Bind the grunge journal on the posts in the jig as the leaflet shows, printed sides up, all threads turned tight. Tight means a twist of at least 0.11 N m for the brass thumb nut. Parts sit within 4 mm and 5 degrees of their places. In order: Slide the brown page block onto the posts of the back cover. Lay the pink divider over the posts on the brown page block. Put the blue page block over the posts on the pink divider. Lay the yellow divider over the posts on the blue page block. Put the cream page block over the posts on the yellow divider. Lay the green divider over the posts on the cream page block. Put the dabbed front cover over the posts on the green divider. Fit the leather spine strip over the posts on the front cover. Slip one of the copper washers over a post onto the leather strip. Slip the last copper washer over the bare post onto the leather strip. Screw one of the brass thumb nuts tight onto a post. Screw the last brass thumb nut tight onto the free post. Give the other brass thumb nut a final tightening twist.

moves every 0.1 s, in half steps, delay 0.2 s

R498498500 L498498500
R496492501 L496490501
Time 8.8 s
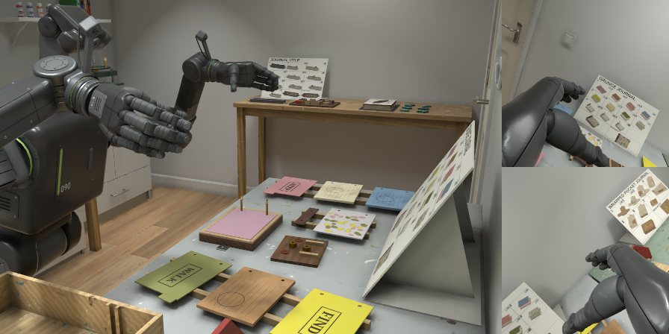C516 R476533424593534514516498401096t515488623i521606624m504606625r487607622l472604602e386548384 L504534568534535413406519471096t515512623i521394624m504394625r487393622l472396602e436584643

R494476501500500498500e508496501 L494476501500500498500e496482501
R492456501e511488504 L492456501e494464499
R492442501e511476506 L492442501e490446500
R494438499e509468509 L494438501e488436504
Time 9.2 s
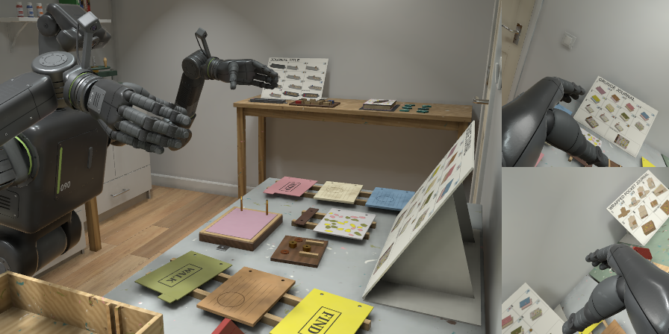C516 R475530424593534514516498401096t515488623i521606624m504606625r487607622l472604602e387548384 L504531568534535413406520471096t515512623i521394624m504394625r487393622l472396602e436583644

R498446498e505466507 L498446498e490440503
R502456500e501468506 L500454498e492450501
R502460500e499470506 L502460498e492458499
R502458500e501468508 L504458499e491456497
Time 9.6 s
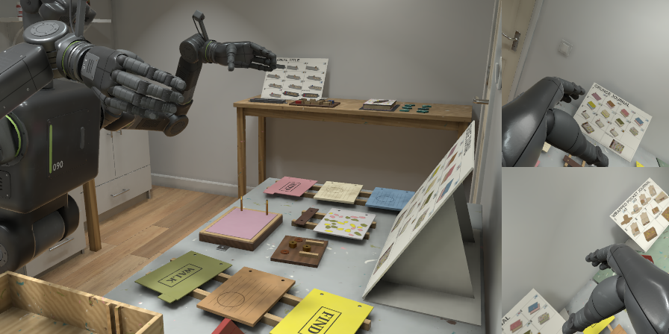C516 R474518424593533514516497401096t515488623i521606624m504606625r487607622l472604602e388542386 L503519568534535413406520471096t515512623i521394624m504394625r487393622l472396602e434570644

R502460498e499468506 L504460499e493458497
R504472497e499476506 L502470500e493468495
R504488497500500502500e503490504 L504488497500500502500e495484495
Re505502503
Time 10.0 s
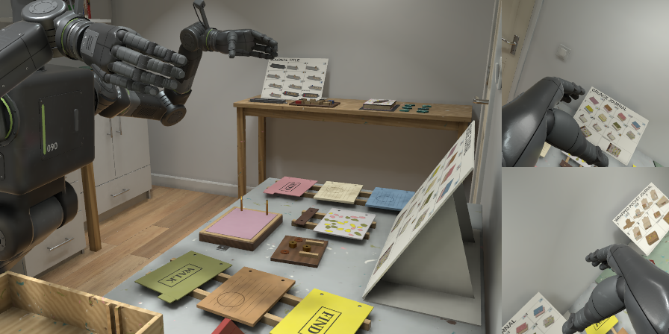C516 R475511424593533514516498401096t515488623i521606624m504606625r487607622l472604602e388536387 L503512568534535413406520471096t515512623i521394624m504394625r487393622l472396602e433561644

hold
hold
hold
R498496500
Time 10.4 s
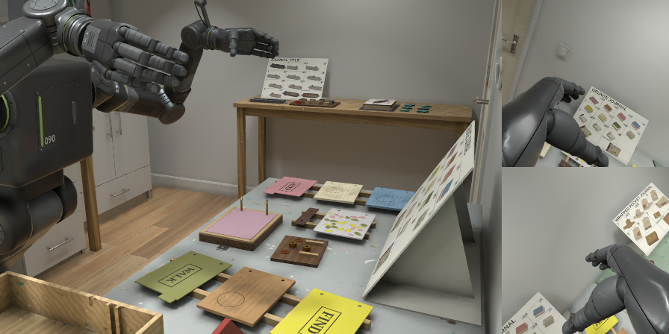C516 R476510424593534514516498401096t515488623i521606624m504606625r487607622l472604602e389535387 L504511568534535413406519471096t515512623i521394624m504394625r487393622l472396602e432560643

Ri500501500
Rt500495498i500507497m500503498r500501499
Rt500487494i500513494m500511494r500507496l500503498
Rt500480488i500523485m500515490r500514492l499509493
Rt500481486i500521484m500520485r500516490l498517486
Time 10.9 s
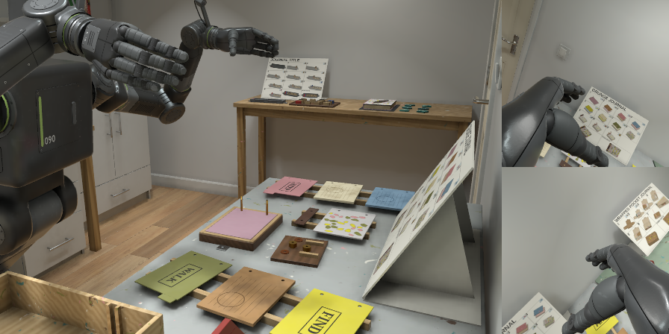C516 R476510424593534514516498401096t515486622i521608623m504608624r487607621l472604602e389535388 L504511568534535413406519471096t515512623i521394624m504394625r487393622l472396602e432559643

Rt498489490i500511490m500514489r500516488l498518483
Rt500495495i500504495m500509493l498513487
Rt500498497r500507494
Rr500503497l499503496
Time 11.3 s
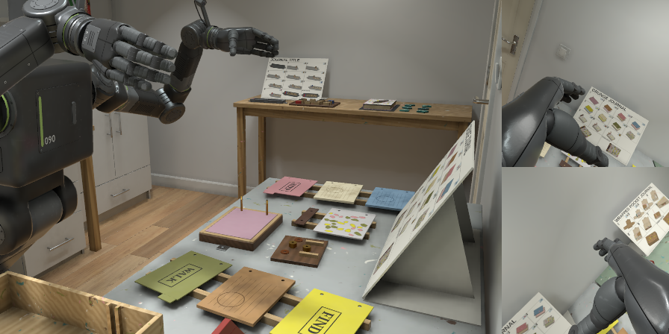C516 R476510424593534514516498401096t514465608i521629608m504629610r487626609l470621589e389535388 L504511568534535413406519471096t515512623i521394624m504394625r487393622l472396602e432559643

R500504500500498502500t500505504i500494505m500495504r500495504l502495505
R504514501499496506500t500511509i500489509m500489509r500492507l502495505
R509532503498492512500t500508507i500497502m500499501r500494505
R515552506495486521500t500498498i500498501m500499500r500499501l500498502
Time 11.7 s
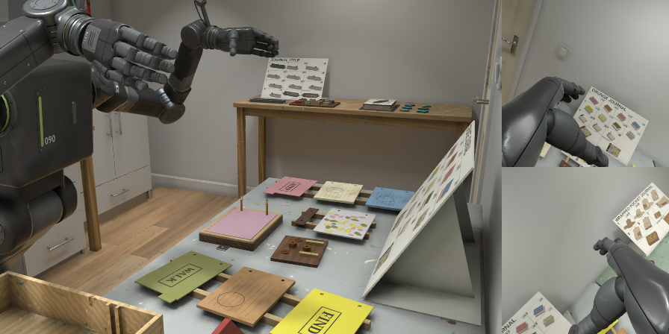C516 R476510424592535515517498401096t515466609i521627610m504628611r487627607l471620589e389535387 L504511568534535413406519471096t515512623i521394624m504394625r487393622l472396602e432559643

R520568509494480527500t500499500i500497503m500496503r500496503l500499501
R524582513491476534500i500496504m500495504
R526588512489474534500i500496503m500496504
R528590512487474534500t500503502m500498502
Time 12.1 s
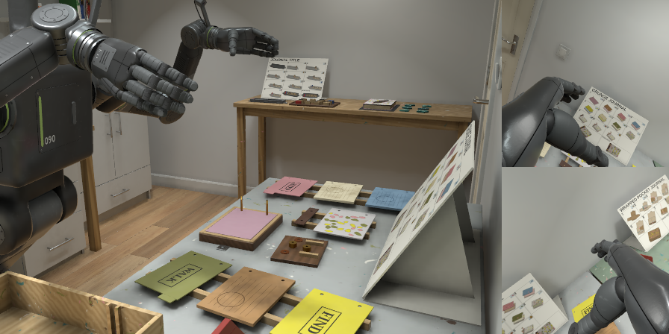C516 R479522426584549523528498404096t515470612i521622615m504622615r487622612l472615594e387537387 L504511568534535413406519471096t515512623i521394624m504394625r487393622l472396602e432559643

R528590514485474535500t500503501
R529592516483474535500t500506503i500495502m500497501
R527590516483474533500t500500499i500499500m500499500
R526592514480474531500t500500501i500501500
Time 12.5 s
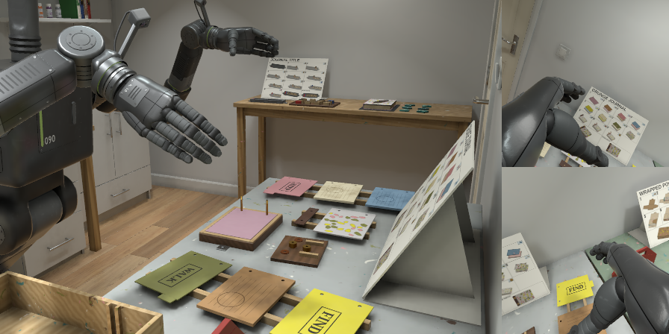C516 R484542429564570531545498411096t515474615i521618616m504619618r487620614l472615594e388541387 L504511568534535413406519471096t515512623i521394624m504394625r487393622l472396602e432559643

R527590516479474532500t500499500
R529590516478474530500
R529590518478474528500
R527594518476474528500
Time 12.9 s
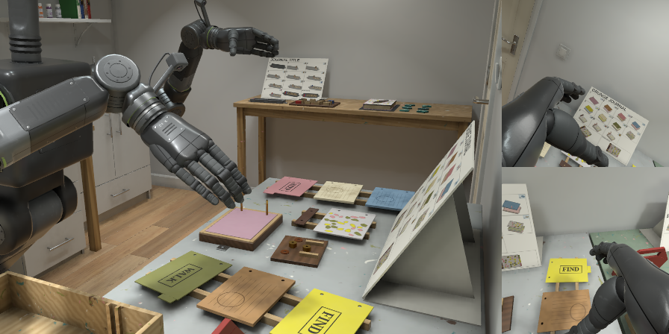C516 R489561432540587530561499421096t515475616i521619617m504618618r487620614l472615594e394544390 L504511568534535413406519471096t515512623i521394624m504394625r487393622l472396602e432559643

R525592518474476526500
R525594516471476525500e547512527
R522590515471476523500
R516584512473476520500
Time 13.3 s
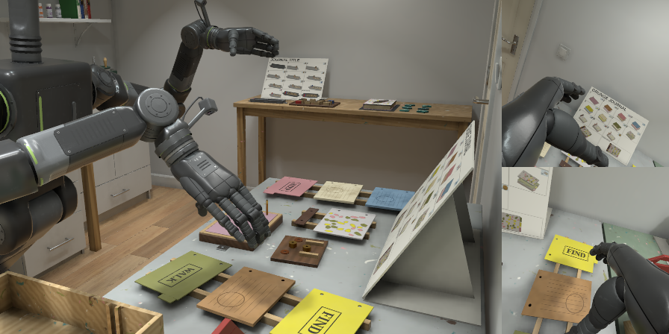C516 R494581435518596519575500433096t515475616i521619617m504618618r487620614l472615594e403548394 L504511568534535413406519471096t515512623i521394624m504394625r487393622l472396602e432559643

R507572509478480515500
R503554504483486511500
R500534502489492506500
R498514500494496503500
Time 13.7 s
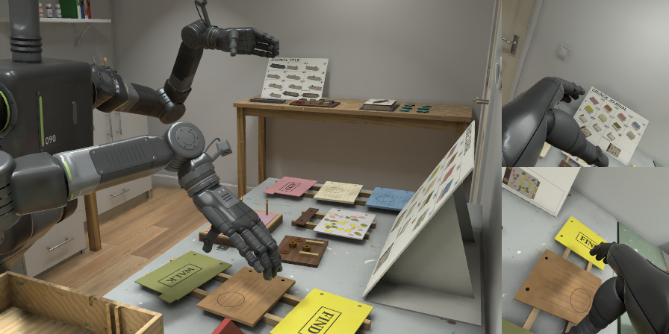C516 R497596437503600505583500445096t515475616i521619617m504618618r487620614l472615594e411551399 L504511568534535413406519471096t515512623i521394624m504394625r487393622l472396602e432559643

hold
hold
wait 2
R498496498
R498494498
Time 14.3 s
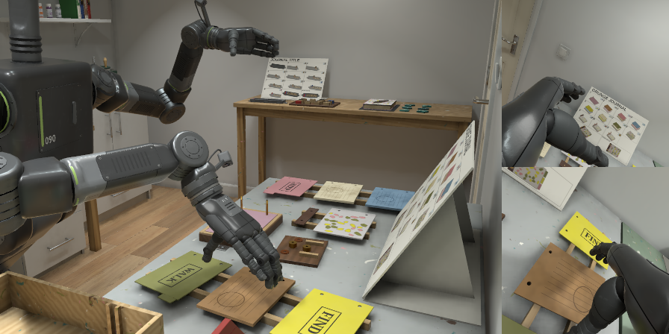C516 R497601437500600500586500448096t515475616i521619617m504618618r487620614l472615594e412552401 L504511568534535413406519471096t515512623i521394624m504394625r487393622l472396602e432559643

hold
hold
R498498498
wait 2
R500506498
R501516496
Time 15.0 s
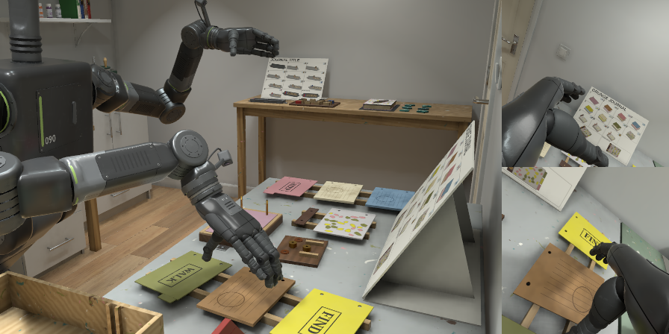C516 R497600437500600500585500448096t515475616i521619617m504618618r487620614l472615594e412552400 L504511568534535413406519471096t515512623i521394624m504394625r487393622l472396602e432559643

R505530493500498500500
R509538491
R509542493
R503540495
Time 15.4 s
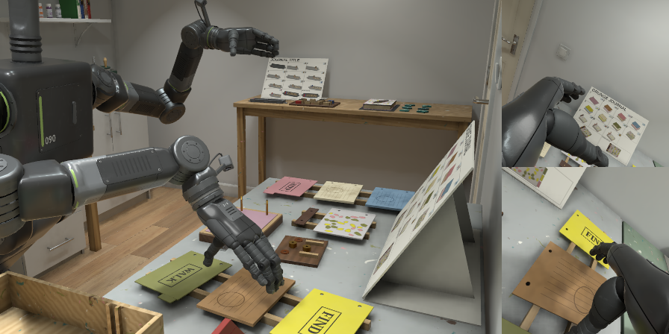C516 R497603436500600500586500448096t515475616i521619617m504618618r487620614l472615594e412553401 L504511568534535413406519471096t515512623i521394624m504394625r487393622l472396602e432559643

R500534498
R498526498
R498516500
hold
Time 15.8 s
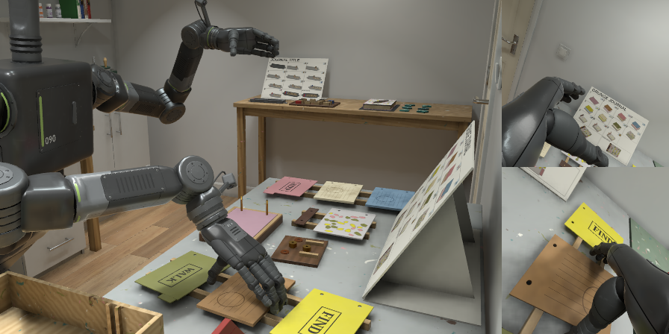C516 R499612435500600500586500449096t515475616i521619617m504618618r487620614l472615594e412557402 L504511568534535413406519471096t515512623i521394624m504394625r487393622l472396602e432559643

hold
Rr500498501
R498504498
R500500500r501497501
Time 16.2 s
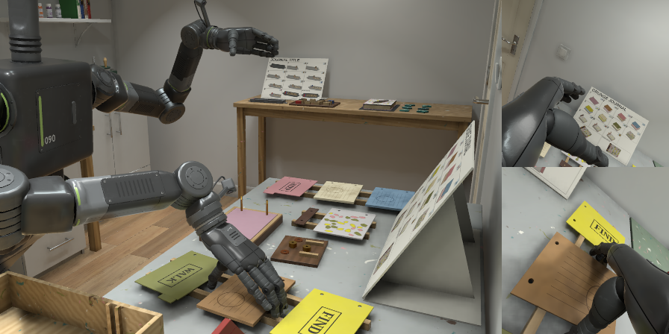C516 R499613435501600499586499449096t515475616i521619617m504618618r487621613l472615594e412558402 L504511568534535413406519471096t515512623i521394624m504394625r487393622l472396602e432559643

R503492506
R506490513r501497502
R506500515
R506508511r500501500
R501508506
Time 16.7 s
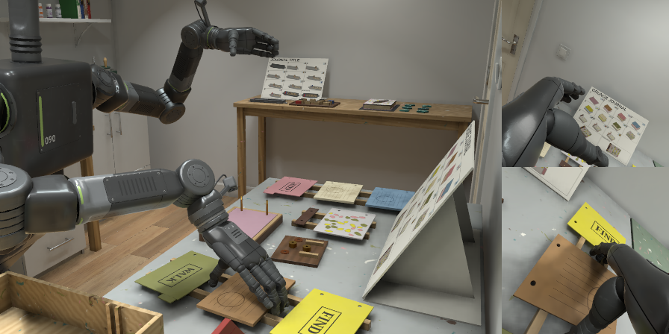C516 R499612437500600500586500449096t515475616i521619617m504618618r488618614l472615594e413557403 L504511568534535413406519471096t515512623i521394624m504394625r487393622l472396602e432559643

hold
hold
hold
Rt493503502i501498502m500498502r499498502
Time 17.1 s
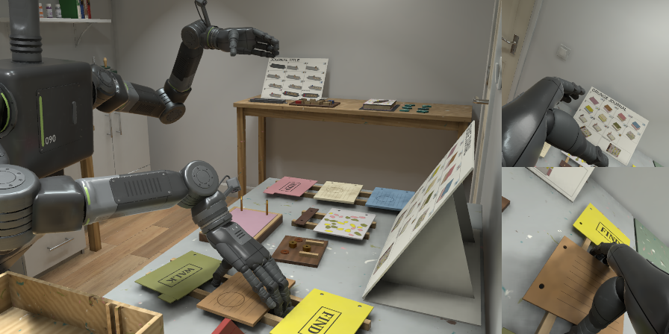C516 R500614438500600500586500449096t515475616i521619617m504618618r488619614l472615594e415558404 L504511568534535413406519471096t515512623i521394624m504394625r487393622l472396602e432559643

Rt494508504m500497502r499495502
Rt494510504i501497502m500496502r499495502
Rt493509503i500495503m500496502r500495502
Rt494507501i500495502m500496501r500495502
Rt495504500i500495502m500496501r500495502
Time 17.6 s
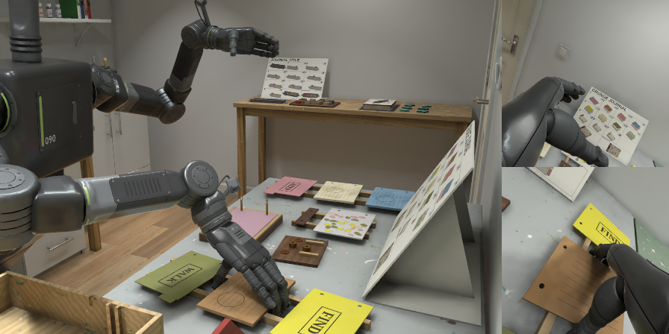C516 R500614439500600500586500449096t509481619i522617619m504616620r487615616l472615594e415558404 L504511568534535413406519471096t515512623i521394624m504394625r487393622l472396602e432559643

Rt494503499i499495502m500496501r500495502
Rt494500498i499495502r500495502
Rt495499499i499495502m500497502r500495502
Rt499501500m500497501
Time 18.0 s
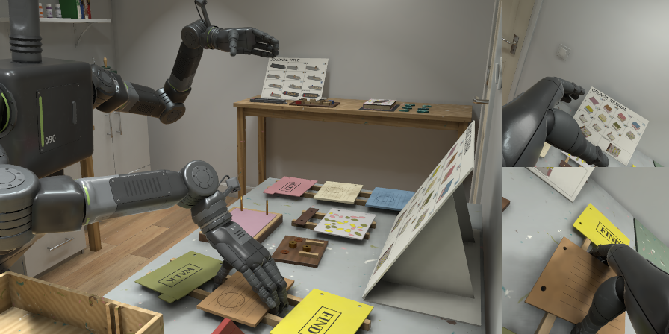C516 R500614438500600500586500449096t502486619i522612621m504611621r487611618l472615594e415558404 L504511568534535413406519471096t515512623i521394624m504394625r487393622l472396602e432559643

Rt502502502i500498501m500497502r499498500
Rt503504502m500496501
hold
R498496500
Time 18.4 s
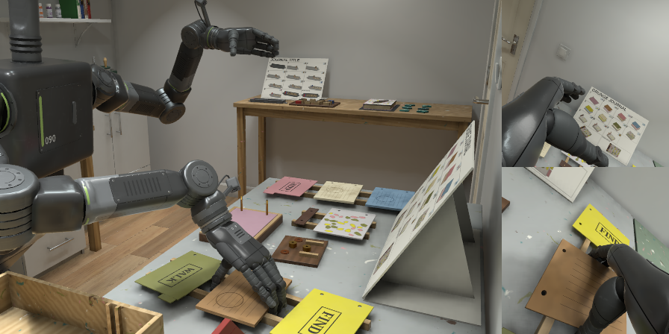C516 R500614438500600500586500449096t498483618i521609622m504609622r487609619l472615594e415558404 L504511568534535413406519471096t515512623i521394624m504394625r487393622l472396602e432559643

R498486500t499503501
R500474498m500499500
R500466498t498503501m500498501
R498454498500498500500i500497501
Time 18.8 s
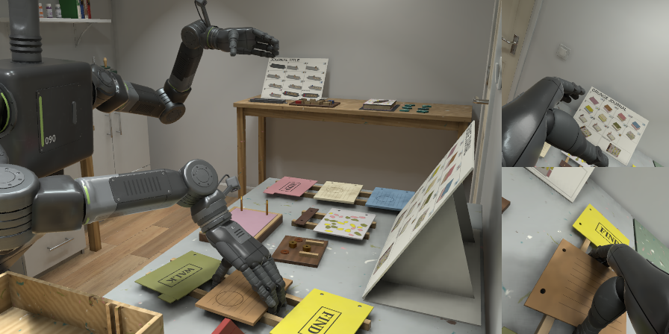C516 R500613439500600500586500449096t501484618i521610622m504606623r486609618l472615594e415558404 L504511568534535413406519471096t515512623i521394624m504394625r487393622l472396602e432559643

R498436500t499504501m500497501
R498424512500496500500
R496422539500496500500
R496436567500496500500
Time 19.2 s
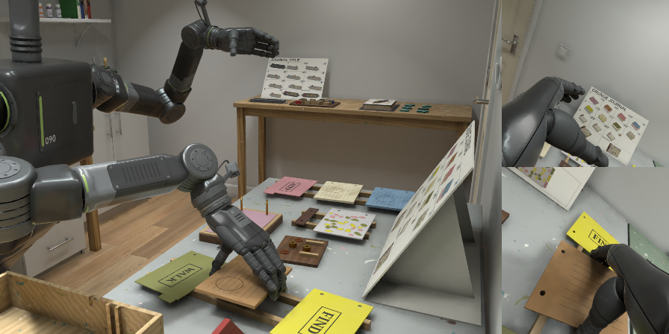C516 R501604438500600500586500450096t499483618i521609622m504606624r486609618l472615594e415554403 L504511568534535413406519471096t515512623i521394624m504394625r487393622l472396602e432559643

R496460594500496500500
R494484606500496500500
R493496612500496500500
R493498612500496500500
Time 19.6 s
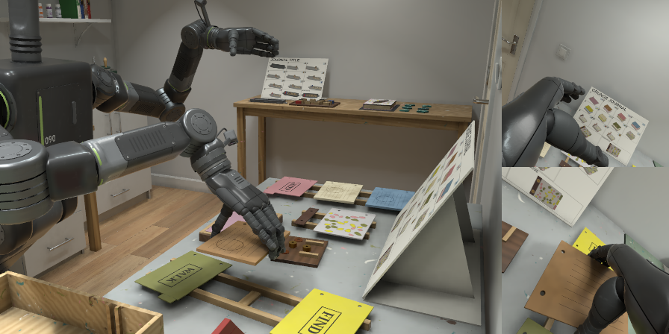C516 R500592451500600500588500452096t499483618i521609622m504605624r486609618l472615594e421549407 L504511568534535413406519471096t515512623i521394624m504394625r487393622l472396602e432559643

R493498612500496500500
R494496608500496500500
R494496610e546508578
R493498610502496500500e543506582
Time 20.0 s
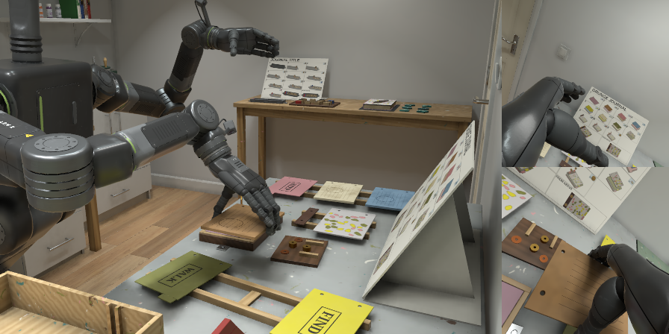C516 R500592471500600500589500454096t499484618i521609622m504605624r486609618l472615594e432550419 L504511568534535413406519471096t515512623i521394624m504394625r487393622l472396602e432559643

R493500612e541484585
R494502604500496500500e535478582
R494508594500496500500
R494518566500496500500
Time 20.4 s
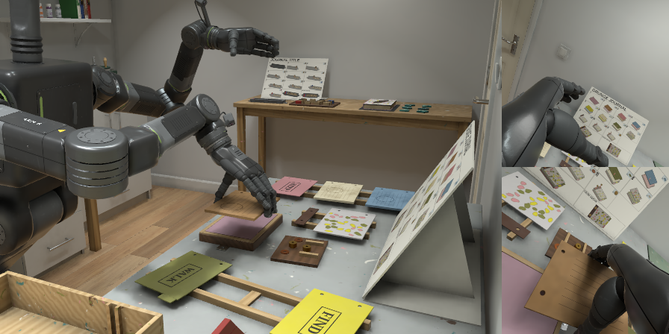C516 R499592493500600500590500456096t499484618i521609622m504605624r486609618l472615594e441549435 L504511568534535413406519471096t515512623i521394624m504394625r487393622l472396602e432559643

R495526535
R497524509
hold
hold
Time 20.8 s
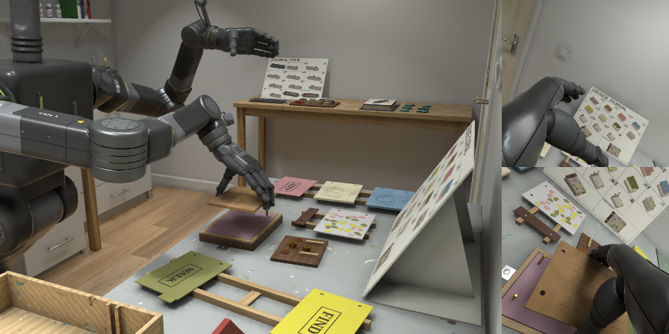C516 R498596511500600500591500458096t499484618i521609622m504605624r486609618l472615594e445549447 L504511568534535413406519471096t515512623i521394624m504394625r487393622l472396602e432559643

hold
R498498500
R498498500
R496500503502500498500
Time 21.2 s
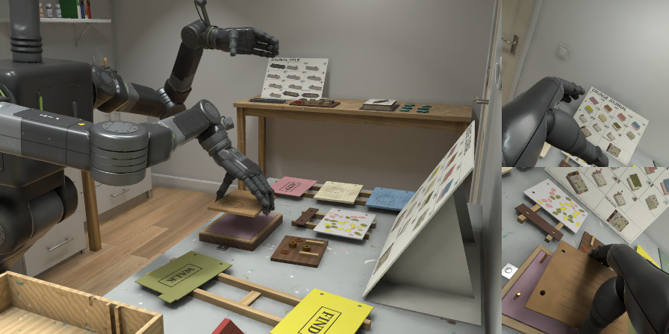C516 R498597511500600500591500459096t499484618i521609622m504605624r486609618l472615594e445550447 L504511568534535413406519471096t515512623i521394624m504394625r487393622l472396602e432559643

R495500507502502498500
R494502513503504495500
R493504519503506493500
R491506522503506493500
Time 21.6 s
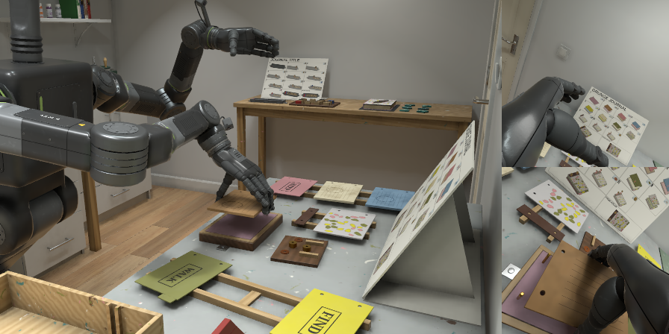C516 R498598512501600501591499458096t499484618i521609622m504605624r486609618l472615594e445550448 L504511568534535413406519471096t515512623i521394624m504394625r487393622l472396602e432559643

R491506520503506495500e505496519
R494508513e504490514
R497508507502502498500e503488510
R496508503
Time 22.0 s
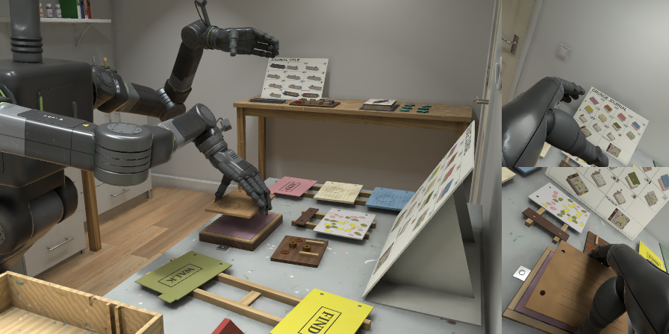C516 R497600516505600503589497454096t499484618i521609622m504605624r486609618l472615594e445551451 L504511568534535413406519471096t515512623i521394624m504394625r487393622l472396602e432559643

R498506500
hold
R498502498
hold
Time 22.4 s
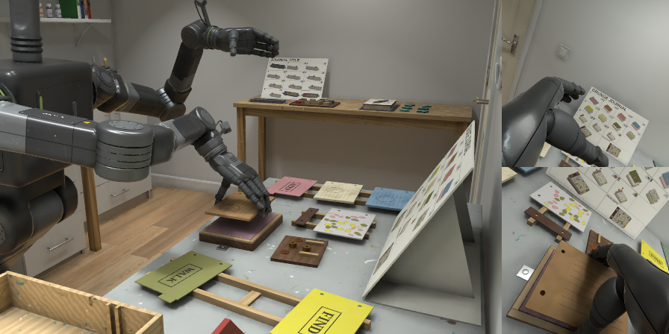C516 R497602517506600503588497453096t499484618i521609622m504605624r486609618l472615594e445550452 L504511568534535413406519471096t515512623i521394624m504394625r487393622l472396602e432559643

hold
R497500496
hold
R500502498
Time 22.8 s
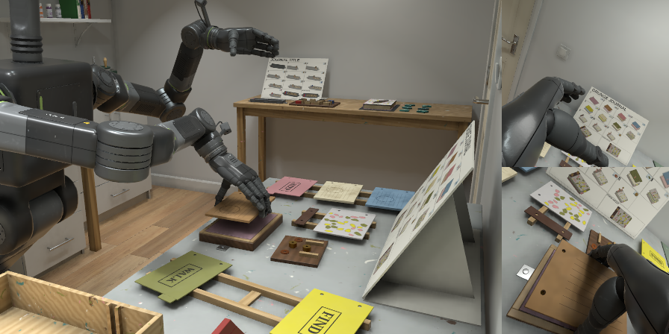C516 R497602517506600503588497454096t499484618i521609622m504605624r486609618l472615594e445551452 L504511568534535413406519471096t515512623i521394624m504394625r487393622l472396602e432559643

hold
R498500500
R496500501
hold
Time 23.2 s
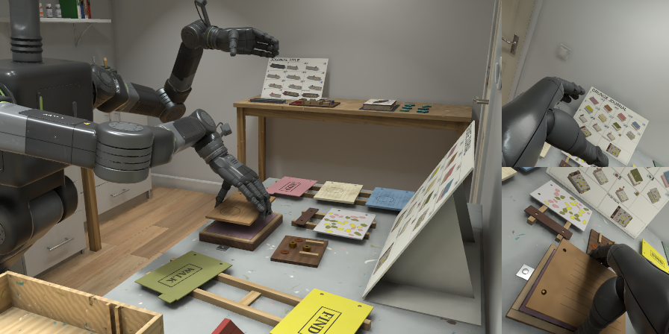C516 R497603517505600503588497454096t499484618i521609622m504605624r486609618l472615594e445551452 L504511568534535413406519471096t515512623i521394624m504394625r487393622l472396602e432559643

R496500499
R498502498
hold
hold
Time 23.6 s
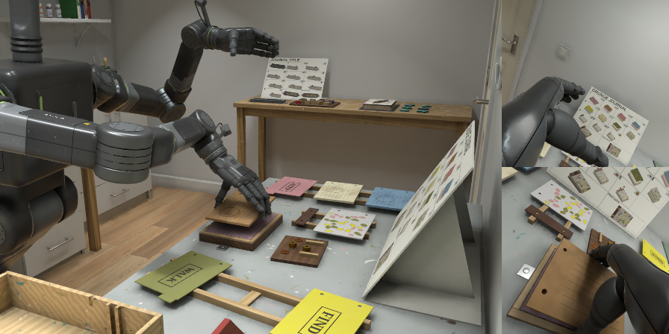C516 R497603517506600503589497454096t499484618i521609622m504605624r486609618l472615594e445551452 L504511568534535413406519471096t515512623i521394624m504394625r487393622l472396602e432559643

R498498498
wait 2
R498494498496500501500
R498488498492500503500
R498482500486500504500
R498480500484500504500
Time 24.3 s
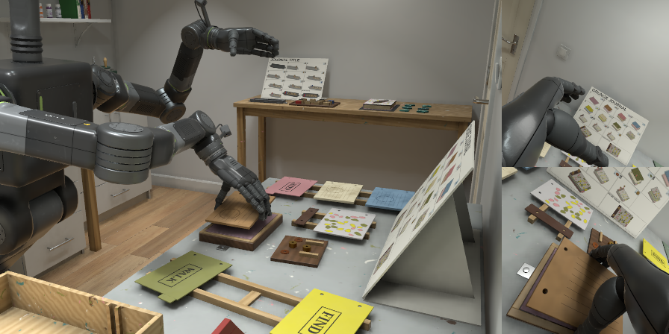C516 R497603517505600503589496454096t499484618i521609622m504605624r486609618l472615594e445551452 L504511568534535413406519471096t515512623i521394624m504394625r487393622l472396602e432559643

R498480500486500504500
R498484498490500503500
R498490498494500503500
hold
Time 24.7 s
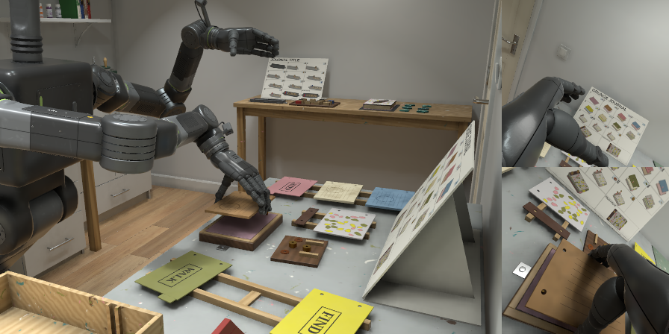C516 R497600517502600493589495454096t499484618i521609622m504605624r486609618l472615594e447548456 L504511568534535413406519471096t515512623i521394624m504394625r487393622l472396602e432559643

hold
hold
R500498498502500498500
R500500498504502497500
R500504498506502497500
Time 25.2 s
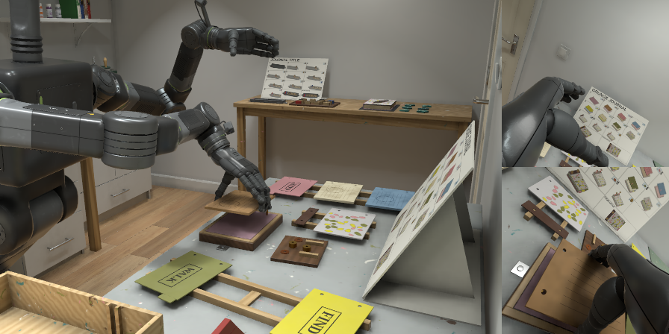C516 R497599516501600491589495454096t499484618i521609622m504605624r486609618l472615594e447547457 L504511568534535413406519471096t515512623i521394624m504394625r487393622l472396602e432559643

R500504498508500497500
R500504498508500497500
R498502498506500499500
R498502498
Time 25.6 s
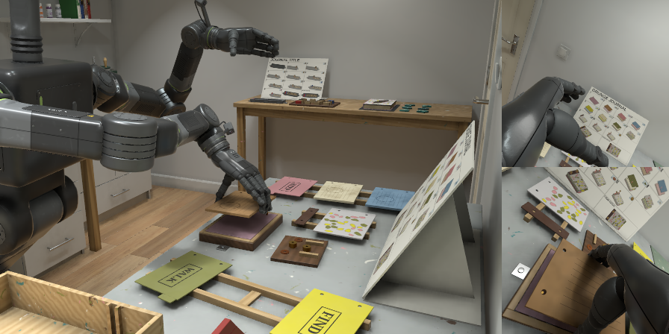C516 R497600516502600494588495453096t499484618i521609622m504605624r486609618l472615594e446548456 L504511568534535413406519471096t515512623i521394624m504394625r487393622l472396602e432559643

R498502498502500500500
R498502498
R498502500
R498500498
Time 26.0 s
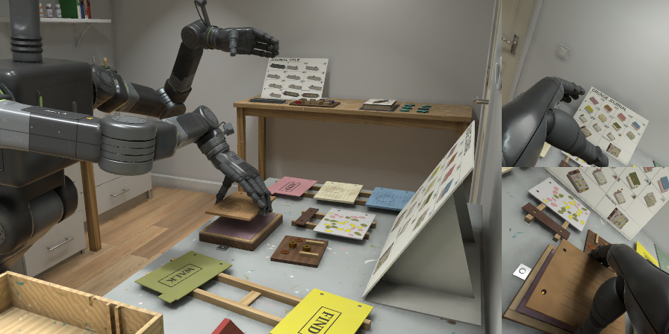C516 R498601516503600497588496453096t499484618i521609622m504605624r486609618l472615594e446549455 L504511568534535413406519471096t515512623i521394624m504394625r487393622l472396602e432559643

R496500499
R497500496
hold
R500500498
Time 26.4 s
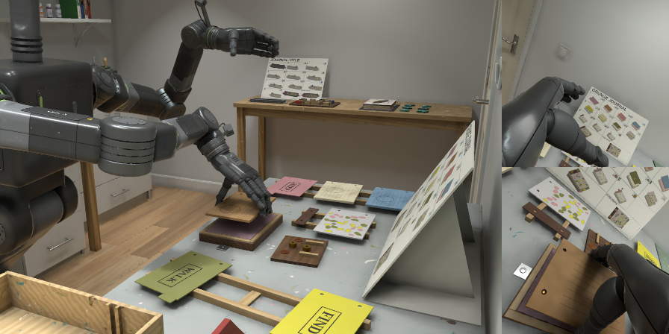C516 R497602517503600497588496453096t499484618i521609622m504605624r486609618l472615594e446549455 L504511568534535413406519471096t515512623i521394624m504394625r487393622l472396602e432559643

R500500500
R498500502
hold
R496500499
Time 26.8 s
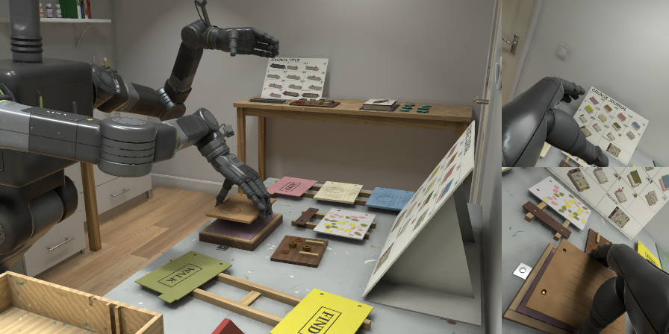C516 R498603516503600497588496453096t499484618i521609622m504605624r486609618l472615594e446549455 L504511568534535413406519471096t515512623i521394624m504394625r487393622l472396602e432559643

R495500497
hold
R498500498
hold
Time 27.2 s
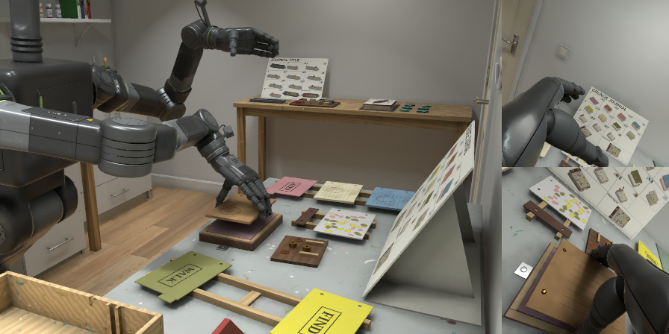C516 R497603517503600497588496453096t499484618i521609622m504605624r486609618l472615594e446550455 L504511568534535413406519471096t515512623i521394624m504394625r487393622l472396602e432559643

hold
hold
R500508498
R500516498
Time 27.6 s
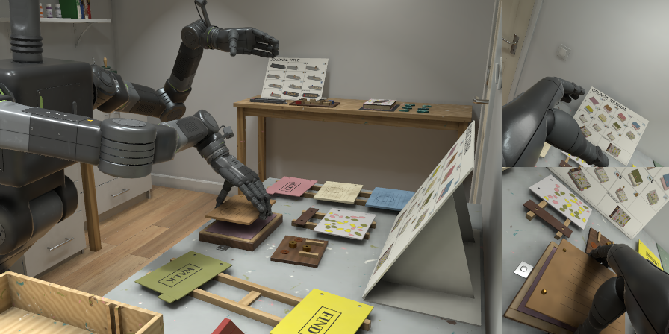C516 R497604517503600497588496453096t499484618i521609622m504605624r486609618l472615594e446550455 L504511568534535413406519471096t515512623i521394624m504394625r487393622l472396602e432559643

R498522498498500500500
R498520500
R498512500
hold
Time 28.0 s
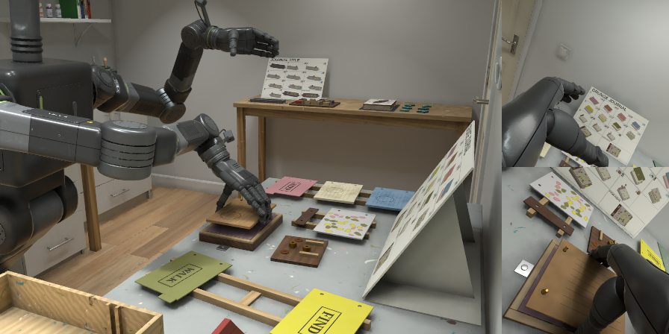C516 R498606516503600497588496453096t499484618i521609622m504605624r486609618l472615594e446551455 L504511568534535413406519471096t515512623i521394624m504394625r487393622l472396602e432559643

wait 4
Lt500503499i500496498m500498499
Lt500511495i500486493m500491496r500495498l500498499
Lt500518489i500481488m500485491r500489494l499493495
Lt504521485i500480486m500484489r500480487l498485488
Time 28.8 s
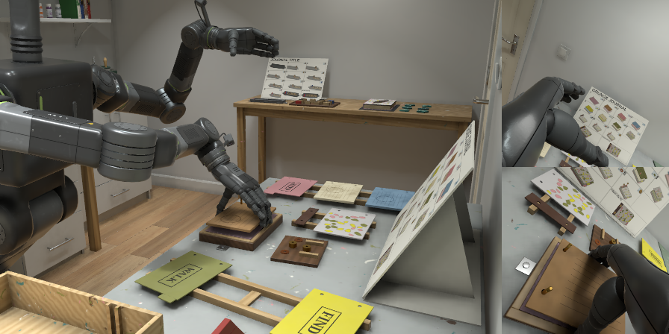C516 R498608517503600496588495453096t499484618i521609622m504606624r486609618l472615594e446552456 L504511568534535413406519471096t515512623i521394624m504393625r487393622l472396602e432559643

Lt500514488i500486488m500485488r500485488l498483485
Lt500507493i500492492m500489491r500491492l499488488
Lt497502497r500494494
Lt499501499r500495496l499496495
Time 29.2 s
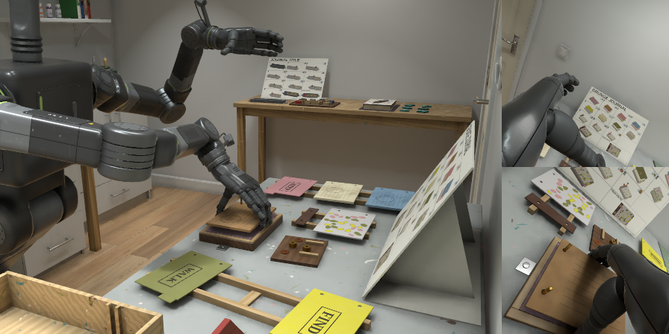C516 R498608517503600496588495453096t499484618i521609622m504606624r486609618l472615594e446552456 L504511568534535413406519471096t517534609i521374611m504376614r487376611l470383592e432559643

R498500498t500502501i500498501 Ll499497496
Rt500501500i500499500m500499500r500499500 Ll499497496
Rt500500499i500501500m500501500r500501500 Ll499497496
Rt500499499i500502499m500502500r500502499 Ll499497496
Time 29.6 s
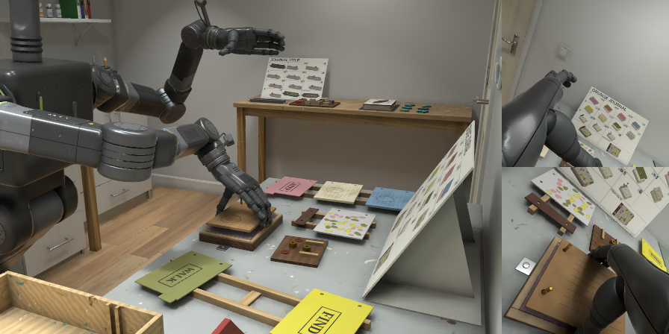C516 R498608517503600496588495453096t499483618i521609622m504606624r486609618l472615594e446552456 L504511568534535413406519471096t515536607i521370607m504369608r487370605l470378587e432559643

Rt500498499i500502499m500503500r500503498l500502498
Rt500497498i500502498m500503500r500503498l500503497
Rt501495498i500506496m500507497r500507496l499506494
Rt504496499m500511495r501508496l499505495
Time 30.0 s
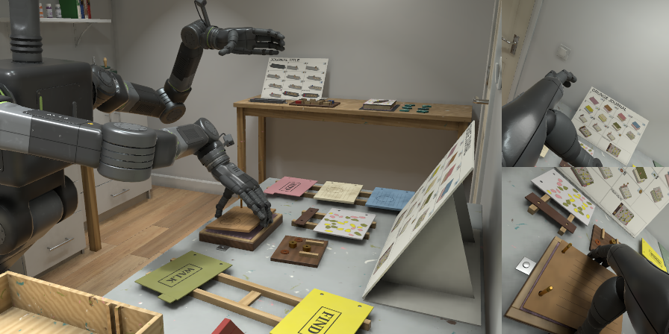C516 R498608517503600496588495453096t499482617i521611621m504607624r486611617l472615594e446552456 L504511568534535413406519471096t515536606i521370607m504369608r487369605l470377586e432559643

Rt509498501i500503498m500510494r501506497l499503497
Rt510500502m500504498r501502500l500499501
Rt508500501r500499502l500498502
Rl500497503
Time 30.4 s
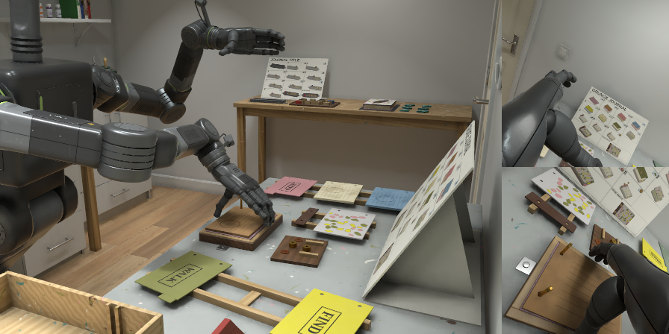C516 R498609516503600496588496453096t503477616i521616618m504617619r487619613l471619590e446552456 L504511568534535413406519471096t515536606i521370607m504369608r487369605l470377586e432559643

R498494498t505500500l500497503
R498482498t504500500m500499500
R498462498500500498500
R497436496497498494500
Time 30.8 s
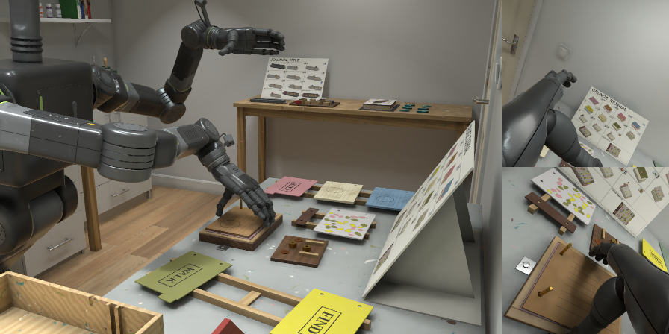C516 R498608516503600496588496453096t512477617i521616618m504618619r487618615l471615594e446552456 L504511568534535413406519471096t515536606i521370607m504369608r487369605l470377586e432559643

R492418489495498491500t501500500
R484414460494498485500e500436462
R475426427493500483500e492438432
R469442402491500483500e481446412
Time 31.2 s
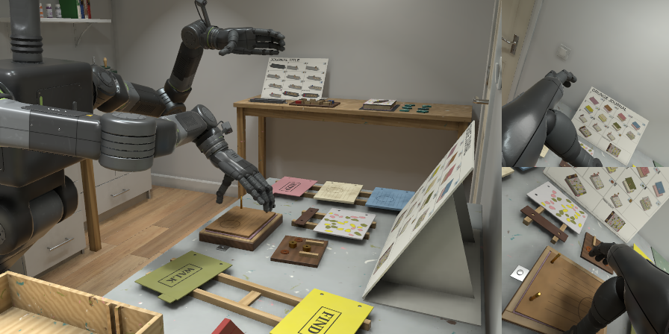C516 R497597516506600494588492454096t515477617i521616618m504617619r487618615l471614595e447546454 L504511568534535413406519471096t515536606i521370607m504369608r487369605l470377586e432559643

R467454392491500483500e472440409
R467458390491498483500e462422409
R465460390491498483500e455428414
R465460392492498485500e446446413
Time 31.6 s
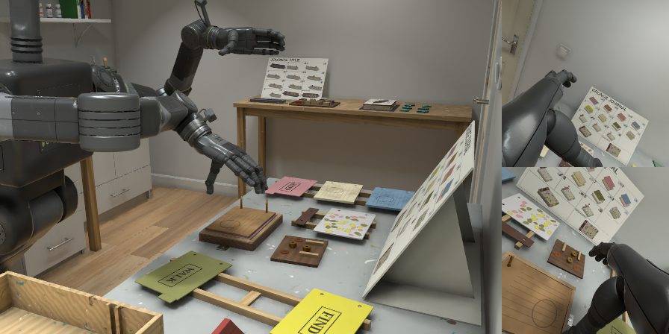C516 R493586501517598490587480455096t515478617i521616618m504617619r487618615l471614595e443534438 L504511568534535413406519471096t515536606i521370607m504369608r487369605l470377586e432559643

R465460390492500485500
R465460390492500485500
R465460390491500483500
R465462390491498483500
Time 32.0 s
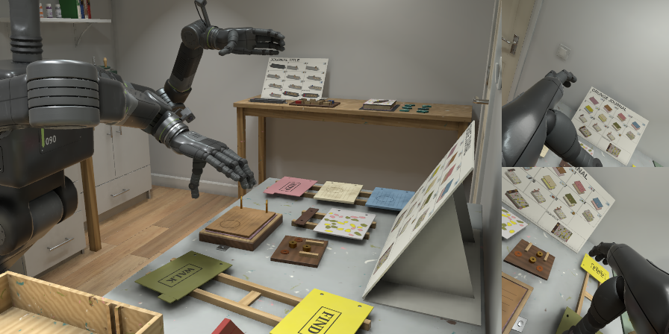C516 R486577477530594484584466458096t515478617i521616618m504617619r487618615l471614595e432522420 L504511568534535413406519471096t515536606i521370607m504369608r487369605l470377586e432559643

R467462392491498483500
R467462390491500483500
R465460390493500483500
R465462390493498483500
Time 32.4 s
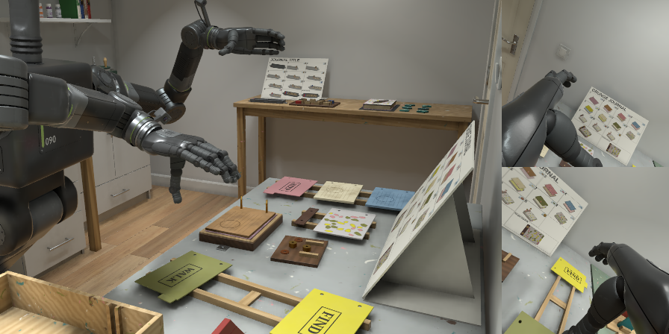C516 R480569455541589479580454461096t515478617i521616618m504617619r487618615l471614595e414519402 L504511568534535413406519471096t515536606i521370607m504369608r487369605l470377586e432559643

R465462392493498483500
R469466400494500485500
R475468413494500487500e380552472 Le500502500
R486478448497498492500e425558485 Le500502500
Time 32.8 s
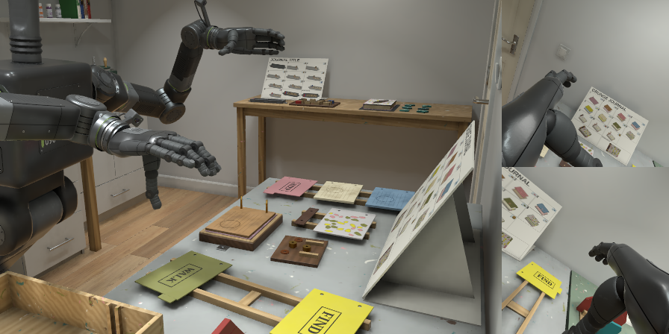C516 R473562433551582475574443465096t515478617i521616618m504617619r487618615l471614595e387523388 L504511568534535413406519471096t515536606i521370607m504369608r487369605l470377586e432559643

R494488475e463556494
R498494486500500498500e481550497
R498494488e488548500
R499494492498500498500e490550500
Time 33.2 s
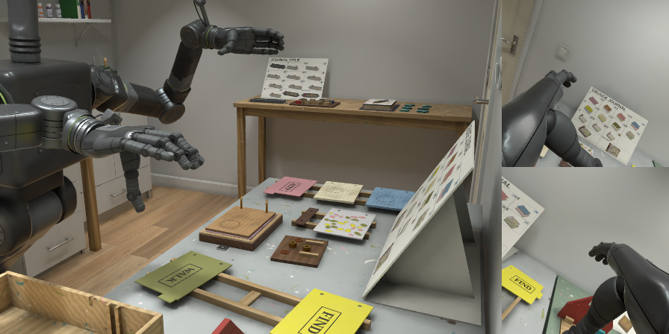C516 R470557421556578474571438467096t515478617i521616618m504617619r487618615l471614595e370534384 L504511568534535413406519471096t515536606i521370607m504369608r487369605l470377586e432560643

R497494490e492552503
R494498485500502498500e488548504
Re490528502
hold
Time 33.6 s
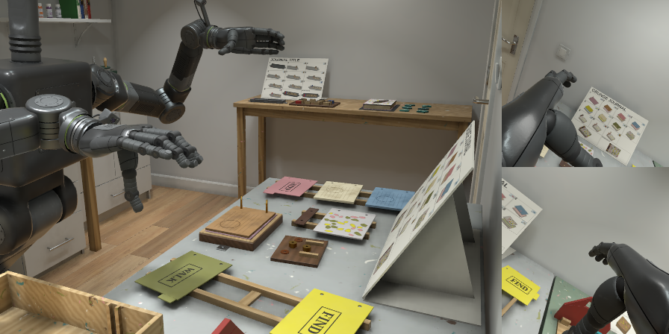C516 R469556419557577473570437468096t515478617i521616618m504617619r487618615l471614595e368543385 L504511568534535413406519471096t515536606i521370607m504369608r487369605l470377586e432559643

R500496500
hold
hold
hold
L500500500
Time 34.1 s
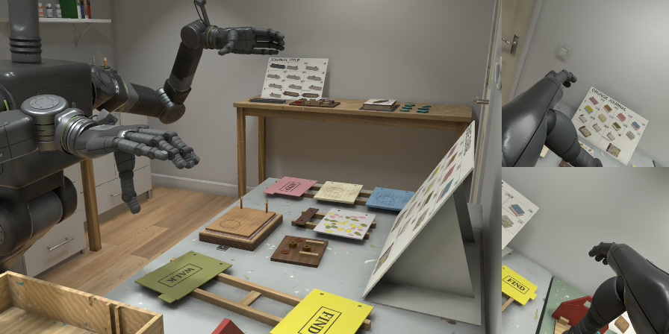C516 R469556417557577473570436467096t515478617i521616618m504617619r487618615l471614595e366547385 L504511568534535413406519471096t515536606i521370607m504369608r487369605l470377586e432559643

L504504501504500499500
L515516506510500500500e502502498
L528530512518500501500e509506493
L541546516529500502500e513510490
L551562518536502501500e516512487
L558578522545504501500e518512485
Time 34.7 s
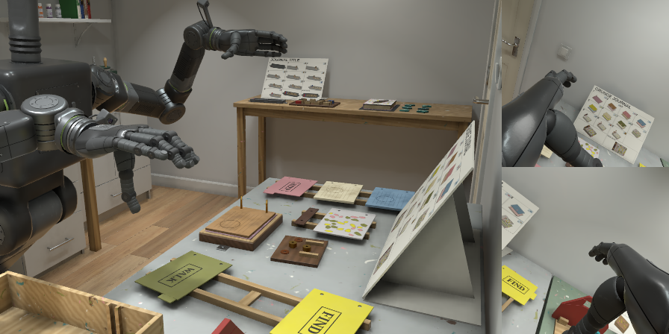C516 R469556417558577473570436467096t515478617i521616618m504617619r487618615l471614595e366547385 L507514569534541415406521473096t515536606i521370607m504369608r487369605l470377586e433560642

L558594524551508504500e520514483
L556604524555512506500e521514481
L554614524558518507500e523514478
L548620523560524509500e525514476
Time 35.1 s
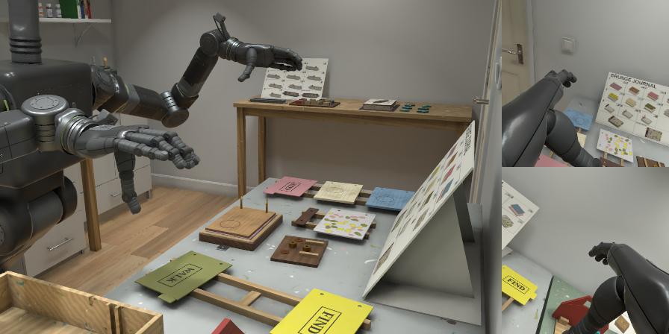C516 R469556417557577473570436467096t515478617i521616618m504617619r487618615l471614595e366547385 L518531574531564430405526483096t515536606i521370607m504369608r487369605l470377586e436563640

L540618522560528509500e525512476
L532616521560532511500e525510476
L521604521554532510500e523508478
L515592518548532511500e519506479
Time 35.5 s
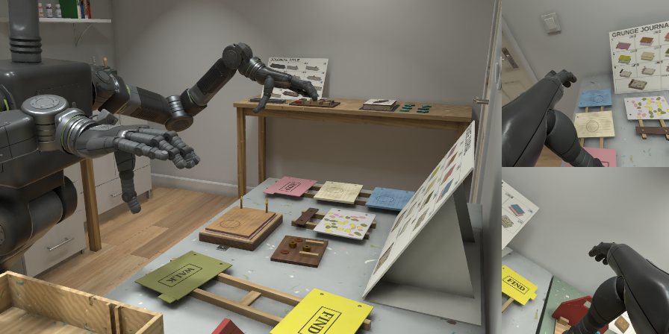C516 R469556417557577473570436467096t515478617i521616618m504617619r487618615l471614595e366547385 L526552579519586454403524505096t515536606i521370607m504369608r487369605l470377586e441565635

L508578515542530510500e517506481
L504562514534526509500e514504486
L502546510523520507500
L501526506515514504500
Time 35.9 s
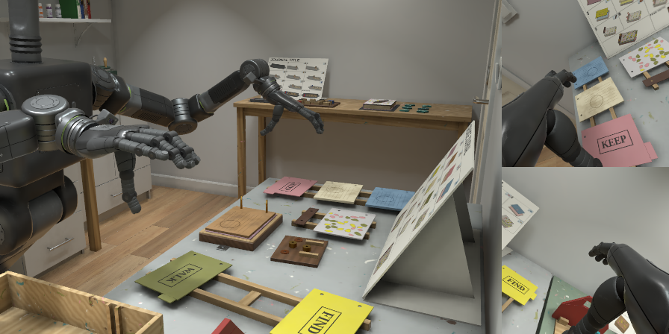C516 R469556417557577473570436467096t515478617i521616618m504617619r487618615l471614595e366547385 L530574584505599485406510533096t515536606i521370607m504369608r487369605l470377586e445567630

hold
hold
L498498500
hold
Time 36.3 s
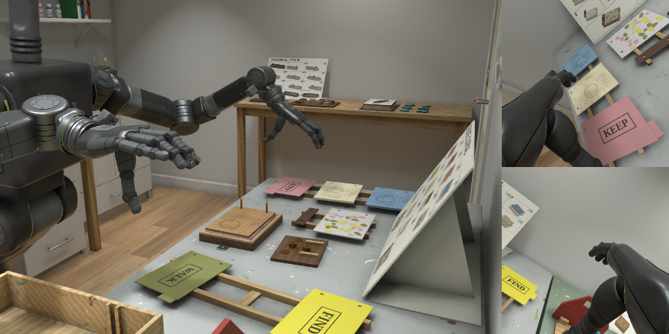C516 R469556417557577473570436467096t515478617i521616618m504617619r487618615l471614595e366547385 L531582587500600500411500546096t515536606i521370607m504369608r487369605l470377586e447567629

hold
hold
hold
L498496500
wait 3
L498508498t500496504i500505504m500505504r500504504l502505505
L498522498t500491508i500510508m500511508r500510508l502505506
L498542500t500488509i500513510m500513510r500512510l501505506
L498556500t500491507i500506505m500502502r500506505l500501501
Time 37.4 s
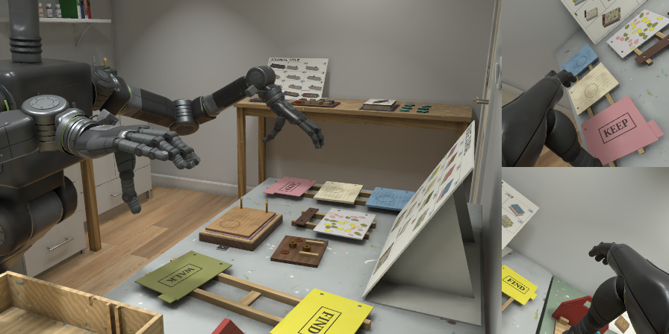C516 R469556417557577473570436467096t515478617i521616618m504617619r487618615l471614595e366547385 L531583587500600500411500546096t515536607i521371608m504370609r487370605l470378588e447567629

L498564500t500496502i500502501m500500499r500504503l500503502
L498564500t500506496i500502501m500502502r500503502l500502502
L498550500t500502498i500503502m500505504
L498534500t500499500
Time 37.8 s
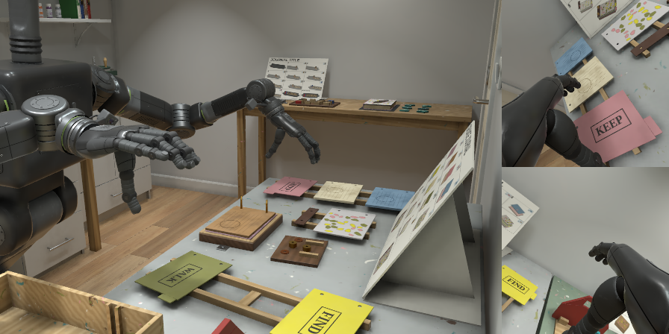C516 R469556417557577473570436467096t515478617i521616618m504617619r487618615l471614595e366547385 L531593587500600500411500546096t515524617i521381616m504378615r487380614l472385594e444571630

L498516500t500497502
Lt500497502
Lt500495503i500503502m500502501
Lt500486505i500508503m500505501
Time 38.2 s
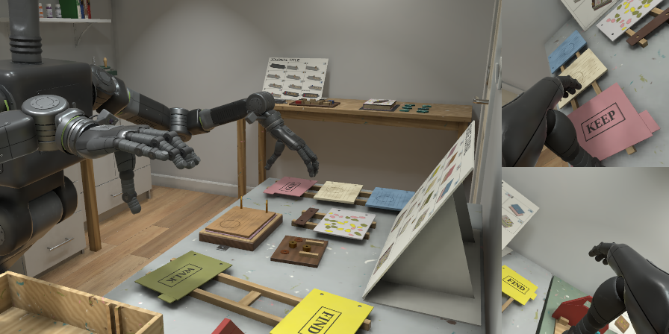C516 R469556417557577473570436467096t515478617i521616618m504617619r487618615l471614595e366547385 L531601587500600500411500546096t515525615i521384618m504383619r487383616l472386595e442574630

Lt500499501i500499500m500500499
L500504500t500503499m500498499
L500518498i500495498
L500534498
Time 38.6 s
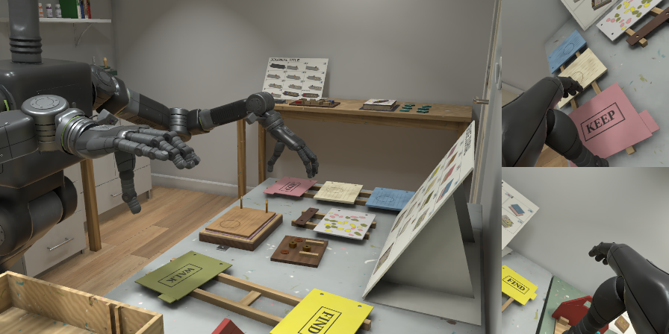C516 R469556417557577473570436467096t515478617i521616618m504617619r487618615l471614595e366547385 L530601587500600500411500546096t515516620i521389620m504386620r487383616l472386595e442574630

L500544498500502500500
L500544500
L500540500
L500526500
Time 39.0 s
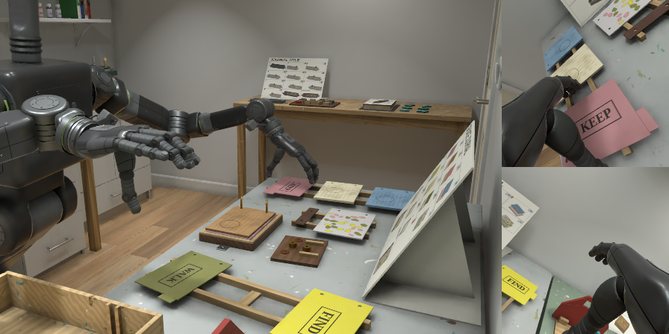C516 R469556417557577473570436467096t515478617i521616618m504617619r487618615l471614595e366547385 L531606586500600500411500546096t515522617i521384618m504383619r487383616l472386595e441576629

hold
hold
hold
L498498500t494498501i501502502m500502502r499502502
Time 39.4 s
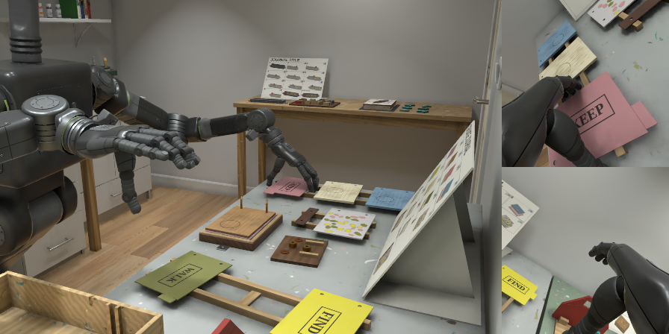C516 R469556417557577473570436467096t515478617i521616618m504617619r487618615l471614595e366547385 L531613586500600500411500546096t515522617i521384618m504383619r487383616l472386595e440578628

Lt495494503m500504502r499505502
Lt496490504i501503502m500505502
Lt497496501i500505502m500505501r500505502
Lt498496501i500505502m500505501r500505502
Li500505502m500504501r500505502
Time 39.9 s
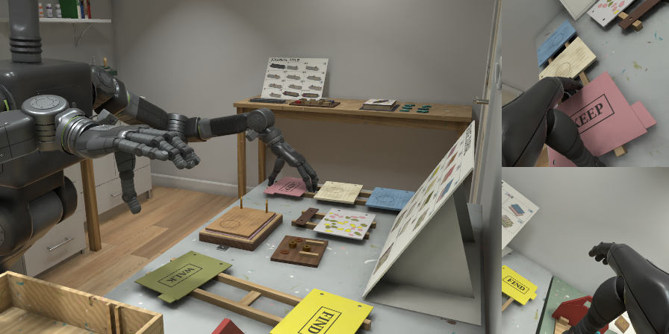C516 R469556417557577473570436467096t515478617i521616618m504617619r487618615l471614595e366547385 L531613586500600500411500546096t510518620i522386620m504387621r487387618l472386595e440578628

Li499505502m500503501r500505502
Li499505502m500503501r501505501
Lt501497501m500503501r501505501
Lt501495502i500503501m500503501
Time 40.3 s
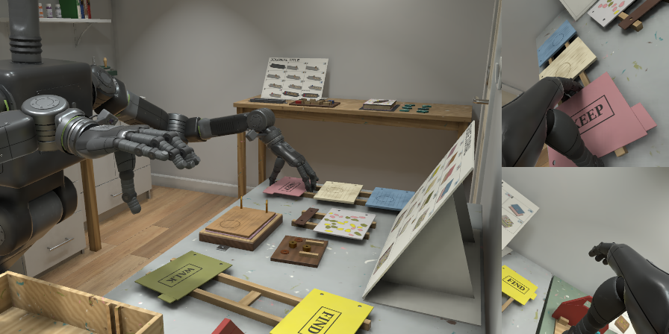C516 R469556417557577473570436467096t515478617i521616618m504617619r487618615l471614595e366547385 L531613586500600500411500546096t508516620i522390622m504392622r487392620l472386595e440578628

Lm500503501r500502501
Lt499495502
hold
L500494500
L500484500
L498474500
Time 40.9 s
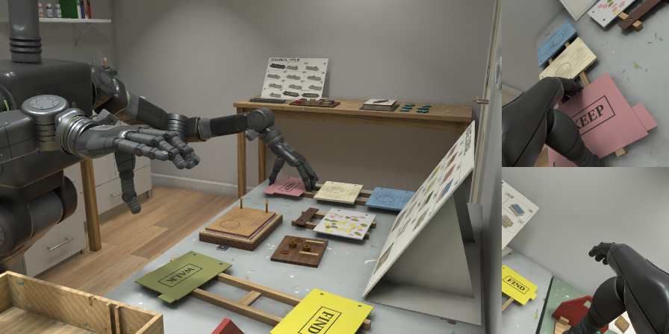C516 R469556417557577473570436467096t515478617i521616618m504617619r487618615l471614595e366547385 L531613586500600500411500546096t509517620i521392622m504395623r487394620l472386595e440578628

L498466500
L498454500
L500438500
L496426486500498500500
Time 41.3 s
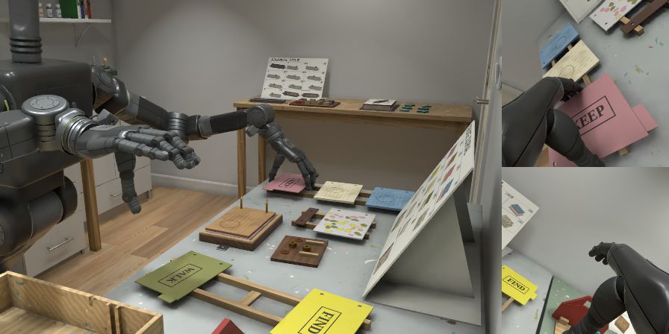C516 R469556417557577473570436467096t515478617i521616618m504617619r487618615l471614595e366547385 L531609586500600500411500546096t509517620i521392622m504395623r487394620l472386595e440577629

L486422462
L476438435
L466462412500498500500
L462484399
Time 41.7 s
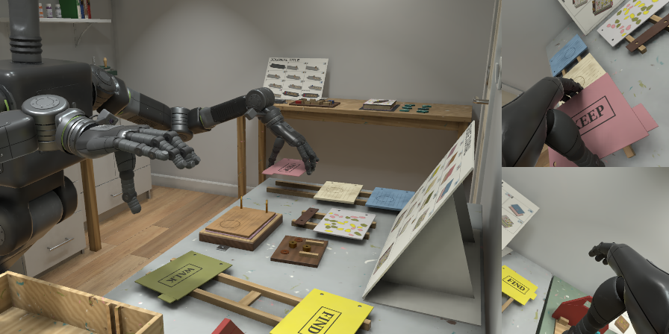C516 R469556417557577473570436467096t515478617i521616618m504617619r487618615l471614595e366547385 L530596584500600500411500545096t509517620i521392622m504395623r487394620l472386595e443573629

L462494395
L461498393
L462498395500498500500
L459498393
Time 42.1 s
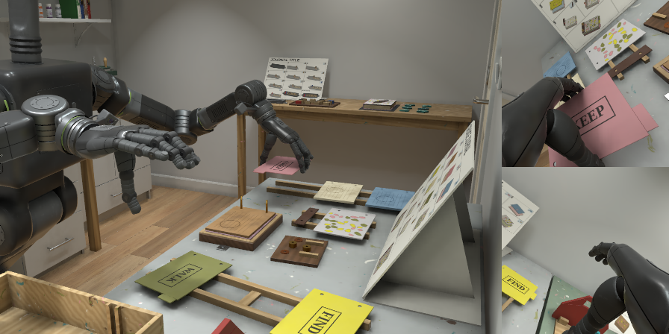C516 R469556417557577473570436467096t515478617i521616618m504617619r487618615l471614595e366547385 L523591564500600500410500545096t509517620i521392622m504395623r487394620l472386595e448575623

L460498395
L462498397
L462498397
L460498395500498500500
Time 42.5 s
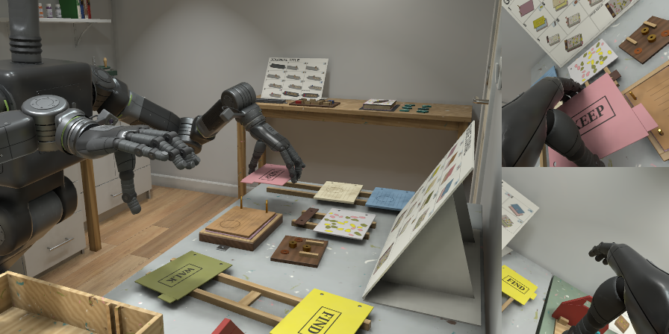C516 R469556417557577473570436467096t515478617i521616618m504617619r487618615l471614595e366547385 L516591546500600500410500544096t509517620i521392622m504395623r487394620l472386595e453580611

L460500395
L463502402
L467510414
L474518437500498500500
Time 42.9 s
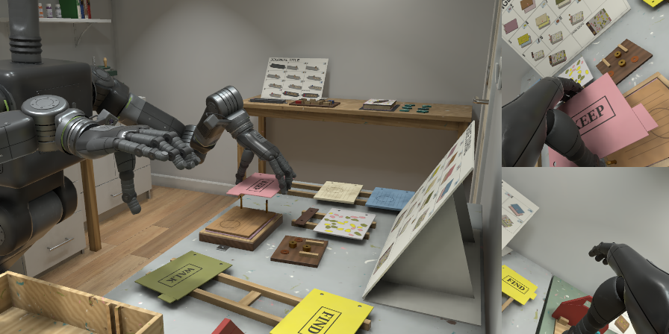C516 R469556417557577473570436467096t515478617i521616618m504617619r487618615l471614595e367547385 L507591522500600500410500543096t509517620i521392622m504395623r487394620l472386595e459583595

L487526468
L495522493
L498512502498500500500
hold
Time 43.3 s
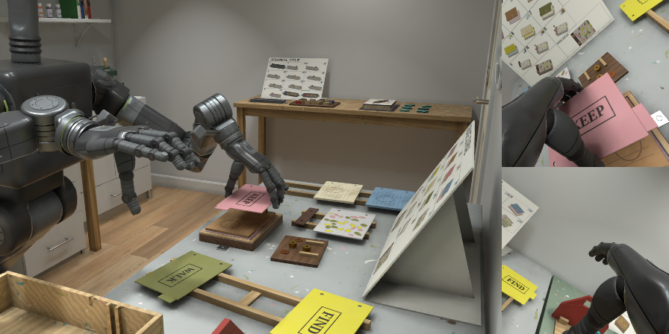C516 R469556417557577473570436467096t515478617i521616618m504617619r487618615l471614595e367547385 L502595508500600501409500542096t509517620i521392622m504395623r487394620l472386595e460585584

hold
hold
hold
hold
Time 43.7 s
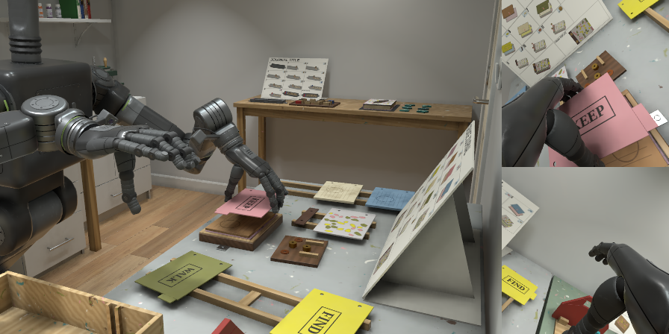C516 R469556417557577473570436467096t515478617i521616618m504617619r487618615l471614595e366547385 L502597508500600500409500542096t509517620i521392622m504395623r487394620l472386595e459586585

L499498504
L499498506
hold
hold
hold
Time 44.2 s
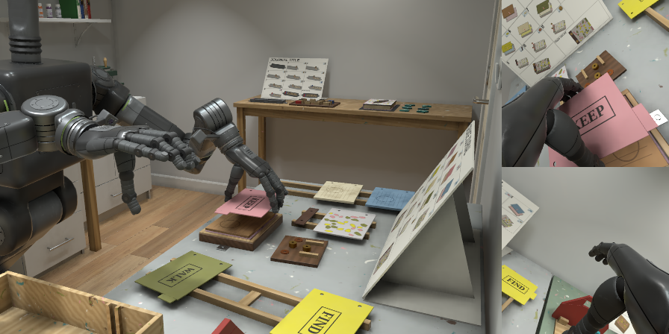C516 R469556417557577473570436467096t515478617i521616618m504617619r487618615l471614595e366547385 L502597508500600500409500542096t509517620i521392622m504395623r487394620l472386595e459586585

L491500505
L483502511
L472506516
L470508519498498498500
L474512516
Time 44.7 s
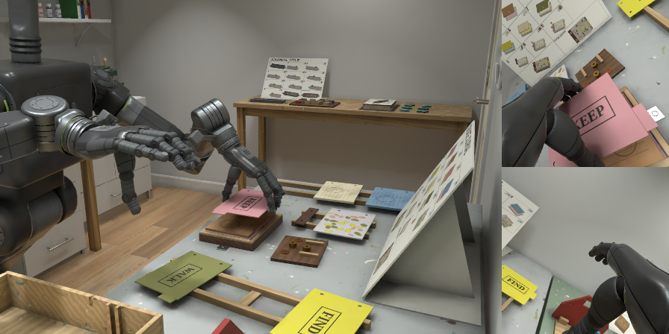C516 R469556417557577473570436467096t515478617i521616618m504617619r487618615l471614595e366547385 L500597509500600500409500542096t509517620i521392622m504395623r487394620l472386595e458587586

L485514510
L493510505
L498506502
L500504502
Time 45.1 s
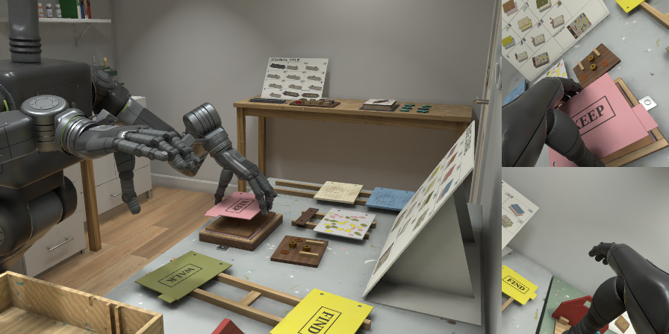C516 R469556417557577473570436467096t515478617i521616618m504617619r487618615l471614595e366547385 L496600512501600499409501541096t509517620i521392622m504395623r487394620l472386595e455589590

hold
L499502504
L498500502
L498500500
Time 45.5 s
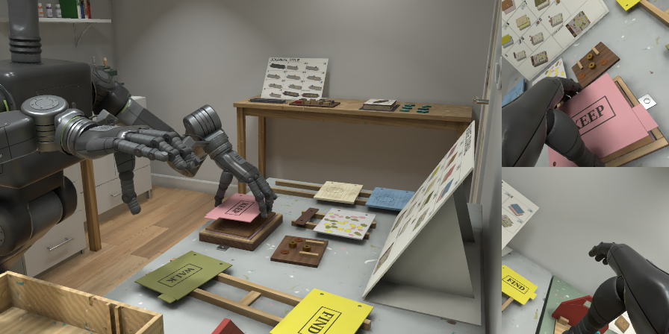C516 R469556417557577473570436467096t515478617i521616618m504617619r487618615l471614595e366547385 L496601512501600499409501541096t509517620i521392622m504395623r487394620l472386595e455590590

L500500500
L500502502
hold
L499500504
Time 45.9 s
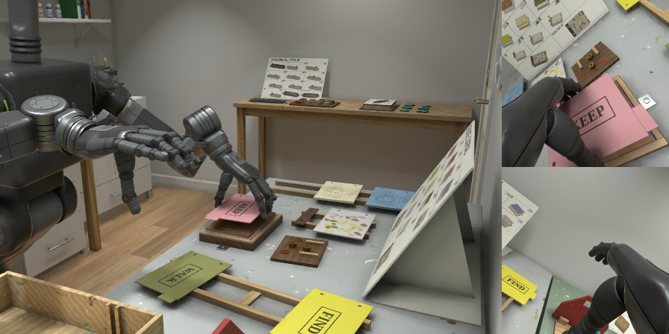C516 R469556417557577473570436467096t515478617i521616618m504617619r487618615l471614595e366547385 L496602512501600499409501541096t509517620i521392622m504395623r487394620l472386595e454590590

L499500504
hold
L498502500
L498502500
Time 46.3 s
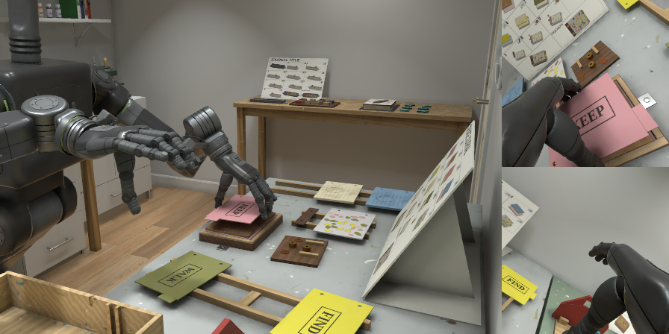C516 R469556417557577473570436467096t515478617i521616618m504617619r487618615l471614595e366547385 L496602512501600499409501541096t509517620i521392622m504395623r487394620l472386595e454590590

L498502502
hold
L500500502
hold
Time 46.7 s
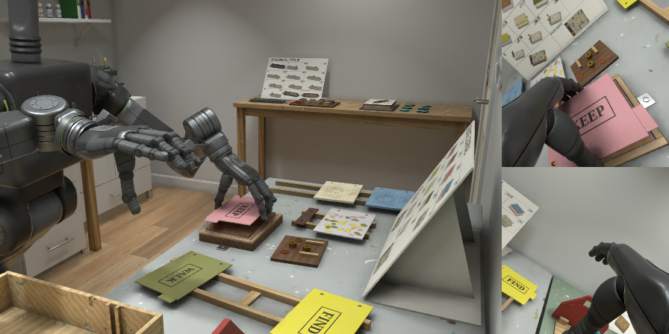C516 R469556417557577473570436467096t515478617i521616618m504617619r487618615l471614595e366547385 L495603512501600499409501541096t509517620i521392622m504395623r487394620l472386595e454590590

hold
L498498502
L498502502
L498512502
L499520504498502502500
L499522504
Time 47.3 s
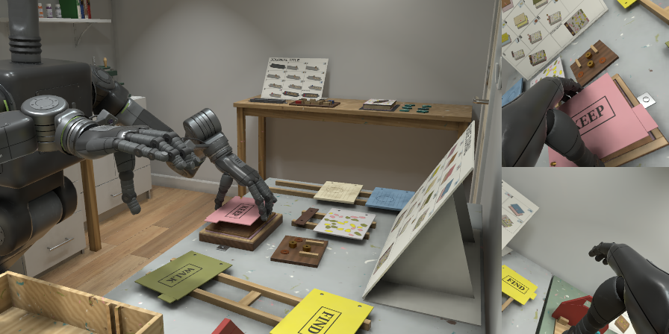C516 R469556417557577473570436467096t515478617i521616618m504617619r487618615l471614595e366547385 L496603512501600499409501541096t509517620i521392622m504395623r487394620l472386595e454591590

L500516502
hold
hold
L498500502
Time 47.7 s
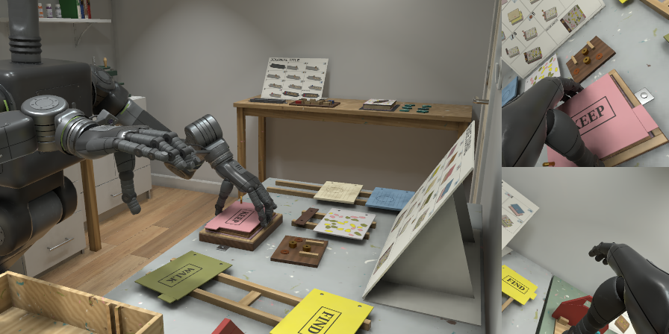C516 R469556417557577473570436467096t515478617i521616618m504617619r487618615l471614595e366547385 L496607512500600499409500542096t508517620i521392622m504395623r487394620l472386595e452592592

hold
Lt500496501
Lt500499500i500501500m500501500r500501500
L498496502t500501500i500499500m500499500r500499500
L498484502t500502499i500498499m500499499r500498500l500499499
L500466502t500502499i500498499m500498499r500498500l500498498e516482496
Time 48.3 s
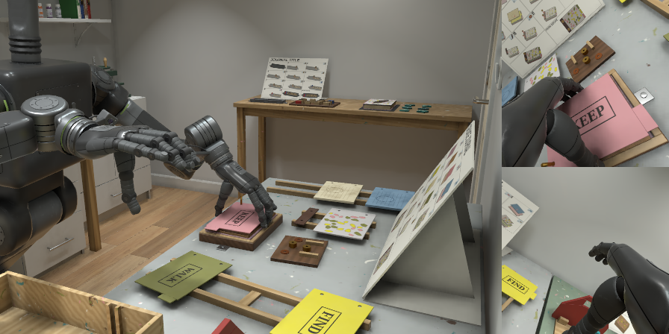C516 R469556417557577473570436467096t515478617i521616618m504617619r487618615l471614595e366547385 L495608512500600499409500542096t509517620i521392622m504394623r487393620l472386595e452592592

L500442502t500502498i500497498m500497498r500497500l500497497
L498428502t501505497i500495497m500494497r500494498l499494495
L498434502m500494497r500491495l499496496
L500450502t502503499i500497498m500494498l500498498
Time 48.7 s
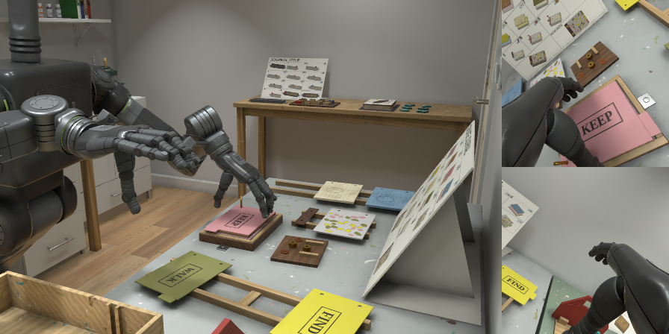C516 R469556417557577473570436467096t515478617i521616618m504617619r487618615l471614595e366547385 L495600512500600498409500542096t509520619i521389621m504391622r487390620l472386595e454589591

L500474502t502501500i500498499m500496499l500501501
Lt502500500m500497500r501499499l500501501
L498498502l500501501
Lt504500500
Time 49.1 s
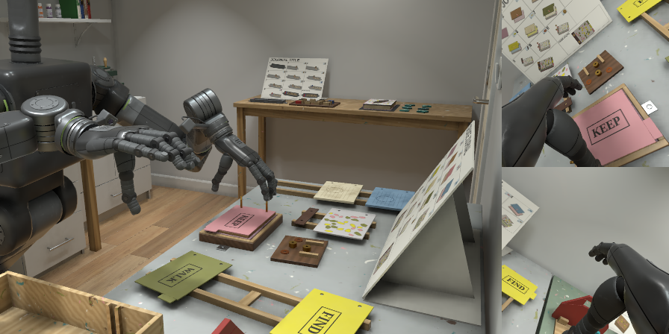C516 R469556417557577473570436467096t515478617i521616618m504617619r487618615l471614595e366547385 L495592512500600499409500542096t511523617i522385618m504384619r487382615l472385594e458585588

hold
B502503498
B507512492
B514525484
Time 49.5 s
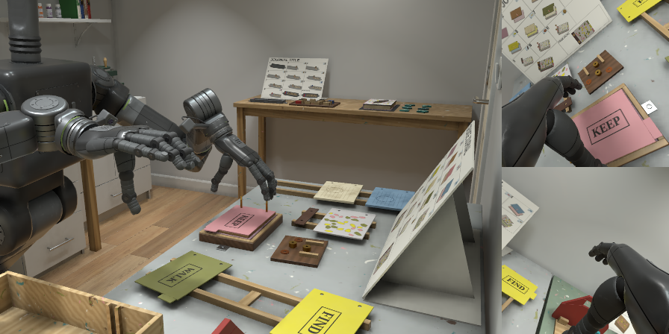C516 R469556417557577473570436467096t515478617i521616618m504617619r487618615l471614595e366547385 L495592512500600499409500542096t515523617i522384618m504383619r488382615l472386595e458585588

B521538476
B527547470
B530552467
B530552467
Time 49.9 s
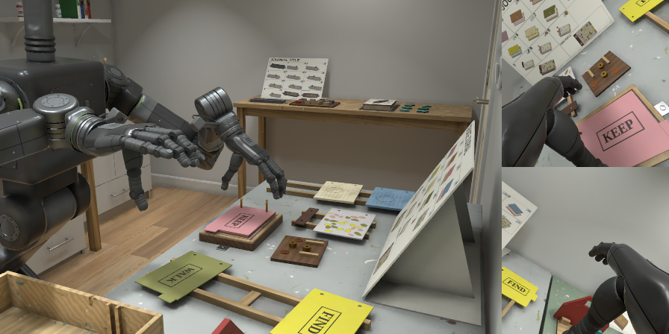C516 R472556421556577470568436463096t515478617i521616618m504617619r487618615l471614595e369547393 L503591515500600499412501547096t515523617i522384618m504383619r488382615l472386595e468586593

B528548468
B524541473
B518531479
B510518488
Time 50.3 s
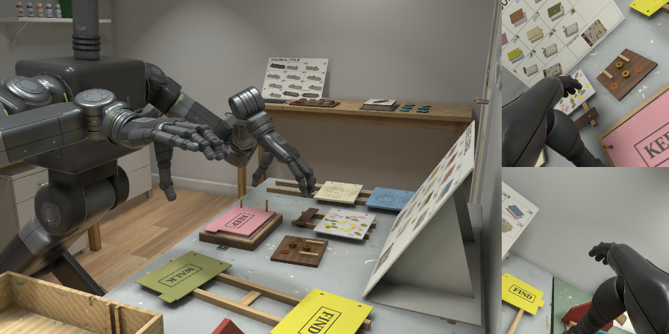C516 R481556430553577464564436457096t515478617i521616618m504617619r487618615l471614595e373547411 L520592520499600498416500555096t515523617i522384618m504383619r488382615l472386595e492585600

hold
hold
hold
hold
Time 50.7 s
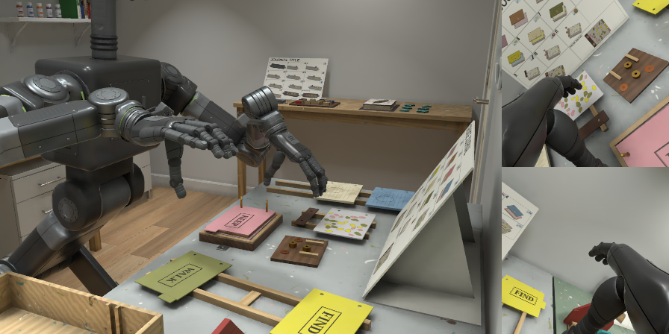C516 R483556432551577463563436455096t515478617i521616618m504617619r487618615l471614595e375546418 L526592521499600498418500557096t515523617i522384618m504383619r488382615l472386595e502585602

hold
hold
hold
hold
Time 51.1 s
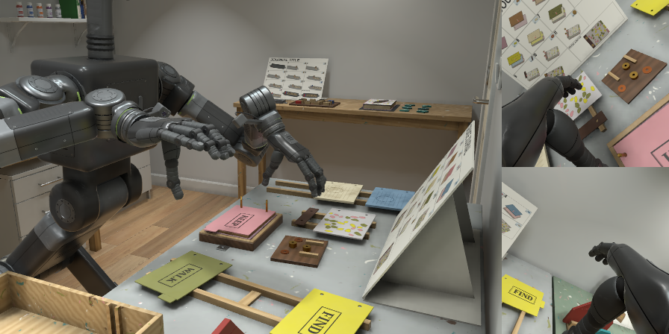C516 R482556432552577463563436455096t515478617i521616618m504617619r487618615l471614595e376547418 L525592520499600499418500557096t515523617i522384618m504383619r488382615l472386595e502585602

hold
hold
L514498510
L532498519500498500500
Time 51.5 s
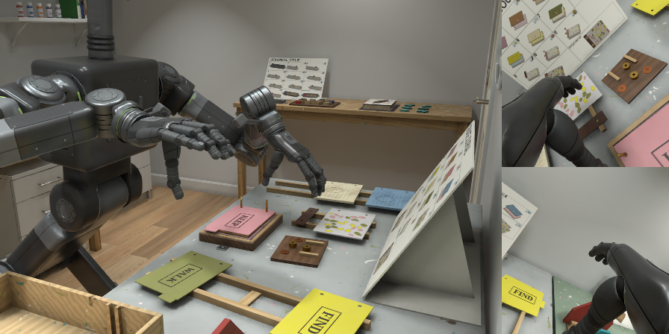C516 R482556431552577463563436455096t515478617i521616618m504617619r487618615l471614595e376547418 L525592520499600499418500557096t515523617i522384618m504383619r488382615l472386595e502585602

L555498532500496500500
L575498540500494500500
L593498549500494500500
L600498553500494500500
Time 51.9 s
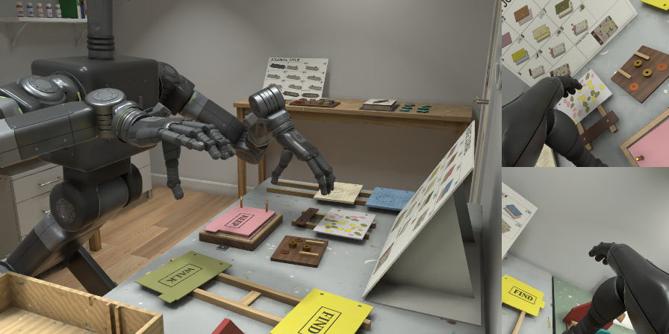C516 R482556431552577463563436455096t515478617i521616618m504617619r487618615l471614595e376547418 L533592524499600499417500556096t515523617i522384618m504383619r488382615l472386595e502584604

L603498556499492498500
L605496555499492498500
L603496554499492498500
L605498553499492498500
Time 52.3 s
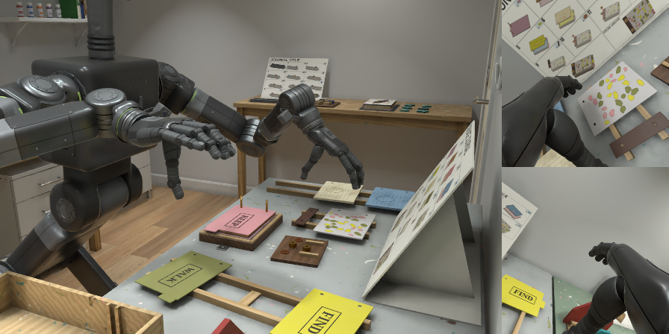C516 R482556432552577463563436455096t515478617i521616618m504617619r487618615l471614595e376547418 L551592533499600499415500553096t515523617i522384618m504383619r488382615l472386595e504580611

L605498555501492497500
L603498556501494497500
L605500555499492498500
L600506553499492498500
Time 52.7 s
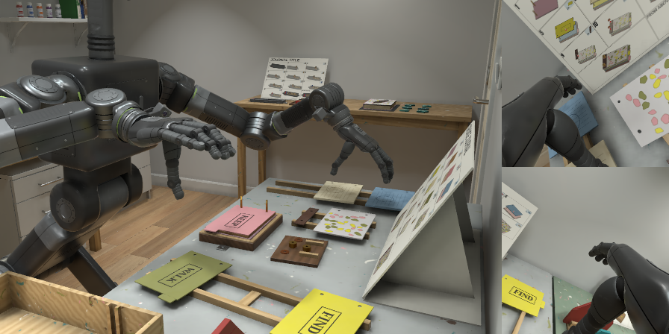C516 R482556432552577463563436455096t515478617i521616618m504617619r487618615l471614595e376547418 L575592544499600500412500548096t515523617i522384618m504383619r488382615l472386595e507575612

L584522543501492497500
L562538532501494497500
L533544516501496497500
L511538507499496498500
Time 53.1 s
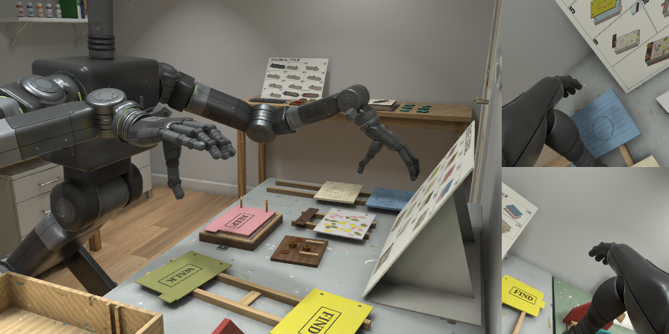C516 R482556432552577463563436455096t515478617i521616618m504617619r487618615l471614595e376547418 L594595554499600500410500543096t515523617i522384618m504383619r488382615l472386595e511569609

L498522501
L498508501
L498498501
hold
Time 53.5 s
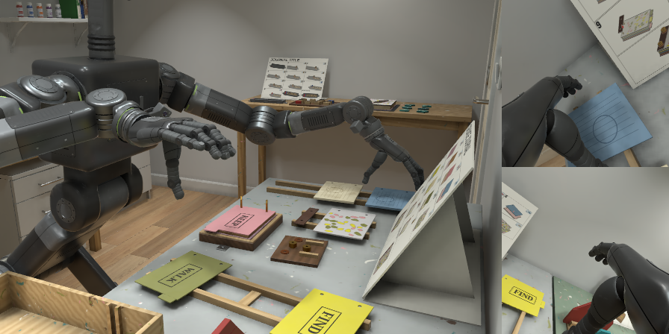C516 R482556432552577463563436455096t515478617i521616618m504617619r487618615l471614595e376547418 L597601555500600499409500541096t515523617i522384618m504383619r488382615l472386595e510570607

hold
L498512501
L498528501
L498542501503500501500
L500544500
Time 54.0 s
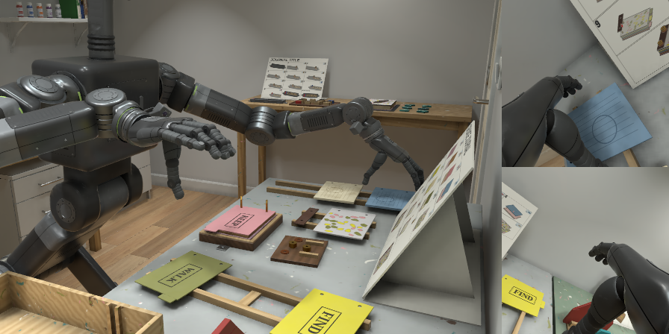C516 R482556432552577463563436455096t515478617i521616618m504617619r487618615l471614595e376547418 L597603555500600500409500541096t515523617i522384618m504383619r488382615l472386595e510570607

L500540500
L498532501
L498518501
hold
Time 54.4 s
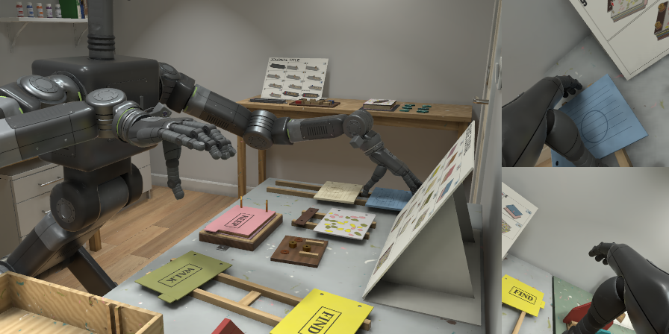C516 R482556432552577463563436455096t515478617i521616618m504617619r487618615l471614595e376547418 L597611555500600501409499541096t515523617i522384618m504383619r488382615l472386595e509573606

L499498503
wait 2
Lt495497502i500502502m500504502r499505502
Lt496491504
Lt496492503m500504501r499505502
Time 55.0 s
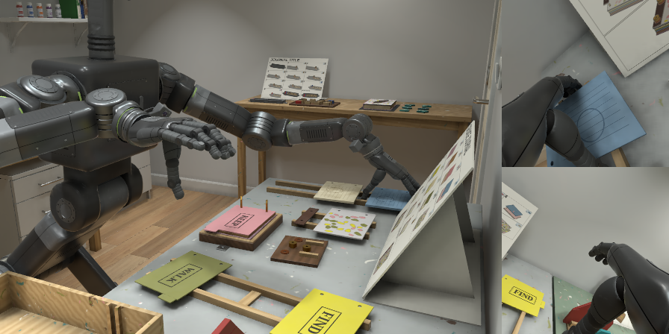C516 R482556432552577463563436455096t515478617i521616618m504617619r487618615l471614595e376547418 L597614555500600501409499541096t515523617i522384618m504383619r488382615l472386595e509574606

Lt497493502i500505502m500505501r500505502
Lt497497501i500505502m500504501r500505502
Lt496500500i500505502m500503501r500505502
Lt495501499i500505502m500503501r500505502
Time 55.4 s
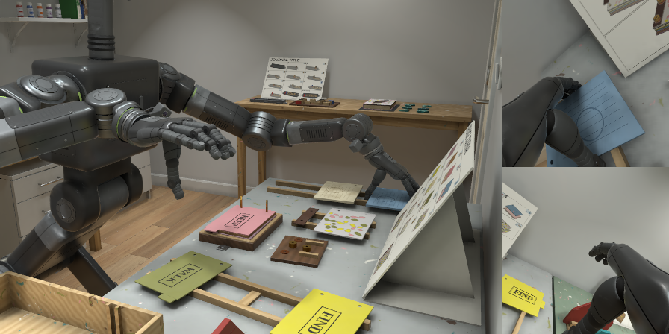C516 R482556432552577463563436455096t515478617i521616618m504617619r487618615l471614595e376547418 L597613555500600501409499541096t510515620i521387620m504389621r487389618l472386595e509574606

Lt496501499i500505502m500503501r500505501
Lt499499500m500503501r500505501
Lt501497502m500503502
Lt502496502m500503501r500502501
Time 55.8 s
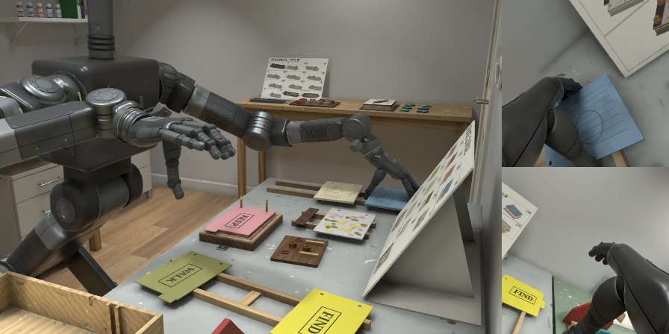C516 R482556432552577463563436455096t515478617i521616618m504617619r487618615l471614595e376547418 L597613555500600501409500541096t505519619i521392622m504393623r487393619l472386595e509574606

hold
hold
L498490501
L498478501
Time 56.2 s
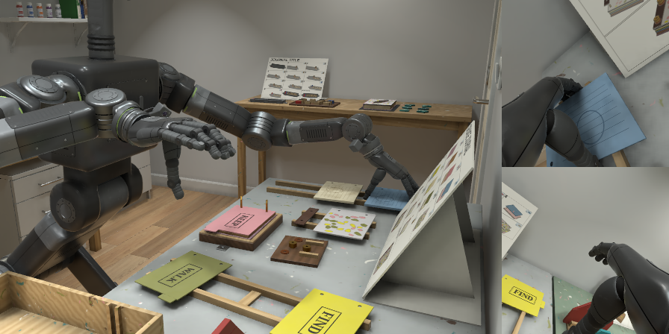C516 R482556432552577463563436455096t515478617i521616618m504617619r487618615l471614595e376547418 L597613555500600501409500541096t507519619i521392622m504394623r487393620l472386595e509574606

L499464503
L499456503m500502500
L498436501m500503501
L492420496e513468508
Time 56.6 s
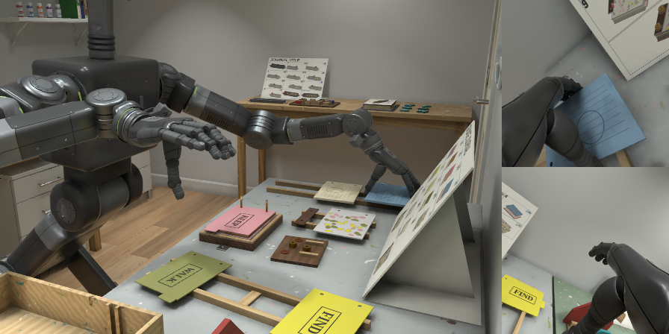C516 R482556432552577463563436455096t515478617i521616618m504617619r487618615l471614595e376547418 L597609555500600501409500541096t507519619i521392622m504395623r487393620l472386595e509573606

L466416482
L432434468i500503501
L407460456
L395482451
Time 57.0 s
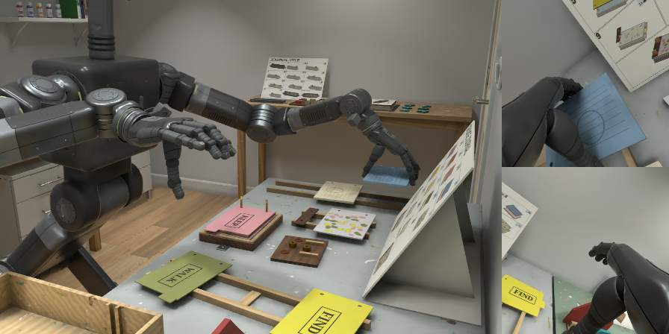C516 R482556432552577463563436455096t515478617i521616618m504617619r487618615l471614595e376547418 L593595553500600501409500541096t507519619i521392622m504396624r487394620l472386595e511569608

L392496448
L389500447
L389500447
L390500449499502503500
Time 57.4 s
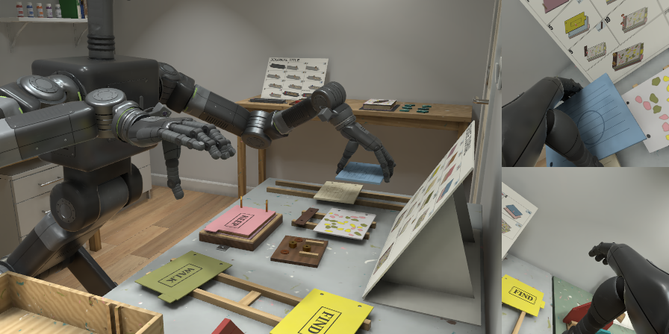C516 R482556432552577463563436455096t515478617i521616618m504617619r487618615l471614595e376547418 L572591543501600501409500541096t508519619i521393623m504396624r487394620l472386595e508574611

L389498447
L389500447
L388498445
L392500448
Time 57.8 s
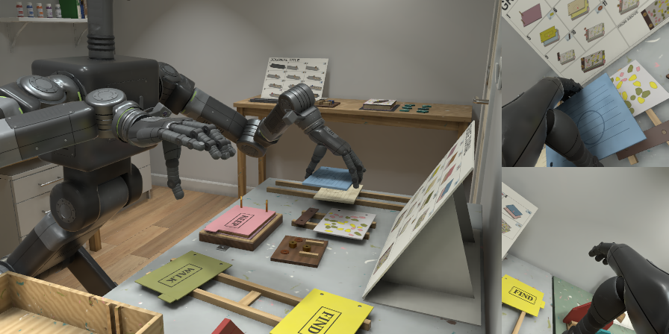C516 R482556432552577463563436455096t515478617i521616618m504617619r487618615l471614595e376547418 L553591534500600500409500541096t508519619i521393623m504396624r487394620l472386595e505580609

L391498446
L392498448e490514444
L389500447
L394500449
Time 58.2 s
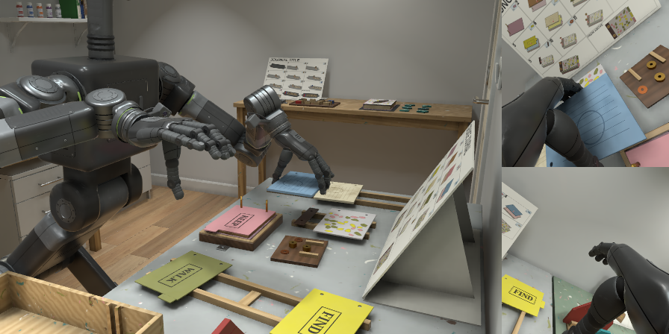C516 R482556431552577463563436455096t515478617i521616618m504617619r487618615l471614595e376547418 L528591522500600500409500541096t508519619i521393623m504396624r487394620l472386595e502585600

L402506453e488506439
L415512461500502500500e507484459
L445522476e511482483
L476526491e502496499
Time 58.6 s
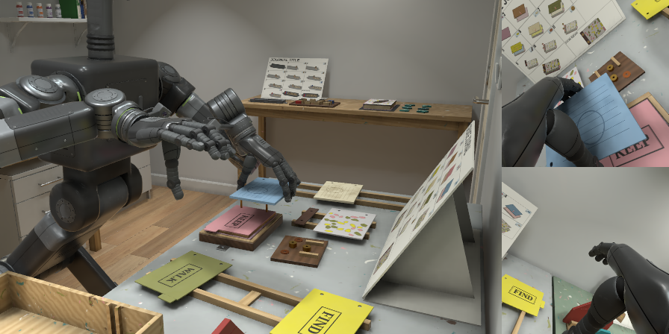C516 R482556431552577463563436455096t515478617i521616618m504617619r487618615l471614595e376547418 L507593512500600500409500542096t508519619i521393623m504396624r487394620l472386595e499588588

L494520500
hold
hold
hold
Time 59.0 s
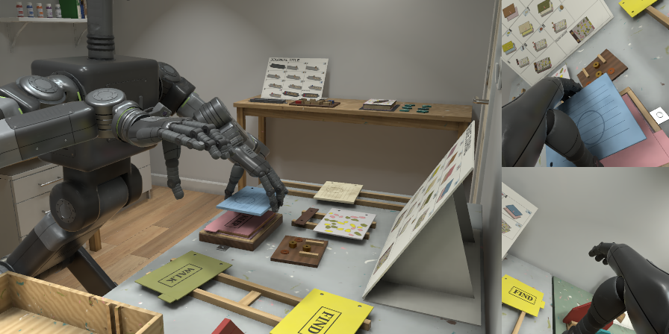C516 R482556432552577463563436455096t515478617i521616618m504617619r487618615l471614595e376547418 L502597509500600500409500542096t508519619i521393623m504396624r487394620l472386595e500586586

L493500504
L483502506500498500500
L471506508499496498500e501498497
L467508509499496498500e513484500
L475512508e512484504
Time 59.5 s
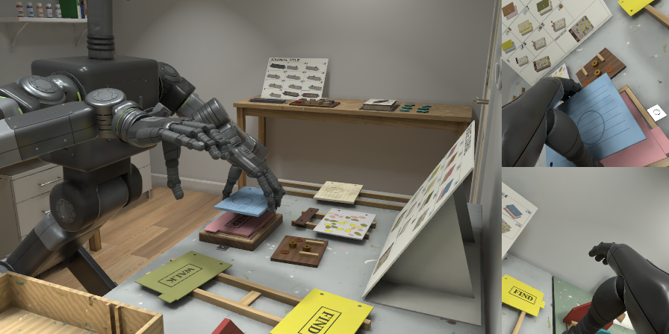C516 R482556432552577463563436455096t515478617i521616618m504617619r487618615l471614595e376547418 L500598510500600500409500542096t508519619i521393623m504396624r487394620l472386595e499587586

L487512506
L495510504
L497506503
L499504503
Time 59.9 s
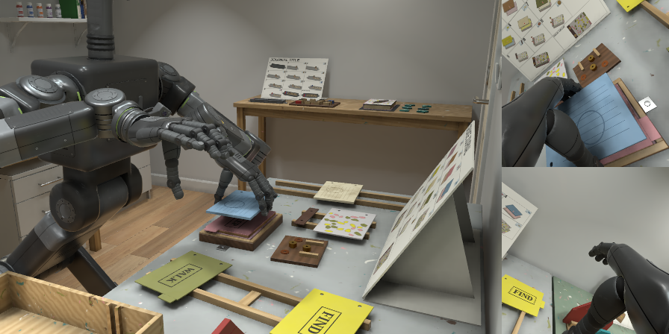C516 R482556431552577463563436455096t515478617i521616618m504617619r487618615l471614595e376547418 L496600511501600500408501540096t508519619i521393623m504396624r487394620l472386595e501585587

L499502503
hold
L498500501
L500500500
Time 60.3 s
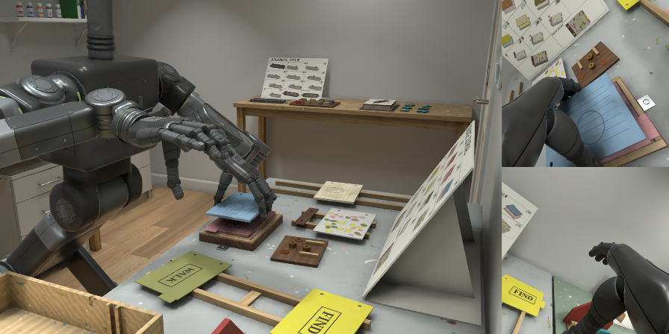C516 R482556431552577463563436455096t515478617i521616618m504617619r487618615l471614595e376547418 L495601511501600500408501540096t508519619i521393623m504396624r487394620l472386595e500586588

L500502500
hold
L501500504
L501500504
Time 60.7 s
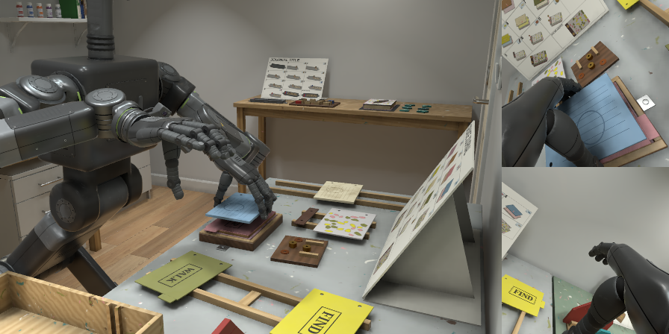C516 R482556432552577463563436455096t515478617i521616618m504617619r487618615l471614595e376547418 L495602511501600500408501540096t508519619i521393623m504396624r487394620l472386595e500586588

L499500504
L499500503
L498500501
L500502500
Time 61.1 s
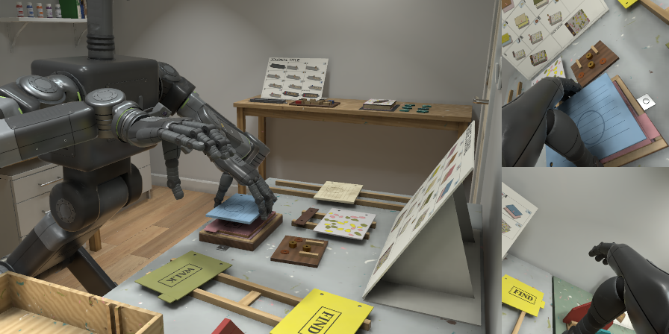C516 R482556431552577463563436455096t515478617i521616618m504617619r487618615l471614595e376547418 L495602511501600500408501540096t508519619i521393623m504396624r487394620l472386595e500586588

hold
L501500502
hold
hold
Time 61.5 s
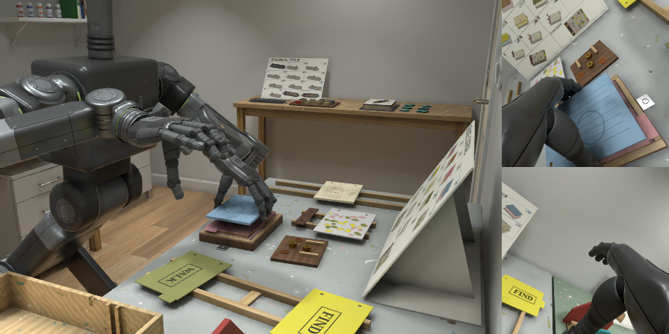C516 R482556431552577463563436455096t515478617i521616618m504617619r487618615l471614595e376547418 L495603511501600500408501540096t508519619i521393623m504396624r487394620l472386595e500586588

L499508503
L499518503
L499522503
L499520503497500499500
L499512503
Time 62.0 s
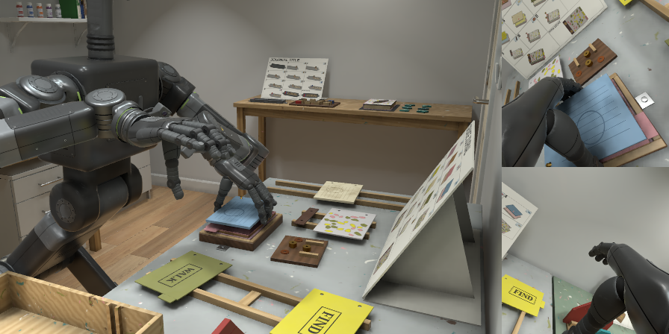C516 R482556431552577463563436455096t515478617i521616618m504617619r487618615l471614595e376547418 L495605511501600500408501540096t508519619i521393623m504396624r487394620l472386595e500587589

hold
hold
Lt500497501m500502500
L499498503t500499500i500501500m500501500r500501500
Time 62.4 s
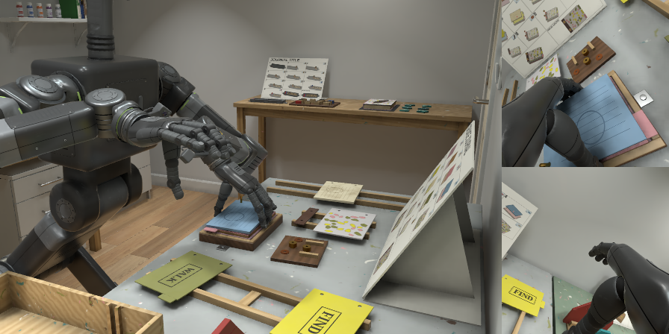C516 R482556432552577463563436455096t515478617i521616618m504617619r487618615l471614595e376547418 L495608511501600499408502540096t507519619i521393623m504395624r487394620l472386595e499588591

L499486503t500501500i500499500m500499500r500499500
L501468502t500502499i500498499m500499500r500498500l500499499
L501444502499498496500t500502498m500498500r500497500l500498498e520470478
L503426508494496489500t500503498i500497498m500497500r500497500l500497497e549426483
L518420528492494484500t502504497i500493496m500492497r500493497l499494495e565398510
L537424553493494479500t501503498i500492495m500489494r500491495l498493494e561396543
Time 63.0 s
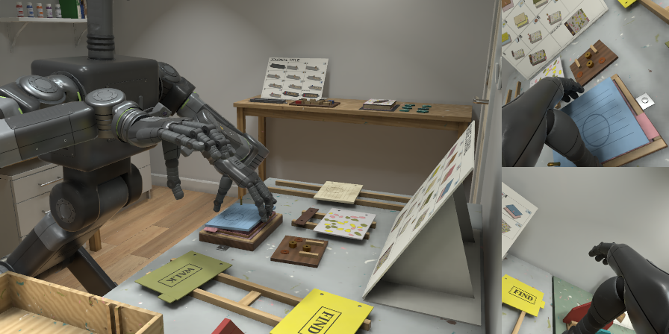C516 R482556432552577463563436455096t515478617i521616618m504617619r487618615l471614595e376547418 L495602511502600499408502540096t508520619i522391622m504394624r487392620l472386595e500586588

L552434571493494479500t504501499i500495497m500492495l499496496e550400574
L556444578493494479500t504499501i500499500m500496498r501497498l500501500e540404594
L561450581493494479500t506499501l501502502e520424603
L561452581493494479500t503499501l500502502e502450607
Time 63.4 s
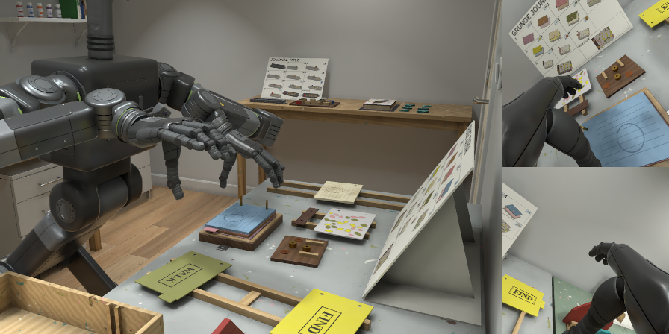C516 R482556431552577463563436455096t515478617i521616618m504617619r487618615l471614595e376547418 L502587519516599494408517536096t509524616i522383617m504384619r487383616l471380590e512566596

L561456581493494479500t500499500l500502502e489466609
L561456581493494479500t501500500l500502502
L561454581493494479500t501500500
L561454581493494479500l500501501
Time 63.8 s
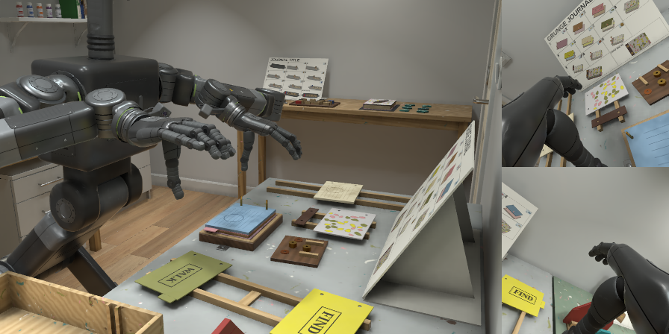C516 R482556432552577463563436455096t515478617i521616618m504617619r487618615l471614595e376547418 L513579533528595490410530531096t514523617i522384618m504383619r488382615l472384593e514554617

L562454583495494479500
L559456581495494479500
L561456581495494479500
L561458579495494479500
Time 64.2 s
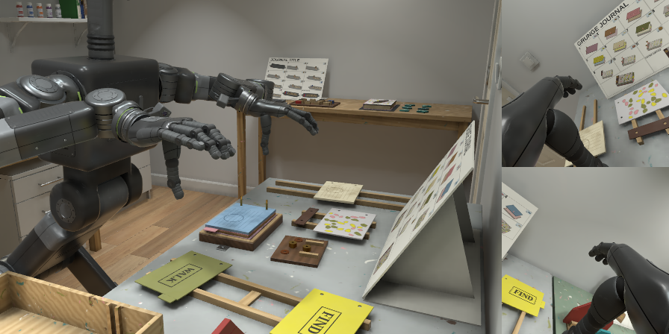C516 R482556432552577463563436455096t515478617i521616618m504617619r487618615l471614595e375547418 L528569550544589487415546525096t515523617i522384618m504383619r488382615l472386595e507549639

L556460572495494480500
L548464562494496483500
L536474545495496487500
L524482532497498491500
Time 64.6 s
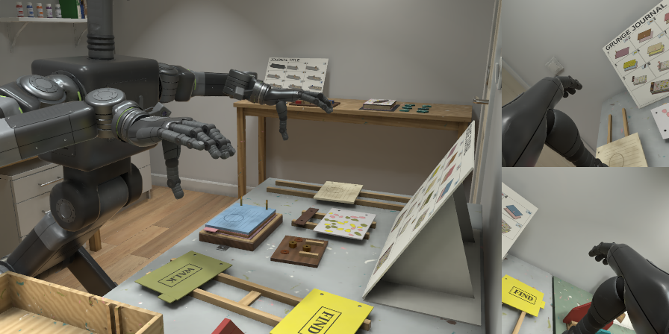C516 R482556432552577463563436455096t515478617i521616618m504617619r487618615l471614595e375547418 L541560566556581486421558520096t515523617i522384618m504383619r488382615l472386595e494544657

L511492515
hold
hold
L500498500
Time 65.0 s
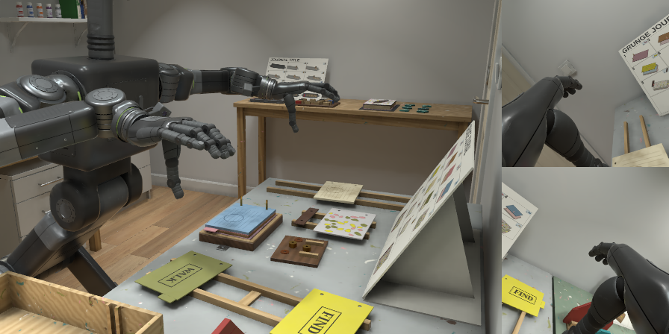C516 R482556432552577463563436455096t515478617i521616618m504617619r487618615l471614595e376547418 L547556573562577485425564518096t515523617i522384618m504383619r488382615l472386595e487542663

hold
R502500499
R512506498503500503500
R525518494504500507500
R547530488509500514500
R566542482512498517500
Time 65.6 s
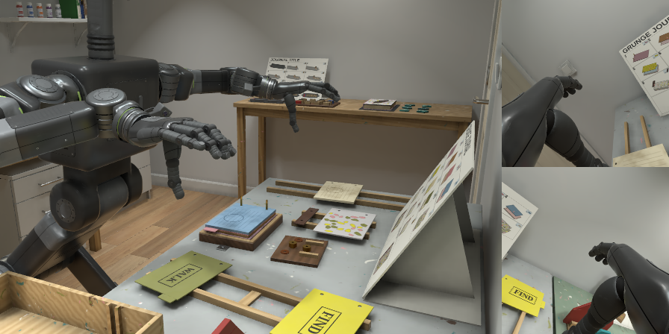C516 R483556432551578463563437455096t515478617i521616618m504617619r487618615l471614595e376547418 L547556573562577485425564518096t515523617i522384618m504383619r488382615l472386595e487542663

R581552479516498522500
R588558479517498524500
R594562479517498526500
R593562477517498524500
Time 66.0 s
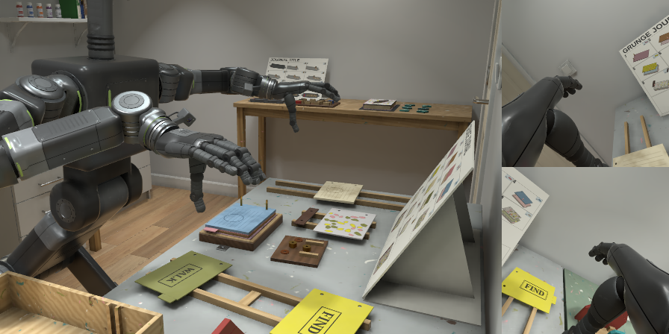C516 R492563429544584469569446451096t515478617i521616618m504617619r487618615l471614595e388553418 L547556573562577485425564518096t515523617i522384618m504383619r488382615l472386595e487542663

R591560475517498524500
R591562475517500526500
R592564477517500526500
R584568480517498524500
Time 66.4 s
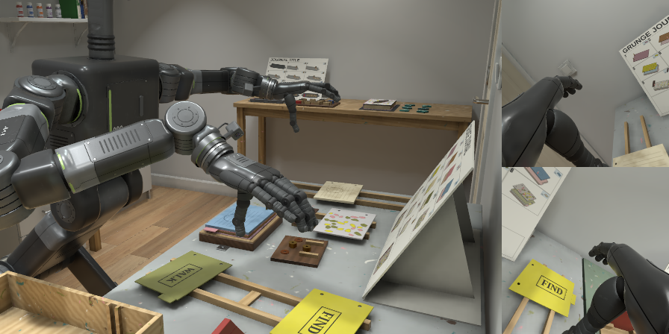C516 R511576425528594481577466447096t515478617i521616618m504617619r487618615l471614595e407558421 L547556573562577485425564518096t515523617i522384618m504383619r488382615l472386595e487542663

R566570482514498523500
R545570485513500521500
R523558492510500516500
R507540496507500508500
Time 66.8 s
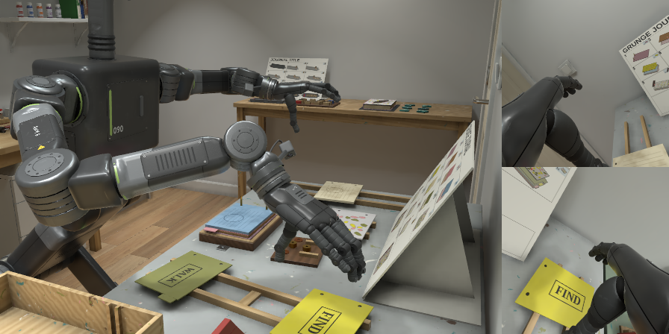C516 R529592420508600495583490445096t515478617i521616618m504617619r487618615l471614595e426559428 L547556573562577485425564518096t515523617i522384618m504383619r488382615l472386595e487542663

R497520499
hold
hold
hold
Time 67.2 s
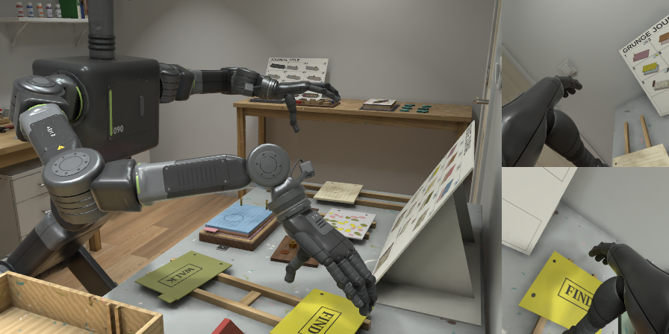C516 R532601419500600500583500444096t515478617i521616618m504617619r487618615l471614595e432560432 L547556573562577485425564518096t515523617i522384618m504383619r488382615l472386595e487541663

hold
hold
L497498497
R497498499
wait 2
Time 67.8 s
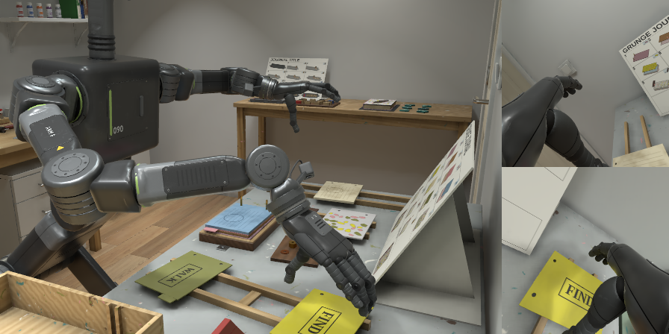C516 R532601420500600500583500444096t515478617i521616618m504617619r487618615l471614595e432560432 L547556573562577485425564518096t515523617i522384618m504383619r488382615l472386595e487542663

hold
R498512501
R499526498501500502500
R499540498
R499544498
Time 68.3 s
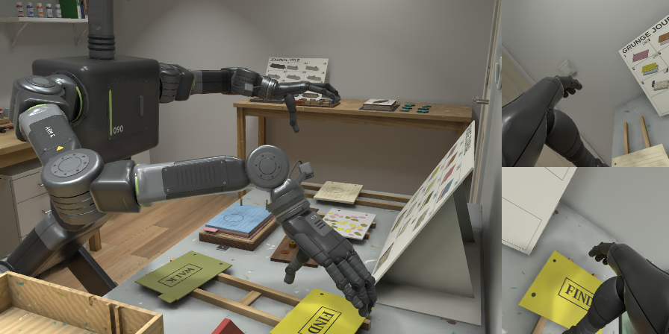C516 R532602419501600500583500444096t515478617i521616618m504617619r487618615l471614595e432560432 L547556572562577485425564518096t515523617i522384618m504383619r488382615l472386595e488542663

R498542501
R496532501
R498516501
hold
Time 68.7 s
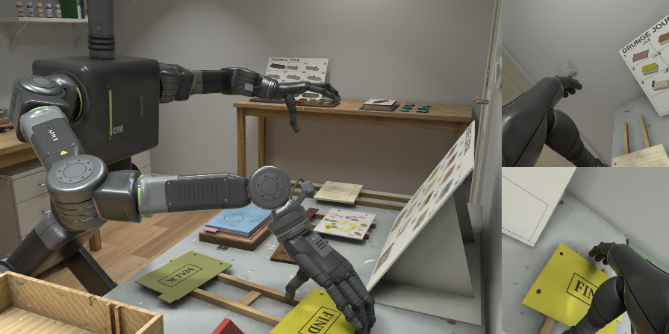C516 R532611419499600500583501444096t515478617i521616618m504617619r487618615l471614595e432563434 L547556572562577485425564518096t515523617i522384618m504383619r488382615l472386595e488542663

hold
R498498501
hold
Rt497503502i500498502m500496502r500495502
Rt498508504
Rt498508504r500495502
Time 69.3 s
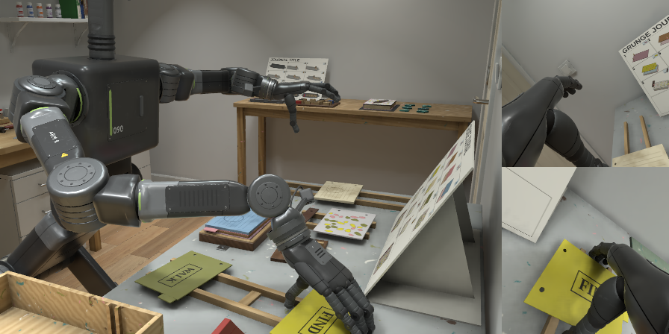C516 R532613419499600500583501444096t515478617i521616618m504617619r487618615l471614595e432564434 L547556573562577485425564518096t515523617i522384618m504383619r488382615l472386595e488542663

Rt496505502i500497502m500496502r500495502
Rt496502501i500496502m500496502r500495502
Rt497502500i500495502m500496501r500495502
Rt498502500i500495502m500495501r500495502
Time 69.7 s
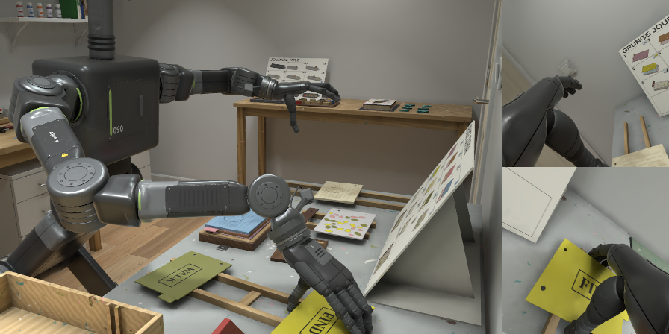C516 R532613419499600500583501444096t512485621i521614620m504612621r487612617l471614595e432564434 L547556573562577485425564518096t515523617i522384618m504383619r488382615l472386595e488542663

Ri500495502r500495501
Ri501495502m500496502r500495501
Rm500497501r500495501
Rm500497501r500495501
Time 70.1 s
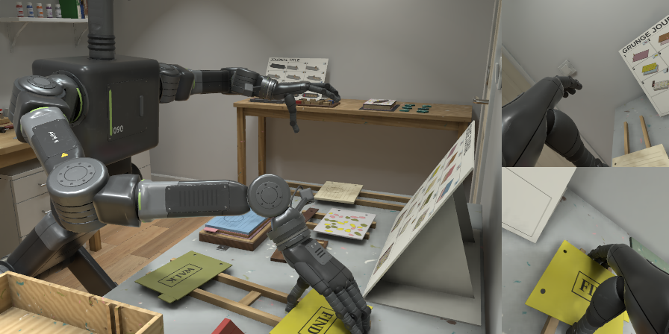C516 R532613419500600500583501444096t509484620i521609622m504606623r487607619l471614595e432564434 L547556573562577485425564518096t515523617i522384618m504383619r488382615l472386595e488542663

Rm500496501r500495501
hold
R497498499
R497490499
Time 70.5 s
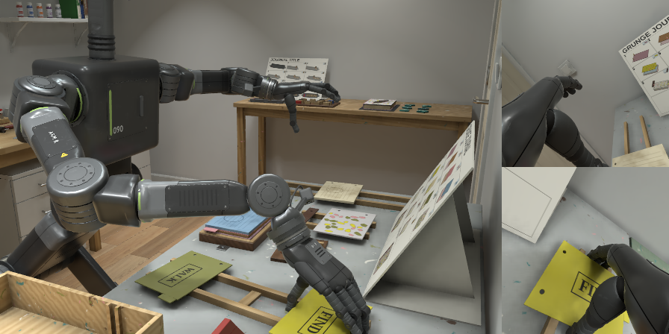C516 R532613419500600500583500444096t509483620i522608623m504605624r487606619l471614595e432564434 L547556573562577485425564518096t515523617i522384618m504383619r488382615l472386595e488542663

R497480499
R498468501
R498460501500498500500
R497442499
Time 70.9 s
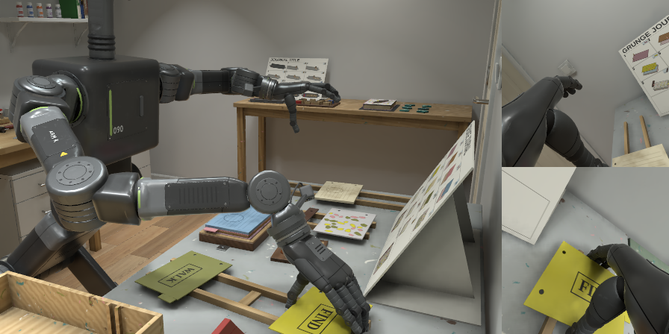C516 R532612419500600500583501444096t509483620i522608623m504604624r487606619l471614595e432564434 L547556572562577485425564518096t515523617i522384618m504383619r488382615l472386595e488542663

R497426503500498500500
R488422527500496500500e494480489
R477428556500494500500
R467452583
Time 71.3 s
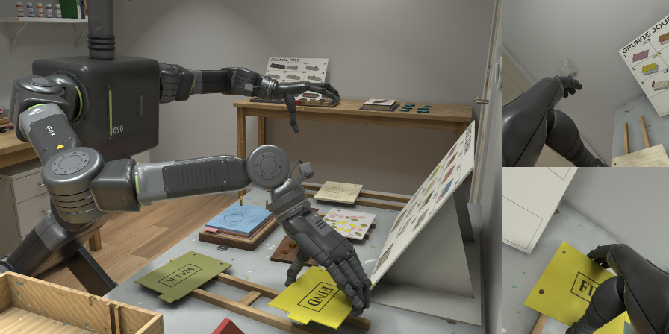C516 R532599420500600500584500445096t509483620i522608623m504604624r487606619l471614595e432559432 L547556572562577485425564518096t515523617i522384618m504383619r488382615l472386595e488542663

R461474598500496500500
R458494607500496500500
R456498608501496502500
R456500608501496502500
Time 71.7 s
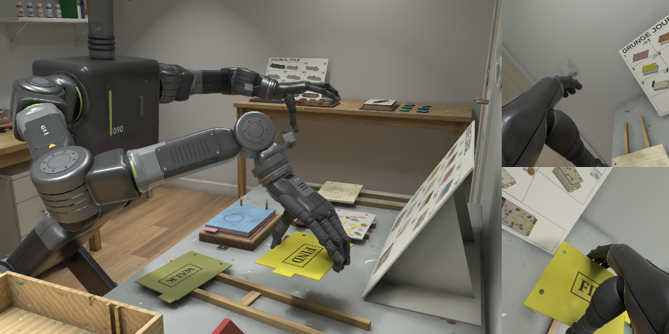C516 R526591437500600500586500448096t509483620i522608623m504604624r487606619l471614595e429558430 L547556573562577485425564518096t515523617i522384618m504383619r488382615l472386595e488542663

R457500610501494502500
R456500608
R455500610501494502500e520520521
R457498610
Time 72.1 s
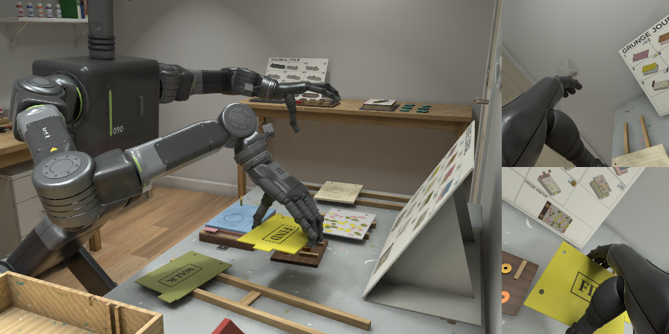C516 R517591458500600499587500451096t509483620i522608623m504604624r487606619l471614595e429561430 L547556573562577485425564518096t515523617i522384618m504383619r488382615l472386595e488542663

R458500607502496499500
R458498607502496499500e539490523
R458498605501494502500e547464520
R458498605501494502500e555444524
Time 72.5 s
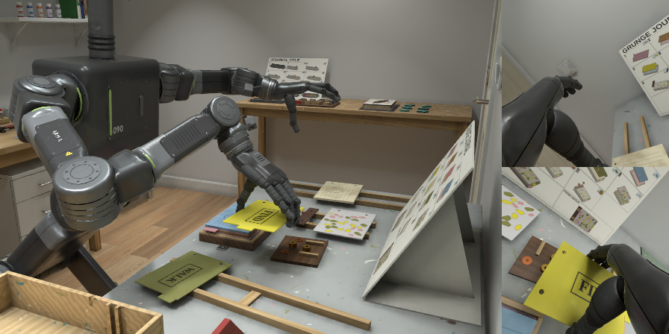C516 R509591480500600500588500453096t509483620i522608623m504604624r487606619l471614595e434564435 L547556573562577485425564518096t515523617i522384618m504383619r488382615l472386595e488542663

R456500606e558440533
R459506596500496500500e556446540
R466512581500496500500e550454540
R479524549501496502500e532468527
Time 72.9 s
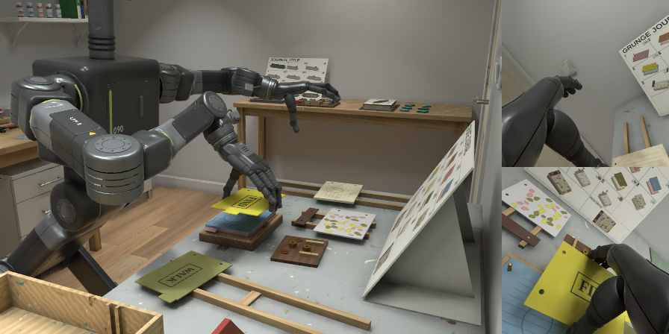C516 R501592502500600500590500456096t509483620i522608623m504604624r487606619l471614595e444555440 L547556573562577485425564518096t515523617i522384618m504383619r488382615l472386595e488542663

R490526520e515488512
R496518501e501502502
Re500502500 L497496497
hold
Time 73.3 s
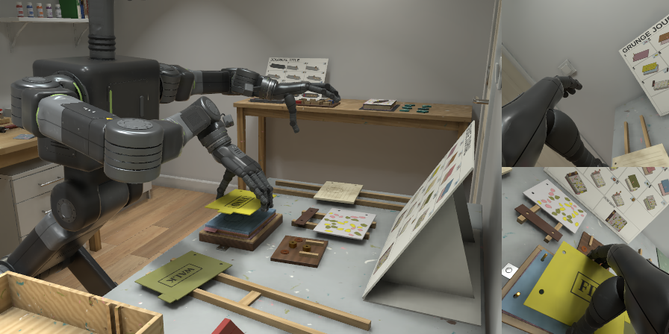C516 R498596511499600499591500458096t509483620i522608623m504604624r487606619l471614595e451549446 L547556573562577485425564518096t515523617i522384618m504383619r488382615l472386595e488542663

hold
hold
R498500507501500497500
R497504516503500497500
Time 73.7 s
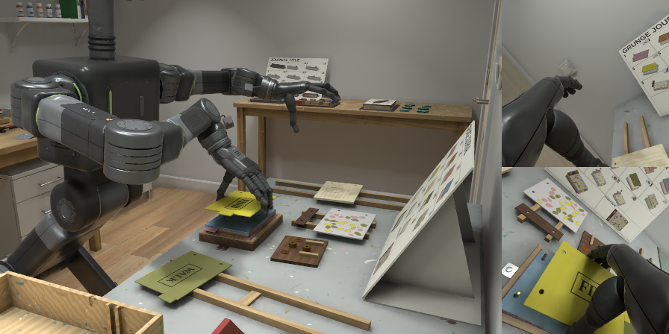C516 R498597511499600500591501458096t509483620i522608623m504604624r487606619l471614595e451549446 L547556573562577485425564518096t515523617i522384618m504383619r488382615l472386595e488542663

R496508525505500496500
R496510527505500496500
R497512522503500497500
R498512511
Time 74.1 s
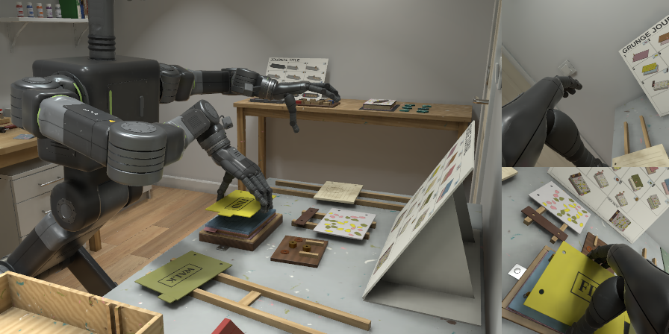C516 R498598514501600502591500458096t509483620i522608623m504604624r487606619l471614595e452550447 L547556573562577485425564518096t515523617i522384618m504383619r488382615l472386595e488542663

R499508503
R498506501
R497504499
R498502501
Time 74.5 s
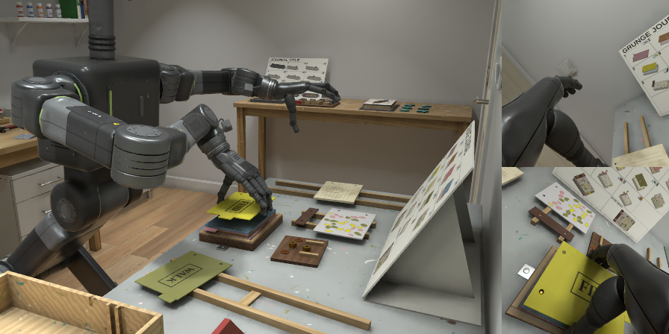C516 R498600517502600503591499458096t509483620i522608623m504604624r487606619l471614595e453552449 L547556573562577485425564518096t515523617i522384618m504383619r488382615l472386595e488542663

R497500499
R497500499
hold
R499500498
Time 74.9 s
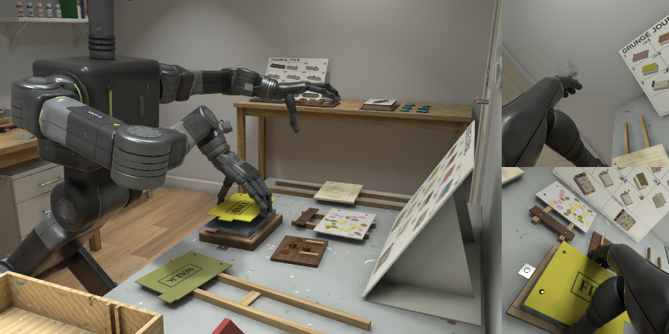C516 R498601517502600503591499458096t509483620i522608623m504604624r487606619l471614595e453553449 L547556573562577485425564518096t515523617i522384618m504383619r488382615l472386595e488542663

R499502498
R500502500
R498500501
R496500501
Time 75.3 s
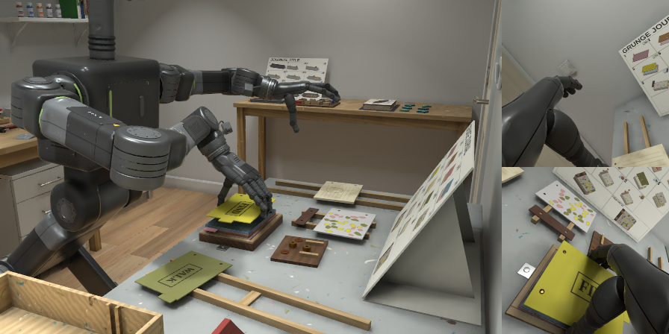C516 R498602517502600503591499458096t509483620i522608623m504604624r487606619l471614595e453553449 L547556573562577485425564518096t515523617i522384618m504383619r488382615l472386595e488542663

hold
R497500499
R497502499
hold
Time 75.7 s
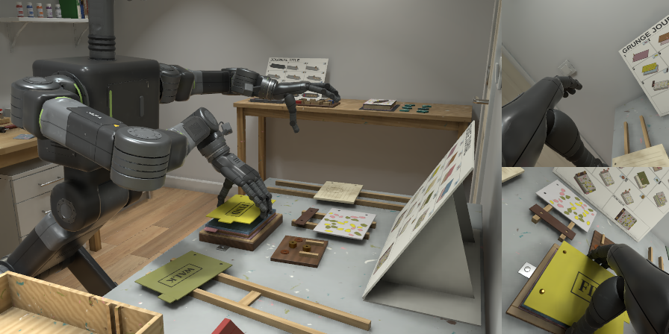C516 R498602517502600503591499458096t509483620i522608623m504604624r487606619l471614595e453553449 L547556573562577485425564518096t515523617i522384618m504383619r488382615l472386595e488542663

hold
R499500498
hold
hold
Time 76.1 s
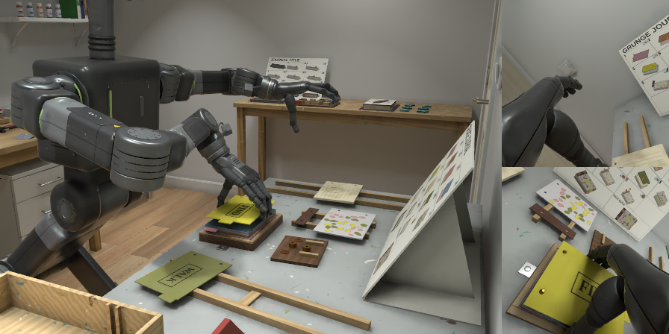C516 R498603517502600503591499458096t509483620i522608623m504604624r487606619l471614595e453553449 L547556573562577485425564518096t515523617i522384618m504383619r488382615l472386595e488542663

hold
R497506499
R497514499
R497518499
R497518499
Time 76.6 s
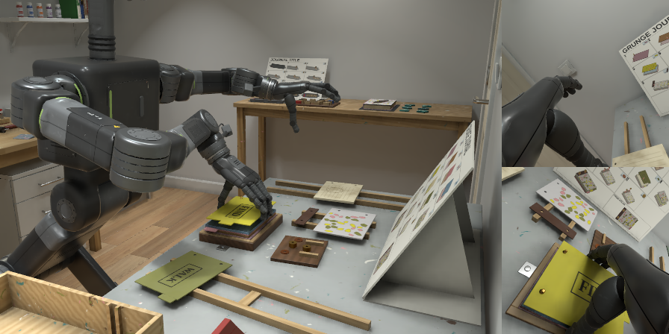C516 R498604517502600503591499458096t509483620i522608623m504604624r487606619l471614595e453554449 L547556573562577485425564518096t515523617i522384618m504383619r488382615l472386595e488542663

hold
hold
hold
Rt499503501i500498501m500497501r500497501
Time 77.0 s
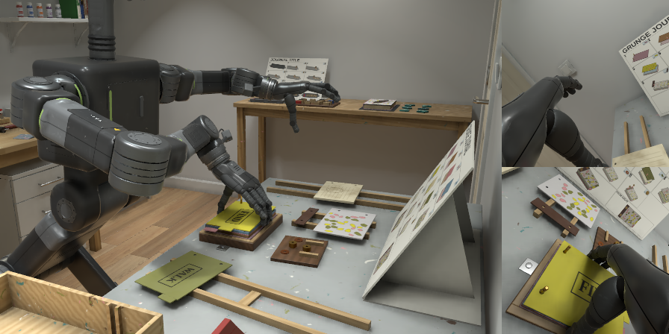C516 R498607517502600503591499458096t509483620i522608623m504605624r487605619l471614595e453555449 L547556573562577485425564518096t515523617i522384618m504383619r488382615l472386595e488542663

R497498499t500501500i500499500m500499500r500499500
R497486499t500499500i500501500m500501500r500501500
R497468499499502498500t500499499i500502499r500502500l500501499
R497440497496502493500t500498499i500502499m500502500r500502500l500502498e514450504
R495422491494504489500t500498498i500502498m500503500r500502500l500503497e515412499
R489420461490506484500t500496498i500506496m500507497r500506499l499506494e497402478
R484426429489506480500t500496497i499506496m500510494r501510496l499505495
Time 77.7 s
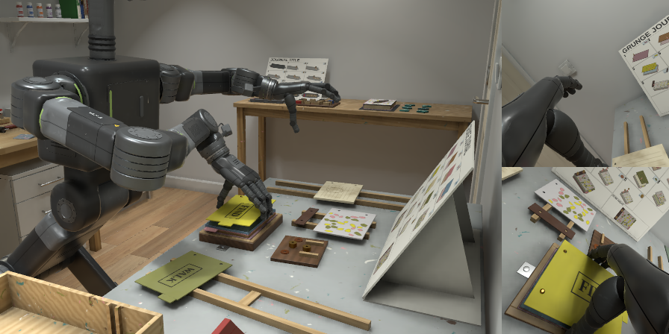C516 R498601517504600502590497457096t509481619i522609622m504607624r487608619l472614595e454551449 L547556572562577485425564518096t515523617i522384618m504383619r488382615l472386595e488542663

R479442406489506480500t503498499i499504498m500508495l499503497
R478448398489506480500t504500500l500501500
R479454395489508480500t504500501i500501500m500501500r500501499l500499501
R480454397487506481500t504500501i500501500l500498502
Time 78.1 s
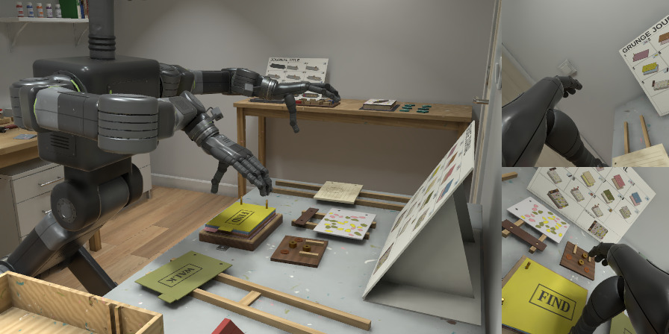C516 R496587505516599495587483454096t510477617i522615618m504616619r487617616l471617592e449536441 L547556573562577485425564518096t515523617i522384618m504383619r488382615l472386595e488542663

R480456397487506481500t501500500l500497503
R477456396487506481500
R477456396488508483500t500500499
R479458395488508483500
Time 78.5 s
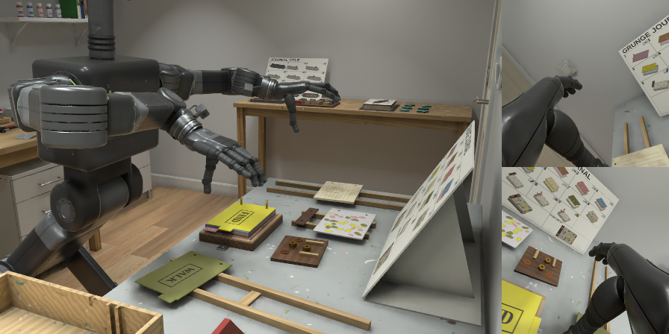C516 R493579486527595487583470453096t515477618i521616618m504617619r487618615l471616593e432531428 L547556572562577485425564518096t515523617i522384618m504383619r488382615l472386595e488542663

R480458397487506481500t501500500
R480456397487506481500
R480456397487506481500
R480458399488506483500
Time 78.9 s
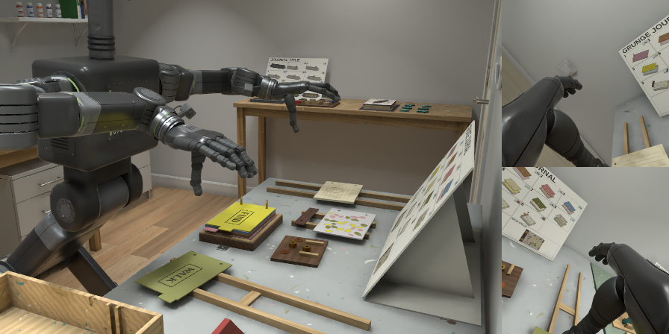C516 R488569462539589476575454452096t515477617i521616618m504617619r487618615l471614595e408529419 L547556573562577485425564518096t515523617i522384618m504383619r488382615l472386595e488542663

R481462405488506483500
R485464418491506486500
R490474446495504491500e446528503
R496482470496502495500e473542503
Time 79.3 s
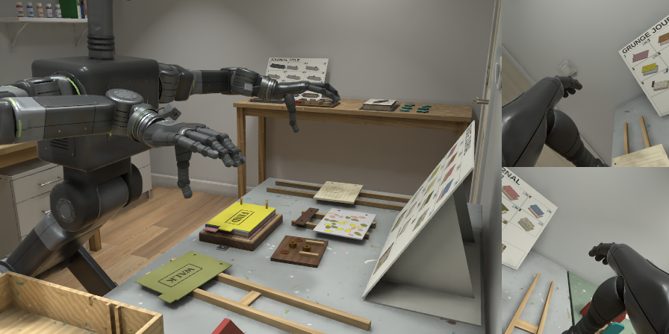C516 R485560442548581467567441454096t515477617i521616618m504617619r487618615l471614595e385532416 L547556572562577485425564518096t515523617i522384618m504383619r488382615l472386595e488542663

R499490484e485550501
R497490484e489546504
R496494489499500498500e491532505
hold
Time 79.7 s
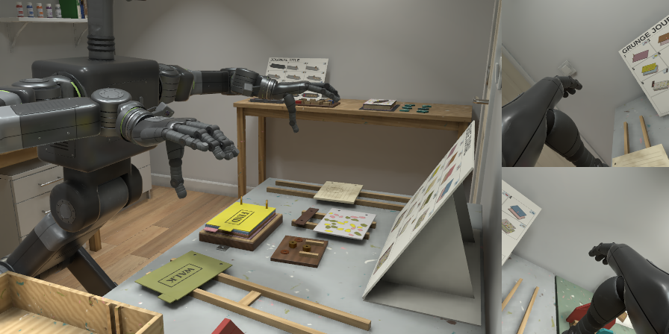C516 R483556434551578464564437455096t515477617i521616618m504617619r487618615l471614595e377539417 L547556572562577485425564518096t515523617i522384618m504383619r488382615l472386595e488542663

hold
hold
hold
R500500500
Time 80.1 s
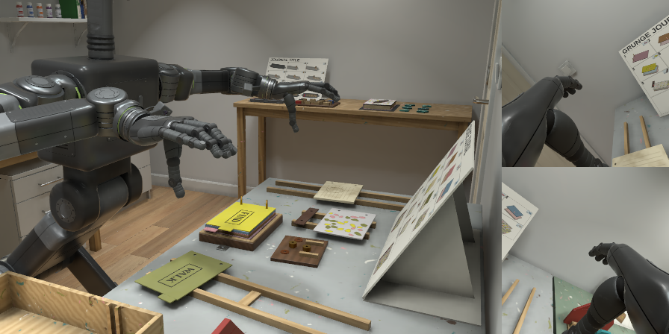C516 R483556432552577463563437455096t515477617i521616618m504617619r487618615l471614595e376543417 L547556572562577485425564518096t515523617i522384618m504383619r488382615l472386595e488542663

B499500500
B492495500
B479488500
B465480500
B457476500
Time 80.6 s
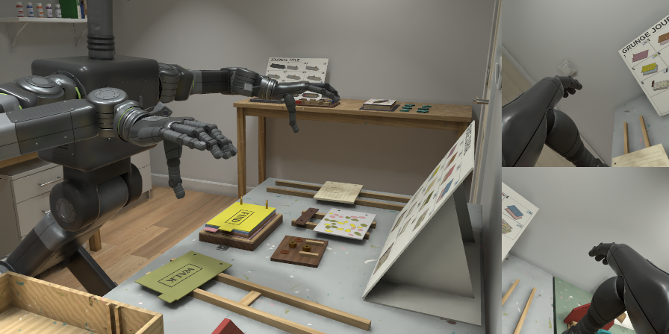C516 R483556432552577463563437455096t515477617i521616618m504617619r487618615l471614595e375543417 L547556572562577485425564518096t515523617i522384618m504383619r488382615l472386595e487542663

B457475500
B464479500
B476486500
hold
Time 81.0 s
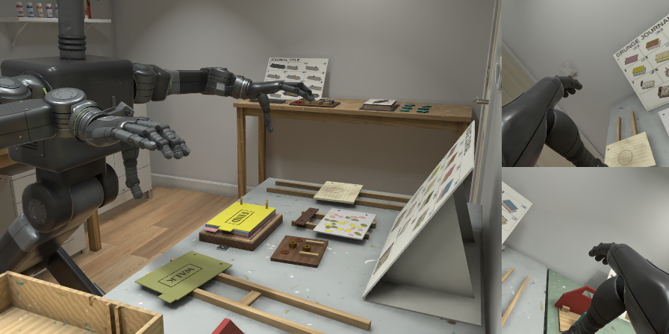C516 R462555430552577463563436455096t515477617i521616618m504617619r487618615l471614595e356543416 L526555571562577485426564518096t515523617i522384618m504383619r488382615l472386595e468542661

hold
hold
hold
hold
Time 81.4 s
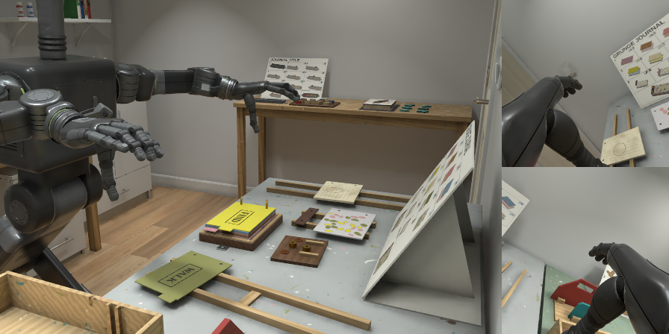C516 R456556430552577464563437455096t515477617i521616618m504617619r487618615l471614595e350543415 L520556570562577485425564518096t515523617i522384618m504383619r488382615l472386595e461542660

hold
hold
hold
L515510501502502506500
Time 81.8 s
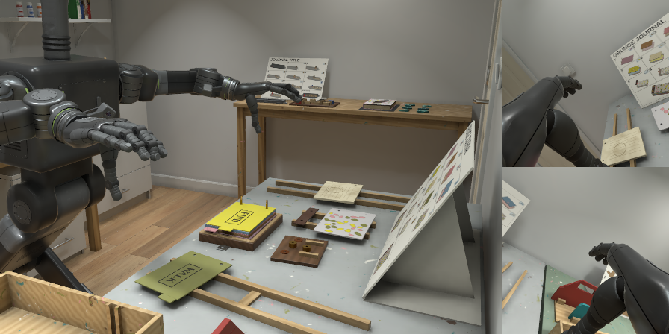C516 R457556430552577463563437455096t515477617i521616618m504617619r487618615l471614595e350543415 L520556570562577485425564518096t515523617i522384618m504383619r488382615l472386595e461542661

L530522500502502512500
L553538501504504518500
L571552499506506525500
L587564500508508531500
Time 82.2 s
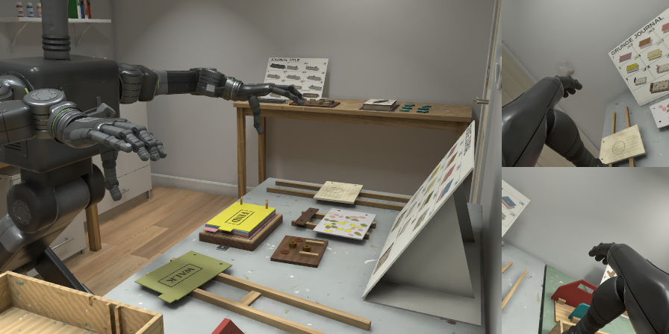C516 R456556430552577463563437455096t515477617i521616618m504617619r487618615l471614595e350543415 L523558570559579485423561519096t515523617i522384618m504383619r488382615l472386595e462542660

L595570499509508533500
L599572500510508535500
L597572501512508534500
L596574501512508534500e551510438
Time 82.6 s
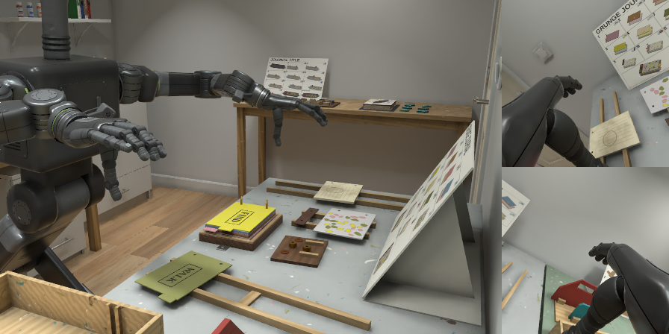C516 R457556430552577463563437455096t515477617i521616618m504617619r487618615l471614595e350543415 L539571570541590487414543526096t515523617i522384618m504383619r488382615l472386595e467544656

L591580501512508534500e555510426
L576580500511508532500
L554580498512506530500
L529564499509504520500
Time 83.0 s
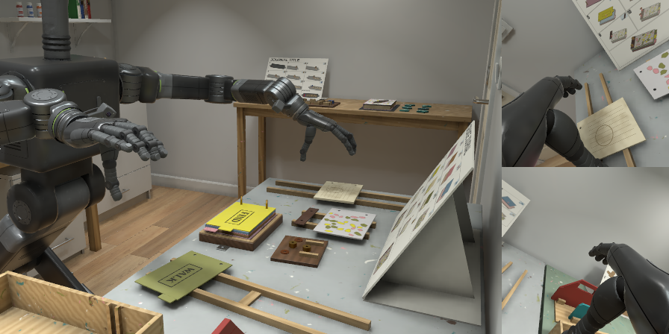C516 R457556430552577463563437455096t515477617i521616618m504617619r487618615l471614595e350543415 L555585570520598493408521533096t515523617i522384618m504383619r488382615l472386595e477547643

L510546499506504513500
L501524502
hold
L498498501500500500500
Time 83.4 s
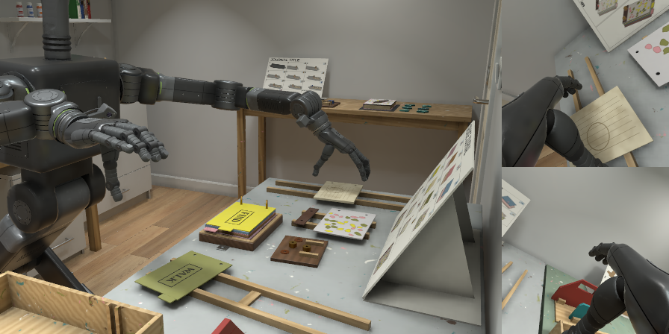C516 R457556430552578464563437455096t515477617i521616618m504617619r487618615l471614595e350543415 L564600570502600499407502537096t515523617i522384618m504383619r488382615l472386595e483550632

hold
hold
L496512499
L496526499
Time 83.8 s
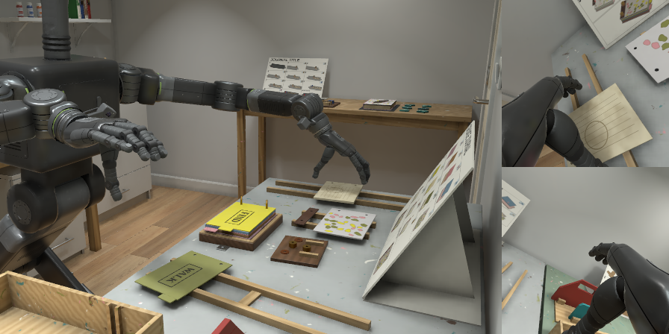C516 R457556430552577463563437455096t515477617i521616618m504617619r487618615l471614595e350543415 L564602570500600500408500538096t515523617i522384618m504383619r488382615l472386595e483551632

L496540499
L497542499
L496540501
L498530501
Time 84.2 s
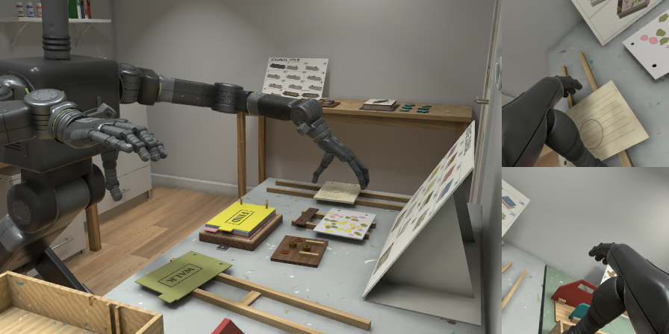C516 R457556430552577464563437455096t515477617i521616618m504617619r487618615l471614595e350543415 L564606570500600500408500538096t515523617i522384618m504383619r488382615l472386595e483553631

L498516501
L498506501
hold
hold
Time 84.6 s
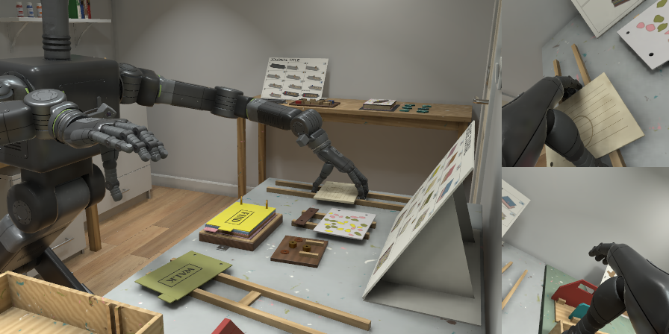C516 R457556430552577464563437455096t515477617i521616618m504617619r487618615l471614595e350543415 L564613570500600500408500538096t515523617i522384618m504383619r488382615l472386595e482555630

hold
hold
hold
L499496503
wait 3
Lt496497502i500503502m500505502r499505502
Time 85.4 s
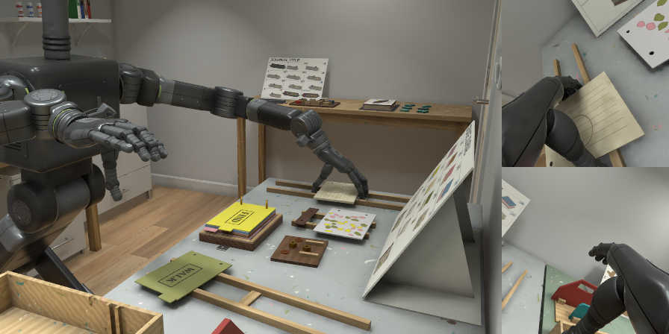C516 R457556430552577464563437455096t515477617i521616618m504617619r487618615l471614595e350543415 L564613570500600500408500538096t515523617i522384618m504383619r488382615l472386595e482555631

Lt497491504
Lt496492504i500503502r499505502
Lt496494502i500505502m500504501r500505502
Li500505502m500504501r500505502
Lt495497500i500505502m500504501r500505502
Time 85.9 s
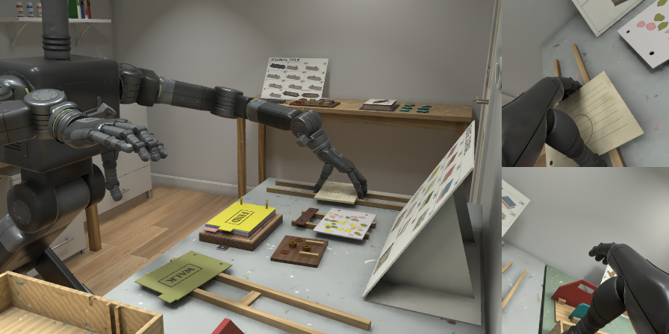C516 R457556430552577464563437455096t515477617i521616618m504617619r487618615l471614595e350543415 L564613570500600500408500538096t511516621i521387620m504388621r487388617l472386595e482555631

Lt496498500i500505502m500503502r500505502
Li500505502m500503502r500505501
L498498501t500498500m500504501
Lt501497501m500505501
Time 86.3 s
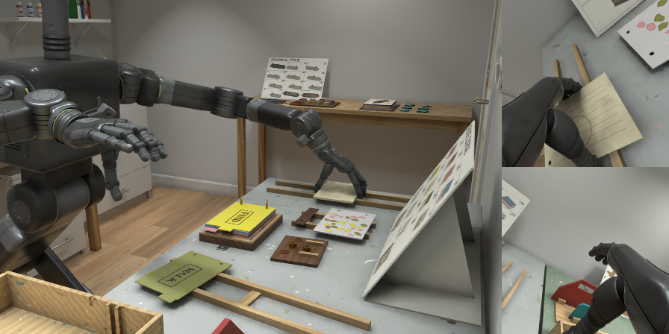C516 R457556430552577464563437455096t515477617i521616618m504617619r487618615l471614595e350543415 L564613570500600500408500538096t506517620i521390622m504392623r487392619l472386595e482555631

L498498501t501496502i500502501m500505501r500502501
hold
hold
hold
hold
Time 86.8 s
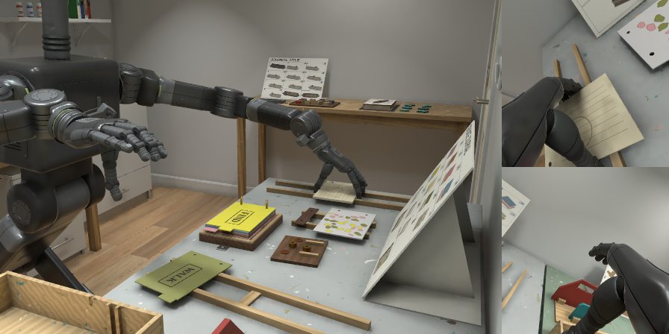C516 R457556430552577464563437455096t515477617i521616618m504617619r487618615l471614595e350543415 L564613570500600500408500538096t507518619i521391622m504395624r487393620l472386595e482555631

L498500501
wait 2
L498490501
L498480501
L498468501e503482503
L498458501
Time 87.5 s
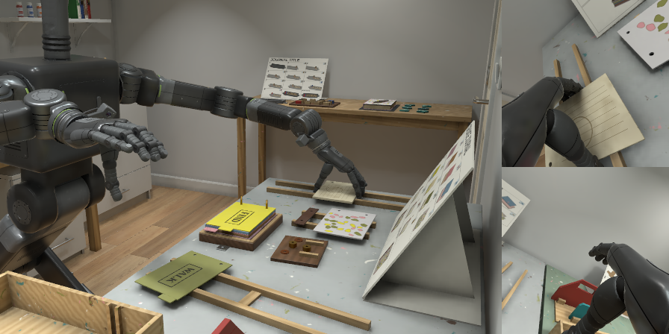C516 R457556430552577464563437455096t515477617i521616618m504617619r487618615l471614595e350543415 L564613570500600500408500538096t507519619i521392623m504396624r487393620l472386595e482555631

L498442501
L495426497
L478420478
L455428456500502500500
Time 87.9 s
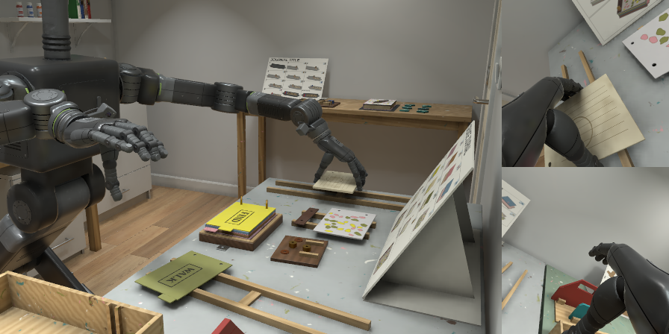C516 R457556430552577464563437455096t515477617i521616618m504617619r487618615l471614595e350543415 L564606570500600500407500538096t507519619i521392623m504396624r487393620l472386595e482552632

L434450436
L424476426e506490492
L418492420
L417496418501502502500
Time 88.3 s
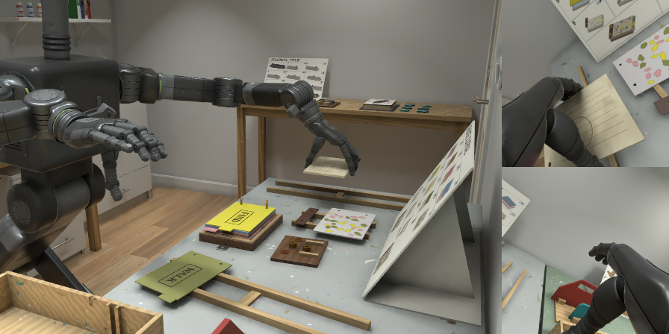C516 R457556430552577464563437455096t515477617i521616618m504617619r487618615l471614595e350543415 L554592561500600500408500539096t507519619i521392623m504396624r487393620l472386595e483548633

L417498416
L417498418500502500500
L417498418500502500500e517504456
L415498419e519502449
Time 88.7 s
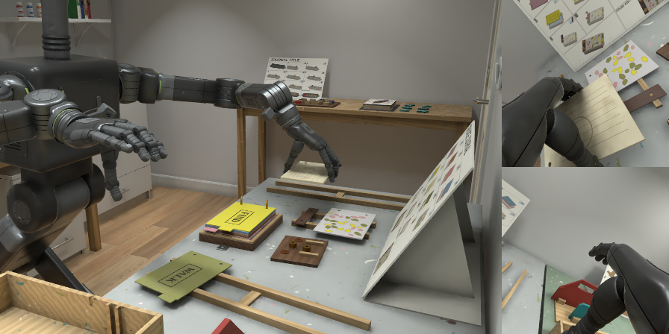C516 R457556430552577464563437455096t515477617i521616618m504617619r487618615l471614595e350543415 L540591546500600500408500539096t507519619i521392623m504396624r487393620l472386595e485548628

L418496420e518504441
L415498419500502500500e517508431
L418498420e514508430
L420500421e512508424
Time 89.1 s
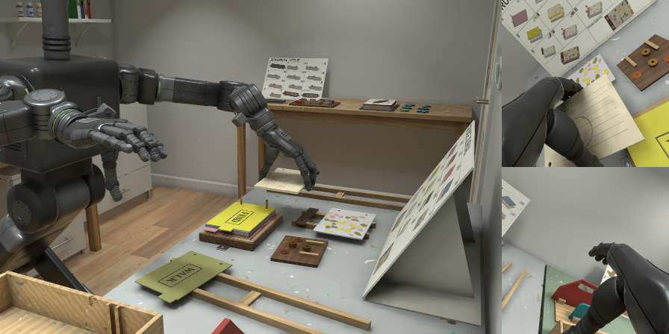C516 R457556429552577464563437455096t515477617i521616618m504617619r487618615l471614595e350543415 L521591528500600500408500540096t507519619i521392623m504396624r487393620l472386595e488549618

L427504428501502502500e508508425
L437514439e503512435
L460522463500502500500
L480526486
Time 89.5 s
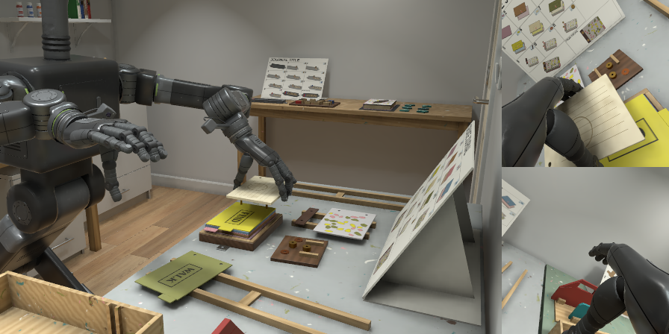C516 R457556429552578464563437455096t515477617i521616618m504617619r487618615l471614595e350543415 L507592514500600500409500541096t507519619i521392623m504396624r487393620l472386595e490551603

L496518501
hold
hold
hold
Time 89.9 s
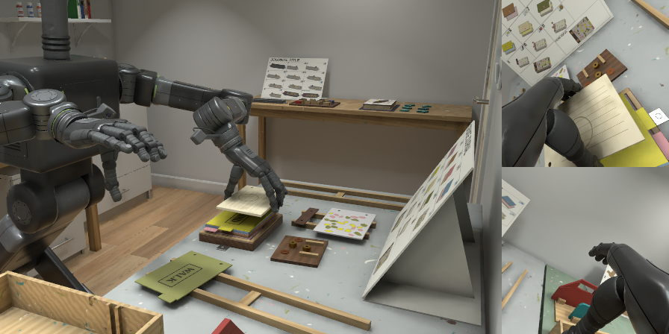C516 R457556429552577464563437455096t515477617i521616618m504617619r487618615l471614595e350543415 L502597509500600500409500542096t507519619i521392623m504396624r487393620l472386595e490554598

hold
L499498503
hold
L499498504
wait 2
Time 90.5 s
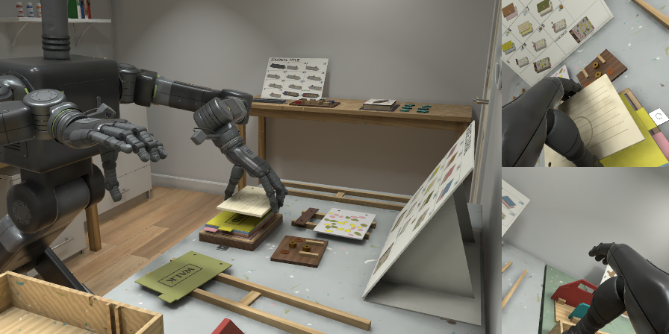C516 R457556429552577464563437455096t515477617i521616618m504617619r487618615l471614595e350543415 L502597509500600500409500542096t507519619i521392623m504396624r487393620l472386595e490554598

hold
L491500505
L481502506497498499500
L472506510
L468508511497496497500
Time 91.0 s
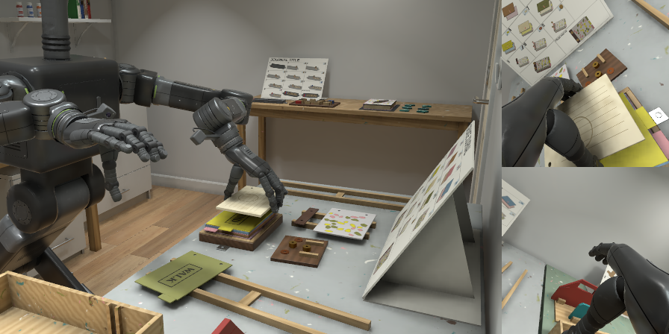C516 R457556429552577464563437455096t515477617i521616618m504617619r487618615l471614595e350543415 L501597509500600500409500542096t507519619i521392623m504396624r487393620l472386595e490554598

L473510509
L483512506497498499500
L493510504
L497506503
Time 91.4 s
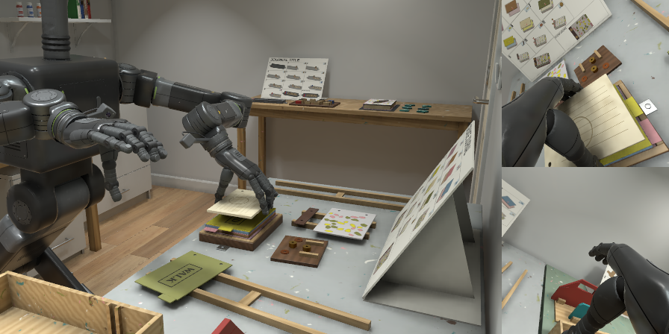C516 R457556429552577464563437455096t515477617i521616618m504617619r487618615l471614595e350543415 L496599511502600498408502540096t507519619i521392623m504396624r487393620l472386595e489556599

L499502503
L499502503
hold
L499500503
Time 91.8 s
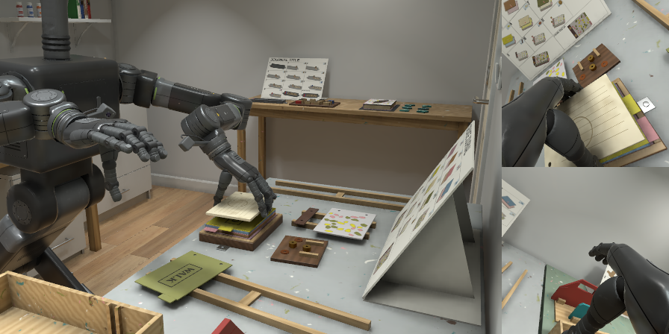C516 R457556429552577464563437455096t515477617i521616618m504617619r487618615l471614595e350543415 L495601511501600498408502539096t507519619i521392623m504396624r487393620l472386595e489558599

L499500503
L501500502
L501500502
L501500502
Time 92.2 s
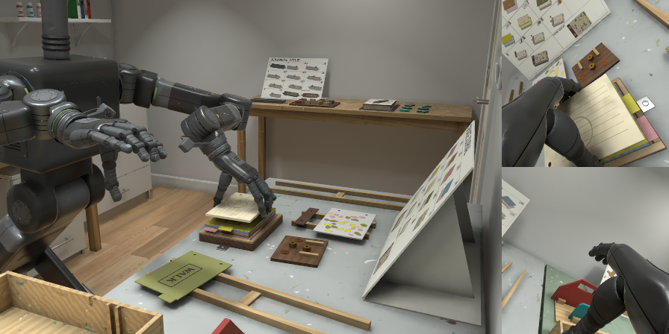C516 R457556429552577464563437455096t515477617i521616618m504617619r487618615l471614595e350543415 L495602511501600498408502539096t507519619i521392623m504396624r487393620l472386595e489558600

L499500504
L497500505
L497500503
L498500501
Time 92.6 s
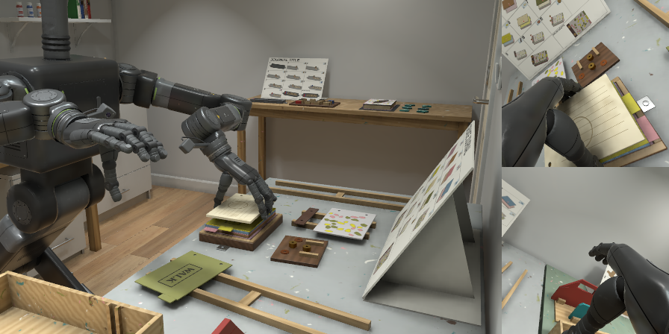C516 R457556429552577464563437455096t515477617i521616618m504617619r487618615l471614595e350543415 L495602511501600498408502539096t507519619i521392623m504396624r487393620l472386595e489558600

L500500500
L501502502
hold
hold
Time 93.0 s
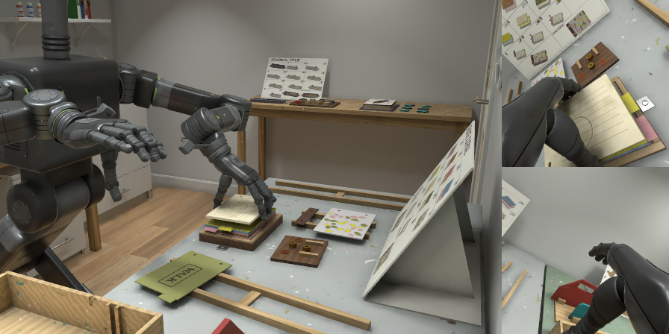C516 R457556429552577464563437455096t515477617i521616618m504617619r487618615l471614595e350543415 L495603511501600498408502539096t507519619i521392623m504396624r487393620l472386595e489559600

hold
L499504503
L499510503
L499514503499500503500
L499514503e499500504
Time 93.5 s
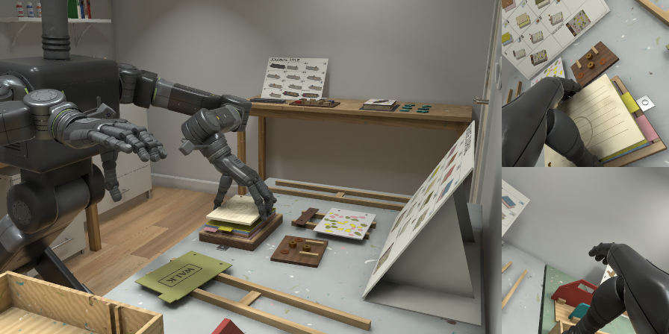C516 R457556429552577464563437455096t515477617i521616618m504617619r487618615l471614595e350543415 L495603511501600498408502539096t507519619i521392623m504396624r487393620l472386595e489559600

hold
hold
hold
L499500503t500497501i500501500m500502500r500501500
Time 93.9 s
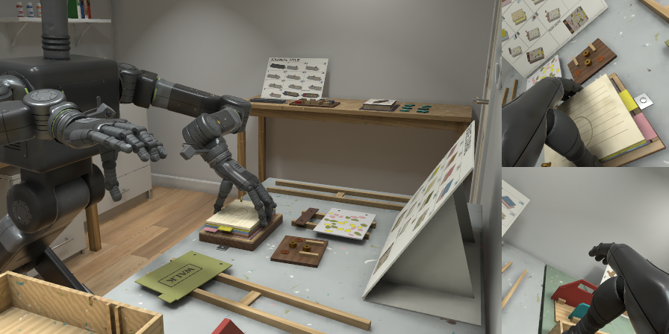C516 R457556429552577464563437455096t515477617i521616618m504617619r487618615l471614595e350543415 L495606511500600497408501539096t507519619i521392623m504395624r487393620l472386595e488559600

L499498503t500501500i500501500m500501500r500501500
L499484503t500501499i500499499m500499500r500499500l500499499
L499464503499500498500t500502499i500498499m500498500r500498500l500498498
L501436508497498491500t500502498i500496498m500497500r500497500l500497497
L502418518494496483500t500503498i500496498m500497500r500497500l500496496
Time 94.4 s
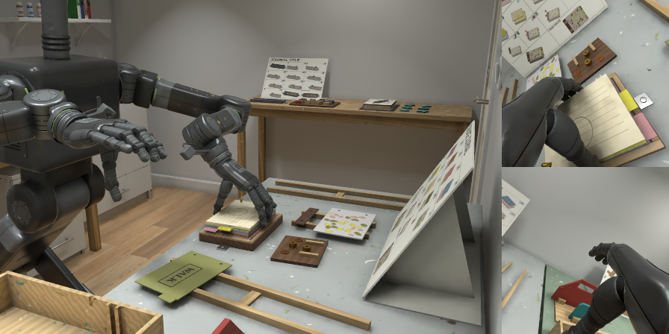C516 R457556429552578464563437455096t515477617i521616618m504617619r487618615l471614595e350543415 L495606511500600498408501539096t507520619i521392622m504395624r487393620l472386595e488559600

L513414544492494477500t503505497i500492495m500489494r500489495l499495495
L524422572491494473500t504502499i500495497m500490495r500491495e500462570
L533432590491492473500t505500500m500493496r501494496e494466593
L535438598491492473500t504498501l500498498e484470603
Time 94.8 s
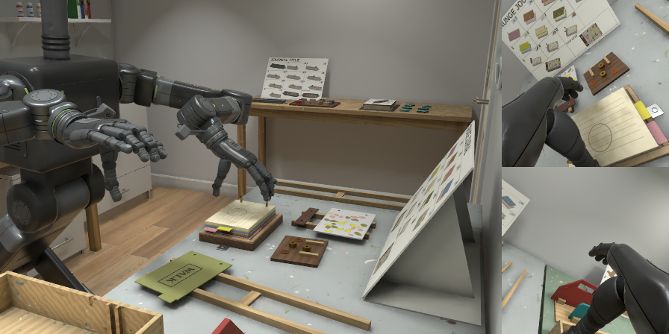C516 R457556429552577464563437455096t515477617i521616618m504617619r487618615l471614595e350543415 L497591514510599494408512537096t508523617i522387619m504390623r487388619l472384594e490554603

L535442598491494473500t504499501r500501500l500499500e474476604
L535442598493494473500t501499500l500501501e466476605
L535444598493492473500t501499500l500502502e457478603
L537442597493492473500l500503502e447478605
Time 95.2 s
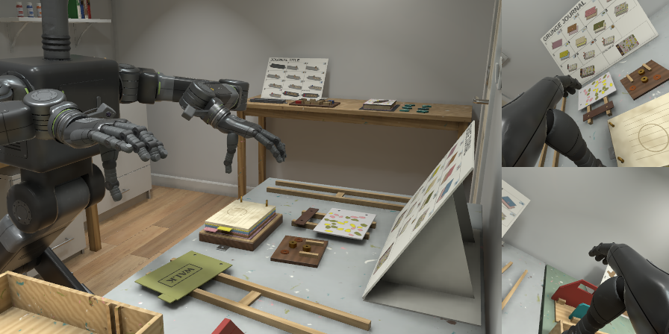C516 R457556430552577464563437455096t515477617i521616618m504617619r487618615l471614595e350543415 L505578532529595489410531531096t514523617i522383617m504383619r488382615l472383592e487548623

L537444597493492473500t501500500l500502502e439478601
L534446594494494475500
L533450590494494475500
L529454579495494479500
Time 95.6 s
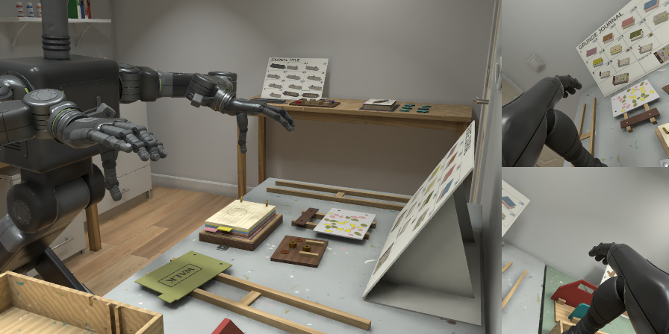C516 R457556430552577464563437455096t515477617i521616618m504617619r487618615l471614595e350543415 L513567552547587486416549525096t515523617i522383618m504383619r487383615l472386595e477543644

L524464559496494482500
L515476539498496488500
L508488518
hold
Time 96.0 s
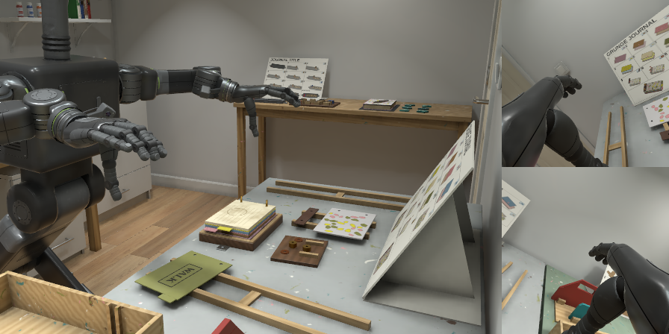C516 R456556430552577464563437455096t515477617i521616618m504617619r487618615l471614595e350543415 L519558568560578485424562519096t515523617i522383618m504383619r487383615l472386595e464540659

hold
hold
hold
hold
hold
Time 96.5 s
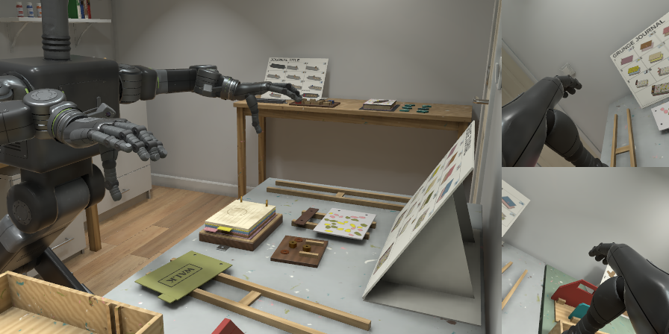C516 R457556430552577463563437455096t515477617i521616618m504617619r487618615l471614595e350543415 L521556570562577485425564518096t515523617i522383618m504383619r487383615l472386595e462540661

R501500502
R505508509503500503500
R510522518505500509500
R517538530510500516500 L500500500
R526552544513500521500
R531564555519500525500
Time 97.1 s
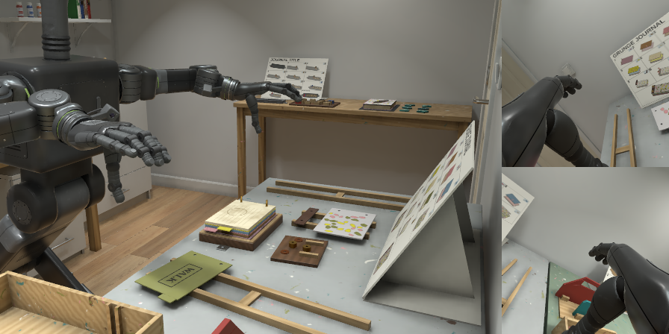C516 R458559432549580465565440454096t515477617i521616618m504617619r487618615l471614595e352544415 L520556570562577485425564518096t515523617i522383618m504383619r487383615l472386595e462540661

R536574562521500531500
R536578564522500533500
R537578566521500531500
R536580562521500531500
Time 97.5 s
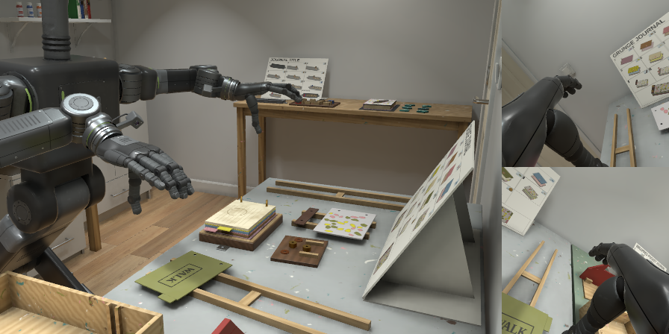C516 R464573444533592477575460447096t515477617i521616618m504617619r487618615l471614595e368550415 L521556570562577485425564518096t515523617i522383618m504383619r487383615l472386595e462540661

R532582557521500531500
R525582542520500529500
R516576528517500526500
R508558512512500517500
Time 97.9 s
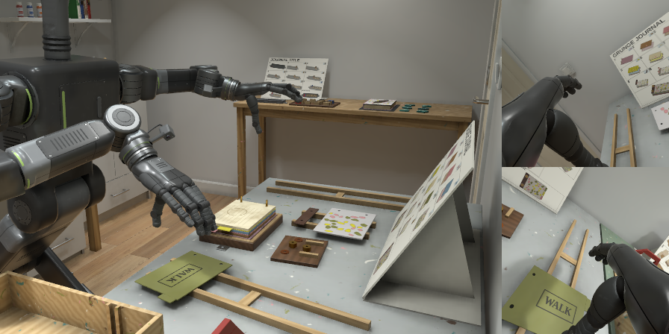C516 R470590456512599491581485443096t515477617i521616618m504617619r487618615l471614595e386558420 L521556570562577485425564518096t515523617i522383618m504383619r487383615l472386595e462540661

R503538503508500510500
R499520498506500504500
R497506499503500501500
hold
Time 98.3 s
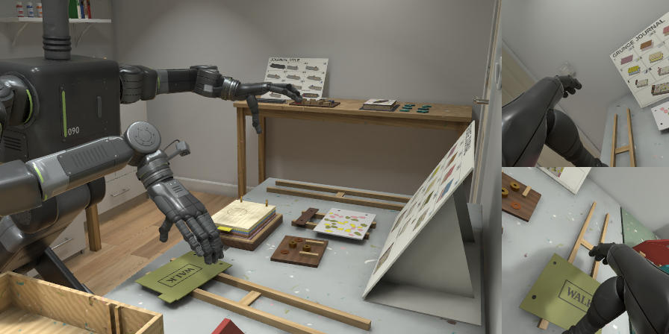C516 R472601459500600499581500442096t515477617i521616618m504617619r487618615l471614595e391562423 L521556570562577485425564518096t515523617i522383618m504383619r487383615l472386595e462540661

hold
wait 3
L497496497
hold
hold
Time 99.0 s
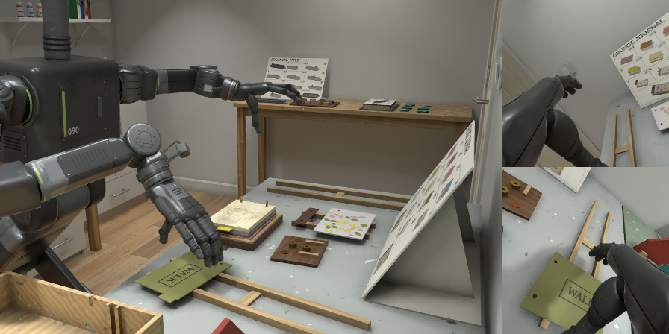C516 R472602459500600500581500442096t515477617i521616618m504617619r487618615l471614595e390562423 L521556570562577485425564518096t515523617i522383618m504383619r487383615l472386595e462540661

hold
R497512499
R497526499
R496542499
R497544499
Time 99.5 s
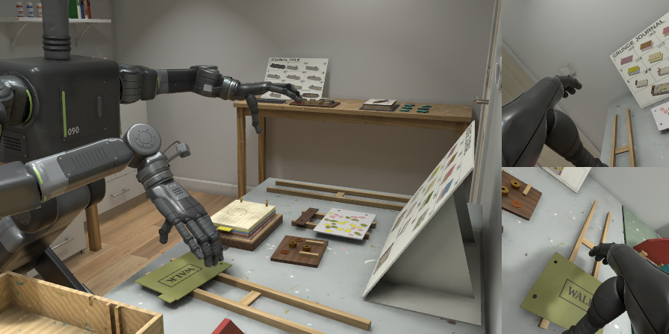C516 R472602459500600500581500442096t515477617i521616618m504617619r487618615l471614595e390562423 L521556570562577485425564518096t515523617i522383618m504383619r487383615l472386595e462540660

R497542499500502500500
R497532499
R498518501
hold
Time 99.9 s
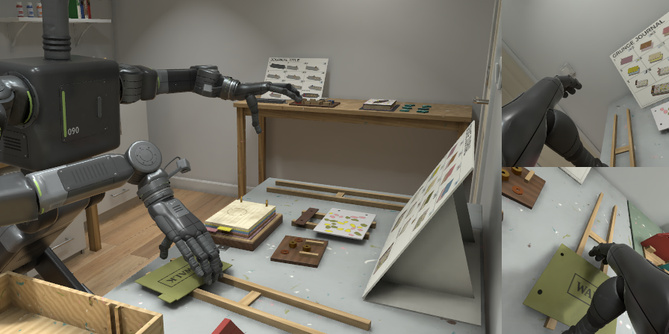C516 R471611459500600500581500442096t515477617i521616618m504617619r487618615l471614595e389566423 L521556569562577485425564518096t515523617i522383618m504383619r487383615l472386595e462540660

hold
hold
Rt496503502i500497502m500496502r499495502
Rt497509504
Rt497508504i500497502m500495502r500495502
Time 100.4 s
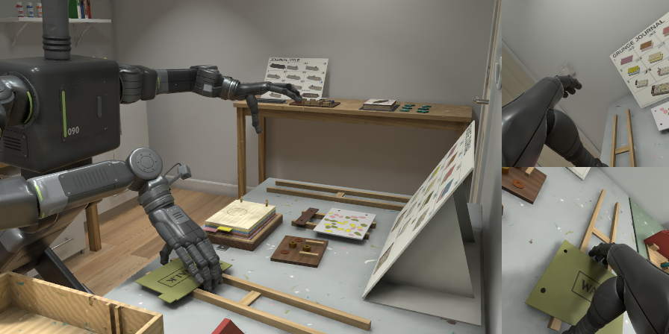C516 R471613459500600500581500441096t515477617i521616618m504617619r487618615l471614595e388567424 L521556570562577485425564518096t515523617i522383618m504383619r487383615l472386595e462540660

Rt496505502i500495502m500495501r500495502
Rt496502500i500495502m500495501r500495502
Rt498502500i500495502m500496501r500495502
Rt498502500i500495502m500497501r500495502
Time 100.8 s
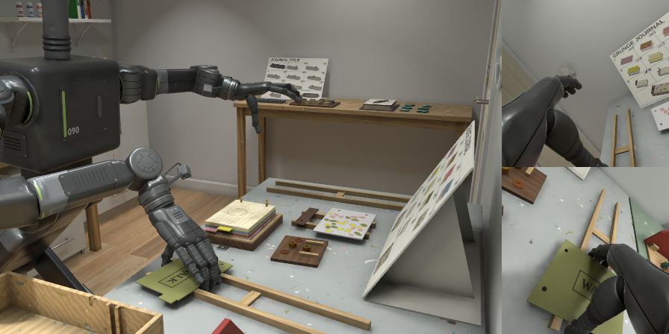C516 R471613459500600500581500441096t510485621i521612621m504611621r487611618l471614595e389567424 L521556570562577485425564518096t515523617i522383618m504383619r487383615l472386595e462540660

Rt499501501i501495502m500497502r500495501
Rm500497502
Rt500503501m500496501r500498500
Rt500505501i500498500m500495501
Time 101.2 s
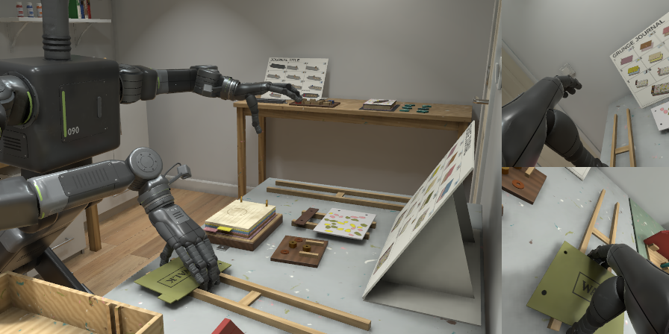C516 R471613459500600500581500441096t508482620i522608622m504607623r487607619l471614595e389567424 L521556570562577485425564518096t515523617i522383618m504383619r487383615l472386595e462540660

Ri500499500m500495500
hold
Rm500496501
Ri500498501
R499500498
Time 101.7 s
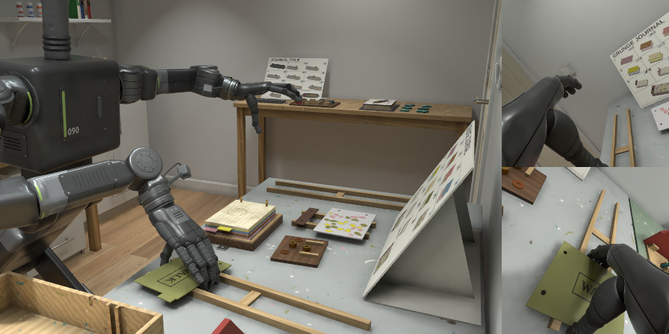C516 R471613459500600500581500441096t509484620i522608622m504604624r487607619l471614595e389567424 L521556570562577485425564518096t515523617i522383618m504383619r487383615l472386595e462540660

R499502498i500497501m500497501
Rt498503501
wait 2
R498492501
R498480501
R499466498 L499498498
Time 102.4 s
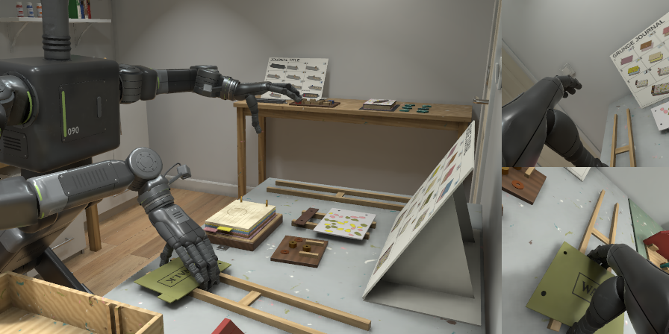C516 R471613459500600500581500441096t508483620i522607622m504604624r487607619l471614595e388567424 L521556570562577485425564518096t515523617i522383618m504383619r487383615l472386595e462540660

R499458498500498500500
R498438501500496500500
R500420506500494500500
R514420535500492500500
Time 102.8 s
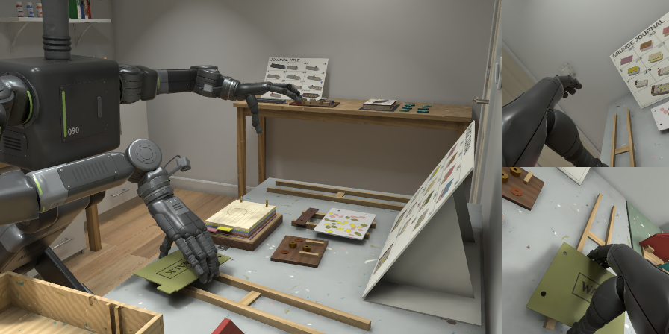C516 R471608459500600500581500442096t508483620i522607622m504604624r487607619l471614595e389565423 L521556569562577485425564518096t515523617i522383618m504383619r487383615l472386595e462540660

R529436568501490502500m500498500
R542462598501490502500
R547482607500490500500
R546496611500490500500
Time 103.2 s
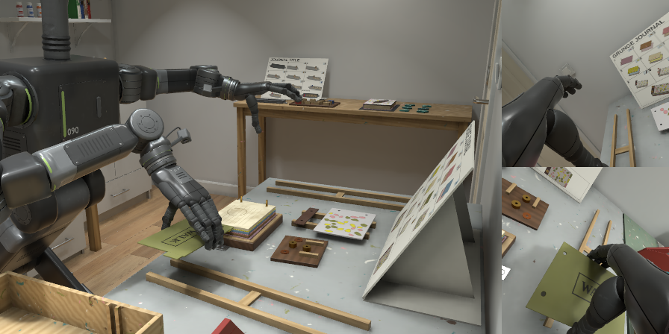C516 R474594465500600500584500446096t508483620i522607622m504604624r487607619l471614595e397559424 L521556569562577485425564518096t515523617i522383618m504383619r487383615l472386595e462540660

R546498609500492500500e588484565
R546498609499492498500e583478571
R545498607499492498500e578470573
R540506600502492499500e566474570
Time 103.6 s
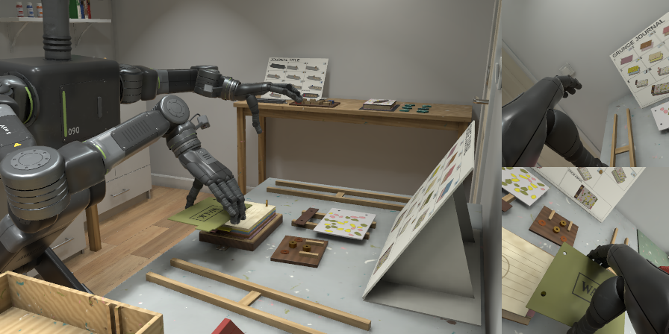C516 R483592484499600500587501451096t508483620i522607622m504604624r487607619l471614595e416559437 L521556570562577485425564518096t515523617i522383618m504383619r487383615l472386595e462540660

R535512585502492499500
R523522556
R510526524499496498500
R499520504
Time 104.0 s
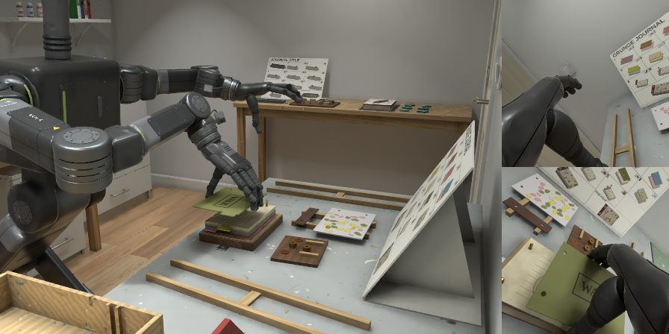C516 R493593507499600500590501456096t508483620i522607622m504604624r487607619l471614595e429554451 L521556570562577485425564518096t515523617i522383618m504383619r487383615l472386595e462540660

hold
hold
hold
R503500508502500499500
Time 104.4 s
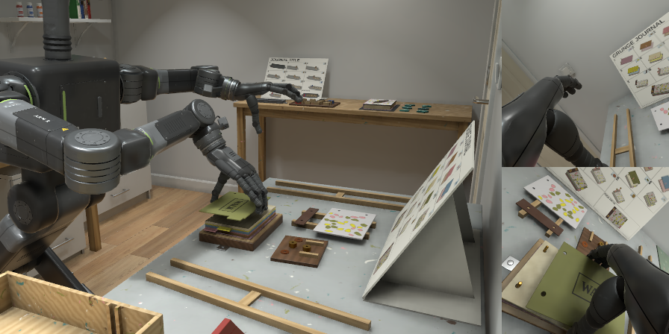C516 R495597511500600500591500458096t508483620i522607622m504604624r487607619l471614595e431555453 L521556569562577485425564518096t515523617i522383618m504383619r487383615l472386595e462540660

R505502515503502497500
R511504526
R512506530501502497500
R510510524501502497500
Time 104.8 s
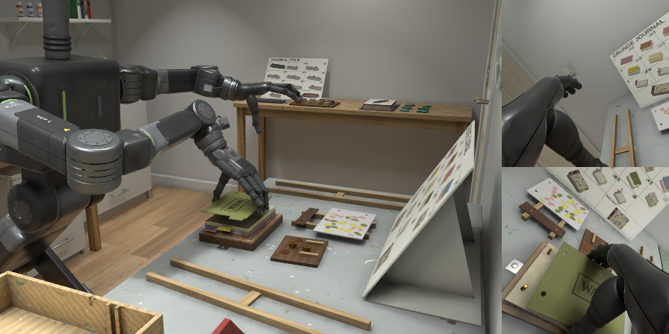C516 R496598513501600501590500457096t508483620i522607622m504604624r487607619l471614595e431556454 L521556569562577485425564518096t515523617i522383618m504383619r487383615l472386595e462540660

R505512513501502497500
R499508504
R498504501
R497502499
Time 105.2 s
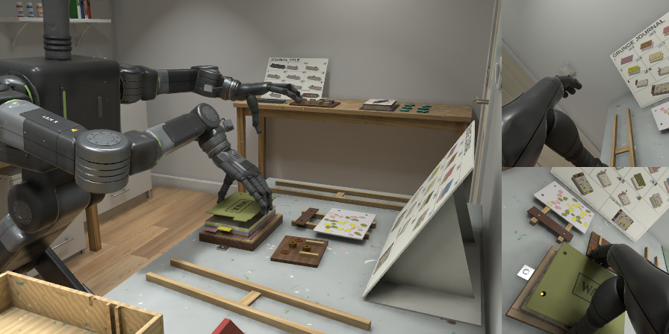C516 R498600517502600501590499456096t508483620i522607622m504604624r487607619l471614595e434557459 L521556570562577485425564518096t515523617i522383618m504383619r487383615l472386595e462540660

R497502499
R496502499
hold
R497500497
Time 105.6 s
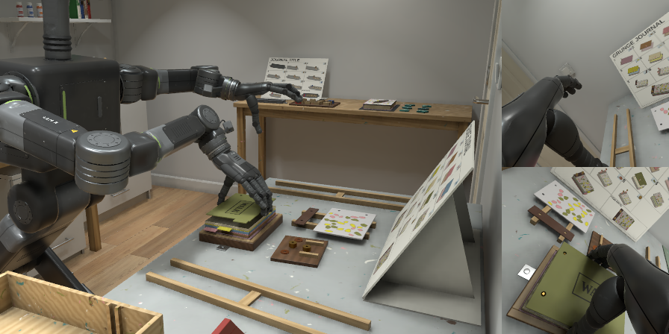C516 R498601517502600502590499456096t508483620i522607622m504604624r487607619l471614595e433557459 L521556569562577485425564518096t515523617i522383618m504383619r487383615l472386595e462540660

R499500496
R499500498
R500500500
R499500503
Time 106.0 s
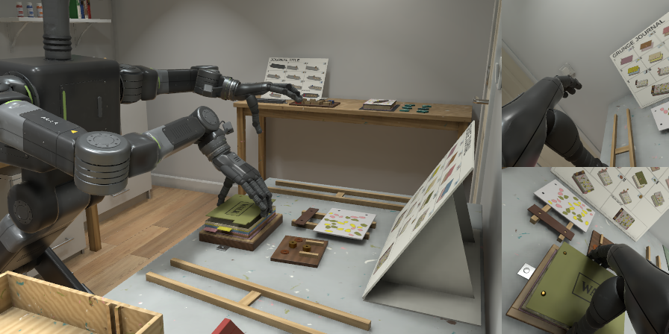C516 R498602517502600502590499456096t508483620i522607622m504604624r487607619l471614595e433558459 L521556569562577485425564518096t515523617i522383618m504383619r487383615l472386595e462540660

R496500501
R496500499
R495500497
R497502499
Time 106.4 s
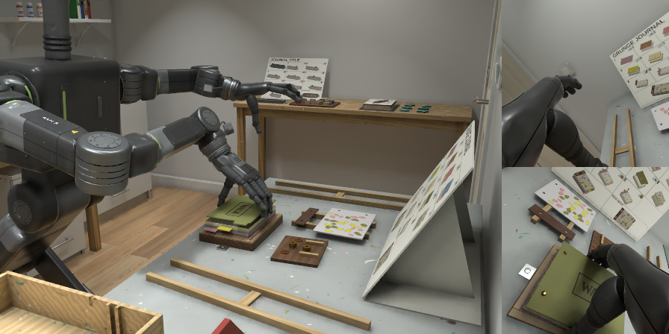C516 R498602517502600502590499456096t508483620i522607622m504604624r487607619l471614595e433558459 L521556570562577485425564518096t515523617i522383618m504383619r487383615l472386595e462540660

hold
hold
R497500499
hold
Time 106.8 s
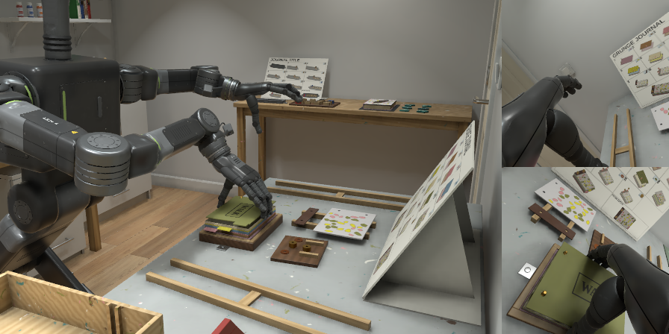C516 R498603517502600501590499456096t508483620i522607622m504605624r487607619l471614595e433558459 L521556570562577485425564518096t515523617i522383618m504383619r487383615l472386595e462540660

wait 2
R497504499501502502500
R497510499
R497510499
hold
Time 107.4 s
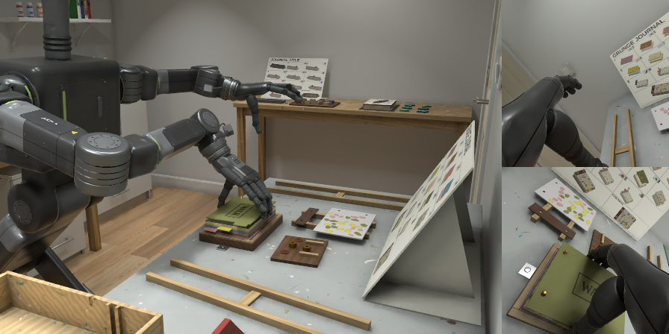C516 R498603517502600501590499456096t508483620i522607622m504605624r487607619l471614595e433558459 L521556570562577485425564518096t515523617i522383618m504383619r487383615l472386595e462540660

R497500499
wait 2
Rt500502500i500499500m500498500r500499500
R497498499t500501500i500500501m500499500r500501500
R497486499t500499499i500501499m500501500l500501499
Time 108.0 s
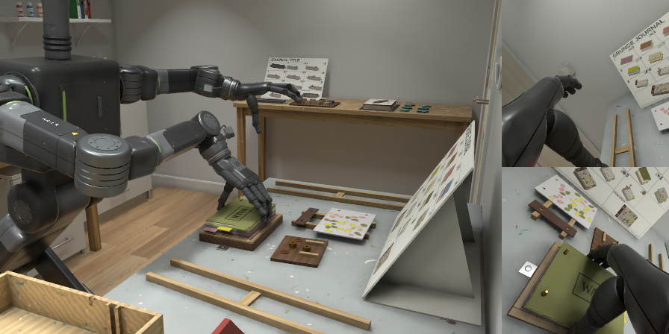C516 R498605517501600502590500455096t507483620i522607622m504605624r487607619l471614595e433559459 L521556570562577485425564518096t515523617i522383618m504383619r487383615l472386595e462540660

R497468499t500498499i500502499m500502500r500502500l500502498
R496442495498502494500t500497498i500502498m500502500r500502500l500503497e509458495
R489428487494504489500t500497498i500503498m500503500r500503500l500504496e506444485
R477428457490504484500t501495498i500508496m500509496r500508497l499505495e493432462
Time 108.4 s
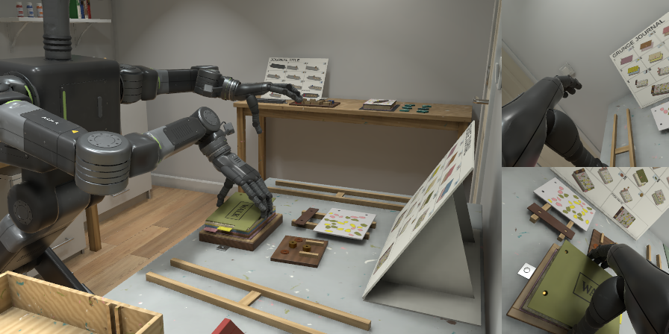C516 R498602517501600502590500455096t508482619i522608622m504607624r487609619l472614595e433558459 L521556569562577485425564518096t515523617i522383618m504383619r487383615l472386595e462540660

R462438431490504482500t503497499m500509495r501509495e471438434
R454448408490506482500t504499500i499504498r501506496l499503498e457450422
R451456405490506482500t504500500r501502499l500501500
R451460405490504484500l500499501
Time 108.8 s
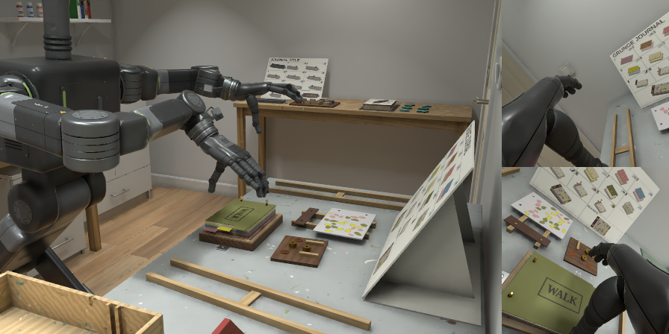C516 R493588507513599495587487453096t509477617i522616618m504616620r487617615l472617593e432546451 L521556570562577485425564518096t515523617i522383618m504383619r487383615l472386595e462540660

R452460409490504484500t501500500r500499501l501497503
R453460406490506484500t503500500
R453462406490506482500
R453460404488504483500l500499501
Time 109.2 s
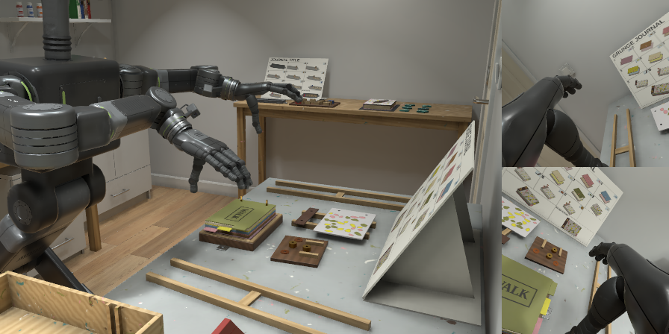C516 R484580488524596488583473452096t513477617i521616618m504617619r488618615l472615594e419540436 L521556569562577485425564518096t515523617i522383618m504383619r487383615l472386595e462540660

R451462405489504485500
R451460405489506485500
R451462405488506483500
R453462404488506483500
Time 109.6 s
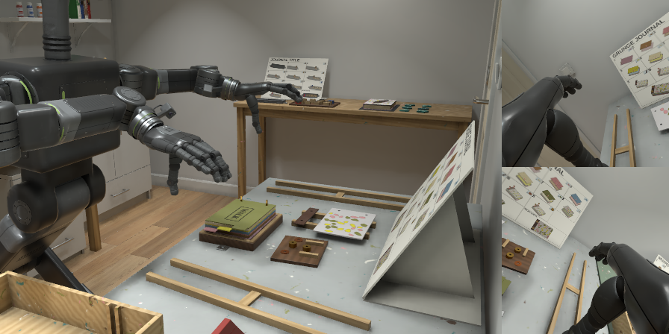C516 R476573471533592481579462452096t515477617i521616618m504617619r488618615l472614595e402536423 L521556569562577485425564518096t515523617i522383618m504383619r487383615l472386595e462540660

R453462404488504483500
R453462404490504484500
R454464408490506484500
R460468421491506486500
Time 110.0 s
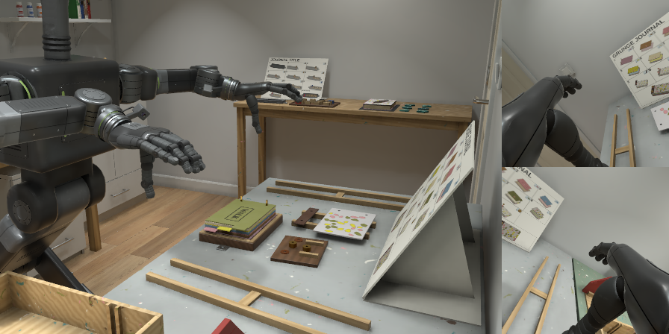C516 R466564450544585471571447453096t515477617i521616618m504617619r488618615l472614595e379535415 L521556569562577485425564518096t515523617i522383618m504383619r487383615l472386595e462540660

R468472437490504489500e416492501
R478478453e436486503
R486484471497500497500e460506505
R492492484499500498500e478532503
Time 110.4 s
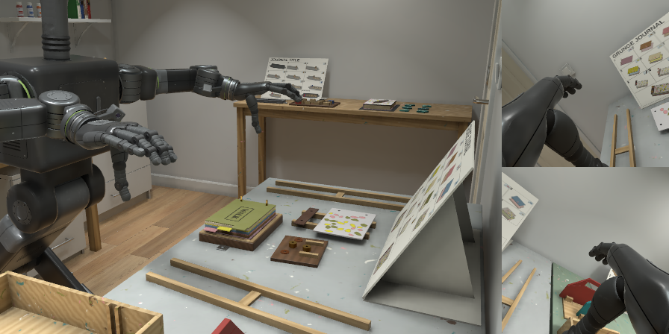C516 R458558434550579464564438455096t515477617i521616618m504617619r488618615l472614595e357535414 L520556569562577485425564518096t515523617i522383618m504383619r487383615l472386595e462540660

R494494489e486546503
R494496487499502498500e491550503 L500502500
R494494487e489540504
Re494522502
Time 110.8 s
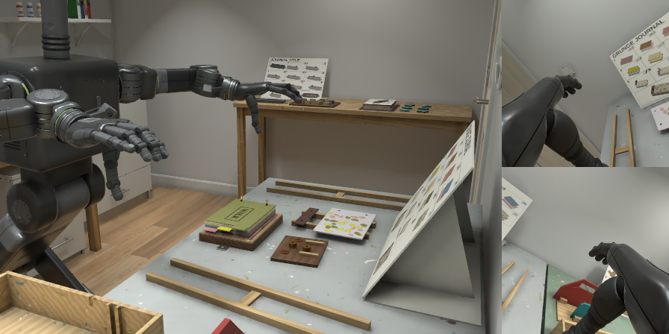C516 R457556431551578464564437455096t515477617i521616618m504617619r488618615l472614595e351539415 L520556569562577485425564518096t515523617i522383618m504383619r487383615l472386595e462539660

R499496496
hold
hold
hold
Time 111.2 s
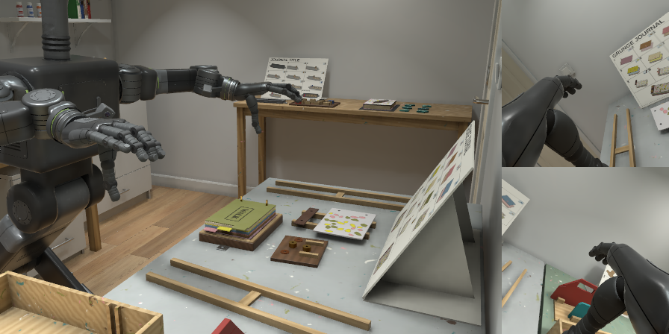C516 R456556429551578463563437455096t515477617i521616618m504617619r488618615l472614595e349544415 L520556569562577485425564518096t515523617i522383618m504383619r487383615l472386595e462540660

hold
L502498499
L508496497501500497500
L519490494503500497500
L533484487505498496500
L548476479505498496500
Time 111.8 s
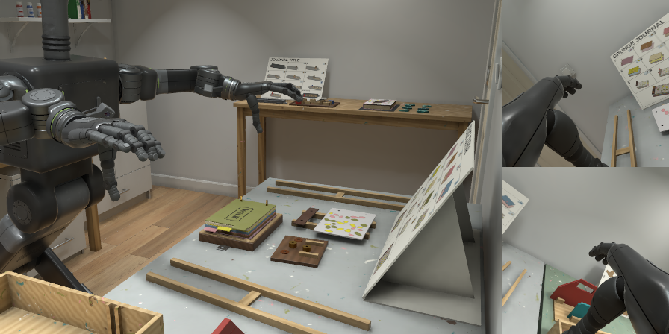C516 R456556429551577463563437455096t515477617i521616618m504617619r488618615l472614595e349544415 L522556569563576485426565519096t515523617i522383618m504383619r487383615l472386595e462540660

L561470473506496494500e543512458
L569464468506496494500e548518448
L576464464507494496500e553522438
L581462460508494499500e554524429
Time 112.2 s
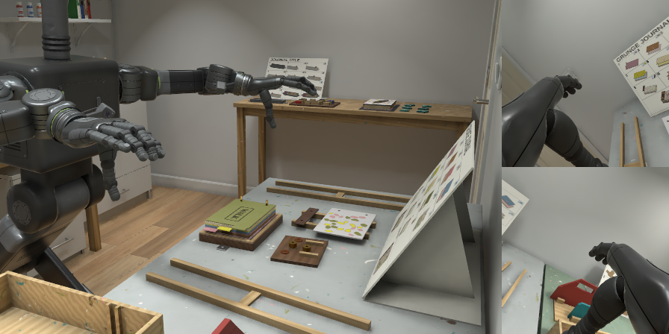C516 R456556429551577463563437455096t515477617i521616618m504617619r488618615l472614595e349544415 L532551565566575490428566520096t515523617i522383618m504383619r487383615l472386595e468541654

L582466455507494502500e554526416
L581472451504494507500e551530409
L577484448504494511500e546532400
L571498446504496518500e540536394
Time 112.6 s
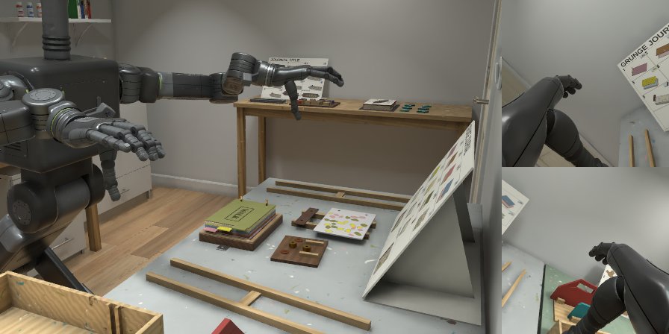C516 R456556429551577463563437455096t515477617i521616618m504617619r488618615l472614595e349544415 L548544556565576496426564520096t515523617i522383618m504383619r487383615l472386595e479545640

L563514443504500524500e532534390
L553534440503502528500e523536389
R499496503 L540548438505504532500e514534392
L526566434505508534500e506534394
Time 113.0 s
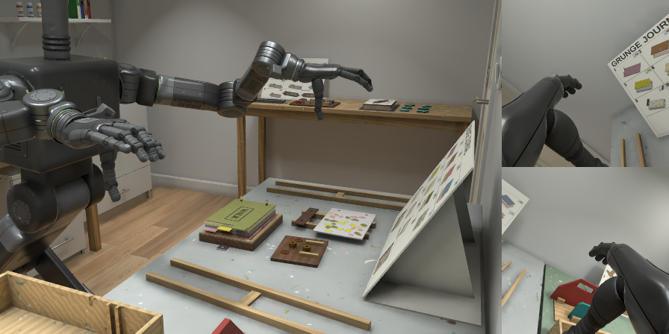C516 R456556429551578463563437455096t515477617i521616618m504617619r488618615l472614595e349544415 L562545545553585499417552521096t515523617i522383618m504383619r487383615l472386595e487552619

L513576432504512537500e498530399
L500584430504514537500e491528406
L488584432503516535500e487524413
L478582436503516533500e485522425
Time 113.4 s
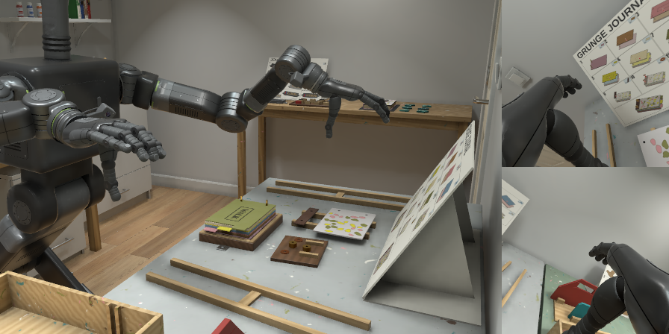C516 R456556429551577463563437455096t515477617i521616618m504617619r488618615l472614595e349544415 L566560531530595500408529528096t515523617i522383618m504383619r487383615l472386595e489558597

L472574444501516529500e484518436
L471562453502514525500e485514448
L475546464500512519500e486510460
L482530477500508513500
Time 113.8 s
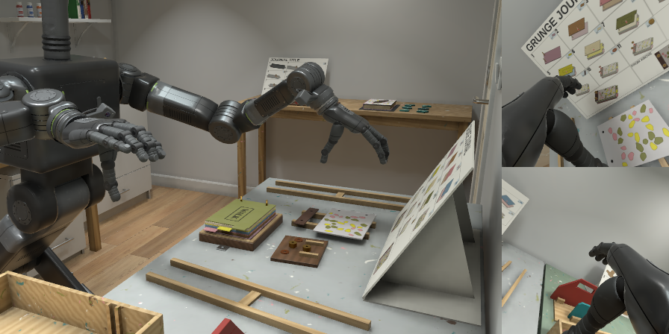C516 R456556429551578463563437455096t515477617i521616618m504617619r488618615l472614595e349544415 L561576518508600500408507539096t515523617i522383618m504383619r487383615l472386595e486562581

L490514491
L496504499
hold
hold
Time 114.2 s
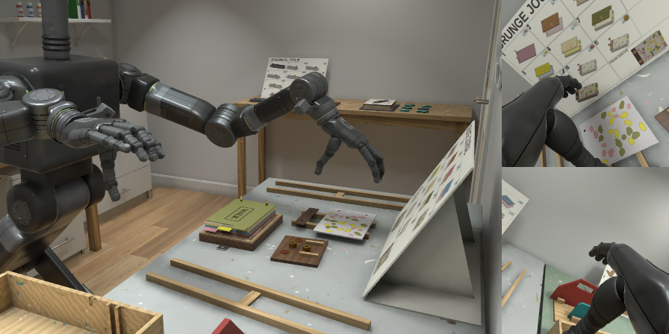C516 R456556429551577463563437455096t515477617i521616618m504617619r488618615l472614595e349544415 L557582514500600500410500543096t515523617i522383618m504383619r487383615l472386595e484563576

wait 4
L500496506
hold
hold
hold
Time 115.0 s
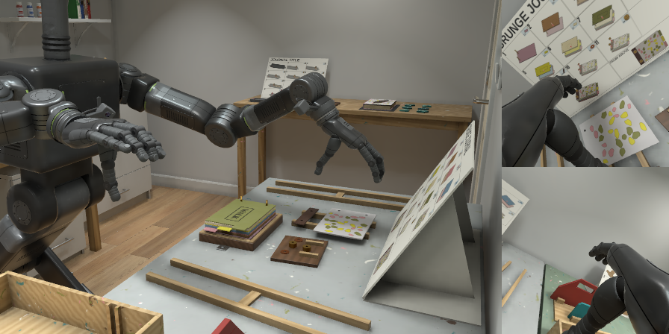C516 R456556429551578463563437455096t515477617i521616618m504617619r488618615l472614595e349544415 L558582514500600500410500543096t515523617i522383618m504383619r487383615l472386595e484564576

L499510503t500502499i499498499m500498499r500498499l500498498
L499524503
L499544503
L499556503t500501499
L497566503
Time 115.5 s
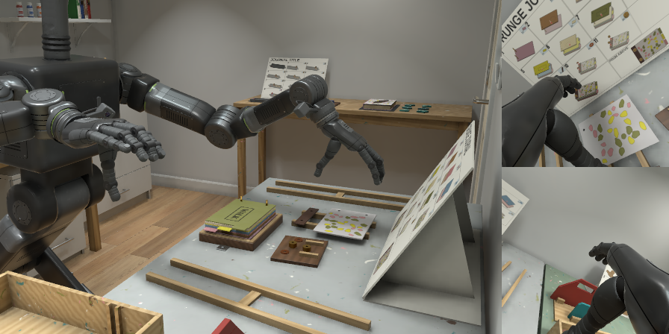C516 R456556429551578463563437455096t515477617i521616618m504617619r488618615l472614595e349544415 L557584514500600500410500543096t515524617i521382617m504381618r487381614l472386595e484565576

L498562501498500501500
L498550501
L499534503
L499514503
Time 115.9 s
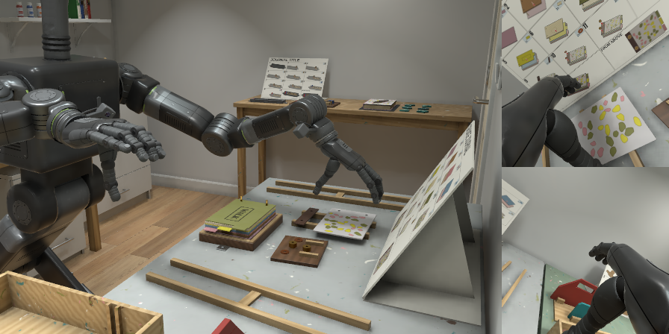C516 R456556429551578463563437455096t515477617i521616618m504617619r488618615l472614595e349544415 L557597514500600500410500543096t515525616i521382617m504381618r487381614l472386595e481571577

L499504503
hold
hold
hold
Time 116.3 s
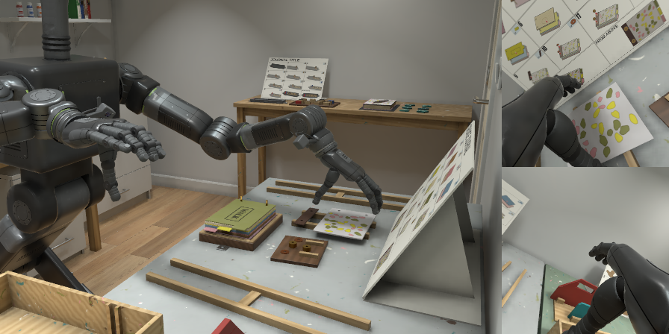C516 R456556429551578463563437455096t515477617i521616618m504617619r488618615l472614595e349544415 L557602514500600500410500543096t515525616i521382617m504381618r487381614l472386595e481573578

L499512503
L501526502
L499540503
L501542502
L499542503
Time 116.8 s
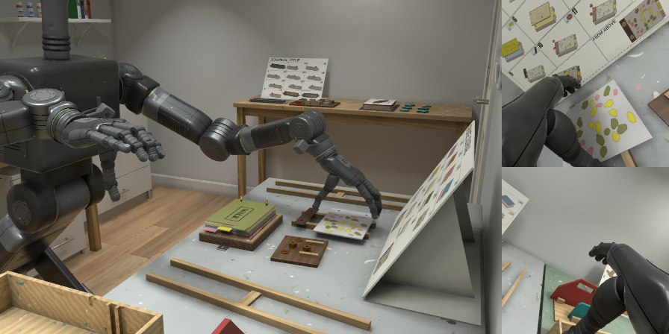C516 R456556429551578463563437455096t515477617i521616618m504617619r488618615l472614595e349544415 L557605514500600500410500543096t515525616i521382617m504381618r487381614l472386595e480574578

L499532503
L499518503
hold
hold
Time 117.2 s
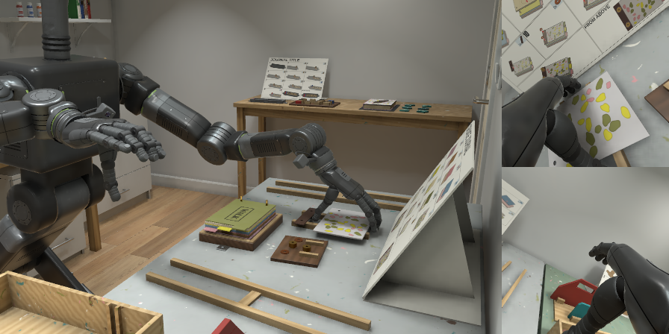C516 R456556429551578463563437455096t515477617i521616618m504617619r488618615l472614595e349544415 L558613514500600500410500543096t515525616i521382617m504381618r487381614l472386595e478577577

hold
Lt496497502i501502502m500503502r500504502
Lt497492505r500505502
Lt497492504m500503502r500505502
Lt494494502i500502501m500504501r500504502
Lt492495501i500502502m500504502r500503502
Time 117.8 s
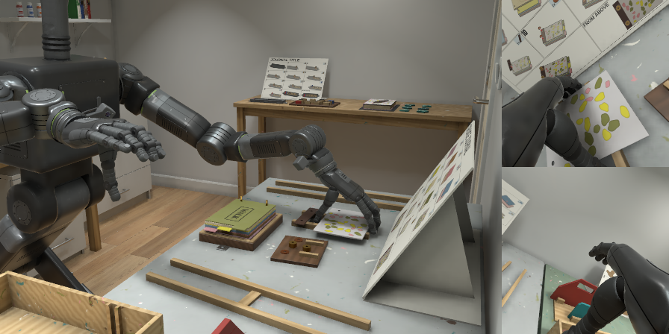C516 R456556429551578463563437455096t515477617i521616618m504617619r488618615l472614595e349544415 L558613514500600500410500543096t512520619i521383618m504383620r487385616l472385595e478577577

Lt493497500r500503502
Lt492499499i500502501m500503501r500504502
Lt491500498i500505502m500504501r500505502
Lm500504501
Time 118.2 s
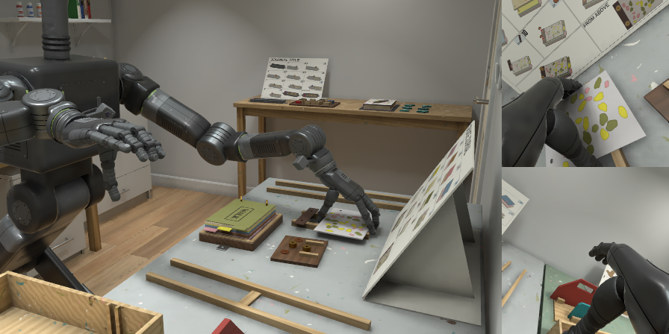C516 R456556429551578463563437455096t515477617i521616618m504617619r488618615l472614595e349544415 L558613514500600500410500543096t505516620i522384620m504387622r487387617l472385594e478577577

Lt498499500r500503501
Lt502498501i500502501m500503501r499502500
Lt504497502m500502502r499501500
hold
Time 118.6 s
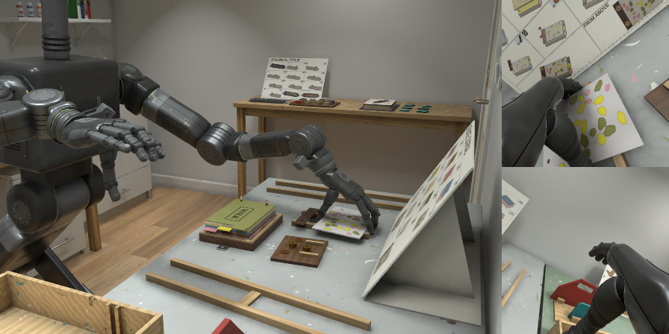C516 R456556429551578463563437455096t515477617i521616618m504617619r488618615l472614595e349544415 L558613514500600500410500543096t498518617i521388621m504391622r487389618l472385594e478577578

L499492503
L499484503t500497501m500505501
L501472502t499497501r500502501
L499462503r500503501
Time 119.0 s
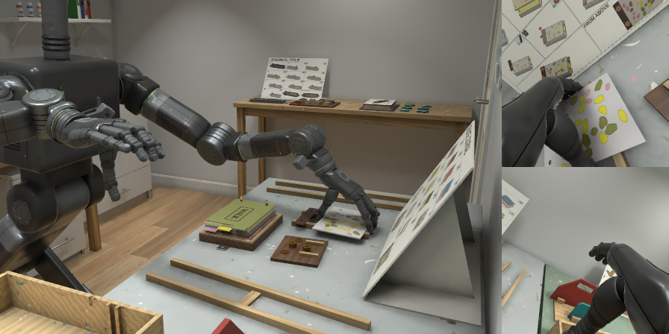C516 R456556429551578463563437455096t515477617i521616618m504617619r488618615l472614595e349544415 L557613514500600500410500543096t502518618i521388621m504391624r486389618l472385594e478577578

L498446501i500502501r500503501
L498428501t499496501i500503501m500503500
L481420500i500503501
L446426497
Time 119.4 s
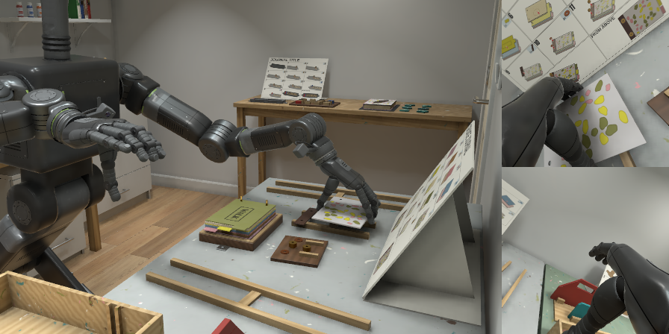C516 R456556429551578463563437455096t515477617i521616618m504617619r488618615l472614595e349544415 L557606514500600500410500543096t501519618i521389622m504393624r486390619l472385594e479575578

L412446496e491526522
L392470492e491532535
L383490491e486536534
L381500492e479540520
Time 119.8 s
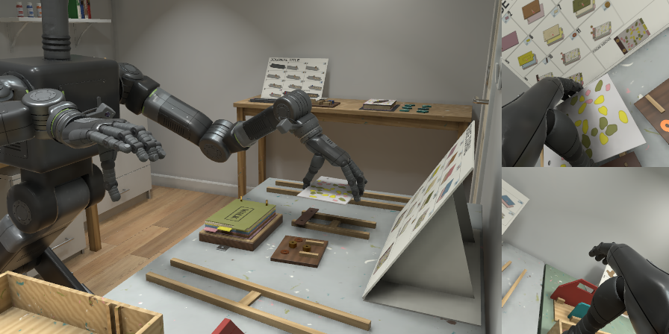C516 R456556429551578463563437455096t515477617i521616618m504617619r488618615l472614595e349544415 L546591513501600499410501543096t501518618i521390622m504393624r486390619l472385594e480575580

L379500491501498502500e473540507
L377502491
L382506489
L394510492e482524502
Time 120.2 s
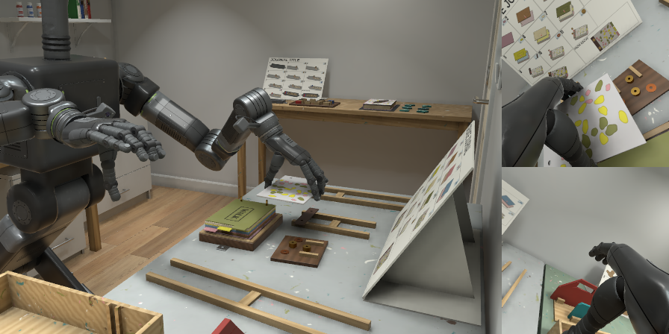C516 R456556429551578463563437455096t515477617i521616618m504617619r488618615l472614595e349544415 L525591511501600499410501543096t501518618i521390622m504393624r486390619l472385594e476583585

L420518494e493512511
L455528498e496510514
L484528501
hold
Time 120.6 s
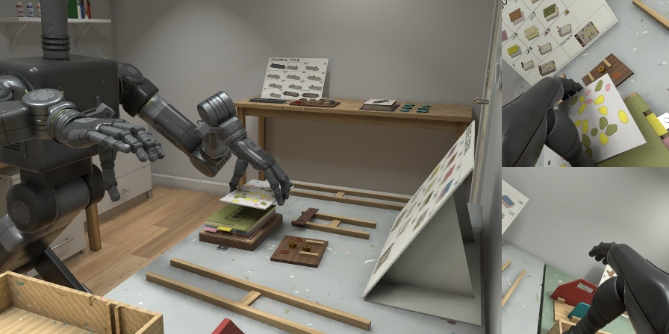C516 R456556429551578463563437455096t515477617i521616618m504617619r488618615l472614595e350544415 L503594510501600500409501542096t501518618i521390622m504393624r486390619l472385594e472588586

hold
hold
L490500501500498500500
L480504505497496499500
L468508507497494499500
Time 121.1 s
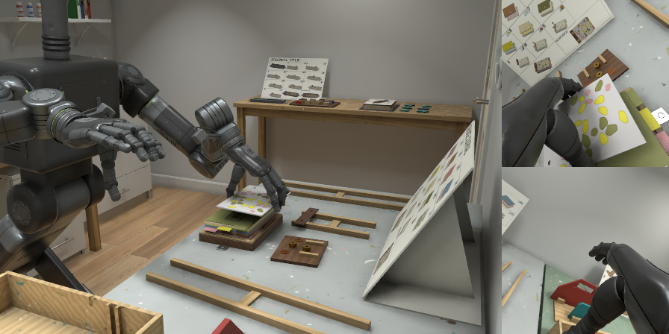C516 R456556429551578463563437455096t515477617i521616618m504617619r488618615l472614595e350544415 L502597510500600500409500542096t501518618i521390622m504393624r486390619l472385594e471590587

L465510508497492499500
L470512504497492499500
L482514504
L492510503
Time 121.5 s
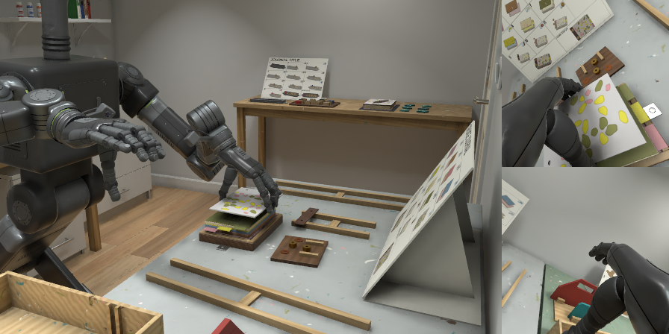C516 R456556429551578463563437455096t515477617i521616618m504617619r488618615l472614595e350544415 L497598510501600498408501539096t501518618i521390622m504393624r486390619l472385594e469593587

L497506503
L499502503
L499502503
L501502502
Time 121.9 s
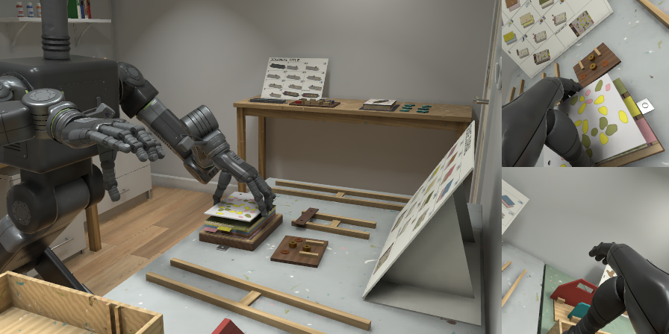C516 R456556429551578463563437455096t515477617i521616618m504617619r488618615l472614595e350544415 L495601510501600498407502537096t501518618i521390622m504393624r486390619l472385594e467594588

L499502503
hold
L500500500
L503500501
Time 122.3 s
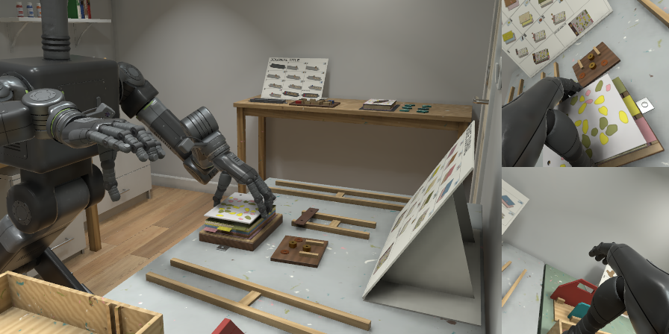C516 R456556429551578463563437455096t515477617i521616618m504617619r488618615l472614595e350544415 L495602510501600498407502537096t501518618i521390622m504393624r486390619l472385594e467595588

L501500504
L499500504
hold
L499500503
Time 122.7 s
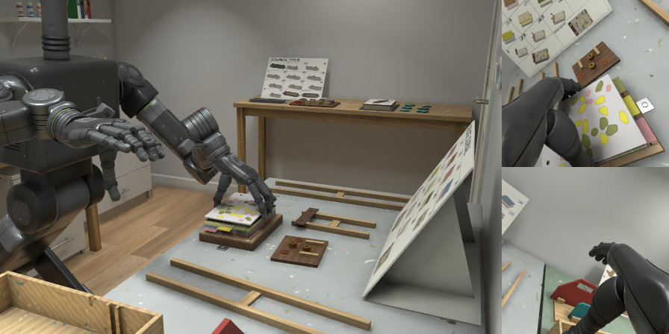C516 R456556429551578463563437455096t515477617i521616618m504617619r488618615l472614595e350544415 L495602510501600498407502537096t501518618i521390622m504393624r486390618l472385594e467595588

L498502501
hold
L499502503
hold
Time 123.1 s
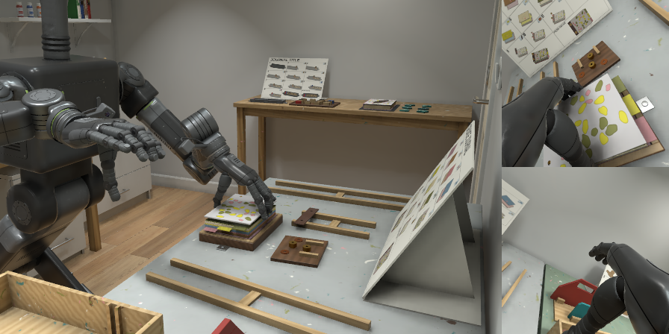C516 R456556429551578463563437455096t515477617i521616618m504617619r488618615l472614595e350544415 L495603510501600498407502537096t501518618i521390622m504393624r486390618l472385594e467595589

hold
hold
L501504502496500501500
L501508502
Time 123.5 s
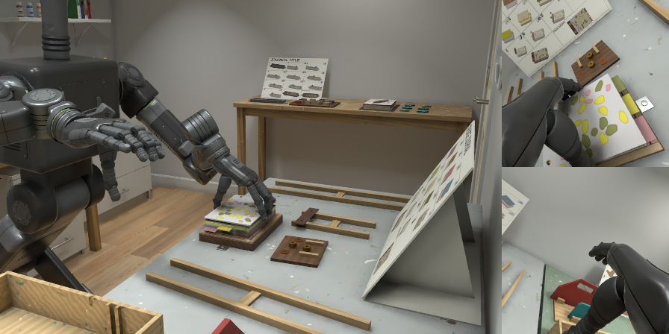C516 R456556429551578463563437455096t515477617i521616618m504617619r488618615l472614595e350544415 L495603511501600498407502537096t501518618i521390622m504393624r486390618l472385594e466595589

L499506503496500501500
hold
hold
L501498502t500498501i500502501m500502501
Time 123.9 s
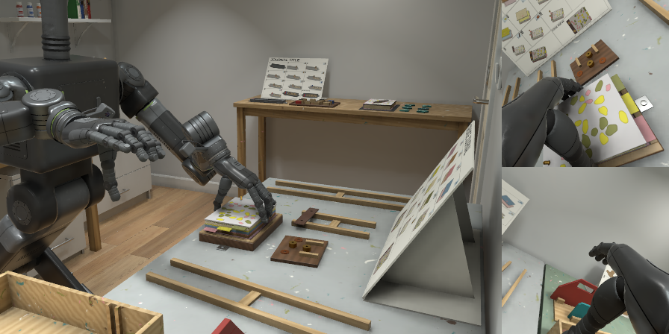C516 R456556429551578463563437455096t515477617i521616618m504617619r488618615l472614595e350544415 L495605510500600496407502537096t501518618i521390622m504393624r486390618l472385594e466596590

L501496502t500499500i500501500m500501500r500501500l500499500
L501486502t500501500i500499500m500499500r500499500
L499470503t500501499i500498499m500498499r500498499l500499499
L499452503t500502498i500498498m500498498r500497498
L499442503t500502498i500498498m500497498r500497498l500498499
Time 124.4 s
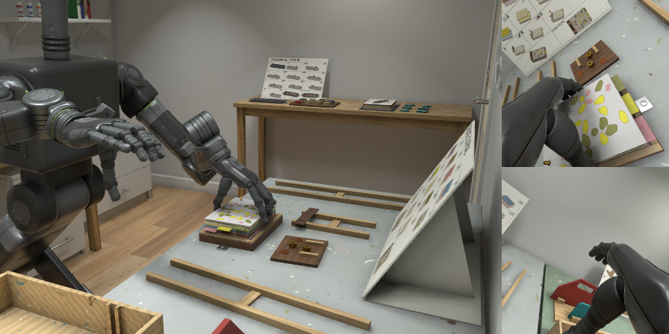C516 R456556429551578463563437455096t515477617i521616618m504617619r488618615l472614595e350544415 L495604510500600496407502537096t501519617i521389622m504392624r486390618l472385594e466596590

L501446502t501504498i500493496m500493496r500494496l499495495
L501460502t509505499i500494496m500492496r501494497l499496496
L499478503t511503500l500498498
Lm500496498l500501501
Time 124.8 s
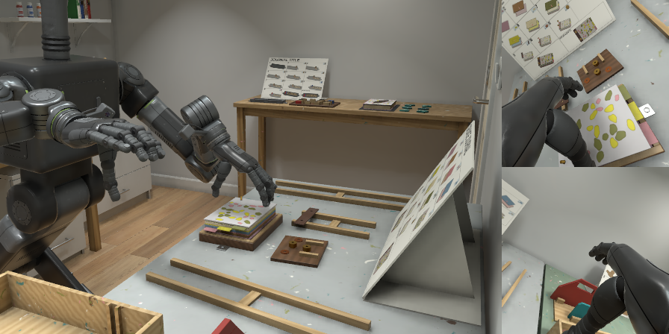C516 R456556429551577463563437455096t515477617i521616618m504617619r488618615l472614595e350544415 L495594510500600495407502537096t501522615i522386619m504388621r486386616l472383592e469592586

Lt505500501l501503503
L501498502t505500500l501503503
Lt500499500
Lt499499500i499501501m500501500
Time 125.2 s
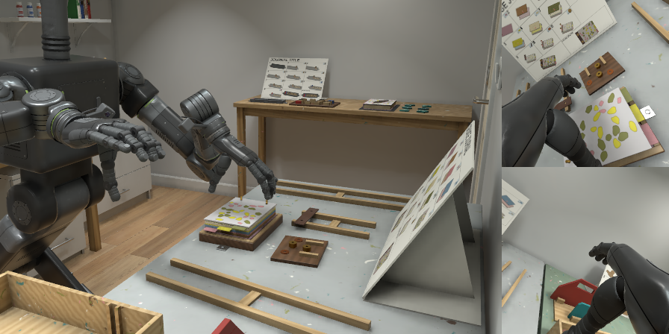C516 R456556429551578463563437455096t515477617i521616618m504617619r488618615l472614595e350544415 L495591510500600496407502537096t512525616i522382616m504382618r487381614l471381591e470591585

Lt498497502i497504503m500517503r500508503l500502502
Lt502493504i495508505m501553492r500542503l501522512
Lt504490506i495511506m502567471r502572478l504557508
Lt503490505i496509505m502553457r502566453l507573480
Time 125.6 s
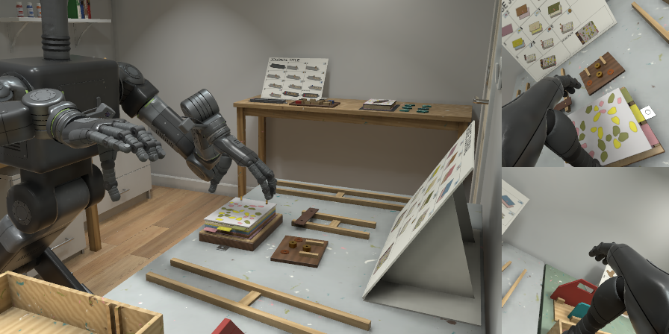C516 R456556429551578463563437455096t515477617i521616618m504617619r488618615l472614595e350544415 L495591510500600496407502537096t513525616i521382617m504382618r487381614l472384593e470591585

Lm502524469r504535455l505552458
Lt499497501m501506486l503521460
Lm500502493l500502480
Lt499500500r500500495l501500493
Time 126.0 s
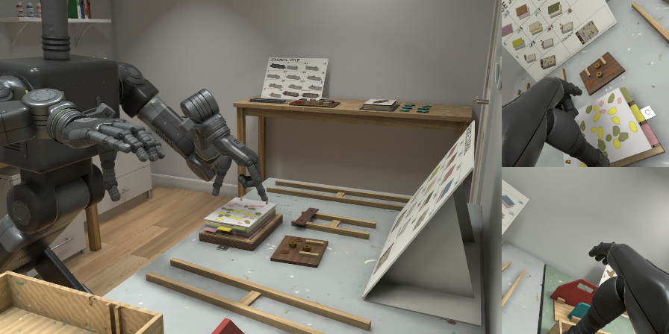C516 R456556429551578463563437455096t515477617i521616618m504617619r488618615l472614595e350544415 L495591510500600496407502537074t516513623i515394623m506455581r490459576l478459581e470591585

L501498504t499492502i500503501
L511498507t500486501i500508501
L526498514t500484500i500512501
L546498523500502500500t500488496i500510500e515486526
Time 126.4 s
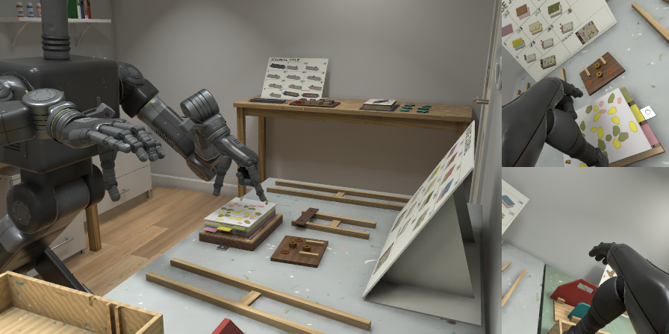C516 R456556429551578463563437455096t515477617i521616618m504617619r488618615l472614595e350544415 L495591510500600496407502537070t515511623i515397624m506456575r490460567l478461560e470591585

L563498531t500490490
L582498537502504499500t501489484i500506491
L593500542503504501500t501491486i501510484
L596498546502504499500t500495492i501510483
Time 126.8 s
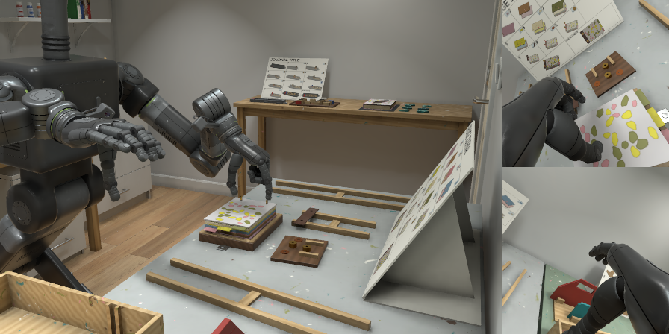C516 R456556429551577463563437455096t515477617i521616618m504617619r488618615l472614595e350544415 L503591514500600496407502538045t515493620i515410626m506457574r490460567l479461560e472589589

L596500546502504499500t500496497i501508490
L596508546502506499500t500497499i500503496
L588516542502506499500t500499500i500501499r500500499
L561536530t500496499i500503499m500500499r500500498l500500499
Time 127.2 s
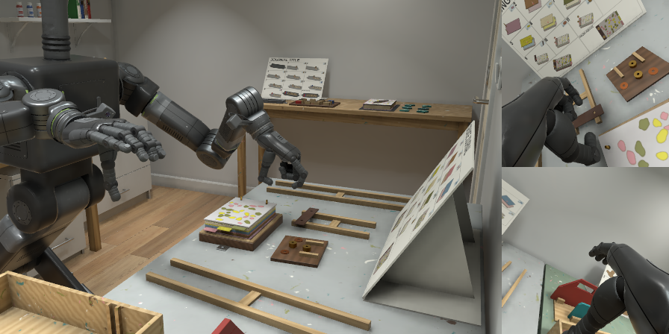C516 R456556429551578463563437455096t515477617i521616618m504617619r488618615l472614595e349544415 L523592522500600498409500541029t516484607i516422608m506457574r490460567l479461560e476585596

L534554518501504497500t500499500i500501500m501500500r500500499l501500500
L511554507t500497499i500503499m500500499r500500499l500500499
L501538504t500501500i500500501m500500501r500500501l500500501
L498518501
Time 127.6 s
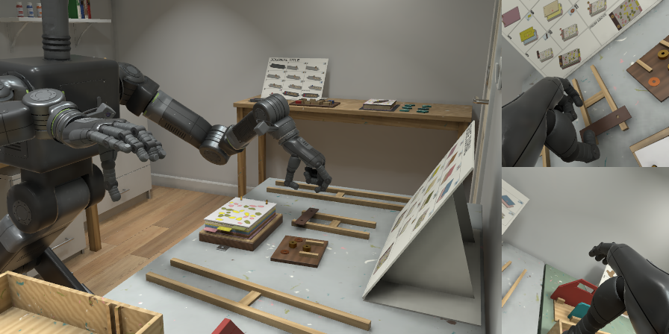C516 R456556429551578463563437455096t515477617i521616618m504617619r488618615l472614595e349544415 L536599528499600500410500544024t516480606i516425607m506457574r490460565l479461559e477584600

L498506501500500500500i500499500
hold
hold
hold
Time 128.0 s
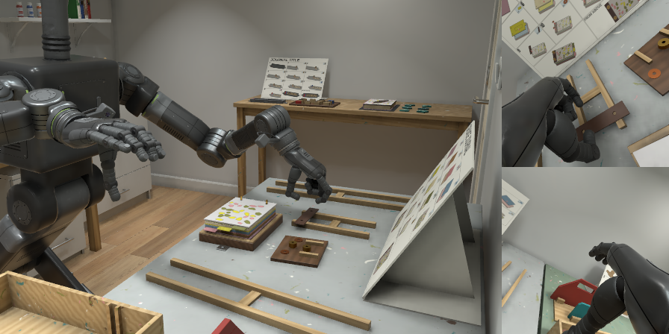C516 R456556429551578463563437455096t515477617i521616618m504617619r488618615l472614595e349544415 L537604528500600500410500544025t516481606i516426608m506457575r490460566l478461560e475586601

L499508503
L497520503
L497532503
L496536501
L498534501
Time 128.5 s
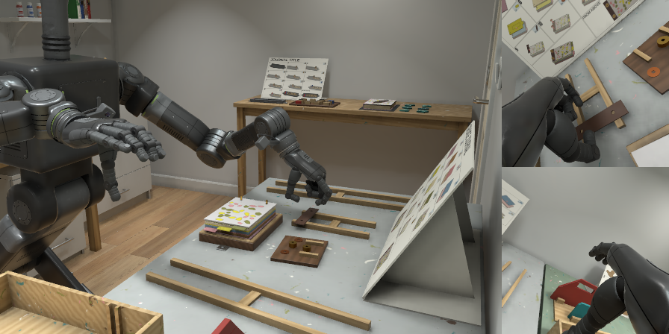C516 R456556429551578463563437455096t515477617i521616618m504617619r488618615l472614595e349544415 L537606528500600500410500545025t516481606i516425607m506457575r490460566l478461560e475586601

L499528503
L499516503
L499504503499500498500
hold
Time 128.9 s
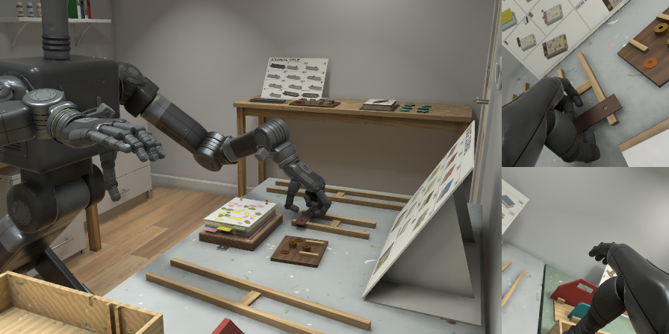C516 R456556429551578463563437455096t515477617i521616618m504617619r488618615l472614595e349544415 L536613528500600500410500544025t516481606i516425607m506457575r490460566l478461560e473589601

hold
hold
Lt501495500i501505500
Lt501489500i501511501
Lt501489500i501511501
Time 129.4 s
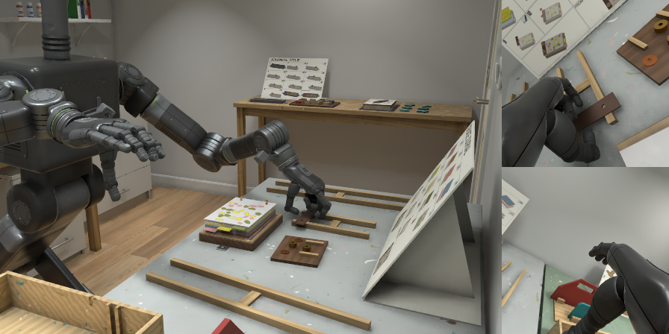C516 R456556429551578463563437455096t515477617i521616618m504617619r488618615l472614595e349544415 L536614528500600500410500545025t516481606i516425607m506457575r490460566l478461560e472589602

hold
Lt501495500i501505500
Lt500505499i501503498m500500499r500500499l500500499
Lt500503498i501505497m500500497r500500497l501500497
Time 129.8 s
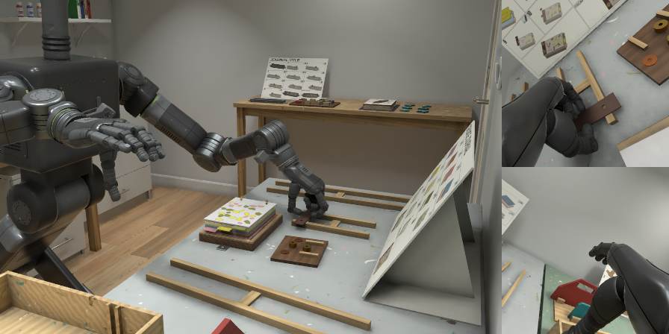C516 R456556429551578463563437455096t515477617i521616618m504617619r488618615l472614595e349544415 L536614528500600500410500545011t517472607i517435608m506457575r490460566l478461560e472589602

hold
L498494501t500497499i500505499m500500497r500500497
L498482501i500504500m500500497r500500497l501500497
L501472502500504500500m500500497
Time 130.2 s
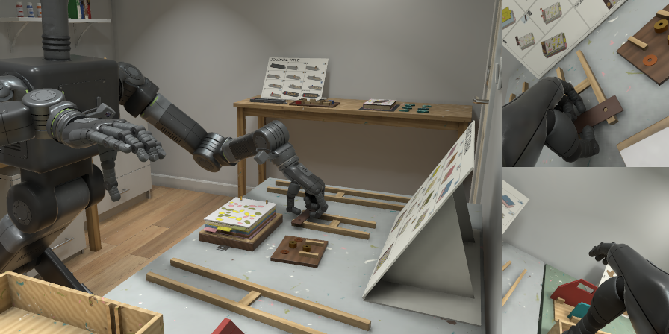C516 R456556429551578463563437455096t515477617i521616618m504617619r488618615l472614595e349544415 L536614528500600500410500544013t517475606i518438607m506457572r490460564l479461558e472589602

L501468502500510500500i501505498m500500497r500500497
L499464503500520500500m500500497r500500497l500500498
L499456503498532501500m500500497
L499446504498544501500
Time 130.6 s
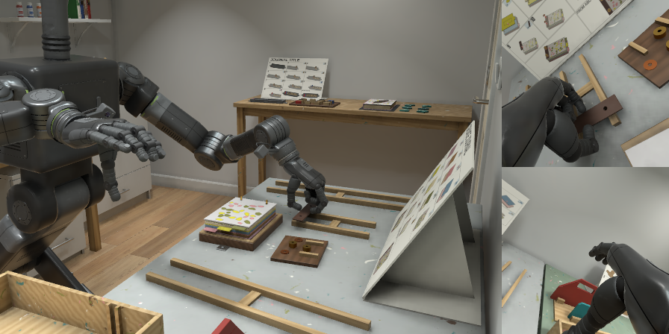C516 R456556429551578463563437455096t515477617i521616618m504617619r488618615l472614595e349544415 L536610528500600500412500547012t517474607i518437609m506457569r490460561l479461555e474588602

L499440503500554500500m500499498r500499499l500499499
L490440501500560500500
L480450503500562500500
L465462503498562501500r499499499l500499499
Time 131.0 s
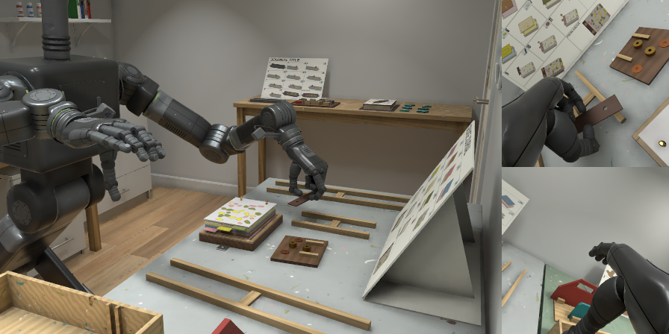C516 R456556429551578463563437455096t515477617i521616618m504617619r488618615l472614595e349544415 L536600528500600500429500570012t517474607i518437609m506456566r490460559l479460553e477582604

L455474505498562501500
L444484504500562500500
L438492504500562500500
L436498503501562502500
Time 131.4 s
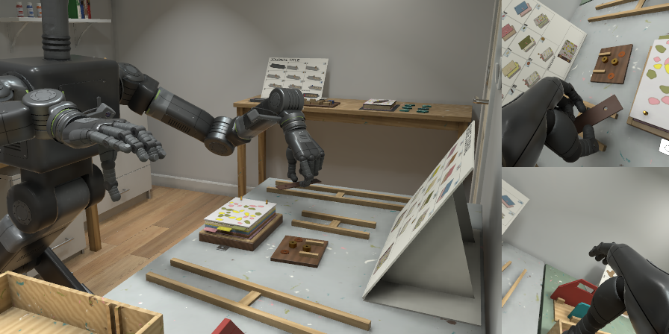C516 R456556429551578463563437455096t515477617i521616618m504617619r488618615l472614595e349544415 L530592528500600499465501594012t517474607i518437609m506455565r490459558l478459552e480578606

L436502505501562502500
L444510504501560502500
L459520503501556502500
L475524502501544502500
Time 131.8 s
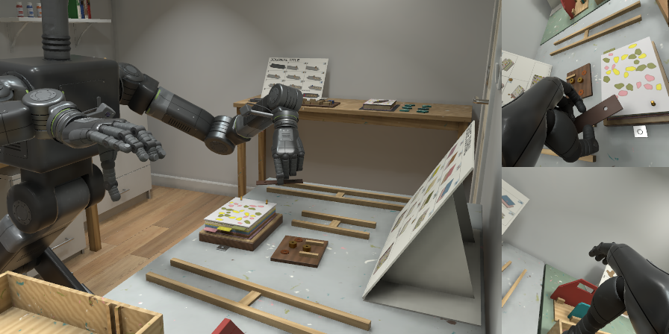C516 R456556429551578463563437455096t515477617i521616618m504617619r488618615l472614595e349544415 L518591529500600500507500600012t517474607i518437609m506455565r490459558l478459552e480577607

L488522502498532501500
L496516501498518501500
L499508503500508500500
hold
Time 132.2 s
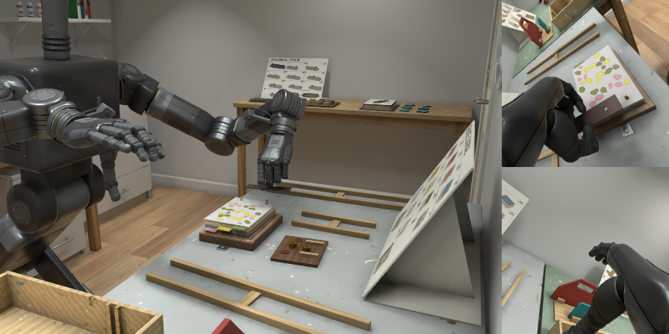C516 R456556429551578463563437455096t515477617i521616618m504617619r488618615l472614595e349544415 L512596529500600499538501592012t517474607i518437609m506455565r490459558l478459552e480578605

hold
L492500501
L485502501499498503500
L475504500497498505500
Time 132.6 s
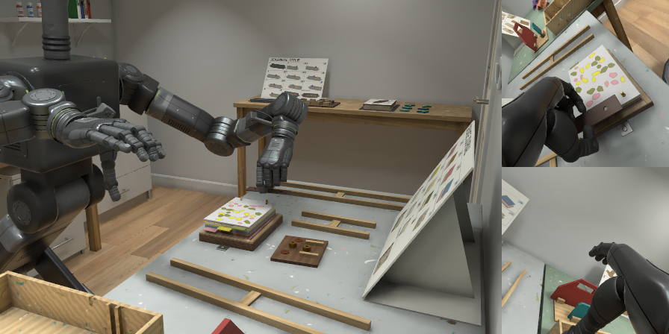C516 R456556429551578463563437455096t515477617i521616618m504617619r488618615l472614595e349544415 L512597529500600500542501591012t517474607i518437609m506455565r490459558l478459552e480578604

L468504500496498506500t499499499i501506497r500499500
L466506501496498506500
L469506502496498506500
L477510501
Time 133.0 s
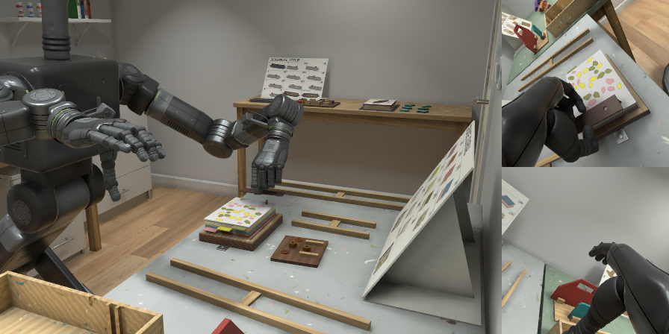C516 R456556429551578463563437455096t515477617i521616618m504617619r488618615l472614595e349544415 L508598529497600498541503591013t517474607i518437609m506455565r490459558l478459552e479580606

L487510500497500503500
L496510501
hold
L499502503
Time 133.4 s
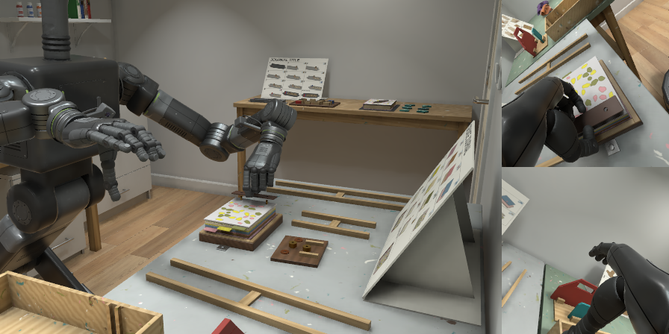C516 R456556429551578463563437455096t515477617i521616618m504617619r488618615l472614595e349544415 L503600529494600496540506592013t517474607i518438608m506455565r490458558l478459552e476583608

L499502503
L498502501
L498502501
hold
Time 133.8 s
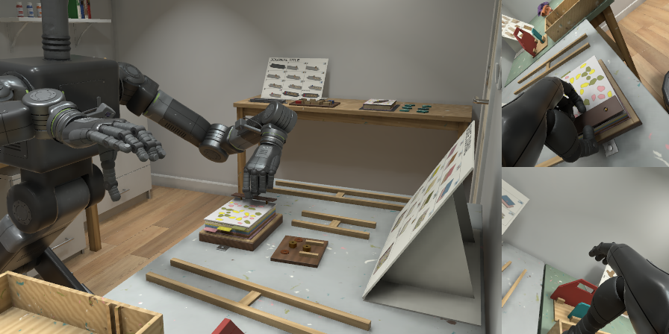C516 R456556429551578463563437455096t515477617i521616618m504617619r488618615l472614595e349544415 L503601529494600495540507592013t517474607i518438608m506455565r490458558l478459552e476584608

L500500500499500498500
L501500502
hold
L499502504
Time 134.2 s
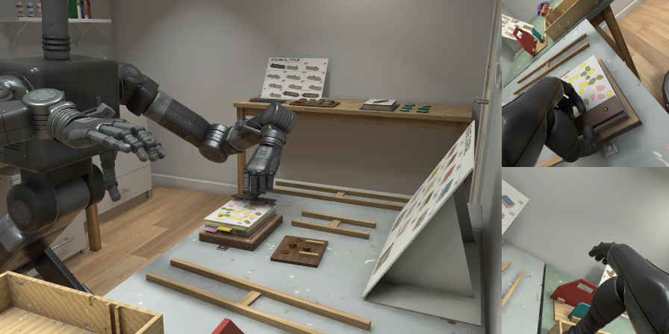C516 R456556429551578463563437455096t515477617i521616618m504617619r488618615l472614595e349544415 L503602528494600495540507592013t517474607i518438608m506455565r490458558l478459552e476584608

hold
hold
L498500501
L498502501
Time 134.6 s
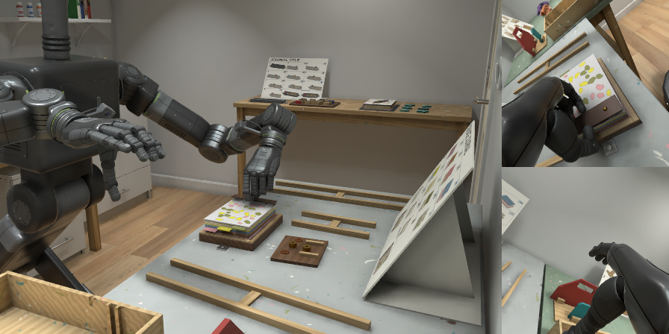C516 R456556429551578463563437455096t515477617i521616618m504617619r488618615l472614595e349544415 L503602529494600495540507591013t517474607i518438608m506455565r490458558l478459552e476584608

L499502503
hold
L499500503
hold
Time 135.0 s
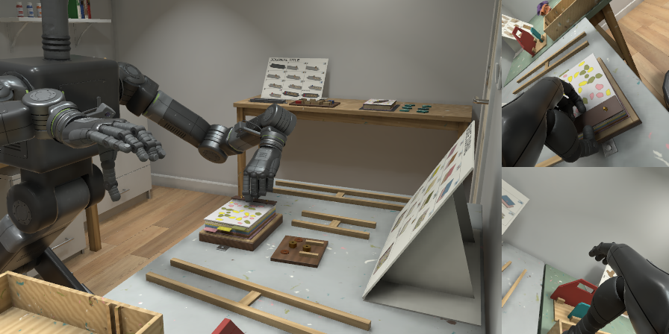C516 R456556429551578463563437455096t515477617i521616618m504617619r488618615l472614595e349544415 L503603528494600495540506591013t517474607i518438608m506455565r490458558l478459552e475584608

hold
hold
L501498502506500498500
L500498500509500497500
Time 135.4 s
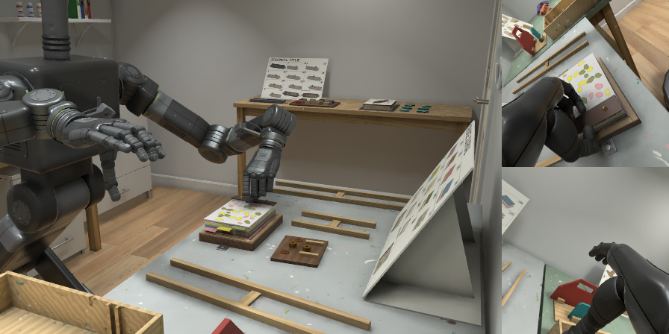C516 R456556429551578463563437455096t515477617i521616618m504617619r488618615l472614595e349544415 L503603529494600495540507592013t517474607i518438608m506455565r490458558l478459552e475585608

L498500501511500494500
L498502501509500495500
L498500501507500496500
hold
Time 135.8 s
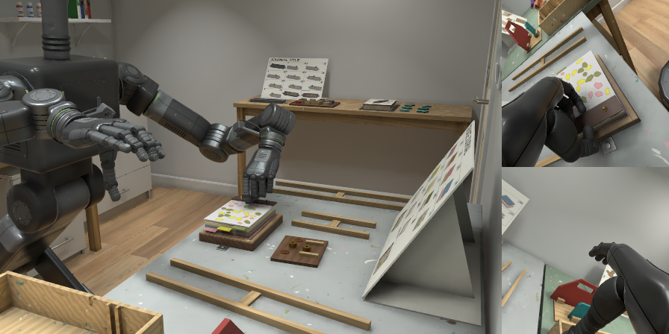C516 R456556429551578463563437455096t515477617i521616618m504617619r488618615l472614595e349544415 L503604529497600501540500592013t517474607i518438608m506455565r490458558l478459552e476583607

L499498503500500500500
hold
hold
hold
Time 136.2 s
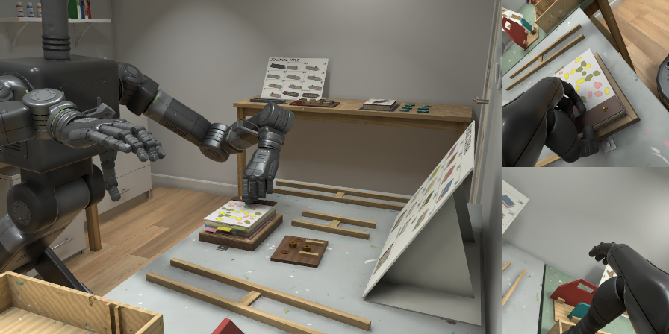C516 R456556429551578463563437455096t515477617i521616618m504617619r488618615l472614595e349544415 L503604528498600503540498592013t517474607i518438608m506455565r490458558l478459552e477583607

hold
L498498501
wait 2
Lt499499499i500503498
Lt501500500i500501500
Lt500501500i500499500
Lt500502500i500498500
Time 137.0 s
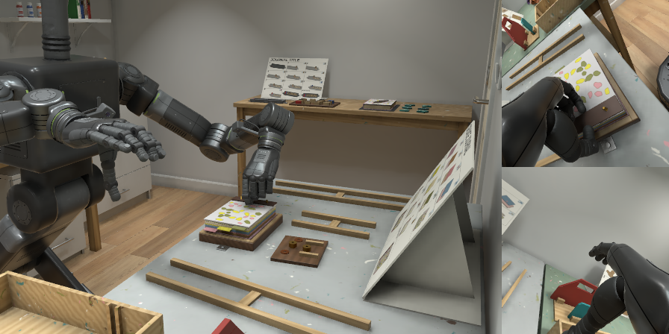C516 R456556429551578463563437455096t515477617i521616618m504617619r488618615l472614595e349544415 L503604528498600503540498592013t517474607i518438608m506455565r490458558l478459552e477583607

Lt499503500i500497500
L499500503t499502500i499494500m500501504r500500502l500501502
Lt500499500m500500506r500500504l501503503
Lt500498499m500500506r500501503l500502505
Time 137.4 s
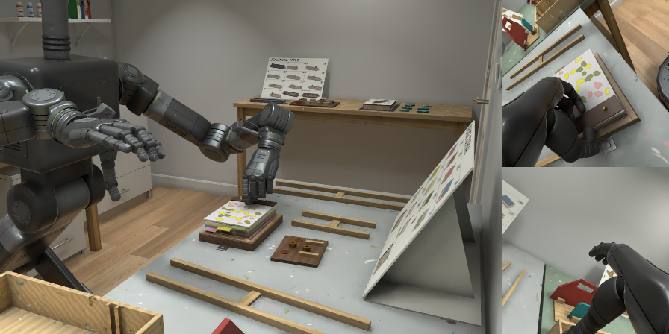C516 R456556429551578463563437455096t515477617i521616618m504617619r488618615l472614595e349544415 L503604528498600503540498592016t517476607i518436608m506455565r490458558l478459552e477583607

L499488503m500500505r500500502
L499474503r500500502l500499503
L500458500500490500500r500500502l501500502
L502448499500472500500m500500501r500500502l501500502
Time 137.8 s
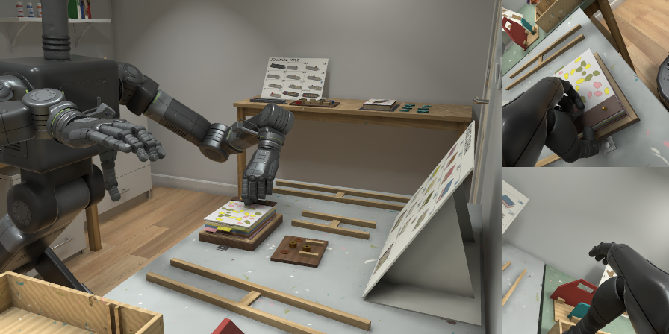C516 R456556429551578463563437455096t515477617i521616618m504617619r488618615l472614595e349544415 L503604529498600503540498592017t517475607i517431608m506456572r490459561l478461557e477583607

L508448491499456498500m500500501r500500502
L520462478497446499500
L530476464497442499500
L538486456498438501500r500501501
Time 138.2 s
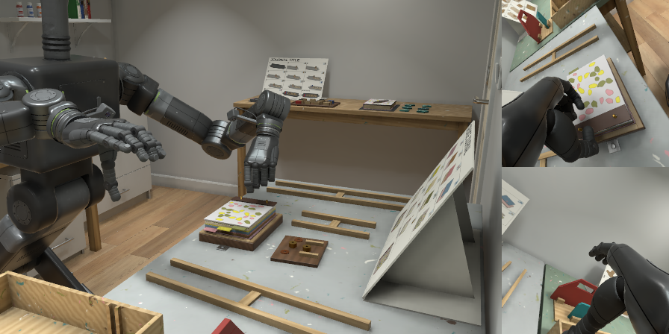C516 R456556429551578463563437455096t515477617i521616618m504617619r488618615l472614595e349544415 L504595528498600503524498597017t517475606i517431608m506456574r490458564l479461559e478581607

L540492450499438498500
L543496447499438498500r500501501
L543498447499440496500
L543500447499440496500
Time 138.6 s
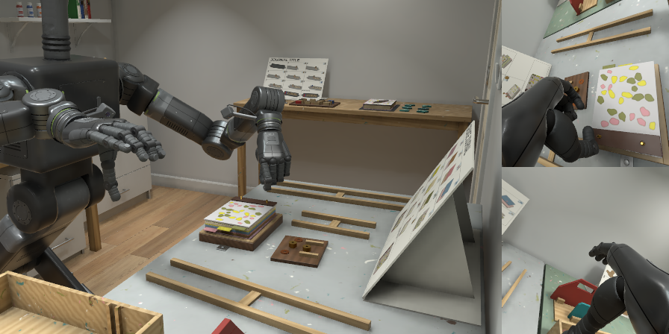C516 R456556429551578463563437455096t515477617i521616618m504617619r488618615l472614595e349544415 L511592519497600501482498598017t517475606i517431608m506456574r490459565l479461559e479580602

L542502450499438496500
L540504450499438498500
L538508456499440498500
L535514459501440496500
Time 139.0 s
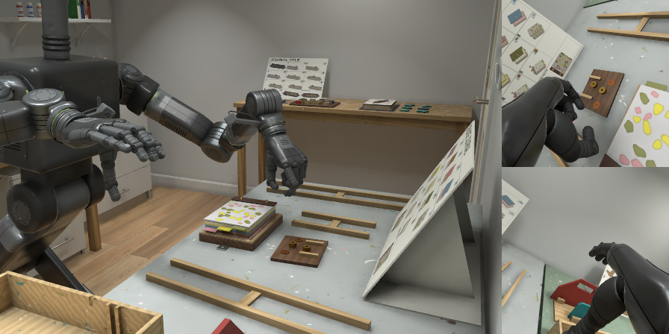C516 R456556429551578463563437455096t515477617i521616618m504617619r488618615l472614595e349544415 L520592508498600499443499582017t517475606i517431608m506456574r490460566l479461559e479579591

L525528473501438496500
L514546485501438496500
L505558496501442497500
L500560500501446497500
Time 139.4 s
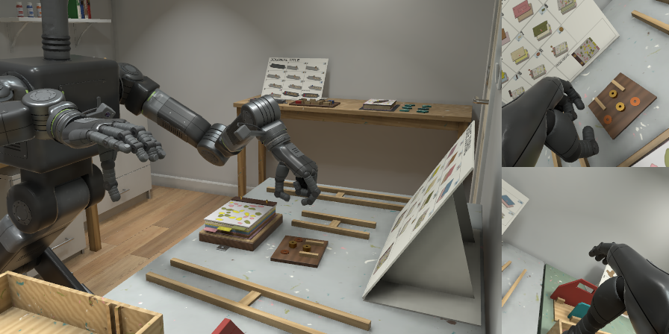C516 R456556429551578463563437455096t515477617i521616618m504617619r488618615l472614595e349544415 L527595499500600499414500551017t517475606i517431608m506456574r490460566l479461559e478579579

L498550501501456497500
L498536501501468497500
L499520503500480500500
hold
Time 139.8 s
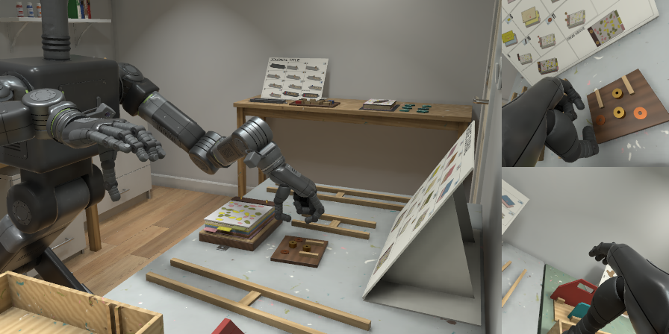C516 R456556429551578463563437455096t515477617i521616618m504617619r488618615l472614595e350544415 L528606498501600499401501517017t517475606i517431608m506456574r490460566l479461559e473583573

L499500503500498500500
L499498503
hold
L499500503
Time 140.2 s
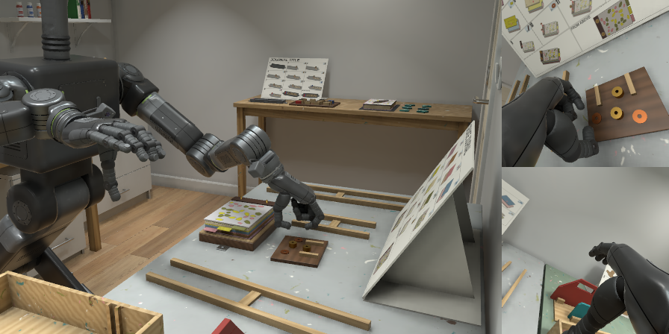C516 R456556429551578463563437455096t515477617i521616618m504617619r488618615l472614595e350544415 L528609498502600500400502508017t517475606i517431608m506456574r490460566l479461559e472583571

L501508497
L503520490
L503526490
L501524496e498502501
L501518502
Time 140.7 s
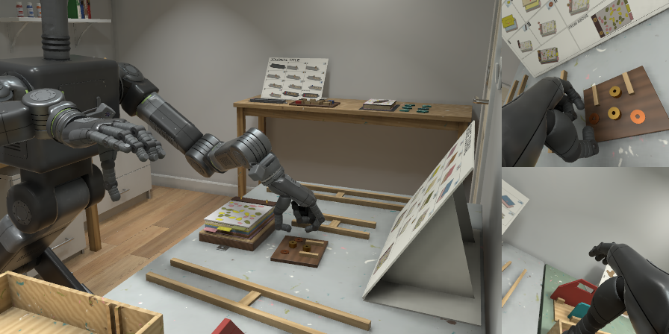C516 R456556429551578463563437455096t515477617i521616618m504617619r488618615l472614595e350544415 L528611497502600500400502508017t517475606i517431608m506456574r490460566l479461559e471584570

L501512504
hold
hold
hold
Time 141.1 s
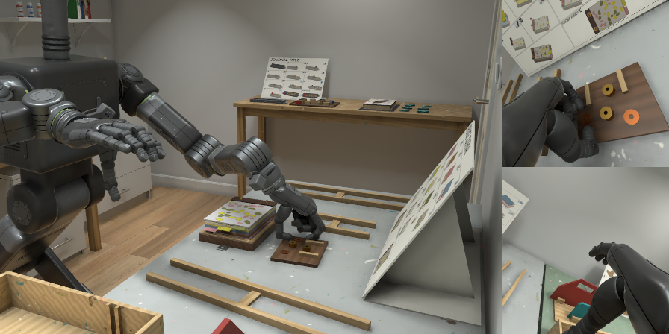C516 R456556429551578463563437455096t515477617i521616618m504617619r488618615l472614595e350544415 L528615497502600500400502508017t517475606i517431608m506456574r490460566l479461559e471584570

L499502503t501497500i501503500
Lt501495500i501505500
hold
Li500505500
Li500504501
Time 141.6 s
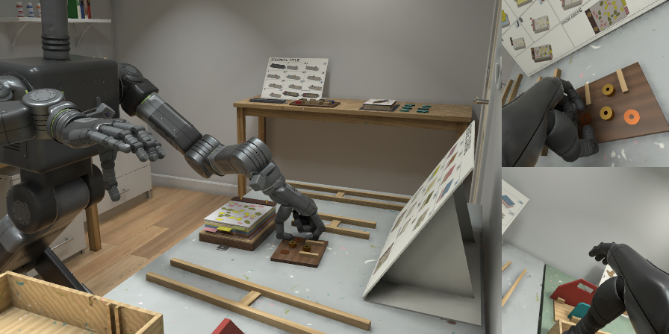C516 R456556429551578463563437455096t515477617i521616618m504617619r488618615l472614595e350544415 L529616497502600500400502508015t517474606i517432607m506456574r490460566l479461559e471584570

Lt500498501i500504501
Lt500497501i500504501
Lt500497500i500505500
Lt500496500i501505500
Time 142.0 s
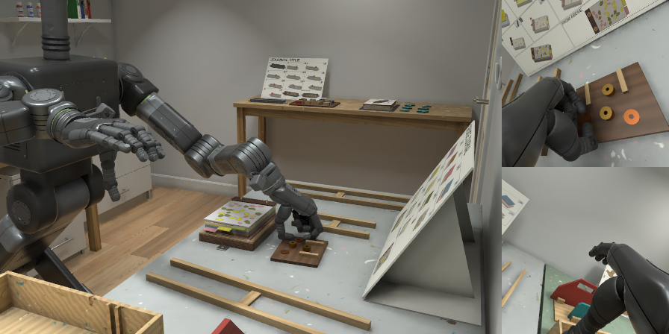C516 R456556429551578463563437455096t515477617i521616618m504617619r488618615l472614595e350544415 L529615496502600500400502508008t517470606i518439608m506456574r490460566l479461559e471584570

Lt500499499i500502499
Lt501496497i501505497m500500498r500500498l500499499
Lt501492495i502508495m500500497r500500497l501500497
Lm500500497
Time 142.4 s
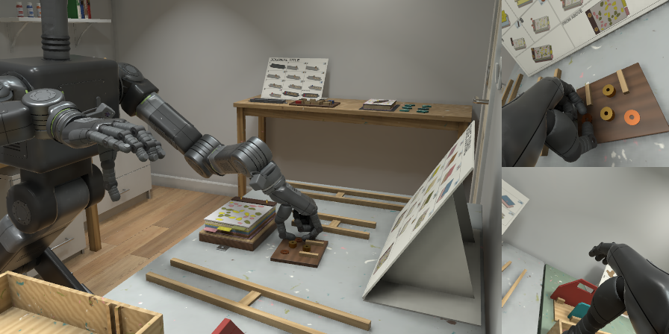C516 R456556429551578463563437455096t515477617i521616618m504617619r488618615l472614595e350544415 L529615496502600500400502508006t517469607i518441608m506456574r490460566l479461559e471584570

L499494503m500500497r500500497l501499497
L499482503500502500500m500500497r500500497l501500498
L499470503t500493496m500500497l500500498
L499462503500504500500m500500497r500500497l500500498
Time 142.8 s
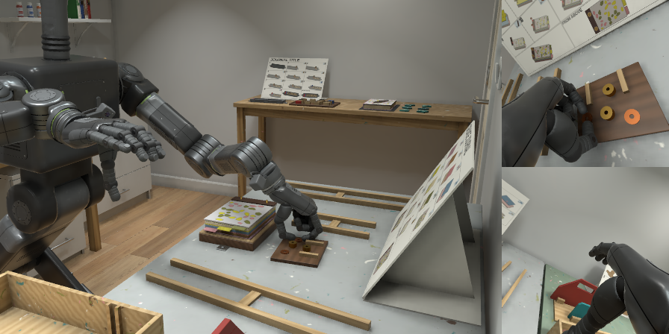C516 R456556429551578463563437455096t515477617i521616618m504617619r488618615l472614595e350544415 L528615497502600500400502508005t518468606i519440608m506456570r490460562l479461556e471584570

L499446503500506500500
L497430505500510500500m500500497r500499497l500499498
L491418518501516502500
L481416536501520502500m500500497l500499498e525480536
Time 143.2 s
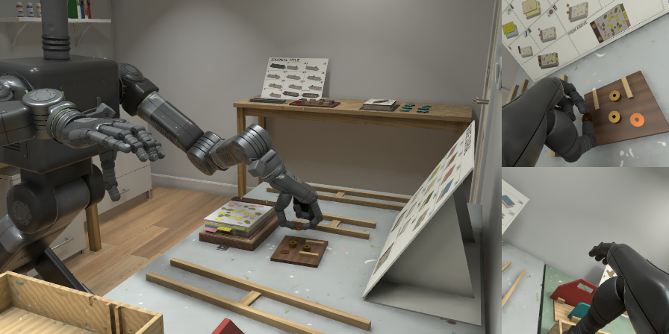C516 R456556429551578463563437455096t515477617i521616618m504617619r488618615l472614595e350544415 L528606497502600500401502511005t519468607i519440608m506456567r490460559l479460553e472582570

L467438564501522502500e530490574
L453464586501522502500m500499498r500499499l500499499e521506599
L445490599501520502500e504524604
L445500599501518502500
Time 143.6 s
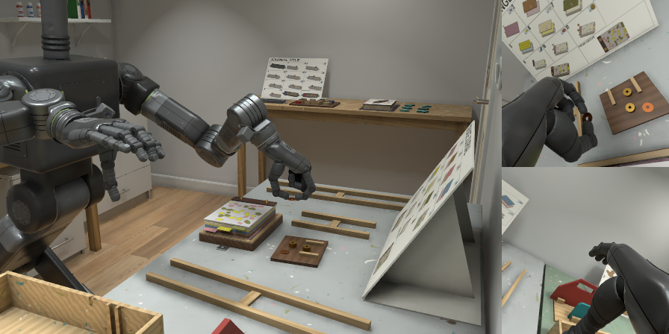C516 R456556429551578463563437455096t515477617i521616618m504617619r488618615l472614595e350544415 L524592505502600500403502525005t519468607i519440608m506456563r490459557l478459551e477578577

L451512591501518504500r499499499
L460520575501516504500
L475528544501514502500
L487532519501508502500
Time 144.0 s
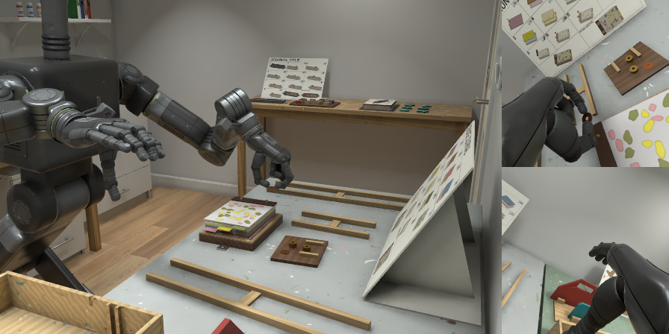C516 R456556429551577463563437455096t515477617i521616618m504617619r488618615l472614595e349544415 L514593524501600500407501537005t519468607i519440608m506455563r490458556l478459551e477584598

L497522503501504502500
hold
hold
hold
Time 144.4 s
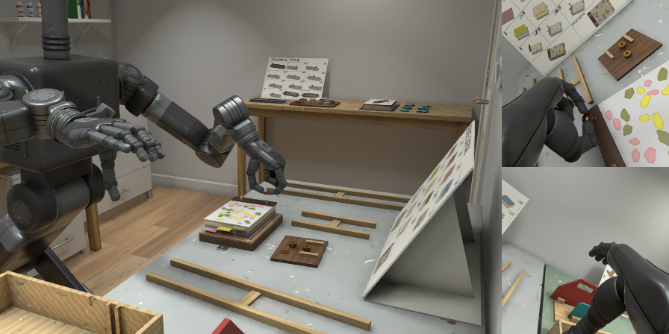C516 R456556429551578463563437455096t515477617i521616618m504617619r488618615l472614595e349544415 L512598527500600500409500542005t519468607i519440608m506455563r490457556l478458551e474587606

L499504498
L501510496
L501514496
L501512497
L500508500
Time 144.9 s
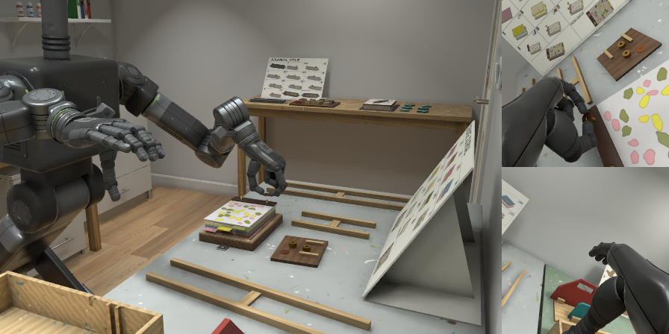C516 R456556429551577463563437455096t515477617i521616618m504617619r488618615l472614595e349544415 L512599527500600501409500542005t519468607i519440608m506455563r490457556l478458551e473587605

L499504503
L499502503
L501502502
L501502502
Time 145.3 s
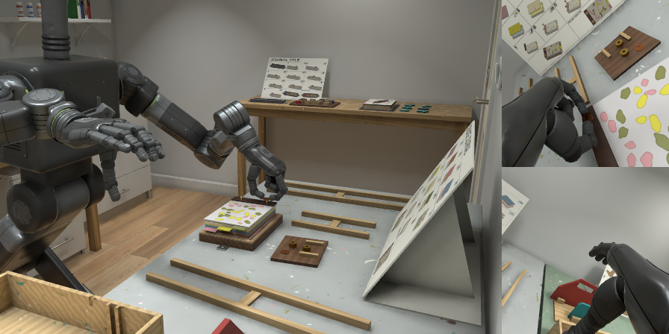C516 R456556429551578463563437455096t515477617i521616618m504617619r488618615l472614595e349544415 L512601526500600501409500542005t519468607i519440608m506455563r490457556l478458551e473588605

hold
L499500503
hold
L501500502
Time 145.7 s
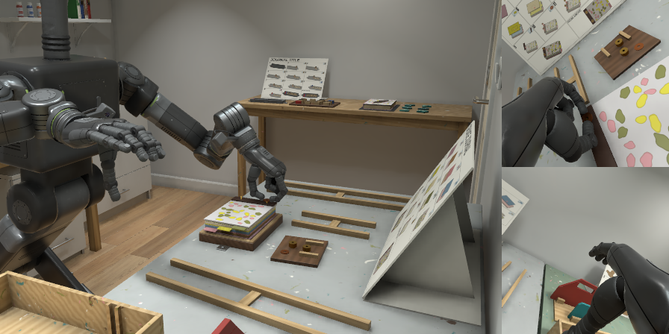C516 R456556429551578463563437455096t515477617i521616618m504617619r488618615l472614595e349544415 L512602526500600501409500542005t519468607i519440608m506455563r490457556l478458551e472589605

L501500502
hold
L499500503
L499500503
L499502503
hold
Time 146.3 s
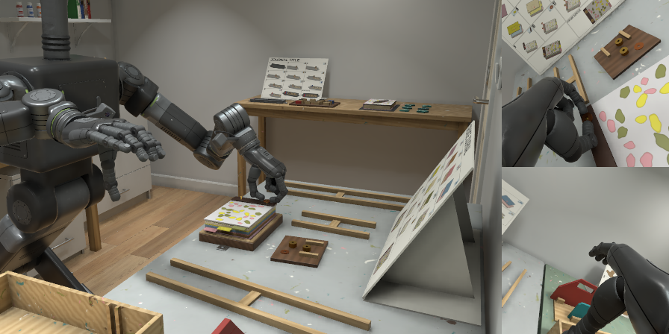C516 R456556429551578463563437455096t515477617i521616618m504617619r488618615l472614595e349544415 L512603526500600500409500542005t519468607i519440608m506455563r490457556l478458551e472589605

L499502503
hold
hold
hold
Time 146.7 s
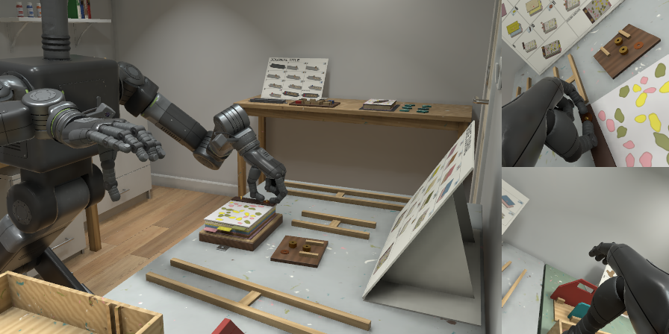C516 R456556429551578463563437455096t515477617i521616618m504617619r488618615l472614595e349544415 L512603526500600500409500542005t519468607i519440608m506455563r490457556l478458551e472589606

Lt500496498i500505497
Lt501500500i500501500
Lt500501500i500499500
Lt500502500i500498500
Lt500503501i500497500
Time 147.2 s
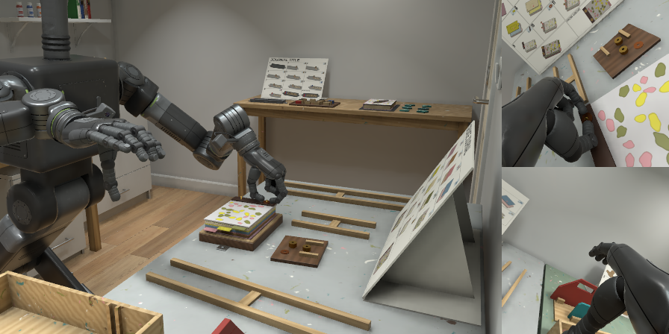C516 R456556429551578463563437455096t515477617i521616618m504617619r488618615l472614595e349544415 L512603526500600500409500542006t519468607i519440608m506455563r490457556l478458551e472589606

Lt499507501i499492500m500501504r500500503l500500502
Lt499505501m500501506r500501504l500501503
Lt499503499m500500506r500502507l501503504
Li499498500m500500506l501502505
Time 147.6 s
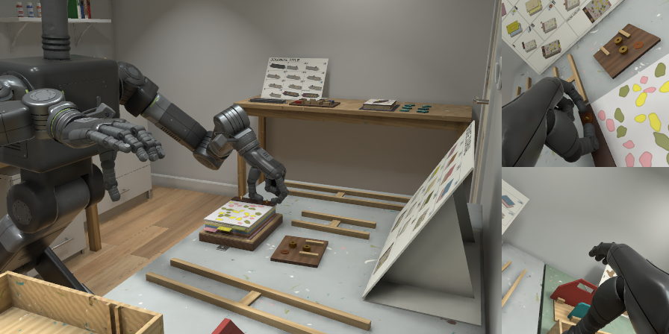C516 R456556429551578463563437455096t515477617i521616618m504617619r488618615l472614595e349544415 L512603526500600500409500542013t518473608i519434608m506456565r490458557l478459552e472589606

Lt499500499m500500506r500500504l500500503
L499490503r500500502l500500503
L499478503r500500502
L501460496500508500500l501500502
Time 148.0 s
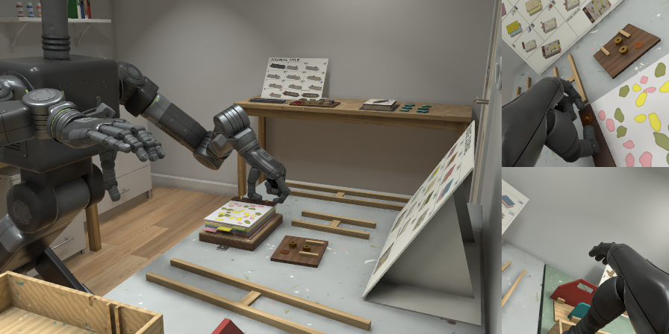C516 R456556429551578463563437455096t515477617i521616618m504617619r488618615l472614595e349544415 L512603526500600501409500542016t517475607i517431608m506456573r490459564l478460557e472589606

L503444484500518500500r500500502
L509444459499526498500l501500501
L517460427497530499500
L520480402498534501500
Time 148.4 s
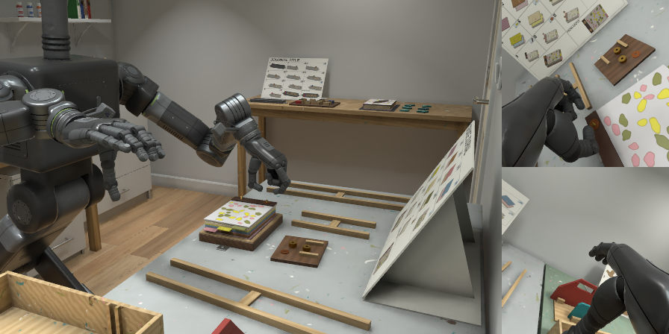C516 R456556429551577463563437455096t515477617i521616618m504617619r488618615l472614595e349544415 L512595524500600501413500549016t517475607i517431608m506456574r490459566l479461559e475586604

L522492396498532501500
L523498395497532499500
L523502395497532497500
L522514402497534497500
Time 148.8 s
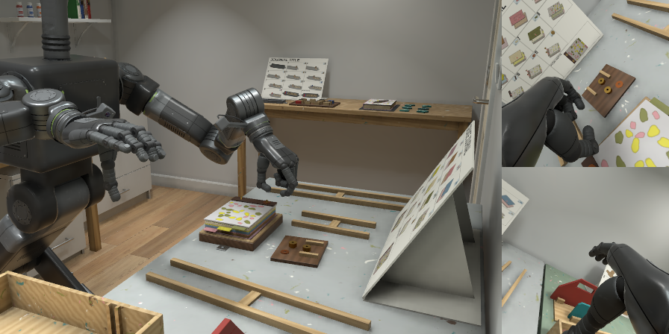C516 R456556429551578463563437455096t515477617i521616618m504617619r488618615l472614595e349544415 L516591505500600500426500567016t517475607i517431608m506456574r490459566l479461560e479580590

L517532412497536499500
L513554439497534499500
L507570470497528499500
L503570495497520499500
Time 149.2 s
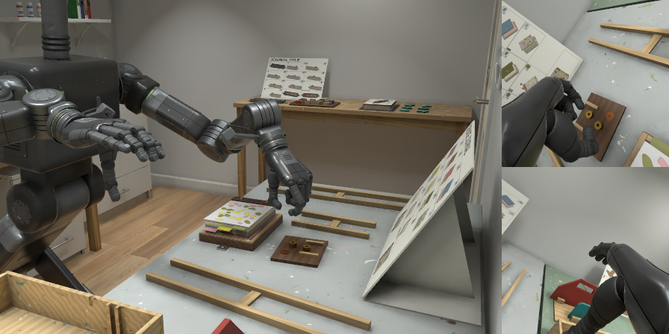C516 R456556429551578463563437455096t515477617i521616618m504617619r488618615l472614595e350544415 L520596485500600500444500583016t517475607i517431608m506456574r490459566l479461560e479574575

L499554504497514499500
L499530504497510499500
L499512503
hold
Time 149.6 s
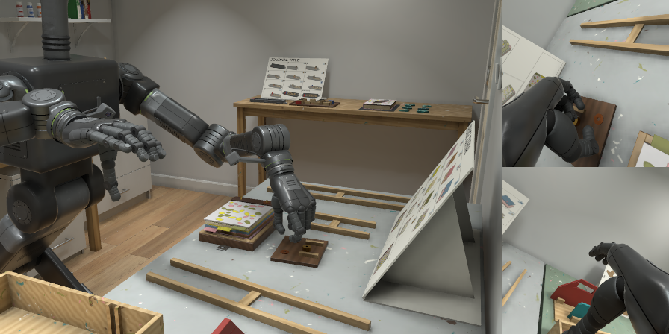C516 R456556429551578463563437455096t515477617i521616618m504617619r488618615l472614595e350544415 L521608483500600499456501590016t517475607i517431608m506456574r490459566l479461560e477577573

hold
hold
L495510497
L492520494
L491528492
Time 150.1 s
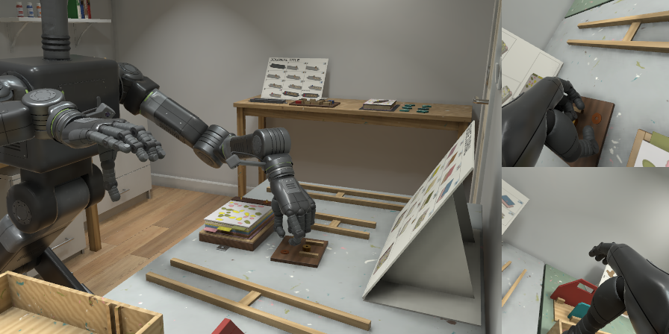C516 R456556429551578463563437455096t515477617i521616618m504617619r488618615l472614595e349544415 L521609483501600498457502590016t517475607i517431608m506456574r490459566l479461560e476578574

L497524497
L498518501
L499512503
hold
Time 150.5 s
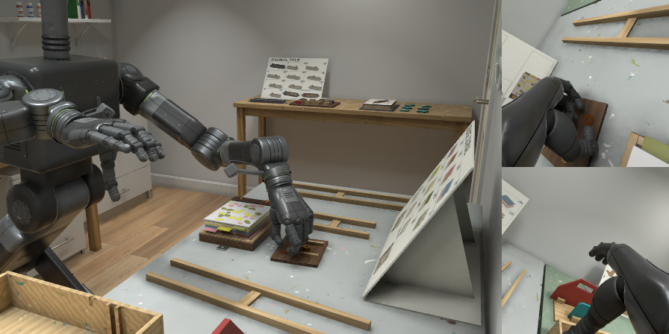C516 R456556429551578463563437455096t515477617i521616618m504617619r488618615l472614595e349544415 L520614481500600498457502590016t517475607i517431608m506456574r490459566l479461560e475580573

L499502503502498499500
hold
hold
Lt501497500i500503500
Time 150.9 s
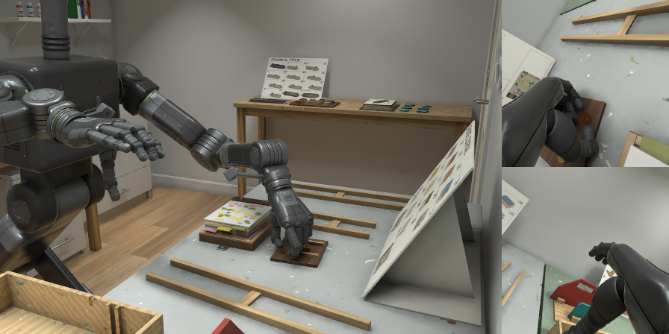C516 R456556429551577463563437455096t515477617i521616618m504617619r488618615l472614595e350544415 L520615481501600498457502590016t517475606i517431608m506456574r490459566l479461560e474580573

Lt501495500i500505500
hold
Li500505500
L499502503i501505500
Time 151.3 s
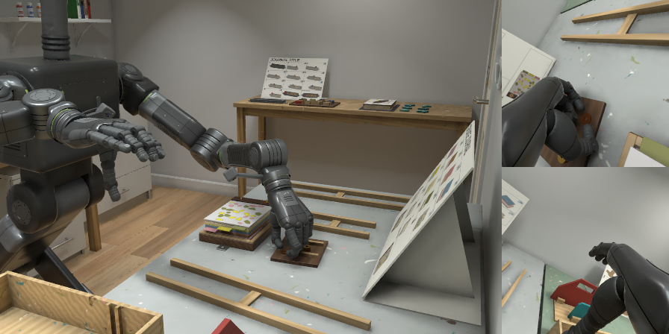C516 R456556429551578463563437455096t515477617i521616618m504617619r488618615l472614595e350544415 L520615481501600499457502590012t517472606i517435607m506456574r490459566l479461560e474580573

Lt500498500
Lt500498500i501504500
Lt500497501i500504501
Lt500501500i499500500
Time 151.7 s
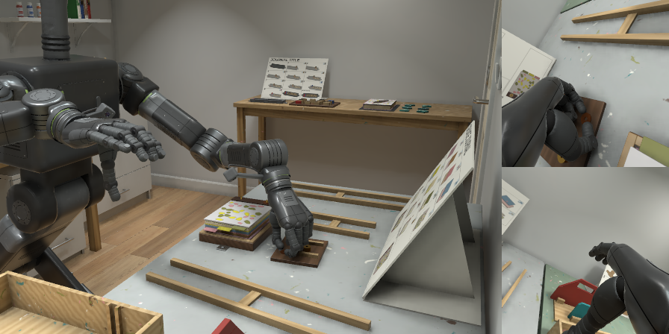C516 R456556429551578463563437455096t515477617i521616618m504617619r488618615l472614595e350544415 L520616481501600499456502590007t518470606i518439607m506456574r490459566l479461560e474580572

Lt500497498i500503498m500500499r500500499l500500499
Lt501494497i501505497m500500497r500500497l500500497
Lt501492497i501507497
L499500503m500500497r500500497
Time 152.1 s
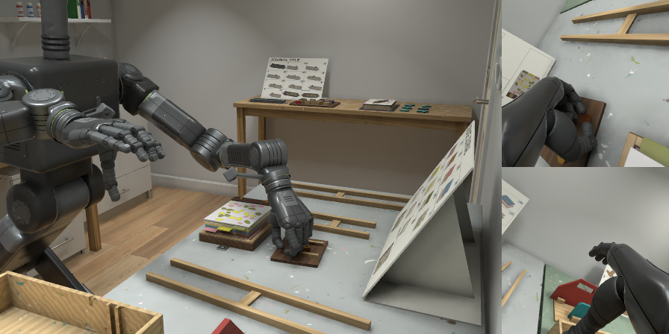C516 R456556429551578463563437455096t515477617i521616618m504617619r488618615l472614595e350544415 L520616481501600499457502590006t518469606i518440607m506456573r490459566l479461559e474580572

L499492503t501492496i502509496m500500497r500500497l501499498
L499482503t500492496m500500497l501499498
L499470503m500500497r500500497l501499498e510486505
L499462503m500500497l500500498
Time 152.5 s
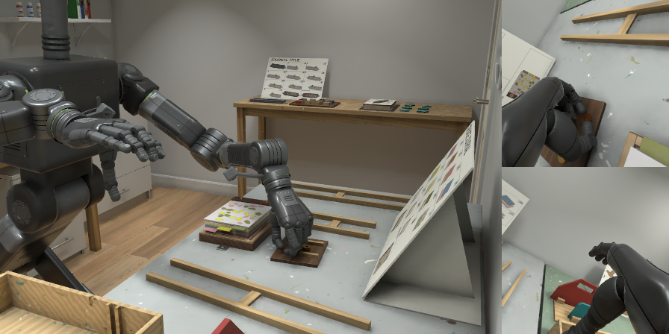C516 R456556429551578463563437455096t515477617i521616618m504617619r488618615l472614595e350544415 L520615481501600499457501590005t518468607i518440608m506456569r490459562l479460556e475580572

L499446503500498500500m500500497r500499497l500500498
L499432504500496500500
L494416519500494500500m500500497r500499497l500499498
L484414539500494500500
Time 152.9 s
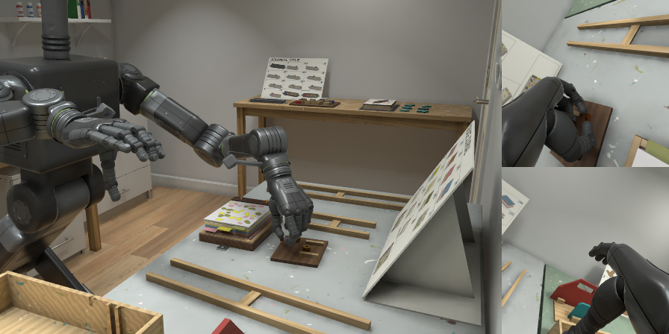C516 R456556429551578463563437455096t515477617i521616618m504617619r488618615l472614595e350544415 L519607481501600499456501590005t518468607i519440608m506456566r490459559l479460553e477577573

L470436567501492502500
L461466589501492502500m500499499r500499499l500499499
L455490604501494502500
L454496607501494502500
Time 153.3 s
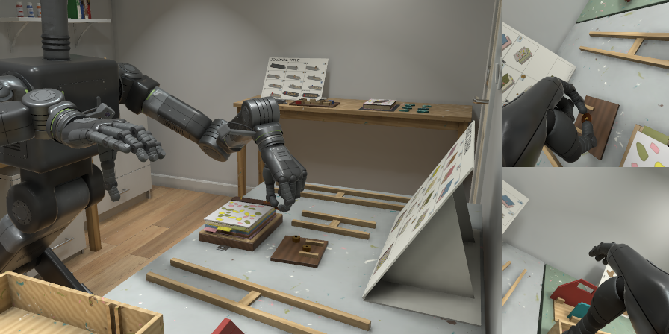C516 R456556429551577463563437455096t515477617i521616618m504617619r488618615l472614595e349544415 L516593490501600499451501587005t518468607i519440608m506456563r490458557l478459552e480575578

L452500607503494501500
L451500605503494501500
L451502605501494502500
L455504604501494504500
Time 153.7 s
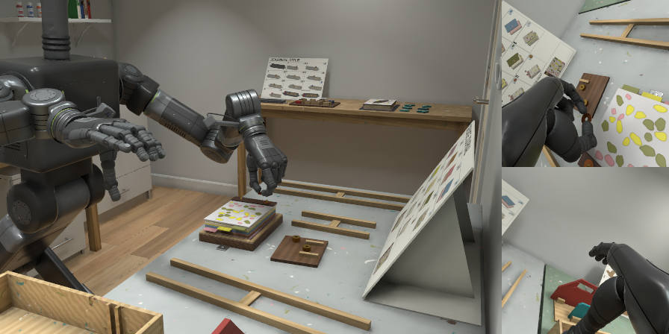C516 R456556429551578463563437455096t515477617i521616618m504617619r488618615l472614595e349544415 L507592511501600499448502585006t518468607i519440608m506455563r490458556l478458551e478581597

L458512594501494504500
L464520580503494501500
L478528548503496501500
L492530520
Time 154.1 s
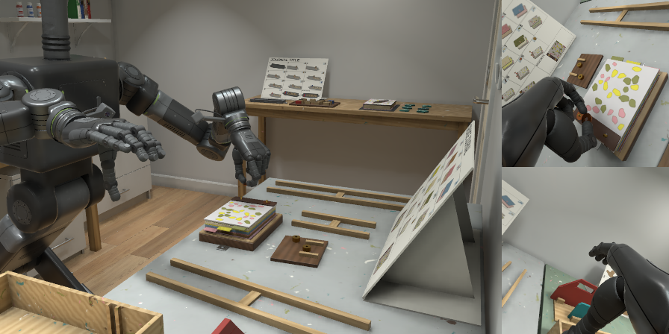C516 R456556429551578463563437455096t515477617i521616618m504617619r488618615l472614595e349544415 L499593529501600499444501583006t518468607i519440608m506455563r490458556l478458551e473585615

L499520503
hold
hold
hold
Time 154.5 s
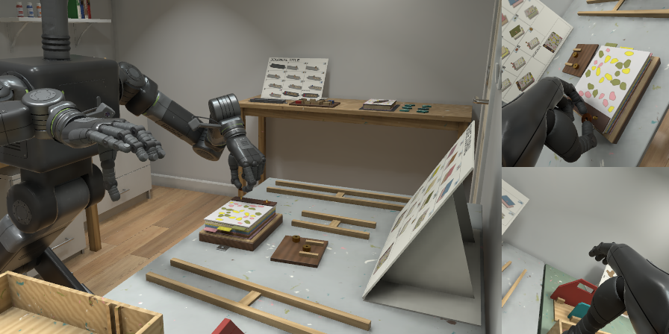C516 R456556429551578463563437455096t515477617i521616618m504617619r488618615l472614595e349544415 L497598534500600500443500582006t518468607i519440608m506455563r490458556l478458551e469587622

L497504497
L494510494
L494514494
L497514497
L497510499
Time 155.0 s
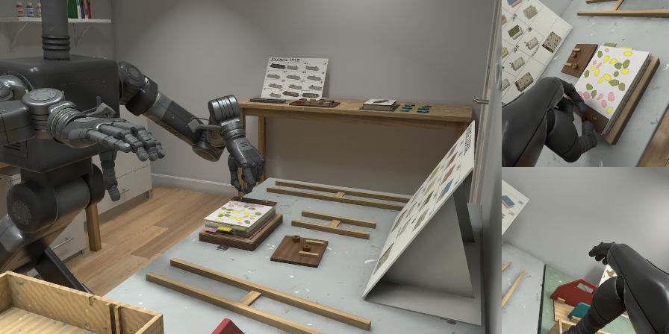C516 R456556429551577463563437455096t515477617i521616618m504617619r488618615l472614595e349544415 L496599534500600500443500582006t518468607i519440608m506455563r490458556l478458551e469587622

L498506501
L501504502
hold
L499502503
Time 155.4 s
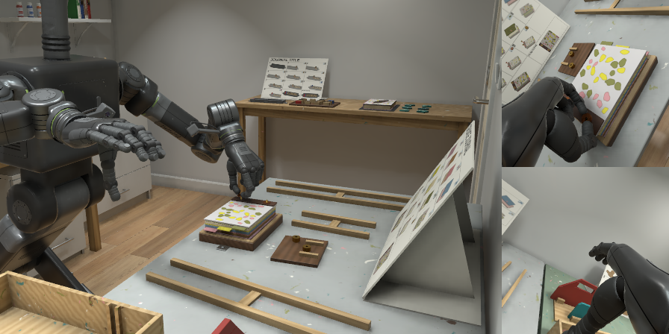C516 R456556429551577463563437455096t515477617i521616618m504617619r488618615l472614595e349544415 L496601533500600500443500582006t518468607i519440608m506455563r490458556l478458551e468588622

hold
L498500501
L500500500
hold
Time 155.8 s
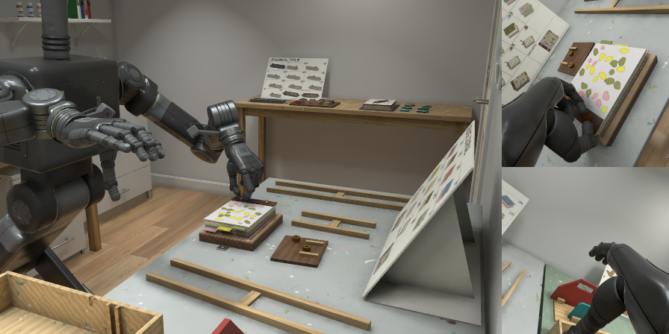C516 R456556429551577463563437455096t515477617i521616618m504617619r488618615l472614595e349544415 L496602533500600500443500582006t518468607i519440608m506455563r490458556l478458551e468588622

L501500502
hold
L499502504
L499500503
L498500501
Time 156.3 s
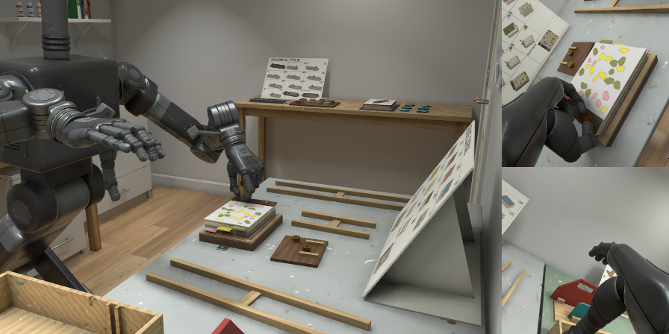C516 R456556429551577463563437455096t515477617i521616618m504617619r488618615l472614595e349544415 L496602533500600500443500582006t518468607i519440608m506455563r490458556l478458551e468589622

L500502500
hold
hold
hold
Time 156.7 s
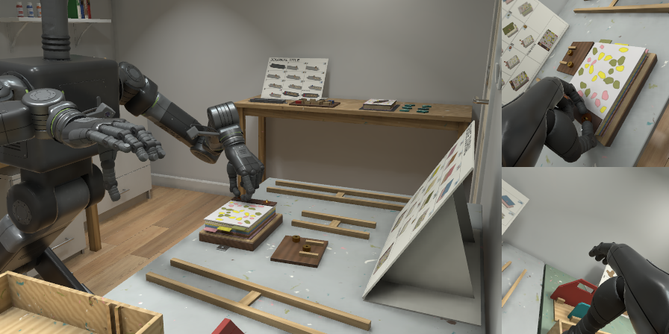C516 R456556429551577463563437455096t515477617i521616618m504617619r488618615l472614595e349544415 L496603533500600500443500582006t518468607i519440608m506455563r490458556l478458551e468589622

Lt501494497i501507497
Lt500498499i500502499
Lt500501500i500499500
Lt500502500i500498500
Lt500503500i500497500
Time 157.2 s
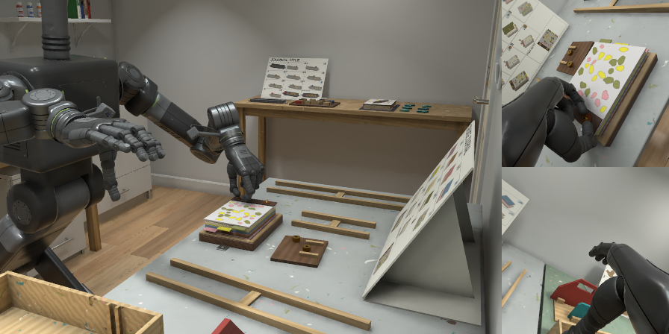C516 R456556429551577463563437455096t515477617i521616618m504617619r488618615l472614595e349544415 L496603533500600500443500582006t518468607i519440608m506455563r490458556l478458551e468589622

Lt500506501i499494500m500501503r500501502l500501502
Lt499505500i498493500m500501506r500503503l501502503
Lm500500507r500502506l501502506
Lm500500506r500501504l500501503
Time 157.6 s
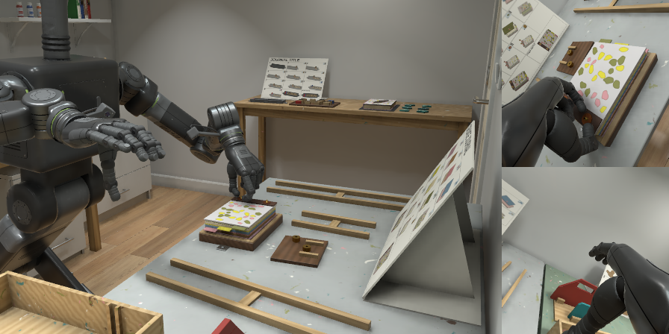C516 R456556429551577463563437455096t515477617i521616618m504617619r488618615l472614595e349544415 L496603533500600500443500582012t518473607i519435608m506456564r490458557l478459552e468589622

Li500499499m500500506r500500503
Lr500500502l500500502
L499486503500498500500r500500502
L500470500500494500500r500500502
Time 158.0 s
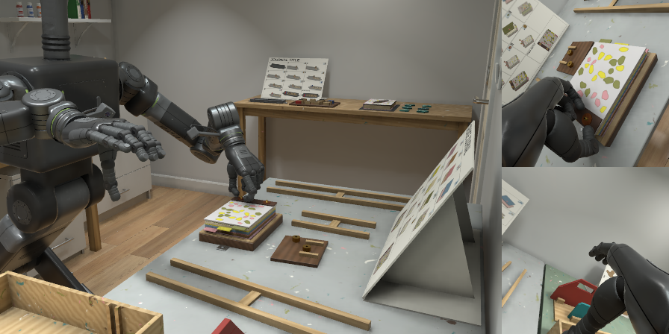C516 R456556429551577463563437455096t515477617i521616618m504617619r488618615l472614595e349544415 L496603533500600500443500582016t517475607i517431608m506456572r490460562l478460556e468589622

L505450496500480500500r500500502l500500502
L511444488498464501500r500500502
L526454466500452500500
L545472445500446500500l501500501
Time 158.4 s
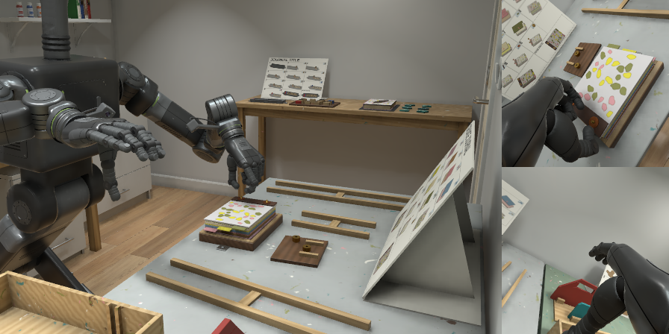C516 R456556429551577463563437455096t515477617i521616618m504617619r488618615l472614595e349544415 L496597532500600500435500576016t517475607i517431607m506456574r490460565l478460559e470588620

L558486428500442500500
L564494421499440498500
L565496419501442497500e518472386
L566498421501442497500e515462387
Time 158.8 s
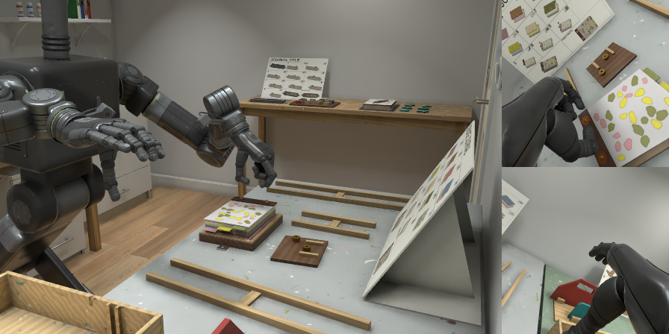C516 R456556429551578463563437455096t515477617i521616618m504617619r488618615l472614595e349544415 L505592521499600499412500547016t517475607i517431607m506456574r490460566l479460560e475586602

L563502424499442498500e516444399
L560508427499440498500e515432406
L553520440499440498500e503442410
L543538452499442498500e484464410
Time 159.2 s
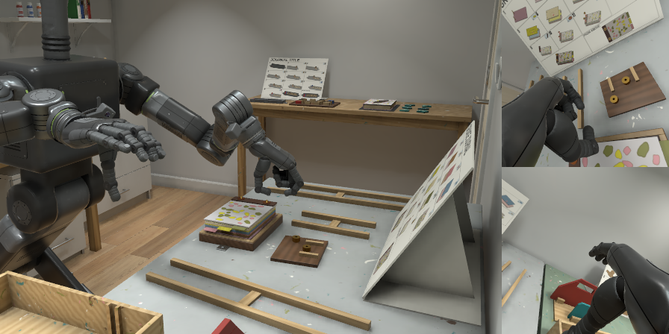C516 R456556429551577463563437455096t515477617i521616618m504617619r488618615l472614595e350544415 L518592504499600500400499508016t517475607i517431607m506456574r490460566l479460560e478578580

L523558473499448498500
L508566491499454498500e476500455
L499560504499466498500e488500477
L500540506499478498500e495494487
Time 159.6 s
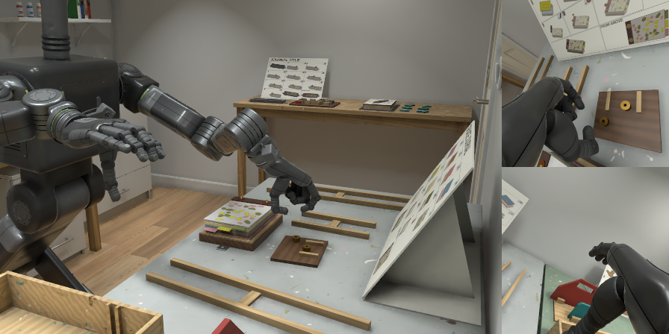C516 R456556429551578463563437455096t515477617i521616618m504617619r488618615l472614595e350544415 L525600496500600500405500470016t517475607i517431607m506456574r490460566l479460560e476570563

L499520503500488500500e497494491
Le500496494
hold
hold
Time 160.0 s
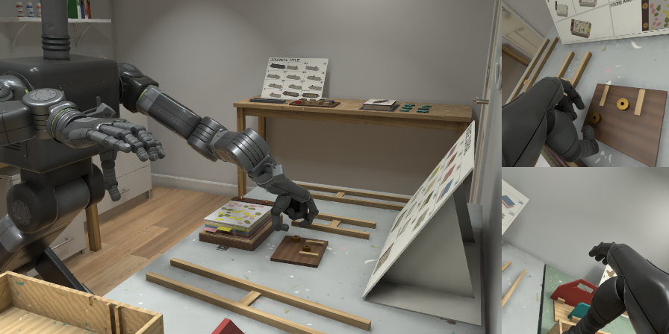C516 R456556429551577463563437455096t515477617i521616618m504617619r488618615l472614595e350544415 L525608496500600500410500457016t517475607i517431607m506456574r490460566l479460560e474570559

hold
hold
L504506501
L508516497498502501500e499494496
L507522496e501494497
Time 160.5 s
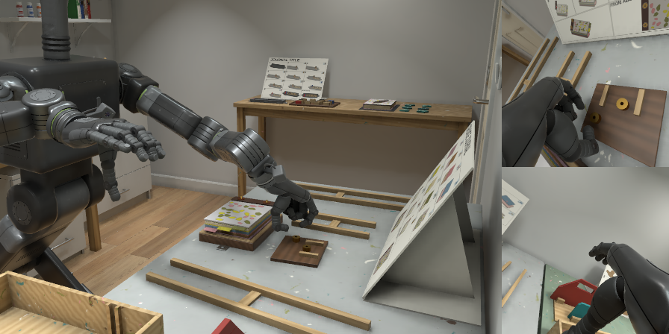C516 R456556429551577463563437455096t515477617i521616618m504617619r488618615l472614595e350544415 L525608496500600500410500457016t517475607i517431607m506456574r490460566l479460560e475569559

L504520499e502496499
L501520502
L499516503e501498502
L499512503
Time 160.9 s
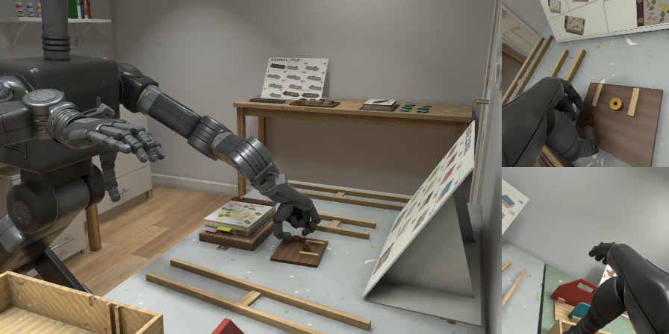C516 R456556429551578463563437455096t515477617i521616618m504617619r488618615l472614595e350544415 L526613495500600500410500457016t517475607i517431607m506456574r490460566l479460560e475569559

hold
L499498503
hold
hold
Lt501495500i500505501
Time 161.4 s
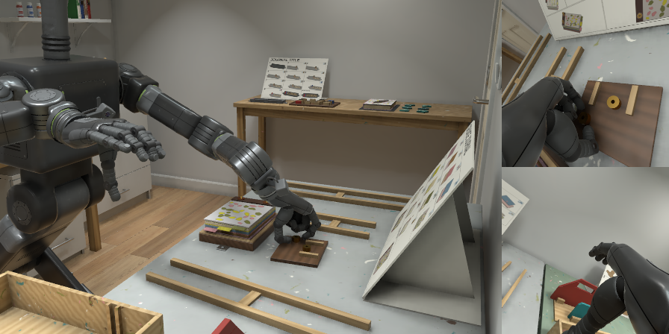C516 R456556429551578463563437455096t515477617i521616618m504617619r488618615l472614595e350544415 L527615495500600500410500457016t517475607i517431607m506456574r490460566l479460560e475568559

hold
Li500505500
Li501506500
Lt500499500i501506500
Lt500498500i501505500
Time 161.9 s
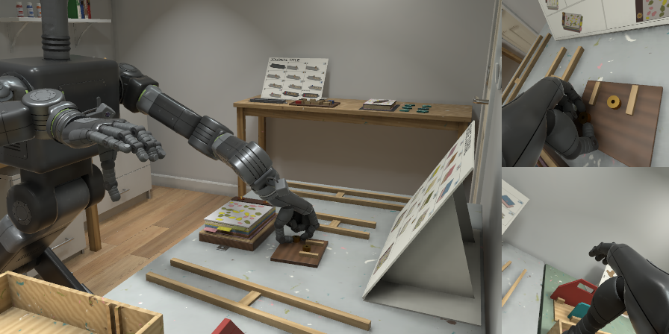C516 R456556429551578463563437455096t515477617i521616618m504617619r488618615l472614595e350544415 L526615495500600500410500457010t518470607i517436608m506456574r490460566l479460560e475569559

Li500501500
Lt500498498i500503498l500500499
Lt500495497i501506496m500500497r500500497l500500497
Lt501493496i502509495
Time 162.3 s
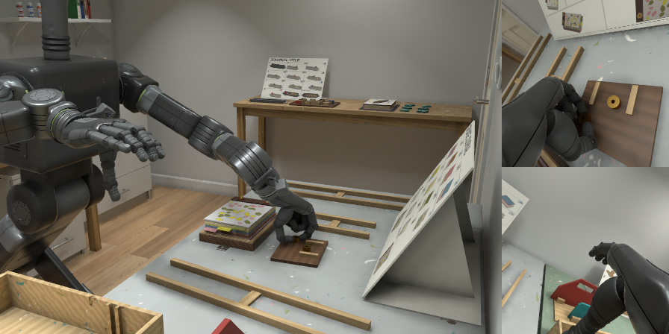C516 R456556429551578463563437455096t515477617i521616618m504617619r488618615l472614595e350544415 L526615495500600500410500457006t518469607i518440609m506456574r490460566l479460560e475569559

L499492503m500500497r500500497
L499482503t501493497i502509496m500500497r500500497l501500498
L499472503i501509496m500500497r500500497l501499498e511478502
L499468503m500500497r500500497l501499498e513472502
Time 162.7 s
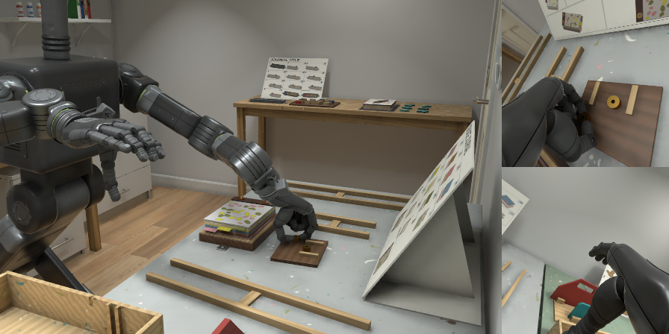C516 R456556429551578463563437455096t515477617i521616618m504617619r488618615l472614595e350544415 L526615495500600500410500457004t518468606i519441607m507456571r490460563l479460557e475568559

L501454502499498498500m500500497r500500497l500500498
L499438503500494500500
L494422513500492500500m500500497r500499497l500500498
L484416529500490500500
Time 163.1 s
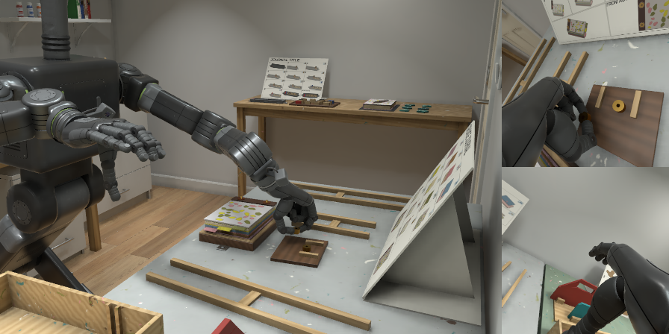C516 R456556429551577463563437455096t515477617i521616618m504617619r488618615l472614595e350544415 L526609495500600500410500457004t518467606i518441608m507456567r490460560l479460554e477564560

L472428556500490500500e529480549
L459452579500490500500m500499498r499499499l500499499e544468580
L451480597500490500500e551448605
L447496605501490502500e545434607
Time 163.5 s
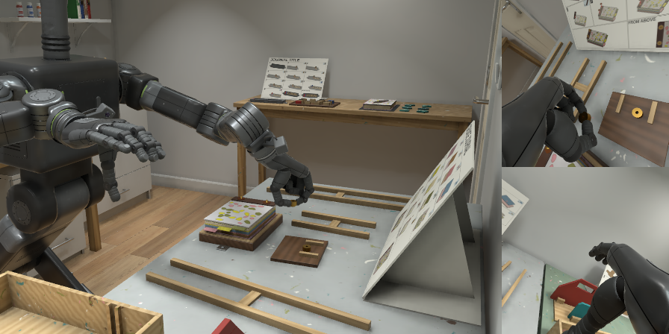C516 R456556429551578463563437455096t515477617i521616618m504617619r488618615l472614595e350544415 L524593500501600499413500452004t518467606i518441608m507456564r491459557l479460552e481559564

L447506600501490504500r500498499l500499499e531440597
L452514590501490504500e518460578
L465524565501492504500e509476552
L482530534501494504500e503484522
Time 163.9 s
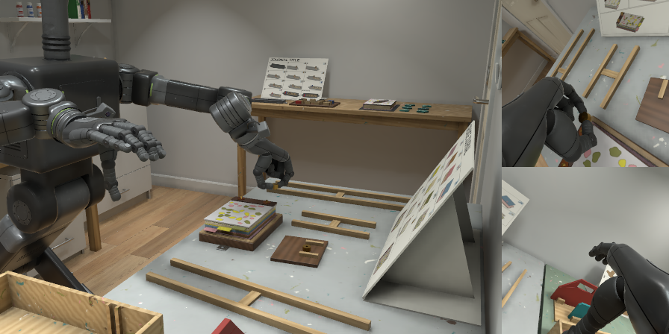C516 R456556429551577463563437455096t515477617i521616618m504617619r488618615l472614595e349544415 L514591519502600499416501446004t518467606i518441608m507455563r490458556l478458552e490549584

L493526511e501488504
L499512503
hold
hold
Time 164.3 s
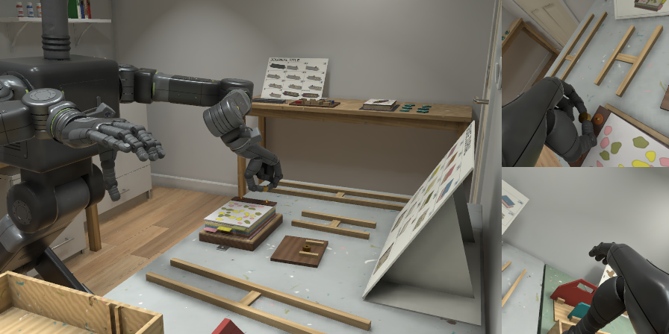C516 R456556429551577463563437455096t515477617i521616618m504617619r488618615l472614595e349544415 L510597527500600500418500442004t518467606i518441608m507455563r490457556l478458551e491545591

L503506501
L506514498e500494494
L506518498e501488489
L504514499e501490496
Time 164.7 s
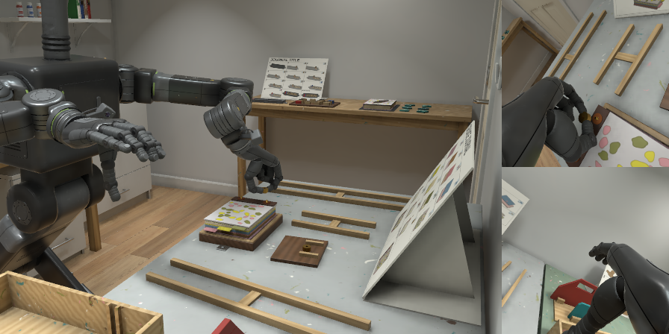C516 R456556429551578463563437455096t515477617i521616618m504617619r488618615l472614595e349544415 L510597527500600500418500442004t518467606i518441608m507455563r490457556l478458551e491545591

L501510502e501490496
L499506503e501488496
L499502503499500498500e501484496
L499502503e501486496
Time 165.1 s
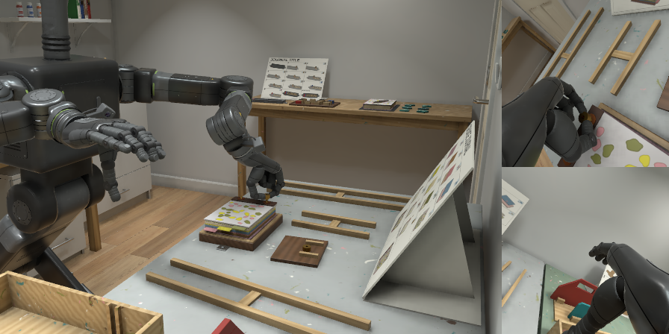C516 R456556429551578463563437455096t515477617i521616618m504617619r488618615l472614595e349544415 L511601527500600500418500442004t518467606i518441608m507455563r490457556l478458551e491543590

Le501486496
L499500503
L499500503e501484496
Le501482496
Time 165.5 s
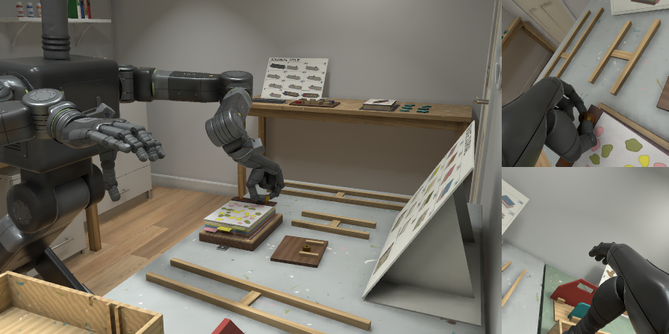C516 R456556429551578463563437455096t515477617i521616618m504617619r488618615l472614595e349544415 L511602526501600500418500442004t518467606i518441608m507455563r490457556l478458551e491540589

hold
hold
L499498504
hold
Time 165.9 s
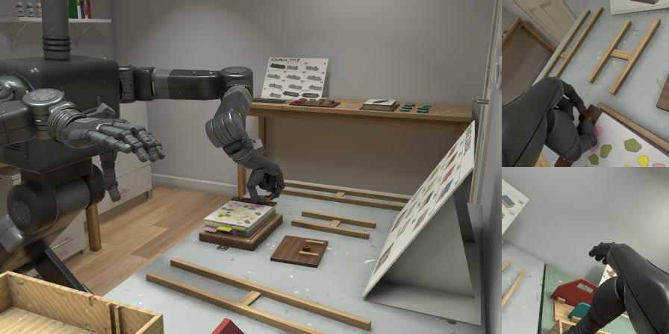C516 R456556429551578463563437455096t515477617i521616618m504617619r488618615l472614595e349544415 L511602526500600500418500442004t519467606i518441608m507455563r490457556l478458551e491538589

L499498503
hold
L499500503
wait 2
L499500503500514500500
L499500503499536503500
L501500504499570503500e502482556
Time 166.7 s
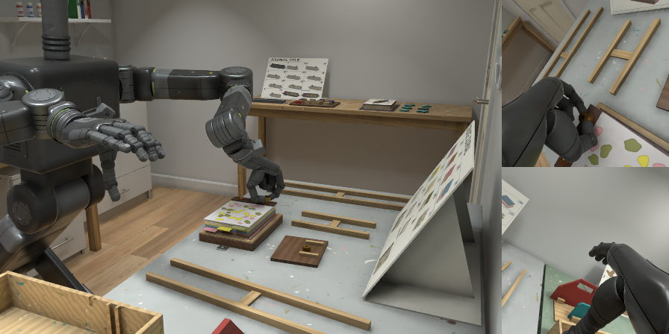C516 R456556429551578463563437455096t515477617i521616618m504617619r488618615l472614595e349544415 L511602526501600500418500443004t519467606i518441608m507455563r490457556l478458551e491538589

L501500504498600501500
L501500504500618500500e494480601
L501500504500622500500
L501500502500622500500e483488599
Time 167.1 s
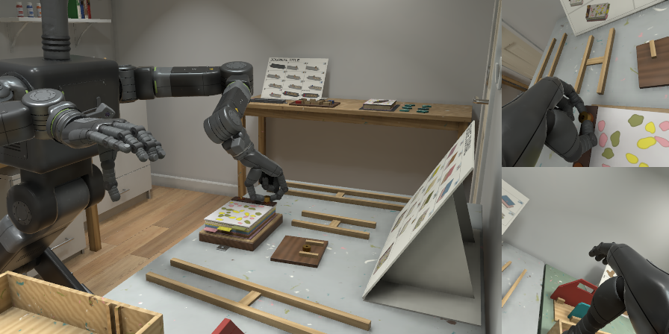C516 R456556429551577463563437455096t515477617i521616618m504617619r488618615l472614595e350544415 L511602526499600500400499492004t519467606i518441608m507455563r490457556l478458551e492535599

L499500503498618501500t498494497i502510495e481478580
L499502503498602501500
L499500503498582501500e489480531
L499502503498570501500
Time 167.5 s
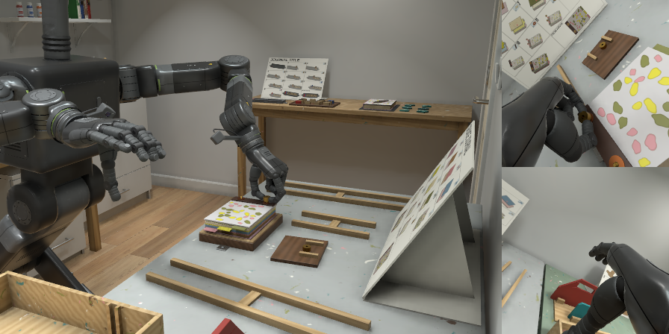C516 R456556429551578463563437455096t515477617i521616618m504617619r488618615l472614595e349544415 L512602526500600501426499568004t518467606i518441608m507455563r490457556l478458551e489532617

L499502504498566501500
L501500504498564501500
L501500504498564501500e501542504
L501502502498566501500e503566497
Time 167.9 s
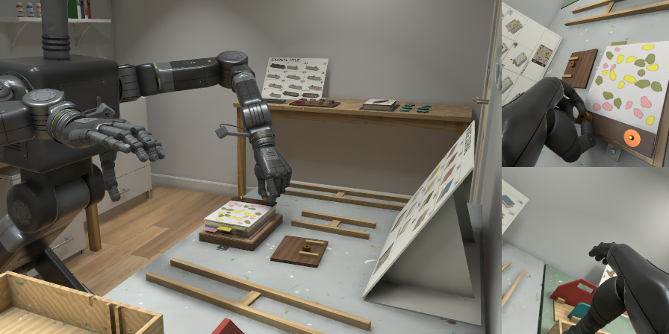C516 R456556429551578463563437455096t515477617i521616618m504617619r488618615l472614595e349544415 L512603526500600501467499594004t517467606i518441608m507455563r490457556l478458551e488529621

L501502502500576500500e504584486
L499502503501588502500
L499502503501600502500
L499502503501610502500
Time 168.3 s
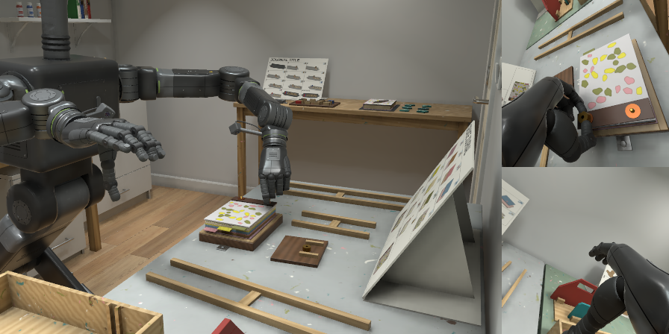C516 R456556429551578463563437455096t515477617i521616618m504617619r488618615l472614595e349544415 L512603526501600501516499599004t517467606i518441608m507455563r490457556l478458551e488540620

L499502503499618503500
L499502503501620502500e507504371
L499500503501606502500
L499500503501562502500
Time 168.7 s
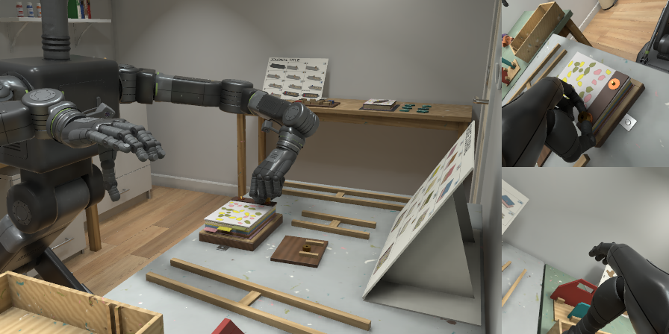C516 R456556429551577463563437455096t515477617i521616618m504617619r488618615l472614595e349544415 L511603525501600500580500560004t517467606i518441608m507455563r490457556l478458551e491547604

hold
hold
hold
Lt501495498i501508496
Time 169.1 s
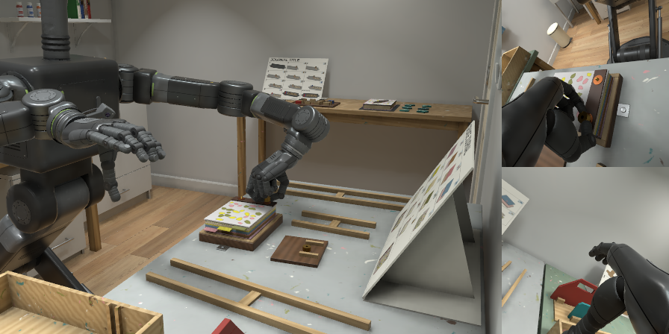C516 R456556429551578463563437455096t515477617i521616618m504617619r488618615l472614595e350544415 L511603525500600499596500526004t517467606i518441608m507455563r490457556l478458551e491547589

Lt501498499i501504499
Lt500501500i501500500
Li500499500
Lt500502500i500499499
Lt500503500i499498500
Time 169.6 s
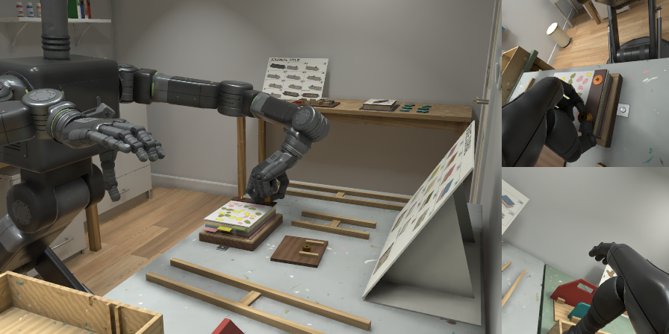C516 R456556429551578463563437455096t515477617i521616618m504617619r488618615l472614595e349544415 L511603525500600500596500526005t517468606i519440608m507455563r490457556l478458551e491546588

Lt499505501i499496500m500500501
Lt500504500i499494500m500501505r500501502l500500503
Lt500502500i499496500m500502507r500502506l501502505
Lt501500500m500502508r500501505l501503506
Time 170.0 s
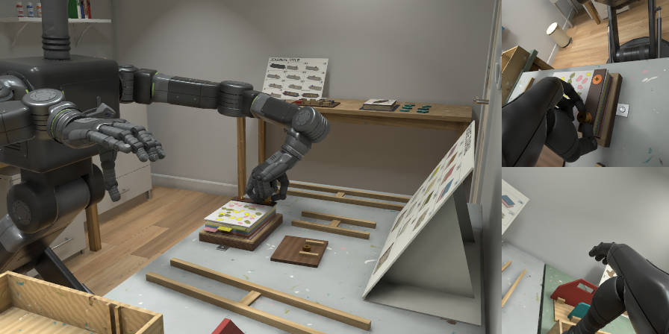C516 R456556429551578463563437455096t515477617i521616618m504617619r488618615l472614595e349544415 L511603525500600500596500527010t517471606i518437608m507455563r490457556l478458551e491547588

Lm500500506r500503504l500501503
Lr500502503l500500502
Li500501500m500499502r500501503l500500502
Lr500500502
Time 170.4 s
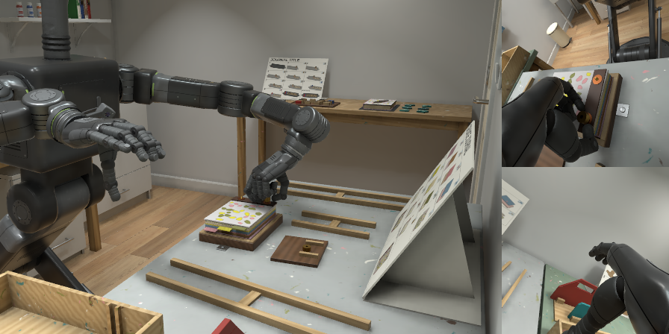C516 R456556429551578463563437455096t515477617i521616618m504617619r488618615l472614595e349544415 L511603525500600500596500527013t517473607i517433608m507457572r490460562l478460557e491547588

Lr500500502
Lr500499502l500500501
L499498503500498500500m500500501
L499498503500490500500l501501501
L499498503499470498500
L499498504499434498500e504500575
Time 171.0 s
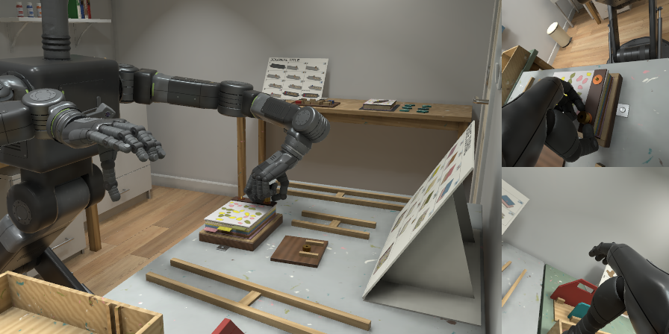C516 R456556429551578463563437455096t515477617i521616618m504617619r488618615l472614595e349544415 L511603525500600500596500528012t517472607i517434608m507456574r490460566l478460559e491547588

L502498506500402500500
L502498506498386501500e493490616
L499496504498388501500
L499496503497394499500
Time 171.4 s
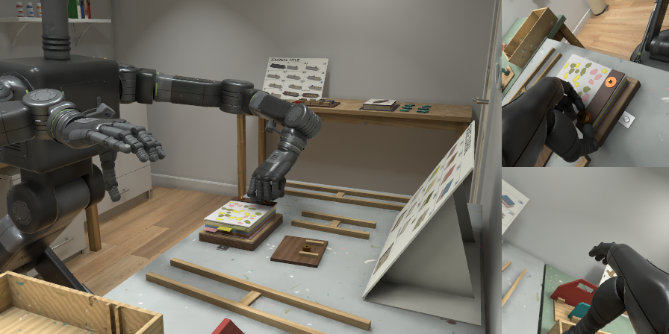C516 R456556429551578463563437455096t515477617i521616618m504617619r488618615l472614595e349544415 L512603525500600501571499570012t517472607i517434608m507456574r490460566l479461560e491547601

L498496501497400499500e489444561
L498496501497414499500e494416532
L499496503498430501500e496414512
L497498503498438501500
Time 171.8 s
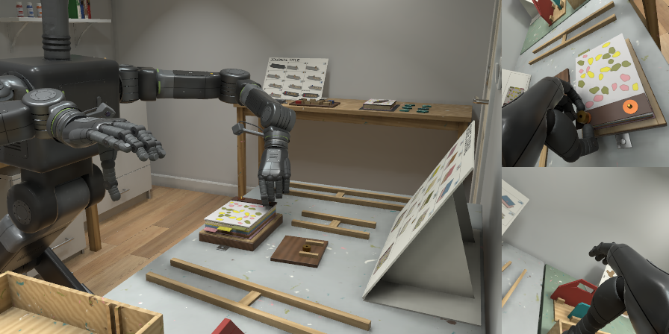C516 R456556429551577463563437455096t515477617i521616618m504617619r488618615l472614595e349544415 L512603526500600501507499600012t517472607i517434608m507456574r490460566l479461560e489541619

L499498503500440500500
L497496503500440500500e499464490
L497498503500438500500
L498498501500436500500
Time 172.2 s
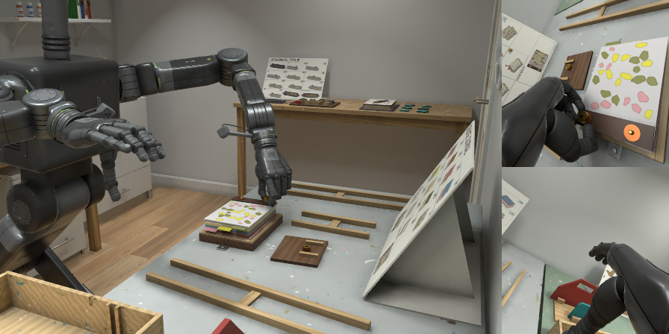C516 R456556429551578463563437455096t515477617i521616618m504617619r488618615l472614595e349544415 L512603526500600501465499594012t518472607i517434608m507456574r490460566l479461560e488527620

L500498500500428500500
L501496502499412498500e511508463
L499496503499396498500
L498496501499388498500e515508415
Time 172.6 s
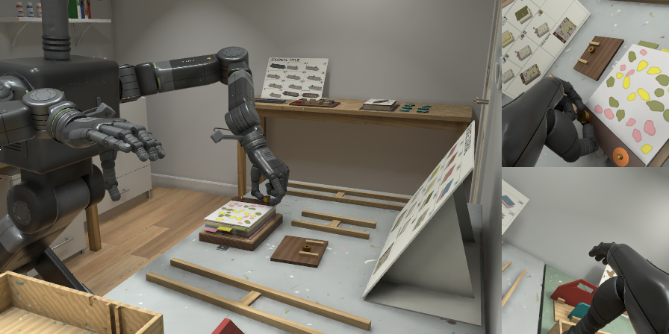C516 R456556429551578463563437455096t515477617i521616618m504617619r488618615l472614595e350544415 L511603526499600501426499567012t518472607i517434608m507456574r490460566l479461560e489526617

L498500501500384500500
L498498501500382500500e508514394
L496498501502384499500
L496498501503384501500e497522404
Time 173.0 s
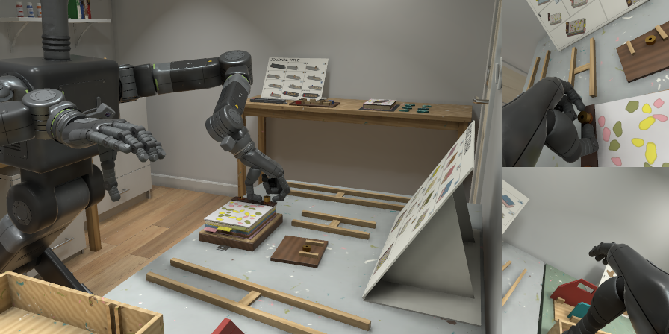C516 R456556429551578463563437455096t515477617i521616618m504617619r488618615l472614595e349544415 L511603526500600499400500497012t518472607i517434608m507456574r490460566l479461560e491528603

L494500502503402501500
L494498502501442502500
hold
hold
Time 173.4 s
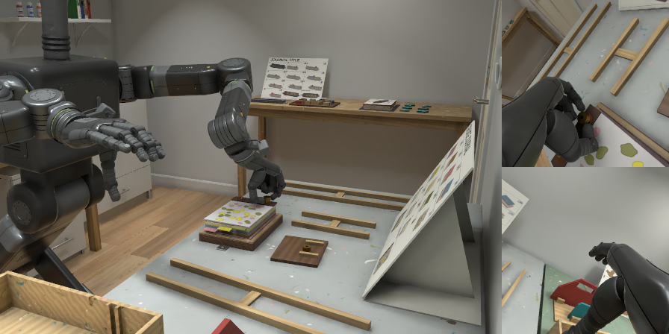C516 R456556429551578463563437455096t515477617i521616618m504617619r488618615l472614595e349544415 L511603526500600500427500432012t518472607i517434608m507456574r490460566l479461560e491532585

L499498503500500500500
hold
Lt500498500i500502500
Lt500495500i501505500
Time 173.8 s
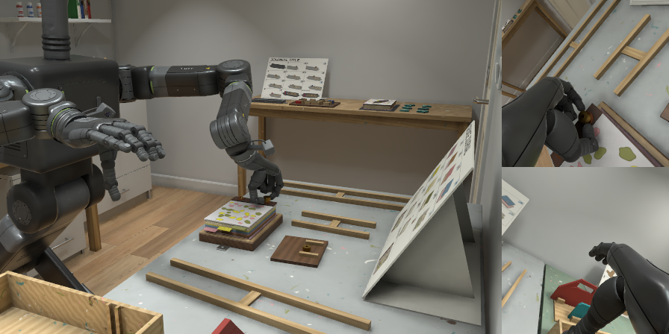C516 R456556429551577463563437455096t515477617i521616618m504617619r488618615l472614595e350544415 L511603526500600500430500429012t518472607i517434608m507456574r490460566l479461560e491533584

L501498502502502499500
Li501505500
L501498502500502500500t500498500i500499500
L501498502500504500500t500500499i500503499m500500499
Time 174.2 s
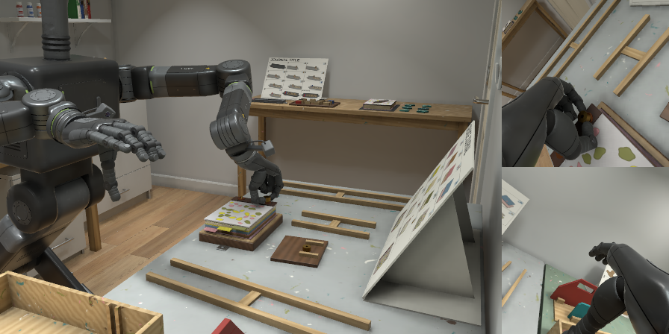C516 R456556429551578463563437455096t515477617i521616618m504617619r488618615l472614595e349544415 L511603526500600500429500429007t518469607i518438608m507456574r490460566l479461560e491533583

L501498502500506500500t501497497i501506497m500500497r500500497l500500498
L501498502500510500500t501494496i502509496
L499498503500518500500m500500497r500500497l501500497
L499498503500548500500t500493498i501508497m500500497r500500497l501499497e503482533
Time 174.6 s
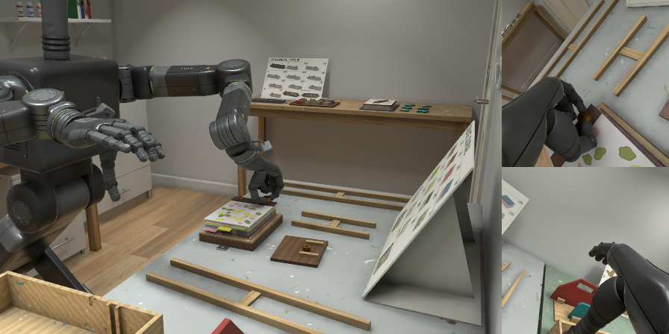C516 R456556429551578463563437455096t515477617i521616618m504617619r488618615l472614595e349544415 L511603526500600501428501431006t518468606i518439608m507456573r490460566l479461559e491533584

L499498504500584500500t500496499i500505498m500500497r500500497
L499498504498606501500t500497499i500504499m500500497r500500497l500500498
L499498504498614501500t500496498m500500497r500500497l500500498e499482596
L501498504500614500500t500495497i501506497m500500497l500500498
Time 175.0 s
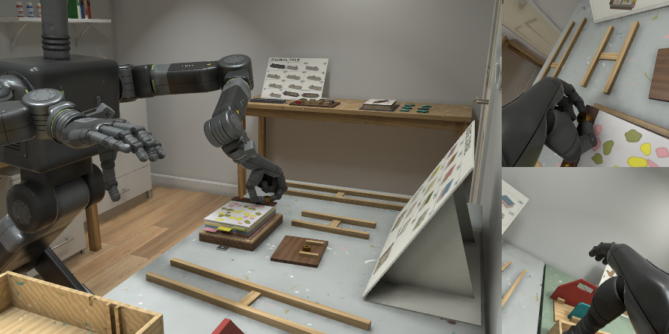C516 R456556429551578463563437455096t515477617i521616618m504617619r488618615l472614595e349544415 L511603526500600501410501457004t518468606i519441608m507456569r490460561l479460556e491530590

L501500504500614500500t499494497m500500497r500499497l500499498e488486595
L501500504498614501500t499493497i501508496m500500497l500499498
L501500502498612501500e483480569
R499498503 L501500504498594501500t500493497m500499498r499499499l500499499e487470536
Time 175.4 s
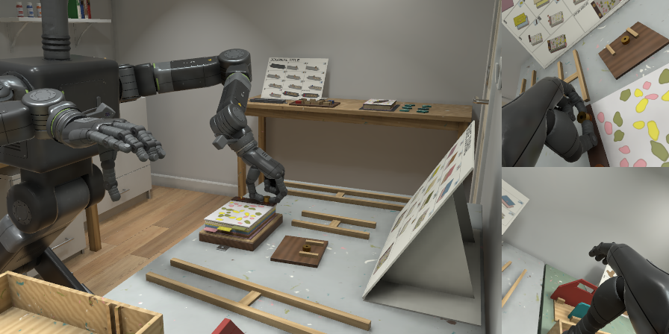C516 R456556429551577463563437455096t515477617i521616618m504617619r488618615l472614595e349544415 L511603526500600501410500543004t519467606i518441608m507456565r491459558l479460553e490527609

L501498504498572501500l500499499
L503498503498560501500r499499499
L503498503498556501500
L503498501498556501500e503540514
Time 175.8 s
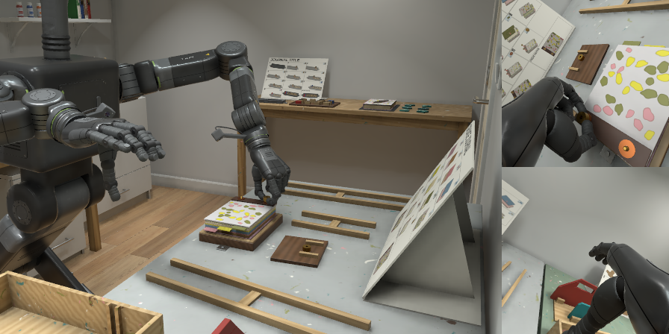C516 R456556429551577463563437455096t515477617i521616618m504617619r488618615l472614595e349544415 L511603526500600501451500587004t518467606i518441608m507455563r490458557l478459551e488522617

L503500501498556501500e503572522
L503500501499558503500e505586513
L503498501500560500500e504580499
L501498502500574500500e506582479
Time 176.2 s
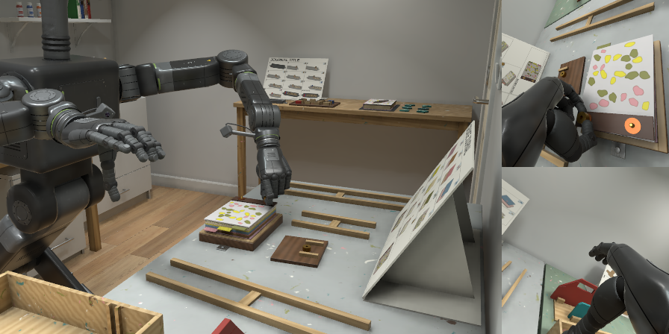C516 R456556429551578463563437455096t515477617i521616618m504617619r488618615l472614595e349544415 L511603525501600500483500598004t519467606i518441608m507455563r490458556l478458551e488528620

L501500502501590502500
L501500502499602503500
L500500500499610503500
L498500501501614502500
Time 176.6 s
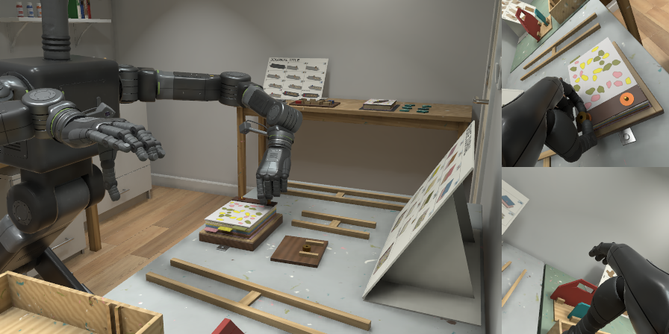C516 R456556429551577463563437455096t515477617i521616618m504617619r488618615l472614595e349544415 L512603525501600500541499591004t519467606i518441608m507455563r490458556l478458551e489543616

L498500501503614501500e504496370
L497498499501588502500
L498496501501544502500
hold
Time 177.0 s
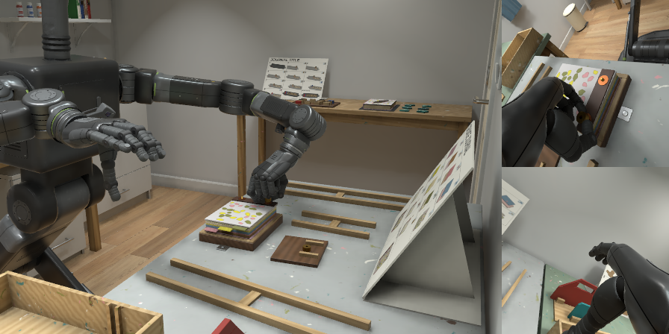C516 R456556429551577463563437455096t515477617i521616618m504617619r488618615l472614595e349544415 L512603525501600499593500537004t519467606i518441608m507455563r490458556l478458551e491546595

L498498501
Lt498495497r500499499
Lt499497499i501504498
L498498501t499499500i500501500r500499500
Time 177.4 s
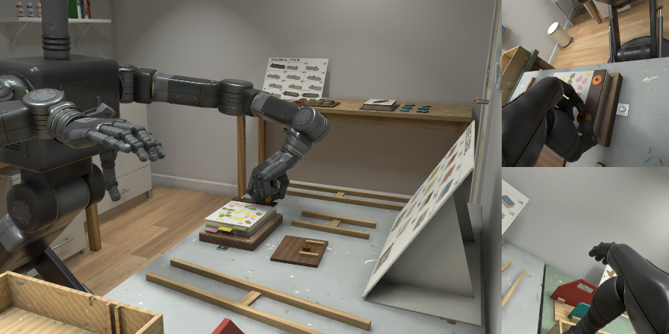C516 R456556429551578463563437455096t515477617i521616618m504617619r488618615l472614595e349544415 L511603525500600499596500527004t519467606i518441608m507455563r490458556l478458551e491546588

L498498501500498500500t500501500i500499500r500501500
L498500501500496500500t500501500i500499500
L498500501500484500500t500502499i500499499e503494514
L499500503500446500500t500503500i500498500
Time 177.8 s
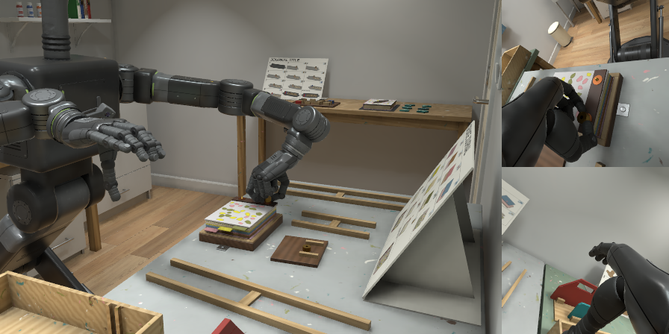C516 R456556429551578463563437455096t515477617i521616618m504617619r488618615l472614595e349544415 L512603525500600499596500528006t519468607i518439608m507455563r490458556l478458551e491546588

L501498504500410500500t499505500i499495500m500501502r500500502l500501501
L500498506500388500500i499495500m500501506r500499504l500501504e494494620
L500496506500384500500t499501500r500501505l500501503
L499496504498390501500i500499500m500500506l501501505e486472596
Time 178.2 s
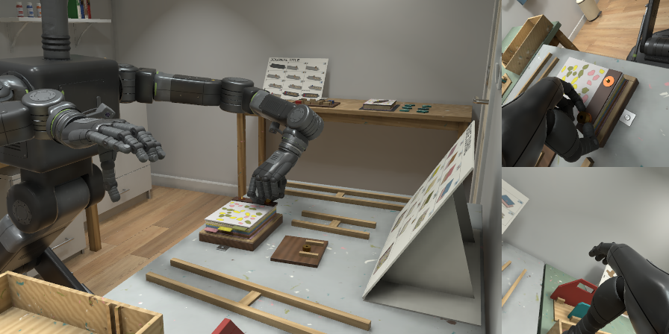C516 R456556429551578463563437455096t515477617i521616618m504617619r488618615l472614595e349544415 L512603525500600500576500565012t518472606i518436608m507456564r490459557l478459552e491545599

L499496503497398499500m500500506r500503504l500500503e488444570
L498496501497414499500l500500503e491418537
L498496501497430499500r500500502l500500502e493414515
L499498503498442501500r500500502
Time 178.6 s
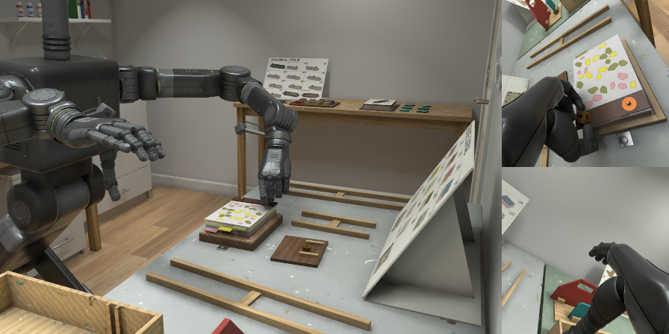C516 R456556429551578463563437455096t515477617i521616618m504617619r488618615l472614595e349544415 L512603526501600501512499599013t518472606i517434608m507456572r490461562l478460557e489539617

L499498504500446500500m499500501
L499496503500446500500r500500502l501500501
L497496503500444500500m500500501r500499501
L496498501498442501500r500499501
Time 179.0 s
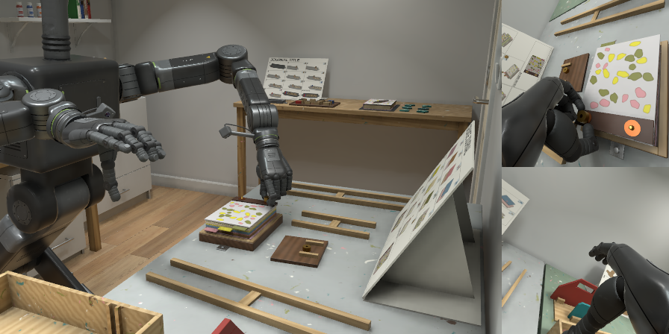C516 R456556429551578463563437455096t515477617i521616618m504617619r488618615l472614595e349544415 L512603526501600501472500596012t518472606i517434608m506456574r490461565l478460558e488525619

L499498503500442500500l500501501
L501498502500432500500
L501496502499414498500
L498498501499396498500e514512442
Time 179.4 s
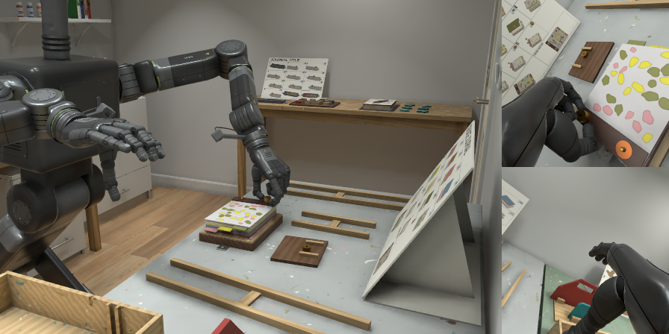C516 R456556429551578463563437455096t515477617i521616618m504617619r488618615l472614595e349544415 L511603526500600501437499577012t518472606i517434608m506456574r490460566l479461560e488521617

L497498499499386498500
L497496499500384500500e511506403
L496500501500384500500
L497498503502384499500e501516398
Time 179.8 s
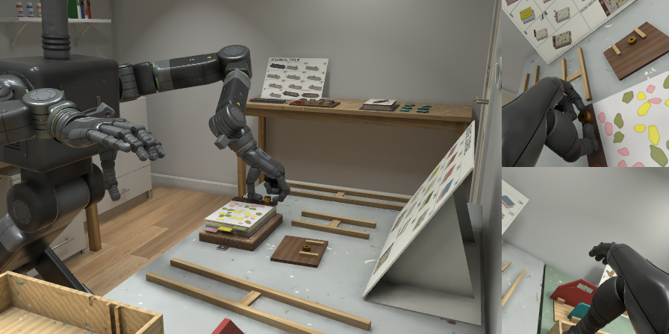C516 R456556429551577463563437455096t515477617i521616618m504617619r488618615l472614595e349544415 L512603526500600500404500527012t518472606i517434608m506456574r490460566l479461560e490524607

L497500503503384501500
L496498501503400501500
L494500502501440502500
hold
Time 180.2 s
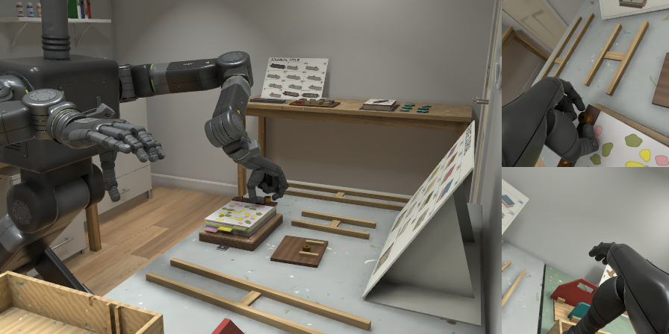C516 R456556429551578463563437455096t515477617i521616618m504617619r488618615l472614595e349544415 L511603526501600500419500441012t518472606i517434608m506456574r490460566l479461560e491528588

hold
L499498503
Lt500498500i500502500
Lt500495500i501505500
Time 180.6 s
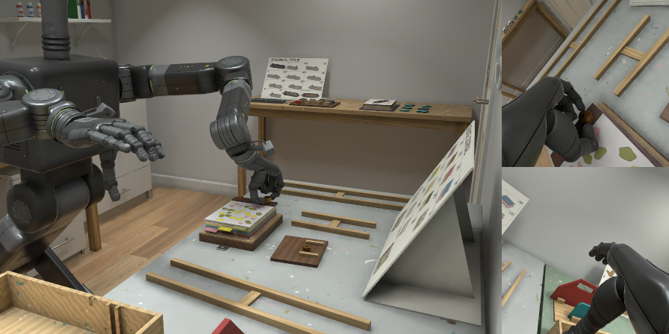C516 R456556429551577463563437455096t515477617i521616618m504617619r488618615l472614595e349544415 L511603526500600500430500429012t518472606i517434608m506456574r490460566l479461560e490531583

L501498502
L501498502500502500500i501505500
Li500505500
L501498502500504500500t500502499i500501499
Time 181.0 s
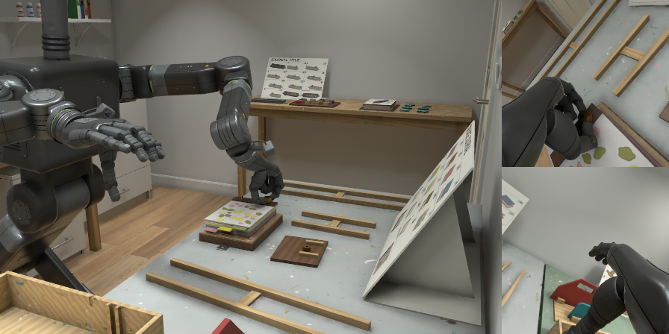C516 R456556429551578463563437455096t515477617i521616618m504617619r488618615l472614595e349544415 L511603526500600500429500429006t518468606i518438608m507456574r490460566l479461560e490531582

L501498502500504500500t500499498i500503497m500500498r500499499l500500498
L499498503500510500500t500495497i501506496m500500497r500500497l501500497e500490500
L499498503500518500500t500493497i501507496m500500497
L501496502500548500500t501493498i502508497m500500497r500500497l501499497
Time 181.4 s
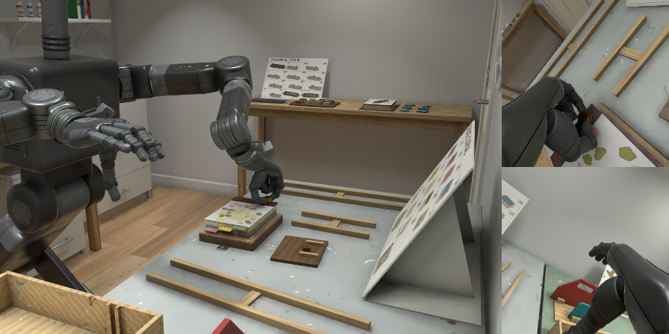C516 R456556429551578463563437455096t515477617i521616618m504617619r488618615l472614595e349544415 L511603526500600500428500431006t518469605i518440607m507456573r490460565l478461559e490531583

L501496502500584500500m500500497r500500497
L501496504498606501500i501508497m500500497r500500497l501500498e502476582
L501498502498614501500t501492497i501509497m500500497r500500497l500500498
L501498502500612500500m500500497r500500497l500500498e494482593
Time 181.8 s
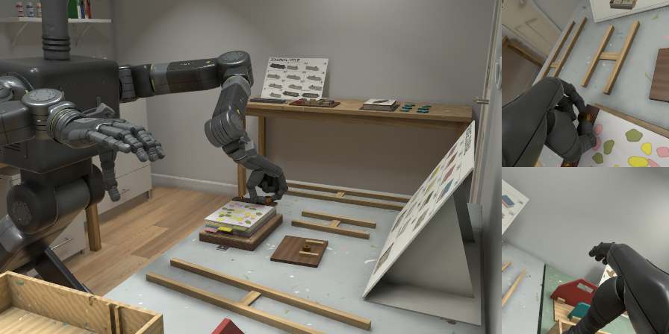C516 R456556429551578463563437455096t515477617i521616618m504617619r488618615l472614595e349544415 L512603526500600501410500457004t518467606i519441607m507456570r490460562l479460556e491528589

L501500502500614500500
L501498502498612501500m500500497r500499498l500499498
L498500501499610503500e485482562
L498500501498594501500e488468532
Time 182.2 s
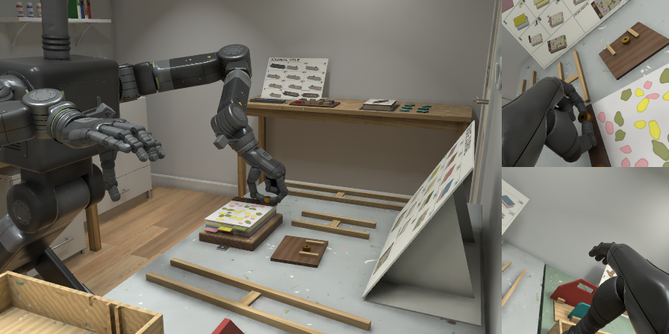C516 R456556429551578463563437455096t515477617i521616618m504617619r488618615l472614595e349544415 L512603526500600501410500543004t518467606i519441608m507456566r490460559l479460553e490524607

L498500501498572501500i501509495m500499498r499499499l500499499
L499500503498556501500
L501498502500552500500e500508506
L503498501500554500500r500499499e503542520
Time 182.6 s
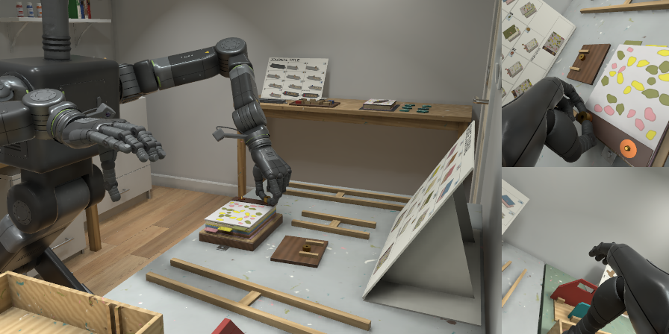C516 R456556429551578463563437455096t515477617i521616618m504617619r488618615l472614595e349544415 L512603526500600501450500586004t518467606i518441608m507456563r490459557l478459552e488520616

L501500502500556500500e505570521
L501500502500560500500e505584515
L501500502500562500500e504584505
L500500500498572501500e504590488
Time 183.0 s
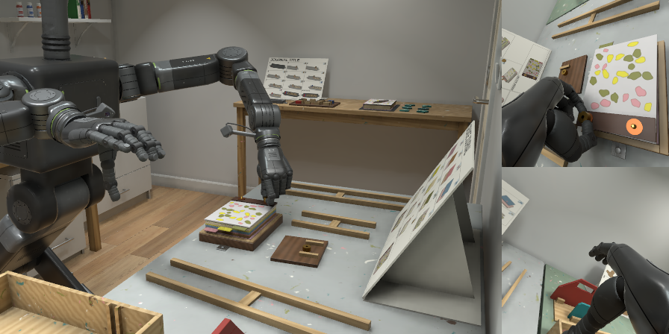C516 R456556429551577463563437455096t515477617i521616618m504617619r488618615l472614595e349544415 L512603525500600501485499599004t518467606i518441608m507455563r490458556l478458551e488526619

L498500501498588501500e507580459
L498500501500602500500
L498500501500610500500
L498500501500612500500
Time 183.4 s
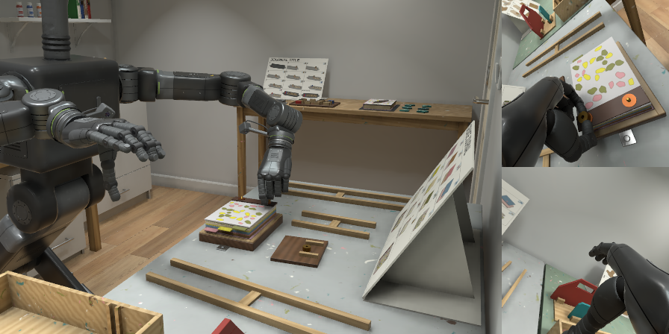C516 R456556429551577463563437455096t515477617i521616618m504617619r488618615l472614595e349544415 L512603525500600500538500593004t518467606i518441608m507455563r490458556l478458551e489543616

L498500501500616500500e506500373
L499498503500594500500
L499498503501554497500e498486439
hold
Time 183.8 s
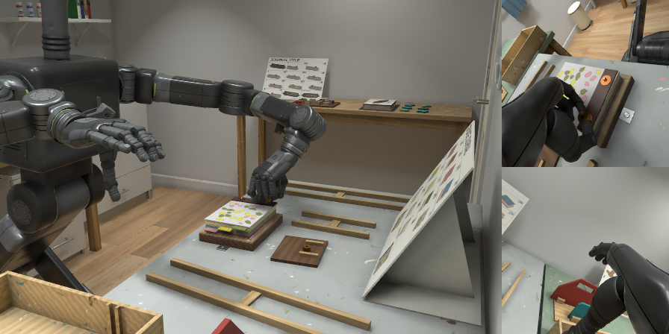C516 R456556429551578463563437455096t515477617i521616618m504617619r488618615l472614595e349544415 L512603525499600499587501548004t518467606i518441608m507455563r490458556l478458551e491547595

hold
hold
Lt499494497i501507497r500499499
L501498502500498500500t500498499i501503499r500499500
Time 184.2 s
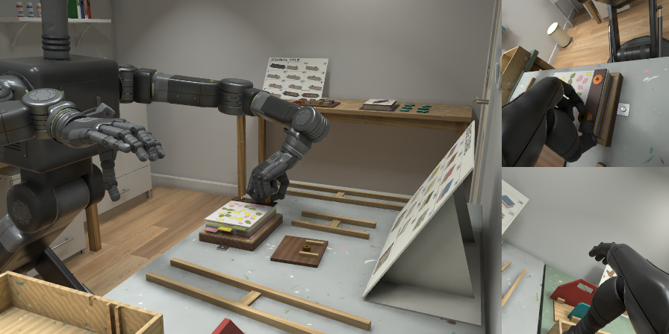C516 R456556429551577463563437455096t515477617i521616618m504617619r488618615l472614595e349544415 L511603525500600499596500527004t518467606i518441608m507455563r490458556l478458551e491545588

L501498502500496500500t500501500i500499500r500501500
L501500502500496500500t500502500r500501500
L499500503500490500500t500502500i500499500
L501500502500456500500t500503500i500498500
L501498504500416500500t500505501i499495499m500500501r500500501l500500501e501500595
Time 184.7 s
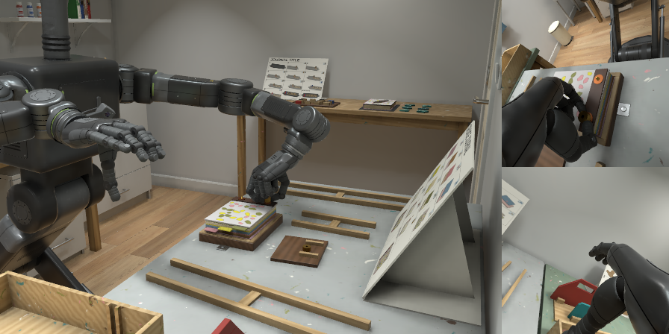C516 R456556429551578463563437455096t515477617i521616618m504617619r488618615l472614595e349544415 L512603525500600500596500529006t518468606i518439608m507455563r490458556l478458551e491545588

L502496506500390500500t499505500m500501505r500501502
L500496506500384500500t499501500i499497500m500502507r500501506l501502505e488484620
L499496504497390499500m500502508r500501504l500501503
L498496501497398499500m500500506l501503504e487450574
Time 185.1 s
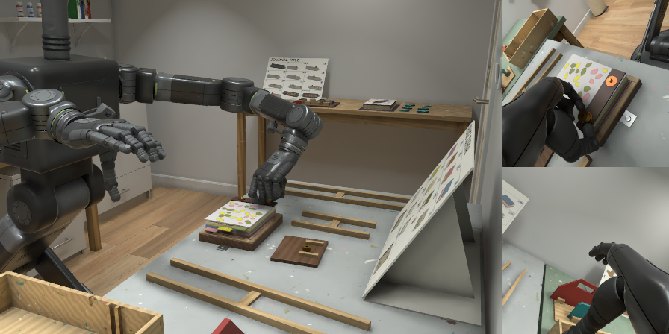C516 R456556429551578463563437455096t515477617i521616618m504617619r488618615l472614595e349544415 L512603525501600501571499570013t518473607i518435607m507456564r490459557l478459552e491545603

L498496501497410499500m500499504r500500502l501502503e491422543
L498496501497426499500e494412519
L498496505497436499500r500500502
L497498503498442501500r500500502l500499501
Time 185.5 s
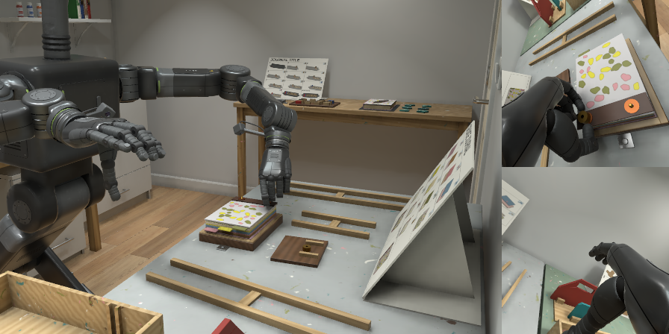C516 R456556429551577463563437455096t515477617i521616618m504617619r488618615l472614595e349544415 L512603525501600501509499600012t517472606i517434608m507457573r490460562l479462557e489536618

L499496503500442500500r500500502
L496498501500442500500m500500501r500500502l500499501
L499498503500442500500r500500502l500500501
L499498503500442500500l500500501
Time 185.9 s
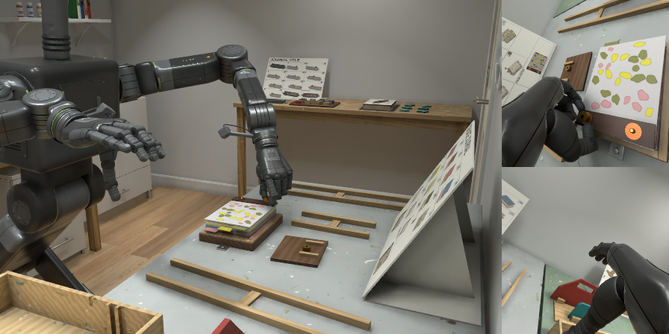C516 R456556429551578463563437455096t515477617i521616618m504617619r488618615l472614595e349544415 L512603526501600501467500594012t517472606i517434608m507456574r490460564l479461558e488523618

L501498502500430500500
L498496501500412500500
L498496501499398498500e514514442
L498496501499390498500e514508417
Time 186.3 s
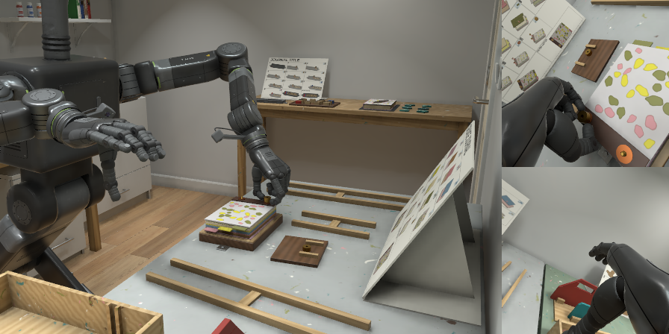C516 R456556429551578463563437455096t515477617i521616618m504617619r488618615l472614595e349544415 L512603526500600501431499572012t517472606i517434608m507456574r490460566l479461559e488524616

L498498501500386500500
L498498501500384500500e506512394
L496500501502382499500
L496498501502382499500e496522402
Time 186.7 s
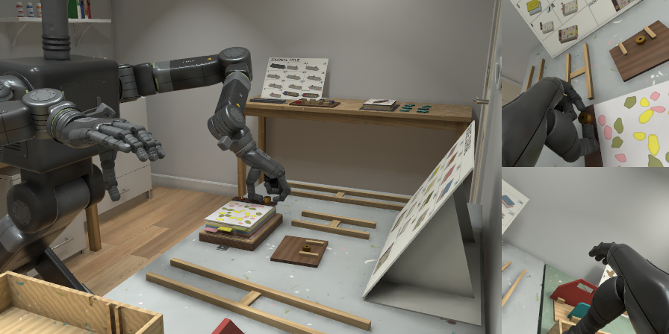C516 R456556429551578463563437455096t515477617i521616618m504617619r488618615l472614595e349544415 L512603526500600500400500508012t517472606i517434608m507456574r490460566l479461560e491526602

L494500502503398501500
L494498502501440502500
hold
L499498504
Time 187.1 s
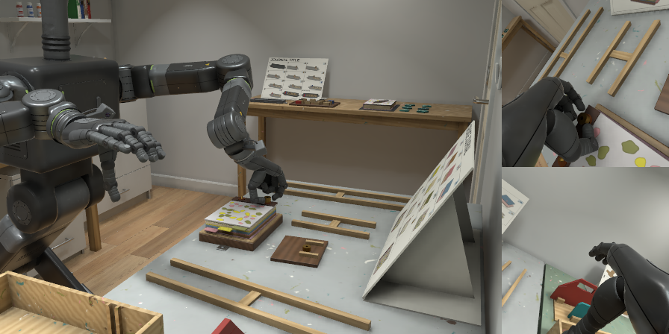C516 R456556429551578463563437455096t515477617i521616618m504617619r488618615l472614595e349544415 L512603526501600500424500436012t517472606i517434608m507456574r490460566l479461560e491530584

hold
Lt500498500i500502500
Lt500495500i501505500
L499498503i501505500
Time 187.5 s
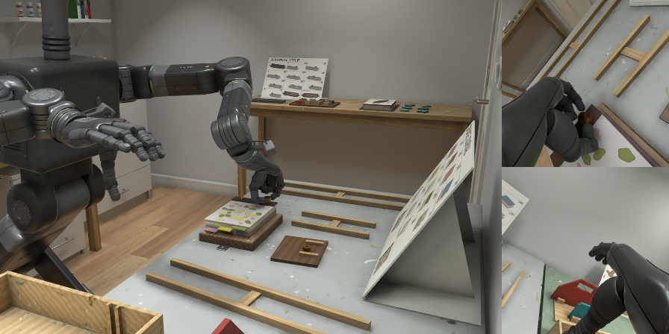C516 R456556429551577463563437455096t515477617i521616618m504617619r488618615l472614595e349544415 L511603526500600500430500429012t517472606i517434608m507456574r490460566l479461560e490531583

L499498504500502500500i501505500
Lt500502500
L499498504500504500500t500500499i500502499m500500499r500500499
L499498503500506500500t500497497i500504497m500500497r500500497l500499498
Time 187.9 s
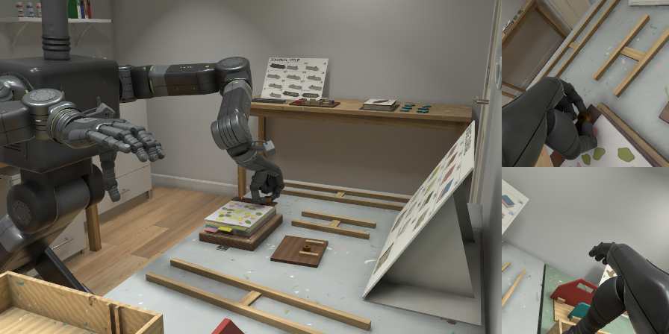C516 R456556429551578463563437455096t515477617i521616618m504617619r488618615l472614595e349544415 L511603526500600500429500429006t518468607i518438608m507456574r490460566l479461560e490531583

L499498503500510500500t500493496i501506496l501500497
L499498503500518500500m500500497r500500497l501499497
L499498504499548498500t500493498i501508497m500500497r500500497l501499497e503482533
L499498504497582499500t500493498m500500497r500500497
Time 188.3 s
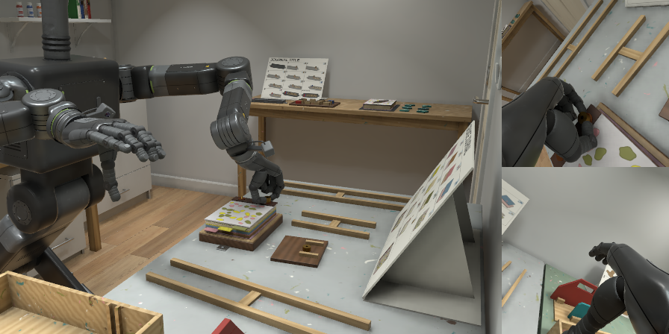C516 R456556429551578463563437455096t515477617i521616618m504617619r488618615l472614595e349544415 L511603526499600501426500432005t518468605i518440607m507456572r490460564l479461558e490531583

L499496504498606501500m500500497r500500497l500500498
L499498504500614500500t500492496i501508496m500500497r500500497l500500498e499480596
L501498504500616500500m500500497l500500498
L501498504500614500500m500500497r500499497l500499498e489488597
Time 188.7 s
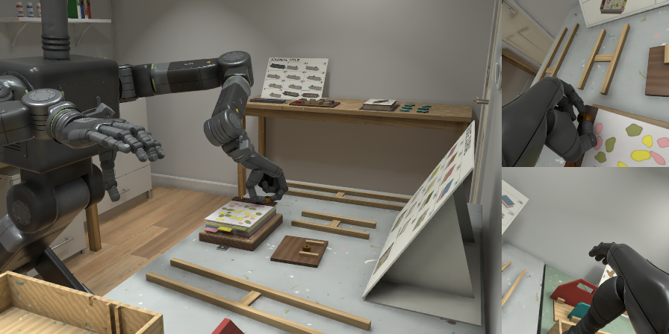C516 R456556429551577463563437455096t515477617i521616618m504617619r488618615l472614595e349544415 L512603526500600500403500475004t518467606i518441608m507456568r490460560l479460555e491528594

L501500504498612501500
L501500504498610501500m500499498l500499498e484478565
L501498504498596501500m500499498r499499499
L501498504498574501500e491472518
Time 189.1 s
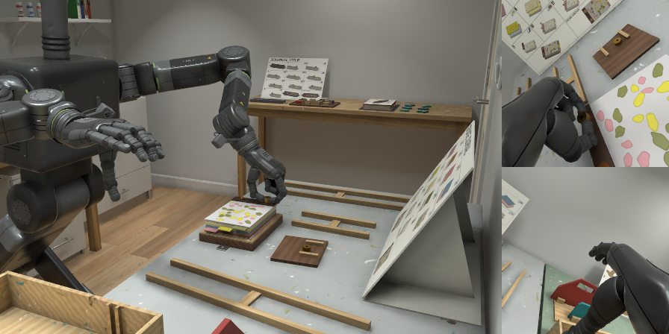C516 R456556429551578463563437455096t515477617i521616618m504617619r488618615l472614595e349544415 L512603526500600501409499542004t519467606i518441607m507456565r491459558l479459552e490525612

L501498504498560501500
L503498503498554501500t499493497r500498499
L503498503497554499500e501532516
L503498503497556499500e504570524
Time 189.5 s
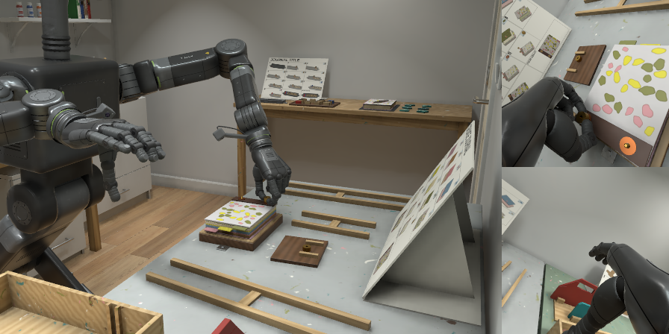C516 R456556429551578463563437455096t515477617i521616618m504617619r488618615l472614595e349544415 L511603526500600501454499589004t519466605i518440607m507455563r490458556l478459551e488520616

L503500503498560501500e505586515
L503500503499562503500e504586505
L503498501498572501500e505586484
L503500501500588500500
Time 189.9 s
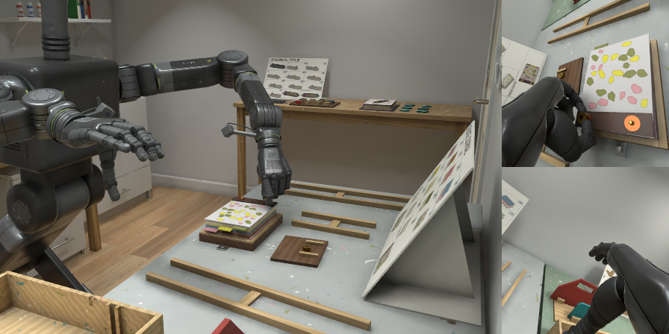C516 R456556429551577463563437455096t515477617i521616618m504617619r488618615l472614595e349544415 L512603526501600501492499600004t518466606i518440607m507455563r490457556l478459551e488531620

L503500501500602500500
L500500500501610502500
L500500500499614503500
L500500500499614503500e504502376
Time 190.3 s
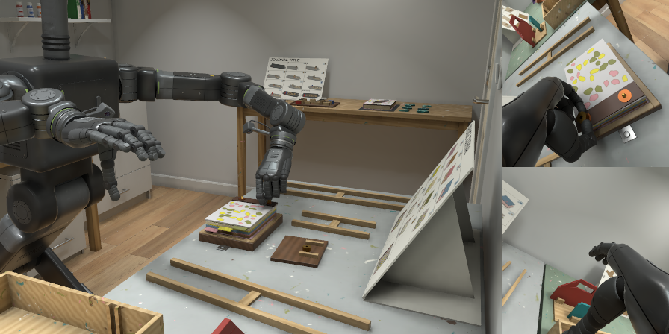C516 R456556429551577463563437455096t515477617i521616618m504617619r488618615l472614595e349544415 L512603525501600500547499588004t518466606i518440607m507455563r490457556l478459551e490544612

L498498501501590502500
L498498501501550502500
L498498501500516500500
hold
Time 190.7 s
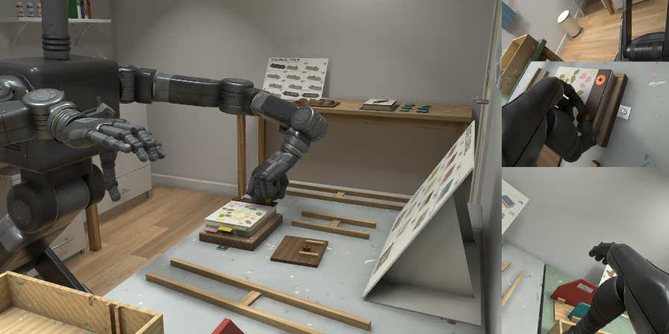C516 R456556429551578463563437455096t515477617i521616618m504617619r488618615l472614595e349544415 L512603525500600499594500533004t518466606i518441607m507455563r490457556l478459551e491545591

hold
Lt499495498i501507497
L500498500500498500500t500498499i500502499
L500498500500496500500t500501500i500499500
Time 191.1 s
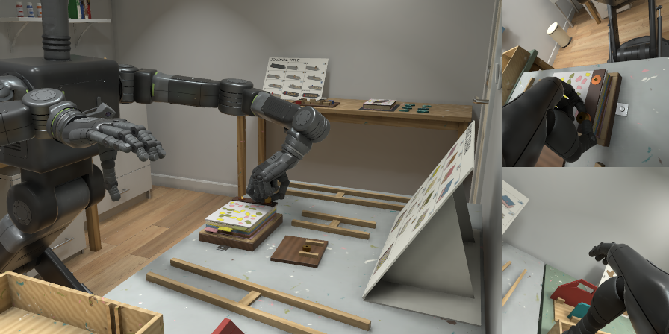C516 R456556429551577463563437455096t515477617i521616618m504617619r488618615l472614595e349544415 L512603525500600499596500527004t518466606i518441607m507455563r490457556l478459551e491545588

L500500500500494500500t500501500i500499500e502494499
L498500501500488500500t500503501i500499500
L499500503500452500500t500503501i500498500
L501500502500412500500t499505500i499496499
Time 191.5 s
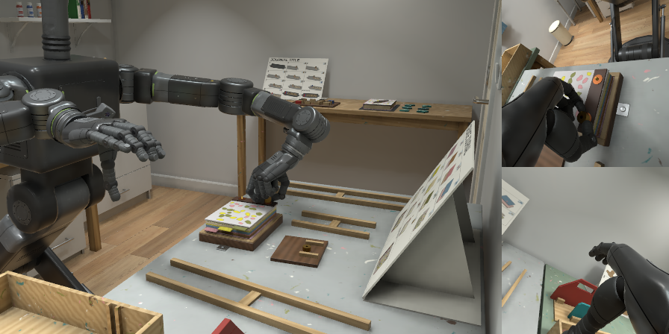C516 R456556429551578463563437455096t515477617i521616618m504617619r488618615l472614595e349544415 L512603525500600499596500529006t518468606i518439608m507455563r490457556l478459551e491545589

L502498506500388500500e496492618
L500496506500386500500t499501499i499498500m500501503r500501502l500501501
L499494504498394501500i500499501m500501506r500504503l501503503
L499496503497402499500t500499500m500502507r500501505l500502505e487460572
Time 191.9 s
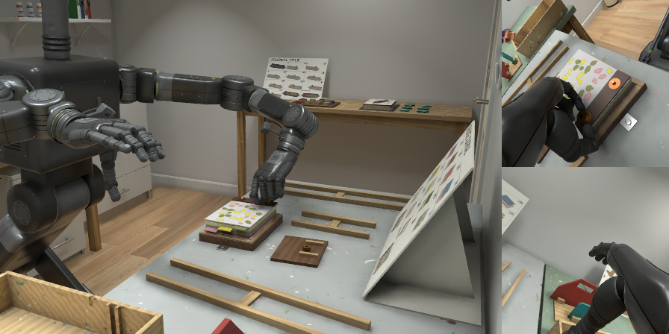C516 R456556429551578463563437455096t515477617i521616618m504617619r488618615l472614595e349544415 L512604525500600501570499571012t518472606i518435607m507455563r490457556l478459551e491545604

L501496502497414499500m499500506r500501503
L499498503497426499500m499500505r500500506l500500503e493446528
L497498503498434501500r500501505l500499503
L497496503500438500500m500500503r500501505
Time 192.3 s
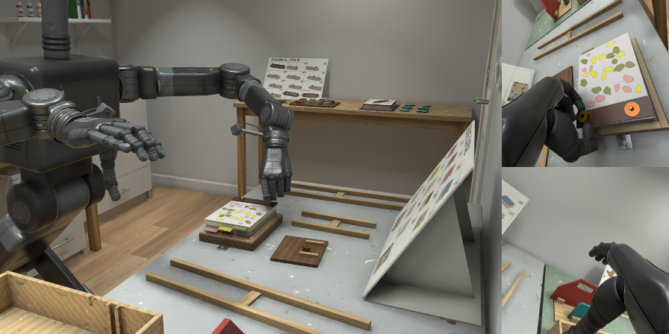C516 R456556429551577463563437455096t515477617i521616618m504617619r488618615l472614595e349544415 L512603526500600501503499600011t517472606i518434608m506457571r490459561l478461555e489537619

L497498503500440500500r500500502l501500502e498456494
L499498503500438500500
L499498503500436500500
L499496503500434500500l500500501
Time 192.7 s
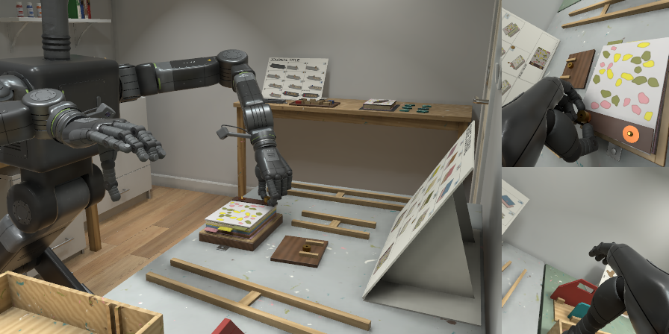C516 R456556429551578463563437455096t515477617i521616618m504617619r488618615l472614595e349544415 L512603526500600501461500592011t517472606i518434608m506457574r490460566l479460558e488528620

L499498503500422500500e508508474
L501496502499406498500
L500498500499394498500
L498498501500388500500e515510408
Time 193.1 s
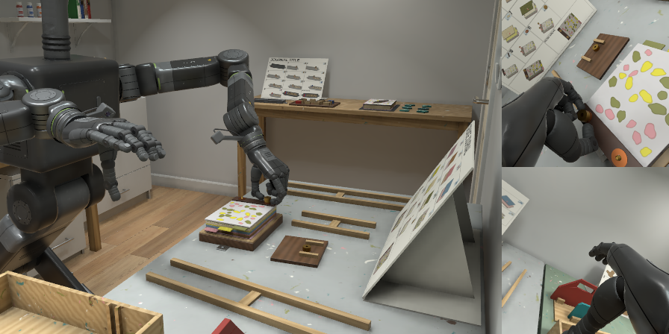C516 R456556429551577463563437455096t515477617i521616618m504617619r488618615l472614595e349544415 L512603526500600501422499562012t517472606i518434608m506457574r490460566l479461559e489528617

L498498501500384500500
L496498501502382499500e506512394
L494500502502382499500
L496498501503384501500
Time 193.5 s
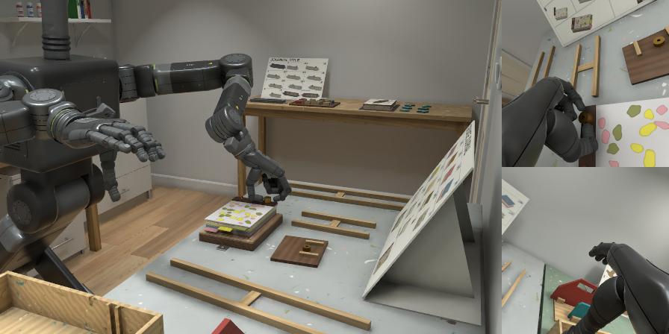C516 R456556429551578463563437455096t515477617i521616618m504617619r488618615l472614595e349544415 L512603526500600499401500490012t517472606i518434608m506457574r490460566l479461559e491530602

L494498502501416502500e495522434
L496500501501458502500
L497498503
hold
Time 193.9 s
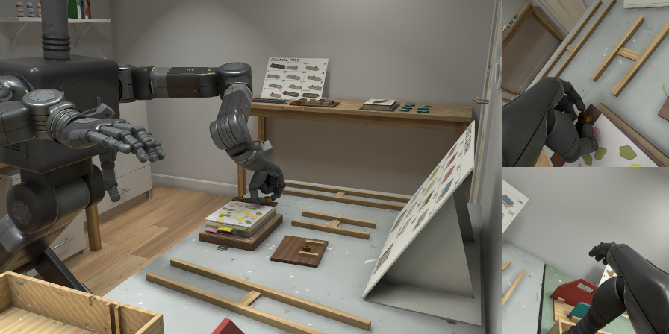C516 R456556429551578463563437455096t515477617i521616618m504617619r488618615l472614595e349544415 L511603526500600500429500430012t517472606i518434608m506457574r490460566l479461559e491535585

hold
L501500502500502500500t500496500i500504500
Lt500495500i500505500
L499498503500502500500i500505500
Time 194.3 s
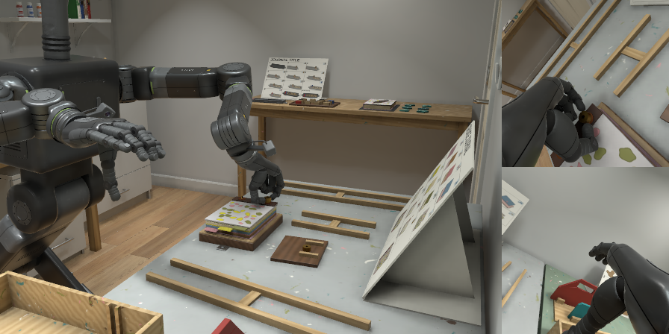C516 R456556429551577463563437455096t515477617i521616618m504617619r488618615l472614595e349544415 L511603526500600500430500429011t517472606i518434608m506457574r490460566l479461559e491535584

L499498503500502500500t500499500i501505500
L499498503500504500500t500503500i500503500
L499498503500506500500t500500499i500503498m500500499
L499498503500512500500t501495497i501505496m500500497r500500497l500500497
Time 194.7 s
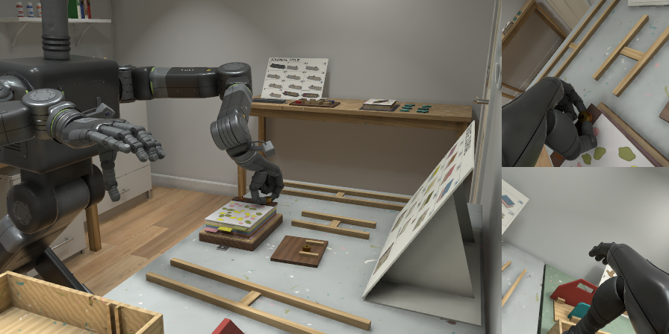C516 R456556429551578463563437455096t515477617i521616618m504617619r488618615l472614595e349544415 L511603526500600500429500430006t517468606i518439609m506457574r490460566l479461559e491535584

L501498502500522500500t501492497i502508495l501500497
L501498502500556500500m500500497r500500497
L501498504500590500500t500493498i501508497m500500497r500500497l501499498e504476568
L501498504498610501500i501508497m500500497r500500497l501500498
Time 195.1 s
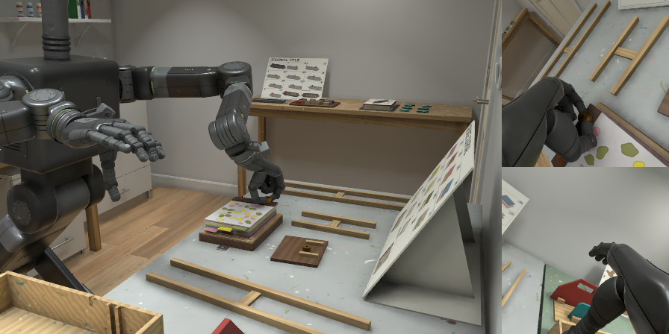C516 R456556429551578463563437455096t515477617i521616618m504617619r488618615l472614595e349544415 L511603526500600501421500439004t518468605i519441607m506457572r490460563l479461557e491534585

L501498502498612501500m500500497l500500498e497478596
L501498502498614501500t501493497m500500497r500500497l500500498
L501498502500614500500e487490591
L501498502500612500500i502509496m500500497r500499497l500499498
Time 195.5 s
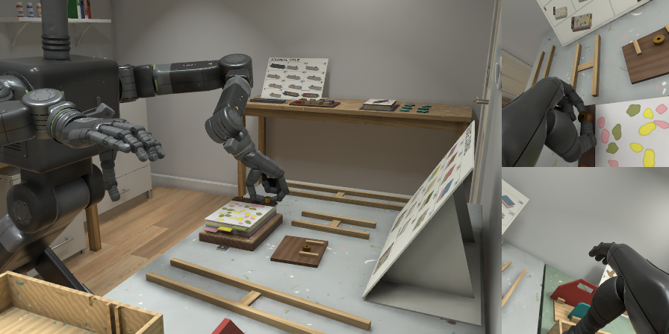C516 R456556429551578463563437455096t515477617i521616618m504617619r488618615l472614595e349544415 L512603526500600501400500509004t518467606i518441608m506457568r490460560l479460555e491530601

L498500501498608501500e484474558
L498500501496590501500
L498498501498574501500m500499498r499499499l500499499
L501500502498560501500
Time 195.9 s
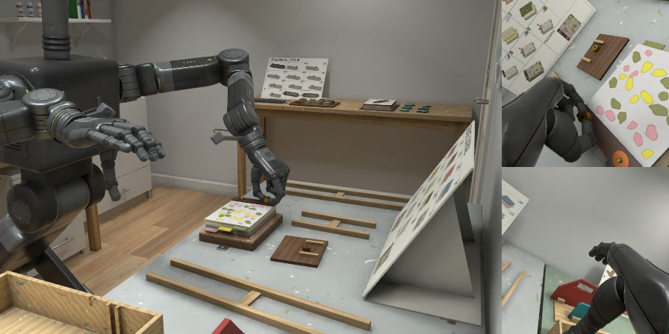C516 R456556429551578463563437455096t515477617i521616618m504617619r488618615l472614595e349544415 L512603526500600501428499569003t518467606i519441608m506457565r491459558l479459552e489527617

L503498501500558500500
L502498499500560500500m500499499r500499499l500500499e503536508
L500500500500562500500e504568507
L501500502498562501500e504582505
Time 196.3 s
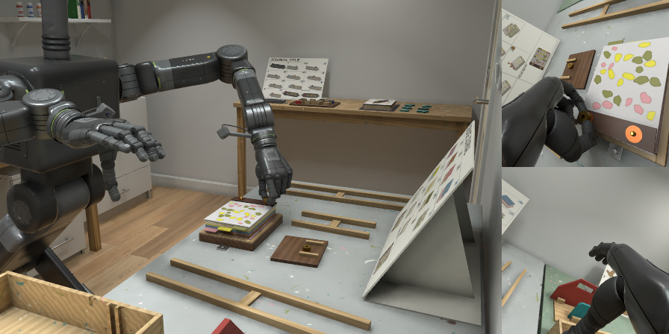C516 R456556429551578463563437455096t515477617i521616618m504617619r488618615l472614595e349544415 L512603526500600501466500594004t519467606i519441608m506456563r490458557l478458552e488525619

L499498503498568501500e503582490
L498500501500584500500e505580466
L498500501500598500500
L498500501500608500500
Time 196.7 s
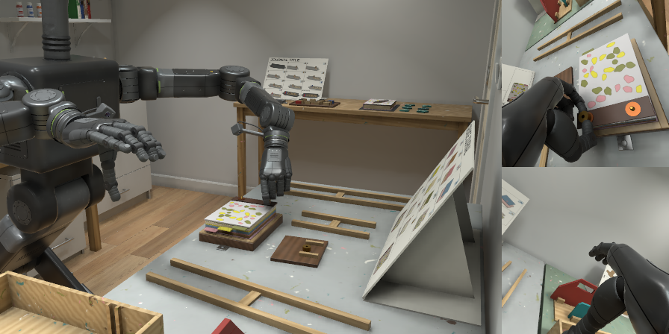C516 R456556429551578463563437455096t515477617i521616618m504617619r488618615l472614595e349544415 L512603525500600500517500599004t519467606i519441608m506455562r490458556l478459551e489539619

L498500501500612500500
L499500503500614500500
L497500503500604500500e501486384
L499498503502566499500
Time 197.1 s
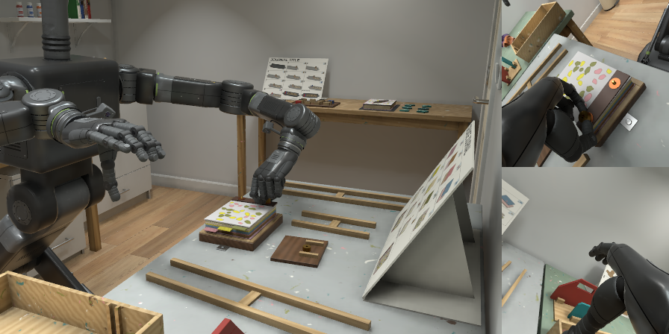C516 R456556429551578463563437455096t515477617i521616618m504617619r488618615l472614595e349544415 L512603525500600499579501561004t519467606i519441608m506455562r490458556l478459551e491548603

L501498504501528497500
hold
hold
Li501508496r500499500
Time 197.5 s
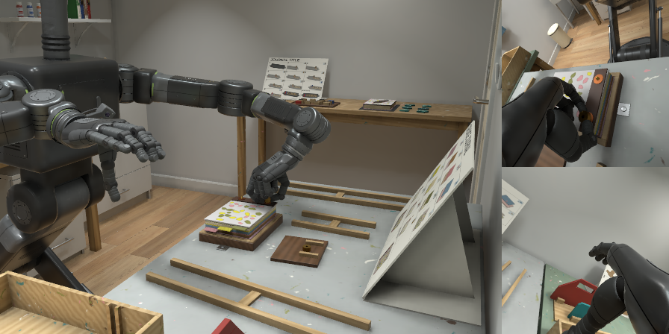C516 R456556429551578463563437455096t515477617i521616618m504617619r488618615l472614595e349544415 L511603525499600499597501526004t519467606i519441608m506455562r490458556l478459551e491546588

L501498504502498499500t500497498i500504498
L501498504502496499500t500501500i500501500r500501500
L501500504500494500500i500499500r500501500
L499500504499494498500t500502500i500499500
L501500504499468498500t500503501i500498500
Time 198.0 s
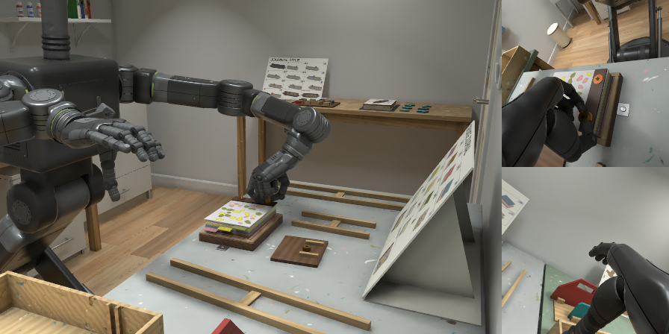C516 R456556429551578463563437455096t515477617i521616618m504617619r488618615l472614595e349544415 L512603525499600500596501527005t518467606i519440608m506455562r490457556l478459551e491546587

L501500502499428498500t500504502i500497500
L501498504500396500500t499504500i499495499m500501505r500502502l501502502e498498613
L499496504498384501500t500502499i499495499m500501506r500501506l501502505
L499496504498388501500t499501499i498496499m500500506r500500505l500501504
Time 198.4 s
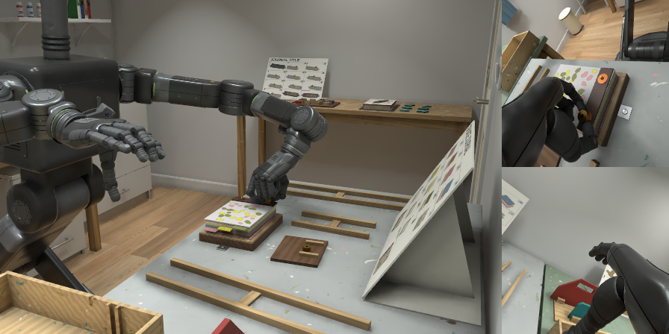C516 R456556429551578463563437455096t515477617i521616618m504617619r488618615l472614595e349544415 L512603525501600500587499549010t518470607i519437608m506455562r490458556l478459551e491547595

L499496503497394499500i500499500m500500506r500500504l500499504e487464585
L498496501497404499500i500501500m500500505l500500504e490430558
L498496501497420499500m500501504r500500502l501501504e493414530
L496498501498434501500r500500502e494422513
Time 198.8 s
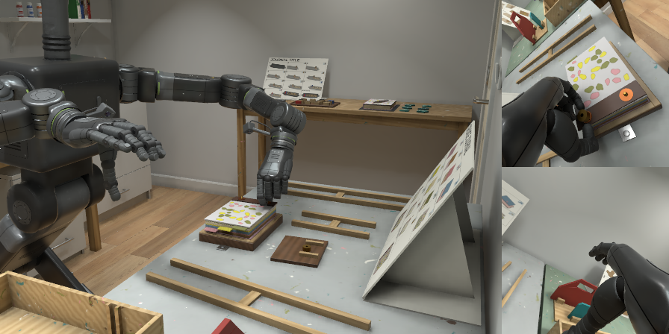C516 R456556429551577463563437455096t515477617i521616618m504617619r488618615l472614595e349544415 L512604526501600501529498596014t517472606i517432607m506456570r490459561l478460555e489543616

L499496503498442501500m500500502r500500502
L497498503498442501500m500500501r500500502e496440489
L499496503500442500500r500500502
L496496501500444500500
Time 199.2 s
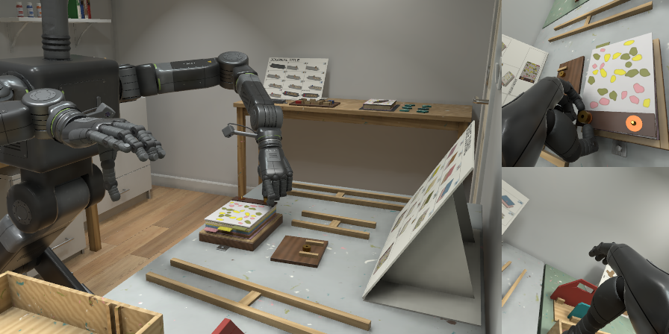C516 R456556429551577463563437455096t515477617i521616618m504617619r488618615l472614595e349544415 L512603526500600501485499599013t517473606i518434607m506457573r490459564l479461559e488528620

L498498501500444500500
L499498503500438500500
L499498503500422500500e509510470
L499498503499404498500
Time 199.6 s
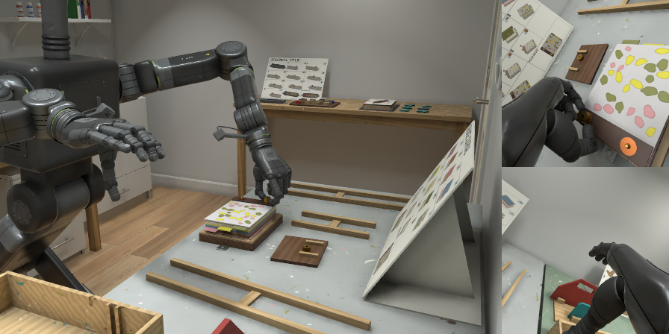C516 R456556429551578463563437455096t515477617i521616618m504617619r488618615l472614595e349544415 L512603526500600501444499583013t517473606i518434607m506456574r490459566l479461559e488522617

L498498501499392498500e515510425
L498498501499384498500
L498498501500382500500e510510397
L496498501502382499500
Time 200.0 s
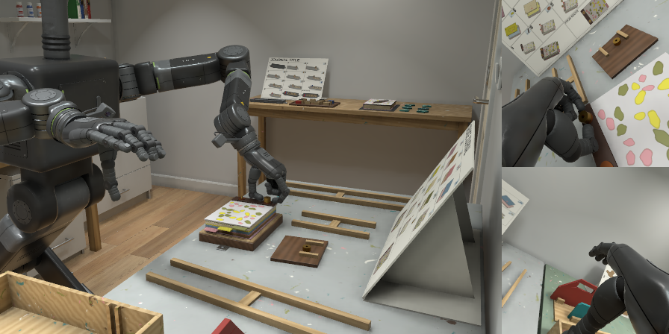C516 R456556429551578463563437455096t515477617i521616618m504617619r488618615l472614595e349544415 L512603526500600500407500536013t517473606i518434607m506456574r490459566l479461559e490525609

L496498501503382501500
L494498502503388501500e494528409
L494498502501424502500
L496498501500466500500
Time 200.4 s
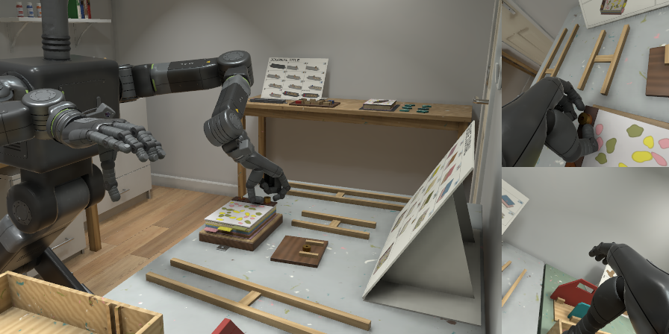C516 R456556429551578463563437455096t515477617i521616618m504617619r488618615l472614595e349544415 L512603526501600500410500457013t517473606i518434607m506456574r490459566l479461559e491529590

hold
hold
L499500503501500502500
hold
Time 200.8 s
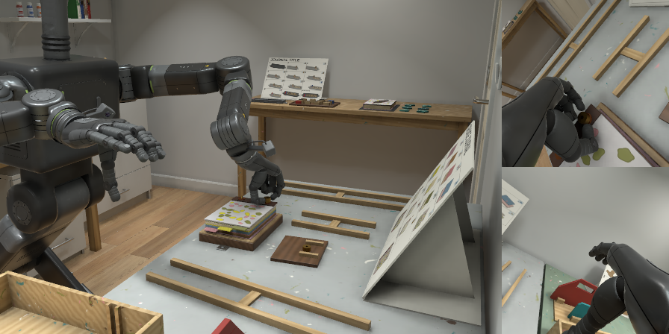C516 R456556429551578463563437455096t515477617i521616618m504617619r488618615l472614595e349544415 L511603526500600500430500429013t517473606i518434607m506456574r490459566l479461559e490531583

hold
Lt500495500i500504500
L499498503500502500500
Li500504500
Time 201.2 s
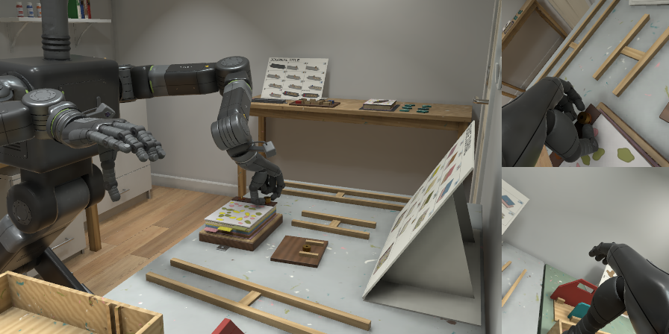C516 R456556429551578463563437455096t515477617i521616618m504617619r488618615l472614595e349544415 L511603526500600500430500429013t517473606i518434607m506456574r490459566l479461559e490531582

L499496503499504498500i500505500
Lt500503500
L499498503500506500500t500502500i500501500
L499498503498510501500t501498498i501503498m500500498r500500499l500500499
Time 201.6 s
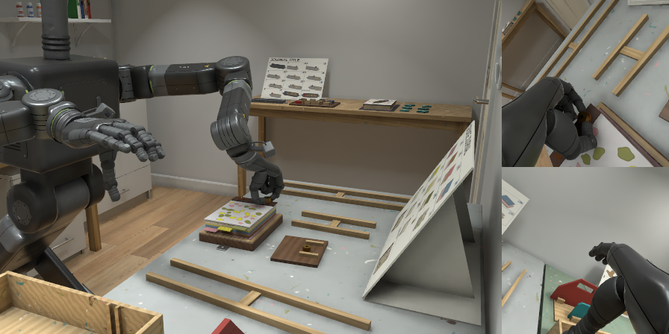C516 R456556429551578463563437455096t515477617i521616618m504617619r488618615l472614595e349544415 L511603526500600500429500430006t517468607i518438608m506457574r490459566l479461559e490531583

L499498503498522501500t501493497i501506496m500500497r500500497l500500497
L501498502500556500500t501493497i501507496m500500497l501500497e503484535
L501498502500590500500t500492497i501508496m500500497r500500497
L499498504500608500500i501507497m500500497r500500497l501499497e502474586
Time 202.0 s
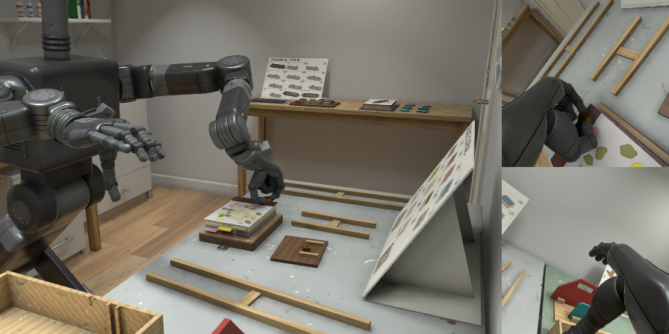C516 R456556429551578463563437455096t515477617i521616618m504617619r488618615l472614595e349544415 L511603526500600500425500434006t518469606i518439608m506456573r490459565l479461559e491530585

L499496504498612501500i501507498m500500497
L501498504500614500500m500500497r500500497e492484596
L501498504498614501500t500493497m500500497r499500497l500500498
L501498504498608501500m500500497l500500498e485488581
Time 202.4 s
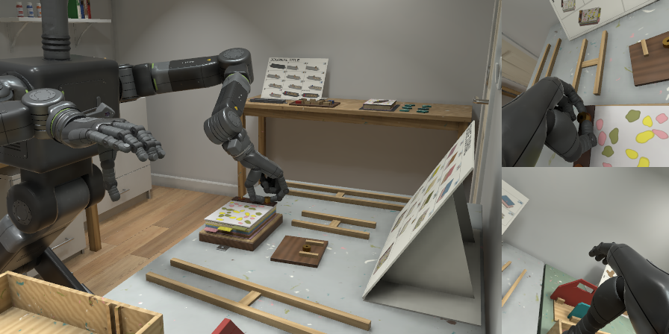C516 R456556429551577463563437455096t515477617i521616618m504617619r488618615l472614595e349544415 L511603526499600501400499499004t518467606i518440607m506456569r491460561l479460555e491526599

L501500504498604501500m500500497r500499497e485478556
L501500504498590501500
L501498504498570501500m500499498l500499499
L503500503498556501500
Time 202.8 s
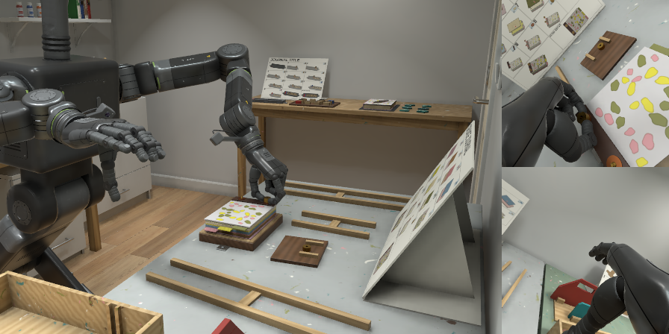C516 R456556429551578463563437455096t515477617i521616618m504617619r488618615l472614595e349544415 L511603526500600501427499568003t518467606i518441607m506456565r490460558l479460553e489523615

L503498503498552501500i502508496m500499499r499499499e500508506
L504498501498554501500e503544516
L503500501498558501500r499499499l500499499e505578521
L503498501498560501500e505586513
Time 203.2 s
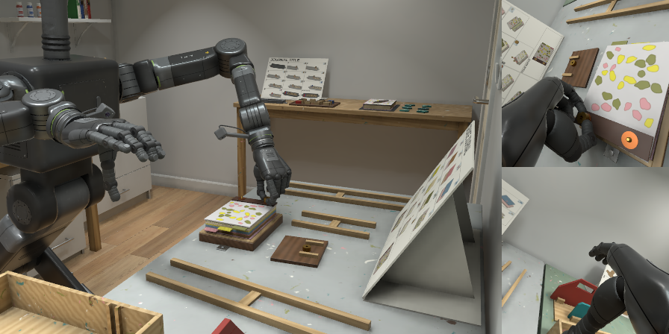C516 R456556429551578463563437455096t515477617i521616618m504617619r488618615l472614595e349544415 L511603526500600501464499593004t518467606i518441607m506455563r490458557l479459552e488520617

L501500502501564502500e504588501
L500498500501576502500e505592477
L500500500501592502500
L500500500499604503500
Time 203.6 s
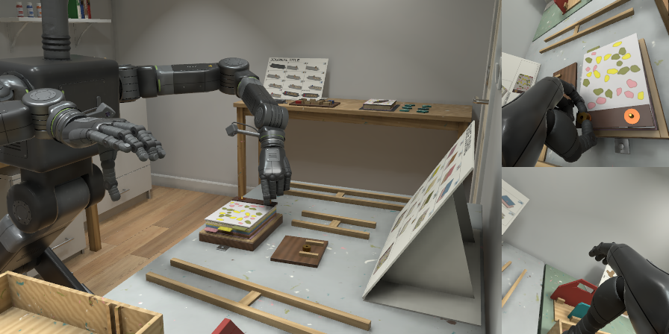C516 R456556429551577463563437455096t515477617i521616618m504617619r488618615l472614595e349544415 L512603525501600501505499600004t518467606i519441607m506455563r490458556l478458551e489536619

L500500500499612503500
L500498500501614502500
L497500499501614502500e505494372
L497498499501582502500
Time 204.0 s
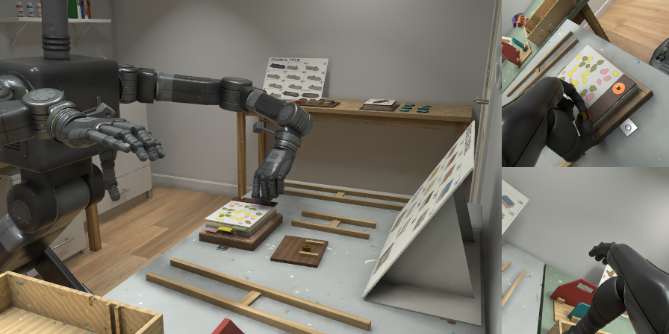C516 R456556429551577463563437455096t515477617i521616618m504617619r488618615l472614595e349544415 L512603525501600500566499575004t518467606i519441607m506455563r490458556l478458551e491547606

L497498499501540502500
L498498501
hold
hold
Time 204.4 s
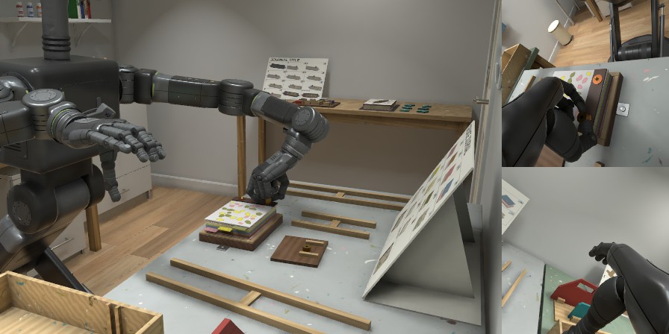C516 R456556429551578463563437455096t515477617i521616618m504617619r488618615l472614595e350544415 L512603525500600499596500527004t519467606i519441607m506455563r490458556l478458551e491546589

Lt499496498i500505498
L498498501501498502500t500499500i500501500
L498498501500496500500t500501500i500499500
L497498499500494500500t500502500i500499500
L498500501502482499500t500503500i500499499
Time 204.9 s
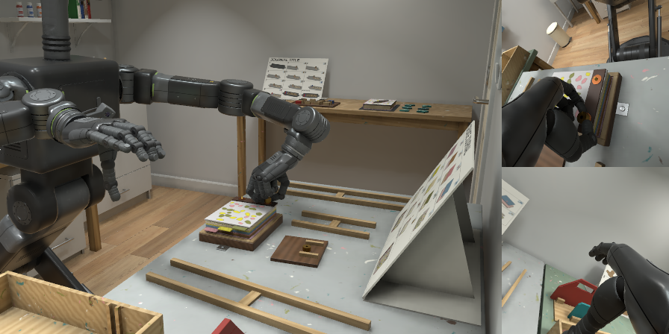C516 R456556429551578463563437455096t515477617i521616618m504617619r488618615l472614595e349544415 L512603525500600500596500527004t519467606i519440607m506455563r490458556l478458551e491546588

L499500503500444500500t500503501i500498500e503498558
L501498504500406500500t499504500i500496500
L500496506500386500500
L499496504498384501500t499501499i499497500m500501504r500502502l500501501e489488611
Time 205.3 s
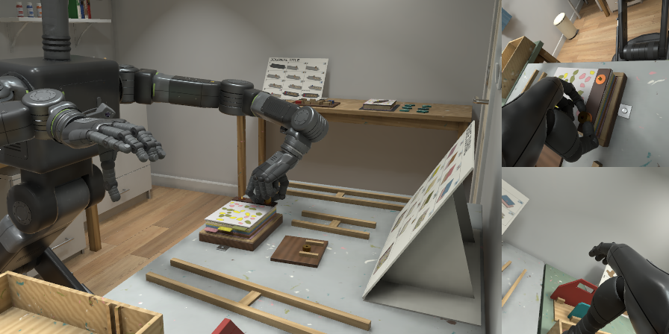C516 R456556429551578463563437455096t515477617i521616618m504617619r488618615l472614595e349544415 L512604525501600500591499542008t519470606i519438607m506455563r490458556l478458551e491546593

L499496504498390501500m500500506r500502506l501502505
L501496502498400501500m500500506r500501505l500501504e488438565
L498498501498414501500m500500506r500500504l500501503e491416537
L499496503497428499500i499500500m500501505l501502503e493412517
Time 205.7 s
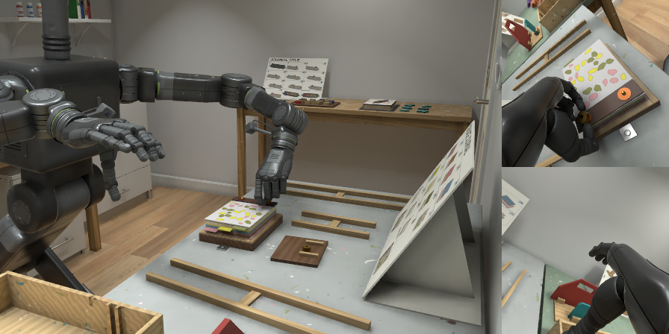C516 R456556429551578463563437455096t515477617i521616618m504617619r488618615l472614595e349544415 L512603525500600501535499594012t518472606i518434607m506456566r490459558l478459552e490543615

L497498503497438499500m500501504r500500502l501502503
L499498503500442500500r500500502
L497496503500442500500r500500502e497466492
L497498503500442500500m500500501r500500502l500499501
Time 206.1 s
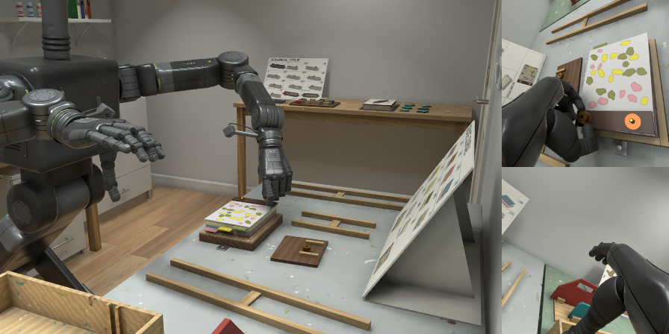C516 R456556429551578463563437455096t515477617i521616618m504617619r488618615l472614595e349544415 L512603526500600501483499599012t518472606i517434607m506457573r490460562l479462557e488528619

L499498503498440501500r500500502
L501496502500438500500r500500502l500499501
L501498502500424500500
L498498501499406498500l501500501e512512456
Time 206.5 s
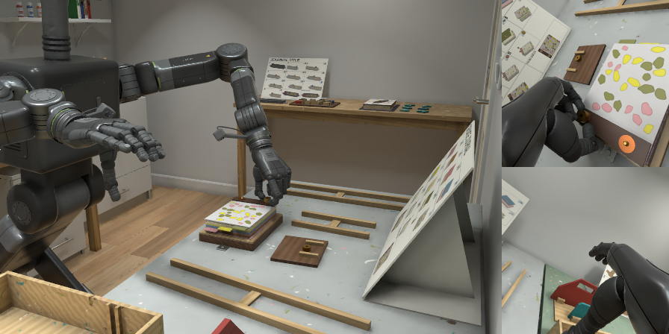C516 R456556429551578463563437455096t515477617i521616618m504617619r488618615l472614595e349544415 L512603526500600501446499584012t518472606i517434607m506457574r490460565l478461558e488524618

L498498501499394498500
L497496499499386498500e514502411
L498498501500384500500
L496498501502382499500
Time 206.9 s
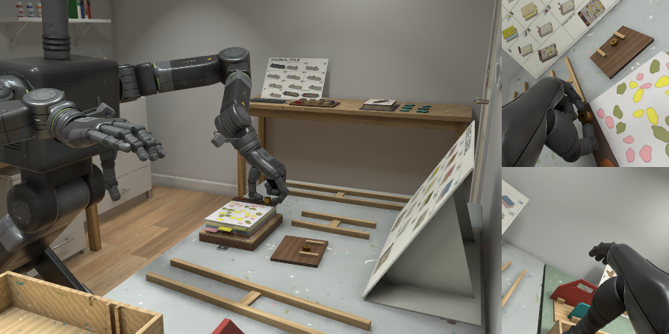C516 R456556429551577463563437455096t515477617i521616618m504617619r488618615l472614595e349544415 L512603526500600500412500547012t518472606i517434607m506457574r490460566l479461559e490526610

L496500501503384501500e500522401
L494500502503384501500
L494498502503414501500
L494498502501458502500
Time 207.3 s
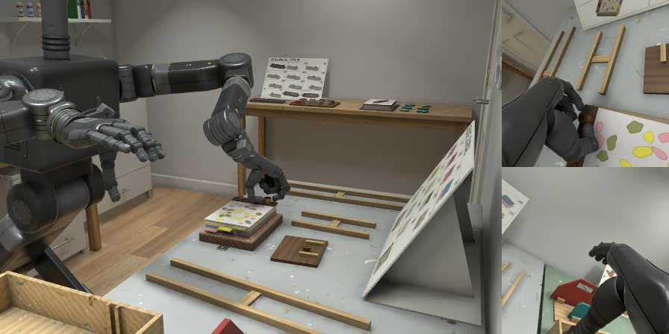C516 R456556429551578463563437455096t515477617i521616618m504617619r488618615l472614595e349544415 L512603526500600499408500461012t518472606i517434607m506457574r490460566l479461560e491530591

hold
hold
hold
Lt499497500i500503500
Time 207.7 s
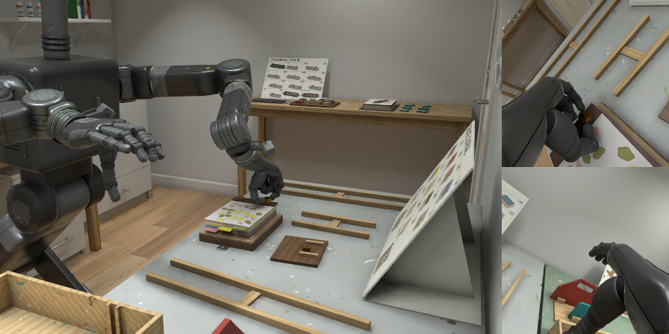C516 R456556429551578463563437455096t515477617i521616618m504617619r488618615l472614595e349544415 L511603526500600500430500429012t518472606i517434607m506457574r490460566l479461560e490533583

Lt500495500i501505500
hold
Li500505500
Li500499500
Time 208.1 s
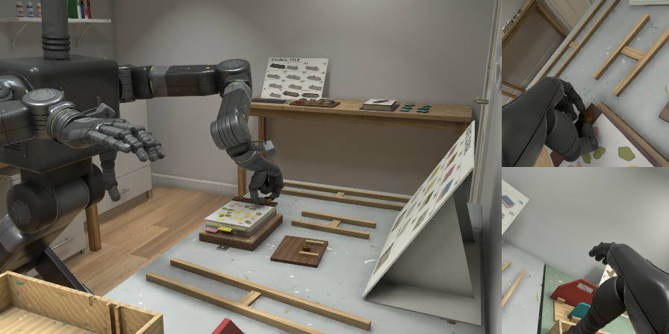C516 R456556429551578463563437455096t515477617i521616618m504617619r488618615l472614595e349544415 L511603526500600500430500429008t517470606i518436608m506457574r490460566l479461560e490533583

Lt500502500i500501499
Lt500498498i501505497m500500498r500500498l500500499
Lt501493496i502510495m500500497r500500497l500500497
Lt501491496i502511495m500500497l501500497
L499498503m500500497r500500497
Lt501490496i502511495m500500497r500500497l501499497
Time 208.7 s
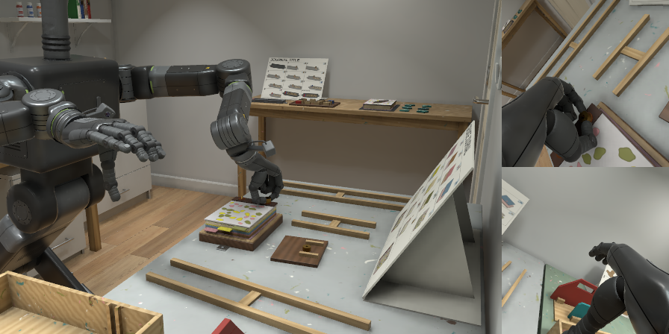C516 R456556429551578463563437455096t515477617i521616618m504617619r488618615l472614595e349544415 L511603526500600500430500429005t518468605i518439607m506457573r490460564l479461558e490533583

Lm500500497
Li502512494m500500497r500500497
Lt500489495m500500497r500499497l500500498
L501498502500510500500
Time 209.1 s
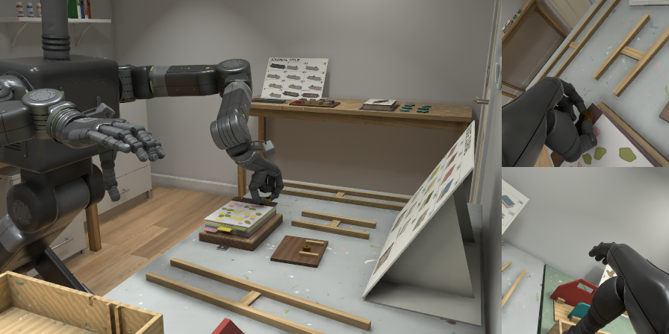C516 R456556429551578463563437455096t515477617i521616618m504617619r488618615l472614595e349544415 L511603526500600500430500429003t518467605i519440607m507457569r490460561l479460555e490533583

L501498504502526499500m500500497r500499497l500500498e501488510
L501498504502550499500
L502500506500570500500
L504500505498580501500i502512494m500499498r500499499l500499499e503478564
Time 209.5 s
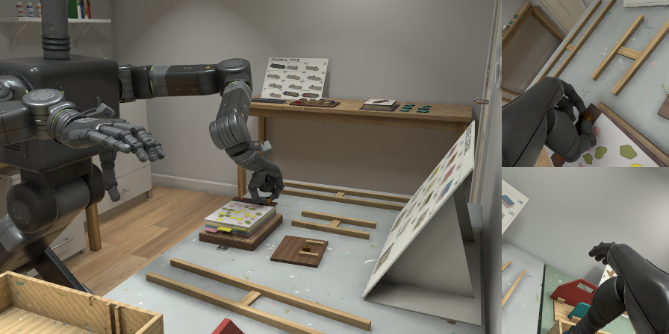C516 R456556429551578463563437455096t515477617i521616618m504617619r488618615l472614595e349544415 L511603526500600500424500435003t518467605i518440608m507457566r490459558l479460553e491532584

L503500503500582500500
L501500504500570500500
L501500504500548500500
L501500504500534500500
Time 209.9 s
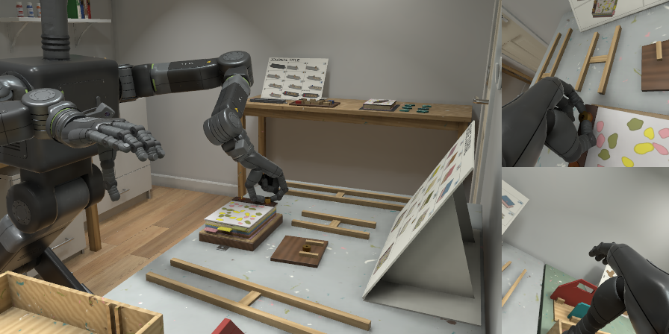C516 R456556429551577463563437455096t515477617i521616618m504617619r488618615l472614595e349544415 L511603526500600500404500474003t518467606i518440608m507456563r490458557l479459551e491528595

L501500502500528500500
L501500504498528501500
L501500504498528501500e497496522
L501500504499542498500
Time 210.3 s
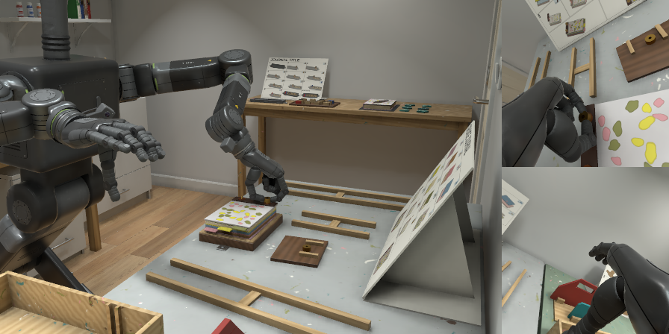C516 R456556429551578463563437455096t515477617i521616618m504617619r488618615l472614595e349544415 L512603526500600501400500507004t518467606i518440608m507456563r490458556l478459551e491527603

L501500502500564500500
L501502502500580500500e489494561
L501502502498584501500
L501502502498584501500e489482535
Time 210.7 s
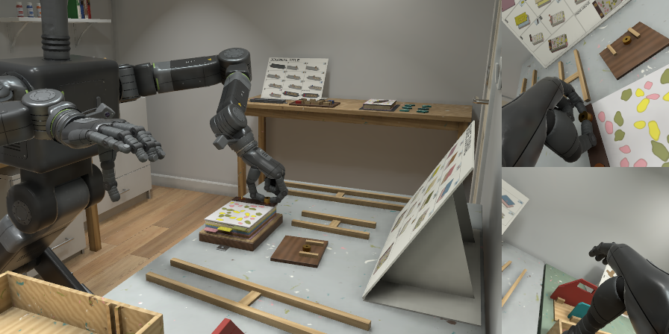C516 R456556429551578463563437455096t515477617i521616618m504617619r488618615l472614595e349544415 L512603526500600501408500539004t518466606i518440608m507456563r490458556l478459551e490527610

L499502503499580503500
L499502503500572500500e494472506
L501502502498562501500
L500502500497558499500e502534512
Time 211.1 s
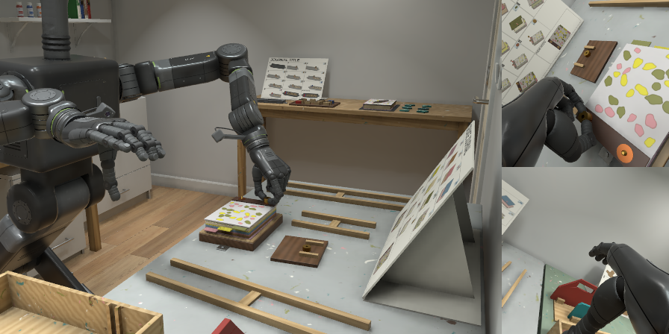C516 R456556429551577463563437455096t515477617i521616618m504617619r488618615l472614595e349544415 L512603526500600501444499583004t518466605i518440608m507456563r490458556l478459551e488523617

L500502500498558501500e504578524
L500502500500564500500e505596513
L499502503501568502500e504588499
L499500503499556503500
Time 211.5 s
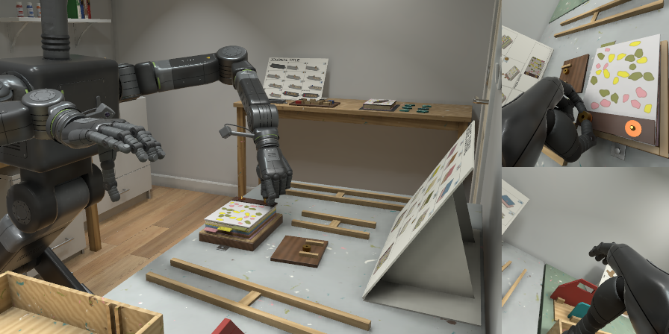C516 R456556429551578463563437455096t515477617i521616618m504617619r488618615l472614595e349544415 L512603525501600500477500597003t518466606i518441608m507456563r490458556l478459551e488528619

L496500501499540503500
L496500501500532500500
L497500503500528500500
L499498503500494500500
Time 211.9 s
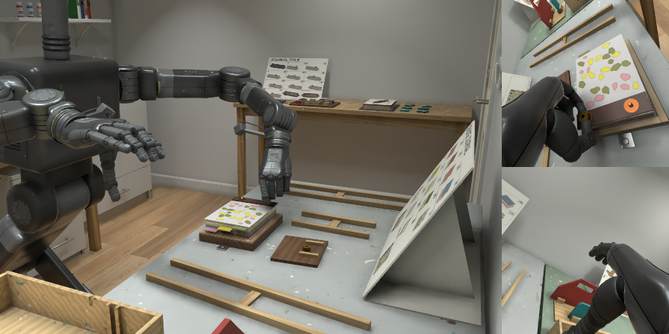C516 R456556429551578463563437455096t515477617i521616618m504617619r488618615l472614595e349544415 L512603525501600500520500598003t518466605i518441608m507456563r490458556l478459551e489540618

hold
hold
hold
hold
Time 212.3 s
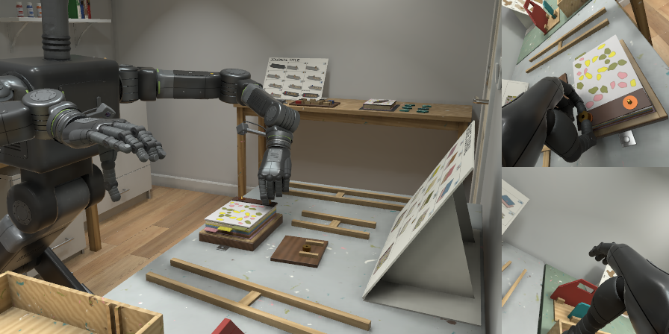C516 R456556429551578463563437455096t515477617i521616618m504617619r488618615l472614595e349544415 L512603525501600500523500597003t518466606i518441608m507456563r490458556l478459551e489541618

Lt501493497i502508496r500499499l500499500
L499498503501498502500t500498499i500503499r500499500l500499500
L499498503501496502500t500501500i500499500r500501500l500501500
L499498503501494502500t500502500r500501500l500501500
L498498501500490500500t500502500i500499500
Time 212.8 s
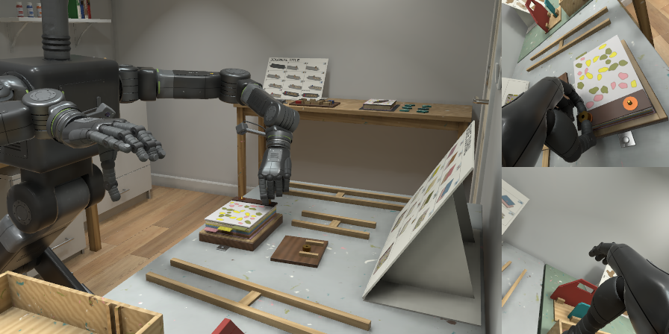C516 R456556429551578463563437455096t515477617i521616618m504617619r488618615l472614595e349544415 L512603525500600500522500598004t518467606i518440608m507456563r490457556l478458551e489541618

L498498501500470500500t500503500i500498500e498472511
L499498503500450500500t499505501i499495500m500501502r500500502l501500501e496442514
L499498503499440498500t499505501m500501506r499499504l501501503e496410501
L499498503499440498500t500502500m500500507r500501504l501502504e495406487
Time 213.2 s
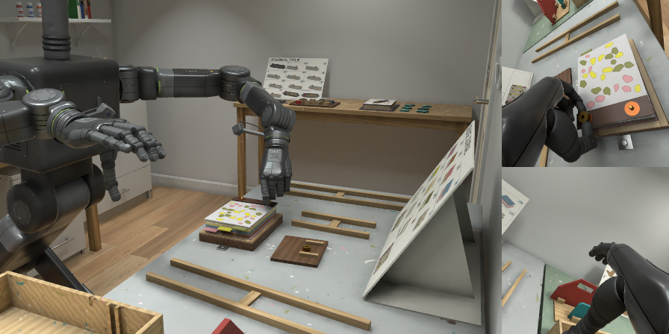C516 R456556429551578463563437455096t515477617i521616618m504617619r488618615l472614595e349544415 L512603525500600500507500600008t518470606i518437608m507456563r490458556l478459551e489539619

L499496503500442500500m500499507l500501505e495428485
L497498503499444503500m500500506r500503504
L497498503500444500500l500500503
L499498503500444500500r500501503
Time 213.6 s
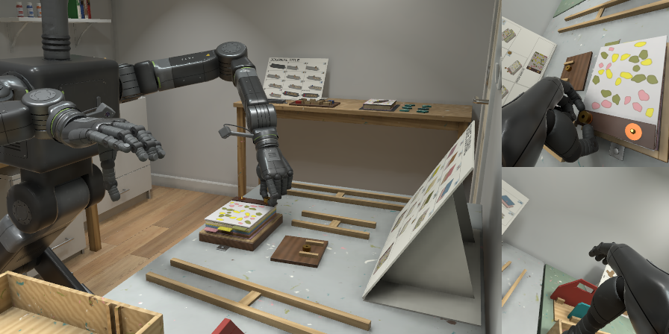C516 R456556429551577463563437455096t515477617i521616618m504617619r488618615l472614595e349544415 L512603526500600500467500594013t517473606i517434608m507456571r490459561l478461556e488523618

L499498503500434500500r500500502l501500502
L499498503500418500500m500500501
L498498501499404498500r500499501
L497498499499392498500r500499501l500500501e515514427
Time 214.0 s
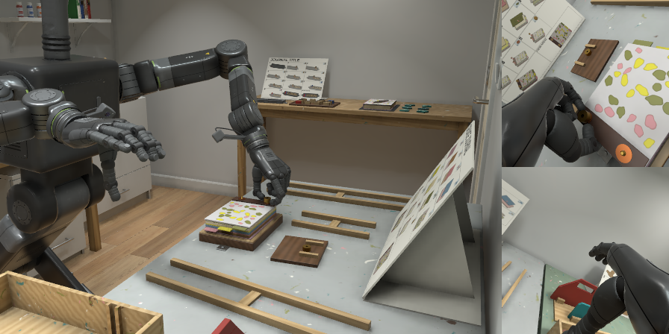C516 R456556429551578463563437455096t515477617i521616618m504617619r488618615l472614595e349544415 L512603526499600501437499577013t517473606i517433608m507457574r490461564l479461558e488521616

L498498501499384498500r500499501
L498496501502378499500e509512391
L496498501503376501500
L494500502502376499500e497522393
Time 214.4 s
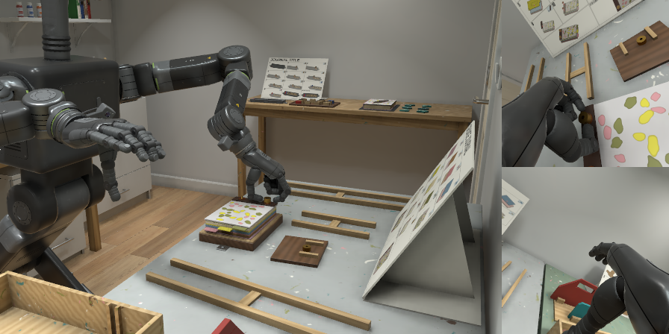C516 R456556429551578463563437455096t515477617i521616618m504617619r488618615l472614595e349544415 L512603526500600499400500506013t517473606i517433608m507457574r490460566l479461560e491525604

L494502502502386499500
L494498502501428502500
L494498502501470502500
hold
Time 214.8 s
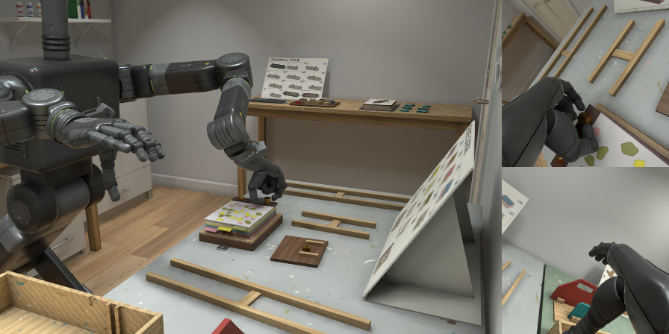C516 R456556429551578463563437455096t515477617i521616618m504617619r488618615l472614595e349544415 L511603526501600500426501433013t517473606i517433608m507457574r490460566l479461560e490529585

hold
Li500501500
Lt500495500i501505500
hold
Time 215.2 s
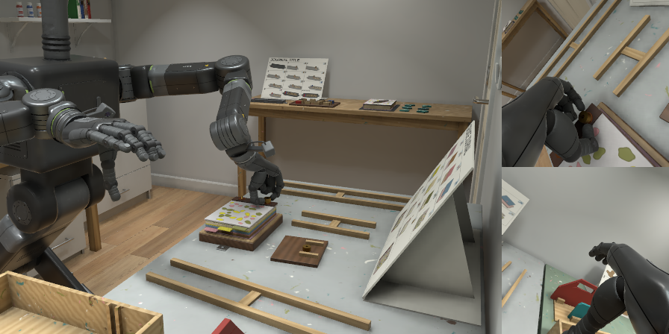C516 R456556429551577463563437455096t515477617i521616618m504617619r488618615l472614595e349544415 L511603526501600500430501429013t517473606i517433608m507457574r490460566l479461560e490530582

Li501505500
Li500505500
Lt500502500i500501499
Lt501498498i501505497m500500499r500500499l500500499
Lt501493496i502509495m500500497r500500497l501500497
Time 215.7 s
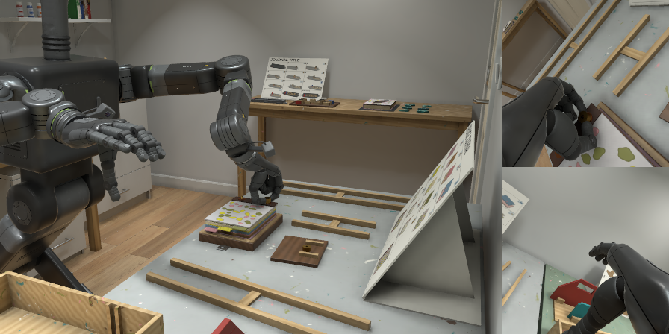C516 R456556429551578463563437455096t515477617i521616618m504617619r488618615l472614595e349544415 L511603526500600500430501429006t517469606i518439609m507457574r490460566l479461560e490530582

Lt501489495i502511494
Lt501491496m500500497r500500497
Lt501489495i502512494m500500497r500500497l501500497
Lt501489496m500500497
Lm500500497r500500497
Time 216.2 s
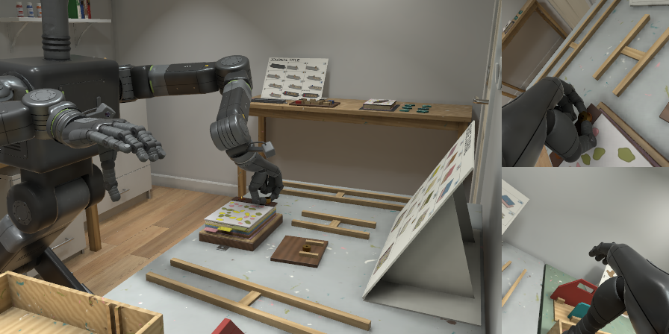C516 R456556429551578463563437455096t515477617i521616618m504617619r488618615l472614595e349544415 L511603526500600500430500429004t517467605i518441607m507457572r490460563l479461557e490530582

Lm500500497r500500497l500500498
L501498502t501494497i501508496m500500497l500500498
L501498502501508502500t502497498i501506498m500500497r499499497l500500498
L501498504499518503500m500500497l500499498
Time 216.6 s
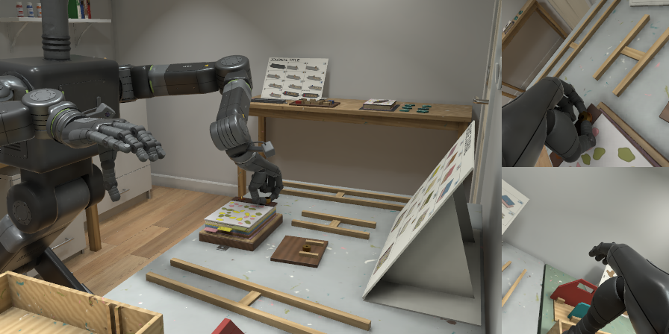C516 R456556429551578463563437455096t515477617i521616618m504617619r488618615l472614595e349544415 L511603526500600500430501429003t517467606i518441607m507457567r491460559l479461554e490530582

L501498504498532501500m500499498
L501500504500542500500t500496498m500499498r500498499l500499499e503486527
L501500504500548500500m500499499l500499499
L501498502500548500500m500499499
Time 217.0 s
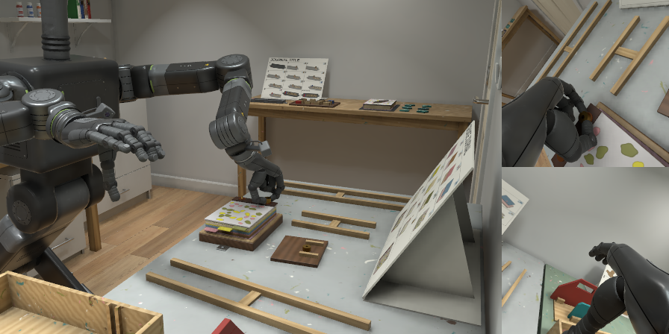C516 R456556429551578463563437455096t515477617i521616618m504617619r488618615l472614595e349544415 L511603526500600500422500438004t519467606i518440608m507456564r490460557l479460552e491530585

L501498502500548500500r500498499l500499500
L499498503500550500500l500499500e500488538
L499498504498550501500i501506497
L501498504498550501500
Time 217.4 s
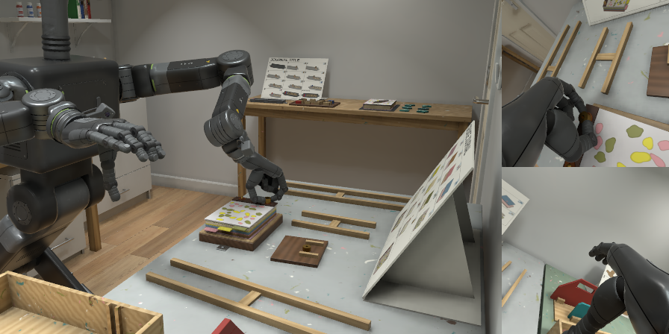C516 R456556429551578463563437455096t515477617i521616618m504617619r488618615l472614595e349544415 L511603526500600501407500463005t519467606i518440608m507455563r490458556l478459551e491527591

L501500502500548500500
L499498503500548500500t498495497i501507496e497494541
L499498503498548501500t499493497i502509496
L501498502498546501500t498496498i501506497
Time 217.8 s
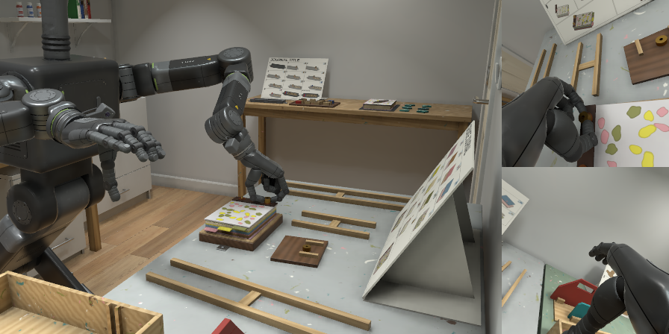C516 R456556429551578463563437455096t515477617i521616618m504617619r488618615l472614595e349544415 L512603526500600501400500501005t519467606i518441608m507455562r490457555l478458551e491526600

L501498502500534500500t498495497i501507496e496494527
L499498503500486500500t498494497i501508496
hold
hold
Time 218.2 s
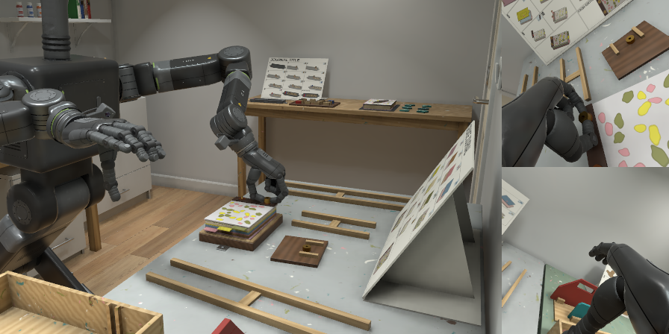C516 R456556429551578463563437455096t515477617i521616618m504617619r488618615l472614595e349544415 L512603526500600501404499528005t519467606i518441608m507455562r490457555l478458551e490525607

hold
hold
Lt499495498i501507497
L499498503t500494497i502509496
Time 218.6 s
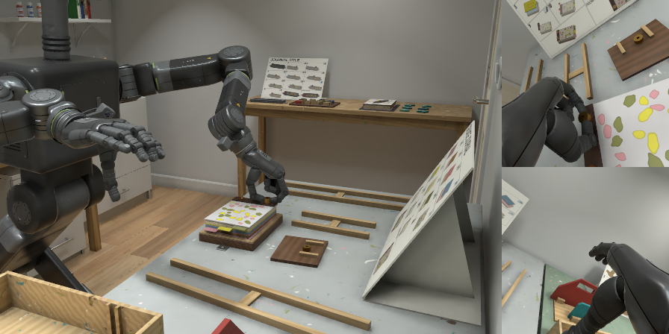C516 R456556429551578463563437455096t515477617i521616618m504617619r488618615l472614595e349544415 L512603526499600501402499519004t518467606i518441608m507455562r490457555l478458551e491525605

Lt500493496i502509495
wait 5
L499498503500504500500
L499498503497512499500
L499498503497520499500
L497498505499528498500
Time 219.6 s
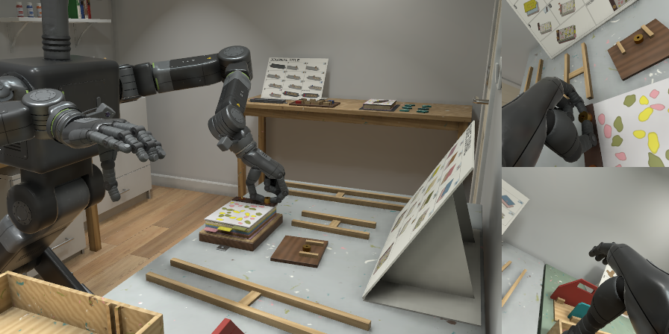C516 R456556429551578463563437455096t515477617i521616618m504617619r488618615l472614595e349544415 L512603526499600501402499520004t518467606i519441608m507455562r490457555l478458551e491525605

L499498504500532500500i502510495
L499498503500534500500t499491495i502512493
L499498503498532501500t499489494i502513492
L499498503498534501500t499487493i503515491e494496521
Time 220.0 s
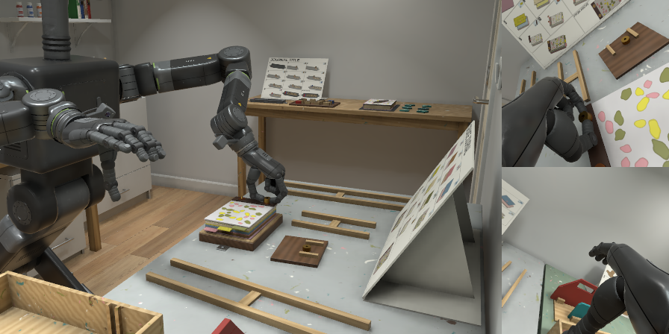C516 R456556429551578463563437455096t515477617i521616618m504617619r488618615l472614595e349544415 L512603526500600500407500537004t519467606i519441608m507455562r490457555l478458551e490525609

L499498503500534500500t499485492i503516490
L501498502500534500500t500484491i504518489
L501498502498532501500
L499498503498532501500
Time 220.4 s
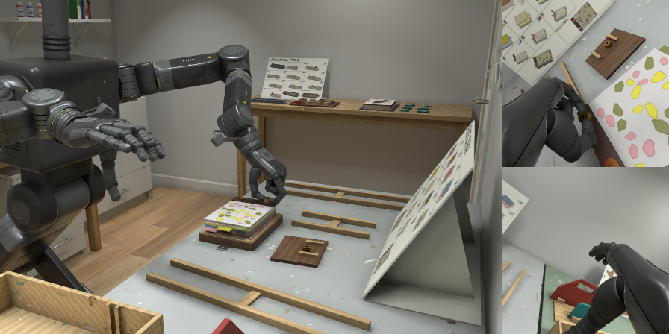C516 R456556429551577463563437455096t515477617i521616618m504617619r488618615l472614595e349544415 L512603526500600500418500557004t519466605i518441607m507455562r490457555l478458551e489524614

L499498503500534500500e496490512
L499498503500534500500
L499498503500526500500
L499498503
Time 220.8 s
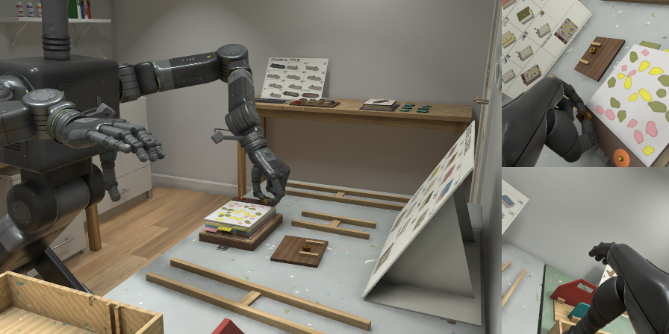C516 R456556429551578463563437455096t515477617i521616618m504617619r488618615l472614595e349544415 L512603526500600500433500574003t519466605i518441607m507455562r490457555l478458551e488524617

L499498503500504500500
hold
hold
Lt499485492i504517490
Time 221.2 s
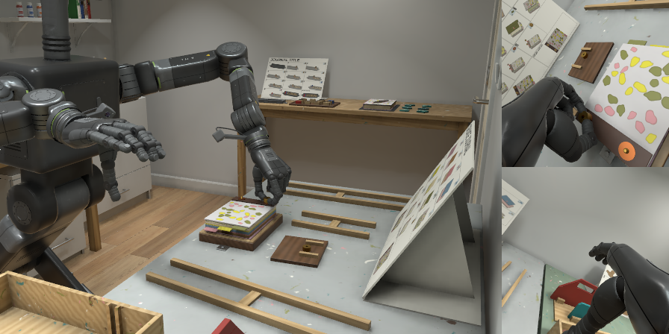C516 R456556429551578463563437455096t515477617i521616618m504617619r488618615l472614595e349544415 L512603526500600500442500582003t519466605i518441607m507455562r490457555l478458551e488523617

Lt498486493i503515491
Lt498487493
Lt498488494i503514492
Lt499489494i502513492
hold
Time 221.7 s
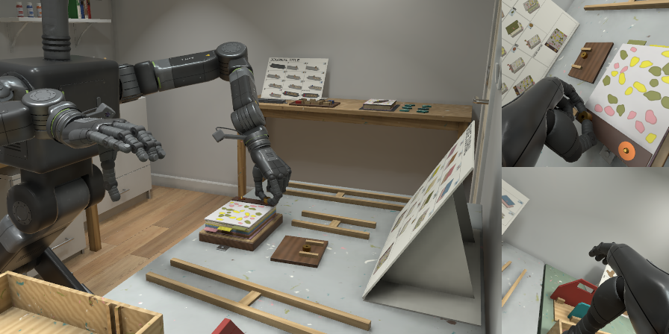C516 R456556429551578463563437455096t515477617i521616618m504617619r488618615l472614595e349544415 L512603526500600500442500582003t518466606i519441607m507455562r490457555l478458551e488523617

Li502513493
L499498503498504501500t499490495
L499498503500512500500i501512493
L501498502500524500500e499508509
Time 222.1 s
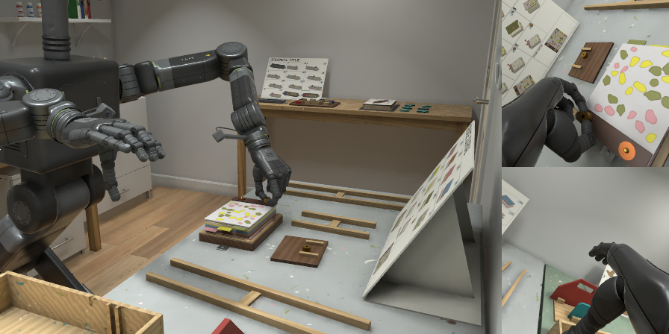C516 R456556429551578463563437455096t515477617i521616618m504617619r488618615l472614595e349544415 L512603526500600500442500582003t518466606i520441608m507455562r490457555l478458551e488523617

L501498502500536500500
L501498502498544501500
L501498502498548501500
L501498502498548501500
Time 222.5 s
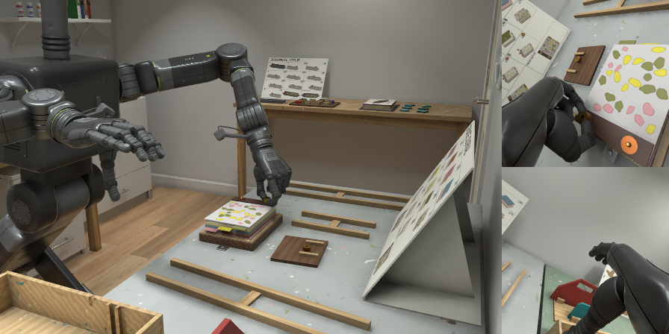C516 R456556429551577463563437455096t515477617i521616618m504617619r488618615l472614595e349544415 L512603526500600500455500589004t517466606i518441608m507455562r490457555l478458551e488524618

L501498502500548500500
L499498503500548500500
L499498503500548500500
L499498503498550501500
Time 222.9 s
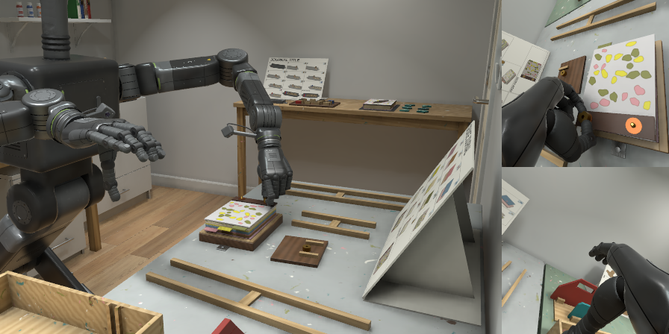C516 R456556429551578463563437455096t515477617i521616618m504617619r488618615l472614595e349544415 L512603526500600500482500598004t518466606i518441608m507455562r490457555l478458551e488528619

L499498503498548501500
L501498502500548500500
L501498502500548500500e508516468
L499498503500548500500
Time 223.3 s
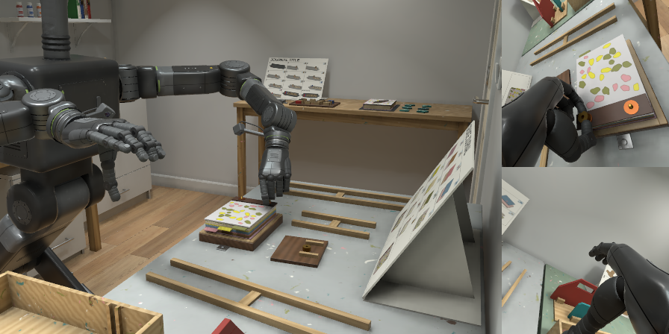C516 R456556429551578463563437455096t515477617i521616618m504617619r488618615l472614595e349544415 L512603525500600500519500598004t518466606i518441608m507455562r490457555l478458551e489536617

L499498503500548500500
L499498503500548500500
L499498503500548500500
L499498503500540500500
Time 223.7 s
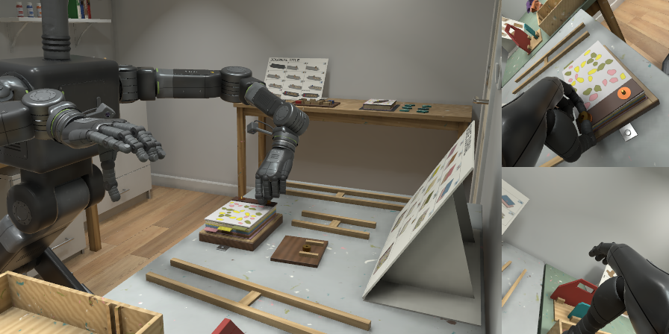C516 R456556429551578463563437455096t515477617i521616618m504617619r488618615l472614595e349544415 L512603525500600500546500589004t518466606i518441608m507455562r490457555l478458551e491540611

L499498503500486500500
hold
hold
hold
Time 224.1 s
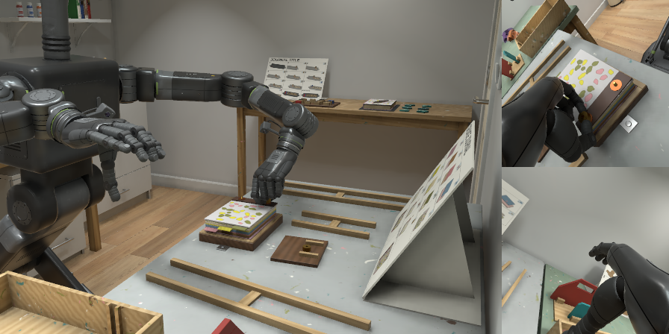C516 R456556429551578463563437455096t515477617i521616618m504617619r488618615l472614595e349544415 L512603525500600500565500576004t518466606i518441607m507455562r490457555l478458551e491542606

hold
Li503514492
Lt501492496i502511494
Lt501494497i502509495
hold
Lt500494497
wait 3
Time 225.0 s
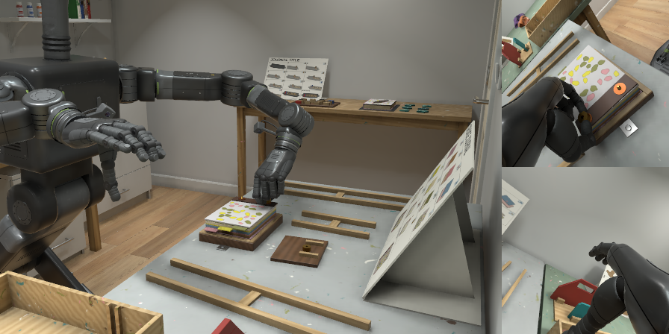C516 R456556429551578463563437455096t515477617i521616618m504617619r488618615l472614595e349544415 L512603525500600500558500581004t517467606i519441608m507455562r490457555l478458551e491541608

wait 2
L499498503500504500500
L499498503500512500500
L500498500500522500500e502498476
L500498500500528500500t501493496i502510495
L500498500500534500500t501491495i502512494
L499498503500534500500t500489494i502513492
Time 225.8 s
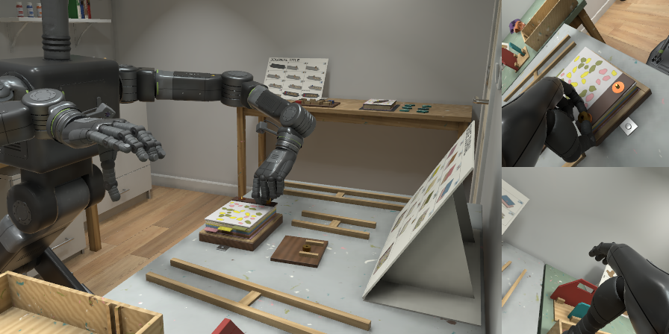C516 R456556429551578463563437455096t515477617i521616618m504617619r488618615l472614595e349544415 L512603525500600500564500577004t517467606i519441608m507455562r490457555l478458551e491542606

L499498503500536500500t499487493i502515491
L499498503500536500500t499485492i503517490
L499498503500532500500t500483491i504518489
L499496503500522500500
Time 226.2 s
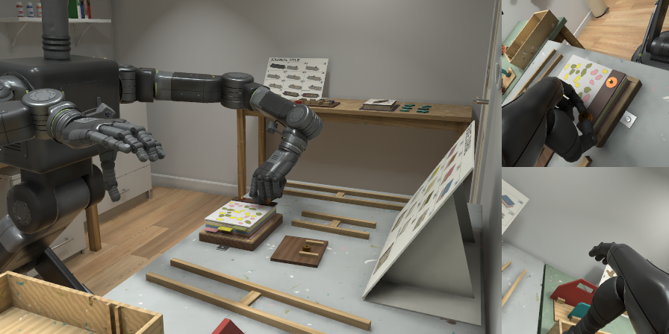C516 R456556429551578463563437455096t515477617i521616618m504617619r488618615l472614595e349544415 L512603525500600500580500560004t519467606i518441608m507455562r490457555l478458551e492542599

L499496503500514500500
L499498503500512500500
L499498503500512500500
L499498503500512500500
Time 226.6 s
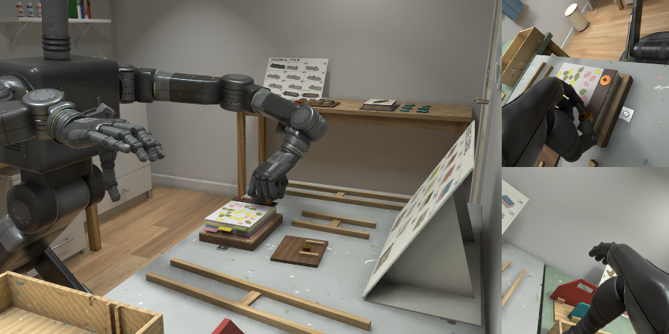C516 R456556429551578463563437455096t515477617i521616618m504617619r488618615l472614595e349544415 L512603525499600500589501546003t519466606i518441608m507455562r490457555l478458551e491543594

L499498503500518500500e497492480
L499498503500526500500
L499496503502524499500
L499498503500514500500
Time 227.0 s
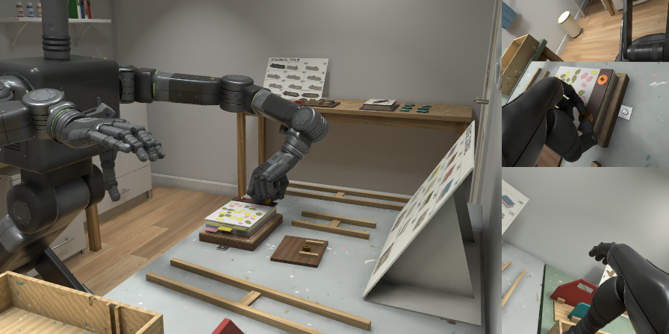C516 R456556429551578463563437455096t515477617i521616618m504617619r488618615l472614595e349544415 L512603525499600500593501537003t519466606i518441608m507455562r490457555l478458551e491543591

hold
hold
Lt499487494i503514492
Lt499496498i501505498
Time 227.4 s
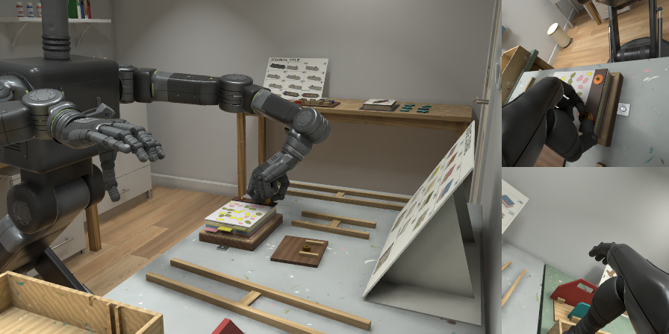C516 R456556429551578463563437455096t515477617i521616618m504617619r488618615l472614595e349544415 L512603525499600500596501527003t519466606i518441608m507455562r490457555l478458551e491543587

Lt500501500i500500501
Lt500501500i500499500
L499498503t500502500i500499499
Lt500503501i500498499
Lt499505501i499495499m500501502r500501501l500501501
Lt498505500i499494499m500501506r500501502
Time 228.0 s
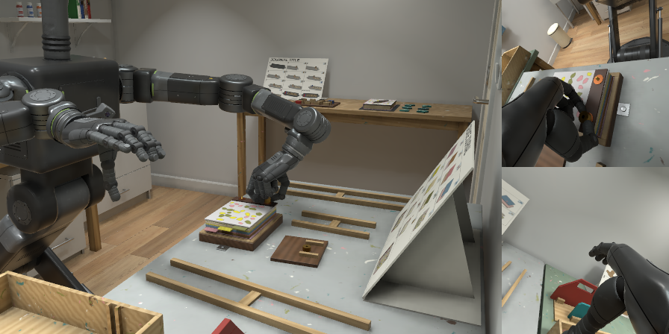C516 R456556429551578463563437455096t515477617i521616618m504617619r488618615l472614595e349544415 L512603525499600500596501527007t520468606i518439608m507455562r490457555l478458551e491543587

Lt498502499i499496500r500502506l501502505
Li500499500m500500506r500501504l501501503
Lm500500506r500502507l501501506
Lt500499500i500501500
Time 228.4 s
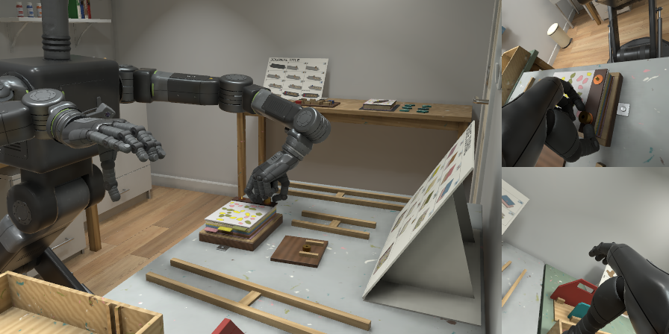C516 R456556429551578463563437455096t515477617i521616618m504617619r488618615l472614595e349544415 L512603525499600500596501527014t518473607i517433607m507456567r490458558l478459553e491543587

Lm500500503r500501505l500501504
hold
Lm500500501
hold
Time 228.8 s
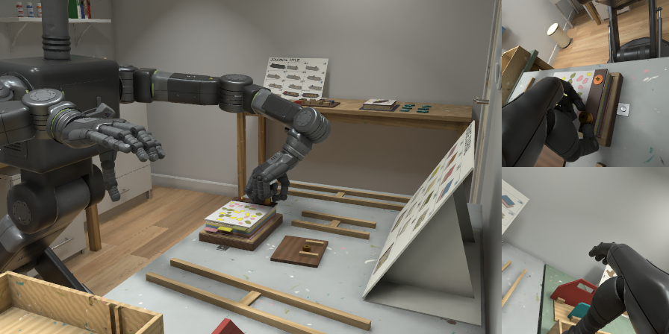C516 R456556429551578463563437455096t515477617i521616618m504617619r488618615l472614595e349544415 L512603525499600500596501526013t518472606i517434608m507456573r490460565l479461558e491543587

L499498503500496500500
L499498503500488500500
L501498504499464498500
L501498504499426498500e506494580
L502498506500398500500
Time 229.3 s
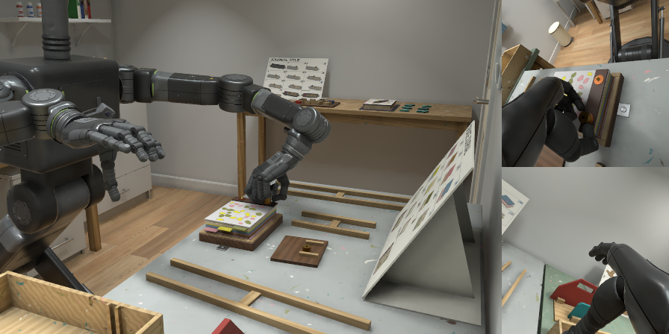C516 R456556429551578463563437455096t515477617i521616618m504617619r488618615l472614595e349544415 L511603525499600500595501530012t518472606i517434608m507456574r490460566l478461559e491543588

L500498506500386500500
L499496504497388499500e487474604
L499496503497394499500
L501496502497404499500e488442551
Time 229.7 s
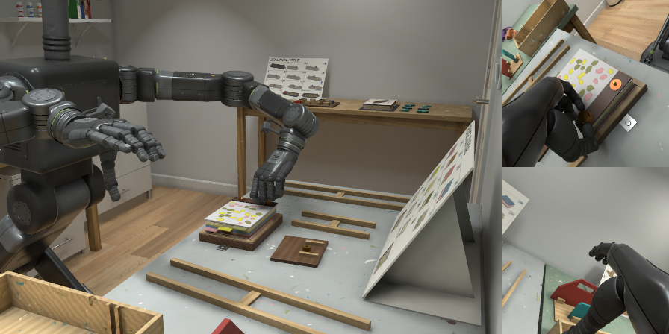C516 R456556429551578463563437455096t515477617i521616618m504617619r488618615l472614595e349544415 L512604525500600501561499579012t518472606i517434608m507456574r490460566l478461559e491541607

L498498501498422501500
L498496501498436501500e492436509
L497498503500444500500
L499496503499446498500e495446491
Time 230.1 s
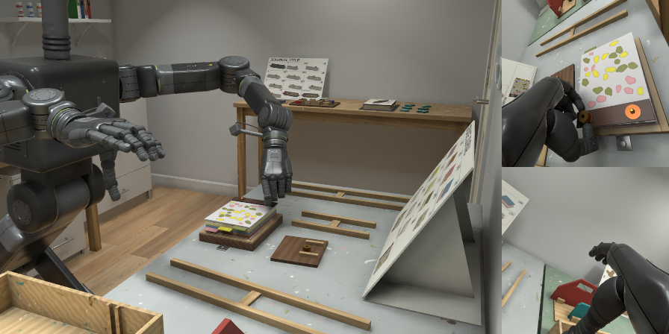C516 R456556429551577463563437455096t515477617i521616618m504617619r488618615l472614595e349544415 L512603525500600500499500600012t518472606i517434608m507456574r490460566l478461559e489531618

L497498503500444500500e496474495
L497498503500442500500
L499496503500440500500
L501496502499438498500
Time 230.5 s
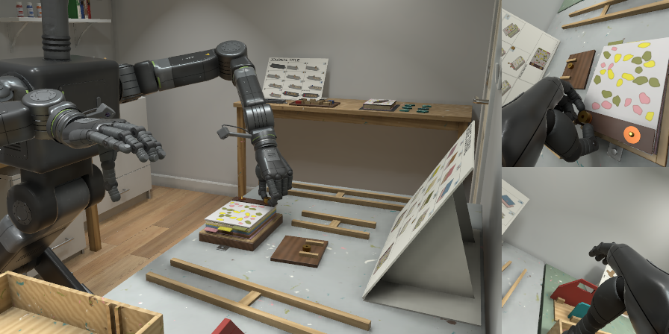C516 R456556429551578463563437455096t515477617i521616618m504617619r488618615l472614595e349544415 L512603526500600500462500592012t518472606i517434608m507456574r490460566l478461559e488522618

L499498503500422500500
L498498501500402500500e514516453
L498498501499390498500e515512427
L498498501499386498500e513506409
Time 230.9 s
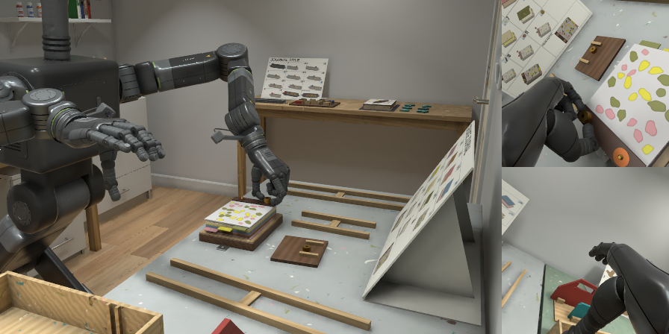C516 R456556429551577463563437455096t515477617i521616618m504617619r488618615l472614595e349544415 L512603526500600501425499566012t518472606i517434608m507456574r490460566l478461559e489524616

L498498501500384500500
L496498501502382499500e504516393
L494500502503384501500
L494500502503388501500e494524409
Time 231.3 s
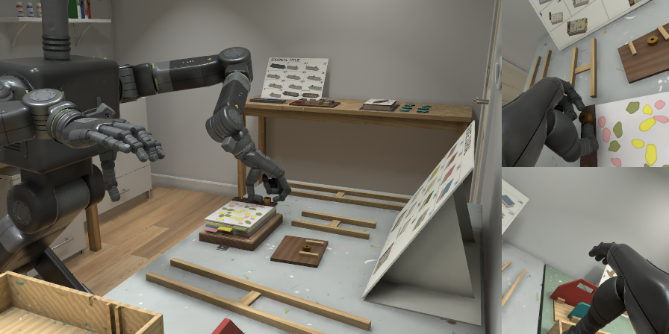C516 R456556429551578463563437455096t515477617i521616618m504617619r488618615l472614595e349544415 L512603526500600499400500495012t518472606i517434608m507456574r490460566l478461559e491526600

L494500502501424502500
L496498501502466499500
hold
hold
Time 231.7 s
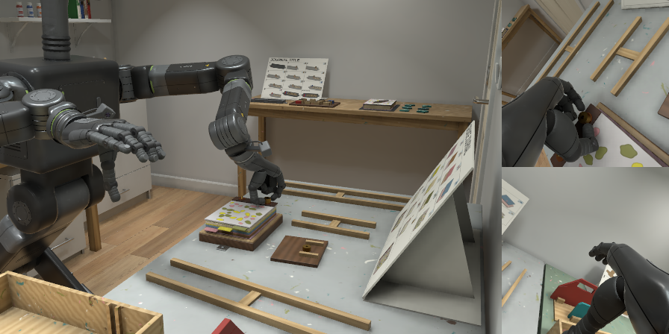C516 R456556429551578463563437455096t515477617i521616618m504617619r488618615l472614595e349544415 L511603526500600500425500434012t518472606i517434608m507456574r490460566l478461559e490531583

hold
Lt500495500i501505500
hold
Li501505500
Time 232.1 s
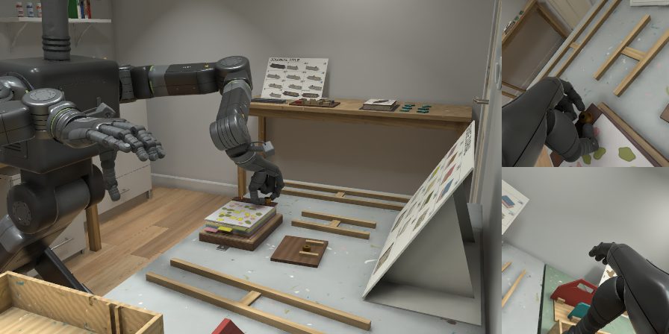C516 R456556429551577463563437455096t515477617i521616618m504617619r488618615l472614595e350544415 L511603526501600501430501429012t518472606i517434608m507456574r490460566l478461559e490531582

Lt500499500
Lt500499498i500504498m500500499r500500499
Lt501494496i501508495m500500497r500500497l501499498
Lt501490495i502511494
Lm500500497r500500497l501499497
Lt501489495i502511495m500500497r500500497
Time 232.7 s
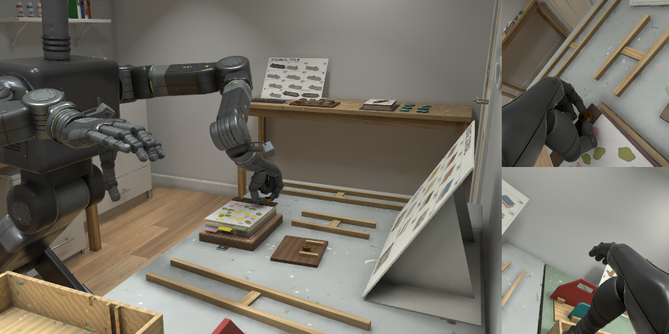C516 R456556429551578463563437455096t515477617i521616618m504617619r488618615l472614595e349544415 L511603526500600501430501429006t518468606i518439607m507456573r490460565l479461559e490531582

Li502511495m500500497l500500498
Lt501489495m500500497r500500497l500500498
Lm500500497l500500498
Lm500500497r500500497l500500498
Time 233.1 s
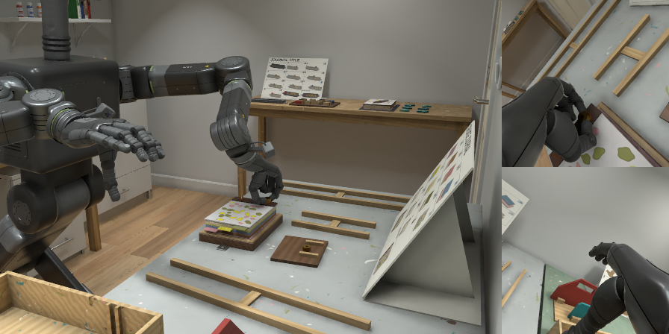C516 R456556429551578463563437455096t515477617i521616618m504617619r488618615l472614595e349544415 L511603526500600501430501429004t518467605i519440607m507456568r491460561l479460556e490531582

L499498503498502501500
L501498502498508501500i501512494m500500497r499499498l500499498
L501498504499516503500
L501498504499528503500
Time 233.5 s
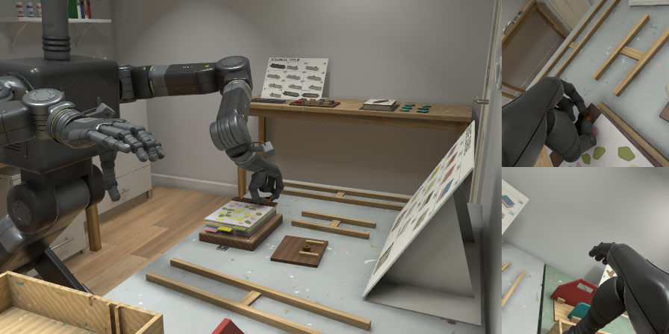C516 R456556429551578463563437455096t515477617i521616618m504617619r488618615l472614595e349544415 L511603526500600500429500430004t518467606i519440607m507456565r491460558l479460553e490531582

L501498504500540500500m500499499r500499499l500499499
L501498504500546500500
L501498504500548500500
L501498504498550501500r500499499l500500499e501484540
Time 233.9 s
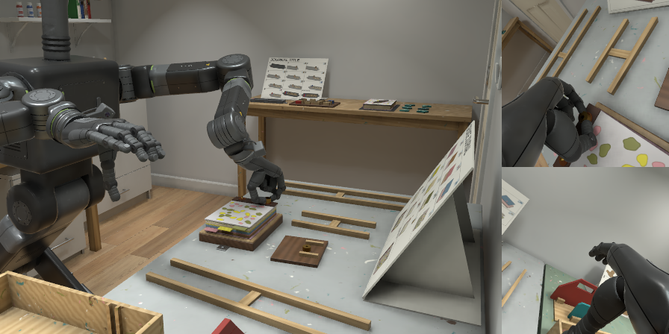C516 R456556429551578463563437455096t515477617i521616618m504617619r488618615l472614595e349544415 L511603526500600500415500447004t518467606i518441607m507455563r490459557l478458552e491530586

L499498504498550501500
L499498503500548500500
L499498503500490500500
hold
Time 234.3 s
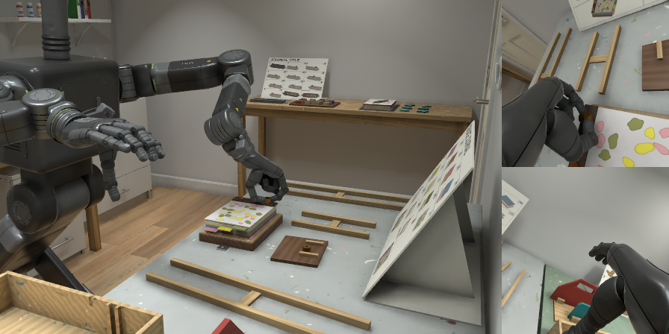C516 R456556429551577463563437455096t515477617i521616618m504617619r488618615l472614595e349544415 L511603526499600500402499478004t520467606i518441607m507455563r490458556l478458551e491527594

hold
hold
hold
Lt500487493i503513492r500499500
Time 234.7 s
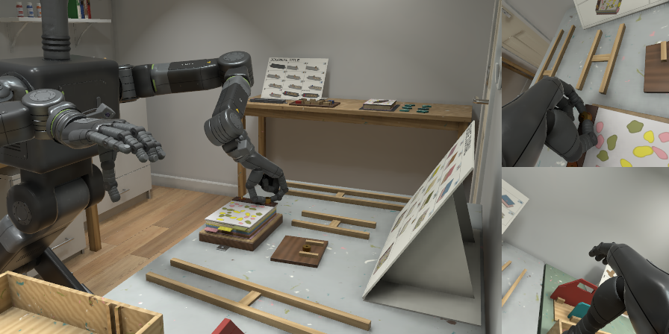C516 R456556429551578463563437455096t515477617i521616618m504617619r488618615l472614595e349544415 L511603526499600500405499470004t519467606i518441607m507455563r490458556l478458551e491528593

Lt500483491i504516490
hold
Lt500481490i504518489
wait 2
L499498503500504500500
L499498503499512498500
L499498503499522498500e499490517
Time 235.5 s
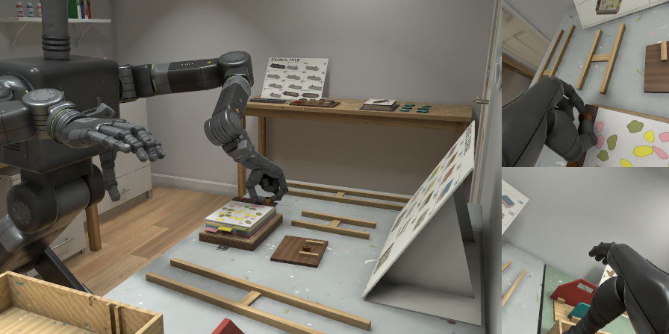C516 R456556429551578463563437455096t515477617i521616618m504617619r488618615l472614595e349544415 L511603526499600500405499470003t519466606i518441607m507455563r490457556l478458551e491528593

L499498503497528499500
L499498504498532501500
L499498504500534500500
L499498503500530500500
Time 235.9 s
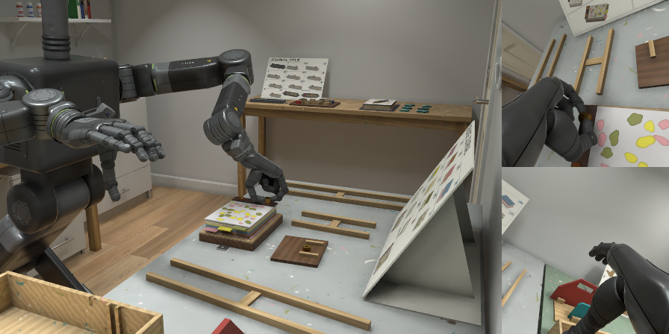C516 R456556429551578463563437455096t515477617i521616618m504617619r488618615l472614595e349544415 L512603526500600500401500484003t519466606i518441607m507455563r490457556l478458551e491527596

L499498503500520500500
L499498503498514501500
L499498503500512500500
L499498503500512500500
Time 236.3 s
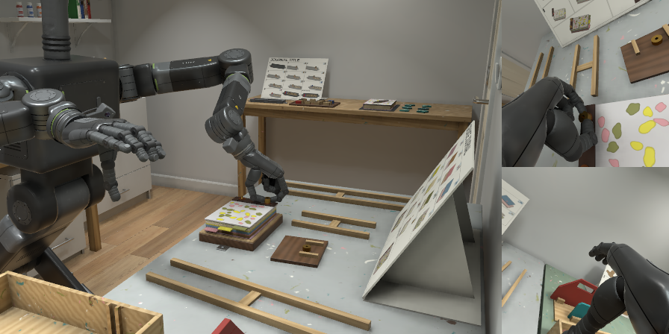C516 R456556429551578463563437455096t515477617i521616618m504617619r488618615l472614595e349544415 L512603526500600500400500502003t520466606i518441607m507455563r490457556l478458551e491527601

L499498503500512500500e498490507
L499498503498516501500
L499498503498524501500
L499498504500526500500
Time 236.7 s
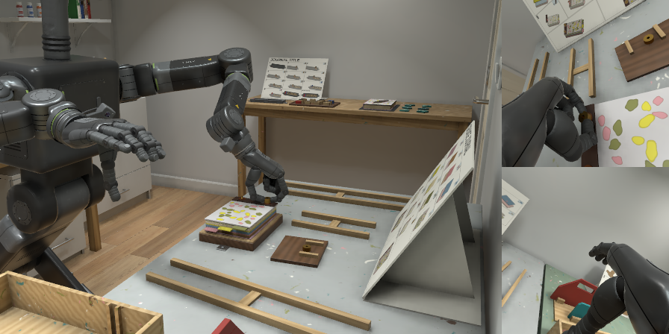C516 R456556429551578463563437455096t515477617i521616618m504617619r488618615l472614595e349544415 L512603526500600500401500510003t520466606i518441607m507455563r490457556l478458551e491526603

L499498503499522498500
L499498503500516500500
L499498503500512500500
L499498503500512500500
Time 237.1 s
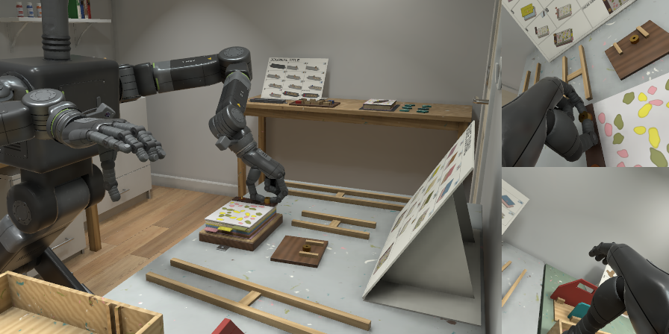C516 R456556429551578463563437455096t515477617i521616618m504617619r488618615l472614595e349544415 L512603526500600500403500524003t520466606i518441607m507455563r490457556l478458551e491526606

L499498503498512501500t498482490
L499498503498516501500
L499500503500524500500
L499500503499524498500
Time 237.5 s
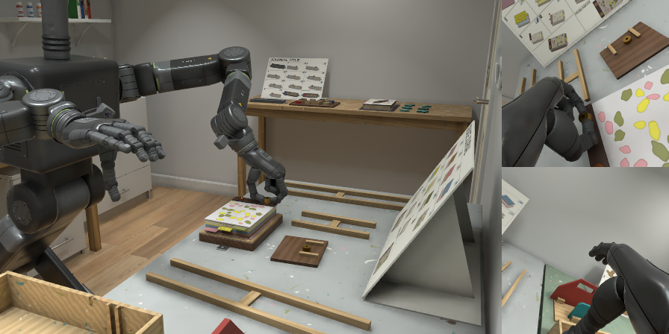C516 R456556429551578463563437455096t515477617i521616618m504617619r488618615l472614595e349544415 L512603526500600500405500532003t520466606i518441607m507455563r490457556l478458551e490526609

hold
hold
hold
Lt498484491i503517490
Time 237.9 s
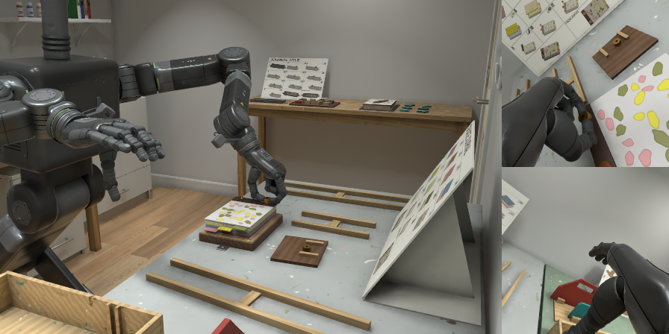C516 R456556429551578463563437455096t515477617i521616618m504617619r488618615l472614595e349544415 L512603526500600500410501544003t519466606i518441607m507455563r490457556l478458551e490526612

Lt498485492i503516491
Lt498486493i503515491
Lt498487493
Li502514492
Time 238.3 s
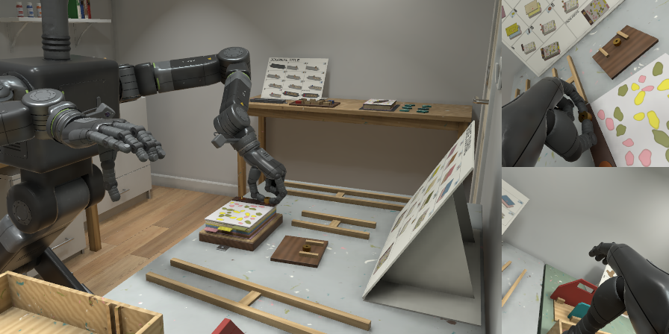C516 R456556429551578463563437455096t515477617i521616618m504617619r488618615l472614595e349544415 L512603526500600500410500544003t519466606i519441608m507455563r490457556l478458551e490526612

Lt498488494
L499498504
L499498504500506500500
L499498504500514500500
L501500504500524500500e496492514
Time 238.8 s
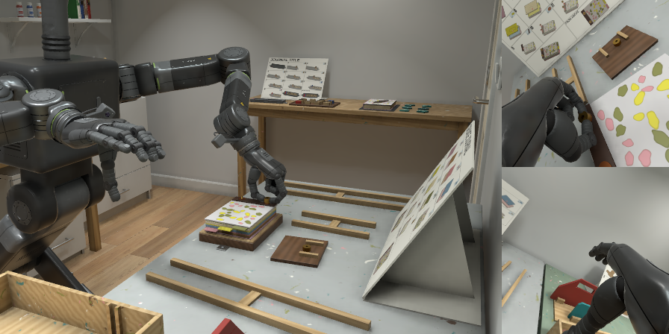C516 R456556429551578463563437455096t515477617i521616618m504617619r488618615l472614595e349544415 L512603526500600500410500544003t518466606i518441608m507455563r490457556l478458551e490526612

L501500502500536500500
L501498502500544500500
L501498504498548501500
L499498503498550501500
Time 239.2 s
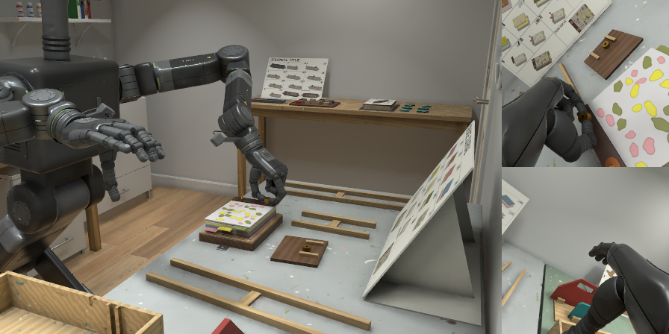C516 R456556429551578463563437455096t515477617i521616618m504617619r488618615l472614595e349544415 L512603526500600500420500560004t518467606i518441608m507455563r490457556l478458551e489525614

L499498503500496500500
Li502512493
hold
hold
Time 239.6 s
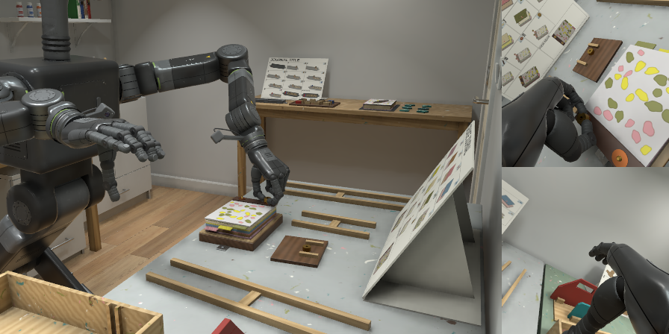C516 R456556429551578463563437455096t515477617i521616618m504617619r488618615l472614595e349544415 L511603525500600501428499570003t517466606i518442607m507455563r490457556l478458551e489524617

hold
L499498503500500500500
hold
hold
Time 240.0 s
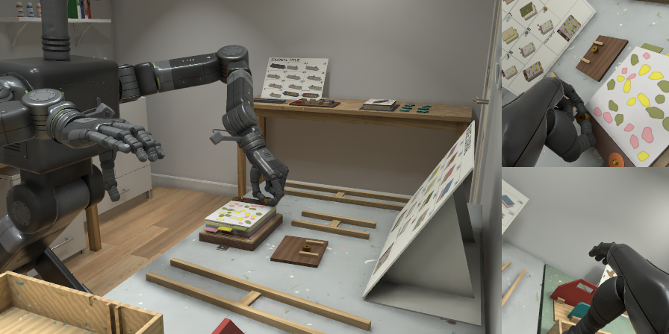C516 R456556429551578463563437455096t515477617i521616618m504617619r488618615l472614595e350544415 L511603525500600500427500568003t517466606i518442607m507455563r490457556l478458551e489525616

hold
L499498503
hold
hold
hold
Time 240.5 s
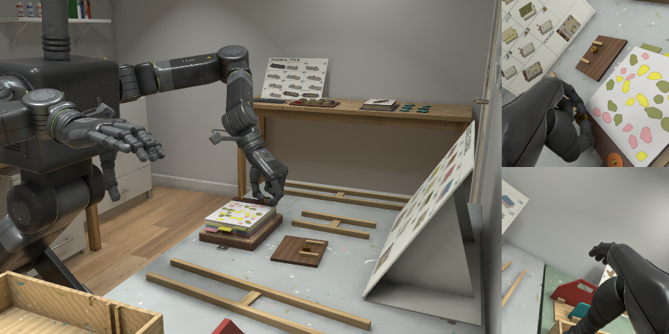C516 R456556429551578463563437455096t515477617i521616618m504617619r488618615l472614595e349544415 L511603525500600501427499568002t516465606i519442607m507455563r490457556l478458551e489525615

Lt502489495
L499498503
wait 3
Lt501493496i501508496
Lt500498499i500502499
Lt500501500i500499500
Lt500501500i500499500
Lt500502500i500499500
Lt500503500i500498499
Lt500506501i499494500m500501503r500501502l500501501
Lt501505501i499493500m500501507r500503503l501503503
Lt501503500i499496501m500502507r500502506l501502505
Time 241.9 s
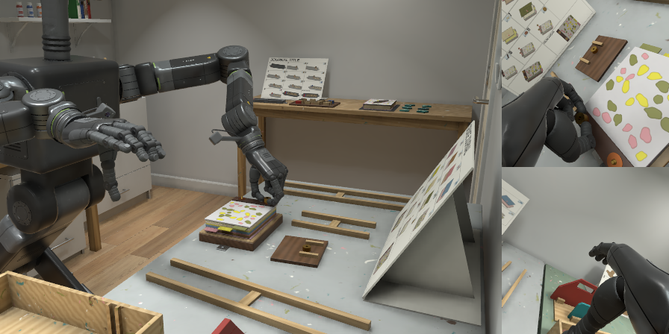C516 R456556429551578463563437455096t515477617i521616618m504617619r488618615l472614595e349544415 L511603525500600500427499568006t516468606i518439607m507455563r490457556l478458551e489525615

Lm500501507r500501504
Lm499500505r500500503l500500502
Lr500500502l500499503
Lr500500502
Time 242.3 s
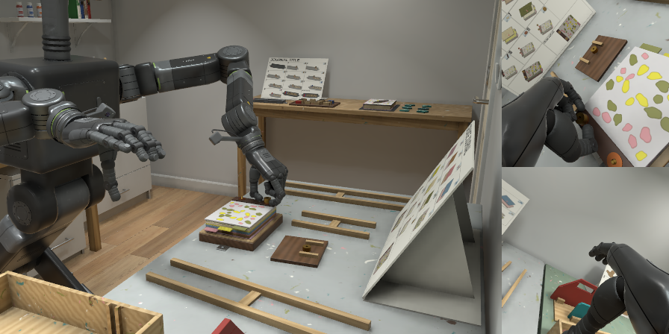C516 R456556429551578463563437455096t515477617i521616618m504617619r488618615l472614595e349544415 L511603525500600500427499568012t517473606i517434608m507457571r490459561l479461555e489525615

Lm500500501r500500502
Lr500500502l500500501
Lt501501500i500499500r500500502
L504498505500506500500r500500502l500501501
L510498511499514498500t500501500
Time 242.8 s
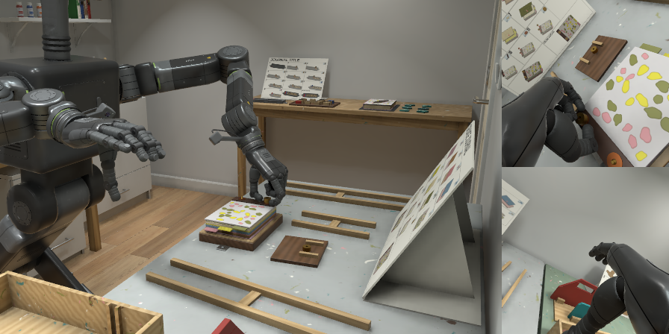C516 R456556429551578463563437455096t515477617i521616618m504617619r488618615l472614595e349544415 L511603525500600500427499568013t517473606i517434608m506457574r490460564l478460558e489525615

L513496513499528498500
L508498510500546500500l501500501
L504498505498542501500
hold
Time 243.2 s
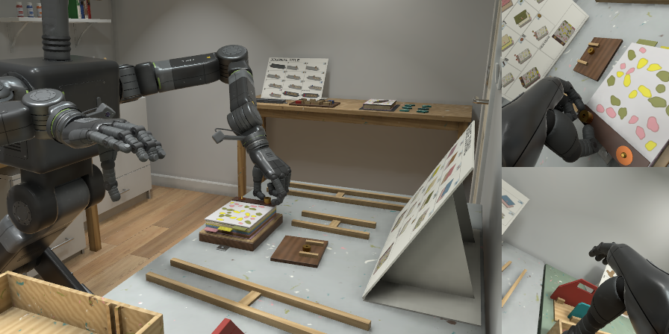C516 R456556429551578463563437455096t515477617i521616618m504617619r488618615l472614595e349544415 L513603526500600500437500578014t517474606i517433608m506457574r490460566l478461559e488525618

hold
L498496501500500500500
hold
hold
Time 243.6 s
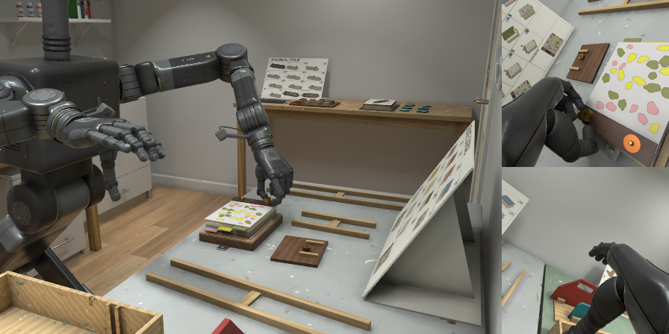C516 R456556429551578463563437455096t515477617i521616618m504617619r488618615l472614595e349544415 L513603527500600500449500586014t517474606i517433608m506457574r490460566l479461560e488524619

hold
L496500499
L494500496
hold
hold
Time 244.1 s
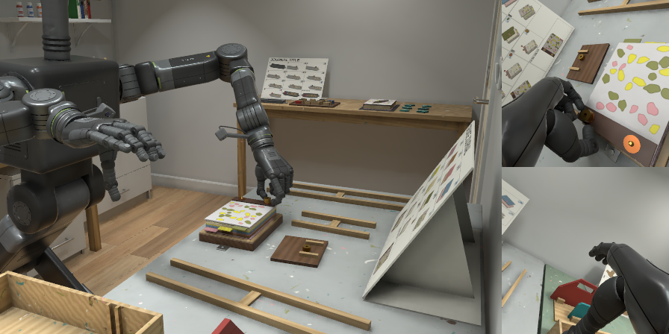C516 R456556429551578463563437455096t515477617i521616618m504617619r488618615l472614595e349544415 L513603527500600500449500586014t517474606i517433608m506457574r490460566l479461560e488524619

L499498503
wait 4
L497498503
hold
hold
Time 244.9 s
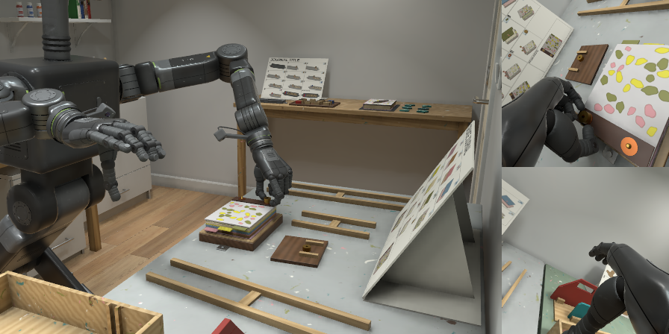C516 R456556429551578463563437455096t515477617i521616618m504617619r488618615l472614595e349544415 L512603526500600500449500586014t517474606i517433608m506457574r490460566l479461560e488524618

hold
Lt500496500i500504500
Lt501495500i501505500
Li501505500
Li501505500
Li500505500
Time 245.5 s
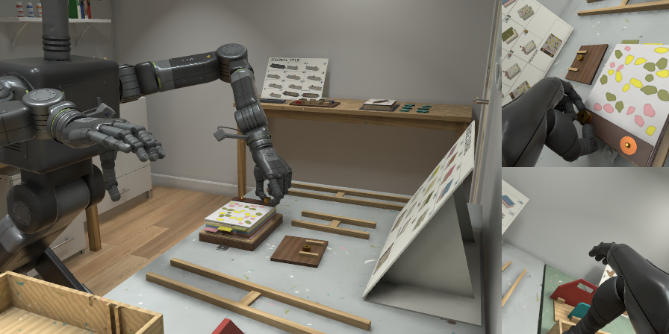C516 R456556429551578463563437455096t515477617i521616618m504617619r488618615l472614595e349544415 L512603526500600500449500586012t517472606i517434608m506457574r490460566l479461560e488524619

Lt500498500i500500499
Lt500497500
Lt500500499i501503498
Lt501493496i502511495m500500498r500500498l500500498
Lt501487493i503517492m500500497r500500497
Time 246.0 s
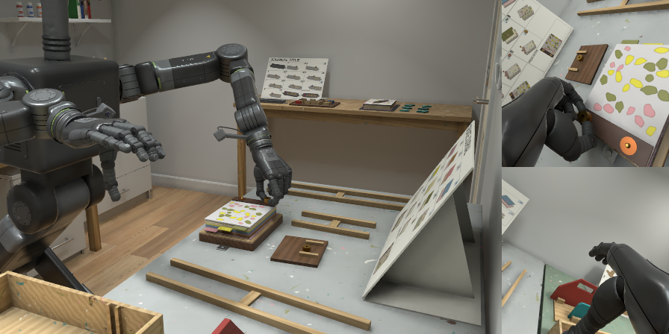C516 R456556429551578463563437455096t515477617i521616618m504617619r488618615l472614595e349544415 L512603526500600500449500586006t518468607i518438608m506457574r490460566l479461560e488524619

Lt502485492i503517491m500500497l501500497
Lt502484491i503517490m500500497r500500497
Lm500500497r500500497l501500497
Lm500500497
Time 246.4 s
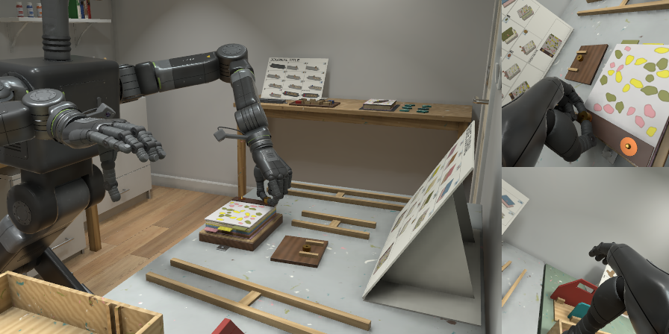C516 R456556429551578463563437455096t515477617i521616618m504617619r488618615l472614595e349544415 L512604526500600500449500586003t517467605i518441607m506457571r490460564l479461558e488524619

L499496503m500500497r500500497l500500498
Lm500500497l500500498
L499496503502506499500m500500497r499500497l500500498
L499496503502514499500e499486496
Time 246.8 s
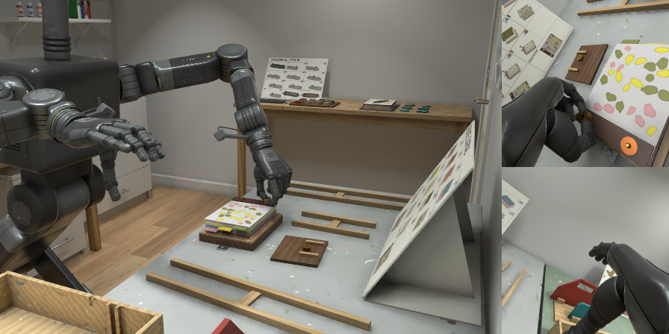C516 R456556429551578463563437455096t515477617i521616618m504617619r488618615l472614595e349544415 L512604526500600500449500586002t518466605i520441607m506457567r491460560l479461554e488524619

L499496503500522500500m500499498r500499498l500499498
L498496501498528501500
L498498501498532501500
L500498500500534500500m500499499r499499499l500499499
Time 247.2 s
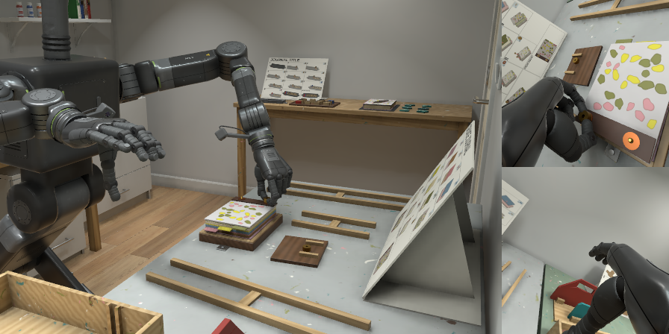C516 R456556429551577463563437455096t515477617i521616618m504617619r488618615l472614595e349544415 L512603526500600501458500591003t519466605i520441607m506456564r490460558l479460552e488522618

L498496501500534500500
L498496501500534500500
L498498501500534500500r500498499l500499500
L498498501500534500500
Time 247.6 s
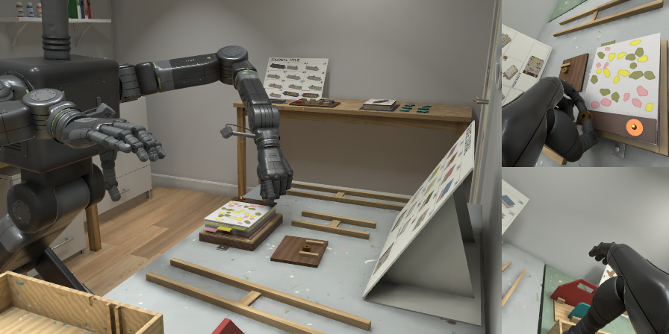C516 R456556429551578463563437455096t515477617i521616618m504617619r488618615l472614595e349544415 L512603526500600500477500597003t521466605i519441607m506455563r490459557l478459551e488525619

L497496503500490500500
hold
hold
L498498501
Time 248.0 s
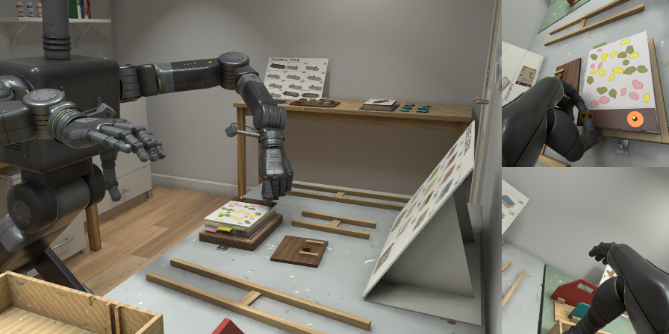C516 R456556429551578463563437455096t515477617i521616618m504617619r488618615l472614595e349544415 L512603526500600501486499599003t522466605i519441607m506455563r490457556l478458551e488530619

hold
Lt499491496i501510495
Lt500499500i500501500
Lt500501500i500499500
Lt500502500i501499500
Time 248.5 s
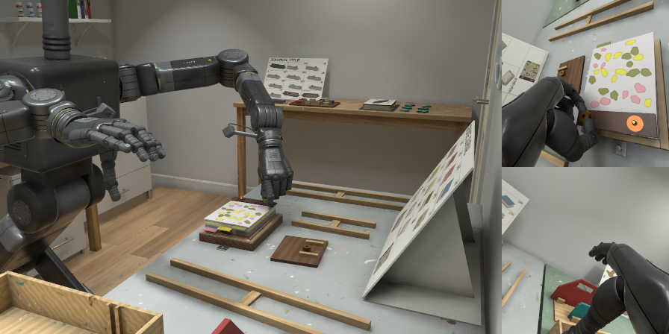C516 R456556429551578463563437455096t515477617i521616618m504617619r488618615l472614595e349544415 L512603526500600501484499599003t521466605i519441607m506455563r490457556l478458551e488528619

Lt500502500i501499499
Lt500503499i500498499
Lt498505501i499495499m500501504r500501502l500501501
Lt496504500i498495500m500502507r500502506l501502505
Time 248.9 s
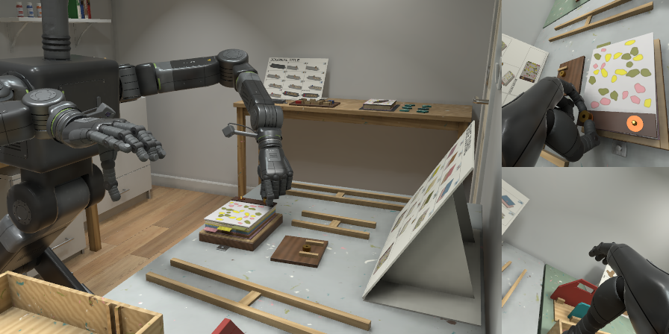C516 R456556429551578463563437455096t515477617i521616618m504617619r488618615l472614595e349544415 L512603526500600500484500599007t522468606i519439608m506455563r490457556l478458551e488528619

Lt497501501i499497501m500502508r500501504l500501503
Lt497500500m500500506r500503504l501502505
Lt499499500m500499504r500502504l500501504
Lm500499503
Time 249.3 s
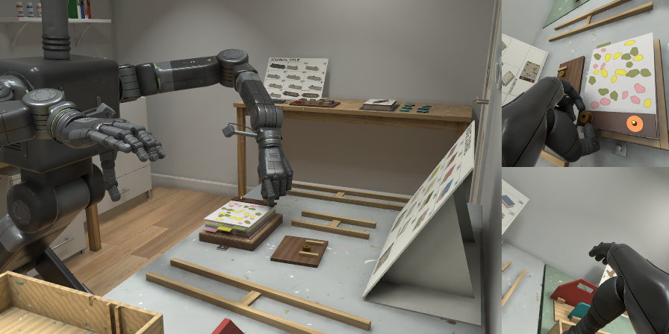C516 R456556429551578463563437455096t515477617i521616618m504617619r488618615l472614595e349544415 L512603526500600501484499599013t519473606i518434607m506457569r490459560l478460555e488528619

Lm500500502
Lr500500502l501500501
Ll501500501
L499498503500498500500i499500500r500499501
L499498503498492501500r500499501
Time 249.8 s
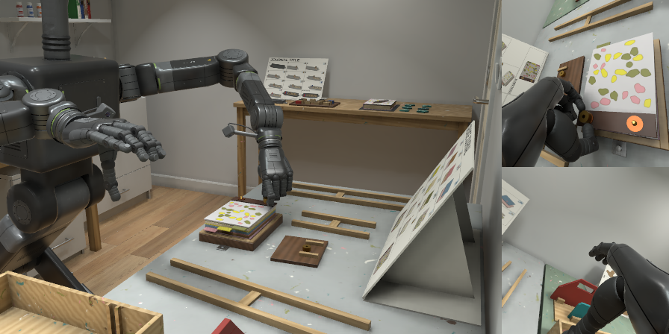C516 R456556429551578463563437455096t515477617i521616618m504617619r488618615l472614595e349544415 L512603526500600501484499599012t518472606i518434608m506456574r490461565l479461559e488528619

L499498503497484499500
L497498503499468498500
L494498502500454500500e499484496
L494498502500448500500e500514506
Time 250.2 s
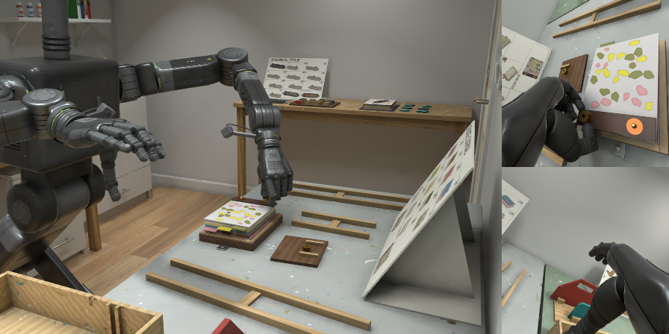C516 R456556429551578463563437455096t515477617i521616618m504617619r488618615l472614595e349544415 L512603526500600500476500597012t518472606i517434608m506456574r490460566l479461559e488527619

L499498503500462500500
hold
L501498502500496500500
hold
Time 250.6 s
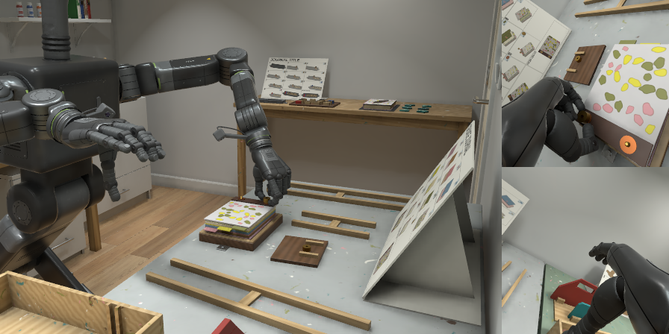C516 R456556429551578463563437455096t515477617i521616618m504617619r488618615l472614595e349544415 L512603526500600500451500587012t518472606i517434608m506456574r490460566l479461559e488527620

L498498501
Lt500495500i501505500
hold
Li501505500
Lt500499500i501505500
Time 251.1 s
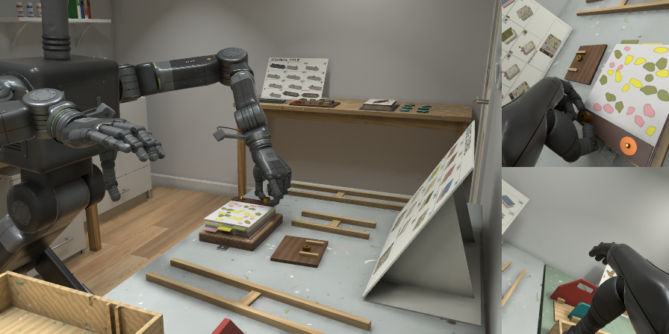C516 R456556429551578463563437455096t515477617i521616618m504617619r488618615l472614595e349544415 L512603526500600500449500586011t518471606i517434608m506456574r490460566l479461559e488527620

Lt500501499i500503499
Lt500493496i501509495m500500498r500500498l500500498
Lt502486492i503515490m500500497r500500497
Lt502483491i503516489m500500497l501500497
Li503515491m500500497r500500497
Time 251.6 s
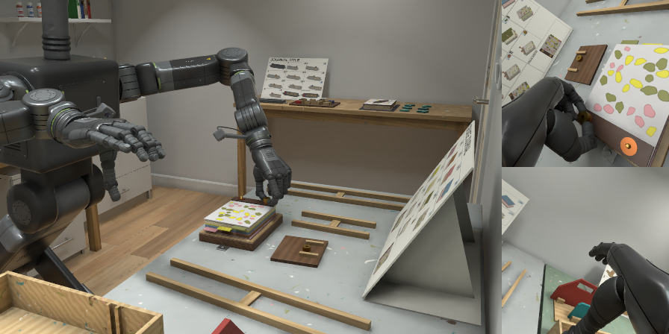C516 R456556429551578463563437455096t515477617i521616618m504617619r488618615l472614595e349544415 L512603526500600500449500586005t518468606i518440608m506457574r490460566l479461559e488527620

Lt502483492i503517491m500500497r500500497l501499498
Lm500500497l500500498
Lt502483491m500500497r500500497l500500498
hold
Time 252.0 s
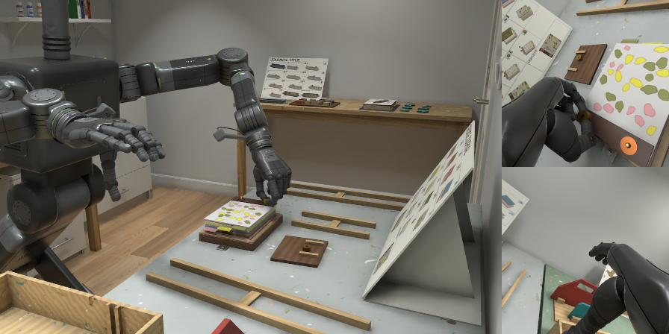C516 R456556429551578463563437455096t515477617i521616618m504617619r488618615l472614595e349544415 L512604526500600500449500586003t518466605i520441607m506456570r490460562l479460556e488527620

Li503517489m500500497r500499497l500499498
L499498503500508500500
L499498503500516500500t503483490m500500497r500499498l500499498
L501498502500524500500
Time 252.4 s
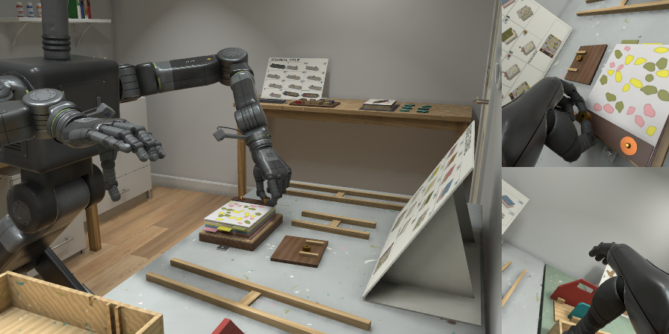C516 R456556429551578463563437455096t515477617i521616618m504617619r488618615l472614595e349544415 L512603526500600500449500586002t517466606i519441608m506456566r490460559l479460554e488527620

L500498500500528500500i504517489m500499498r499499499
L498498501500532500500r499499499l500499499
L498498501498534501500
L498498501498534501500
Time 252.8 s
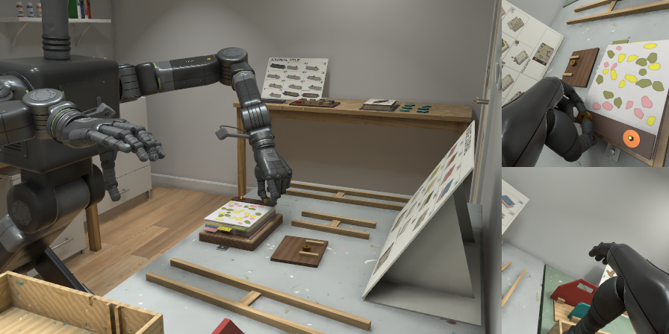C516 R456556429551578463563437455096t515477617i521616618m504617619r488618615l472614595e349544415 L512603526500600500460500592003t519466606i518441608m506456564r491459557l479459552e488527620

L498498501500534500500r500498499
L498498501500526500500
L496498501500518500500
L498498501500500500500
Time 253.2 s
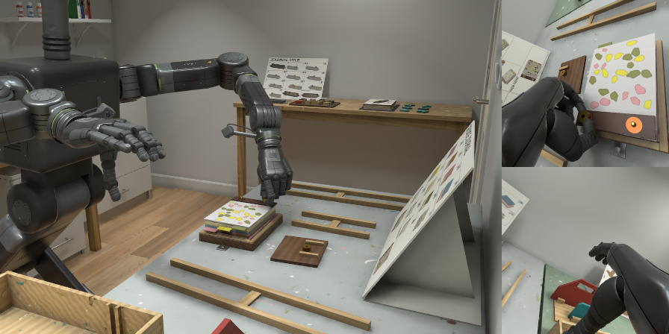C516 R456556429551578463563437455096t515477617i521616618m504617619r488618615l472614595e349544415 L512603526500600500485500599003t521466606i518441608m506455563r490458556l478458551e488530620

hold
hold
Lt497484490
hold
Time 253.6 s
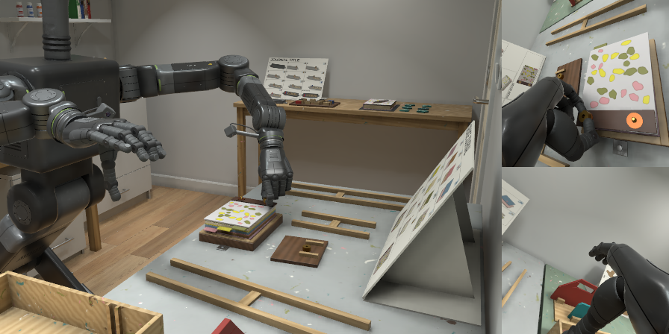C516 R456556429551578463563437455096t515477617i521616618m504617619r488618615l472614595e349544415 L512604526499600500489500599003t522466606i518441607m506455563r490457556l478458551e488532620

hold
Lt498490495i502511494
Lt500498499i501502499
Lt500501500i500499500
Lt500501500i500499500
Lt500502501i500499500
Lt500503500i500498500
Lt498506501i499495499m500501503r500502502l500501502
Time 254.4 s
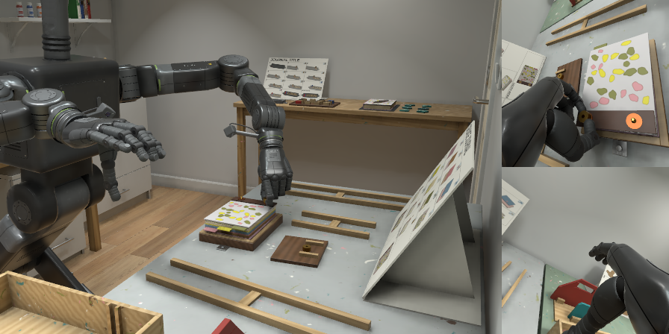C516 R456556429551578463563437455096t515477617i521616618m504617619r488618615l472614595e349544415 L512603526500600500489500599005t522467606i518439608m506455563r490457556l478458551e488532620

Lt496506501m500501507r500501503l501502503
Lt496502500m500502507r500502506l501502506
Li500499500m500500506
Lm500500505l500500503
Lr500500502l500500502
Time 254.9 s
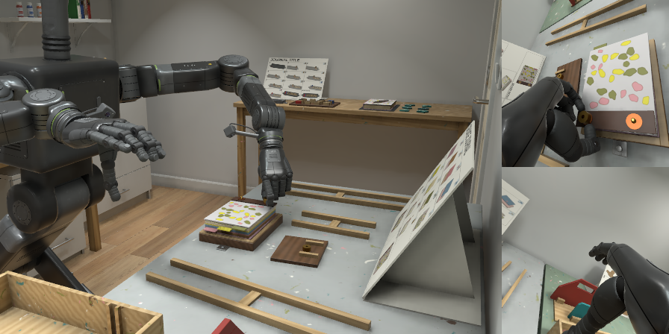C516 R456556429551578463563437455096t515477617i521616618m504617619r488618615l472614595e349544415 L512604525500600500489500599014t519474607i517434607m506457569r490458559l479460554e488532620

Lr500500502l500500502
Lr500500502
Lr500500502
Lt499502500i499498500l500500501
hold
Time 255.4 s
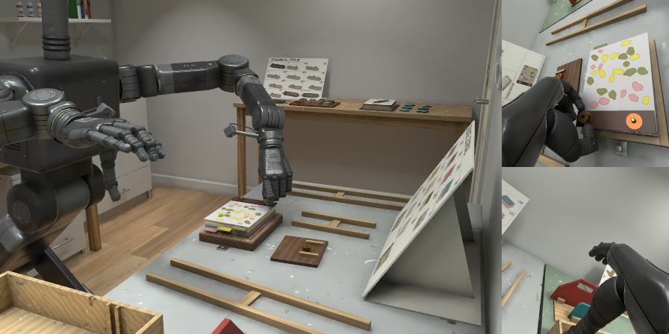C516 R456556429551578463563437455096t515477617i521616618m504617619r488618615l472614595e349544415 L512604525500600500489500599012t518473606i518434607m506457574r490459564l478460558e488532620

L499496503r500501501
L499486503i500499500
L499472503500498500500
L502452493500486500500
L509438482500472500500
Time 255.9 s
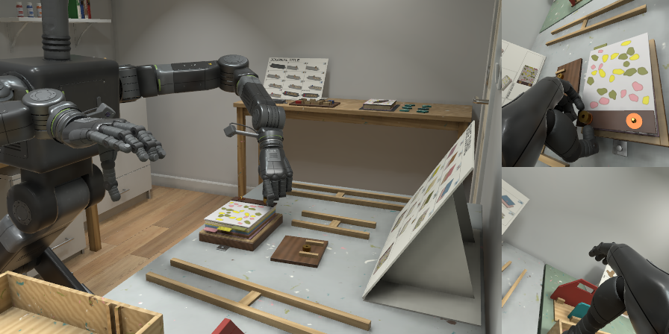C516 R456556429551578463563437455096t515477617i521616618m504617619r488618615l472614595e349544415 L512603526500600500489500599015t517474606i517432607m506457574r490459566l478460560e488531620

L521446455500460500500e505446454
L536466426500452500500
L546486404499450498500
L548494399499452498500
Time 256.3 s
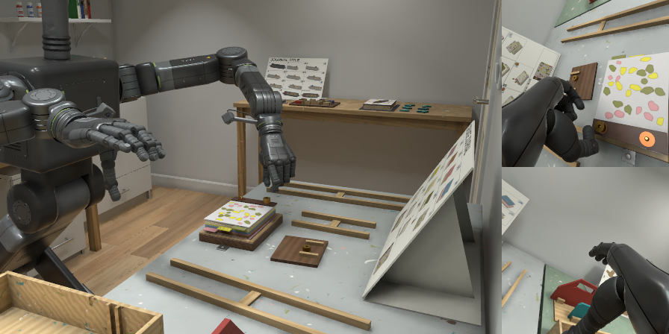C516 R456556429551577463563437455096t515477617i521616618m504617619r488618615l472614595e349544415 L514593522499600500472500596015t517474606i517431607m506457574r490460566l478460560e488524617

L547498402499452498500
L548502404502452499500e494498369
L544514407501448497500e486512365
L540530412499446498500e482540373
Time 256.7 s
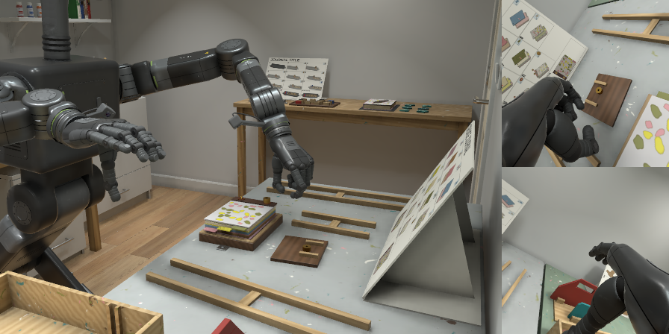C516 R456556429551578463563437455096t515477617i521616618m504617619r488618615l472614595e349544415 L524591502499600500442500581015t517474606i517431607m506457574r490460566l478460560e490520595

L526556445499450498500e486560408
L513572477499458498500e488556439
L503566501499470498500e491536467
L499548504499478498500e493530479
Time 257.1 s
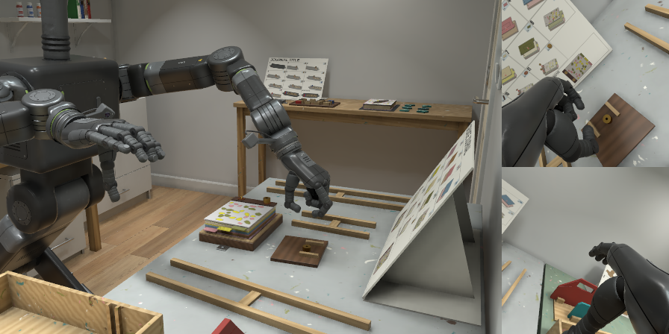C516 R456556429551578463563437455096t515477617i521616618m504617619r488618615l472614595e349544415 L531595486499600500420499559016t517474606i517431607m506457574r490460566l478460560e487526571

L499524503499488498500e496522489
hold
hold
hold
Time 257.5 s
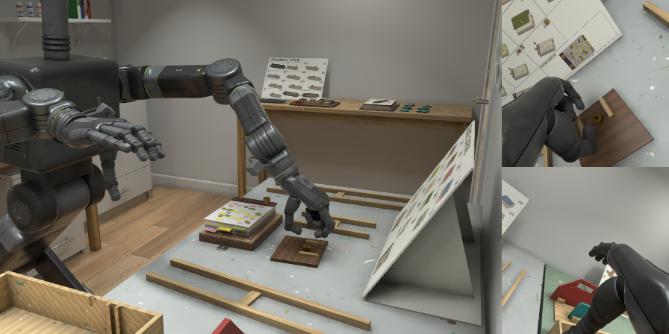C516 R456556429551577463563437455096t515477617i521616618m504617619r488618615l472614595e350544415 L532608485500600500409500542016t517474606i517431607m506457574r490460566l478460560e486533566

hold
L497506497
L495516491
L495522491499500503500
L499522496
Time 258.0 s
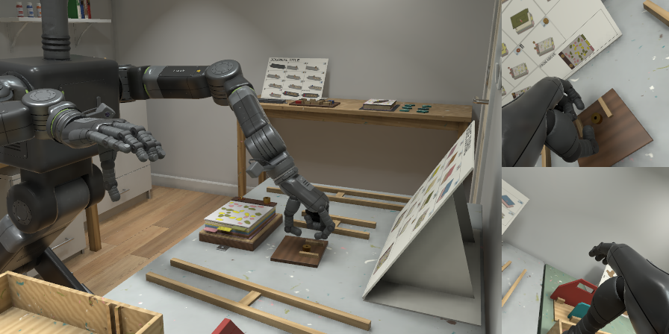C516 R456556429551578463563437455096t515477617i521616618m504617619r488618615l472614595e349544415 L532608484501600500409500542016t517474606i517431607m506457574r490460566l478460560e485533566

L498522501
L499518503
L499510503
hold
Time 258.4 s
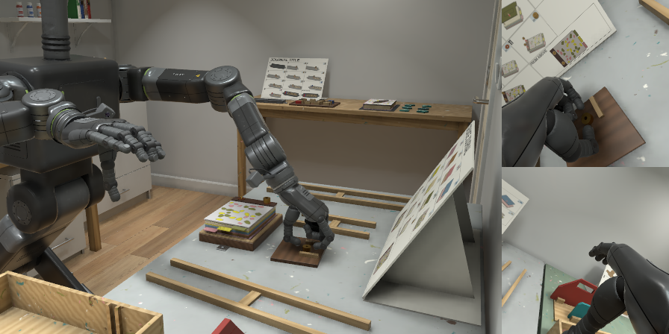C516 R456556429551578463563437455096t515477617i521616618m504617619r488618615l472614595e349544415 L531613483499600500409499542016t517474606i517431607m506457574r490460566l478460560e485537564

L499498503
L499498503
hold
Lt500495500i500505500
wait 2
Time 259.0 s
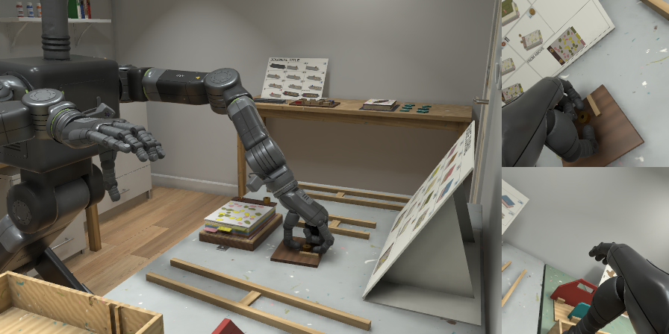C516 R456556429551578463563437455096t515477617i521616618m504617619r488618615l472614595e349544415 L531615483499600500409500542016t517474606i517431607m506457574r490460566l478460560e485538564

Li501505500
Li501505500
Lt501499500
Lt501497500i499500500
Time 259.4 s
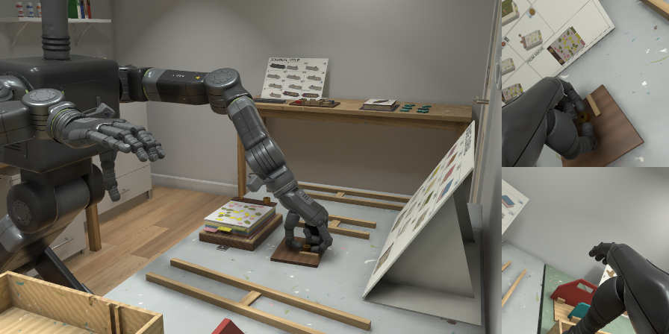C516 R456556429551578463563437455096t515477617i521616618m504617619r488618615l472614595e349544415 L531615483499600500409500542008t517470606i518436608m506457574r490460566l478460560e485538564

Lt501498499i500502499
Lt500496497i501505497m500500498r500500497l501500498
Lt501494496i502509495m500500497
L499492503t500494497i501508496m500500497r500500497l501500497
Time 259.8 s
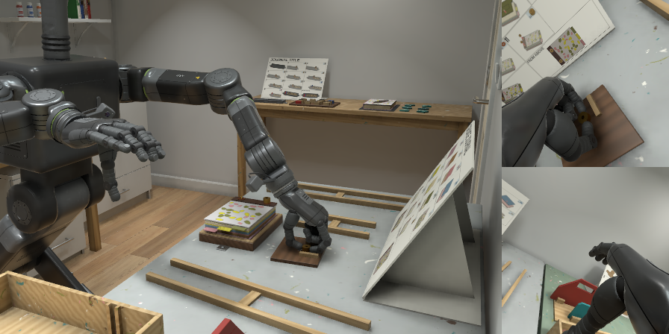C516 R456556429551578463563437455096t515477617i521616618m504617619r488618615l472614595e349544415 L531615483499600500409500542006t518468607i518439608m506457574r490460566l478460560e485538564

L499482503t500493498i501508497m500500497r500500497
L499470503500498500500m500500497l501500498
L499464503500496500500m500500497r500500497l501500498
L501452502500488500500i502509496m500500497r500500497l500500498
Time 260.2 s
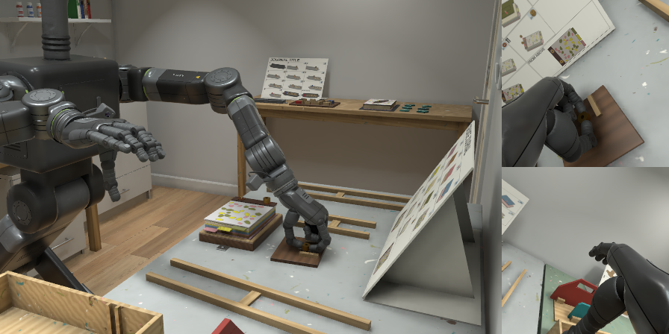C516 R456556429551578463563437455096t515477617i521616618m504617619r488618615l472614595e349544415 L531614483499600500409500542004t518467605i518440607m506457570r490460562l479460557e485537564

L501432502500480500500e494458489
L490418514500470500500m500500497r500499497l500500498
L472414537502460499500
L456432563502454499500
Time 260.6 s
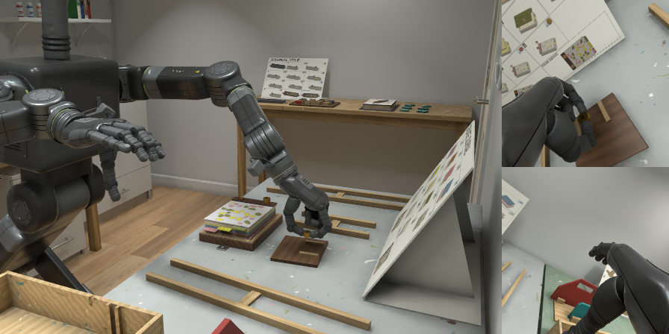C516 R456556429551578463563437455096t515477617i521616618m504617619r488618615l472614595e349544415 L531607483500600500407500537004t517467606i518440608m506457567r490460559l479460554e485532564

L442462583500454500500m500499498r499499499l500499498e505440545
L433486595500456500500e508458548
L428496600503458501500e514484559
L430498598503460501500m500499499r500498499l500499499
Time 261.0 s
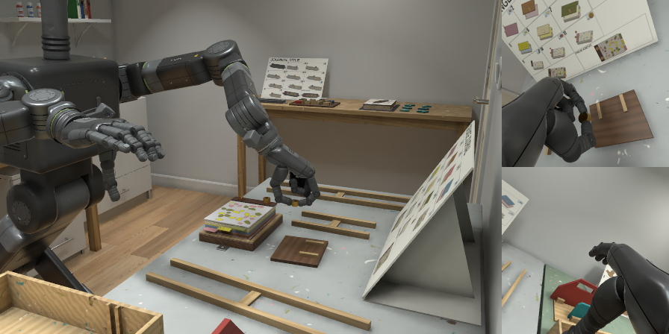C516 R456556429551577463563437455096t515477617i521616618m504617619r488618615l472614595e349544415 L524592493500600500400500506004t517467606i519441608m506457564r490459557l479460552e485519570

L430500598501460502500
L428500598501460502500
L428502598503460501500e506490542
L432506593503460501500e498480532
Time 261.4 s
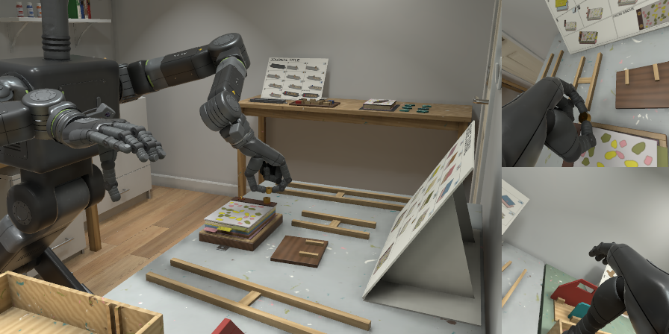C516 R456556429551578463563437455096t515477617i521616618m504617619r488618615l472614595e349544415 L510591512501600500402501478004t517467606i519441608m506455563r490457556l478459551e488516581

L439512586503460501500e498482524
L454522564501466502500
L476530536501476502500
L492528513501486502500
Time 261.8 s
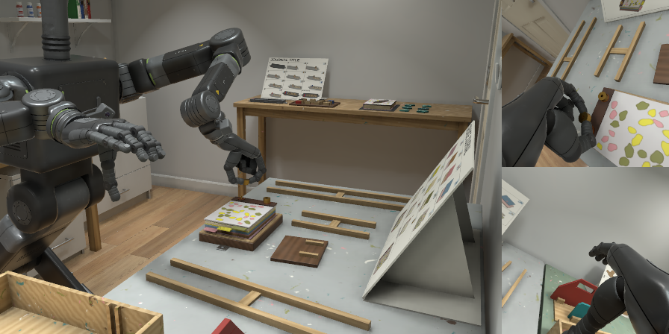C516 R456556429551578463563437455096t515477617i521616618m504617619r488618615l472614595e349544415 L497592530501600500412501452004t517467606i519441608m506455562r490457556l478459551e488512589

hold
L499504503
hold
hold
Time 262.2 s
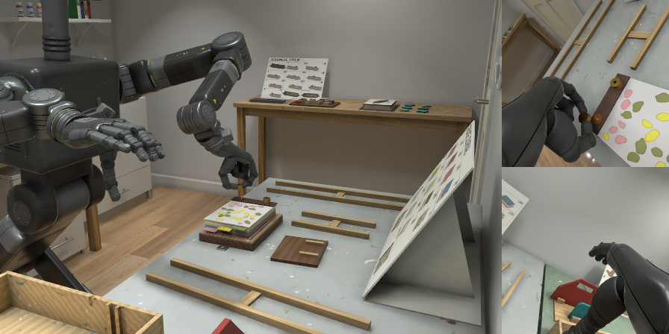C516 R456556429551578463563437455096t515477617i521616618m504617619r488618615l472614595e349544415 L494597535500600500418500442004t517467606i519441608m506455562r490457556l478459551e489515589

L503504501
L508512497
L508516497
L504516499
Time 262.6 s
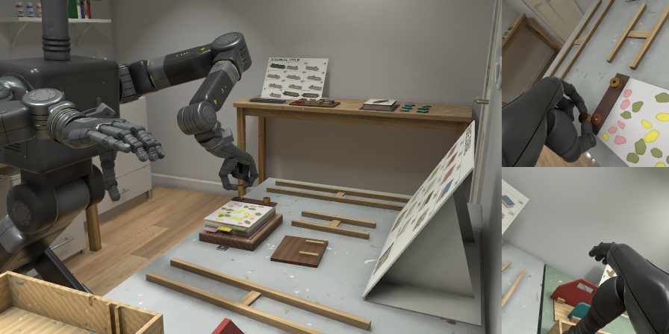C516 R456556429551577463563437455096t515477617i521616618m504617619r488618615l472614595e350545415 L494598534500600500418500442004t517467606i519441608m506455562r490457556l478459551e489516588

L500512500
L498506501
L499502503
L499502503
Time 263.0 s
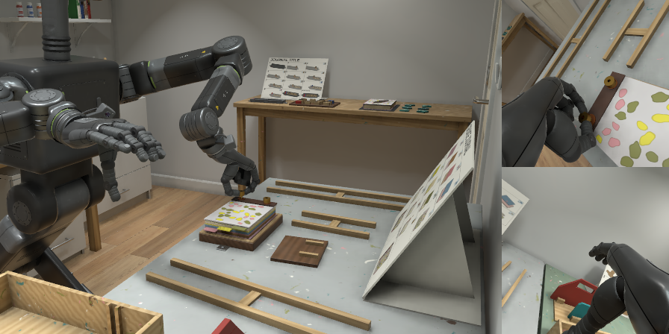C516 R456556429551578463563437455096t515477617i521616618m504617619r488618615l472614595e350545415 L495601534500600500418500442004t517467606i519441608m506455562r490457556l478459551e489518587

hold
hold
hold
L498500501
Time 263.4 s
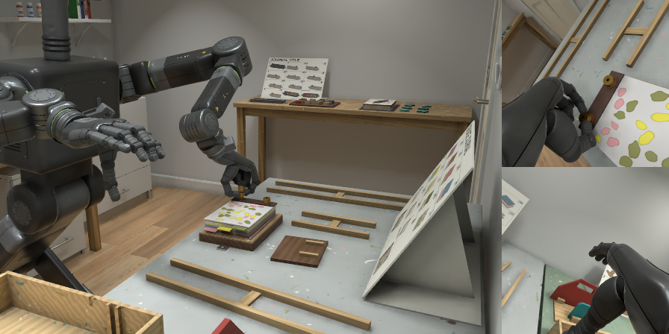C516 R456556429551578463563437455096t515477617i521616618m504617619r488618615l472614595e350545415 L495602534500600500418500442004t517467606i519441608m506455562r490457556l478459551e489519587

L501500502
hold
Lt502493496i501509495
L499500503
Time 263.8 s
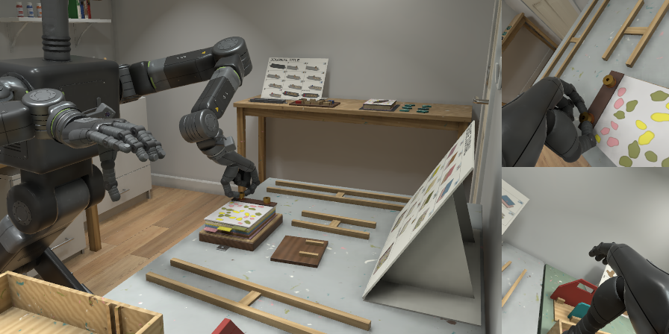C516 R456556429551577463563437455096t515477617i521616618m504617619r488618615l472614595e350545415 L495602534500600500418500442005t517468607i519441608m506455562r490457556l478459551e489519587

hold
hold
L499500503
L499502503
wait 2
L499502503500514500500
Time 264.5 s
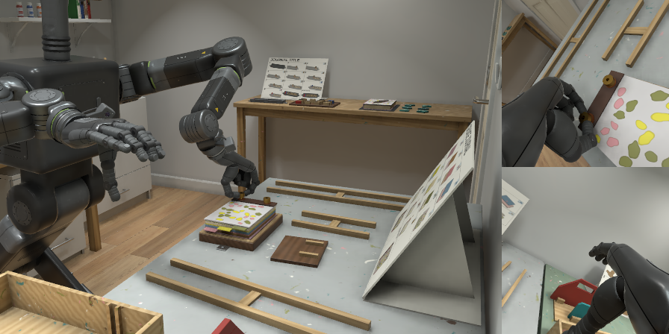C516 R456556429551578463563437455096t515477617i521616618m504617619r488618615l472614595e350545415 L495602534500600500418500442005t518468606i518441608m506455562r490457556l478459551e489519587

L501502502500534500500
L501502502499570503500e498480545
L503500501499598503500
L503500501498614501500
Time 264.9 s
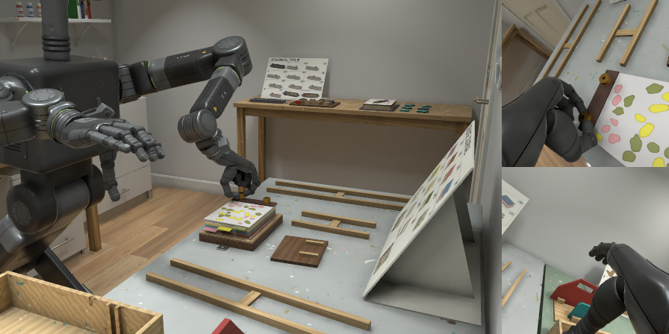C516 R456556429551578463563437455096t515477617i521616618m504617619r488618615l472614595e350545415 L495603534500600501410500456004t519467606i518441607m506455562r490457556l478459551e489518589

L501500502500616500500e496512611
L500500500500616500500e489534622
L500500500500616500500
L501502502498610501500
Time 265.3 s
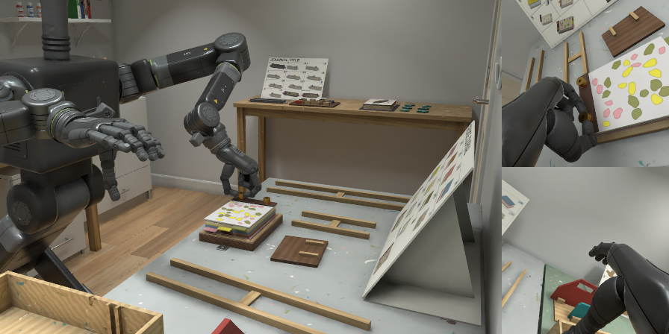C516 R456556429552577463563437455096t515477617i521616618m504617619r488618615l472614595e349544415 L496602534500600501405499530004t519467606i518441607m506455562r490457556l478459551e489516606

L498502501498600501500e479472545
L498502501498582501500t499494497
L498500501498558501500
L498500501498540501500
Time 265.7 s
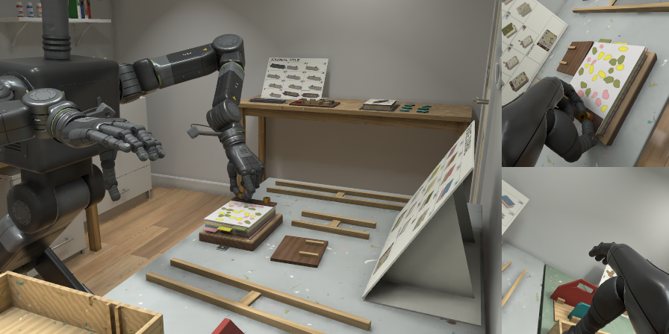C516 R456556429551577463563437455096t515477617i521616618m504617619r488618615l472614595e349544415 L496603533500600501450499586004t519467606i518441607m506455562r490457556l478459551e485517623

L499500503501532502500
L501500502501530502500e496466470
L501500502500530500500
L501500502499530498500
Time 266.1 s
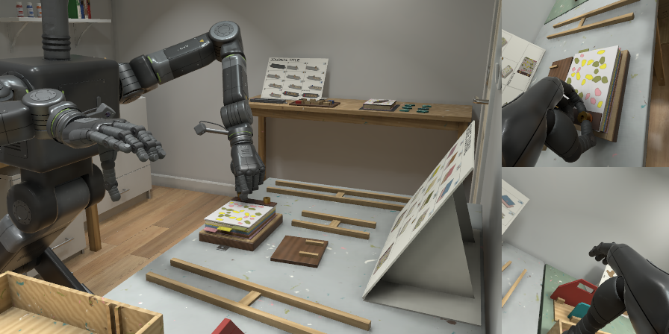C516 R456556429551578463563437455096t515477617i521616618m504617619r488618615l472614595e349544415 L496603533500600501477499597004t517467606i518441607m506455562r490457556l478459551e484508619

L500502500500536500500
L500502500500552500500e512608542
L498500501501566502500e513618532
L499500503501574502500e511608509
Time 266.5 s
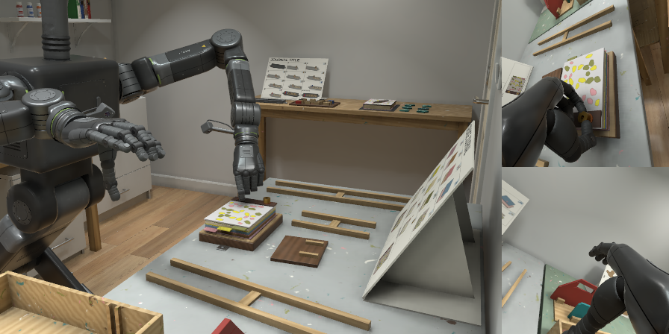C516 R456556429551577463563437455096t515477617i521616618m504617619r488618615l472614595e349544415 L496603533501600500496500600004t518467606i518441607m506455562r490457556l478459551e485514622

L499502503501590502500
L498502501500606500500
L496502501500614500500
L496502501501618502500e522522397
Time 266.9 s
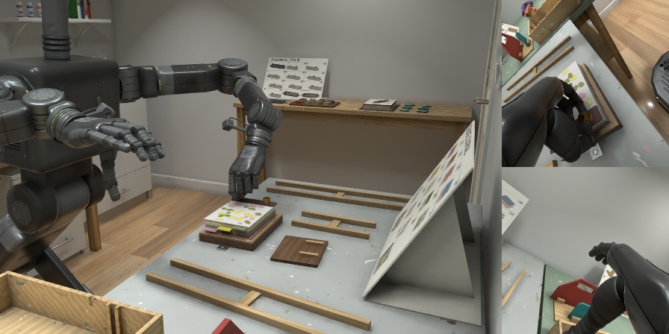C516 R456556429551577463563437455096t515477617i521616618m504617619r488618615l472614595e349544415 L496603533501600500546499589004t518467606i518441607m506455562r490457556l478459551e487534624

L496502501501620502500
L497502503503618501500e509498391
L497502503502618499500e504488393
L497500503502612499500
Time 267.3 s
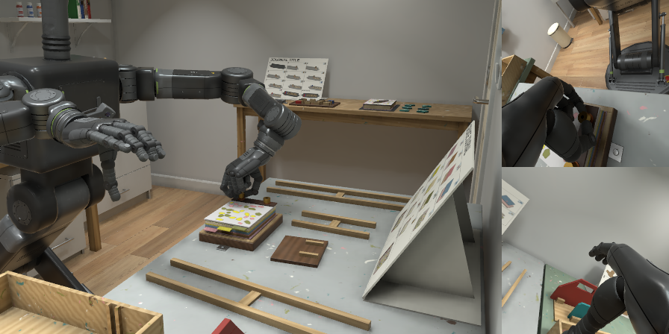C516 R456556429551578463563437455096t515477617i521616618m504617619r488618615l472614595e349544415 L495603532500600499596500529004t518467606i518441607m506455562r490457556l478459551e491539605

L497500503502572499500
hold
hold
hold
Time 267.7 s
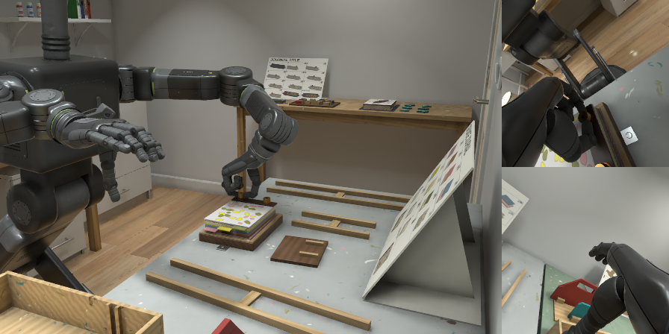C516 R456556429551578463563437455096t515477617i521616618m504617619r488618615l472614595e349544415 L495603532499600499591500459004t518467606i518441607m506455562r490457556l478459551e491538589

hold
L499498503500500500500
hold
hold
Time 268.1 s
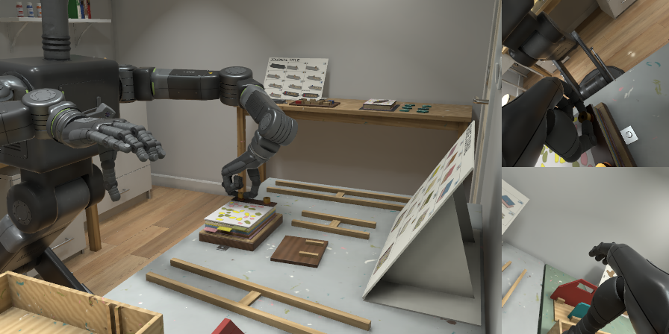C516 R456556429551578463563437455096t515477617i521616618m504617619r488618615l472614595e349544415 L495603532500600499591500459004t518467606i518441607m506455562r490457556l478459551e491538589

hold
L499498503500500500500
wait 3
Lt499495498i501506497
L499500503501498497500t500499499i500502499
L499502503501496497500t500501500i500499500
L499502503502496499500t500502500i500499500
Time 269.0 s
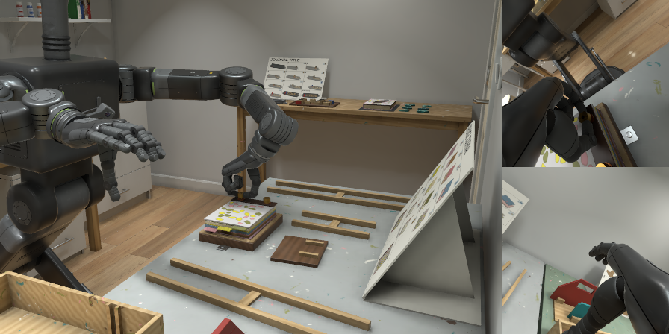C516 R456556429551578463563437455096t515477617i521616618m504617619r488618615l472614595e349544415 L495603532499600499591500459004t518467606i518441607m506455562r490457556l478459551e491538589

L499502503500486500500t500502500i500498500
L501502502500448500500t500503500i500498500
L501500504500410500500t500504501i499496500e502504569
L501498504500390500500t500504500
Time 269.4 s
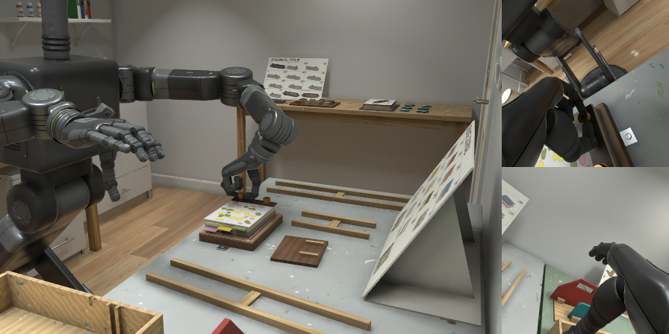C516 R456556429551578463563437455096t515477617i521616618m504617619r488618615l472614595e349544415 L495603532500600500594500466008t518469606i518439607m506455562r490457556l478459551e491538589

L501496504499386498500t500501500i500497500m500501505r500501502l500501501e494494599
L503496501497384499500m500501506r500502506l501502505
L503496501498384501500i500499500m500500507r500501504l500501504e480486604
L501498502498384501500m500500506r500501503l501501506
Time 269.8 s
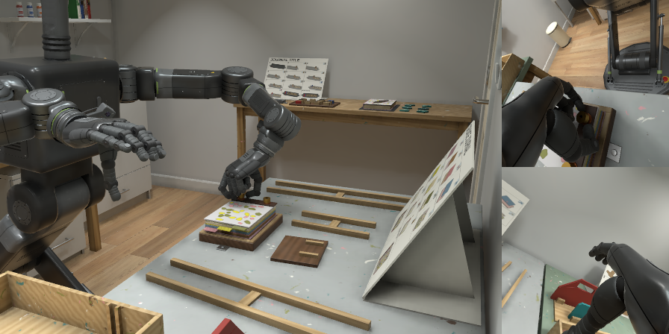C516 R456556429551577463563437455096t515477617i521616618m504617619r488618615l472614595e349544415 L495603533501600501592499539013t518473606i518435607m506456565r490458557l478459551e491539605

L501496504497390499500m500500505r500502504e475466582
L501494502497404499500m500501504l501501504
L499494503497420499500r500501503l500500502e484446533
L499498503497430499500r500500502
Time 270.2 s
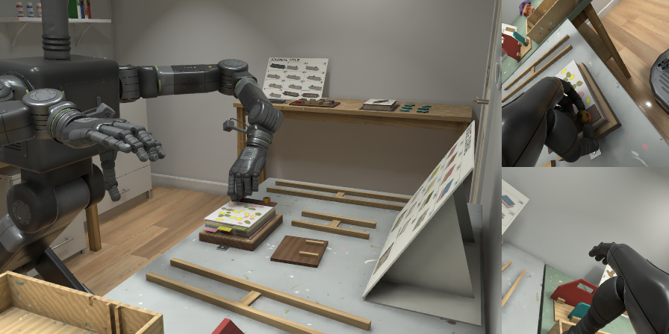C516 R456556429551578463563437455096t515477617i521616618m504617619r488618615l472614595e349544415 L496603533500600501538499592012t518472606i518434607m506456572r490460563l479461558e487535623

L499498503497438499500e492442501
L499498503500444500500r500499501e494442489
L498496501500446500500r500499501
L498496501500448500500
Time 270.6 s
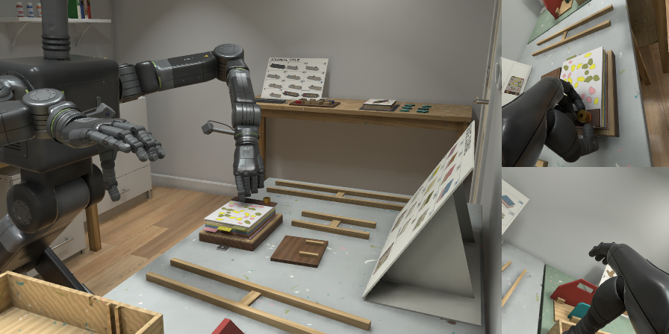C516 R456556429551578463563437455096t515477617i521616618m504617619r488618615l472614595e349544415 L496603533501600500492500600012t518472606i518434607m506457574r490461565l478461559e485524628

L497500503500444500500
L499498504500430500500
L501498502498418501500e511528483
L500498500497408499500
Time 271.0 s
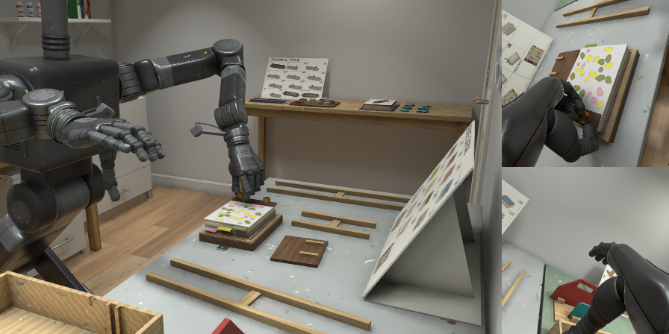C516 R456556429551578463563437455096t515477617i521616618m504617619r488618615l472614595e349544415 L495603534500600501456499590012t518472606i518434607m506457574r490460566l478461559e485521627

L500498500499396498500
L498498501502388499500e528514408
L498498501502384499500
L496498501502384499500e519512388
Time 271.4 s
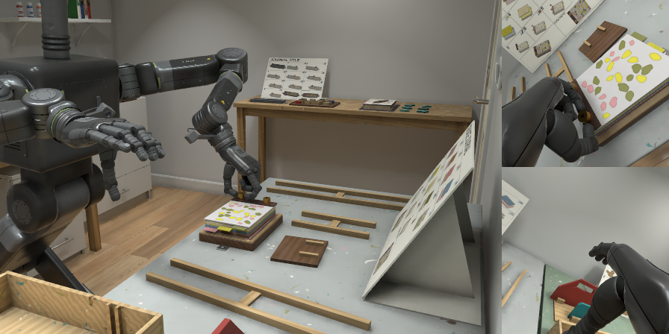C516 R456556429551577463563437455096t515477617i521616618m504617619r488618615l472614595e349544415 L496603534500600500415500552012t518472606i518434607m506457574r490460566l478461559e488527620

L496500501502386499500
L496498501503412501500
L496498501503454501500
hold
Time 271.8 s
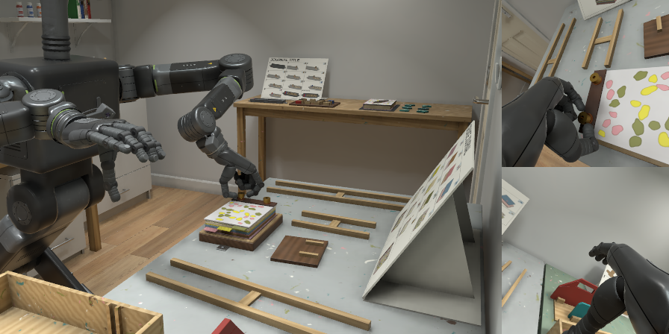C516 R456556429551578463563437455096t515477617i521616618m504617619r488618615l472614595e349544415 L495603533500600500405500467012t518472606i518434607m506457574r490460566l478461559e491530600

hold
hold
L499500503500502500500t499497500i500503500
L499498503498502501500t499495500i500504500
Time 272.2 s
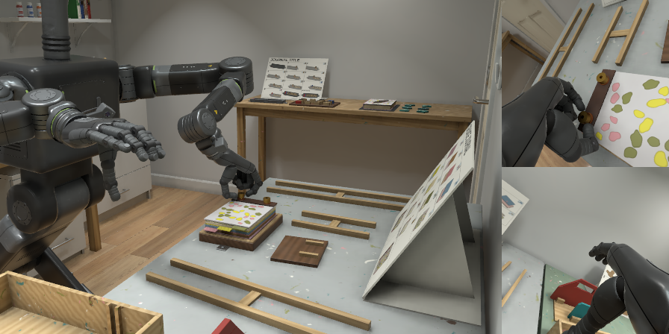C516 R456556429551577463563437455096t515477617i521616618m504617619r488618615l472614595e349544415 L495603534500600500410500457012t518472606i518434607m506457574r490460566l478461559e492532595

L499498503498502501500t500495500i501504500
Li500505500
L499498503500504500500t500503500
L499498503500506500500t500503500i499500500
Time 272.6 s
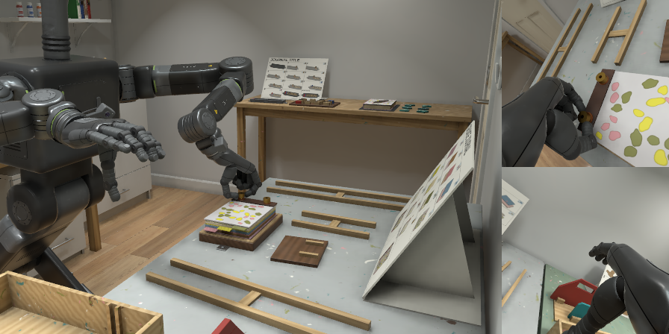C516 R456556429551578463563437455096t515477617i521616618m504617619r488618615l472614595e349544415 L495603534500600500409500458007t517468607i518437607m506457574r490460566l478461559e492532596

L499500503500512500500t500499498i500502498m500500499r500500499
L499500503500524500500t501494497i501505497m500500497r500500497l501500497e499488515
L501498502500560500500t501492496i502508496
L501496502498598501500t501494498i501507497m500500497r500500497e490476584
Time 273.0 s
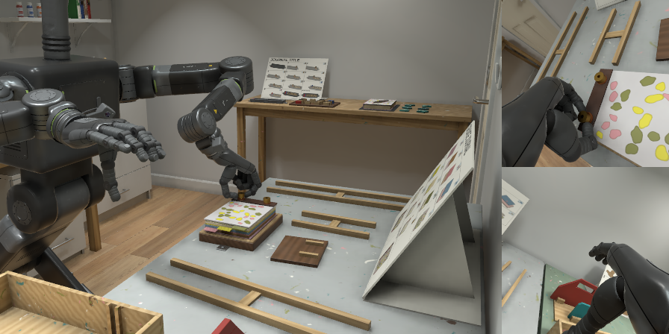C516 R456556429551578463563437455096t515477617i521616618m504617619r488618615l472614595e349544415 L495603534500600500407500464006t517469606i518439607m506457573r490460566l478461559e492531596

L501498504498618501500t500493498i501508497m500500497r500500497l501500498
L501498504498624501500m500500497l501500498e475482614
L501498502499620498500t500492497m500500497r500500497l500500498
L499498503498612501500m500500497r500500497l500500498e473480575
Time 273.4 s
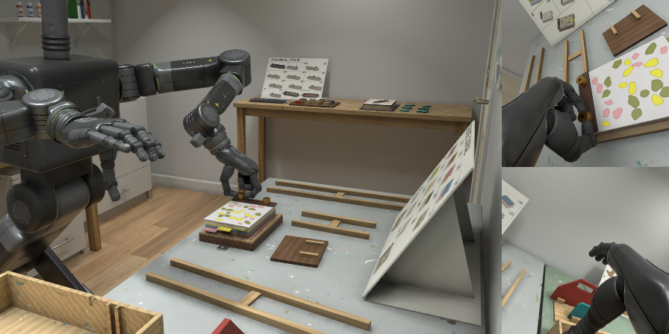C516 R456556429551577463563437455096t515477617i521616618m504617619r488618615l472614595e349544415 L495603533499600500404499529004t518467606i518440607m507457569r490460562l479461556e490528611

L499498503498592501500
L499498503498568501500m500500497r500499497l500499498e487466519
L499500503498554501500
L499500503499548503500
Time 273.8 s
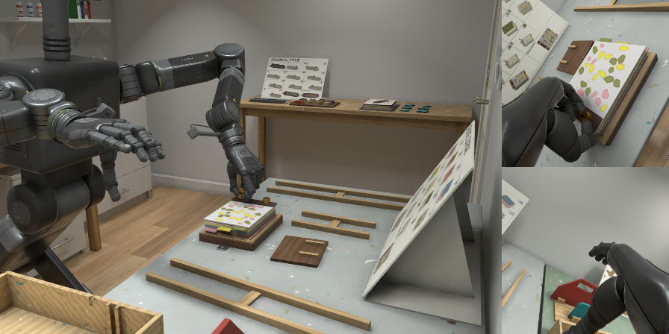C516 R456556429551578463563437455096t515477617i521616618m504617619r488618615l472614595e349545415 L496603533500600501442499582003t518466606i518440608m507457566r490460559l479461553e486524626

L499500503499548503500t501494497i502509496m500499498r499499499l500499499
L499498503500546500500e501498496
L499498503500548500500e503534514
L499500503500548500500m500499500r500498499l500499499
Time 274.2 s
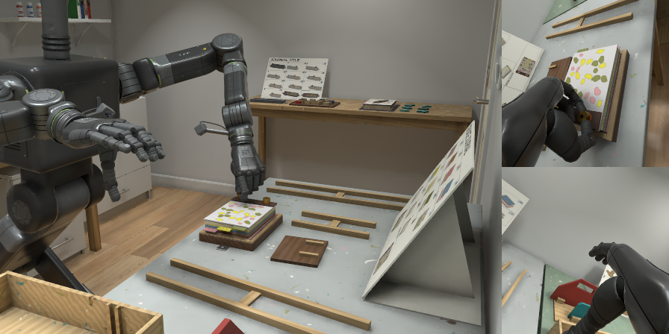C516 R456556429551578463563437455096t515477617i521616618m504617619r488618615l472614595e349544415 L496603533500600501479499598004t518466606i518440608m507456563r490459557l478459552e484517625

L499500503501550502500
L497498503501550502500
L497500503499562503500
L497500503500582500500
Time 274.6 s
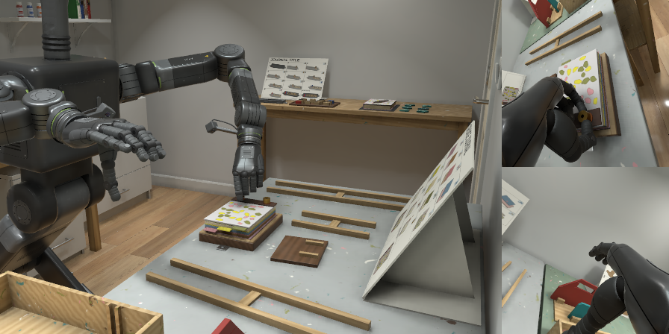C516 R456556429551578463563437455096t515477617i521616618m504617619r488618615l472614595e349544415 L496603533500600501512499599004t518466606i519440608m507455563r490457556l478458551e485524626

L497500503500600500500
L496500501501612502500e524530416
L496500501501622502500
L496498501500626500500e518508386
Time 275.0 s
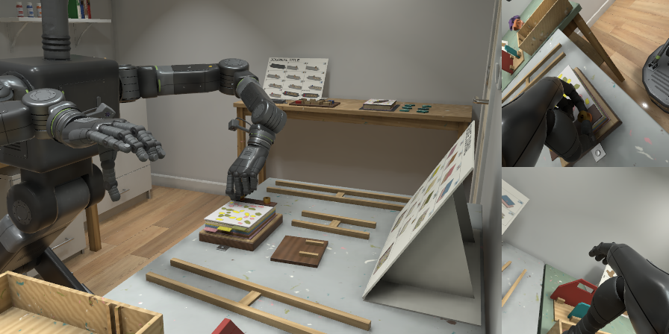C516 R456556429551578463563437455096t515477617i521616618m504617619r488618615l472614595e349544415 L496603533501600501557499582004t518466606i519440608m507455563r490457556l478458551e488534621

L495500504500626500500
L495498504500626500500e504498393
L495498504502614499500
L497498503502572499500
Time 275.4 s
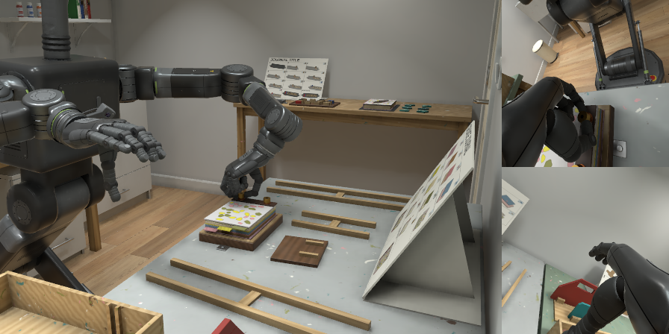C516 R456556429551578463563437455096t515477617i521616618m504617619r488618615l472614595e349544415 L495603532500600499600500499004t518467606i519440607m507455563r490457556l478458551e492537600

hold
hold
hold
hold
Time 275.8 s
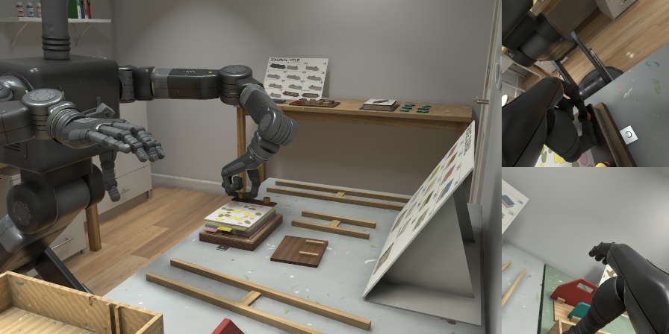C516 R456556429551578463563437455096t515477617i521616618m504617619r488618615l472614595e349544415 L495603532500600500591500458004t518467606i519441607m507455563r490457556l478458551e491537588

Lt500497498i500504498
L499498504500496500500t500501500i500501500
Li500499500
L499500503500494500500t500502500i500498500
L499500503499468498500t500502500i500498499
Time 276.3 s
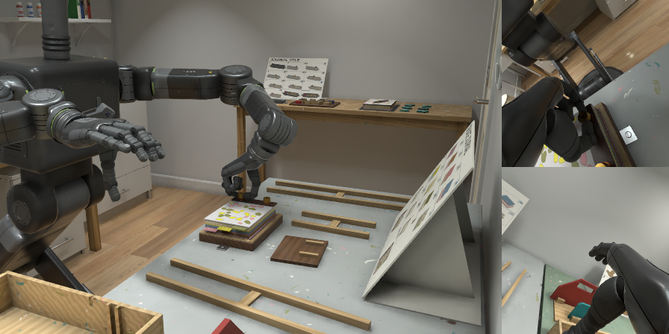C516 R456556429551578463563437455096t515477617i521616618m504617619r488618615l472614595e349544415 L495603533500600500591500459005t518467606i518440608m507455563r490457556l478458551e491537588

L501498502499428498500t500504501i500497500e503500552
L501498504498396501500t500505500i500497500
L503496503498386501500e497496596
L501498504498384501500t500500499i500498500m500501505r500501502l500501501
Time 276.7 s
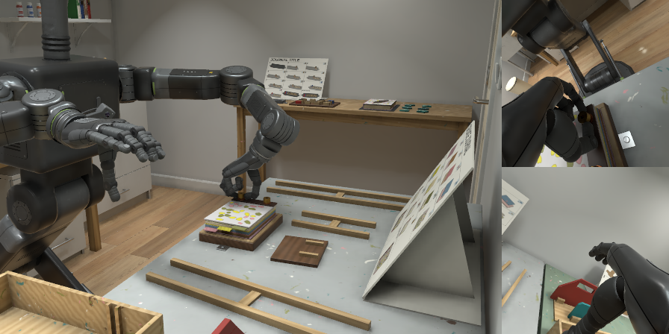C516 R456556429551578463563437455096t515477617i521616618m504617619r488618615l472614595e349544415 L495603532501600501598499481009t518470607i518438607m507455563r490457556l478458551e492537593

L501496502499384498500i499498500m500502507r500502506l501502505e485484604
L501496502497384499500m500502508r500502504l500502504
L501494502497384499500m500500506r500501507l501502506e475468589
L501494502498396501500r500501505
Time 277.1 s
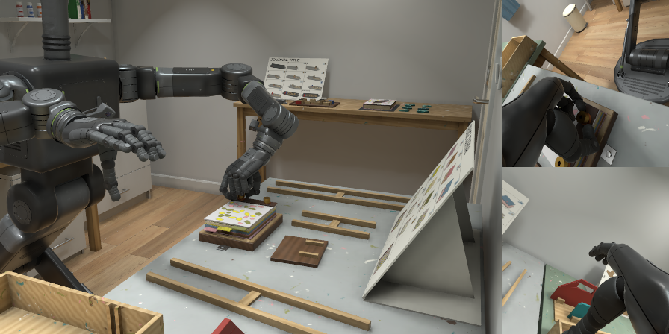C516 R456556429551578463563437455096t515477617i521616618m504617619r488618615l472614595e349544415 L495604533501600501583499556012t518473606i518435608m507456567r490458558l478459552e490536612

L499496503498414501500m500499503l501501504
L499498503497428499500r500500502e487444517
L501496502497434499500r500500501
L498496501497442499500
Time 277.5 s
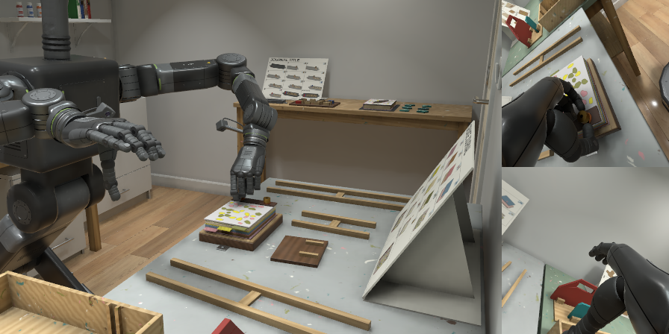C516 R456556429551577463563437455096t515477617i521616618m504617619r488618615l472614595e349544415 L496603533500600502526498597012t518472606i518434608m507456573r490460565l479461558e486530626

L496498501500446500500e495464497
L496498501500448500500
L499498503500448500500
L499498503500438500500
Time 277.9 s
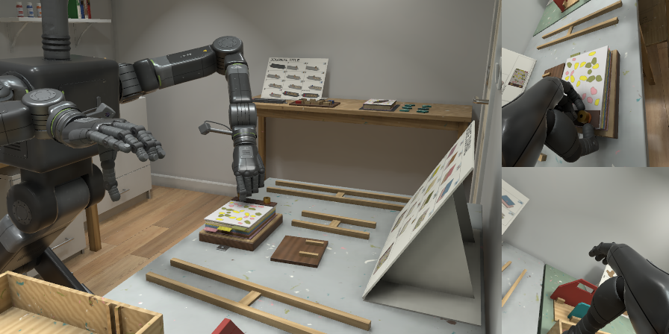C516 R456556429551577463563437455096t515477617i521616618m504617619r488618615l472614595e349544415 L496603533500600501489499599012t518472606i518434608m507456574r490460566l479461559e485518625

L501498502500426500500
L503496501499414498500
L501496502499404498500e521522449
L498498501499392498500
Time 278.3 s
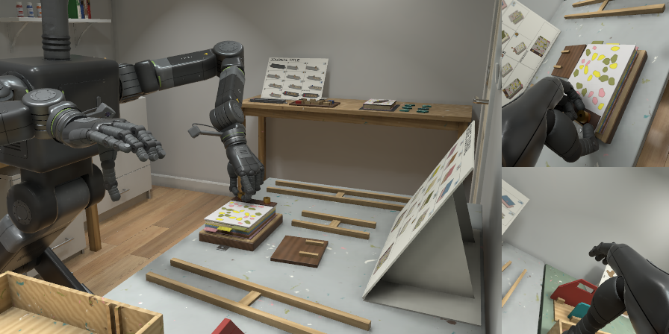C516 R456556429551578463563437455096t515477617i521616618m504617619r488618615l472614595e349544415 L495603534499600501445499584012t518472606i518434608m507456574r490460566l479461559e485523626

L498498501500386500500e526512402
L496498501500384500500
L498498501502386499500e516514391
L496502501503392501500
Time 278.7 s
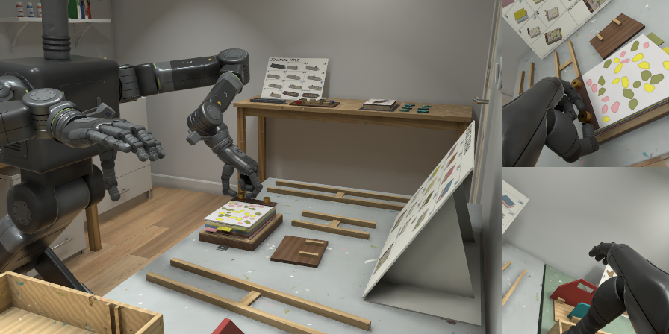C516 R456556429551577463563437455096t515477617i521616618m504617619r488618615l472614595e349544415 L495603534499600499404499527012t518472606i518434608m507456574r490460566l479461559e490527613

L496498501502428499500
L497498503503470501500
hold
hold
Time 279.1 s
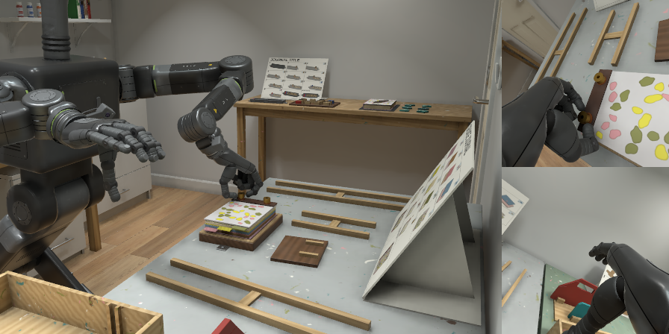C516 R456556429551578463563437455096t515477617i521616618m504617619r488618615l472614595e349544415 L495603533500600499408500460012t518472606i518434608m507456574r490460566l479461559e492531596

L498498501500500500500
hold
hold
Lt499495500i500505500
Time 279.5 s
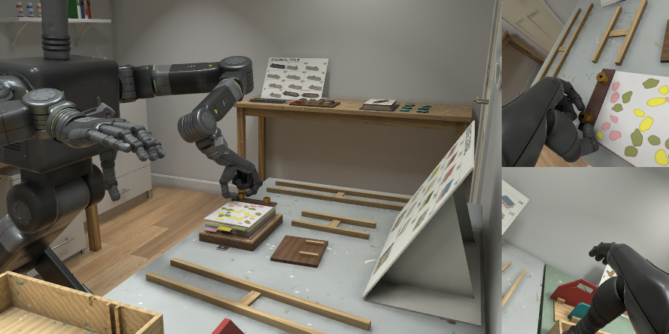C516 R456556429551577463563437455096t515477617i521616618m504617619r488618615l472614595e349544415 L495603534500600500409500458012t518472606i518434608m507456574r490460566l479461559e492531595

L499500503499502498500
Li501505500
L501498502500504500500i500505500
L501498502i500500499
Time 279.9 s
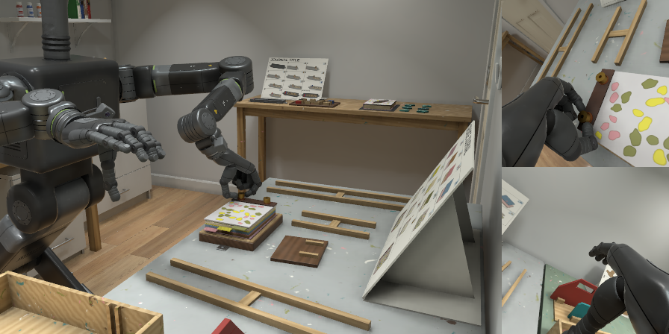C516 R456556429551578463563437455096t515477617i521616618m504617619r488618615l472614595e349544415 L495603533500600500409500457009t517470606i518436608m507456574r490460566l479461559e492531595

L501498502500506500500t500502500i500502499
L499498503500512500500t501498498i501504497m500500498r500500498l500499499
L499498503500524500500t501495497i501508497m500500497r500500497l501500497
L501498502500558500500t501494497i501508496m500500497e497480547
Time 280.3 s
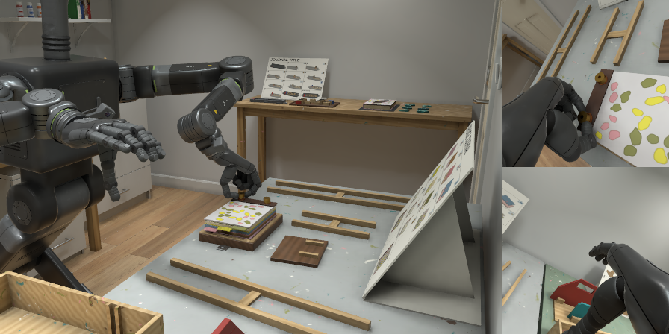C516 R456556429551578463563437455096t515477617i521616618m504617619r488618615l472614595e349544415 L495603533500600500408500460006t517468606i518438608m507456574r490460566l479461559e492531596

L501498502500596500500t501493498i502509497m500500497r500500497l501500497
L501498502500618500500m500500497r500500497l501500497e485476611
L501498502498624501500m500500497
L499498503498620501500i501508496m500500497r500500497l500500498e471482603
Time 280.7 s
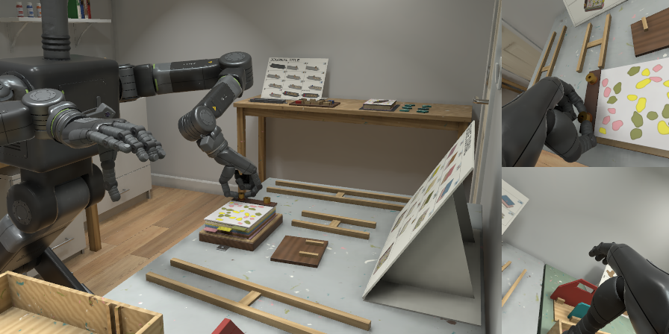C516 R456556429551577463563437455096t515477617i521616618m504617619r488618615l472614595e349544415 L495603533500600501400500497004t518467605i518441607m507456571r490460563l479461556e491528604

L499500503498612501500m500500497l500499498
L498500501498592501500e480474547
L499498503498568501500t500493497m500500497r500499498e487466519
L499500503498550501500m500500497l500499499
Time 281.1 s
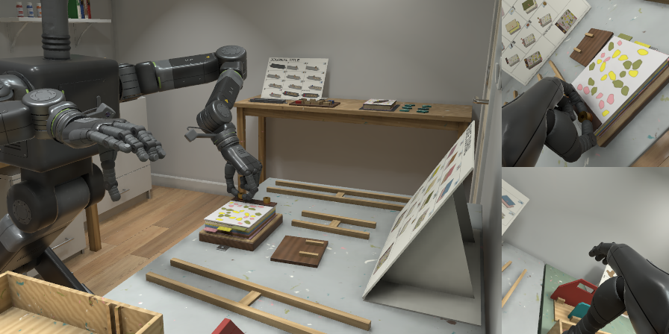C516 R456556429551578463563437455096t515477617i521616618m504617619r488618615l472614595e349544415 L496603533500600501430499571004t518467606i519440608m507456567r490460559l479461553e486525624

L499500503498546501500
L499500503499544503500m500499498r499499498
L501498502500544500500e500484487
L501500502500544500500r499499499l500499499e503522508
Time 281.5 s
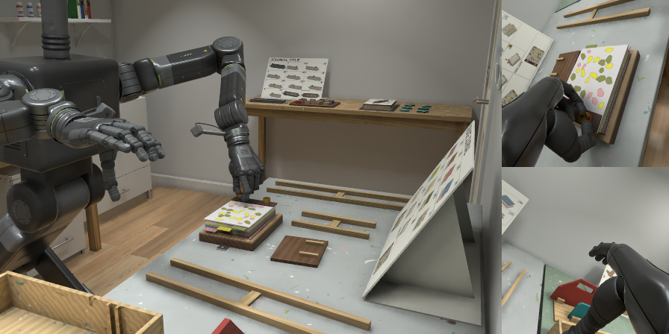C516 R456556429551577463563437455096t515477617i521616618m504617619r488618615l472614595e349544415 L496603533500600500462500592004t518467606i518440608m507456564r491459558l479460552e484518626

L501500502500548500500e505560521
L499500503500550500500e506574519
L499498503500550500500
L499498503500552500500
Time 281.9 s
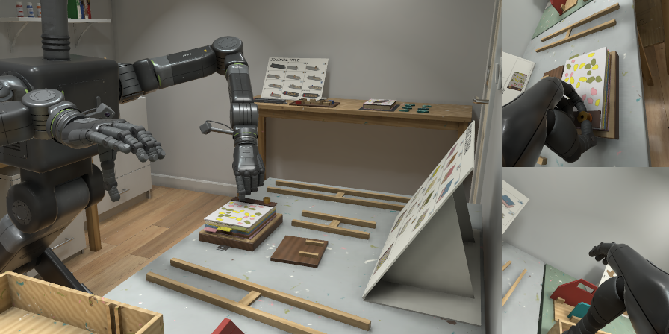C516 R456556429551578463563437455096t515477617i521616618m504617619r488618615l472614595e349544415 L496603533500600500491500600004t518467606i518440608m507455563r490458556l478459551e485521626

L499500503500570500500
L498500501500590500500
L498500501498608501500
L498500501498618501500e525524405
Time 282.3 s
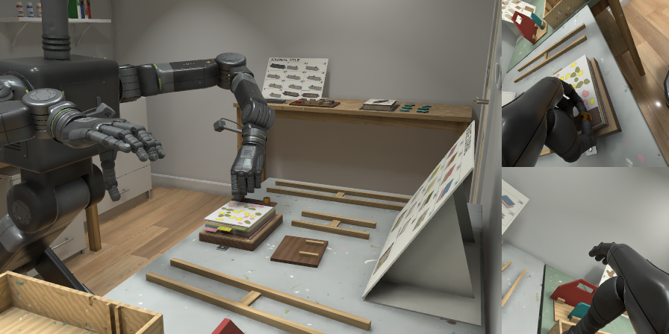C516 R456556429551577463563437455096t515477617i521616618m504617619r488618615l472614595e349544415 L496603533500600501534499594004t517467606i518440608m507455563r490458556l478458551e487532625

L498500501500624500500
L496498501502624499500e515504383
L496500501502626499500
L496500501502626499500e499492392
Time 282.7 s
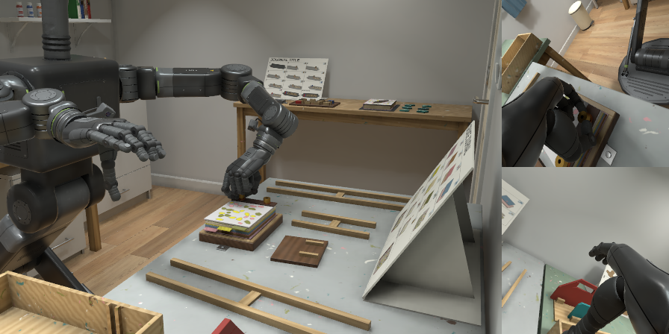C516 R456556429551577463563437455096t515477617i521616618m504617619r488618615l472614595e349544415 L495603533500600500591500542004t517467606i518440608m507455563r490458556l478458551e491538608

L497498503502596499500
L499498503501550497500
hold
hold
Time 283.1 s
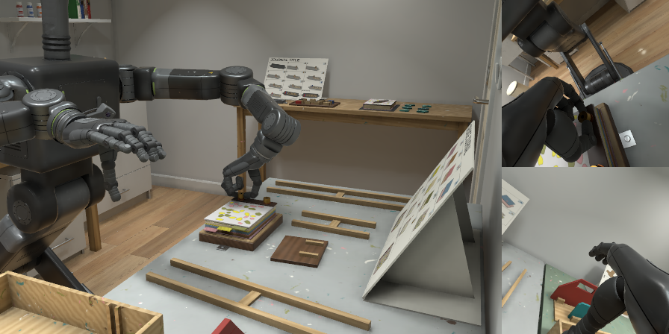C516 R456556429551578463563437455096t515477617i521616618m504617619r488618615l472614595e349544415 L495603532499600500593501464004t518467606i518441607m507455563r490458556l478458551e491537589

hold
Lt500495498i501506497r500499500
L499498503500498500500t500499499i500502499
L499498503500496500500t500501500i500499500r500501500
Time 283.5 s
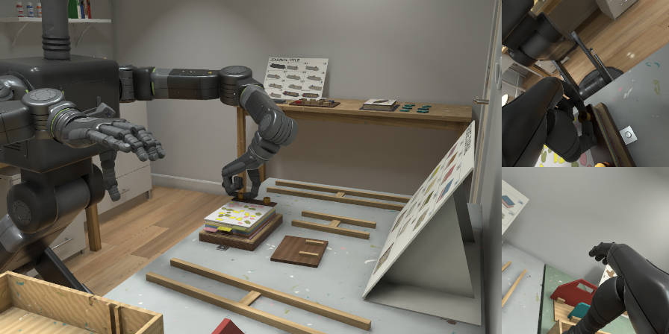C516 R456556429551577463563437455096t515477617i521616618m504617619r488618615l472614595e349544415 L495603533500600500591500458004t518467606i518441608m507455563r490458556l478458551e491537588

L499500503500494500500t500502500i500499500r500501500
L499500503500486500500t500502500i500498500
L501498502500450500500t500503500i500498500
L501498502499410498500t500505501i500496500e503504571
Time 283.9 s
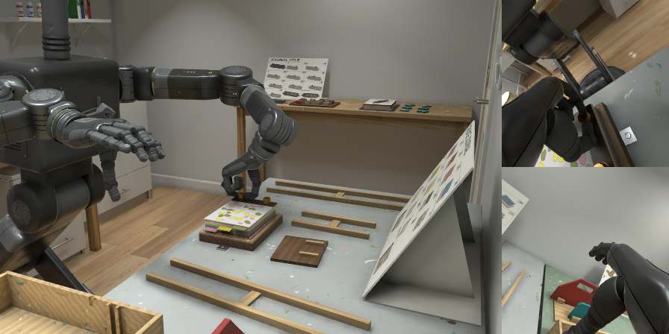C516 R456556429551578463563437455096t515477617i521616618m504617619r488618615l472614595e349544415 L495603533500600500592500461007t518468606i518439608m507455563r490459556l478458551e491537588

L501498504499388498500t500504500
L502498506498384501500t499501500i499497500m500501505r500500503l500500503e495496603
L501498504498384501500m500502507r500501504l500501503
L501496504498384501500m500501508r500501507l501502506e480484604
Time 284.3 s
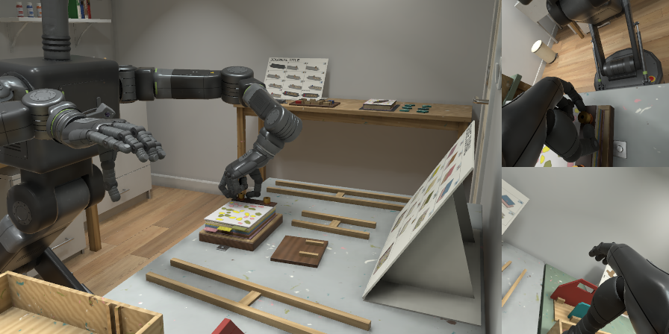C516 R456556429551578463563437455096t515477617i521616618m504617619r488618615l472614595e349544415 L495603532501600501598499520013t518473606i518435608m507455563r490459556l478458551e492538599

L501496502498384501500m500500506l500501503
L501496504497388499500m500500505r500500504l500500503e475464580
L499498503497404499500r500500502l500500502
L501496502497422499500r500500502e484446533
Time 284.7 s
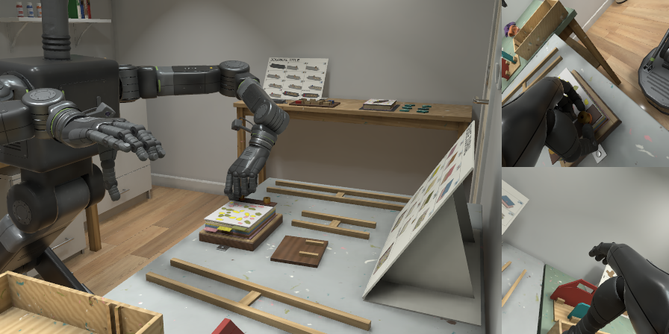C516 R456556429551577463563437455096t515477617i521616618m504617619r488618615l472614595e349544415 L496603533500600501562499578012t517472606i517434608m507456571r490460563l479460556e489535619

L501498502500432500500
L499498503500436500500r500500501l500500501
L496498501500442500500e492464501
L497496503498446501500
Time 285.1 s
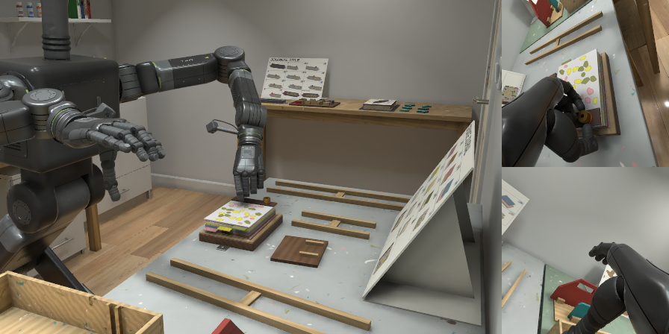C516 R456556429551578463563437455096t515477617i521616618m504617619r488618615l472614595e349544415 L496603533500600501502499600012t517472606i517434608m507457574r490460565l478460558e485526627

L499498503500446500500l501501501
L499498503500440500500
L499498503499428498500
L501496502499420498500
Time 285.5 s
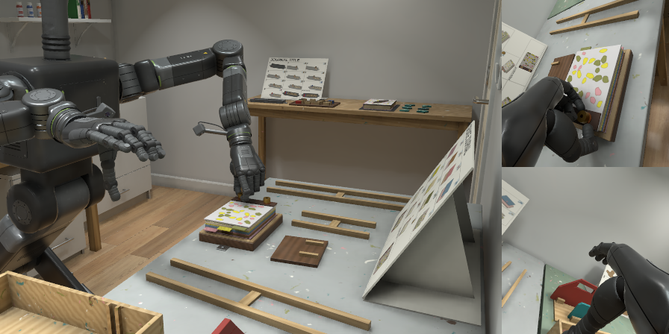C516 R456556429551577463563437455096t515477617i521616618m504617619r488618615l472614595e349544415 L495603533499600500470499595012t517472606i517434608m507457574r490460566l478460559e484521627

L500496500499408498500
L500498500500396500500e526518428
L498500501500386500500
L498498501502384499500e525510388
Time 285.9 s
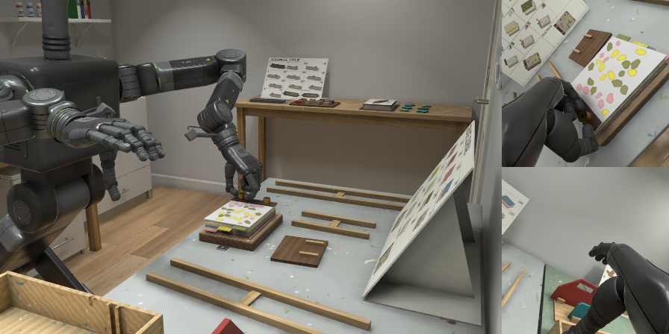C516 R456556429551577463563437455096t515477617i521616618m504617619r488618615l472614595e349544415 L495603534500600500419500559012t517472606i517434608m507457574r490460566l479461560e487528624

L496500501502384499500
L496498501502386499500e511520395
L494500502502416499500
L496498501502460499500
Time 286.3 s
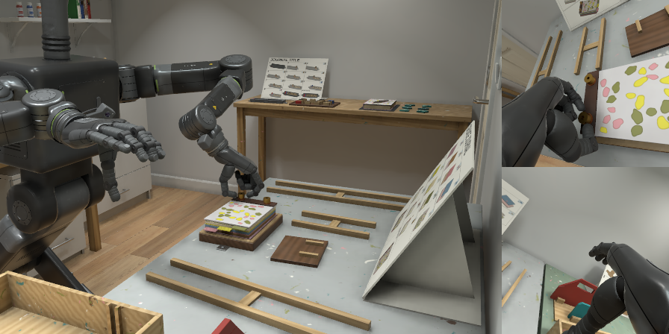C516 R456556429551578463563437455096t515477617i521616618m504617619r488618615l472614595e349544415 L495603533500600499401500483012t517472606i517434608m507457574r490460566l479461560e491531605

L499500504503490501500
L499498504
hold
L498498501t500496500i500504500
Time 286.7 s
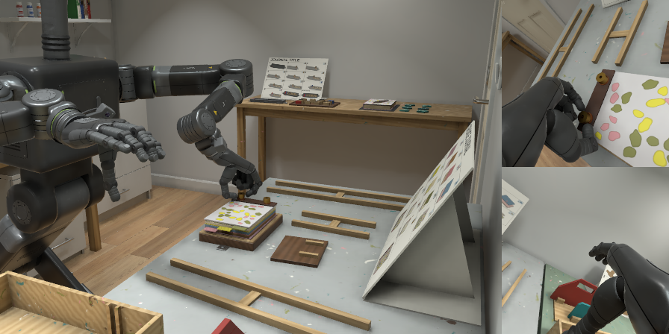C516 R456556429551578463563437455096t515477617i521616618m504617619r488618615l472614595e349544415 L495603533501600500410500457012t517472606i517434608m507457574r490460566l479461560e492533596

Lt500495500i500505500
L501498502501502502500i501505500
Li501505500
L499498503500504500500i500501500
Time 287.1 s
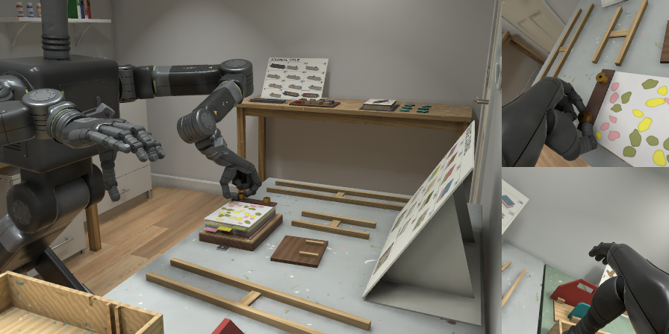C516 R456556429551578463563437455096t515477617i521616618m504617619r488618615l472614595e349544415 L495603533500600500410500457007t517469606i518437608m507457574r490460566l479461560e492533595

Lt500501499i500502499
L499500503500506500500t501497498i501505497m500500497r500500497l500500498
L499498503500512500500t501494496i502508495l501500497
L499498503498530501500t501494497m500500497r500500497
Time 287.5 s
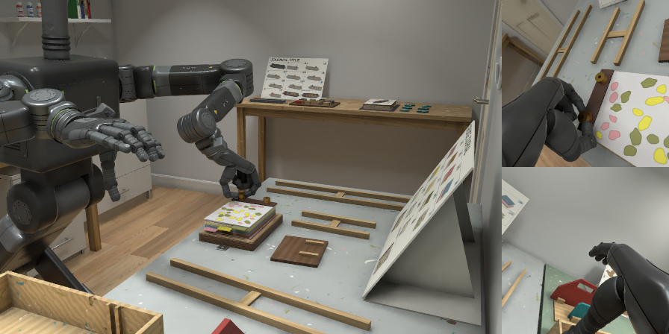C516 R456556429551578463563437455096t515477617i521616618m504617619r488618615l472614595e349544415 L495603533500600501409500459006t517468606i518439608m507457574r490460566l479461560e492533596

L501498502498568501500t500493497i501509496m500500497r500500497l501499497e497482558
L501498504500604500500m500500497r500500497
L501496504500622500500i501508497m500500497l500500498e482478614
L501498502498624501500m500500497r500500497l500500498
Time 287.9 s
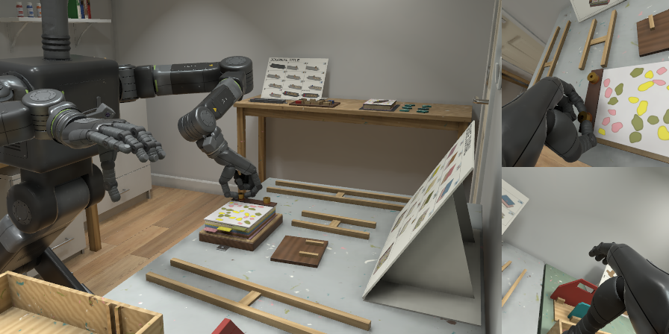C516 R456556429551578463563437455096t515477617i521616618m504617619r488618615l472614595e349544415 L495603533499600500400499491004t518467605i518441607m507457570r490460562l479461556e491532601

L501498502498620501500m500500497l500500498e471482601
L501500502498610501500
L501498502498590501500m500500497r500499498l500499498e481466542
L499498503498568501500
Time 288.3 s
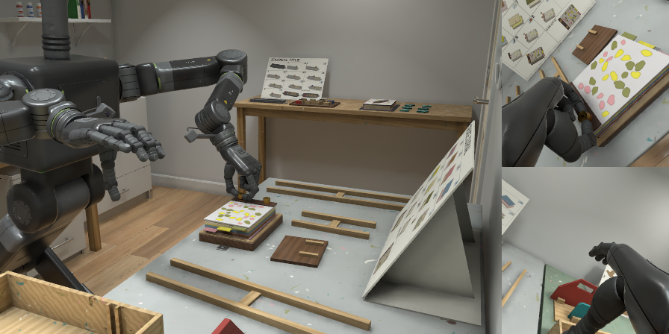C516 R456556429551578463563437455096t515477617i521616618m504617619r488618615l472614595e349544415 L496603533500600501427499568003t518467606i518440608m507457566r490460559l479460553e487528622

L499498503498556501500e494462500
L499498503498552501500m500499499r500499499l500499499
L501498502498552501500
L501500502500552500500e503514501
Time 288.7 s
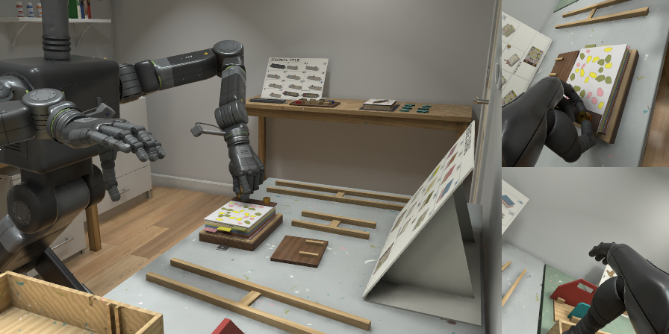C516 R456556429551577463563437455096t515477617i521616618m504617619r488618615l472614595e349544415 L496603533500600501467499594003t518466606i518440608m507457564r490459557l479459552e485522627

L501500502500552500500m500499500r499499499e504554518
L499500503499552503500
L499498503499552503500
L498498501500562500500
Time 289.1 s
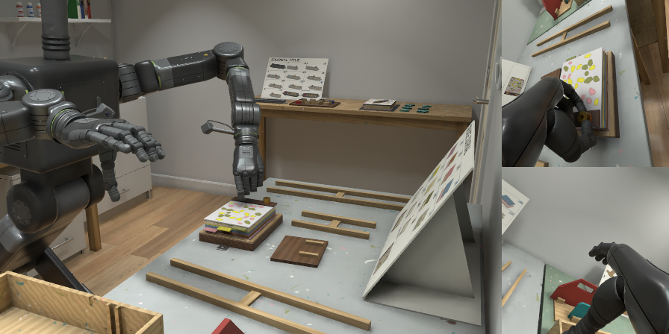C516 R456556429551578463563437455096t515477617i521616618m504617619r488618615l472614595e349544415 L496603533501600500502500600004t518466606i518440608m507455563r490458556l478459551e485523627

L498500501500578500500
L498500501500594500500
L498500501500608500500e525530418
L498498501500618500500
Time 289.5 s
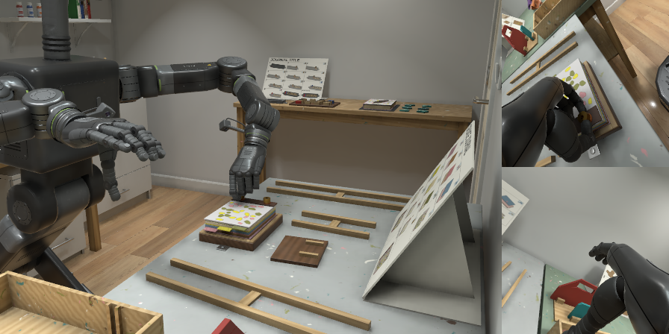C516 R456556429551577463563437455096t515477617i521616618m504617619r488618615l472614595e349544415 L496603533500600500547500588004t518466606i518440608m507455563r490458556l478459551e487533625

L496498501500624500500e520510390
L496500501500626500500
L496498501502626499500e506498386
L496498501502622499500
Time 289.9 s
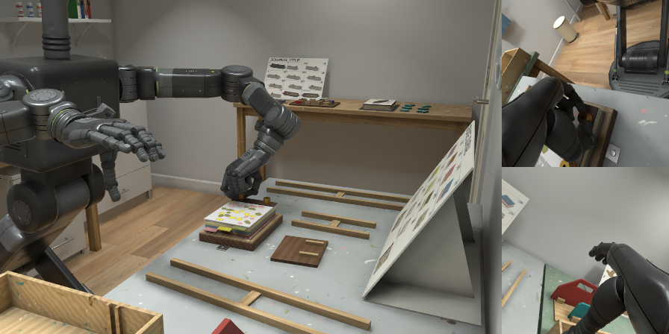C516 R456556429551578463563437455096t515477617i521616618m504617619r488618615l472614595e349544415 L495603533500600499596500526004t518466606i518440608m507455563r490458556l478459551e491538607

L497498503501584497500
L499498503501536497500
hold
hold
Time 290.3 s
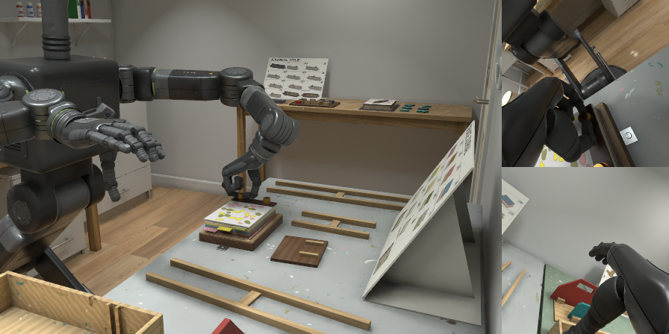C516 R456556429551578463563437455096t515477617i521616618m504617619r488618615l472614595e349544415 L495603532499600499592501461004t518467606i518440608m507455563r490458556l478459551e491538589

hold
Lt500496498i501505498
L499498503500498500500t500499500i500501500
L499498503500496500500t500501500i500499500
L499500503500494500500t500502500i500499499
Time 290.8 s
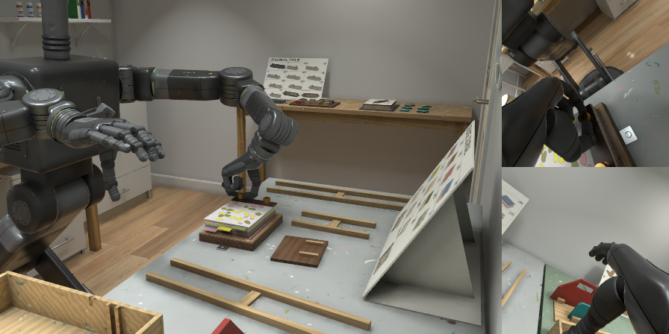C516 R456556429551577463563437455096t515477617i521616618m504617619r488618615l472614595e349544415 L495603532500600500591500458004t518467606i518440608m507455563r490458556l478459551e491538588

L499500503499476498500t500503500i500498499e501496516
L499500503499436498500t500503501i500498500
L501498504500402500500t500505500i500496500e502500575
L501498504498388501500t500503499
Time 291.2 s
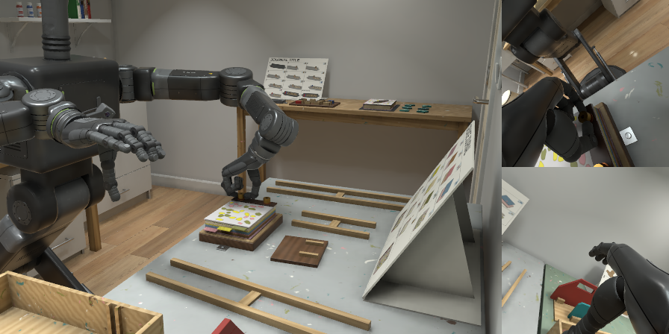C516 R456556429551578463563437455096t515477617i521616618m504617619r488618615l472614595e349544415 L495603532500600500594500465007t518469606i518438607m507455563r490458556l478459551e491538589

L503496503498384501500t500501499m500500501r500500501l500500501e492494602
L501496504498384501500i499499500m500501505r500500503l500500503
L501496504500384500500m500500506r500501504l500501503
L501498504499386498500m500500506r500502507l501502506e476474591
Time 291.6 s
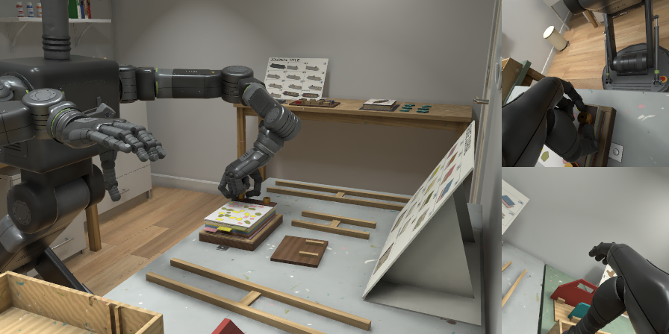C516 R456556429551578463563437455096t515477617i521616618m504617619r488618615l472614595e349544415 L495603532500600500594499535013t518473606i518435607m507455563r490458556l478459551e491538606

L501496502497392499500m499500506r500501505l501501503
L499496503496410499500l500500503e479452551
L499498503497426499500m500501503r500500502l500500502
L501498502499432498500t499500501r500500502e490440508
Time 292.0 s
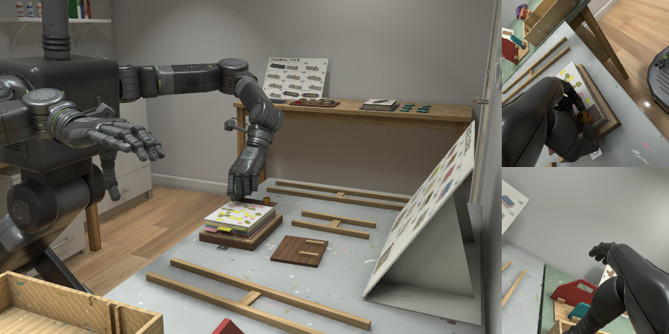C516 R456556429551577463563437455096t515477617i521616618m504617619r488618615l472614595e349544415 L496603533501600502542498591013t518472606i517434608m507455571r490460563l478460557e487533624

L498496501500438500500m500500501
Re498500501 L496496501498442501500m500500501r500500501e494470502
L497496503498444501500l501501501
L499498503500444500500
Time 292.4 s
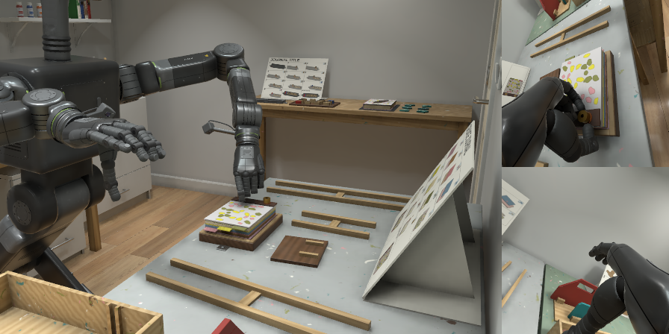C516 R456556429551578463563437455096t515477617i521616618m504617619r488618615l472614595e349545415 L496603533501600501494499600012t517472606i517434608m506456573r490459565l478460559e485522627

L501500502500436500500
L501498502500424500500
L501496502499414498500
L500496500499402498500e523520444
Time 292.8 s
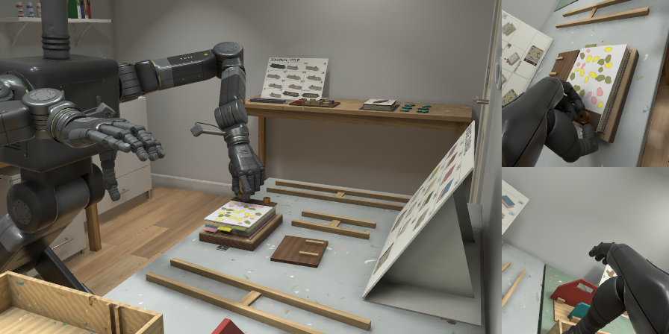C516 R456556429551577463563437455096t515477617i521616618m504617619r488618615l472614595e349544415 L495603533500600501456499590012t517472607i517434608m506456574r490460566l479461560e485524628

L498498501499390498500
L498498501500386500500e527512400
L496498501502386499500
L498500501502384499500e516518391
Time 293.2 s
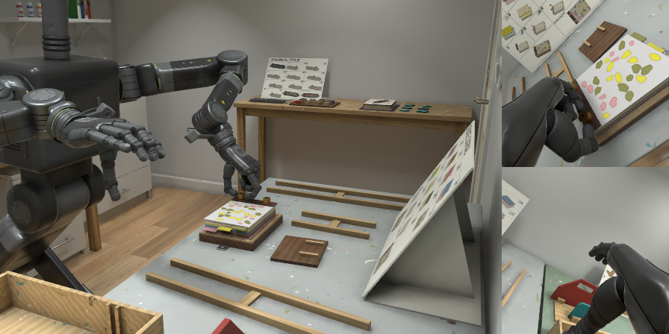C516 R456556429551578463563437455096t515477617i521616618m504617619r488618615l472614595e350545415 L495603534500600500410500544012t517472607i517434608m506456574r490460566l479461560e489529618

L496500501503394501500
L496498501503434501500
L497500503503472501500
hold
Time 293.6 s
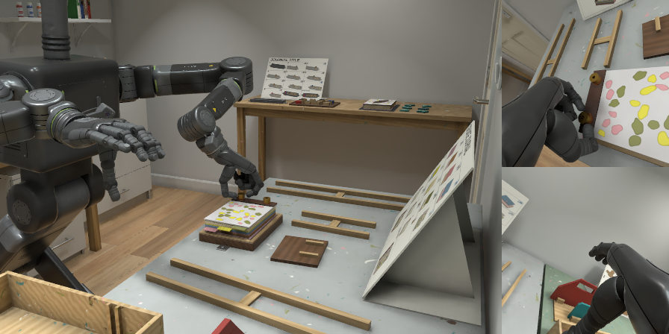C516 R456556429551577463563437455096t515477617i521616618m504617619r488618615l472614595e349544415 L495603533500600499405500468012t517472607i517434608m506456574r490460566l479461560e492533599

hold
Lt500499500
L498498501500502500500t500495500i500505500
hold
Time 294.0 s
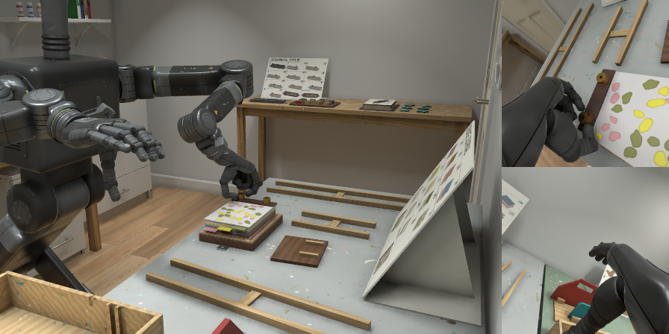C516 R456556429551577463563437455096t515477617i521616618m504617619r488618615l472614595e349545415 L495603534500600500410500457012t517472607i517434608m506456574r490460566l479461560e492534596

L499498503500502500500
L499498504500504500500t500498500i500505500
Li500500499
L499498503500506500500t500500498i500503498
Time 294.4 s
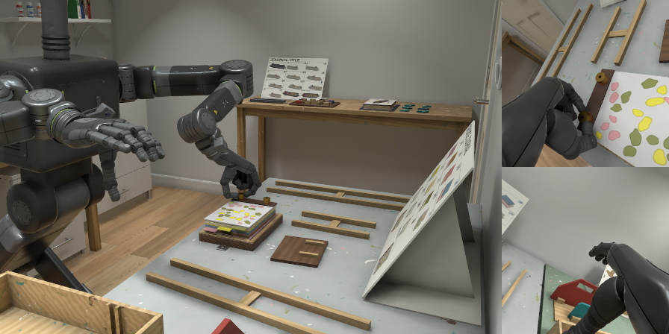C516 R456556429551578463563437455096t515477617i521616618m504617619r488618615l472614595e349545415 L495603533500600500409500458006t517468607i518438608m506456574r490460566l479461560e492534596

L499500503500510500500t500497497i501505497m500500497r500500497l500500498
L499498503500524500500t501494496i502508496l501500497
L501498502500560500500m500500497r500500497e498480549
L501498502498598501500t501493498i502509497m500500497r500500497l501499497
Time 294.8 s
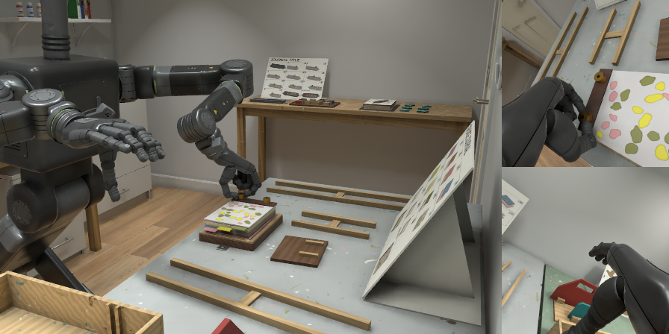C516 R456556429551578463563437455096t515477617i521616618m504617619r488618615l472614595e349545415 L495603534500600501407500464005t517467605i518440607m506456573r490460564l479461559e492534597

L501498504498620501500i501508497m500500497e484474613
L499498503498624501500m500500497r500500497l500500498
L499498503500620500500m500500497r500499497l500500498e471482603
L499500503498614501500t500493497m500500497l500500498
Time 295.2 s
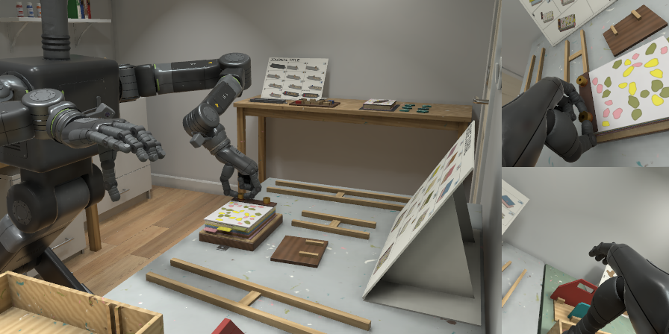C516 R456556429551578463563437455096t515477617i521616618m504617619r488618615l472614595e349544415 L495603533499600501402499518004t518467606i519441607m506456569r490460561l479460555e490530611

L499500503498594501500m500500497r500499497l500499498e479466549
L499500503498574501500
L497500503498558501500i501509496m500499498r500499498l500499498e494460502
L497500503498552501500
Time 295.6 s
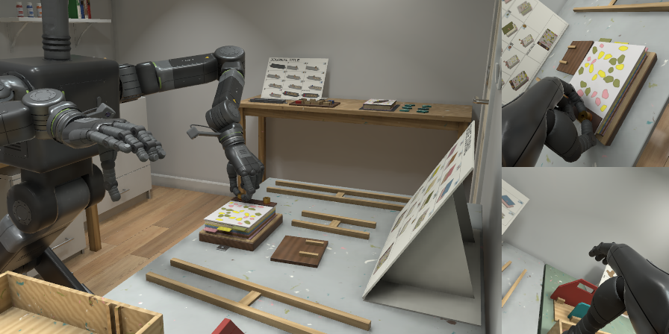C516 R456556429551578463563437455096t515477617i521616618m504617619r488618615l472614595e349545415 L496603533500600501448499585003t518466606i518440608m507456565r490459558l479460553e486525627

L499500503498552501500e498474488
L499500503500552500500m500499499r500499499l500499499e503510501
L499500503501550502500e505548513
L499500503501550502500
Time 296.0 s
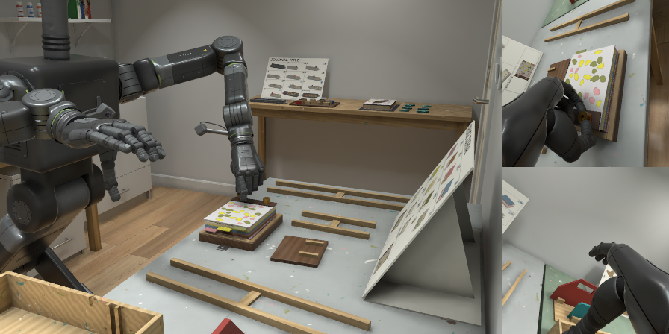C516 R456556429551578463563437455096t515477617i521616618m504617619r488618615l472614595e349544415 L496603533501600500478500598004t517466606i518440608m506455564r490458556l478459551e484518626

L499498503501552502500
L499500503500558500500
L497500503500574500500
L497500503500592500500
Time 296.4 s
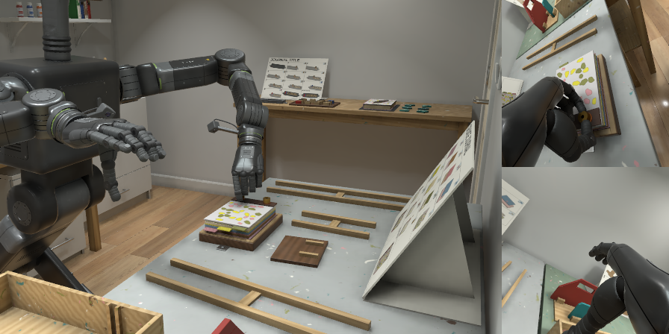C516 R456556429551578463563437455096t515477617i521616618m504617619r488618615l472614595e350545415 L496603533501600501518499598004t517466606i518440608m506454563r490457556l478458550e486527627

L496500501501610502500e524536422
L496500501501620502500
L496500501500626500500e521514387
L496500501500624500500
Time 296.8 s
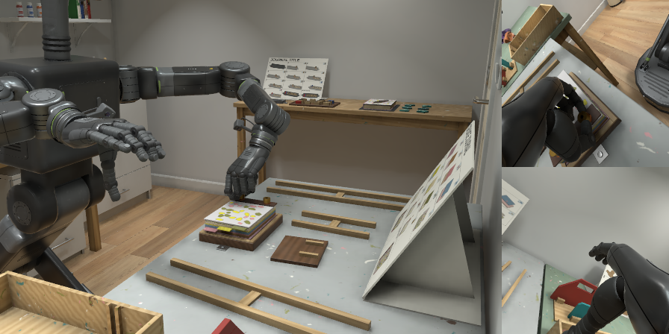C516 R456556429551577463563437455096t515477617i521616618m504617619r488618615l472614595e349545415 L495603533500600500574499567004t517466606i518440608m506454563r490457556l478458550e489536619

L497500503500626500500e507500390
L495500504500624500500
L497500503502592499500
L497500503502546499500
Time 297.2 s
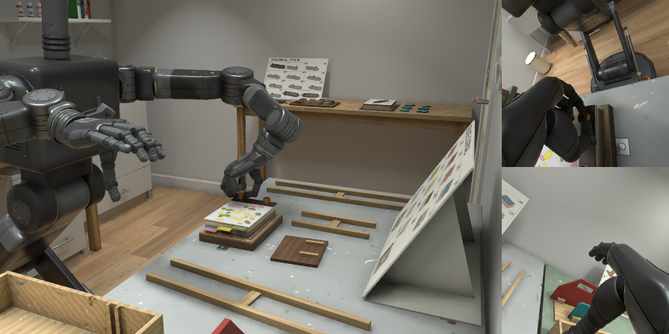C516 R456556429551578463563437455096t515477617i521616618m504617619r488618615l472614595e349545415 L495603532500600499600500498004t517467606i518441607m506454563r490457556l478458550e492538597

L499500504
L499500504501502497500
hold
Lt500496498i501505497
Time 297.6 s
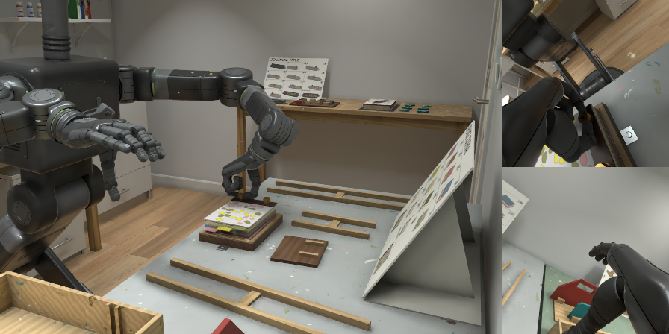C516 R456556429551578463563437455096t515477617i521616618m504617619r488618615l472614595e349545415 L495603533499600499591501458004t518467606i518441607m506454563r490457556l478458550e491538588

L499500503499496498500t500499500i500501500
L499500503499494498500t500501500i500499500e501492502
L499500503499494498500t500502500i500499500
L499500503499482498500t500502500i500498500
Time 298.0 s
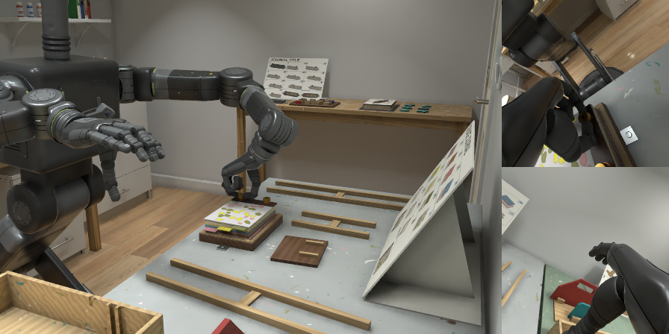C516 R456556429551578463563437455096t515477617i521616618m504617619r488618615l472614595e349545415 L495603532499600500591501459005t518467606i518440608m506454563r490457556l478458550e491538588

L499500503499444498500t500503500i500498500
L501500504500408500500t500505501i500496500e502504569
L502498506500388500500
L503496503500384500500t500503500
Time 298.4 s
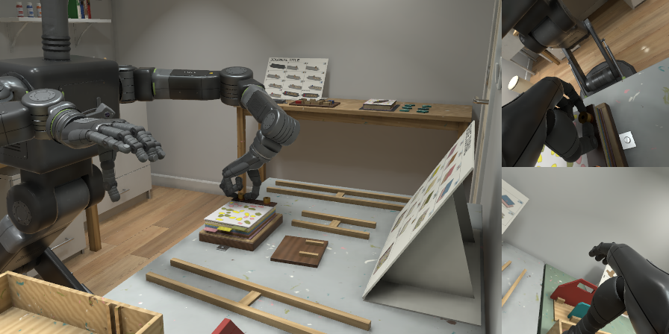C516 R456556429551578463563437455096t515477617i521616618m504617619r488618615l472614595e349545415 L495603532500600500598500482010t518471606i518438608m506454563r490457556l478458550e492538592

L501496502499384498500t500499499i499498500m500501505r500500503l500501503e487492604
L501496502497384499500m500502507r500501504
L501496504497382499500m500502507r500502507l501502506e476472597
L501496504498390501500m500500506r500501504l501501503
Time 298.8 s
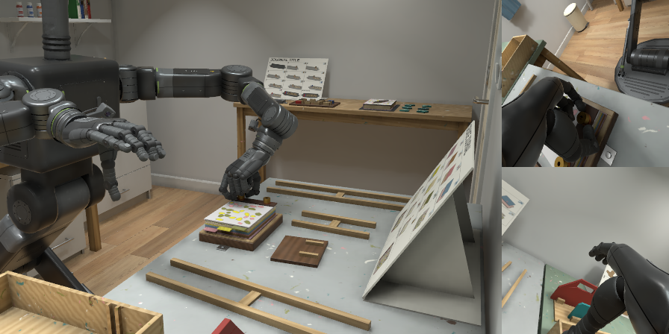C516 R456556429551577463563437455096t515477617i521616618m504617619r488618615l472614595e349545415 L495603533501600501582499557014t518473606i518435608m506455566r490458557l478459552e491538610

L501496502497406499500m500500504r500500504e479456556
L500496500497422499500m500500503r500500502l500500502e486446526
L501496502497430499500
L499496503498436501500r500500502
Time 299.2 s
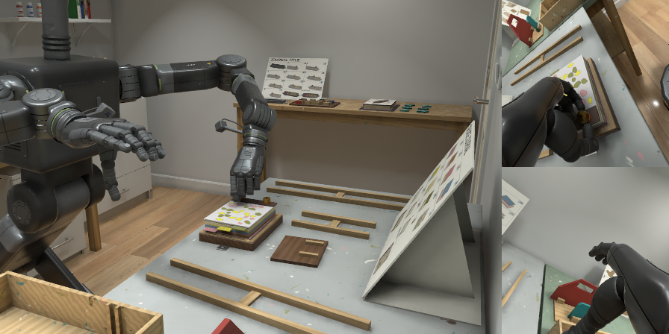C516 R456556429551578463563437455096t515477617i521616618m504617619r488618615l472614595e349545415 L496603533500600501525499597012t518472606i517434608m506456573r490459563l479460556e486532626

L497496503500442500500l500500502e492466501
L496498501500446500500r500500502
L498498501500446500500r500501501
L499498503500438500500
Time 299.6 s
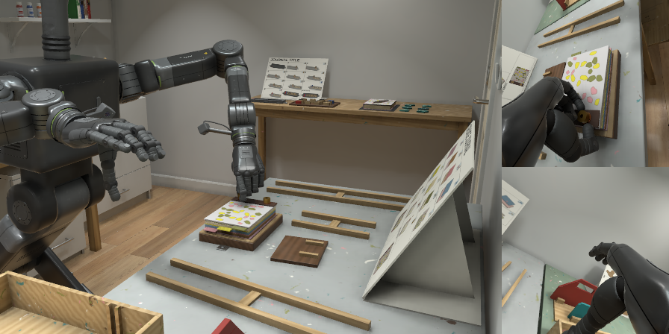C516 R456556429551577463563437455096t515477617i521616618m504617619r488618615l472614595e349545415 L495603533500600501482499598012t518472606i517434608m506457574r490459565l478460558e485521627

L501498502500426500500
L501498502499416498500
L500498500499404498500
L498498501499394498500e527518423
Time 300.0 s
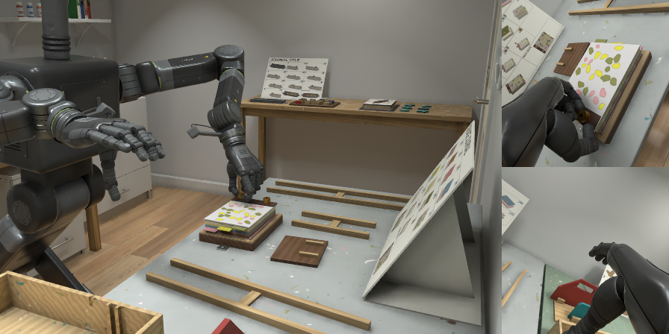C516 R456556429551577463563437455096t515477617i521616618m504617619r488618615l472614595e349545415 L495603534499600501440499580012t518472606i517434608m506457574r490460566l478460559e485525627

L498498501500386500500
L498498501502386499500e524512390
L496500501502384499500
L496498501502390499500e510522397
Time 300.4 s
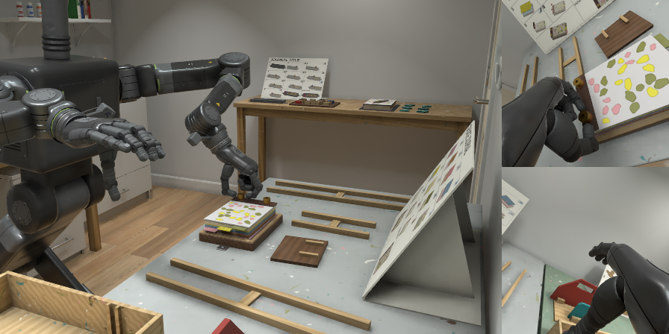C516 R456556429551577463563437455096t515477617i521616618m504617619r488618615l472614595e349545415 L495603534499600499402500519012t518472606i517434608m506457574r490460566l478460559e490530615

L496498501503424501500
L497498503503466501500
hold
hold
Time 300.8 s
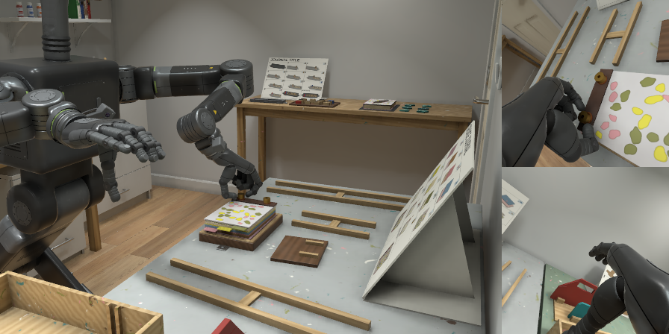C516 R456556429551578463563437455096t515477617i521616618m504617619r488618615l472614595e350545415 L495603533500600500409500459012t518472606i517434608m506457574r490460566l478460559e492534597

hold
Lt500495500i501505500
hold
Li501505500
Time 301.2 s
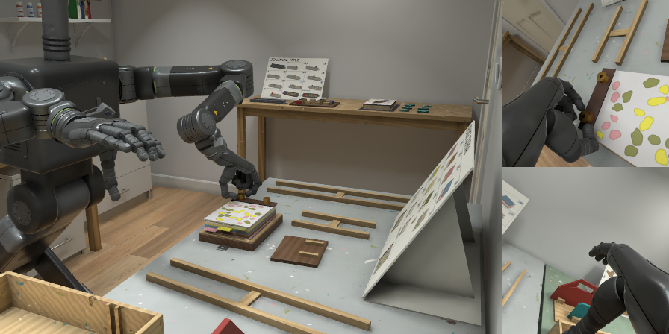C516 R456556429551577463563437455096t515477617i521616618m504617619r488618615l472614595e350545415 L495603534500600500410500457012t518472606i517434608m506457574r490460566l478460559e492534596

Li501505500
Li499500500
Lt500502500i500502499
Lt500497498i501506497m500500498r500500498l501500499
Lt501492496i502510495m500500497r500500497l501500497
Lt501491495i502511494m500500497
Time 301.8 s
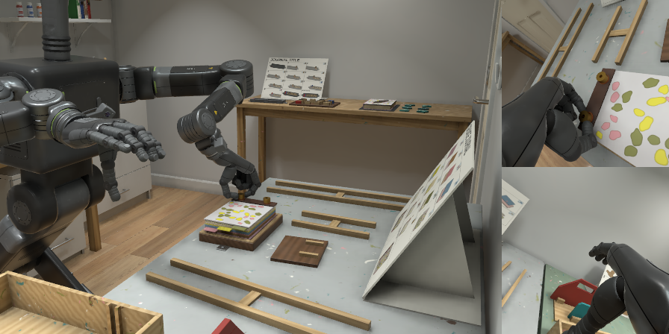C516 R456556429551578463563437455096t515477617i521616618m504617619r488618615l472614595e349545415 L495603534500600500410500457006t518468606i518438608m507457574r490460566l478460559e492534596

L498498501t501490496i502512494m500500497r500500497
Lm500500497r500500497l500500498
Lm500500497l500500498
Lm500500497r500500497l500499498
L499498503500502500500t501490495m500500497l500499498
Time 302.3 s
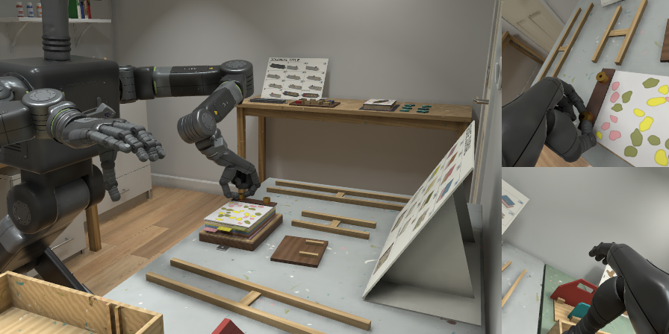C516 R456556429551578463563437455096t515477617i521616618m504617619r488618615l472614595e350545415 L495603534500600500410500457003t518467606i518440608m507457569r491460561l479460555e492534596

L499498503500514500500m500500497r499500497l500499498
L501498502500530500500
L501498502499554498500m500499498r500499498l500499498
L501498502499570498500e495482559
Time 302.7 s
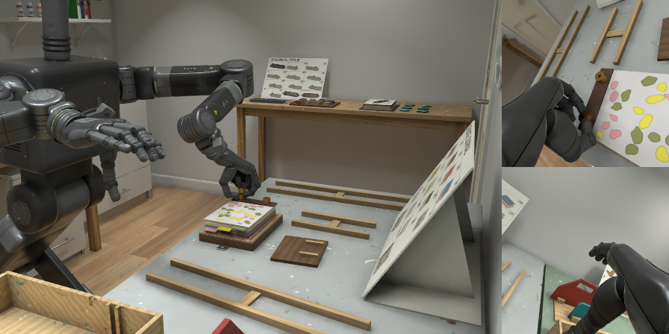C516 R456556429551578463563437455096t515477617i521616618m504617619r488618615l472614595e349545415 L495603534499600501407500463003t518466606i518440608m507457565r490460558l479459553e492534596

L501498502500564500500
L501498502500544500500m500499499r500498499
L501500502498532501500
L500498500498528501500
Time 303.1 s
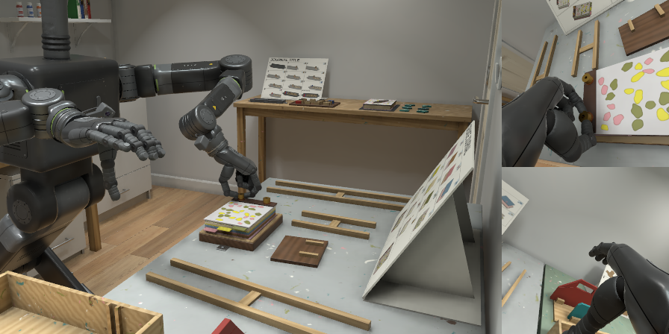C516 R456555429552577463563437455096t515477617i521616618m504617619r488618615l472614595e349544415 L495603534500600501400500500003t518466606i518441608m507456564r490459557l478458551e491531606

L498498501500528500500
L499498503500530500500e494490527
L501500502500548500500
L501500502498568501500
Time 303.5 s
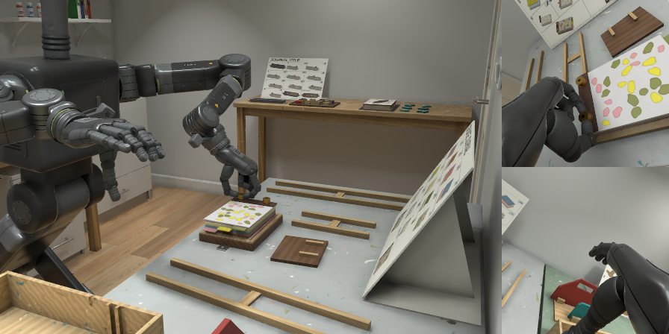C516 R456556429551578463563437455096t515477617i521616618m504617619r488618615l472614595e349544415 L495603533500600501403500524004t518466606i518441608m507455563r490458556l478458551e490531612

L501500502498582501500e478488567
L501500502500584500500
L498500501500584500500
L498500501501582502500
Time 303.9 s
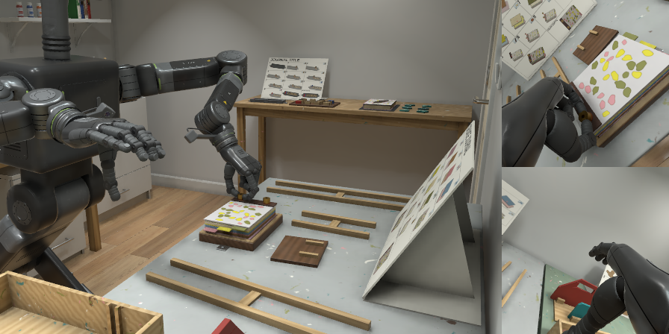C516 R456556429551577463563437455096t515477617i521616618m504617619r488618615l472614595e349545415 L496603533500600500420500560004t518466605i518441608m507455563r490458556l478458551e487529623

L498500501499572503500e494454500
L499500503498560501500
L499500503500552500500e502482493
L499500503500552500500e503530508
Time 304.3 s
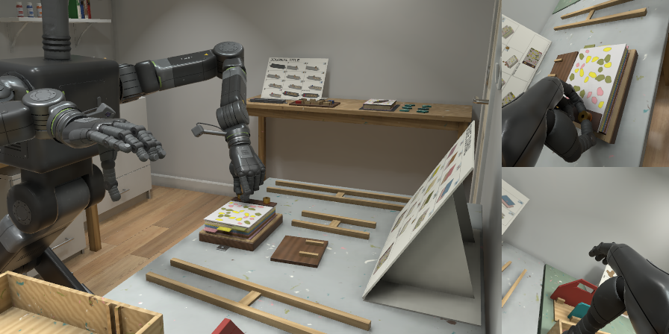C516 R456556429551578463563437455096t515477617i521616618m504617619r488618615l472614595e349545415 L496603533500600501464499593004t518466605i518440608m507455563r490458556l478458551e485522627

L499500503500556500500e504564518
L499500503500560500500e506582511
L497500503500568500500
L497500503500578500500
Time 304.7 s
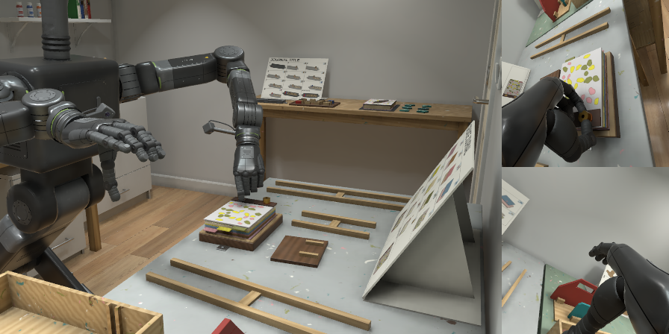C516 R456556429551578463563437455096t515477617i521616618m504617619r488618615l472614595e349545415 L496603533500600500505500600004t518466605i518440608m507455563r490458556l478458551e485525628

L496500501500584500500
L496502501500586500500
L497502503500586500500
L497500503500588500500e519512424
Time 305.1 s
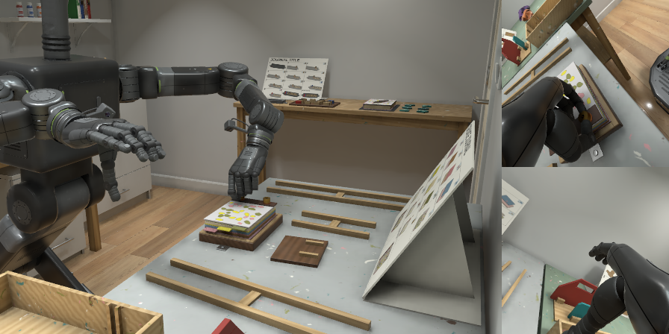C516 R456556429551578463563437455096t515477617i521616618m504617619r488618615l472614595e349545415 L496603532500600500549500587004t518466605i518440608m507455563r490458556l478458551e487537623

L497500503500588500500
L496500501502588499500
L497502503502586499500e508500419
L497502503501586497500e505488420
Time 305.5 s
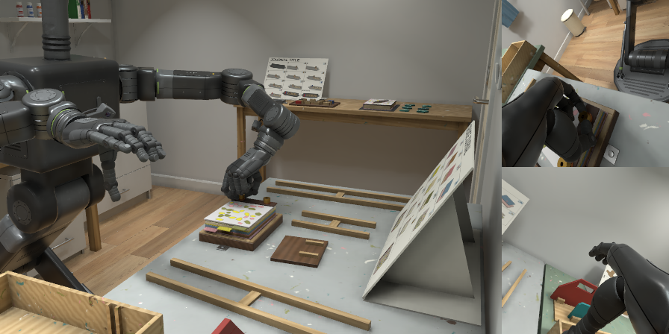C516 R456556429551578463563437455096t515477617i521616618m504617619r488618615l472614595e349545415 L495603532499600499593501537004t517466605i518441608m507455563r490458556l478458551e491540610

L497500503499586498500
L497500503499586498500e498488431
L497502503502566499500
L499500504501532497500
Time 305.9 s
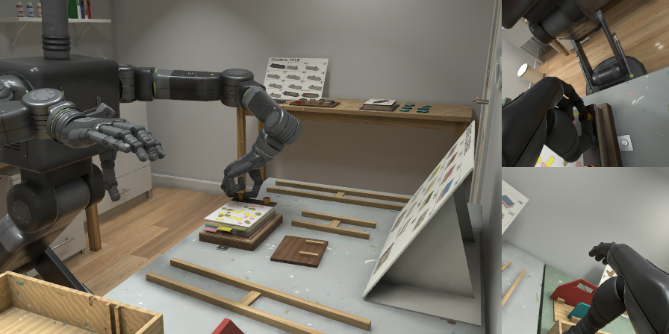C516 R456556429551577463563437455096t515477617i521616618m504617619r488618615l472614595e349544415 L495603532499600499599501486004t518466605i518441607m507455563r490458556l478458551e492540594

L499502504501508497500
hold
hold
L499498503500500500500
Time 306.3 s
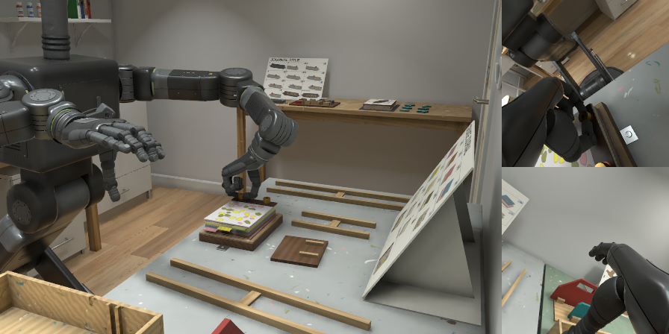C516 R456556429551578463563437455096t515477617i521616618m504617619r488618615l472614595e349544415 L495603532499600499591501458004t518466605i518441607m507455563r490458556l478458551e491539588

hold
hold
hold
L499498503500500500500
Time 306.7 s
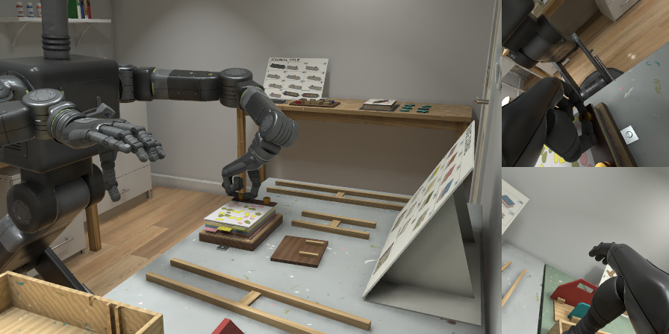C516 R456556429551578463563437455096t515477617i521616618m504617619r488618615l472614595e349545415 L495603532498600500590502457004t518466606i518441607m507455563r490458556l478458551e491539588

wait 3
Lt500491496i502510495
L499500503499498496500t500496498i501505498
L499502504500494494500t500501500i500501500
Li500499500
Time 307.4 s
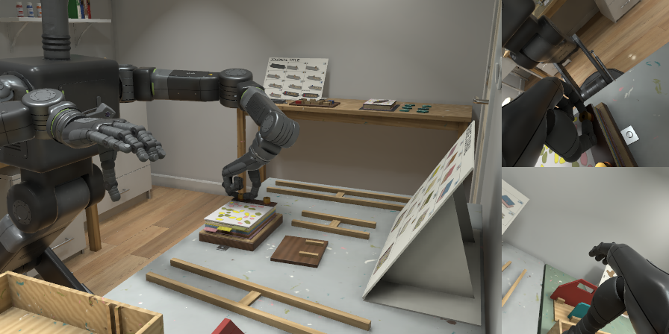C516 R456556429551578463563437455096t515477617i521616618m504617619r488618615l472614595e349544415 L495603532497600500590503457004t518467606i518441608m507455563r490458556l478458551e491539587

L499502504501492496500t500502500i500498500
L501502502499464498500t500502500i500498500
L501502502499424498500t500504500i499496499e503504554
L503500503499396498500t499505501i499495499m500501505r500500503l500501501
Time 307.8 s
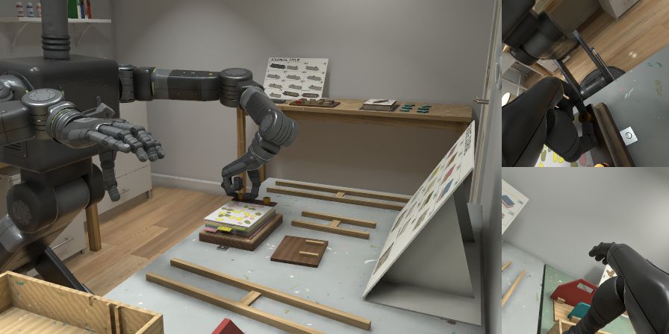C516 R456556429551578463563437455096t515477617i521616618m504617619r488618615l472614595e349544415 L495603532499600500592501462007t518469606i518439608m507455563r490458556l478458551e491539588

L504498505499388498500t499505501i499495500m500500506r500501504l500502505
L503496503499388498500t499501501m500500506r499500505l500501504e492496600
L503496501499388498500t500499500i500499501m500500506r499501504l500501503
L503498501499386498500i500501500m500501506r500502506l501501505e479480600
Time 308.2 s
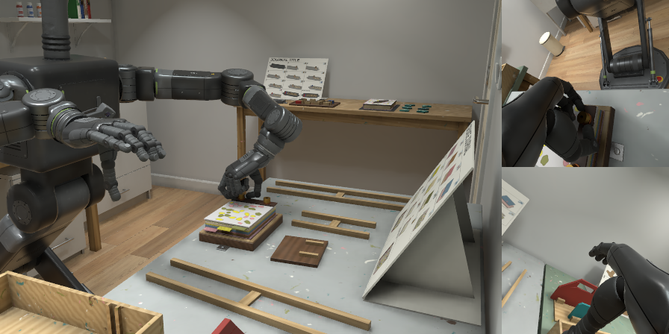C516 R456556429551577463563437455096t515477617i521616618m504617619r488618615l472614595e349544415 L495604533500600500596500529015t517474606i517434607m507455568r490458559l478460554e491540602

L501498504497384499500i500500501r500500502l500500502
L501496504497396499500i500500501r500500502l500500502e476466574
L501496502497412499500r500500502l500500501e482454546
L500496500497422499500r500500502
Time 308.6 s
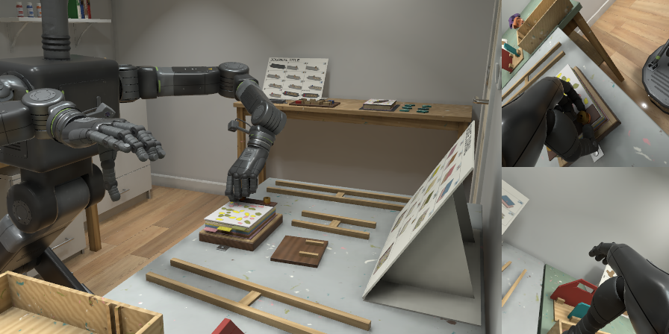C516 R456556429551577463563437455096t515477617i521616618m504617619r488618615l472614595e349544415 L496604533500600501549499587012t517473606i518434607m507456574r490459564l478460558e488537621

L498498501497430499500r500501501e489442512
L497498503498436501500i500501499e492458507
L497496503498440501500e494490513
L499498503500440500500e496532520
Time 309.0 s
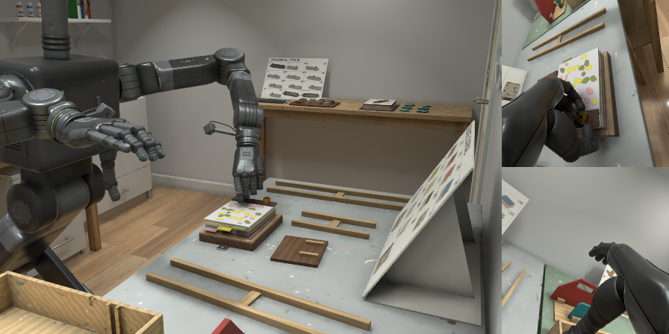C516 R456556429551577463563437455096t515477617i521616618m504617619r488618615l472614595e349544415 L496604533501600501498499600013t517472606i517433609m507456574r490460566l478461559e485527628

L501498502500430500500e499560515
L501498502500418500500e502578506
L503498501497426499500
L503496501499456498500
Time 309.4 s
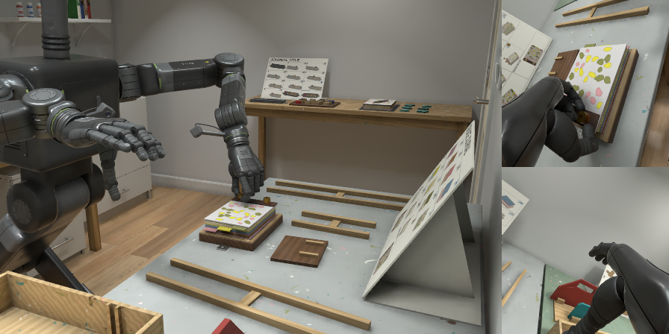C516 R456556429551577463563437455096t515477617i521616618m504617619r488618615l472614595e349544415 L495604533500600501461499592012t517472606i517434607m507456574r490460566l478461559e484531630

L500496500499486498500
hold
hold
Lt500498500i500502500
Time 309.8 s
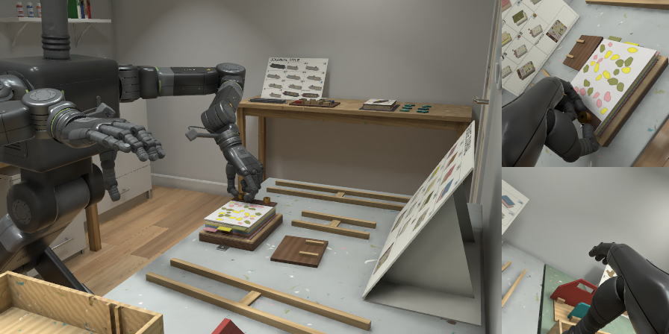C516 R456556429551577463563437455096t515477617i521616618m504617619r488618615l472614595e349544415 L496603533500600500433500574012t517472606i518434607m507456574r490460566l478461559e485538629

Lt500495500i500504500
Li500504500
Li500505500
Lt500499500i500505500
Lt500500499i500502499m500500499
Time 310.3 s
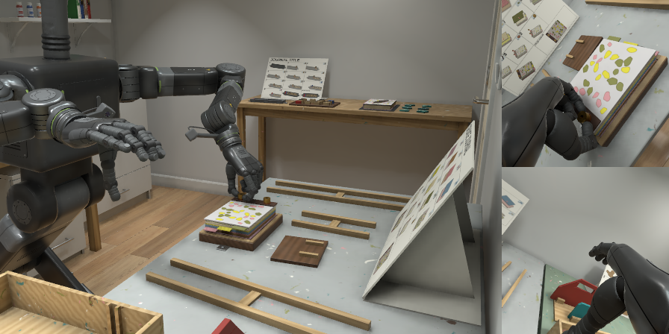C516 R456556429551577463563437455096t515477617i521616618m504617619r488618615l472614595e349544415 L495603533500600500433500574007t517468607i518438608m507456574r490460566l478461559e485538629

Lt501496497i501505497m500500497r500500497l501500498
Lt501491495i502508495
Lm500500497r500500497l501499497
Lt501490496i502510496m500500497r500500497
Lt500494498i500507498m500500497l501499498
L501498502t500497499i500504499m500500497r500500497l500500498
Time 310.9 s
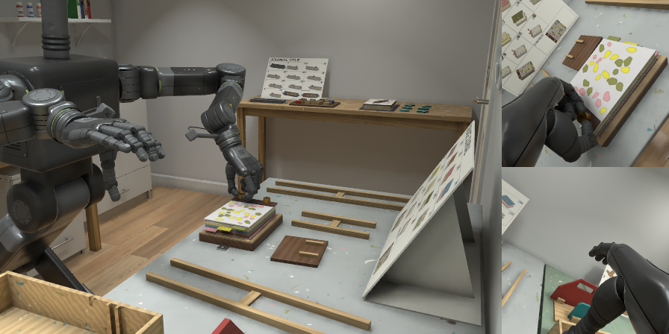C516 R456556429551578463563437455096t515477617i521616618m504617619r488618615l472614595e349544415 L495604533500600500433500574004t518467605i519440607m507456571r490460563l479461557e485538629

Lm500500497r500500497l500500498
Lm500500497l500500498
L501498502500504500500t500496498m500500497r500499497l500499498
L501500502501516502500
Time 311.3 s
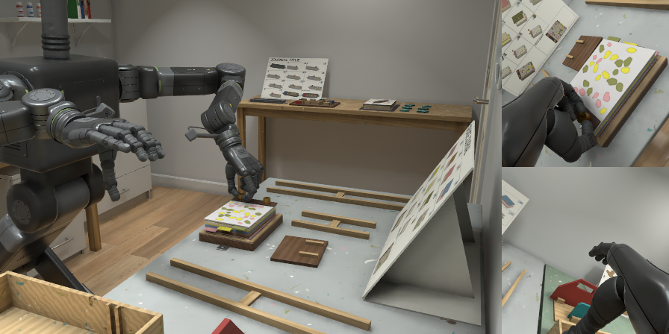C516 R456556429551577463563437455096t515477617i521616618m504617619r488618615l472614595e349544415 L495603533500600500433500574004t518467606i518440608m507456568r490460560l479460554e485538629

L501500504501534502500m500500497l500499498
L499500504503556501500
L499500503500572500500t500495498i501506497m500499498r500499499
L501500502500576500500t499494497i501508496e499476503
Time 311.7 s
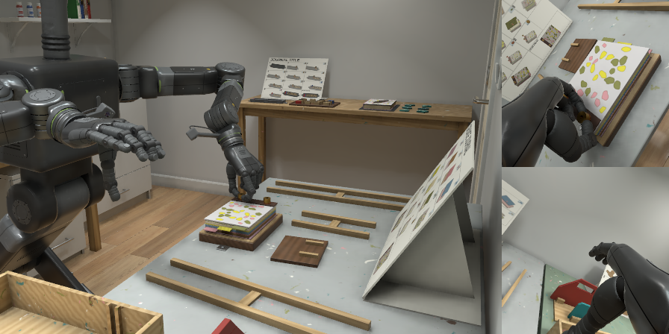C516 R456556429551577463563437455096t515477617i521616618m504617619r488618615l472614595e349544415 L496603533500600500442499581004t518467606i518440608m507456564r490459557l478459552e485537630

L501500502498572501500t500493497i502509496r500498499
L500500500498572501500t500492496i502510495
L498500501498574501500t500491496i502511495e509512482
L498500501500578500500r499499500
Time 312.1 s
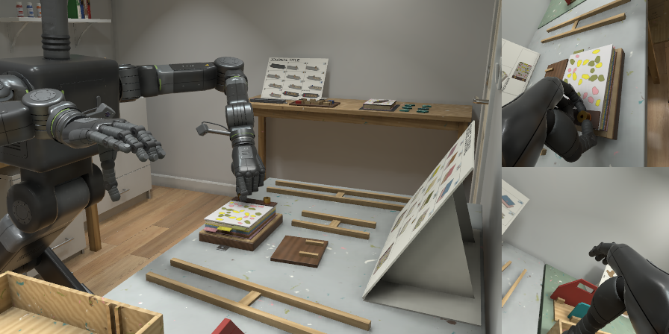C516 R456556429551578463563437455096t515477617i521616618m504617619r488618615l472614595e349544415 L496603533500600501487499599004t519466606i518440607m507455562r490458556l478459551e484533631

L498500501500580500500
L498500501501584502500t499491496
L496500501501586502500e519520439
L496500501500588500500
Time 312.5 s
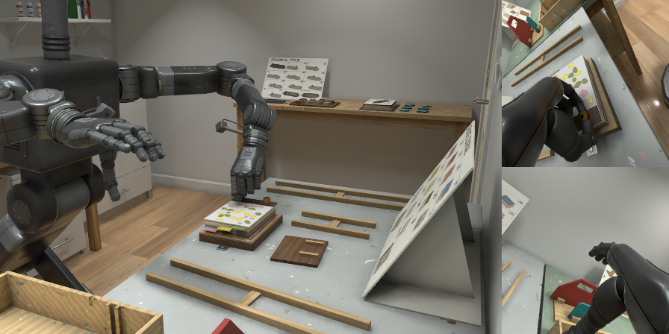C516 R456556429551578463563437455096t515477617i521616618m504617619r488618615l472614595e349545415 L496604533501600501532499595004t519466606i518440607m507455562r490457556l478459551e487537626

L496500501500586500500
L498500501500586500500t499494497i502508496e514506423
L498500501500586500500t499493496i502509495
L499500503500588500500t499491496i502510495
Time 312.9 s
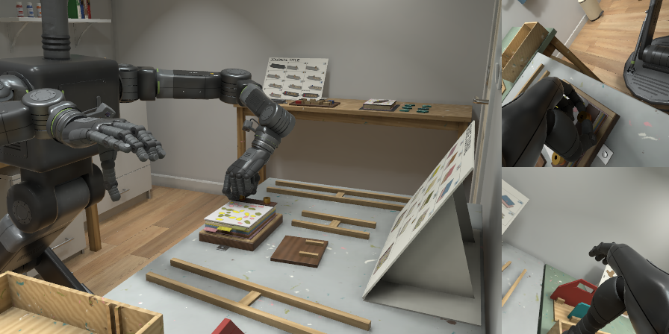C516 R456556429551577463563437455096t515477617i521616618m504617619r488618615l472614595e349544415 L495604533501600500584499555004t519466606i518440607m507455562r490457556l478459551e490541613

L499500503500586500500i502511494e503496423
L499498503500576500500
L499498503501546497500
hold
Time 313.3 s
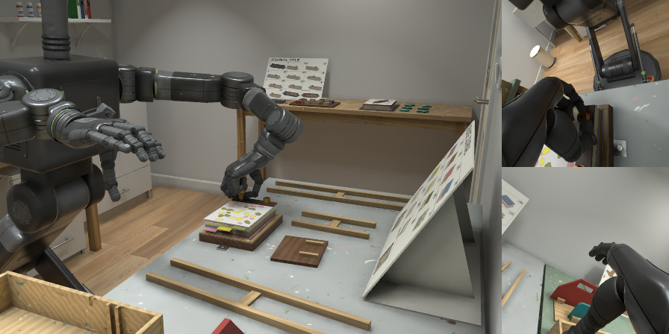C516 R456556429551578463563437455096t515477617i521616618m504617619r488618615l472614595e349545415 L495604533500600499600500498004t519466606i519440607m507455562r490457556l478459551e492542598

Lt499494498i501507497r500500499
L499500503500500500500t499497499i500505498
Li500504498
Lt500499499i500502499
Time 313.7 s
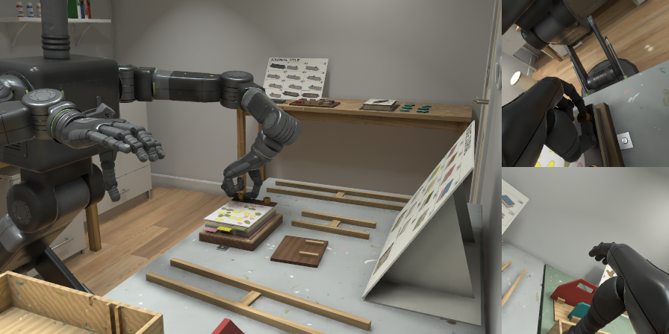C516 R456556429551578463563437455096t515477617i521616618m504617619r488618615l472614595e349544415 L495604533500600500598500478004t518467606i519441607m507455562r490457556l478459551e491541593

L498500501500498500500t500500499i501500500r500500501
L499500503500496500500t500501500i501500500
L499500503500492500500t500502500i500499499
L499498503500462500500t500503501i500498500
L501498502499420498500t500504500i500496500e500502568
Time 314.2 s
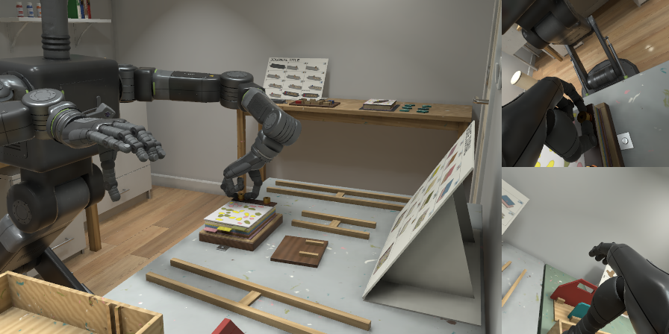C516 R456556429551578463563437455096t515477617i521616618m504617619r488618615l472614595e349544415 L495604533500600500598500479006t518468606i519439608m507455562r490457556l478459551e491541593

L501498504497390499500t500504500
L502498506498380501500e488494608
L501498504498380501500t500501500
L503496501500380500500t500499500
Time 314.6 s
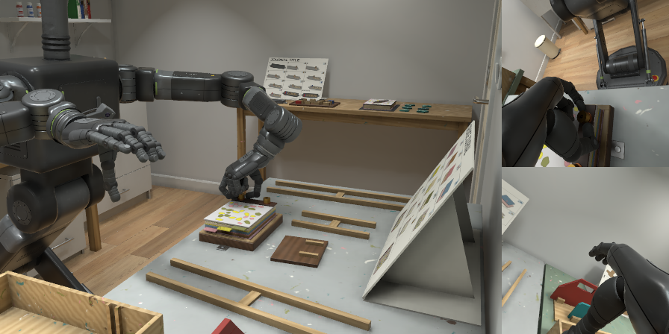C516 R456556429551578463563437455096t515477617i521616618m504617619r488618615l472614595e349545415 L495604533501600501597499525011t518472606i519436607m507455562r490457557l478459551e491542604

L501496502497390499500i499499500e476476584
L501496502497406499500e480458560
L499498503497416499500m500501504r500501502l500501501
L499498503497424499500t499500500m500501506r500502503l500500503
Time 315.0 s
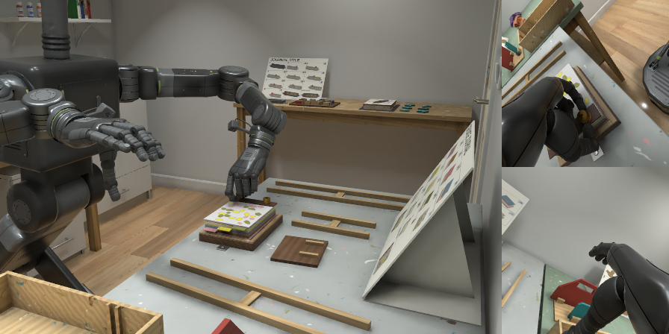C516 R456556429551578463563437455096t515477617i521616618m504617619r488618615l472614595e349544415 L496604533500600501548499588012t518472606i519435607m507455562r490457557l478459551e487538623

L497498503498432501500r500501503l500501503e491458516
L499496503500438500500i499500501m500500506l501502503
L499496503500440500500m500500505r500502503l501502503e499474496
L498500501500436500500m500500505r500502504l501501503
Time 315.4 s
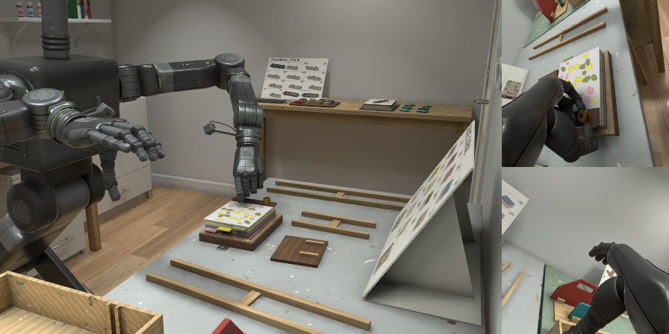C516 R456556429551577463563437455096t515477617i521616618m504617619r488618615l472614595e349544415 L496604533500600501497499600012t518472606i518434607m507456568r490459559l478459554e485530630

L499500503500430500500l501501503
L501498502500424500500i500499500r500500502l500500502
L501498502500416500500r500500502l500500502e514522468
L500498500499402498500
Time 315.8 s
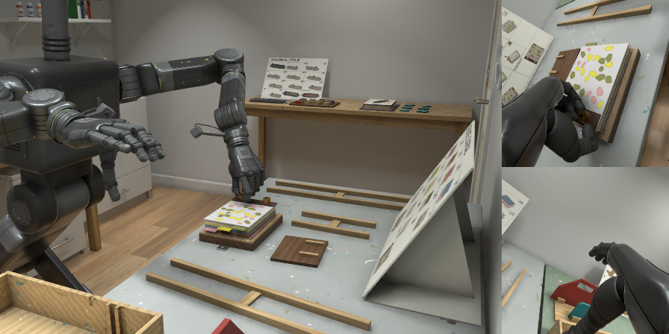C516 R456556429551578463563437455096t515477617i521616618m504617619r488618615l472614595e349545415 L495604534500600501454499589011t517472606i517435608m507456573r490461563l479461557e485528629

L498498501499388498500r500499502e528516414
L496500501500380500500
L498498501502380499500e524518384
L498498501502378499500
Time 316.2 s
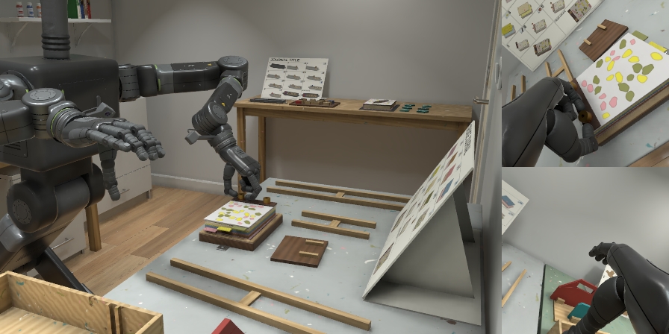C516 R456556429551577463563437455096t515477617i521616618m504617619r488618615l472614595e349544415 L495604534499600500409499542012t517472606i517434608m507456574r490460565l478461559e489533619

L496498501502400499500e508510406
L495498504503444501500
hold
hold
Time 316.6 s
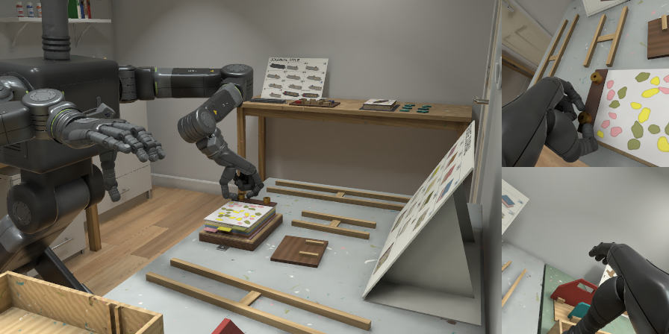C516 R456556429551578463563437455096t515477617i521616618m504617619r488618615l472614595e350545415 L495603533500600499406500465012t517472606i517434608m507456574r490460566l478461559e492537599

hold
hold
L500498500
L499498498
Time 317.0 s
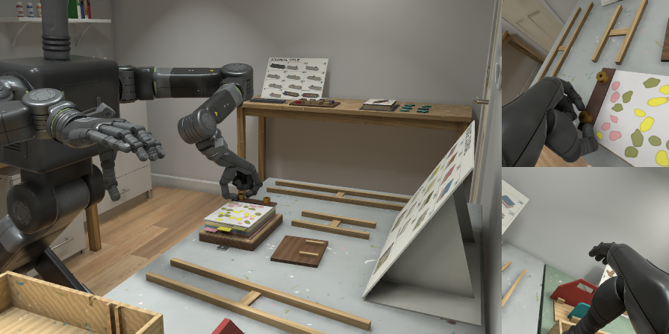C516 R456556429551577463563437455096t515477617i521616618m504617619r488618615l472614595e350545415 L495603534500600500410500457012t517472606i517434608m507456574r490460566l478461559e492536597

hold
hold
hold
L499498504499500498500
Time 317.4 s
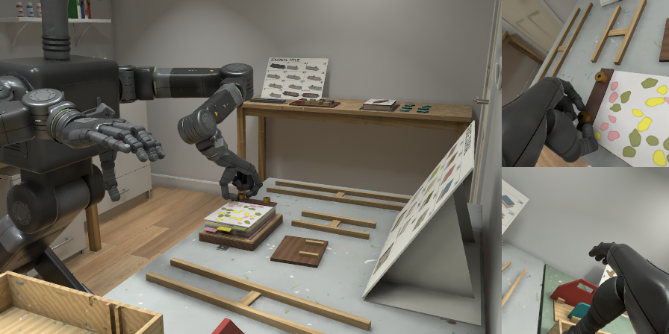C516 R456556429551578463563437455096t515477617i521616618m504617619r488618615l472614595e349545415 L495603533499600500409500458012t517472606i517434608m507456574r490460566l478461559e492536596

hold
L499496504499500498500
hold
hold
hold
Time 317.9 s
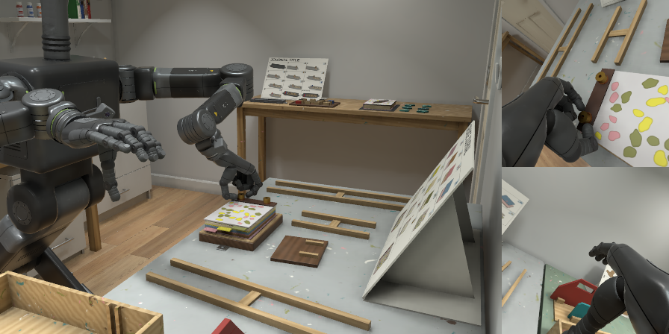C516 R456556429551578463563437455096t515477617i521616618m504617619r488618615l472614595e349545415 L495603534500600500409500458012t517472606i517434608m507456574r490460566l478461559e492536596

Lt500495500i500505500
hold
hold
Lt500502500i500505500
Lt500503500
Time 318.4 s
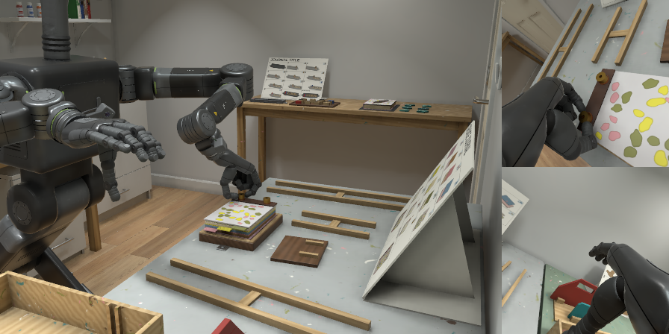C516 R456556429551578463563437455096t515477617i521616618m504617619r488618615l472614595e349545415 L495603534500600500409500458006t517468606i518438608m507456574r490460566l478461559e492536596

Lt501499498i501503498r500500499
Lt501493497i501506496m500500497r500500497l501499498
Lt501488495i502510494
Lm500500497r500500497l501499497
Lt501489495i502512494m500500497r500500497
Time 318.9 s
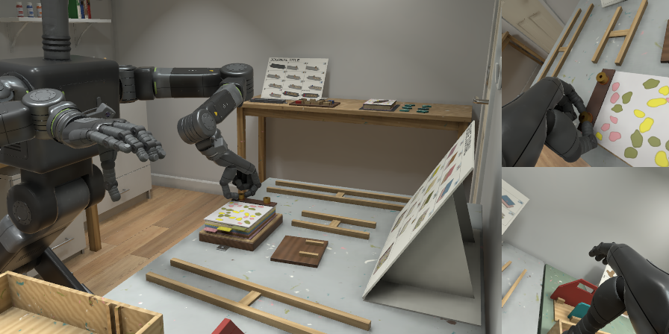C516 R456556429551578463563437455096t515477617i521616618m504617619r488618615l472614595e349545415 L495603534500600500409500457005t518468605i518440607m507456572r490460564l479461558e492536596

Lt500492497i501509496m500500497l500500498
Lt500496499i501505498m500500497r500500497l500500498
Lm500500497l500500498
Lm500500497r500499497l500499498
L501500502500506500500m500500497r500499497l500499498
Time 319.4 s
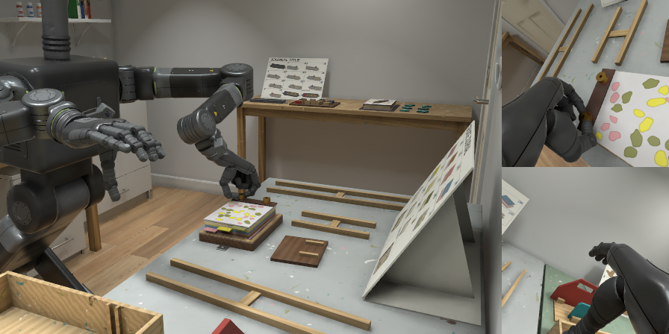C516 R456556429551578463563437455096t515477617i521616618m504617619r488618615l472614595e349545415 L495603534500600500410500457004t518467606i518441607m507456568r490460561l479460555e492536596

L501500502500516500500
L501498502500530500500m500499498r500499498l500499498
L501498502500542500500e498484532
L501500502500548500500
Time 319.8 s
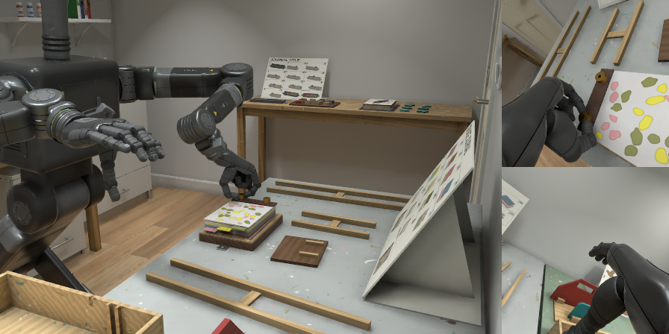C516 R456556429551578463563437455096t515477617i521616618m504617619r488618615l472614595e349545415 L495603534500600500408501462004t518467606i518440608m507456564r490459558l478459552e492536597

L501500502500548500500i501506497r499499499
L501500502498548501500
L501498502498550501500e492488551
L501498502500550500500
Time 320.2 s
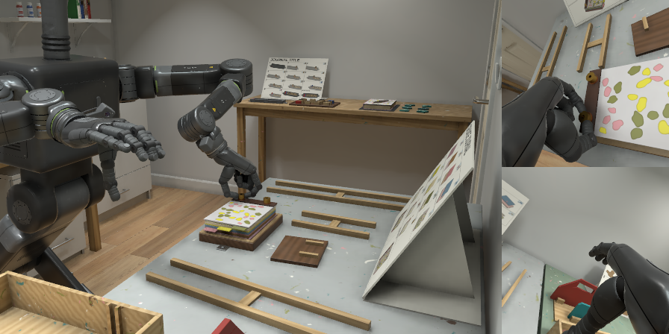C516 R456556429551577463563437455096t515477617i521616618m504617619r488618615l472614595e349545415 L495603534501600500400501491005t518467606i518440608m507455563r490458556l478458551e491533604

L501498502500550500500
L499500503498548501500
L501498502498548501500t499495497i502508497e488492544
L501498502500548500500t499493496i502509496
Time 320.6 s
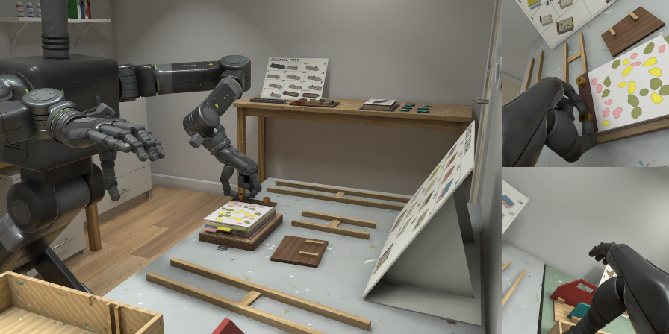C516 R456556429551577463563437455096t515477617i521616618m504617619r488618615l472614595e349544415 L496603534500600500403500526005t519467606i518440608m507455563r490457556l478458551e490532614

L500498500500548500500t499492496i502510495
L499498503500484500500
hold
hold
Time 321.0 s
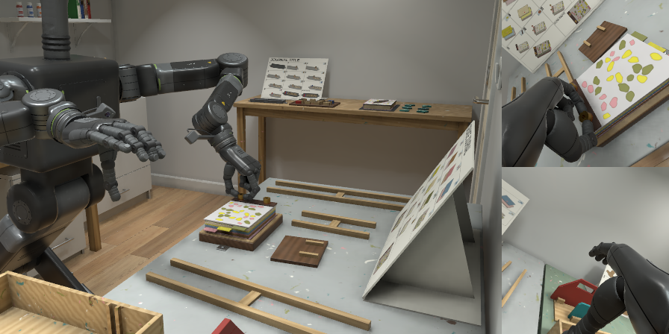C516 R456556429551578463563437455096t515477617i521616618m504617619r488618615l472614595e349545415 L496603534500600500417500556005t519467606i519440608m507455563r490457556l478458551e488530622

hold
hold
hold
Lt500493497i501508496m500500499
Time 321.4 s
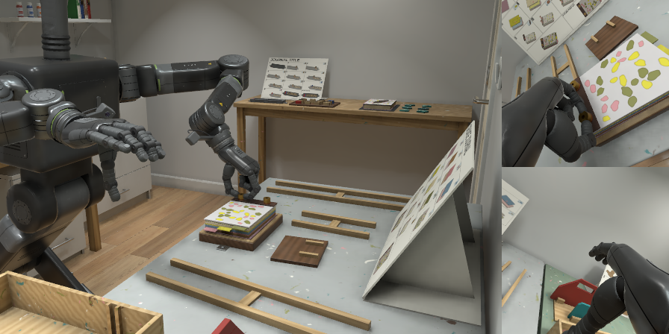C516 R456556429551578463563437455096t515477617i521616618m504617619r488618615l472614595e349545415 L496603534500600500410500543004t517467606i519441608m507455563r490457556l478458551e489532619

hold
hold
Lt501493496i502509496
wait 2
L500498500498504501500
L500498500498512501500e496492508
L498498501500520500500
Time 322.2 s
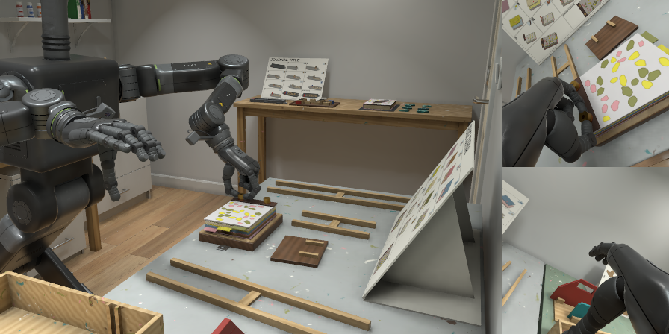C516 R456556429551578463563437455096t515477617i521616618m504617619r488618615l472614595e349545415 L496603534500600500410500543004t517467606i519441608m507455562r490457556l478458551e489531619

L498498501500528500500
L500500500500532500500
L500498500500534500500t500491495i501511494
L498498501500534500500t500489494i502512493
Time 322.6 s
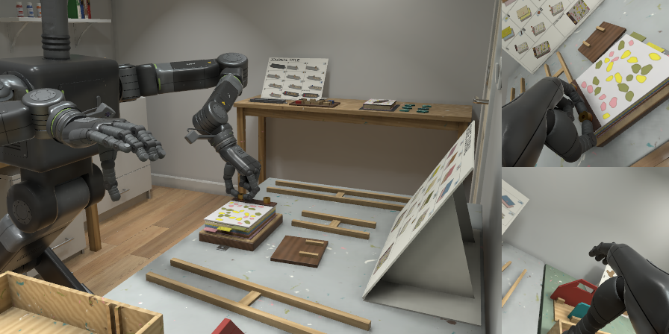C516 R456556429551578463563437455096t515477617i521616618m504617619r488618615l472614595e349544415 L496603534500600500417500556004t518467606i519440608m507455562r490457556l478458551e488530622

L498498501498534501500t500487493i503514492
L498498501498534501500t500485492i503516491
L498498501500534500500t501484491i504517490e494486513
L498498501500530500500t501483490i504518489
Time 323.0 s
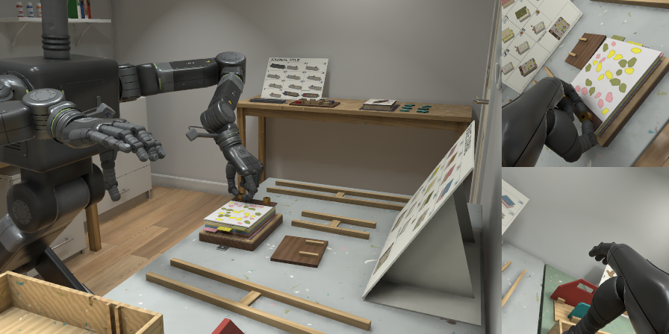C516 R456556429551578463563437455096t515477617i521616618m504617619r488618615l472614595e349544415 L496603533500600500430500572004t519467606i518441608m507455562r490457556l478458551e486530626

L498498501500500500500
hold
hold
hold
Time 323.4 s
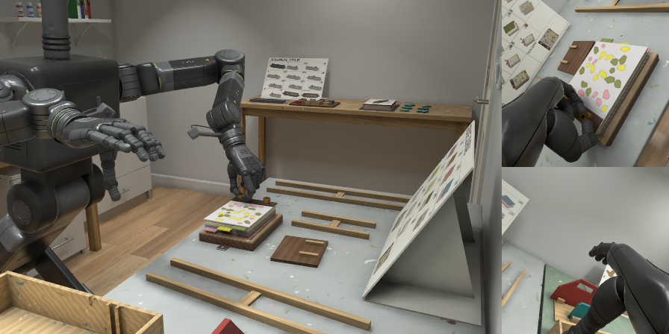C516 R456556429551578463563437455096t515477617i521616618m504617619r488618615l472614595e349544415 L496603533500600500440500580003t518466606i518441607m507455562r490457556l478458551e485528628

hold
Lt501484492i504516490
Lt500492496i501509496
Lt500501500i500501500
Li500499500
Lt500502500i500499499
Lt500502500i500499499
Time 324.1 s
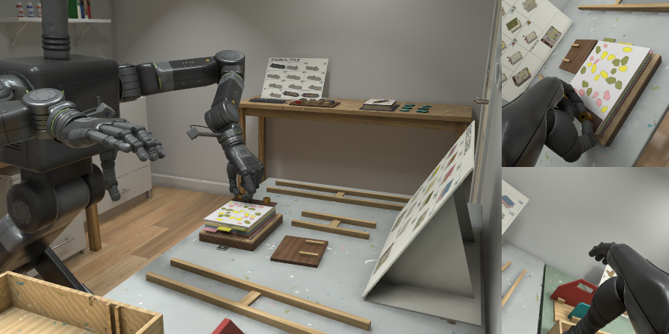C516 R456556429551577463563437455096t515477617i521616618m504617619r488618615l472614595e349544415 L496603533500600500439500579005t518467606i518440608m507455562r490457556l478458551e485529628

Lt500503499i500498499
Lt500505501i500495500m500501505r500502503l500500502
Lt499503500i499495500m500502507r500502506l500501504
Li499497500m500502508r500502506l501502506
Lm499500506r500500503l501501504
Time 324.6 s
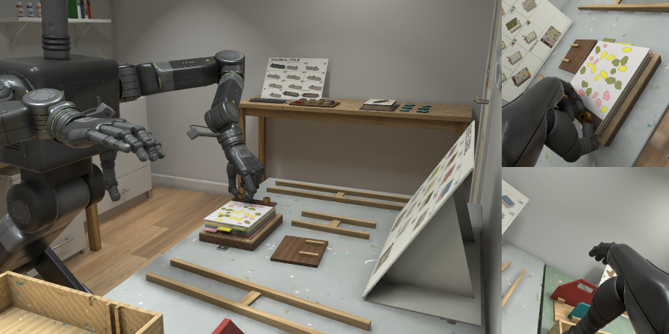C516 R456556429551578463563437455096t515477617i521616618m504617619r488618615l472614595e349544415 L496603533500600500439500579010t518471606i518437607m507455563r490458556l478458551e485529628

Lm499499505r500500502l500500503
Lr500500502l500500502
hold
Lr500500502
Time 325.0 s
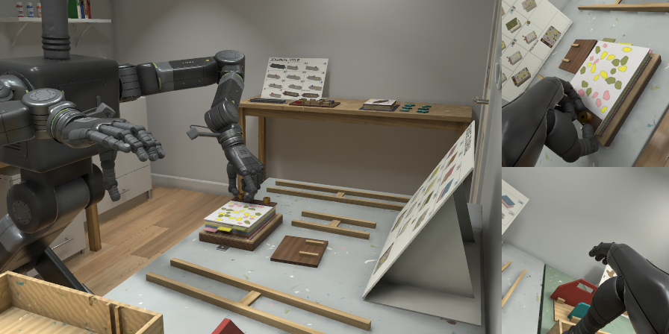C516 R456556429551577463563437455096t515477617i521616618m504617619r488618615l472614595e349544415 L496603533500600500439500579013t517473606i517433607m506457573r490460563l478460557e485529628

Lr500500502l501501501
L501498502500502500500
L501498502500508500500
L499498503500518500500
L498500501500536500500e496476501
L498500501500552500500
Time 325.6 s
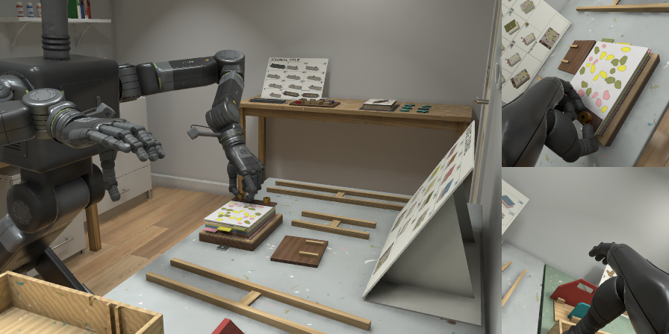C516 R456556429551577463563437455096t515477617i521616618m504617619r488618615l472614595e349544415 L496603533500600500442500581013t517473606i517433607m506456574r490460566l479461559e485528628

L500498500500560500500
L500498500500558500500
L502496499499558498500e503506495
L500498500499556498500e503544509
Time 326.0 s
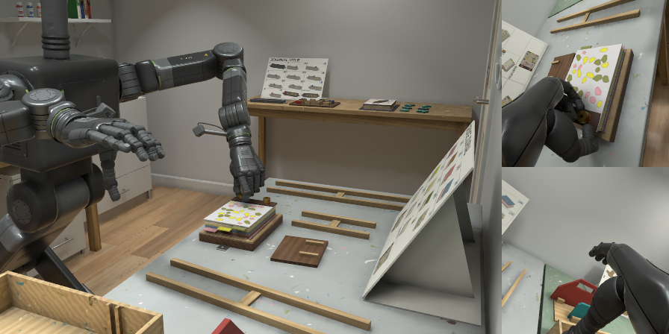C516 R456556429551577463563437455096t515477617i521616618m504617619r488618615l472614595e349544415 L495604533499600501468499595013t517473606i517433607m506456574r490460566l479461559e485523628

L499500503500556500500e504568511
L499498503498542501500
L498496501498522501500
L498498501
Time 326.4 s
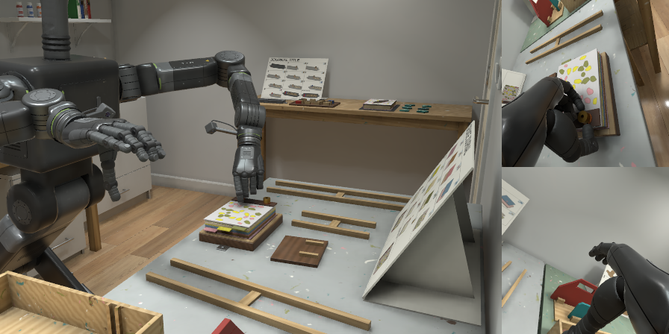C516 R456556429551577463563437455096t515477617i521616618m504617619r488618615l472614595e349545415 L496603533500600501511499599013t517473606i517433607m506456574r490460566l479461559e485529628

hold
hold
Lt500497500i500503500
Lt500495500i500505500
hold
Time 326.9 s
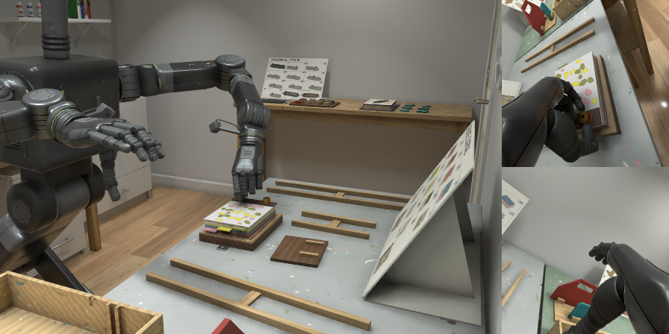C516 R456556429551578463563437455096t515477617i521616618m504617619r488618615l472614595e349544415 L496603533500600500516500599013t517473606i517433607m506456574r490460566l479461559e485532628

Li500505500
Li500505500
Lt500503500i500501500
Lt501495497i501507496m500500499r500500499l500500499
Lt502487494i503513492m500500497r500500497l500500497
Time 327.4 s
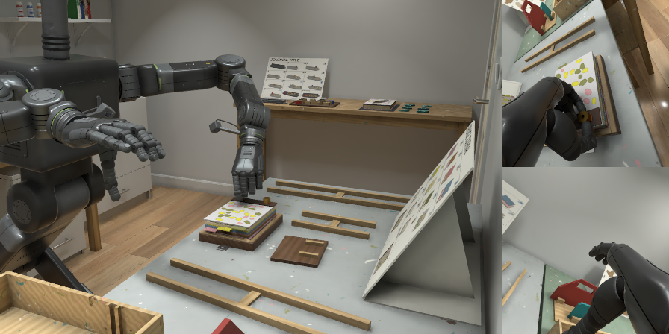C516 R456556429551578463563437455096t515477617i521616618m504617619r488618615l472614595e349544415 L496603533500600500516500599006t517468606i518439608m506456574r490460566l479461559e485532628

Lt502485493i503514491l501500497
Lt501490495i502511494m500500497r500500497
Lt501489494i502512493m500500497r500500497l501499498
Lt501488494i503513493m500500497l501500498
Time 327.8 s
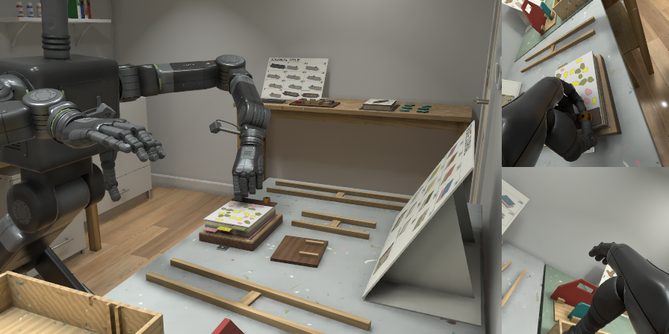C516 R456556429551578463563437455096t515477617i521616618m504617619r488618615l472614595e349544415 L496603533500600500516500599003t518466605i519440607m506456571r490460563l479461557e485532628

Lt501486492i503515491m500500497r500500497l500500498
L496498501500502500500m500500497r500499497l500500498
Lt501485493i499514493m500500497l500500498
L503496501t502484493i501516492m500500497r500499498l500499498
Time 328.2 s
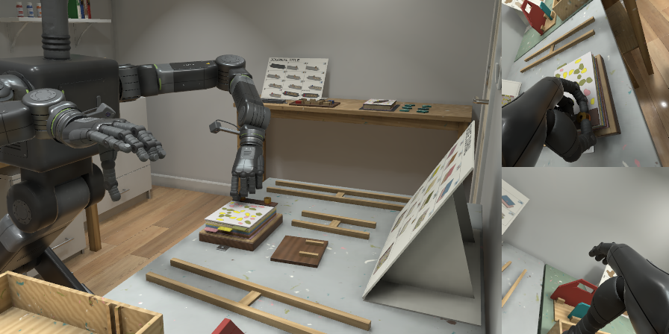C516 R456556429551578463563437455096t515477617i521616618m504617619r488618615l472614595e349544415 L496603533500600500516500599001t518465604i522442606m506456567r490460560l479461554e485532628

Lt503483492r500499498
Li503516490m500499498l500499499
Lt503483490r500499499l500499499
hold
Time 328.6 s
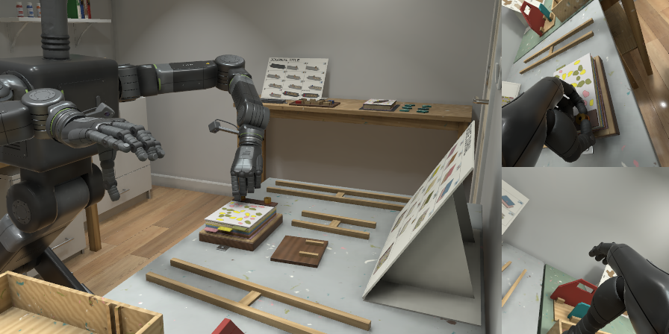C516 R456556429551577463563437455096t515477617i521616618m504617619r488618615l472614595e349544415 L495603533500600500517500599001t517465606i519442607m506456564r490459557l478460552e485532628

hold
L504498501500500500500r500499499l500499499
L504498501500508500500
L504498501500516500500
L504498501500524500500
L503498501500530500500
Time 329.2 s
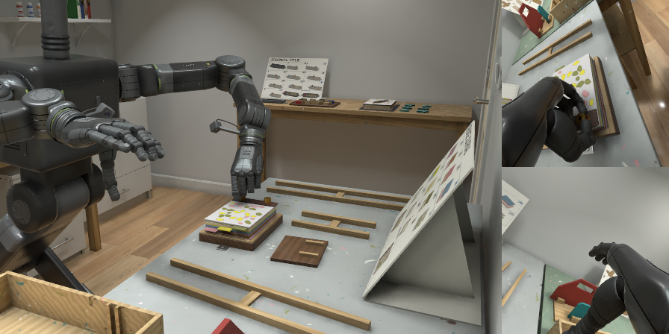C516 R456556429551577463563437455096t515477617i521616618m504617619r488618615l472614595e349544415 L495603533500600500521500598001t518465605i519442607m506455563r490457556l478458551e485532628

L502498499500534500500
L502498499500534500500
L504498499499534498500
L504498499499534498500
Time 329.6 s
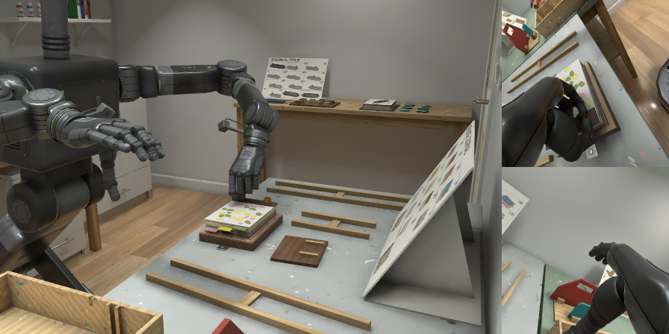C516 R456556429551577463563437455096t515477617i521616618m504617619r488618615l472614595e349544415 L495603533499600500540500592001t519465605i519443607m506455563r490457556l478458550e486536626

L504498499500534500500
L502498499500532500500
L502498499500496500500t499485492i502513494
L503500497500484500500i502512495
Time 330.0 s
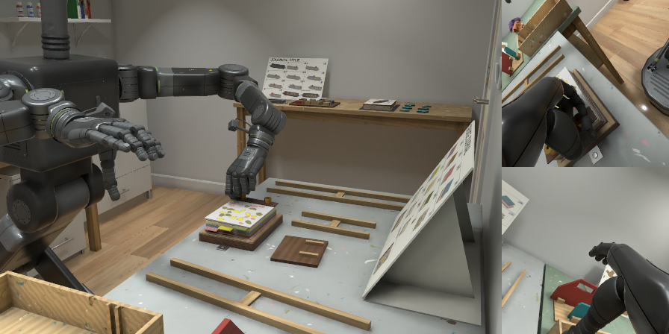C516 R456556429551577463563437455096t515477617i521616618m504617619r488618615l472614595e349544415 L495603533499600500558500581000t520462604i520446605m506455563r490457556l478458550e488538622

Lt499487493i502512494
Lt500485491i503513492
Li503514492
hold
L500500500500500500500t500484490i503514491
Lt500483490i503514491
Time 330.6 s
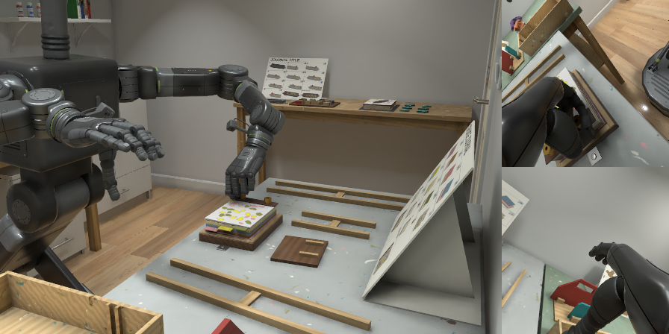C516 R456556429551577463563437455096t515477617i521616618m504617619r488618615l472614595e349544415 L494603533499600500557500582000t521459604i520449605m506455563r490457556l478458550e488539622

Lt500483489i503515490
Lt500483489
L500498500
hold
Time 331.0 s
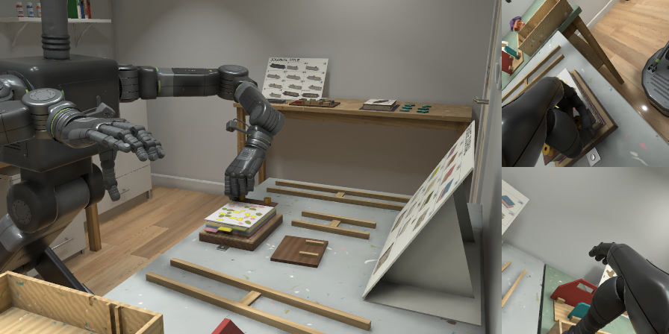C516 R456556429551577463563437455096t515477617i521616618m504617619r488618615l472614595e349544415 L494604533499600500557500582000t520459605i520450606m506455563r490457556l478458550e488539623

Lt500482488
Lt500483488
Lt500484488i503514489
L500498500
Lt500485488i503513489
hold
Lt500486488i503512489
Lt500488489i503510491l500500501
Lt499497495i501501497m500501503r499500503l500500502
Lt498510501i499487502m500501507r500502508l501502504
Lt497516502i498480503m500501510r500502506l501502505
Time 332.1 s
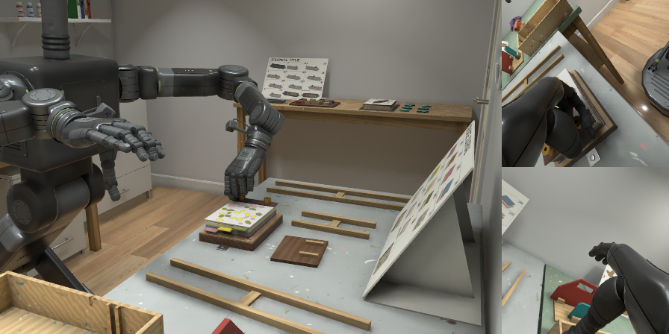C516 R456556429551577463563437455096t515477617i521616618m504617619r488618615l472614595e349544415 L493604533499600500557500582000t520459604i520449605m506455563r490457556l478458551e488539623

Lt497516504i498482504m500500509r500501503
L499498503t498511501i499491501m500500505r500500502
Lt499503500i499499500r500500502l500500502
Lt500499500
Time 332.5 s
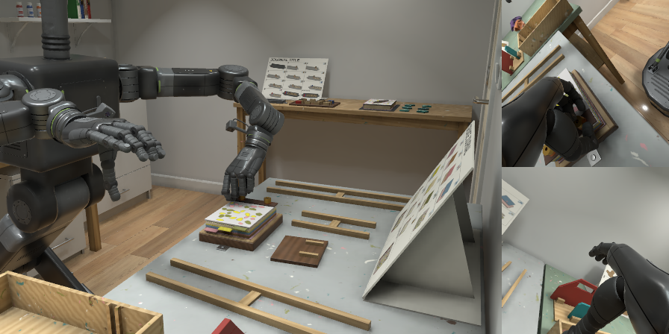C516 R456556429551577463563437455096t515477617i521616618m504617619r488618615l472614595e349544415 L494604533499600500557500582014t518473606i518432608m506457572r490459562l478460556e488539623

Li500502500r500500502l500500502
Lt500498500r500500502
Li500502500
Lt500502500i499500500l501501501
L508498497499494498500t500499499i500502499m500500499r500500499
L517496494499484498500t500500501i500499500m500499500r500501500
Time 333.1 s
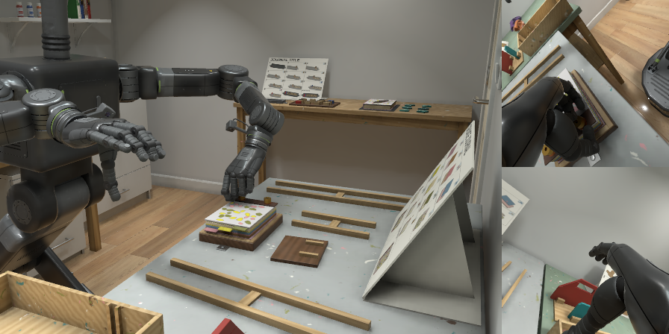C516 R456556429551578463563437455096t515477617i521616618m504617619r488618615l472614595e349544415 L493604533499600500557500582015t517474606i518432608m506457574r490459566l478460558e488539623

L520496495499458498500t500499500m500500501
L516496497499428498500i500499500m500500501r500500501e488468534
L508496499497432499500e489460529
L502494499498464501500i500501500
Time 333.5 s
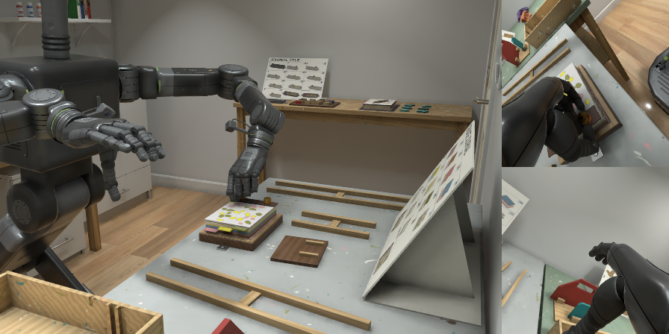C516 R456556429551578463563437455096t515477617i521616618m504617619r488618615l472614595e349544415 L496604532500600500546500589015t517474606i517432608m506456574r490460566l479461559e487538624

hold
hold
hold
L499498503
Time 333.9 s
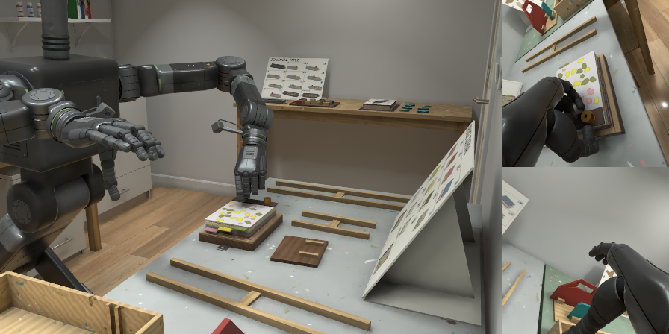C516 R456556429551577463563437455096t515477617i521616618m504617619r488618615l472614595e349544415 L497603532500600500516500599015t517474606i517432608m506457575r490460566l479461559e486533627

hold
L495498504
L494500506499500498500
L494500506
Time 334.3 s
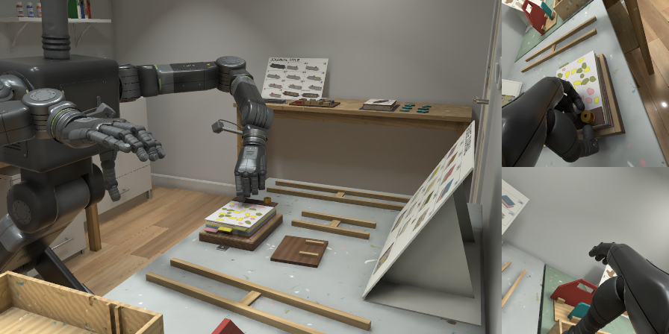C516 R456556429551578463563437455096t515477617i521616618m504617619r488618615l472614595e349544415 L497603532500600500517500599015t517474606i517432608m506457575r490460566l479461559e486533627

L495498504
hold
hold
hold
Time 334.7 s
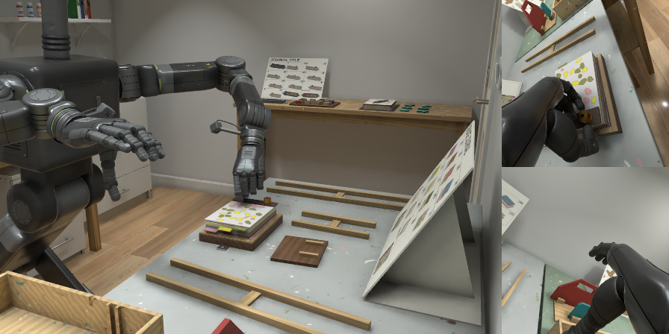C516 R456556429551578463563437455096t515477617i521616618m504617619r488618615l472614595e349544415 L496603533501600500517500599015t517474606i517432608m506457575r490460566l479461559e485533628

Lt500495500i500505500
hold
Li500505500
Lt500498500i501505500
Li501505500
Lt500498500i500500499
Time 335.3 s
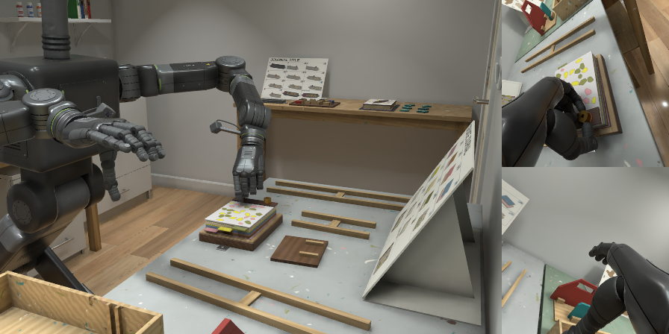C516 R456556429551578463563437455096t515477617i521616618m504617619r488618615l472614595e349544415 L496603533501600500517500599009t517470606i518436608m506457575r490460566l479461559e485533628

Lt500497500i500499499
Lt501495497i501507496m500500498r500500499l500500499
Lt502489494i503515493m500500497r500500497l500500498
Lt502488493i503516492m500500497l501500497
Lt500493497i501510496m500500497r500500497
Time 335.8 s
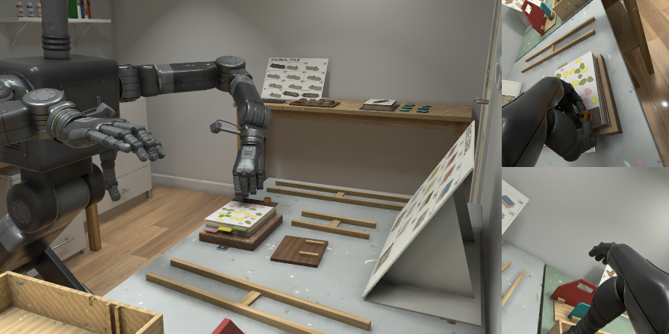C516 R456556429551578463563437455096t515477617i521616618m504617619r488618615l472614595e349544415 L496603533501600500517500599004t518467606i518439607m506457574r490460566l479461559e485533628

Lt500492496m500500497r500500497l501499497
L497498503500500500500t500490495i500511494m500500497r500500497
L499498503t500491495i502510495m500500497r500500497l500500498
Lt500494497i502508496m500500497r500500497l500500498
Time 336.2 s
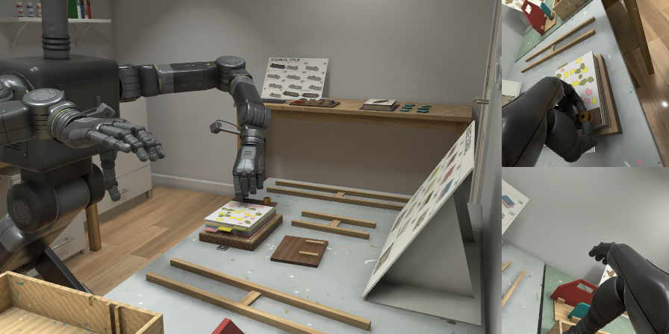C516 R456556429551578463563437455096t515477617i521616618m504617619r488618615l472614595e349544415 L496603533501600500517500599004t518467606i518441608m506456570r490460562l479460555e485533628

Lm500500497l500500498
Li501508496m500500497r500499497l500499498
Lm500500497
hold
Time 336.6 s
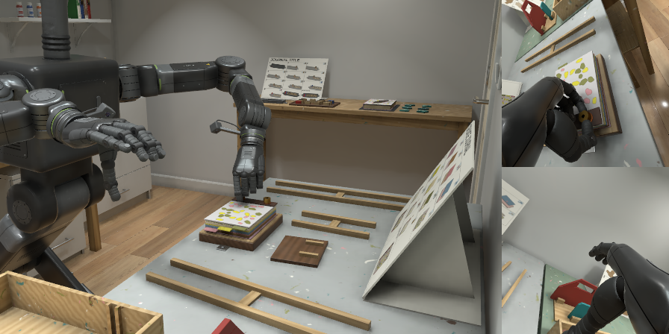C516 R456556429551578463563437455096t515477617i521616618m504617619r488618615l472614595e349544415 L496603533500600500516500599004t518467606i519440608m506456566r491460559l479460553e485533628

Lm500499498r499499499l500499499
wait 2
L501498502500504500500m500499500r500498499
L500498500501512502500
L500498500501520502500
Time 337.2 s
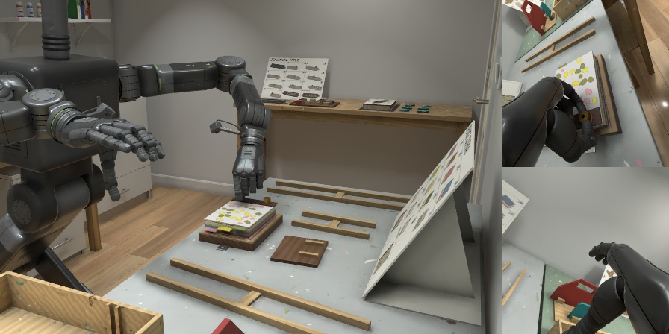C516 R456556429551578463563437455096t515477617i521616618m504617619r488618615l472614595e349544415 L496603533501600500516500599004t518467606i518440608m506455563r490458557l478459551e485533628

L500498500500528500500
L498498501500532500500
L498498501500534500500
L498498501500534500500
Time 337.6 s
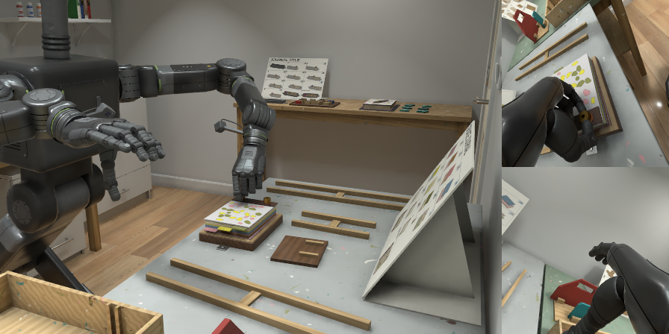C516 R456556429551578463563437455096t515477617i521616618m504617619r488618615l472614595e349544415 L496603533500600500528500596005t519467606i518440608m506455563r490457556l478459551e486535627

L498500501500534500500e507506478
L498498501500534500500t499493496i502509495
L498498501500534500500t498492496i502510495
L498500501500532500500t498491495i502511494
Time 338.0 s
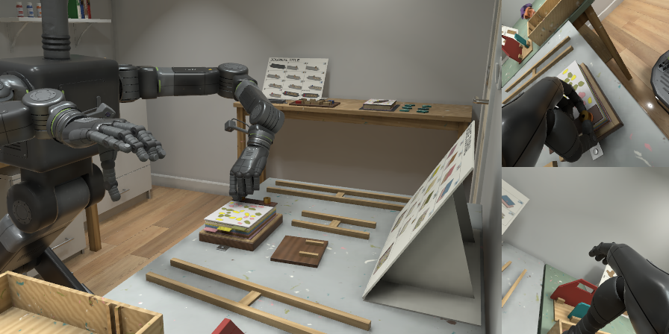C516 R456556429551578463563437455096t515477617i521616618m504617619r488618615l472614595e349544415 L496603532500600500550500587005t519467606i518440608m506455563r490457556l478459551e488537623

L498500501500532500500t499489494i503513493
L498498501500532500500t500487493i503514492
L497498503502534499500t501486493i503516491
L498498505502528499500t502485492i500517490e505498477
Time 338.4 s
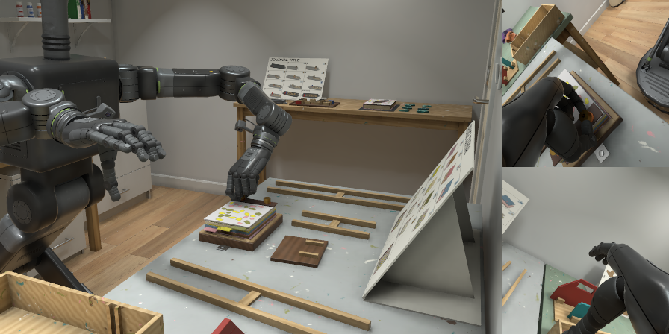C516 R456556429551578463563437455096t515477617i521616618m504617619r488618615l472614595e349544415 L496603532500600500566500575004t518467606i518440608m506455563r490457556l478459551e489539618

hold
L499498503500500500500
L498498505500498500500
hold
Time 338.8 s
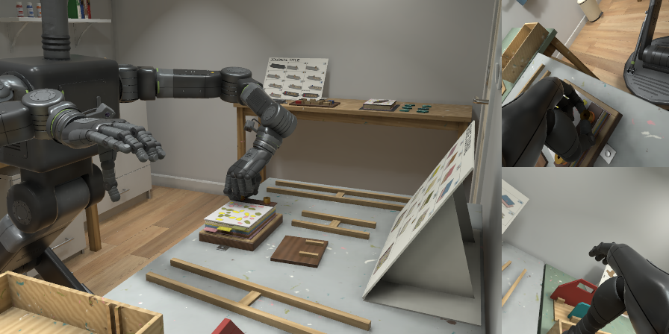C516 R456556429551578463563437455096t515477617i521616618m504617619r488618615l472614595e349544415 L496603532500600500580500560003t517466605i518442607m506455563r490457556l478459551e490539613

hold
hold
hold
L499498503
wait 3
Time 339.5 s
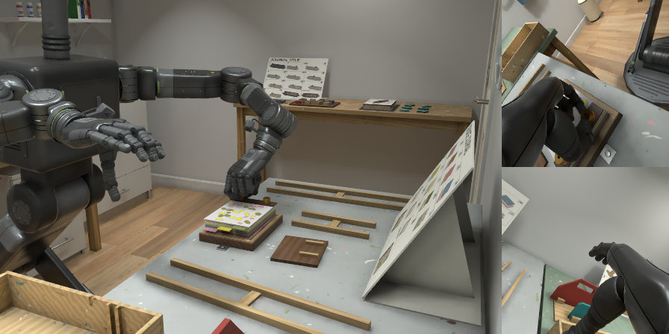C516 R456556429551578463563437455096t515477617i521616618m504617619r488618615l472614595e349544415 L496603531500600500580500560002t517465605i518442607m506455563r490457556l478459551e490539613

hold
L499498503
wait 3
Lt501490496i502510494
Lt500498499i500503499
Lt500501500i500499500
Lt500502500i500499500
Lt500503500i500499499
Lt500503501i500499500
Lt500506501i499494499m500501503r500501502l500501501
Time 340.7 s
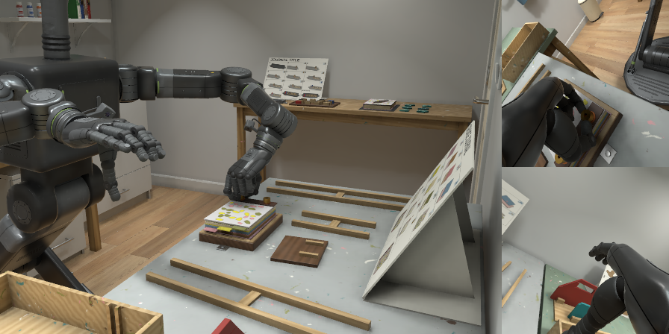C516 R456556429551578463563437455096t515477617i521616618m504617619r488618615l472614595e349544415 L496603531500600500580500560005t517467606i518440608m506455563r490457556l478459551e490540613

Lt500505500i499493500m500501506r500503503l501503503
Lt500502500i499495500r500501505l500502505
Lm500500506r500501503l500501503
Li500501500m500500505r500500502l500500502
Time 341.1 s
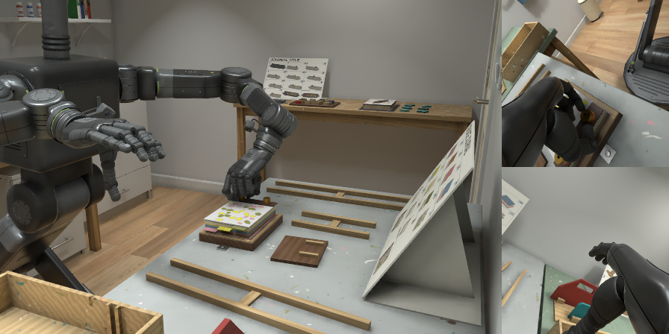C516 R456556429551578463563437455096t515477617i521616618m504617619r488618615l472614595e349544415 L496604532500600500580500560013t517473606i517434607m506456567r490459558l479461553e490540613

Lm500501505r500500504l501500502
hold
hold
L499498503500498500500t500501500i500498500r500500502l500500502
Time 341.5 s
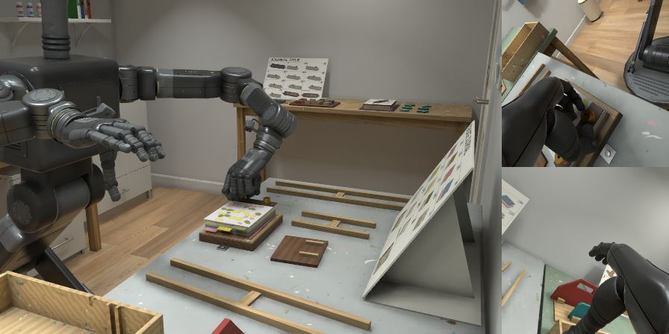C516 R456556429551578463563437455096t515477617i521616618m504617619r488618615l472614595e349544415 L496603531500600500580500560012t517472607i517434607m506457573r490459563l479461556e490540613

L496498508500492500500
L495498510498478501500l500500502
L495498510497450499500r500501501
L497498510499424498500e481482568
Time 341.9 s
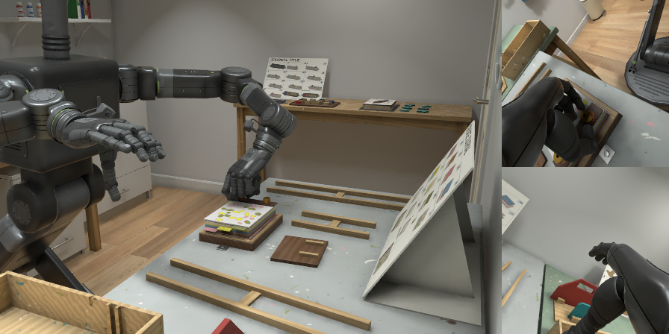C516 R456556429551578463563437455096t515477617i521616618m504617619r488618615l472614595e349544415 L496604532500600500578500562013t517473607i517433607m506457574r490459565l479461558e490540614

L498498507500410500500e480470564
L497496505498420501500
L498496501498454501500
L498496501498482501500
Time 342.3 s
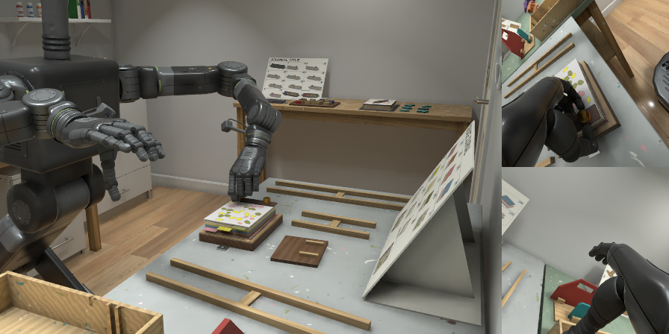C516 R456556429551578463563437455096t515477617i521616618m504617619r488618615l472614595e349545415 L496604533500600500536500593014t517473607i517432607m506457574r490460566l479461559e487536625

hold
hold
hold
L500500500
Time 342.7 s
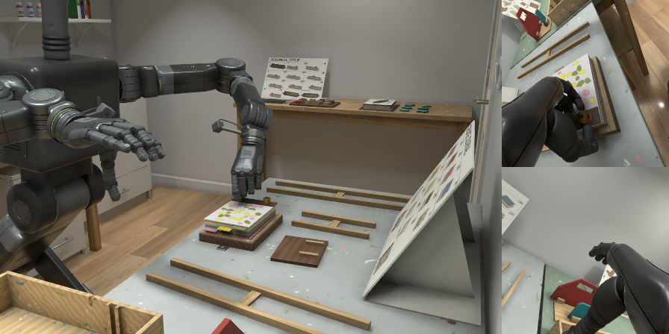C516 R456556429551578463563437455096t515477617i521616618m504617619r488618615l472614595e349545415 L496603533500600499523501597014t517473607i517432607m506457574r490460566l479461559e485534629

L502500499502500499500
hold
hold
hold
Lt500496500i500503500
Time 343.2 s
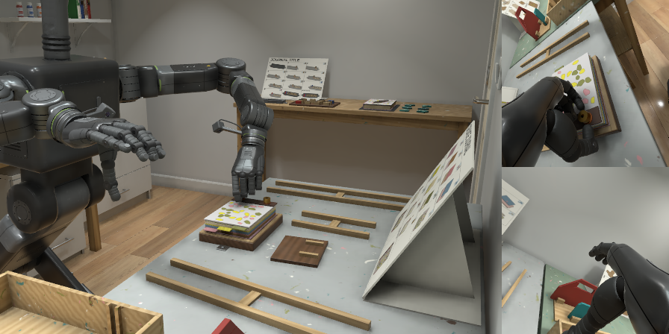C516 R456556429551578463563437455096t515477617i521616618m504617619r488618615l472614595e349545415 L496604533500600500523500597014t517473607i517432607m506457574r490460566l479461559e486534628

Lt500495500i500505501
hold
Lt501498500i501505500
Li501506500
Lt501499500
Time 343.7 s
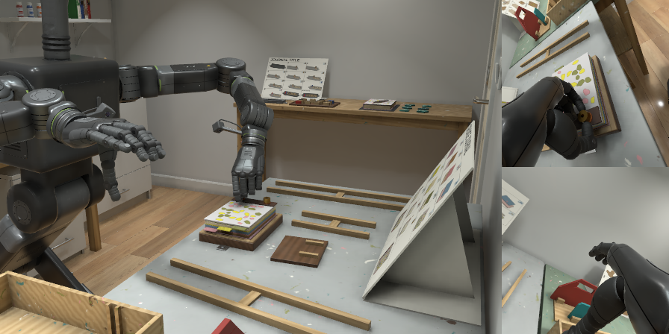C516 R456556429551578463563437455096t515477617i521616618m504617619r488618615l472614595e349545415 L496604533500600500523500597007t517469607i518436608m506457574r490460566l479461559e486534628

Lt500498500i500500499
Lt500500499i500503498
Lt501493496i502510495m500500498r500500498l500500499
Lt501486492i503517491m500500497r500500497l501500497
Lt502483490i504519488m500500497
L499498503i503518489m500500497r500500497l501499497
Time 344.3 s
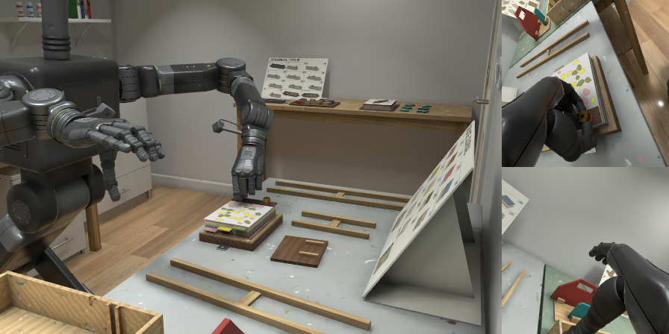C516 R456556429551578463563437455096t515477617i521616618m504617619r488618615l472614595e349545415 L496603533500600500523500597005t518468606i518438608m506457574r490460566l479461559e486534628

Lt502483491i502518489m500500497r500500497l501500497
Li503518490m500500497
Lm500500497r500500497l500500498
Lm500500497l500500498
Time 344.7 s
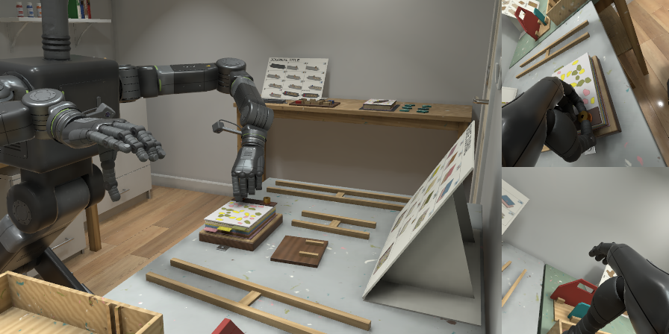C516 R456556429551578463563437455096t515477617i521616618m504617619r488618615l472614595e349545415 L496604533500600500523500597002t517466605i518441607m506457569r490460562l479460556e486534628

L501498502500506500500
L499498503500514500500t503483490m500500497r500499498l500499498
L499498503500522500500
L498498501500528500500
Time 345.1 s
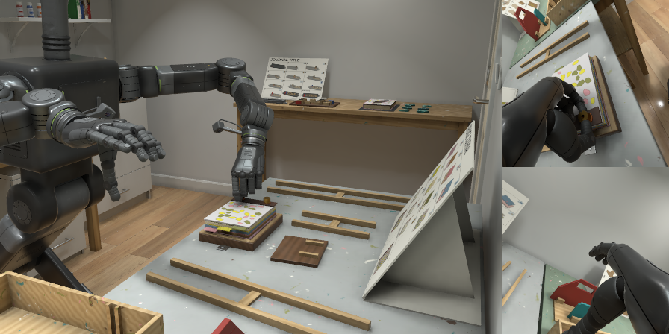C516 R456556429551577463563437455096t515477617i521616618m504617619r488618615l472614595e349545415 L496603533500600500524500597002t517466606i519441608m506457566r491460559l479461553e486534628

L498500501500532500500i503518489m500499499r499499499l500499499
L498500501500534500500
L497500503501534502500e508506474
L497500503501534502500m500499499r500499499l500499500
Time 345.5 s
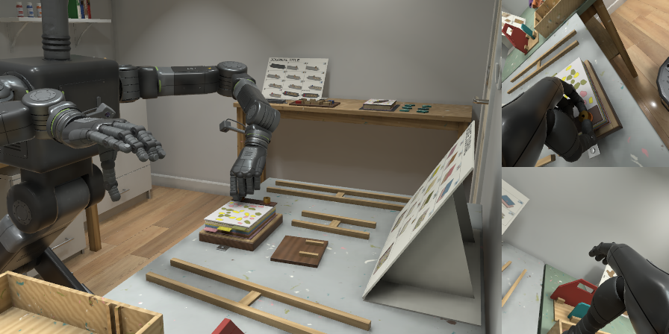C516 R456556429551578463563437455096t515477617i521616618m504617619r488618615l472614595e349545415 L496603533500600500538500592002t519466606i519441608m506457564r491459558l479460552e487537625

L497500503500534500500
R499496503 L499498503500498500500
hold
hold
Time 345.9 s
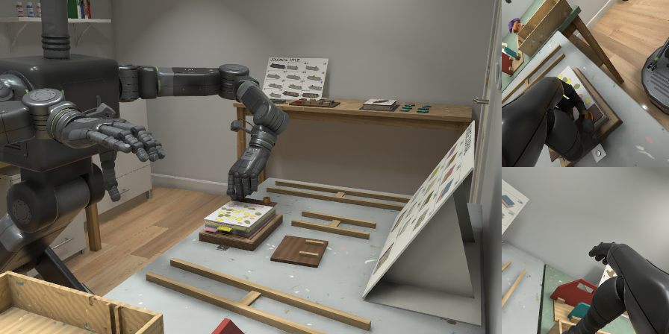C516 R456556429551578463563437455096t515477617i521616618m504617619r488618615l472614595e349544415 L496603532500600500561500579003t521466606i518441608m506455562r490458556l478458551e488538620

hold
R499498503
Lt499485491i503516490r500499499
Lt499493496i501508496
Lt500501500i500501500r500501500
Li500499500r500501500
Lt500502500i500499500
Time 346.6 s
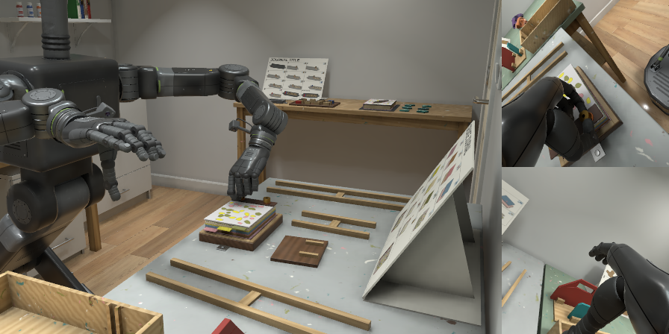C516 R456556429551578463563437455096t515477617i521616618m504617619r488618615l472614595e349544415 L496603532500600500555500583003t521466606i519441608m506455562r490457556l478458551e488538621

Lt500502501i500499500
Lt500504500i500497499
Lt498505501i499495499m500501505r500502503l501502502
Lt497503500i499495499m500502507r500501506l500501503
Lt497501500i500497500m500501508r500501505l501502505
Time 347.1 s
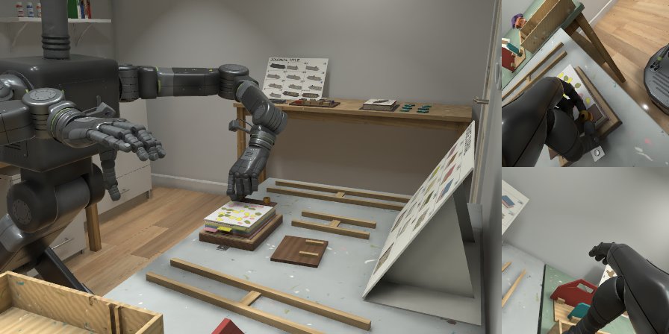C516 R456556429551578463563437455096t515477617i521616618m504617619r488618615l472614595e349544415 L496604533500600501556500583009t521470606i518437608m506455562r490458556l478458551e488538622

Li500499500m500500506l500501503
Lt499500500i500501500m500500505r500500502
Lr500500502l500500502
Lm500500502r500500502
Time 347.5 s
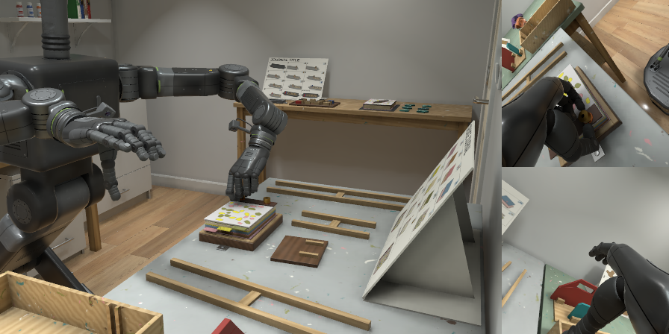C516 R456556429551578463563437455096t515477617i521616618m504617619r488618615l472614595e349544415 L496604533500600500556500583013t518472606i518433608m506456571r490460562l478460556e488538622

Lr500500502
Lr500500502l500500502
L499498503500498500500r500500502
L497498503499492498500
L497498503499478498500
L497496505499452498500e488478534
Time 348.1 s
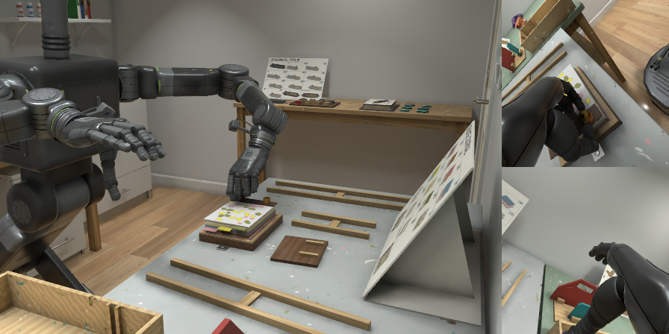C516 R456556429551578463563437455096t515477617i521616618m504617619r488618615l472614595e349544415 L496603533500600500555500583012t518473607i517434608m506457574r490460565l478460559e488538622

L497496505498440501500
L497496503498458501500
L498498501498484501500
L500498500
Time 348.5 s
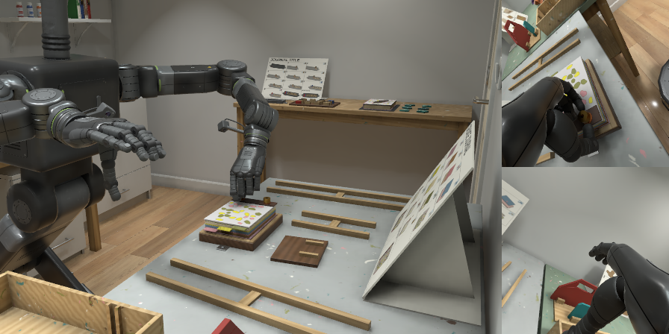C516 R456556429551578463563437455096t515477617i521616618m504617619r488618615l472614595e349544415 L496603533500600500530500595012t518473607i517434608m506457574r490460566l478460559e486535627

hold
hold
L499498503502500499500
L501500502
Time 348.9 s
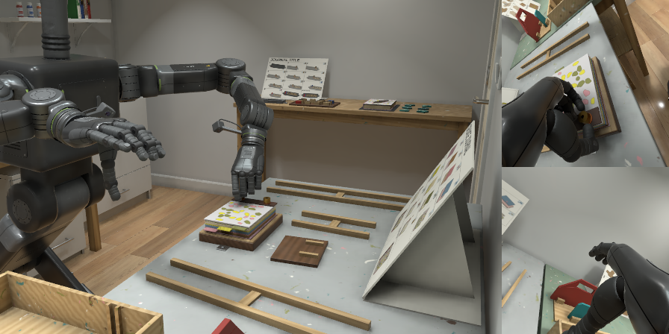C516 R456556429551578463563437455096t515477617i521616618m504617619r488618615l472614595e349544415 L496603533500600499523501597012t518473607i517434608m506457574r490460566l478460559e485534628

L500500500
hold
hold
Lt500499500i500501500
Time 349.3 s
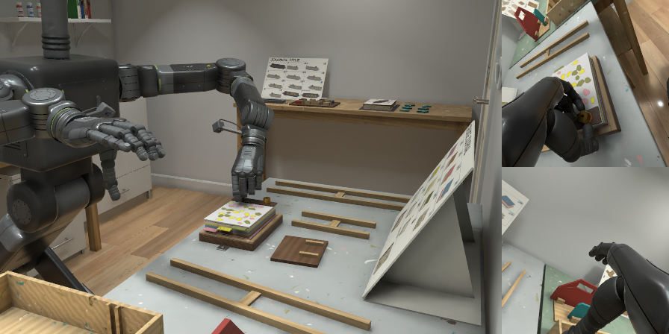C516 R456556429551577463563437455096t515477617i521616618m504617619r488618615l472614595e349544415 L496603533500600500523500597012t518473607i517434608m506457574r490460566l478460559e486534628

Lt500495500i501505500
hold
Li501505500
Li500505500
Lt500502499i500501499
Lt500494496i501507496m500500498r500500498l501500499
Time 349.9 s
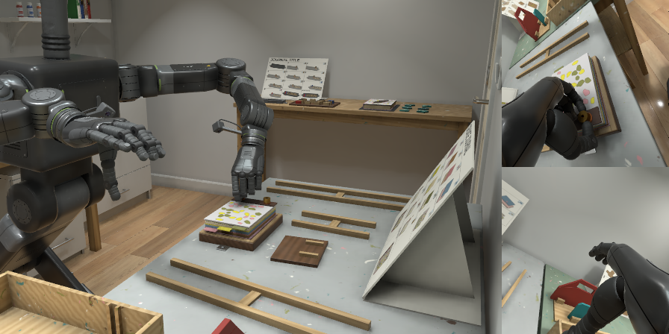C516 R456556429551578463563437455096t515477617i521616618m504617619r488618615l472614595e349544415 L496603533500600500523500597006t518468607i518439608m506457574r490460566l478460559e486534628

Lt501486492i503513491m500500497r500500497l501500497
Li503514492m500500497
Lt502486494i503515492m500500497r500500497
Lt502486493i501516492m500500497r500500497l500500498
Lt502485492i501516491m500500497l500499498
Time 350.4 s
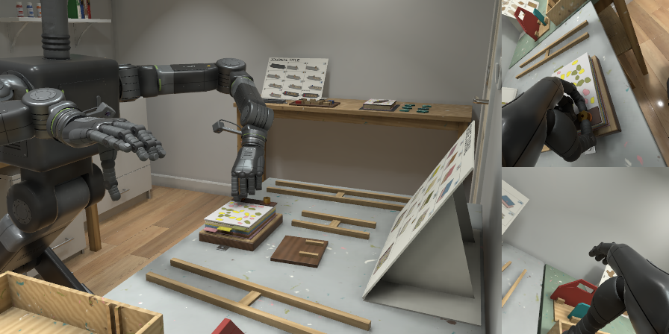C516 R456556429551578463563437455096t515477617i521616618m504617619r488618615l472614595e349544415 L496604533500600500523500597003t517466605i521441606m506457571r490460563l479460556e486534628

Lt503483491i504517491m500500497r500500497l501499498
Li503517490m500500497l500499498
L499498503500502500500m500500497r500499497l500499498
L501498502500510500500
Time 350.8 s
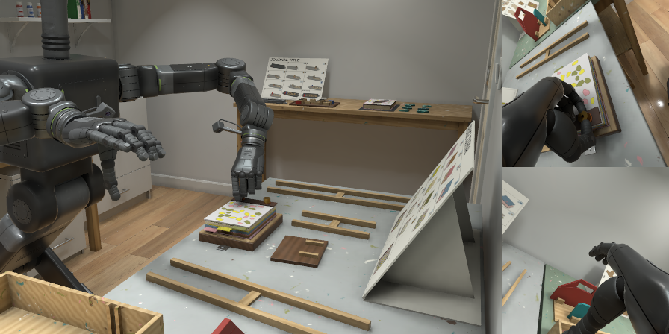C516 R456556429551577463563437455096t515477617i521616618m504617619r488618615l472614595e349544415 L496603533500600500524500597003t517466606i518441607m506456567r490460560l479459554e486534628

L501498502500518500500m500499498l500499498
L498498501500524500500m500499498r499499498
L498498501500530500500
L498498501500534500500e507508478
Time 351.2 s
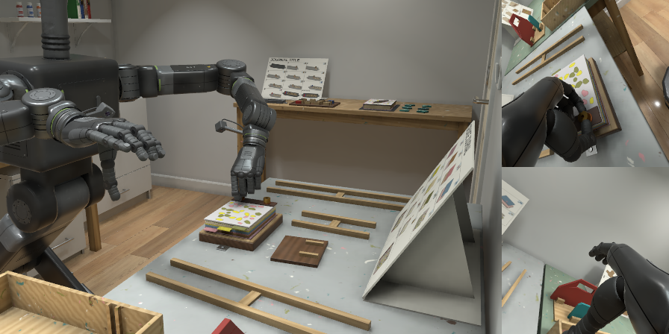C516 R456556429551578463563437455096t515477617i521616618m504617619r488618615l472614595e349544415 L496603533500600500532500595003t518466606i518441607m506456564r490459557l478458552e486535627

L498498501498534501500m500499499r500498499
L499498503500534500500
L499500503500534500500
L497498503500534500500
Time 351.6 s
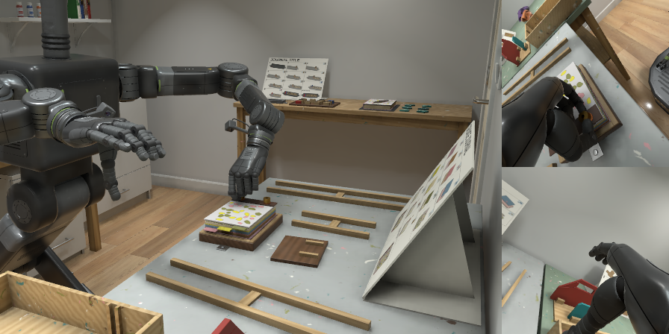C516 R456556429551578463563437455096t515477617i521616618m504617619r488618615l472614595e349544415 L496603533500600500552500585003t520466606i518441607m506455563r490457556l478458551e487537623

L499498503500490500500
hold
hold
hold
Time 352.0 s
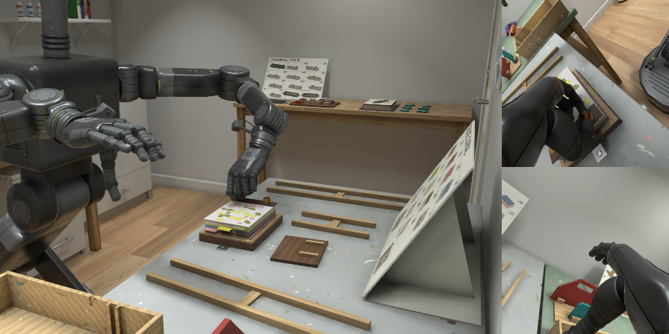C516 R456556429551578463563437455096t515477617i521616618m504617619r488618615l472614595e349544415 L496604532500600500562500579003t521466606i518441607m506455562r490457556l478458551e488539620

hold
Lt499490495i502511494
Lt500498499i500502499
Lt500501500i500499500
Lt500501500i500499500
Lt500502500i500499500
Lt500503501i500498500
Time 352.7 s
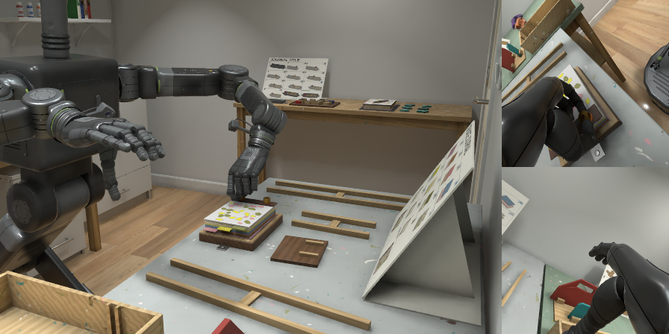C516 R456556429551578463563437455096t515477617i521616618m504617619r488618615l472614595e349544415 L496603533500600500556500583006t520467606i518439608m506455562r490457556l478458551e488539622

Lt499505500i499495499m500501503r500502502l500501502
Lt498505500m500502507r500501504l501502503
Lt498502500m500502507r500502507l501502506
Lm500501507l500501503
Li500500501m500500505r500501503
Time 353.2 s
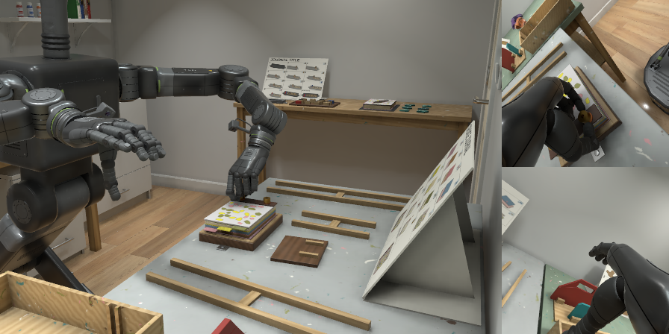C516 R456556429551578463563437455096t515477617i521616618m504617619r488618615l472614595e349544415 L496603533500600500556500583011t519471606i518435607m506455564r490458557l478459552e488539622

Lr500500502l500500502
Lm500500502r500500502
Lr500500502
Lm500500501r500500502l500500502
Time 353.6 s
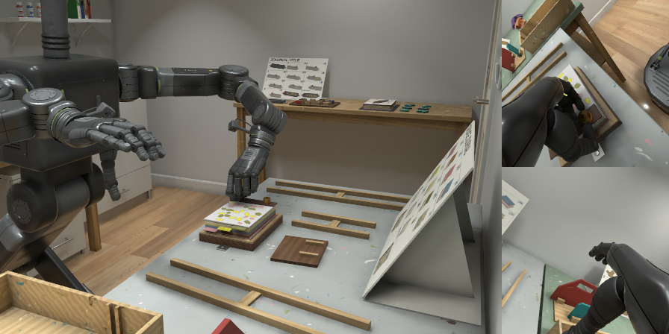C516 R456556429551578463563437455096t515477617i521616618m504617619r488618615l472614595e349544415 L496603533500600500556500583012t518472607i517433608m506457573r490459563l478460557e488539622

hold
L498498501500494500500r500501501
L499498503498486501500l501501501
L499498504498462501500e491482529
L499498504500438500500
L497494503500448500500
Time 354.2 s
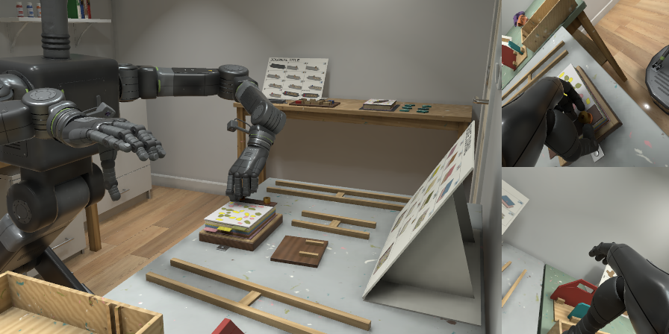C516 R456556429551578463563437455096t515477617i521616618m504617619r488618615l472614595e349544415 L496603533500600500552500585012t518472607i517433608m506457574r490460566l478461560e487538623

L496496501498474501500
hold
L500500500500500500500
hold
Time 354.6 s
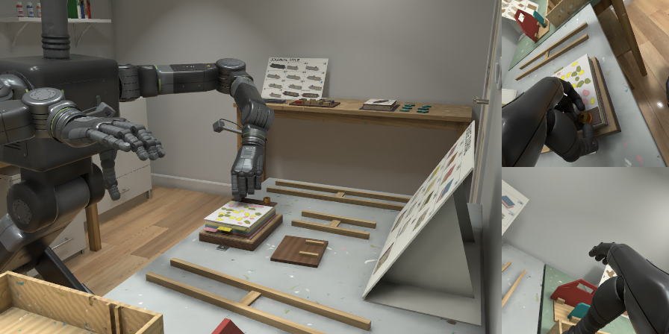C516 R456555429551577463563437455096t515477617i521616618m504617619r488618615l472614595e349544415 L496603533500600500524500597012t518472607i517433608m506457574r490460566l479461560e486534628

Lt500496500i501505500
Lt500495500
Li501505500
Li500505500
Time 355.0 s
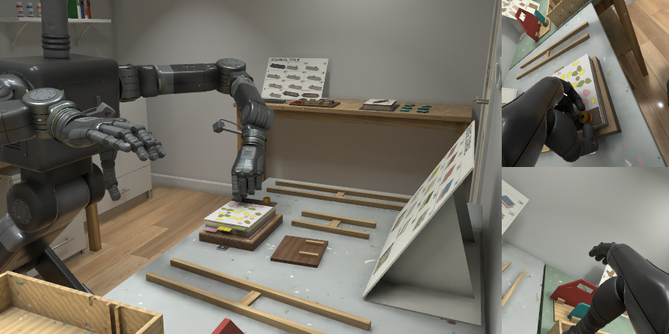C516 R456556429551578463563437455096t515477617i521616618m504617619r488618615l472614595e349544415 L496603533500600500524500597011t518472607i518434608m506457574r490460566l479461560e486534628

Lt500502499i500502499
Lt501494496i501508495m500500498r500499498l500499498
L499498503t502486492i503514491m500500497r500500497l501500497
Lt502482491i503517490m500500497
Lt502485493i503514492m500500497r500500497l501500497
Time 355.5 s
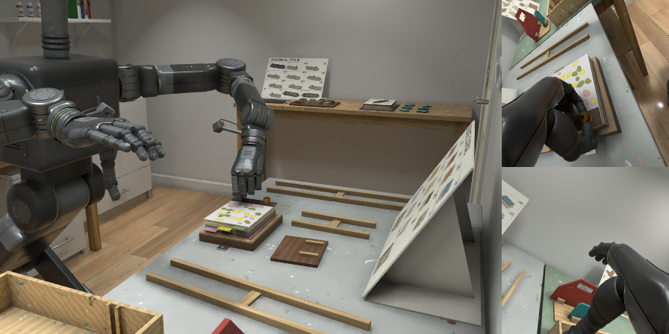C516 R456556429551577463563437455096t515477617i521616618m504617619r488618615l472614595e349544415 L496603533500600500524500597007t517470607i518439608m506457574r490460566l479461560e486534628

Lt501488495i501512494m500500497r500500497
Lt500493497i501508497m500500497l500500497
Lt500492496i502510496m500500497r500500497l500500498
Lt500491495i501510495m500500497l500500498
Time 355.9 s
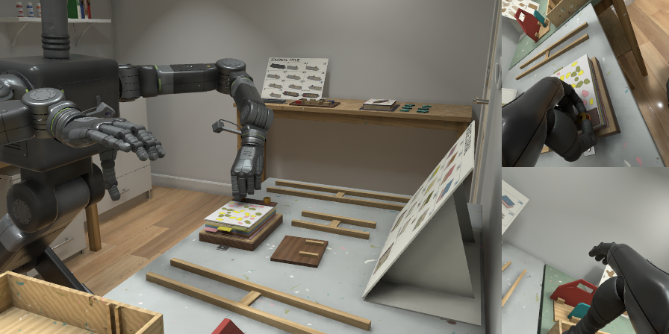C516 R456556429551578463563437455096t515477617i521616618m504617619r488618615l472614595e349544415 L495603533500600500524500597002t519466605i518441607m506457570r490460562l479461556e486535628

Li501511494m500500497r500499497l500499498
Lt500488494i502513493m500500497l500499498
Lt500486493i503514492
Lt500485491i503516490m500499498r499499499l500499499
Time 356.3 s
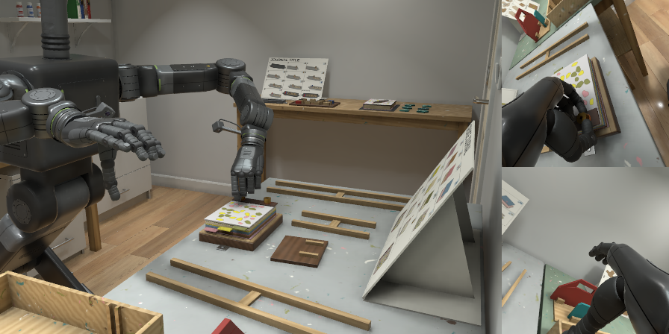C516 R456555429551577463563437455096t515477617i521616618m504617619r488618615l472614595e349544415 L495603533500600500524500597002t519466606i519441607m506457566r490460559l479461553e486534628

Lt501484491
Lt501483490i504518489m500499499l500499499
Lm500499499r500499499l500499499
hold
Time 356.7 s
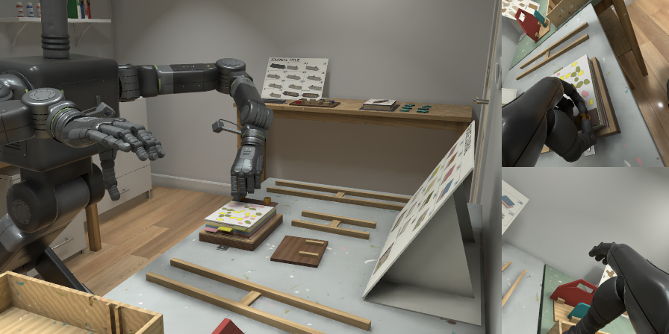C516 R456555429551577463563437455096t515477617i521616618m504617619r488618615l472614595e349544415 L495603533500600500524500597002t519465605i520442607m506456563r490459557l478459552e486534628

L503498503499502498500
L505498503501510497500
L505498503502518499500
L504498501502526499500
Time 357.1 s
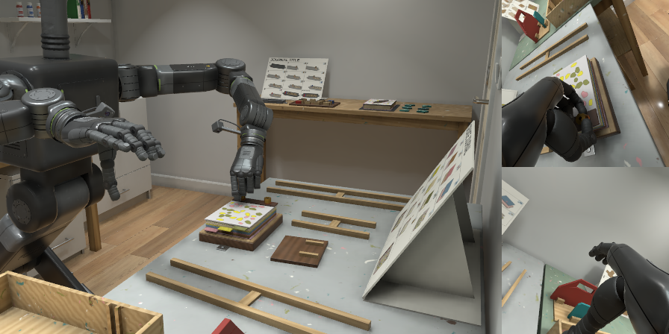C516 R456555429551577463563437455096t515477617i521616618m504617619r488618615l472614595e349544415 L495603533500600499525500597001t519465605i518442607m506455562r490458556l478458551e486534628

L503498501500532500500
L503498501500534500500
L503498501500534500500
L504498501500534500500
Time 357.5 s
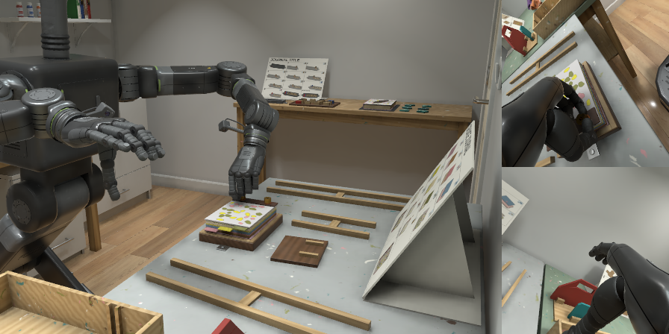C516 R456555429551577463563437455096t515477617i521616618m504617619r488618615l472614595e349544415 L495603533501600500540499592001t520465605i518442607m506455562r490458556l478458551e487536626

L501500502500494500500
L504500499t499487494i502512495r500499500
hold
Lt499486492i502513493
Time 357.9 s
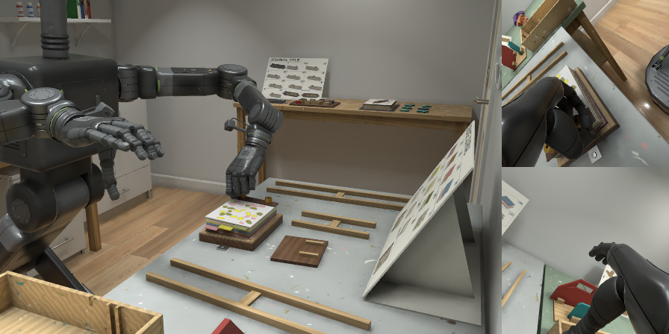C516 R456555429552577463563437455096t515477617i521616618m504617619r488618615l472614595e349544415 L494603533501600500549499587000t521460603i520449604m506455562r490458556l478458551e487538623

Lt500485491i503514492
Lt500484490i503514491
L502500499
L503500501t500483489i503515490
hold
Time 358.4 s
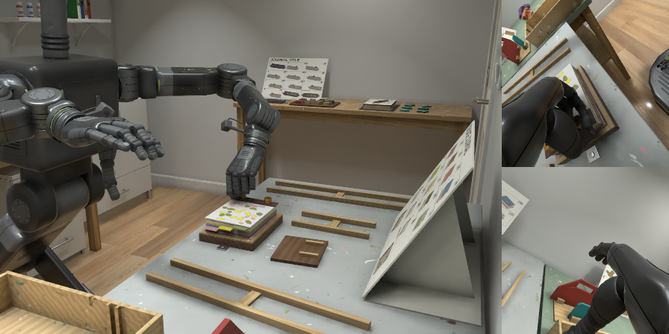C516 R456555429552577463563437455096t515477617i521616618m504617619r488618615l472614595e349544415 L494603533501600500548499588000t521460605i520450606m506455562r490457556l478458551e487538624

Lt500483489
hold
Lt500484490i503514491m500500501
Lt498493497i501505496m500501504r500501502l500500502
L504498499t497507499i499490500m500502509r500502507l501503504
Lt497514500i498483501m500501506r500502505l500502506
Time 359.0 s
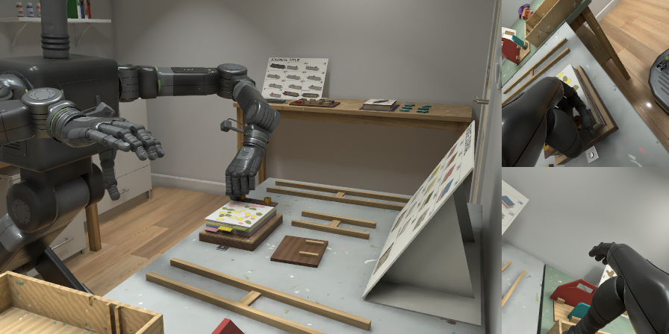C516 R456555429551577463563437455096t515477617i521616618m504617619r488618615l472614595e349544415 L494603533501600501548499588000t521459606i520450606m506455562r490457556l478458551e487538625

Ll500501504
Lt497511502m500500502r500500502l500500502
Lt499504501m500500505l501500502
Lt500501500r500500502
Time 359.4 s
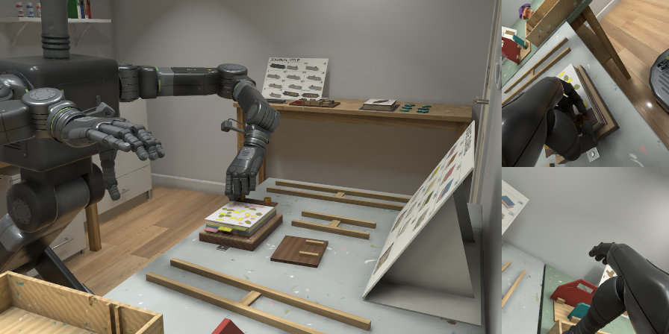C516 R456555429551577463563437455096t515477617i521616618m504617619r488618615l472614595e349544415 L494603533501600500548499588009t518470605i518435607m507456570r490459562l478460556e487538625

Lt501499500i500501500r500500502
Lt500498500r500500502l500500502
Lr500500502
hold
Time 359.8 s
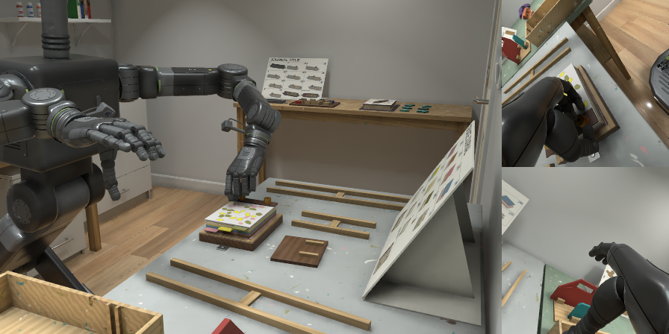C516 R456556429551577463563437455096t515477617i521616618m504617619r488618615l472614595e349544415 L494603533501600500548499588014t518473606i518433607m507457574r490459565l479460558e487538625

hold
L503498501500498500500t500501500i500499500
L508498499499490503500
L514498497499478503500
L514498497498462501500
L510496499499458498500
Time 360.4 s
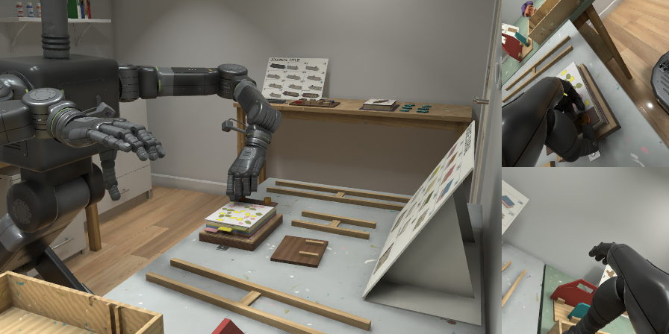C516 R456556429551578463563437455096t515477617i521616618m504617619r488618615l472614595e349544415 L495604533500600500544500590014t517473606i518433608m507456574r490459566l478460560e487538625

L504496501500472500500
hold
hold
L499500503
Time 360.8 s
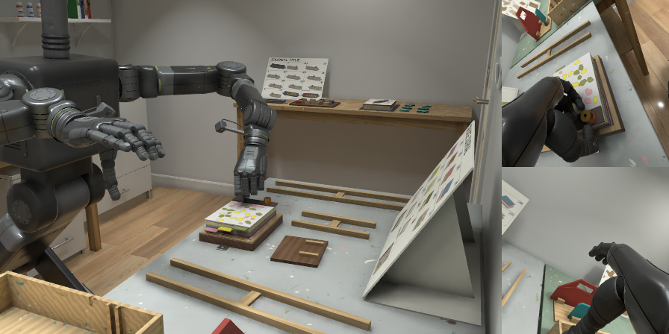C516 R456555429551577463563437455096t515477617i521616618m504617619r488618615l472614595e349544415 L497603532499600500523500597014t517473606i518433608m507456574r490459566l478460560e486537627

L495500504499500498500
L491500505
L493498504
hold
hold
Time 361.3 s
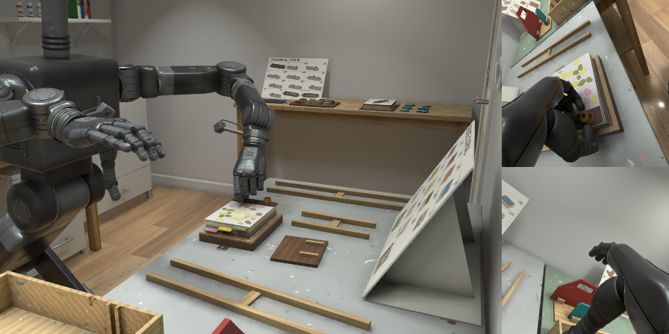C516 R456556429551578463563437455096t515477617i521616618m504617619r488618615l472614595e349544415 L497604532500600500523500597014t517473606i518433608m507456574r490459566l478460560e486536628

Lt500498500i500501500
Lt500495500i500505500
hold
Li500505500
Lt500498500i500505500
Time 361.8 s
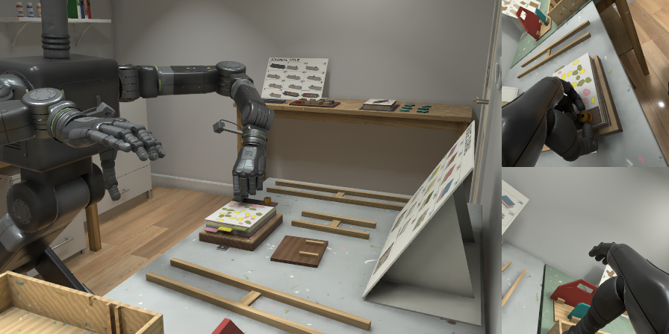C516 R456556429551578463563437455096t515477617i521616618m504617619r488618615l472614595e349544415 L496603533500600500523500597010t517471607i518435608m507456574r490459566l478460560e485536628

Li500501500
Lt500501499i500502499
Lt501493496i502508495m500500497r500500498l500500498
L499500503t502486492i503515491r500500497
Lt502483491i503517490m500500497l501500497
Lt502485492m500500497r500500497
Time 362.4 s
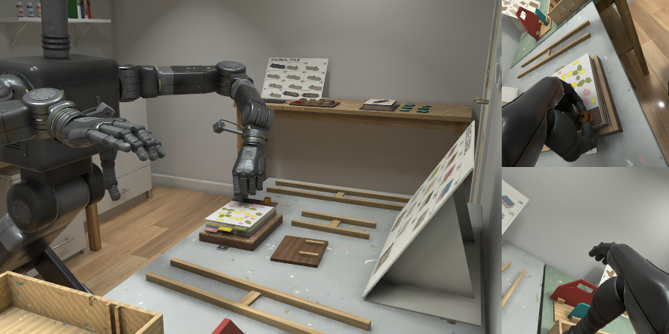C516 R456556429551578463563437455096t515477617i521616618m504617619r488618615l472614595e349544415 L496604533500600500523500597005t517468605i518439607m507456573r490459565l478460559e486536628

Lt503484492i503517491m500500497r500500497l501499498
Lt503484492m500500497l501500498
Lm500500497r500500497l500500498
hold
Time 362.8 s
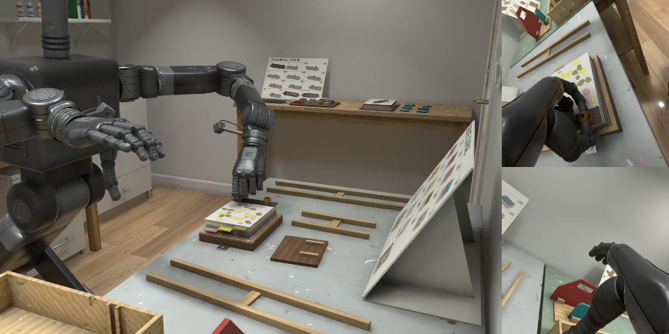C516 R456556429551578463563437455096t515477617i521616618m504617619r488618615l472614595e349544415 L497604533500600500523500597003t517466605i520441607m507456569r490459561l479460556e486537628

Lm500500497r500499497l500500498
L499498503500502500500
L499498503500510500500t503484491m500500497l500499498
L498498501500518500500m500499498r499499498e506500485
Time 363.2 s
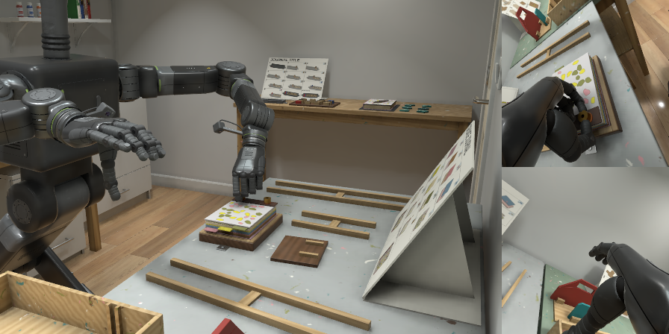C516 R456556429551578463563437455096t515477617i521616618m504617619r488618615l472614595e349544415 L496604533500600500523500597003t517466605i519441607m507456566r490459558l479460553e485537628

L498498501500526500500
L498498501500532500500
L498498501500534500500m500499499r500499499l500499499
L498498501500534500500
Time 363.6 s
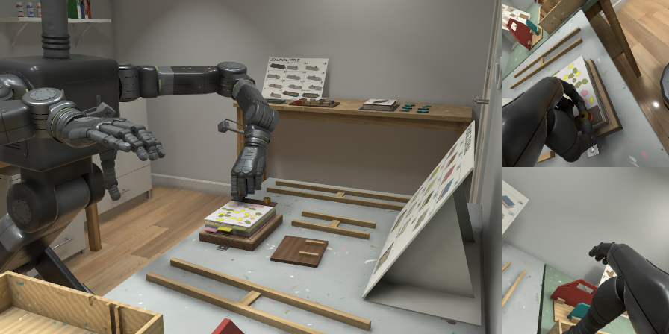C516 R456555429551577463563437455096t515477617i521616618m504617619r488618615l472614595e349544415 L496604533500600500536500593003t519466605i519441607m507455563r490458556l478459552e486537626

L498498501500532500500
L498498501500530500500
L499498503500488500500
hold
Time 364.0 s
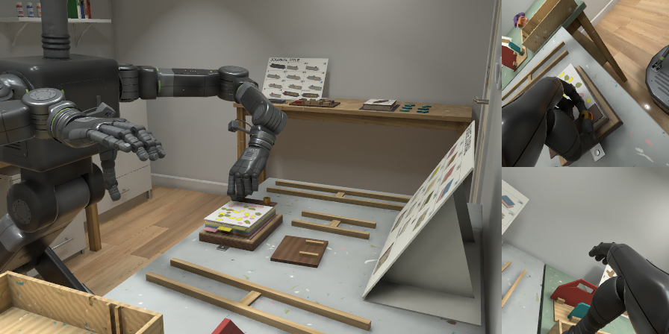C516 R456556429551578463563437455096t515477617i521616618m504617619r488618615l472614595e349544415 L496604532500600500556500583003t520466605i519441607m507455563r490457556l478458551e488539622

hold
hold
hold
Lt500492496i501509496
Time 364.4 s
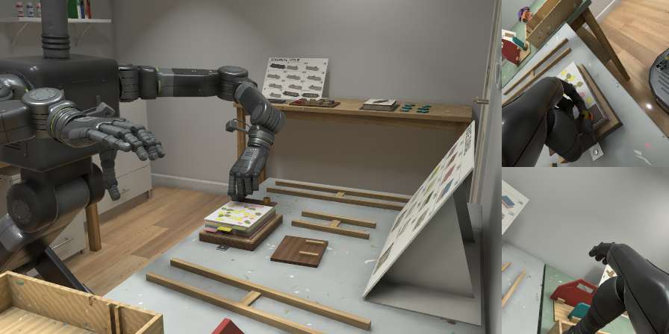C516 R456556429551578463563437455096t515477617i521616618m504617619r488618615l472614595e349544415 L496604532500600500550500587003t519466606i519441607m507455563r490457556l478458551e487540623

Lt500499500i500501500
Lt500501500i500499500
Lt500502500
Lt500503501i500499499
Lt500503500i500498499
Lt500504499i500496499
Lt500502499i500497500
Lt499501500i499498501m500501504r500502502l500501501
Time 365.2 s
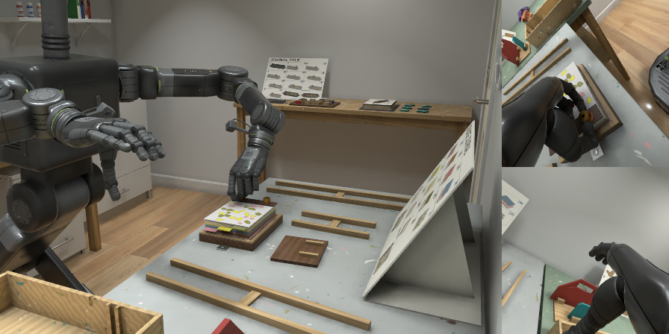C516 R456556429551578463563437455096t515477617i521616618m504617619r488618615l472614595e349544415 L496604532500600500550500587009t519470607i519438607m507455563r490457556l478458551e487540623

Li499499501m500501506r500502506l500500503
Lr500501505l500501504
Lt499500500m500500506r500501504l501503504
Lm500500505r500500502l501502505
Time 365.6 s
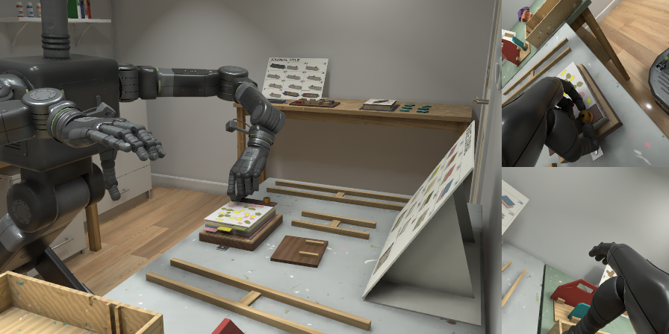C516 R456556429551578463563437455096t515477617i521616618m504617619r488618615l472614595e349544415 L496604533500600500550500587012t518472606i518434608m507456566r490459558l478459552e487540623

Lm500501505r500500502
Lr500500502
Lr500500502l500500502
L499498503500492500500r500500502
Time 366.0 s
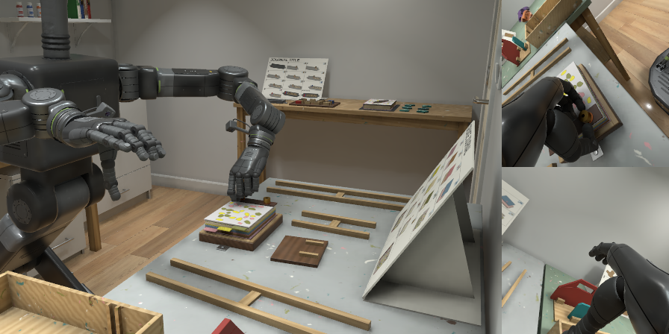C516 R456556429551578463563437455096t515477617i521616618m504617619r488618615l472614595e349544415 L496604533500600500550500587012t518472606i518434608m507456573r490460562l479461558e487540623

L499498503500482500500r500500502
L497496503499464498500r500500502e491482524
L497496503499452498500
L497496503500464500500
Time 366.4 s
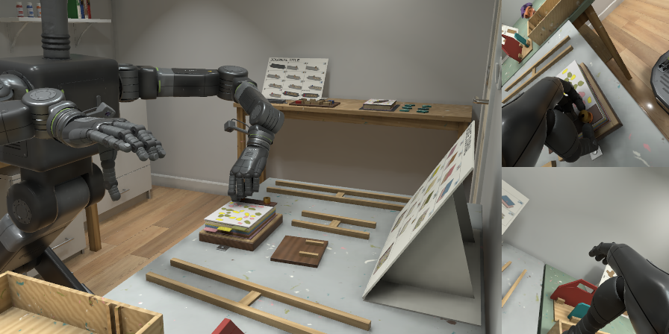C516 R456556429551578463563437455096t515477617i521616618m504617619r488618615l472614595e349544415 L496604533500600500545500589011t518472606i518434608m507457574r490460565l478461560e487539624

L499498503498484501500
hold
L499498503500500500500
L498498501
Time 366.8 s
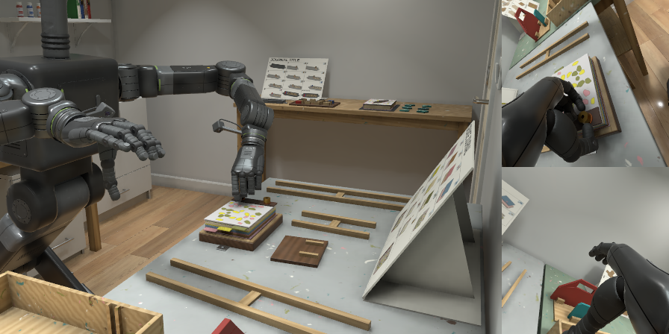C516 R456555429551577463563437455096t515477617i521616618m504617619r488618615l472614595e349544415 L496603533500600500523500597011t518472606i518434608m507457574r490460566l478461560e485536628

hold
Lt500495500i500505500
hold
Li500505500
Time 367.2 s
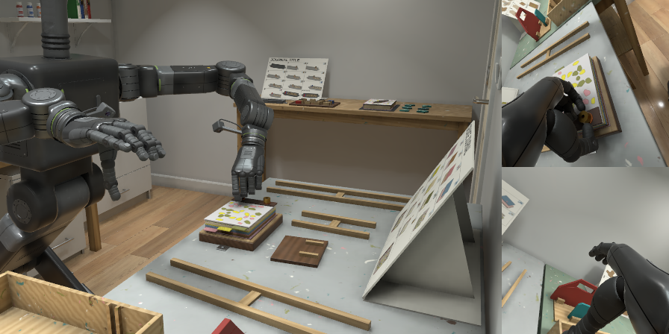C516 R456556429551578463563437455096t515477617i521616618m504617619r488618615l472614595e349544415 L496603533500600500523500597011t518472606i518434608m507457574r490460566l478461560e485536628

Lt500502500i500501500
Lt500496497i501507496m500500499r500500499l501500499
Lt502488494i503513492m500500497r500500497l501500497
Lt502482491i504517489
Lt502484492i503516491m500500497r500500497l501500497
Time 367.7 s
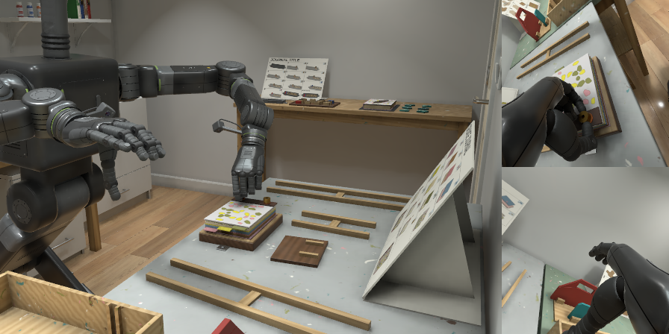C516 R456555429551577463563437455096t515477617i521616618m504617619r488618615l472614595e349544415 L496603533500600500523500597006t517469606i518439608m507457574r490460566l479461560e485536628

Lt502483492i503517491m500500497r500500497l501500497
Lm500500497
Lt502483491m500500497r500500497l500500498
Lm500500497r500500497l500500498
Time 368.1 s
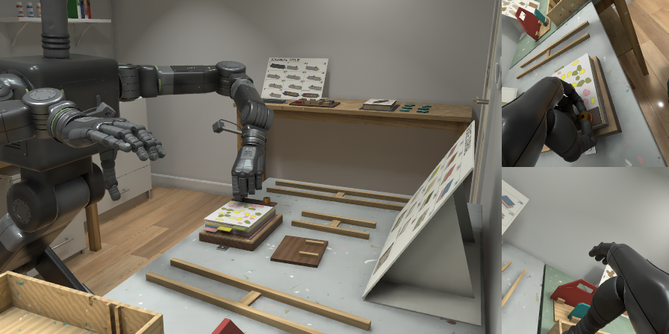C516 R456556429551578463563437455096t515477617i521616618m504617619r488618615l472614595e349544415 L496603533500600500523500597003t518467605i519440607m507457570r490460562l479461556e485536628

hold
Lm500500497r500499497l500499498
L503498501500508500500
L503498501502516499500
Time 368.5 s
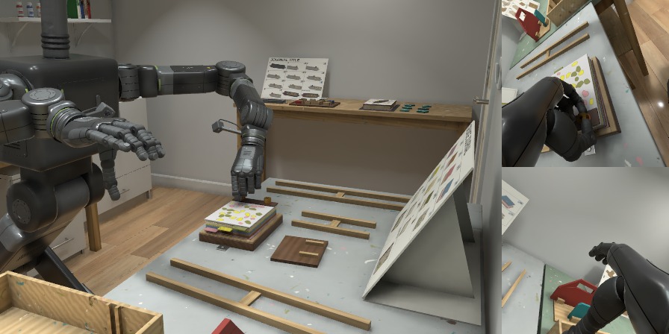C516 R456555429551577463563437455096t515477617i521616618m504617619r488618615l472614595e349544415 L496603533500600500523500597001t519465605i519441607m507457566r490460559l479461553e485536628

L500498500502524499500m500499498r499499499l500499499
L500498500500530500500
L500498500500532500500
L502498499500534500500m500499500r500498499l500499499e509506476
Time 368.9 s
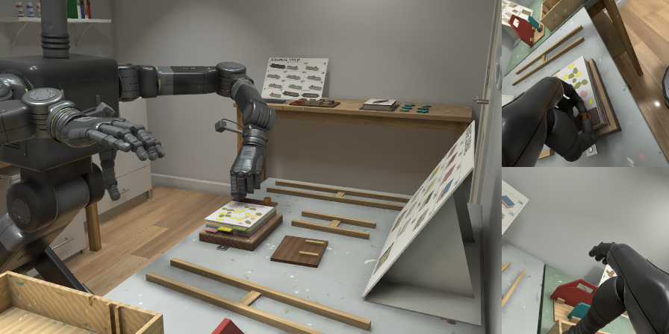C516 R456555429551577463563437455096t515477617i521616618m504617619r488618615l472614595e349544415 L496603533501600501532499595001t520465605i519441607m507456564r490459557l479460552e486537627

L502498499500534500500
L502498499500534500500
L502498499500526500500
L502498499500518500500
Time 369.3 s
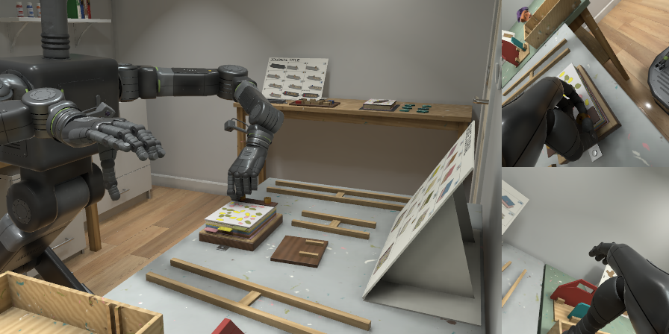C516 R456555429551577463563437455096t515477617i521616618m504617619r488618615l472614595e349544415 L495603533500600500550500586001t521465605i519442607m507455563r490458556l478459551e487539623

L504498501500496500500t498486493i503514493
L504500499500490500500
L506500498t499487493
Lt499486492i502513493
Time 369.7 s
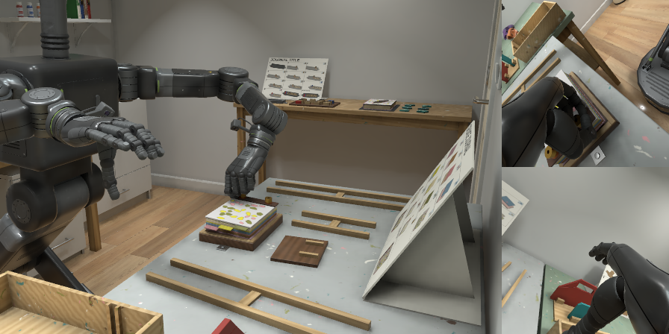C516 R456555430552577463563437455096t515477617i521616618m504617619r488618615l472614595e349544415 L495603533500600500563499577000t521460602i520448603m507455563r490457556l478458551e488540621

Lt499485491i503514492
hold
L502500499500500500500t499484490i503514491
hold
Li503515491
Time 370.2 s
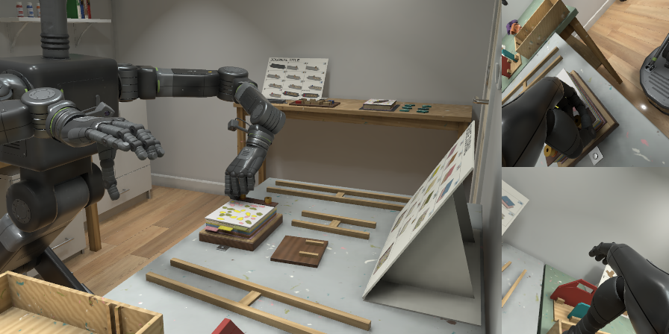C516 R456555429552577463563437455096t515477617i521616618m504617619r488618615l472614595e349544415 L494603533500600500560499580000t521459605i520449605m507455563r490457556l478458551e488540622

hold
Lt500484489
hold
Lt499491495i502507495m500500502r500501502l500501501
Lt497505499i499493500m500501506r500502506l501502505
Lt497512500i498484502m500503508r500504507l501503506
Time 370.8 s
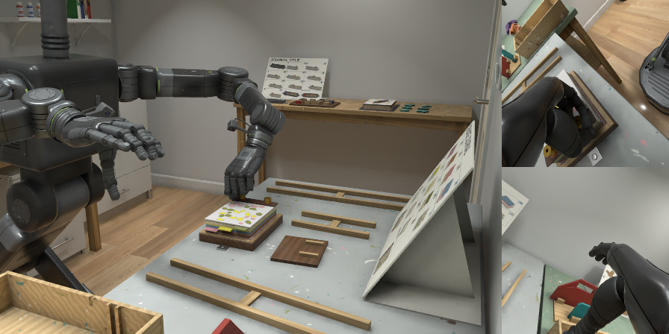C516 R456555429551577463563437455096t515477617i521616618m504617619r488618615l472614595e349544415 L494604533500600501560499580000t521459605i520450606m507455563r490457556l478458551e488540622

Lt497514501i498484502m499501508r500502507l501502507
Lt497512502
Lm500499504r500499503
Lt499501500
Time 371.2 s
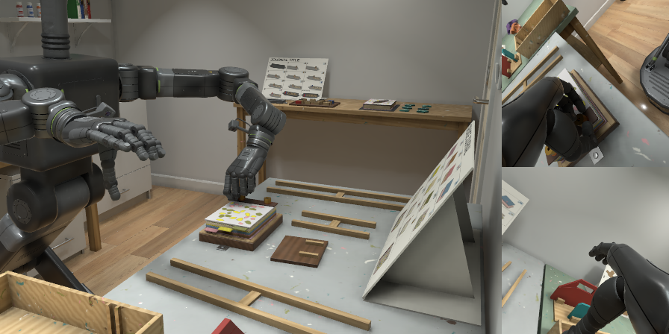C516 R456555429551577463563437455096t515477617i521616618m504617619r488618615l472614595e349544415 L495604533501600500560499580007t519469605i518436608m507457571r490460563l479461557e488540622

Lm500500501
Li500501500l500500501
L499498503t500499500
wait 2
Lt500501500i500499500
L502498499500494500500
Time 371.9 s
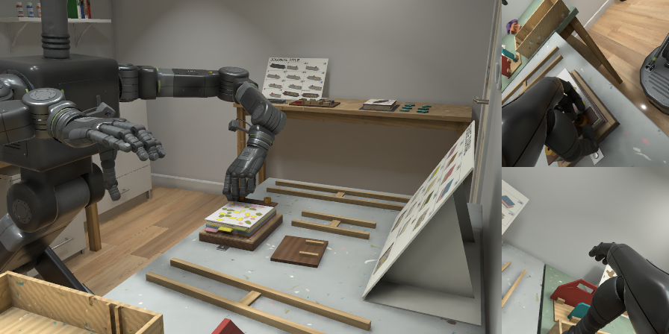C516 R456556429551578463563437455096t515477617i521616618m504617619r488618615l472614595e349544415 L495604533500600501560499580013t517473606i517433608m506457574r490459566l479461560e488540622

L509498497498486501500
L513498495498462501500
L512498498500430500500e489468531
L508498499499414498500e489430529
L503496501497422499500e490420520
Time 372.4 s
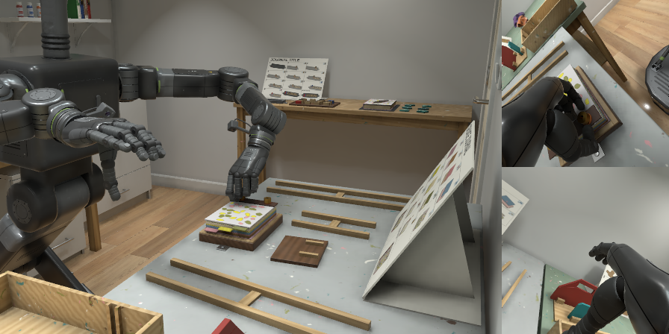C516 R456556429551578463563437455096t515477617i521616618m504617619r488618615l472614595e349544415 L496604532500600500554500584014t517474606i517432608m506457574r490459566l479461560e487540623

L499496503498436501500
L499498503500442500500
L499498503500444500500
L497498503500442500500
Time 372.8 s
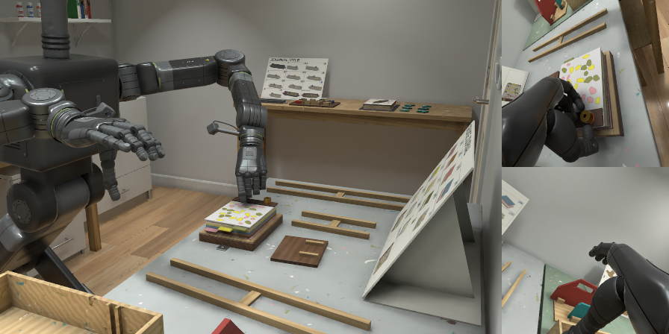C516 R456556429551578463563437455096t515477617i521616618m504617619r488618615l472614595e349544415 L497604532500600500500500600015t517474606i517432608m506457574r490459566l479461560e485527627

L499498503500438500500
L501498502500436500500
L501498502500430500500
L498498501499414498500e516520467
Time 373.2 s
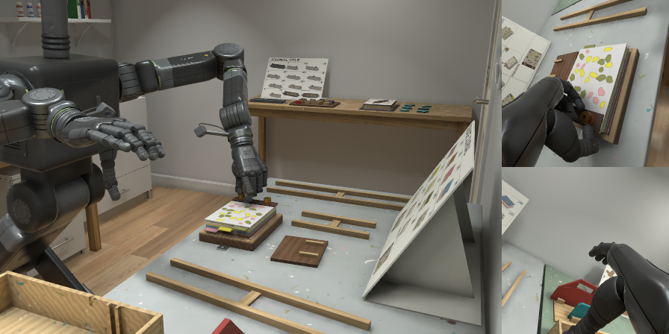C516 R456555429551577463563437455096t515477617i521616618m504617619r488618615l472614595e349544415 L497604533500600500466500594015t517474606i517432608m506457574r490459566l479461560e485524627

L498498501499398498500
L498498501499384498500e527516406
L498500501500380500500
L498498501502380499500e520520384
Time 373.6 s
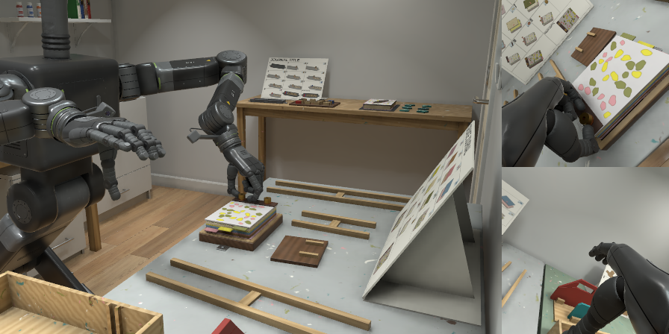C516 R456555429551577463563437455096t515477617i521616618m504617619r488618615l472614595e349544415 L497603533500600500417500556015t517474606i517432608m506457574r490459566l479461560e488529621

L496498501502388499500
L496498501502426499500
L496500501503468501500
hold
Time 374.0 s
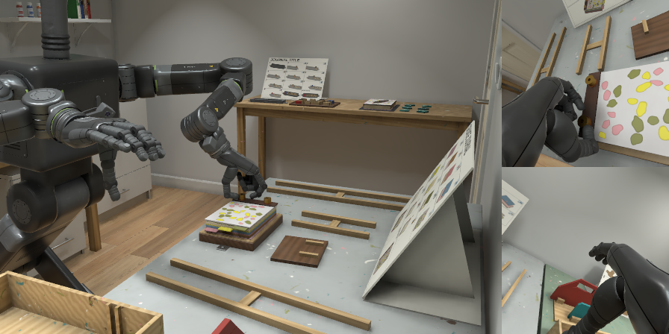C516 R456556429551578463563437455096t515477617i521616618m504617619r488618615l472614595e349544415 L497603533500600499401500487015t517474606i517432608m506457574r490459566l479461560e492534601

hold
L499498503500500500500
hold
hold
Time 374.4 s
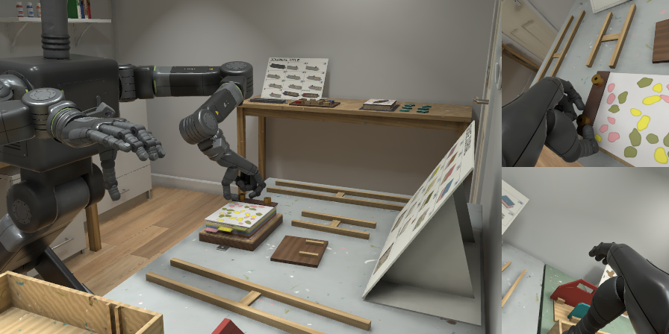C516 R456556429551578463563437455096t515477617i521616618m504617619r488618615l472614595e349544415 L497603533500600500406500465015t517474606i517432608m506457574r490459566l479461560e492535597

L497498505
L494498506
L492498509
hold
hold
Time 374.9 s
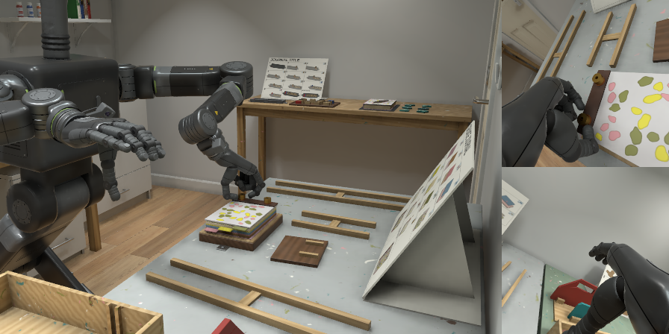C516 R456556429551578463563437455096t515477617i521616618m504617619r488618615l472614595e349544415 L496603533500600500406500465015t517474606i517432608m506457574r490459566l479461560e492535597

hold
hold
L498498501498500501500
hold
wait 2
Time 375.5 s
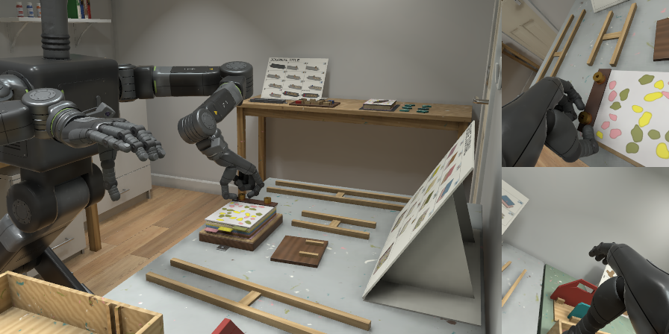C516 R456556429551578463563437455096t515477617i521616618m504617619r488618615l472614595e349544415 L496603533500600500406500465015t517474606i517432608m506457574r490459566l479461560e492535598

hold
Lt500495500i500505500
hold
Li500505500
Li501505500
Lt501499500i501505500
Lt501498500i501506500
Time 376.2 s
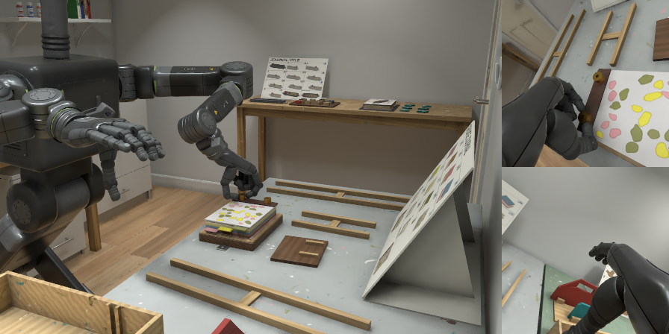C516 R456556429551578463563437455096t515477617i521616618m504617619r488618615l472614595e349544415 L495603533500600500406500465008t517470606i518437608m506457574r490459566l479461560e492535598

Lt500501500i500501499
Lt500497498i500505497m500500499r500500499l500499499
Lt501492496i502509494m500500497r500500497l501500497
Lt501488494i502512493
Lm500500497r500500497l501500497
Lt501488495i502512494m500500497r500500497l501500497
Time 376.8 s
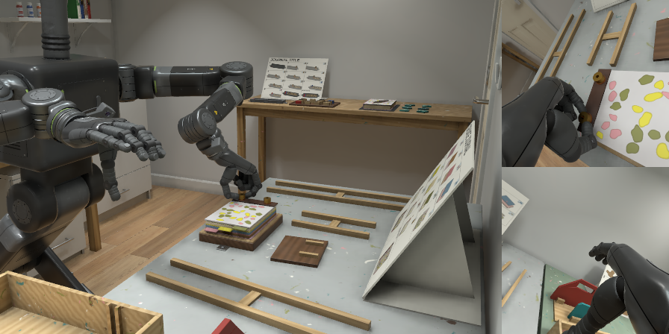C516 R456556429551578463563437455096t515477617i521616618m504617619r488618615l472614595e349544415 L496603533500600500406500465005t517469606i518440608m506457573r490459565l479461559e492535598

Lm500500497
Lt502489495m500500497r500500497l500500498
L501498502m500500497r500500497l500500498
L501498502501502502500
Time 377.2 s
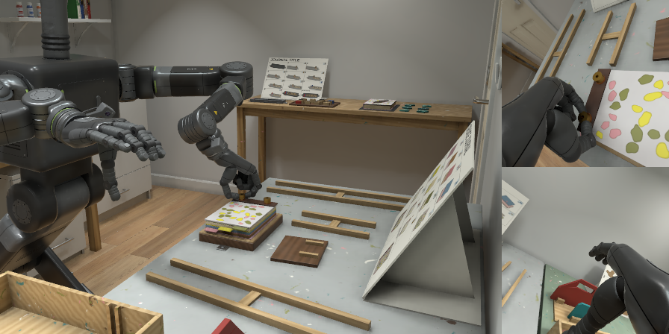C516 R456556429551578463563437455096t515477617i521616618m504617619r488618615l472614595e349544415 L495603533500600500406500465003t517467606i518441608m506457569r490460561l480461555e492535598

L501498502501518502500m500500497r500499498l500499498
L501498502500536500500e498484526
L501498502499548498500
L501498502498550501500t501489494m500499498r499499499l500499499
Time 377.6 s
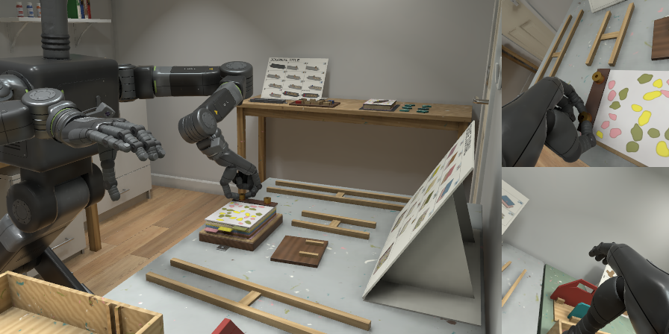C516 R456556429551578463563437455096t515477617i521616618m504617619r488618615l472614595e349544415 L496603533499600500405499469003t517467606i518441608m506457566r490460558l479461553e492535599

L501498502498550501500
L501498502500548500500
L501498502500532500500t499489494r500499499l500499499
hold
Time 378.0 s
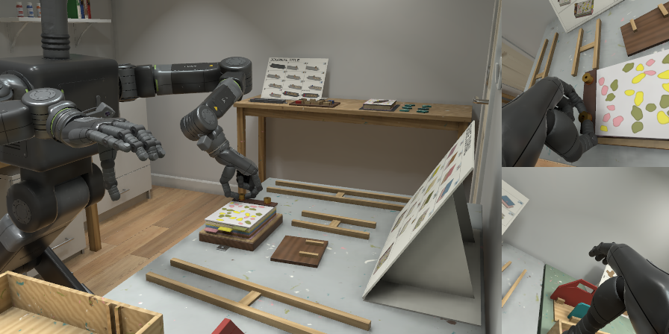C516 R456556429551577463563437455096t515477617i521616618m504617619r488618615l472614595e349544415 L496603533499600500400499502004t519467606i518441608m506456563r490458557l478459552e491532607

hold
L498498501
hold
L500498500500510500500e498492507
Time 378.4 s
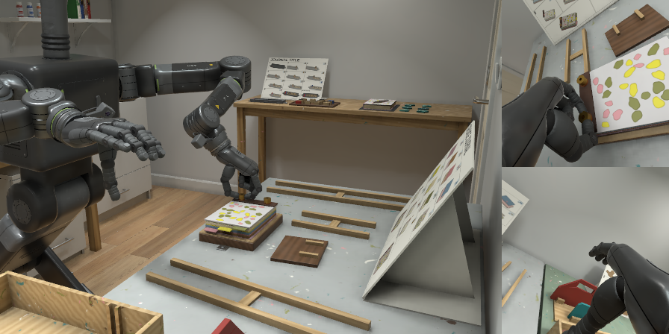C516 R456556429551578463563437455096t515477617i521616618m504617619r488618615l472614595e349544415 L496603533499600500401499516004t519467606i518441608m506456563r490458556l478458551e490532611

L501498502500530500500e494488525
L501498502500544500500
L501498502500550500500
L501498502498550501500
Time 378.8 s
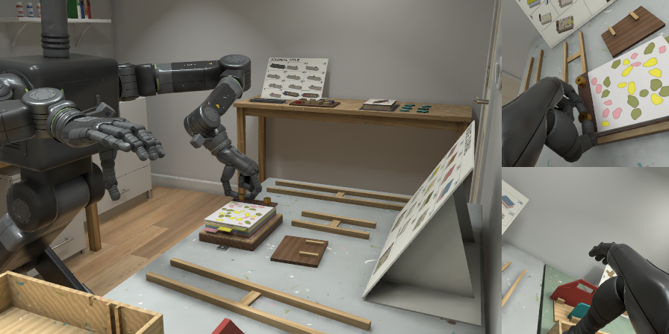C516 R456555429551577463563437455096t515477617i521616618m504617619r488618615l472614595e349544415 L496603533499600500403499524004t519467606i518441608m506456563r490458556l478458551e490531613

L501498502498550501500
L499498503498540501500t496489494m500499500e489490529
L501498504500520500500
L502498506500506500500
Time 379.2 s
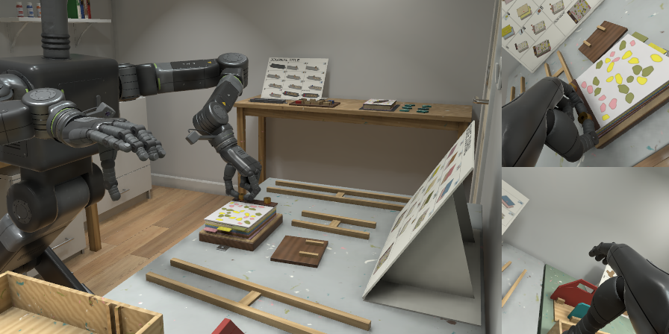C516 R456556429551578463563437455096t515477617i521616618m504617619r488618615l472614595e349544415 L496603533499600500417499556003t520466606i518442608m506456563r490458556l478458551e488530622

hold
hold
L501498504500500500500
L502498506
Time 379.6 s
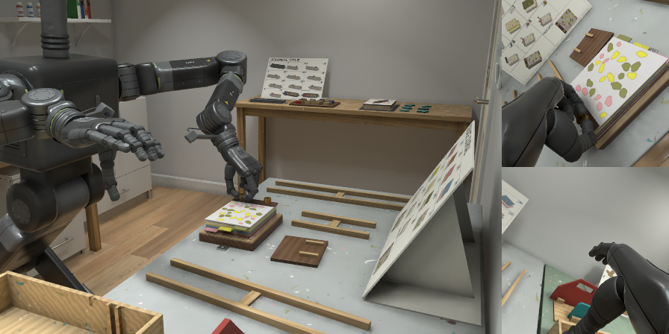C516 R456556429551578463563437455096t515477617i521616618m504617619r488618615l472614595e349544415 L496603532500600500423500564003t519466606i518443607m506455563r490458556l478458551e487529623

hold
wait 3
L499498503500500500500
hold
hold
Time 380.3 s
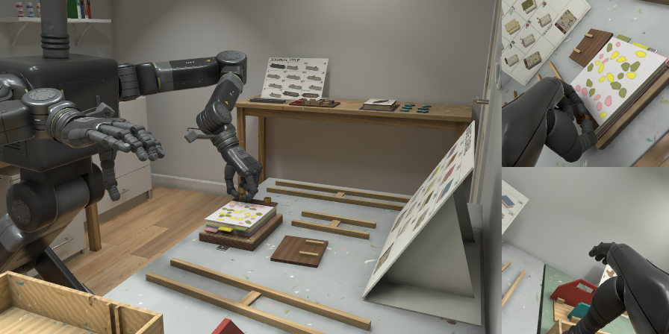C516 R456556429551578463563437455096t515477617i521616618m504617619r488618615l472614595e349544415 L496603532500600500423500564002t519466606i518442607m506455563r490458556l478458551e487529623

L501498504
L499498503500500500500
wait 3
Lt498491496
Lt499496498i501505498
Lt501500500i500501500
Lt500501500i500499500
Lt500502500i500499499
Lt499503500i500498499
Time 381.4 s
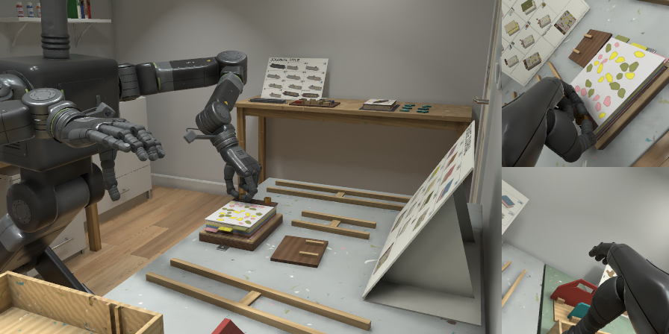C516 R456556429551578463563437455096t515477617i521616618m504617619r488618615l472614595e349544415 L495603532500600501424500565003t519466606i518442608m506455563r490458556l478458551e487529622

Lt500503500i500497500
Lt499506501i499493500m500501505r500502503l500501501
Lt499504500m500501506r500502506l501502505
Lt499502500i499497500m500500506r500502506l500501504
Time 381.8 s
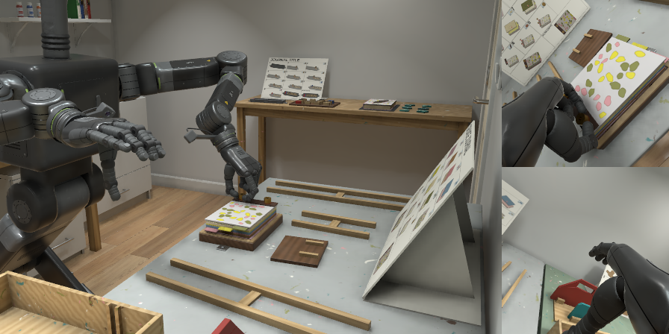C516 R456556429551578463563437455096t515477617i521616618m504617619r488618615l472614595e349544415 L495603532500600501424500565008t518470606i518438607m506455563r490458556l478458551e487529623

Lm500500506r500500503l501501506
Lm500501505r500500502
Lm500501504r500500502l501501504
Ll500500502
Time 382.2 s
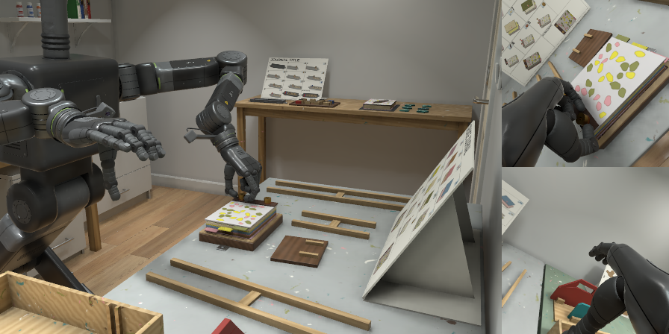C516 R456556429551577463563437455096t515477617i521616618m504617619r488618615l472614595e349544415 L495603532500600501424500565013t517473606i517434608m506456571r490460562l479460556e487529623

Lr500500502
Lm500500501r500500502l500500501
L501498502500498500500t500501500i500499500
L504498507498490501500
L508498510498474501500
L505500513498448501500i500499500
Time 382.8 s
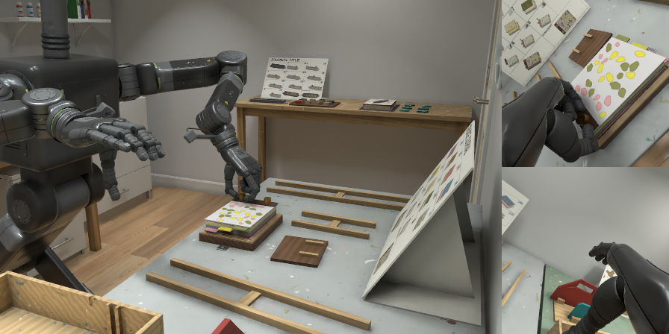C516 R456556429551577463563437455096t515477617i521616618m504617619r488618615l472614595e349544415 L495603532500600501424500565012t517473606i517434608m506457574r490460565l479461560e487529623

L501498508500424500500e517512446
L499498504500410500500e520510423
L498498501500416500500
L498498501502446499500
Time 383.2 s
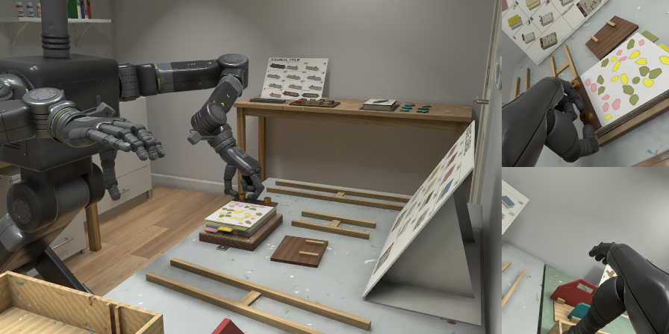C516 R456555429551577463563437455096t515477617i521616618m504617619r488618615l472614595e349544415 L496603534499600499410500544014t517473606i517433608m506457574r490460566l479461560e489531618

hold
hold
hold
hold
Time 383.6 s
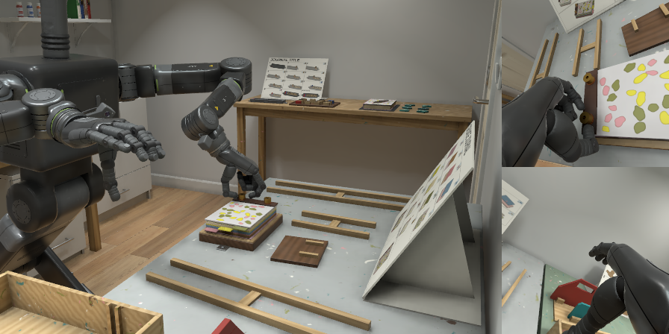C516 R456556429551578463563437455096t515477617i521616618m504617619r488618615l472614595e349544415 L496603534500600500400500498014t518474606i517432608m506457574r490460566l479461560e491533608

L498498501
L496498499
L496498499499500498500
hold
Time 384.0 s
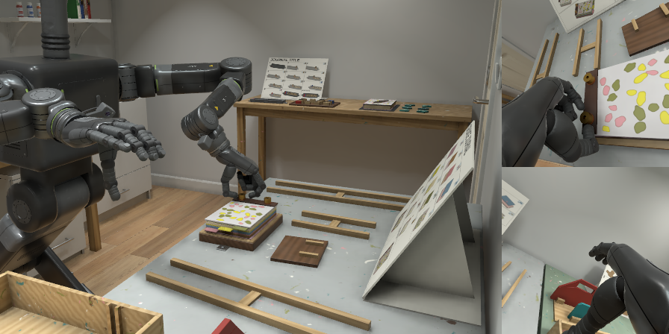C516 R456556429551578463563437455096t515477617i521616618m504617619r488618615l472614595e349544415 L496603534500600500400500498014t518474606i517432608m506457574r490460566l479461560e491533607

L498500501
hold
hold
Li500501500
Lt500495500i500505500
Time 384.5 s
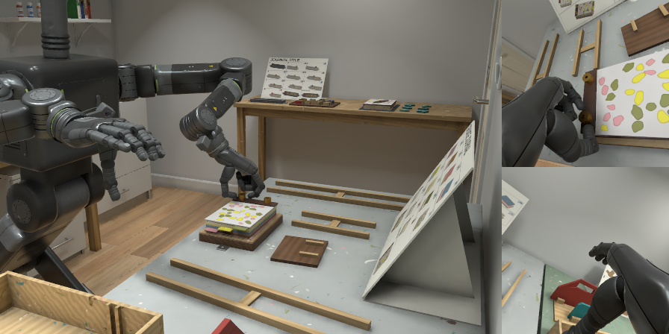C516 R456556429551578463563437455096t515477617i521616618m504617619r488618615l472614595e349544415 L496603534500600500400500498014t518474606i517432608m506457574r490460566l479461560e491533607

hold
Li501505500
Li501505500
Lt500499500i501505500
Lt500503500i500503500
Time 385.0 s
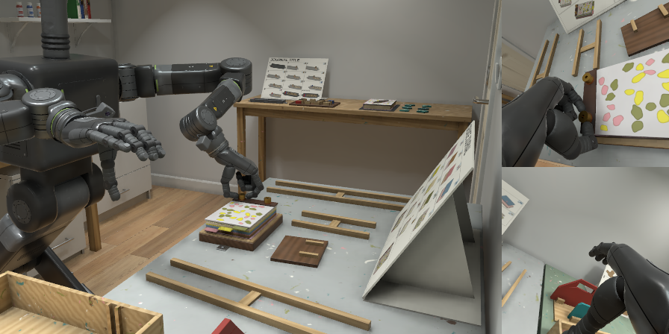C516 R456556429551578463563437455096t515477617i521616618m504617619r488618615l472614595e349544415 L496603534500600500400500498007t518469606i518437608m506457574r490460566l479461560e491533607

Lt501495497i501506496m500500498r500500499l500500499
L499498503t501487493i502512492m500500497r500500497l501500497
Lt502485493i503514491m500500497
Lm500500497r500500497
Lt502485493i503515492m500500497r500500497l501500497
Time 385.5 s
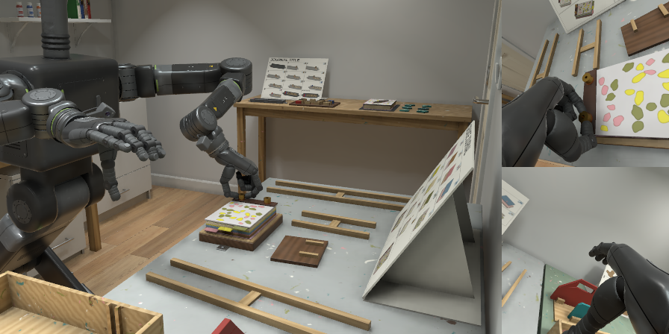C516 R456556429551578463563437455096t515477617i521616618m504617619r488618615l472614595e349544415 L496604534500600500400500498004t518467605i518441607m506457572r490460564l479461558e491533607

Lt502484492i503516492m500500497
Lt502483491i503517491m500500497r500500497
Li503517490m500500497r500499497l500500498
Lm500500497l500500498
L499498503500502500500m500500497r500499498l500500498
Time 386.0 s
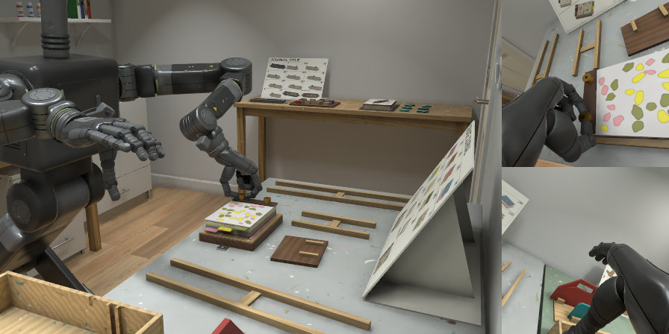C516 R456556429551577463563437455096t515477617i521616618m504617619r488618615l472614595e349544415 L496603534500600500400500498003t517467606i519442608m506456568r490460560l480461555e491533607

L499498503501514502500
L501498502501526502500m500499498r499499498l500499499e496488520
L501498502501532502500
L500498500500534500500
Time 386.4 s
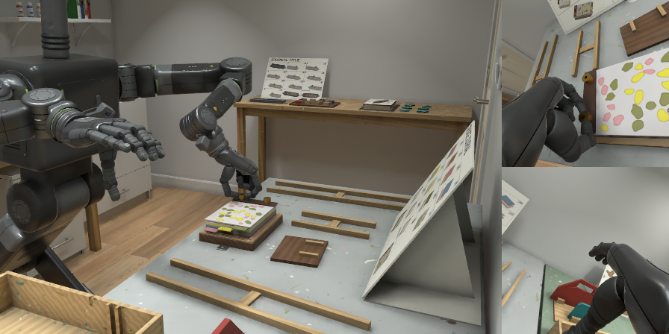C516 R456556429551578463563437455096t515477617i521616618m504617619r488618615l472614595e349544415 L496603534501600500400501499003t517467606i519442608m506456565r491459558l479461553e491533608

L500498500500534500500m500499499r500498499l500499499
L499498503500530500500
L499498503498518501500
L498498501498508501500
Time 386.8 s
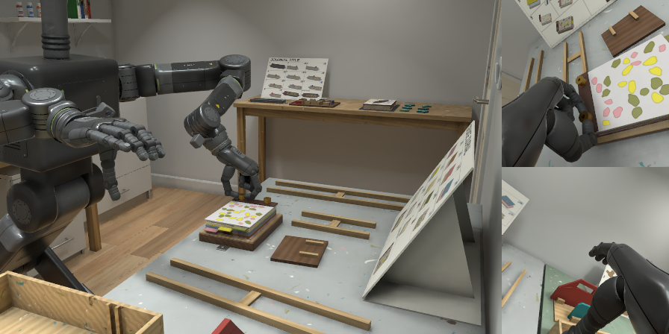C516 R456555429551577463563437455096t515477617i521616618m504617619r488618615l472614595e349544415 L496603534500600501403500524003t520467606i519442607m506455563r490458556l478460552e490531613

hold
hold
Lt499483492l500499500
Lt499492496i501509496
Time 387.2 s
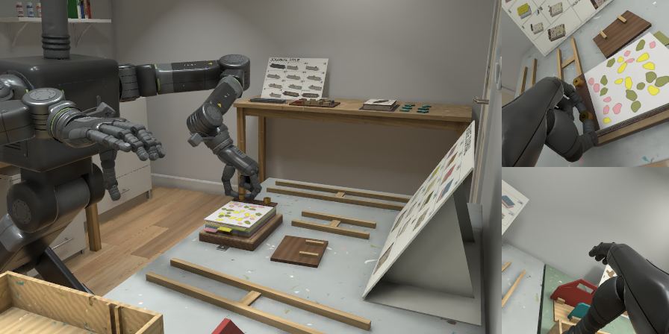C516 R456556429551578463563437455096t515477617i521616618m504617619r488618615l472614595e349544415 L496603534500600500405500532004t521467606i518441608m506455563r490457556l478458551e489531616

Lt500500499i500501500l500501500
Lt500501500i500499500l500501500
Lt499502500i500499499
Lt499503501i500499499
Lt499504499i500498499
Lt499505501i500494500m500501505r500501502l501501502
Lt498502500m500501506r500502506l501501505
Lt498500500m500500506r500502504l501501504
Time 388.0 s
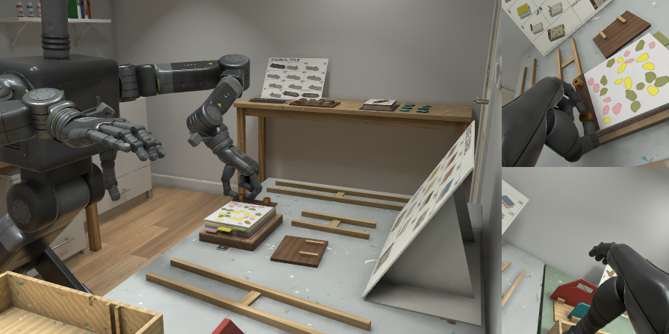C516 R456556429551578463563437455096t515477617i521616618m504617619r488618615l472614595e349544415 L496603533500600500405500532009t520470607i518439608m506455563r490457556l478459551e489531616

Li499500500m500500506r500501507
Lt499499500m500501505r500501505l500500502
Lt499500500m500501504
Lr500500502
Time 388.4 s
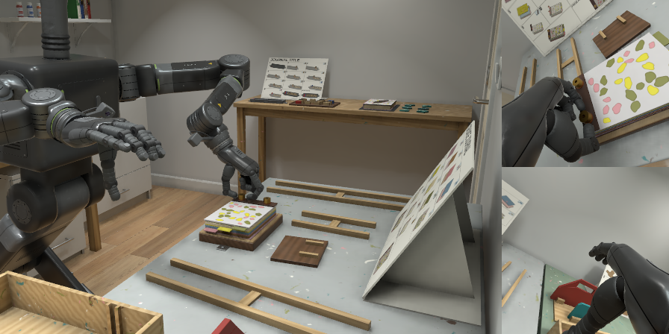C516 R456556429551578463563437455096t515477617i521616618m504617619r488618615l472614595e349544415 L496603533499600500405499532013t519472606i518433608m506455569r490459560l478461555e489531616

Lm500500501r500500501l500500502
Lm500500501
L501496502t500502500i500498500
L501486502l501500501
L503474501500498500500l501500501
L515470495500490500500
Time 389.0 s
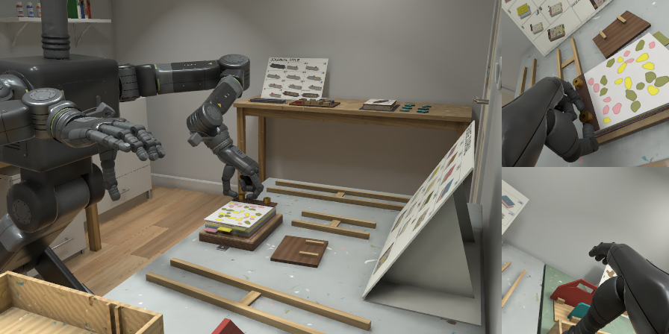C516 R456556429551578463563437455096t515477617i521616618m504617619r488618615l472614595e349544415 L496603534500600500405500532012t518472606i517434608m506457574r490460566l478461558e489531616

L530476488500480500500e504484475
L544488481499472498500e507490458
L551498476499468498500
L550502479500470500500
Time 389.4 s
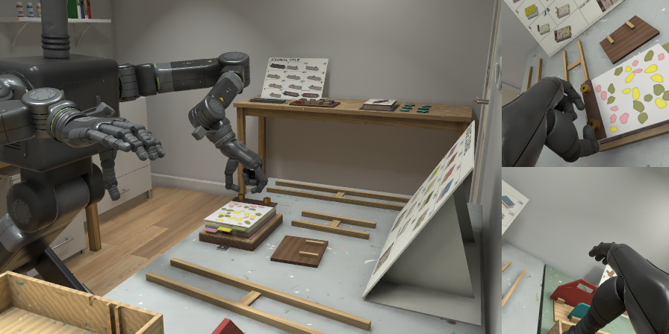C516 R456555429551577463563437455096t515477617i521616618m504617619r488618615l472614595e349544415 L499599532499600500403499526015t518474606i517432608m506457574r490460566l479461559e490529614

L543500483500474500500
L530498490499480498500
L518498492499486498500
hold
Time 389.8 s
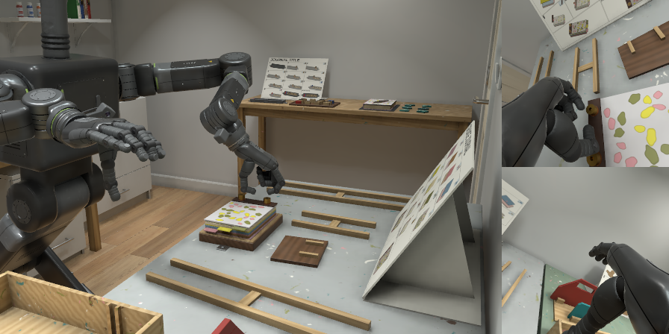C516 R456556429551578463563437455096t515477617i521616618m504617619r488618615l472614595e349544415 L509599528500600500400500505015t518474606i517432608m506457574r490460566l479461559e491529606

L503498501
hold
hold
L499500503t500499500i500501500
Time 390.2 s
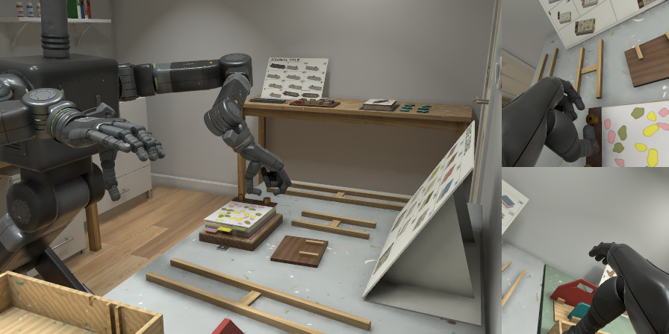C516 R456556429551578463563437455096t515477617i521616618m504617619r488618615l472614595e349544415 L511599526500600500400500499015t518474606i517432608m506457574r490460566l479461559e491530603

L497508499t500498499i500502499
L497516497t500496499i501504499m500500498r500500498l500500499
L497520499t500499500i500501500m499500500r499500500l500501500
L499520503t500497499i500503499m500500499r500500499l500500499
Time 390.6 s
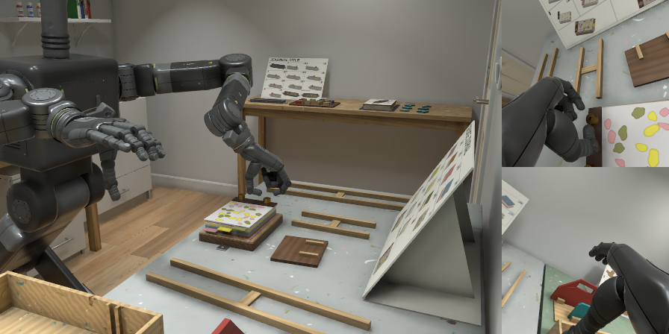C516 R456556429551578463563437455096t515477617i521616618m504617619r488618615l472614595e349544415 L511599526500600500400500499014t518473606i517433608m506457574r490460566l479461559e491530603

Lt500501501i500499501m500500501r500500501l500500501
L499504503500500500500
hold
hold
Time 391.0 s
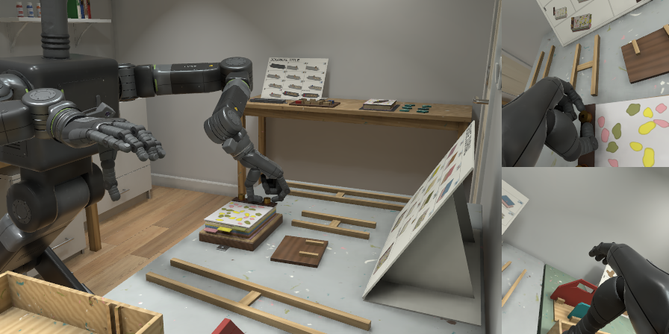C516 R456556429551578463563437455096t515477617i521616618m504617619r488618615l472614595e349544415 L511603526500600500400500499010t518470606i518435607m506457573r490460565l479461559e491532602

Lt500495500i500505500
hold
Li500505500
Lt500499500i500501500
Lt500496497i501507496m500500499r500500499l500500499
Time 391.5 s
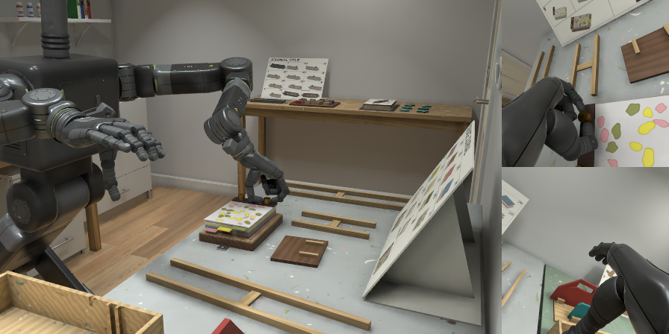C516 R456556429551578463563437455096t515477617i521616618m504617619r488618615l472614595e349544415 L511604526500600500400500499009t518470607i518436608m506457574r490460566l478461560e491532602

Lt501489493i503513492m500500497r500500497l501500497
Lt502483490i504518489
Lm500500497r500500497
Lt502483491i503518489m500500497r500500497l501500498
Lm500500497l501500498
Lm500500497r500500497l500500498
Li503519489m500500497r500500497l500500498
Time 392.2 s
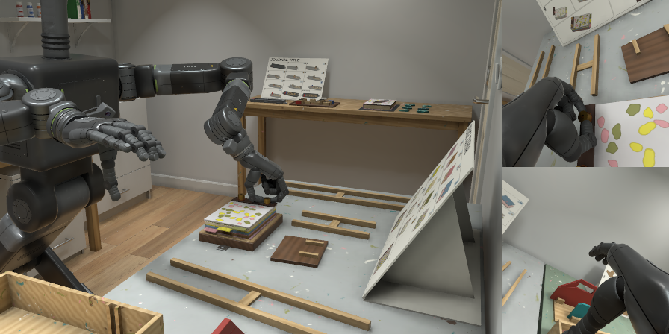C516 R456556429551578463563437455096t515477617i521616618m504617619r488618615l472614595e349544415 L511604526500600500400500499004t518467605i518439608m506457570r490460562l479461556e491533602

hold
L498496501501502502500m500500497r500499497l500499498e500492500
L499498503501514502500e499490509
L500496500500526500500
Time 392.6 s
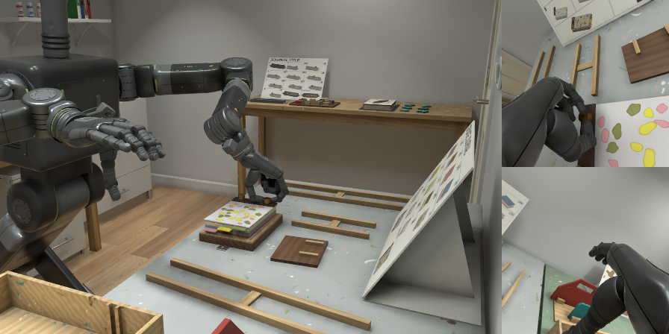C516 R456556429551578463563437455096t515477617i521616618m504617619r488618615l472614595e349544415 L511604526501600500400501499004t518467606i519439608m506457566r490460559l479461554e491532602

L500498500498532501500m500499498r500499499l500499499
L499498498498534501500
L499498496500534500500
L499498496500534500500t502484491m500499500r499499499l500499499
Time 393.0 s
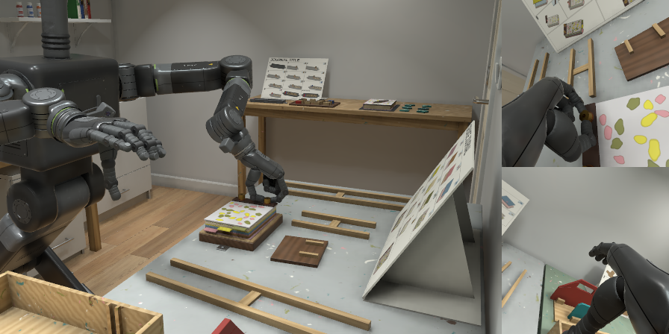C516 R456555429551577463563437455096t515477617i521616618m504617619r488618615l472614595e349544415 L512604527500600500401500513002t517466606i518441607m506456564r490459557l479459552e491531605

L498498501500492500500
hold
hold
hold
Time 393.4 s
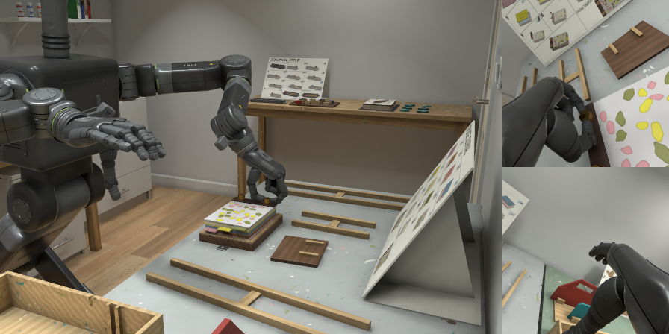C516 R456555429551577463563437455096t515477617i521616618m504617619r488618615l472614595e349544415 L512604527500600500404500527003t519466606i518441607m506455563r490458556l478458551e491531609

hold
hold
L498498501500500500500
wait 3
Lt501487494i502512493r500499500
Lt500496498i501504498
Lt500501500i500499500r500501500
Lt500502500r500501500
Lt500502500i500499500
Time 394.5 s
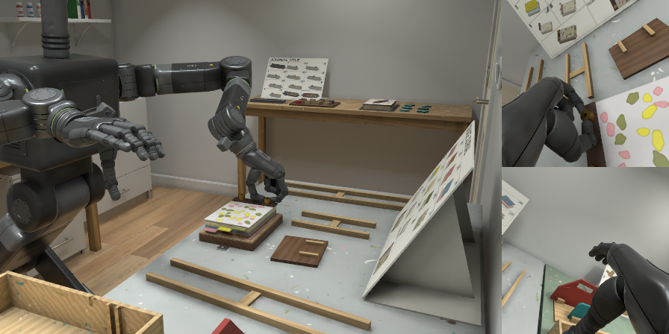C516 R456555429551577463563437455096t515477617i521616618m504617619r488618615l472614595e349544415 L512604527500600500402500520003t518466606i518442607m506455563r490457556l478458551e491532608

Lt500502500i500499500
Lt500505500i500495500m500501502r500500501l500501501
Lt499506500i499494500m500501505r500501504
Lt499504500m500502507l501502505
Lt499500500i499498500m500501507r500501507l501501503
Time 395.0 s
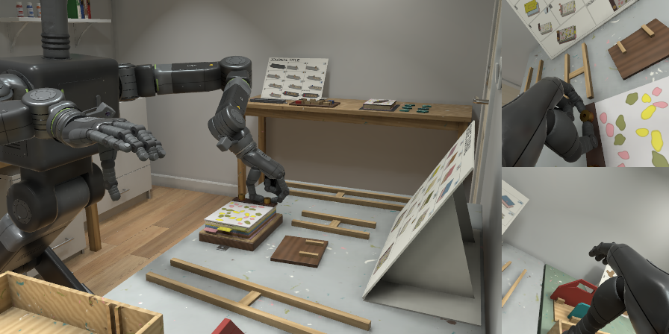C516 R456556429551578463563437455096t515477617i521616618m504617619r488618615l472614595e349544415 L512604527500600500402500520009t518470606i518438608m506455563r490458556l478458551e491532608

Lm500500506l501501506
Lr500500504
Lr500500502l500501504
Lm500500501r500500502l500500502
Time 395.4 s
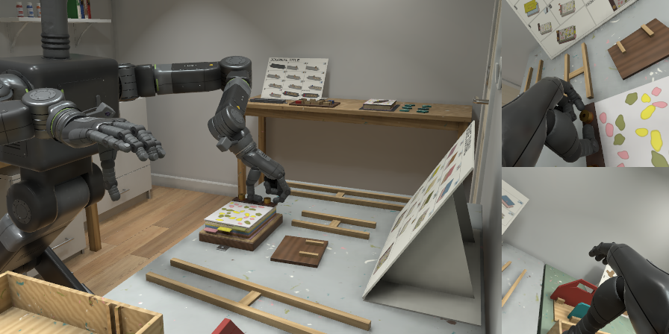C516 R456556429551578463563437455096t515477617i521616618m504617619r488618615l472614595e349544415 L512604527500600500402500520013t517473606i517433608m506457572r490460563l478460555e491532608

Lm500500501l500500501
hold
L498498501500496500500t500501500i500499500
L497498499498490501500
L496496495498478501500
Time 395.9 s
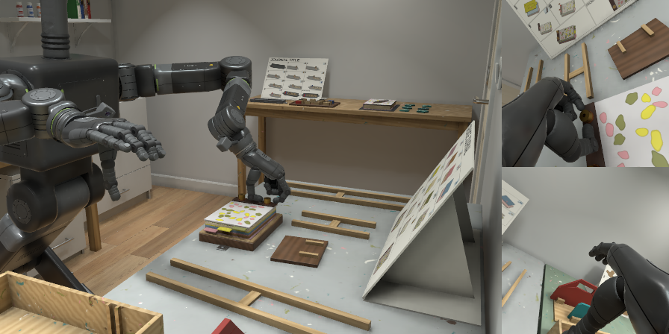C516 R456556429551578463563437455096t515477617i521616618m504617619r488618615l472614595e349544415 L512604527500600500402500520013t517472606i517433608m506456574r490460566l478461559e491532608

L498496494500462500500
L498496494500464500500
L497498499500480500500
hold
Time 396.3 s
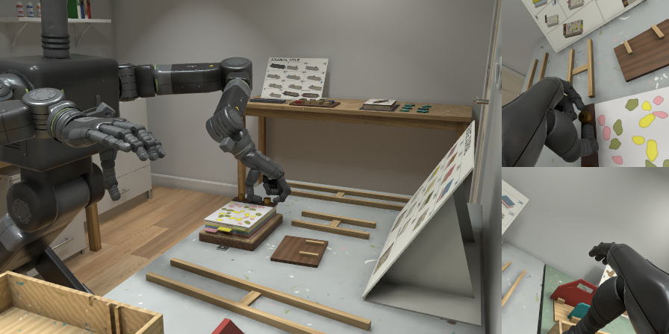C516 R456556429551578463563437455096t515477617i521616618m504617619r488618615l472614595e349544415 L511603526500600500400500510014t517473606i517432608m506456574r490460566l478461559e491533604

hold
L499498503500500500500
L499498504
L500498506
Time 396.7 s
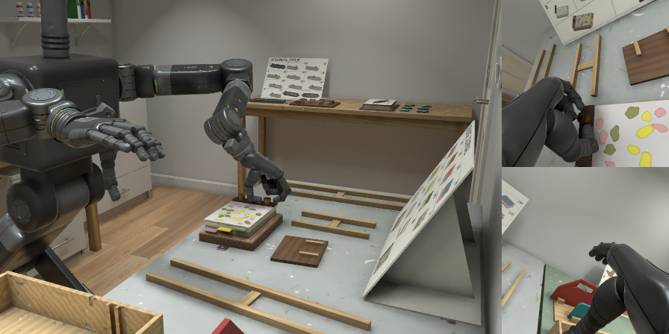C516 R456556429551578463563437455096t515477617i521616618m504617619r488618615l472614595e349544415 L511603525500600500400500496014t517473606i517432608m506456574r490460566l478461559e491533601

hold
hold
hold
Lt500495500i500505500
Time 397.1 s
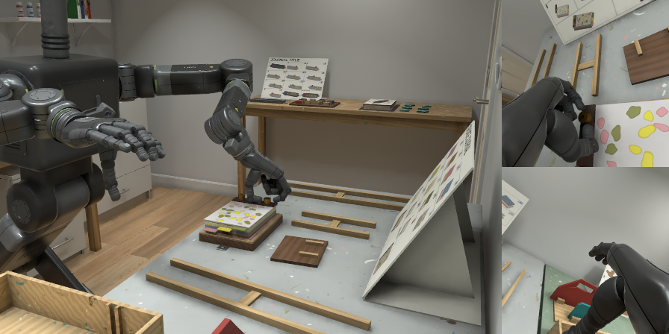C516 R456556429551578463563437455096t515477617i521616618m504617619r488618615l472614595e349544415 L511603526500600500400500496014t517473606i517432608m506456574r490460566l478461559e491533602

hold
Li500505500
Li501505500
L499498503t500504500i501505500
Lt500504500i500503500
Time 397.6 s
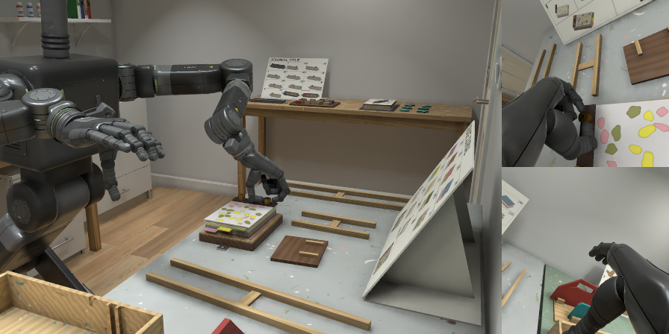C516 R456556429551578463563437455096t515477617i521616618m504617619r488618615l472614595e349544415 L511603526500600500400500496008t517469606i518436608m506456574r490460566l478461559e491533602

Lt501495497i501506496m500500499r500500499l501500499
Lt501486494i502512492m500500497r500500497l501500497
Lt502481491i504516489
Lt502484492m500500497r500500497
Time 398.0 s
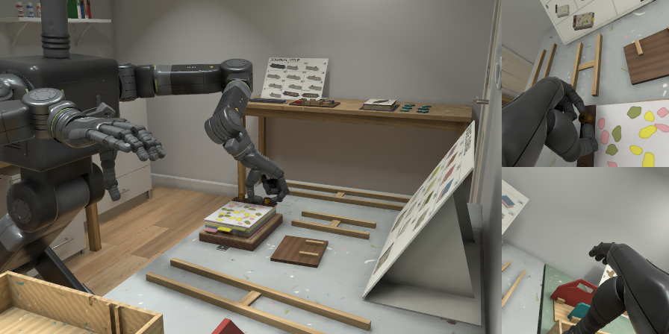C516 R456556429551578463563437455096t515477617i521616618m504617619r488618615l472614595e349544415 L512603526500600500400500496008t517471606i518440608m506456574r490460566l478461559e491533602

Lt502483492i504517490m500500497r500500497l500500498
Lm500500497l501500498
Lm500500497r500500497l501499498
Lm500500497r500500497l500499498
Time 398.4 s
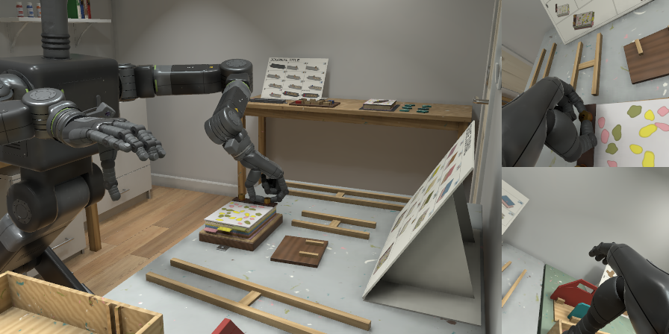C516 R456556429551578463563437455096t515477617i521616618m504617619r488618615l472614595e349544415 L511604526500600500400500496003t518467605i518441607m506456570r490460562l479461556e491534602

hold
L498498501500502500500m500500497r500499497l500500498
L498498501500514500500
L498498501500526500500m500499497l500499498e498490520
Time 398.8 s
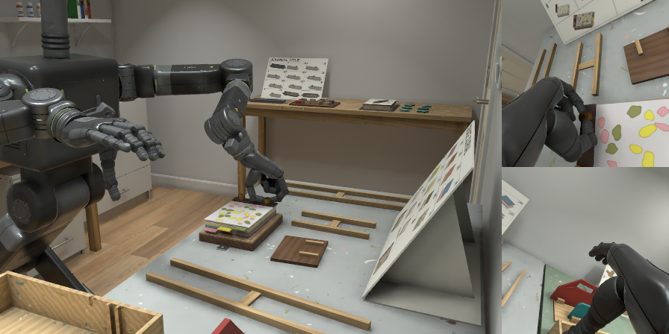C516 R456556429551578463563437455096t515477617i521616618m504617619r488618615l472614595e349544415 L511603526500600500400500496003t519467606i518441607m507456566r490460559l479460553e491533602

L500498500500532500500
L499498503500534500500t500484491i504518489r499499499
L499498504500534500500t500486493i503514492
L500498506500532500500t500485492i503515491r500498499
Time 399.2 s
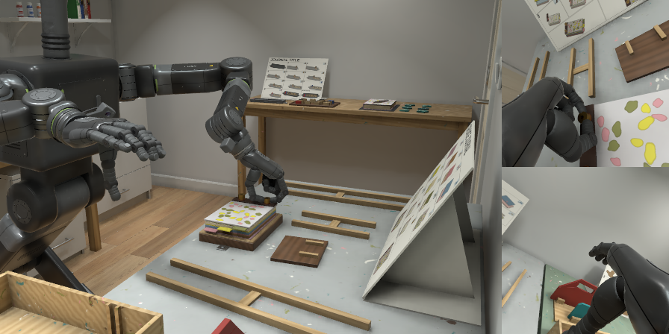C516 R456556429551578463563437455096t515477617i521616618m504617619r488618615l472614595e349544415 L511603525500600500401500510002t519466605i519442607m507455563r490459557l478459551e491532604

L500498506500520500500
Lt499483490i503517490
hold
L501496504t499486493i502513493
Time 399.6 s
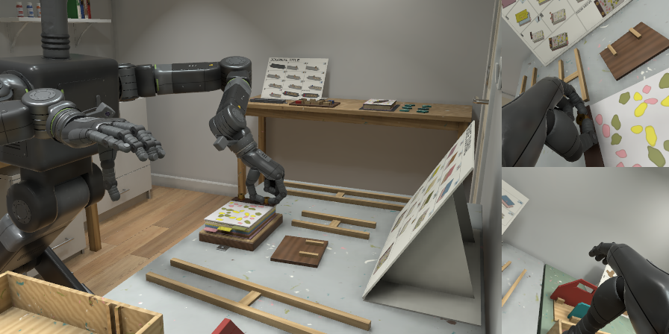C516 R456556429551578463563437455096t515477617i521616618m504617619r488618615l472614595e349544415 L511603525500600500404500529001t520465605i519443607m507455563r490458556l478459551e491532609

Lt501486493
Li502512493
Lt501484490i503514491
hold
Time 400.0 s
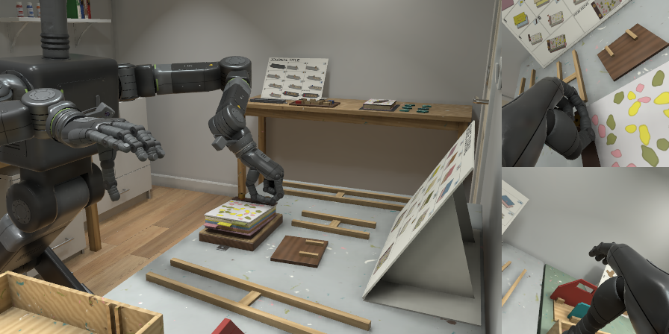C516 R456556429551578463563437455096t515477617i521616618m504617619r488618615l472614595e349544415 L511603524500600500405500531000t519460604i520450605m507455563r490457556l478459551e491532609

L503500509t501483490
L499498503500500500500i503515490
hold
Lt502482489
Li504516488
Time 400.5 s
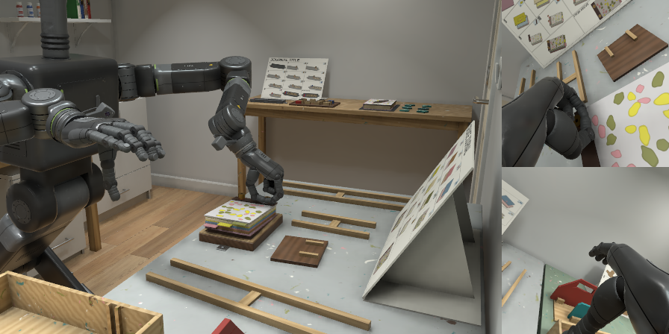C516 R456556429551578463563437455096t515477617i521616618m504617619r488618615l472614595e349544415 L511603524500600500405500532000t519460605i520450606m507455563r490457556l478459551e491532609

hold
Lt501485490i503512491m500500501r499500501l500500501
Lt500496496i501500497m500500504r500501502l501501503
Lt499509501i499487501m500501509r500502506l501502507
Lt499512500i498483502m500501506r500502509l500502504
Lt498513501i498485502m500500506l500501503
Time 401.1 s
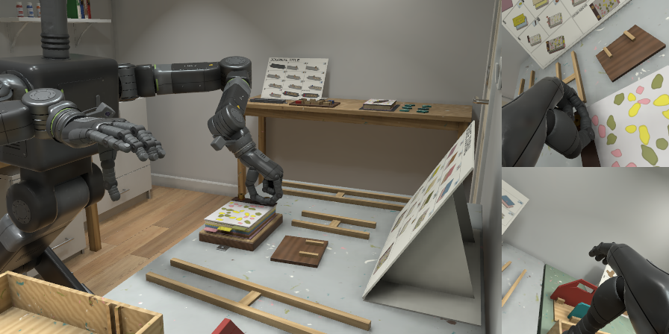C516 R456556429551578463563437455096t515477617i521616618m504617619r488618615l472614595e349544415 L510603524500600500405500532000t519460606i520450607m507455563r490457556l478459551e491532608

Lm500500504l500500502
Li499498500
Lt500500501
Li500501500l501500502
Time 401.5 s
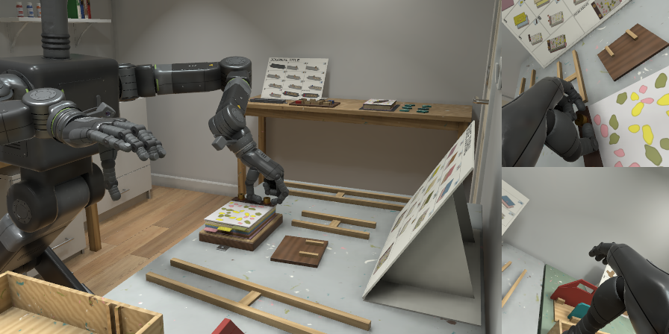C516 R456556429551578463563437455096t515477617i521616618m504617619r488618615l472614595e349544415 L511603524500600500405500531013t517472606i518433608m507456572r490459565l478461557e491532609

Lt500499500
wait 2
L499498504500502500500t500501500i500499500
L504500511500508500500
L506500517500520500500
L506500517498548501500
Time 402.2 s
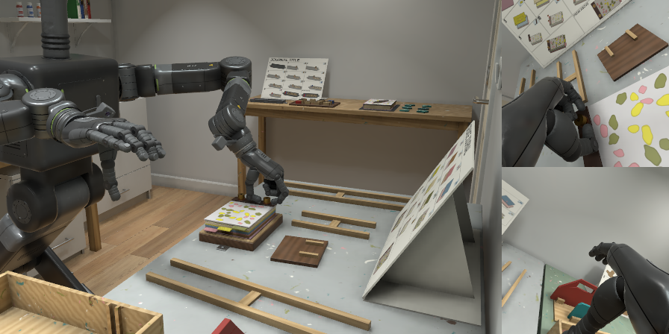C516 R456556429551578463563437455096t515477617i521616618m504617619r488618615l472614595e349544415 L511603524500600500405500532013t517472606i518433608m507456574r490459566l479461560e491532609

L505498515498576501500e485488562
L503498509500588500500e486482551
L503498503500586500500e490472527
L502498499497556499500
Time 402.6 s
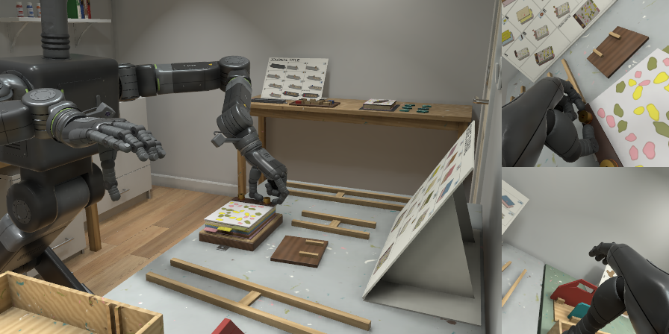C516 R456556429551578463563437455096t515477617i521616618m504617619r488618615l472614595e349544415 L512604526499600500415499552014t517473606i518433608m507456574r490459566l479461560e489532617

Li499500500
hold
hold
hold
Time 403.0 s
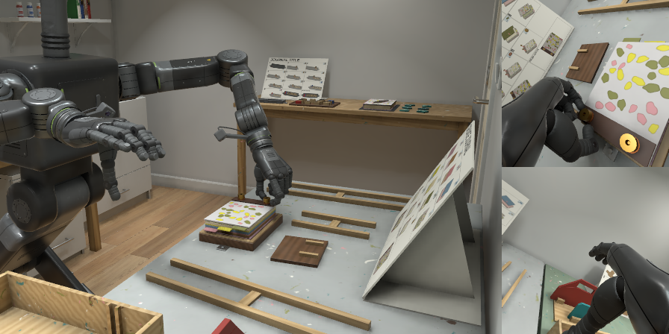C516 R456556429551578463563437455096t515477617i521616618m504617619r488618615l472614595e349544415 L512604527500600500449500586014t517473606i517433608m507456574r490459566l479461560e488528621

L497496499
L496494495
L494494496
hold
hold
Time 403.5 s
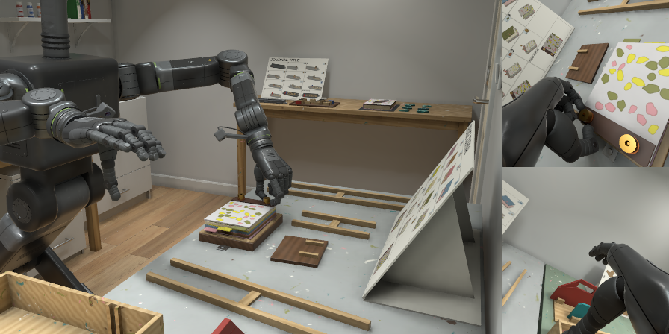C516 R456556429551578463563437455096t515477617i521616618m504617619r488618615l472614595e349544415 L512603526500600500449500586014t517473606i517433608m507456574r490459566l479461560e488528621

L501498502501500502500
hold
L498498501500500500500
L498498501
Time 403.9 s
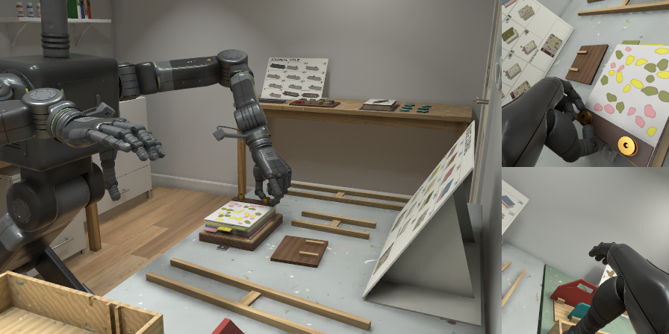C516 R456556429551578463563437455096t515477617i521616618m504617619r488618615l472614595e349544415 L512603526500600500449500586014t517473606i517433608m507456574r490459566l479461560e488528620

hold
hold
L496500501
hold
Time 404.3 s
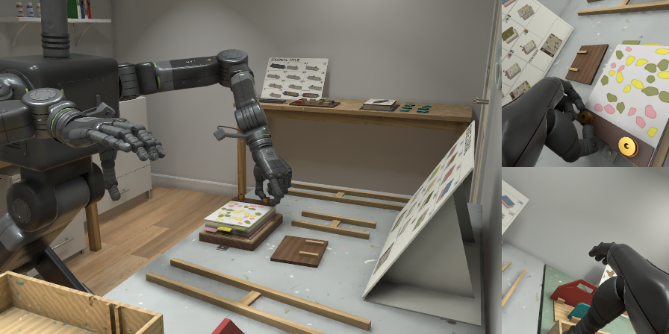C516 R456556429551578463563437455096t515477617i521616618m504617619r488618615l472614595e349544415 L512603526500600500449500586014t517473606i517433608m507456574r490459566l479461560e488528620

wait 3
Lt500495500i500505500
hold
Li500505500
Li500505500
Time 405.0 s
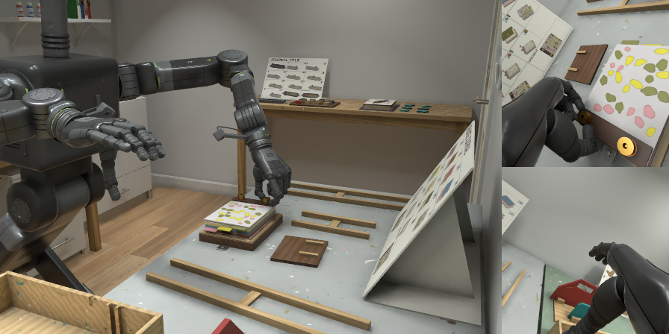C516 R456556429551578463563437455096t515477617i521616618m504617619r488618615l472614595e349544415 L512603526500600500449500586013t517473606i517433608m507456574r490459566l479461560e488528620

Lt500499500i500505500
Lt500503500i500501500
Lt501496497i501506496m500500499r500500499l500500499
Lt502488493i503512492m500500497r500500497l500500497
Lt502482491i504517489
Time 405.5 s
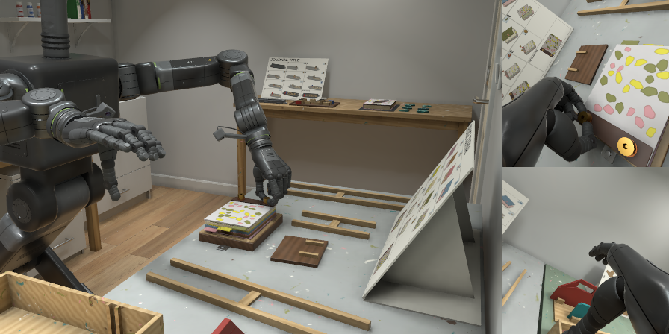C516 R456556429551578463563437455096t515477617i521616618m504617619r488618615l472614595e349544415 L512603526500600500449500586007t517470607i518439609m507456574r490459566l479461560e488528620

Lt502485492m500500497r500500497l501500497
Lt502483492i503517490m500500497r500500497l501499498
Lm500500497l501499498
Lm500500497r500500497l500500498
Lm500500497l500500498
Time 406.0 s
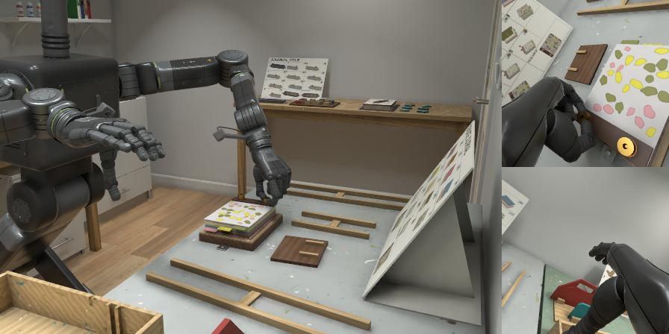C516 R456556429551578463563437455096t515477617i521616618m504617619r488618615l472614595e349544415 L512604526500600500449500586003t517466605i518441606m507456570r490460562l479460556e488528620

hold
L499498503499502498500m500500497r500499497l500499498
L499498503499514498500e499488498
L499498503500526500500
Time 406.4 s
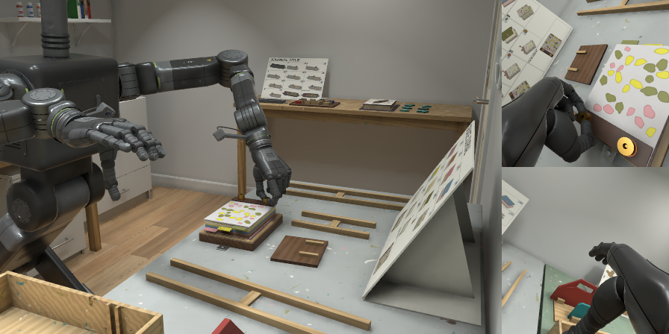C516 R456556429551578463563437455096t515477617i521616618m504617619r488618615l472614595e349544415 L512603526500600500449500586003t517466606i518441607m507456567r490460559l479460554e488528620

L501498502500532500500m500499498r500499499l500499499
L500500500500532500500
L498498501500522500500
Lt501484491r499499499l500500499
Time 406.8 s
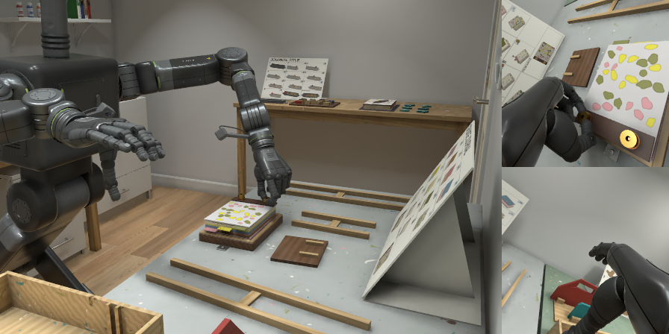C516 R456556429551578463563437455096t515477617i521616618m504617619r488618615l472614595e349544415 L512603526500600500462500592003t518466606i518441607m507456564r490459557l478459552e488526620

hold
hold
hold
hold
L499498503498506501500
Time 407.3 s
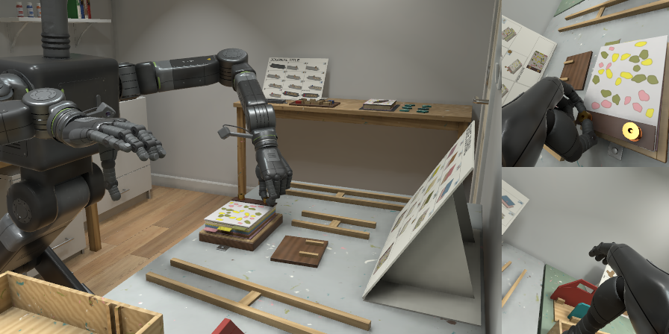C516 R456556429551578463563437455096t515477617i521616618m504617619r488618615l472614595e349544415 L512603526500600500471500596003t519466605i518441607m507455563r489457556l478458551e488527620

L498498501498514501500
L498498501500520500500
L498498501500522500500
L498498501500518500500
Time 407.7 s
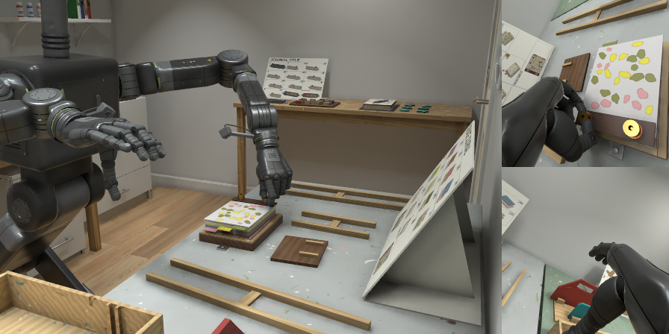C516 R456556429551578463563437455096t515477617i521616618m504617619r488618615l472614595e349544415 L512603526500600500476500597003t520466605i518441607m507455563r489457556l478458551e488528620

L496498501500510500500
L496498501
hold
hold
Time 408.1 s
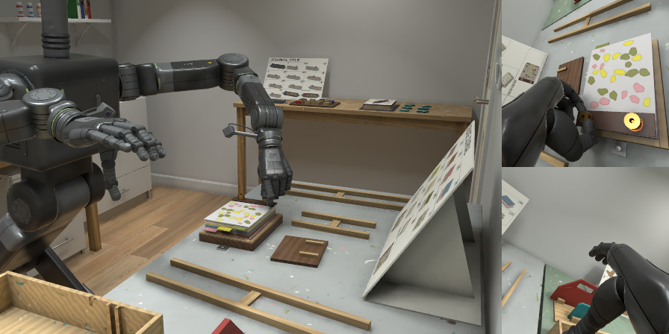C516 R456556429551578463563437455096t515477617i521616618m504617619r488618615l472614595e349544415 L512603526500600500486500599003t521466605i518441607m507455563r489457556l478458551e488531620

Lt499492496i502510496
Lt500501500i500501500
Li500499500
Lt500502500i500499499
Lt500502500i500499499
Lt500503500i500498499
Lt498505501i499495500m500501504r500500503l501501503
Lt497503500i499495500m500502507r500501504l500501503
Lt497501500i500497500m500502508r500502507l501502506
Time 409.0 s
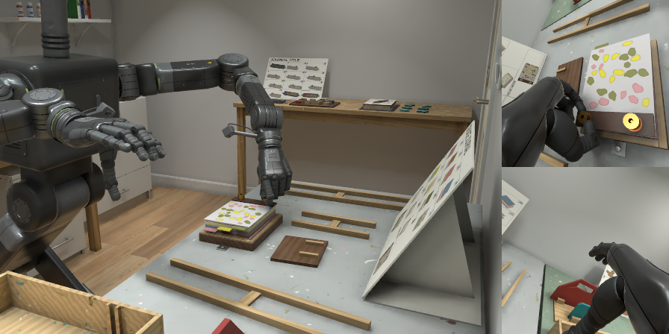C516 R456556429551578463563437455096t515477617i521616618m504617619r488618615l472614595e349544415 L512604526500600500486500599008t521469606i518438607m507455563r489457556l478458551e488531620

Lt498500500m500500506l500501503
Lm499499505r500499504
Lr500500502l500500502
Lr500500502
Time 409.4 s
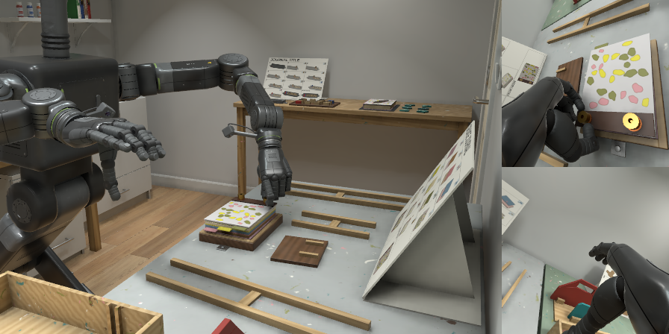C516 R456556429551578463563437455096t515477617i521616618m504617619r488618615l472614595e349544415 L512604526500600500486500599012t518472606i517434607m507458570r490459561l478460555e488531620

Lm500500501r500501502
Ll501500502
Lt499502500i499498500
hold
L499496503
L499484503
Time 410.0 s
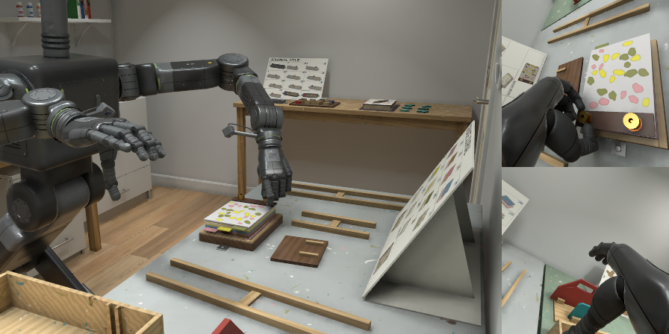C516 R456556429551578463563437455096t515477617i521616618m504617619r488618615l472614595e349544415 L512603526500600500486500599013t518473606i518433607m506457574r490460566l478461559e488531620

L499468503497496499500
L499454504493486498500
L499446509486476496500e486466532
L501442523481468494500e477464550
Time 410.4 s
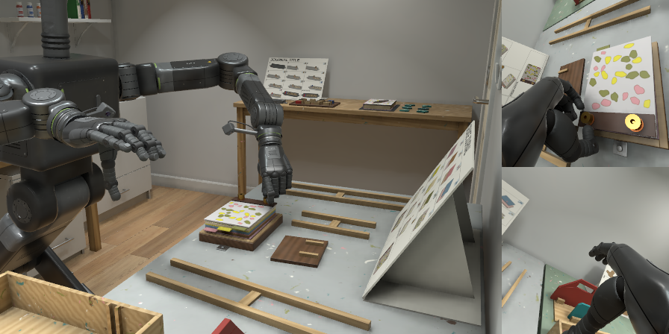C516 R456556429551578463563437455096t515477617i521616618m504617619r488618615l472614595e349544415 L512602526500600500486500599015t517474606i517432607m506457574r490460566l479461559e488529621

L504444537479464494500e469474565
L505446547478464493500
L505450553480464492500
L505452558482462489500
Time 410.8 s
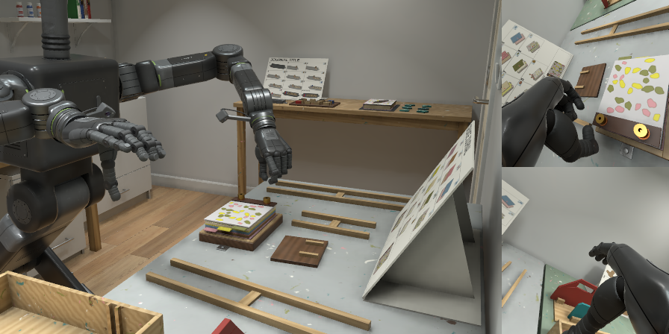C516 R456556429551578463563437455096t515477617i521616618m504617619r488618615l472614595e349544415 L512591528504599490469511594015t517474606i517431607m506457574r490460566l479461559e484523630

L507456557482462489500
L507456557483462487500
L507454559482462485500
L507452559483460482500
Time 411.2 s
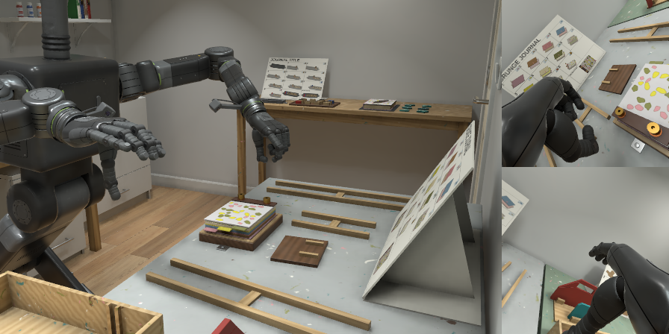C516 R456555429551577463563437455096t515477617i521616618m504617619r488618615l472614595e349544415 L514580540516596477445528579015t517474606i517431607m506457574r490460566l479461559e475526645

L507454557486462484500
L506454555488462483500
L508456554487462481500
L508456554489462480500
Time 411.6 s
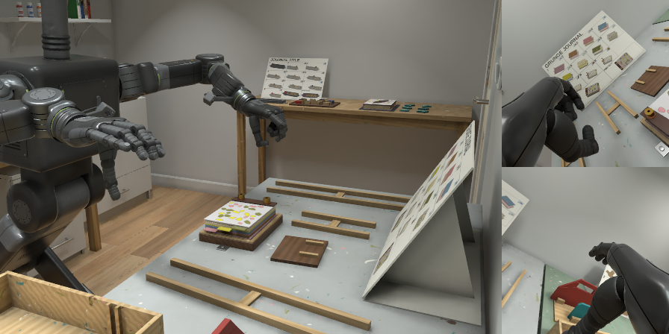C516 R456555429551577463563437455096t515477617i521616618m504617619r488618615l472614595e349544415 L517571551533590473430543558015t517474606i517431607m506457574r490460566l479461559e467531656

L507458552491462480500
L506460549494466481500
L506466542495470485500e495494504
L507474532496476489500
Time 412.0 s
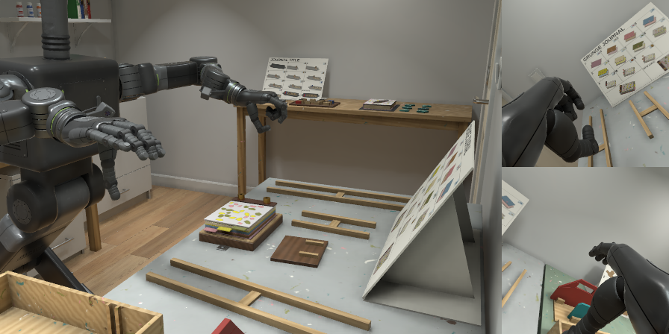C516 R456555429551577463563437455096t515477617i521616618m504617619r488618615l472614595e349544415 L519562562551583477425556534015t517474606i517431607m506457574r490460566l479461559e462533660

L503482520497484492500
L501492508501492496500
L501496504
hold
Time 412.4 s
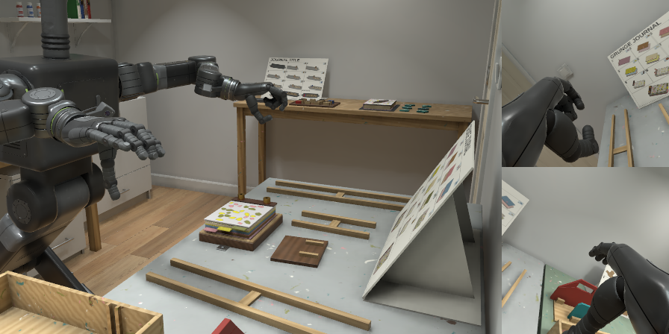C516 R456555429551577463563437455096t515477617i521616618m504617619r488618615l472614595e349544415 L520556569562577484425564519015t517474606i517431607m506457574r490460566l479461559e461532661

hold
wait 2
L501500497
hold
hold
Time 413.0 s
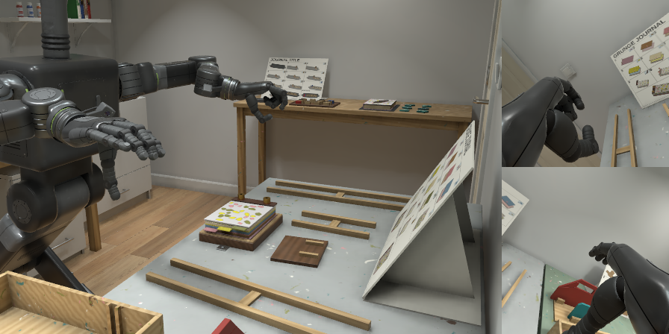C516 R456555429551577463563437455096t515477617i521616618m504617619r488618615l472614595e349544415 L521556570563577485426564518015t517474606i517431607m506457574r490460566l479461559e461532661

hold
hold
hold
hold
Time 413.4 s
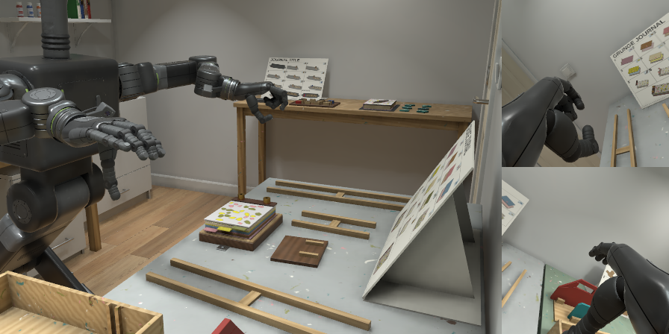C516 R456555429551577463563437455096t515477617i521616618m504617619r488618615l472614595e349544415 L521556570562577485426564519015t517474606i517431607m506457574r490460566l479461559e462532660

hold
hold
hold
hold
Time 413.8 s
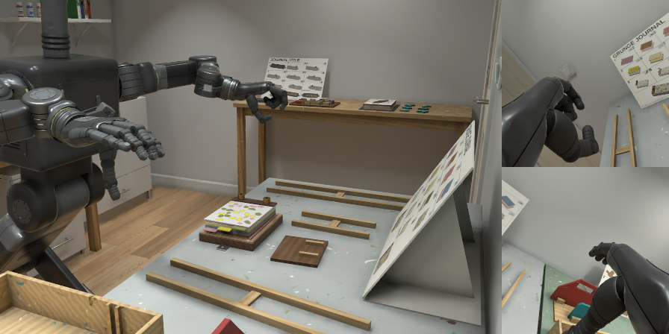C516 R456555429551577463563437455096t515477617i521616618m504617619r488618615l472614595e349544415 L521556570562577485426564519015t517474606i517431607m506457574r490460566l479461559e462532660

done
